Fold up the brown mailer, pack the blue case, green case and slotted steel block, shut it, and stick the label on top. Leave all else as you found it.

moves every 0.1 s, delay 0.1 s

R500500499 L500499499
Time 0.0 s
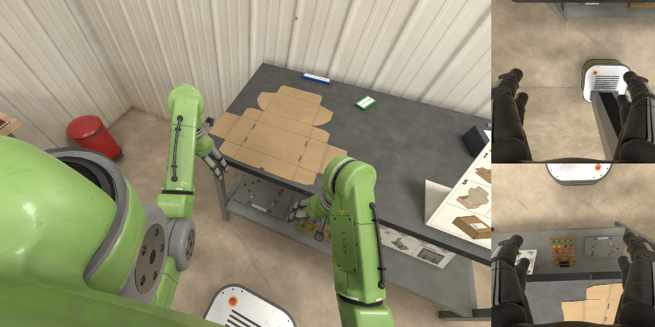C555 R546655310500600500410500544126t518426647i518574647m482574647r482426647e546614236 L462647357500600500590500456126t518574647i518426647m482426647r482574647e458610285 E526554

E490499
E465498
E431496
E400494
E382493
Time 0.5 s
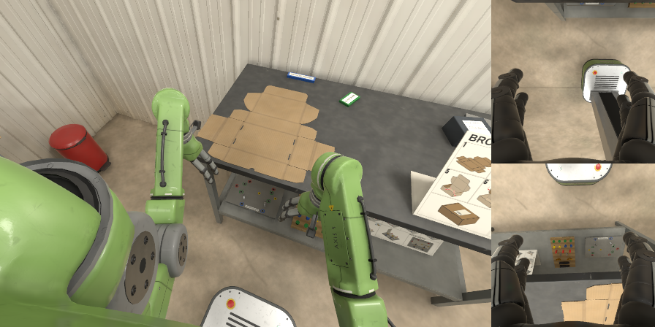C554 R538655315500600500406500534126t518426647i518574647m482574647r482426647e546614242 L449647353500600500594500466126t518574647i518426647m482426647r482574647e453610280 E520554

E382493
E401494
E435496
R501499499
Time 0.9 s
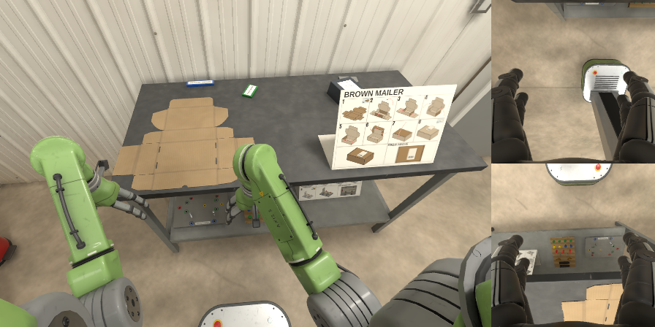C553 R497655325500600500401500487126t518426647i518574647m482574647r482426647e538615263 L401648318500600500599500512126t518574647i518426647m482426647r482574647e438611255 E493552

hold
hold
hold
hold
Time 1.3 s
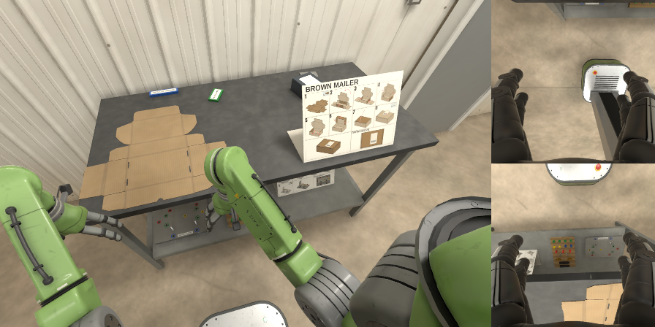C552 R487655324500600500403500476126t518426647i518574647m482574647r482426647e534615268 L392648306500600500597500524126t518574647i518426647m482426647r482574647e436611248 E486552

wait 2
B504505500
B510515501
B519527501
B526537502
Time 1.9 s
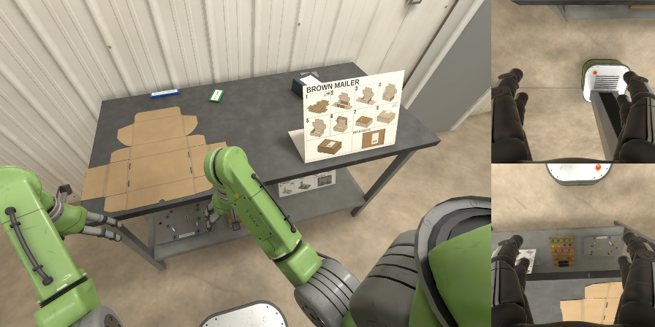C552 R486655324499600500403499476126t518426647i518574647m482574647r482426647e533615268 L391647306499600500597501524126t518574647i518426647m482426647r482574647e434611249 E486552

B532545502
B535551502
B537554502
B537553502
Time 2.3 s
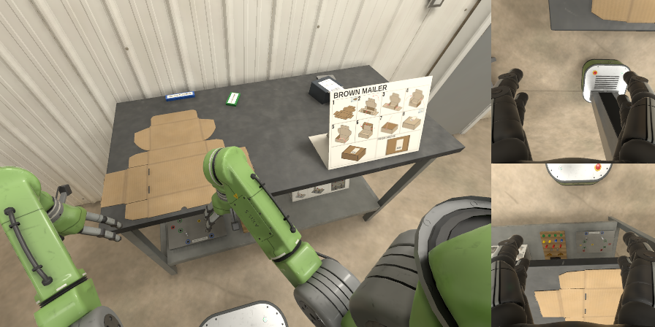C552 R487655324500600500403500476126t518426647i518574647m482574647r482426647e538615266 L392648306500600500597500524126t518574647i518426647m482426647r482574647e439611247 E486552

R502499498 B535549502
B530543502
B524534502
B516524501
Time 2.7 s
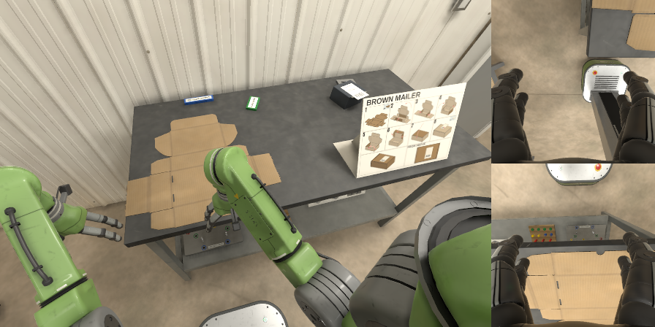C552 R487655324501600500403500476126t518426647i518574647m482574647r482426647e538615266 L392648306500600500597500524126t518574647i518426647m482426647r482574647e439611247 E486552

B509512501
hold
hold
hold
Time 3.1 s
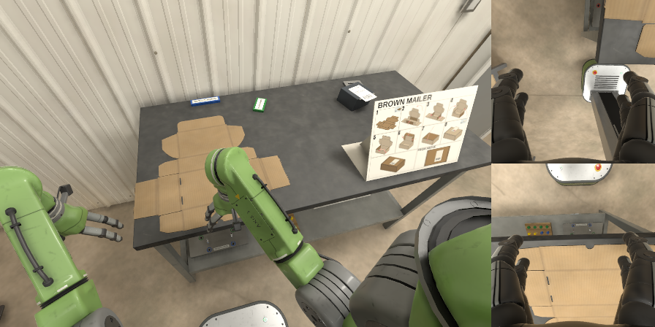C552 R488655324500600500403500476126t518426647i518574647m482574647r482426647e536615267 L393648306500600500597500524126t518574647i518426647m482426647r482574647e437611248 E486552

hold
hold
hold
hold
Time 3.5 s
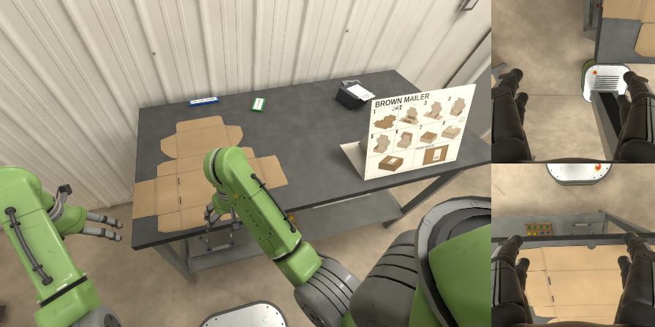C552 R487655324500600500403500476126t518426647i518574647m482574647r482426647e534615268 L392648306500600500597500524126t518574647i518426647m482426647r482574647e436611248 E486552

hold
hold
hold
hold
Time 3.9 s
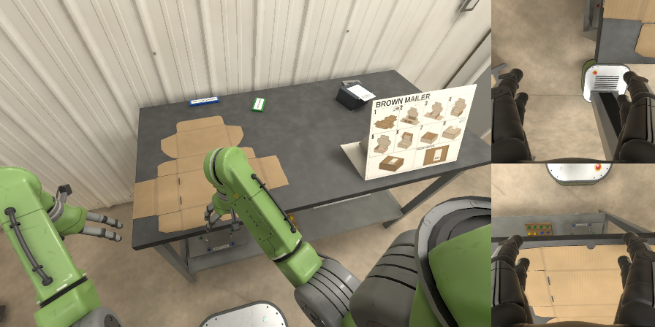C552 R487655324500600500403500476126t518426647i518574647m482574647r482426647e534615268 L392648306500600500597500524126t518574647i518426647m482426647r482574647e436611248 E486552

L501500501
L502501503501501500500
L505502505502502500500
L508503508504504500500
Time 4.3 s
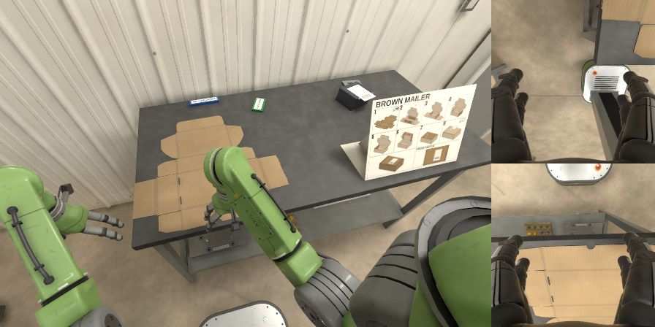C552 R487655324500600500403500476126t518426647i518574647m482574647r482426647e534615268 L392648307500600501597500523126t518574647i518426647m482426647r482574647e436611248 E486552

L511505512505505500500
L513506516505506499500e502507500
L514507519506507499500e503505500
Re500499500 L516508521508509500500e504509498
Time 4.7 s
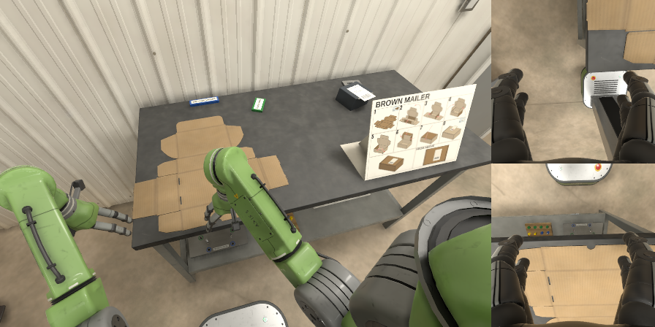C552 R487655324500600500403500476126t518426647i518574647m482574647r482426647e534615268 L397651313501600507599498516126t518574647i518426647m482426647r482574647e436614249 E486552

L519509523510510501500
L521508526511511502500
L523507529513512502500
Re500499500 L524506532514513503500e506514496
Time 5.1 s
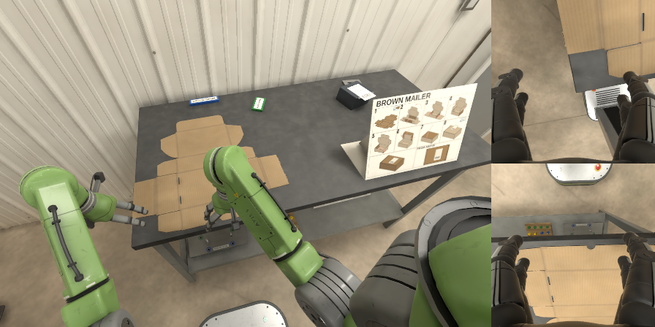C552 R487655324500600500403500476126t518426647i518574647m482574647r482426647e534614268 L404654324501598520600499501126t518574647i518426647m482426647r482574647e438618248 E486552

L525505533516515505500
L527504534517516507500
L528500534519517509500
L530496535521518510500
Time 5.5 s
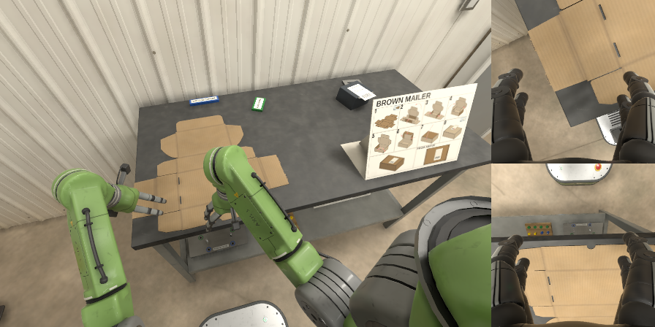C552 R487654324500600500403500476126t518426647i518574647m482574647r482426647e534613267 L415655338500591540598509480126t518574647i518426647m482426647r482574647e441625247 E486552

L532492534523519512500
L533487532524519515500
L534481529525519516500
L535475526527517515500
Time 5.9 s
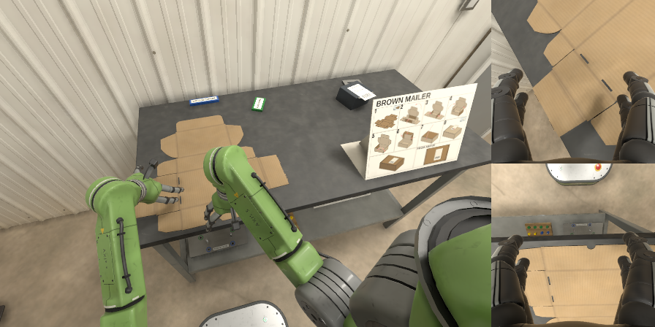C552 R487654324500600500403500476126t518426647i518574647m482574647r482426647e534613267 L427651353499575567586535462126t518574647i518426647m482426647r482574647e444631242 E486552

L534471521528512510500
L530468515529505500500
L523466510528499486500
L515465505527495474500
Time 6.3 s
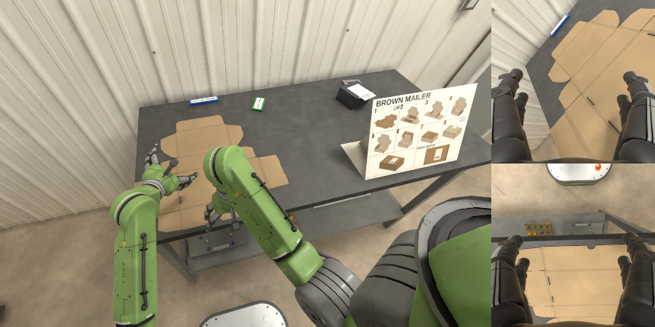C552 R487654324500600500403500476126t518426647i518574647m482574647r482426647e534613268 L440639362503544590577556469126t518574647i518426647m482426647r482574647e446636235 E486552

L506464500526493465500
L498463495526492461500
L489462489526492459500
L482463482527492458500
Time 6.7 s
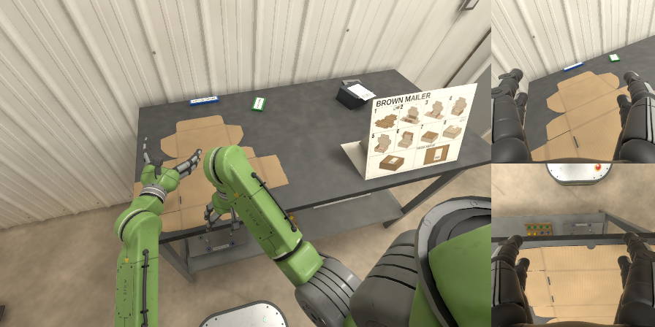C552 R487654324500600500403500476126t518426647i518574647m482574647r482426647e534613268 L442623363506508600598519493126t518574647i518426647m482426647r482574647e447638227 E486552

L474464476527491458500
L468468471527492458500
L463470466529493457500e502504483
L459473464531493455500e501500486
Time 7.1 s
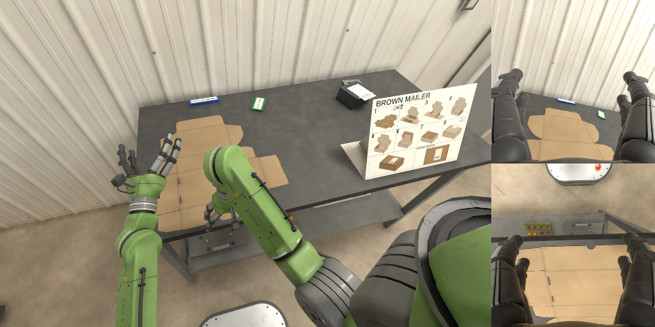C552 R487654324500600500403500476126t518426647i518574647m482574647r482426647e534614268 L430608353488472595592462500126t518574647i518426647m482426647r482574647e448639219 E486552

L456476466533496450500
L451487472533497442500
L452501482532498438500
L457520493527498437500
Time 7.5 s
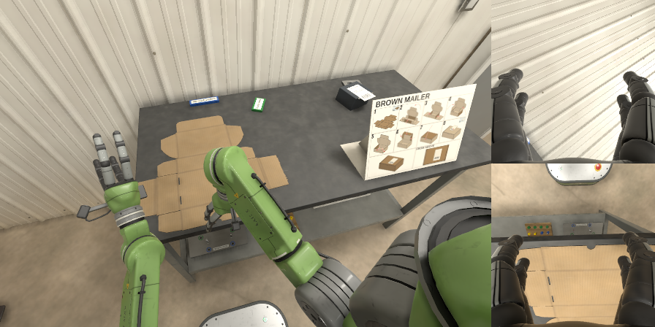C552 R487655324500600500403500476126t518426647i518574647m482574647r482426647e534614268 L411600340454454576543414474126t518574647i518426647m482426647r482574647e448639216 E486552

L466537501523498438500e495497520
Re499503501 L477551505518497439500
L489560507513496440500
L500565507508494442500
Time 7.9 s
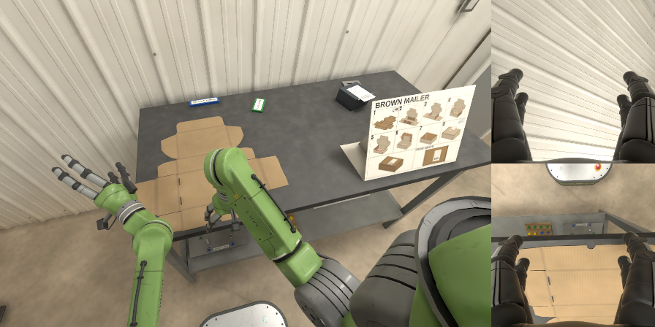C552 R487656324500600500403500476126t518426647i518574647m482574647r482426647e534615268 L398618340425487565468421447126t518574647i518426647m482426647r482574647e446640222 E486552

L506560503502491447500
L506550497496489454500
L502535491492489461500
L498521489490490468500
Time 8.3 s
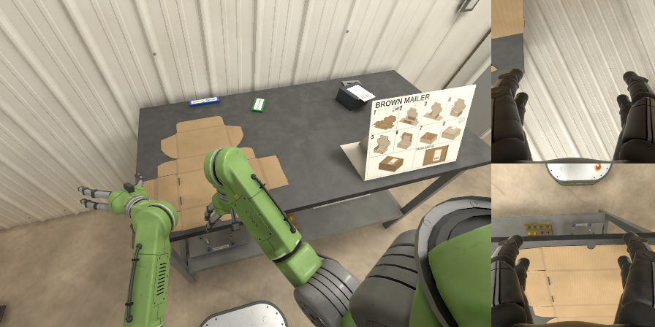C552 R487656324500600500403500476126t518426647i518574647m482574647r482426647e534615268 L399643340426540554433459438126t518574647i518426647m482426647r482574647e446639231 E486552

L497510488489492473500
L500504489490495475500
L504499491492498477500
L507496493494500479500
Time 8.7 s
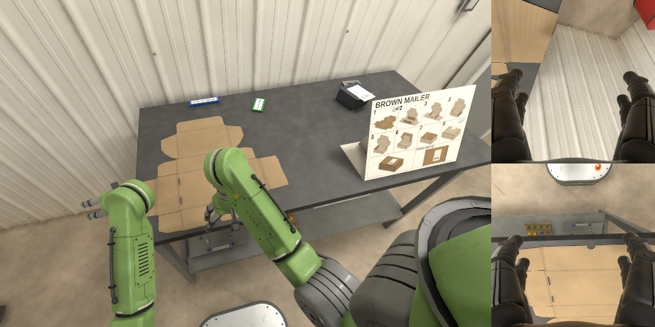C552 R487656324500600500403500476126t518426647i518574647m482574647r482426647e534615268 L399648335444572540426478436126t518574647i518426647m482426647r482574647e445635240 E486552

L510493495496502480500
L511490497498504482500
L512488498499504484500
L511487499499504486500
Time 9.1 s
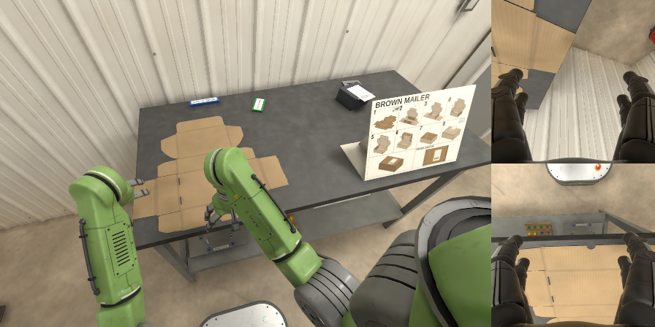C552 R487656324500600500403500476126t518426647i518574647m482574647r482426647e534615268 L404646334467586538420496440126t518574647i518426647m482426647r482574647e443631245 E486552

L511487499500505488500
L510488499500505490500
L509489499500504492500
L506490499501503494500
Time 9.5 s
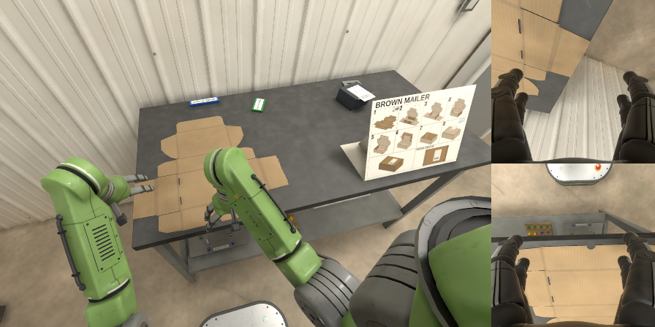C552 R487656324500600500403500476126t518426647i518574647m482574647r482426647e534615268 L409641334484590540417509445126t518574647i518426647m482426647r482574647e441628248 E486552

L505493499501502495500
L503496499
L502498499500501499500
hold
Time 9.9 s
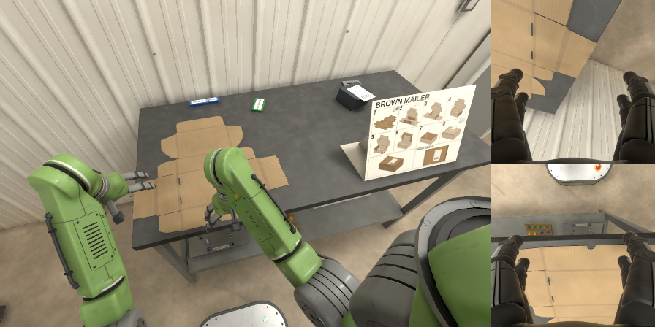C552 R487656324500600500403500476126t518426647i518574647m482574647r482426647e534615268 L411639334490591541416514447126t518574647i518426647m482426647r482574647e440626250 E486552

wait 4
L501499498
hold
hold
hold
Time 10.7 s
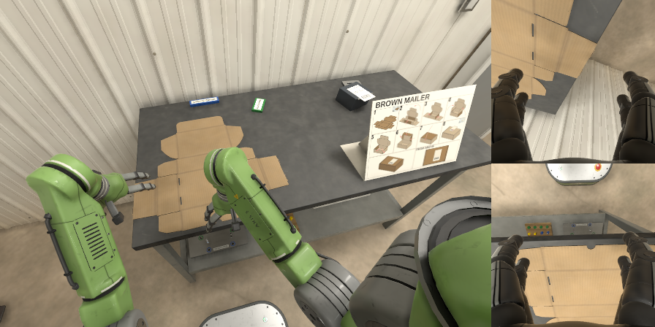C552 R487656324500600500403500476126t518426647i518574647m482574647r482426647e534615268 L411639334490591541416514448126t518574647i518426647m482426647r482574647e440626249 E486552

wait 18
R501498517503503501500t500504500i500496500m500496500r500504500 L501501513499499499500t500496500i500505500m500505500r500495500
R502496535506505503500t500510500i500490500m500490500r500510500 L502503526498498499500t500490500i500510500m500510500r500490500
R502495546508506503500t500512500i500488500m500488500r500511500 L502504534498497499500t500488500i500512500m500512500r500488500
R502496546508506503500t500510500i500489500m500489500r500511500 L502505534498497499500t500490500i500511500m500511500r500489500
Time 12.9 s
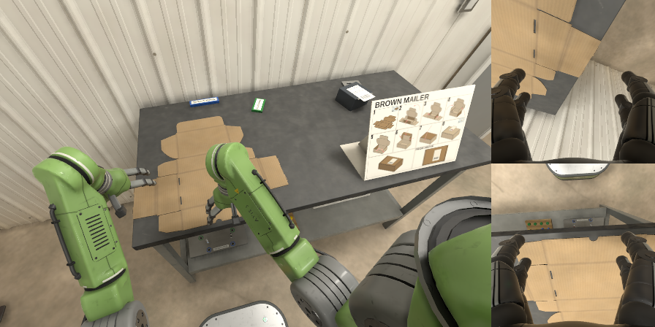C552 R487655331498600504402499479123t518431647i518569647m482569647r482431647e532617272 L411639339490591540417514447122t518570647i518431647m482431647r482569647e439625255 E486552

R502495545509507503500t500507500i500489500m500489500r500511500 L502504533498497498500t500493500i500511500m500511500r500489500
R502494543509507504500t500505500i500489500m500489500r500511500 L502503532499497498500t500494500i500511500m500511500r500489500
R502494543509507504500t500505500i500489500m500489500r500511500 L502503531500498499500t500495500i500511500m500511500r500489500
R502495544509507503500t500506500i500489500m500489500r500511500 L502504531500498500500t500494499i500511499m500511499r500489499
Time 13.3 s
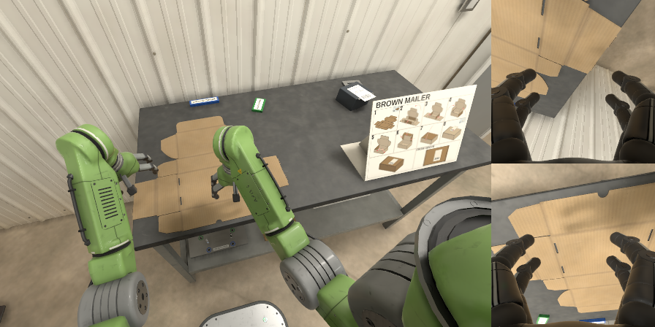C552 R487653349495599515401497488097t518442647i518555647m482555647r482445647e529619279 L412641352491593536420514442097t518558647i518445647m482445647r482555647e436623266 E486552

R502496545509507503500t500507499i500489495m500489495r500511495 L502504532500497500500t500493500i500511495m500511495r500489495
R501496545510506503500t500508500i500489491m500489491r500511491 L502504533501497500500t500492500i500512490m500512490r500488490
R502496545510506503500t500509499i500488485m500488485r500512485 L503504533503497500500t500491499i500513485m500513485r500487485
R502496544509507503500t500509496i500489488m500489488r500511488 L503504532504497501500t500491495i500511488m500511488r500489488
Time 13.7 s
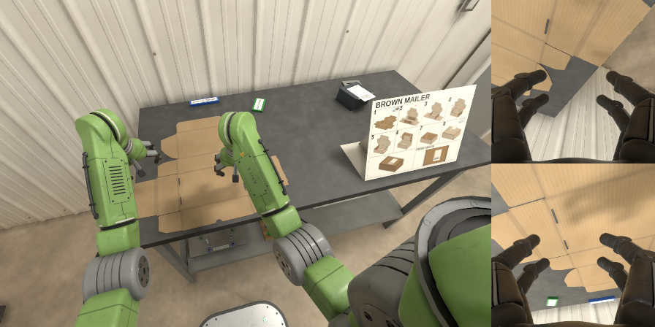C552 R488652369493596526400494497074t518450647i518540643m482540643r482459643e526620289 L412643366490593535422514439074t518550647i518460642m482460642r482540642e435620277 E486552

R502497543509507504500t500509492i500496493m500496493r500504493 L502504531505497502500t500491492i500503493m500503493r500496493
R501497543510507503500t500509489i500497497m500497497r500504497 L502504531505497502500t500491489i500503498m500503498r500497498
R501497544510507503500t500512488i500497499m500497499r500503499 L502505531506497503500t500488489i500502500m500502500r500498500
R501497545510507503500t500510494i500498499m500498499r500502499 L503504532507497503500t500490495i500504499m500504499r500496499
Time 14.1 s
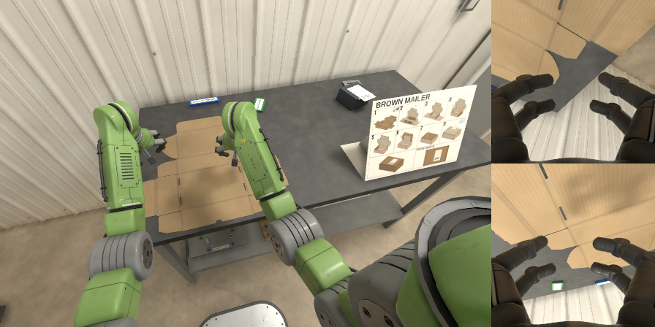C552 R488651387493592538401490506053t518462639i518531631m482531631r482469631e523620297 L413645380487591539424516437052t518537639i518469631m482469631r482531631e436618285 E486552

R502499544510507503500t500507500i500488495m500488495r500512495 L503505531508497503500t500493501i500513495m500513495r500487495
R502499544510508503500t500496501i500499500m500499500r500501500 L503504531509497504500t500504502i500501500m500501500r500499500
R501498544510508503500t500499497 L502504531509497504500t500502497r500502501
R501498543510507503500t500500496 L503504531509497504500t500500495
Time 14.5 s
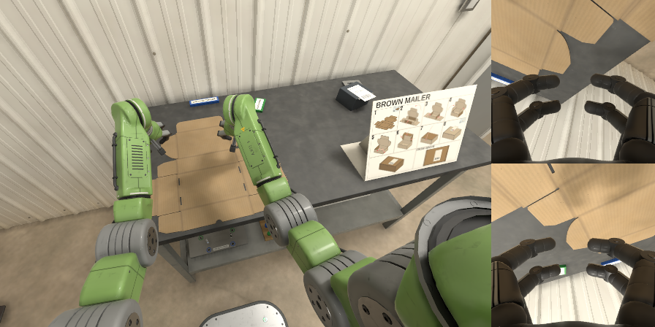C552 R489651406494587550402485515036t518471634i518523628m482523628r482477628e521618306 L414647393481587546426518435035t518529635i518478628m482478628r482522628e437617291 E486552

R501498543510507503500t500501498i500501500m500501500r500499500 L502505531509497504500t500497496
R501499541509506503500t500505499i500490496m500490496r500510496 L502505529509497504500t500497498i500507497m500507497r500493497
R501498526506504502500t500501500i500501500m500501500r500499500 L502502519t500499500i500499500m500499500r500501500
hold
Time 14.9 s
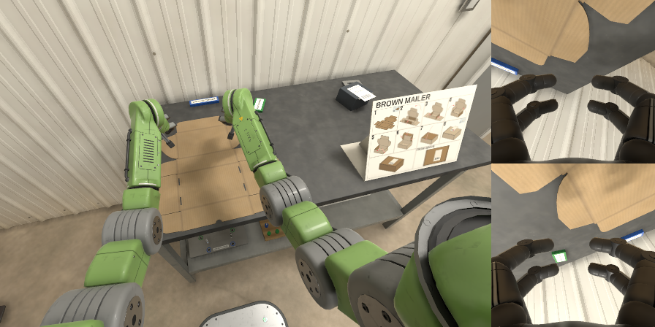C552 R489650425497580560405479522039t518471631i518526630m482526630r482474630e519613316 L414649407474580554428522434039t518528630i518474630m482474630r482526630e439614297 E486552

R500498499t500499500
hold
hold
hold
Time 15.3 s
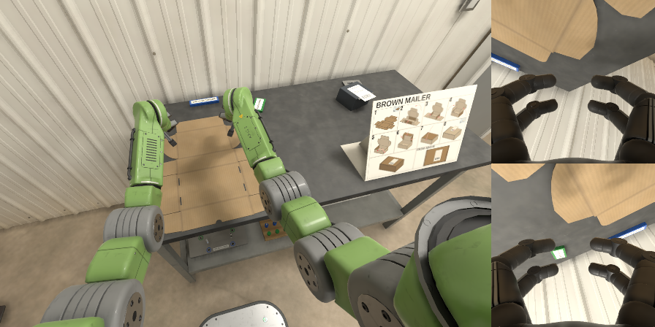C552 R489650427497578562405478523040t518472631i518528630m482528630r482472630e519612317 L415649408473578556428523434040t518528631i518472630m482472630r482528630e439614297 E486552

hold
L499500500
hold
hold
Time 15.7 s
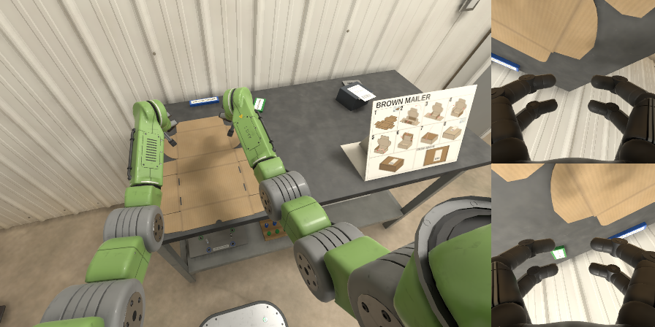C552 R489650427497578562405478523040t518472631i518528630m482528630r482472630e519612316 L414650409473578556428523434040t518528631i518472630m482472630r482528630e439614297 E486552

L500499498
hold
hold
R500501499e499502502 L500501499e500499501
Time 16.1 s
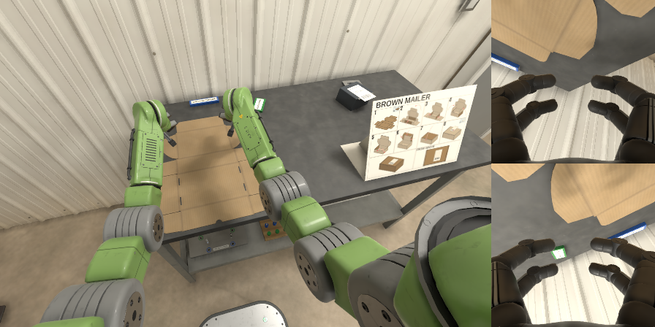C552 R489650427497578562405478523040t518472631i518528630m482528630r482472630e519612317 L414650409473578556428523434040t518528631i518472630m482472630r482528630e439614297 E486552

R500507499e499508502 L500507499e500505501
R500516498e500514501 L500516499e500513501
R500523498e500517501 L500522499e500518501
R501522499e500518501 L500521499e500517501
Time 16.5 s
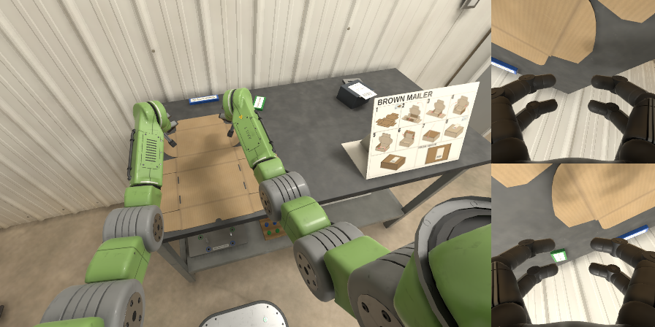C552 R489651427497578562405478523040t518472631i518528630m482528630r482472630e519612317 L414651409473578556428523434040t518528631i518472630m482472630r482528630e439613297 E486552

R501518499e500517501 L501518498e500516501
R501514499e500515502 L501515498e500515501
R500515498e499514502 L501514499e500515501
R500514499e499515502 L500515499e500515502
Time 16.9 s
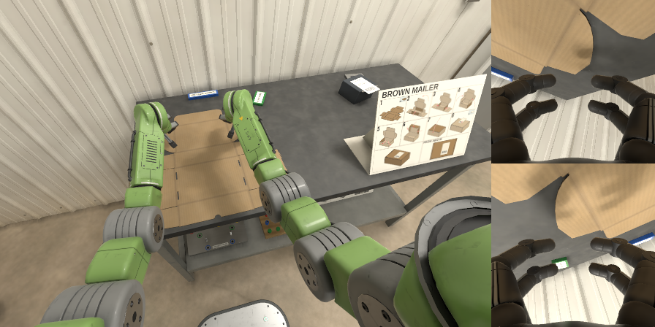C552 R489652427497578562405478523040t518472631i518528630m482528630r482472630e519612316 L414652408473578556428523434040t518528631i518472631m482472630r482528630e439613297 E486552

R500516499e499516502 L500516499e500516502
R500512499e499515502 L500513499e500515502
Re500509502 L500505499e500509502
hold
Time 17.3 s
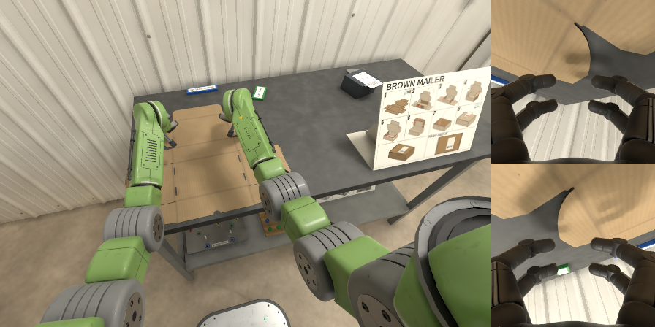C552 R489651427497578562405478523040t518472631i518528630m482528630r482472630e519612317 L414651409473578556428523434040t518528631i518472631m482472630r482528630e439613297 E486552

hold
hold
hold
R500509499 L500508499
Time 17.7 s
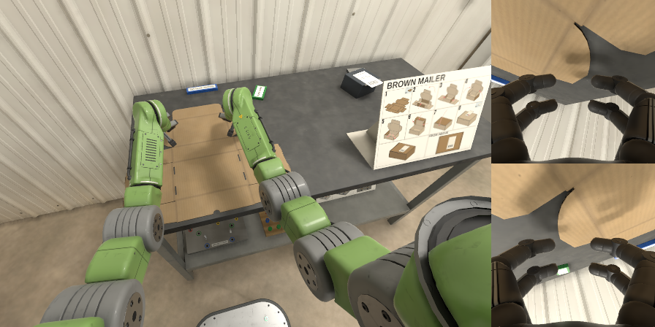C552 R489650427497578562405478523040t518472631i518528630m482528630r482472630e519613317 L414650409473578556428523434040t518528631i518472631m482472630r482528630e439614297 E486552

R500517500 L500517499
R500522500 L501522498
R500520500501500501500 L501519498501500501500
R500513498 L501513498
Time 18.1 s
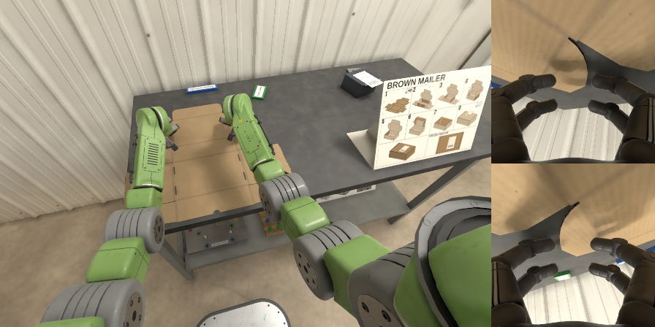C552 R489657428497578562405478523040t518472631i518528630m482528630r482472630e519614317 L414657409473578556428522434040t518528631i518472631m482472630r482528630e439615297 E486552

hold
hold
hold
R502502491 L503502491
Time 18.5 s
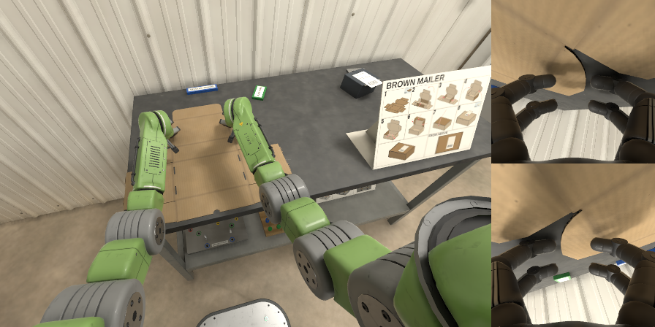C552 R489658428496578563405477523039t518473630i518528630m482528630r482472630e519615317 L414658409472578557428522434039t518527630i518472631m482472630r482528630e439616297 E486552

R505500483t500498502 L505500483
R507500474500501500500 L507499475t500502501
R509500469t500497502 L508499471
R509501467 L509500469500501500500t500502501
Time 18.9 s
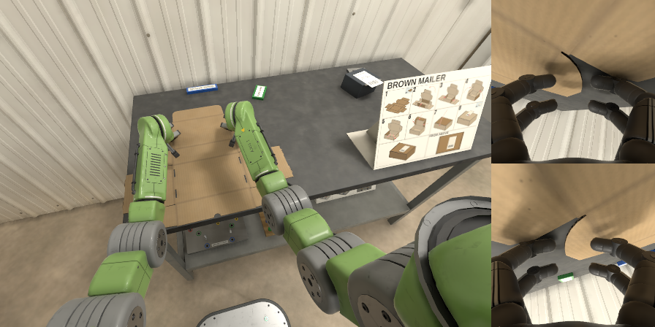C552 R491658421497578563405477523040t518473631i518528630m482528630r482472630e521619311 L416658402472578556428522434039t518527630i518472631m482472630r482528630e440620291 E486552

R510501467 L510500469
R510502468 L509501469
R509502468499501500500 L509501470
R509502468 L509501470
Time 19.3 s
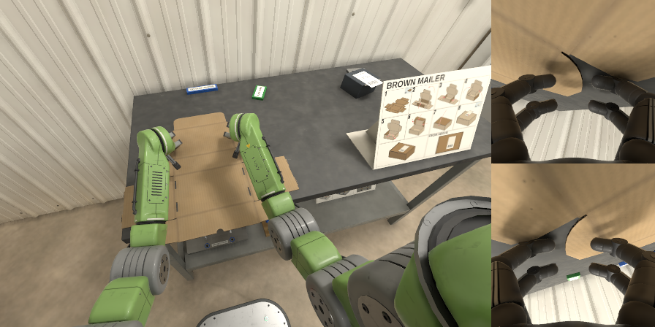C552 R494657408497578563405477523040t518472631i518528630m482528630r482472630e524627301 L420658390473578557427522435040t518528631i518472631m482472630r482528630e442628281 E486552

R509502469500501500500 L509501470
R507502473 L507501474
R506502479t501499500 L506501480
R505502483 L505501485499501499500
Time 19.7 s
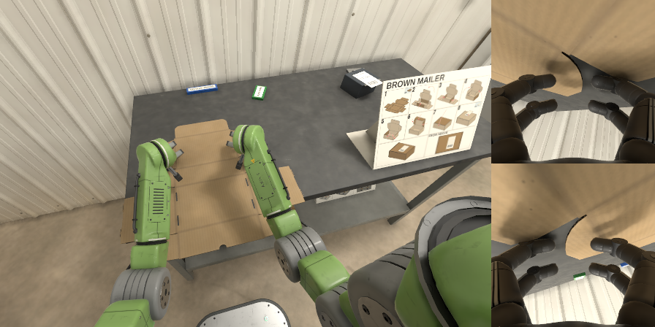C552 R497658397497578563406477524040t518472631i518528630m482528630r482472630e528631291 L423658379473578557427522435040t518528631i518472631m482472630r482528630e444632271 E486552

R504502486 L504501487
R502502491 L502501491500500500500
hold
hold
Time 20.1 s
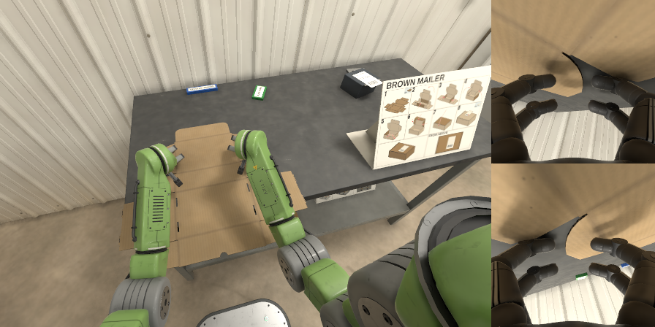C552 R499658393498578563406478524040t519472630i518528630m482528630r482472630e529633287 L424658375474578557427522436040t518528631i518472631m482472630r482528630e444634267 E486552

Lt501500500
R502499498498499501500t500495500i500503500m500503500r500497500 L501498498499503500500t501503500i500497500m500497500r500503500
R508488497493488504500t500490506i500507505m500507505r500493505 L505486492494517503500t501509505i500492506m500492506r500508506
R515475495488476508500t499489505i500507505m500507505r500493505 L509473485490532508500t500516512i500488513m500488513r500514514
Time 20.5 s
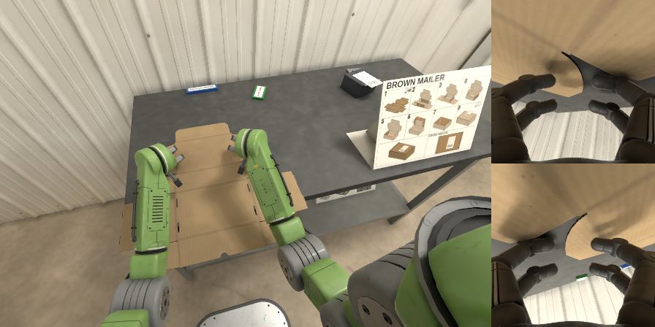C552 R499657393496579561405478523044t519470631i518529631m482529631r482471631e530633287 L424657374475579556424521438043t519530631i518471631m482471631r482529630e444634267 E486552

R522472486485468510500t499495503 L519475473487542510500t500518515i500484515m500484515r500517515
R526479475484465510500t499501500 L528487463485545511500t499513510i500487509m500487509r500513509
R526488468484465510500t500503499 L534496458485546511500i500490504m500490504r500508504
R523495469485467510500 L535499457485546511500t499501501
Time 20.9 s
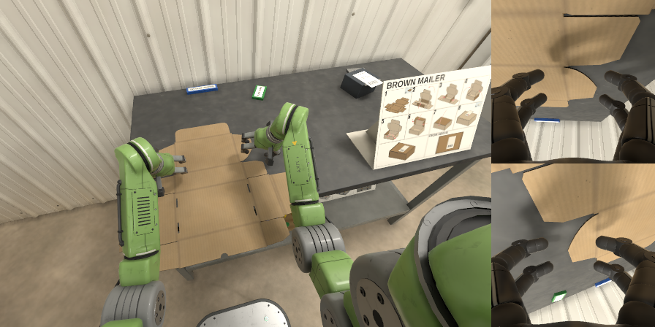C552 R507649385464587534407466486056t518464635i518535635m482535635r482465635e536627293 L433650363495587550401500489080t519549646i518453646m482453646r482548646e443631264 E486552

R513507479489478507500t500500501 L535500457484546510500r500502501
R503516489495490504500t500500501 L535500458483546510500t500501500
R498513496498497501500 L536500458484546511500
R498504498 L536500457484546511500
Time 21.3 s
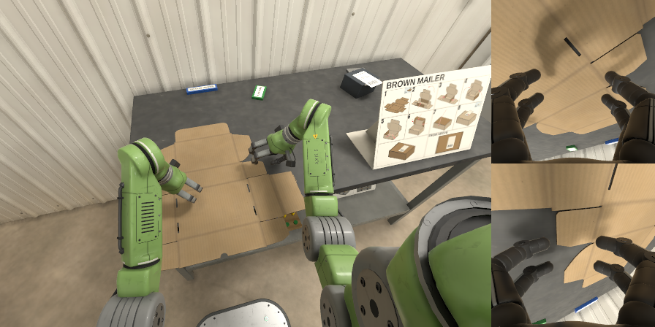C552 R511653377450586512416456468055t518465635i518535635m482535635r482465635e542624296 L448650345506595529415490552084t518550647i518449646m482449646r482550647e445626258 E486552

L537500456484547511500
L536502458484544510500
L527509468488534507500
Re500501501 L517516479492522505500e504491493
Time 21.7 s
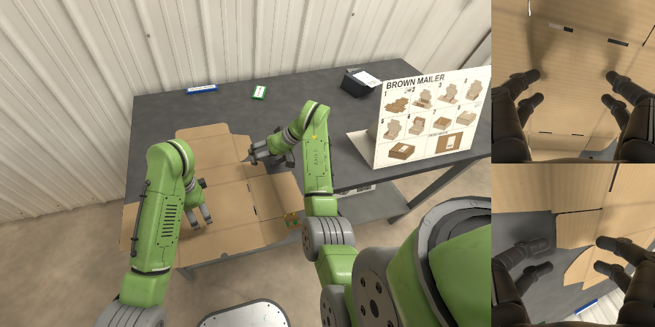C552 R511653377450586512416456468055t518465635i518535635m482535635r482465635e542624297 L462651328502600505463496593085t518550647i518449646m482449646r482550647e448617254 E486552

L508520490496510502500
L502519496499503501500
L500512498505501501500
L500506496510500502500
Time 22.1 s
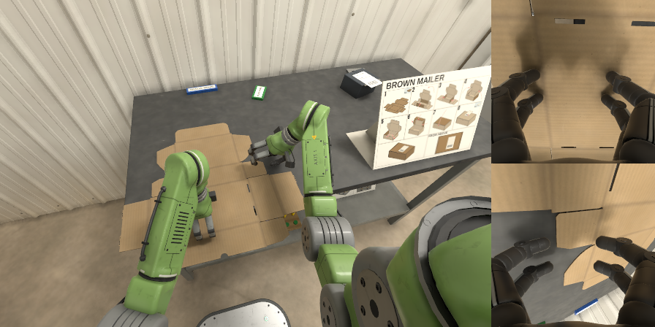C552 R511653377450586512416456468055t518465635i518535635m482535635r482465635e542625297 L465658324499600502476498597086t518550647i518448646m482448646r482549646e449616251 E486552

R500500499 L500505495512500503500i500501501m500502501r500501500
L500505495512500504500i500501501
L500506496511500504500i500501501
R498500499 L500505497510500503500
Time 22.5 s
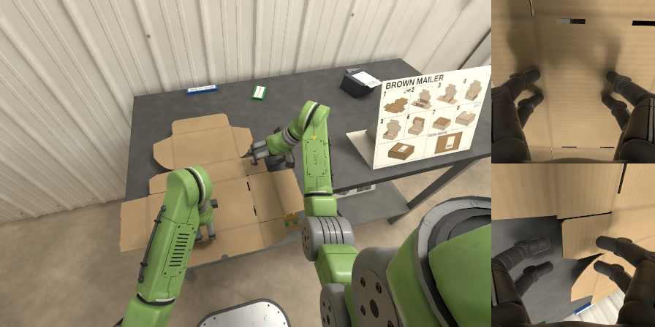C552 R511653378450586512416456468055t518465635i518535635m482535635r482465635e541625297 L465658324495598518477481595085t518550647i518449646m482449646r482551646e448622244 E486552

R491500497 Lr500500501
R484499496 L499505499502500501500
R481499495 Lm500501501
R482499495 L499505500499500500500
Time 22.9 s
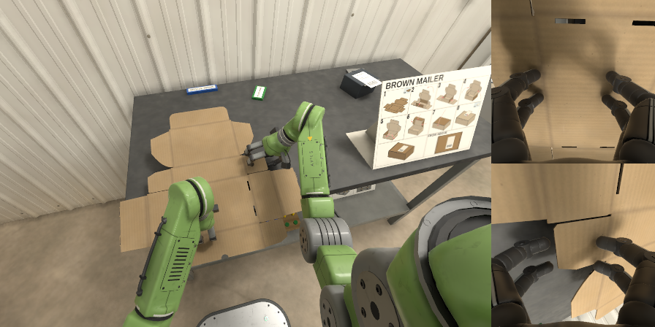C552 R506653377450586512416456468055t518465635i518535635m482535635r482465635e540625297 L465658324493596525477474594085t518550647i518449646m482449646r482551646e447625240 E486552

R486497497 L499505501492500499500
R490493498500500499500 L498505503485500497500
R490491499500501495500 L498506504482500496500
R485492498500502491500 L498507503483500496500
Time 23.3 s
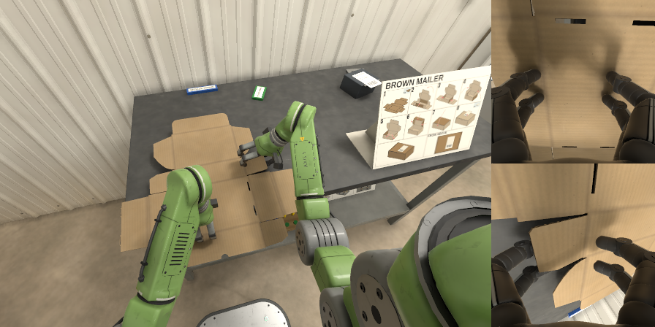C552 R501652376451587512416457468055t518465635i518535635m482535635r482464636e538625297 L465658324497599513477487596085t518550647i518449647m482449647r482551646e448622245 E486552

R478488496500503488500 L499507501489500498500
R473484495499503486500r500502499
R469486493499503487500 Lm500502500
R466492493498502488500
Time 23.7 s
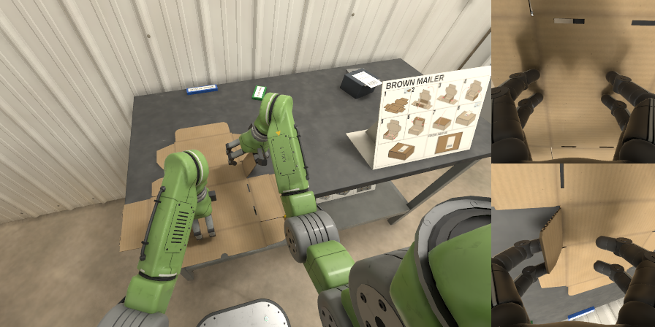C552 R492647374468594513408472472055t518465636i518535635m482535635r482463636e532621298 L465658325500600501477499597086t518550647i518449647m482449647r482550646e449617252 E486552

R465501492497501491500 Li500502500m500502500r500501501
R466507493496501493500 Li500502501m500502500
R470515493496501495500
R475519495496500497500
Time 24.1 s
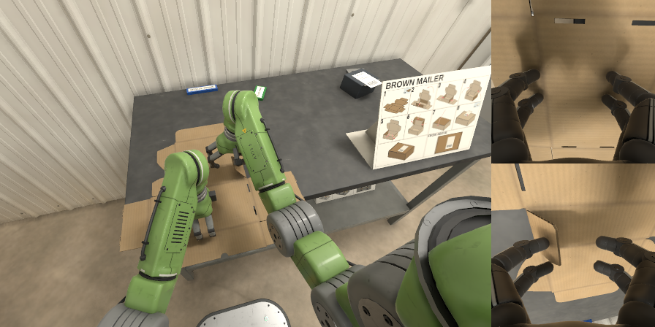C552 R479648371480598509405483475056t518464636i518535635m482535635r482465635e523617301 L465658325500600501477499597085t518550647i518449646m482449646r482550646e449617252 E486552

R482521496497500498500
R488519497498500499500t500501499 Lm500503501
R494513497 Li500503501
R498503499
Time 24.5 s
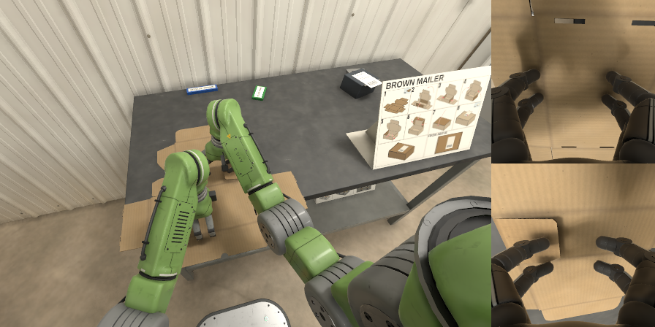C552 R472656369483598505404485475055t518465635i518535635m482535635r482465635e518618302 L465658325500600501477499597085t518550647i518449647m482449647r482550646e449617252 E486552

R502483500503500500500
R506465501506501498500 Lm500503500r500501501
R511454502507501497500
R514455502506501497500t500500501
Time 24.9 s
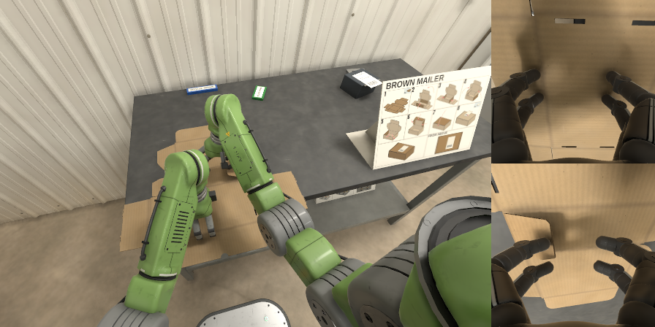C552 R473648370485598511404488475055t518465635i518535635m482535635r482465635e518616301 L465658325500600501477499597085t518550647i518449647m482449647r482551647e449617252 E486552

R510471502504500498500
R505489501
R501499501500500499500 Li500502500r500500501
hold
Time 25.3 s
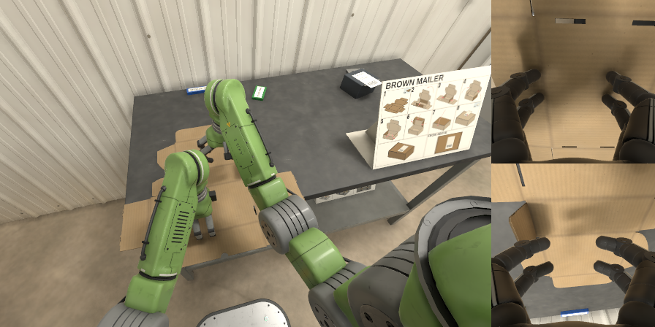C552 R477638370487598515404491475055t518465636i518535635m482535635r482465635e518611301 L465658325500600501477499597085t518550647i518449647m482450647r482551647e449617252 E486552

R500500500
hold
hold
R503504484499483498500t500499501i500501502m500501502r500499502 L492490499499486495500t500499500i500504501r500500501
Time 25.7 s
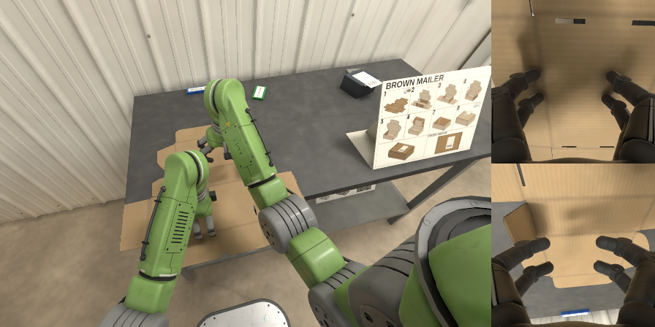C552 R477638370487598515404491475055t518465636i518535635m482535635r482465635e518611301 L465658325500600501477499597085t518550647i518449646m482450646r482551647e449617252 E486552

R506508469499466495500t500495507i500507509m500507509r500493510 L482475502499472489500t500494500i500508500m500508499r500494500
R508511460499458494500t500490510i500510510m500510510r500491510 L467472514499462485500t500489493i500512492m500512492r500490496
R507510459500457494500t500487509i500513509m500513509r500487509 L456482524499459484500t500489493i500511489m500512489r500491495
R507511459499456493500i500508504m500508504e506500484 L449490532499458483500t500493492i500505493m500505493r500490489e480505525
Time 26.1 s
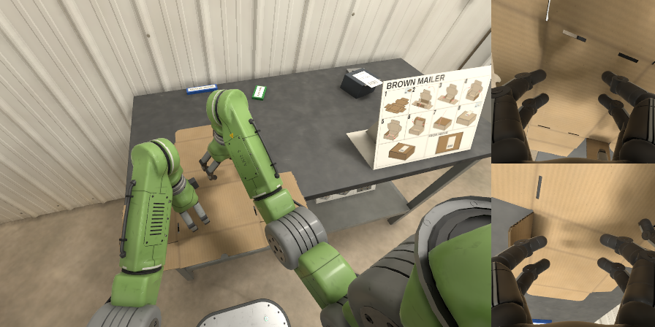C552 R479641358488599509424496436071t518457644i518544644m482544644r482457644e521611293 L456650328516599502441508580066t518542644i518460643m482460643r482543645e447616253 E486552

R507512461499456493500 L447494534500458483500t500495494i500502495m500502495r500495493e477507525
R506513461499457494500t500499500 L446496535500458484500r500496494
R507513460499457494500t500499500 L446495535500458484500t500496502i500509498m500508498r500494502
R507514461498458493500e510500476 L449496533500459484500t500503502i500500499m500500499r500499498e483509514
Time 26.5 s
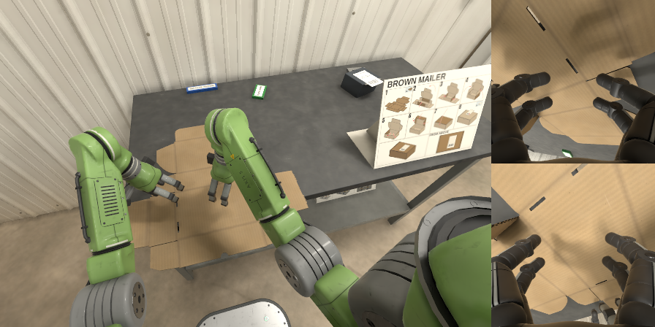C552 R482645342493600503474501403084t518450647i518550647m482550647r482450647e526611282 L435647343534593516410527534055t518535636i518464636m482465636r482536637e438617263 E486552

R507517464498461494500 L454500530500462486500t500500499i500501499m500501499r500499499
R505519474499473496500 L472511521500474491500t500495498i500508497m500508497r500491495
R503520486499485497500 L490520512501486496500t500500498i500498500m500498500r500502499
R501519495 L501517504t500501499
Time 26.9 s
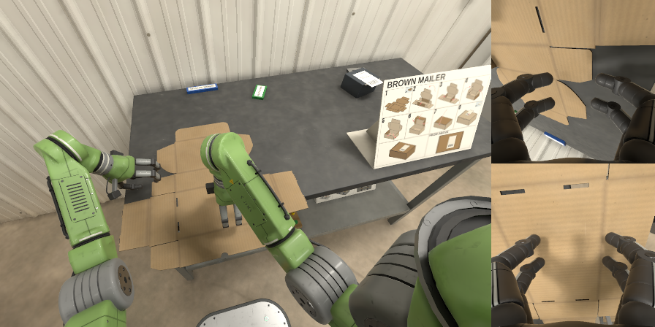C552 R485652330500600500520500402085t518450647i518550647m482550647r482450647e531613273 L420649354539587531410543492047t518533637i518470634m482470634r482530635e428620270 E486552

R501517498501499500500 L502507501t500503499
R502510497505500502500
R502505496510500503500
R502505496512500503500
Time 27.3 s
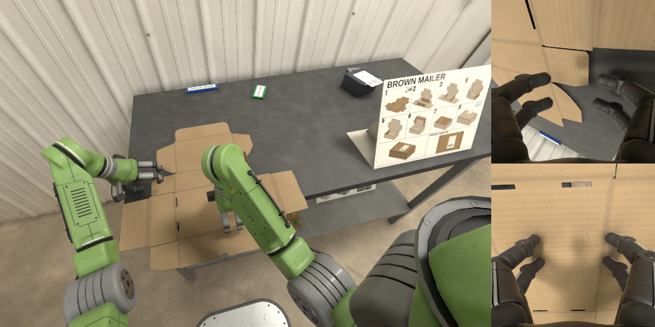C552 R485657329499600504523504403084t518450647i518550647m482550647r482449647e532617271 L420652355538586533411544490055t518536636i518465635m482465635r482535635e429623269 E486552

R502505496513500503500
R502505496511500502500i500501500m500501500
R501505497509500502500 L502500500
R501504498506500501500 L509500502
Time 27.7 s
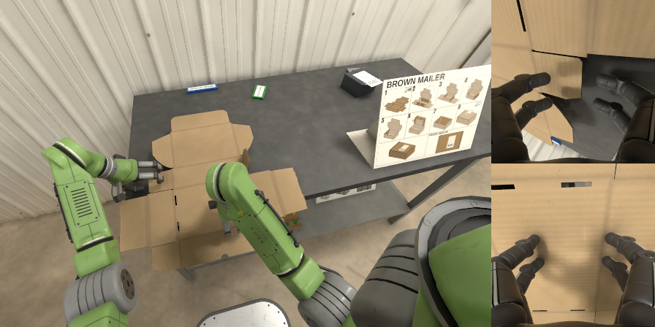C552 R485657329495598521523522405084t518450647i518550647m482550646r482449647e537624264 L420652355538586533410543490055t518536636i518465635m482465635r482535635e429623269 E486552

L517500503
L520500504
R501504500498500499500i500502500 L518499504
R501504501492500498500 L513495503
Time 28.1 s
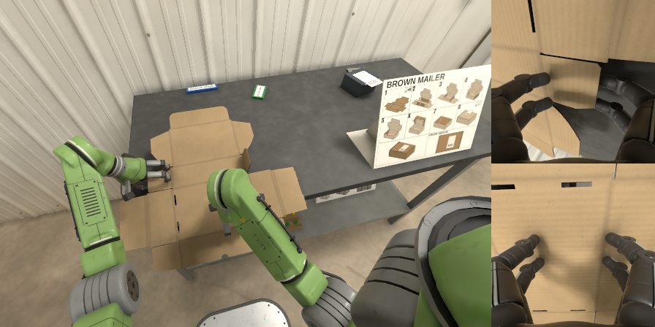C552 R485657329494597525522525406084t518450647i518550646m482550646r482449647e539625262 L426652357538586533410543490055t518536636i518465635m482465635r482535635e431624269 E486552

R500504503486500496500 L510492502
R500504503483500495500r500501500 L511492503498499504500
R500505503484500495500m500502501 L515492504496498508500
R501506501489500497500 L521488506494497511500
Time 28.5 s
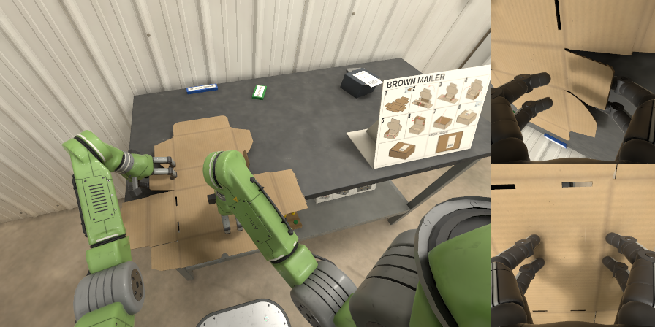C552 R485657329499600506523507403085t518450647i518551646m482550646r482449646e534620269 L431650358535588532409540489055t518536636i518465635m482465635r482537636e433623270 E486552

L526484507493497512500r500498499
Ri500500501 L531486509493497511500
L534492509493498509500r500497499
Ri500499500m500501500r500500501 L535501509493499507500
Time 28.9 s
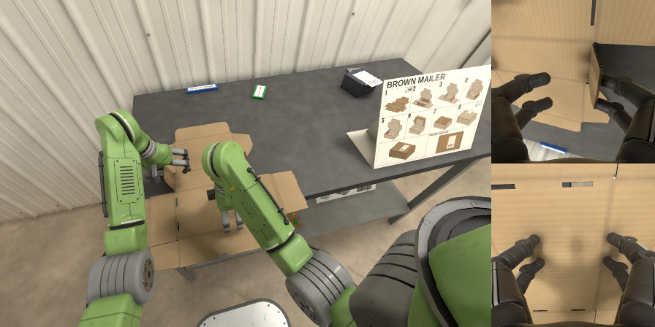C552 R484657330499600500523500403086t518449647i518552647m482551647r482450646e531617272 L441645361519595524405524482055t518536636i518465635m482465635r482536635e439618275 E486552

R501506498i500499500m500501500r500500501 L534508509494499505500
L530515507494499503500r500499500
L525518506495500501500t500498499r500501500
Ri500499500r500500501 L518521504496500500500
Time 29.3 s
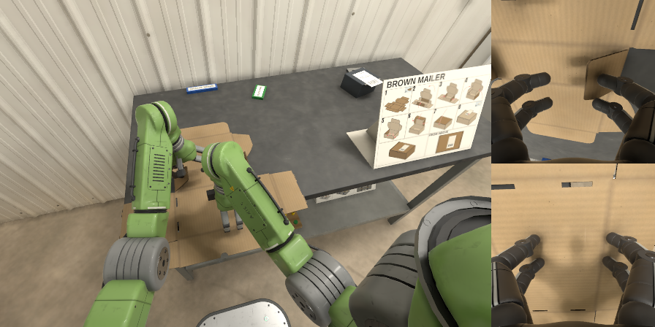C552 R484657330500600500523500403086t518449647i518551647m482550647r482449646e531617272 L454649364512598515404516478056t518537636i518465635m482465635r482534635e445615282 E486552

Ri500498500 L512520503
L506513501499500499500
Rr500500501 L502502500500500500500
Re500502500 L498482499503499502500e501501501
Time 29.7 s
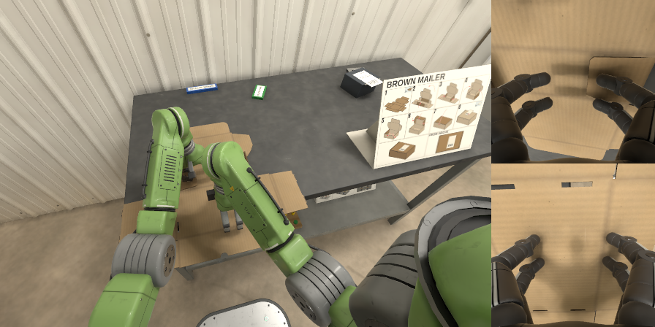C552 R484657330499600500523500403086t518449647i518551646m482550647r482449646e531617272 L458656365513598512404515478054t518535635i518465635m482465635r482535635e447616284 E486552

L495465498505499505500
L490454496505500506500
L487455495504500506500t500500501
L490470497
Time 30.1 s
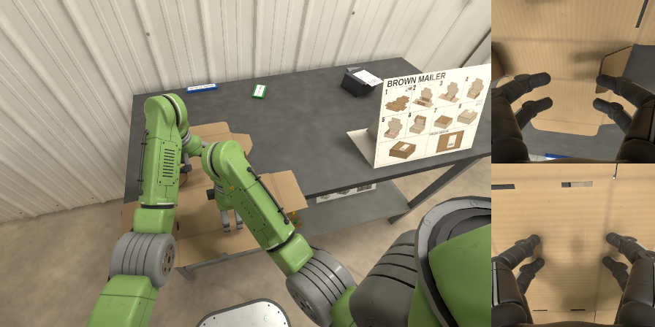C552 R484656330499600500523500403086t518449647i518551646m482550647r482449647e531616272 L455641364506598518403510478054t518535635i518465635m482465635r482535635e448613284 E486552

Ri500497501 Lt500501500
hold
hold
hold
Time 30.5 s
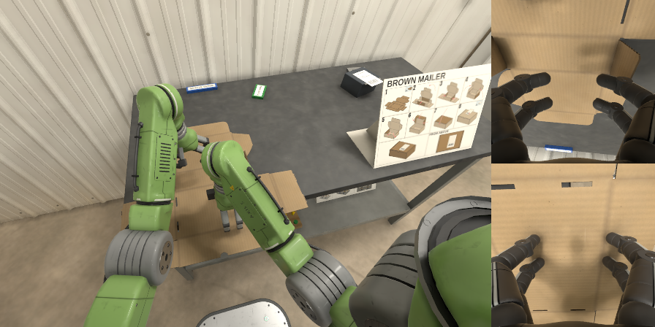C552 R484656330499600500523500403086t518449647i518551647m482550647r482449647e531616272 L454636364504598519403509478055t518536635i518465635m482465635r482535635e448610284 E486552

hold
hold
Ri500497500m500502500e500500500 Le500500500
R501502498e500497500 L499496499e500497500
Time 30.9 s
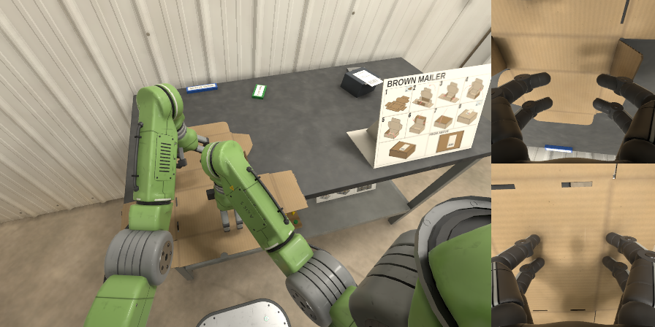C552 R484656330500600500523500403086t518449647i518551647m482550647r482449647e531616272 L453636364504598519403508478055t518536635i518465635m482465635r482535635e448610284 E486552

R501496498e500491500 L499489499e500490500
R501486499i500499500m500501500r500501501e500484501 L500481499e500482501
R501475499i500501500m500499500r500501500e499477502 L501474499e500476501
R501472498i500502500e499475502 L501472498e500475501
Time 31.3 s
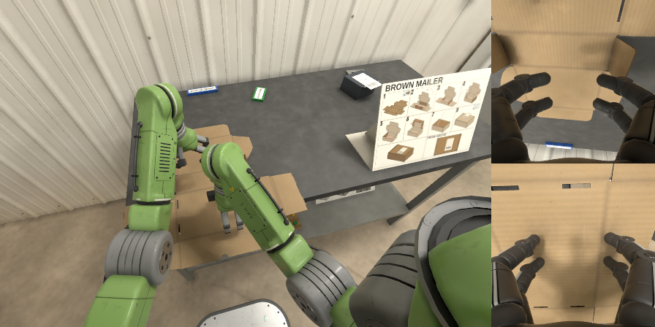C552 R485658329500600500524500403083t518449647i518549647m482552647r482449647e531617271 L453636364504598519403508478055t518536635i518465635m482465635r482535635e448611283 E486552

R500474498r500500499e499475501 L501474498e500476501
R500476499e499476501 L500476499e500477501
R500477500e499477501 L500478500e500477501
R500478500e499478501 L500478499e500478500
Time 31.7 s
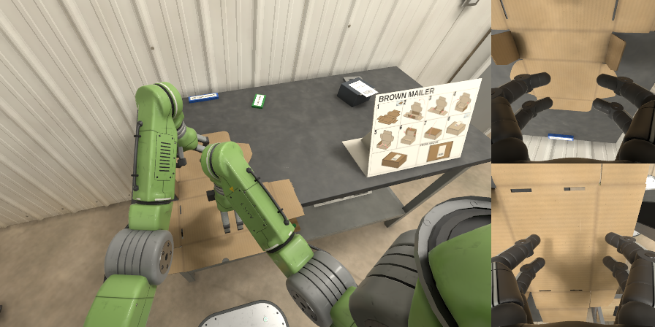C552 R485657329500600500523500403085t518449647i518550647m482551647r482450647e531617272 L453635364504598519403508478055t518536635i518465635m482465635r482535635e448611284 E486552

R500482499e500481501 L500482499e500481500
R500489499e500487500 L500489499e500487499
Le500494499
hold
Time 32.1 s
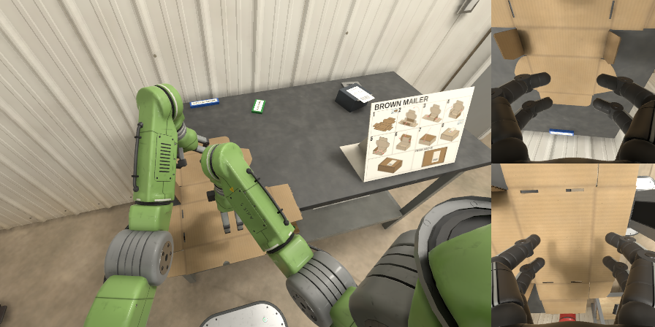C552 R485658329500600500523500403085t518449647i518550647m482551647r482450646e531617271 L453637364504598519403508478055t518536635i518465635m482465635r482535635e448610283 E486552

hold
hold
hold
B495499501
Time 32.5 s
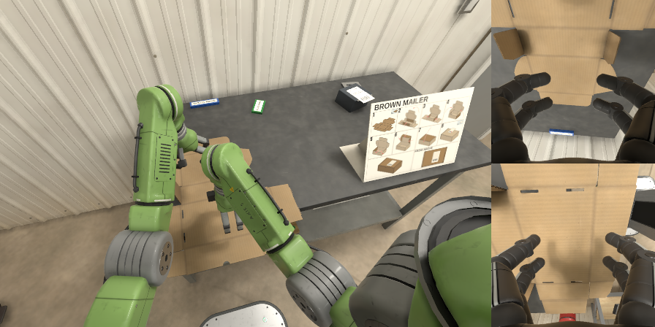C552 R485658329500600500523500403085t518449647i518550647m482551647r482450646e531616271 L453637364504598519403508478055t518536635i518465635m482465635r482535635e448610283 E486552

B482498502
R501499497 B465496504
L502496493 B454494505
B453493505
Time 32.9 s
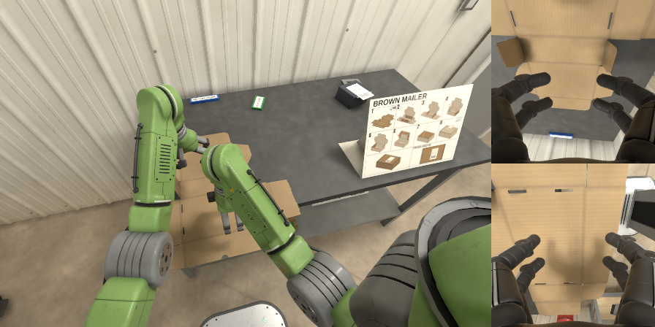C553 R485659327501600499523499403085t518449647i518550647m482551647r482450646e532616269 L454638362505598518403509478055t518536635i518465635m482465635r482535635e448610281 E486552

B461495504
B477497502
hold
hold
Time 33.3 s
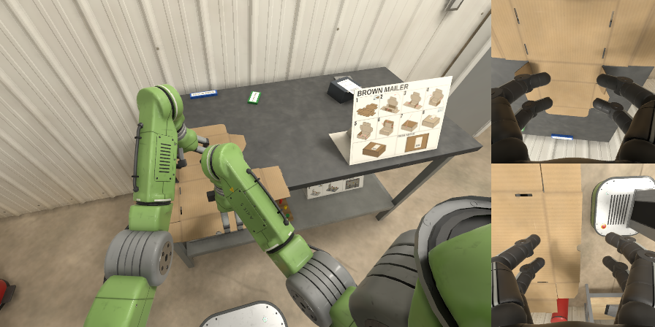C552 R484657331500600501523501403085t518449647i518550647m482551647r482450646e529617277 L453635366504598520403508478055t518536635i518465635m482465635r482535635e446610288 E486552

hold
hold
hold
hold
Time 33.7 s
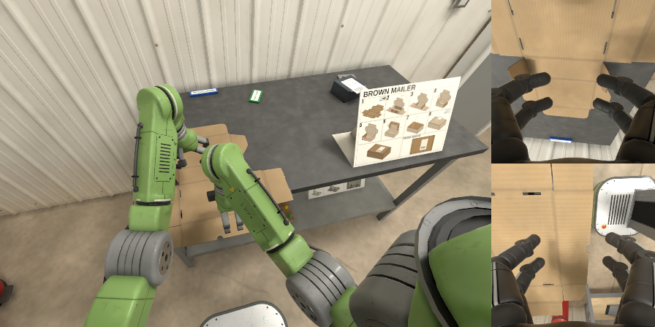C553 R485659328501600499523499403085t518449647i518550647m482551647r482450646e532616269 L454638363505598518403509478055t518536635i518465635m482465635r482535635e449610281 E486552

hold
hold
hold
L499501502
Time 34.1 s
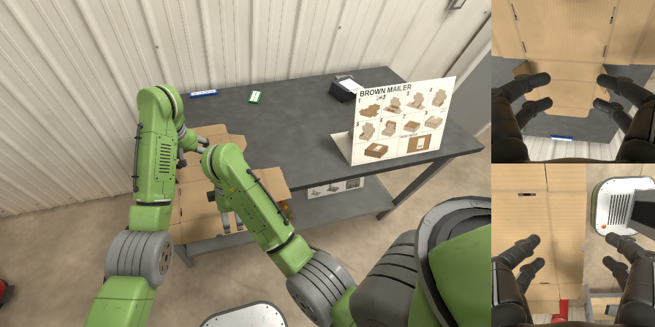C552 R484658330500600500523500403085t518449647i518550647m482551647r482450646e531617272 L453637364504598519403508478055t518536635i518465635m482465635r482535635e447610284 E486552

R500502498502500500500t500503500i500497500m500497500r500504500 L500502500500504500500t500502503i500497504m500497504r500503504
R501509492510500502500t500509497i500491497m500491498r500509497 L500511502499519502500t500506511i500493511m500493511r500506511
R502518489517500504500t500512493i500488492m500488493r500512492 L499523505498535504500t500512511i500489510m500489510r500510510
R503523488521501505500t500509492i500487488m500488489r500513487 L499529509497542505500t500516507i500483507m500483507r500517507
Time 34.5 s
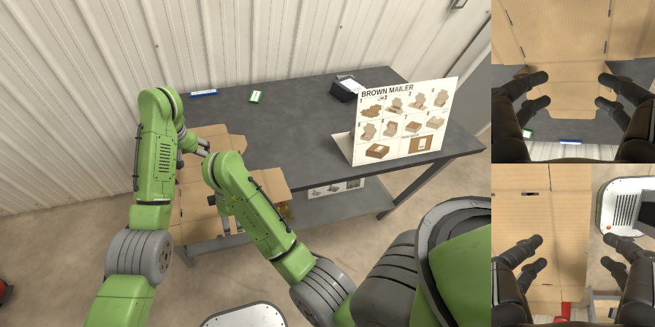C552 R485661328499600508523508403073t518455645i518545645m482546646r482456645e533619269 L453640365506598516400506495065t518540642i518459643m482459642r482541642e448610283 E486552

R502524490521501505500t500507491i500488487m500488486r500512487 L499531511497544505500t500518502i500482502m500482503r500519503
R502527491521500505500t500510490i500490491m500490490r500509491 L499531512497544505500t500515500i500484500m500484501r500516501
R501529492518500505500t500509492i500497495m500496494r500504496 L498531512498544505500i500491500
R500528494513500504500i500498498m500497498r500503499 L498530511498544505500t500504500
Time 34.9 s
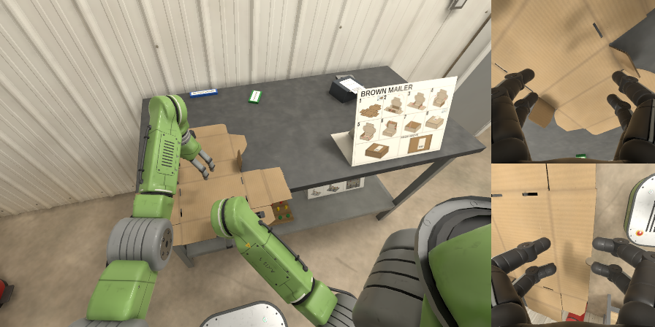C552 R485672325493593537521538410046t518468633i518530631m482530632r482470631e545631255 L453653370506600507416501554105t518561646i518440647m482439647r482560647e447609289 E486552

R500526497508500503500t500502502i500495498m500498498r500505498 L499531510498544505500
R500525500t500502505i500485495m500487495r500515495 L499534510498542505500r500501500
R499522503t500495502i500499500m500499500r500500501 L499536509498537505500
R498514509t500503497i500500501m500499501r500500501 L499534505499525503500
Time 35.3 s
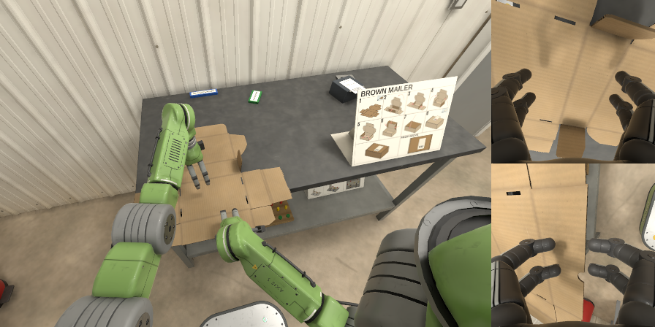C552 R485682325490588546520547414034t518472635i518521628m482524628r482479628e553635250 L452667374502600500462501592110t518563647i518437647m482437647r482563647e447607296 E486552

R497507513t500501496i500507503m500505503r500492503 L500530502501512501500
R496502515i500505501 L500526500
R496498514i500503501 L500521499501501500500
R498489509 L500512499
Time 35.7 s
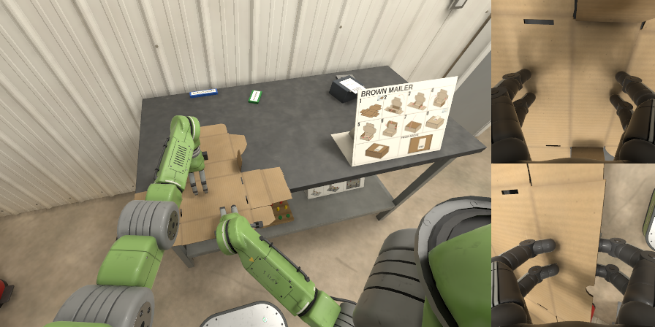C552 R484685330490588545520547414039t518473631i518527630m482527631r482473631e550636252 L452679375500600500478500597110t518563647i518437647m482437647r482563646e448609298 E486552

R499481505m500501500 L500509497m500501500
R499474506
R498470510
R496470514i500498499 Li500502501m500502501
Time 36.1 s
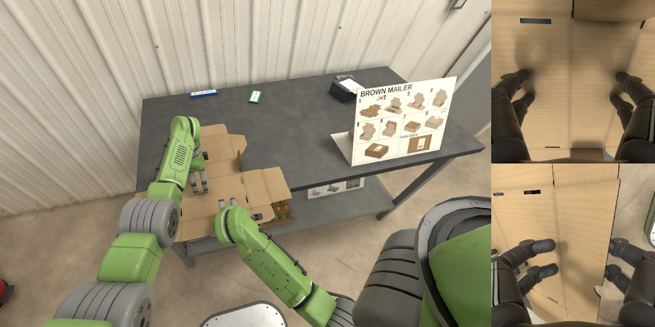C552 R483678334489588546520547414042t518472631i518530632m482531632r482472631e547636255 L452679377500600500478501598111t518563647i518436646m482436646r482563646e448608300 E486552

R494472519i500496498m500496498
R493476525i500495498m500495498 Li500503501
R492481529i500494498m500494498
R492488530i500494498m500493498 Lm500502501r500498501
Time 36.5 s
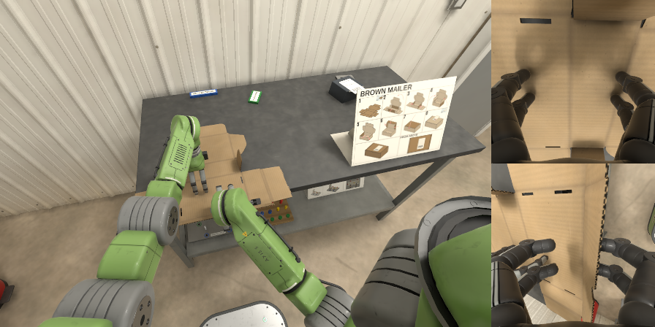C552 R481668342489588545520547414043t518472631i518531631m482532631r482472631e541634260 L451679377501600499478501597111t518563647i518436646m482436646r482564646e448607301 E486552

R492494530i500493498 Li500503501
R493499528m500493498 L500510496501500501500
R494503525i500494498m500493498 Lm500502501
R495506520 Lr500497501
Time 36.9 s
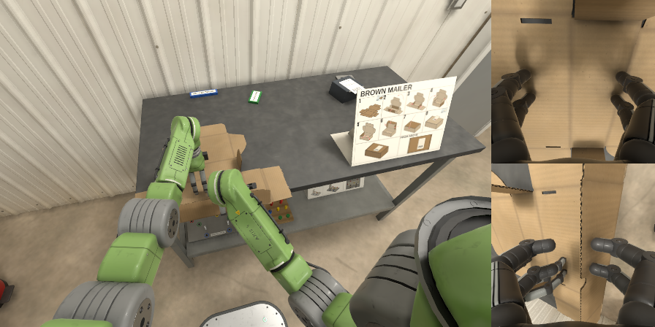C552 R479667353490589545520546414039t518472631i518528630m482528630r482472631e534633268 L452679377500600500477500597111t518563646i518437646m482437647r482565646e448608300 E486552

R497507515i500496499
R498505509i500498500m500497500 Li500503501r500496501
R499500503
R501487497i500501501m500498501
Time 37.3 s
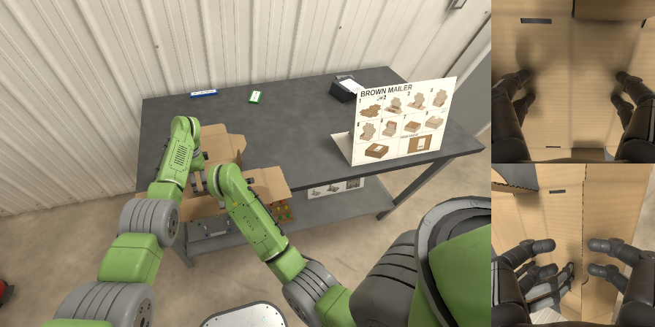C552 R477669358490589545520546414036t518472631i518524629m482526629r482472631e531633272 L452679377501600500477500597111t518563646i518437646m482437647r482564646e448608300 E486552

R502475491i500502501 Lr500495501
R503467485i500503501m500499500
R503468482i500503501
R502479488m500502501
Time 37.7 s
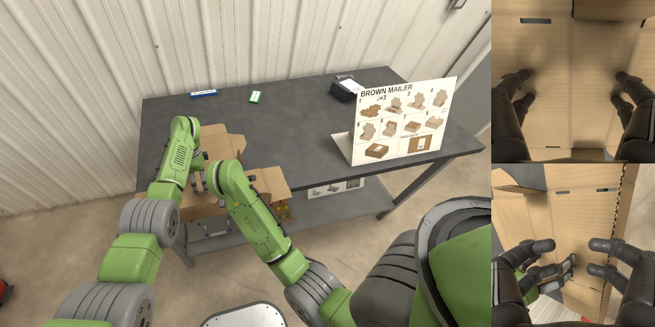C552 R479659354489588546520547414038t518472631i518526630m482525630r482472631e532631270 L452679376501600500477500597111t518563647i518436646m482437647r482564646e448608300 E486552

Rm500503501 Lr500495501
R500499499 Li500504501
Rm500502500 Lr500494501
hold
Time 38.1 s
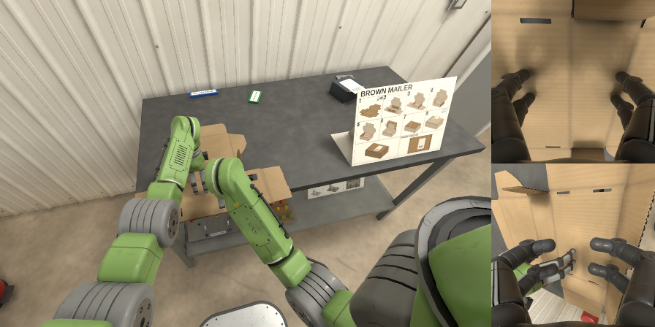C552 R479655352489588546520547414039t518472631i518528631m482527631r482472631e532630270 L452679376500600500477500597111t518563647i518436646m482437647r482564646e448608300 E486552

hold
R500500499 Lm500503500
Li500505501
R500500499 Li500505502m500503501r500494502
hold
Lr500493502
hold
R505501499496511502500
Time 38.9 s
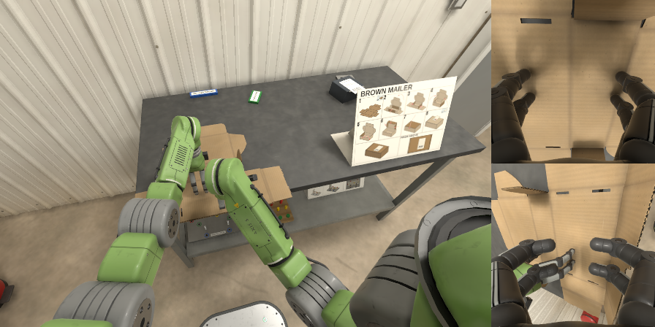C552 R479655351489588546520547414039t518472631i518528631m482528631r482472631e532630269 L452679376500600500478500597111t518563647i518436647m482437647r482564647e448608300 E486552

R513502497491528505500
R519503496487539507500 Li500505501
R521504496485543507500e493488514 Le500507497
R521503497484544507500 Li500506501r500492501
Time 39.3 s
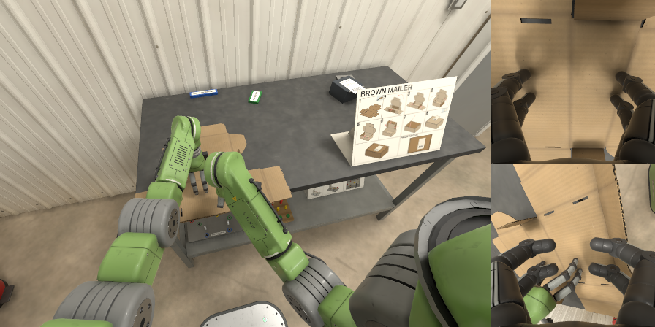C552 R485656350499593536481535408039t518472631i518528631m482528631r482472631e531628272 L452679376500600500478500597110t518563647i518437647m482437647r482564646e448608300 E486552

R522503496485544507500
R522504496487544507500
R523504496488544507500 Lm500504501r500492502
R523504497490545506500
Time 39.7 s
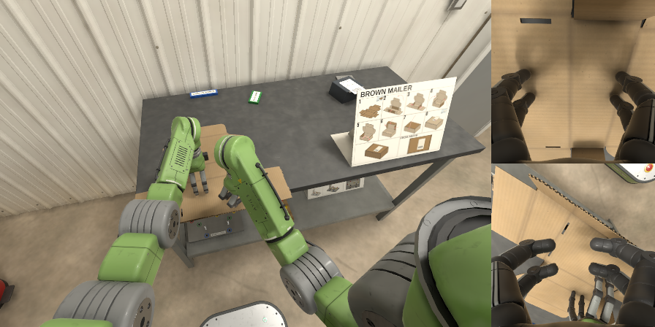C552 R494659348504599515426513434039t518472631i518528631m482528631r482472631e529625277 L452680376500600500478500597111t518563647i518436646m482437647r482563646e448609300 E486552

R523504496492545505500
R523505495494545505500
R523505495496545504500
R523505495497546502500
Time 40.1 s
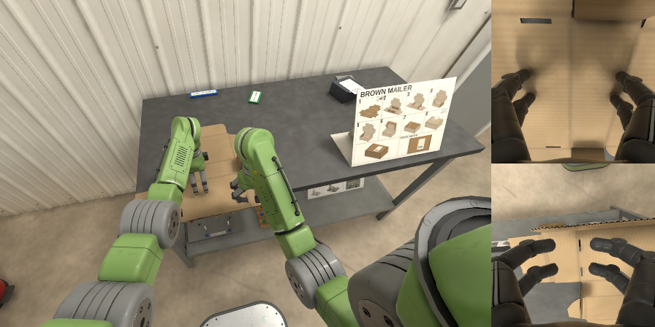C552 R504660346501600502400501492039t518472631i518528631m482528631r482472631e532625279 L452680376500600500478500597110t518563647i518437646m482437647r482563646e448609300 E486552

R523504495498546501500
R523504495499546500500 Li500507501
R523505494500546500500
R519510498500541499500
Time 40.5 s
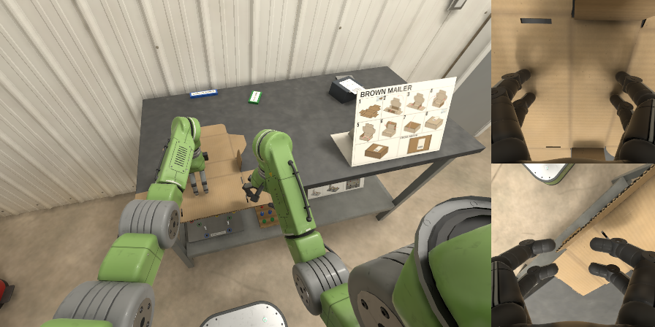C552 R513662344500600500416500555039t518472631i518528631m482528631r482472631e535627276 L452680376500600500478500597110t518563647i518437646m482437647r482563646e448609300 E486552

R514518503500532499500
R507525509500520500500 Li500506502r500492502
R501529512500509500500
R497530514
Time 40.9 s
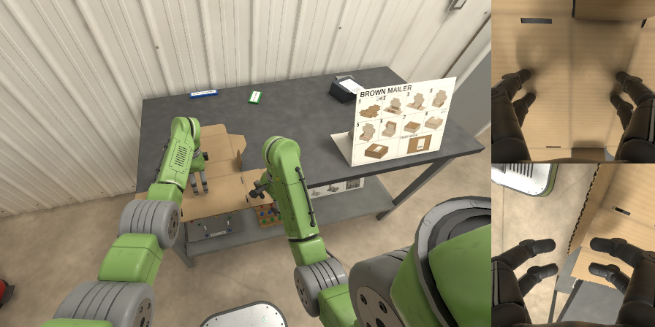C552 R518670345500600500445500583039t518472631i518528631m482528631r482472631e537634275 L452680376500600500478500597110t518563647i518437646m482437647r482563647e448609300 E486552

R496530514
R494520517501495500500
R491503522501487500500
R484490525501476500500
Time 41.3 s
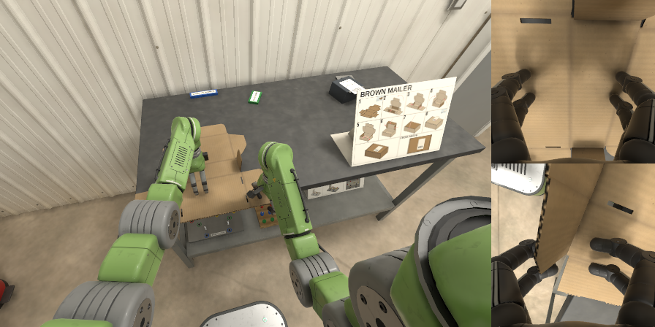C552 R517680352500600500442500581039t518472631i518528631m482528631r482472631e536640280 L452680376500600500478500597110t518563647i518437647m482437647r482563647e448609300 E486552

R477486526500466500500
R469486521500460500500
R463487514501457500500
R459489505501458503500
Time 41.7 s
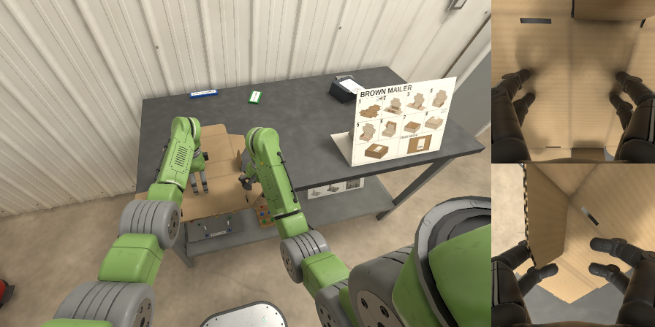C552 R507675361501600500410501544040t518472631i518528631m482528631r482472631e531634291 L452680376500600500478500597110t518563647i518437647m482437647r482563647e448609300 E486552

R457491497500461506500t500501499 Lr500493502
R460493490499469509500
R463496484499479513500
R469500478498487515500 Li500507502
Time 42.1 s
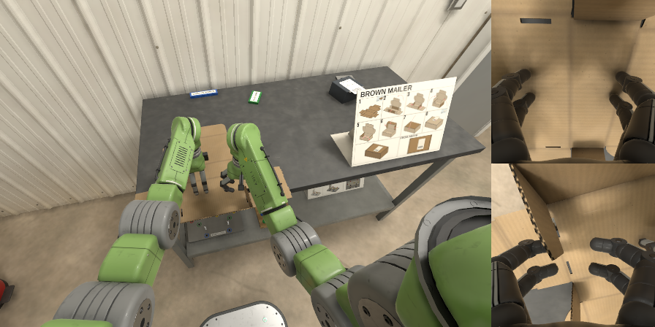C552 R490672360492600498400492495040t518472631i518528631m482528631r482472631e526631294 L452680376500600500478500597110t518563647i518437647m482437647r482563647e448610300 E486552

R474503474498490514500t501501499
R481505474499491511500 Lr500494501
R488508475501492506500
R493507482501495502500 L499510496
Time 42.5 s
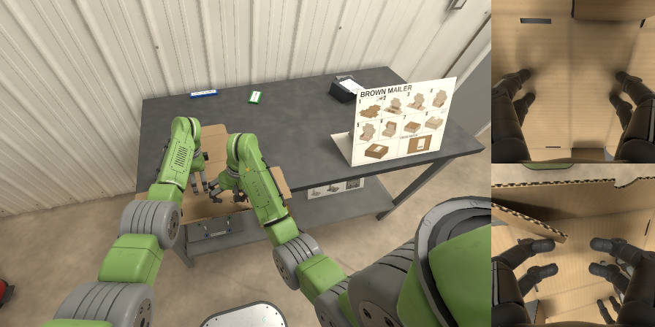C552 R479673349476597494405475481039t519472630i518528631m482528631r482472631e527635288 L452680376500600500478500597110t518563647i518437647m482437647r482563647e448609300 E486552

R497504490 Lm500505500
R501490498
R505470503
R512454506t500500501 Li500507501m500503501
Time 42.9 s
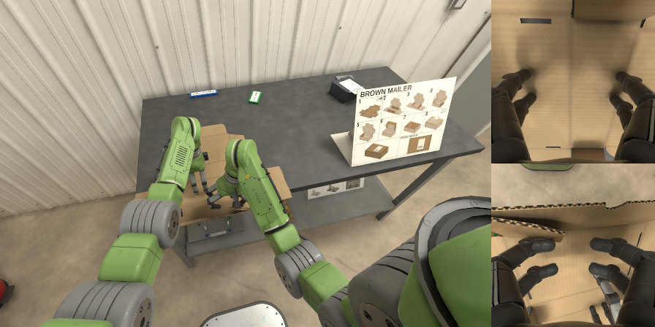C552 R479671346475597494406474477039t519472630i518528631m482528631r482472631e528636285 L452680376500600500478500597110t518563647i518437647m482439646r482563647e448609300 E486552

R519448507 Lm500502501
R517459506t499500501 Li500508501m500501501
R509479504
Lm500500501
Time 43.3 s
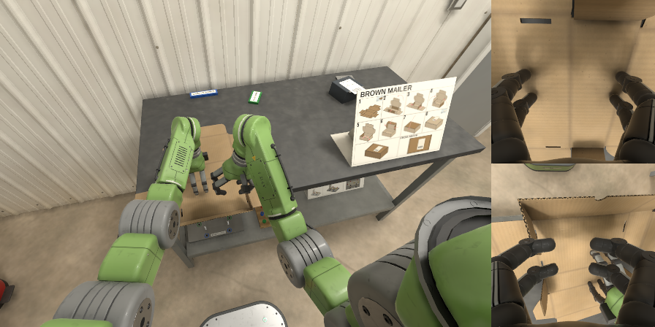C552 R485654348475597495406474478039t519472631i518528631m482528631r482472631e528627288 L452680376500600500478500597110t518563647i518437646m482439646r482563647e448609300 E486552

hold
Re504481492 Lm500499501
Li500506502
Lm500499501r500495502
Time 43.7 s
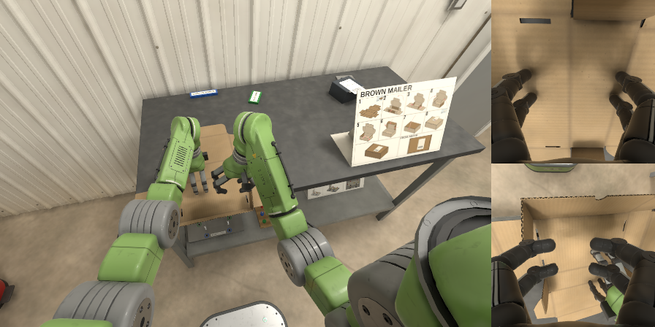C552 R485653349475597494406474478039t518472631i518528631m482528631r482472631e529626288 L452680376501600500478500597109t518563647i518438646m482439647r482562647e448609300 E486552

Lm500498501
R500500500500499500500t500498500i500502500m500501500r500499500 L500509495t500498500i500506501m500501500r500495501
R499501504502486499500t500495501i500505501m500505501r500495501 L500495495t500492500i500508500m500506500r500492500
R498503509505469497500 L499476496t500488500i500511499m500510499r500489499
R497503512507458496500i500504501 L499457499t500489500i500510499m500510499r500489499
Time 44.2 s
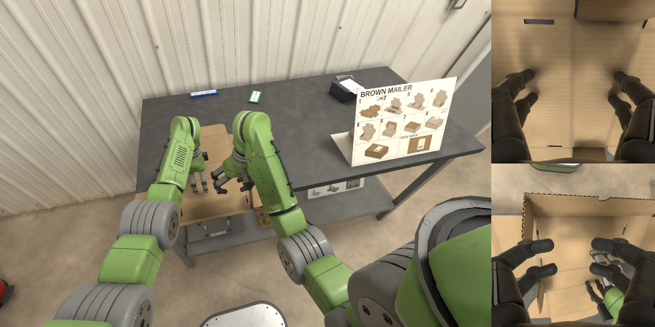C552 R485654349477597493409476465045t518469631i518530631m482530631r482470631e528625289 L452678375500600499478501597098t518558647i518444647m482442647r482557647e448609299 E486552

R497503511507456496500 L498450497501499500500t500493500i500511499m500511500r500489500
R497502511508456496500 L491455489500492500500t500496500i500512493m500512495r500488494
R497503511508456496500 L480462481499484500500t500496500i500513490m500512492r500487491
R497503511508456495500 L472472475499477500500t500494498i500513485m500512486r500488486
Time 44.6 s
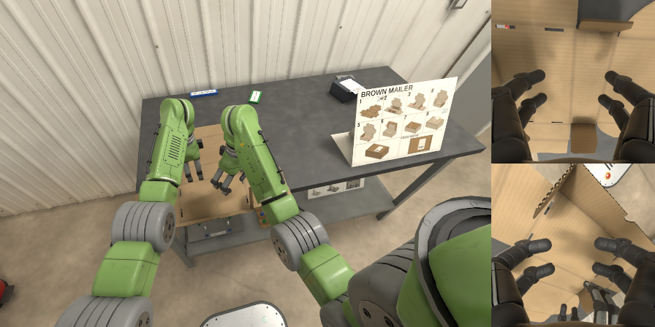C552 R484656355488599491447486416050t518467632i518533632m482533632r482467632e525617293 L449660373500600501471499596074t518549647i518459643m482457645r482542644e448605296 E486552

R496503512508456495500 L469479472499473500500t500492495i500511490m500512488r500488489
R497510512507457496500 L475491468499467500500t500491491i500503494m500509492r500496493
R497519510507459497500 L484502465499460500500t500491489i500503498m500504497r500497497
R499533506505472498500 L490509463498455500500t500489489m500502499r500498499
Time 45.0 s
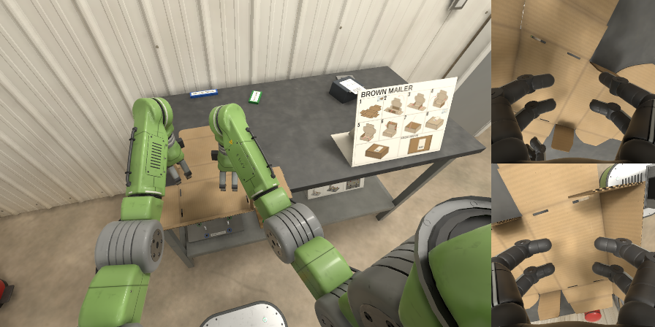C552 R484659360498600496506496400050t518467632i518533632m482533632r482467632e521613296 L439653361500600501435499576053t518538640i518470631m482471631r482531631e443607287 E486552

R501545502503488499500 L492509463498454500500t500490496i500505499m500504499r500495499
R502548500 L492510464499453500500t500491502i500516494m500516494r500483494
R501541499 L492510466499453500500t500505504i500501500m500501500r500499500e499515472
R500532499 L492509466499454500500t500502496i500497501m500496501e499509472
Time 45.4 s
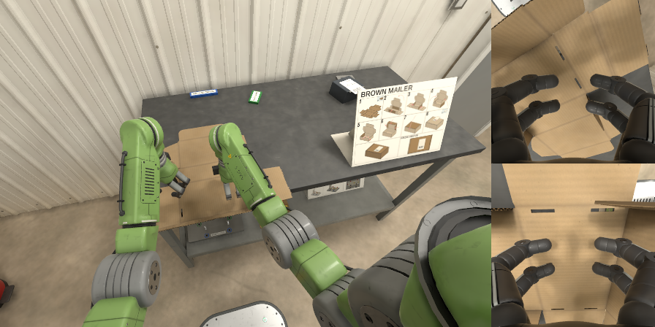C552 R483676362501600499524499403050t518467632i518533632m482533632r482467632e521620295 L435657347500600501402500521032t518527635i518479628m482479628r482521628e442617274 E486552

R500526498 L492508468499454500500t500499494i500493502m500493502r500507502e500506473
R501515498 L492508469499454500500t500497495i500496501m500496501r500504501e500506474
R501508498 L493508470499453500500e500507475
Ri500500501m500500501 L493508472499454500500e501507476
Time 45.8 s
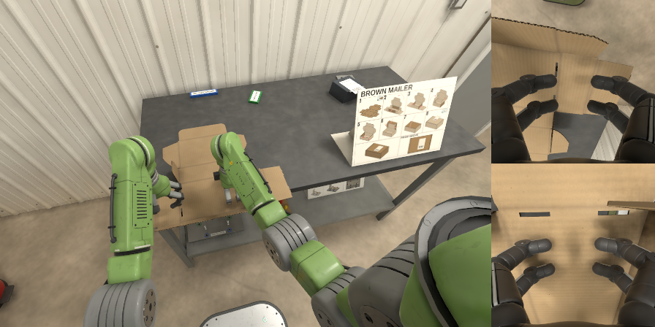C552 R483683363500600500524500403050t518467631i518533631m482533631r482467631e521624296 L432660335500600501410500457039t518528630i518473630m482473630r482527630e442620263 E486552

Ri500500502 L493508473499454500500e501507476
Rt500499501m500501502r500499502 L493508474499455500500e502505476
Re501502499 L494509474499455500500e502507477
Re501488498 L494514482500462500500e501513484
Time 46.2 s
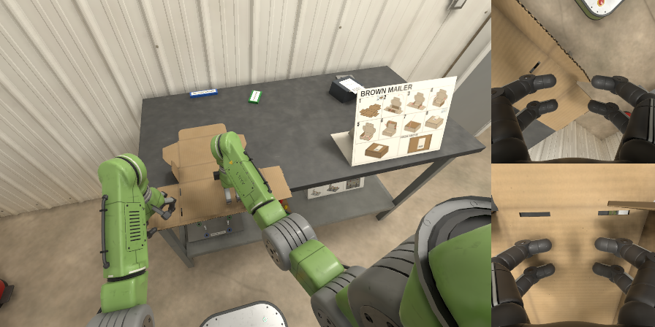C552 R483683363500600500524500403050t518468631i518533631m482533631r482468631e521624296 L429663324500600500454500411040t518528630i518472630m482473631r482528630e442623253 E486552

Ri500500502m500500502 L494521493500471500500e500515493
L494526506500483500500
Rt501499501i500500502m500501502 L495529513
Rr500498502 L495527518500499500500
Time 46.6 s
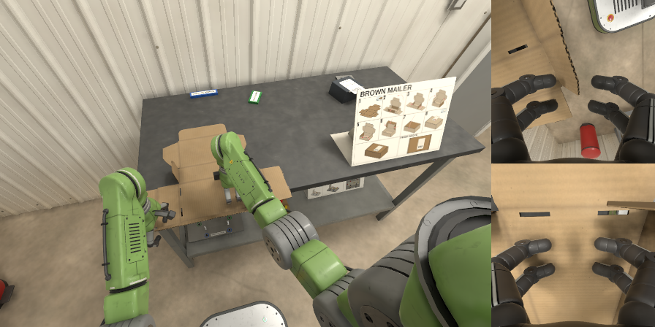C552 R483683363500600500524500403050t518467632i518533631m482533631r482467632e521621296 L426673322500600500489500401040t518528630i518472630m482473631r482528631e442629249 E486552

L496526519
Ri500500502m500501502 L497513521500507500500
Ri500500503 L499497525501515500500
Rm500501503 L504485530501526500500
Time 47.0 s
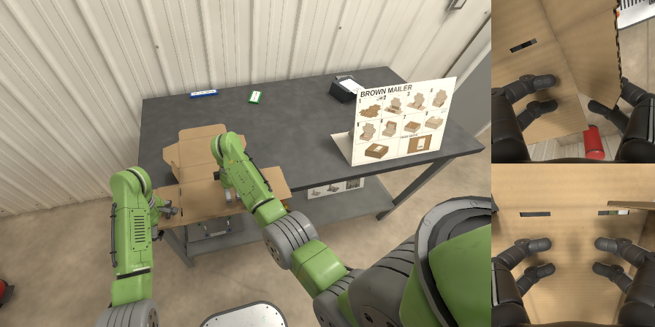C552 R483683363500600500524500403050t519467632i518533631m482533632r482468632e521621296 L424681330500600499483499401040t518528630i518472630m482473631r482528631e441632256 E486552

Rr500497502 L511482532501535500500
L520483530500541500500t500499500
Rt499499501 L528485527500543500500
L535487521502542497500t500498500
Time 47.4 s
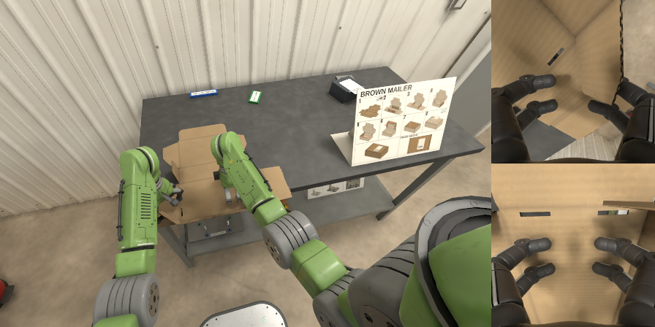C552 R483683363500600500524500403050t519467632i518533632m482533632r482468632e521621296 L430674342500600499438499422041t518529631i518472630m482473631r482528631e441626267 E486552

L540489515503538494500
L541493507504529491500
Rm500502502r500496502 L540497501505519488500
Rr500496501 L536502494505512486500
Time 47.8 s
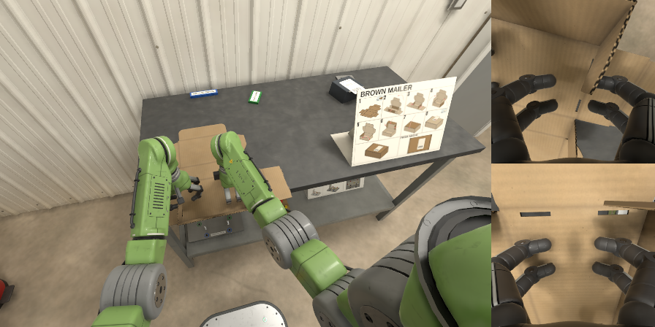C552 R483683363500600500524500403050t518467632i518533632m482533632r482468632e520621296 L446670348509600502409509460040t518528631i518472630m482473631r482528631e444623271 E486552

Rt500499500 L533506489505510486500t500498499
Ri500500501m500502501 L527509486504509490500
Rr500496501 L521511485502507496500
L512509489501504499500
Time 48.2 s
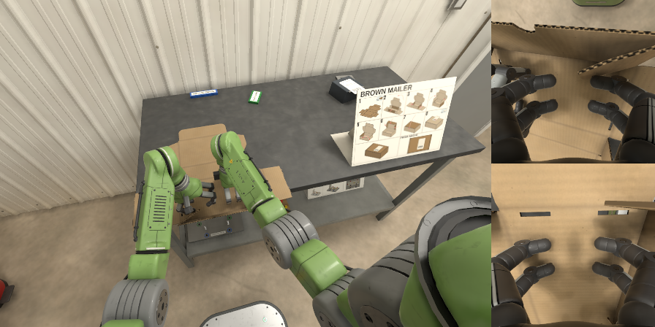C552 R483683363500600500524500403050t518467632i518533632m482533632r482467632e521621296 L459673343525597506407525475039t518527630i518472630m482473631r482528631e445628266 E486552

L505503495
L498485499t500501500
L493465500500500500500
Rm500502502 L485452499
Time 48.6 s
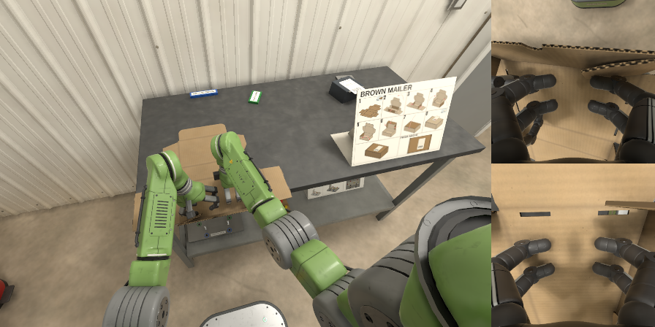C552 R483683363500600500524500403050t518467632i518533632m482533632r482467632e521621296 L461670341525597506406526477039t518527630i518472630m482473631r482528631e445628262 E486552

L479449497
L482463498
L491484499
Rr500496502
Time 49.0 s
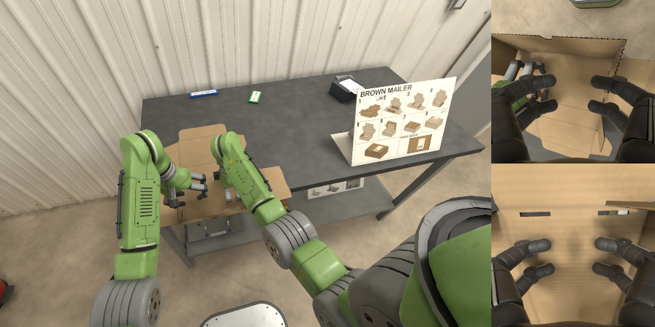C552 R483683363500600500524500403050t518467632i518533632m482533632r482467632e521621296 L454653340525597507406526477039t518528630i518472630m482473631r482528631e444620265 E486552

Ri500501502
hold
hold
hold
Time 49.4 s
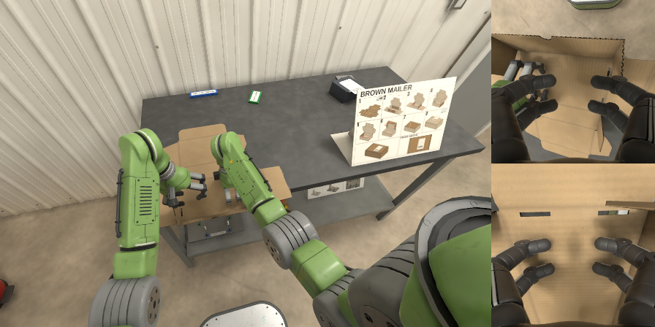C552 R483683363500600500524500403050t518467632i518533632m482533632r482467632e521621296 L454653340525597506406526477039t518528630i518472630m482473631r482528631e443620265 E486552

Rt501500501m500503502 L501500500
hold
hold
hold
L475498505503499504500e495496500
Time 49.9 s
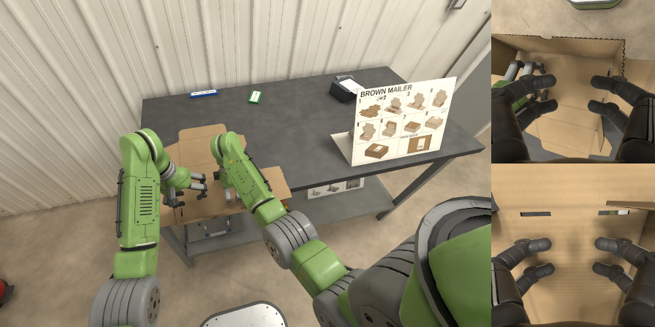C552 R483683363500600500524500403050t519467632i518533632m482533632r482467632e521621296 L454653340525597506406526477039t518528630i518472630m482473631r482528631e444620265 E486552

L450497510506499509500e491495501
L438497516507498512500e488496506
R502507497 L441499523508498513500e489499511
R502497497t499499500 L452501538509497513500
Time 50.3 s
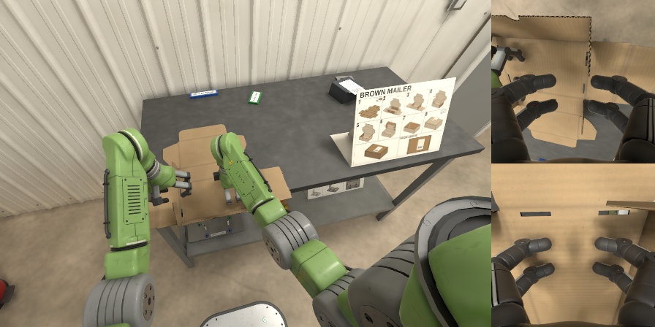C552 R483683363500600500524500403050t519467632i518533632m482533632r482467632e521621296 L438653344515598512404518477039t518528630i518472630m482473631r482528631e440619266 E486552

R499487497i500500503 L466503552509497514500
R487483496i500500501m500501501r500499501 L478503560508498514500
R474488492i500499499m500498499r500502499 L486503563509498513500
R463499489t500501500i500499498r500503499 L489503564510498513500
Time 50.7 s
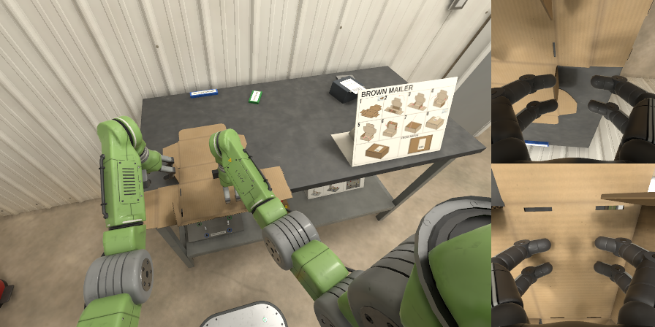C552 R481679361500600500523500403051t518467632i518534634m482535634r482464634e520619294 L422654363497597523403503475039t518528630i518472630m482473631r482528631e438617277 E486552

R461509488 L489504562510498512500
R473517492m500499499r500502499 L491511553508498510500
R490519496 L493520541507499508500
R499513498 L498529523505499505500
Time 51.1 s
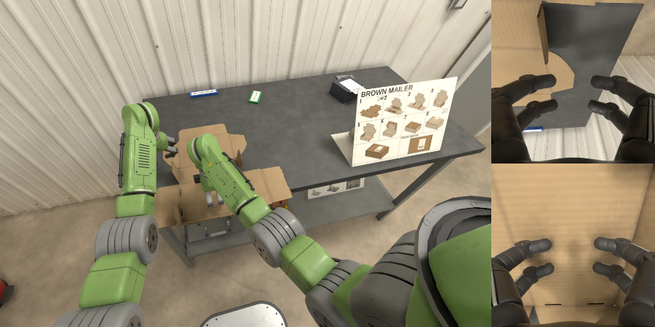C552 R467682358501600500523500403049t518467632i518533632m482533632r482466633e513619296 L417657388482593532404491472039t518528630i518472630m482473631r482528631e438612293 E486552

Rt500499500 L501533508
Ri500500501 L501536501502500501500
R502509498t500499501r500500501 L500534499
Ri500501502m500500502 L502521493
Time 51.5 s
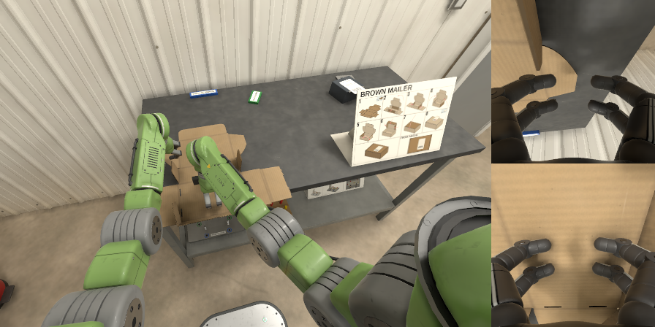C552 R466683358500600500523501403049t518467631i518532631m482533631r482467631e512620297 L415670395477591535405487471039t518528630i518472630m482473631r482528631e438614297 E486552

Rm500500502r500500502 L504504487500500501500
L504488485500499504500
Rm500500502 L504479484499497506500
L506476480498497507500
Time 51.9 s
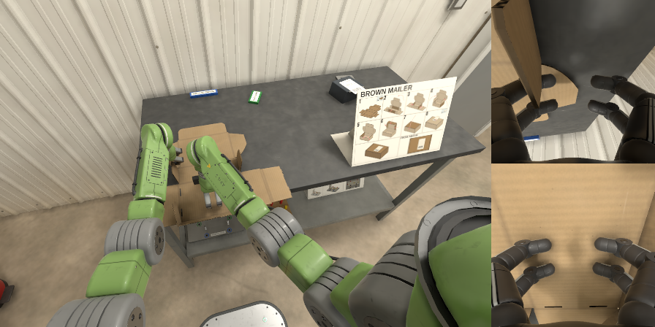C552 R466683359500600500523500403050t518467631i518533631m482533631r482467631e513620297 L416673391475590536406485471040t518528630i518472631m482473631r482528631e440618292 E486552

Ri500501502m500500502r500499502 L507475475497497507500
Rt501499502i500500503m500499503 L508479469497498505500
Rt501498502r500497502e501504500 L509484465498499503500e506505475
L509492463
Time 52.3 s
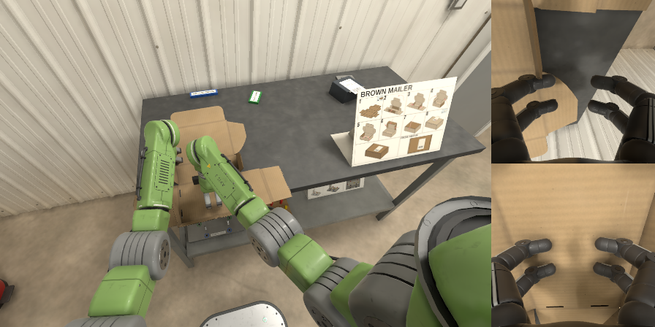C552 R466683358500600500524500403050t518468632i518534631m482534631r482469631e513620297 L418662382465588533409476467040t518528630i518472631m482473631r482528631e443621286 E486552

Re502499498 L509498464
Rm500499502r500497502 L508504466
Rr500496502 L506507470
Rt500498501 L504510478
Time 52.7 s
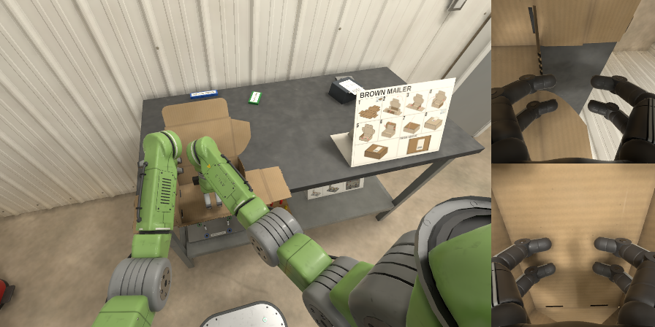C552 R466684359500600500524500403049t519467632i518533632m482533632r482468632e512620298 L422660368464588533409475467039t518528630i518473630m482473631r482528631e445625274 E486552

Ri500501502 L503512487i500499501
L502509494
Rt499498501 L501507498
Rr500496501 Li500496502
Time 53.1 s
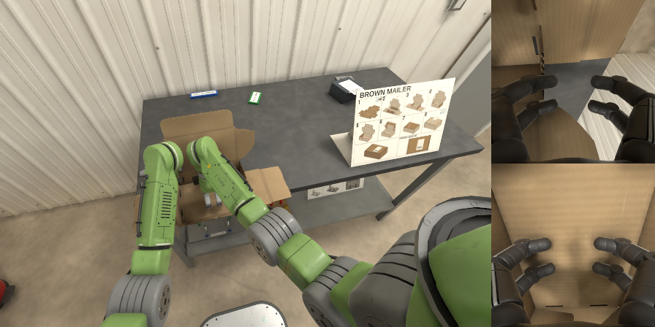C552 R466684359500600500524500403049t519467632i518532632m482533632r482468632e512620298 L423663362464588532409475467037t518528630i518474629m482473631r482528631e445628268 E486552

Ri500502502 Li500496503
R503506499t500502499i500499500m500497499r500500499 Li500495503
R505487499t500509499i500493499m500492499r500507499 Li500495504
R508465498t500504499i500496499m500495499r500505499 Li500494504
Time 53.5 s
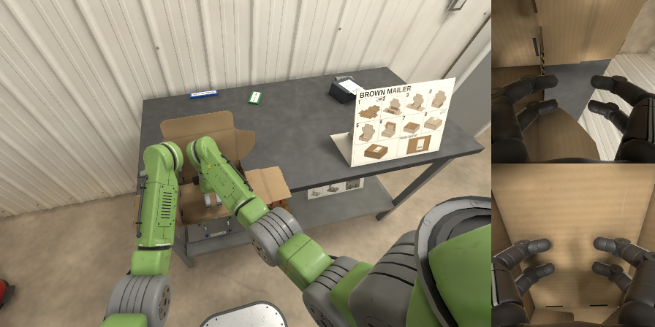C552 R466684358500600500523500403048t518467632i518532632m482532632r482467632e512620298 L423663362465588532409476467037t518528630i518475629m482473631r482528631e446628268 E486552

R510446500501505500500t500510496i500485494m500485494r500516494 Li500493504
R515446500500511500500t500519491i500473485m500473485r500528485 Li500491505
R521459502500523500500t500505500i500496500m500497500r500504500 Li500491505
R526475505499534499500t500502500i500498501m500498501r500502501 Li500491505
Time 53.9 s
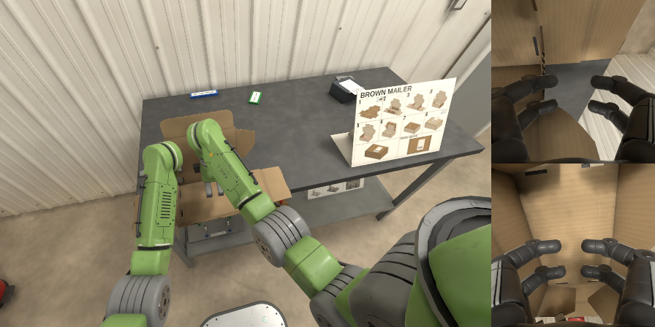C552 R471664358499600501513501401012t518484626i518512624m482511623r482488623e515615296 L423663361465588532409476467037t518528630i518475630m482473631r482528631e446628267 E486552

R528486507499540499500t500493505i500512508m500512508r500488508 Li500491504
R528490507499542500500 Li500491504
R528494507500542500500e512499500 Le501503500
R528497506500541499500 Li500491504
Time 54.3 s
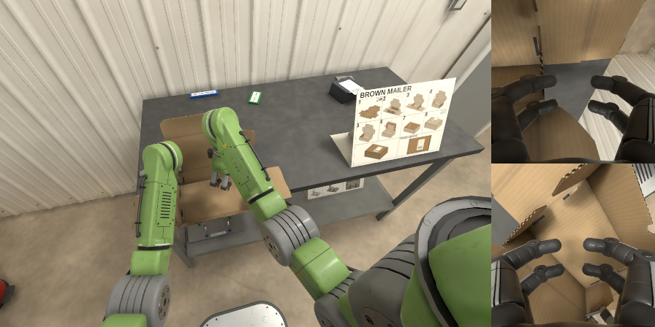C552 R482658361499600500458500409026t518479631i518521630m482520630r482479630e519615296 L423663361465588532409476467038t518528630i518473630m482473631r482528631e445628267 E486552

R528502505499541499500i500501500m500501500 Li500491504
R527506505499541500500
R527508505500541500500
R525508505500538499500
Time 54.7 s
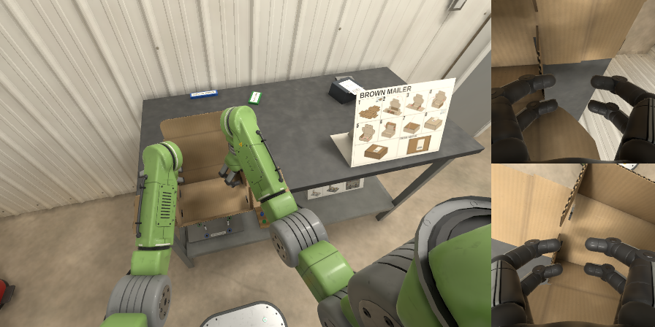C552 R493660363500600500415500448028t518478631i518522631m482522631r482478631e524617296 L423663361465588532409476467040t518528630i518472630m482473631r482528631e445628267 E486552

R516506503500525499500
hold
R501500500500501500500
hold
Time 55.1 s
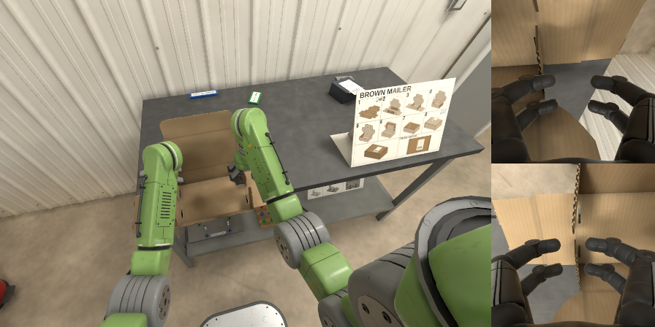C552 R499662364500600500403500476028t518478631i518522631m482522631r482478631e526620295 L423663361465588532409476467040t518528630i518472630m482473631r482528631e445628267 E486552

R500503499t500503500i500497500m500497500r500503500
R499516500t500506500i500495500m500495500r500505500
R499529500500499500500i500495500m500495500r500505500
R499530500i500495500m500495500r500505500 Li500493504
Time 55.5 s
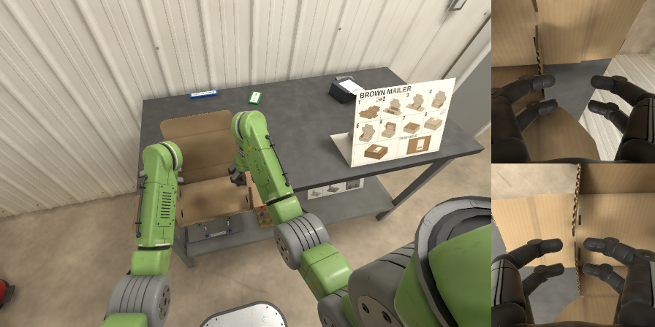C552 R499666364500600500403500475021t518482631i518519631m482519631r482481631e527621295 L423663362465588532409476467040t518528630i518472630m482473631r482528631e445628268 E486552

R499522500t500502500i500495500m500495500r500505500
R500514500t500502500i500495500m500495500r500505500
R500508499t500503500i500495500m500495500r500505500 Li500493505
R500504500t500504500i500495500m500495500r500505500
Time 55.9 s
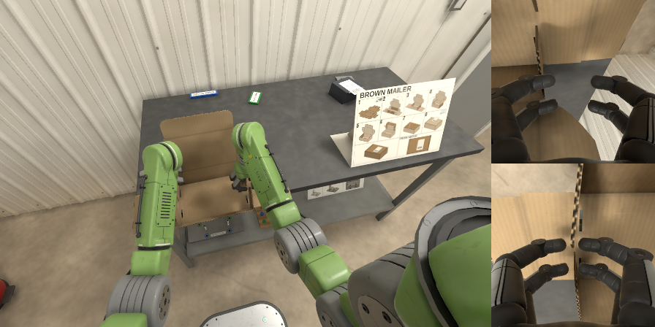C552 R499674364500600500403500474012t518485631i518514631m482513631r482487631e527626294 L423663361465588532409476467040t518528630i518472630m482473631r482528631e445628267 E486552

Rt500504500i500495500m500495500r500505500
Rt500504500i500495500m500495500r500505500
Rt500504500i500495500m500495500r500505500
R499502501t500505500i500495500m500499500r500501500
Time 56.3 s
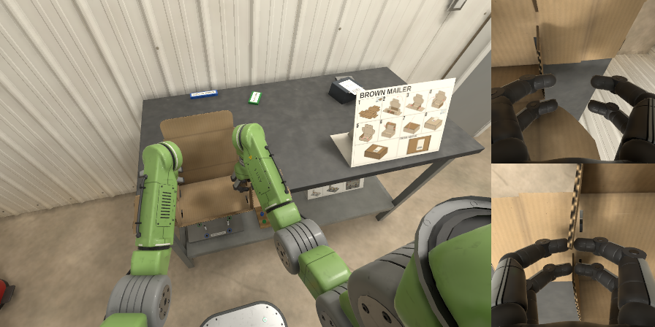C552 R499675364500600500403500474002t518490631i518508631m482508631r482492631e527627294 L423663362465588532409476467039t518528630i518472631m482473631r482528631e445628268 E486552

R498506502t500502498i500495497m500495497r500506497 Li500492504
R496512504t500509493i500486489m500485489r500516489
R495518506t500515487i500477480m500476481r500524480
R494522506t500517486i500476479m500474479r500526478 Li500493503
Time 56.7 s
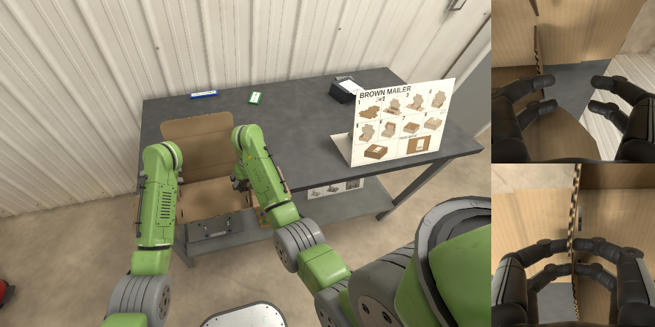C552 R497678366500600500403500474000t518491630i518506630m482507630r482493631e527627295 L423663362465588532409476467041t518528630i518471632m482473631r482528631e445628268 E486552

R495525505t501516487i500476481m500474480r500526479
R497527502r500526481 Li500498500
R498529500m500475482r500526482
R499525498t499516488m500476484 Li500500499
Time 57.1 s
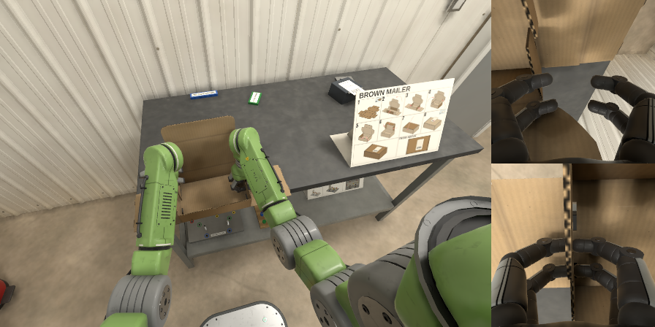C552 R495683369499600502403500475000t519492630i518506629m482507627r482491628e525628298 L423663362465588532409475467044t518528630i518468633m482473631r482528631e445629269 E486552

hold
Li500500499
R500516496 Li500501499
L499501500
L498489493499500499500i500501500
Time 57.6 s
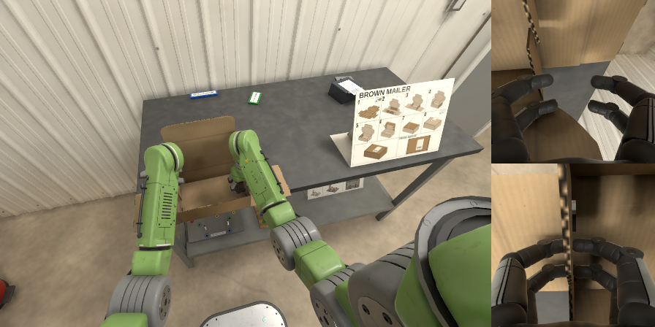C552 R495684369499600503403500475000t518492630i518506629m482506626r482490628e525629298 L423664362464588532409475467042t518528630i518469631m482473631r482528631e445629268 E486552

L494478483499499496500i500502500
L484480466497498486500
L473492450494497476500
L464504444492496470500
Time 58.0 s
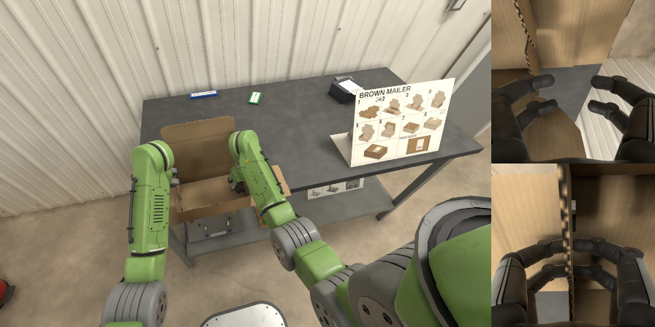C552 R495684369499600503403500475000t518492630i518506629m482506626r482490628e525629297 L420657354471591530408482466041t518528630i518471631m482473631r482528631e443628264 E486552

L459511446491496468500
L455519452491496467500
L452524456492496467500
L450529458492496468500
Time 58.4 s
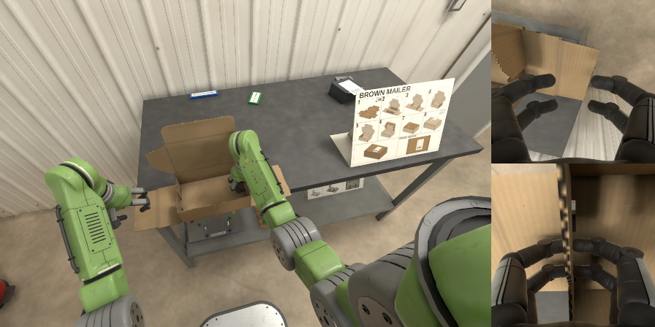C552 R495684369499600503403500475000t518492630i518506629m482506626r482490628e525629298 L406661331512597520410519462040t518528630i518471631m482473631r482528631e434626257 E486552

L453528462492496471500
L470518476495497481500
hold
L500501500
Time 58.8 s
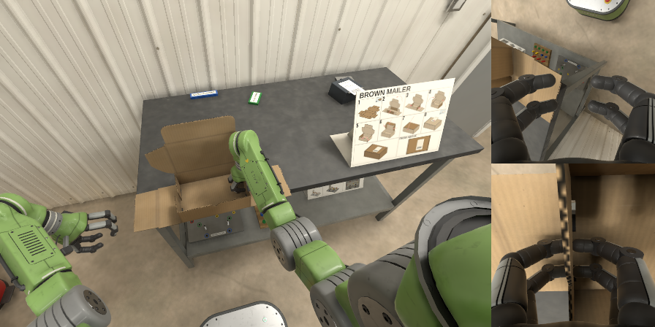C552 R495684369500600503403500475000t518492630i518506629m482506626r482490628e526629297 L390671316548586513426549454040t518528630i518471631m482473631r482528631e419621259 E486552

hold
Re499503501 L501504502499500501500e500498501
L502524502497500499500
L504546502496500498500
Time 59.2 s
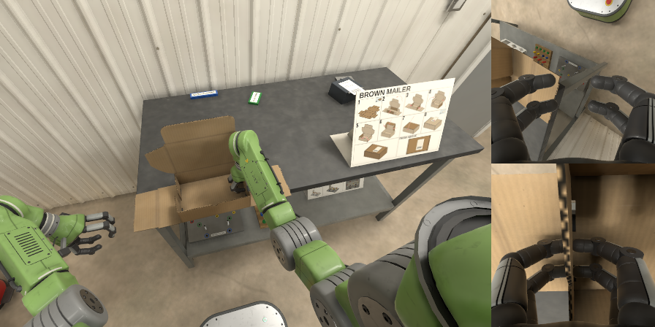C552 R495684369499600503403500475000t518492630i518506629m482506626r482490628e525629297 L389671316549587513426548454040t518528630i518471631m482473631r482528631e418620259 E486552

L505559501495500497500
L506560501495499497500
L509555502496499498500
L512547503497499499500
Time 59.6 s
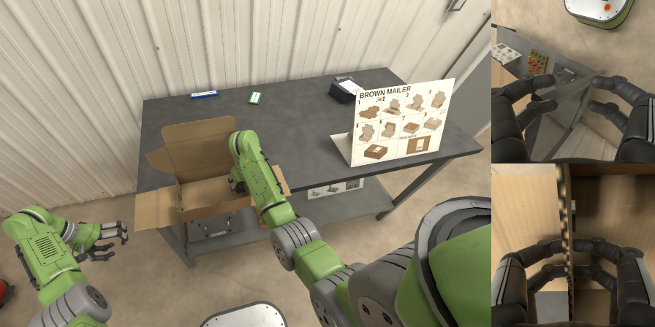C552 R495684369499600503403500475000t518492630i518506629m482506626r482490628e526630297 L392692316553585507428549451040t518528630i518471631m482473631r482528631e416627262 E486552

L517530505
L521511507
L519490507501500501500
L515475507504501501500
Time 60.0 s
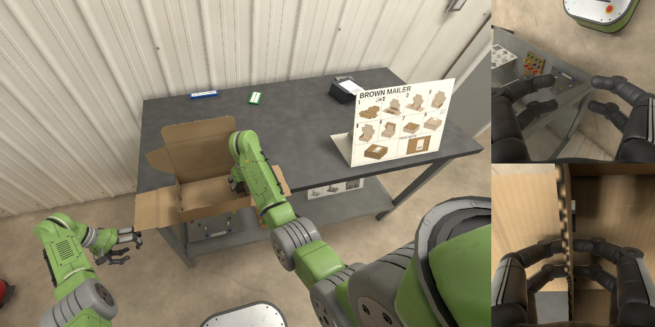C552 R495684369500600503403500475000t518492630i518506629m482506626r482490628e526630297 L398705317554584505429548449040t518528630i518471631m482473631r482528631e418631263 E486552

L511463509508504502500
L510457512511508502500
L513455516513514502500m500499500
L517458520514518503500
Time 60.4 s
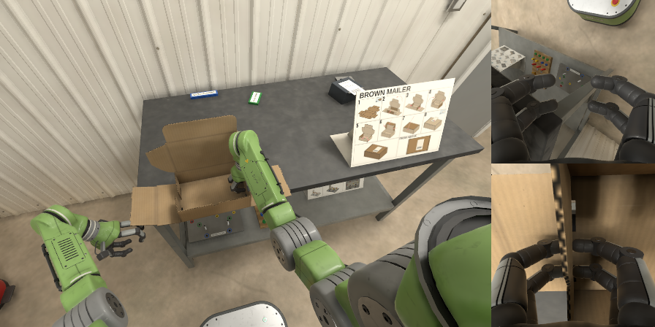C552 R495684369499600503403500475000t518492630i518506629m482506626r482490628e525629297 L403691320552585510425551458040t518528630i518471631m482473631r482528631e424631259 E486552

L522463524514522505500
L524468527512522506500
L521475535507515506500
L516481542501506506500
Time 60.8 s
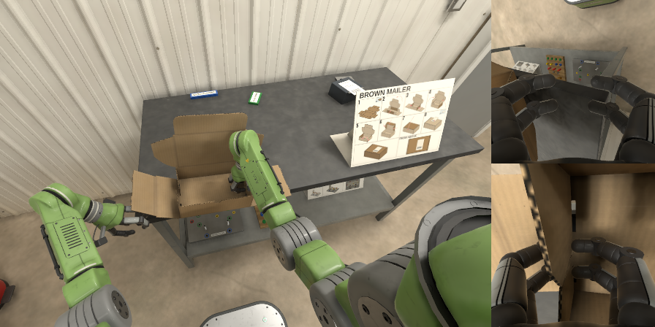C552 R495684369499600503403500475000t518491630i518506628m482505625r482490629e526629298 L411675329549586512414550491040t518528630i518471631m482472631r482528631e427627261 E486552

Rm500478488 L516481543496495505500
L519478539493487504500m500499500
L526478531493486503500
L532481524495490503500
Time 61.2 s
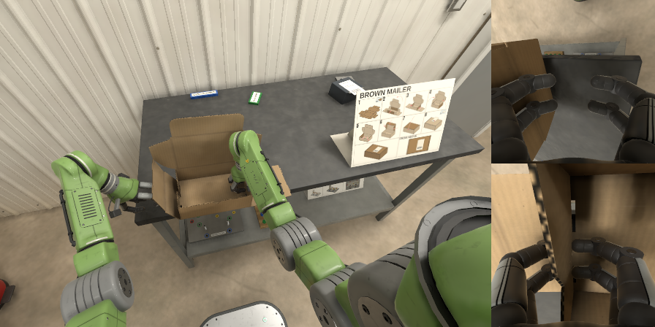C552 R495684369499600503403500475000t518491630i518506628m482505625r482489629e526630297 L418667345542590510411543487040t518528630i518471631m482472631r482528631e427623272 E486552

L537490517497495502500
L537500513499498501500i500500499
Re499503501 L534510510502500501500m500498501e514506497
L529517509505500503500m500497501
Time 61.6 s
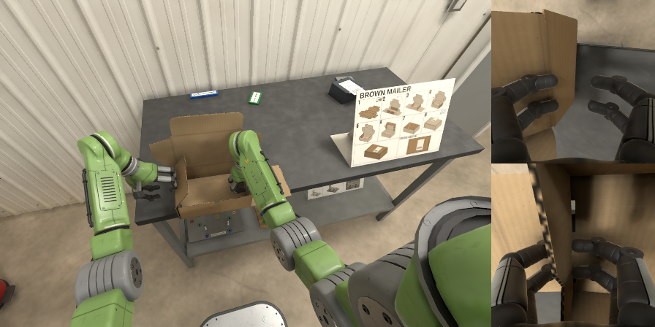C552 R495684369499600503403500475000t518491630i518506629m482505625r482489629e526630297 L432662353539592510411540477037t518528630i518474630m482474630r482528631e432622277 E486552

L521519505509499510500i500497501
L514520503514497518500i500495503m500496502
L508519501517496524500
L504516500516496524500i500494505m500501500
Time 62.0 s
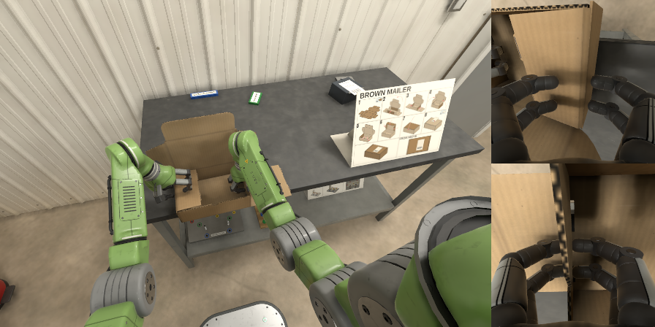C552 R495684369500600503403500475000t518491630i518506629m482505625r482490629e526630297 L440667356526594522407530480037t518528630i518475627m482471631r482528631e439628270 E486552

L501510500511498516500
hold
Lt500499501
Li500501501
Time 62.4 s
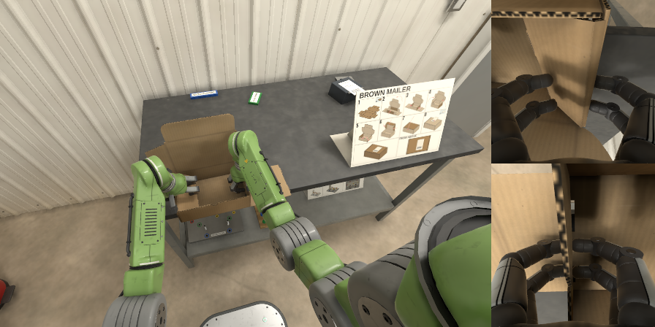C552 R495684369500600503403500475000t518491630i518506629m482505625r482490629e525630298 L440670356504593537403512480044t518528630i518469632m482472631r482529631e444633260 E486552

Li500502501r500499500
L499504501501500502500i500498501m500503500
L498509498509498507500i500498500m500505500
L496513495517496513500m500505500
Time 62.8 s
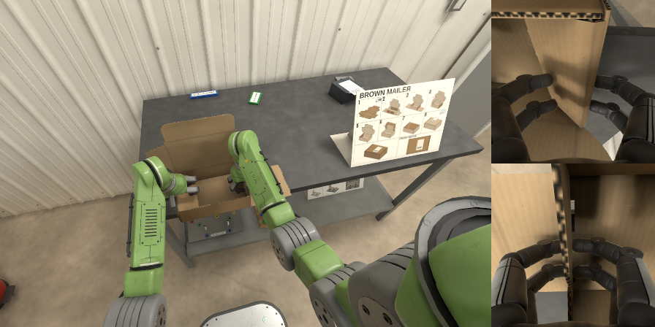C552 R495684369500600503403500475000t518491630i518506629m482505625r482490629e525630297 L440671356503593538403512480044t518528631i518469632m482472631r482529631e444633259 E486552

L495516492519496514500m500505500
L495515492517496513500t500501499m500505500r500501500
L495513493510498508500m500505500
L495510495i500502500m500505500
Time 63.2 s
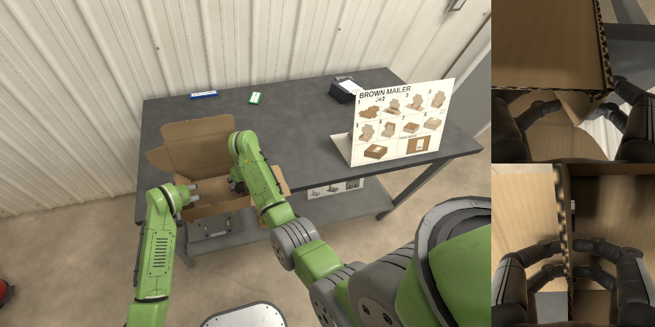C552 R495684369500600503403500475000t518491630i518506629m482505625r482490629e525630297 L438675354486581557403501476046t518528631i518465632m482478631r482528631e446639244 E486552

L495507497501500501500t500496499i500508498m500507497r500493498
L496505498t500488496i500520493m500517491r500482493
Lt500482492i500528487m500525483r500473486
L497502499t500485493i500524488m500525483r500477487
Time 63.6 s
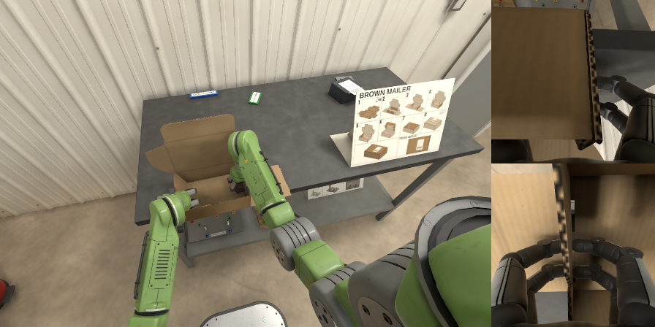C552 R495684369500600503403500475000t518491630i518506629m482505625r482490629e525630297 L437677353484578561403499475035t518524629i518473630m482482630r482522629e446640239 E486552

Lt500487495i500517491m500522487r500482491
Lt500491498i500508498m500519490r500482492
hold
Lt500492496i500509496m500520487r500482490
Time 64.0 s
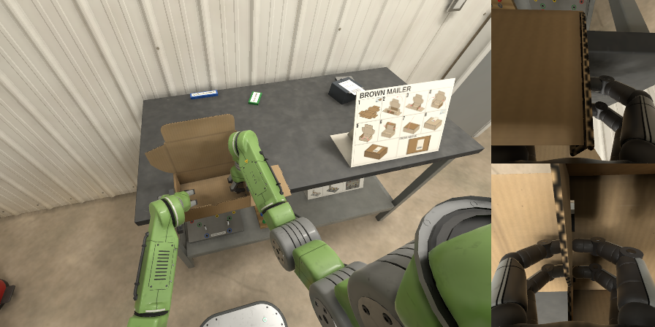C552 R495684369500600503403500475000t518491630i518506629m482505625r482490629e525630297 L437677353483578560403499475006t518513626i518490623m482491626r482513626e446640239 E486552

Lt500492495i500510494m500520485r500482488
hold
Lm500521485
hold
R502513496t501515488i500478483m500479489r500527483 L499503502t500494495i500508495m500518487r500484489
R502506496t501512492i500483489m500484494r500522489 L499507502t500497498i500502499m500514492r500489493
R502499496t500509494i500487492m500488497r500518492 L499511501t500501500i500498501m500510495r500493496
R501498497t500507495i500489494m500490497r500515493 L499515500t500502501i500495503m500507497r500496498
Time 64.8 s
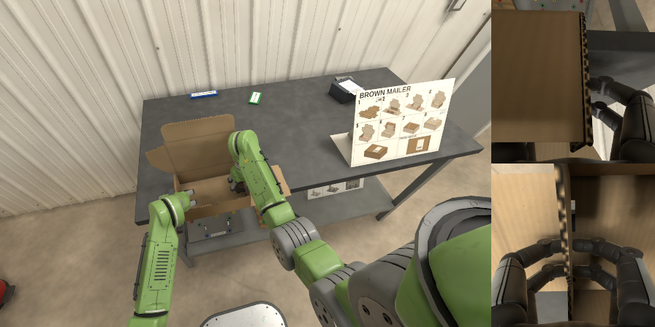C552 R495684369500600502403500474000t519491630i518506629m482505627r482490630e525630297 L437677353483578561403499475006t518512626i518491624m482491627r482513627e446640239 E486552

Rt500505496i500491495m500491496r500513493 L499519499t500503502i500493503m500505498r500498499
Rt500504497i500493496m500492496r500511493 L499518498i500493503m500503500r500499501
Ri500494497m500493496r500510494 L499520498t500502501i500495502m500501500r500500501
Rt500503498 L498521499t500502501i500496502m500500501
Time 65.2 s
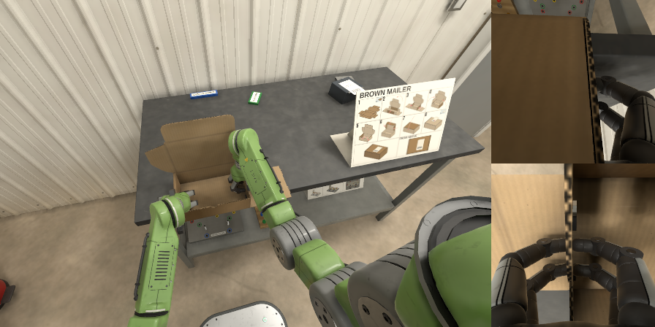C552 R495683368500600500403500475000t519491630i518506630m482505629r482491631e525629298 L437679353484578560403499475015t518515628i518485627m482492627r482514627e445641239 E486552

Rt500503498i500495497m500494496r500509495 L498522500t500499501i500500501m500503501r500498501
Ri500496498m500494497r500508496 Lt500496500i500503500m500505500r500495500
Lt500496500m500505500
hold
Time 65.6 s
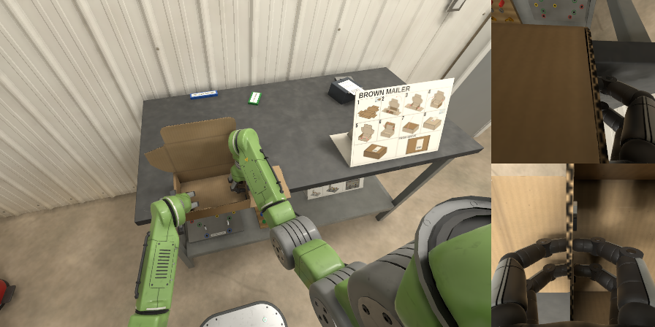C552 R495683368500600501403500475000t519491630i518506630m482506628r482491631e525629299 L437681353484580558403499475017t518516629i518483628m482493628r482515629e445641241 E486552

Rr500507496 Lr500496499
Rt500502499i500497498 L497519502m500504499
L497521502i500499500
Ri500497499 L497522502
L497523502
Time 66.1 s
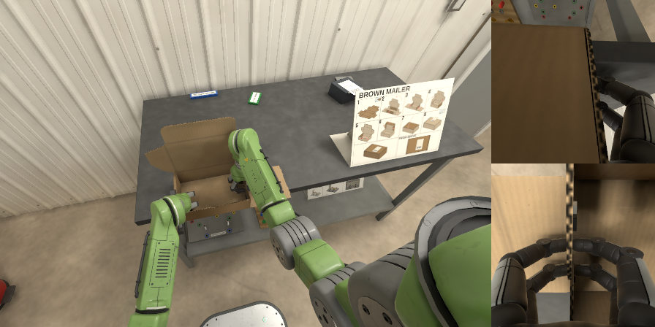C552 R495683368500600501403500475000t519490631i518506630m482506628r482491631e525629298 L437681353484580558403499475014t518515629i518485628m482492629r482514629e445641241 E486552

hold
hold
Rt500507496i500491494m500488492r500513492 L496509502503501501500t500499500m500502500r500498500
Rt500513492i500482487m500480485r500521485 L496498502503503501500t500500501m500501500r500499500
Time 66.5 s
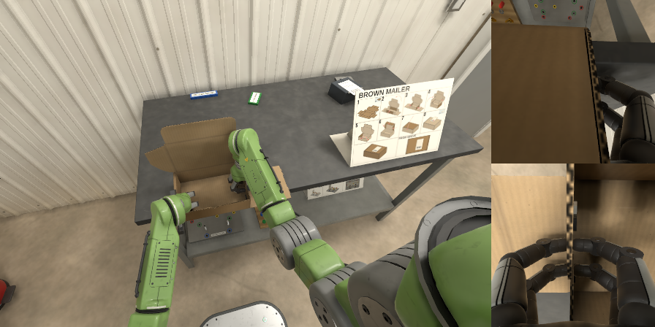C552 R495683368500600501403500474000t519490631i518506630m482506628r482491631e525629299 L437681353484580558403498475014t518515629i518484628m482493629r482514629e445641241 E486552

Rt500517488i500477482m500475479r500527479 L496495503t500501500i500499500m500499500r500501500
Ri500477482 L498494502t500502499i500498500m500498499r500501499
L499493499t500503499i500497500m500498499r500502499
Rm500475479 L500490498t500503500i500496500m500497499r500503500
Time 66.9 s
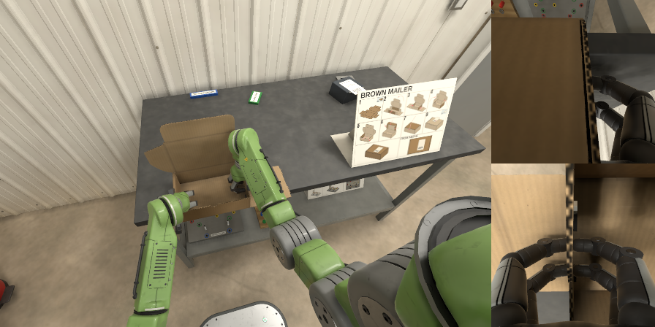C552 R495683367500600500403500475000t519492631i518506630m482506628r482491630e526629296 L437679352485579559403498477017t518516629i518483628m482490630r482516629e446640238 E486552

L501486498t500508501i500491501m500486500r500509500
Rm500475478r500527478 L501485499t500510501i500488502m500480500r500511501
L500491500i500491502m500485501r500509501
L500496500i500496501m500492501
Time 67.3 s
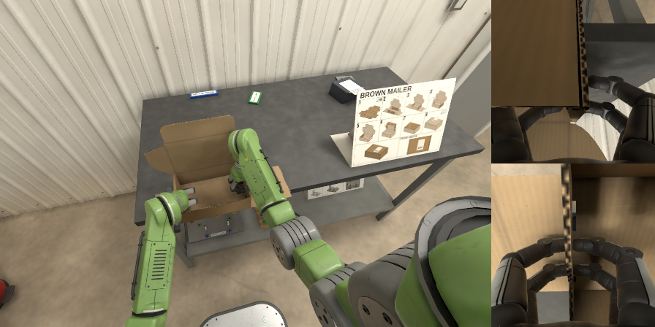C552 R495683367500600500403500475000t519492631i518506630m482506628r482491630e525629297 L437674352485578560403498478035t518525630i518474629m482476629r482524630e446640238 E486552

Lt500502501i500500501
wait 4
L501500499
Rt499515489i500477483m500475477 Lt500500499
hold
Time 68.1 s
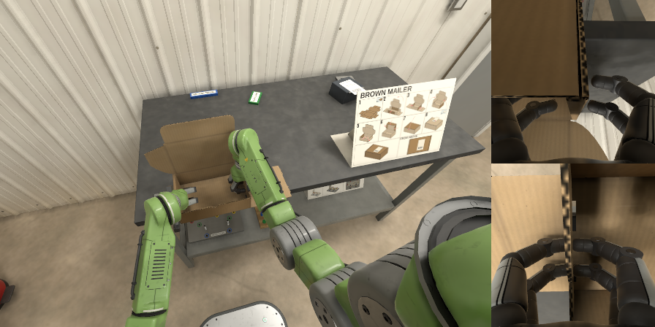C552 R495684367500600500403500474000t519492631i518506630m482506628r482491630e525629296 L437673352485578560403498478040t518528631i518472631m482472630r482527630e446640238 E486552

hold
Rt500508495i500487492m500485489r500516490 L498485502487499496500
Rt501500500i500499500m500499500r500501500 L498470506474498493500
Rt501499500i500501500m500501500r500499500 L506463511468498491500
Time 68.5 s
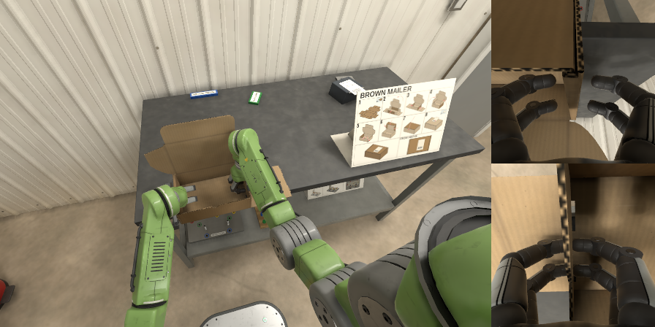C552 R495683367500600500403500475000t518492631i518505630m482506628r482491631e525629297 L436670353487585552403499477040t518528630i518472631m482472630r482527630e446639242 E486552

Rt500498500i500502500m500502500r500498500 L519472512468498491500
Rt500498500i500502500m500502500r500498500 L539483515471499492500
R501497498t500497500i500503500m500503500r500497500 L552498516475500493500
R501478498t500492499i500510500m500509501r500492500 L543522511483500495500
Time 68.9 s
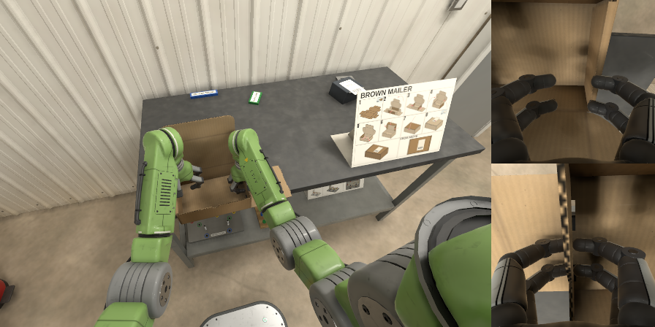C552 R495684367500600500403500474003t518489631i518508630m482508628r482489631e526629296 L447662356497599512403500475040t518528630i518472631m482472630r482527630e446624272 E486552

R501457499t500487500i500515500m500515501r500487499 L523543504492500497500
R502446499500500501500t500485500i500518501m500518502r500485500 L507552498497500499500
R507447498499501502500t500490500 L500548498
R526461497497503505500 L499536498
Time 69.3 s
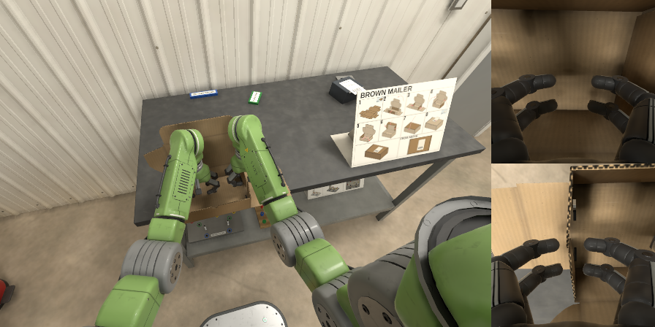C552 R496667366499600500403499475032t518475631i518523631m482523630r482476631e525625296 L456678358500600499403499475040t518528630i518472631m482472630r482527630e450622282 E486552

R546477496495505509500i500503500 L500524499
R559491495494507512500 L500512500
R562499494493507514500 L500509498501500500500t500500501r500501501
R562508492493507514500
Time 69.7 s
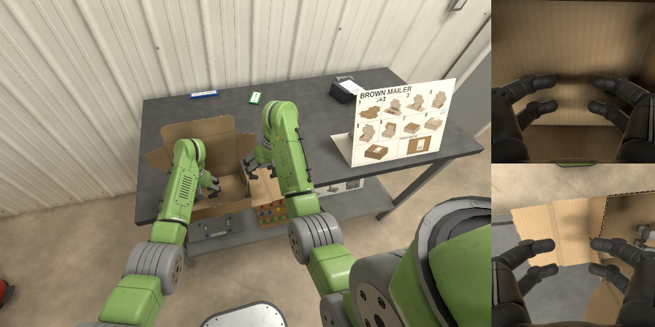C552 R514659365485599495403484483040t518472631i518528631m482528630r482472631e534620297 L456685360500600500403500475040t518529630i518473629m482473629r482528629e450625283 E486552

R559516489494507513500 Li500498502m500499502r500501502
R556520487494507513500 Lt500499502
R556521486494507513500 Lm500498502
R556522486494507512500 Lm500498502
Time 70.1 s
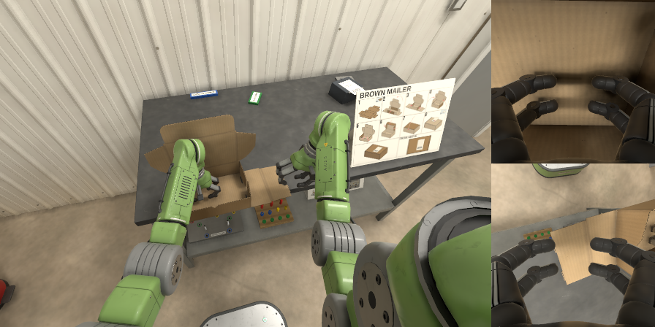C552 R538665361464593490407464494040t518472631i518528631m482528630r482472631e546622293 L456685360500600501403500475040t518529630i518473629m482473630r482528630e449626283 E486552

R552521487495507511500 Lt500499502i500497502m500498502r500501502
R533513492497505507500 Li500497503
R512505497 Lt500498502
R500500500 Lm500497502r500502502
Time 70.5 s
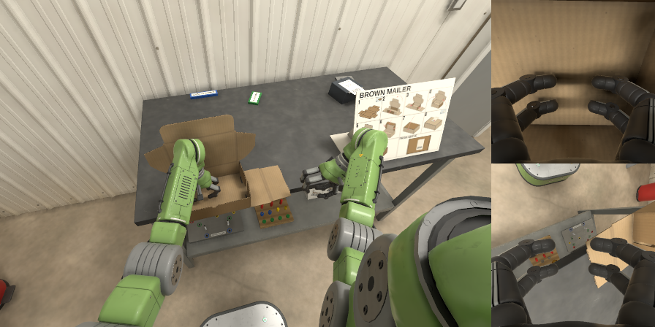C552 R554671356451586488413451504040t518472631i518528631m482528630r482472631e555622293 L455685360500600501403500475039t518529630i518473630m482473630r482528630e449626283 E486552

Lt500498502i500496503
Lm500497502r500502502
L500509498i500496503
Lm500497502
R499500502 Lm500496502r500502502
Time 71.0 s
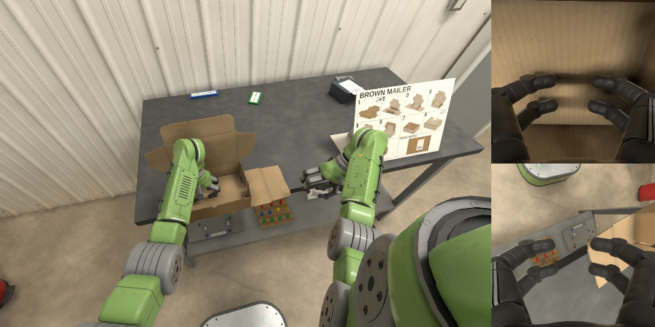C552 R555671356452587488413452504040t518472631i518528631m482528630r482472631e555622293 L456685360500600501403500475039t519528631i518473630m482473630r482527630e449625283 E486552

Li500495503
hold
Lr500503502
hold
R499513499498500501500 Li500494503r500503503
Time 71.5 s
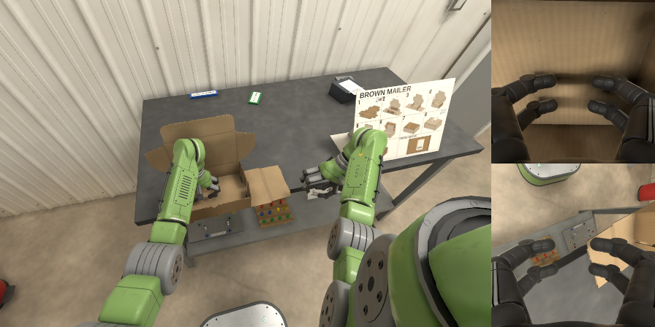C552 R554671357452587488413452504040t518472631i518528631m482528630r482472631e555622294 L456685360500600501403500475039t519528631i518473630m482473630r482527630e449625283 E486552

R498536498496499501500e501509504
R497553497494500501500 Lm500496502
R496559497494500501500 Lr500504502
R494556497495500501500 Li500494503m500496502
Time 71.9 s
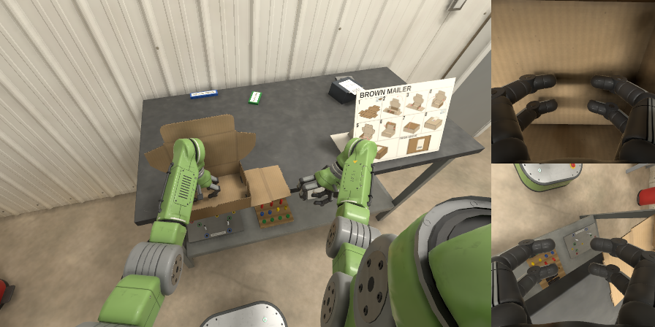C552 R554686356450585482413450507040t518472631i518528631m482528630r482472631e556626296 L456684360500600501403500475039t519528631i518473630m482472631r482527631e449625283 E486552

R490551496496500500500
R485537495498501500500 Lt499500501r500504502
R481518494499501499500 Li500493503
R480497495501500499500
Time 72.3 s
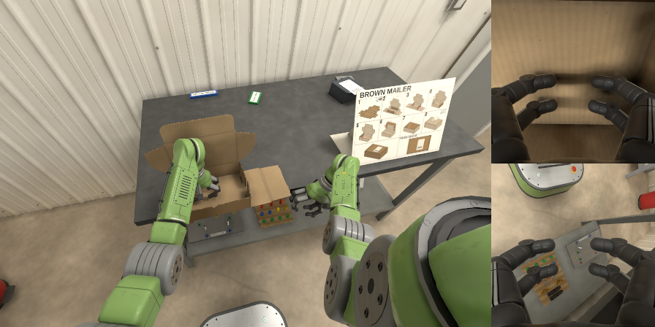C552 R549704354449583477414450509040t518472631i518528631m482528630r482472631e556631299 L456684360500600501403500475039t518527631i518473630m482472631r482528631e449625282 E486552

R483479497503500500500
R486466500507498502500
R487458504510494504500
R484455506513488504500 Lt500501502
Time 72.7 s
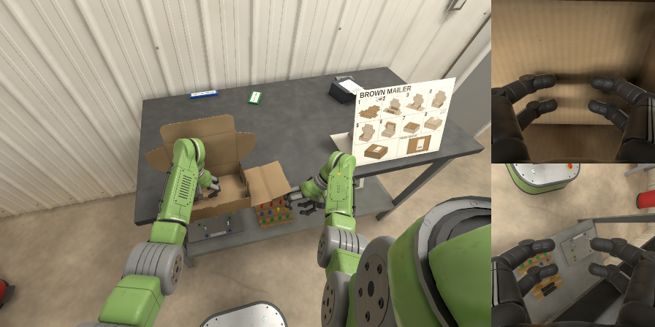C552 R542695353449584481414449504040t518472631i518528631m482528630r482472631e552633293 L456684360500600501403500475039t518527631i518472630m482472631r482528631e449625283 E486552

R479455508514483505500 Li500493503
R472459508514480504500
R468464510515478502500
R465471516512482499500m500501501 Lt501502501
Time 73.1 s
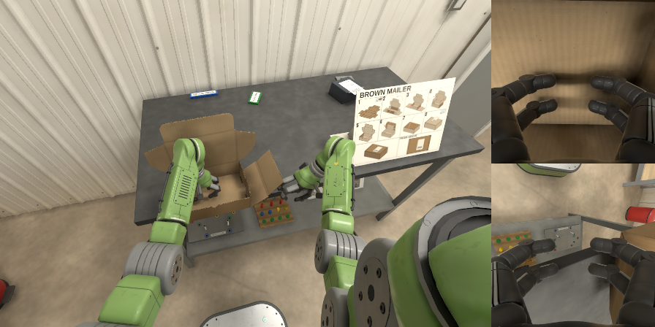C552 R533678356449585486419447473040t518472631i518528631m482527630r482472631e549629290 L456684360500600501403500475039t518527631i518472630m482472631r482528631e449625283 E486552

R466478525506491496500
R466481530501501494500
R466479528497510494500m500501500
R464478521495513494500
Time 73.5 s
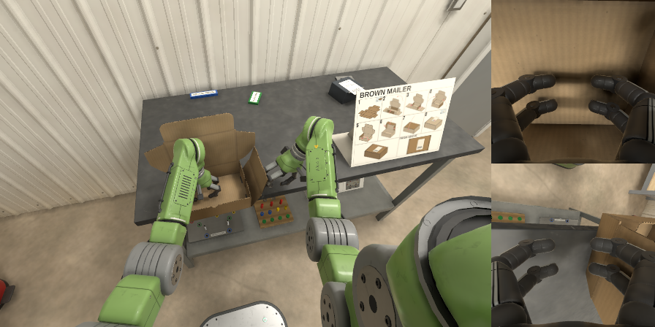C552 R519668366456589488420454462040t518472631i518528631m482528631r482472631e544625297 L456684360500600501403500475040t519528631i518472630m482472631r482529631e449625283 E486552

R462478511496512495500
R460484502498508496500
R460493495
R463503492501501499500
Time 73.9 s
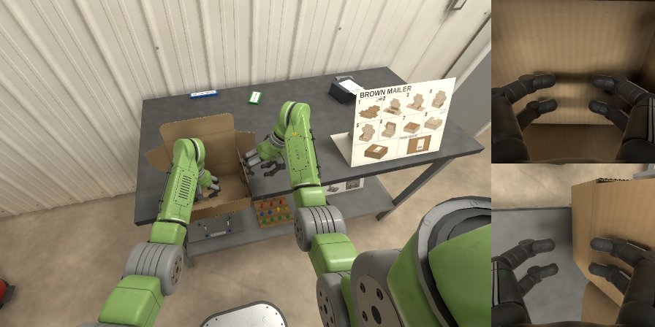C552 R504661370460591489412459476040t518472631i518528631m482528631r482472631e537623303 L456684360500600501403501475040t519528631i518472630m482472631r482529631e449625282 E486552

R469511492503500500500m500501500 Lr500502502
R476517493509500498500
R484518495518502494500m500502500
R491517496524503490500i500504502 Li500493504
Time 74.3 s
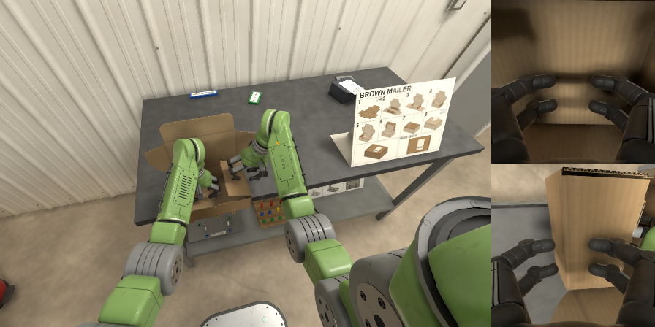C552 R492665368462593497411463473037t518472631i518525629m482528631r482472631e533627299 L456684360500600501403501475040t519528631i518472630m482472631r482529631e449625282 E486552

R495515498527504488500m500501500
R498511499522504489500i500504502m500499500 Lm500496501
R500505500513502494500m500499500
Ri500501502 Lt499502501r500502502
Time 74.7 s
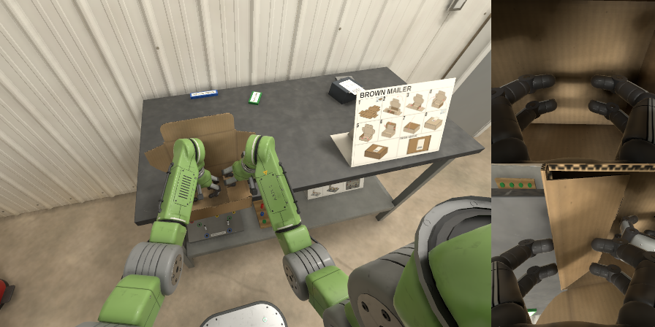C552 R491669368477593529406486470041t518472631i518529630m482529630r482472631e532636284 L456684360501600501403501475040t519528631i518471631m482471631r482528631e449625283 E486552

hold
Lm500498501
R503506499506501499500t500505500i500500501m500495501r500505500
R506511498516504498500m500495500 Lm500499501
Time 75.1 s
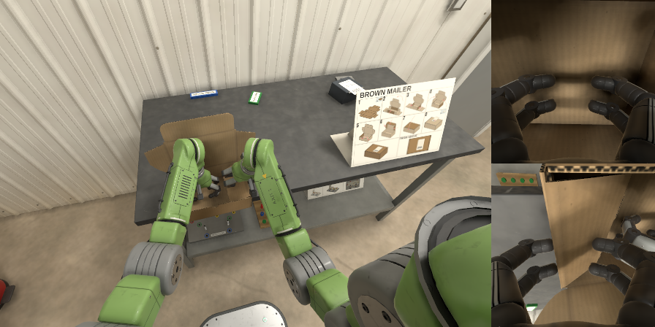C552 R491669368477592531406487469042t518472631i518530631m482528630r482472631e532636282 L456684360501600501403501475041t518528630i518471631m482470631r482528631e449625283 E486552

R508515495523505497500t500502500i500500499m500495500r500505500 Lt500502502i500494504
R509516494523505497500t500497500i500499500m500495500r500505500 Lm500500501
R508513495517503498500i500499500m500495500r500505500
R507510497509502499500i500499500m500495500r500505500
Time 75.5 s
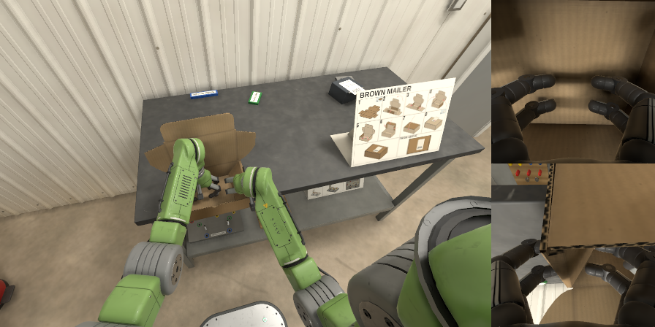C552 R494674367483581556404498474042t518474631i518532631m482522631r482478631e538642267 L456684360501600501403501475041t518528631i518472631m482470631r482528631e449625283 E486552

R506507499i500500499m500495500r500505500 Lt501502501m500500501
R505505500m500499500r500505500 Lm500501501
R504503500i500501500r500505500
Rr500505500 Lt500501501i500494503
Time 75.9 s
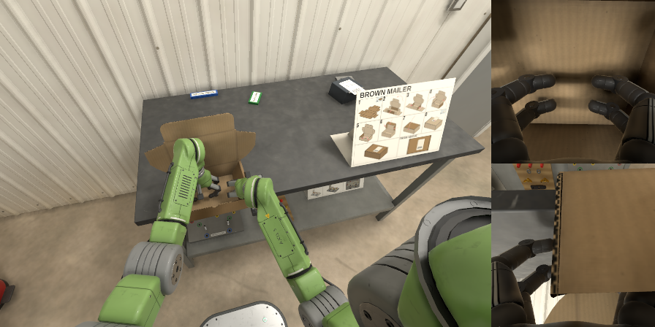C552 R495676367483578561403499474044t518472631i518531630m482521631r482483631e540643262 L456684360501600501403501475041t519529631i518472631m482471631r482528631e449625283 E486552

R503502501r500505500 L499510497
Rm500498499r500506500 Lm500502500r500501502
Rt500507498i500494498m500492496r500506496
Rt500514495i500482493m500481490r500515490 Lt500500501
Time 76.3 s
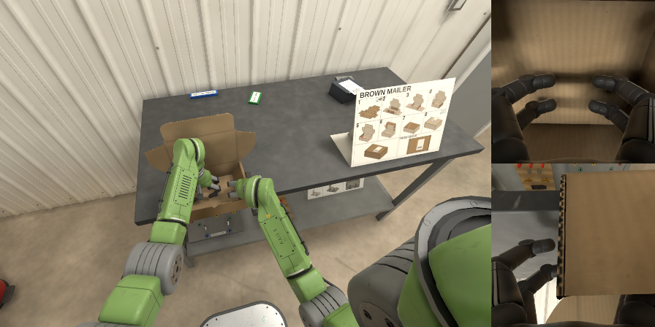C552 R496676367483578561403499474044t518472631i518532631m482522632r482488632e540643262 L456684360501600501403501475041t519529631i518472631m482471631r482528631e449625283 E486552

Rt500519491i500473487m500472483r500523482
Rt500515492i500475487m500472481r500524481
Rt500508496i500478488m500474482 Li500495503m500501500
R501500499500499499500t500505498i500484491m500477484
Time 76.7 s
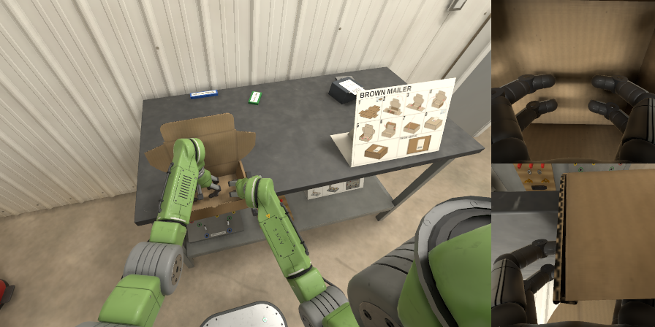C552 R496676367484578561403499475012t518488624i518516625m482514629r482489629e540643262 L456684360500600501403501475041t519528631i518471631m482472631r482528631e449625283 E486552

Rt500503500i500494499m500483490r500522484
R499502499t500499502i500498501m500488493r500517488
R499506499t500496503i500503503m500493497r500513492
R499511499t500494503i500506503m500496498r500510494 Lt500500501
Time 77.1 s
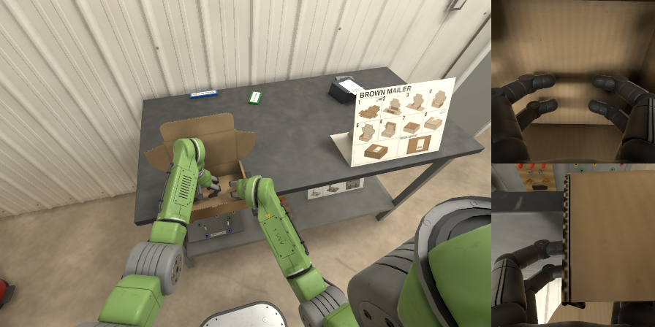C552 R496677367484578561403500475007t518489625i518512624m482512627r482491629e540643262 L456684360500600501403500475041t519529631i518471631m482472631r482528631e449625283 E486552

R500515499t500493502i500508503m500497498r500507496
R500516499t500495502i500507503m500498499r500505498 Lt499499501
R499514499t500496501i500506502m500499499r500504498
R499517499t500497501i500504501m500499500r500503499
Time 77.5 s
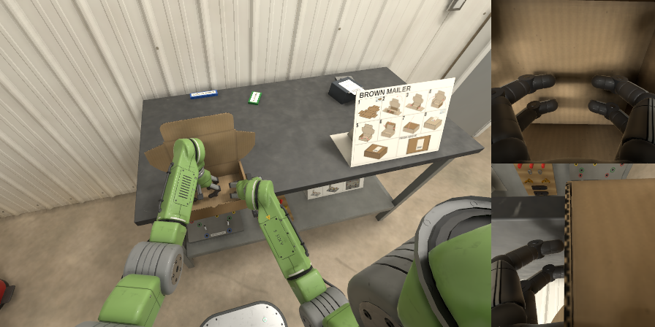C552 R496679367484578561403500475022t518482628i518520628m482513627r482491628e540643262 L456684360500600501403500475041t518528631i518471631m482473631r482528631e449625283 E486552

R499519499i500504501m500500501 Lm500499500
R499520500t500498501m500501501r500502500 Li500496503r500501501
hold
hold
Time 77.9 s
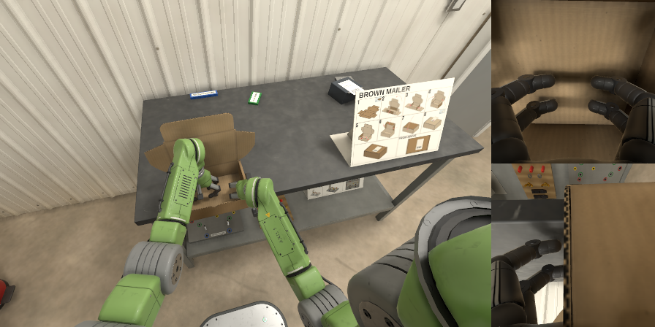C552 R496680367483580558403499474029t518479629i518524629m482514628r482490628e539643264 L455684361500600501403500475040t518528631i518471631m482472631r482528631e449625284 E486552

R500518501i500501500
Rm500501500r500502499
Ri500501500 Lt501500500
Rt500504500i500496500m500496500r500507499 Lt501501500
Li500497503
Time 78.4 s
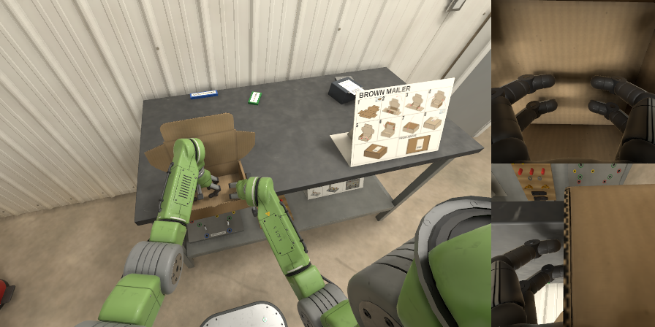C552 R496680367483580557404499474030t518479629i518525629m482514628r482490629e539643264 L456684361500600501403501475040t518527631i518471631m482472631r482528631e449625284 E486552

hold
hold
Rr500506498
hold
hold
hold
hold
hold
Lr500500501
hold
Lt500500501
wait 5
Lt499501501i500497503
hold
hold
Lr500500501
hold
Lt500501500
hold
hold
Lr500499501
hold
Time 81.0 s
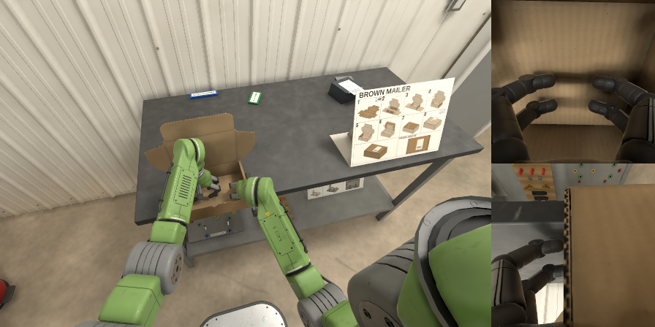C552 R496680367484580557403499474022t518483629i518521629m482512629r482491630e539643264 L456684361500600501403501475041t518528630i518472631m482472631r482528630e449625284 E486552

Lt501500501
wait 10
Li500498503
hold
Lt499500500
hold
hold
hold
hold
hold
hold
hold
Lt501501500
hold
hold
hold
hold
hold
hold
hold
Lt500499500
hold
hold
hold
hold
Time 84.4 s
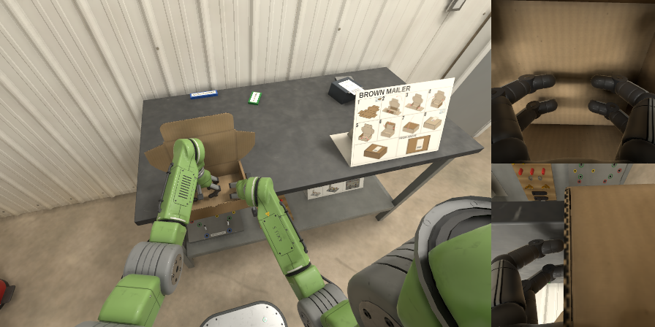C552 R496680367484580557403499474022t518483629i518521629m482512629r482491630e539643264 L456684361500600501403501475040t518528631i518472631m482472631r482528631e449625284 E486552

hold
Lt499500501
hold
hold
hold
Lt500501500r500500501
hold
hold
hold
hold
hold
hold
hold
hold
Li500498502
Lt501501501
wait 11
Li500498503
hold
Lt499500501
hold
hold
Lr500499501
Lt500501500
hold
hold
hold
hold
hold
hold
hold
Lt501500500
hold
Li500497502
Lt500500501
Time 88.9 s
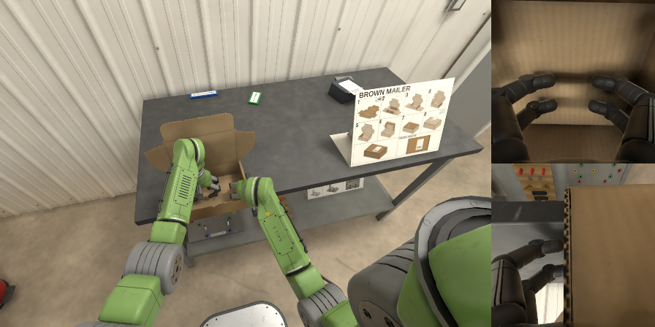C552 R496680367484580557403499474022t518483629i518521629m482512629r482491630e539643264 L456684361500600501403501475040t519528630i518472631m482472631r482528631e449625284 E486552

hold
hold
hold
hold
Li500498503
hold
Lr500500502
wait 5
Lr500501501
Lt499500500
Li500498502
hold
hold
Lt500501500
hold
hold
hold
hold
Li500498503
hold
Lt501500501
hold
hold
hold
hold
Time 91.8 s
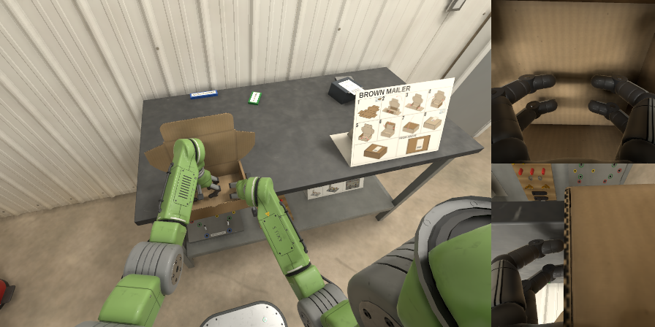C552 R496680367484580557403499474022t518483629i518521629m482512629r482491630e539643264 L456684361500600501403501475040t519528630i518472630m482472631r482528630e449625284 E486552

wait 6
R499508501t500502499i500498499m500495498r500508497 L498489498
R499500501t500507496i500489495m500487493r500516491 L498468498
R499498502t500513492i500480489m500479486r500524483 L499450502i500499500
Rt500513493i500481489m500477484r500525481 L498448499500501500500i500502498r500499499
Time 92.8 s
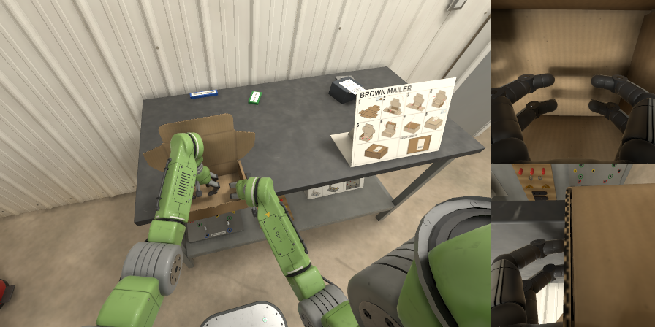C552 R496679366484580558403499474012t518487627i518515626m482513629r482492630e540643262 L456676359500600501403501475042t519528631i518470633m482472631r482529632e449624282 E486552

Rt500508496i500487493 L495448494501504501500
R501500496t500506497m500476483r500525480 L488454488503508503500
R502500487502501500500 L476468481508517506500
R503500480501502500500i500487492 L464483474511524508500
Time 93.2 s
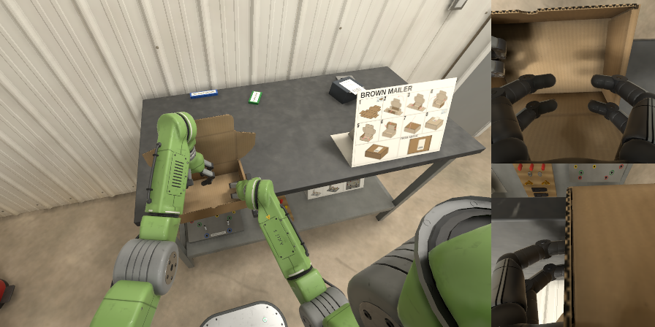C552 R496679365484578560403500474006t518491625i518513626m482513629r482492630e540643260 L453656356498600505401499483040t519528631i518472631m482472631r482528631e449617281 E486552

R503500483 L457492470512528510500
L455493469513530511500
L456493470514530511500
L459494472513527510500e494512450
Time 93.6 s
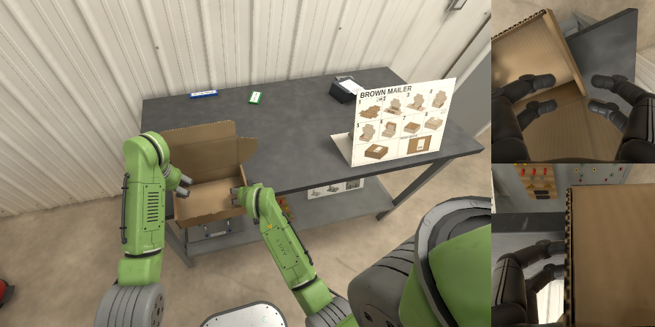C552 R497679361485578560403500476006t518491625i518513626m482513629r482492630e543643256 L436652346492596526404486522040t519528631i518472631m482472631r482528631e445623262 E486552

L474496482508517506500
L490498492503507503500
hold
hold
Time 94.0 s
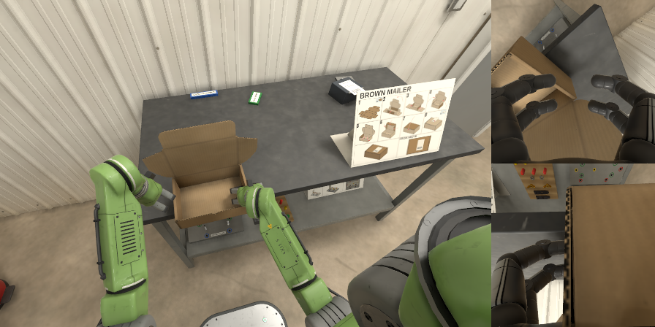C552 R497679361485578560403500476006t518491625i518513626m482513629r482492630e543643256 L427651340492592537411476540040t519528631i518472631m482472631r482528631e444626249 E486552

hold
hold
R500499497
hold
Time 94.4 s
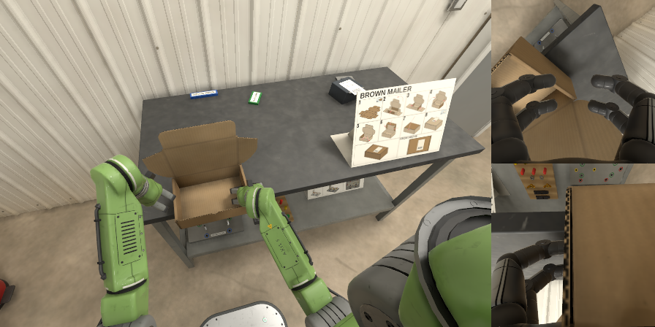C552 R497679361485578560403500476006t518491625i518513626m482513629r482492630e543643256 L427651340491593537411476539040t519528631i518472631m482472631r482528631e443626248 E486552

hold
hold
R501500499
B506503500
B516509500
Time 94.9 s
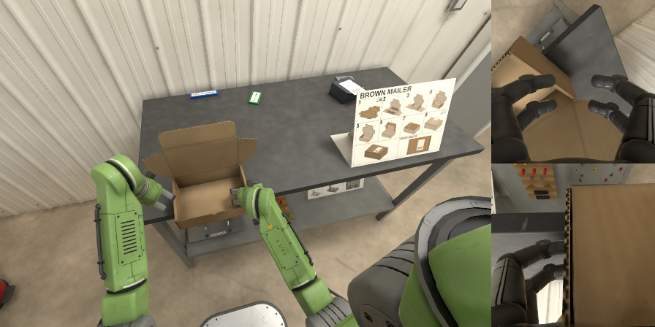C552 R497680360485578560403500476006t518491625i518513626m482513629r482492630e543643256 L427651340491593537411476539040t519528631i518472631m482472631r482528631e443626248 E486552

B529517500
B539523500
B548528500
B553530500
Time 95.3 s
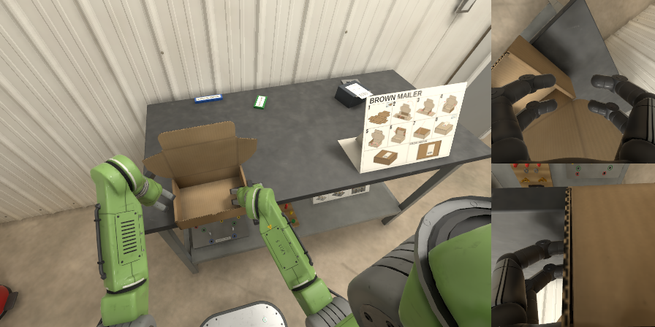C552 R496679361485578561403500476006t518491625i518513625m482513629r482492630e544643255 L426650341491592537411475539040t519528631i518472631m482472631r482528631e444627248 E486552

B556532499
B554531499
B551529500
B544524500
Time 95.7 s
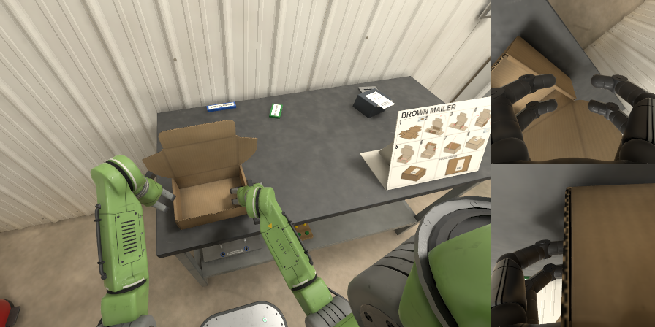C552 R497679360485579560403500476006t518491625i518513625m482513629r482492630e546643253 L427651340491593537411476539040t519528631i518472631m482472631r482528631e446626246 E486552

B535520500
B524514500
B511507500
hold
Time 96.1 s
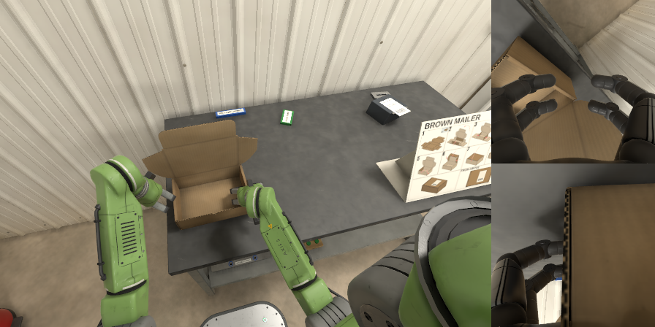C552 R498679359485579559403500476006t518491625i518513625m482513629r482492630e545643254 L427651339492593537411476540040t519528631i518472631m482472631r482528631e446626246 E486552

hold
hold
Ri500487491
hold
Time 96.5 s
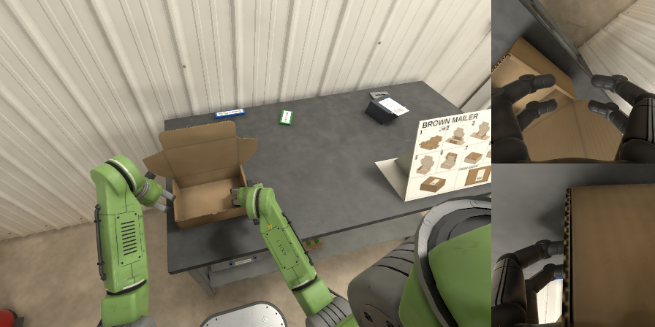C552 R497679361485578560403500476006t518491625i518513625m482512629r482492630e542643257 L426650340491592537411476539040t519528631i518472631m482472631r482528631e443626249 E486552

hold
Rr500525480
hold
hold
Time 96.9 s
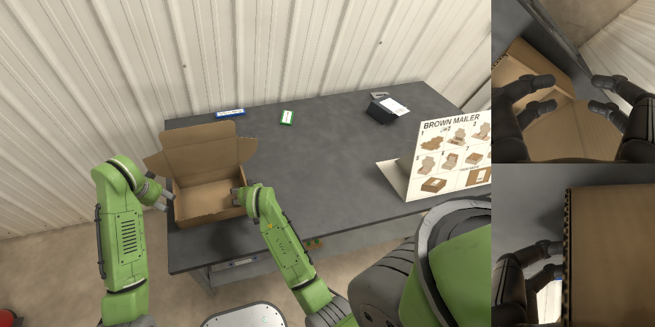C552 R497679360485579559403500476006t518491625i518513625m482513629r482492630e543643256 L427651340491593537411476539040t519528631i518472631m482472631r482528631e444626248 E486552

R500497498500499500500t500503498i500492495m500485491r500517489
R499496498500498500500t500501500i500498500m500497499r500504499
R499495500t500499500i500501500m500501500r500499500
R499496499t500498500
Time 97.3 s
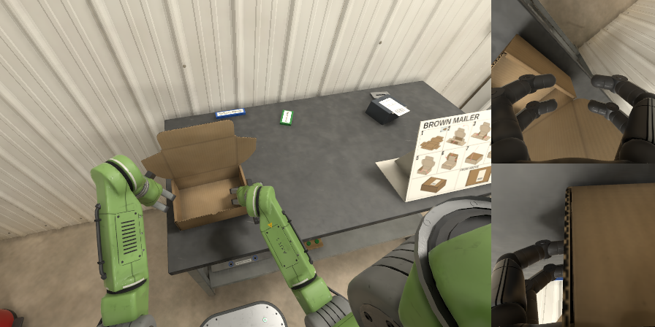C552 R497679360484579559403500474006t518491626i518513626m482513630r482492631e543643256 L427651340491593537411476539040t519528631i518472631m482472631r482528631e443626248 E486552

R500493499t500497500i500502500m500502500r500498500
R500490499t500497500i500503500m500502500r500498500
R501487499t500492502i500509502m500508500r500489500
R500486499t500486503i500516504m500513500r500481499
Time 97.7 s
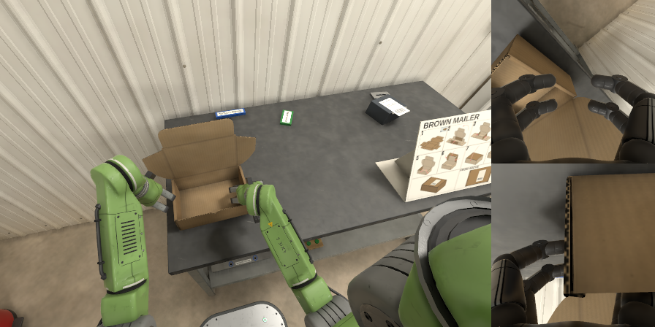C552 R497675360484579559403500474012t518487626i518516626m482515630r482489631e543643257 L427651340491593537411476539040t519528631i518472631m482472631r482528631e443626248 E486552

R500490499t500487504i500513504r500484500
R500495500m500507501
Rt500496502i500501501r500497500
hold
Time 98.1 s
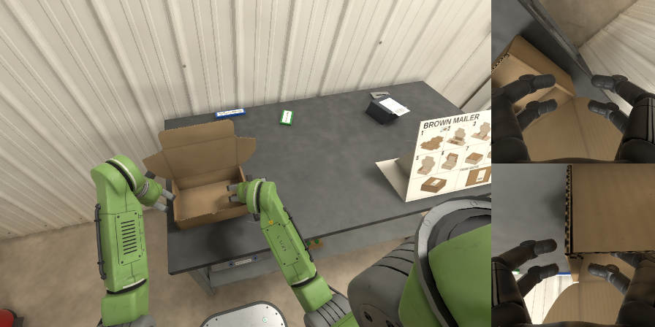C552 R497672360484579559403500474040t518473630i518529630m482527630r482472631e542642257 L427651340491593537411476539040t519528631i518472631m482472631r482528631e443626248 E486552

hold
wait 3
R500499500
hold
hold
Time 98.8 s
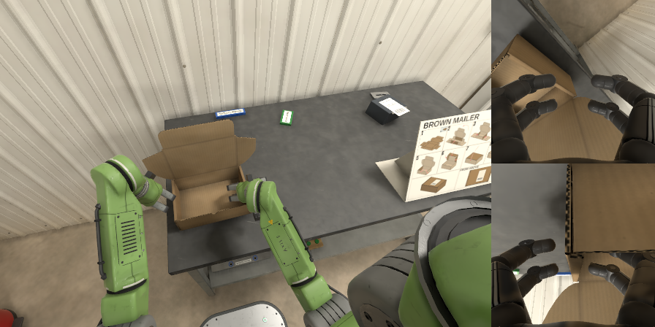C552 R497672360484579559403500474040t518472631i518528630m482528631r482472631e542642257 L427651340491593537411476539040t519528631i518472631m482472631r482528631e443626248 E486552

R500500499
R500489500494500498500 L499487499503503503500
R501468501483500495500 L497466498508508508500
R502449502479498491500 L494448498512511512500
R505439502488491488500 L493440498514513514500
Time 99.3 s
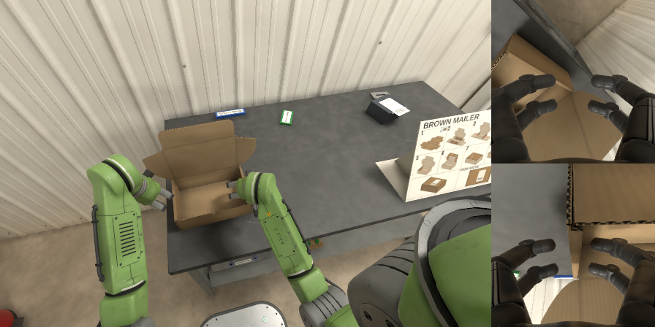C552 R497667360487585551403500474040t518472631i518528630m482528631r482472631e539640264 L426645340489590542415469542040t519528631i518472631m482472631r482528631e444626247 E486552

R511437502500483485500 L493437498515514516500
R517438501511476482500 L493436497516515516500
R521438500517473482500 L493435497516515516500
R522438501520472482500 L493435497516514516500
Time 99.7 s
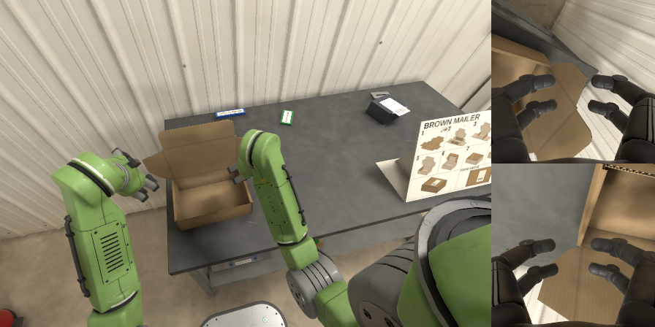C552 R501643361494588547413518455040t518472631i518528630m482528631r482472631e534631274 L423619340481576563433444548040t519528631i518472631m482472631r482528631e444623244 E486552

R522440502520472482500 L494443498514512514500
R522441503520472482500 L496467500508507508500
R521441503520472482500 L498489500503503503500
R521441503521472482500e508487495 Le500502499
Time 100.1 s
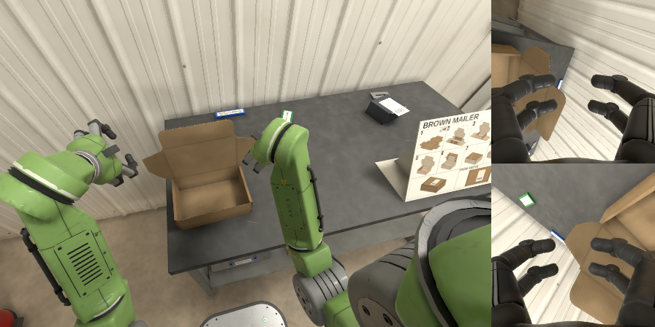C552 R510618363491574567445552435040t518472631i518528630m482528631r482472631e536627272 L420597341481559578453424546040t519528631i518472631m482472631r482528631e443621246 E486552

R520447502518475484500 L500500499
R512468500511486491500 L501499499
R505489499505495497500
hold
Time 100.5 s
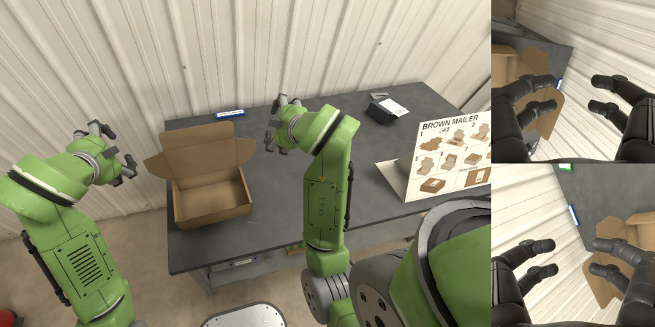C552 R517598364481560578480575438040t518472631i518528630m482528631r482472631e538624272 L420598341481559579454424546040t519528631i518472631m482472631r482528631e443622246 E486552

R500500499
hold
hold
B500499496
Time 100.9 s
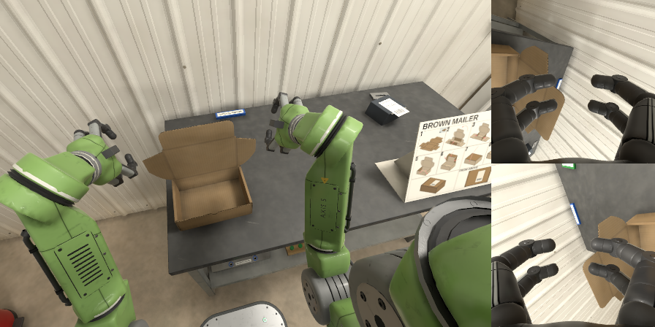C552 R517598364481559579480576438040t518472631i518528630m482528631r482472631e539624271 L420598341481559579454424546040t519528631i518472631m482472631r482528631e443622246 E486552

B499496487
B497491475
B496487463
B494483452
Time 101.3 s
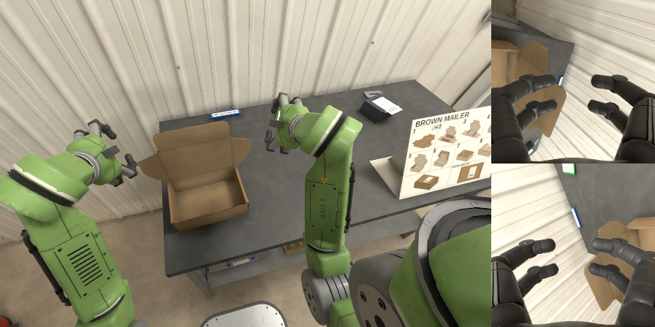C552 R517598364481559579480576438040t518472631i518528630m482528631r482472631e540624271 L420598341481559579454424546040t519528631i518472631m482472631r482528631e444622246 E486552

B493479442
B492476434
B491475427
B490473422
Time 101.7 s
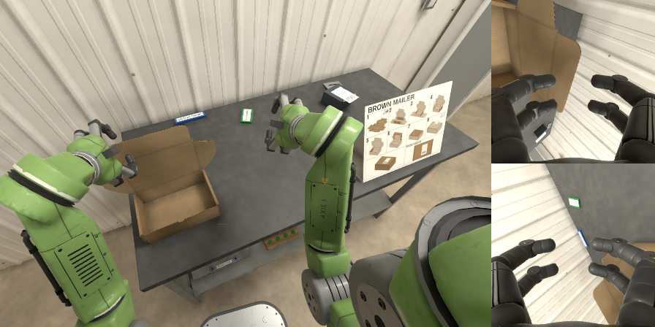C552 R517598364481559579480576438040t518472631i518528630m482528631r482472631e539624271 L420598340481559579454424546040t519528631i518472631m482472631r482528631e443622246 E486552

B490472419
B490472418
B490472418
B490473421
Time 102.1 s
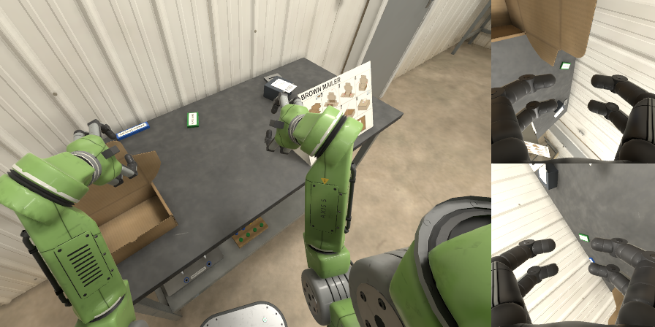C552 R517598364481559579480576438040t518472631i518528630m482528631r482472631e539624271 L420598340481559579454424546040t519528631i518472631m482472631r482528631e443622246 E486552

B491474426
B492477433
B493479441
B494483450
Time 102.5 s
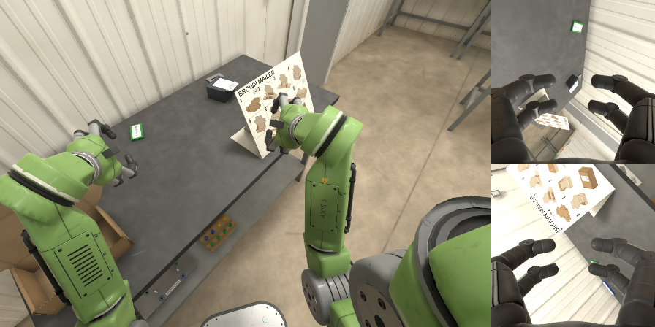C552 R517598364480558579480576438040t518472631i518528630m482528631r482472631e538624271 L420598340481559578454424546040t519528631i518472631m482472631r482528631e442622246 E486552

B495486461
B497491473
B499495485
B501499492
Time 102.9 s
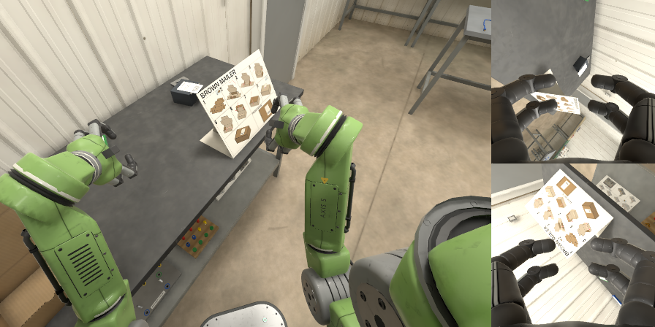C552 R517598364480558579480576438040t518472631i518528630m482528631r482472631e538624271 L420598341481559578454424546040t519528631i518472631m482472631r482528631e442622246 E486552

B503501490
B507502479
B512503466
R501500501 B516504455
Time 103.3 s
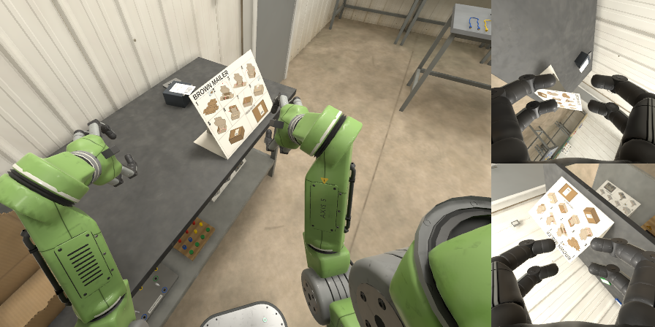C552 R517598365481558579480576439040t518472631i518528630m482528631r482472631e539624272 L420598341481559579454424546040t519528631i518472631m482472631r482528631e443622247 E486552

B519505445
B522506437
B524506429
B526507424
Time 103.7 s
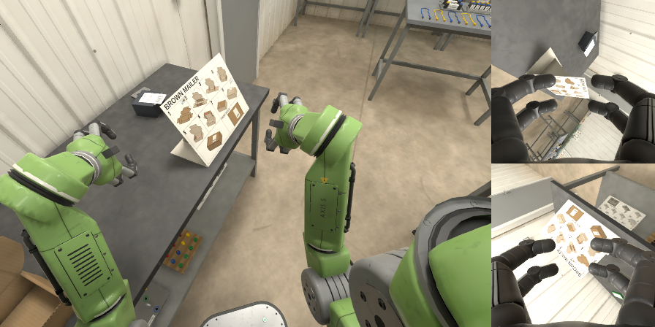C552 R517598365481559579480576438040t518472631i518528630m482528631r482472631e538624272 L420598341481559579454424546040t519528631i518472631m482472631r482528631e443622246 E486552

B527507419
B528507417
B529507417
B528507419
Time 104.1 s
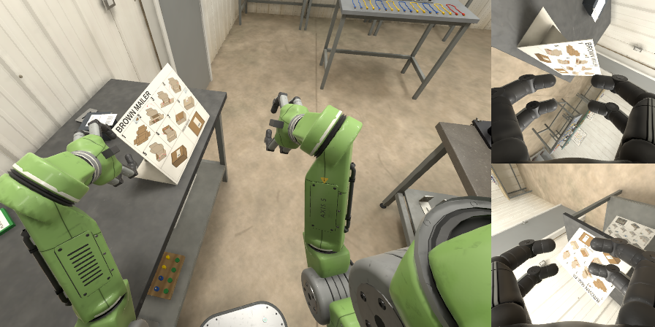C552 R517598365481558579480576438040t518472631i518528630m482528631r482472631e539624272 L420598341481559579454424546040t519528631i518472631m482472631r482528631e443622246 E486552

B527506423
B525506427
B523506434
B519505442
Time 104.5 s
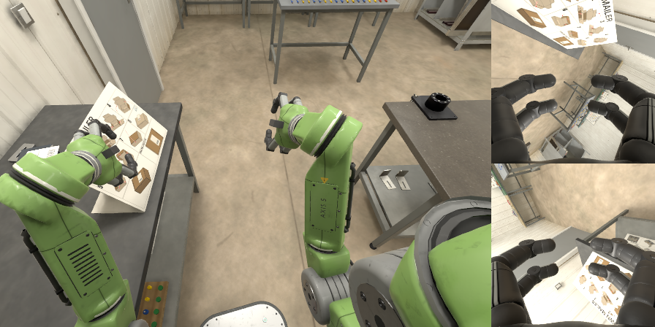C552 R517598364481559579480576438040t518472631i518528630m482528631r482472631e539624271 L420598340481559578454424546040t519528631i518472631m482472631r482528631e443622246 E486552

B516504453
B512504463
B509503475
B505501487
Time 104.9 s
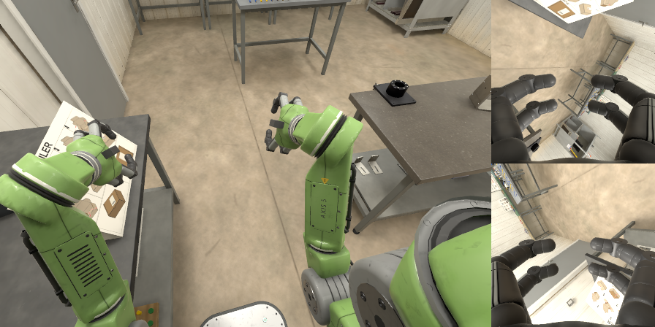C552 R517598364481559579480576438040t518472631i518528630m482528631r482472631e539624271 L420598340481559578454424546040t519528631i518472631m482472631r482528631e443622245 E486552

hold
hold
hold
Lt500502502i500498502m500498503r500502503
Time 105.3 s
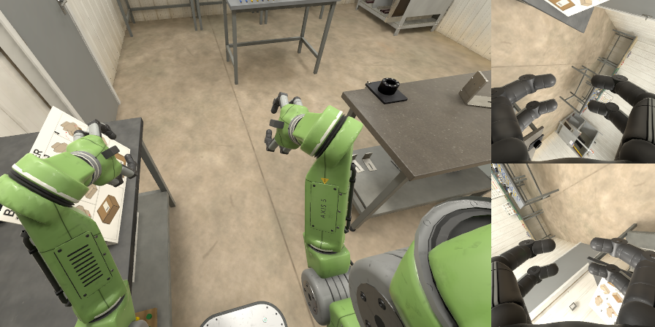C552 R517598364481559579480576438040t518472631i518528630m482528631r482472631e539624271 L420598340481559579454424546040t519528631i518472631m482472631r482528631e443622246 E486552

Lt500511509i500487510m500487511r500513511
Lt500527516i500470516m500471516r500530516
Lt500538513i500463513m500463513r500538513
Lt499533506i500468505m500468505r500532505
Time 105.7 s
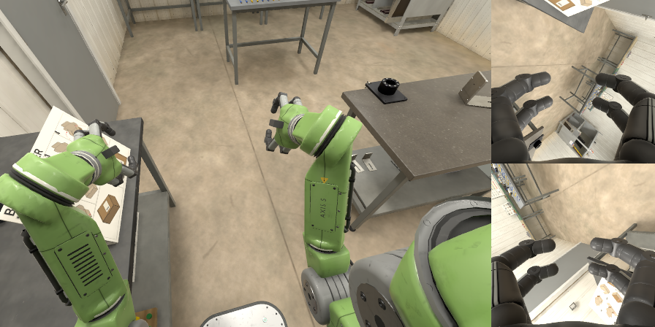C552 R517598365481559579480576438040t518472631i518528630m482528631r482472631e539624271 L420598341481559579454424546065t519540641i518459641m482459641r482541641e443622246 E486552

Lt499520500i500481500m500481500r500519500
hold
Li500498500
hold
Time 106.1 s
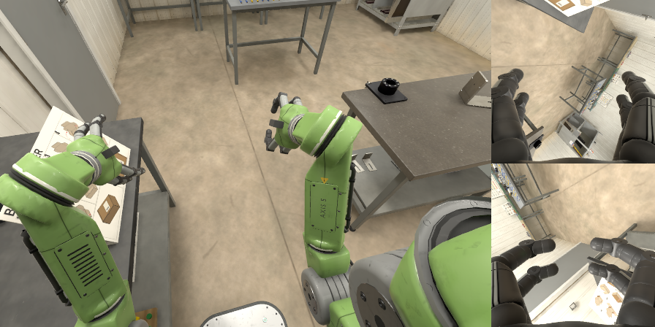C552 R517598364481558579480576438040t518472631i518528630m482528631r482472631e539624271 L420598341481559579454424546126t518573647i518426646m482426647r482574647e443622246 E486552

Rt500498503i500502503m500503503r500498503
Rt500488511i500513511m500513511r500487511
Rt500471516i500530516m500530516r500470516
Rt500461512i500537513m500538513r500462513
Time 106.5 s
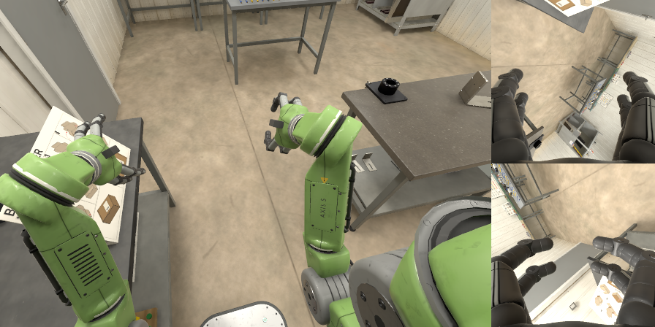C552 R517598365481559579480576438054t518465638i518536638m482535638r482465638e539624271 L420598341481559579454424546126t518574647i518426646m482426646r482574647e443622246 E486552

Rt500468505i500532505m500532505r500468505
Rt500482500i500519500m500519500r500481500
Rt500493499
hold
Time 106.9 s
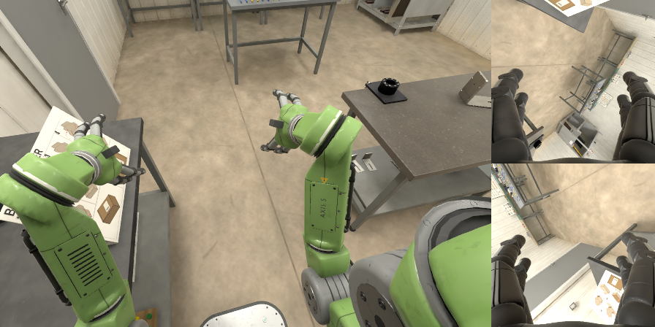C552 R517598365481559579480576438126t518428647i518573646m482573647r482427646e539624271 L420598341481559579454424546126t518574647i518426646m482426646r482574647e443622246 E486552

Li500501500m500501500r500499500
L486499491497494504500t500495500i500505500m500505500r500495500
L465498479492484511500i500505500m500505500r500495500
L449497469488477516500i500505500m500505500r500495500e501491500
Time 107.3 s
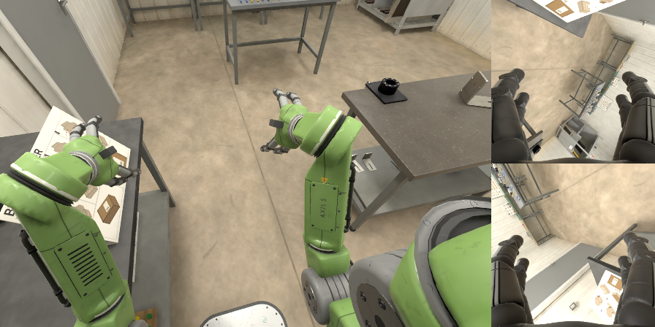C552 R517598364481559579480576438126t518426647i518574646m482574647r482426646e539624271 L416598338474560576454423545126t518571647i518429647m482429647r482571647e443622246 E486552

L444497466487474518500t500497500i500505500m500505500r500496500e500493505
L443498467486473518500t500497500i500505500m500505500r500496500e498497509
L443498468486473519500t500497500i500504500m500504500r500496500
L442498468486473519500t500497500i500504500m500504500r500496500
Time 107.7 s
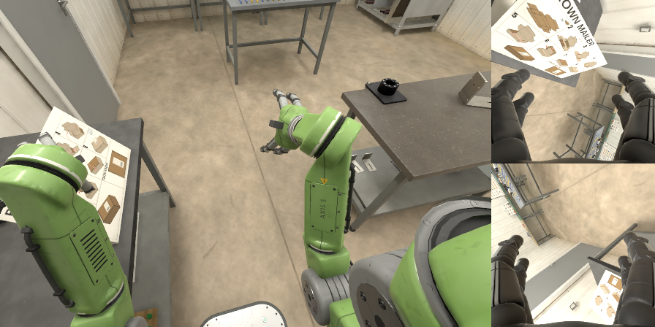C552 R517599365481558579480576438126t518426647i518574646m482574647r482426646e539624271 L392598325437561549458421544115t518566647i518436647m482436647r482566647e443620247 E486552

L442498468486474519500t500497500i500504500m500504500r500496500
L442498468486474518500t500497500i500504500m500504500r500496500
L442499467487473519500t500497500i500504500m500504500r500496500
L442499467487473519500t500497500i500504500m500504500r500496500
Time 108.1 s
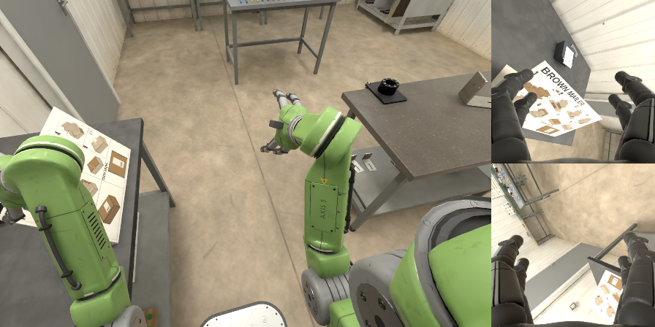C552 R517599364481559579480576438126t518426647i518574646m482574647r482426646e539624271 L367597311413547510462419545106t518562647i518440647m482440647r482561647e441619251 E486552

L442500468487474519500t500497500i500504500m500504500r500496500
L441500467488474518500t500496500i500504500m500504500r500496500
L443501465490475518500t500496500i500504500m500504500r500496500
L446503460495476517500t500496500i500504500m500504500r500496500
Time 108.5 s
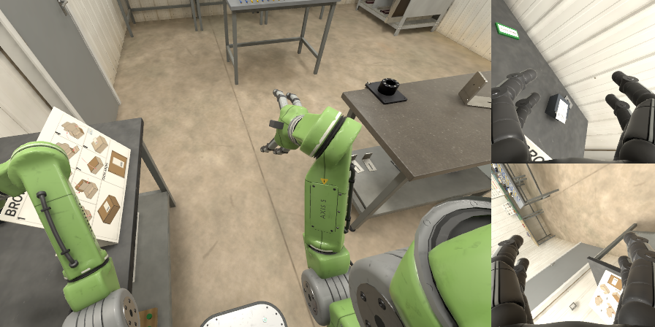C552 R517599364481559579480576438126t518426647i518574646m482574647r482426646e539624271 L343596297407523470465418545097t518558647i518445647m482445647r482556647e434621257 E486552

L450506454501478516500t500497500i500505500m500504500r500496500
L457508448508480515500t500497500i500505500m500504500r500496500
L464511444515483514500t500497500i500505500m500505500r500496500
L469513441521486513500t500496500i500505500m500505500r500496500
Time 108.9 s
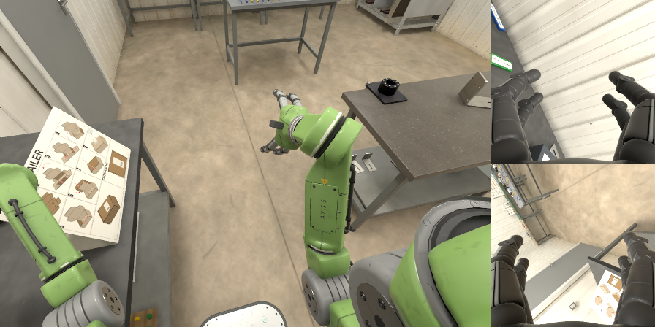C552 R517599364481559579480576438126t518426647i518574646m482574647r482426646e539624271 L324598277418506444472409532088t518554647i518450647m482449647r482552647e425623260 E486552

L473514439524488512500t500496500i500505500m500505500r500496500
L474514438526489512500t500496500i500505500m500505500r500495500
L475515438526489512500t500496500i500505500m500505500r500495500
L475515438526488512500t500496500i500505500m500505500r500495500
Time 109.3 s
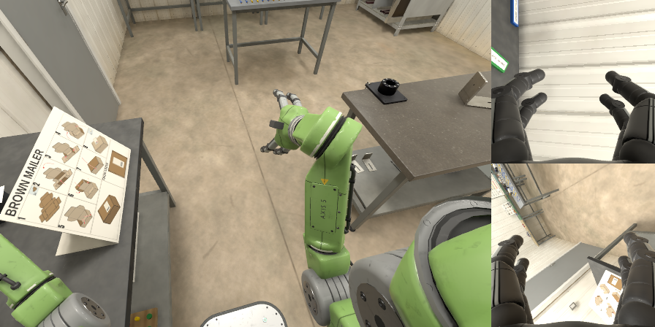C552 R517599364481558579480576438126t518426647i518574646m482574647r482426646e539624271 L312604253427514433486401495078t518549647i518456647m482455647r482547647e418625255 E486552

L474515437526488512500t500496500i500505500m500505500r500495500
L474515437527489512500t500496500i500505500m500505500r500495500
L475514437527489513500t500496500i500505500m500505500r500495500
L475514437526488513500t500496500i500505500m500505500r500495500
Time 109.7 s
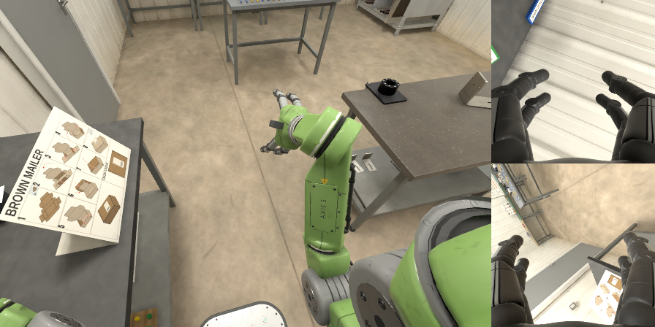C552 R517599364481559579480576438126t518426647i518574646m482574647r482426646e539624271 L302611227435527429506409459067t518545647i518461647m482460647r482541647e410625249 E486552

L475514438526489512500t500496500i500505500m500505500r500495500
L475514438526489512500t500495500i500505500m500505500r500495500
L476514437527489512500t500495500i500505500m500505500r500495500
L476514437526489512500t500495500i500505500m500505500r500495500
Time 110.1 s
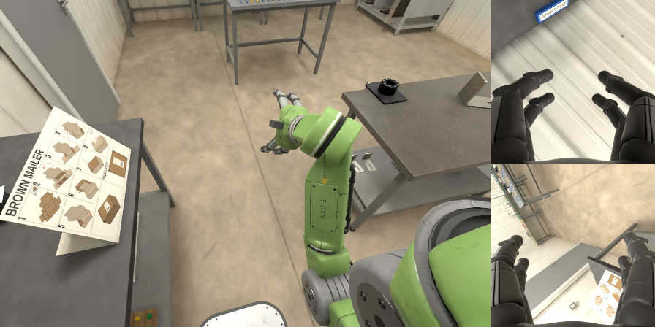C552 R517599365481559579480576438126t518426647i518574646m482574647r482426646e539624271 L291618203441542431529432433057t518539647i518467647m482466647r482536647e400622241 E486552

L476513437526489513500t500495500i500505500m500505500r500495500
L476514437526489513500t500495500i500505500m500505500r500495500
L476514437527489513500t500495500i500505500m500505500r500495500
L476514436527489513500t500494500i500505500m500505500r500495500
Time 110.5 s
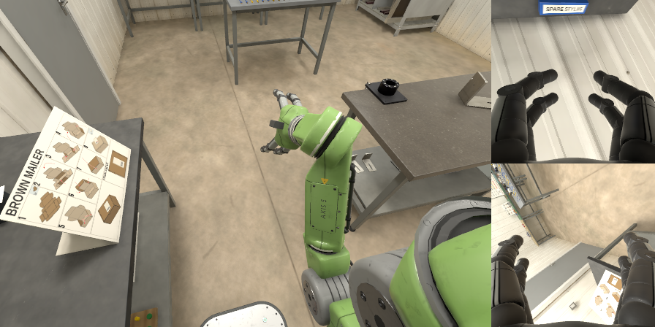C552 R517599365481559579480576438126t518426647i518574646m482574647r482426646e539624271 L280625177443556440551466421045t518533647i518472647m482471647r482530647e390616228 E486552

L476513437526489513500t500494500i500505500m500505500r500494500
L483510452520492510500t500494500i500505500m500505500r500494500
L493504476t500494500i500505500m500505500r500494500
L500500495503500502500t500494500i500505500m500505500r500494500
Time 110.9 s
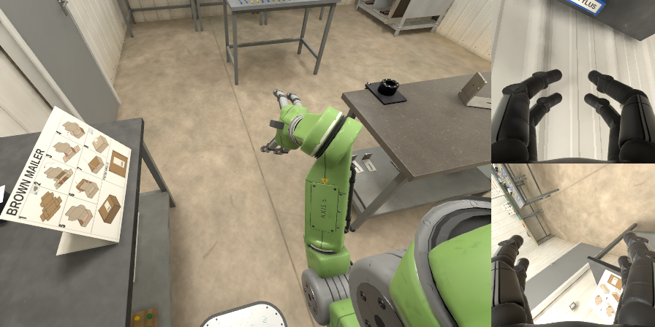C552 R517599365481558579480576439126t518426647i518574646m482574647r482426646e540624272 L272630156442564450564499423032t518526647i518478647m482477647r482524647e381605214 E486552

Lt500494500i500505500m500505500r500494500
Lt500494500i500505500m500505500r500494500
Lt500494500i500505500m500505500r500494500
R501500499e499502501 L501500499t500494500i500505500m500505500r500494500e499499499
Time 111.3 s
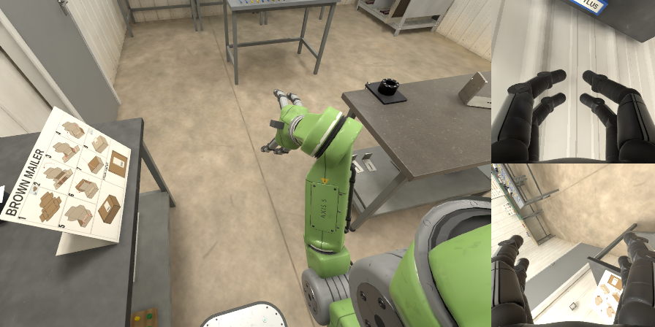C552 R517599365481559579480576438126t518426647i518574646m482574647r482426646e539624271 L272630156441564451564500423019t518518647i518484647m482483647r482517647e380605212 E486552

R501504499e499506501 L501504499t500494500i500505500m500506500r500494500e499503499
R501511499e500512500 L502511499t500494500i500506500m500506500r500494500e499510499
R501519500e500517498 L502518500t500494500i500506500m500506500r500494500e500515500
R501521500e500518497 L501519500t500494500i500506500m500506500r500494500e500516500
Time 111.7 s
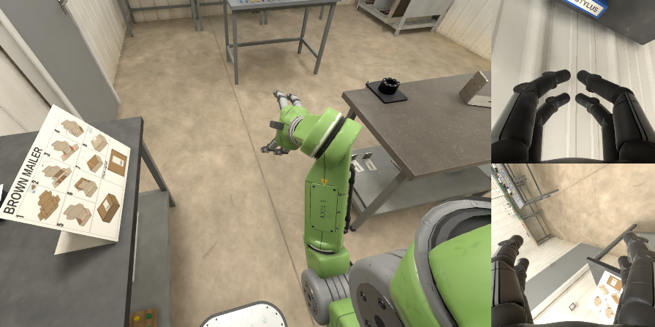C552 R517599365481558579480576439126t518426647i518574646m482574647r482426646e539624272 L272631156441564451564500423005t518511647i518490647m482489647r482510647e380604212 E486552

R502519500e500518498 L501518501t500494500i500505500m500506500r500495500e499516500
R502517500e500517500 L501517500t500496499i500505498m500505498r500495498e499516500
R501517500e500517500 L501516500t500490495i500515493m500515493r500485493e499516500
R501516500e500516501 L502515500t500483491i500525486m500525486r500475486e499516500
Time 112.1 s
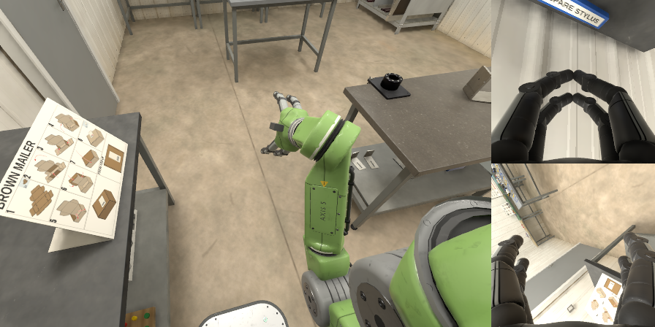C552 R517600365481558579480576439126t518426647i518574646m482574647r482426646e540625271 L272632156441564451564500423000t518506647i518493647m482493647r482506647e380604212 E486552

R501516500e500516500 L502515500t500485493i500522489m500521489r500478489e499516500
R502515500e500515500 L501514500t500493497i500511495m500510495r500489495e499515500
R501516500e500516500 L501515500t500498499i500505498m500504498r500495498e499515500
R501515500e500516501 L501514500t500498498i500505498e499515500
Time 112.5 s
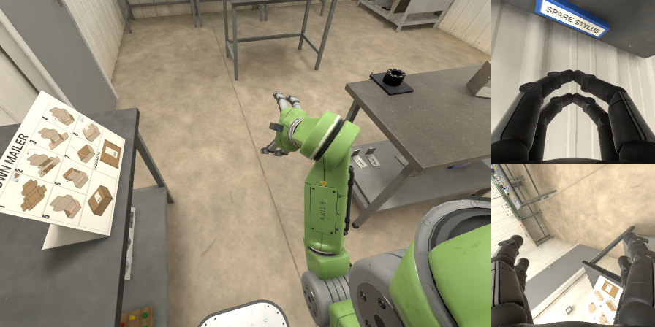C552 R517600365481558579480576439126t518426647i518574646m482574647r482426646e540625271 L272632156441564451564500423000t518505647i518494647m482494647r482505647e380604212 E486552

R501516500e500516500 L502515500i500505498r500496498e499516500
R502515500e500516500 L501514500e499515500
R502516500e500516500 L501515500t500497498e499515500
R501516499e500516500 L501515500i500504498m500505498e499515500
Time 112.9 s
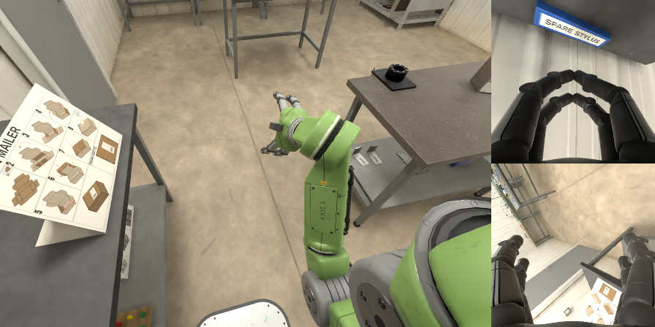C552 R517600365481558579480576439126t518426647i518574646m482574647r482426646e540625271 L272632156441564451564500423000t518507646i518494647m482493647r482506647e380604212 E486552

R501516499e500516499 L502515500e499516500
R501516500e500515500 L502515500m500504498e499516499
R501514500e500515501 L501514499e499515499
R501510500e498513504 L501509499e498513499
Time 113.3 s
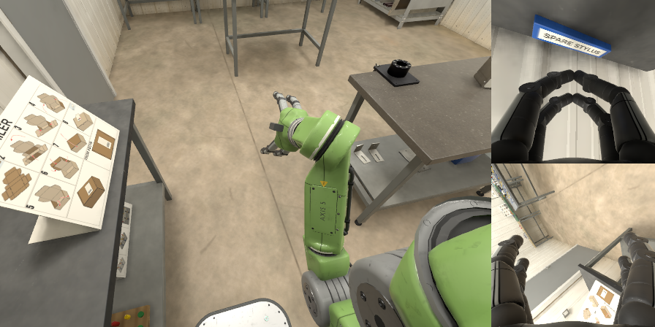C552 R517601365481559579480576438126t518426647i518574646m482574647r482426646e540625271 L272632156441564451564500423000t518507646i518494646m482493647r482506647e381604212 E486552

Re499507504 Le498507499
Lt500497499
hold
Lr500496498
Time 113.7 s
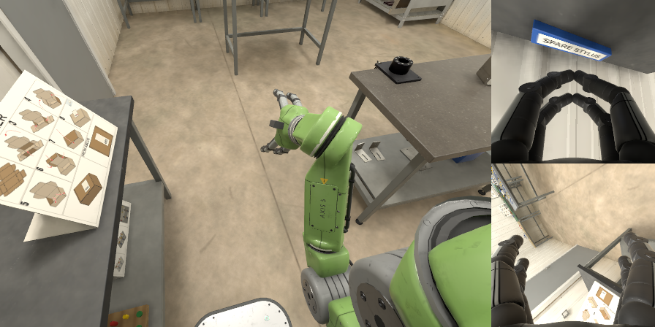C552 R517599365481558579480576439126t518426647i518574646m482574647r482426646e539625272 L272630156441564451564500423000t518507646i518494646m482493647r482506647e380604212 E486552

hold
L496503502
L484511505500502500500m500504498
L478518506i500503498
L482521504500502500500r500496498
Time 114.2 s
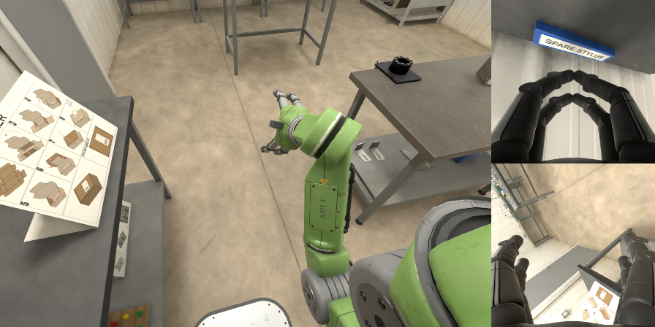C552 R517599365481558579480576439126t518426647i518574646m482574647r482426646e539625272 L269632157440564452563500422000t518507646i518494646m482493646r482506647e378602212 E486552

L490520503t500498498
L497518501
L501515500
L502514500
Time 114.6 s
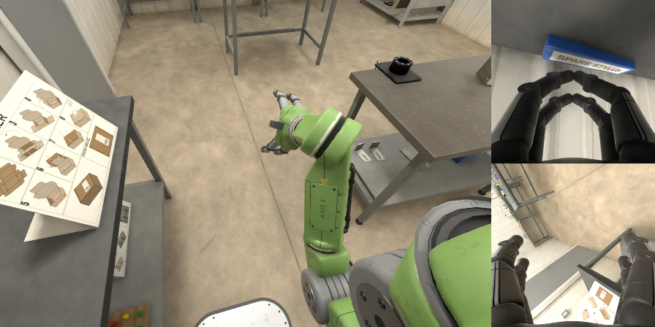C552 R517599365481558579480576439126t518426647i518574646m482574647r482426646e540625272 L263641158440564453562500421000t518507646i518494646m482493646r482506646e375598212 E486552

L502510500m500503498r500497498
L502507500
L504506502501501499500t500487495i500516492m500517491r500483491
L509506507502500497500t500477487i500531480m500532479r500468479
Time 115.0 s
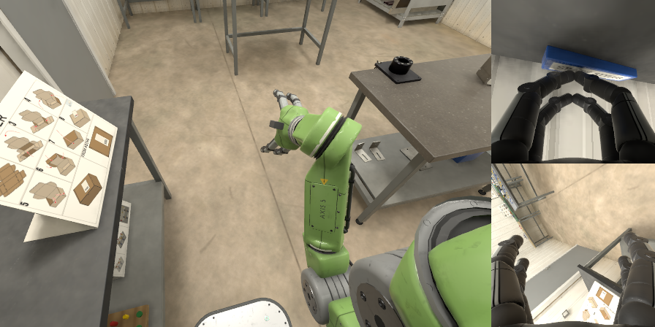C552 R517599365481558579480576438126t518426647i518574646m482574647r482426646e539625272 L263643158439564452562500421000t518508645i518495645m482493646r482506646e374599212 E486552

L515506512504500495500t500471481i500539470m500539470r500461469
L521506519505500493500m500539471r500461470
L526506523506500492500t501471482i500538471
L528506526506500491500
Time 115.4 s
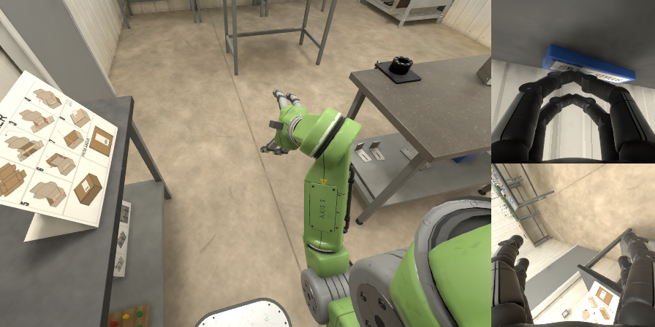C552 R517599365481558579480576439126t518426647i518574646m482574647r482426646e539625272 L267644162442568455561500421000t518505645i518496645m482495645r482504645e377604214 E486552

L528507526507500491500m500539471r500461470
L528507526507500491500i500539471
L528507525507500490500
L528507526507500490500r500460471
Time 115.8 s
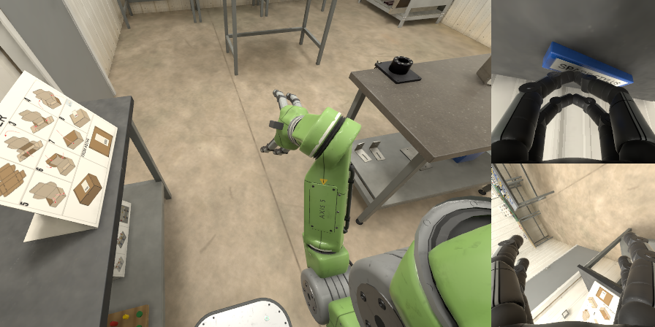C552 R517599365481558579480576438126t518426647i518574646m482574647r482426646e539625272 L278644173449577462561501421000t518505645i518496645m482495645r482504645e382609217 E486552

L528507526507499490500
L528507526507499491500r500460470
L528507526507500491500m500540470
L528507526507500490500
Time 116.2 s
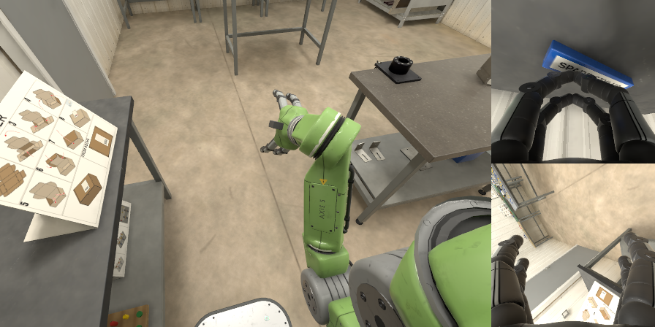C552 R517599365481558579480576439126t518426647i518574646m482574647r482426646e539625272 L289644183459586468561500421000t518505645i518496645m482495645r482504646e386612221 E486552

L524507521506500492500
L514507512504500495500
hold
hold
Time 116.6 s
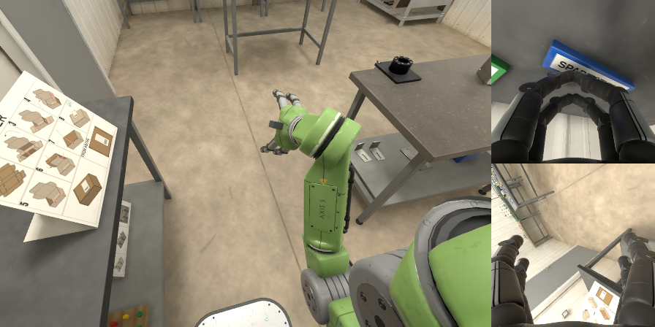C552 R517599365481558579480576438126t518426647i518574646m482574647r482426646e539625272 L297644191466591475561500421000t518505645i518496645m482495645r482504646e389613223 E486552

hold
L502487501500503498500t501475484i500536474m500536474r500464473
L503471500500509497500t501494495i500514491m500515490r500486490
L502468497499519496500t500520501i500483500m500483500r500517500
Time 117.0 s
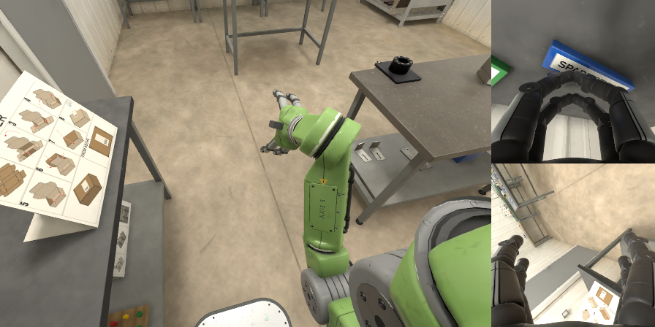C552 R517599365481558579480576439126t518426647i518574646m482574647r482426646e539625272 L298644191468592476560499420000t518505645i518496645m482495645r482504646e389612223 E486552

L504482495498527493500t500528501i500469501m500469501r500531501
L505491494497532492500t500527502i500469503r500530502
L504494495497533492500t500516501
L503496495497533492500
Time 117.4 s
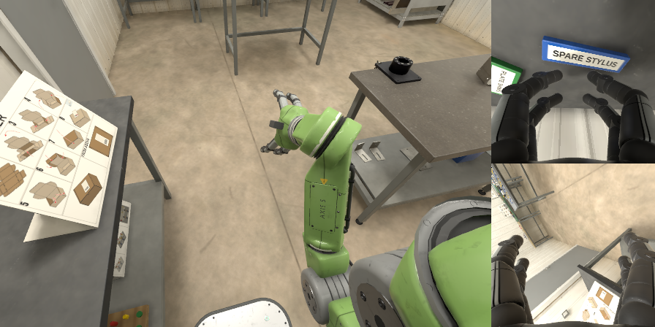C552 R517599365481558579480576438126t518426647i518574646m482574647r482426646e539625272 L299635190469594484529493405041t518530646i518473646m482472646r482527647e387605219 E486552

L503495495497533492500
L504495495498533492500
L503495495498534493500
L503495496498534493500
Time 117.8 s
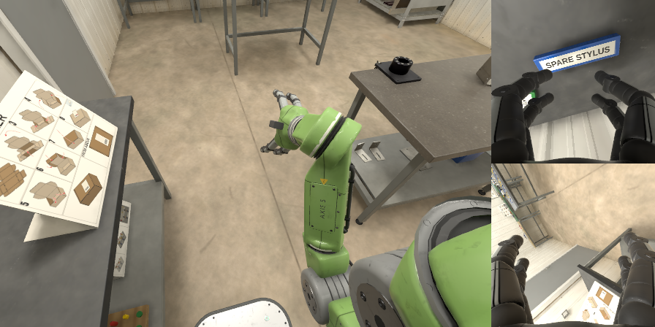C552 R517599365481558579480576438126t518426647i518574646m482574647r482426646e539625272 L300634188475597494481489402055t518536647i518465647m482464646r482536647e385598215 E486552

L503495495497533492500
L503495496497533492500
L503496496497533492500
L504496496497533493500
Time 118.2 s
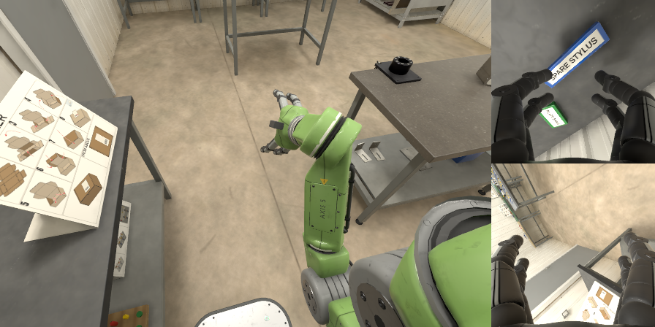C552 R517599365481558579480576439126t518426647i518574646m482574647r482426646e539625272 L301632187484599501437490423055t518536647i518465647m482464646r482536647e381589212 E486552

L504495496497533493500e487483496
L504495496497533492500e486488497
L503495497497531493500e486490498
L502497498498520496500e493493499
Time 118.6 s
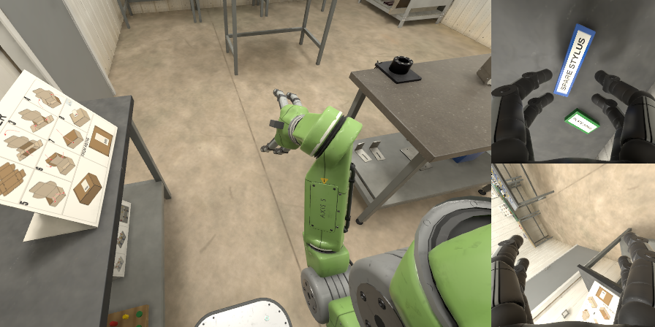C552 R517598365481558579480576438126t518426647i518574646m482574647r482426646e539625272 L303630185496600501408497460055t518536647i518465647m482464646r482536647e377581210 E486552

L501499499499508498500
R502500500 L501499500
hold
hold
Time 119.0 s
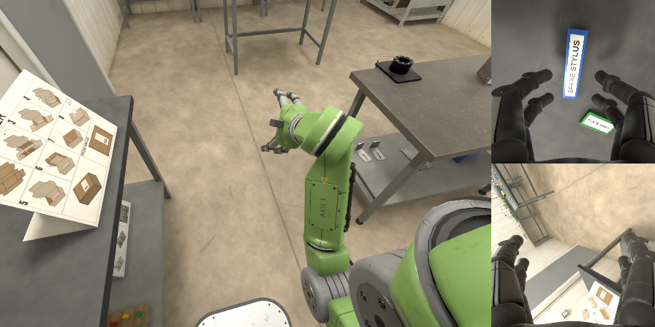C552 R517598365481558579480576439126t518426647i518574646m482574647r482426646e539625273 L303629185501600500403501477055t518536647i518465647m482464646r482536647e375578210 E486552

hold
L501499501
L501499502
hold
hold
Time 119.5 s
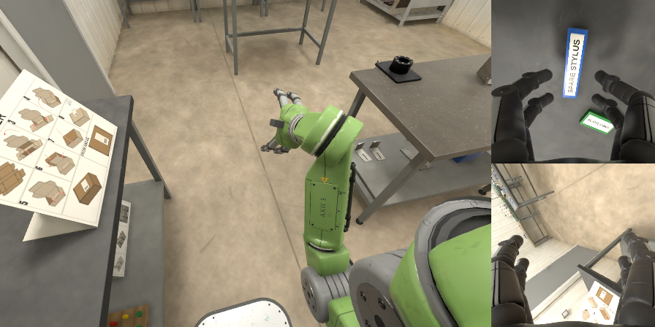C552 R517598365481558579480576439126t518426647i518574646m482574647r482426646e539624273 L303629185500600500403500477055t518536647i518465647m482464646r482536647e375578210 E486552

L502499500
hold
L502506500500502500500
L502522501500506500500
L502535501500508500500
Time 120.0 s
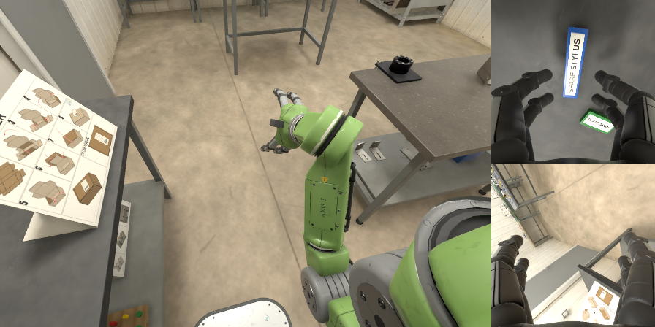C552 R517598365481558579480576439126t518426647i518574646m482574647r482426646e539624273 L303630185500600500402500478055t518536647i518465647m482464646r482536647e375579211 E486552

L502536500500506501500
L501530500500503501500
L501525500
L501518500
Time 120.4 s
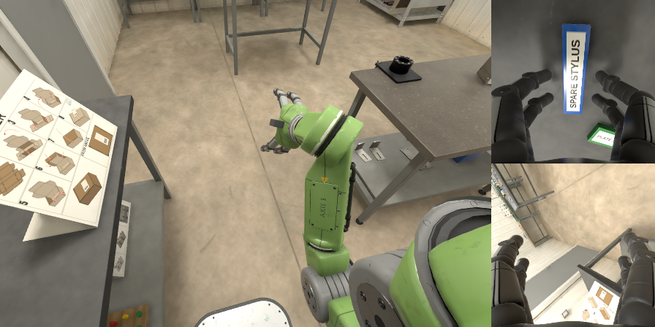C552 R517598365481559579480576438126t518426647i518574646m482574647r482426646e539624273 L303644186500600500401500486055t518536647i518465647m482464646r482536647e376588211 E486552

L502510500
hold
hold
hold
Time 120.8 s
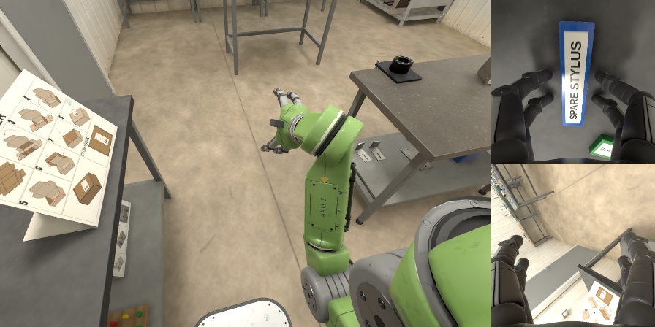C552 R517598365481558579480576439126t518426647i518574646m482574647r482426646e539624273 L303649186500600500401500486055t518536647i518465647m482464646r482536647e376591211 E486552

Lt500495500i500505500m500504500r500496500
Lt500489500i500510500m500510500r500490500
L501499500t500487500i500512500m500512500r500488500
Lt500488500i500513500m500512500r500488500
Lt500494500i500506500m500505500r500495500
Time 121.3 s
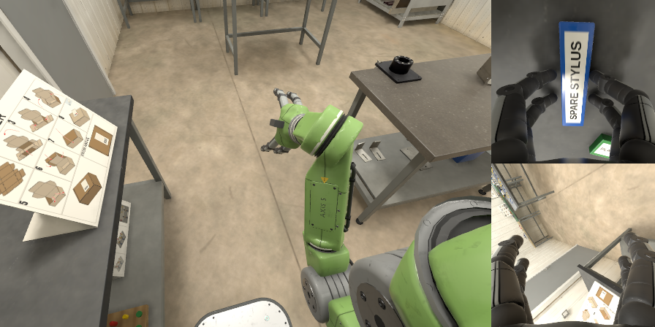C552 R517598365481558579480576439126t518426647i518574646m482574647r482426646e539624273 L303649186500600500401500486038t518526647i518472647m482472647r482528647e376591211 E486552

Lt500499499i500501499m500499500
Lt500489496i500516495m500514496r500486496
Lt500478491i500531487m500530488r500471488
Lt500468485i500544477m500542478r500459478
Lt500468484i500544475m500542477r500459477
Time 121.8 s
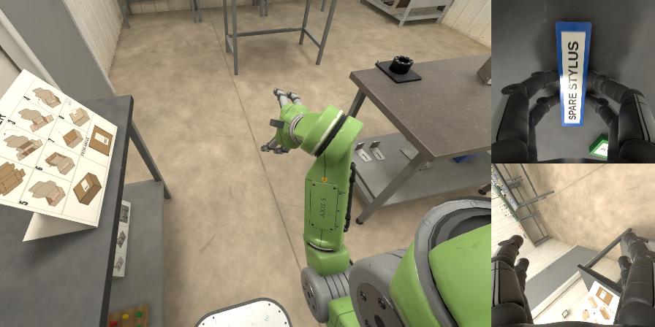C552 R517598365481558579480576439126t518426647i518574646m482574647r482426646e539624273 L303649186500600500401500486030t518522647i518476647m482477646r482523646e376591211 E486552

Lt500469485i500543476m500541478r500460478
Lt500470485i500542477m500540479r500461479
Lt500471486i500541478r500462480
Lm500539479
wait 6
L501497500
L501492500
L501483500
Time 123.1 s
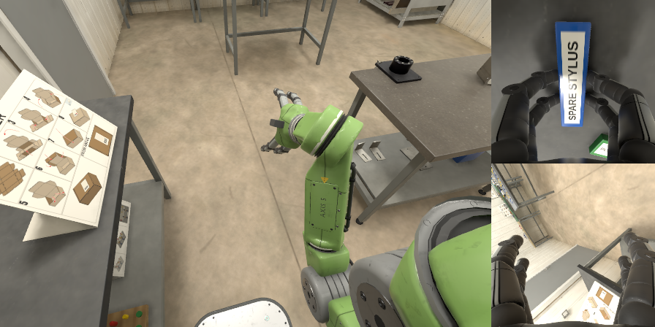C552 R517598365481558579480576439126t518426647i518574646m482574647r482426646e539624273 L303649186500600500401500486029t518521646i518476647m482477646r482522646e376590211 E486552

L501474500
L502472500
L502482500
hold
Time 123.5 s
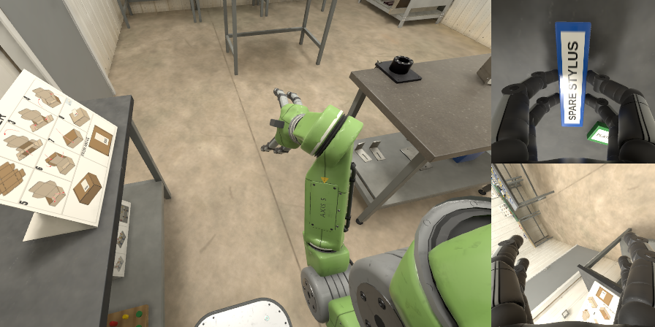C552 R517598365481558579480576439126t518426647i518574646m482574647r482426646e539624273 L303640186500600500401500486029t518521646i518476647m482477646r482522646e376586211 E486552

hold
hold
R501499500e500498498 L501497499
R502494500e500492497 L501493500e499494499
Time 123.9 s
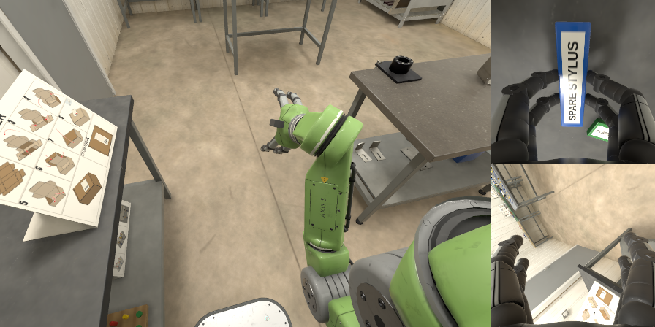C552 R517598365481558579480576439126t518426647i518574646m482574647r482426646e539624273 L303639186500600500401500486029t518521646i518476647m482477646r482522646e376585211 E486552

R502487500e500486498 L501486500e499488499
R501480499e500480499 L502479500e499481499
R501474499e499475501 L502473499e499475499
R501469500e499472503 L502468500e499471499
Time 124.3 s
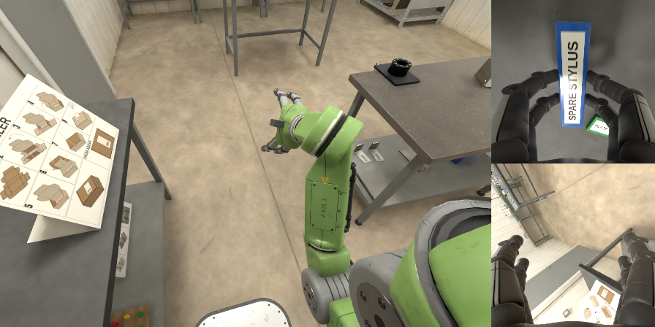C552 R517598365481558579480576439126t518426647i518574646m482574647r482426646e539624272 L303639186500600500401500486029t518521646i518476647m482477646r482522646e376586211 E486552

R502471500e499473503 L501470500e499472499
R502476500e500476500 L501474500e499475499
R501478500e500478499 L501477500e499477499
R501477500e500477500 L501476500e499477499
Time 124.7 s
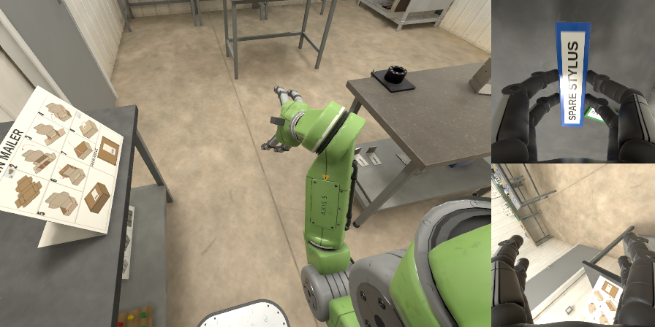C552 R517597365481559579480576438126t518426647i518574646m482574647r482426646e539623273 L303637186500600500401500486029t518521646i518476647m482477646r482522646e376584211 E486552

R501477500e500477500 L501476500e499477500
R502479500e500478499 L502478500e499478500
R502479500e500479499 L502479500e500478500
R502482500e500480498 L502481500e499480500
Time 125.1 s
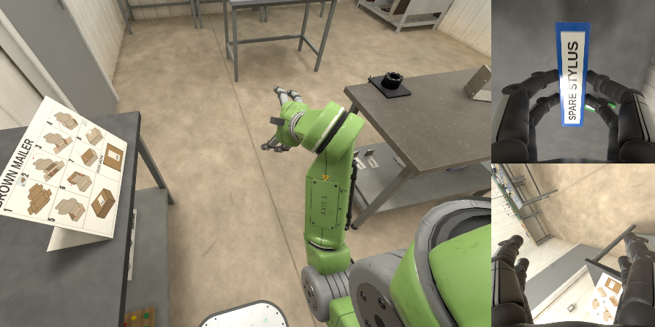C552 R517597365481559579480576438126t518426647i518574646m482574647r482426646e539623273 L303638186500600500401500486029t518521646i518476647m482477646r482522646e376584211 E486552

R501488500e500486497 L502487500e499486499
hold
hold
hold
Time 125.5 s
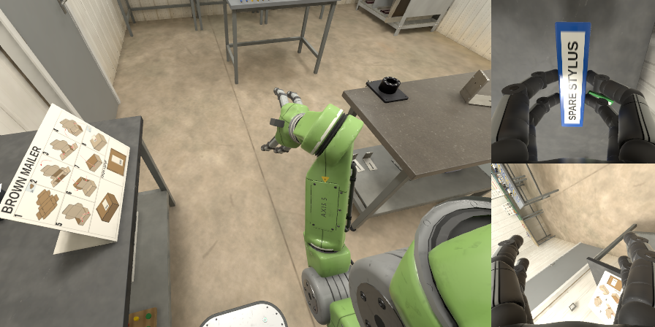C552 R517598365481558579480576439126t518426647i518574646m482574647r482426646e539624272 L303639186500600500401500486029t518521646i518476647m482477646r482522646e376585211 E486552

hold
hold
L506480516501502506500
L511463533502504513500
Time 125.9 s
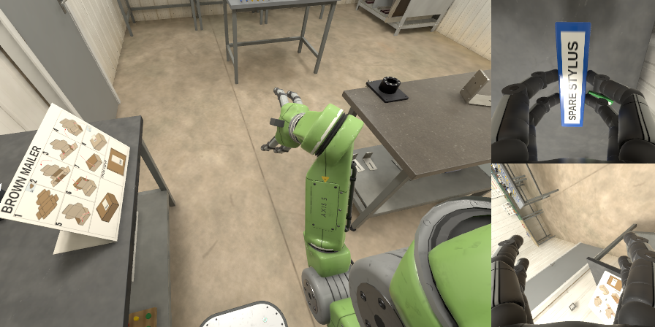C552 R517598365481558579480576439126t518426647i518574646m482574647r482426646e540624272 L304638186500600500401500486029t518521646i518476647m482477646r482522646e376585211 E486552

L515453543503505516500
L516452544503506516500
R502500500 L515451544503506516500
L514453544503506516500
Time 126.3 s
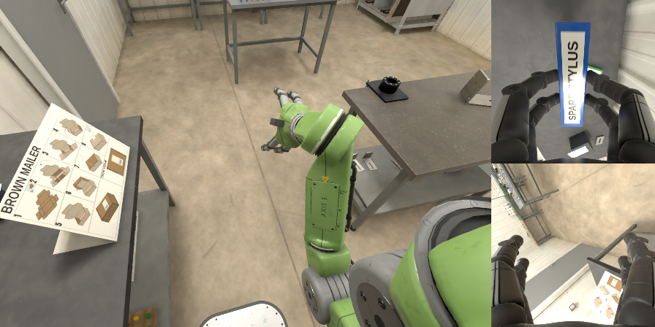C552 R517598365481559579480576438126t518426647i518574646m482574647r482426646e539623272 L308619203476597504403477494029t518521646i518476647m482477646r482522646e388591218 E486552

L513454544504506515500
L514455545504507515500
L516459548503509514500
L519466552502511512500
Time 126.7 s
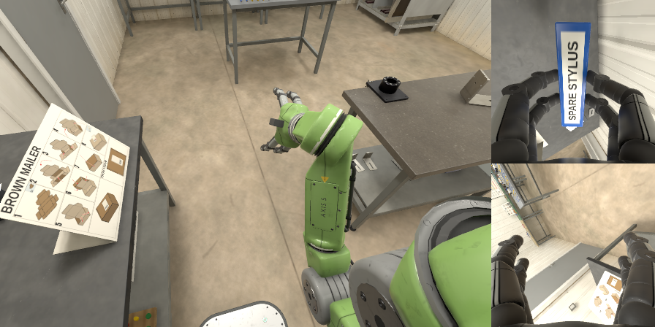C552 R517597365481558579480576439126t518426647i518574646m482574647r482426646e539623272 L313601221456589510411455501029t518521646i518476647m482477646r482522646e397594225 E486552

L521475557501513509500
L522483559501515507500
L522492560500517505500
L523498561499519503500i500542477m500540479
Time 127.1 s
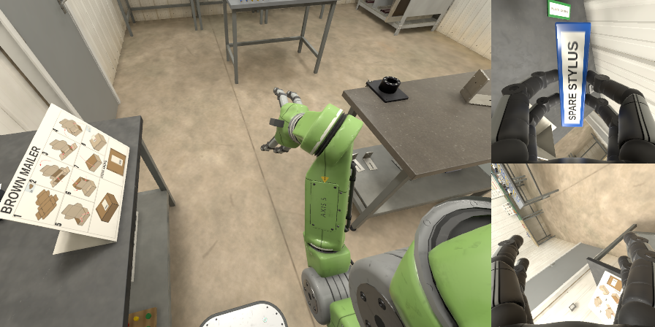C552 R517598365481559579480576438126t518426647i518574646m482574647r482426646e539623272 L320592244447583520419444516029t518521646i518476647m482477646r482522646e404597233 E486552

L524501561498519502500
L524501560498519502500
L524501560499519502500
L524501560499519501500
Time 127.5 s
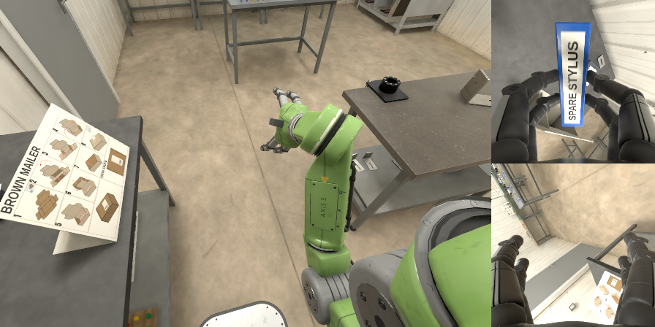C552 R517598365481559579480576438126t518426647i518574646m482574647r482426646e539623272 L329592270451582530428442539029t518521646i518476647m482477646r482522646e409599241 E486552

L524501560499519501500
L523500560498519502500
L523500559498519503500
L523501559499519502500
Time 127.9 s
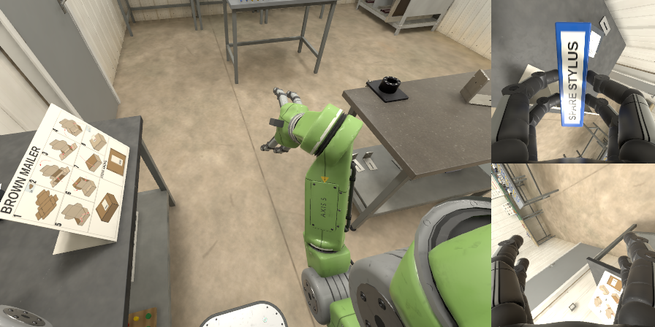C552 R517598365481559579480576438126t518426647i518574646m482574647r482426646e539623271 L338593295458582540442442558029t518521646i518476647m482477646r482522646e411600249 E486552

L523501559499519502500
L523501559499519502500
L523501560499519502500
L523501560498519502500
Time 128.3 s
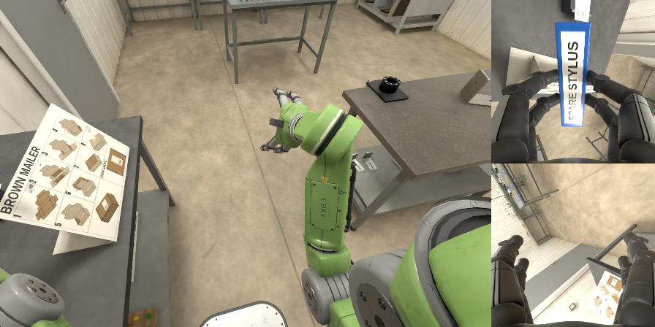C552 R517598364481559579480576439126t518426647i518574646m482574647r482426646e539623271 L348594320468582547461443572029t518521646i518476647m482477646r482522646e411599258 E486552

L524500560499519503500
L525500558499518503500
L532500552501517502500
L542500544504515502500
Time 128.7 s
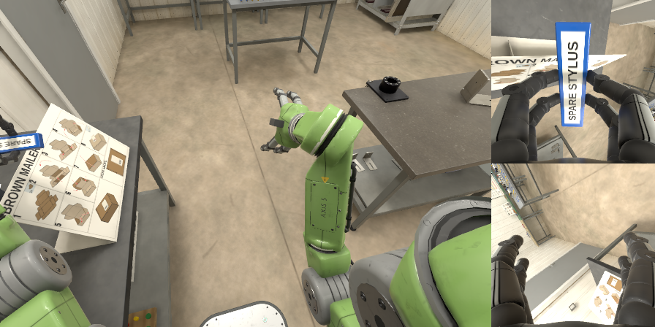C552 R517598364481559579480576438126t518426647i518574646m482574647r482426646e539623271 L358595345478583552483445582029t518521646i518476647m482477646r482522646e411596270 E486552

L553500526507510501500
L561499507510504501500
L564498490512500500500
L564498481512498498500
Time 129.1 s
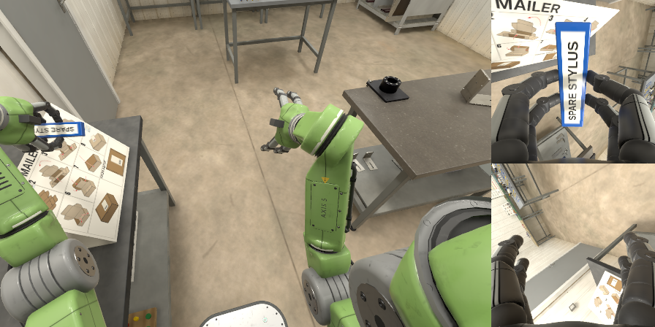C552 R517598364481559579480576438126t518426647i518574646m482574647r482426646e539623270 L380595354483577562493436577029t518521646i518476647m482477646r482522646e419601272 E486552

L563498478512497498500
L562499479512497498500
L562500479512496497500
L560500479511497497500
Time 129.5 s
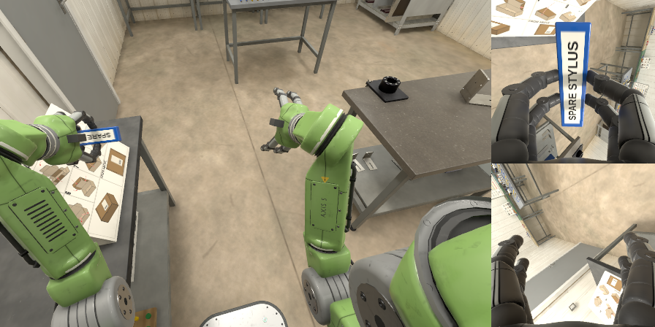C552 R517598364481559579480576438126t518426647i518574646m482574647r482426646e539623271 L405594346481565574489424564029t518521646i518476647m482477646r482522646e433615261 E486552

L540500485507498498500
L516500493
hold
hold
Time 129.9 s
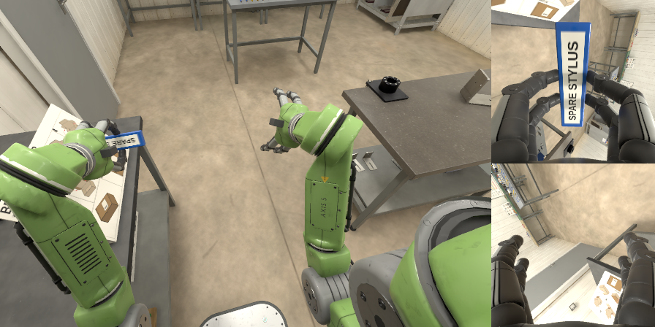C552 R517598365481558579480576438126t518426647i518574646m482574647r482426646e538623272 L418594342480558579486419557029t518521646i518476647m482477646r482522646e441622252 E486552

hold
hold
L501499497
hold
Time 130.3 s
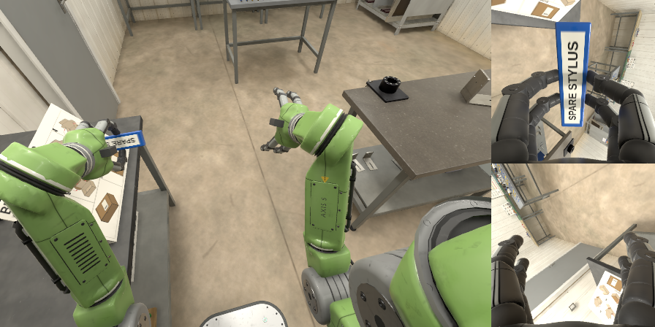C552 R517598364481559579480576438126t518426647i518574646m482574647r482426646e539623271 L419594342481559579486419557029t518521646i518476647m482477646r482522646e441622252 E486552

L501499497
hold
hold
hold
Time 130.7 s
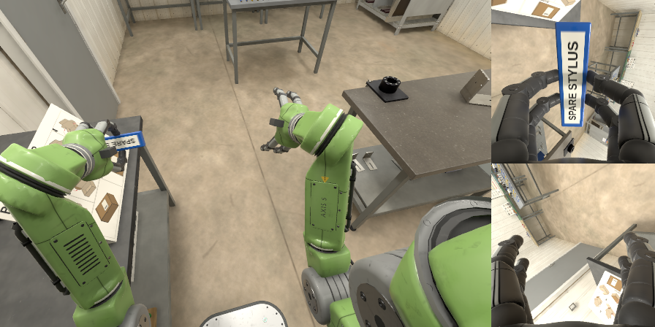C552 R517598365481559579480576438126t518426647i518574646m482574647r482426646e539623271 L419594341481559579486419557029t518521646i518476647m482477646r482522646e441622252 E486552

Lt500472487m500540478 B501500499
B503500499
B505500500
B508500500
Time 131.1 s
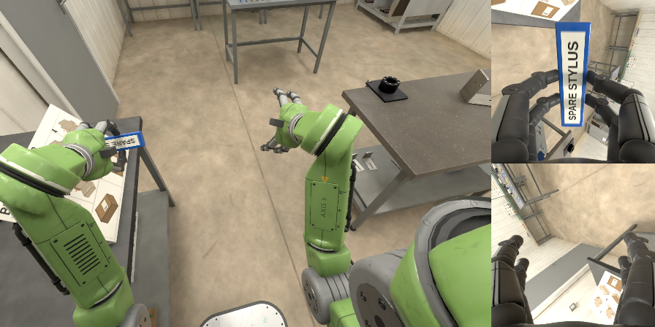C552 R517597365481558579480576439126t518426647i518574646m482574647r482426646e539623272 L419594341481559579486419557029t518522646i518476647m482477646r482522646e441622252 E486552

B512499500
B515499500
B518499500
B520500500
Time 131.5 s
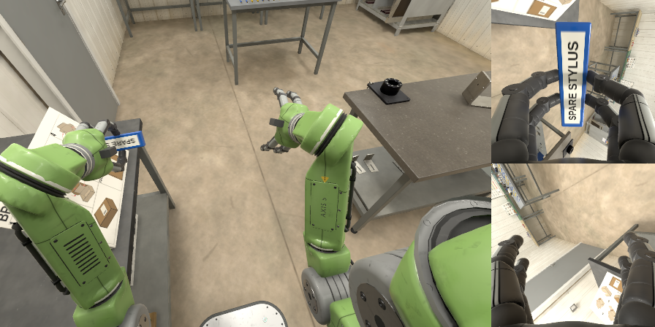C552 R517597365481558579480576439126t518426647i518574646m482574647r482426646e539623271 L419594341481559579486419557029t518522646i518476647m482477646r482522646e441622251 E486552

B523499500
B526499500
B530499500
B532499500
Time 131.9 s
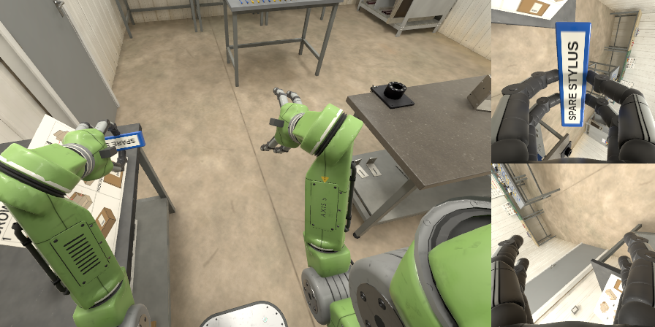C552 R517597365481558579480576439126t518426647i518574646m482574647r482426646e539623271 L419594342481559579486419557029t518522646i518476647m482477646r482522646e442622251 E486552

L500500501 B535499500
Le499506507 B537498499
B540498499
B542498500
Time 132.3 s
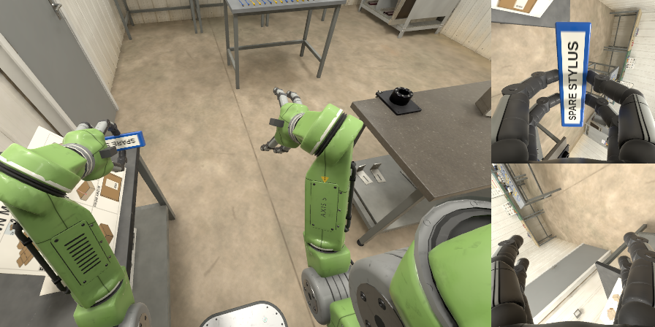C552 R517598365481558579480576438126t518426647i518574646m482574647r482426646e539623270 L419594342481559579486419557029t518522646i518476647m482477646r482522646e442622250 E486552

B545499500
B547499500
B550498500
B552498500
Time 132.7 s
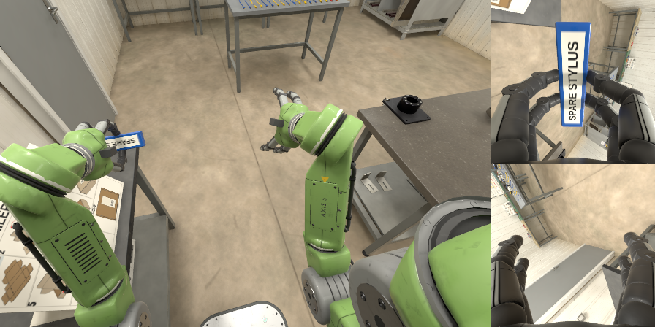C552 R517598365481558579480576438126t518426647i518574646m482574647r482426646e539623269 L419594342481559579486419557029t518522646i518476647m482477646r482522646e441623251 E486552

B554498499
B555498499
B557498500
B559498500
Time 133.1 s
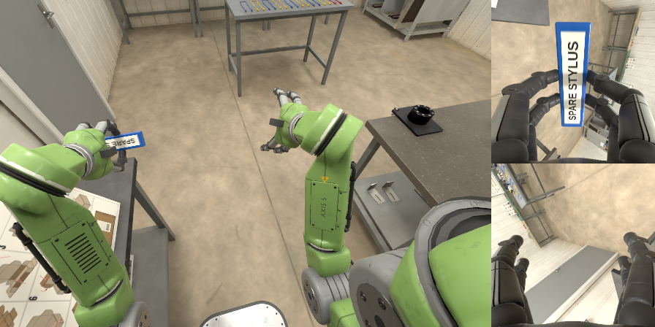C552 R517598365481559579480576438126t518426647i518574646m482574647r482426646e539623269 L419594341481559579486419557029t518522646i518476647m482477646r482522646e442623250 E486552

B561498500
B561497500
B563498500
B565498499
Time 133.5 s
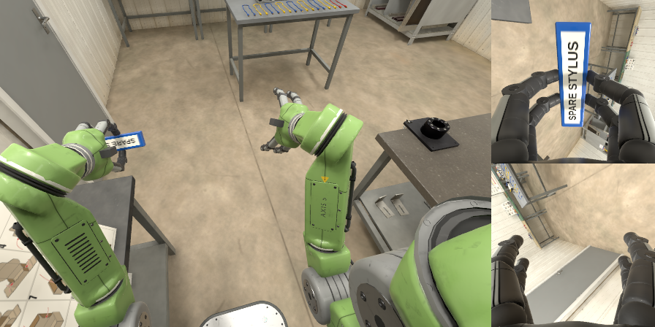C552 R517598365481559579480576438126t518426647i518574646m482574647r482426646e539623268 L419594341481559579486419557029t518522646i518476647m482477646r482522646e442623250 E486552

B565498499
B566497499
B567497500
B568497500
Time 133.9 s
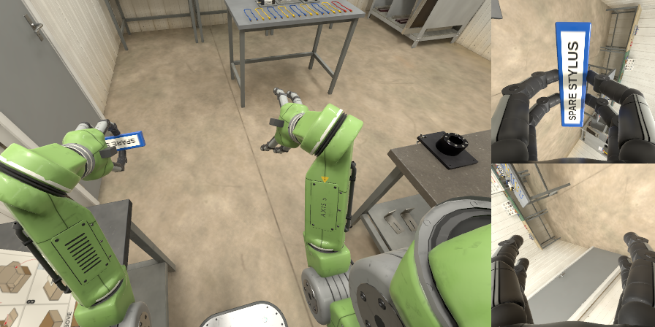C552 R517598365481559579480576438126t518426647i518574646m482574647r482426646e540623268 L419594342481559579486419557029t518522646i518476647m482477646r482522646e442623249 E486552

B568497500
B569498499
B569498499
B569498500
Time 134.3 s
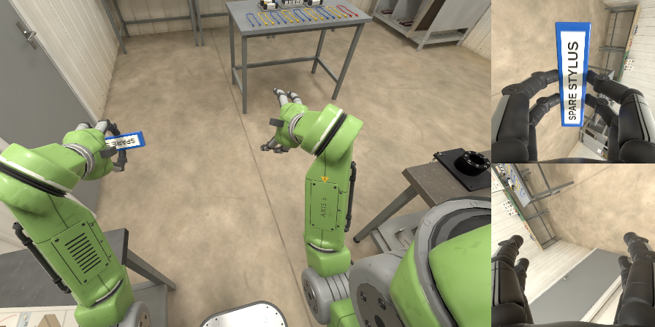C552 R517598365481559579480576438126t518426647i518574646m482574647r482426646e539623268 L419594341481559579486419557029t518522646i518476647m482477646r482522646e442623249 E486552

B569497500
B569497500
B569497499
B568498500
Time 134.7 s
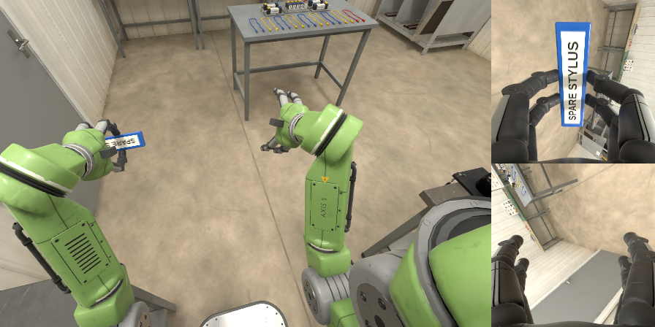C552 R517598364481559579480576438126t518426647i518574646m482574647r482426646e540623268 L419594341481559579486419557029t518522646i518476647m482477646r482522646e442623249 E486552

B567498500
B566497500
B566497499
B565498499
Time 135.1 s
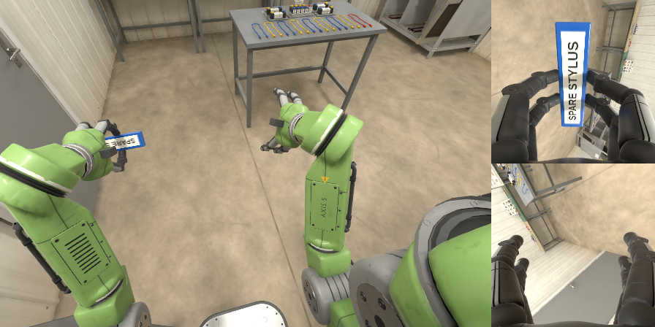C552 R517598364481559579480576438126t518426647i518574646m482574647r482426646e540623268 L419594341481559579486419557029t518522646i518476647m482477646r482522646e442623249 E486552

B564498499
B562497500
B561497500
B559498500
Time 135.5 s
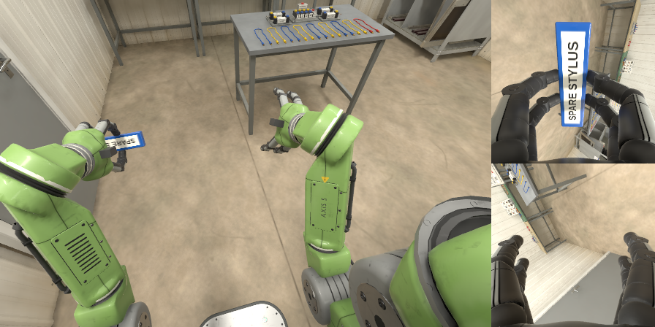C552 R517598364481559579480576438126t518426647i518574646m482574647r482426646e540623268 L419594341481559579486419557029t518522646i518476647m482477646r482522646e442623249 E486552

B558498500
B556498500
B554498499
B552498499
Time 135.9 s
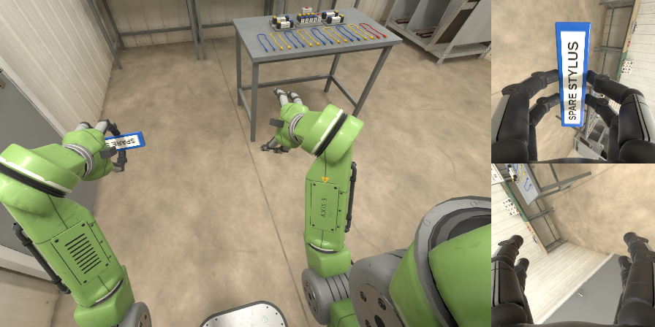C552 R517598364481559579480576438126t518426647i518574646m482574647r482426646e539623268 L419594341481559579486419557029t518522646i518476647m482477646r482522646e442623250 E486552

B551498500
B548498500
B546499500
B543499500
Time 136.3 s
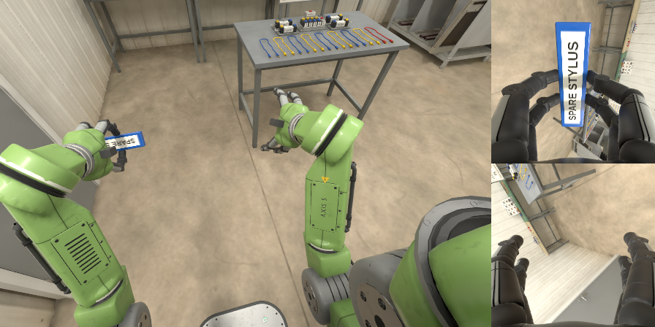C552 R517598364481559579480576438126t518426647i518574646m482574647r482426646e539623268 L419594341481559578486419557029t518522646i518476647m482477646r482522646e442623250 E486552

B541499500
B538498499
B536498499
B534499500
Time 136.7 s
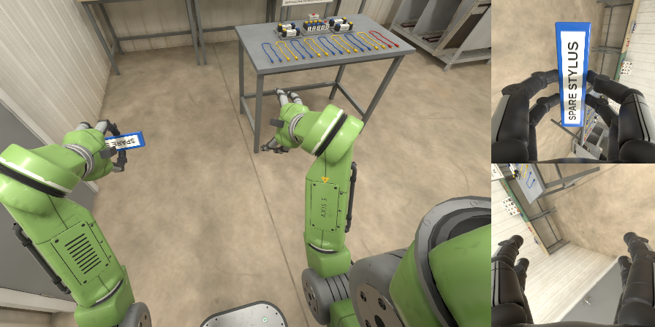C552 R517598364481559579480576438126t518426647i518574646m482574647r482426646e539623269 L419594341481559579486419557029t518522646i518476647m482477646r482522646e442623250 E486552

B531499500
B528499500
B524499500
B521499500
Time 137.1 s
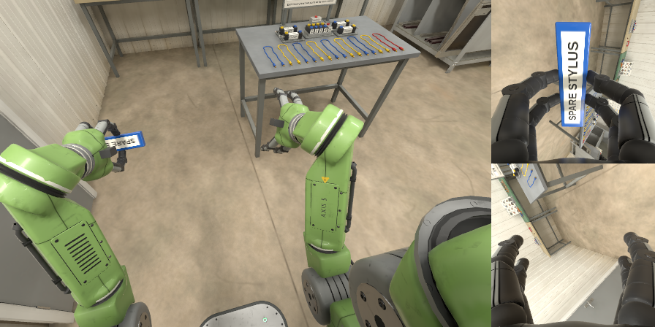C552 R517598364481559579480576438126t518426647i518574646m482574647r482426646e539623269 L419594341481559578486419557029t518522646i518476647m482477646r482522646e441623251 E486552

B519499500
B516499500
B513500500
B510500500
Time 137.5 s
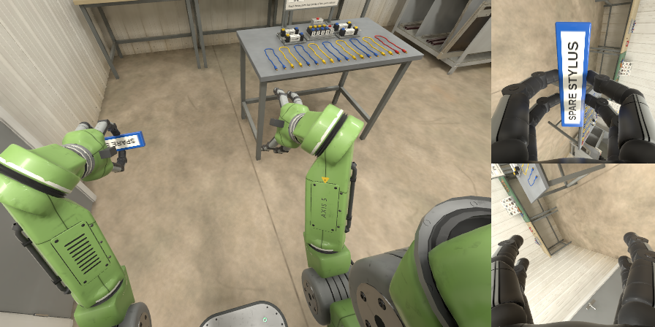C552 R517598364481559579480576438126t518426647i518574646m482574647r482426646e539623270 L419594341481559579486419557029t518522646i518476647m482477646r482522646e441623252 E486552

B507500500
hold
B501500498
B500501493
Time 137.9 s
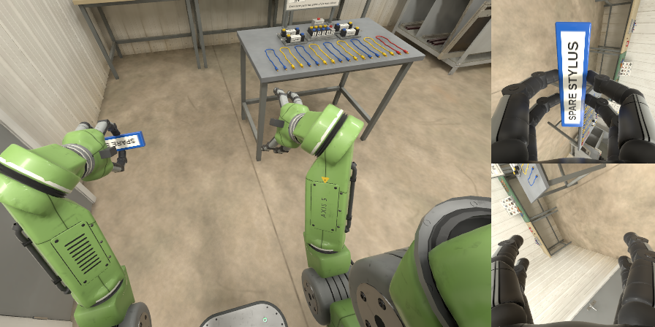C552 R517598364481559579480576438126t518426647i518574646m482574647r482426646e539623271 L419595341481559578486419557029t518522646i518476647m482477646r482522646e441623252 E486552

B500503486
B500504479
B501505471
B501507464
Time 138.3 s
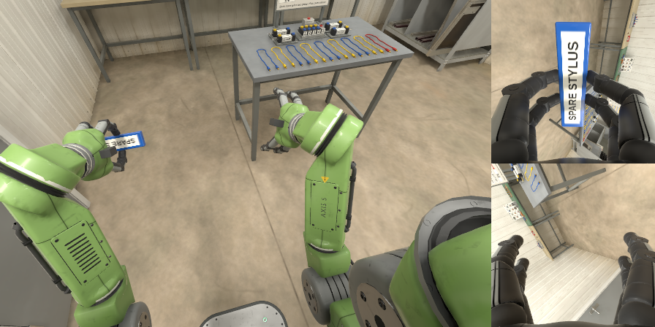C552 R517598365481559579480576438126t518426647i518574646m482574647r482426646e538623272 L419594342481559579486419557029t518522646i518476647m482477646r482522646e441623252 E486552

B501509457
B501509450
B502510444
B502511438
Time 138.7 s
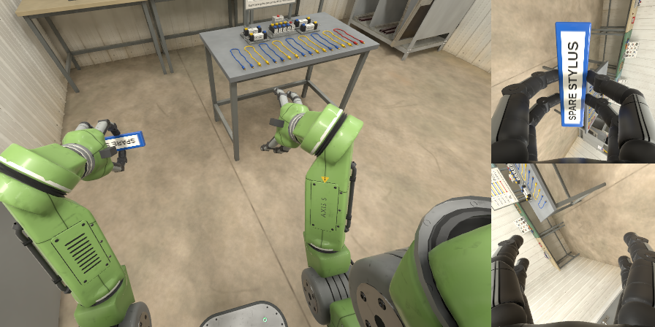C552 R517598364481559579480576438126t518426647i518574646m482574647r482426646e538623272 L419594341481559579486419557029t518522646i518476647m482477646r482522646e441623252 E486552

B502513433
B502513428
B502514424
B502515421
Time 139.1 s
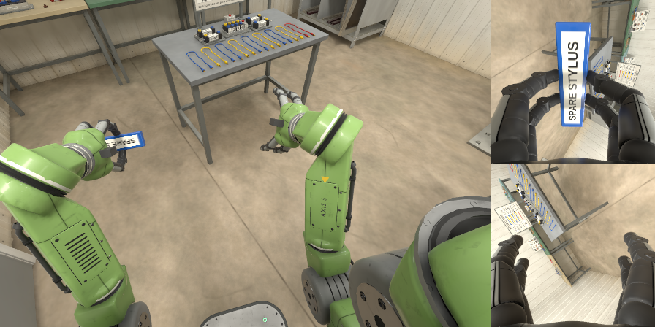C552 R517598365481559579480576438126t518426647i518574646m482574647r482426646e538623273 L419594341481559578486419557029t518522646i518476647m482477646r482522646e441623251 E486552

B503516417
B503516414
B503516412
B503516411
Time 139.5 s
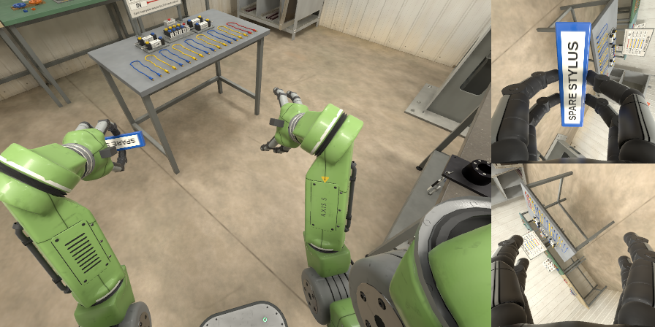C552 R517598365481559579480576438126t518426647i518574646m482574647r482426646e538623273 L419594342481559579486419557029t518522646i518476647m482477646r482522646e441623251 E486552

B503516411
B503516411
B503516412
B503516414
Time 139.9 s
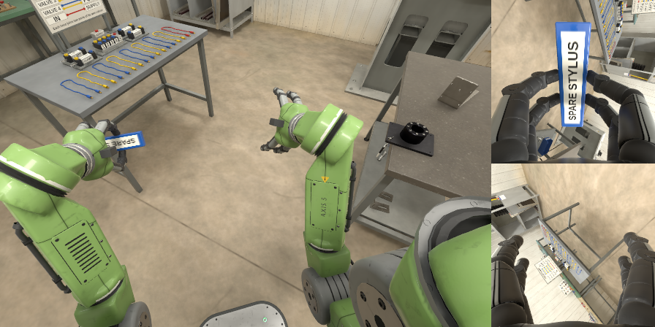C552 R517598365481559579480576438126t518426647i518574646m482574647r482426646e538623273 L419594341481559578486419557029t518522646i518476647m482477646r482522646e441623251 E486552

B502516416
B502515418
B502514421
B503514425
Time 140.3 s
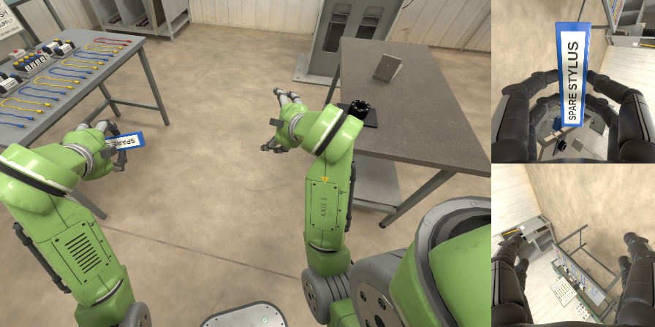C552 R517598365481558579480576438126t518426647i518574646m482574647r482426646e538623273 L419594341481559579486419557029t518522646i518476647m482477646r482522646e441623251 E486552

B502513430
B502512436
B501511441
B502510447
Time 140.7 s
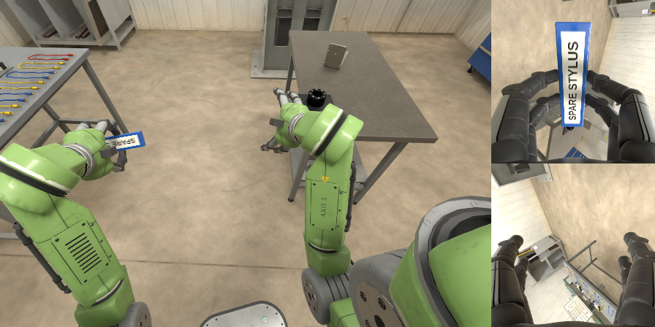C552 R517598365481559579480576438126t518426647i518574646m482574647r482426646e539623272 L419594341481559578486419557029t518522646i518476647m482477646r482522646e441623251 E486552

B501508453
B501507460
B501506467
B501505474
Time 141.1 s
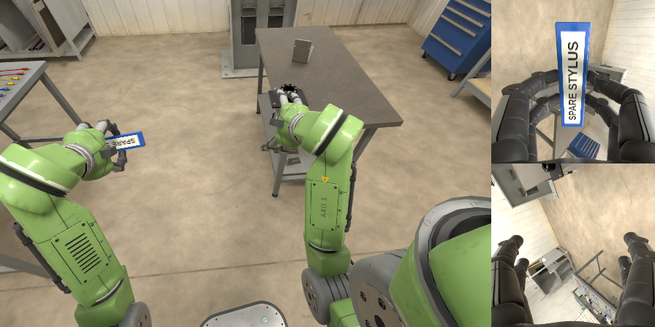C552 R517598364481559579480576438126t518426647i518574646m482574647r482426646e539623272 L419594341481559579486419557029t518522646i518476647m482477646r482522646e441623252 E486552

B500504482
B500502489
B499501495
B496500492
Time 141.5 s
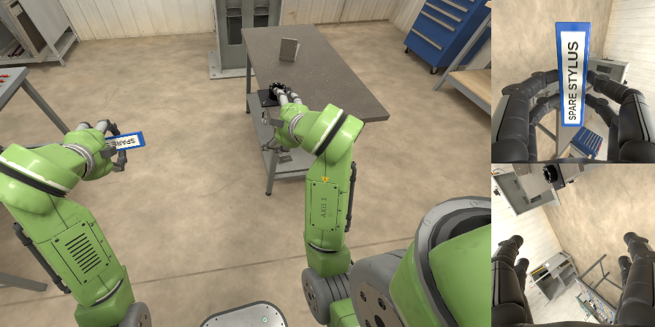C552 R517598364481559579480576438126t518426647i518574646m482574647r482426646e539623271 L419594341481559579486419557029t518522646i518476647m482477646r482522646e441623253 E486552

B490500483
B484500472
B477501461
B472501452
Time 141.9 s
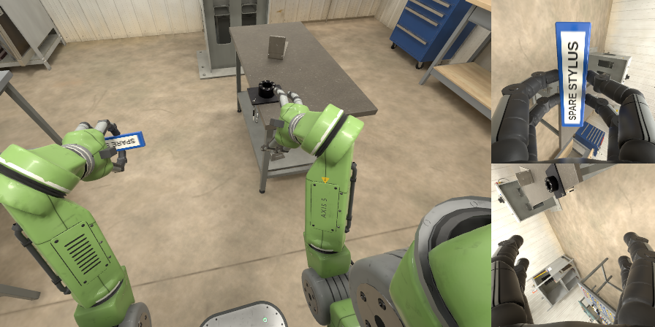C552 R517598364481559579480576438126t518426647i518574646m482574647r482426646e538623271 L419595341481559578486419557029t518522646i518476647m482477646r482522646e441623251 E486552

Le499505507 B467502443
B463502435
B459503428
B457503423
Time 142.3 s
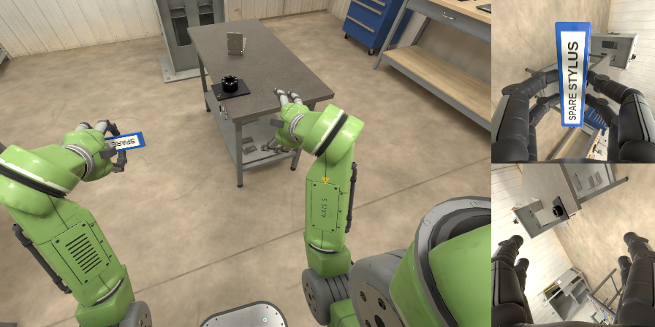C552 R517598364481559579480576438126t518426647i518574646m482574647r482426646e537623274 L419594341481559579486419557029t518522646i518476647m482477646r482522646e440623253 E486552

B454504419
B453504417
Lt500472488i500542476m500541477 B452504416
B452504416
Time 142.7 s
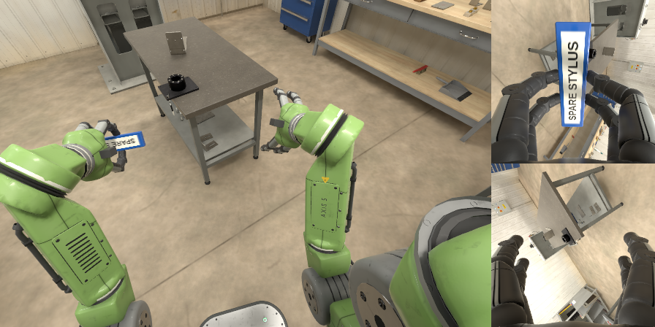C552 R517598364481559579480576438126t518426647i518574646m482574647r482426646e536623274 L419594341481559578486419557029t518522646i518476647m482477646r482522646e439623254 E486552

B453504417
B455504421
B458503425
Lt500472488i500541477m500540478 B461502431
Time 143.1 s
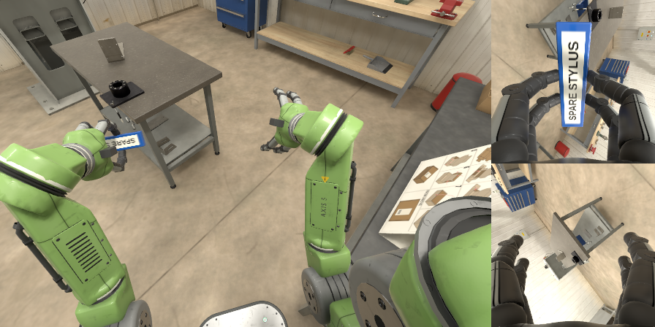C552 R517598365480558579480576438126t518426647i518574646m482574647r482426646e536623275 L418594342481559579486419557029t518522647i518477646m482477646r482522646e439623254 E486552

B465502438
B469502447
B474501456
B480501466
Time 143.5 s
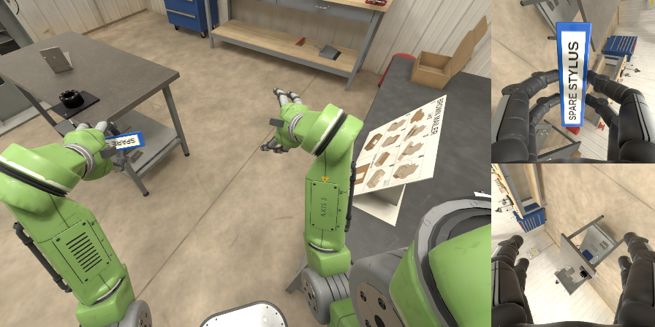C552 R517597365480558579480576439126t518426647i518574646m482574647r482426646e537623274 L418594342481559579486419557029t518522647i518477646m482477646r482522646e439623254 E486552

B487501476
B493500487
B497497495
B495489496
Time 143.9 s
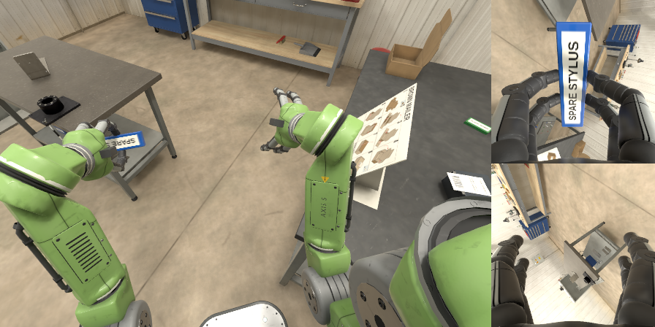C552 R517597365481558579480576439126t518426647i518574646m482574647r482426646e538623273 L419594342481559579486419557029t518522647i518477646m482477646r482522646e441623254 E486552

B490478492
B484466487
B480456482
B476448479
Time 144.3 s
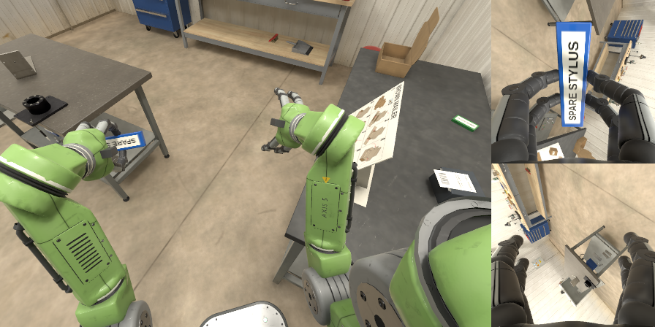C552 R518598364481559579480576438126t518426647i518574646m482574647r482426646e539623271 L420595341481559578485419557029t518522647i518477646m482477646r482522646e441623252 E486552

B473443477
B471440476
Le499504505 B471439475
B472441476
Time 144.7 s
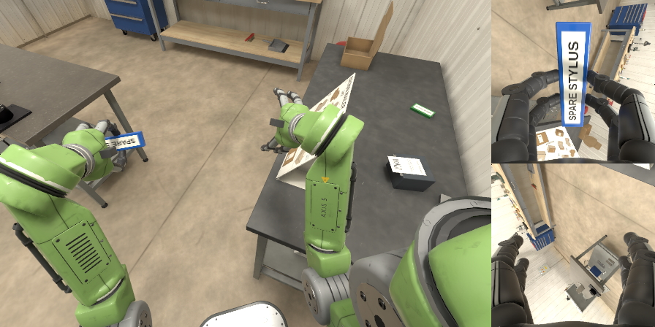C552 R517598364481559579480576438126t518426647i518574646m482574647r482426646e534623272 L419594341481559579486419557029t518522647i518477646m482477646r482522646e437623253 E486552

B474445477
B477451480
B481459484
B486470488
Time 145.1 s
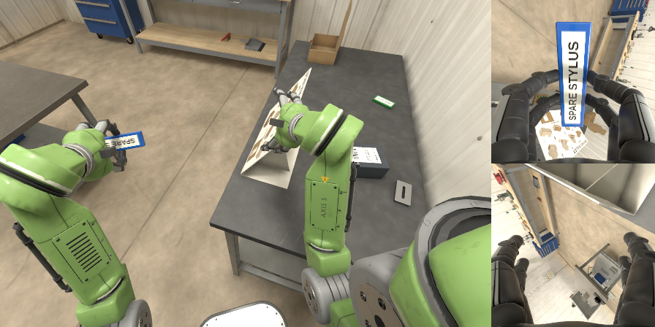C552 R516598365480558579480576438126t518426647i518574646m482574647r482426646e535623272 L418594341480559579486419557029t518522647i518477646m482477646r482522646e437623254 E486552

B491482492
hold
hold
hold
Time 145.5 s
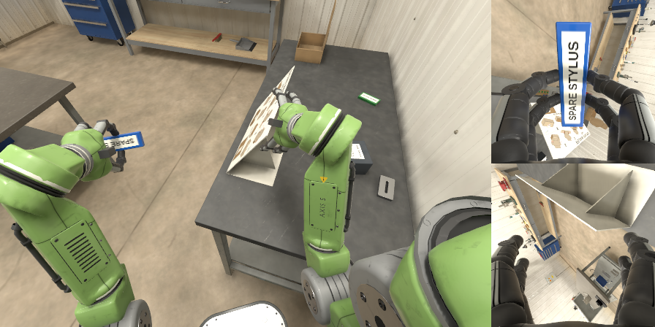C552 R516597364480558579480576439126t518426647i518574646m482574647r482426646e537623272 L418594341480559579486419557029t518522647i518477646m482477646r482522646e439623254 E486552

hold
hold
hold
hold
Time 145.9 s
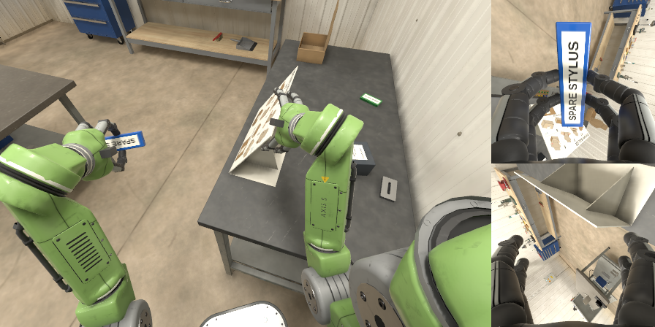C552 R517598364481559579480576438126t518426647i518574646m482574647r482426646e539623271 L419595341481559579486419557029t518522647i518477646m482477646r482522646e441623253 E486552

hold
hold
R511499524497495496500t500501500i500498500m500498500r500502500
R526499548494490493500t500507500i500493500m500493500r500507500
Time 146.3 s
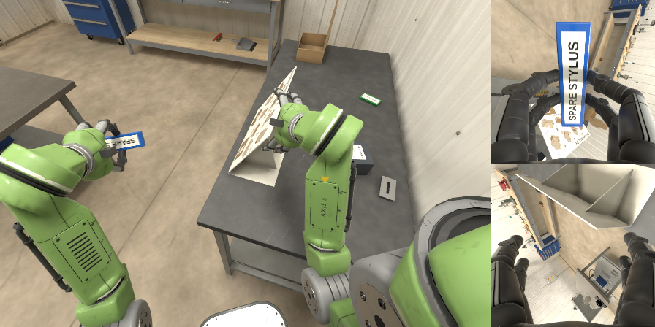C552 R517598365480559578481576438126t518426647i518574646m482574647r482426646e539623272 L419594342481559579486419557029t518522647i518477646m482477646r482522646e441623254 E486552

R537498559493487492500t500512500i500487500m500488500r500512500
R542498556493487492500t500511500i500488500m500489500r500512500
R552497543493486491500t500509500i500488500m500490500r500511500
R561497527492486490500t500506500i500488500m500490500r500511500
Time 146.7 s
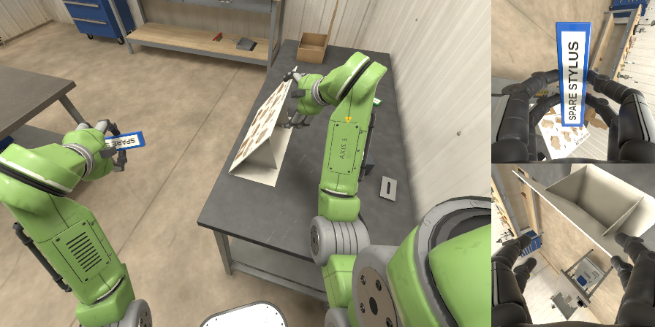C552 R532598388475570567502570428107t518439647i518561647m482562647r482439647e543613291 L419594341481559578486419557029t518522647i518477646m482477646r482522646e441623253 E486552

R566496508493486490500t500504500i500488500m500490500r500511500
R567496494493487490500t500505500i500488500m500490500r500511500
R568497487493488491500t500506500i500495500m500490500r500504500
R567498486493488491500t500508500i500495500m500496500r500505500
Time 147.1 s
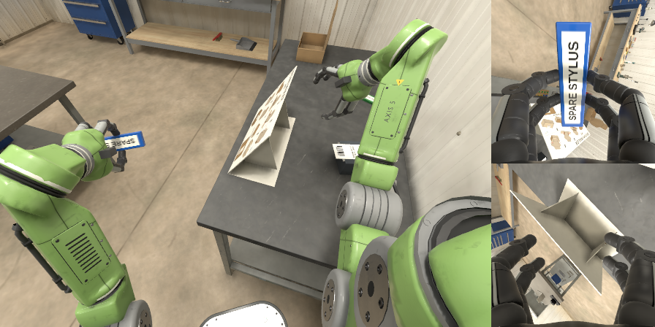C552 R558598390473580553526559424086t518445647i518547647m482550647r482451647e555600302 L419594341481559579486419557029t518522647i518477646m482477646r482522646e441623253 E486552

R567498486493488491500t500509500m500496500r500504500
R566499486493488491500t501500500i500494500m500496500r500505500
R565503485493487491500t500510499i500478497m500478497r500521497
R564509484492487490500t500501500i500501500m500498500r500501500
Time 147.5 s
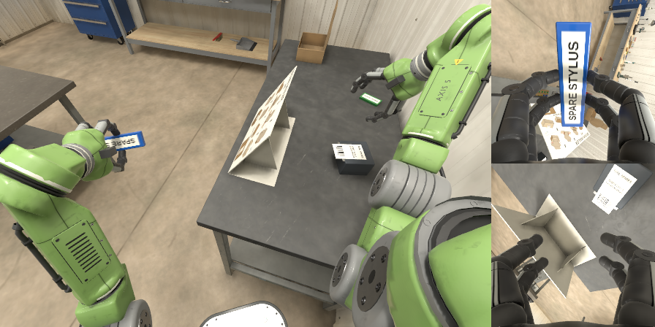C552 R586598385474588540545547424075t519452647i518542647m482544647r482456647e567586304 L419594341481559579486419557029t518522647i518477646m482477646r482522646e440623253 E486552

R557522483492486489500t500502500i500501500m500499500r500501500
R550535483492486489500t500499500i500511501m500510501r500491501e519498505
R539548483492487490500r500495500e513518505 Le500500501
R531556484493487490500
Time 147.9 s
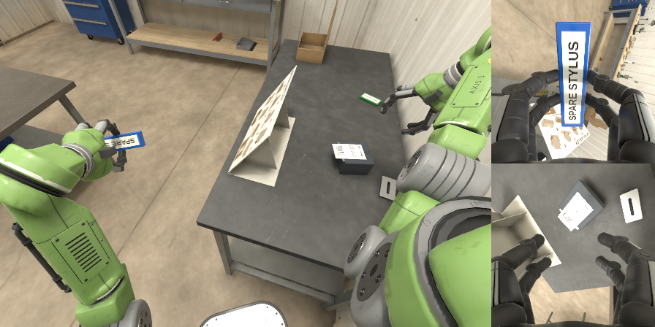C552 R609608378479595524565532431070t518455647i518541647m482541647r482459647e577577306 L419594341481559579486419557029t518522647i518477646m482477646r482522646e440623253 E486552

R525561485493487490500
R524561485493488490500
R524561484493488490500
R524561484493488490500
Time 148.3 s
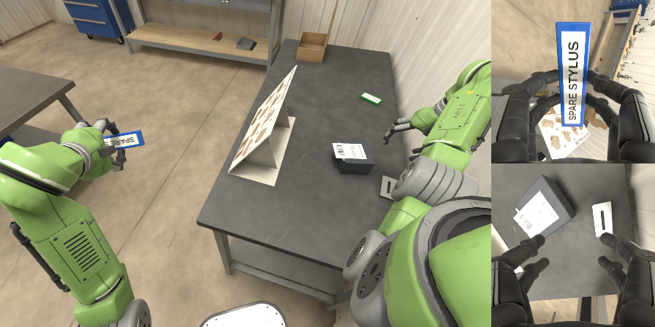C552 R621633371488599511580516442071t518456647i518543647m482544647r482456646e580587306 L418593341481559579486419557029t518522647i518477646m482477646r482522646e440622253 E486552

R524561485493488491500
R522557486494488491500
R514537491496492494500
hold
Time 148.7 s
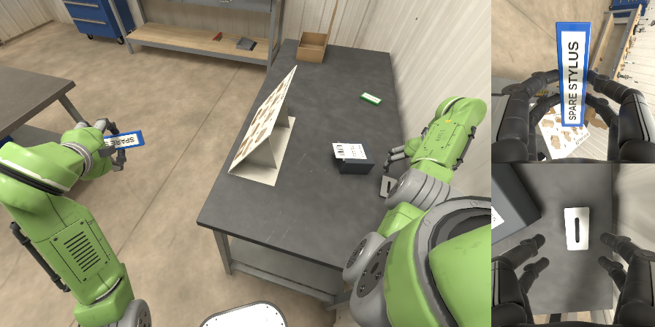C552 R631657365498600500590502455071t518456647i518543647m482544647r482456646e582596306 L418593341481559579486419557029t518522647i518477646m482477646r482522646e440622253 E486552

hold
R498499499
R499502499501500499500
R500517499
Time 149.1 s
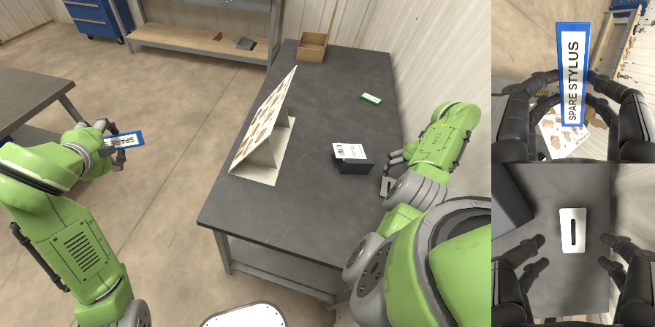C552 R631658365500600500590500456071t518456647i518543647m482544647r482456646e582598306 L418593341481559579486419557029t518522647i518477646m482477646r482522646e440622253 E486552

R500533499501500499500
R499537499
R499532499
R499525499
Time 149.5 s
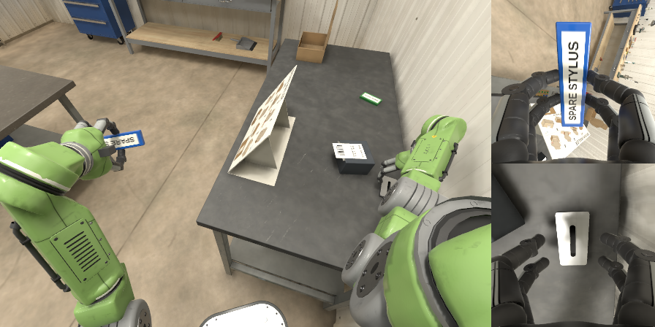C552 R631671365500600500590500456071t518456647i518543647m482544647r482456646e581603306 L418593341481559578486419557029t518522647i518477646m482477646r482522646e440622253 E486552

R499521499
R499512499
hold
hold
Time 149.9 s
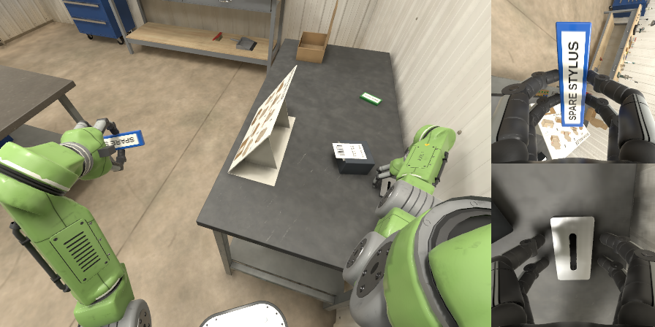C552 R631678365501600501590500456071t518456647i518543647m482544647r482456646e582607306 L418593341481559579486419557029t518522647i518477646m482477646r482522646e440622253 E486552

hold
hold
Rm500500499
hold
R499498498
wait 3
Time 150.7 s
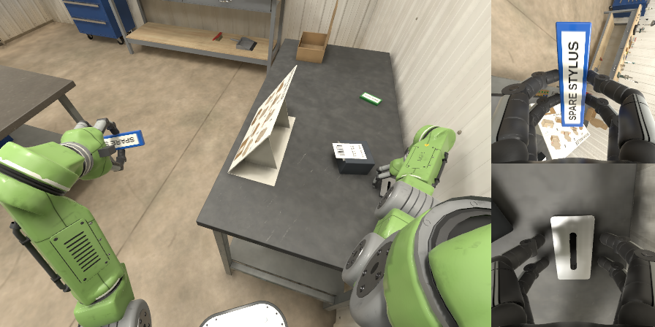C552 R631678365501600501590500456071t518456647i518543647m482544646r482456646e581607306 L418593341481559579486419557029t518522647i518477646m482477646r482522646e440622253 E486552

Rt500506500i500494500m500494500r500506500
Rt500511500i500489500m500488500r500511500
Rt500512500i500488500m500488501r500512500 Li501541478m501539478r501462480
Rt500512500i500488500m500488500r500512500
Rt500504499i500493499m500494499r500506499
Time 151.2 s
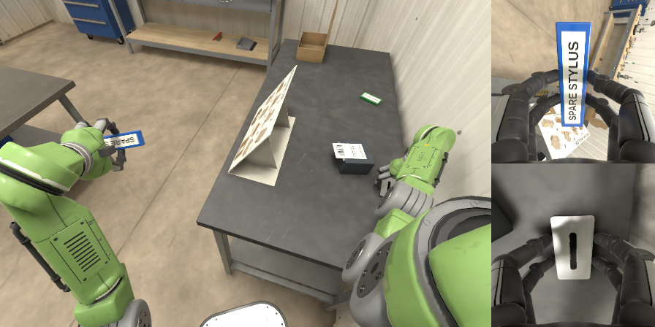C552 R631678365501600501590500456051t518467647i518534647m482534647r482466646e581607306 L418593341481559578486419557029t518522647i518477646m482477646r482522646e440622253 E486552

R499499499t500514496i500479494m500479494r500520494
Rt500526491i500463486m500463486r500536486
Rt500532487i500456479m500456480r500544480
Rt500531488i500456480
hold
Rr500542481
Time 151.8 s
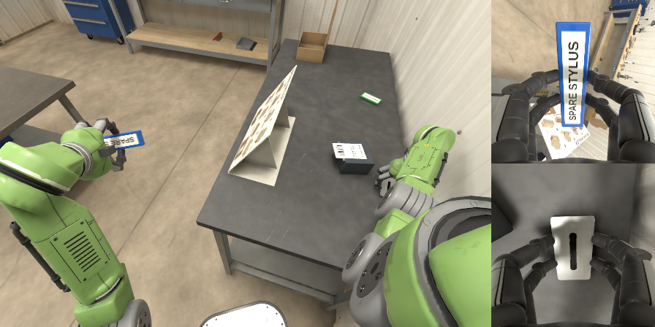C552 R631678365501600501590500456045t518470646i518531646m482531646r482470646e581607306 L418593341481559578486419557029t518522647i518477646m482477646r482522646e440622253 E486552

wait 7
R499495499
R499489499
R498474497
R495454494
R489440493502503501500
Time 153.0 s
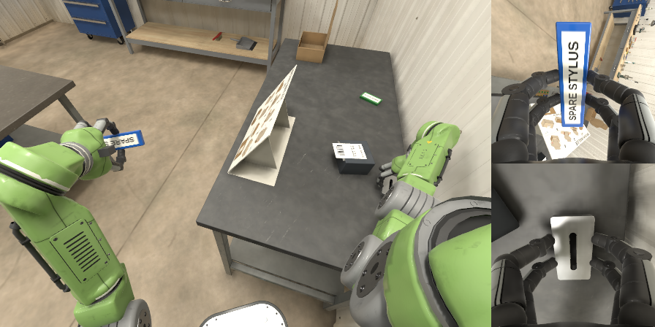C552 R630672364501600501590500456045t518470646i518531646m482531646r482470646e580606305 L418593341481559578486419557029t518522647i518477646m482477646r482522646e440622253 E486552

R482436496505508503500
R474440503509515506500
R465445511515523509500
R458450516519528512500
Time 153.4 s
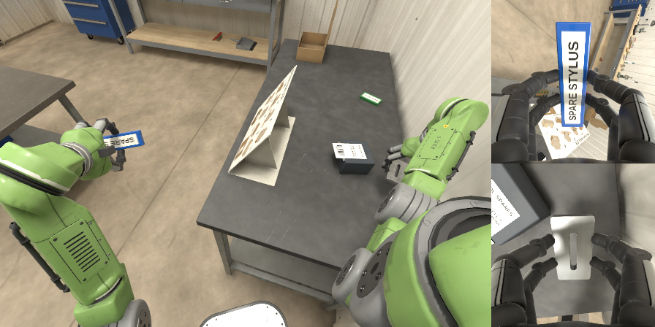C552 R623648365497599511582509444045t518470646i518531646m482531646r482470646e577601301 L418593341481559578486419557029t518522647i518477646m482477646r482522646e440622253 E486552

R455452517520530514500
R454452517521531514500
R454452518521531513500
R453453518521531513500
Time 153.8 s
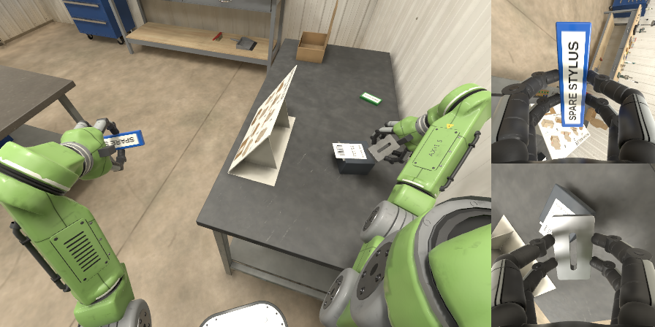C552 R605629374492590542548541423045t518470646i518531646m482531646r482470646e569607293 L418593341481559578486419557029t518522647i518477646m482477646r482522646e440622253 E486552

R453453518522531514500
R452454517522530513500
R451454517521529513500e472513492
R447457512519525512500
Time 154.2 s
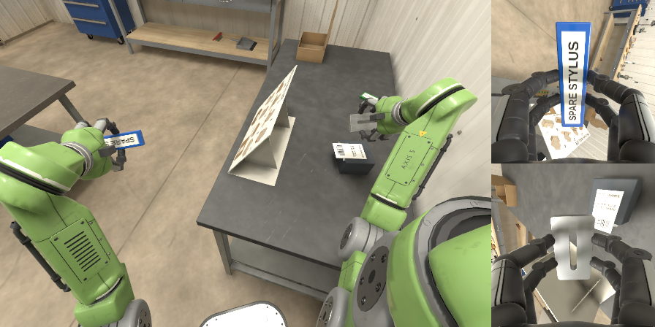C552 R586610383503572569505569428045t518470646i518531646m482531646r482470646e559616289 L419593341481559578486419557029t518522647i518477646m482477646r482522646e440622253 E486552

R443463505517518510500
R439471495513509506500
R437481486508499503500
R438489478503490500500
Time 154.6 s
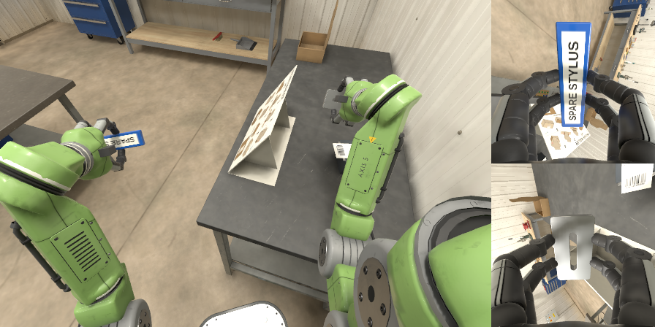C552 R563596384511557581482582445045t518470646i518531646m482531646r482470646e548619286 L419593341481559578486419557029t518522647i518477646m482477646r482522646e441622253 E486552

R439496473500484497500
R439499470499482496500
R439501470498481496500
R439500470498481495500
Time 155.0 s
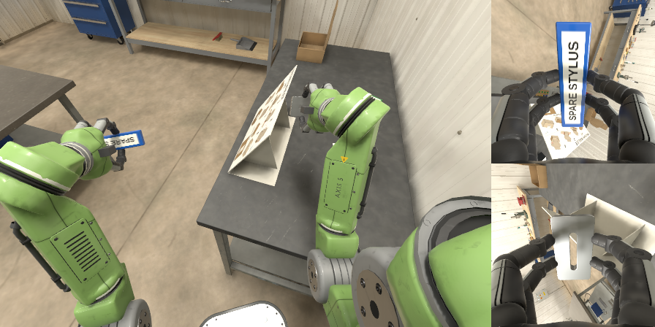C552 R537595374497556583497583444045t518470646i518531646m482531646r482470646e541622278 L419593341481559578486419557029t518522647i518477646m482477646r482522646e441622254 E486552

R439500471498481495500
R452500477499484496500
R476500487
hold
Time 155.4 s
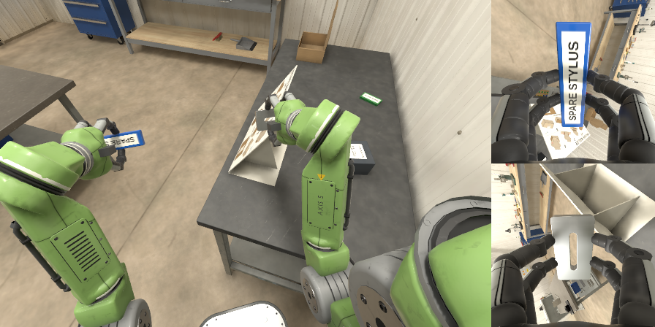C552 R515595364482558580515582444045t518470646i518531646m482531646r482470646e538622272 L419593341481559578486419557029t518522647i518477646m482477646r482522646e441622254 E486552

hold
hold
hold
hold
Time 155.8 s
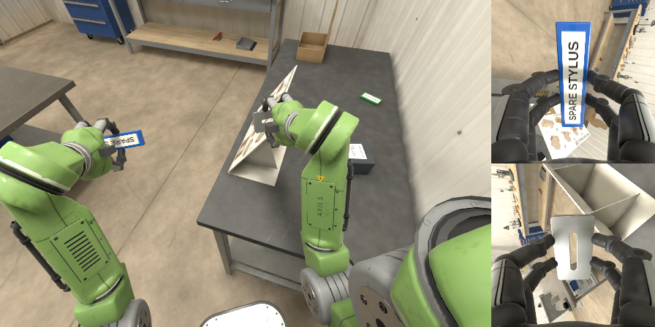C552 R515595364481558579515581444045t518470646i518531646m482531646r482470646e538622271 L419593341481559578486419557029t518522647i518477646m482477646r482522646e441622254 E486552

hold
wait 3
B502504500
B507511500
B512519500
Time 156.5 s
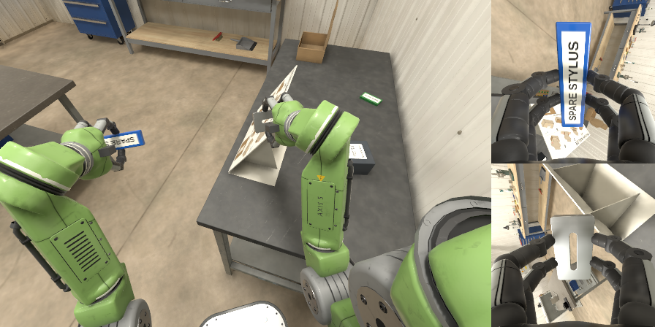C552 R515595364481558579515581444045t518470646i518531646m482531646r482470646e538622271 L419593341481559579486419557029t518522647i518477646m482477646r482522646e440622254 E486552

R495499500 B516527499
B521535499
B525543499
B529548500
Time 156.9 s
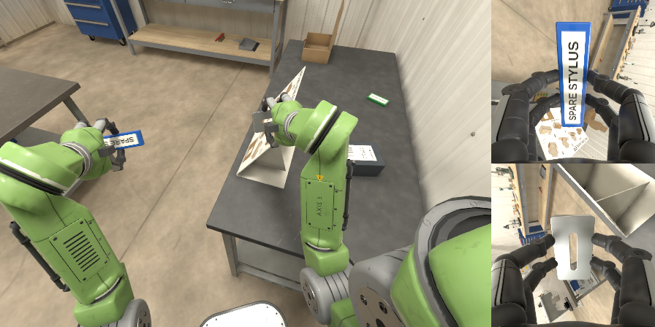C552 R514596364481558579515581444045t518470646i518531646m482531646r482470646e536622272 L418593341481559579486419557029t518522647i518477646m482477646r482522646e439622254 E486552

B532553500
B534557500
B536560499
R499498498500500500500 B537562499
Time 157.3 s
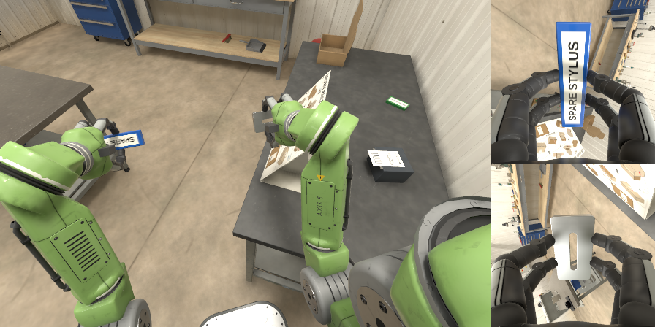C552 R515596364481558579515581444045t518470646i518531646m482531646r482470646e538622272 L418593341481559578486419557029t518522647i518477646m482477646r482522646e440622254 E486552

B538563499
B537563499
Lt500472487i501541478m501539479r501461479 B537561499
B535559500
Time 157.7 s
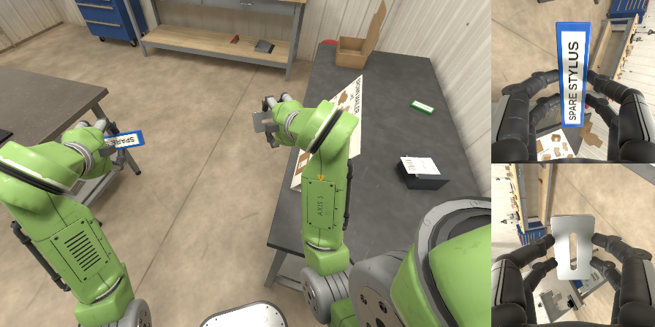C552 R515596364481559579515581443045t518470646i518531646m482531646r482470646e538622271 L419594341481559578486419557029t518522647i518477646m482477646r482522646e441622254 E486552

R502498498 B533555500
B530551499
B527545499
Lt500471487i501541478m501540478r501461479 B523538500
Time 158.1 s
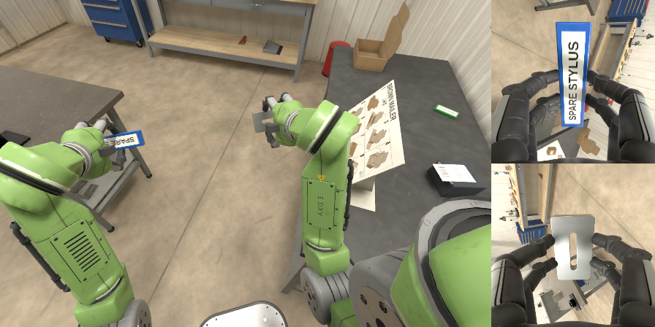C552 R515595364481559579515581443045t518470646i518531646m482531646r482470646e539622271 L419594341481559578486419557029t518522647i518477646m482477646r482522646e442622253 E486552

B519531500
L504498498 B515524500
B510516499
B505508499
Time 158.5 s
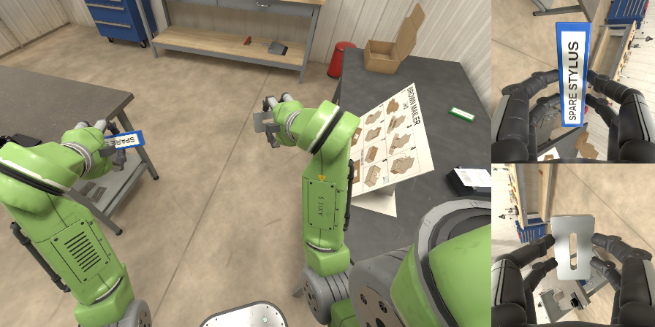C552 R515595364481559579515581443045t518470646i518531646m482531646r482470646e539622271 L419594341481559578486419557029t518522647i518477646m482477646r482522646e442622253 E486552

B503503495
B508504485
Lt500472487i501541478m501539479r501461479 B515509472
B523514459
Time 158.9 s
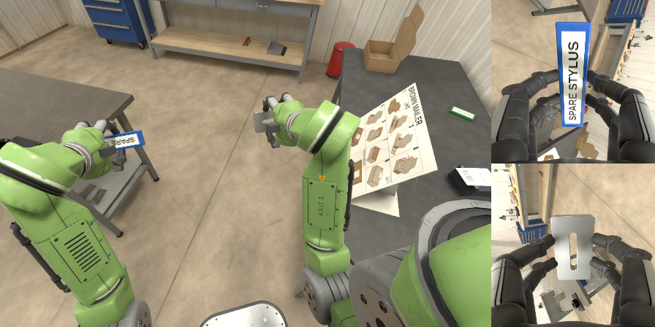C552 R515595364481558579515581444045t518470646i518531646m482531646r482470646e538622272 L419593341481559579486419557029t518522647i518477646m482477646r482522646e440622254 E486552

B530517447
B536520437
B540522429
Lt500471487i501541478m501540478r501461479 B543523424
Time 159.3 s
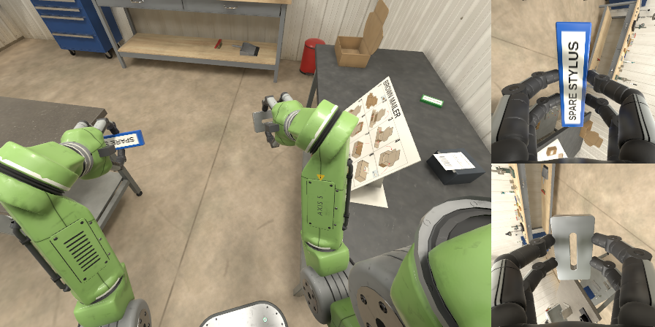C552 R515595364481558579515581444045t518470646i518531646m482531646r482470646e538622272 L419593342481559579486419557029t518522647i518477646m482477646r482522646e441622254 E486552

B545523420
B546523420
B545523421
B543523425
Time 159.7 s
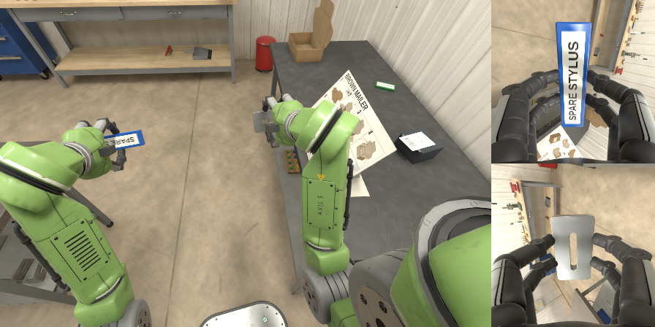C552 R515595364481558579515581444045t518470646i518531646m482531646r482470646e538622272 L419593341481559579486419557029t518522647i518477646m482477646r482522646e441622254 E486552

B539521431
Lt500472487i501541478m501539479r501461479 B534519440
B528516450
B521512461
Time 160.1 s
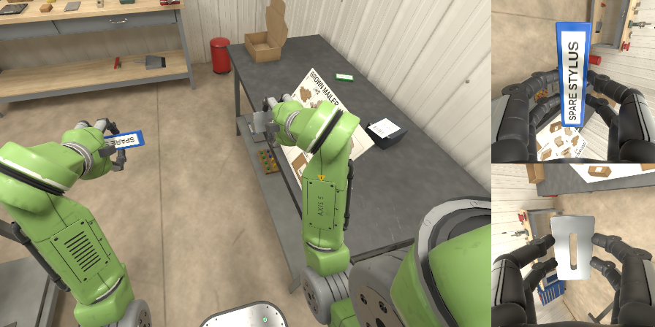C552 R515596364481559579515581443045t518470646i518531646m482531646r482470646e539622271 L419594341481559578486419557029t518522647i518477646m482477646r482522646e442622253 E486552

B514508474
B507504487
B503502496
B503501499
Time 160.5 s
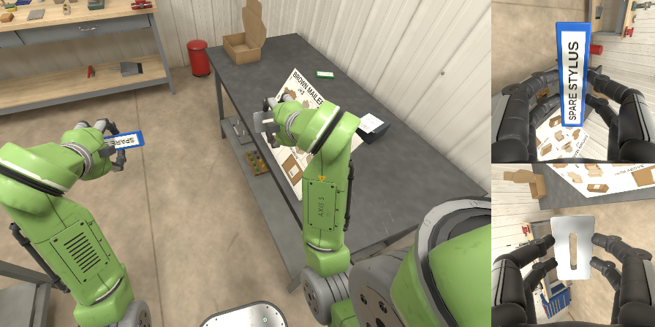C552 R515596363481559579515581443045t518470646i518531646m482531646r482470646e539622270 L419594341481559578486419557029t518522647i518477646m482477646r482522646e441622252 E486552

B506503499
B510505497
B514508496
B518509494
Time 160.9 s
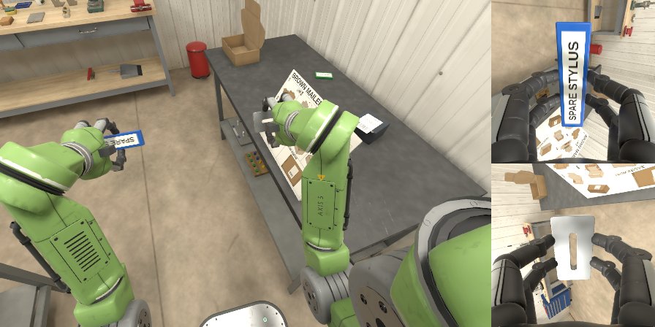C552 R514595364481558579515581444045t518470646i518531646m482531646r482470646e537622273 L418593342481559579486419557029t518522647i518477646m482477646r482522646e440622255 E486552

B521511493
B524512492
B527514492
B530515491
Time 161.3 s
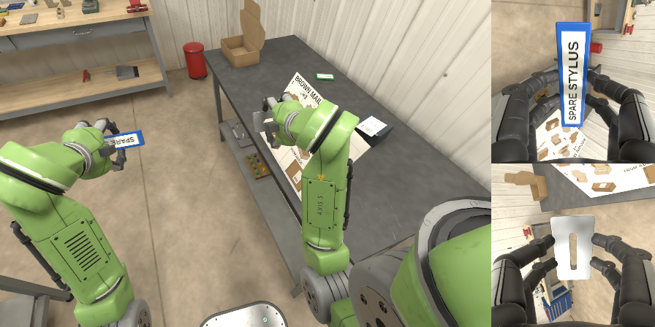C552 R515596364481559579515581443045t518470646i518531646m482531646r482470646e538622272 L419593341481559578486419557029t518522647i518477646m482477646r482522646e441622254 E486552

B532517489
B535518488
B539519487
B542521487
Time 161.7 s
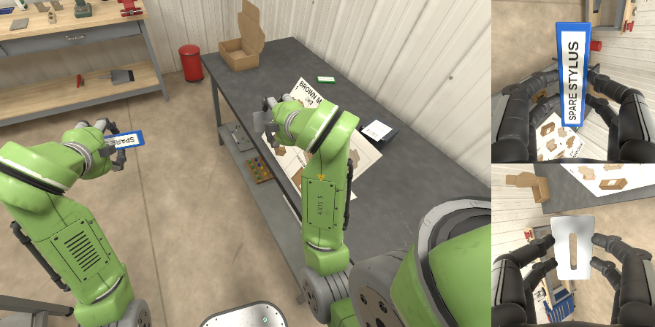C552 R515595364481558579515581444045t518470646i518531646m482531646r482470646e538622272 L419593341481559579486419557029t518522647i518477646m482477646r482522646e440622254 E486552

B544522486
B546524485
B549524484
B551526483
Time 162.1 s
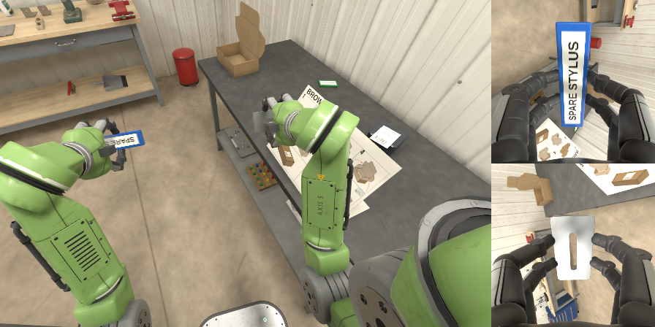C552 R515596364481558579515581443045t518470646i518531646m482531646r482470646e538622272 L419593341481559578486419557029t518522647i518477646m482477646r482522646e441622254 E486552

B554527483
B556528482
B558528482
B559529481
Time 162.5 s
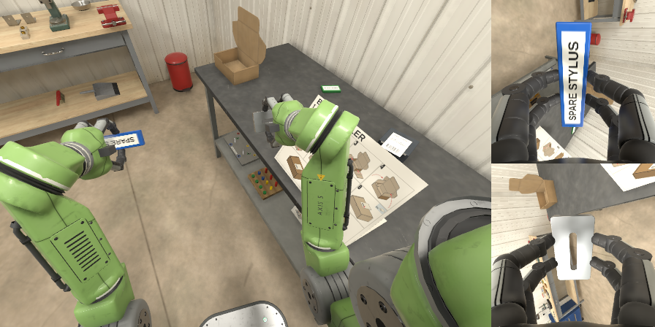C552 R515595364481558579515581444045t518470646i518531646m482531646r482470646e538622272 L419593341481559579486419557029t518522647i518477646m482477646r482522646e441622254 E486552

B561530480
B562531479
B563532479
B564532479
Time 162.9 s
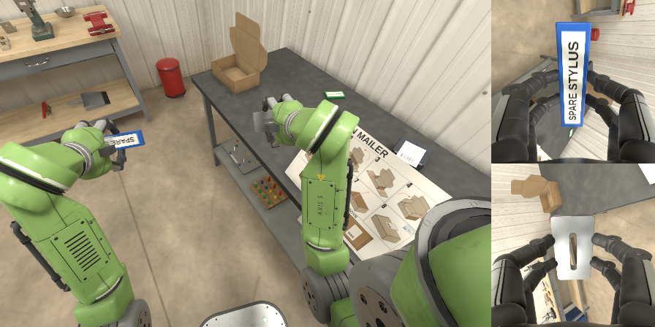C552 R515596364481558579515581443045t518470646i518531646m482531646r482470646e538622272 L419593341481559578486419557029t518522647i518477646m482477646r482522646e441622254 E486552

B565532479
B566533479
B567534479
B568534478
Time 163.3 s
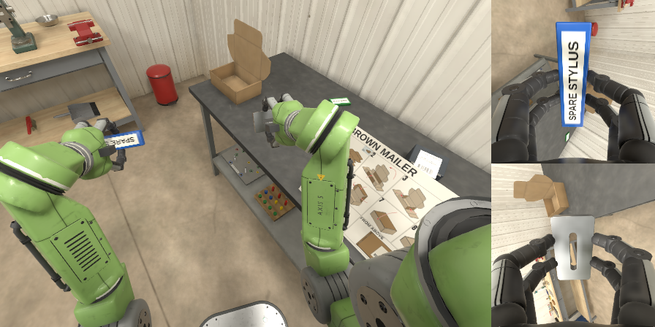C552 R515595364481558579515581444045t518470646i518531646m482531646r482470646e538622272 L419593341481559579486419557029t518522647i518477646m482477646r482522646e441622254 E486552

B568533478
B568533478
B567533478
B567533478
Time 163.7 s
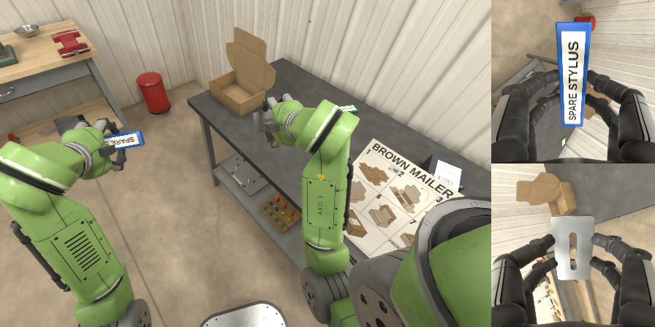C552 R515596364481559579515581443045t518470646i518531646m482531646r482470646e538622272 L419594341481559578486419557029t518522647i518477646m482477646r482522646e441622254 E486552

B567533478
B566533479
B566533479
B565533479
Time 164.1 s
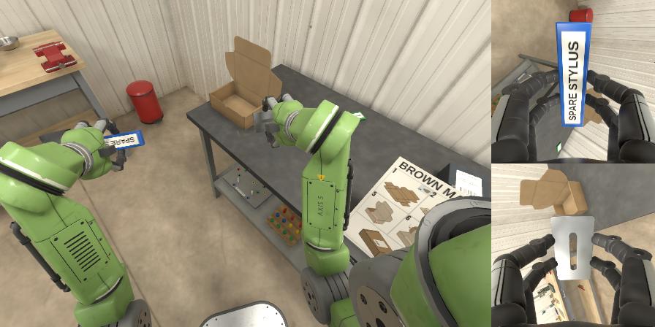C552 R515595364481558579515581444045t518470646i518531646m482531646r482470646e538622272 L419593341481559578486419557029t518522647i518477646m482477646r482522646e441622254 E486552

B564532479
B562531480
B561530481
B559529481
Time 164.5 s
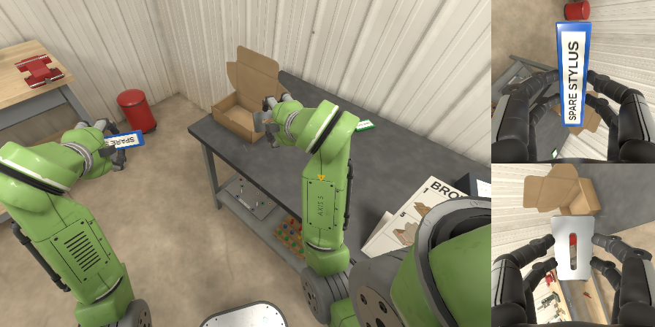C552 R515596364481559579515581443045t518470646i518531646m482531646r482470646e539622271 L419594341481559578486419557029t518522647i518477646m482477646r482522646e441622253 E486552

B557529481
B556528482
B554527483
B552525483
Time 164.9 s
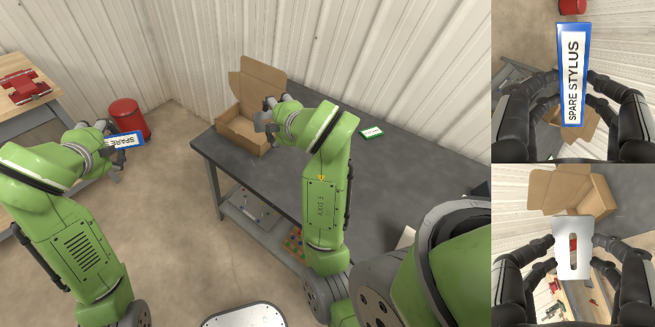C552 R515595364481559579515581443045t518470646i518531646m482531646r482470646e538622271 L419593341481559578486419557029t518522647i518477646m482477646r482522646e441622253 E486552

B549525484
B547524485
B544522486
B542521486
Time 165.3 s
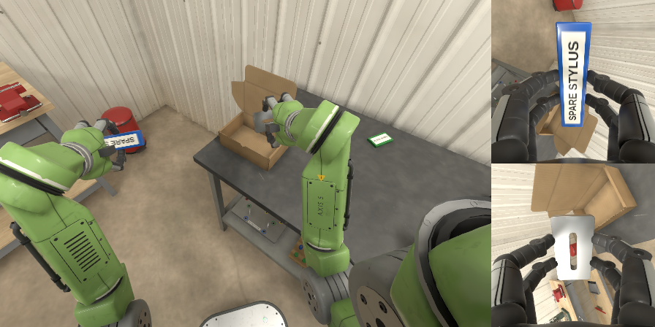C552 R515596364481559579515581443045t518470646i518531646m482531646r482470646e538622271 L419594341481559578486419557029t518522647i518477646m482477646r482522646e441622253 E486552

B539520487
B536519488
B533517489
B530515490
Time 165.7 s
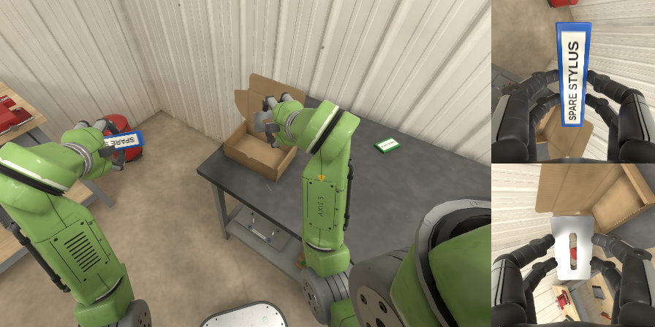C552 R515596364481559579515581443045t518470646i518531646m482531646r482470646e538622271 L419594341481559578486419557029t518522647i518477646m482477646r482522646e441622253 E486552

B527513491
Lt500471487i501541478m501540479r501461479 B524512492
Li501541478m501540479r501461479 B521511493
B518509495
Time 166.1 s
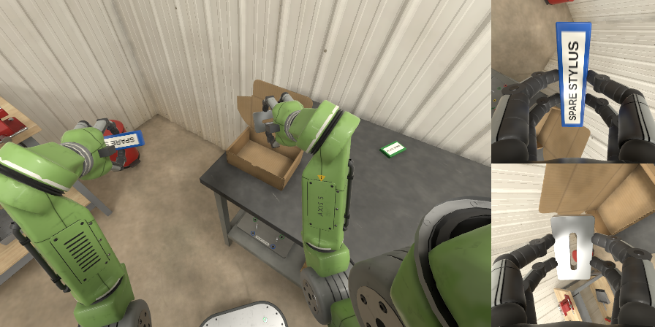C552 R515596364481559579515581443045t518470646i518531646m482531646r482470646e538622271 L419594341481559578486419557029t518522647i518477646m482477646r482522646e441622253 E486552

B514507496
Li501541478m501539479r501461479 B511506496
B508504497
B505502499
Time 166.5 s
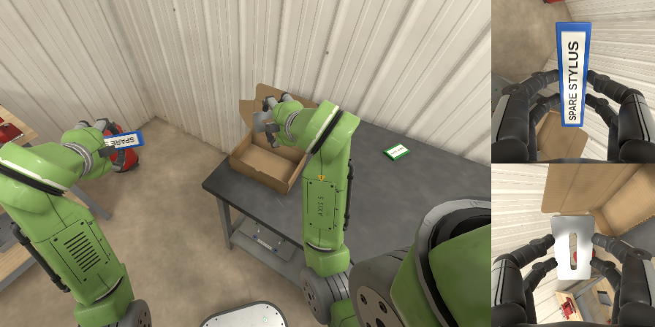C552 R515596364481559579515581443045t518470646i518531646m482531646r482470646e539622271 L419594341481559578486419557029t518522647i518477646m482477646r482522646e441622253 E486552

hold
hold
hold
hold
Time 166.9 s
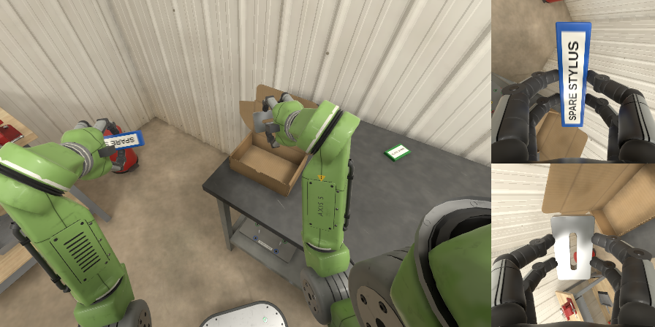C552 R515595364481559579515581443045t518470646i518531646m482531646r482470646e538622271 L419593341481559578486419557029t518522647i518477646m482477646r482522646e441622253 E486552

hold
hold
R505520506490508502500
R511542514480517504500
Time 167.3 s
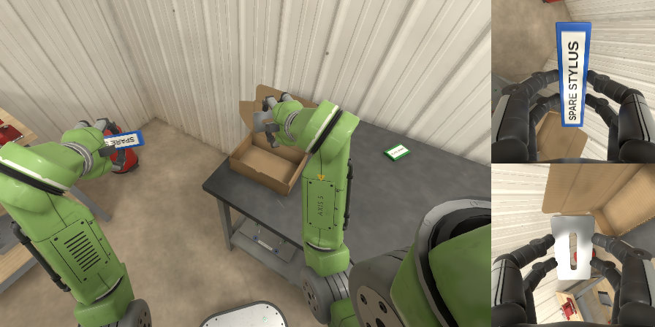C552 R515596364481559579515581443045t518470646i518531646m482531646r482470646e538622272 L419593341481559579486419557029t518522647i518477646m482477646r482522646e441622254 E486552

R513554518475521504500
R514553519475521504500
R514553518475521504500
R514553518475521504500
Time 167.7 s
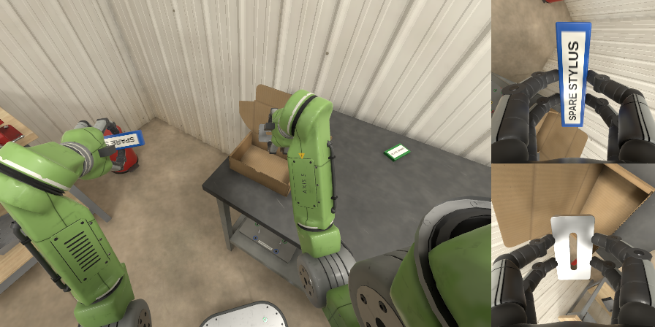C552 R520616371495580560493559420045t518470646i518531646m482531646r482470646e536619279 L419593341481559579486419557029t518522647i518477646m482477646r482522646e441622254 E486552

R514552518476521504500
R514553519476521504500
R514553519475521504500
R514549518477520504500
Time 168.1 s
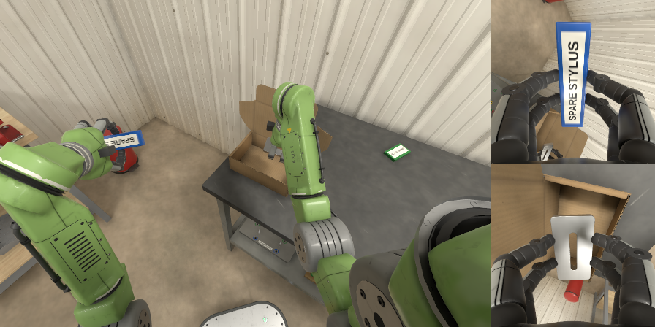C552 R526640378504596527464527410045t518470646i518531646m482531646r482470646e535615293 L419593341481559579486419557029t518522647i518477646m482477646r482522646e441622253 E486552

R509530511486513503500
R504510503
hold
hold
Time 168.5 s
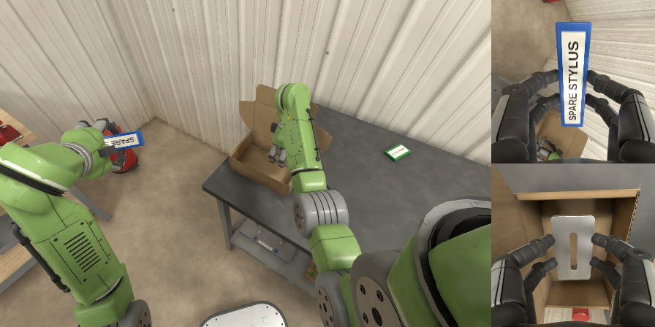C552 R530654382503600504447505415045t518470646i518531646m482531646r482470646e536612305 L419594341481559578486419557029t518522647i518477646m482477646r482522646e441622252 E486552

hold
R499498499 Li501541479m501539479r501461479
R499506500499500501500
R500520500496500502500t500529489i500456479
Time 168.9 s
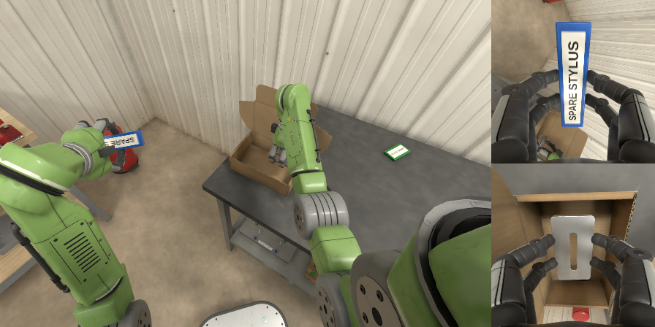C552 R530654382503600505447506415045t518470646i518531646m482531646r482470646e536612306 L419593341481559579486419557029t518522647i518477646m482477646r482522646e441622253 E486552

R501533498496500503500
R501539498498500502500
R501536498
R500528498
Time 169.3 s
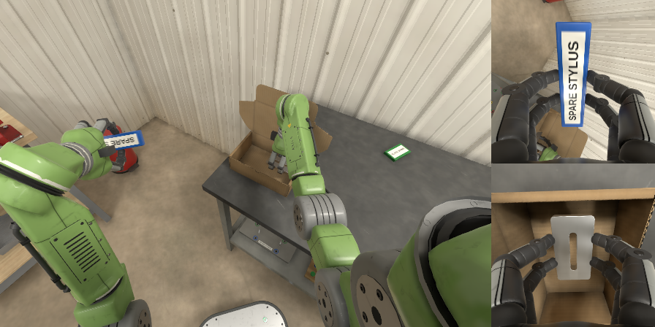C552 R530666382500600500447500415045t518470646i518531646m482531646r482470646e537617306 L419593341481559578486419557029t518522647i518477646m482477646r482522646e441622253 E486552

R500519498
R500513499 Li501541479m501539480r501461479
R500508499 Li501541479m501539480r501461479
Li501541479m501539480r501461479
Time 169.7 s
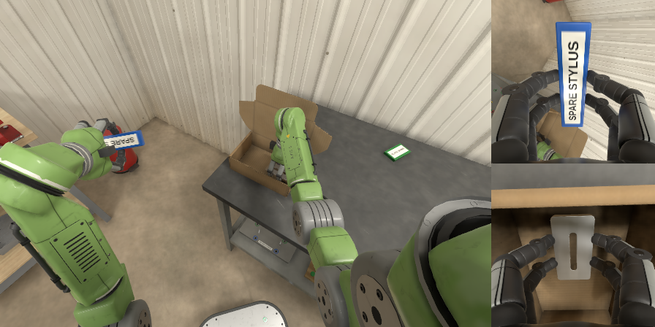C552 R530676382500600500447500415045t518470646i518531646m482531646r482470646e537621305 L419593341481559578486419557029t518522647i518477646m482477646r482522646e441622253 E486552

Li501540479m501539479r501461479
hold
hold
R500499499t500515496i500476493m500476493r500523494 Li501541479m501539480r501461479
Rt500499500i500499500m500499500r500501500 Li501541479m501539480r501461479
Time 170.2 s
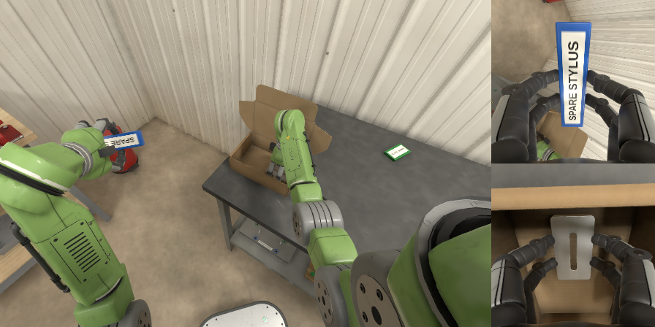C552 R530677382500600500447500415045t518470646i518531646m482531646r482470646e537622305 L419593341481559578486419557029t518522647i518477646m482477646r482522646e441622253 E486552

Ri500501500m500501500r500499500 Li501541479m501539480r501461479
Rt500499500i500501500m500501500r500499500 Li501541479m501539479r501461479
Rt500499500i500501500m500501500r500499500 Li501541479m501539480r501461479
Rt500498500i500502500m500502500r500498500 Li501540479m501539480r501461479
Rt500492500i500508500m500508500r500492500 Li501540479m501539480r501461479
Ri500508500m500508500 Li501540479m501539480r501461479
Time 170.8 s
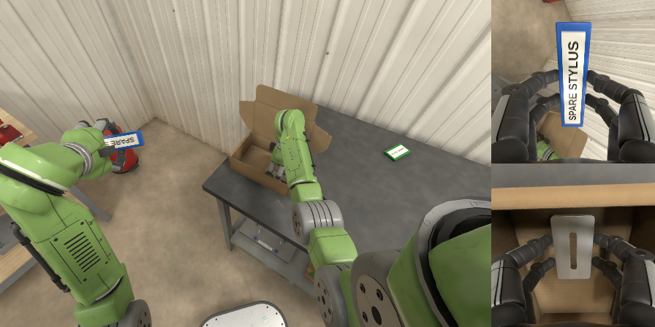C552 R530677382500600500447500415052t518466646i518534646m482534646r482466646e537622305 L419593341481559579486419557029t518522647i518477646m482477646r482522646e441622253 E486552

Ri500506500m500506500 Li501541479m501539480r501461479
Ri500502500 Li501541479m501539480r501461479
Li501541479m501539480r501461479
Li501540479m501539480r501461479
R500487498501500499500 Li501540479m501539480r501461479
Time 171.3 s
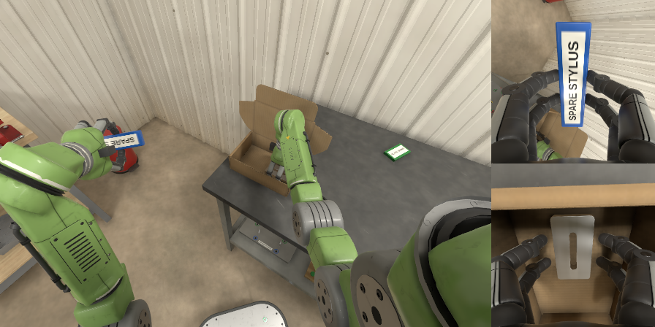C552 R530677382500600500447500415066t518459646i518541646m482541646r482459646e537622305 L419593341481559579486419557029t518522647i518477646m482477646r482522646e441622253 E486552

R500465498502500498500 Li501540479m501539480r501461479
R501447498504500498500 Li501540479m501539480r501461479
R504442496504502498500 Li501541479m501539480r501461479
R517453490504509498500 Li501541479m501539480r501461479
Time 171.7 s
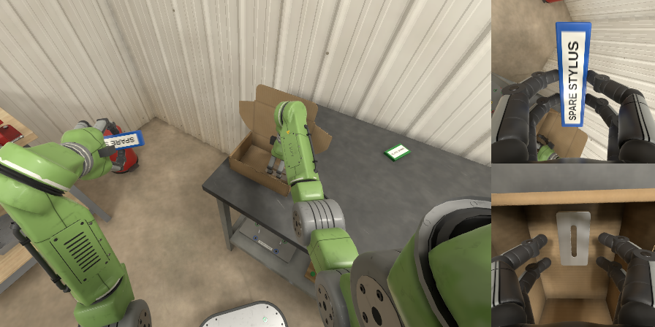C552 R530666382502600504447504415066t518459646i518541646m482541646r482459646e537619304 L419593341481559578486419557029t518522647i518477646m482477646r482522646e441622253 E486552

R538473481504519499500 Li501541479m501539480r501461479
R553489473504526501500 Li501540479m501539480r501461479
R559495470505528501500 Li501540479m501539480r501461479
R560495470505529501500 Li501540479m501539480r501461479
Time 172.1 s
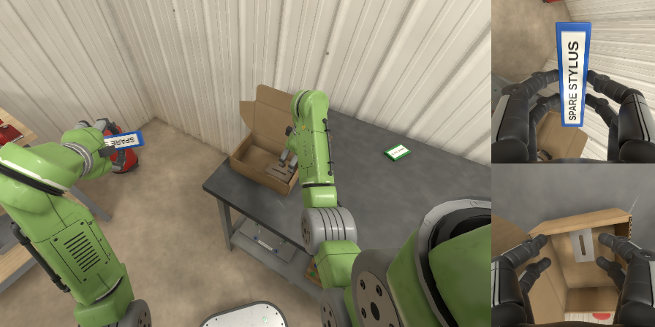C552 R543653376504599510429510430066t518459646i518541646m482541646r482459646e542617297 L419593341481559579486419557029t518522647i518477646m482477646r482522646e441622253 E486552

R560495470504530501500 Li501540479m501539480r501461479
R559495472504531501500 Li501541479m501539480r501461479
R560496474504532501500e513505485 Li501541479m501539480r501461479
R558497487503535500500e515499500 Li501540479m501539480r501461479
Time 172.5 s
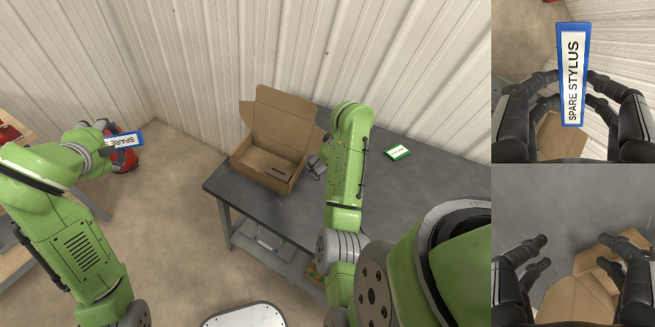C552 R567650364507599515407512465066t518459646i518541646m482541646r482459646e548622287 L419593341481559579486419557029t518522647i518477646m482477646r482522646e441622254 E486552

R554497508500539499500 Li501540479m501539480r501461479
R546498530497540499500 Li501540479m501539480r501461479
R538500548495540499500 Li501540479m501539480r501461479
R534506552494540498500e523470564 Li501541479m501539480r501461479
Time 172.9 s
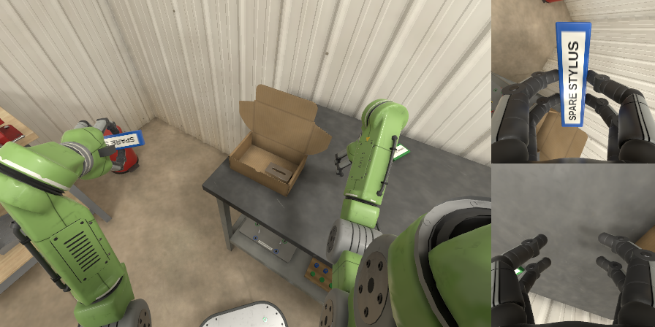C552 R589650367514599510402512517066t518459646i518541646m482541646r482459646e555619295 L419593342481559579486419557029t518522647i518477646m482477646r482522646e441622254 E486552

R534514547494539498500e523464558 Li501541479m501539480r501461479
R538519536499535496500 Li501540479m501539480r501461479
R546518526508526492500 Li501540479m501539480r501461479
R554513520517516487500e514509500 Li501540479m501539480r501461479
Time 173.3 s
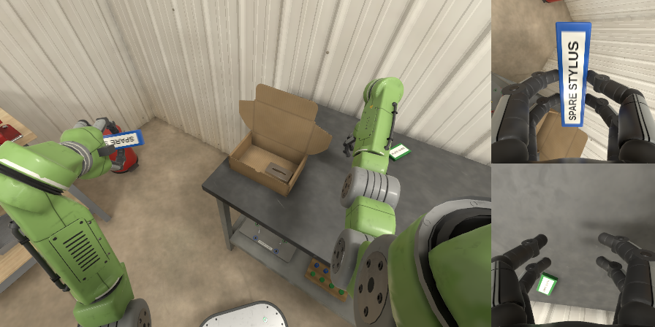C552 R604655384517598493425517563066t518459646i518541646m482541646r482459646e565606317 L419593341481559578486419557029t518522647i518477646m482477646r482522646e440622253 E486552

R557507519523507483500 Li501540479m501539480r501461479
R558502520527502480500 Li501540479m501539480r501461479
R557500521527500479500 Li501540479m501539480r501461479
R557499523528499478500 Li501540479m501539480r501461479
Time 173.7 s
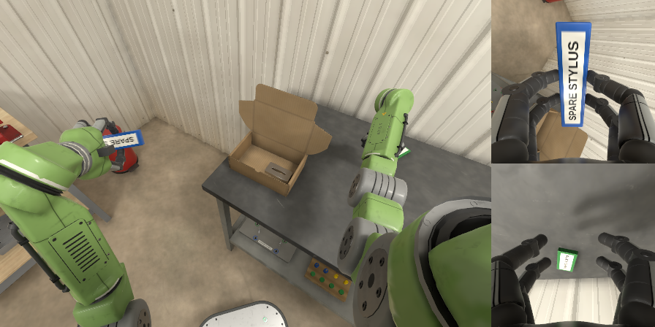C552 R627659394537592515438512578066t518459646i518541646m482541646r482459646e570611316 L419593341481559579486419557029t518522647i518477646m482477646r482522646e440622254 E486552

R558499523528499478500 Li501540479m501539480r501461479
R547499518523499482500 Li501540479m501539480r501461479
R525498509514499490500 Li501540479m501539480r501461479
R506498502 Li501540479m501539480r501461479
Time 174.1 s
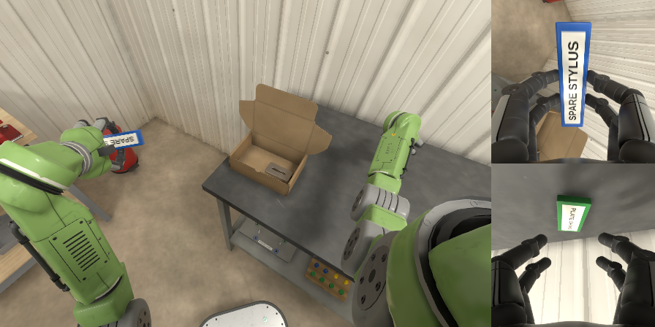C552 R650658404559569543440502580066t518459646i518541646m482541646r482459646e573618311 L419593341481559578486419557029t518522647i518477646m482477646r482522646e440622253 E486552

R499498499502499498500 Li501540479m501539480r501461479
Li501540479m501539480r501461479
Li501540479m501539480r501461479
Li501540479m501539480r501461479
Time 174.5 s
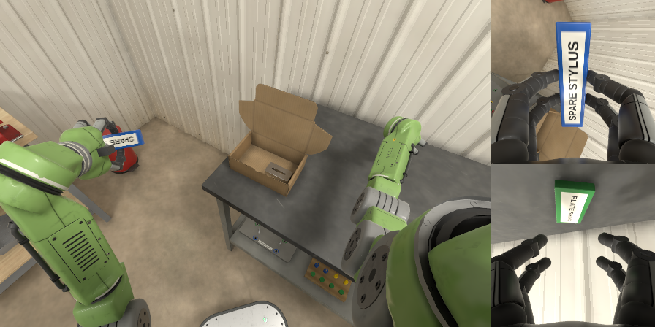C552 R652658405561564547439500579066t518459646i518541646m482541646r482459646e573620310 L418593341481559579486419557029t518522647i518477646m482477646r482522646e440622254 E486552

Re501495501 Li501540479m501539480r501461479
Li501540479m501539480r501461479
R500499499500500500500t500503500i500497500m500497500r500503500 Li501540479m501539480r501461479
R502503500499500501500t500509500i500491500m500491500r500509500 Li501540479m501539480r501461479
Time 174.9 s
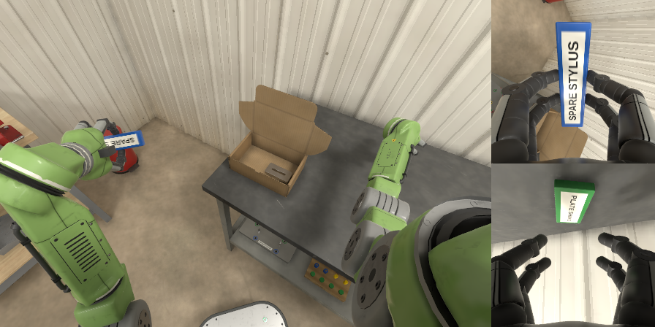C552 R652659405561564547439500579066t518459646i518541646m482541646r482459646e573620310 L419594341481559579486419557029t518522647i518477646m482477646r482522646e440623253 E486552

R505505503498500502500t500512500i500488500m500488500r500512500 Li501540479m501539480r501461479
R506506505498500503500t500512500i500488500m500488500r500512500 Li501540479m501539480r501461479
R506507505498500504500t500511500i500488500m500488500r500512500 Li501540479m501539480r501461479
R506506504498500503500t500511500i500488500m500488500r500512500 Li501540479m501539480r501461479
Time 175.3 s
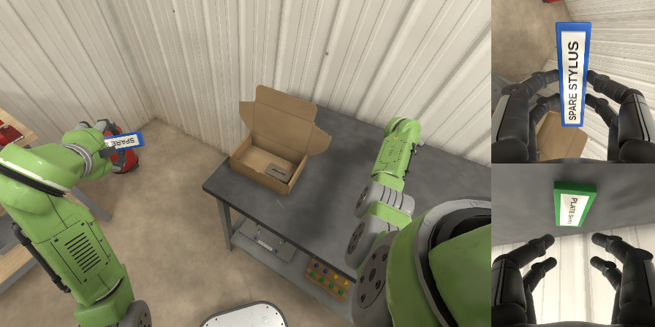C552 R654662407559567545439500579044t518470646i518531646m482531646r482469646e576616313 L419594341481559579486419557029t518522647i518477646m482477646r482522646e440623253 E486552

R505507503497500503500t500511500i500488500m500489500r500512500 Li501540479m501539480r501461479
R503507502t500502500i500498500m500498500r500502500 Li501540479m501539480r501461479
R503505502499500502500t500508498i500487496m500487496r500513496 Li501540479m501539480r501461479
R501506501t500502500i500498500m500498500r500502500 Li501540479m501539480r501461479
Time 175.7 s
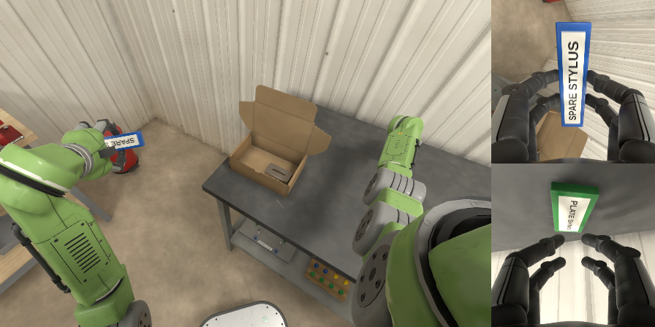C552 R656665409556570543439500579020t518482646i518518646m482519646r482482647e579609317 L418594341481559579486419557029t518522647i518477646m482477646r482522646e440623253 E486552

R501504500500500501500t500503501i500497501m500497501r500504501 Li501540479m501539480r501461479
R499505498t500501500i500498500m500498500r500503500 Li501540479m501539480r501461479
R500503499t500514494i500479491m500480491r500521491 Li501540479m501539480r501461479
R499504498t500501500i500499500m500499500r500500501 Li501540479m501539480r501461479
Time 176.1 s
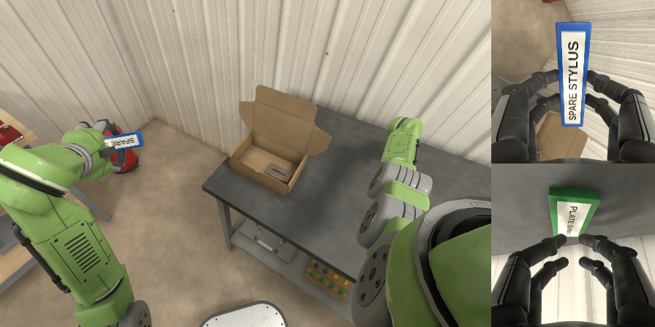C552 R657668409555572543439500579014t518485646i518515646m482515646r482486646e581606319 L418594341481559579486419557029t518522647i518477646m482477646r482522646e440623253 E486552

R499503499t500505499i500493498m500493498r500507498 Li501540479m501539480r501461479
R498504498t500494503i500509504m500507504r500492503 Li501540479m501539480r501461479
R499503498 Li501540479m501539480r501461479
R499503498r500493502 Li501540479m501539480r501461479
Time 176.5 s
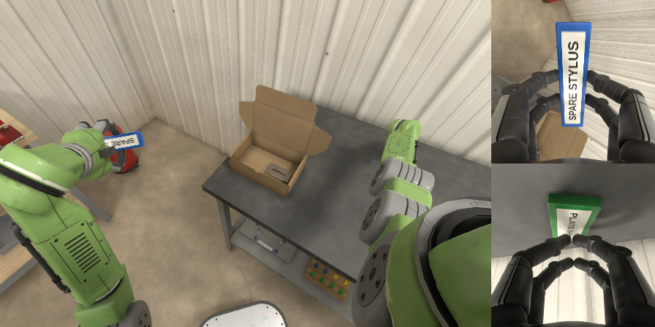C552 R657670409555572543439500579000t518490645i518507644m482508644r482493644e582605320 L418594341481559579486419557029t518522647i518477646m482477646r482522646e440623253 E486552

R499504498 Li501540479m501539480r501461479
R499508499e505484509 Li501540479m501539480r501461479
R499508498e507478511 Li501540479m501539480r501461479
R497506497e505484507 Li501540479m501539480r501461479
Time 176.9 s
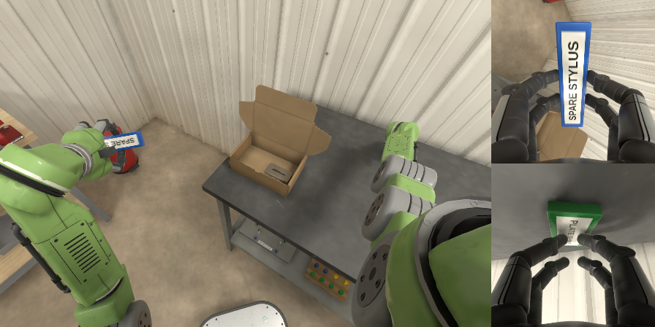C552 R657672410556571543439500579011t518486646i518513646m482514647r482486646e583601322 L418594341481559579486419557029t518522647i518477646m482477646r482522646e440623253 E486552

R497507495499500501500e500503499 Li501540479m501539480r501461479
R495507491498500502500i500502501e491534486 Li501540479m501539480r501461479
R490507485497500504500e486548477 Li501540479m501539480r501461479
R482507475495500506500 Li501540479m501539480r501461479
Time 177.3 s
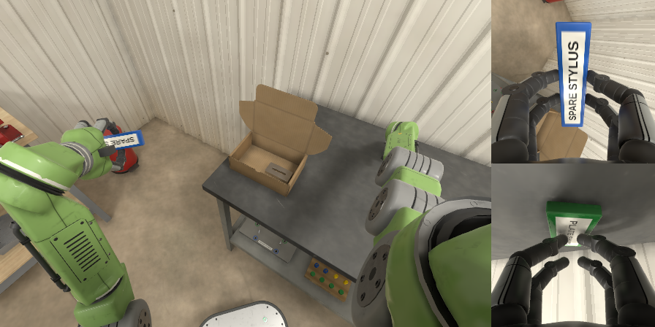C552 R657672410555572543439500579011t518486646i518513646m482514647r482486646e583601322 L419593341481559579486419557029t518522647i518477646m482477646r482522646e441622254 E486552

R477507468494500507500 Li501540479m501539480r501461479
R474507465494500507500t501499501i500502501 Li501540479m501539480r501461479
R474507465494500508500 Li501540479m501539480r501461479
R475508466493500508500 Li501540479m501539480r501461479
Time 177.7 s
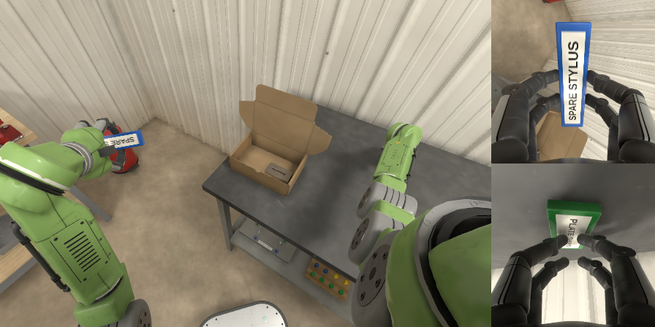C552 R650672400549578538439500579011t518486646i518513646m482514647r482486646e576619311 L419593341481559578486419557029t518522647i518477646m482477646r482522646e441622254 E486552

R476508467493500508500i500502502 Li501540479m501539480r501461479
R476508467493500508500 Li501540479m501539480r501461479
R475508466493500508500t501498501 Li501540479m501539480r501461479
R475508465493500508500 Li501540479m501539480r501461479
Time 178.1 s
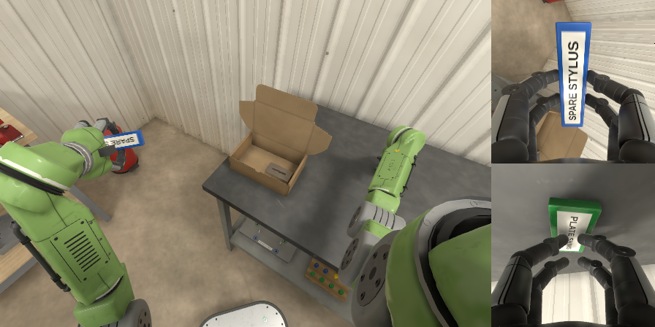C552 R640672387541585532439500579011t518487647i518514647m482514647r482486646e571626303 L419593341481559578486419557029t518522647i518477646m482477646r482522646e441622254 E486552

R476508467493500508500t501498501i500503501 Li501540479m501539480r501461479
R483508477495500506500 Li501540479m501539480r501461479
R492508489 Li501540479m501539480r501461479
Rt501497501i500503501 Li501540479m501539480r501461479
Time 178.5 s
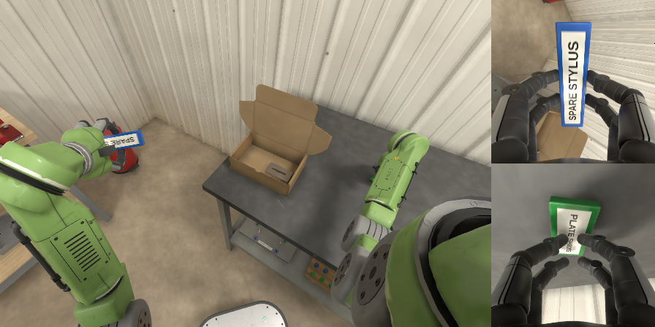C552 R632673376534590526438500579011t519487647i518514647m482514647r482486646e568630297 L419593341481559579486419557029t518522647i518477646m482477646r482522646e441622254 E486552

Li501540479m501539480r501461479
R498506497t501495501i500505501m500502500r500498500 Li501540479m501539480r501461479
R498492497499501502500t501488501i500511501m500508500r500493500 Li501540479m501539480r501461479
R499476497498502504500t500481500i500519501m500513500r500487500 Li501540479m501539480r501461479
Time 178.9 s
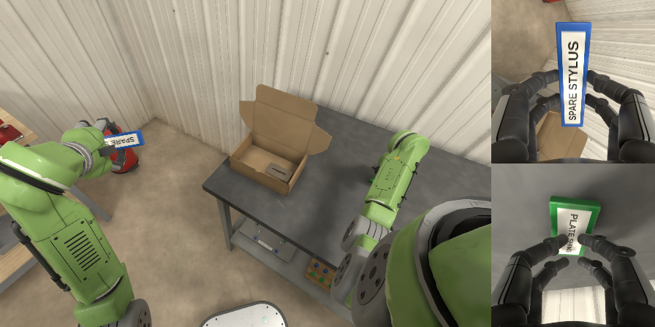C552 R631673376533591525439500579011t519487646i518514646m482514647r482486646e568630297 L419593341481559579486419557029t518522647i518477646m482477646r482522646e441622254 E486552

R501466499493504510500t500479499i500520500m500517500r500483500 Li501540479m501539480r501461479
R501469499488507518500t499484499i500517499m500518500r500481500 Li501540479m501539480r501461479
R501475499485509522500t499486500i500515499m500519500r500481500 Li501540479m501539480r501461479
R501480499486510522500t500490500i500511499m500515499r500485500 Li501540479m501539480r501461479
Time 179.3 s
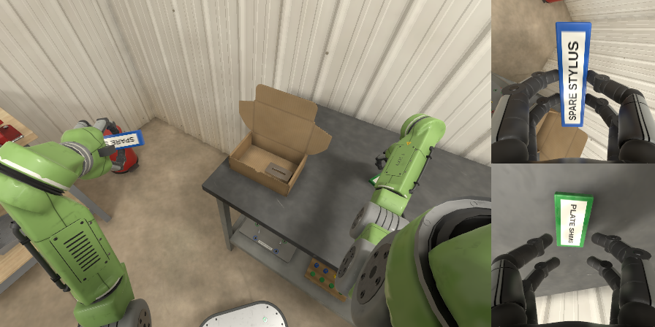C552 R631663375521597515443499582054t519464646i518534647m482530647r482470647e574621304 L419593341481559579486419557029t518522647i518477646m482477646r482522646e440622254 E486552

R500486499490507516500t500494500m500510500 Li501540479m501539480r501461479
Ri500504500 Li501540479m501539480r501461479
Rm500502500 Li501540479m501539480r501461479
Li501540479m501539480r501461479
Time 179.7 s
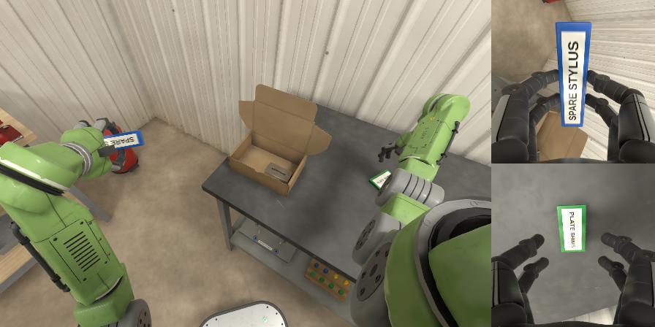C552 R630658374500600500452500587074t519455646i518545646m482545647r482455647e583606313 L418593341481559578486419557029t518522647i518477646m482477646r482522646e440622253 E486552

Li501540479m501539480r501461479
Li501540479m501539480r501461479
Li501540479m501539480r501461479
R499499499 Li501540479m501539480r501461479
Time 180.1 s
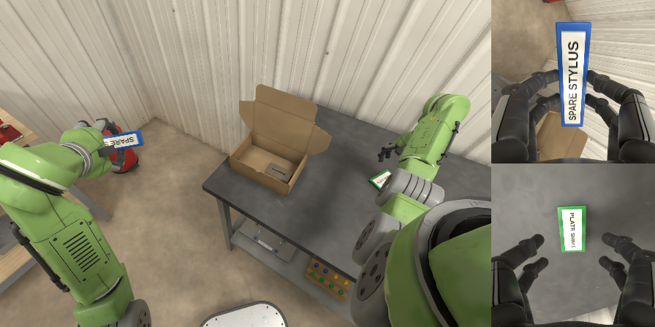C552 R630658374500600500451500587075t519455646i518546647m482545647r482455647e584606313 L418593341481559579486419557029t518522647i518477646m482477646r482522646e440622253 E486552

Li501540479m501539480r501461479
Li501540479m501539480r501461479
Li501540479m501539480r501461479
Li501540479m501539480r501461479
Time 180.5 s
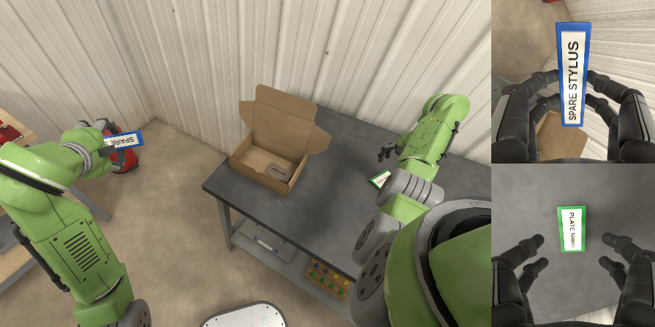C552 R630658374500600500451500587075t519455646i518546647m482545647r482455647e583606313 L418593341481559578486419557029t518522647i518477646m482477646r482522646e440622253 E486552

R499507499 Li501540479m501539480r501461479
R498524499500499500500 Li501540479m501539480r501461479
R497536498 Li501540479m501539480r501461479
R497535498 Li501540479m501539480r501461479
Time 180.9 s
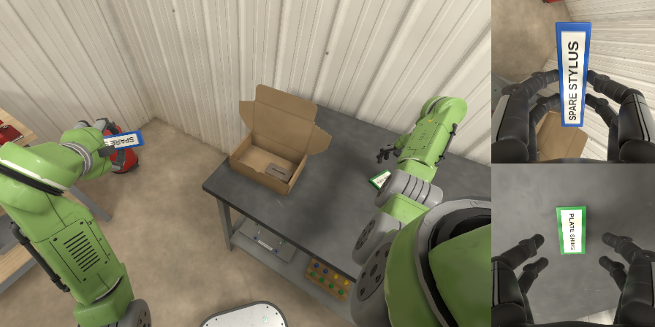C552 R630662374500600500451500587075t519455646i518546647m482545647r482455647e583607313 L418593341481559579486419557029t518522647i518477646m482477646r482522646e440622253 E486552

R499528499 Li501540479m501539480r501461479
R499524499 Li501540479m501539480r501461478
R499518498 Li501540479m501539480r501461478
R499509498 Li501540479m501539480r501461479
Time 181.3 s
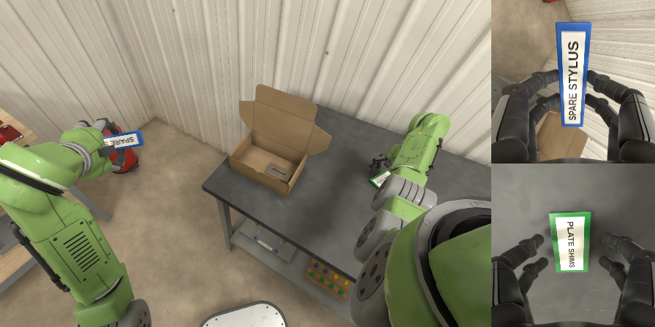C552 R630675374500600499451500587075t519455646i518546647m482545647r482455647e583611313 L418593341481559579486419557029t518522647i518477646m482477646r482522646e440622253 E486552

Lt499471487i501540479m501539480r501461479
Li501540479m501539480r501461479
Li501540479m501539480r501461479
Rt500505500i500495500m500495500r500505500 Li501540479m501539480r501461479
Rt500511500i500489500m500489500r500511500 Li501540479m501539480r501461479
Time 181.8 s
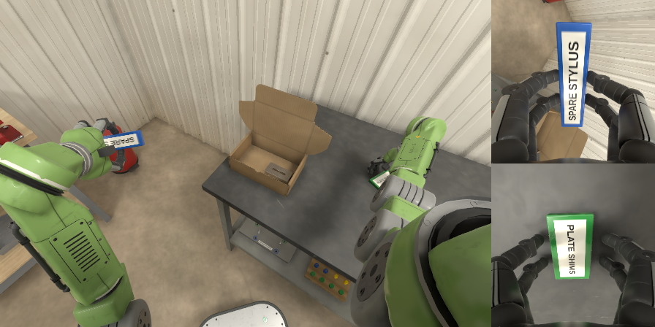C552 R630678374500600500451500587075t519455646i518546647m482545647r482455647e583611313 L418593341481559579486419557029t518522647i518477646m482477646r482522646e440622253 E486552

Rt500512500i500488500m500488500r500512500 Li501540479m501539480r501461479
Rt500512500i500488500m500488500r500512500 Li501540479m501539480r501461479
Rt500505499i500492499m500492499r500508499 Li501540479m501539480r501461479
Rt500517495i500475493m500475493r500525493 Li501540479m501539480r501461479
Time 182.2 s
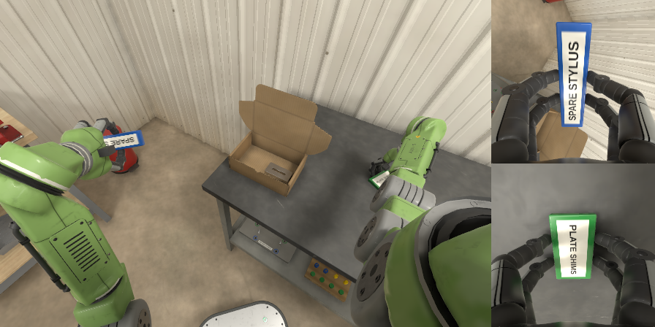C552 R630678374500600500451500587053t519466647i518535647m482535647r482466647e583611312 L418593341481559578486419557029t518522647i518477646m482477646r482522646e440622253 E486552

Rt500528490i500459484m500460484r500540484 Li501540479m501539480r501461479
Rt500532488i500455480m500456480r500544480 Li501540479m501539480r501461479
Rt500531489i500456481m500457481
Rr500543481
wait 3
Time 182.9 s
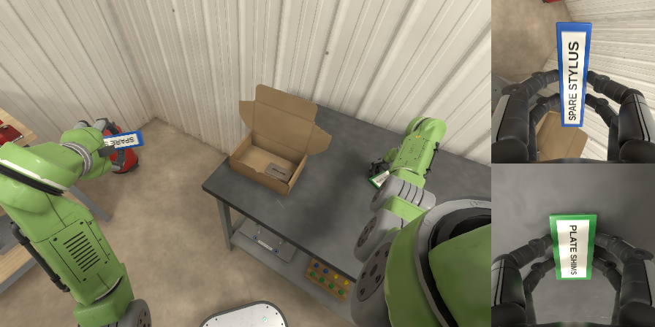C552 R629678374500600500451500587048t519469646i518533646m482532646r482468646e582611312 L418593341481559578486419557029t518522647i518477646m482477646r482522646e440622253 E486552

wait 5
R499496499
R499491499
R498478497
R496460494
R490448490500497499500
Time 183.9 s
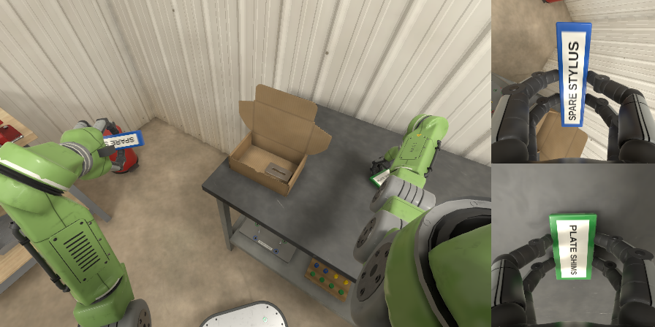C552 R629675374500600500451500587048t519469646i518533646m482532646r482468646e582611312 L418593341481559578486419557029t518522647i518477646m482477646r482522646e440622253 E486552

R479447486501490499500
R465457483501481498500
R452473480501472496500
R443486478502466495500
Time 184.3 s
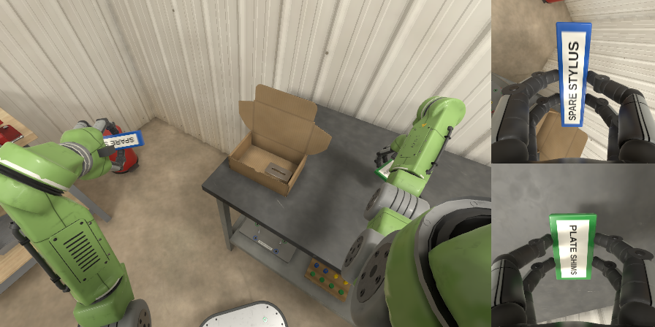C552 R622655369503600502439500580048t519469646i518533646m482532646r482468646e576613307 L418593341481559578486419557029t518522647i518477646m482477646r482522646e440622253 E486552

R440493477502463495500
R440494478501462496500
R440494480500462497500
R439495491498465501500
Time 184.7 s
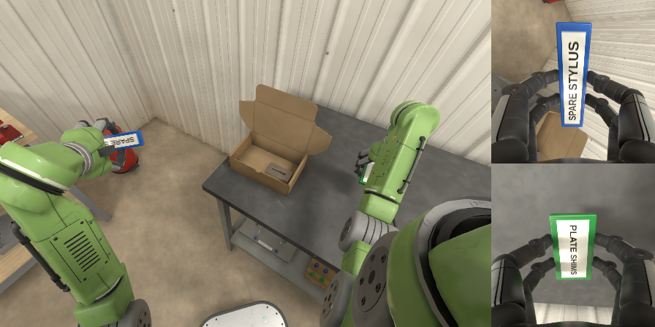C552 R599651361508599509409504541048t519469646i518533646m482532646r482468646e560620293 L419593341481559578486419557029t518522647i518477646m482477646r482522646e441622253 E486552

R440497508492471509500
R441498518489475514500
R440495518491474515500
R438492509496470512500
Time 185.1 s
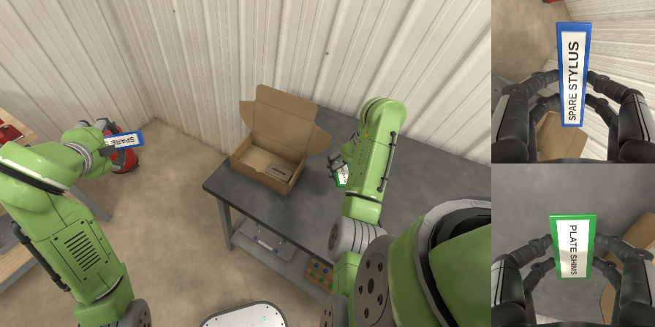C552 R574649362496600503400497499048t519469646i518533646m482532646r482468646e553614293 L419593341481559579486419557029t518522647i518477646m482477646r482522646e441622254 E486552

R437489499503466508500
R436491498507466504500
R437495509507468500500
R440501523506473497500
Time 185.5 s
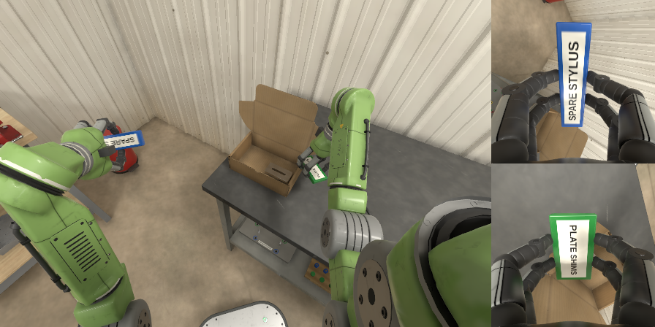C552 R549647364485599499411487456048t519469646i518533646m482532646r482468646e547610292 L419593341481559578486419557029t518522647i518477646m482477646r482522646e441622253 E486552

R445506536504478495500
R449510543503482494500
R451511545503485493500
R453510544504486493500
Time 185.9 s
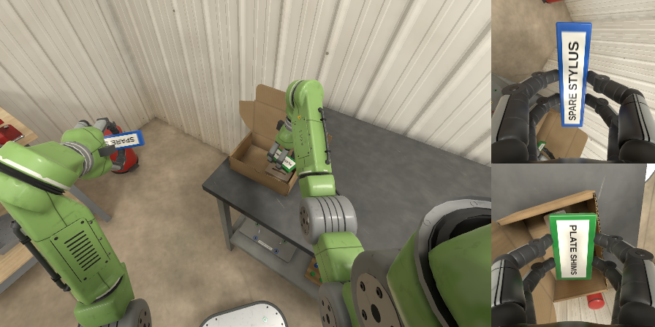C552 R526649377493600500431495428048t519469646i518533646m482532646r482468646e537610304 L419593341481559578486419557029t518522647i518477646m482477646r482522646e441622254 E486552

R453509543505486493500
R461506535505488495500
R478502519503493497500
Re496478500
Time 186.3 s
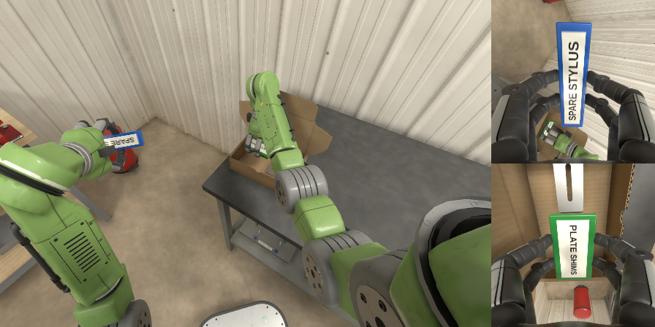C552 R508654394502600502446503416048t519469646i518533646m482532646r482468646e526606319 L419593341481559578486419557029t518522647i518477646m482477646r482522646e441622253 E486552

R501499499e502481495
R502499498502500501500
hold
hold
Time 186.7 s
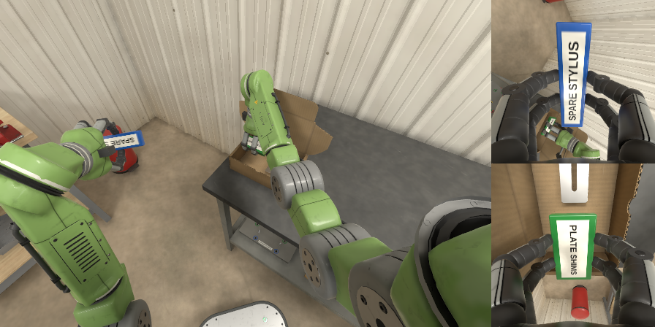C552 R507654396503600504448505415048t519469646i518533646m482532646r482468646e525605320 L419593341481559579486419557029t518522647i518477646m482477646r482522646e441622253 E486552

R500513501498501502500
R501528501496501503500
R502539500496500502500
R502541500
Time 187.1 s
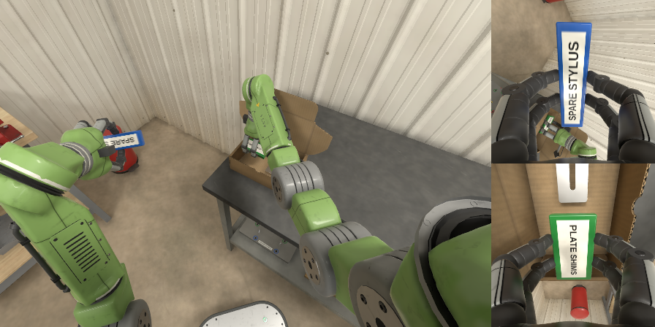C552 R507659397501600502447502415048t519469646i518533646m482532646r482468646e526607321 L419593341481559579486419557029t518522647i518477646m482477646r482522646e441622253 E486552

R501535499
R500525498
R500516498
R500512498
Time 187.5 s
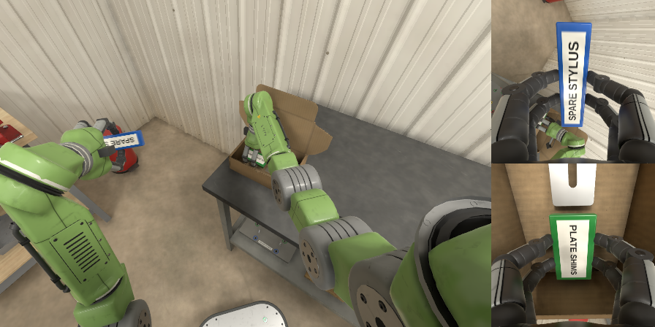C552 R507674397500600500447500415048t519469646i518533646m482532646r482468646e526611321 L419593341481559578486419557029t518522647i518477646m482477646r482522646e441622253 E486552

R501506499
hold
Lt501471487
hold
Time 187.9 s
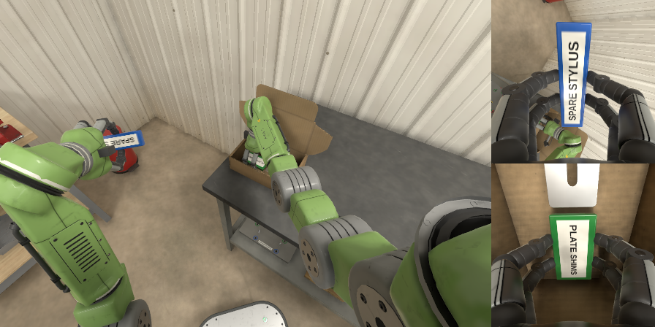C552 R507677397500600500447500415048t519469646i518533646m482532646r482468646e526612321 L419593341481559579486419557029t518522647i518477646m482477646r482522646e441622253 E486552

hold
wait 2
R501499498
hold
hold
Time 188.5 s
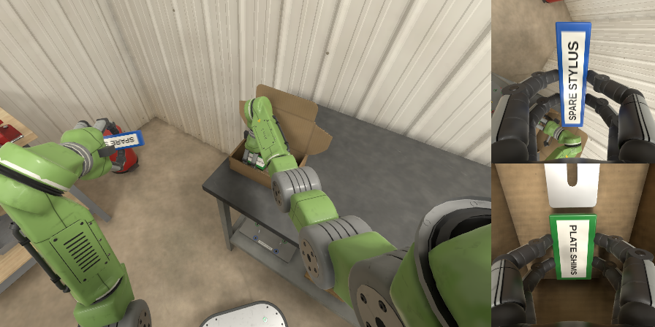C552 R507677397500600500447500415048t519469646i518533646m482532646r482468646e526612321 L419593341481559579486419557029t519522647i518477646m482477646r482522646e441622253 E486552

R500498499
hold
Rt500516496i500476494m500477494r500523494 L500512498498500499500
Rt500501500i500499500m500499500r500501500 L500535496493500498500
Rt500499500i500501500m500501500r500499500 L500554495490500498500
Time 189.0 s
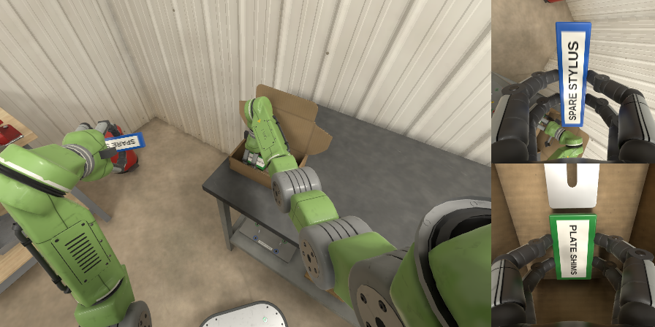C552 R507677397500600500447500415049t519468646i518533646m482533646r482468646e526612321 L419597341481561577485421559029t519522647i518477646m482477646r482522646e441623253 E486552

Rt500499500i500501500m500501500r500499500 L500560494489500498500
R500487498502500499500t500498500i500501500m500501500r500499500 L500561494489500497500
R500466498505500497500t500498500i500502500m500502500r500498500 L500561494489500497500
R500449498507500496500t500491500i500508500m500508500r500491500 L500560494489500497500
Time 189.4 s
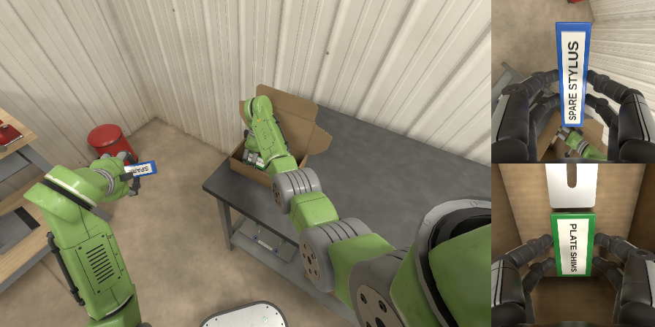C552 R507674396501600502447502415054t519466646i518535646m482535646r482466646e526612320 L419622339484573567482431571029t519522647i518477646m482477646r482522646e443630244 E486552

R500444496508500495500t500492500i500507500m500507500r500492500 L500560494489500498500
R503453486510496496500 L500547495491500498500
R507468468514489499500e509527455 L500524497495500499500
R512480453517484501500e517541436
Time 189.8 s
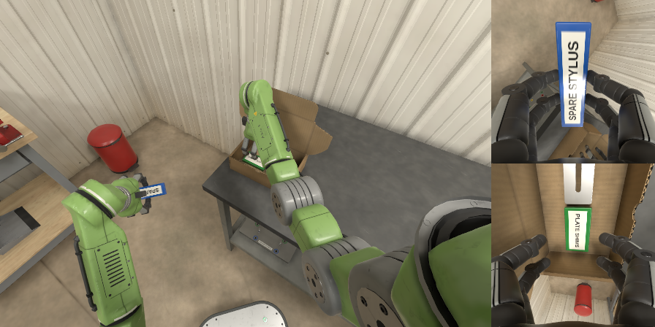C552 R508654393506598516451517415068t519458646i518542646m482542646r482458646e525612314 L419644337486582556480442579029t519522647i518477646m482477646r482522646e445634239 E486552

R515484444520481501500e522543427 Le499500502
R516485441521480501500
R517488440521479502500 L501499498
R515488445519481502500
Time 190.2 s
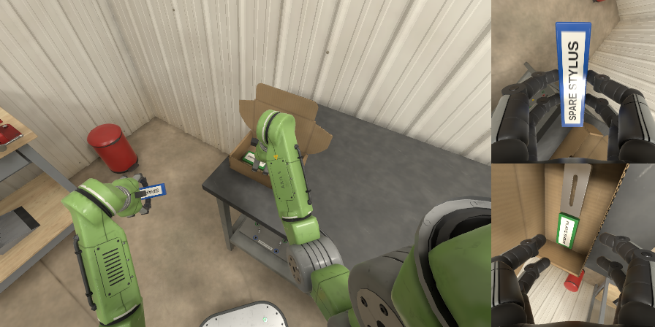C552 R513646372495589545474542413069t519457646i518542646m482542646r482458646e533628285 L419643337486582556480443580029t519522647i518477646m482477646r482522646e444634240 E486552

R509492465512488501500
hold
hold
hold
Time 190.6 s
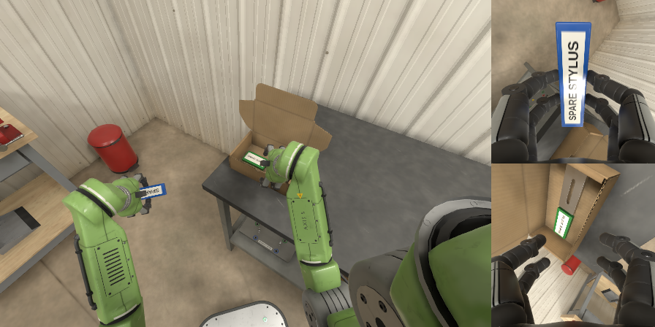C552 R516643361486581556485555418069t519457646i518542646m482542646r482458646e540635264 L419643337486582556480443580029t519522647i518477646m482477646r482522646e444634240 E486552

hold
hold
R501499497
L500499498
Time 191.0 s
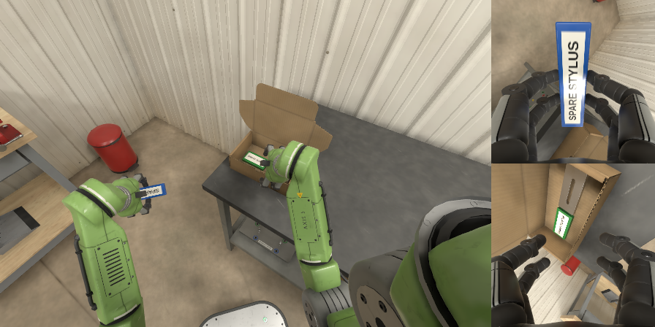C552 R516643361486582556485554417069t519457646i518542646m482542646r482458646e540635264 L419643337486582556480443580029t519522647i518477646m482477646r482522646e444634240 E486552

R501500499
L500499499
hold
hold
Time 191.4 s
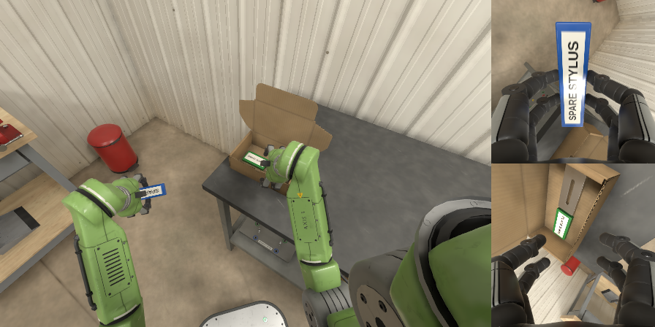C552 R516643361486582556485554417069t519457646i518542646m482542646r482458646e540635264 L419643337486582556480443580029t519522647i518477646m482477646r482522646e444634240 E486552

B501502497
B504506489
B509511477
B514517465
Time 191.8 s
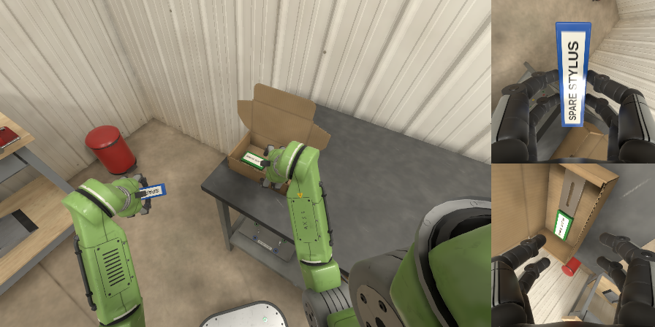C552 R516643361486582556485554417069t519457646i518542646m482542646r482458646e540635265 L418643337486582556481443580029t519522647i518477646m482477646r482522646e444634240 E486552

B518522455
B522527445
B525530436
B528534429
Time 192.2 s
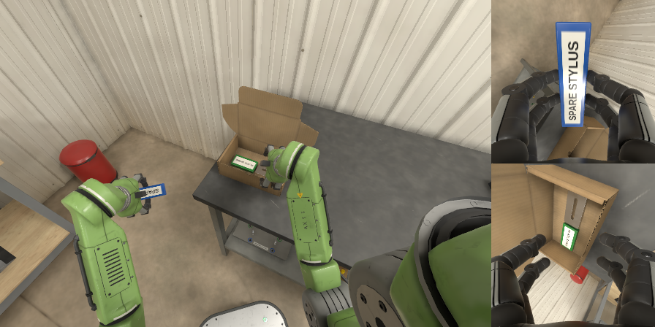C552 R516643361486582556485554417069t519457646i518542646m482542646r482458646e541635264 L418643337486582556480443580029t519522647i518477646m482477646r482522646e446634238 E486552

B531536424
B533538420
B534538417
B534539416
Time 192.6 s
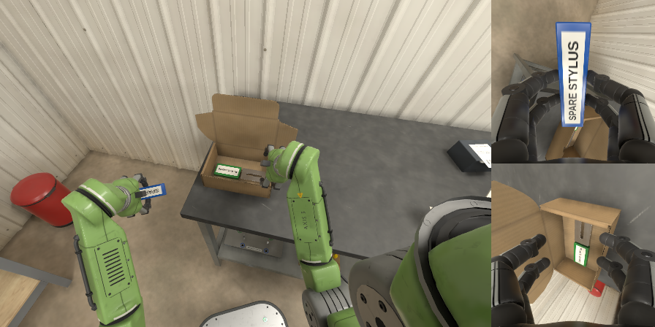C552 R516643361486582556485554417069t519457646i518542646m482542646r482458646e542635265 L419643337486582556480443580029t519522647i518477646m482477646r482522646e446634238 E486552

B533538418
B531537422
B530535426
B527532432
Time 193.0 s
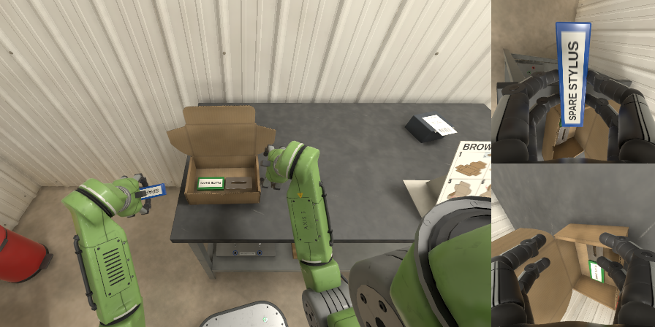C552 R516643361487582556485554417069t519457646i518542646m482542646r482458646e542635264 L419643337486582556480443580029t519522647i518477646m482477646r482522646e447634237 E486552

B523528441
B519523451
B516519460
B511514471
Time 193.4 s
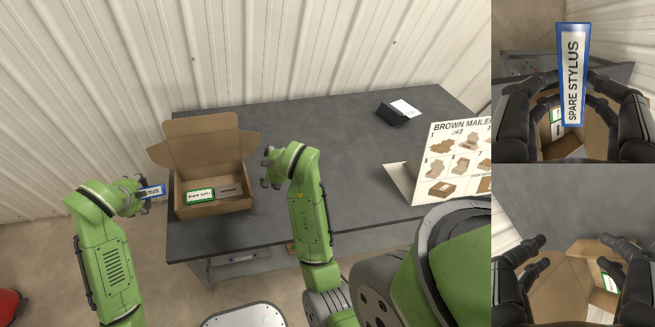C552 R516643361487582556485554417069t519457646i518542646m482542646r482458646e542635264 L419644337487582556480443580029t519522647i518477646m482477646r482522646e446634238 E486552

B506508483
hold
hold
hold
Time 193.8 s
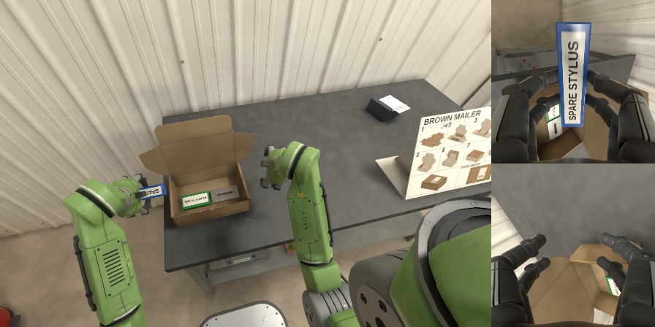C552 R516643361487582556485554417069t519457646i518542646m482542646r482458646e541635263 L419643336486582556480443580029t519522647i518477646m482477646r482522646e445634239 E486552

hold
hold
hold
hold
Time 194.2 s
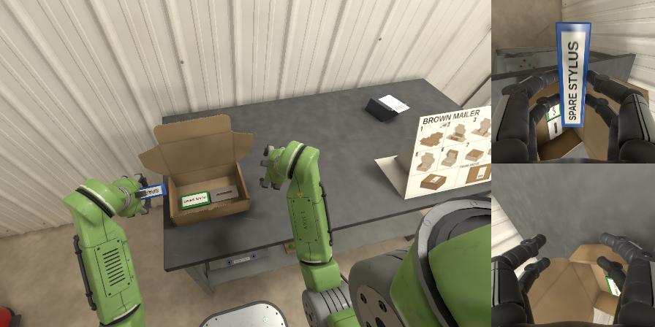C552 R516643361486582556485554417069t519457646i518542646m482542646r482458646e540635264 L419643337486582556480443580029t519522647i518477646m482477646r482522646e444634240 E486552

hold
hold
L522503508493500498500
L544508517485500496500
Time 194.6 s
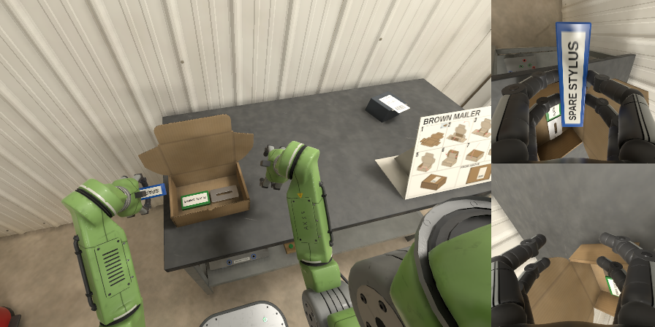C552 R516643361486582556485554417069t519457646i518542646m482542646r482458646e540635264 L419644337486582555480443580029t519522647i518477646m482477646r482522646e444634240 E486552

L556509523481499495500
L556509523481499495500
L556509522481500495500
L556509521482500495500
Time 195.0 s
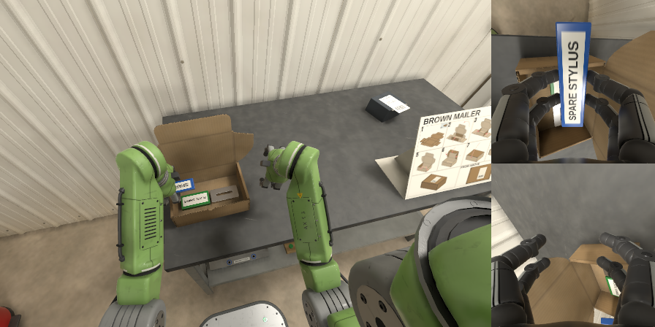C552 R516643361487582556485554417069t519457646i518542646m482542646r482458646e540635264 L441648345492595531476468592029t519522647i518477646m482477646r482522646e445627256 E486552

L556509520482500495500
L552509519483500495500
L532505512489500496500
L512501504
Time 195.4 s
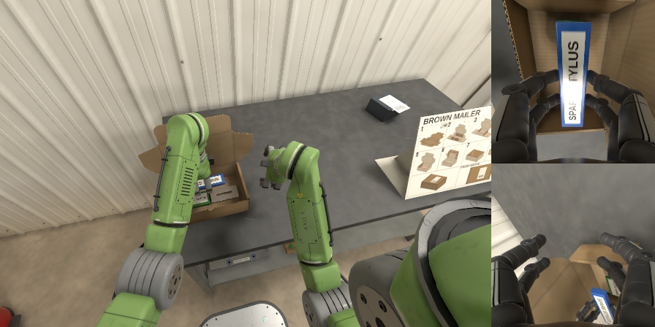C552 R516643361487582556485554417069t519457646i518542646m482542646r482458646e540635263 L463652353497600506475493597029t519522647i518477646m482477646r482522646e452617276 E486552

hold
hold
hold
hold
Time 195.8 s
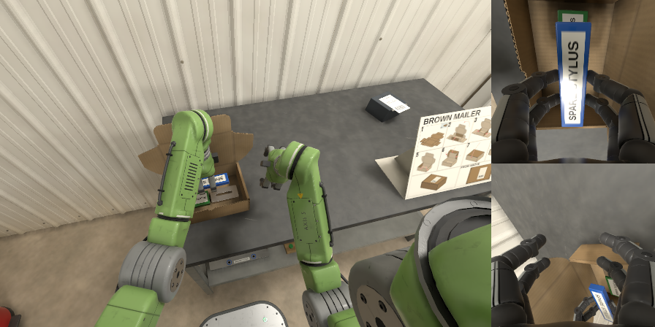C552 R516643361486582556485554417069t519457646i518542646m482542646r482458646e540635263 L465652353499600505475495597029t519522647i518477646m482477646r482522646e453615279 E486552

L499501500
L498501501
hold
hold
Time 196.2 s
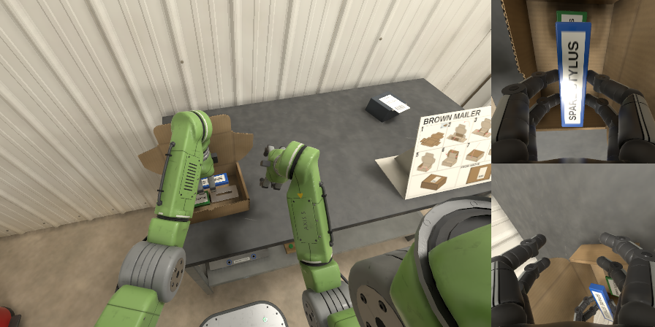C552 R516643361486582556485554417069t519457646i518542646m482542646r482458646e540635263 L464653354499600505475495597029t519522647i518477646m482477646r482522646e453616278 E486552

hold
L500518499497500499500
L501537499495500499500
L500543500496500499500
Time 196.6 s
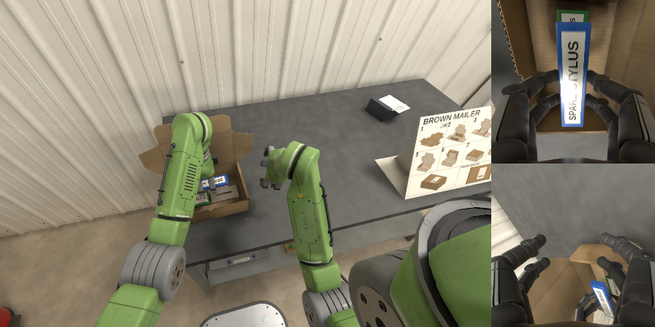C552 R516643361486582556485554417069t519457646i518542646m482542646r482458646e540635264 L464658354499600502475498597029t519522647i518477646m482477646r482522646e453617279 E486552

L500536500
L500526499
L500517498
L500507498
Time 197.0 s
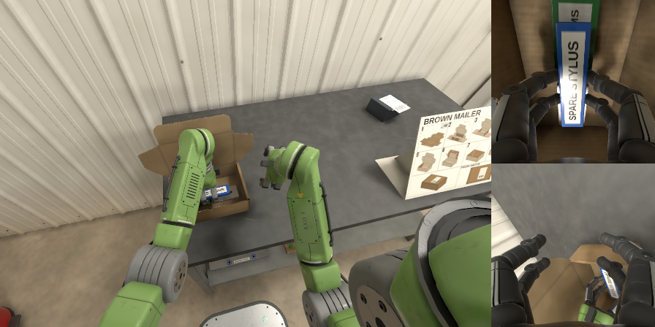C552 R516643361486582556485554417069t519457646i518542646m482542646r482458646e540635263 L464672354500600500475500597029t519522647i518477646m482477646r482522646e453623279 E486552

hold
hold
hold
hold
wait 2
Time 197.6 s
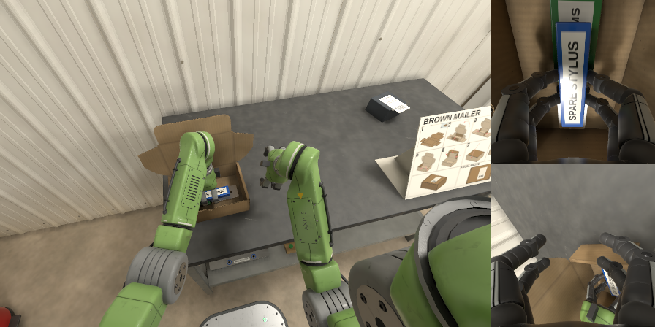C552 R516643361486582556485554417069t519457646i518542646m482542646r482458646e540635263 L464673354500600500475500597029t519522647i518477646m482477646r482522646e452624278 E486552

hold
R499499513490492504500t500506500i500494500m500494500r500506500 L500499499t500485495i500522493m500521493r500478492
R498499528480484509500t500512500i500489500m500489500r500511500 Lt500500499i500501500m500501500r500499500
R499497537476481512500t500508500i500488499m500488499r500512499 Lt500501500i500499500m500499500r500501500
R499498537476481512500t500501500i500499500m500499500r500501500 L500496501t500502500i500499500m500499500r500501500
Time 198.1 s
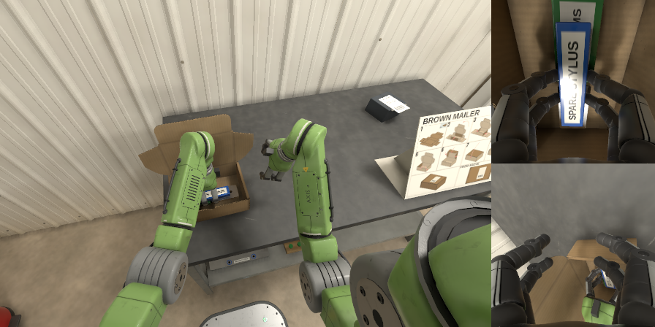C552 R515644368473589538494537407055t519465646i518536646m482535646r482464646e539631276 L464673354500600500475500597032t519523647i518475647m482476647r482524646e453624279 E486552

R498497535476480512500t500502500i500498500m500498500r500502500 L500476500t500501500i500499500m500499500r500501500
R498496533476481512500t500510499i500487498m500488498r500512498 L499456498t500502500i500498500m500498500r500502500
R498496527480483510500t500522495i500470492m500470492r500530492 L494453496500500499500t500509500i500492500m500492500r500509500
R498497523484486508500t500501500i500499500m500499500r500501500 L489463494500500497500t500508500m500492500r500508500
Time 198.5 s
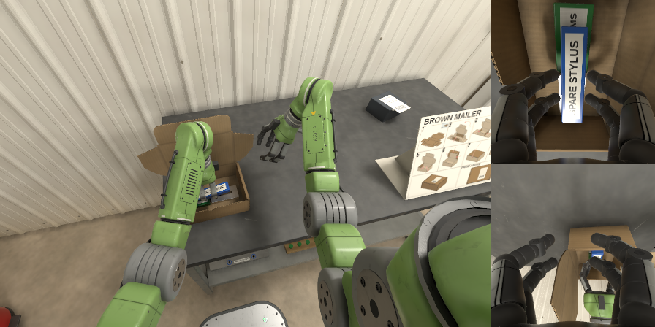C552 R514643381453588496517504402039t519472646i518527645m482527645r482473645e542613306 L464662353500600501475499597037t519526647i518473647m482474647r482526647e452620279 E486552

R497499520486488507500t500493502i500509503m500509503r500491503e502477530 L485469494499500496500i500495500m500495500r500506500e491477499
R498499513491493505500i500516504e502493527 L469475491499500493500m500498500e483476493
R499499505496497502500e501503515 L450481486500500488500e473480487
Rt500499500i500503500m500503500 L438486482500500485500
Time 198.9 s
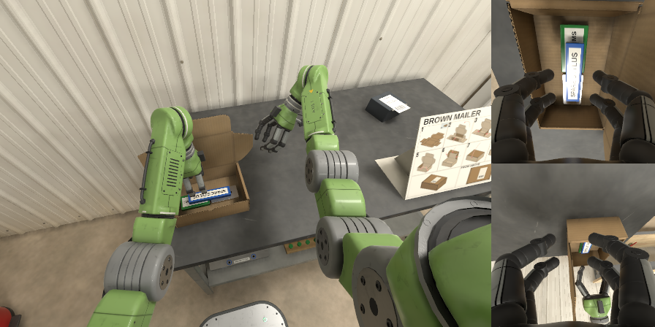C552 R513643387447581474531490406043t519470647i518529647m482529647r482471647e543601325 L455650351508600501475501597050t519533647i518467647m482467647r482533647e448612277 E486552

R499499497500500499500r500499500 L435486481501501485500
L436487481501501485500
L437487483501501484500
L440490496500501483500
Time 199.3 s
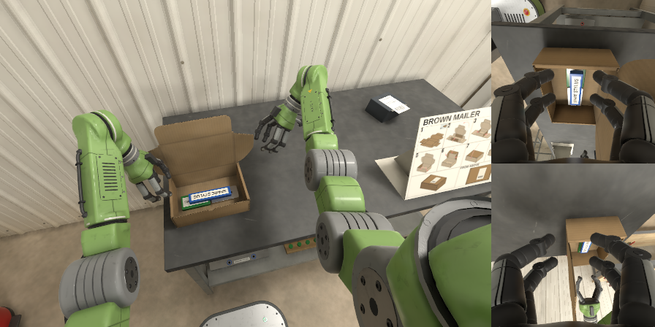C552 R513643388448581473532489406045t519469647i518531647m482531647r482469647e544602328 L430645344530595503476505597050t519533647i518467647m482467647r482533647e435607272 E486552

L443493512500501483500
L454497528501501485500
L468501538501500487500
L480503538501500490500
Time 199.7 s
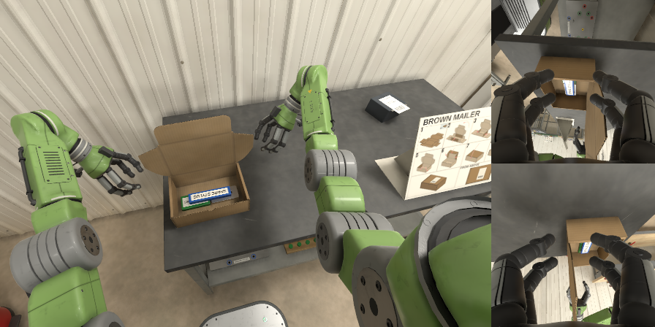C552 R513643388448581474531490406045t519469647i518531647m482531647r482469647e544602327 L409643351552585502480510597050t519533647i518467647m482467647r482533647e418599281 E486552

L490500523502499495500
R501498497
L503499499501499501500
hold
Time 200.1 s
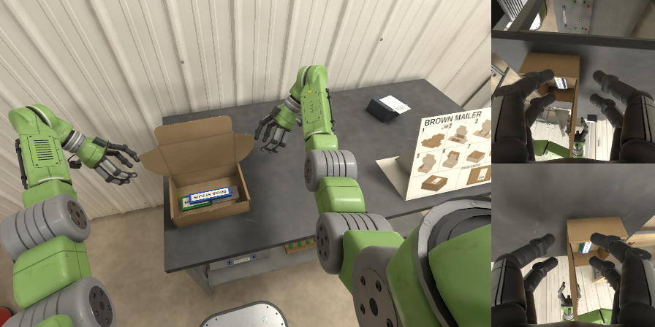C552 R513643387448581474531489406045t519469647i518531647m482531647r482469647e544602326 L405643359559581503480511597050t519533647i518467647m482467647r482533647e410595291 E486552

hold
hold
hold
R500499499 L501500499
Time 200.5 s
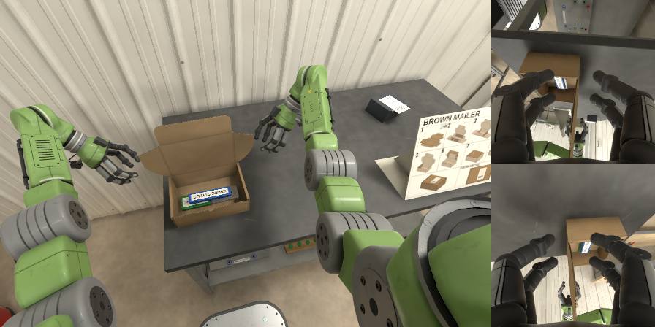C552 R513643388448581474531489406045t519469647i518531647m482531647r482469647e544602327 L405643359558581503480511597050t519533647i518467647m482467647r482533647e410596291 E486552

R500499499
hold
L501499499
hold
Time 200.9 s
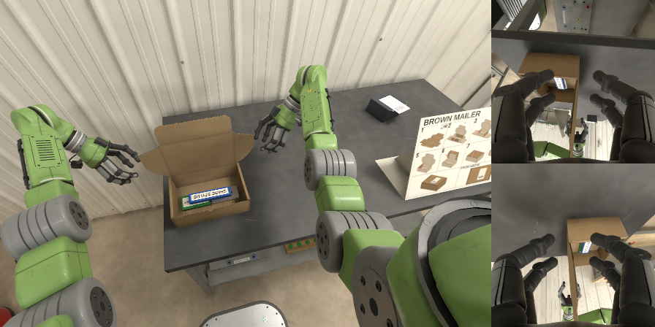C552 R513643388448581473531489406045t519469647i518531647m482531647r482469647e544602327 L406643359558581503480511597050t519533647i518467647m482467647r482533647e410596291 E486552

Rt500501500r500501500 Lt500499500i500501500m500501500r500499500
R493499495t500505500i500495500m500495500r500506500 L508499500t500495500i500506500m500505500r500495500
R482499490501501500500e491508493 L519498503501502500500
R474499487t500505500i500495500m500495500r500506500e488511491 L527498505t500495500i500506500m500505500r500495500
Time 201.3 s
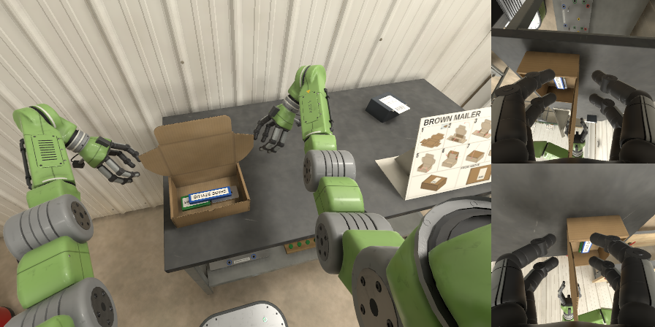C552 R511643387448581474531490406041t519472647i518529647m482529647r482472647e543602327 L408644360558581503480511597045t519531647i518470647m482469647r482531647e411596291 E486552

R472498489t500505500i500495500m500495500r500506500e487509493 L529498505t500495500i500506500m500505500r500495500
R476499492500501500500t500505500i500495500m500495500r500506500e488506496 L526499504t500494500i500506500m500505500r500495500
R481498494t500505500i500495500m500495500r500506500e491503498 L520499504500500500500t500495500i500506500m500505500r500495500
R488499495t500505500i500495500m500495500r500506500e494502499 L512500502t500495500i500506500m500505500r500495500
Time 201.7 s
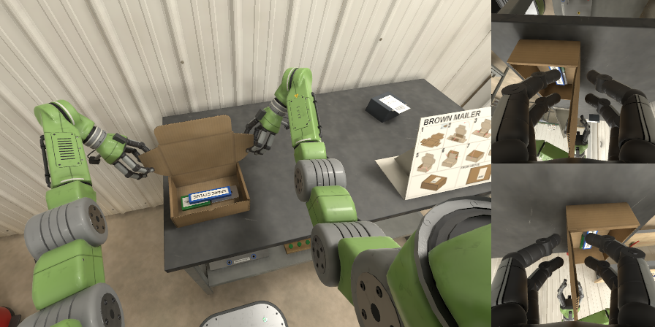C552 R500643384448582475530490405029t519478647i518523646m482523647r482479647e538606324 L418643363558581503482510598031t519524647i518477647m482475647r482525647e416599292 E486552

Rt500505500i500495500m500495500r500506500e498501501 Lt500495500i500506500m500505500r500495500
Rt500505500i500495500m500495500r500506500 Lt500495500i500506499m500505500r500495500
Rt500505500i500495500m500495500r500506500 Lt500495500i500507499m500505500r500495500
Rt500505500i500495500m500495500r500506500 Lt500495500i500506500m500505500r500495500
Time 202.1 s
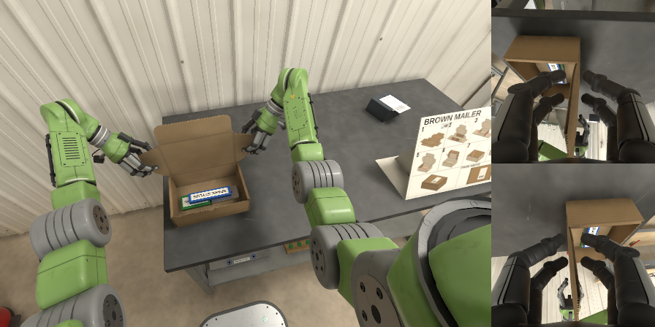C552 R498643383448582475530490405017t519484647i518517646m482518647r482485647e537606323 L421643363558581503482510598018t519518647i518483647m482481647r482519647e418600292 E486552

Rt500505500i500495500m500495500r500506499 Lt500495500i500505500m500505500r500495500
Rt500505500i500495500m500495500r500506499 L501499499t500495500i500505500m500505500r500495500
Rt500505500i500495500m500495500r500506500 Lt500495500i500506500m500505500r500495500
Rt500505500i500495500m500495500r500501500 Lt500495500i500505500m500505500r500495500
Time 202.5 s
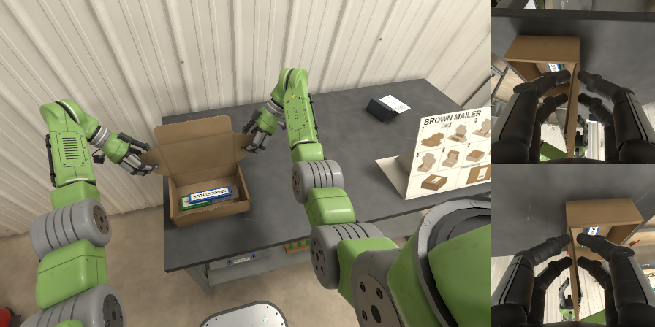C552 R498643383448582475530490405005t519490647i518512647m482512647r482491647e537606323 L421643363558581503482510598006t519512647i518490647m482486647r482514647e418600292 E486552

Rt500505500i500495500m500495500r500499500 L500499498t500495500i500503500m500505500r500495500
Rt500501500i500499500m500497500 Lt500495500i500500499m500505500r500495500
Rt500512493i500483491m500483491r500519490 Lt500500499m500505500r500495500
R501500496499505500500t500523486i500468480m500469480r500534479 L501499496500495500500t500498499i500504499m500502499r500498499
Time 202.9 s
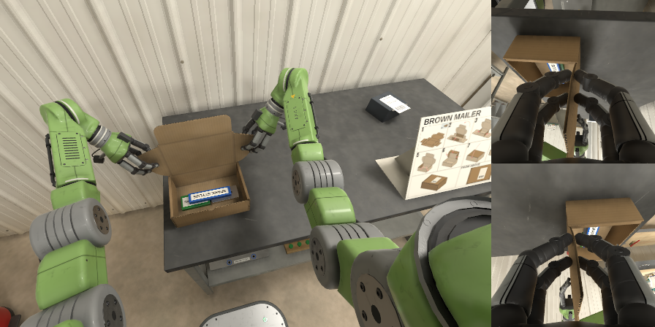C552 R498642383448582475530490405001t519493647i518509647m482509647r482491647e537606323 L420643363558581503482510598001t519507647i518491647m482491647r482508647e418600292 E486552

R501500493499512500500t500530479i500460469m500461470r500542469 L502499492499487500500t500486493i500522489m500519490r500482490
R502499488498521500500t500528481i500461471r500540471 L504499488498479500500t500475486i500535478m500533478r500468479
R502499483497528500500r500538472 L507499485498472499500t500469479i500541469m500540469r500461470
R501499482501530500500 L508499485501469500500t500470480i500540470m500539471r500463472
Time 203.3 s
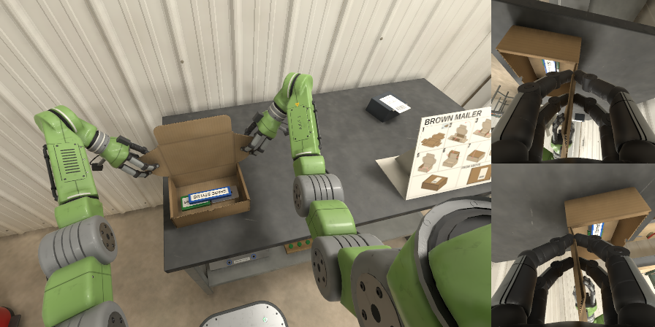C552 R498643380444581485509488401000t519495645i518507646m482508646r482496645e538613317 L421643360556582514461512591000t519507646i518494646m482493646r482506645e420607285 E486552

R499499484508530498500 L508499487505470504500m500539471r500464473
R497500487513529497500 L509499490508472508500
R496500489514529496500 L509499492510472509500
R494500488512532496500 L511500493509468509500
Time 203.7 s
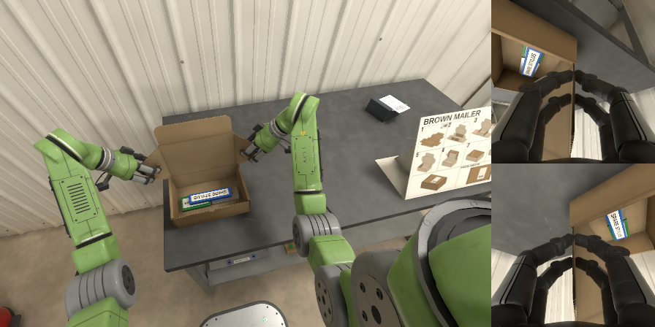C552 R498643376447582519467501405000t519495646i518507645m482507646r482495645e538629301 L424643357538583541427500568000t519506646i518494646m482493646r482505645e428623271 E486552

R491500487510537495500 L514500493507461510500
R489500487505538498500 L517499493504460506500
R488499488500535502500i500463474m500463473r500539471 L517499495502464499500i500538472m500538473
R488500490498532506500 L516499497501468494500
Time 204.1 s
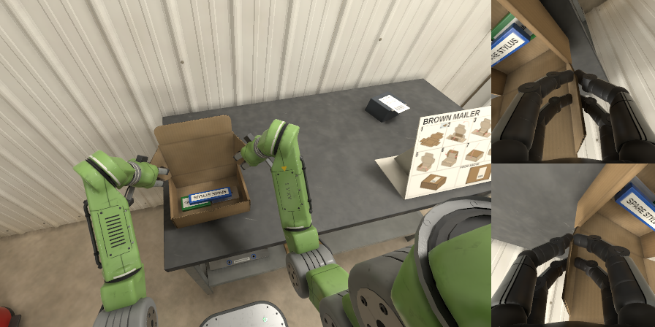C552 R495643373469581550426512434000t519495646i518507645m482507645r482494646e534638284 L428643355503581558403488522000t519506646i518495645m482494645r482506646e440633256 E486552

R487501491498530508500 L516500498503469492500m500537473r500462471
R487501490500530509500 L517501498505469493500
R486501491502532508500 L517501499507468494500
R489504490507527507500 L515503497510473497500
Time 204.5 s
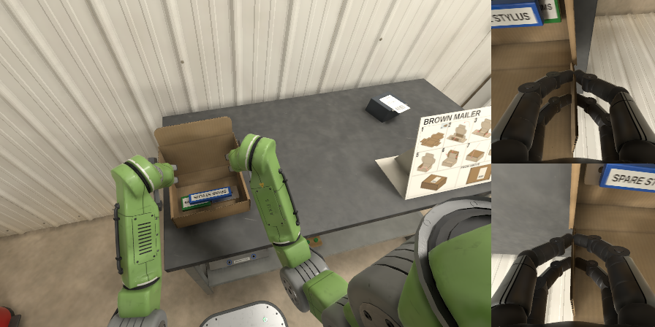C552 R491643369484579559404502471000t519495646i518507645m482507645r482495646e531640278 L434643354484579559403497477000t519506646i518494645m482494645r482506646e445635252 E486552

R494507489513517507500 L511506493515483500500
R500510487518507507500 L507510489519493503500
R503512487521501506500 L505512487521499505500
R505514488522497505500 L503513487522503507500
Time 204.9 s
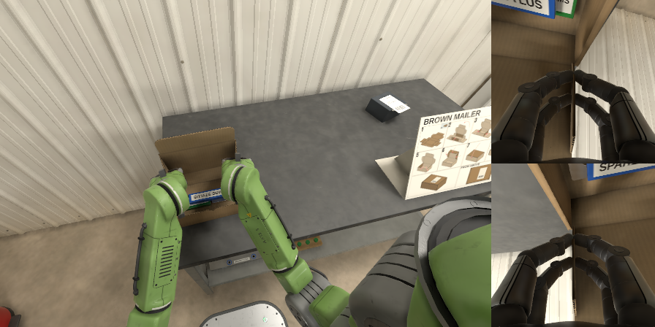C552 R489646365492565575400496492000t519495646i518507645m482507646r482495646e534644268 L437646351470565570410504457000t519506646i518494645m482494645r482506646e447639242 E486552

R506515490523493504500 L501515488522507508500
R506515491521492502500 L500515490520508509500
R506513493518492501500 L499513491517508508500
R504510495513494501500 L500509494511506506500
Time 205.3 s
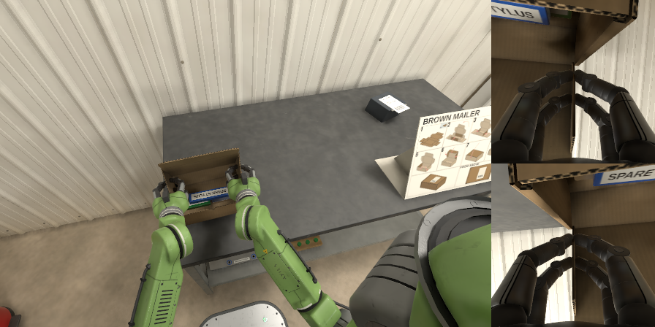C552 R491651362483540590402496483000t519495646i518507645m482507646r482495646e549646251 L437651348471540587406504466000t519506646i518494645m482494645r482506646e443643221 E486552

L500505497506503503500
hold
R500500499
hold
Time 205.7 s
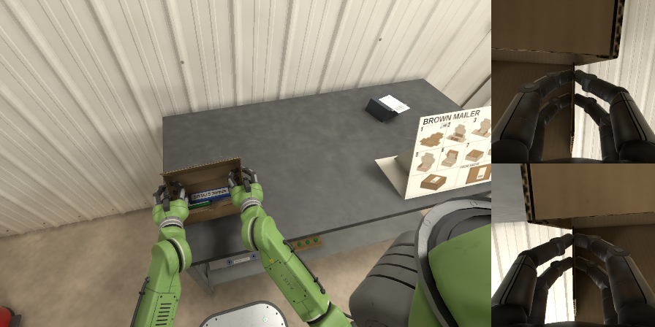C552 R492653361479533592402497479000t519495646i518507645m482507646r482495646e553645245 L437653347473533591405503470000t519506646i518494645m482494645r482506646e442642214 E486552

Rt500522487i500470482m500469480r500532479
Rt500517491i500477488m500476486r500525485
R500500500505500501500t500513493i500482491m500481490r500520489
R500501501511501502500t500510495i500486494m500485493r500517492
R500502502516501503500t500509496i500489495m500487494r500514493
R500502502517500504500t500508497i500491497m500489495r500512494 L501499500
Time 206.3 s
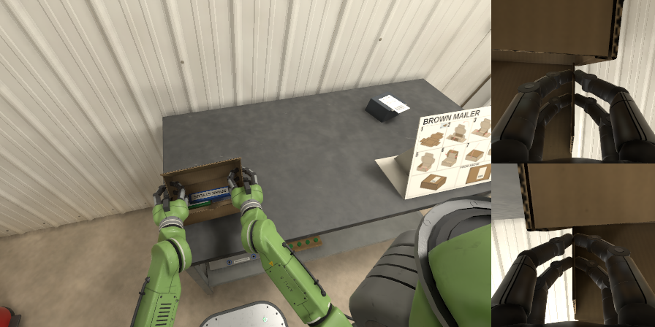C552 R492653361479526594402497479000t519494646i518507645m482508646r482494647e554645244 L437653347473533591405503470000t519506646i518494645m482494645r482506646e442642215 E486552

R499502501513499503500t500507497i500493497m500490495r500511494
R499501500t500506497i500494498m500491495r500510495
R500500500503500500500i500495498m500492496
R500500500t500505498m500493497
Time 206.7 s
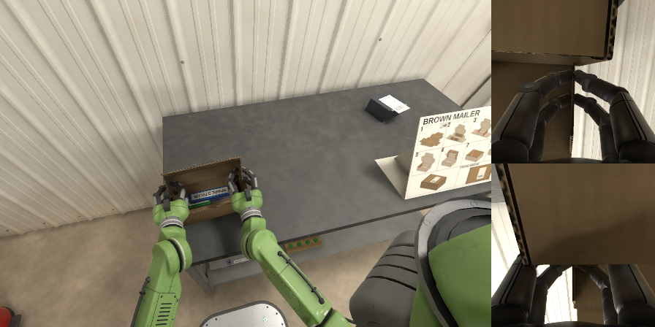C552 R491653362478510597402497478000t519494646i518508646m482508646r482493647e556645243 L437653347473533591405503470000t519506646i518494646m482494645r482506646e442642215 E486552

Rm500494497r500510495
Rt500504499i500495499r500509496
Lt500471481i500537475m500536474r500464473
Rt500512494i500484493m500483491r500521489 Lt500485493i500519491m500519490r500481490
Rt500522487i500470482m500470481r500534478 Lt500501500i500501500m500501500r500499500
Rt500528481i500461472m500461471r500542467 Li500499500m500499500r500501500
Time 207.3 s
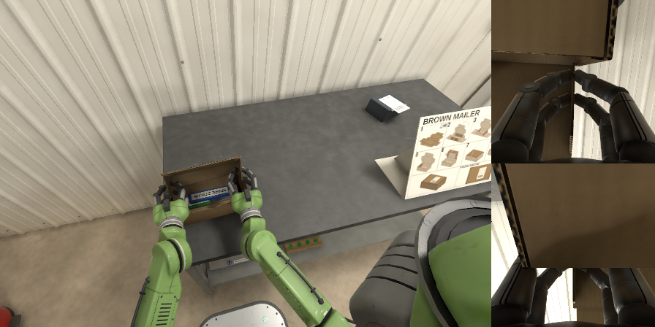C552 R491653362478509597402497478000t519495646i518508646m482507646r482494647e556645243 L437653347473533591405503470000t519507647i518494646m482493646r482507646e442642215 E486552

L500499500t500501500m500499500r500501500
Lt500501499i500498499m500498499r500501499
Rm500462472 Lt500502499i500497499m500497499r500502499
Lt500509499i500490500m500490500r500509499
Lt500516500i500485501m500485501r500517500
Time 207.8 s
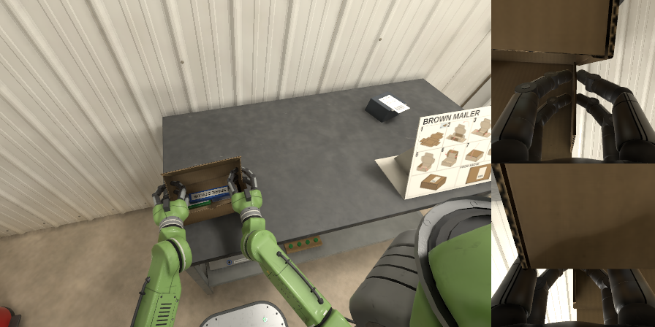C552 R491653362478509597402497478000t519496645i518508646m482507645r482495646e555645243 L437653347473532591405503470005t519511646i518491645m482490645r482510646e442642215 E486552

Lt500522499i500481501m500482501r500520500
Lt500519500i500481501m500481501r500519501
Lt500511500i500486500
Lt500503501
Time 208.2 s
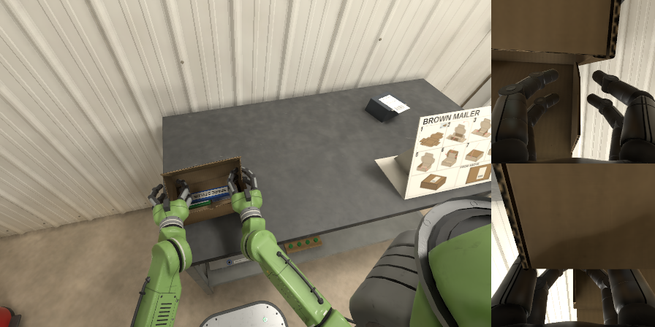C552 R491653362478509597402497478000t519496645i518508646m482507645r482495646e555645243 L437653347473532591405503470048t519534646i518471647m482470647r482531646e442642215 E486552

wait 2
Li500499500
hold
L502494489499500500500
Rt500526483 L507485472498500500500
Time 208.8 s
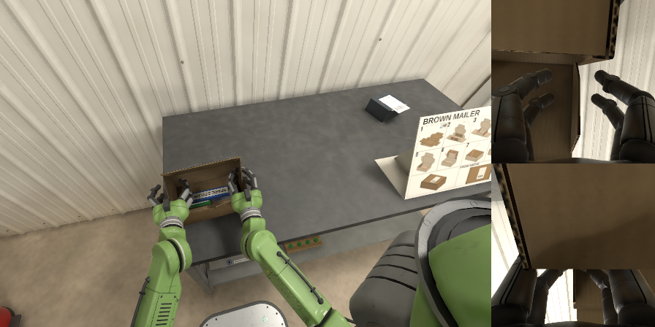C552 R491653362478509597402497478000t519496645i518508646m482507645r482495646e555645243 L437653347473532591405503470055t519535647i518465647m482465647r482535647e442642215 E486552

L509473459493502500500
L508463455486504500500
L507456461481509507500
L507454472479515516500
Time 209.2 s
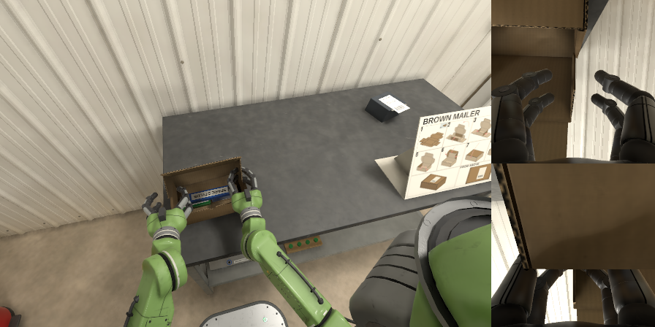C552 R491653362478509597402497478000t519495645i518508646m482507645r482495646e555645243 L440643333475541588404500473055t519535647i518465647m482465647r482535647e438638206 E486552

L507455482480519522500
L506457489482521524500
Re500499500 L506459495483522525500e509480535
Re500498500 L507460501483522525500e510477543
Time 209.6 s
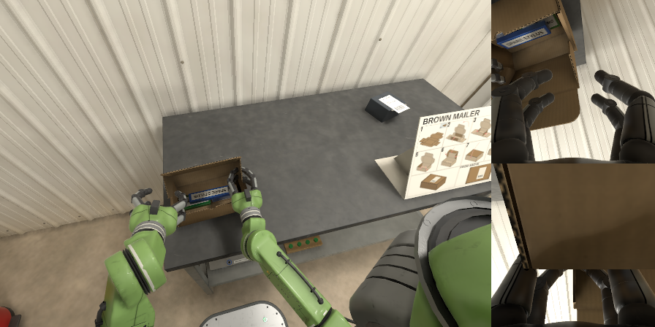C552 R491653362478509597402497478000t519496645i518508646m482507645r482495646e555645243 L443626323482558579405470500055t519535647i518465647m482465647r482535647e440633212 E486552

Re500499500 L510463510483523524500e512473551
Re500500499 L514466520482524523500e513466555
Rr500541466e500500499 L516469529482524521500e514462559
Re501500500 L517471534483524518500e515463562
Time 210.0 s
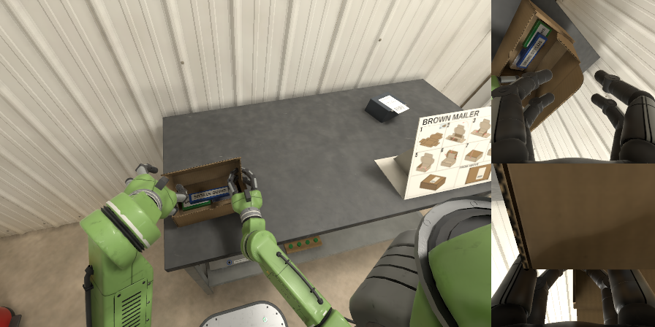C552 R491654362478509597402497478000t519495645i518508646m482507645r482495646e555646243 L447612327484571569426445539055t519535647i518465647m482465647r482535647e445622232 E486552

L518477537484524516500e516469566
Re500500500 L521486541484523514500e516471562
L522496543486521511500e515477556
L522507541488518508500e513486548
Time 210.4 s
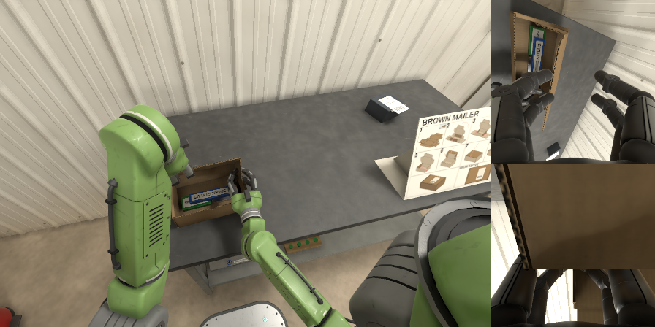C552 R491654362478509597402497478000t519496645i518508646m482507645r482495646e555646243 L455604342486583554459445573055t519535647i518465647m482465647r482535647e451609257 E486552

L517510532492513505500
L509507516496506502500
hold
hold
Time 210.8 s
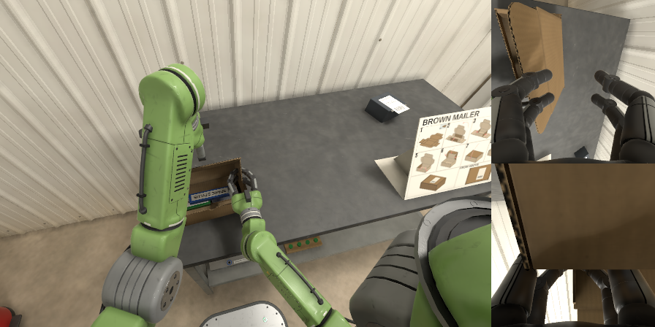C552 R491654362478509597402497478000t519495645i518508646m482507645r482495646e555646242 L462606354488589545477454586055t519535647i518465647m482465647r482535647e455603271 E486552

hold
hold
L502508495500499500500
L503514490499499500500
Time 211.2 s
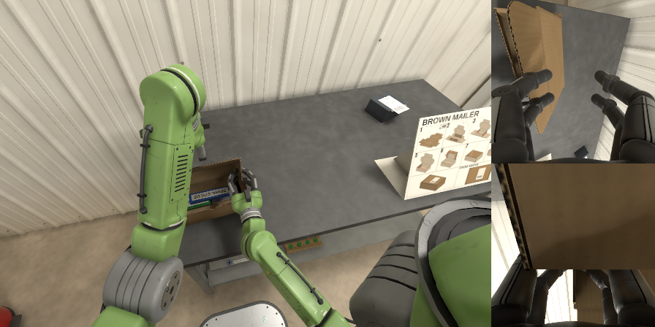C552 R491654362478509597402497478000t519496645i518508646m482507645r482495646e555646243 L462607354488588545477453585055t519535647i518465647m482465647r482535647e455604272 E486552

Rt499525484 L504516486498499499500
L503513486498499499500
L504516485497500499500
L504519484495500499500m500499500
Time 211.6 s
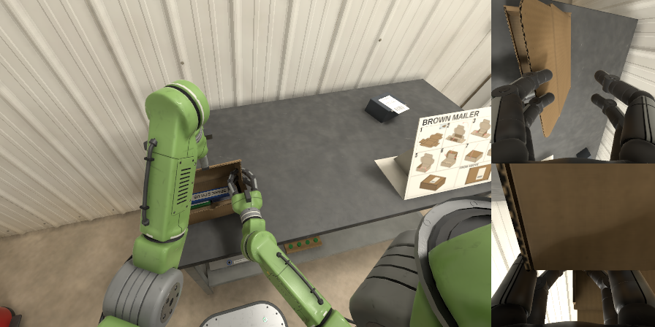C552 R491654362478509597402497478000t518495645i518508646m482507645r482495646e555646243 L463612350488589543476455586054t519535647i518465646m482466647r482535647e455607267 E486552

L504521486495500499500m500498500
L503522489495500499500
L502524491496500499500i500497501m500496500
L501526493497500499500i500496501m500495500
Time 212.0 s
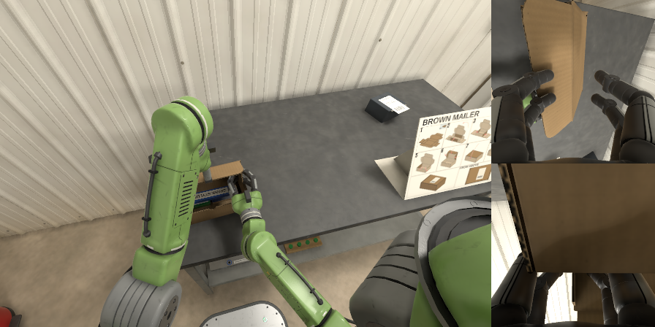C552 R491655362478508597402497478000t518495645i518507646m482507645r482495646e555646242 L465620345489592538475461589052t519535647i518467646m482468646r482535647e454610263 E486552

L500525497499500500500i500495501m500494501
L499522500501500500500i500493501m500493501e498515494
L499518504503500501500m500493501e498512494
L498516507i500493501
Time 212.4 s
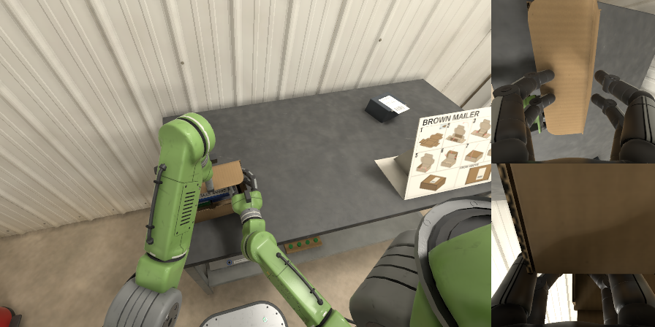C552 R491654362478508597402498478000t518495645i518507646m482507645r482495646e555646242 L465629344490593536475463589052t519535647i518467646m482466646r482535647e453616261 E486552

L497514508
L496512508501500500500m500502500
L498508505m500503500
L499503501
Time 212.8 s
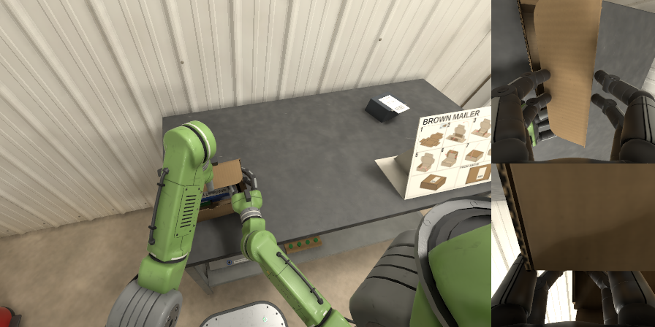C552 R491654362478509597402497478000t518495645i518507645m482507645r482495646e555646243 L464634347489592537475461589058t519535647i518462647m482461647r482535647e453618262 E486552

L501493495i500501500m500503500
L502485490i500503500
L502479489i500504500m500503500
L502479491m500503500
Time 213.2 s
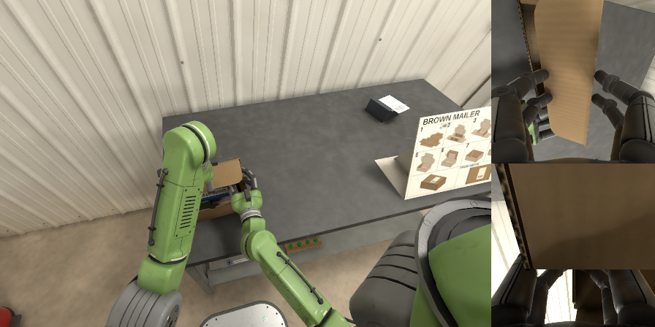C552 R491654362478509597402497478000t518495645i518507645m482507645r482495646e555646243 L465632345489592538475461589059t519535647i518461647m482463647r482536647e453618261 E486552

L501482495i500505499m500501500
L500487498
L499492499i500503499
Li500501500
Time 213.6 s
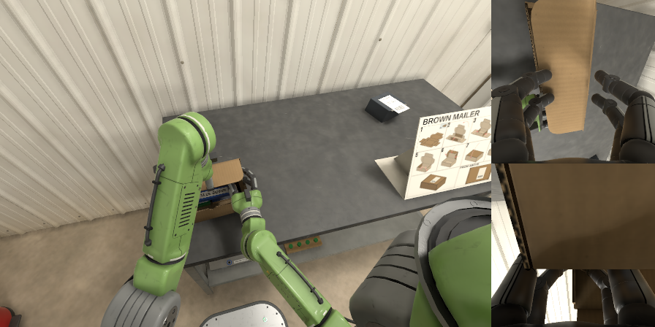C552 R491654362478509597402497478000t518495645i518507645m482507645r482495646e555646243 L465625343489592538475461588054t519535647i518465646m482465647r482536647e453613261 E486552

Li500499501m500499500
hold
Li500499500
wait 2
L499499498
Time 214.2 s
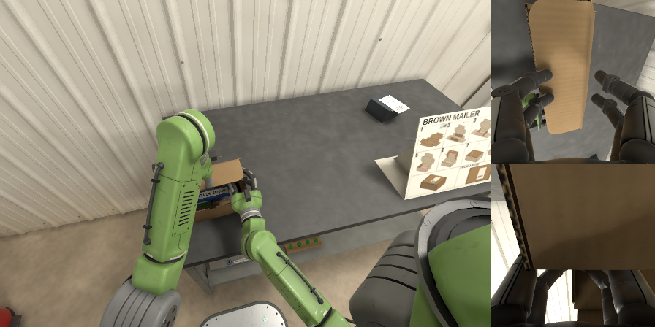C552 R491654362478509597402497478000t518495645i518507645m482507645r482495646e555646243 L465624343489592538475461589055t519535647i518465647m482464647r482536647e453613261 E486552

Rt500525484m500463473r500541465
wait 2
Rt500514493i500479489m500479489r500524486
Rt499500500i500499500m500499500r500501500
Rt500499500i500501500m500501500r500499500
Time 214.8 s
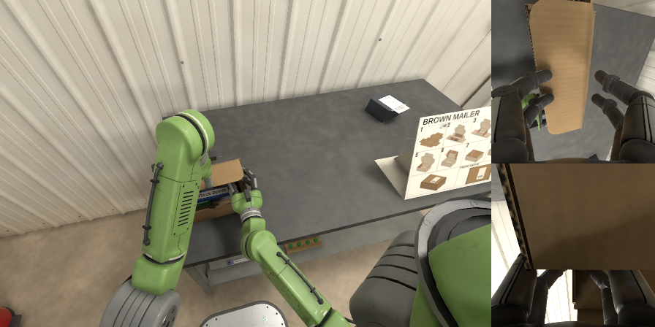C552 R491654362478509597402497478000t518495646i518508646m482507646r482495646e555646243 L465624343489592538475461588055t519535647i518465647m482465647r482536647e453613261 E486552

Rt500499500i500501500m500501500r500499500
Rt500499499i500502499m500501499r500499499
Rt500498499i500502499m500502499r500499499
Rt500491500i500509500m500509500r500490499
Rt500483500i500514501m500515501r500482499
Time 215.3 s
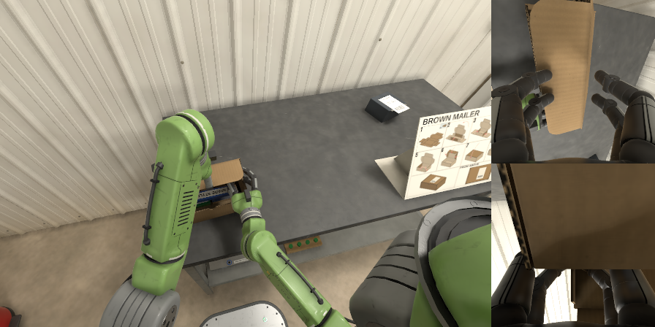C552 R491654362478509597402497478003t518491646i518510645m482510645r482491647e555646243 L465624343489592538475461589055t519535647i518465646m482465647r482536647e453613261 E486552

Rt500478500i500517501m500517501r500478499
Rt500486500i500512501m500512501r500486500 Lm500499500
Rt500495500r500495500
Rt500502501r500500501
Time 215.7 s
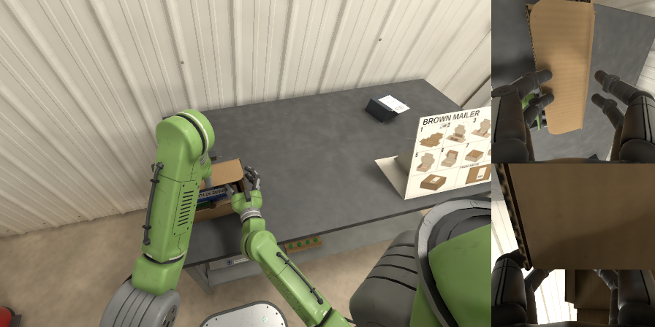C552 R491654362478508597402497478040t518470646i518526646m482526646r482472646e555646243 L465624343489592538475461589055t519535647i518465646m482465647r482536647e453613261 E486552

hold
hold
R503498491
R507495477
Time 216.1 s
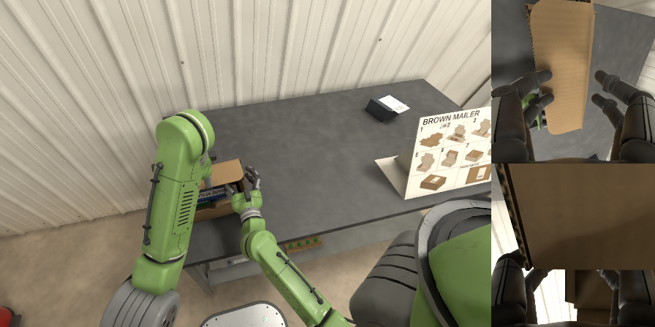C552 R491654362478508597402497478040t518472647i518528647m482528647r482472647e555646243 L465624343489592538475461588055t519535647i518465646m482465647r482536647e453613261 E486552

R511493464499500500500 Lm500499500
R513491459497500498500
R520491466492502494500
R529491478485506491500
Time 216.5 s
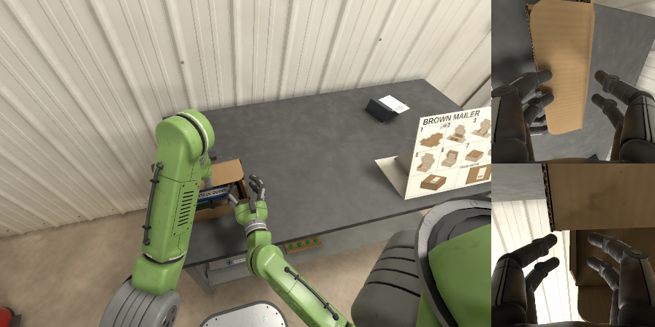C552 R495651350478511597402498478040t518472647i518528647m482528647r482472647e565642237 L465624343489592538475461588055t519535647i518465646m482465646r482536647e453613261 E486552

R534494494478507489500
R533495509473506489500
R529495521469503490500
R521494529467498492500
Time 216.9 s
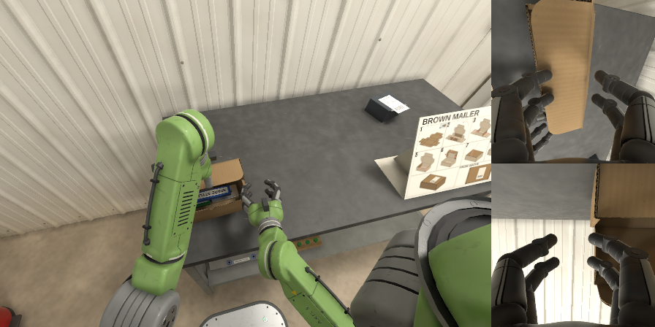C552 R508650346489540591401506486040t518472647i518528647m482528647r482472647e564640232 L465624343489592538475461588055t519535647i518465646m482464646r482536647e453613261 E486552

R512494536466494495500
R502494548465492499500 L500500500
R495494558466493501500
R490493563468494502500
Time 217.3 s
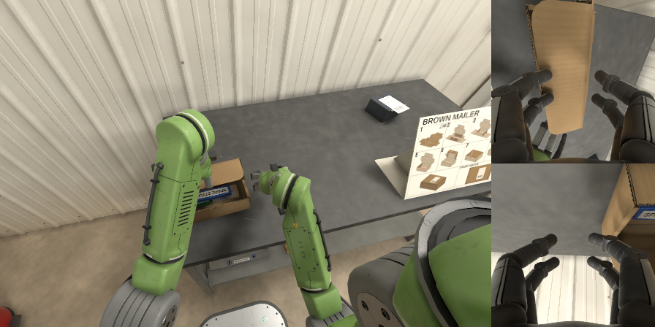C552 R514650360489577563403505476040t518472647i518528647m482528647r482472647e541645261 L465624343489592538475460588055t519535647i518465646m482464646r482536647e454613261 E486552

R486494561470495503500
R480496554473495503500
R474500547476496502500
R463506533481497501500
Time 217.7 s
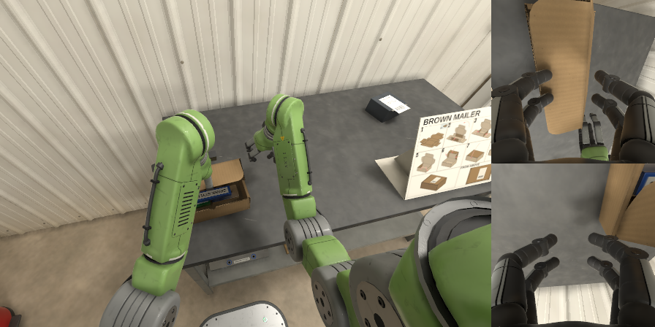C552 R508648383481595524406489469040t518472647i518528647m482528647r482472647e532629303 L465624343489592538475461588055t519535647i518465646m482464646r482536647e453613260 E486552

R453511519487499500500
R446516508492500498500
R445517502494500498500
R448519496496500499500 Lm500500501
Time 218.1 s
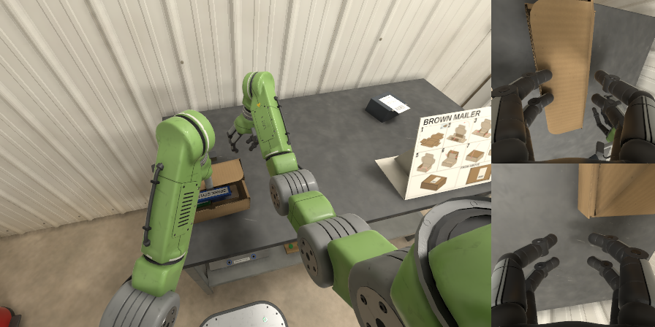C552 R491653393482598501406483470040t518472647i518528647m482528647r482472647e523613321 L465624343489592538475461588055t519535647i518465646m482464646r482536647e453613259 E486552

R453520492497501499500
R466523485
R479522480500500500500
R491517483
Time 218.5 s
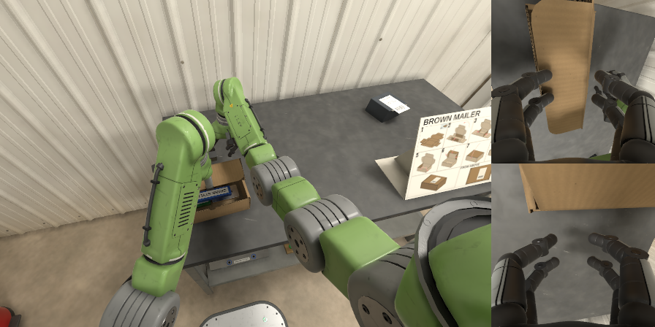C552 R473660391484599495406483471040t518472647i518528647m482528647r482472647e514608324 L465624343489592538475461588055t519535647i518465646m482464647r482536647e454613260 E486552

hold
hold
R500500499 Lm500499500
R500500498 Lm500499499
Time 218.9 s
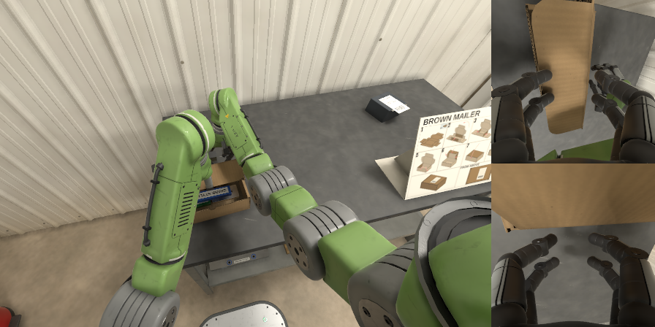C552 R470664387484599495406483471040t518472647i518528647m482528647r482472647e513612321 L465624343489592538475461588055t519535647i518465646m482465647r482536647e454613260 E486552

R501500493
R502501488499500500500 L500501498
R502501490 L502512493500499500500
R501499495 L503525488499497500500
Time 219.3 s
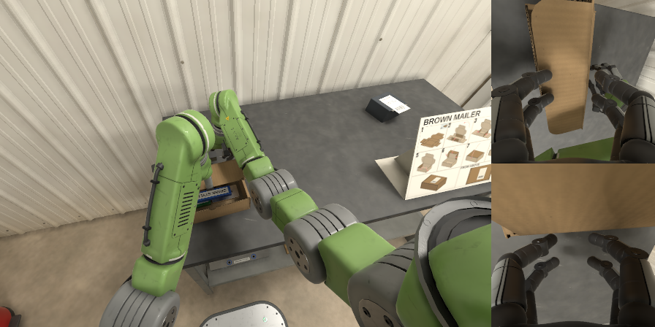C552 R471665385483598495406483471040t518472647i518528647m482528647r482472647e513614319 L465624343489592538475461588054t519535647i518465646m482465646r482536647e454613260 E486552

R500499498 L502528490
L501522496501499500500
L499521503r500502501
L497523509r500506502
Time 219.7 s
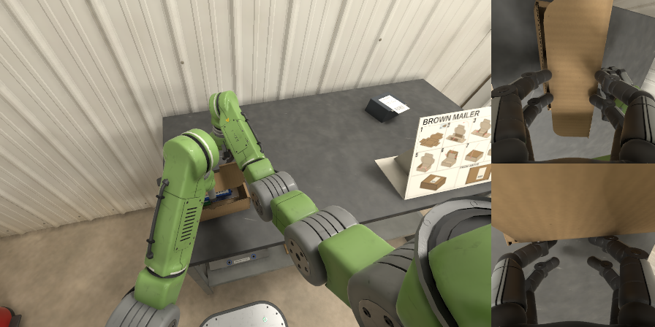C552 R470665385483598495406483471040t518472647i518528647m482528647r482472647e513615319 L466632340489592538473460587055t519535647i518464646m482463646r482530644e453619256 E486552

Rt500500499 L495524513i500503500m500504500r500510504
Rt501501499 L495524515496500500500t500499500i500502500m500502500r500509507
L495523515493499500500t500494499i500512499m500512499r500504507
L495525514491499500500t500486497i500527497m500527497r500499507
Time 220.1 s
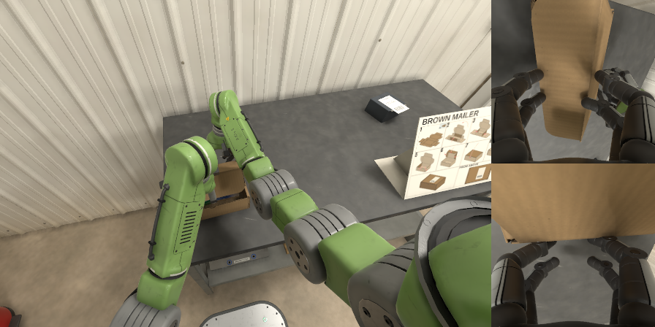C552 R471664386484599496406483471039t518472647i518527647m482528647r482472647e513614321 L465637343490591540473459587068t519535647i518451647m482450647r482517637e452623257 E486552

Ri500502500 L496527513491499500500t500478493i500547491m500548491r500493504
L498525509493499500500t500476491i500550485m500550485r500485496
Ri500503500 L500517500498499500500t500514502i500497501m500498501r500521504
Ri500503500 L501517494502499501500t500523506i500484504m500487504r500528506
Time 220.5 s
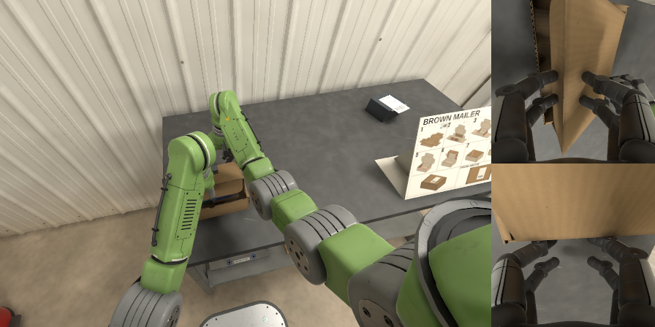C552 R470665385483598495406482471038t519472646i518527646m482528647r482472647e513614319 L464645345491595530472469591020t519515641i518478643m482477644r482515641e452622261 E486552

Ri500503500 L502517492505500502500t500529506i500477504m500479504r500534507
L502513492507500503500t499517502i500485502m500486502r500523502
L502509491501500501500i500497500m500492500r500502500
Ri500504501 L503506490492500497500i500502500r500492499
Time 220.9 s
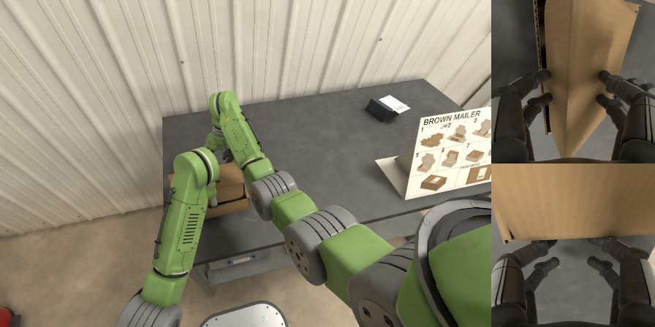C552 R471665384483598495406483471039t519472646i518527646m482528647r482472647e513614318 L465652343489593536472463589065t519542647i518462647m482461647r482545647e452628255 E486552

L503506490486500495500t500498500i500504499m500500499r500489499
L503509490483500495500t500493500m500504499r500487499
L503514490483500495500t500489501i500502500m500506500r500483500
L503518490484500495500t500485501m500506500r500478499
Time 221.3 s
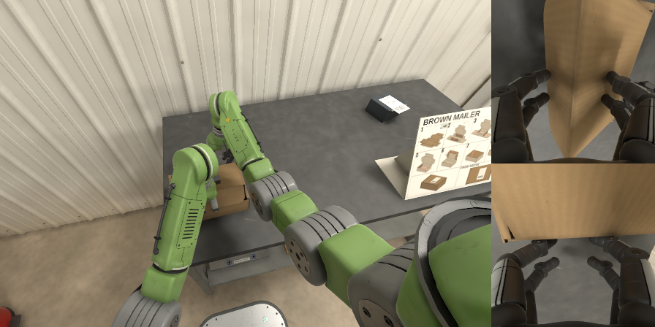C552 R471665384483598494406483471041t519472646i518529647m482528647r482472647e513615318 L466652341492597524471475592071t518551646i518463646m482458647r482550646e452624258 E486552

L503523490485501495500t500481500r500475499
Ri500501500 L503527490486501496500t500477500r500471499
L503531490t500474499r500467498
L503534489t500472499r500465497
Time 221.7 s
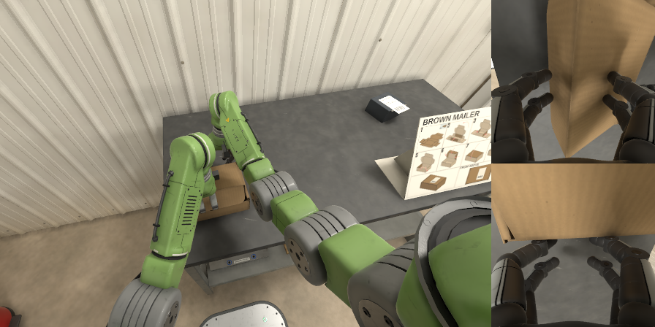C552 R471665385483598495406483471041t519472646i518529647m482528647r482472647e513615319 L466652341495599516470484594071t518551646i518464647m482464647r482552646e452621263 E486552

L503534489t500470499r500463497
Ri500499500 Lt500485499r500474496
Ri500498500 Lt500497500r500487498
Lt500500501r500501501
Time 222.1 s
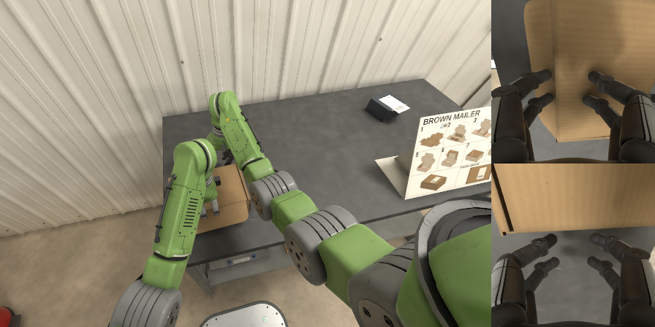C552 R471665384483598494406483471042t519472646i518530647m482528647r482472647e513614319 L466658338496599510470490595046t518526645i518464647m482464647r482518643e452623262 E486552

L501507496496500498500t500502501r500517504
Lt500503501r500520504
Lt500504501r500521503
Lt500504501r500520503
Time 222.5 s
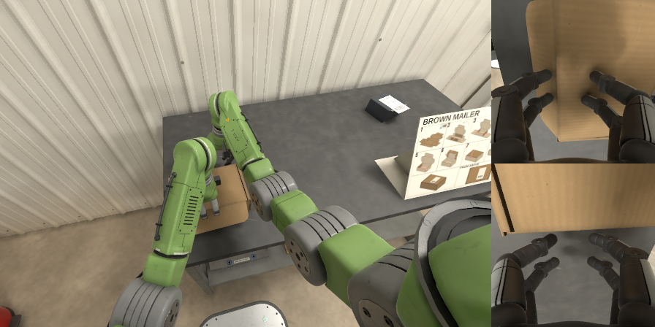C552 R471665385483598495406483471040t519472646i518528647m482528647r482472647e513615319 L467658338497600508470492595048t518529646i518464647m482464647r482522644e452622263 E486552

Lt500505501r500518503
Lt500506501r500516502
L499504499t500507501r500514502
L499498499t500508502r500514502
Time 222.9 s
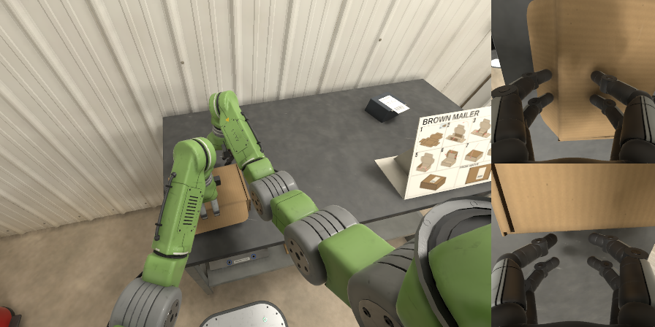C552 R470665385483598495406483471040t519472646i518528647m482528647r482472647e513614319 L467658338498600508470492595050t519530646i518464647m482464647r482533645e452622263 E486552

L497490498500500500500r500511502
L495481496503500501500t500502500r500506501
Re500500500 L496472493507500502500t500499499r500495500e498488487
L500468490510500503500t500498499r500491499e499490485
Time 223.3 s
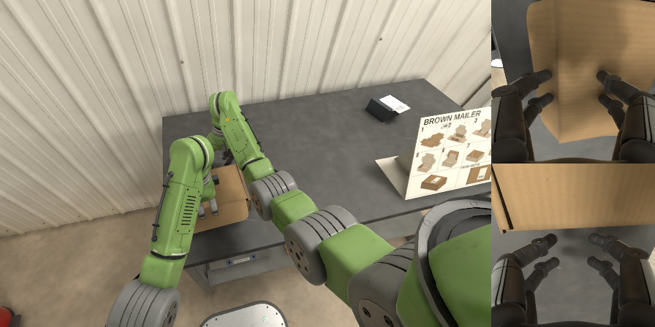C552 R471665384483598494406482471040t519472646i518528647m482528647r482472647e513614318 L466655336497600509470491595057t519538647i518464647m482464647r482546648e452620260 E486552

L502464492511500504500r500490499e500492487
Re500498501 L501461496511500504500e501490491
L500460501510500503500e502490497
L499461503509500503500
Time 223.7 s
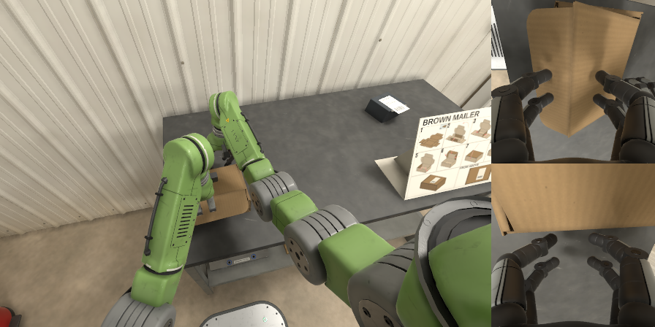C552 R471665384483598495406483471040t519472646i518528647m482528647r482472647e513615319 L465641335493597524471475592056t519536647i518464647m482464647r482537647e452617255 E486552

L498461506508500503500
L498462507506500502500e504487511
L498471506504500501500e504491513
L499486503
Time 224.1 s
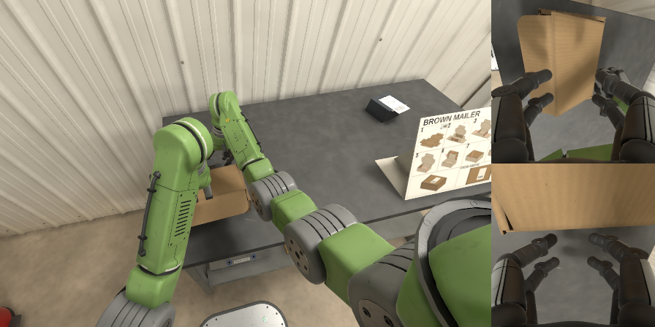C552 R471665384483598494406483471040t519472646i518528647m482528647r482472647e513615318 L465624337489593535472464589056t519536647i518464647m482464647r482536647e453612256 E486552

hold
hold
L501502497501500501500i500499500m500499500r500501500
L506513486506500502500t500506500i500493500m500494500r500506500
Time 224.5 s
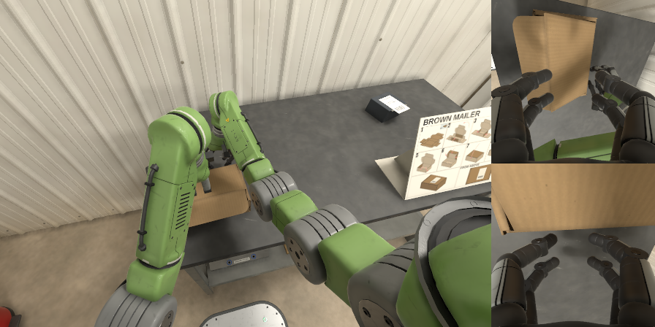C552 R471665384483598494406483471040t519472646i518528647m482528647r482472647e513615318 L464621339489593536472462588056t519536647i518464647m482464647r482536647e453611258 E486552

L512527475510501503500t500512500i500488500m500488500r500512500
L513534471512502504500t500516500i500483500m500484500r500516500
L511535474510501504500t500513500m500487500r500513500
L506535483507501502500
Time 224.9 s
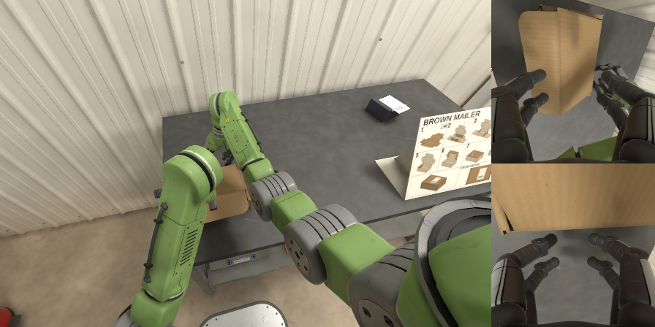C552 R471665384483598494406482471040t519472646i518528647m482528647r482472647e513615318 L468630331486587547475451584077t519547647i518454647m482454647r482546647e452624247 E486552

L503536492504500501500
L502536496503500501500
L501534497502500501500m500499500
L499526502502500500500
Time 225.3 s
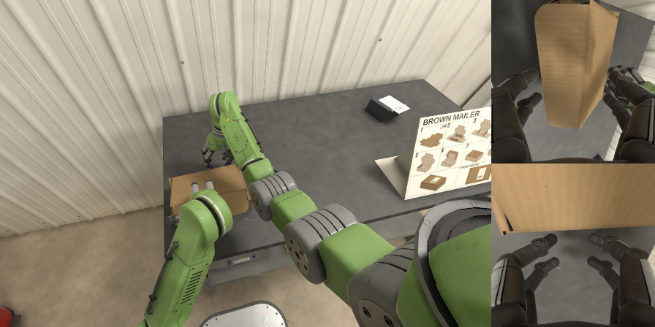C552 R471665384483598494406483471040t519472646i518528647m482528647r482472647e513615319 L469644327484583554477444579092t519554647i518447647m482447647r482553647e447634237 E486552

L498518508
L497510512
L496505513
L497495510
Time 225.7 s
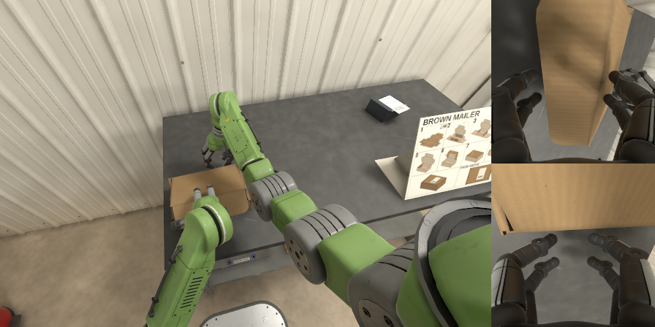C552 R471665384483598494406483471040t519472646i518528647m482528647r482472647e513615319 L469653330484582555477442579092t519554647i518446647m482446647r482553647e446637236 E486552

L498485505
L499479502
L500477502
L500477503
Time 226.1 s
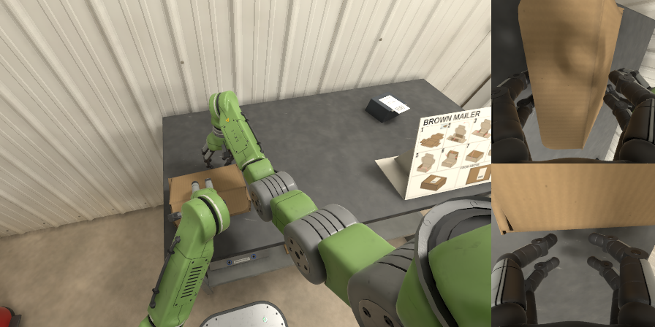C552 R471665384483598494406483471040t519472646i518528647m482528647r482472647e513615318 L467649333484582555477443579092t519554647i518446647m482446647r482553647e448636239 E486552

L499477504
L498477505
L499478503
L502484494499500500500
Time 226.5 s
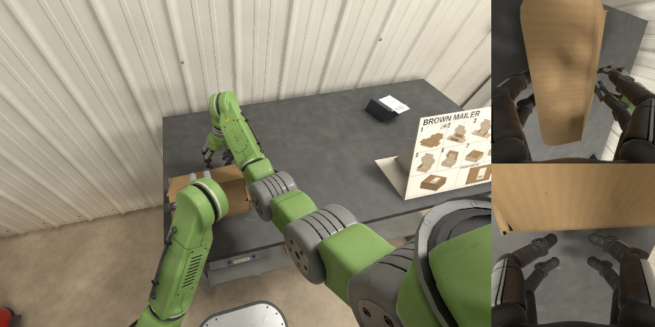C552 R471665384483598494406483471040t519472646i518528647m482528647r482472647e513615319 L467639335484582555477443579092t519554647i518446647m482446647r482553647e450633244 E486552

L504491486496500499500
L503487489493500498500
L501481496490500498500
L500484500493500498500
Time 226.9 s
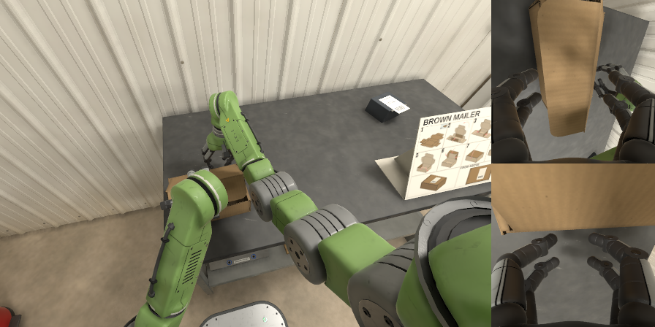C552 R471665384483598494406483471040t519472646i518528647m482528647r482472647e513615319 L468634332485585551476447581092t519554647i518446647m482446647r482554647e451629246 E486552

L500493501497500499500
hold
hold
R502499494500501500500 L499500502499500500500t500496500i500502500m500502500r500498500
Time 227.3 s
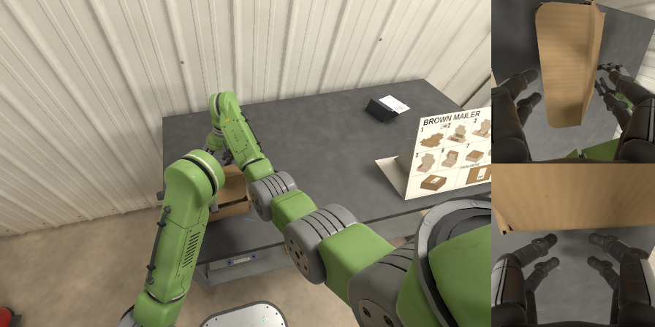C552 R471665384483598494406483471040t519472646i518528647m482528647r482472647e513615318 L468630332487588545476453585092t519554647i518446647m482446647r482554647e452623249 E486552

R504499491500502500500 L497501506498500499500t500491500i500508500m500508500r500492500
R504500493 L497502509t500488500i500512500m500511500r500488500
L498504509i500512500m500511500r500488500
L498506507t500494500i500512500m500512500r500488500
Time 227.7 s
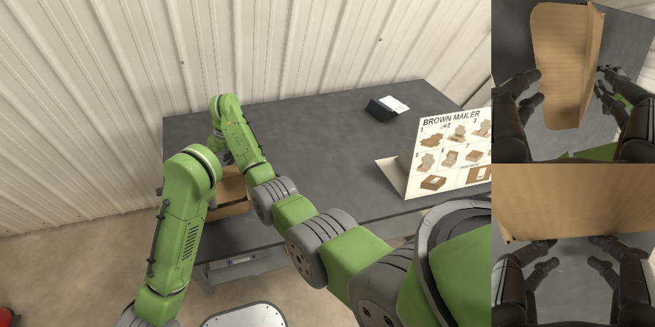C552 R472665382483598495405483473040t519472646i518528647m482528647r482472647e514617317 L467630335487589544475455586078t519546647i518453647m482452647r482547647e453623252 E486552

L499508503t500497500i500505500m500505500r500495500
L500512500499500500500t500496500i500505500m500505500r500495500
L500516499t500496500m500503500
L500518500499500500500t500495500
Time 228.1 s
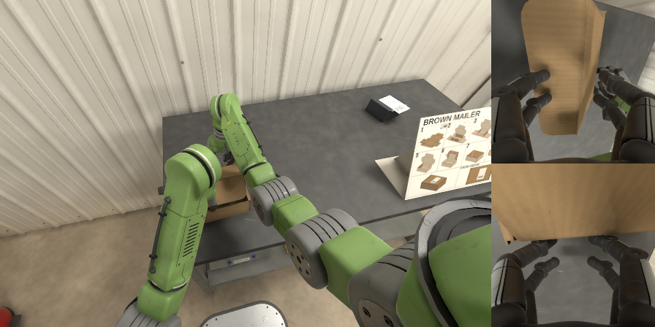C552 R472665382483598495405483473040t519472646i518528647m482528647r482472647e514617316 L467634337487589543475455586062t519540647i518462647m482462647r482538647e453625253 E486552

L499518501t500494499i500510498m500510498r500490498
L499515503499500499500t500487498i500520496m500520496r500480496
L498514505498500499500t499500500i500499500m500499500r500501500
L498512507t500504500m500493501r500507501
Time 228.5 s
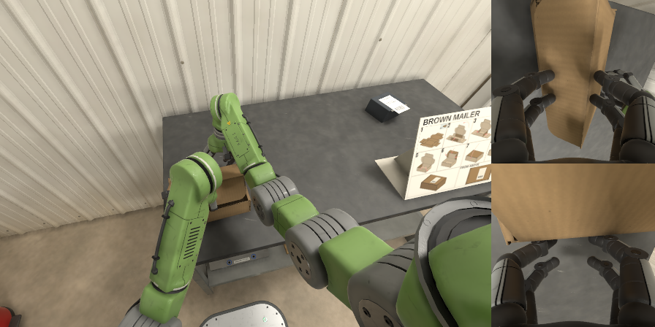C552 R472665382483598495405483473040t519472646i518528647m482528647r482472647e514617317 L466641338488590542475457587044t519532646i518472645m482471645r482529645e452628252 E486552

L497510508498500500500t500507501i500487502m500488502r500513502
L497508508497500499500i500492501m500492501r500506501
L498507507496500499500i500496501
L498507506496500499500r500499500
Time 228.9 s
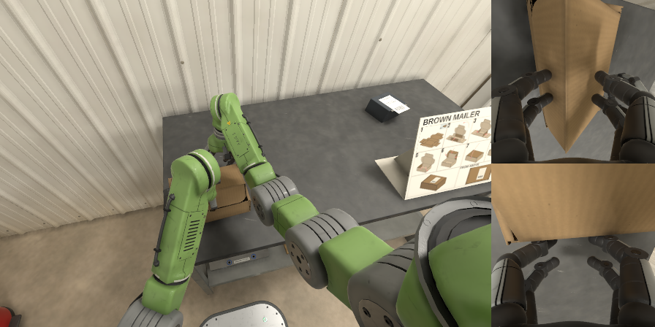C552 R472665382483598495405483473040t519472646i518528647m482528647r482472647e514617317 L465646341489592538474461588057t518536646i518463646m482462647r482536647e452629255 E486552

L498506504496500499500
L499504502i500502500m500502500
Li500503500m500503500
Li500504499m500504500
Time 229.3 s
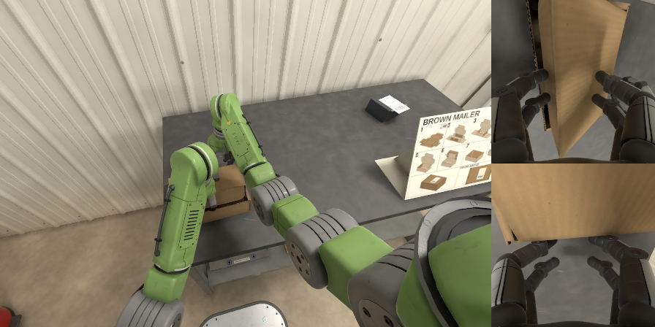C552 R472665382483598495405483473040t519472646i518528647m482528647r482472647e514617317 L465648343490594532474466590060t518536646i518460647m482460647r482536647e452628258 E486552

Li500505499m500505500
L500500499i500505499m500506500
L501504499499500499500i500505500
Rt499500501 L502509498i500505500m500505500
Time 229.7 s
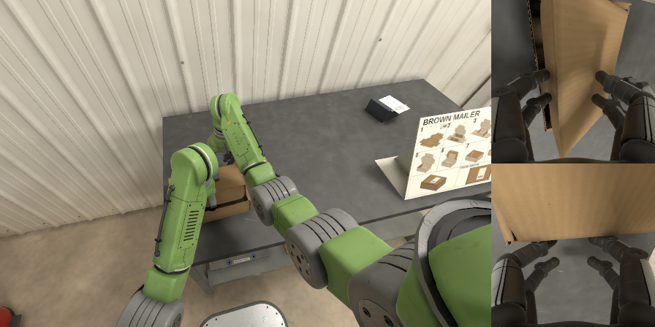C552 R472665382483598495405483472040t519472646i518528647m482528647r482472647e514617317 L465649343490594532474466590057t518536646i518462646m482462647r482536647e452628258 E486552

L502511496498500500500m500505500
L502510494498500500500
L502509493496500499500i500503500
L502509492494500498500t500499500
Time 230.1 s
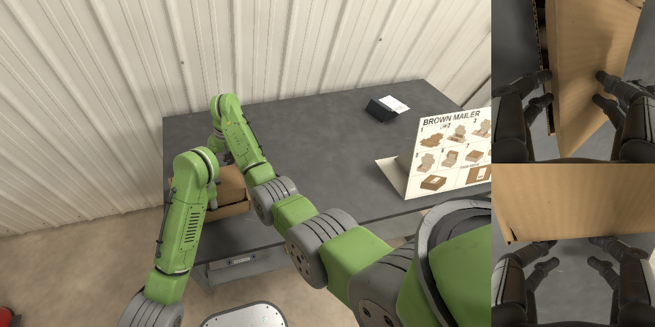C552 R472665382483598495405483473040t518472647i518528647m482528647r482472647e514617317 L465653341491595529473469591056t518537647i518465647m482465647r482537647e452629257 E486552

L503507490491500497500t500498500i500502500
L503507488489500497500m500503499r500496500
L503506489488500496500t500497500i500499500m500501499
L502507491488500496500i500498500m500498500r500495500
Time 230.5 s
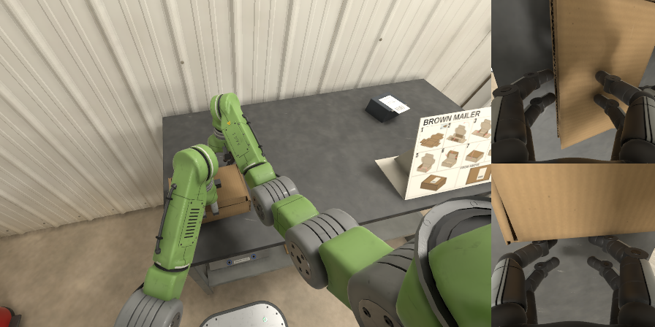C552 R472665382483598494405483473040t518472647i518528647m482528647r482472647e514617316 L467656337495598517473482594053t518536647i518467647m482467647r482539647e452627258 E486552

Re500500501 L501507495491500497500t500499500r500494499e500488508
L501508497494500498500t500501500e500492507
L500508498496500499500r500494500e500498504
L500507498m500499500e500501502
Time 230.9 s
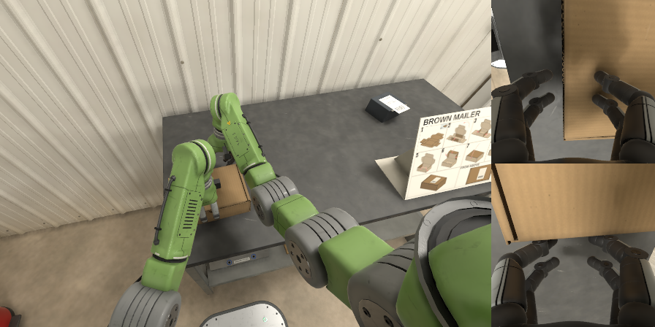C552 R472665382483598495405483472040t518472647i518528647m482528647r482472647e514617317 L467659335499600506472494596054t518535647i518465647m482465647r482536646e452623261 E486552

hold
L501503498r500497500
hold
Lr500497500
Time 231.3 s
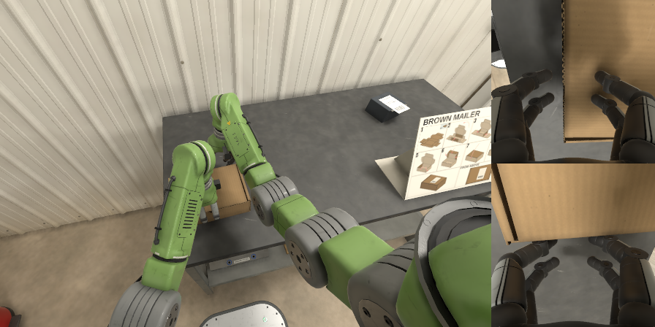C552 R472665382483598495405483472040t518472647i518528647m482528647r482472647e514617317 L467660335499600506472494596054t518535647i518465647m482465647r482535646e452623261 E486552

R502496500 L500500499t500497500i500503500m500503500r500496500
R506478503e500497502 L500488499500500501500t500492500i500508500m500509500r500491500e500488501
R512458505501499500500 L497474499501499501500t500488500i500512500m500512500r500488500
R518446502506495498500e502491508 L487460500507498501500t500488500i500512500m500512500r500489500e496477492
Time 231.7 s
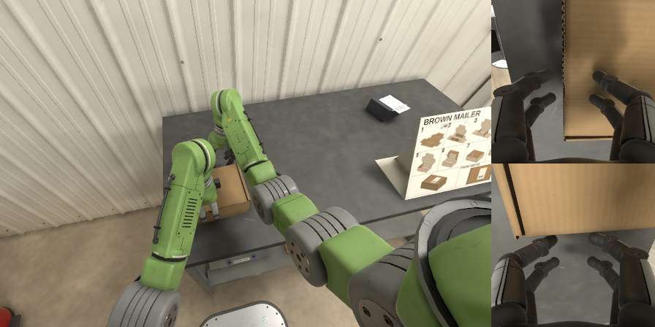C552 R473659383483598495405482472040t518472647i518528647m482528647r482472647e515617317 L467656335498600506472494596045t518531647i518469647m482469647r482530646e452621260 E486552

R524445496512489495500 L475454500514496501500t500494499i500509498m500509498r500491499
R528448487518483492500 L467453500518495501500t500482493i500526490m500526490r500474490
R531451481523478490500 L463454501520494501500t500498500i500502500m500502500r500498500
R535452478526475488500 L462454502520494502500t500493498i500509497m500510497r500491497
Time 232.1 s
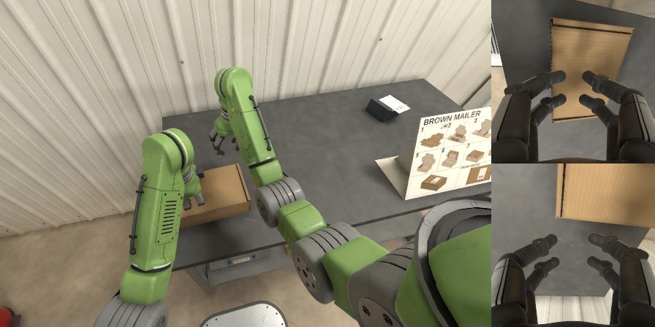C552 R483639381489599512411496454040t518472647i518528647m482528647r482472647e517615315 L456638336497597525466475591010t518515643i518489642m482489642r482511642e449616255 E486552

R536452479527474487500 L462453503521493502500t500507504i500489505m500489505r500511505
R537453480526474487500 L462453503521493502500i500493503
R537454480526474487500 L462454503521493502500t500505502m500492503
R537454480527475487500 L462454503521493503500
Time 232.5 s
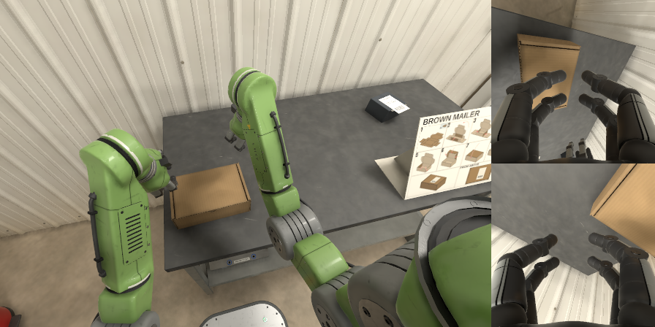C552 R498619375494589546435531431040t518472647i518528647m482528647r482472647e523619299 L440619339492585552459449576021t518519647i518482646m482482646r482518646e446618251 E486552

R537454480528475487500 L462454503521493503500
R538454480527475487500 L462454503521493502500
R536456480526475488500 L463456503521494502500
R524470487518483492500 L475470501514496501500
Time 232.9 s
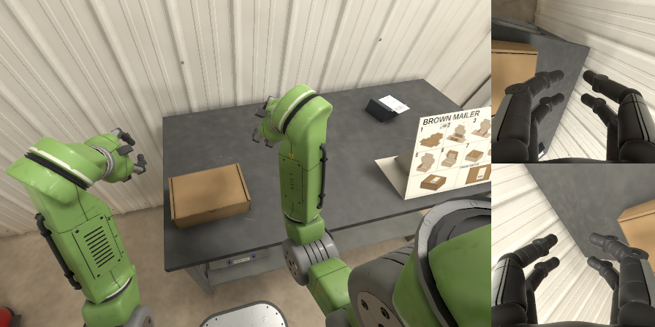C552 R513600367486567573469567433040t518472647i518528647m482528647r482472647e531625288 L424599341484566574455429553024t518520647i518480647m482480647r482520646e443621252 E486552

R510487494 L490488500506498501500
L499498500
hold
hold
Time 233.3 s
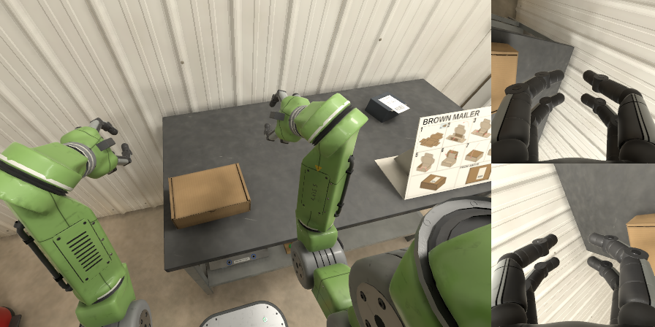C552 R517594365481559578479576438040t518472647i518528647m482528647r482472647e535628286 L419594342481559579454424546024t518520647i518480647m482480647r482520646e441623254 E486552

hold
R501499498
R502499498 L501499498
hold
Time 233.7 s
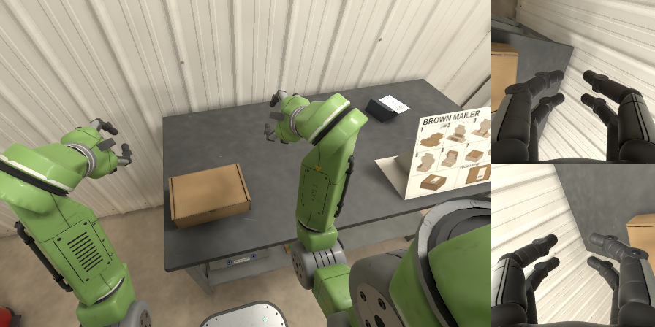C552 R517594365481559578479576438040t518472647i518528647m482528647r482472647e535628286 L420594342481559579454424546024t518520647i518480647m482480647r482520646e441623254 E486552

L501500499
hold
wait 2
B499498501
B498494501
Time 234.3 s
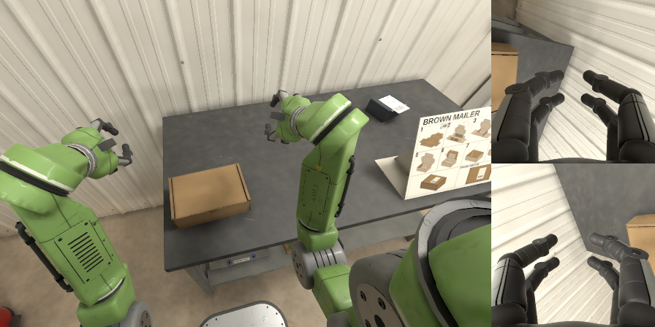C552 R517594365481559578479576438040t518472647i518528647m482528647r482472647e536628286 L420594342481559579454424546024t518520647i518480647m482480647r482520646e441623253 E486552

B497491502
B496488503
B495484504
B494481505
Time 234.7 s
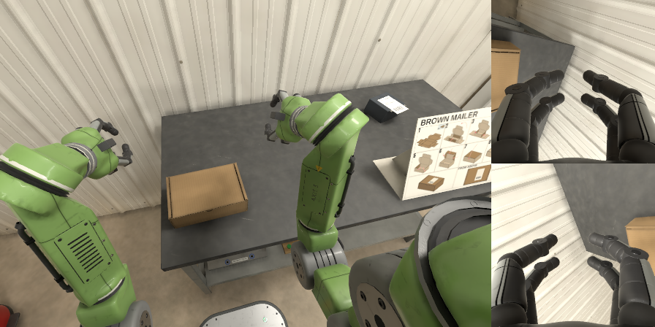C552 R517594365481559578479576438040t518472647i518528647m482528647r482472647e535628286 L420594341481559579454424546024t518520647i518480647m482480647r482520646e441623253 E486552

B493478506
B492475506
B491472507
B490470508
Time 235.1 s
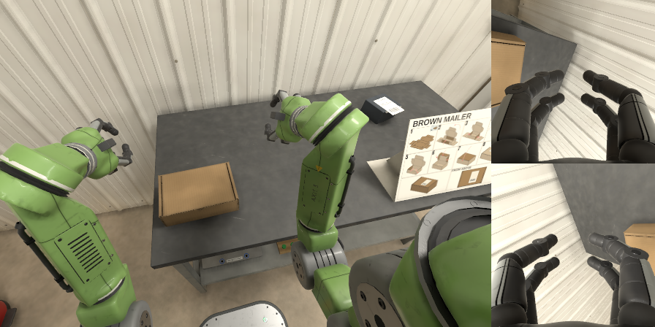C552 R517594365481559578479576438040t518472647i518528647m482528647r482472647e535628286 L420594341481559579454424546024t518520647i518480647m482480647r482520646e440623253 E486552

B489467508
B488463509
B487460510
B486458511
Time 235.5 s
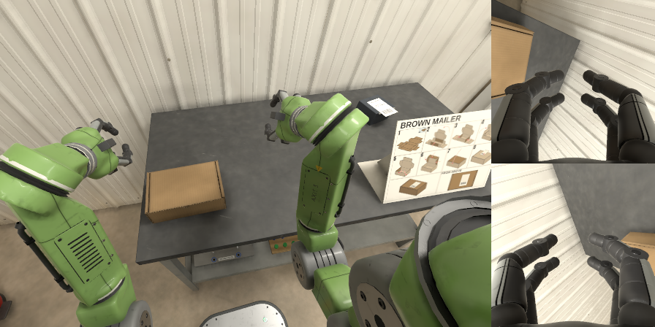C552 R517594365481559578479576438040t518472647i518528647m482528647r482472647e534628286 L420594341481559579454424546024t518520647i518480647m482480647r482520646e440623254 E486552

R502500499 B485455511
B485452512
B484450513
B483448513
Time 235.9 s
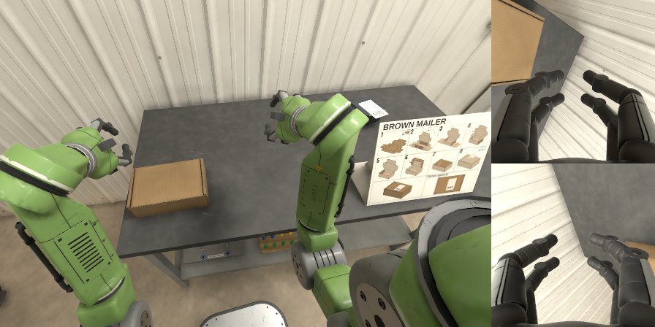C552 R517594365481559578479576438040t518472647i518528647m482528647r482472647e534628286 L420594342481559579454424546024t518520647i518480647m482480647r482520646e439623254 E486552

B482446513
B482443514
B481441515
B481439516
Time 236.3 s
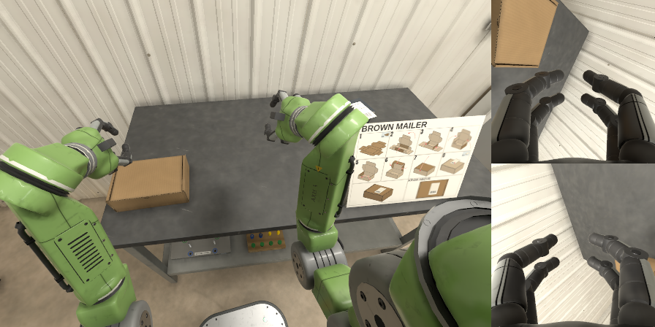C552 R517594365481559578479576438040t518472647i518528647m482528647r482472647e533628286 L420594342481559579454424546024t518520647i518480647m482480647r482520646e439623254 E486552

B480437516
B480435516
B479434516
B478433517
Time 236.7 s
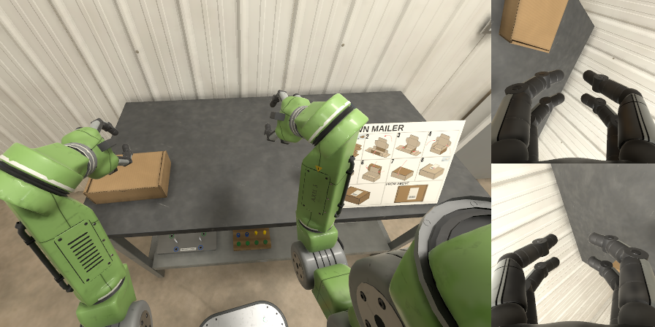C552 R517594365481559578479576438040t518472647i518528647m482528647r482472647e533628286 L420594342481559579454424546024t518520647i518480647m482480647r482520646e438623254 E486552

B478431517
B478430518
B478429518
B477428518
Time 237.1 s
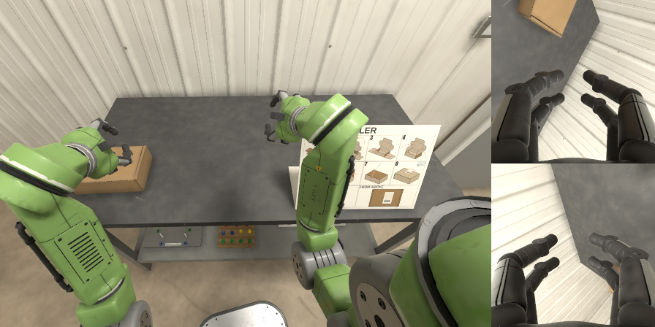C552 R517594365481559578479576438040t518472647i518528647m482528647r482472647e532628286 L420594342481559579454424546024t518520647i518480647m482480647r482520646e438623254 E486552

B477426518
B476426519
B476426519
B476425519
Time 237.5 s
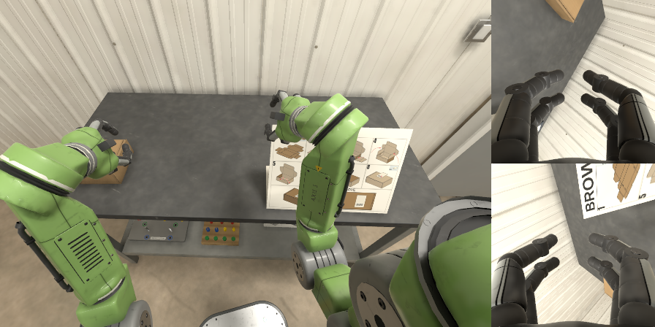C552 R517594365481559578479576438040t518472647i518528647m482528647r482472647e532628286 L420594342481559579454424546024t518520647i518480647m482480647r482520646e437623254 E486552

B477425518
B476425518
B476425519
B476425519
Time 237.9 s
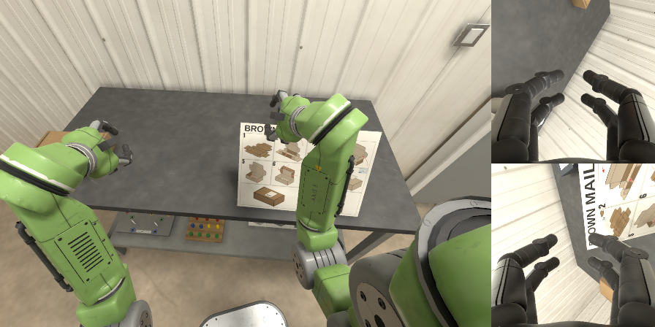C552 R517594365481559578479576438040t518472647i518528647m482528647r482472647e532628286 L420594342481559579454424546024t518520647i518480647m482480647r482520646e437623254 E486552

B477426519
B477426518
B477426519
B477428518
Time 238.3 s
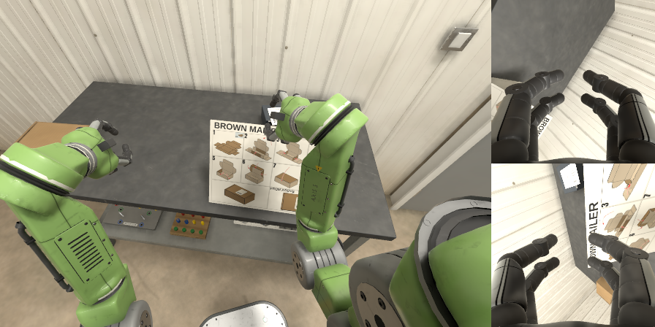C552 R517594365481559578479576438040t518472647i518528647m482528647r482472647e532628286 L420594342481559579454424546024t518520647i518480647m482480647r482520646e437623254 E486552

B477428518
B478429518
B478430518
B478432517
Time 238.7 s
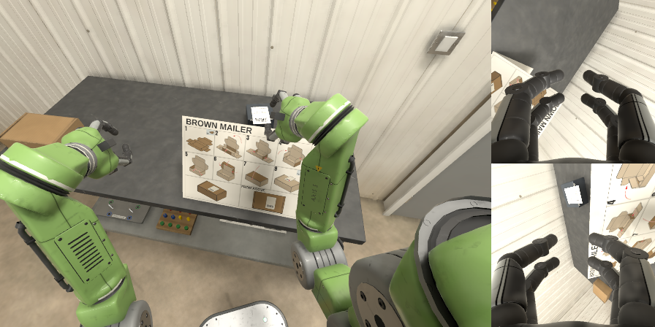C552 R517594365481559578479576438040t518472647i518528647m482528647r482472647e532628286 L420594342481559579454424546024t518520647i518480647m482480647r482520646e437623254 E486552

B478433516
B479435516
B480436516
B481438516
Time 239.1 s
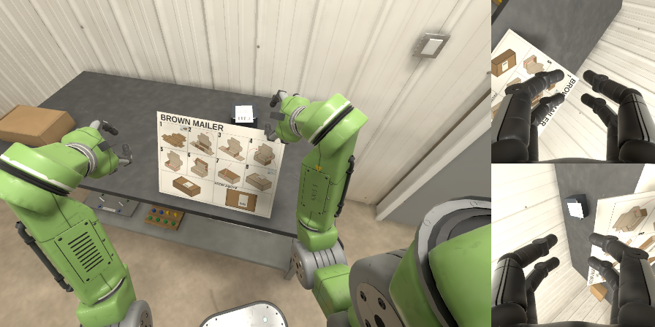C552 R517594365481559578479576438040t518472647i518528647m482528647r482472647e532628286 L420594342481559579454424546024t518520647i518480647m482480647r482520646e438623254 E486552

B481440515
B481442515
B482444514
B483447513
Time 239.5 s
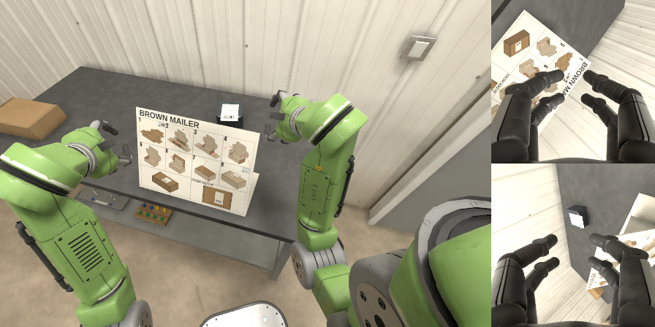C552 R517594365481559578479575438040t518472647i518528647m482528647r482472647e533628286 L420594342481559579454424546024t518520647i518480647m482480647r482520646e438623254 E486552

B483449513
B484451513
B485453512
B486456511
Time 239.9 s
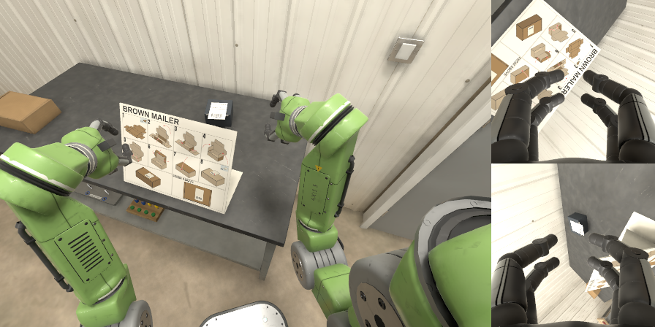C552 R517594365481559578479576438040t518472647i518528647m482528647r482472647e533628286 L420594342481559579454424546024t518520647i518480647m482480647r482520646e438623254 E486552

B487459510
B488462509
B489465509
B489467508
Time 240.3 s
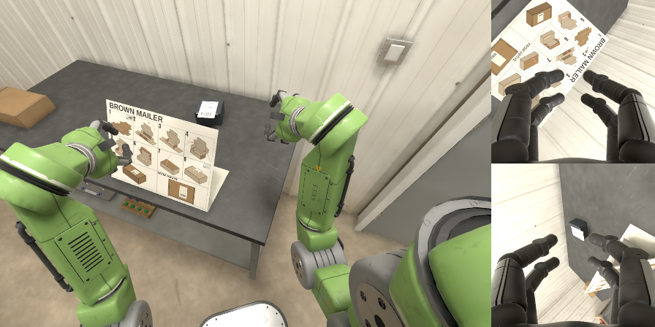C552 R517594365481559578479575438040t518472647i518528647m482528647r482472647e533628286 L420594342481559579454424546024t518520647i518480647m482480647r482520646e439623254 E486552

B490470507
B491474507
B493477506
B493480505
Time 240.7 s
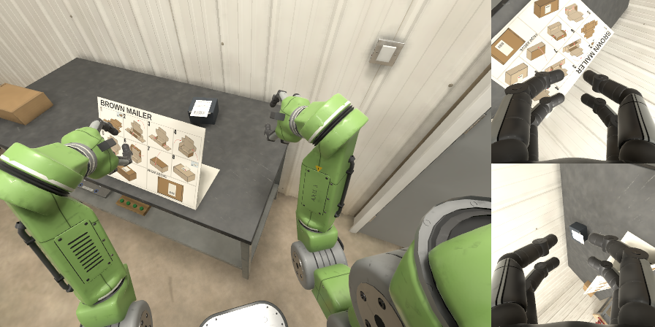C552 R517594365481559578479576438040t518472647i518528647m482528647r482472647e534628286 L420594342481559579454424546024t518520647i518480647m482480647r482520646e439623254 E486552

B494483504
B495486504
B497489503
B498493502
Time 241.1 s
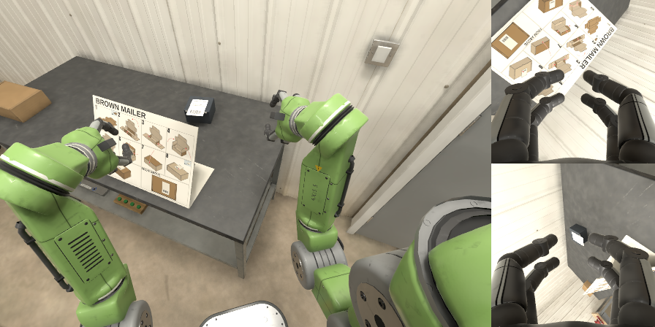C552 R517594365481559578479576438040t518472647i518528647m482528647r482472647e535628286 L420594342481559579454424546024t518520647i518480647m482480647r482520646e440623254 E486552

B499496501
B499497503
B498492511
B495483524
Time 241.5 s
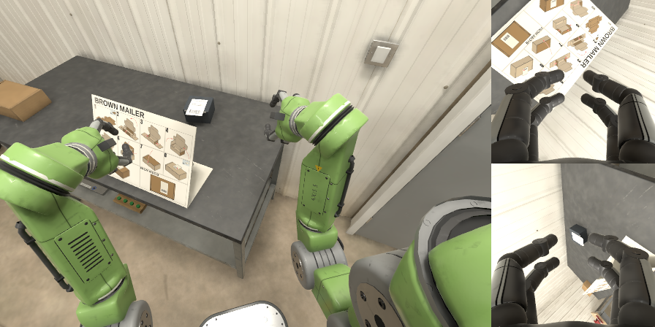C552 R517594365481559578479575438040t518472647i518528647m482528647r482472647e536628286 L420594342481559579454424546024t518520647i518480647m482480647r482520646e441623253 E486552

B493472539
B491462551
B490454561
B489448570
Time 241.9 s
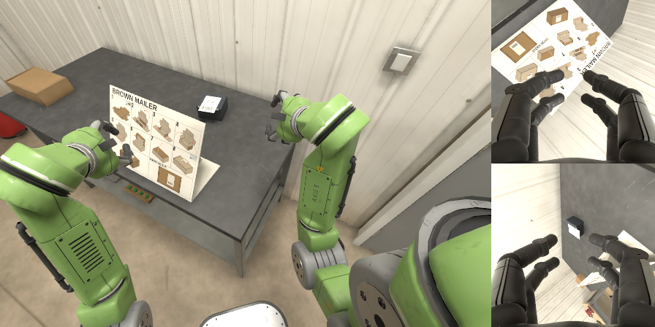C552 R518594365481559578479576438040t518472647i518528647m482528647r482472647e536628285 L421594341481559579454424546024t518520647i518480647m482480647r482520646e441623255 E486552

B489445575
B489443579
B489443579
B489445576
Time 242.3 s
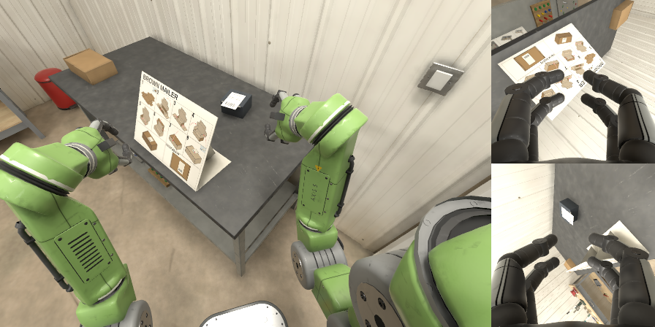C552 R517594365481559578479576438040t518472647i518528647m482528647r482472647e534628285 L420594342481559579454424546024t518520647i518480647m482480647r482520646e439623256 E486552

B490449571
B491454563
B492461553
B493470541
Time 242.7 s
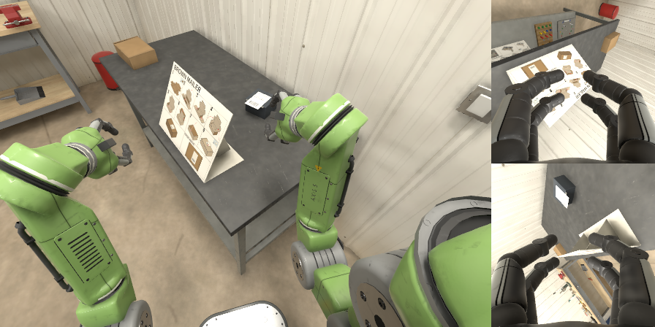C552 R517594365481559578479576438040t518472647i518528647m482528647r482472647e534628286 L420594342481559579454424546024t518520647i518480647m482480647r482520646e439623255 E486552

B495481527
B497491513
B499494508
B500489514
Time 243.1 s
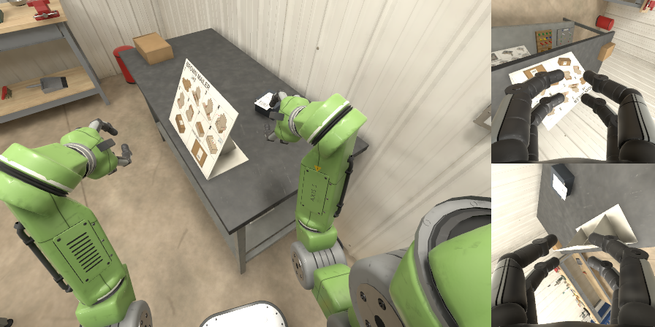C552 R516594365481559578479575438040t518472647i518528647m482528647r482472647e534628286 L419594341481559579454424546024t518520647i518480647m482480647r482520646e440623253 E486552

B500479526
B499469538
B499459550
B500451559
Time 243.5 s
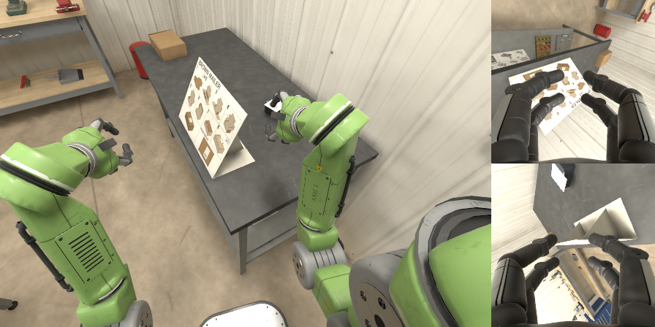C552 R518594365481559578479576438040t518472647i518528647m482528647r482472647e537628285 L421594342481559579454424546024t518520647i518480647m482480647r482520646e442623254 E486552

B501445567
B501440573
B502437578
B502436580
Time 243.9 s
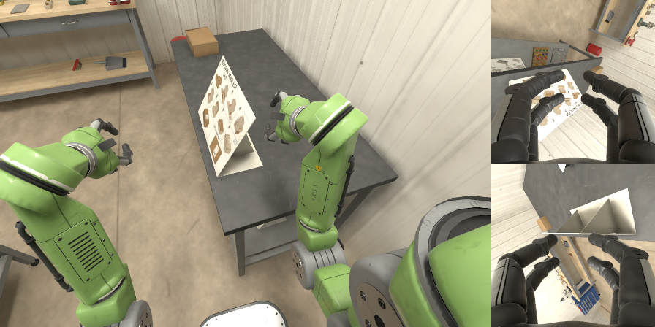C552 R517594365481559578479576438040t518472647i518528647m482528647r482472647e534628285 L420594342481559579454424546024t518520647i518480647m482480647r482520646e439623255 E486552

B502436580
B501437578
B501440574
B501445567
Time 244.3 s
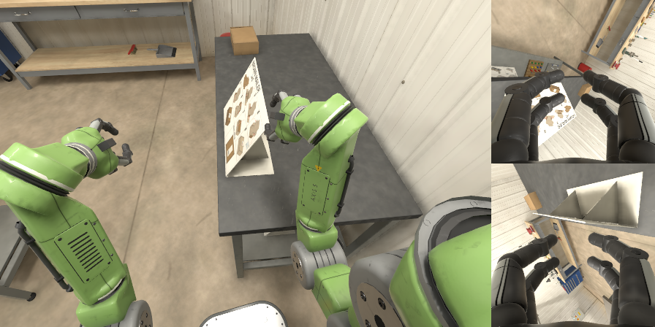C552 R517594365481559578479576438040t518472647i518528647m482528647r482472647e534628285 L420594342481559579454424546024t518520647i518480647m482480647r482520646e438623255 E486552

B501451559
B500459550
B500469540
B500478528
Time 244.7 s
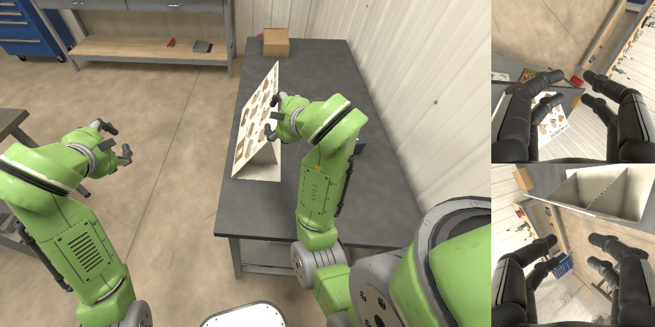C552 R516595365481559578479575438040t518472647i518528647m482528647r482472647e533628285 L419594342481559579454424546024t518520647i518480647m482480647r482520646e438623254 E486552

B500488515
hold
hold
hold
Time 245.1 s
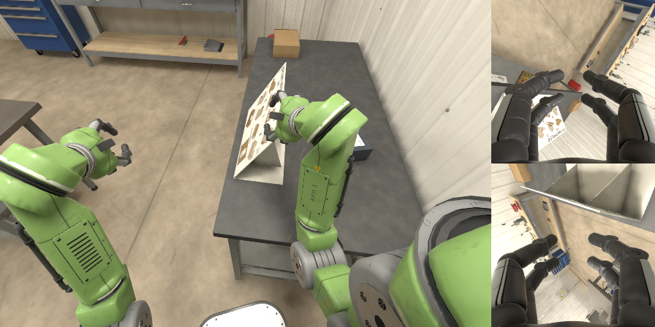C552 R516594365481559578479576438040t518472647i518528647m482528647r482472647e535628286 L419594341481559579454424546024t518520647i518480647m482480647r482520646e440623253 E486552

hold
hold
hold
R524499514496510500500t500499500i500501500m500501500r500499500
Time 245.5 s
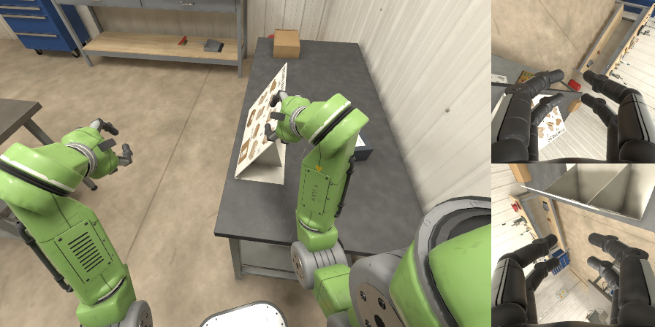C552 R517594365481559578479576438040t518472647i518528647m482528647r482472647e536628286 L420594342481559579454424546024t518520647i518480647m482480647r482520646e441623253 E486552

R545499528493520501500
R556499535491525501500
R556501536491525500500
R556507535491526500500
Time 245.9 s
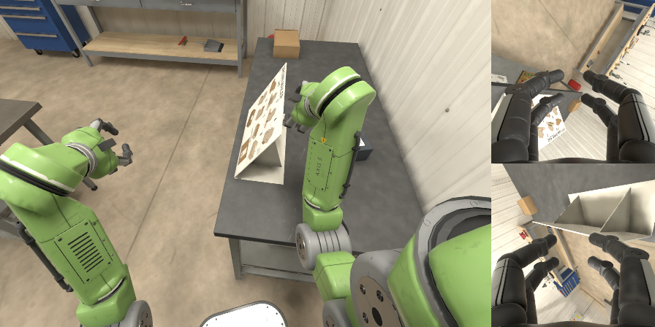C552 R535595377500567574462569438041t518471647i518529647m482529647r482471647e538622293 L420594342481559579454424546024t518520647i518480647m482480647r482520646e441623253 E486552

R554515534491527500500
R550527531490528500500
R545537528490528500500
R540546525491527500500
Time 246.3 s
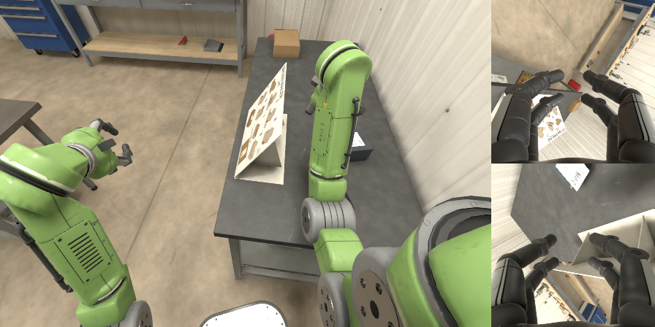C552 R557603390525577559440560447042t518471647i518529647m482529647r482471647e541616304 L420594341481559579454424546024t518520647i518480647m482480647r482520646e441623253 E486552

R536551524491526500500
R534553523491525500500
R535553523492525500500
R535553523492525500500
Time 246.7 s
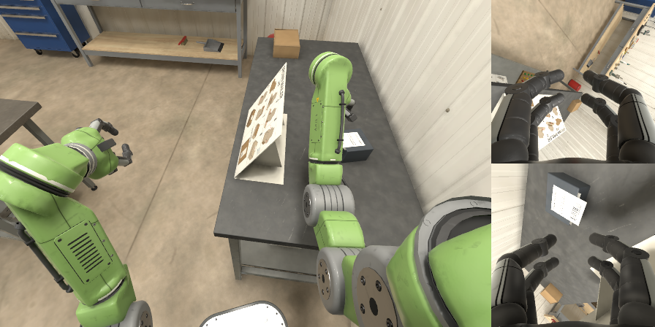C552 R572624400542584535423553464042t518471647i518529647m482529647r482471647e543616313 L420594341481559579454424546024t518520647i518480647m482480647r482520646e441623253 E486552

R534554522492524500500
R529556518493521499500
R522555514495516500500
R512536507498509500500
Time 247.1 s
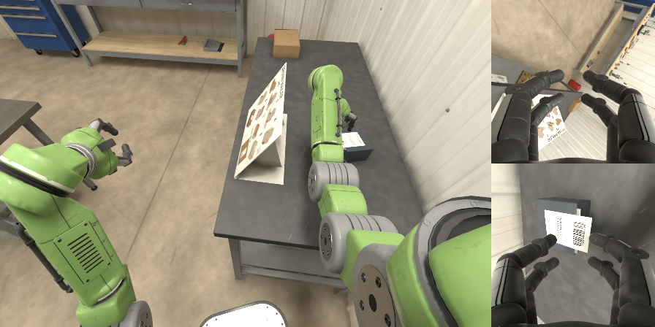C552 R585648407549587509415550485042t518471647i518529647m482529647r482471647e547610325 L420594341481559579454424546024t518520647i518480647m482480647r482520646e441623253 E486552

R504513501
hold
hold
hold
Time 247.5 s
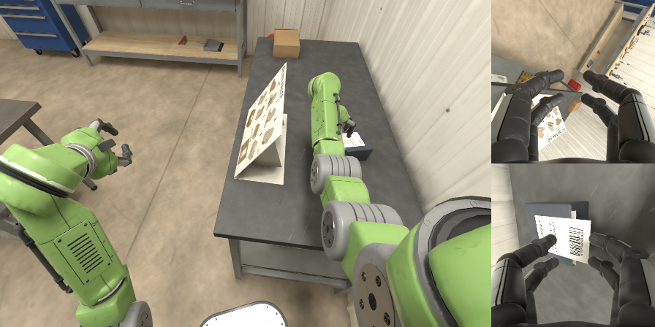C552 R588654409549587506414550489042t518471647i518529647m482529647r482471647e549608328 L420594341481559579454424546024t518520647i518480647m482480647r482520646e441623253 E486552

hold
R499500500
R498499501
hold
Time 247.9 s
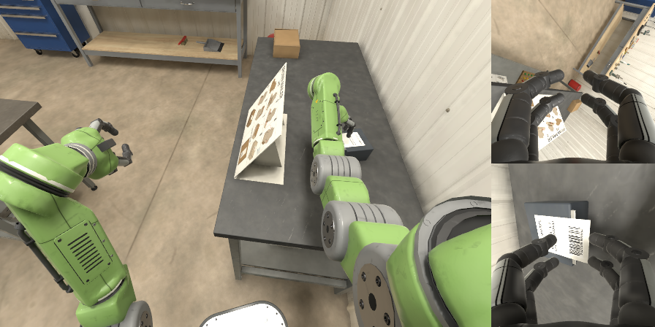C552 R587654409549587506414550488042t518471647i518529647m482529647r482471647e549608328 L420594341481559579454424546024t518520647i518480647m482480647r482520646e441623253 E486552

hold
hold
R501509498
R502518498
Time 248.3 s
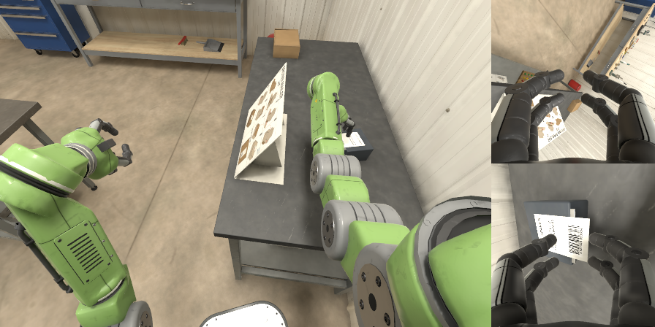C552 R587654409549587507414550488042t518471647i518529647m482529647r482471647e548608329 L420594341481559579454424546024t518520647i518480647m482480647r482520646e441623253 E486552

R505520497
R508514499
R511508499
R511502500
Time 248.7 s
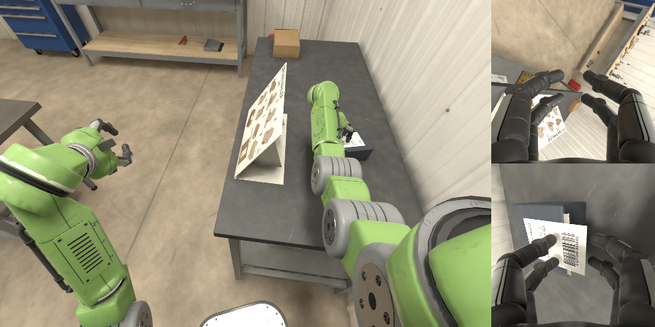C552 R590662409549587506414550488042t518471647i518529647m482529647r482471647e549609328 L420594341481559579454424546024t518520647i518480647m482480647r482520646e441623253 E486552

R508499499
hold
hold
hold
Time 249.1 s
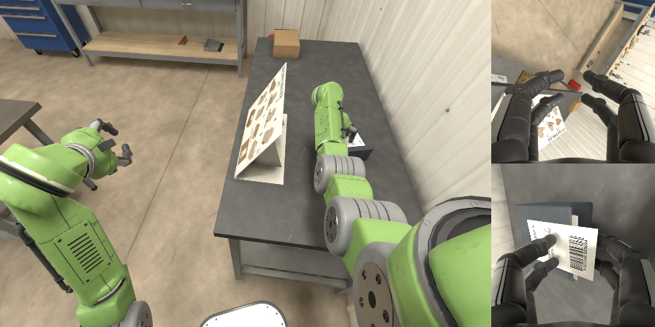C552 R592662409549587506414550488042t518471647i518529647m482529647r482471647e551608329 L420594341481559579454424546024t518520647i518480647m482480647r482520646e441623253 E486552

hold
hold
R499498498
hold
R499498498
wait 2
R498498498t500504500i500497500m500497500r500503500
R497498498t500506500i500495500m500495500r500505500
R497498498t500506500i500495500m500495500r500505500
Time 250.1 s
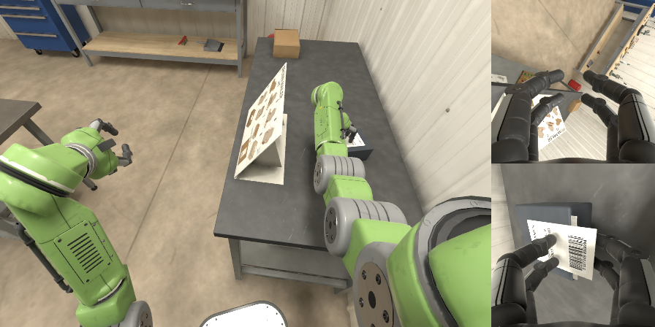C552 R592662409549587506414550488041t518472647i518529647m482529647r482471647e551609328 L420594341481559579454424546024t518520647i518480647m482480647r482520646e441623253 E486552

R497498498t500506500i500495500m500495500r500505500
R496498498t500506500i500495500m500495500r500505500
R496498498t500506500i500495500m500495500r500505500
R496498498t500506500i500494500m500495500r500505500
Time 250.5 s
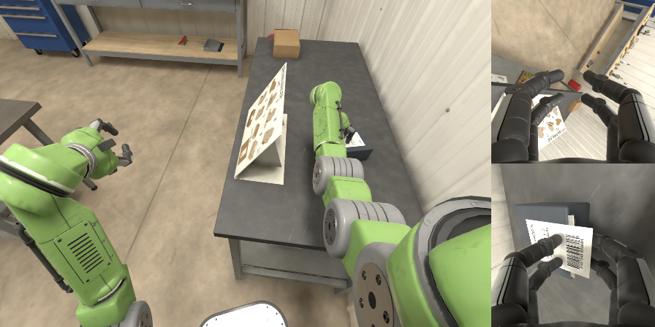C552 R591661409549587507414550488027t518480647i518523647m482522647r482477647e550609328 L420594341481559579454424546024t518520647i518480647m482480647r482520646e441623253 E486552

R497498498t500506500i500494500m500495500r500505500
R497498498t501506500i500494500m500495500r500505500
R496499498i500494500m500495500r500505500
R496499498t500500499i500494500m500495500r500505500
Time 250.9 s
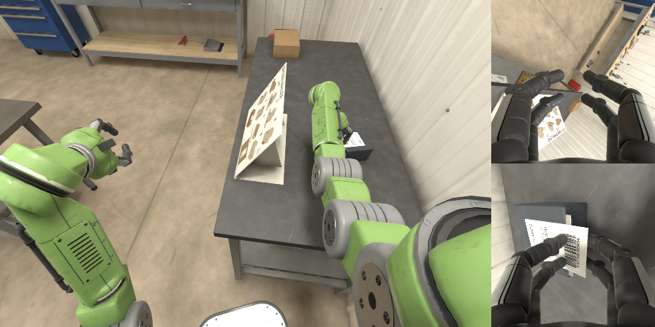C552 R590661409549587507414550488013t518487647i518516647m482517647r482483647e550609328 L420594341481559579454424546024t518520647i518480647m482480647r482520646e441623253 E486552

R496499498i500494500m500495500r500505500
R496499498i500494500m500495500r500501500
Ri500493499m500495500r500501499
Ri500494499m500494500
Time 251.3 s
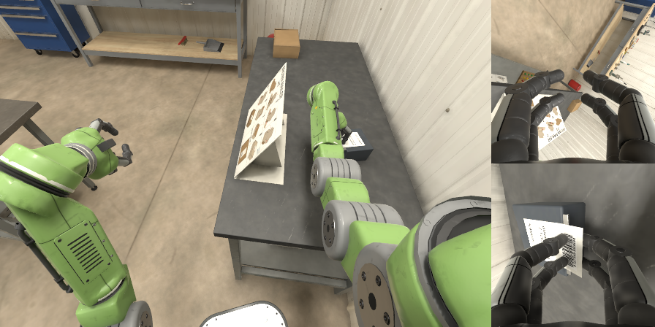C552 R588661409550587507414550488008t518486647i518510647m482511647r482485648e549610328 L420594341481559579454424546024t518520647i518480647m482480647r482520646e441623253 E486552

R499498499m500494500
R500493499t500507498i500491496m500491496r500512496
R500487499t500519491i500476486m500477486r500528487
R500478499t500528484i500465475m500466474r500538476
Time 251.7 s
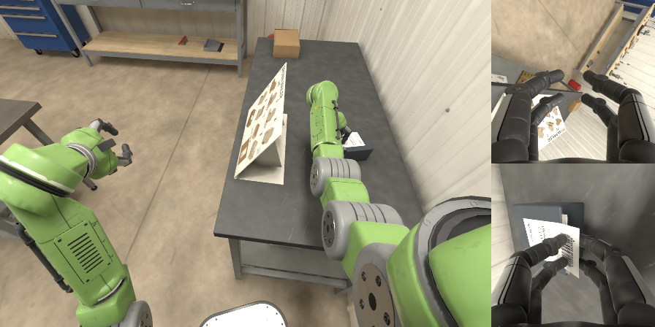C552 R588660409549587506414550488003t518486647i518505647m482505647r482486646e549609328 L420594341481559579454424546024t518520647i518480647m482480647r482520646e441623253 E486552

R498470498t500528483i500465473m500466473r500538475
R498462498t500526484i500467475r500535476
R498458498m500468475
R495452497502497498500i500467474
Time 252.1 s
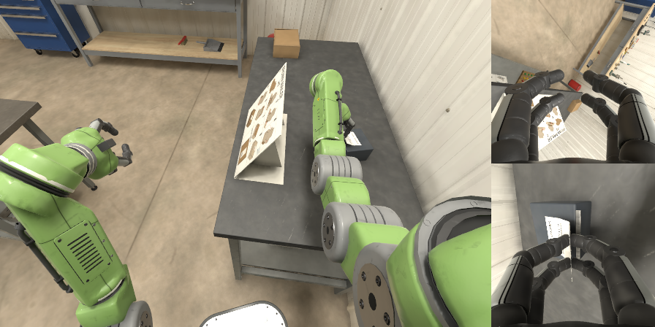C552 R588649408549587507414550488000t518492645i518501644m482502644r482492644e549607328 L420594341481559579454424546024t518520647i518480647m482480647r482520646e441623253 E486552

R490448494505493495500
R479447488510485490500
R469445483514479486500
R462445478516475483500
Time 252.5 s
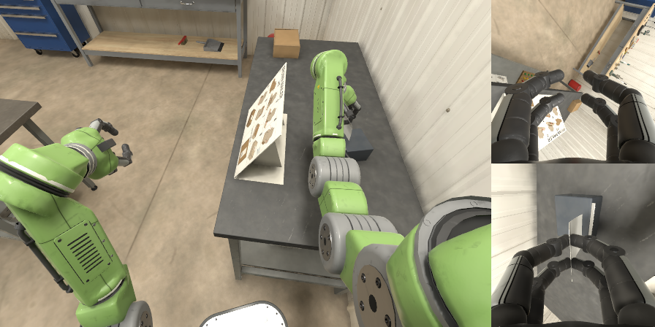C552 R584629407553582519419556483000t518492645i518501644m482502644r482492644e545608324 L420594341481559579454424546024t518520647i518480647m482480647r482520646e441623252 E486552

R462444478517474482500
R463445479518473482500
R464446480518473482500
R462450478517473483500
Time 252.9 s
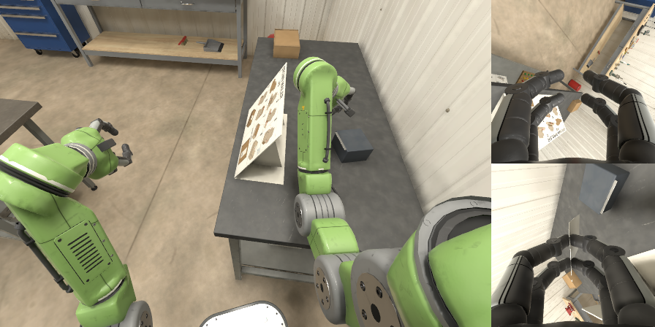C552 R569606400556559558443578474000t518492645i518501644m482502644r482492644e538621308 L420594341481559579454424546024t518520647i518480647m482480647r482520646e441623253 E486552

R459455475515472484500
R454463470513471487500
R450471465510471489500
R448482462506472491500
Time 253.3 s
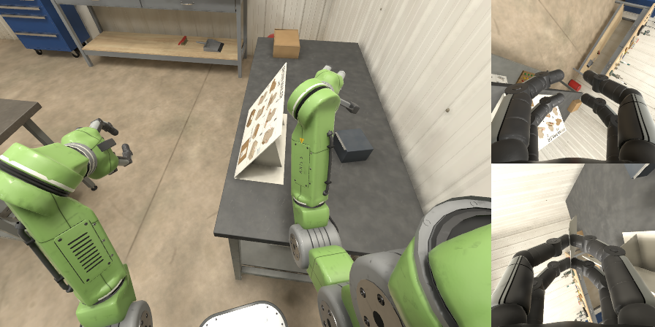C552 R551587391537534587472593476000t518492645i518501644m482502644r482492644e535629293 L420594341481559579454424546024t518520647i518480647m482480647r482520646e441623253 E486552

R447491460503473493500
R446496459501474494500
R445498459500474495500
R446498460499474495500
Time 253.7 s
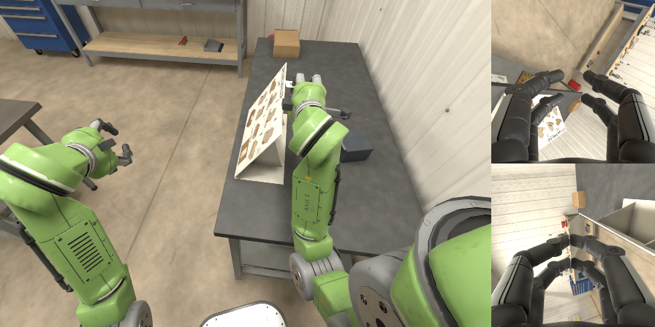C552 R529582376506526596492596474000t518492645i518501644m482502644r482492644e535633281 L420594342481559579454424546024t518520647i518480647m482480647r482520646e441623253 E486552

R449498462499476495500
R467499475500484497500
R487500489
Rt501526483i500467475m500468476r500534477
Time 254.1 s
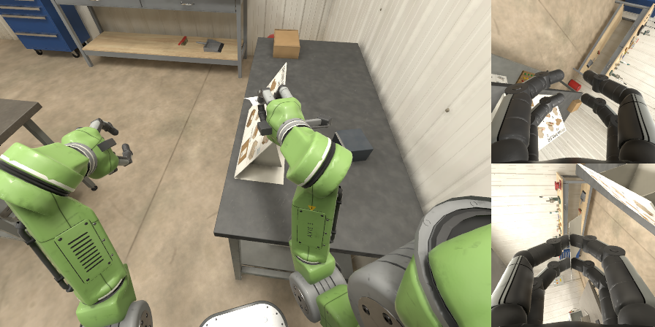C552 R509581362479527594506596474000t518492645i518501644m482502644r482492644e535634273 L420594342481559579454424546024t518520647i518480647m482480647r482520646e441623254 E486552

hold
hold
hold
hold
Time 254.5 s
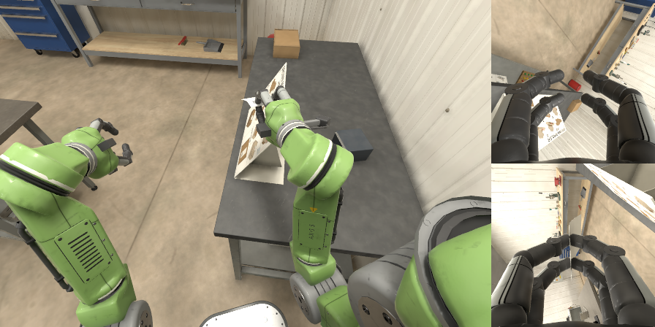C552 R509581361477527593506596474000t519492644i518501644m482502644r482492644e535634273 L420594342481559579454424546024t518520647i518480647m482480647r482520646e441623253 E486552

hold
R501500499
hold
hold
hold
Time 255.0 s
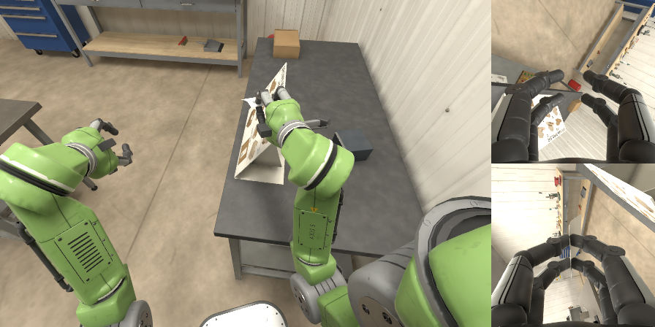C552 R509581361477527593506596474000t519492644i518501644m482501644r482492644e536634273 L420594342481559579454424546024t518520647i518480647m482480647r482520646e441623254 E486552

B500502498
B501509490
B502518479
B503528467
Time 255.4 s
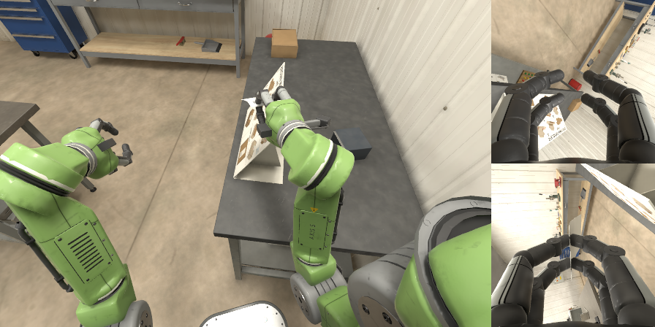C552 R508581361477527593506596474000t519492644i518501644m482501644r482492644e535634273 L419594342481559579454424546024t518520647i518480647m482480647r482520646e440623253 E486552

B504537457
B506546447
Rt500526483m500469477 B507552439
B508558433
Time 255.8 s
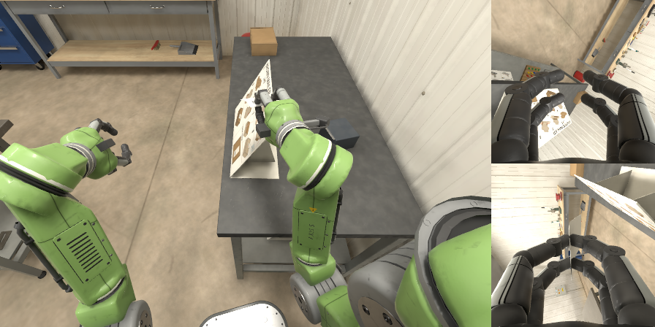C552 R508581361477527593506596474000t519492644i518501644m482502644r482492644e536634275 L419594342481559579454424546024t518520647i518480647m482480647r482520646e442623253 E486552

B508561428
B509564425
B510565423
B510565424
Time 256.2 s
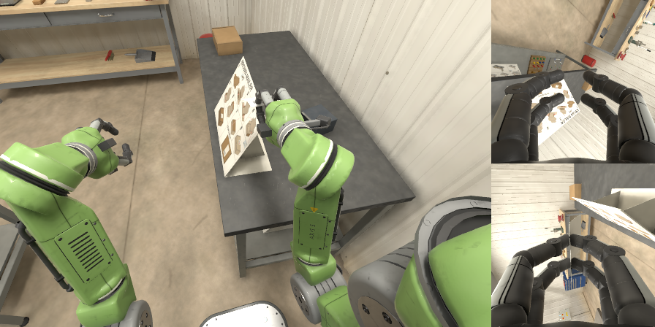C552 R509581361477527593506596474000t518492644i518501644m482502644r482492644e537634275 L420594342481559579454424546024t518520647i518480647m482480647r482520646e444623253 E486552

B509563426
B509559430
B508554436
B507548444
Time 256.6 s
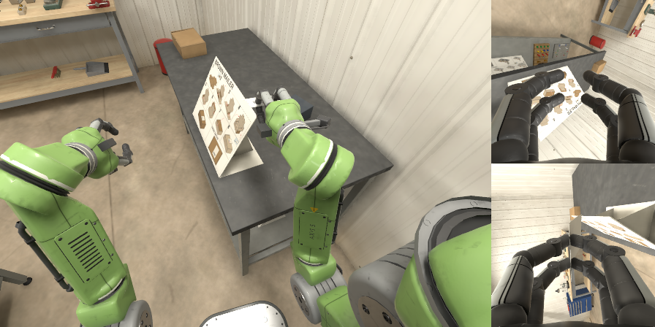C552 R509581362477527594507596474000t518492644i518501644m482502644r482492644e538634275 L420594342481559579454424546024t518520647i518480647m482480647r482520646e444623253 E486552

B505541452
B504532462
B502523473
B501513485
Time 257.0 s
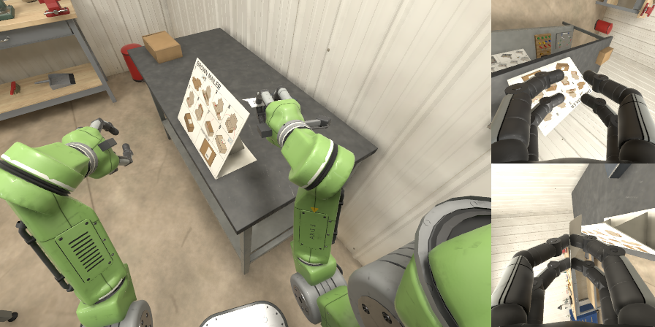C552 R509581361477527593507596474000t518492644i518501644m482502644r482492644e538634274 L420594342481559579454424546024t518520647i518480647m482480647r482520646e443623253 E486552

B501506492
B502507489
B504516477
B508527462
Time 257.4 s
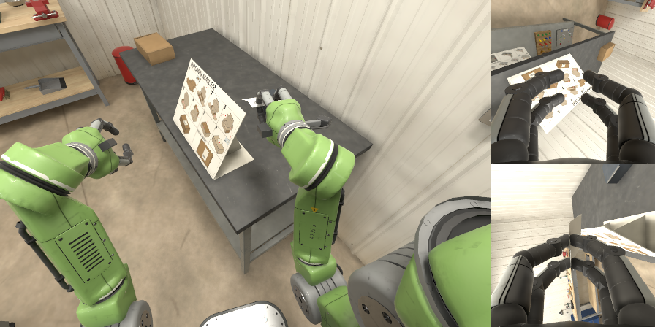C552 R509581361477527594506596474000t518492644i518501644m482502644r482492644e535634273 L420594342481559579454424546024t518520647i518480647m482480647r482520646e441623253 E486552

Rt500527482m500469478 B511535449
B514543439
B515548431
B517552425
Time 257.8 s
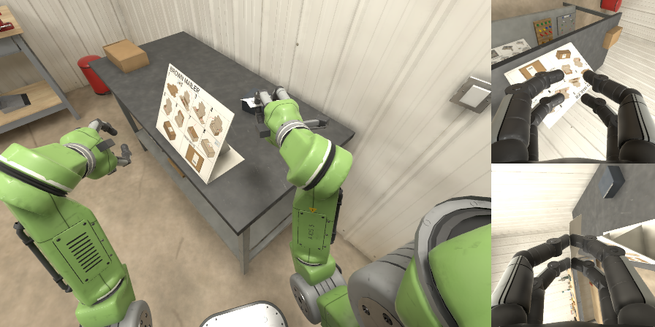C552 R508581361477527593506596474000t518492644i518502644m482502644r482492644e537634274 L419594342481559579454424546024t518520647i518480647m482480647r482520646e443623252 E486552

B518553421
B519554421
B518552423
B517549428
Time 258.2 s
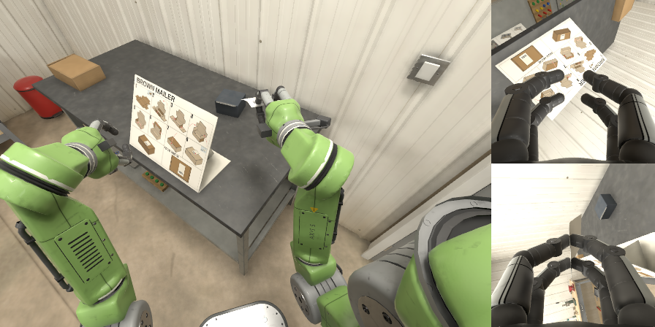C552 R509581361477527593506596474000t518492644i518502644m482502644r482492644e537634274 L420594342481559579454424546024t518520647i518480647m482480647r482520646e443623252 E486552

B514544436
B512538445
B509529457
B506521470
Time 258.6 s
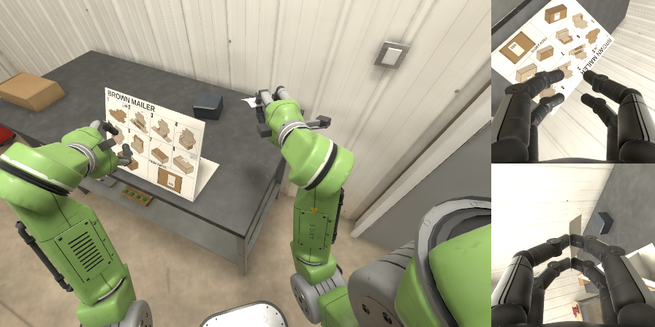C552 R509581361477527593507596474000t518492644i518502644m482502644r482492644e538634274 L420594342481559579454424546024t518520647i518480647m482480647r482520646e444623253 E486552

B503511484
hold
B501502499
B502506500
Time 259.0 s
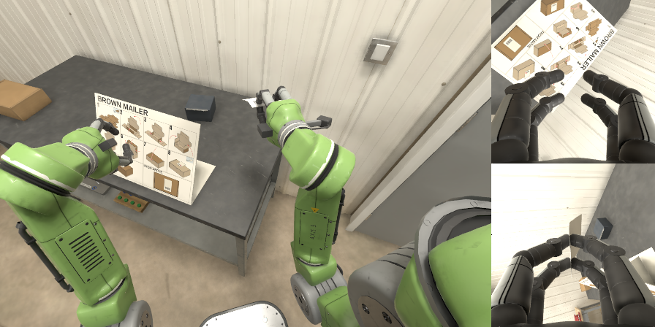C552 R509581361477527593507596474000t518492644i518502644m482502644r482492644e536634273 L420594342481559579454424546024t518520647i518480647m482480647r482520646e442623253 E486552

B503510498
B504513497
B506516496
B507520495
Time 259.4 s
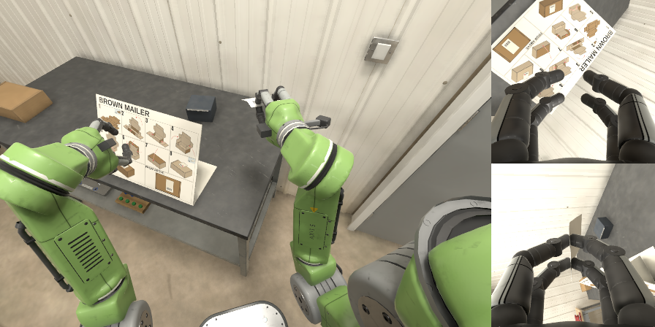C552 R508581361477527593506596474000t518492644i518502644m482502644r482492644e536634273 L420594342481559579454424546024t518520647i518480647m482480647r482520646e441623253 E486552

B508523494
B509525493
B510528493
B511531492
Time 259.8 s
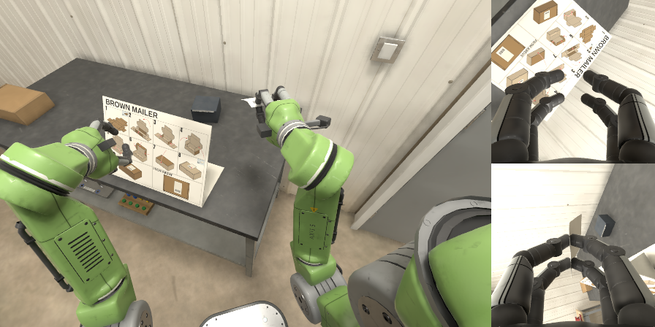C552 R509581361477527593506596474000t518492644i518502644m482502644r482492644e537634273 L420594342481559579454424546024t518520647i518480647m482480647r482520646e442623253 E486552

B512535491
B513537491
B513540490
B515543489
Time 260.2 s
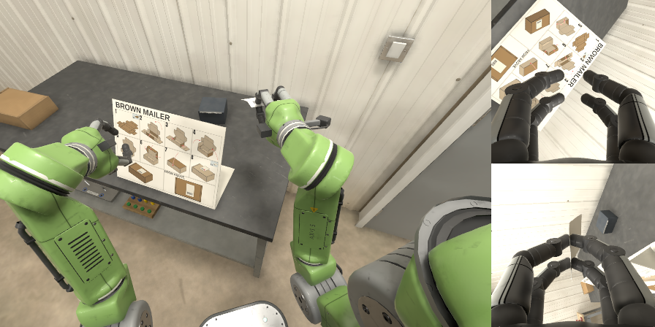C552 R509581361477527593506596474000t518492644i518502644m482502644r482492644e537634273 L420594342481559579454424546024t518520647i518480647m482480647r482520646e443623253 E486552

Rt500527481i501467476m501470479r501534478 B516546488
B517548488
B517550487
B519552487
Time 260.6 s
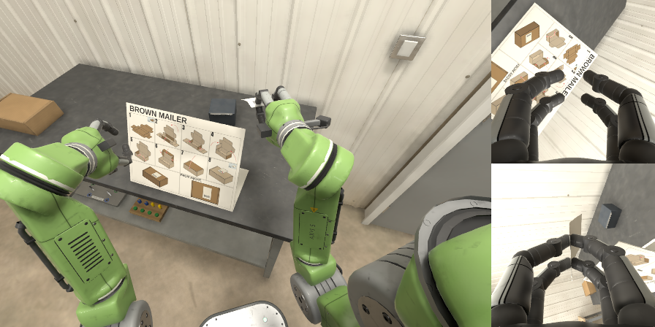C552 R509581361477527593506596474000t518492644i518502644m482502644r482492644e538634273 L420594342481559579454424546024t518520647i518480647m482480647r482520646e443623253 E486552

B520555486
B520557486
B520559485
B521561484
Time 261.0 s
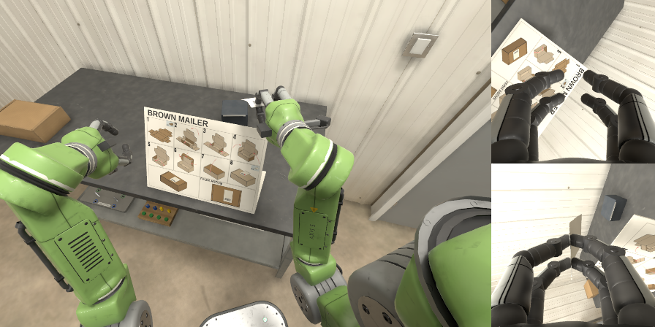C552 R509581361477527593506596474000t518492644i518502644m482502644r482492644e538634273 L420594342481559579454424546024t518520647i518480647m482480647r482520646e444623253 E486552

B523563484
B523565484
B524566483
B524567482
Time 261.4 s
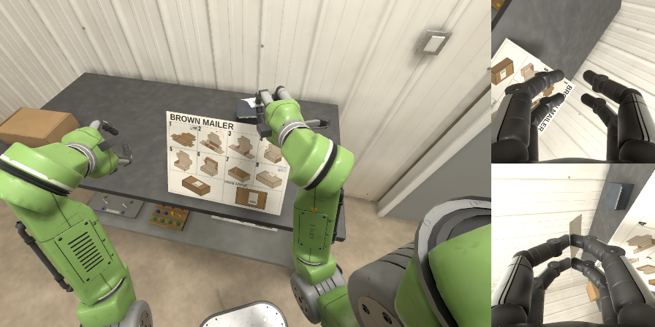C552 R509581361477527593506596474000t518492644i518502644m482502644r482492644e539634273 L420594342481559579454424546024t518520647i518480647m482480647r482520646e444623253 E486552

B525568482
B525570483
B525571482
B525572482
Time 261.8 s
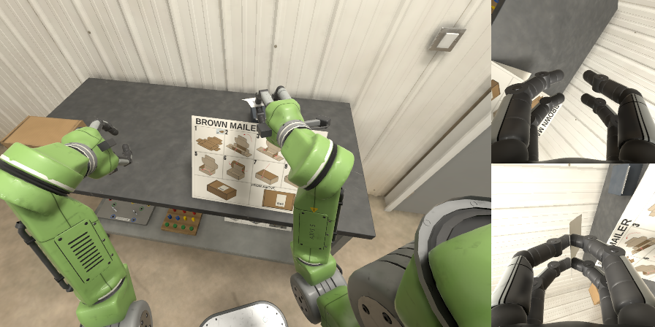C552 R509581361477527593506596474000t518492644i518502644m482502644r482492644e539634273 L420594342481559579454424546024t518520647i518480647m482480647r482520646e445623253 E486552

B526572481
B526573481
B526573481
B526574482
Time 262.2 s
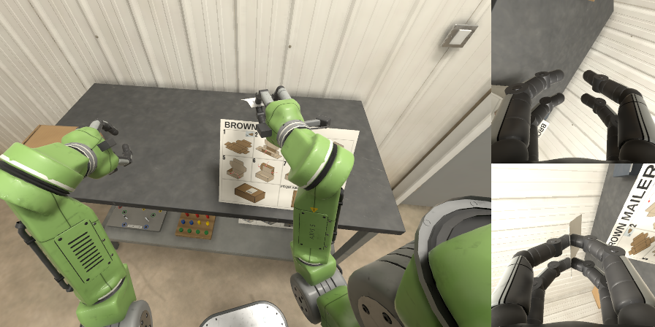C552 R509581361477527593506596474000t518492644i518502644m482502644r482492644e539634273 L420594342481559579454424546024t518520647i518480647m482480647r482520646e445623253 E486552

B527574482
B527574481
B527574481
B526574481
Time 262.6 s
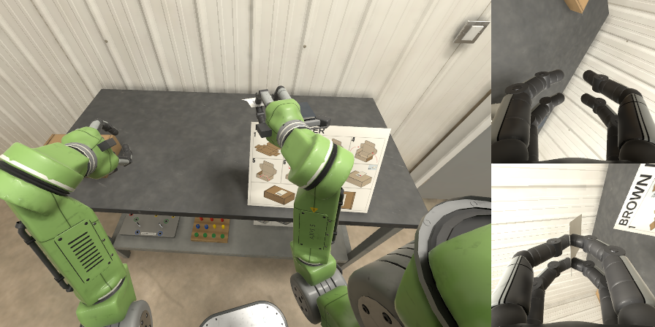C552 R509581361477527593506596474000t518492644i518502644m482502644r482492644e539634273 L420594342481559579454424546024t518520647i518480647m482480647r482520646e445623253 E486552

B526573481
B526572481
B526572482
B525571482
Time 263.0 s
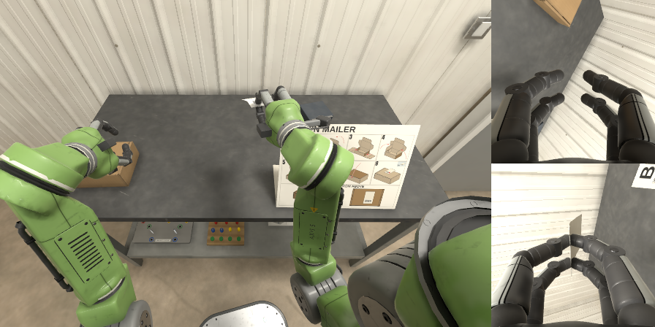C552 R509581361477527593506596474000t518492644i518502644m482502644r482492644e539634273 L420594342481559579454424546024t518520647i518480647m482480647r482520646e445623253 E486552

B525570482
B525569482
B524568483
B523567483
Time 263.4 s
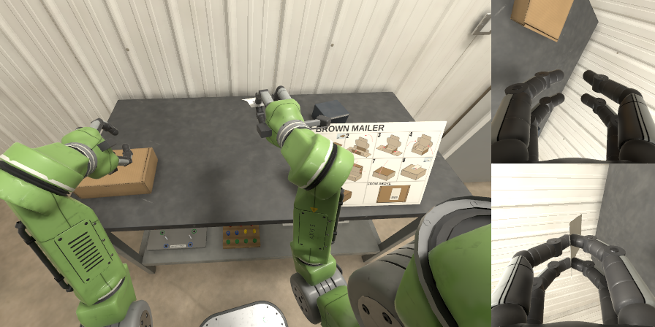C552 R509581361477527593507596474000t518492644i518502644m482502644r482492644e539634273 L420594342481559579454424546024t518520647i518480647m482480647r482520646e445623253 E486552

B523565483
B523563484
B522562485
B521560485
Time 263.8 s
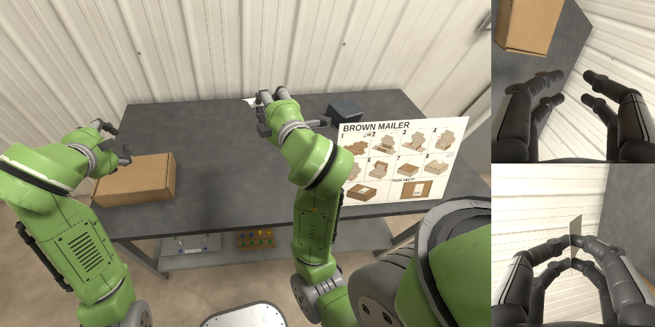C552 R509581361477527593507596474000t518492644i518502644m482502644r482492644e539634273 L420594342481559579454424546024t518520647i518480647m482480647r482520646e445623253 E486552

B521558485
B520555486
B519554486
B518552487
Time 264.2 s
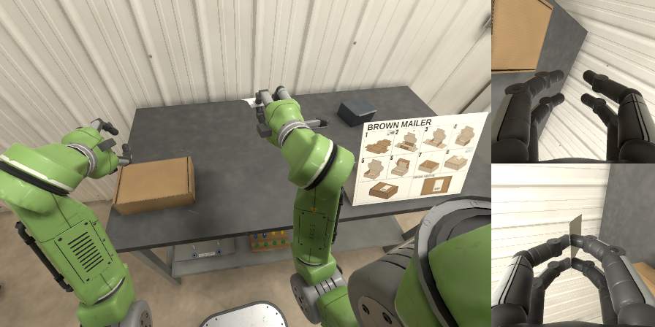C552 R509581361477527593507596474000t518492644i518502644m482502644r482492644e539634273 L420594342481559579454424546024t518520647i518480647m482480647r482520646e444623253 E486552

Rt500528480 B517549487
B516546488
B515544489
B515541490
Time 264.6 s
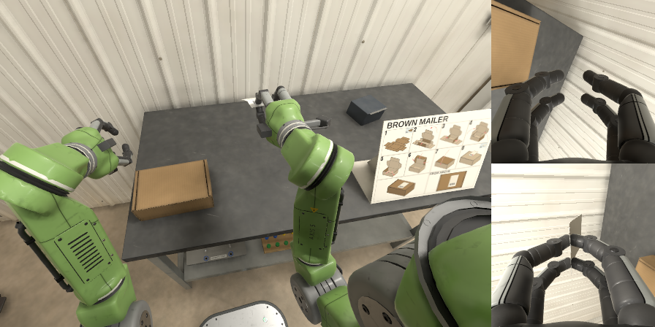C552 R509581361477527593507596474000t518492644i518502644m482502644r482492644e538634273 L420594342481559579454424546024t518520647i518480647m482480647r482520646e444623253 E486552

B514538490
B512536491
B511533491
B510530492
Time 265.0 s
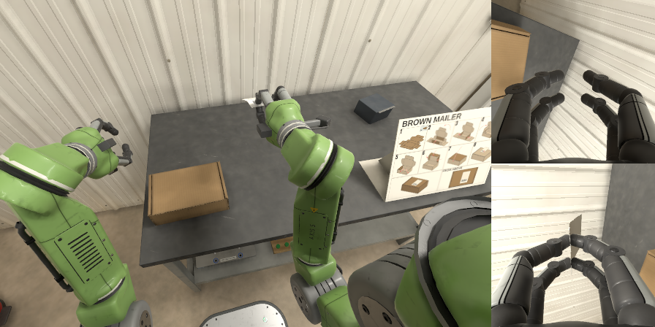C552 R509581361477527593507596474000t518492644i518502644m482502644r482492644e538634273 L420594341481559579454424546024t518520647i518480647m482480647r482520646e443623253 E486552

B510527493
B508524494
B507520495
B506517496
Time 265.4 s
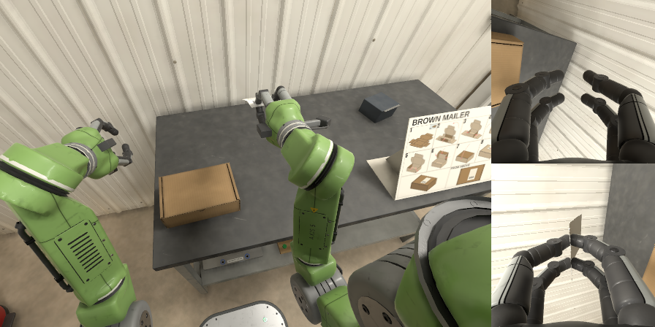C552 R509581361477527593507596474000t518492644i518502644m482502644r482492644e537634273 L420594342481559579454424546024t518520647i518480647m482480647r482520646e443623253 E486552

B505514497
B504511497
B502508498
B501505499
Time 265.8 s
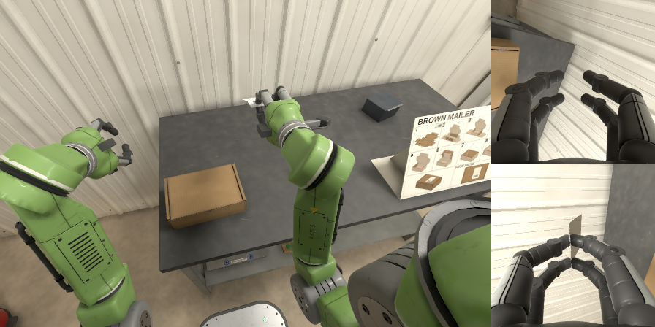C552 R509581361477527593507596474000t518492644i518502644m482502644r482492644e536634273 L420594342481559579454424546024t518520647i518480647m482480647r482520646e442623253 E486552

hold
hold
hold
hold
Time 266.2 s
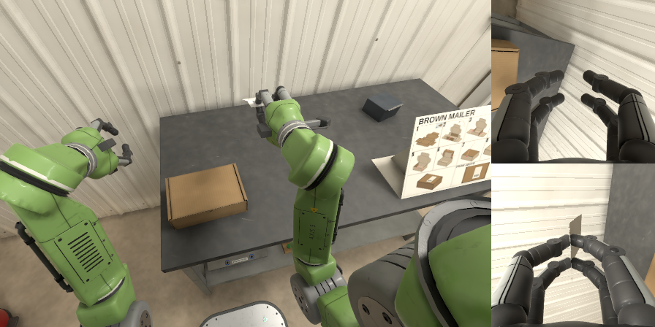C552 R509581361477527593506596474000t518492644i518502644m482502644r482492644e536634273 L420594342481559579454424546024t518520647i518480647m482480647r482520646e441623254 E486552

Rm500471480
hold
hold
hold
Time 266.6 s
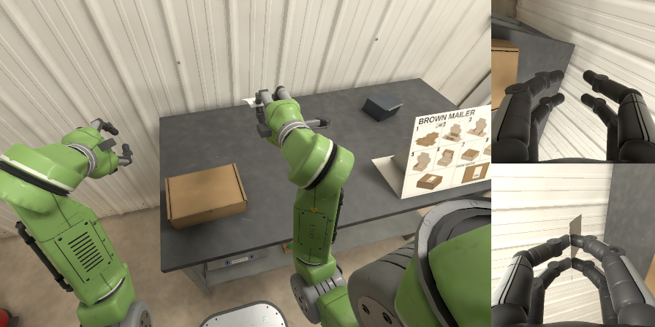C552 R509581361477527593506596474000t518492644i518502644m482502644r482492644e536634273 L420594342481559579454424546024t518520647i518480647m482480647r482520646e441623253 E486552

hold
R488515495498500500500 L503514504494491489500
R476530491496499499500 L505530508487482478500
R469539489495499498500 L505538511483478473500
R469538489496499499500 L504538511483478472500
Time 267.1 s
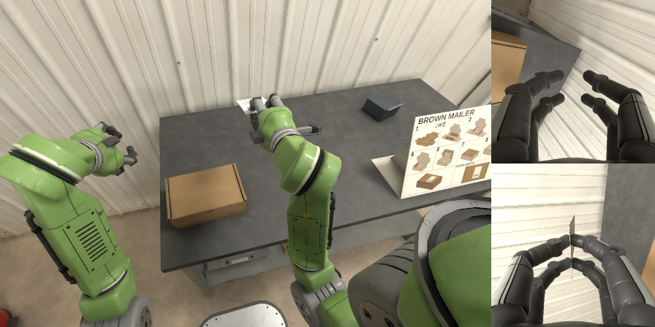C552 R504587360477530593507595471000t518492644i518502644m482502644r482492644e536636269 L421600343481568571438436545024t518520647i518480647m482480647r482520646e441621256 E486552

R469538488496499499500 L505538511484478472500
R469538488495499499500 L505538510484478473500
R469538488495499499500e503504494 L504537510484479473500e491486515
R469538489495498499500e504506494 L504537510484479473500e489488515
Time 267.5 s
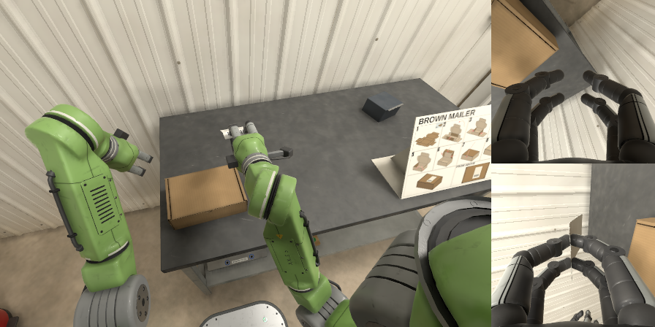C552 R491604355477536590509593465000t518492644i518502644m482502644r482492644e539640262 L423617347494588548408477531024t518520647i518480647m482480647r482520646e439617264 E486552

R469538488495498499500e503505495 L503538509484478472500e487493516
R470539488495498499500e502504497 L503539510484478472500e485499518
R470538489495499499500e500503499 L503539510484478472500
R470538489495499499500 L503537509485480475500
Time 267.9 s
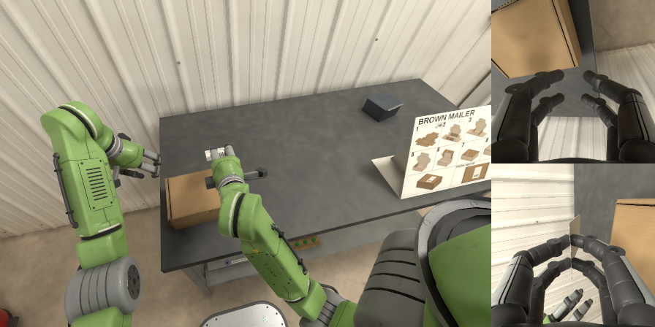C552 R478620351476543587511590459000t518492644i518502644m482502644r482492644e540642260 L425633351519594527402519501024t518520647i518480647m482480647r482520646e434613271 E486552

R469537489495499499500 L502523505491487484500
R471535489496498499500 L501508501
R483522492497499499500 L501499499501499499500
R495507495
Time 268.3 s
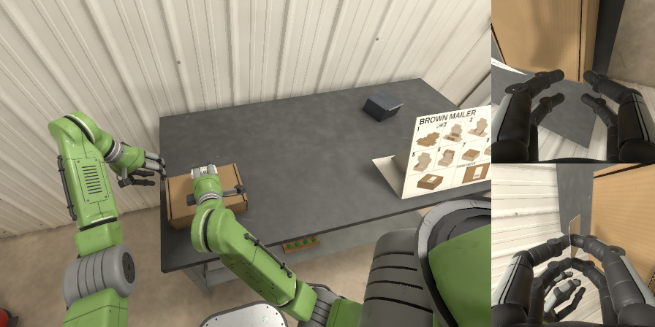C552 R466636346476549584514587453000t518492644i518502644m482502644r482492644e539643260 L427643354537591519411540478024t518520647i518480647m482480647r482520646e430616275 E486552

hold
L501500499
hold
hold
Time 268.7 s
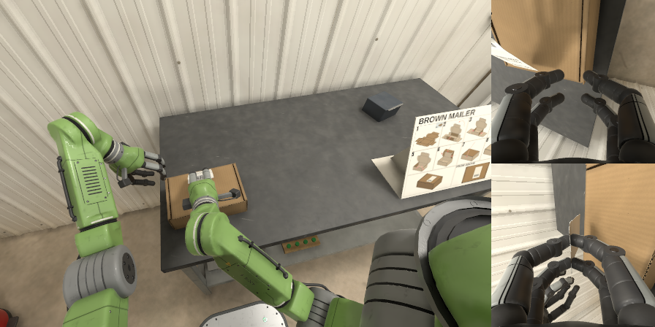C552 R464638346476550583514587452000t518492644i518502644m482502644r482492644e538643261 L427643354537591519411541478024t518520647i518480647m482480647r482520646e430616276 E486552

R501500500 L500499500
L501500500
L501500500
hold
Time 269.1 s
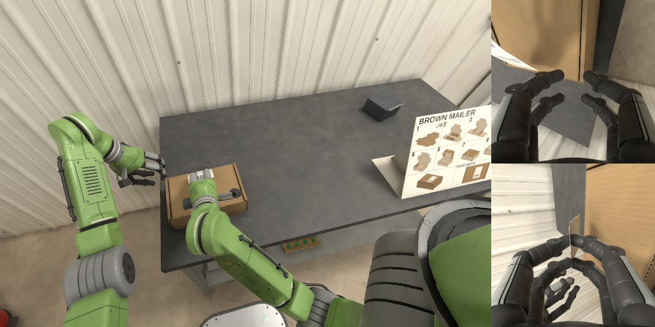C552 R464638346476550583514587452000t518492644i518502644m482502644r482492644e538643261 L427644354537591519411541478024t518520647i518480647m482480647r482520646e430616276 E486552

R501499500
hold
R500504499
R500514499
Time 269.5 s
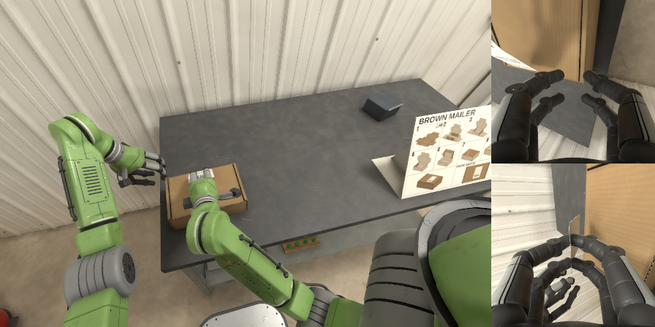C552 R464638346476550583514587452000t518492644i518502644m482502644r482492644e538643261 L427644354537591519411541478024t518520647i518480647m482480647r482520646e430616276 E486552

R501519499 L512500503
R501518498 L532502509
R502516496 L548503514
R503516493 L553504516
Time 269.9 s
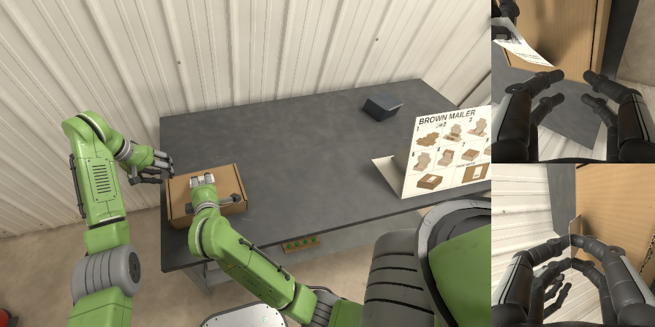C552 R464645346476550583514587452000t518492644i518502644m482502644r482492644e541644259 L435644357537591519411541478024t518520647i518480647m482480647r482520646e432617277 E486552

R504517491 L550505516
R504516490 L544509513
R503513491 L536514509
L528518505
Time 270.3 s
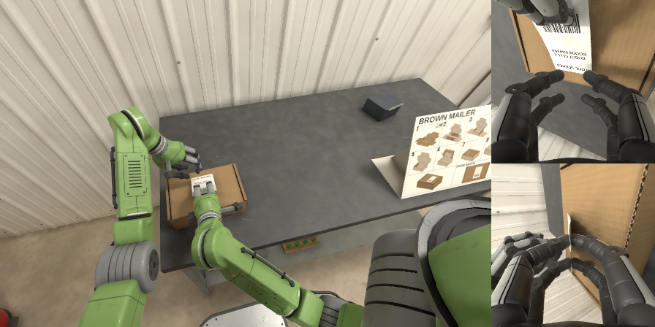C552 R465652343476550583514587452000t518492644i518502644m482502644r482492644e544644257 L454648363536591519411540478024t518520647i518480647m482480647r482520646e439620280 E486552

L518519503
L508519501
L501516499
L500511498
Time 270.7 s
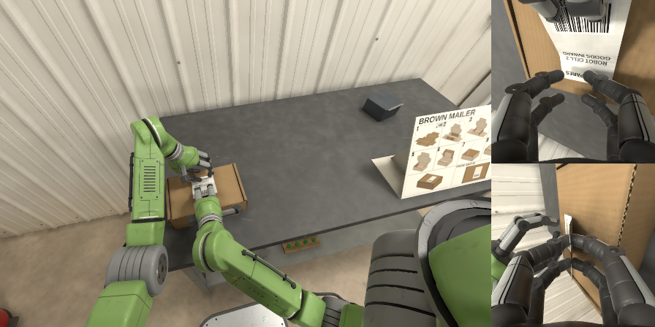C552 R465653342476550583514587452000t518492644i518502644m482502644r482492645e546645256 L460656365537591519411540478023t518520646i518480647m482480647r482520646e442623280 E486552

L500508498
Lt500504502
Lt500506503
Lt500507503
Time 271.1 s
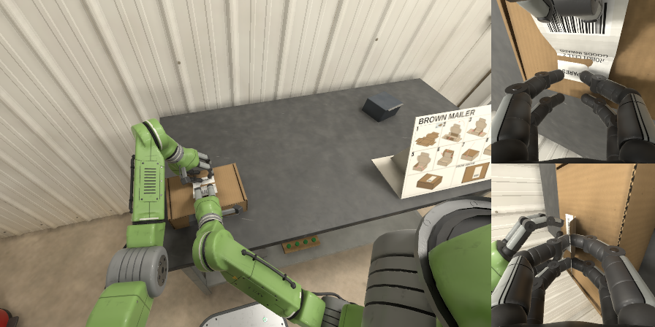C552 R465653342476550583514587452000t518492644i518502644m482502644r482492645e546645257 L460657365536591519411540478019t519515644i518480647m482480647r482520646e442624280 E486552

Lt500508503
Lt500509504
Lt500510504
Rt500515491i500482489m500484491r500518491 Lt500511504
R500498500t500499500i500499500m500499500r500501500 Lt500511504
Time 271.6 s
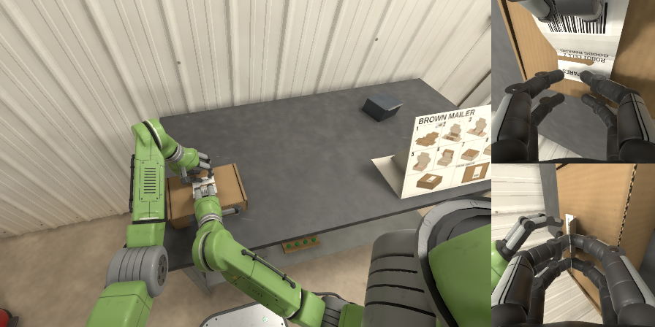C552 R465653342476550583514587452000t518492644i518502644m482502644r482492645e546645257 L460657365537591519411540478020t519516645i518480647m482480647r482520646e442624280 E486552

R500497500i500501500m500501500r500499500 Lt500512504
Rt500499500i500501500m500501500r500499500 Lt499513504
R500499500t500499500i500502500m500501500r500499500
Rt500498500i500502500m500502500r500498500 Lt499514504
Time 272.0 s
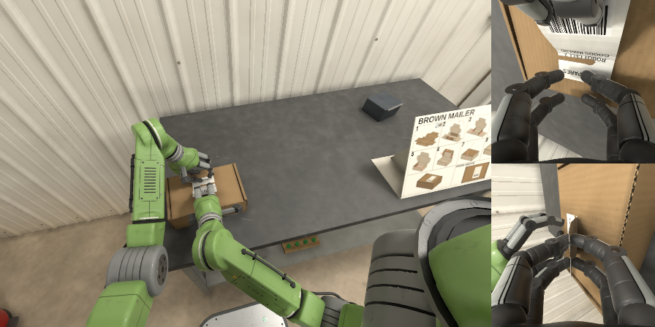C552 R465652343476550583514587452000t518490644i518504645m482504645r482490646e545645257 L460656365537591519411540478020t519517645i518480647m482480647r482520646e442624281 E486552

R501500497t500489501i500515501m500515501r500490500
R502501492t500485502i500524501m500520501r500486501 Lt500515504
R504501488t500488502i500526500r500488501
R504499487t500495501i500519499 Lt500516504
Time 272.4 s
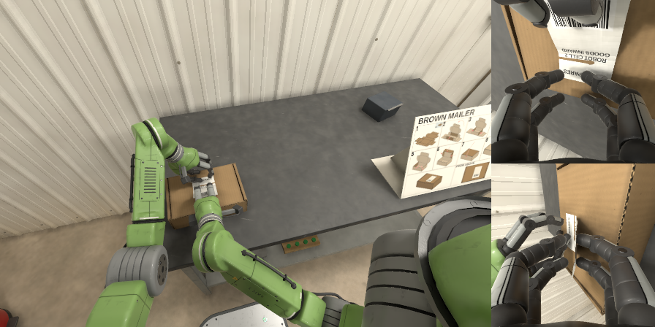C552 R465652341476550583514587452020t518481645i518517647m482515646r482482646e546645257 L460656365537591519411540478021t518517646i518480647m482480647r482520646e442624281 E486552

R509498485499500500500i500512498
R514498485497500499500 Lt499517505
R528494492494500498500
R545488505489501497500i500501500 Lt499517504
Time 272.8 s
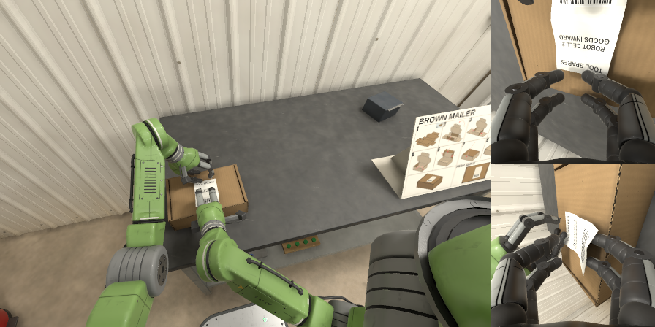C552 R468652336475551582514586451041t518475647i518533646m482525646r482476647e551644255 L460656365537591519411541478022t519518646i518480647m482480647r482520646e443624280 E486552

R556486519486501496500i500492501 L499507500498500506500t499516504
R557486529485500495500t500499500i500490501 L499508500495499516500
R555487534486500495500 L498508501493498525500
R553487537487501496500 L497508501492498529500
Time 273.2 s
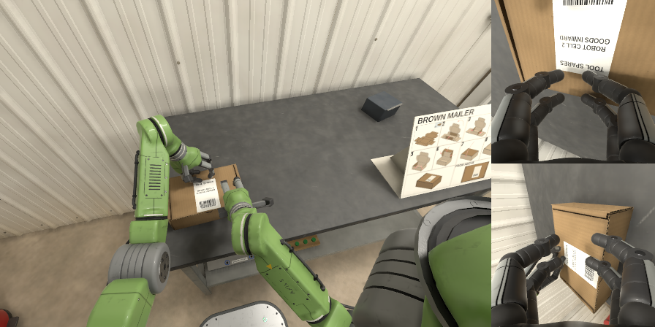C552 R488647342478566572518575437038t518475647i518530646m482525646r482476647e551642250 L460657365528595516408531476022t518519646i518480647m482480647r482520646e444622283 E486552

R552487538488501496500i500498500 L497508497494498523500t500516503
R553487539487501495500 L499506491497499512500
R541489529490501496500 L500505485t500512502
R520493514 L501505481500500501500t501509502
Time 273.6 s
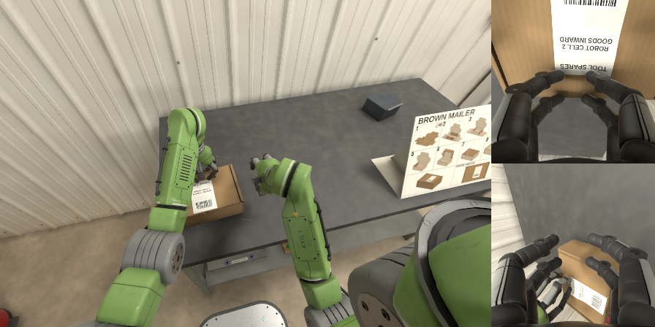C552 R511643357482579559522561424035t518475647i518526646m482525646r482475647e540639261 L459658364498600508404501472027t518524648i518481646m482480647r482520646e451617285 E486552

R505497502499500498500 L503506478t501505501i500498501
L504506477t501496499i500503499m500505499r500495499
L504506478t501487496i500510497m500511496r500489496
R499500499 L505506480t501482494i500517494m500518493r500483493
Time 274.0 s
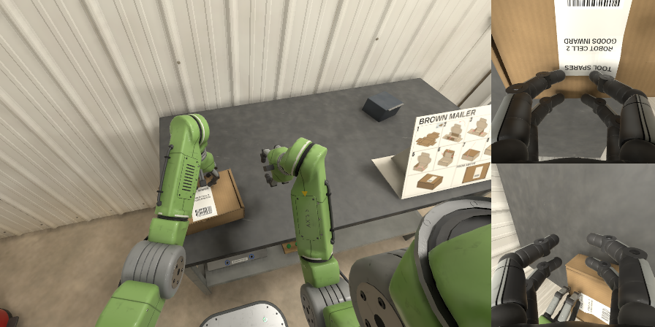C552 R517641360483582555523557422035t518475647i518525646m482525646r482475647e540637266 L461658357497600509404499472030t518528648i518482646m482481646r482519646e452619279 E486552

L506506482t501481494i500518493m500518493r500483493
L506504482t500491497i500509497m500508497r500492497
L506503481t500508504i500484505m500486505r500514505
L505502481t500512506
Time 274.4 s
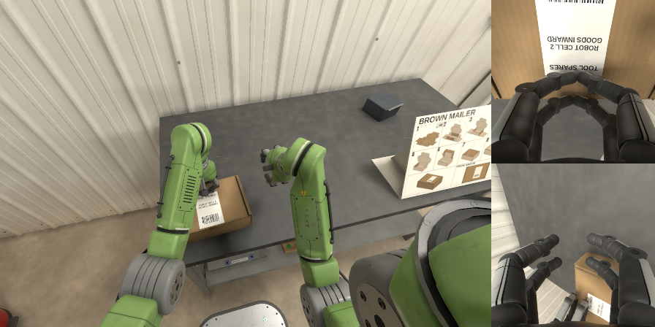C552 R517641360484582555523557421035t518475647i518525646m482525646r482475647e540637266 L463659350497600508404499472000t518511642i518498640m482494642r482506642e452622273 E486552

L503503484t500514506i500484505r500512504
Lt500513504i500487504
L500506495t500512504i500489504
Lt501512503i500489503
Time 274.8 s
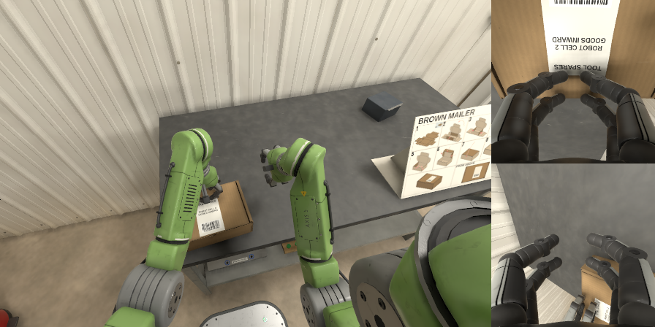C552 R516641361484582555523558422035t518475647i518525646m482525646r482475647e539637267 L464658346497600508404500472015t518516646i518485644m482481646r482519646e452623270 E486552

Lt501512503i500488504
Lt501513503i500488504
Li500487504
Lt500513503
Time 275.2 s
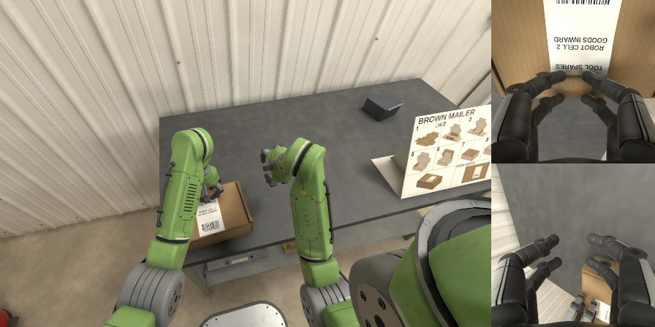C552 R516641361484582555523557421035t518475647i518525646m482525646r482475647e539637266 L464658346498600508404500472019t519518646i518483645m482480647r482519646e452622270 E486552

Lt500513503i500486504
Lt500514504i500485505
hold
R498500498 Lt500515504i500484505
R497500498 Lt500515503
Li500484505
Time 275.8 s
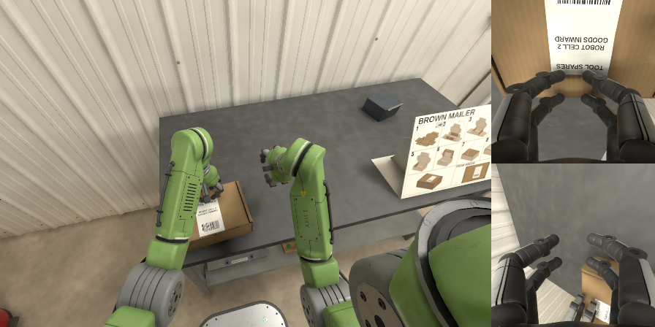C552 R516642360484582555523557421035t518475647i518525646m482525646r482475647e539637266 L464658346498600508404501472020t519518647i518482646m482480647r482519646e452622270 E486552

Lt500515503
Lt500516503i500483505
L497506495
L497502495i500482505
R499499499 L497497494
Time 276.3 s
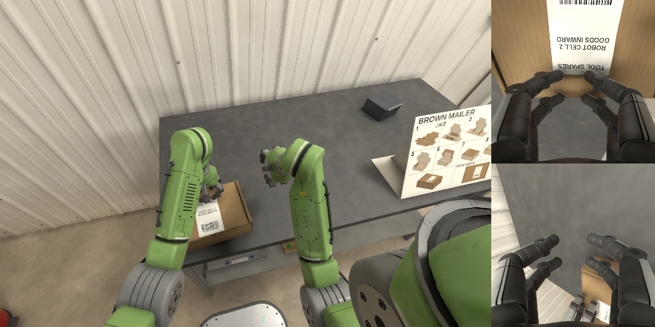C552 R516641360484582555523557421035t518475647i518525646m482525646r482475647e539637266 L464658346499600508404501472026t519522647i518479647m482480647r482519646e452622270 E486552

Re500501501 L500495487499500501500t500508501e499494490
Re500502501 L504495478498499500500t500493499i500493501e499492483
L506497472497499499500t500488497i500509497
L506501472497499499500t500489498i500513496
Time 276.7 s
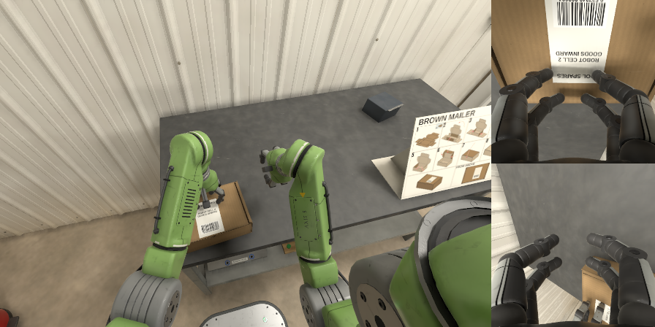C552 R516642360484582555523557421035t518475647i518525646m482525646r482475647e540638266 L465657339498600506404500471048t519529649i518465651m482480647r482519646e452621265 E486552

L503506481498499500500t500493498i500513496
L501510492i500507498
L500509499
hold
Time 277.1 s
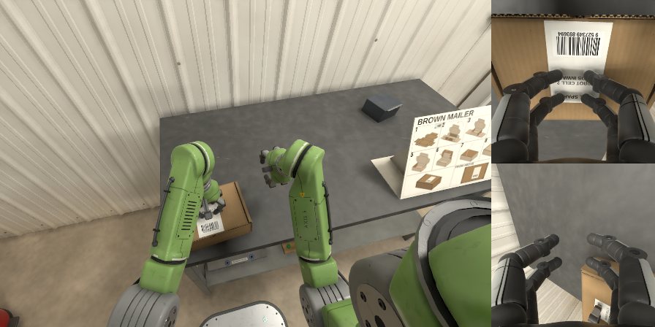C552 R516642361484582555523558422035t518475647i518525646m482525646r482475647e540638267 L467659334499600504405500470025t519520646i518479646m482481646r482519646e451623261 E486552

L499498499
L499493498
L502492493
L504497487
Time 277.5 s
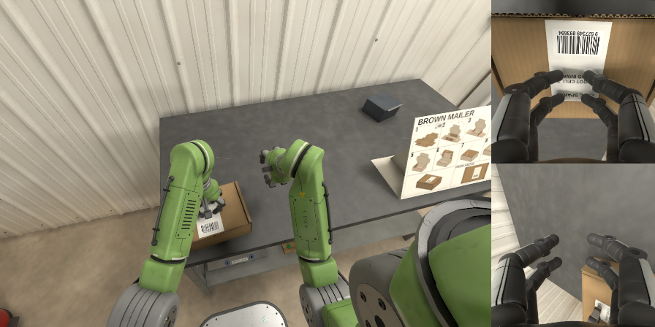C552 R516642360484582555523557421035t518475647i518525646m482525646r482475647e540638266 L467658333499600504405500470024t519520646i518480646m482480647r482520646e451622260 E486552

L503504488
L501509494
L500508499
hold
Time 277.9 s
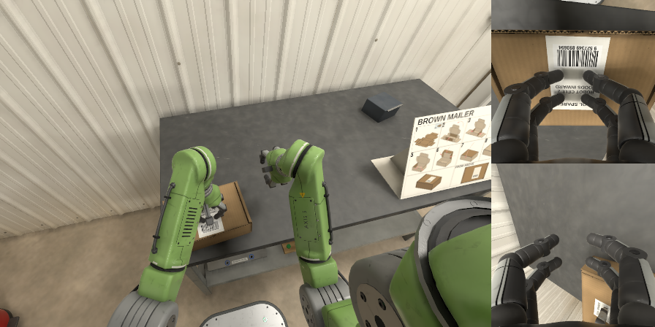C552 R516642360484582555523558422035t518475647i518525646m482525646r482475647e540638267 L468659330499600504405500470024t519520646i518480646m482481646r482520646e451623257 E486552

L499498500
L499493498t500500501
L502492493
L504496487
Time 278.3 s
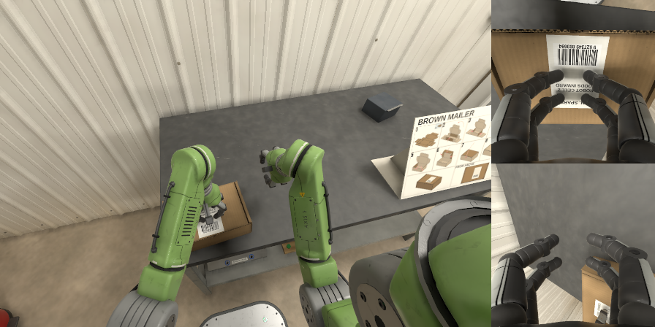C552 R516642360484582555523557421035t518475647i518525646m482525646r482475647e540638266 L468658329499600504405500470024t519520647i518480646m482480647r482520646e451622257 E486552

L503504488
L501509494
L500508499
hold
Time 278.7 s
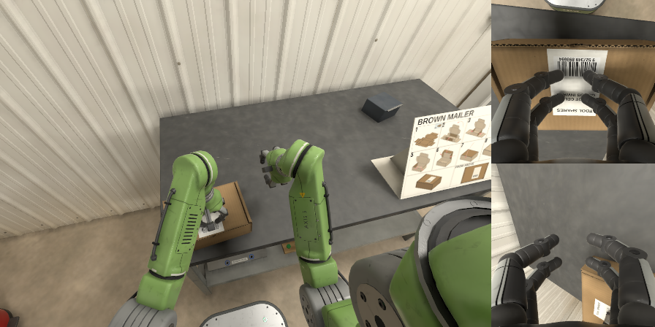C552 R516642361484582555523558422035t518475647i518525646m482525646r482475647e540638267 L469659327499600504405500470024t519520647i518480646m482480647r482520646e451624255 E486552

L500498500t499500500
L500493498
L502493493
L503497487
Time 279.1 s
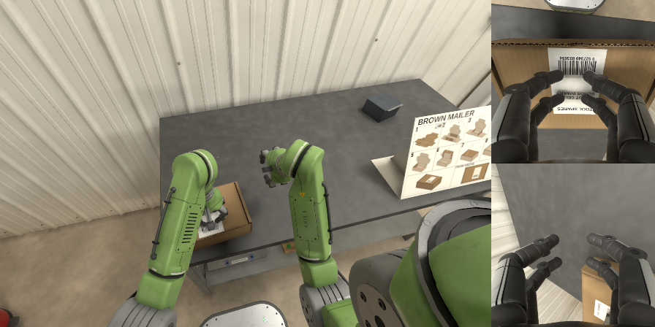C552 R516642360484582555523557421035t518475647i518525646m482525646r482475647e540638266 L469658326499600503405500470024t518520647i518480646m482480647r482520646e451623254 E486552

L503504489
L501508495
L500508499
hold
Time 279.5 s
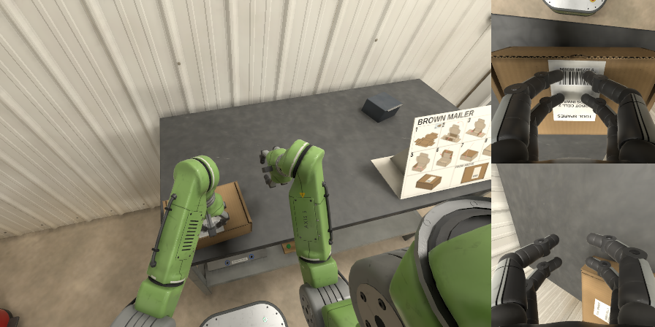C552 R516642361484582555523558422035t518475647i518525646m482525646r482475647e540638267 L470659323499600504405500470024t518520647i518480646m482480647r482520646e450624252 E486552

L500498499
L500493498
L502492494t501500500
L503496489
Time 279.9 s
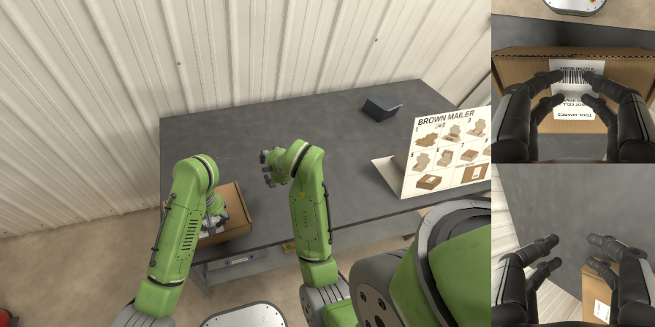C552 R516642360484582555523557421035t518475647i518525646m482525646r482475647e540638266 L470658322499600503405500470024t518520647i518480646m482480647r482520646e450623251 E486552

L502504490
L501509495
L500508499
L500504500
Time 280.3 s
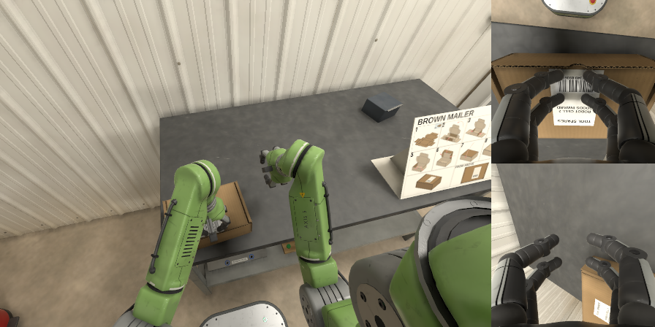C552 R516642361484582555523558422035t518475647i518525646m482525646r482475647e540638267 L471660320499600504405500470024t519520647i518480646m482480647r482520646e450625249 E486552

Lt499500500
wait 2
R500494500497508505500t500494500i500506500m500506500r500493500 L496489501501500500500t499506500i500493501m500492500r500507500
R500489500494516510500t500489500i500511500m500512500r500488500 L489475503503500501500t499514500i500485501m500485500r500514500
R500486500493519512500t500484500i500516500m500517500r500483500 L470469508508500502500t500517500i500482500m500482500r500518500
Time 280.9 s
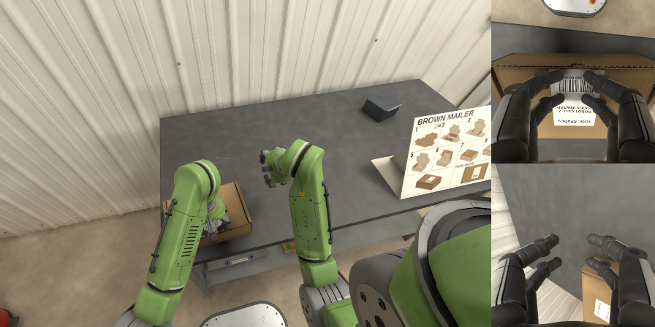C552 R516642361484582555519557420037t518474647i518526646m482526646r482475647e539638268 L470659320499600504405500470026t518521647i518479646m482479647r482521647e450624249 E486552

R500487499493518511500t500483500i500518500m500518500r500482500e498497509 L452476512513500504500t500517500i500482500m500482500r500518500e491491485
R499491498495511506500t500483500i500518500m500518500r500482500 L442480514516500505500t501516500i500483500m500483500r500518500
R499496499498504502500i500513500r500487500 L441480515517500506500t500516500i500483500m500483500r500517500
L440481516518500506500
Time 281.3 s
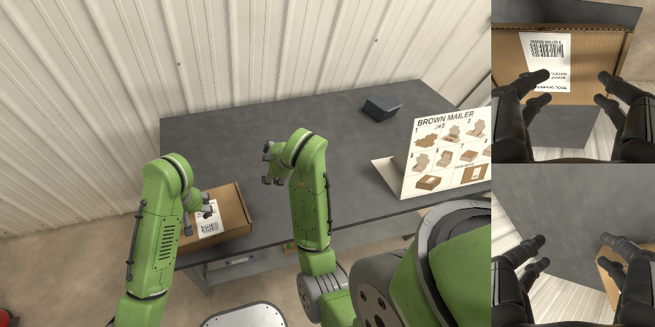C552 R516638360484585551491550414076t518453647i518546647m482546647r482454647e538637272 L454649325495598519405501470067t518542647i518459647m482459647r482541647e447621245 E486552

L440481517518499506500t500506500
L440482517517499507500m500498500
L444482515516499507500
L464488509511500504500
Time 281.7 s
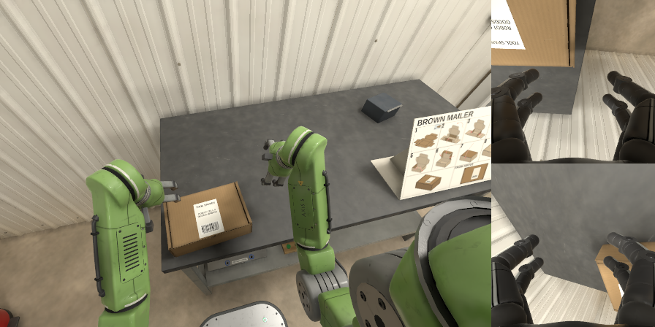C552 R516638361484585551491550414089t518448647i518553646m482552646r482447647e538636273 L429641333488590542405501470090t518553647i518447647m482447647r482553647e445626243 E486552

L486494503505500502500
L498499500
hold
hold
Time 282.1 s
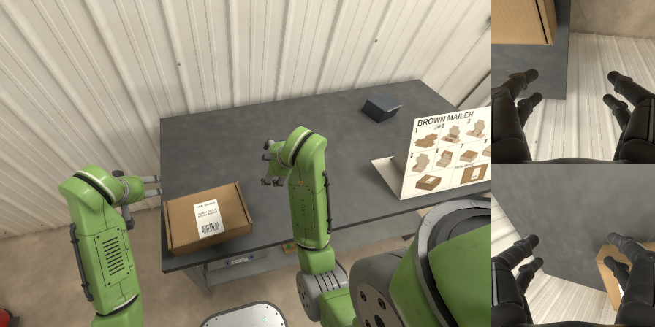C552 R516638361484585551491550414089t518448647i518553646m482552646r482447647e539636273 L420638336485585550405500470090t518553647i518447647m482447647r482553647e444628243 E486552

hold
R501499499
hold
hold
R501500499
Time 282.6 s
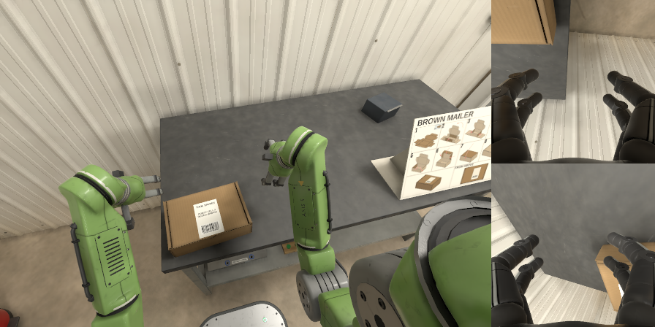C552 R516638361484585551491550414089t518448647i518553646m482552646r482447647e538636273 L420638336484585550405500470090t518553647i518447647m482447647r482553647e444628243 E486552

hold
hold
hold
hold
hold
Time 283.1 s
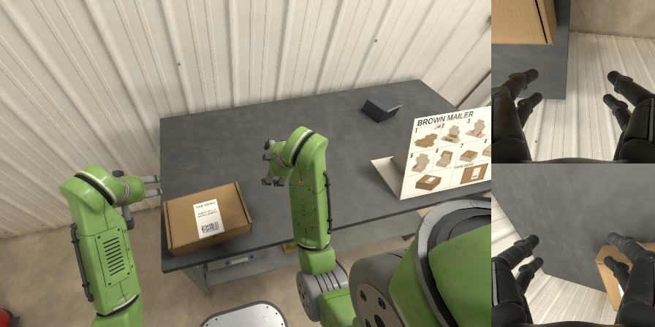C552 R517638361484585551491550414089t518448647i518553646m482552646r482447647e538636273 L420638336484585550405500470090t518553647i518447647m482447647r482553647e444628243 E486552

hold
hold
hold
hold
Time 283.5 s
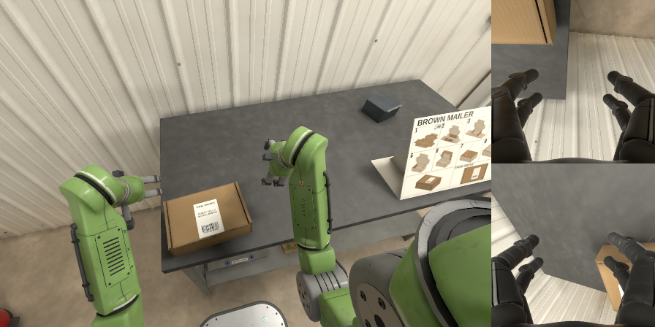C552 R517638361484585551491550414089t518448647i518553646m482552646r482447647e538636273 L420638336484585550405500470090t518553647i518447647m482447647r482553647e444628243 E486552

done
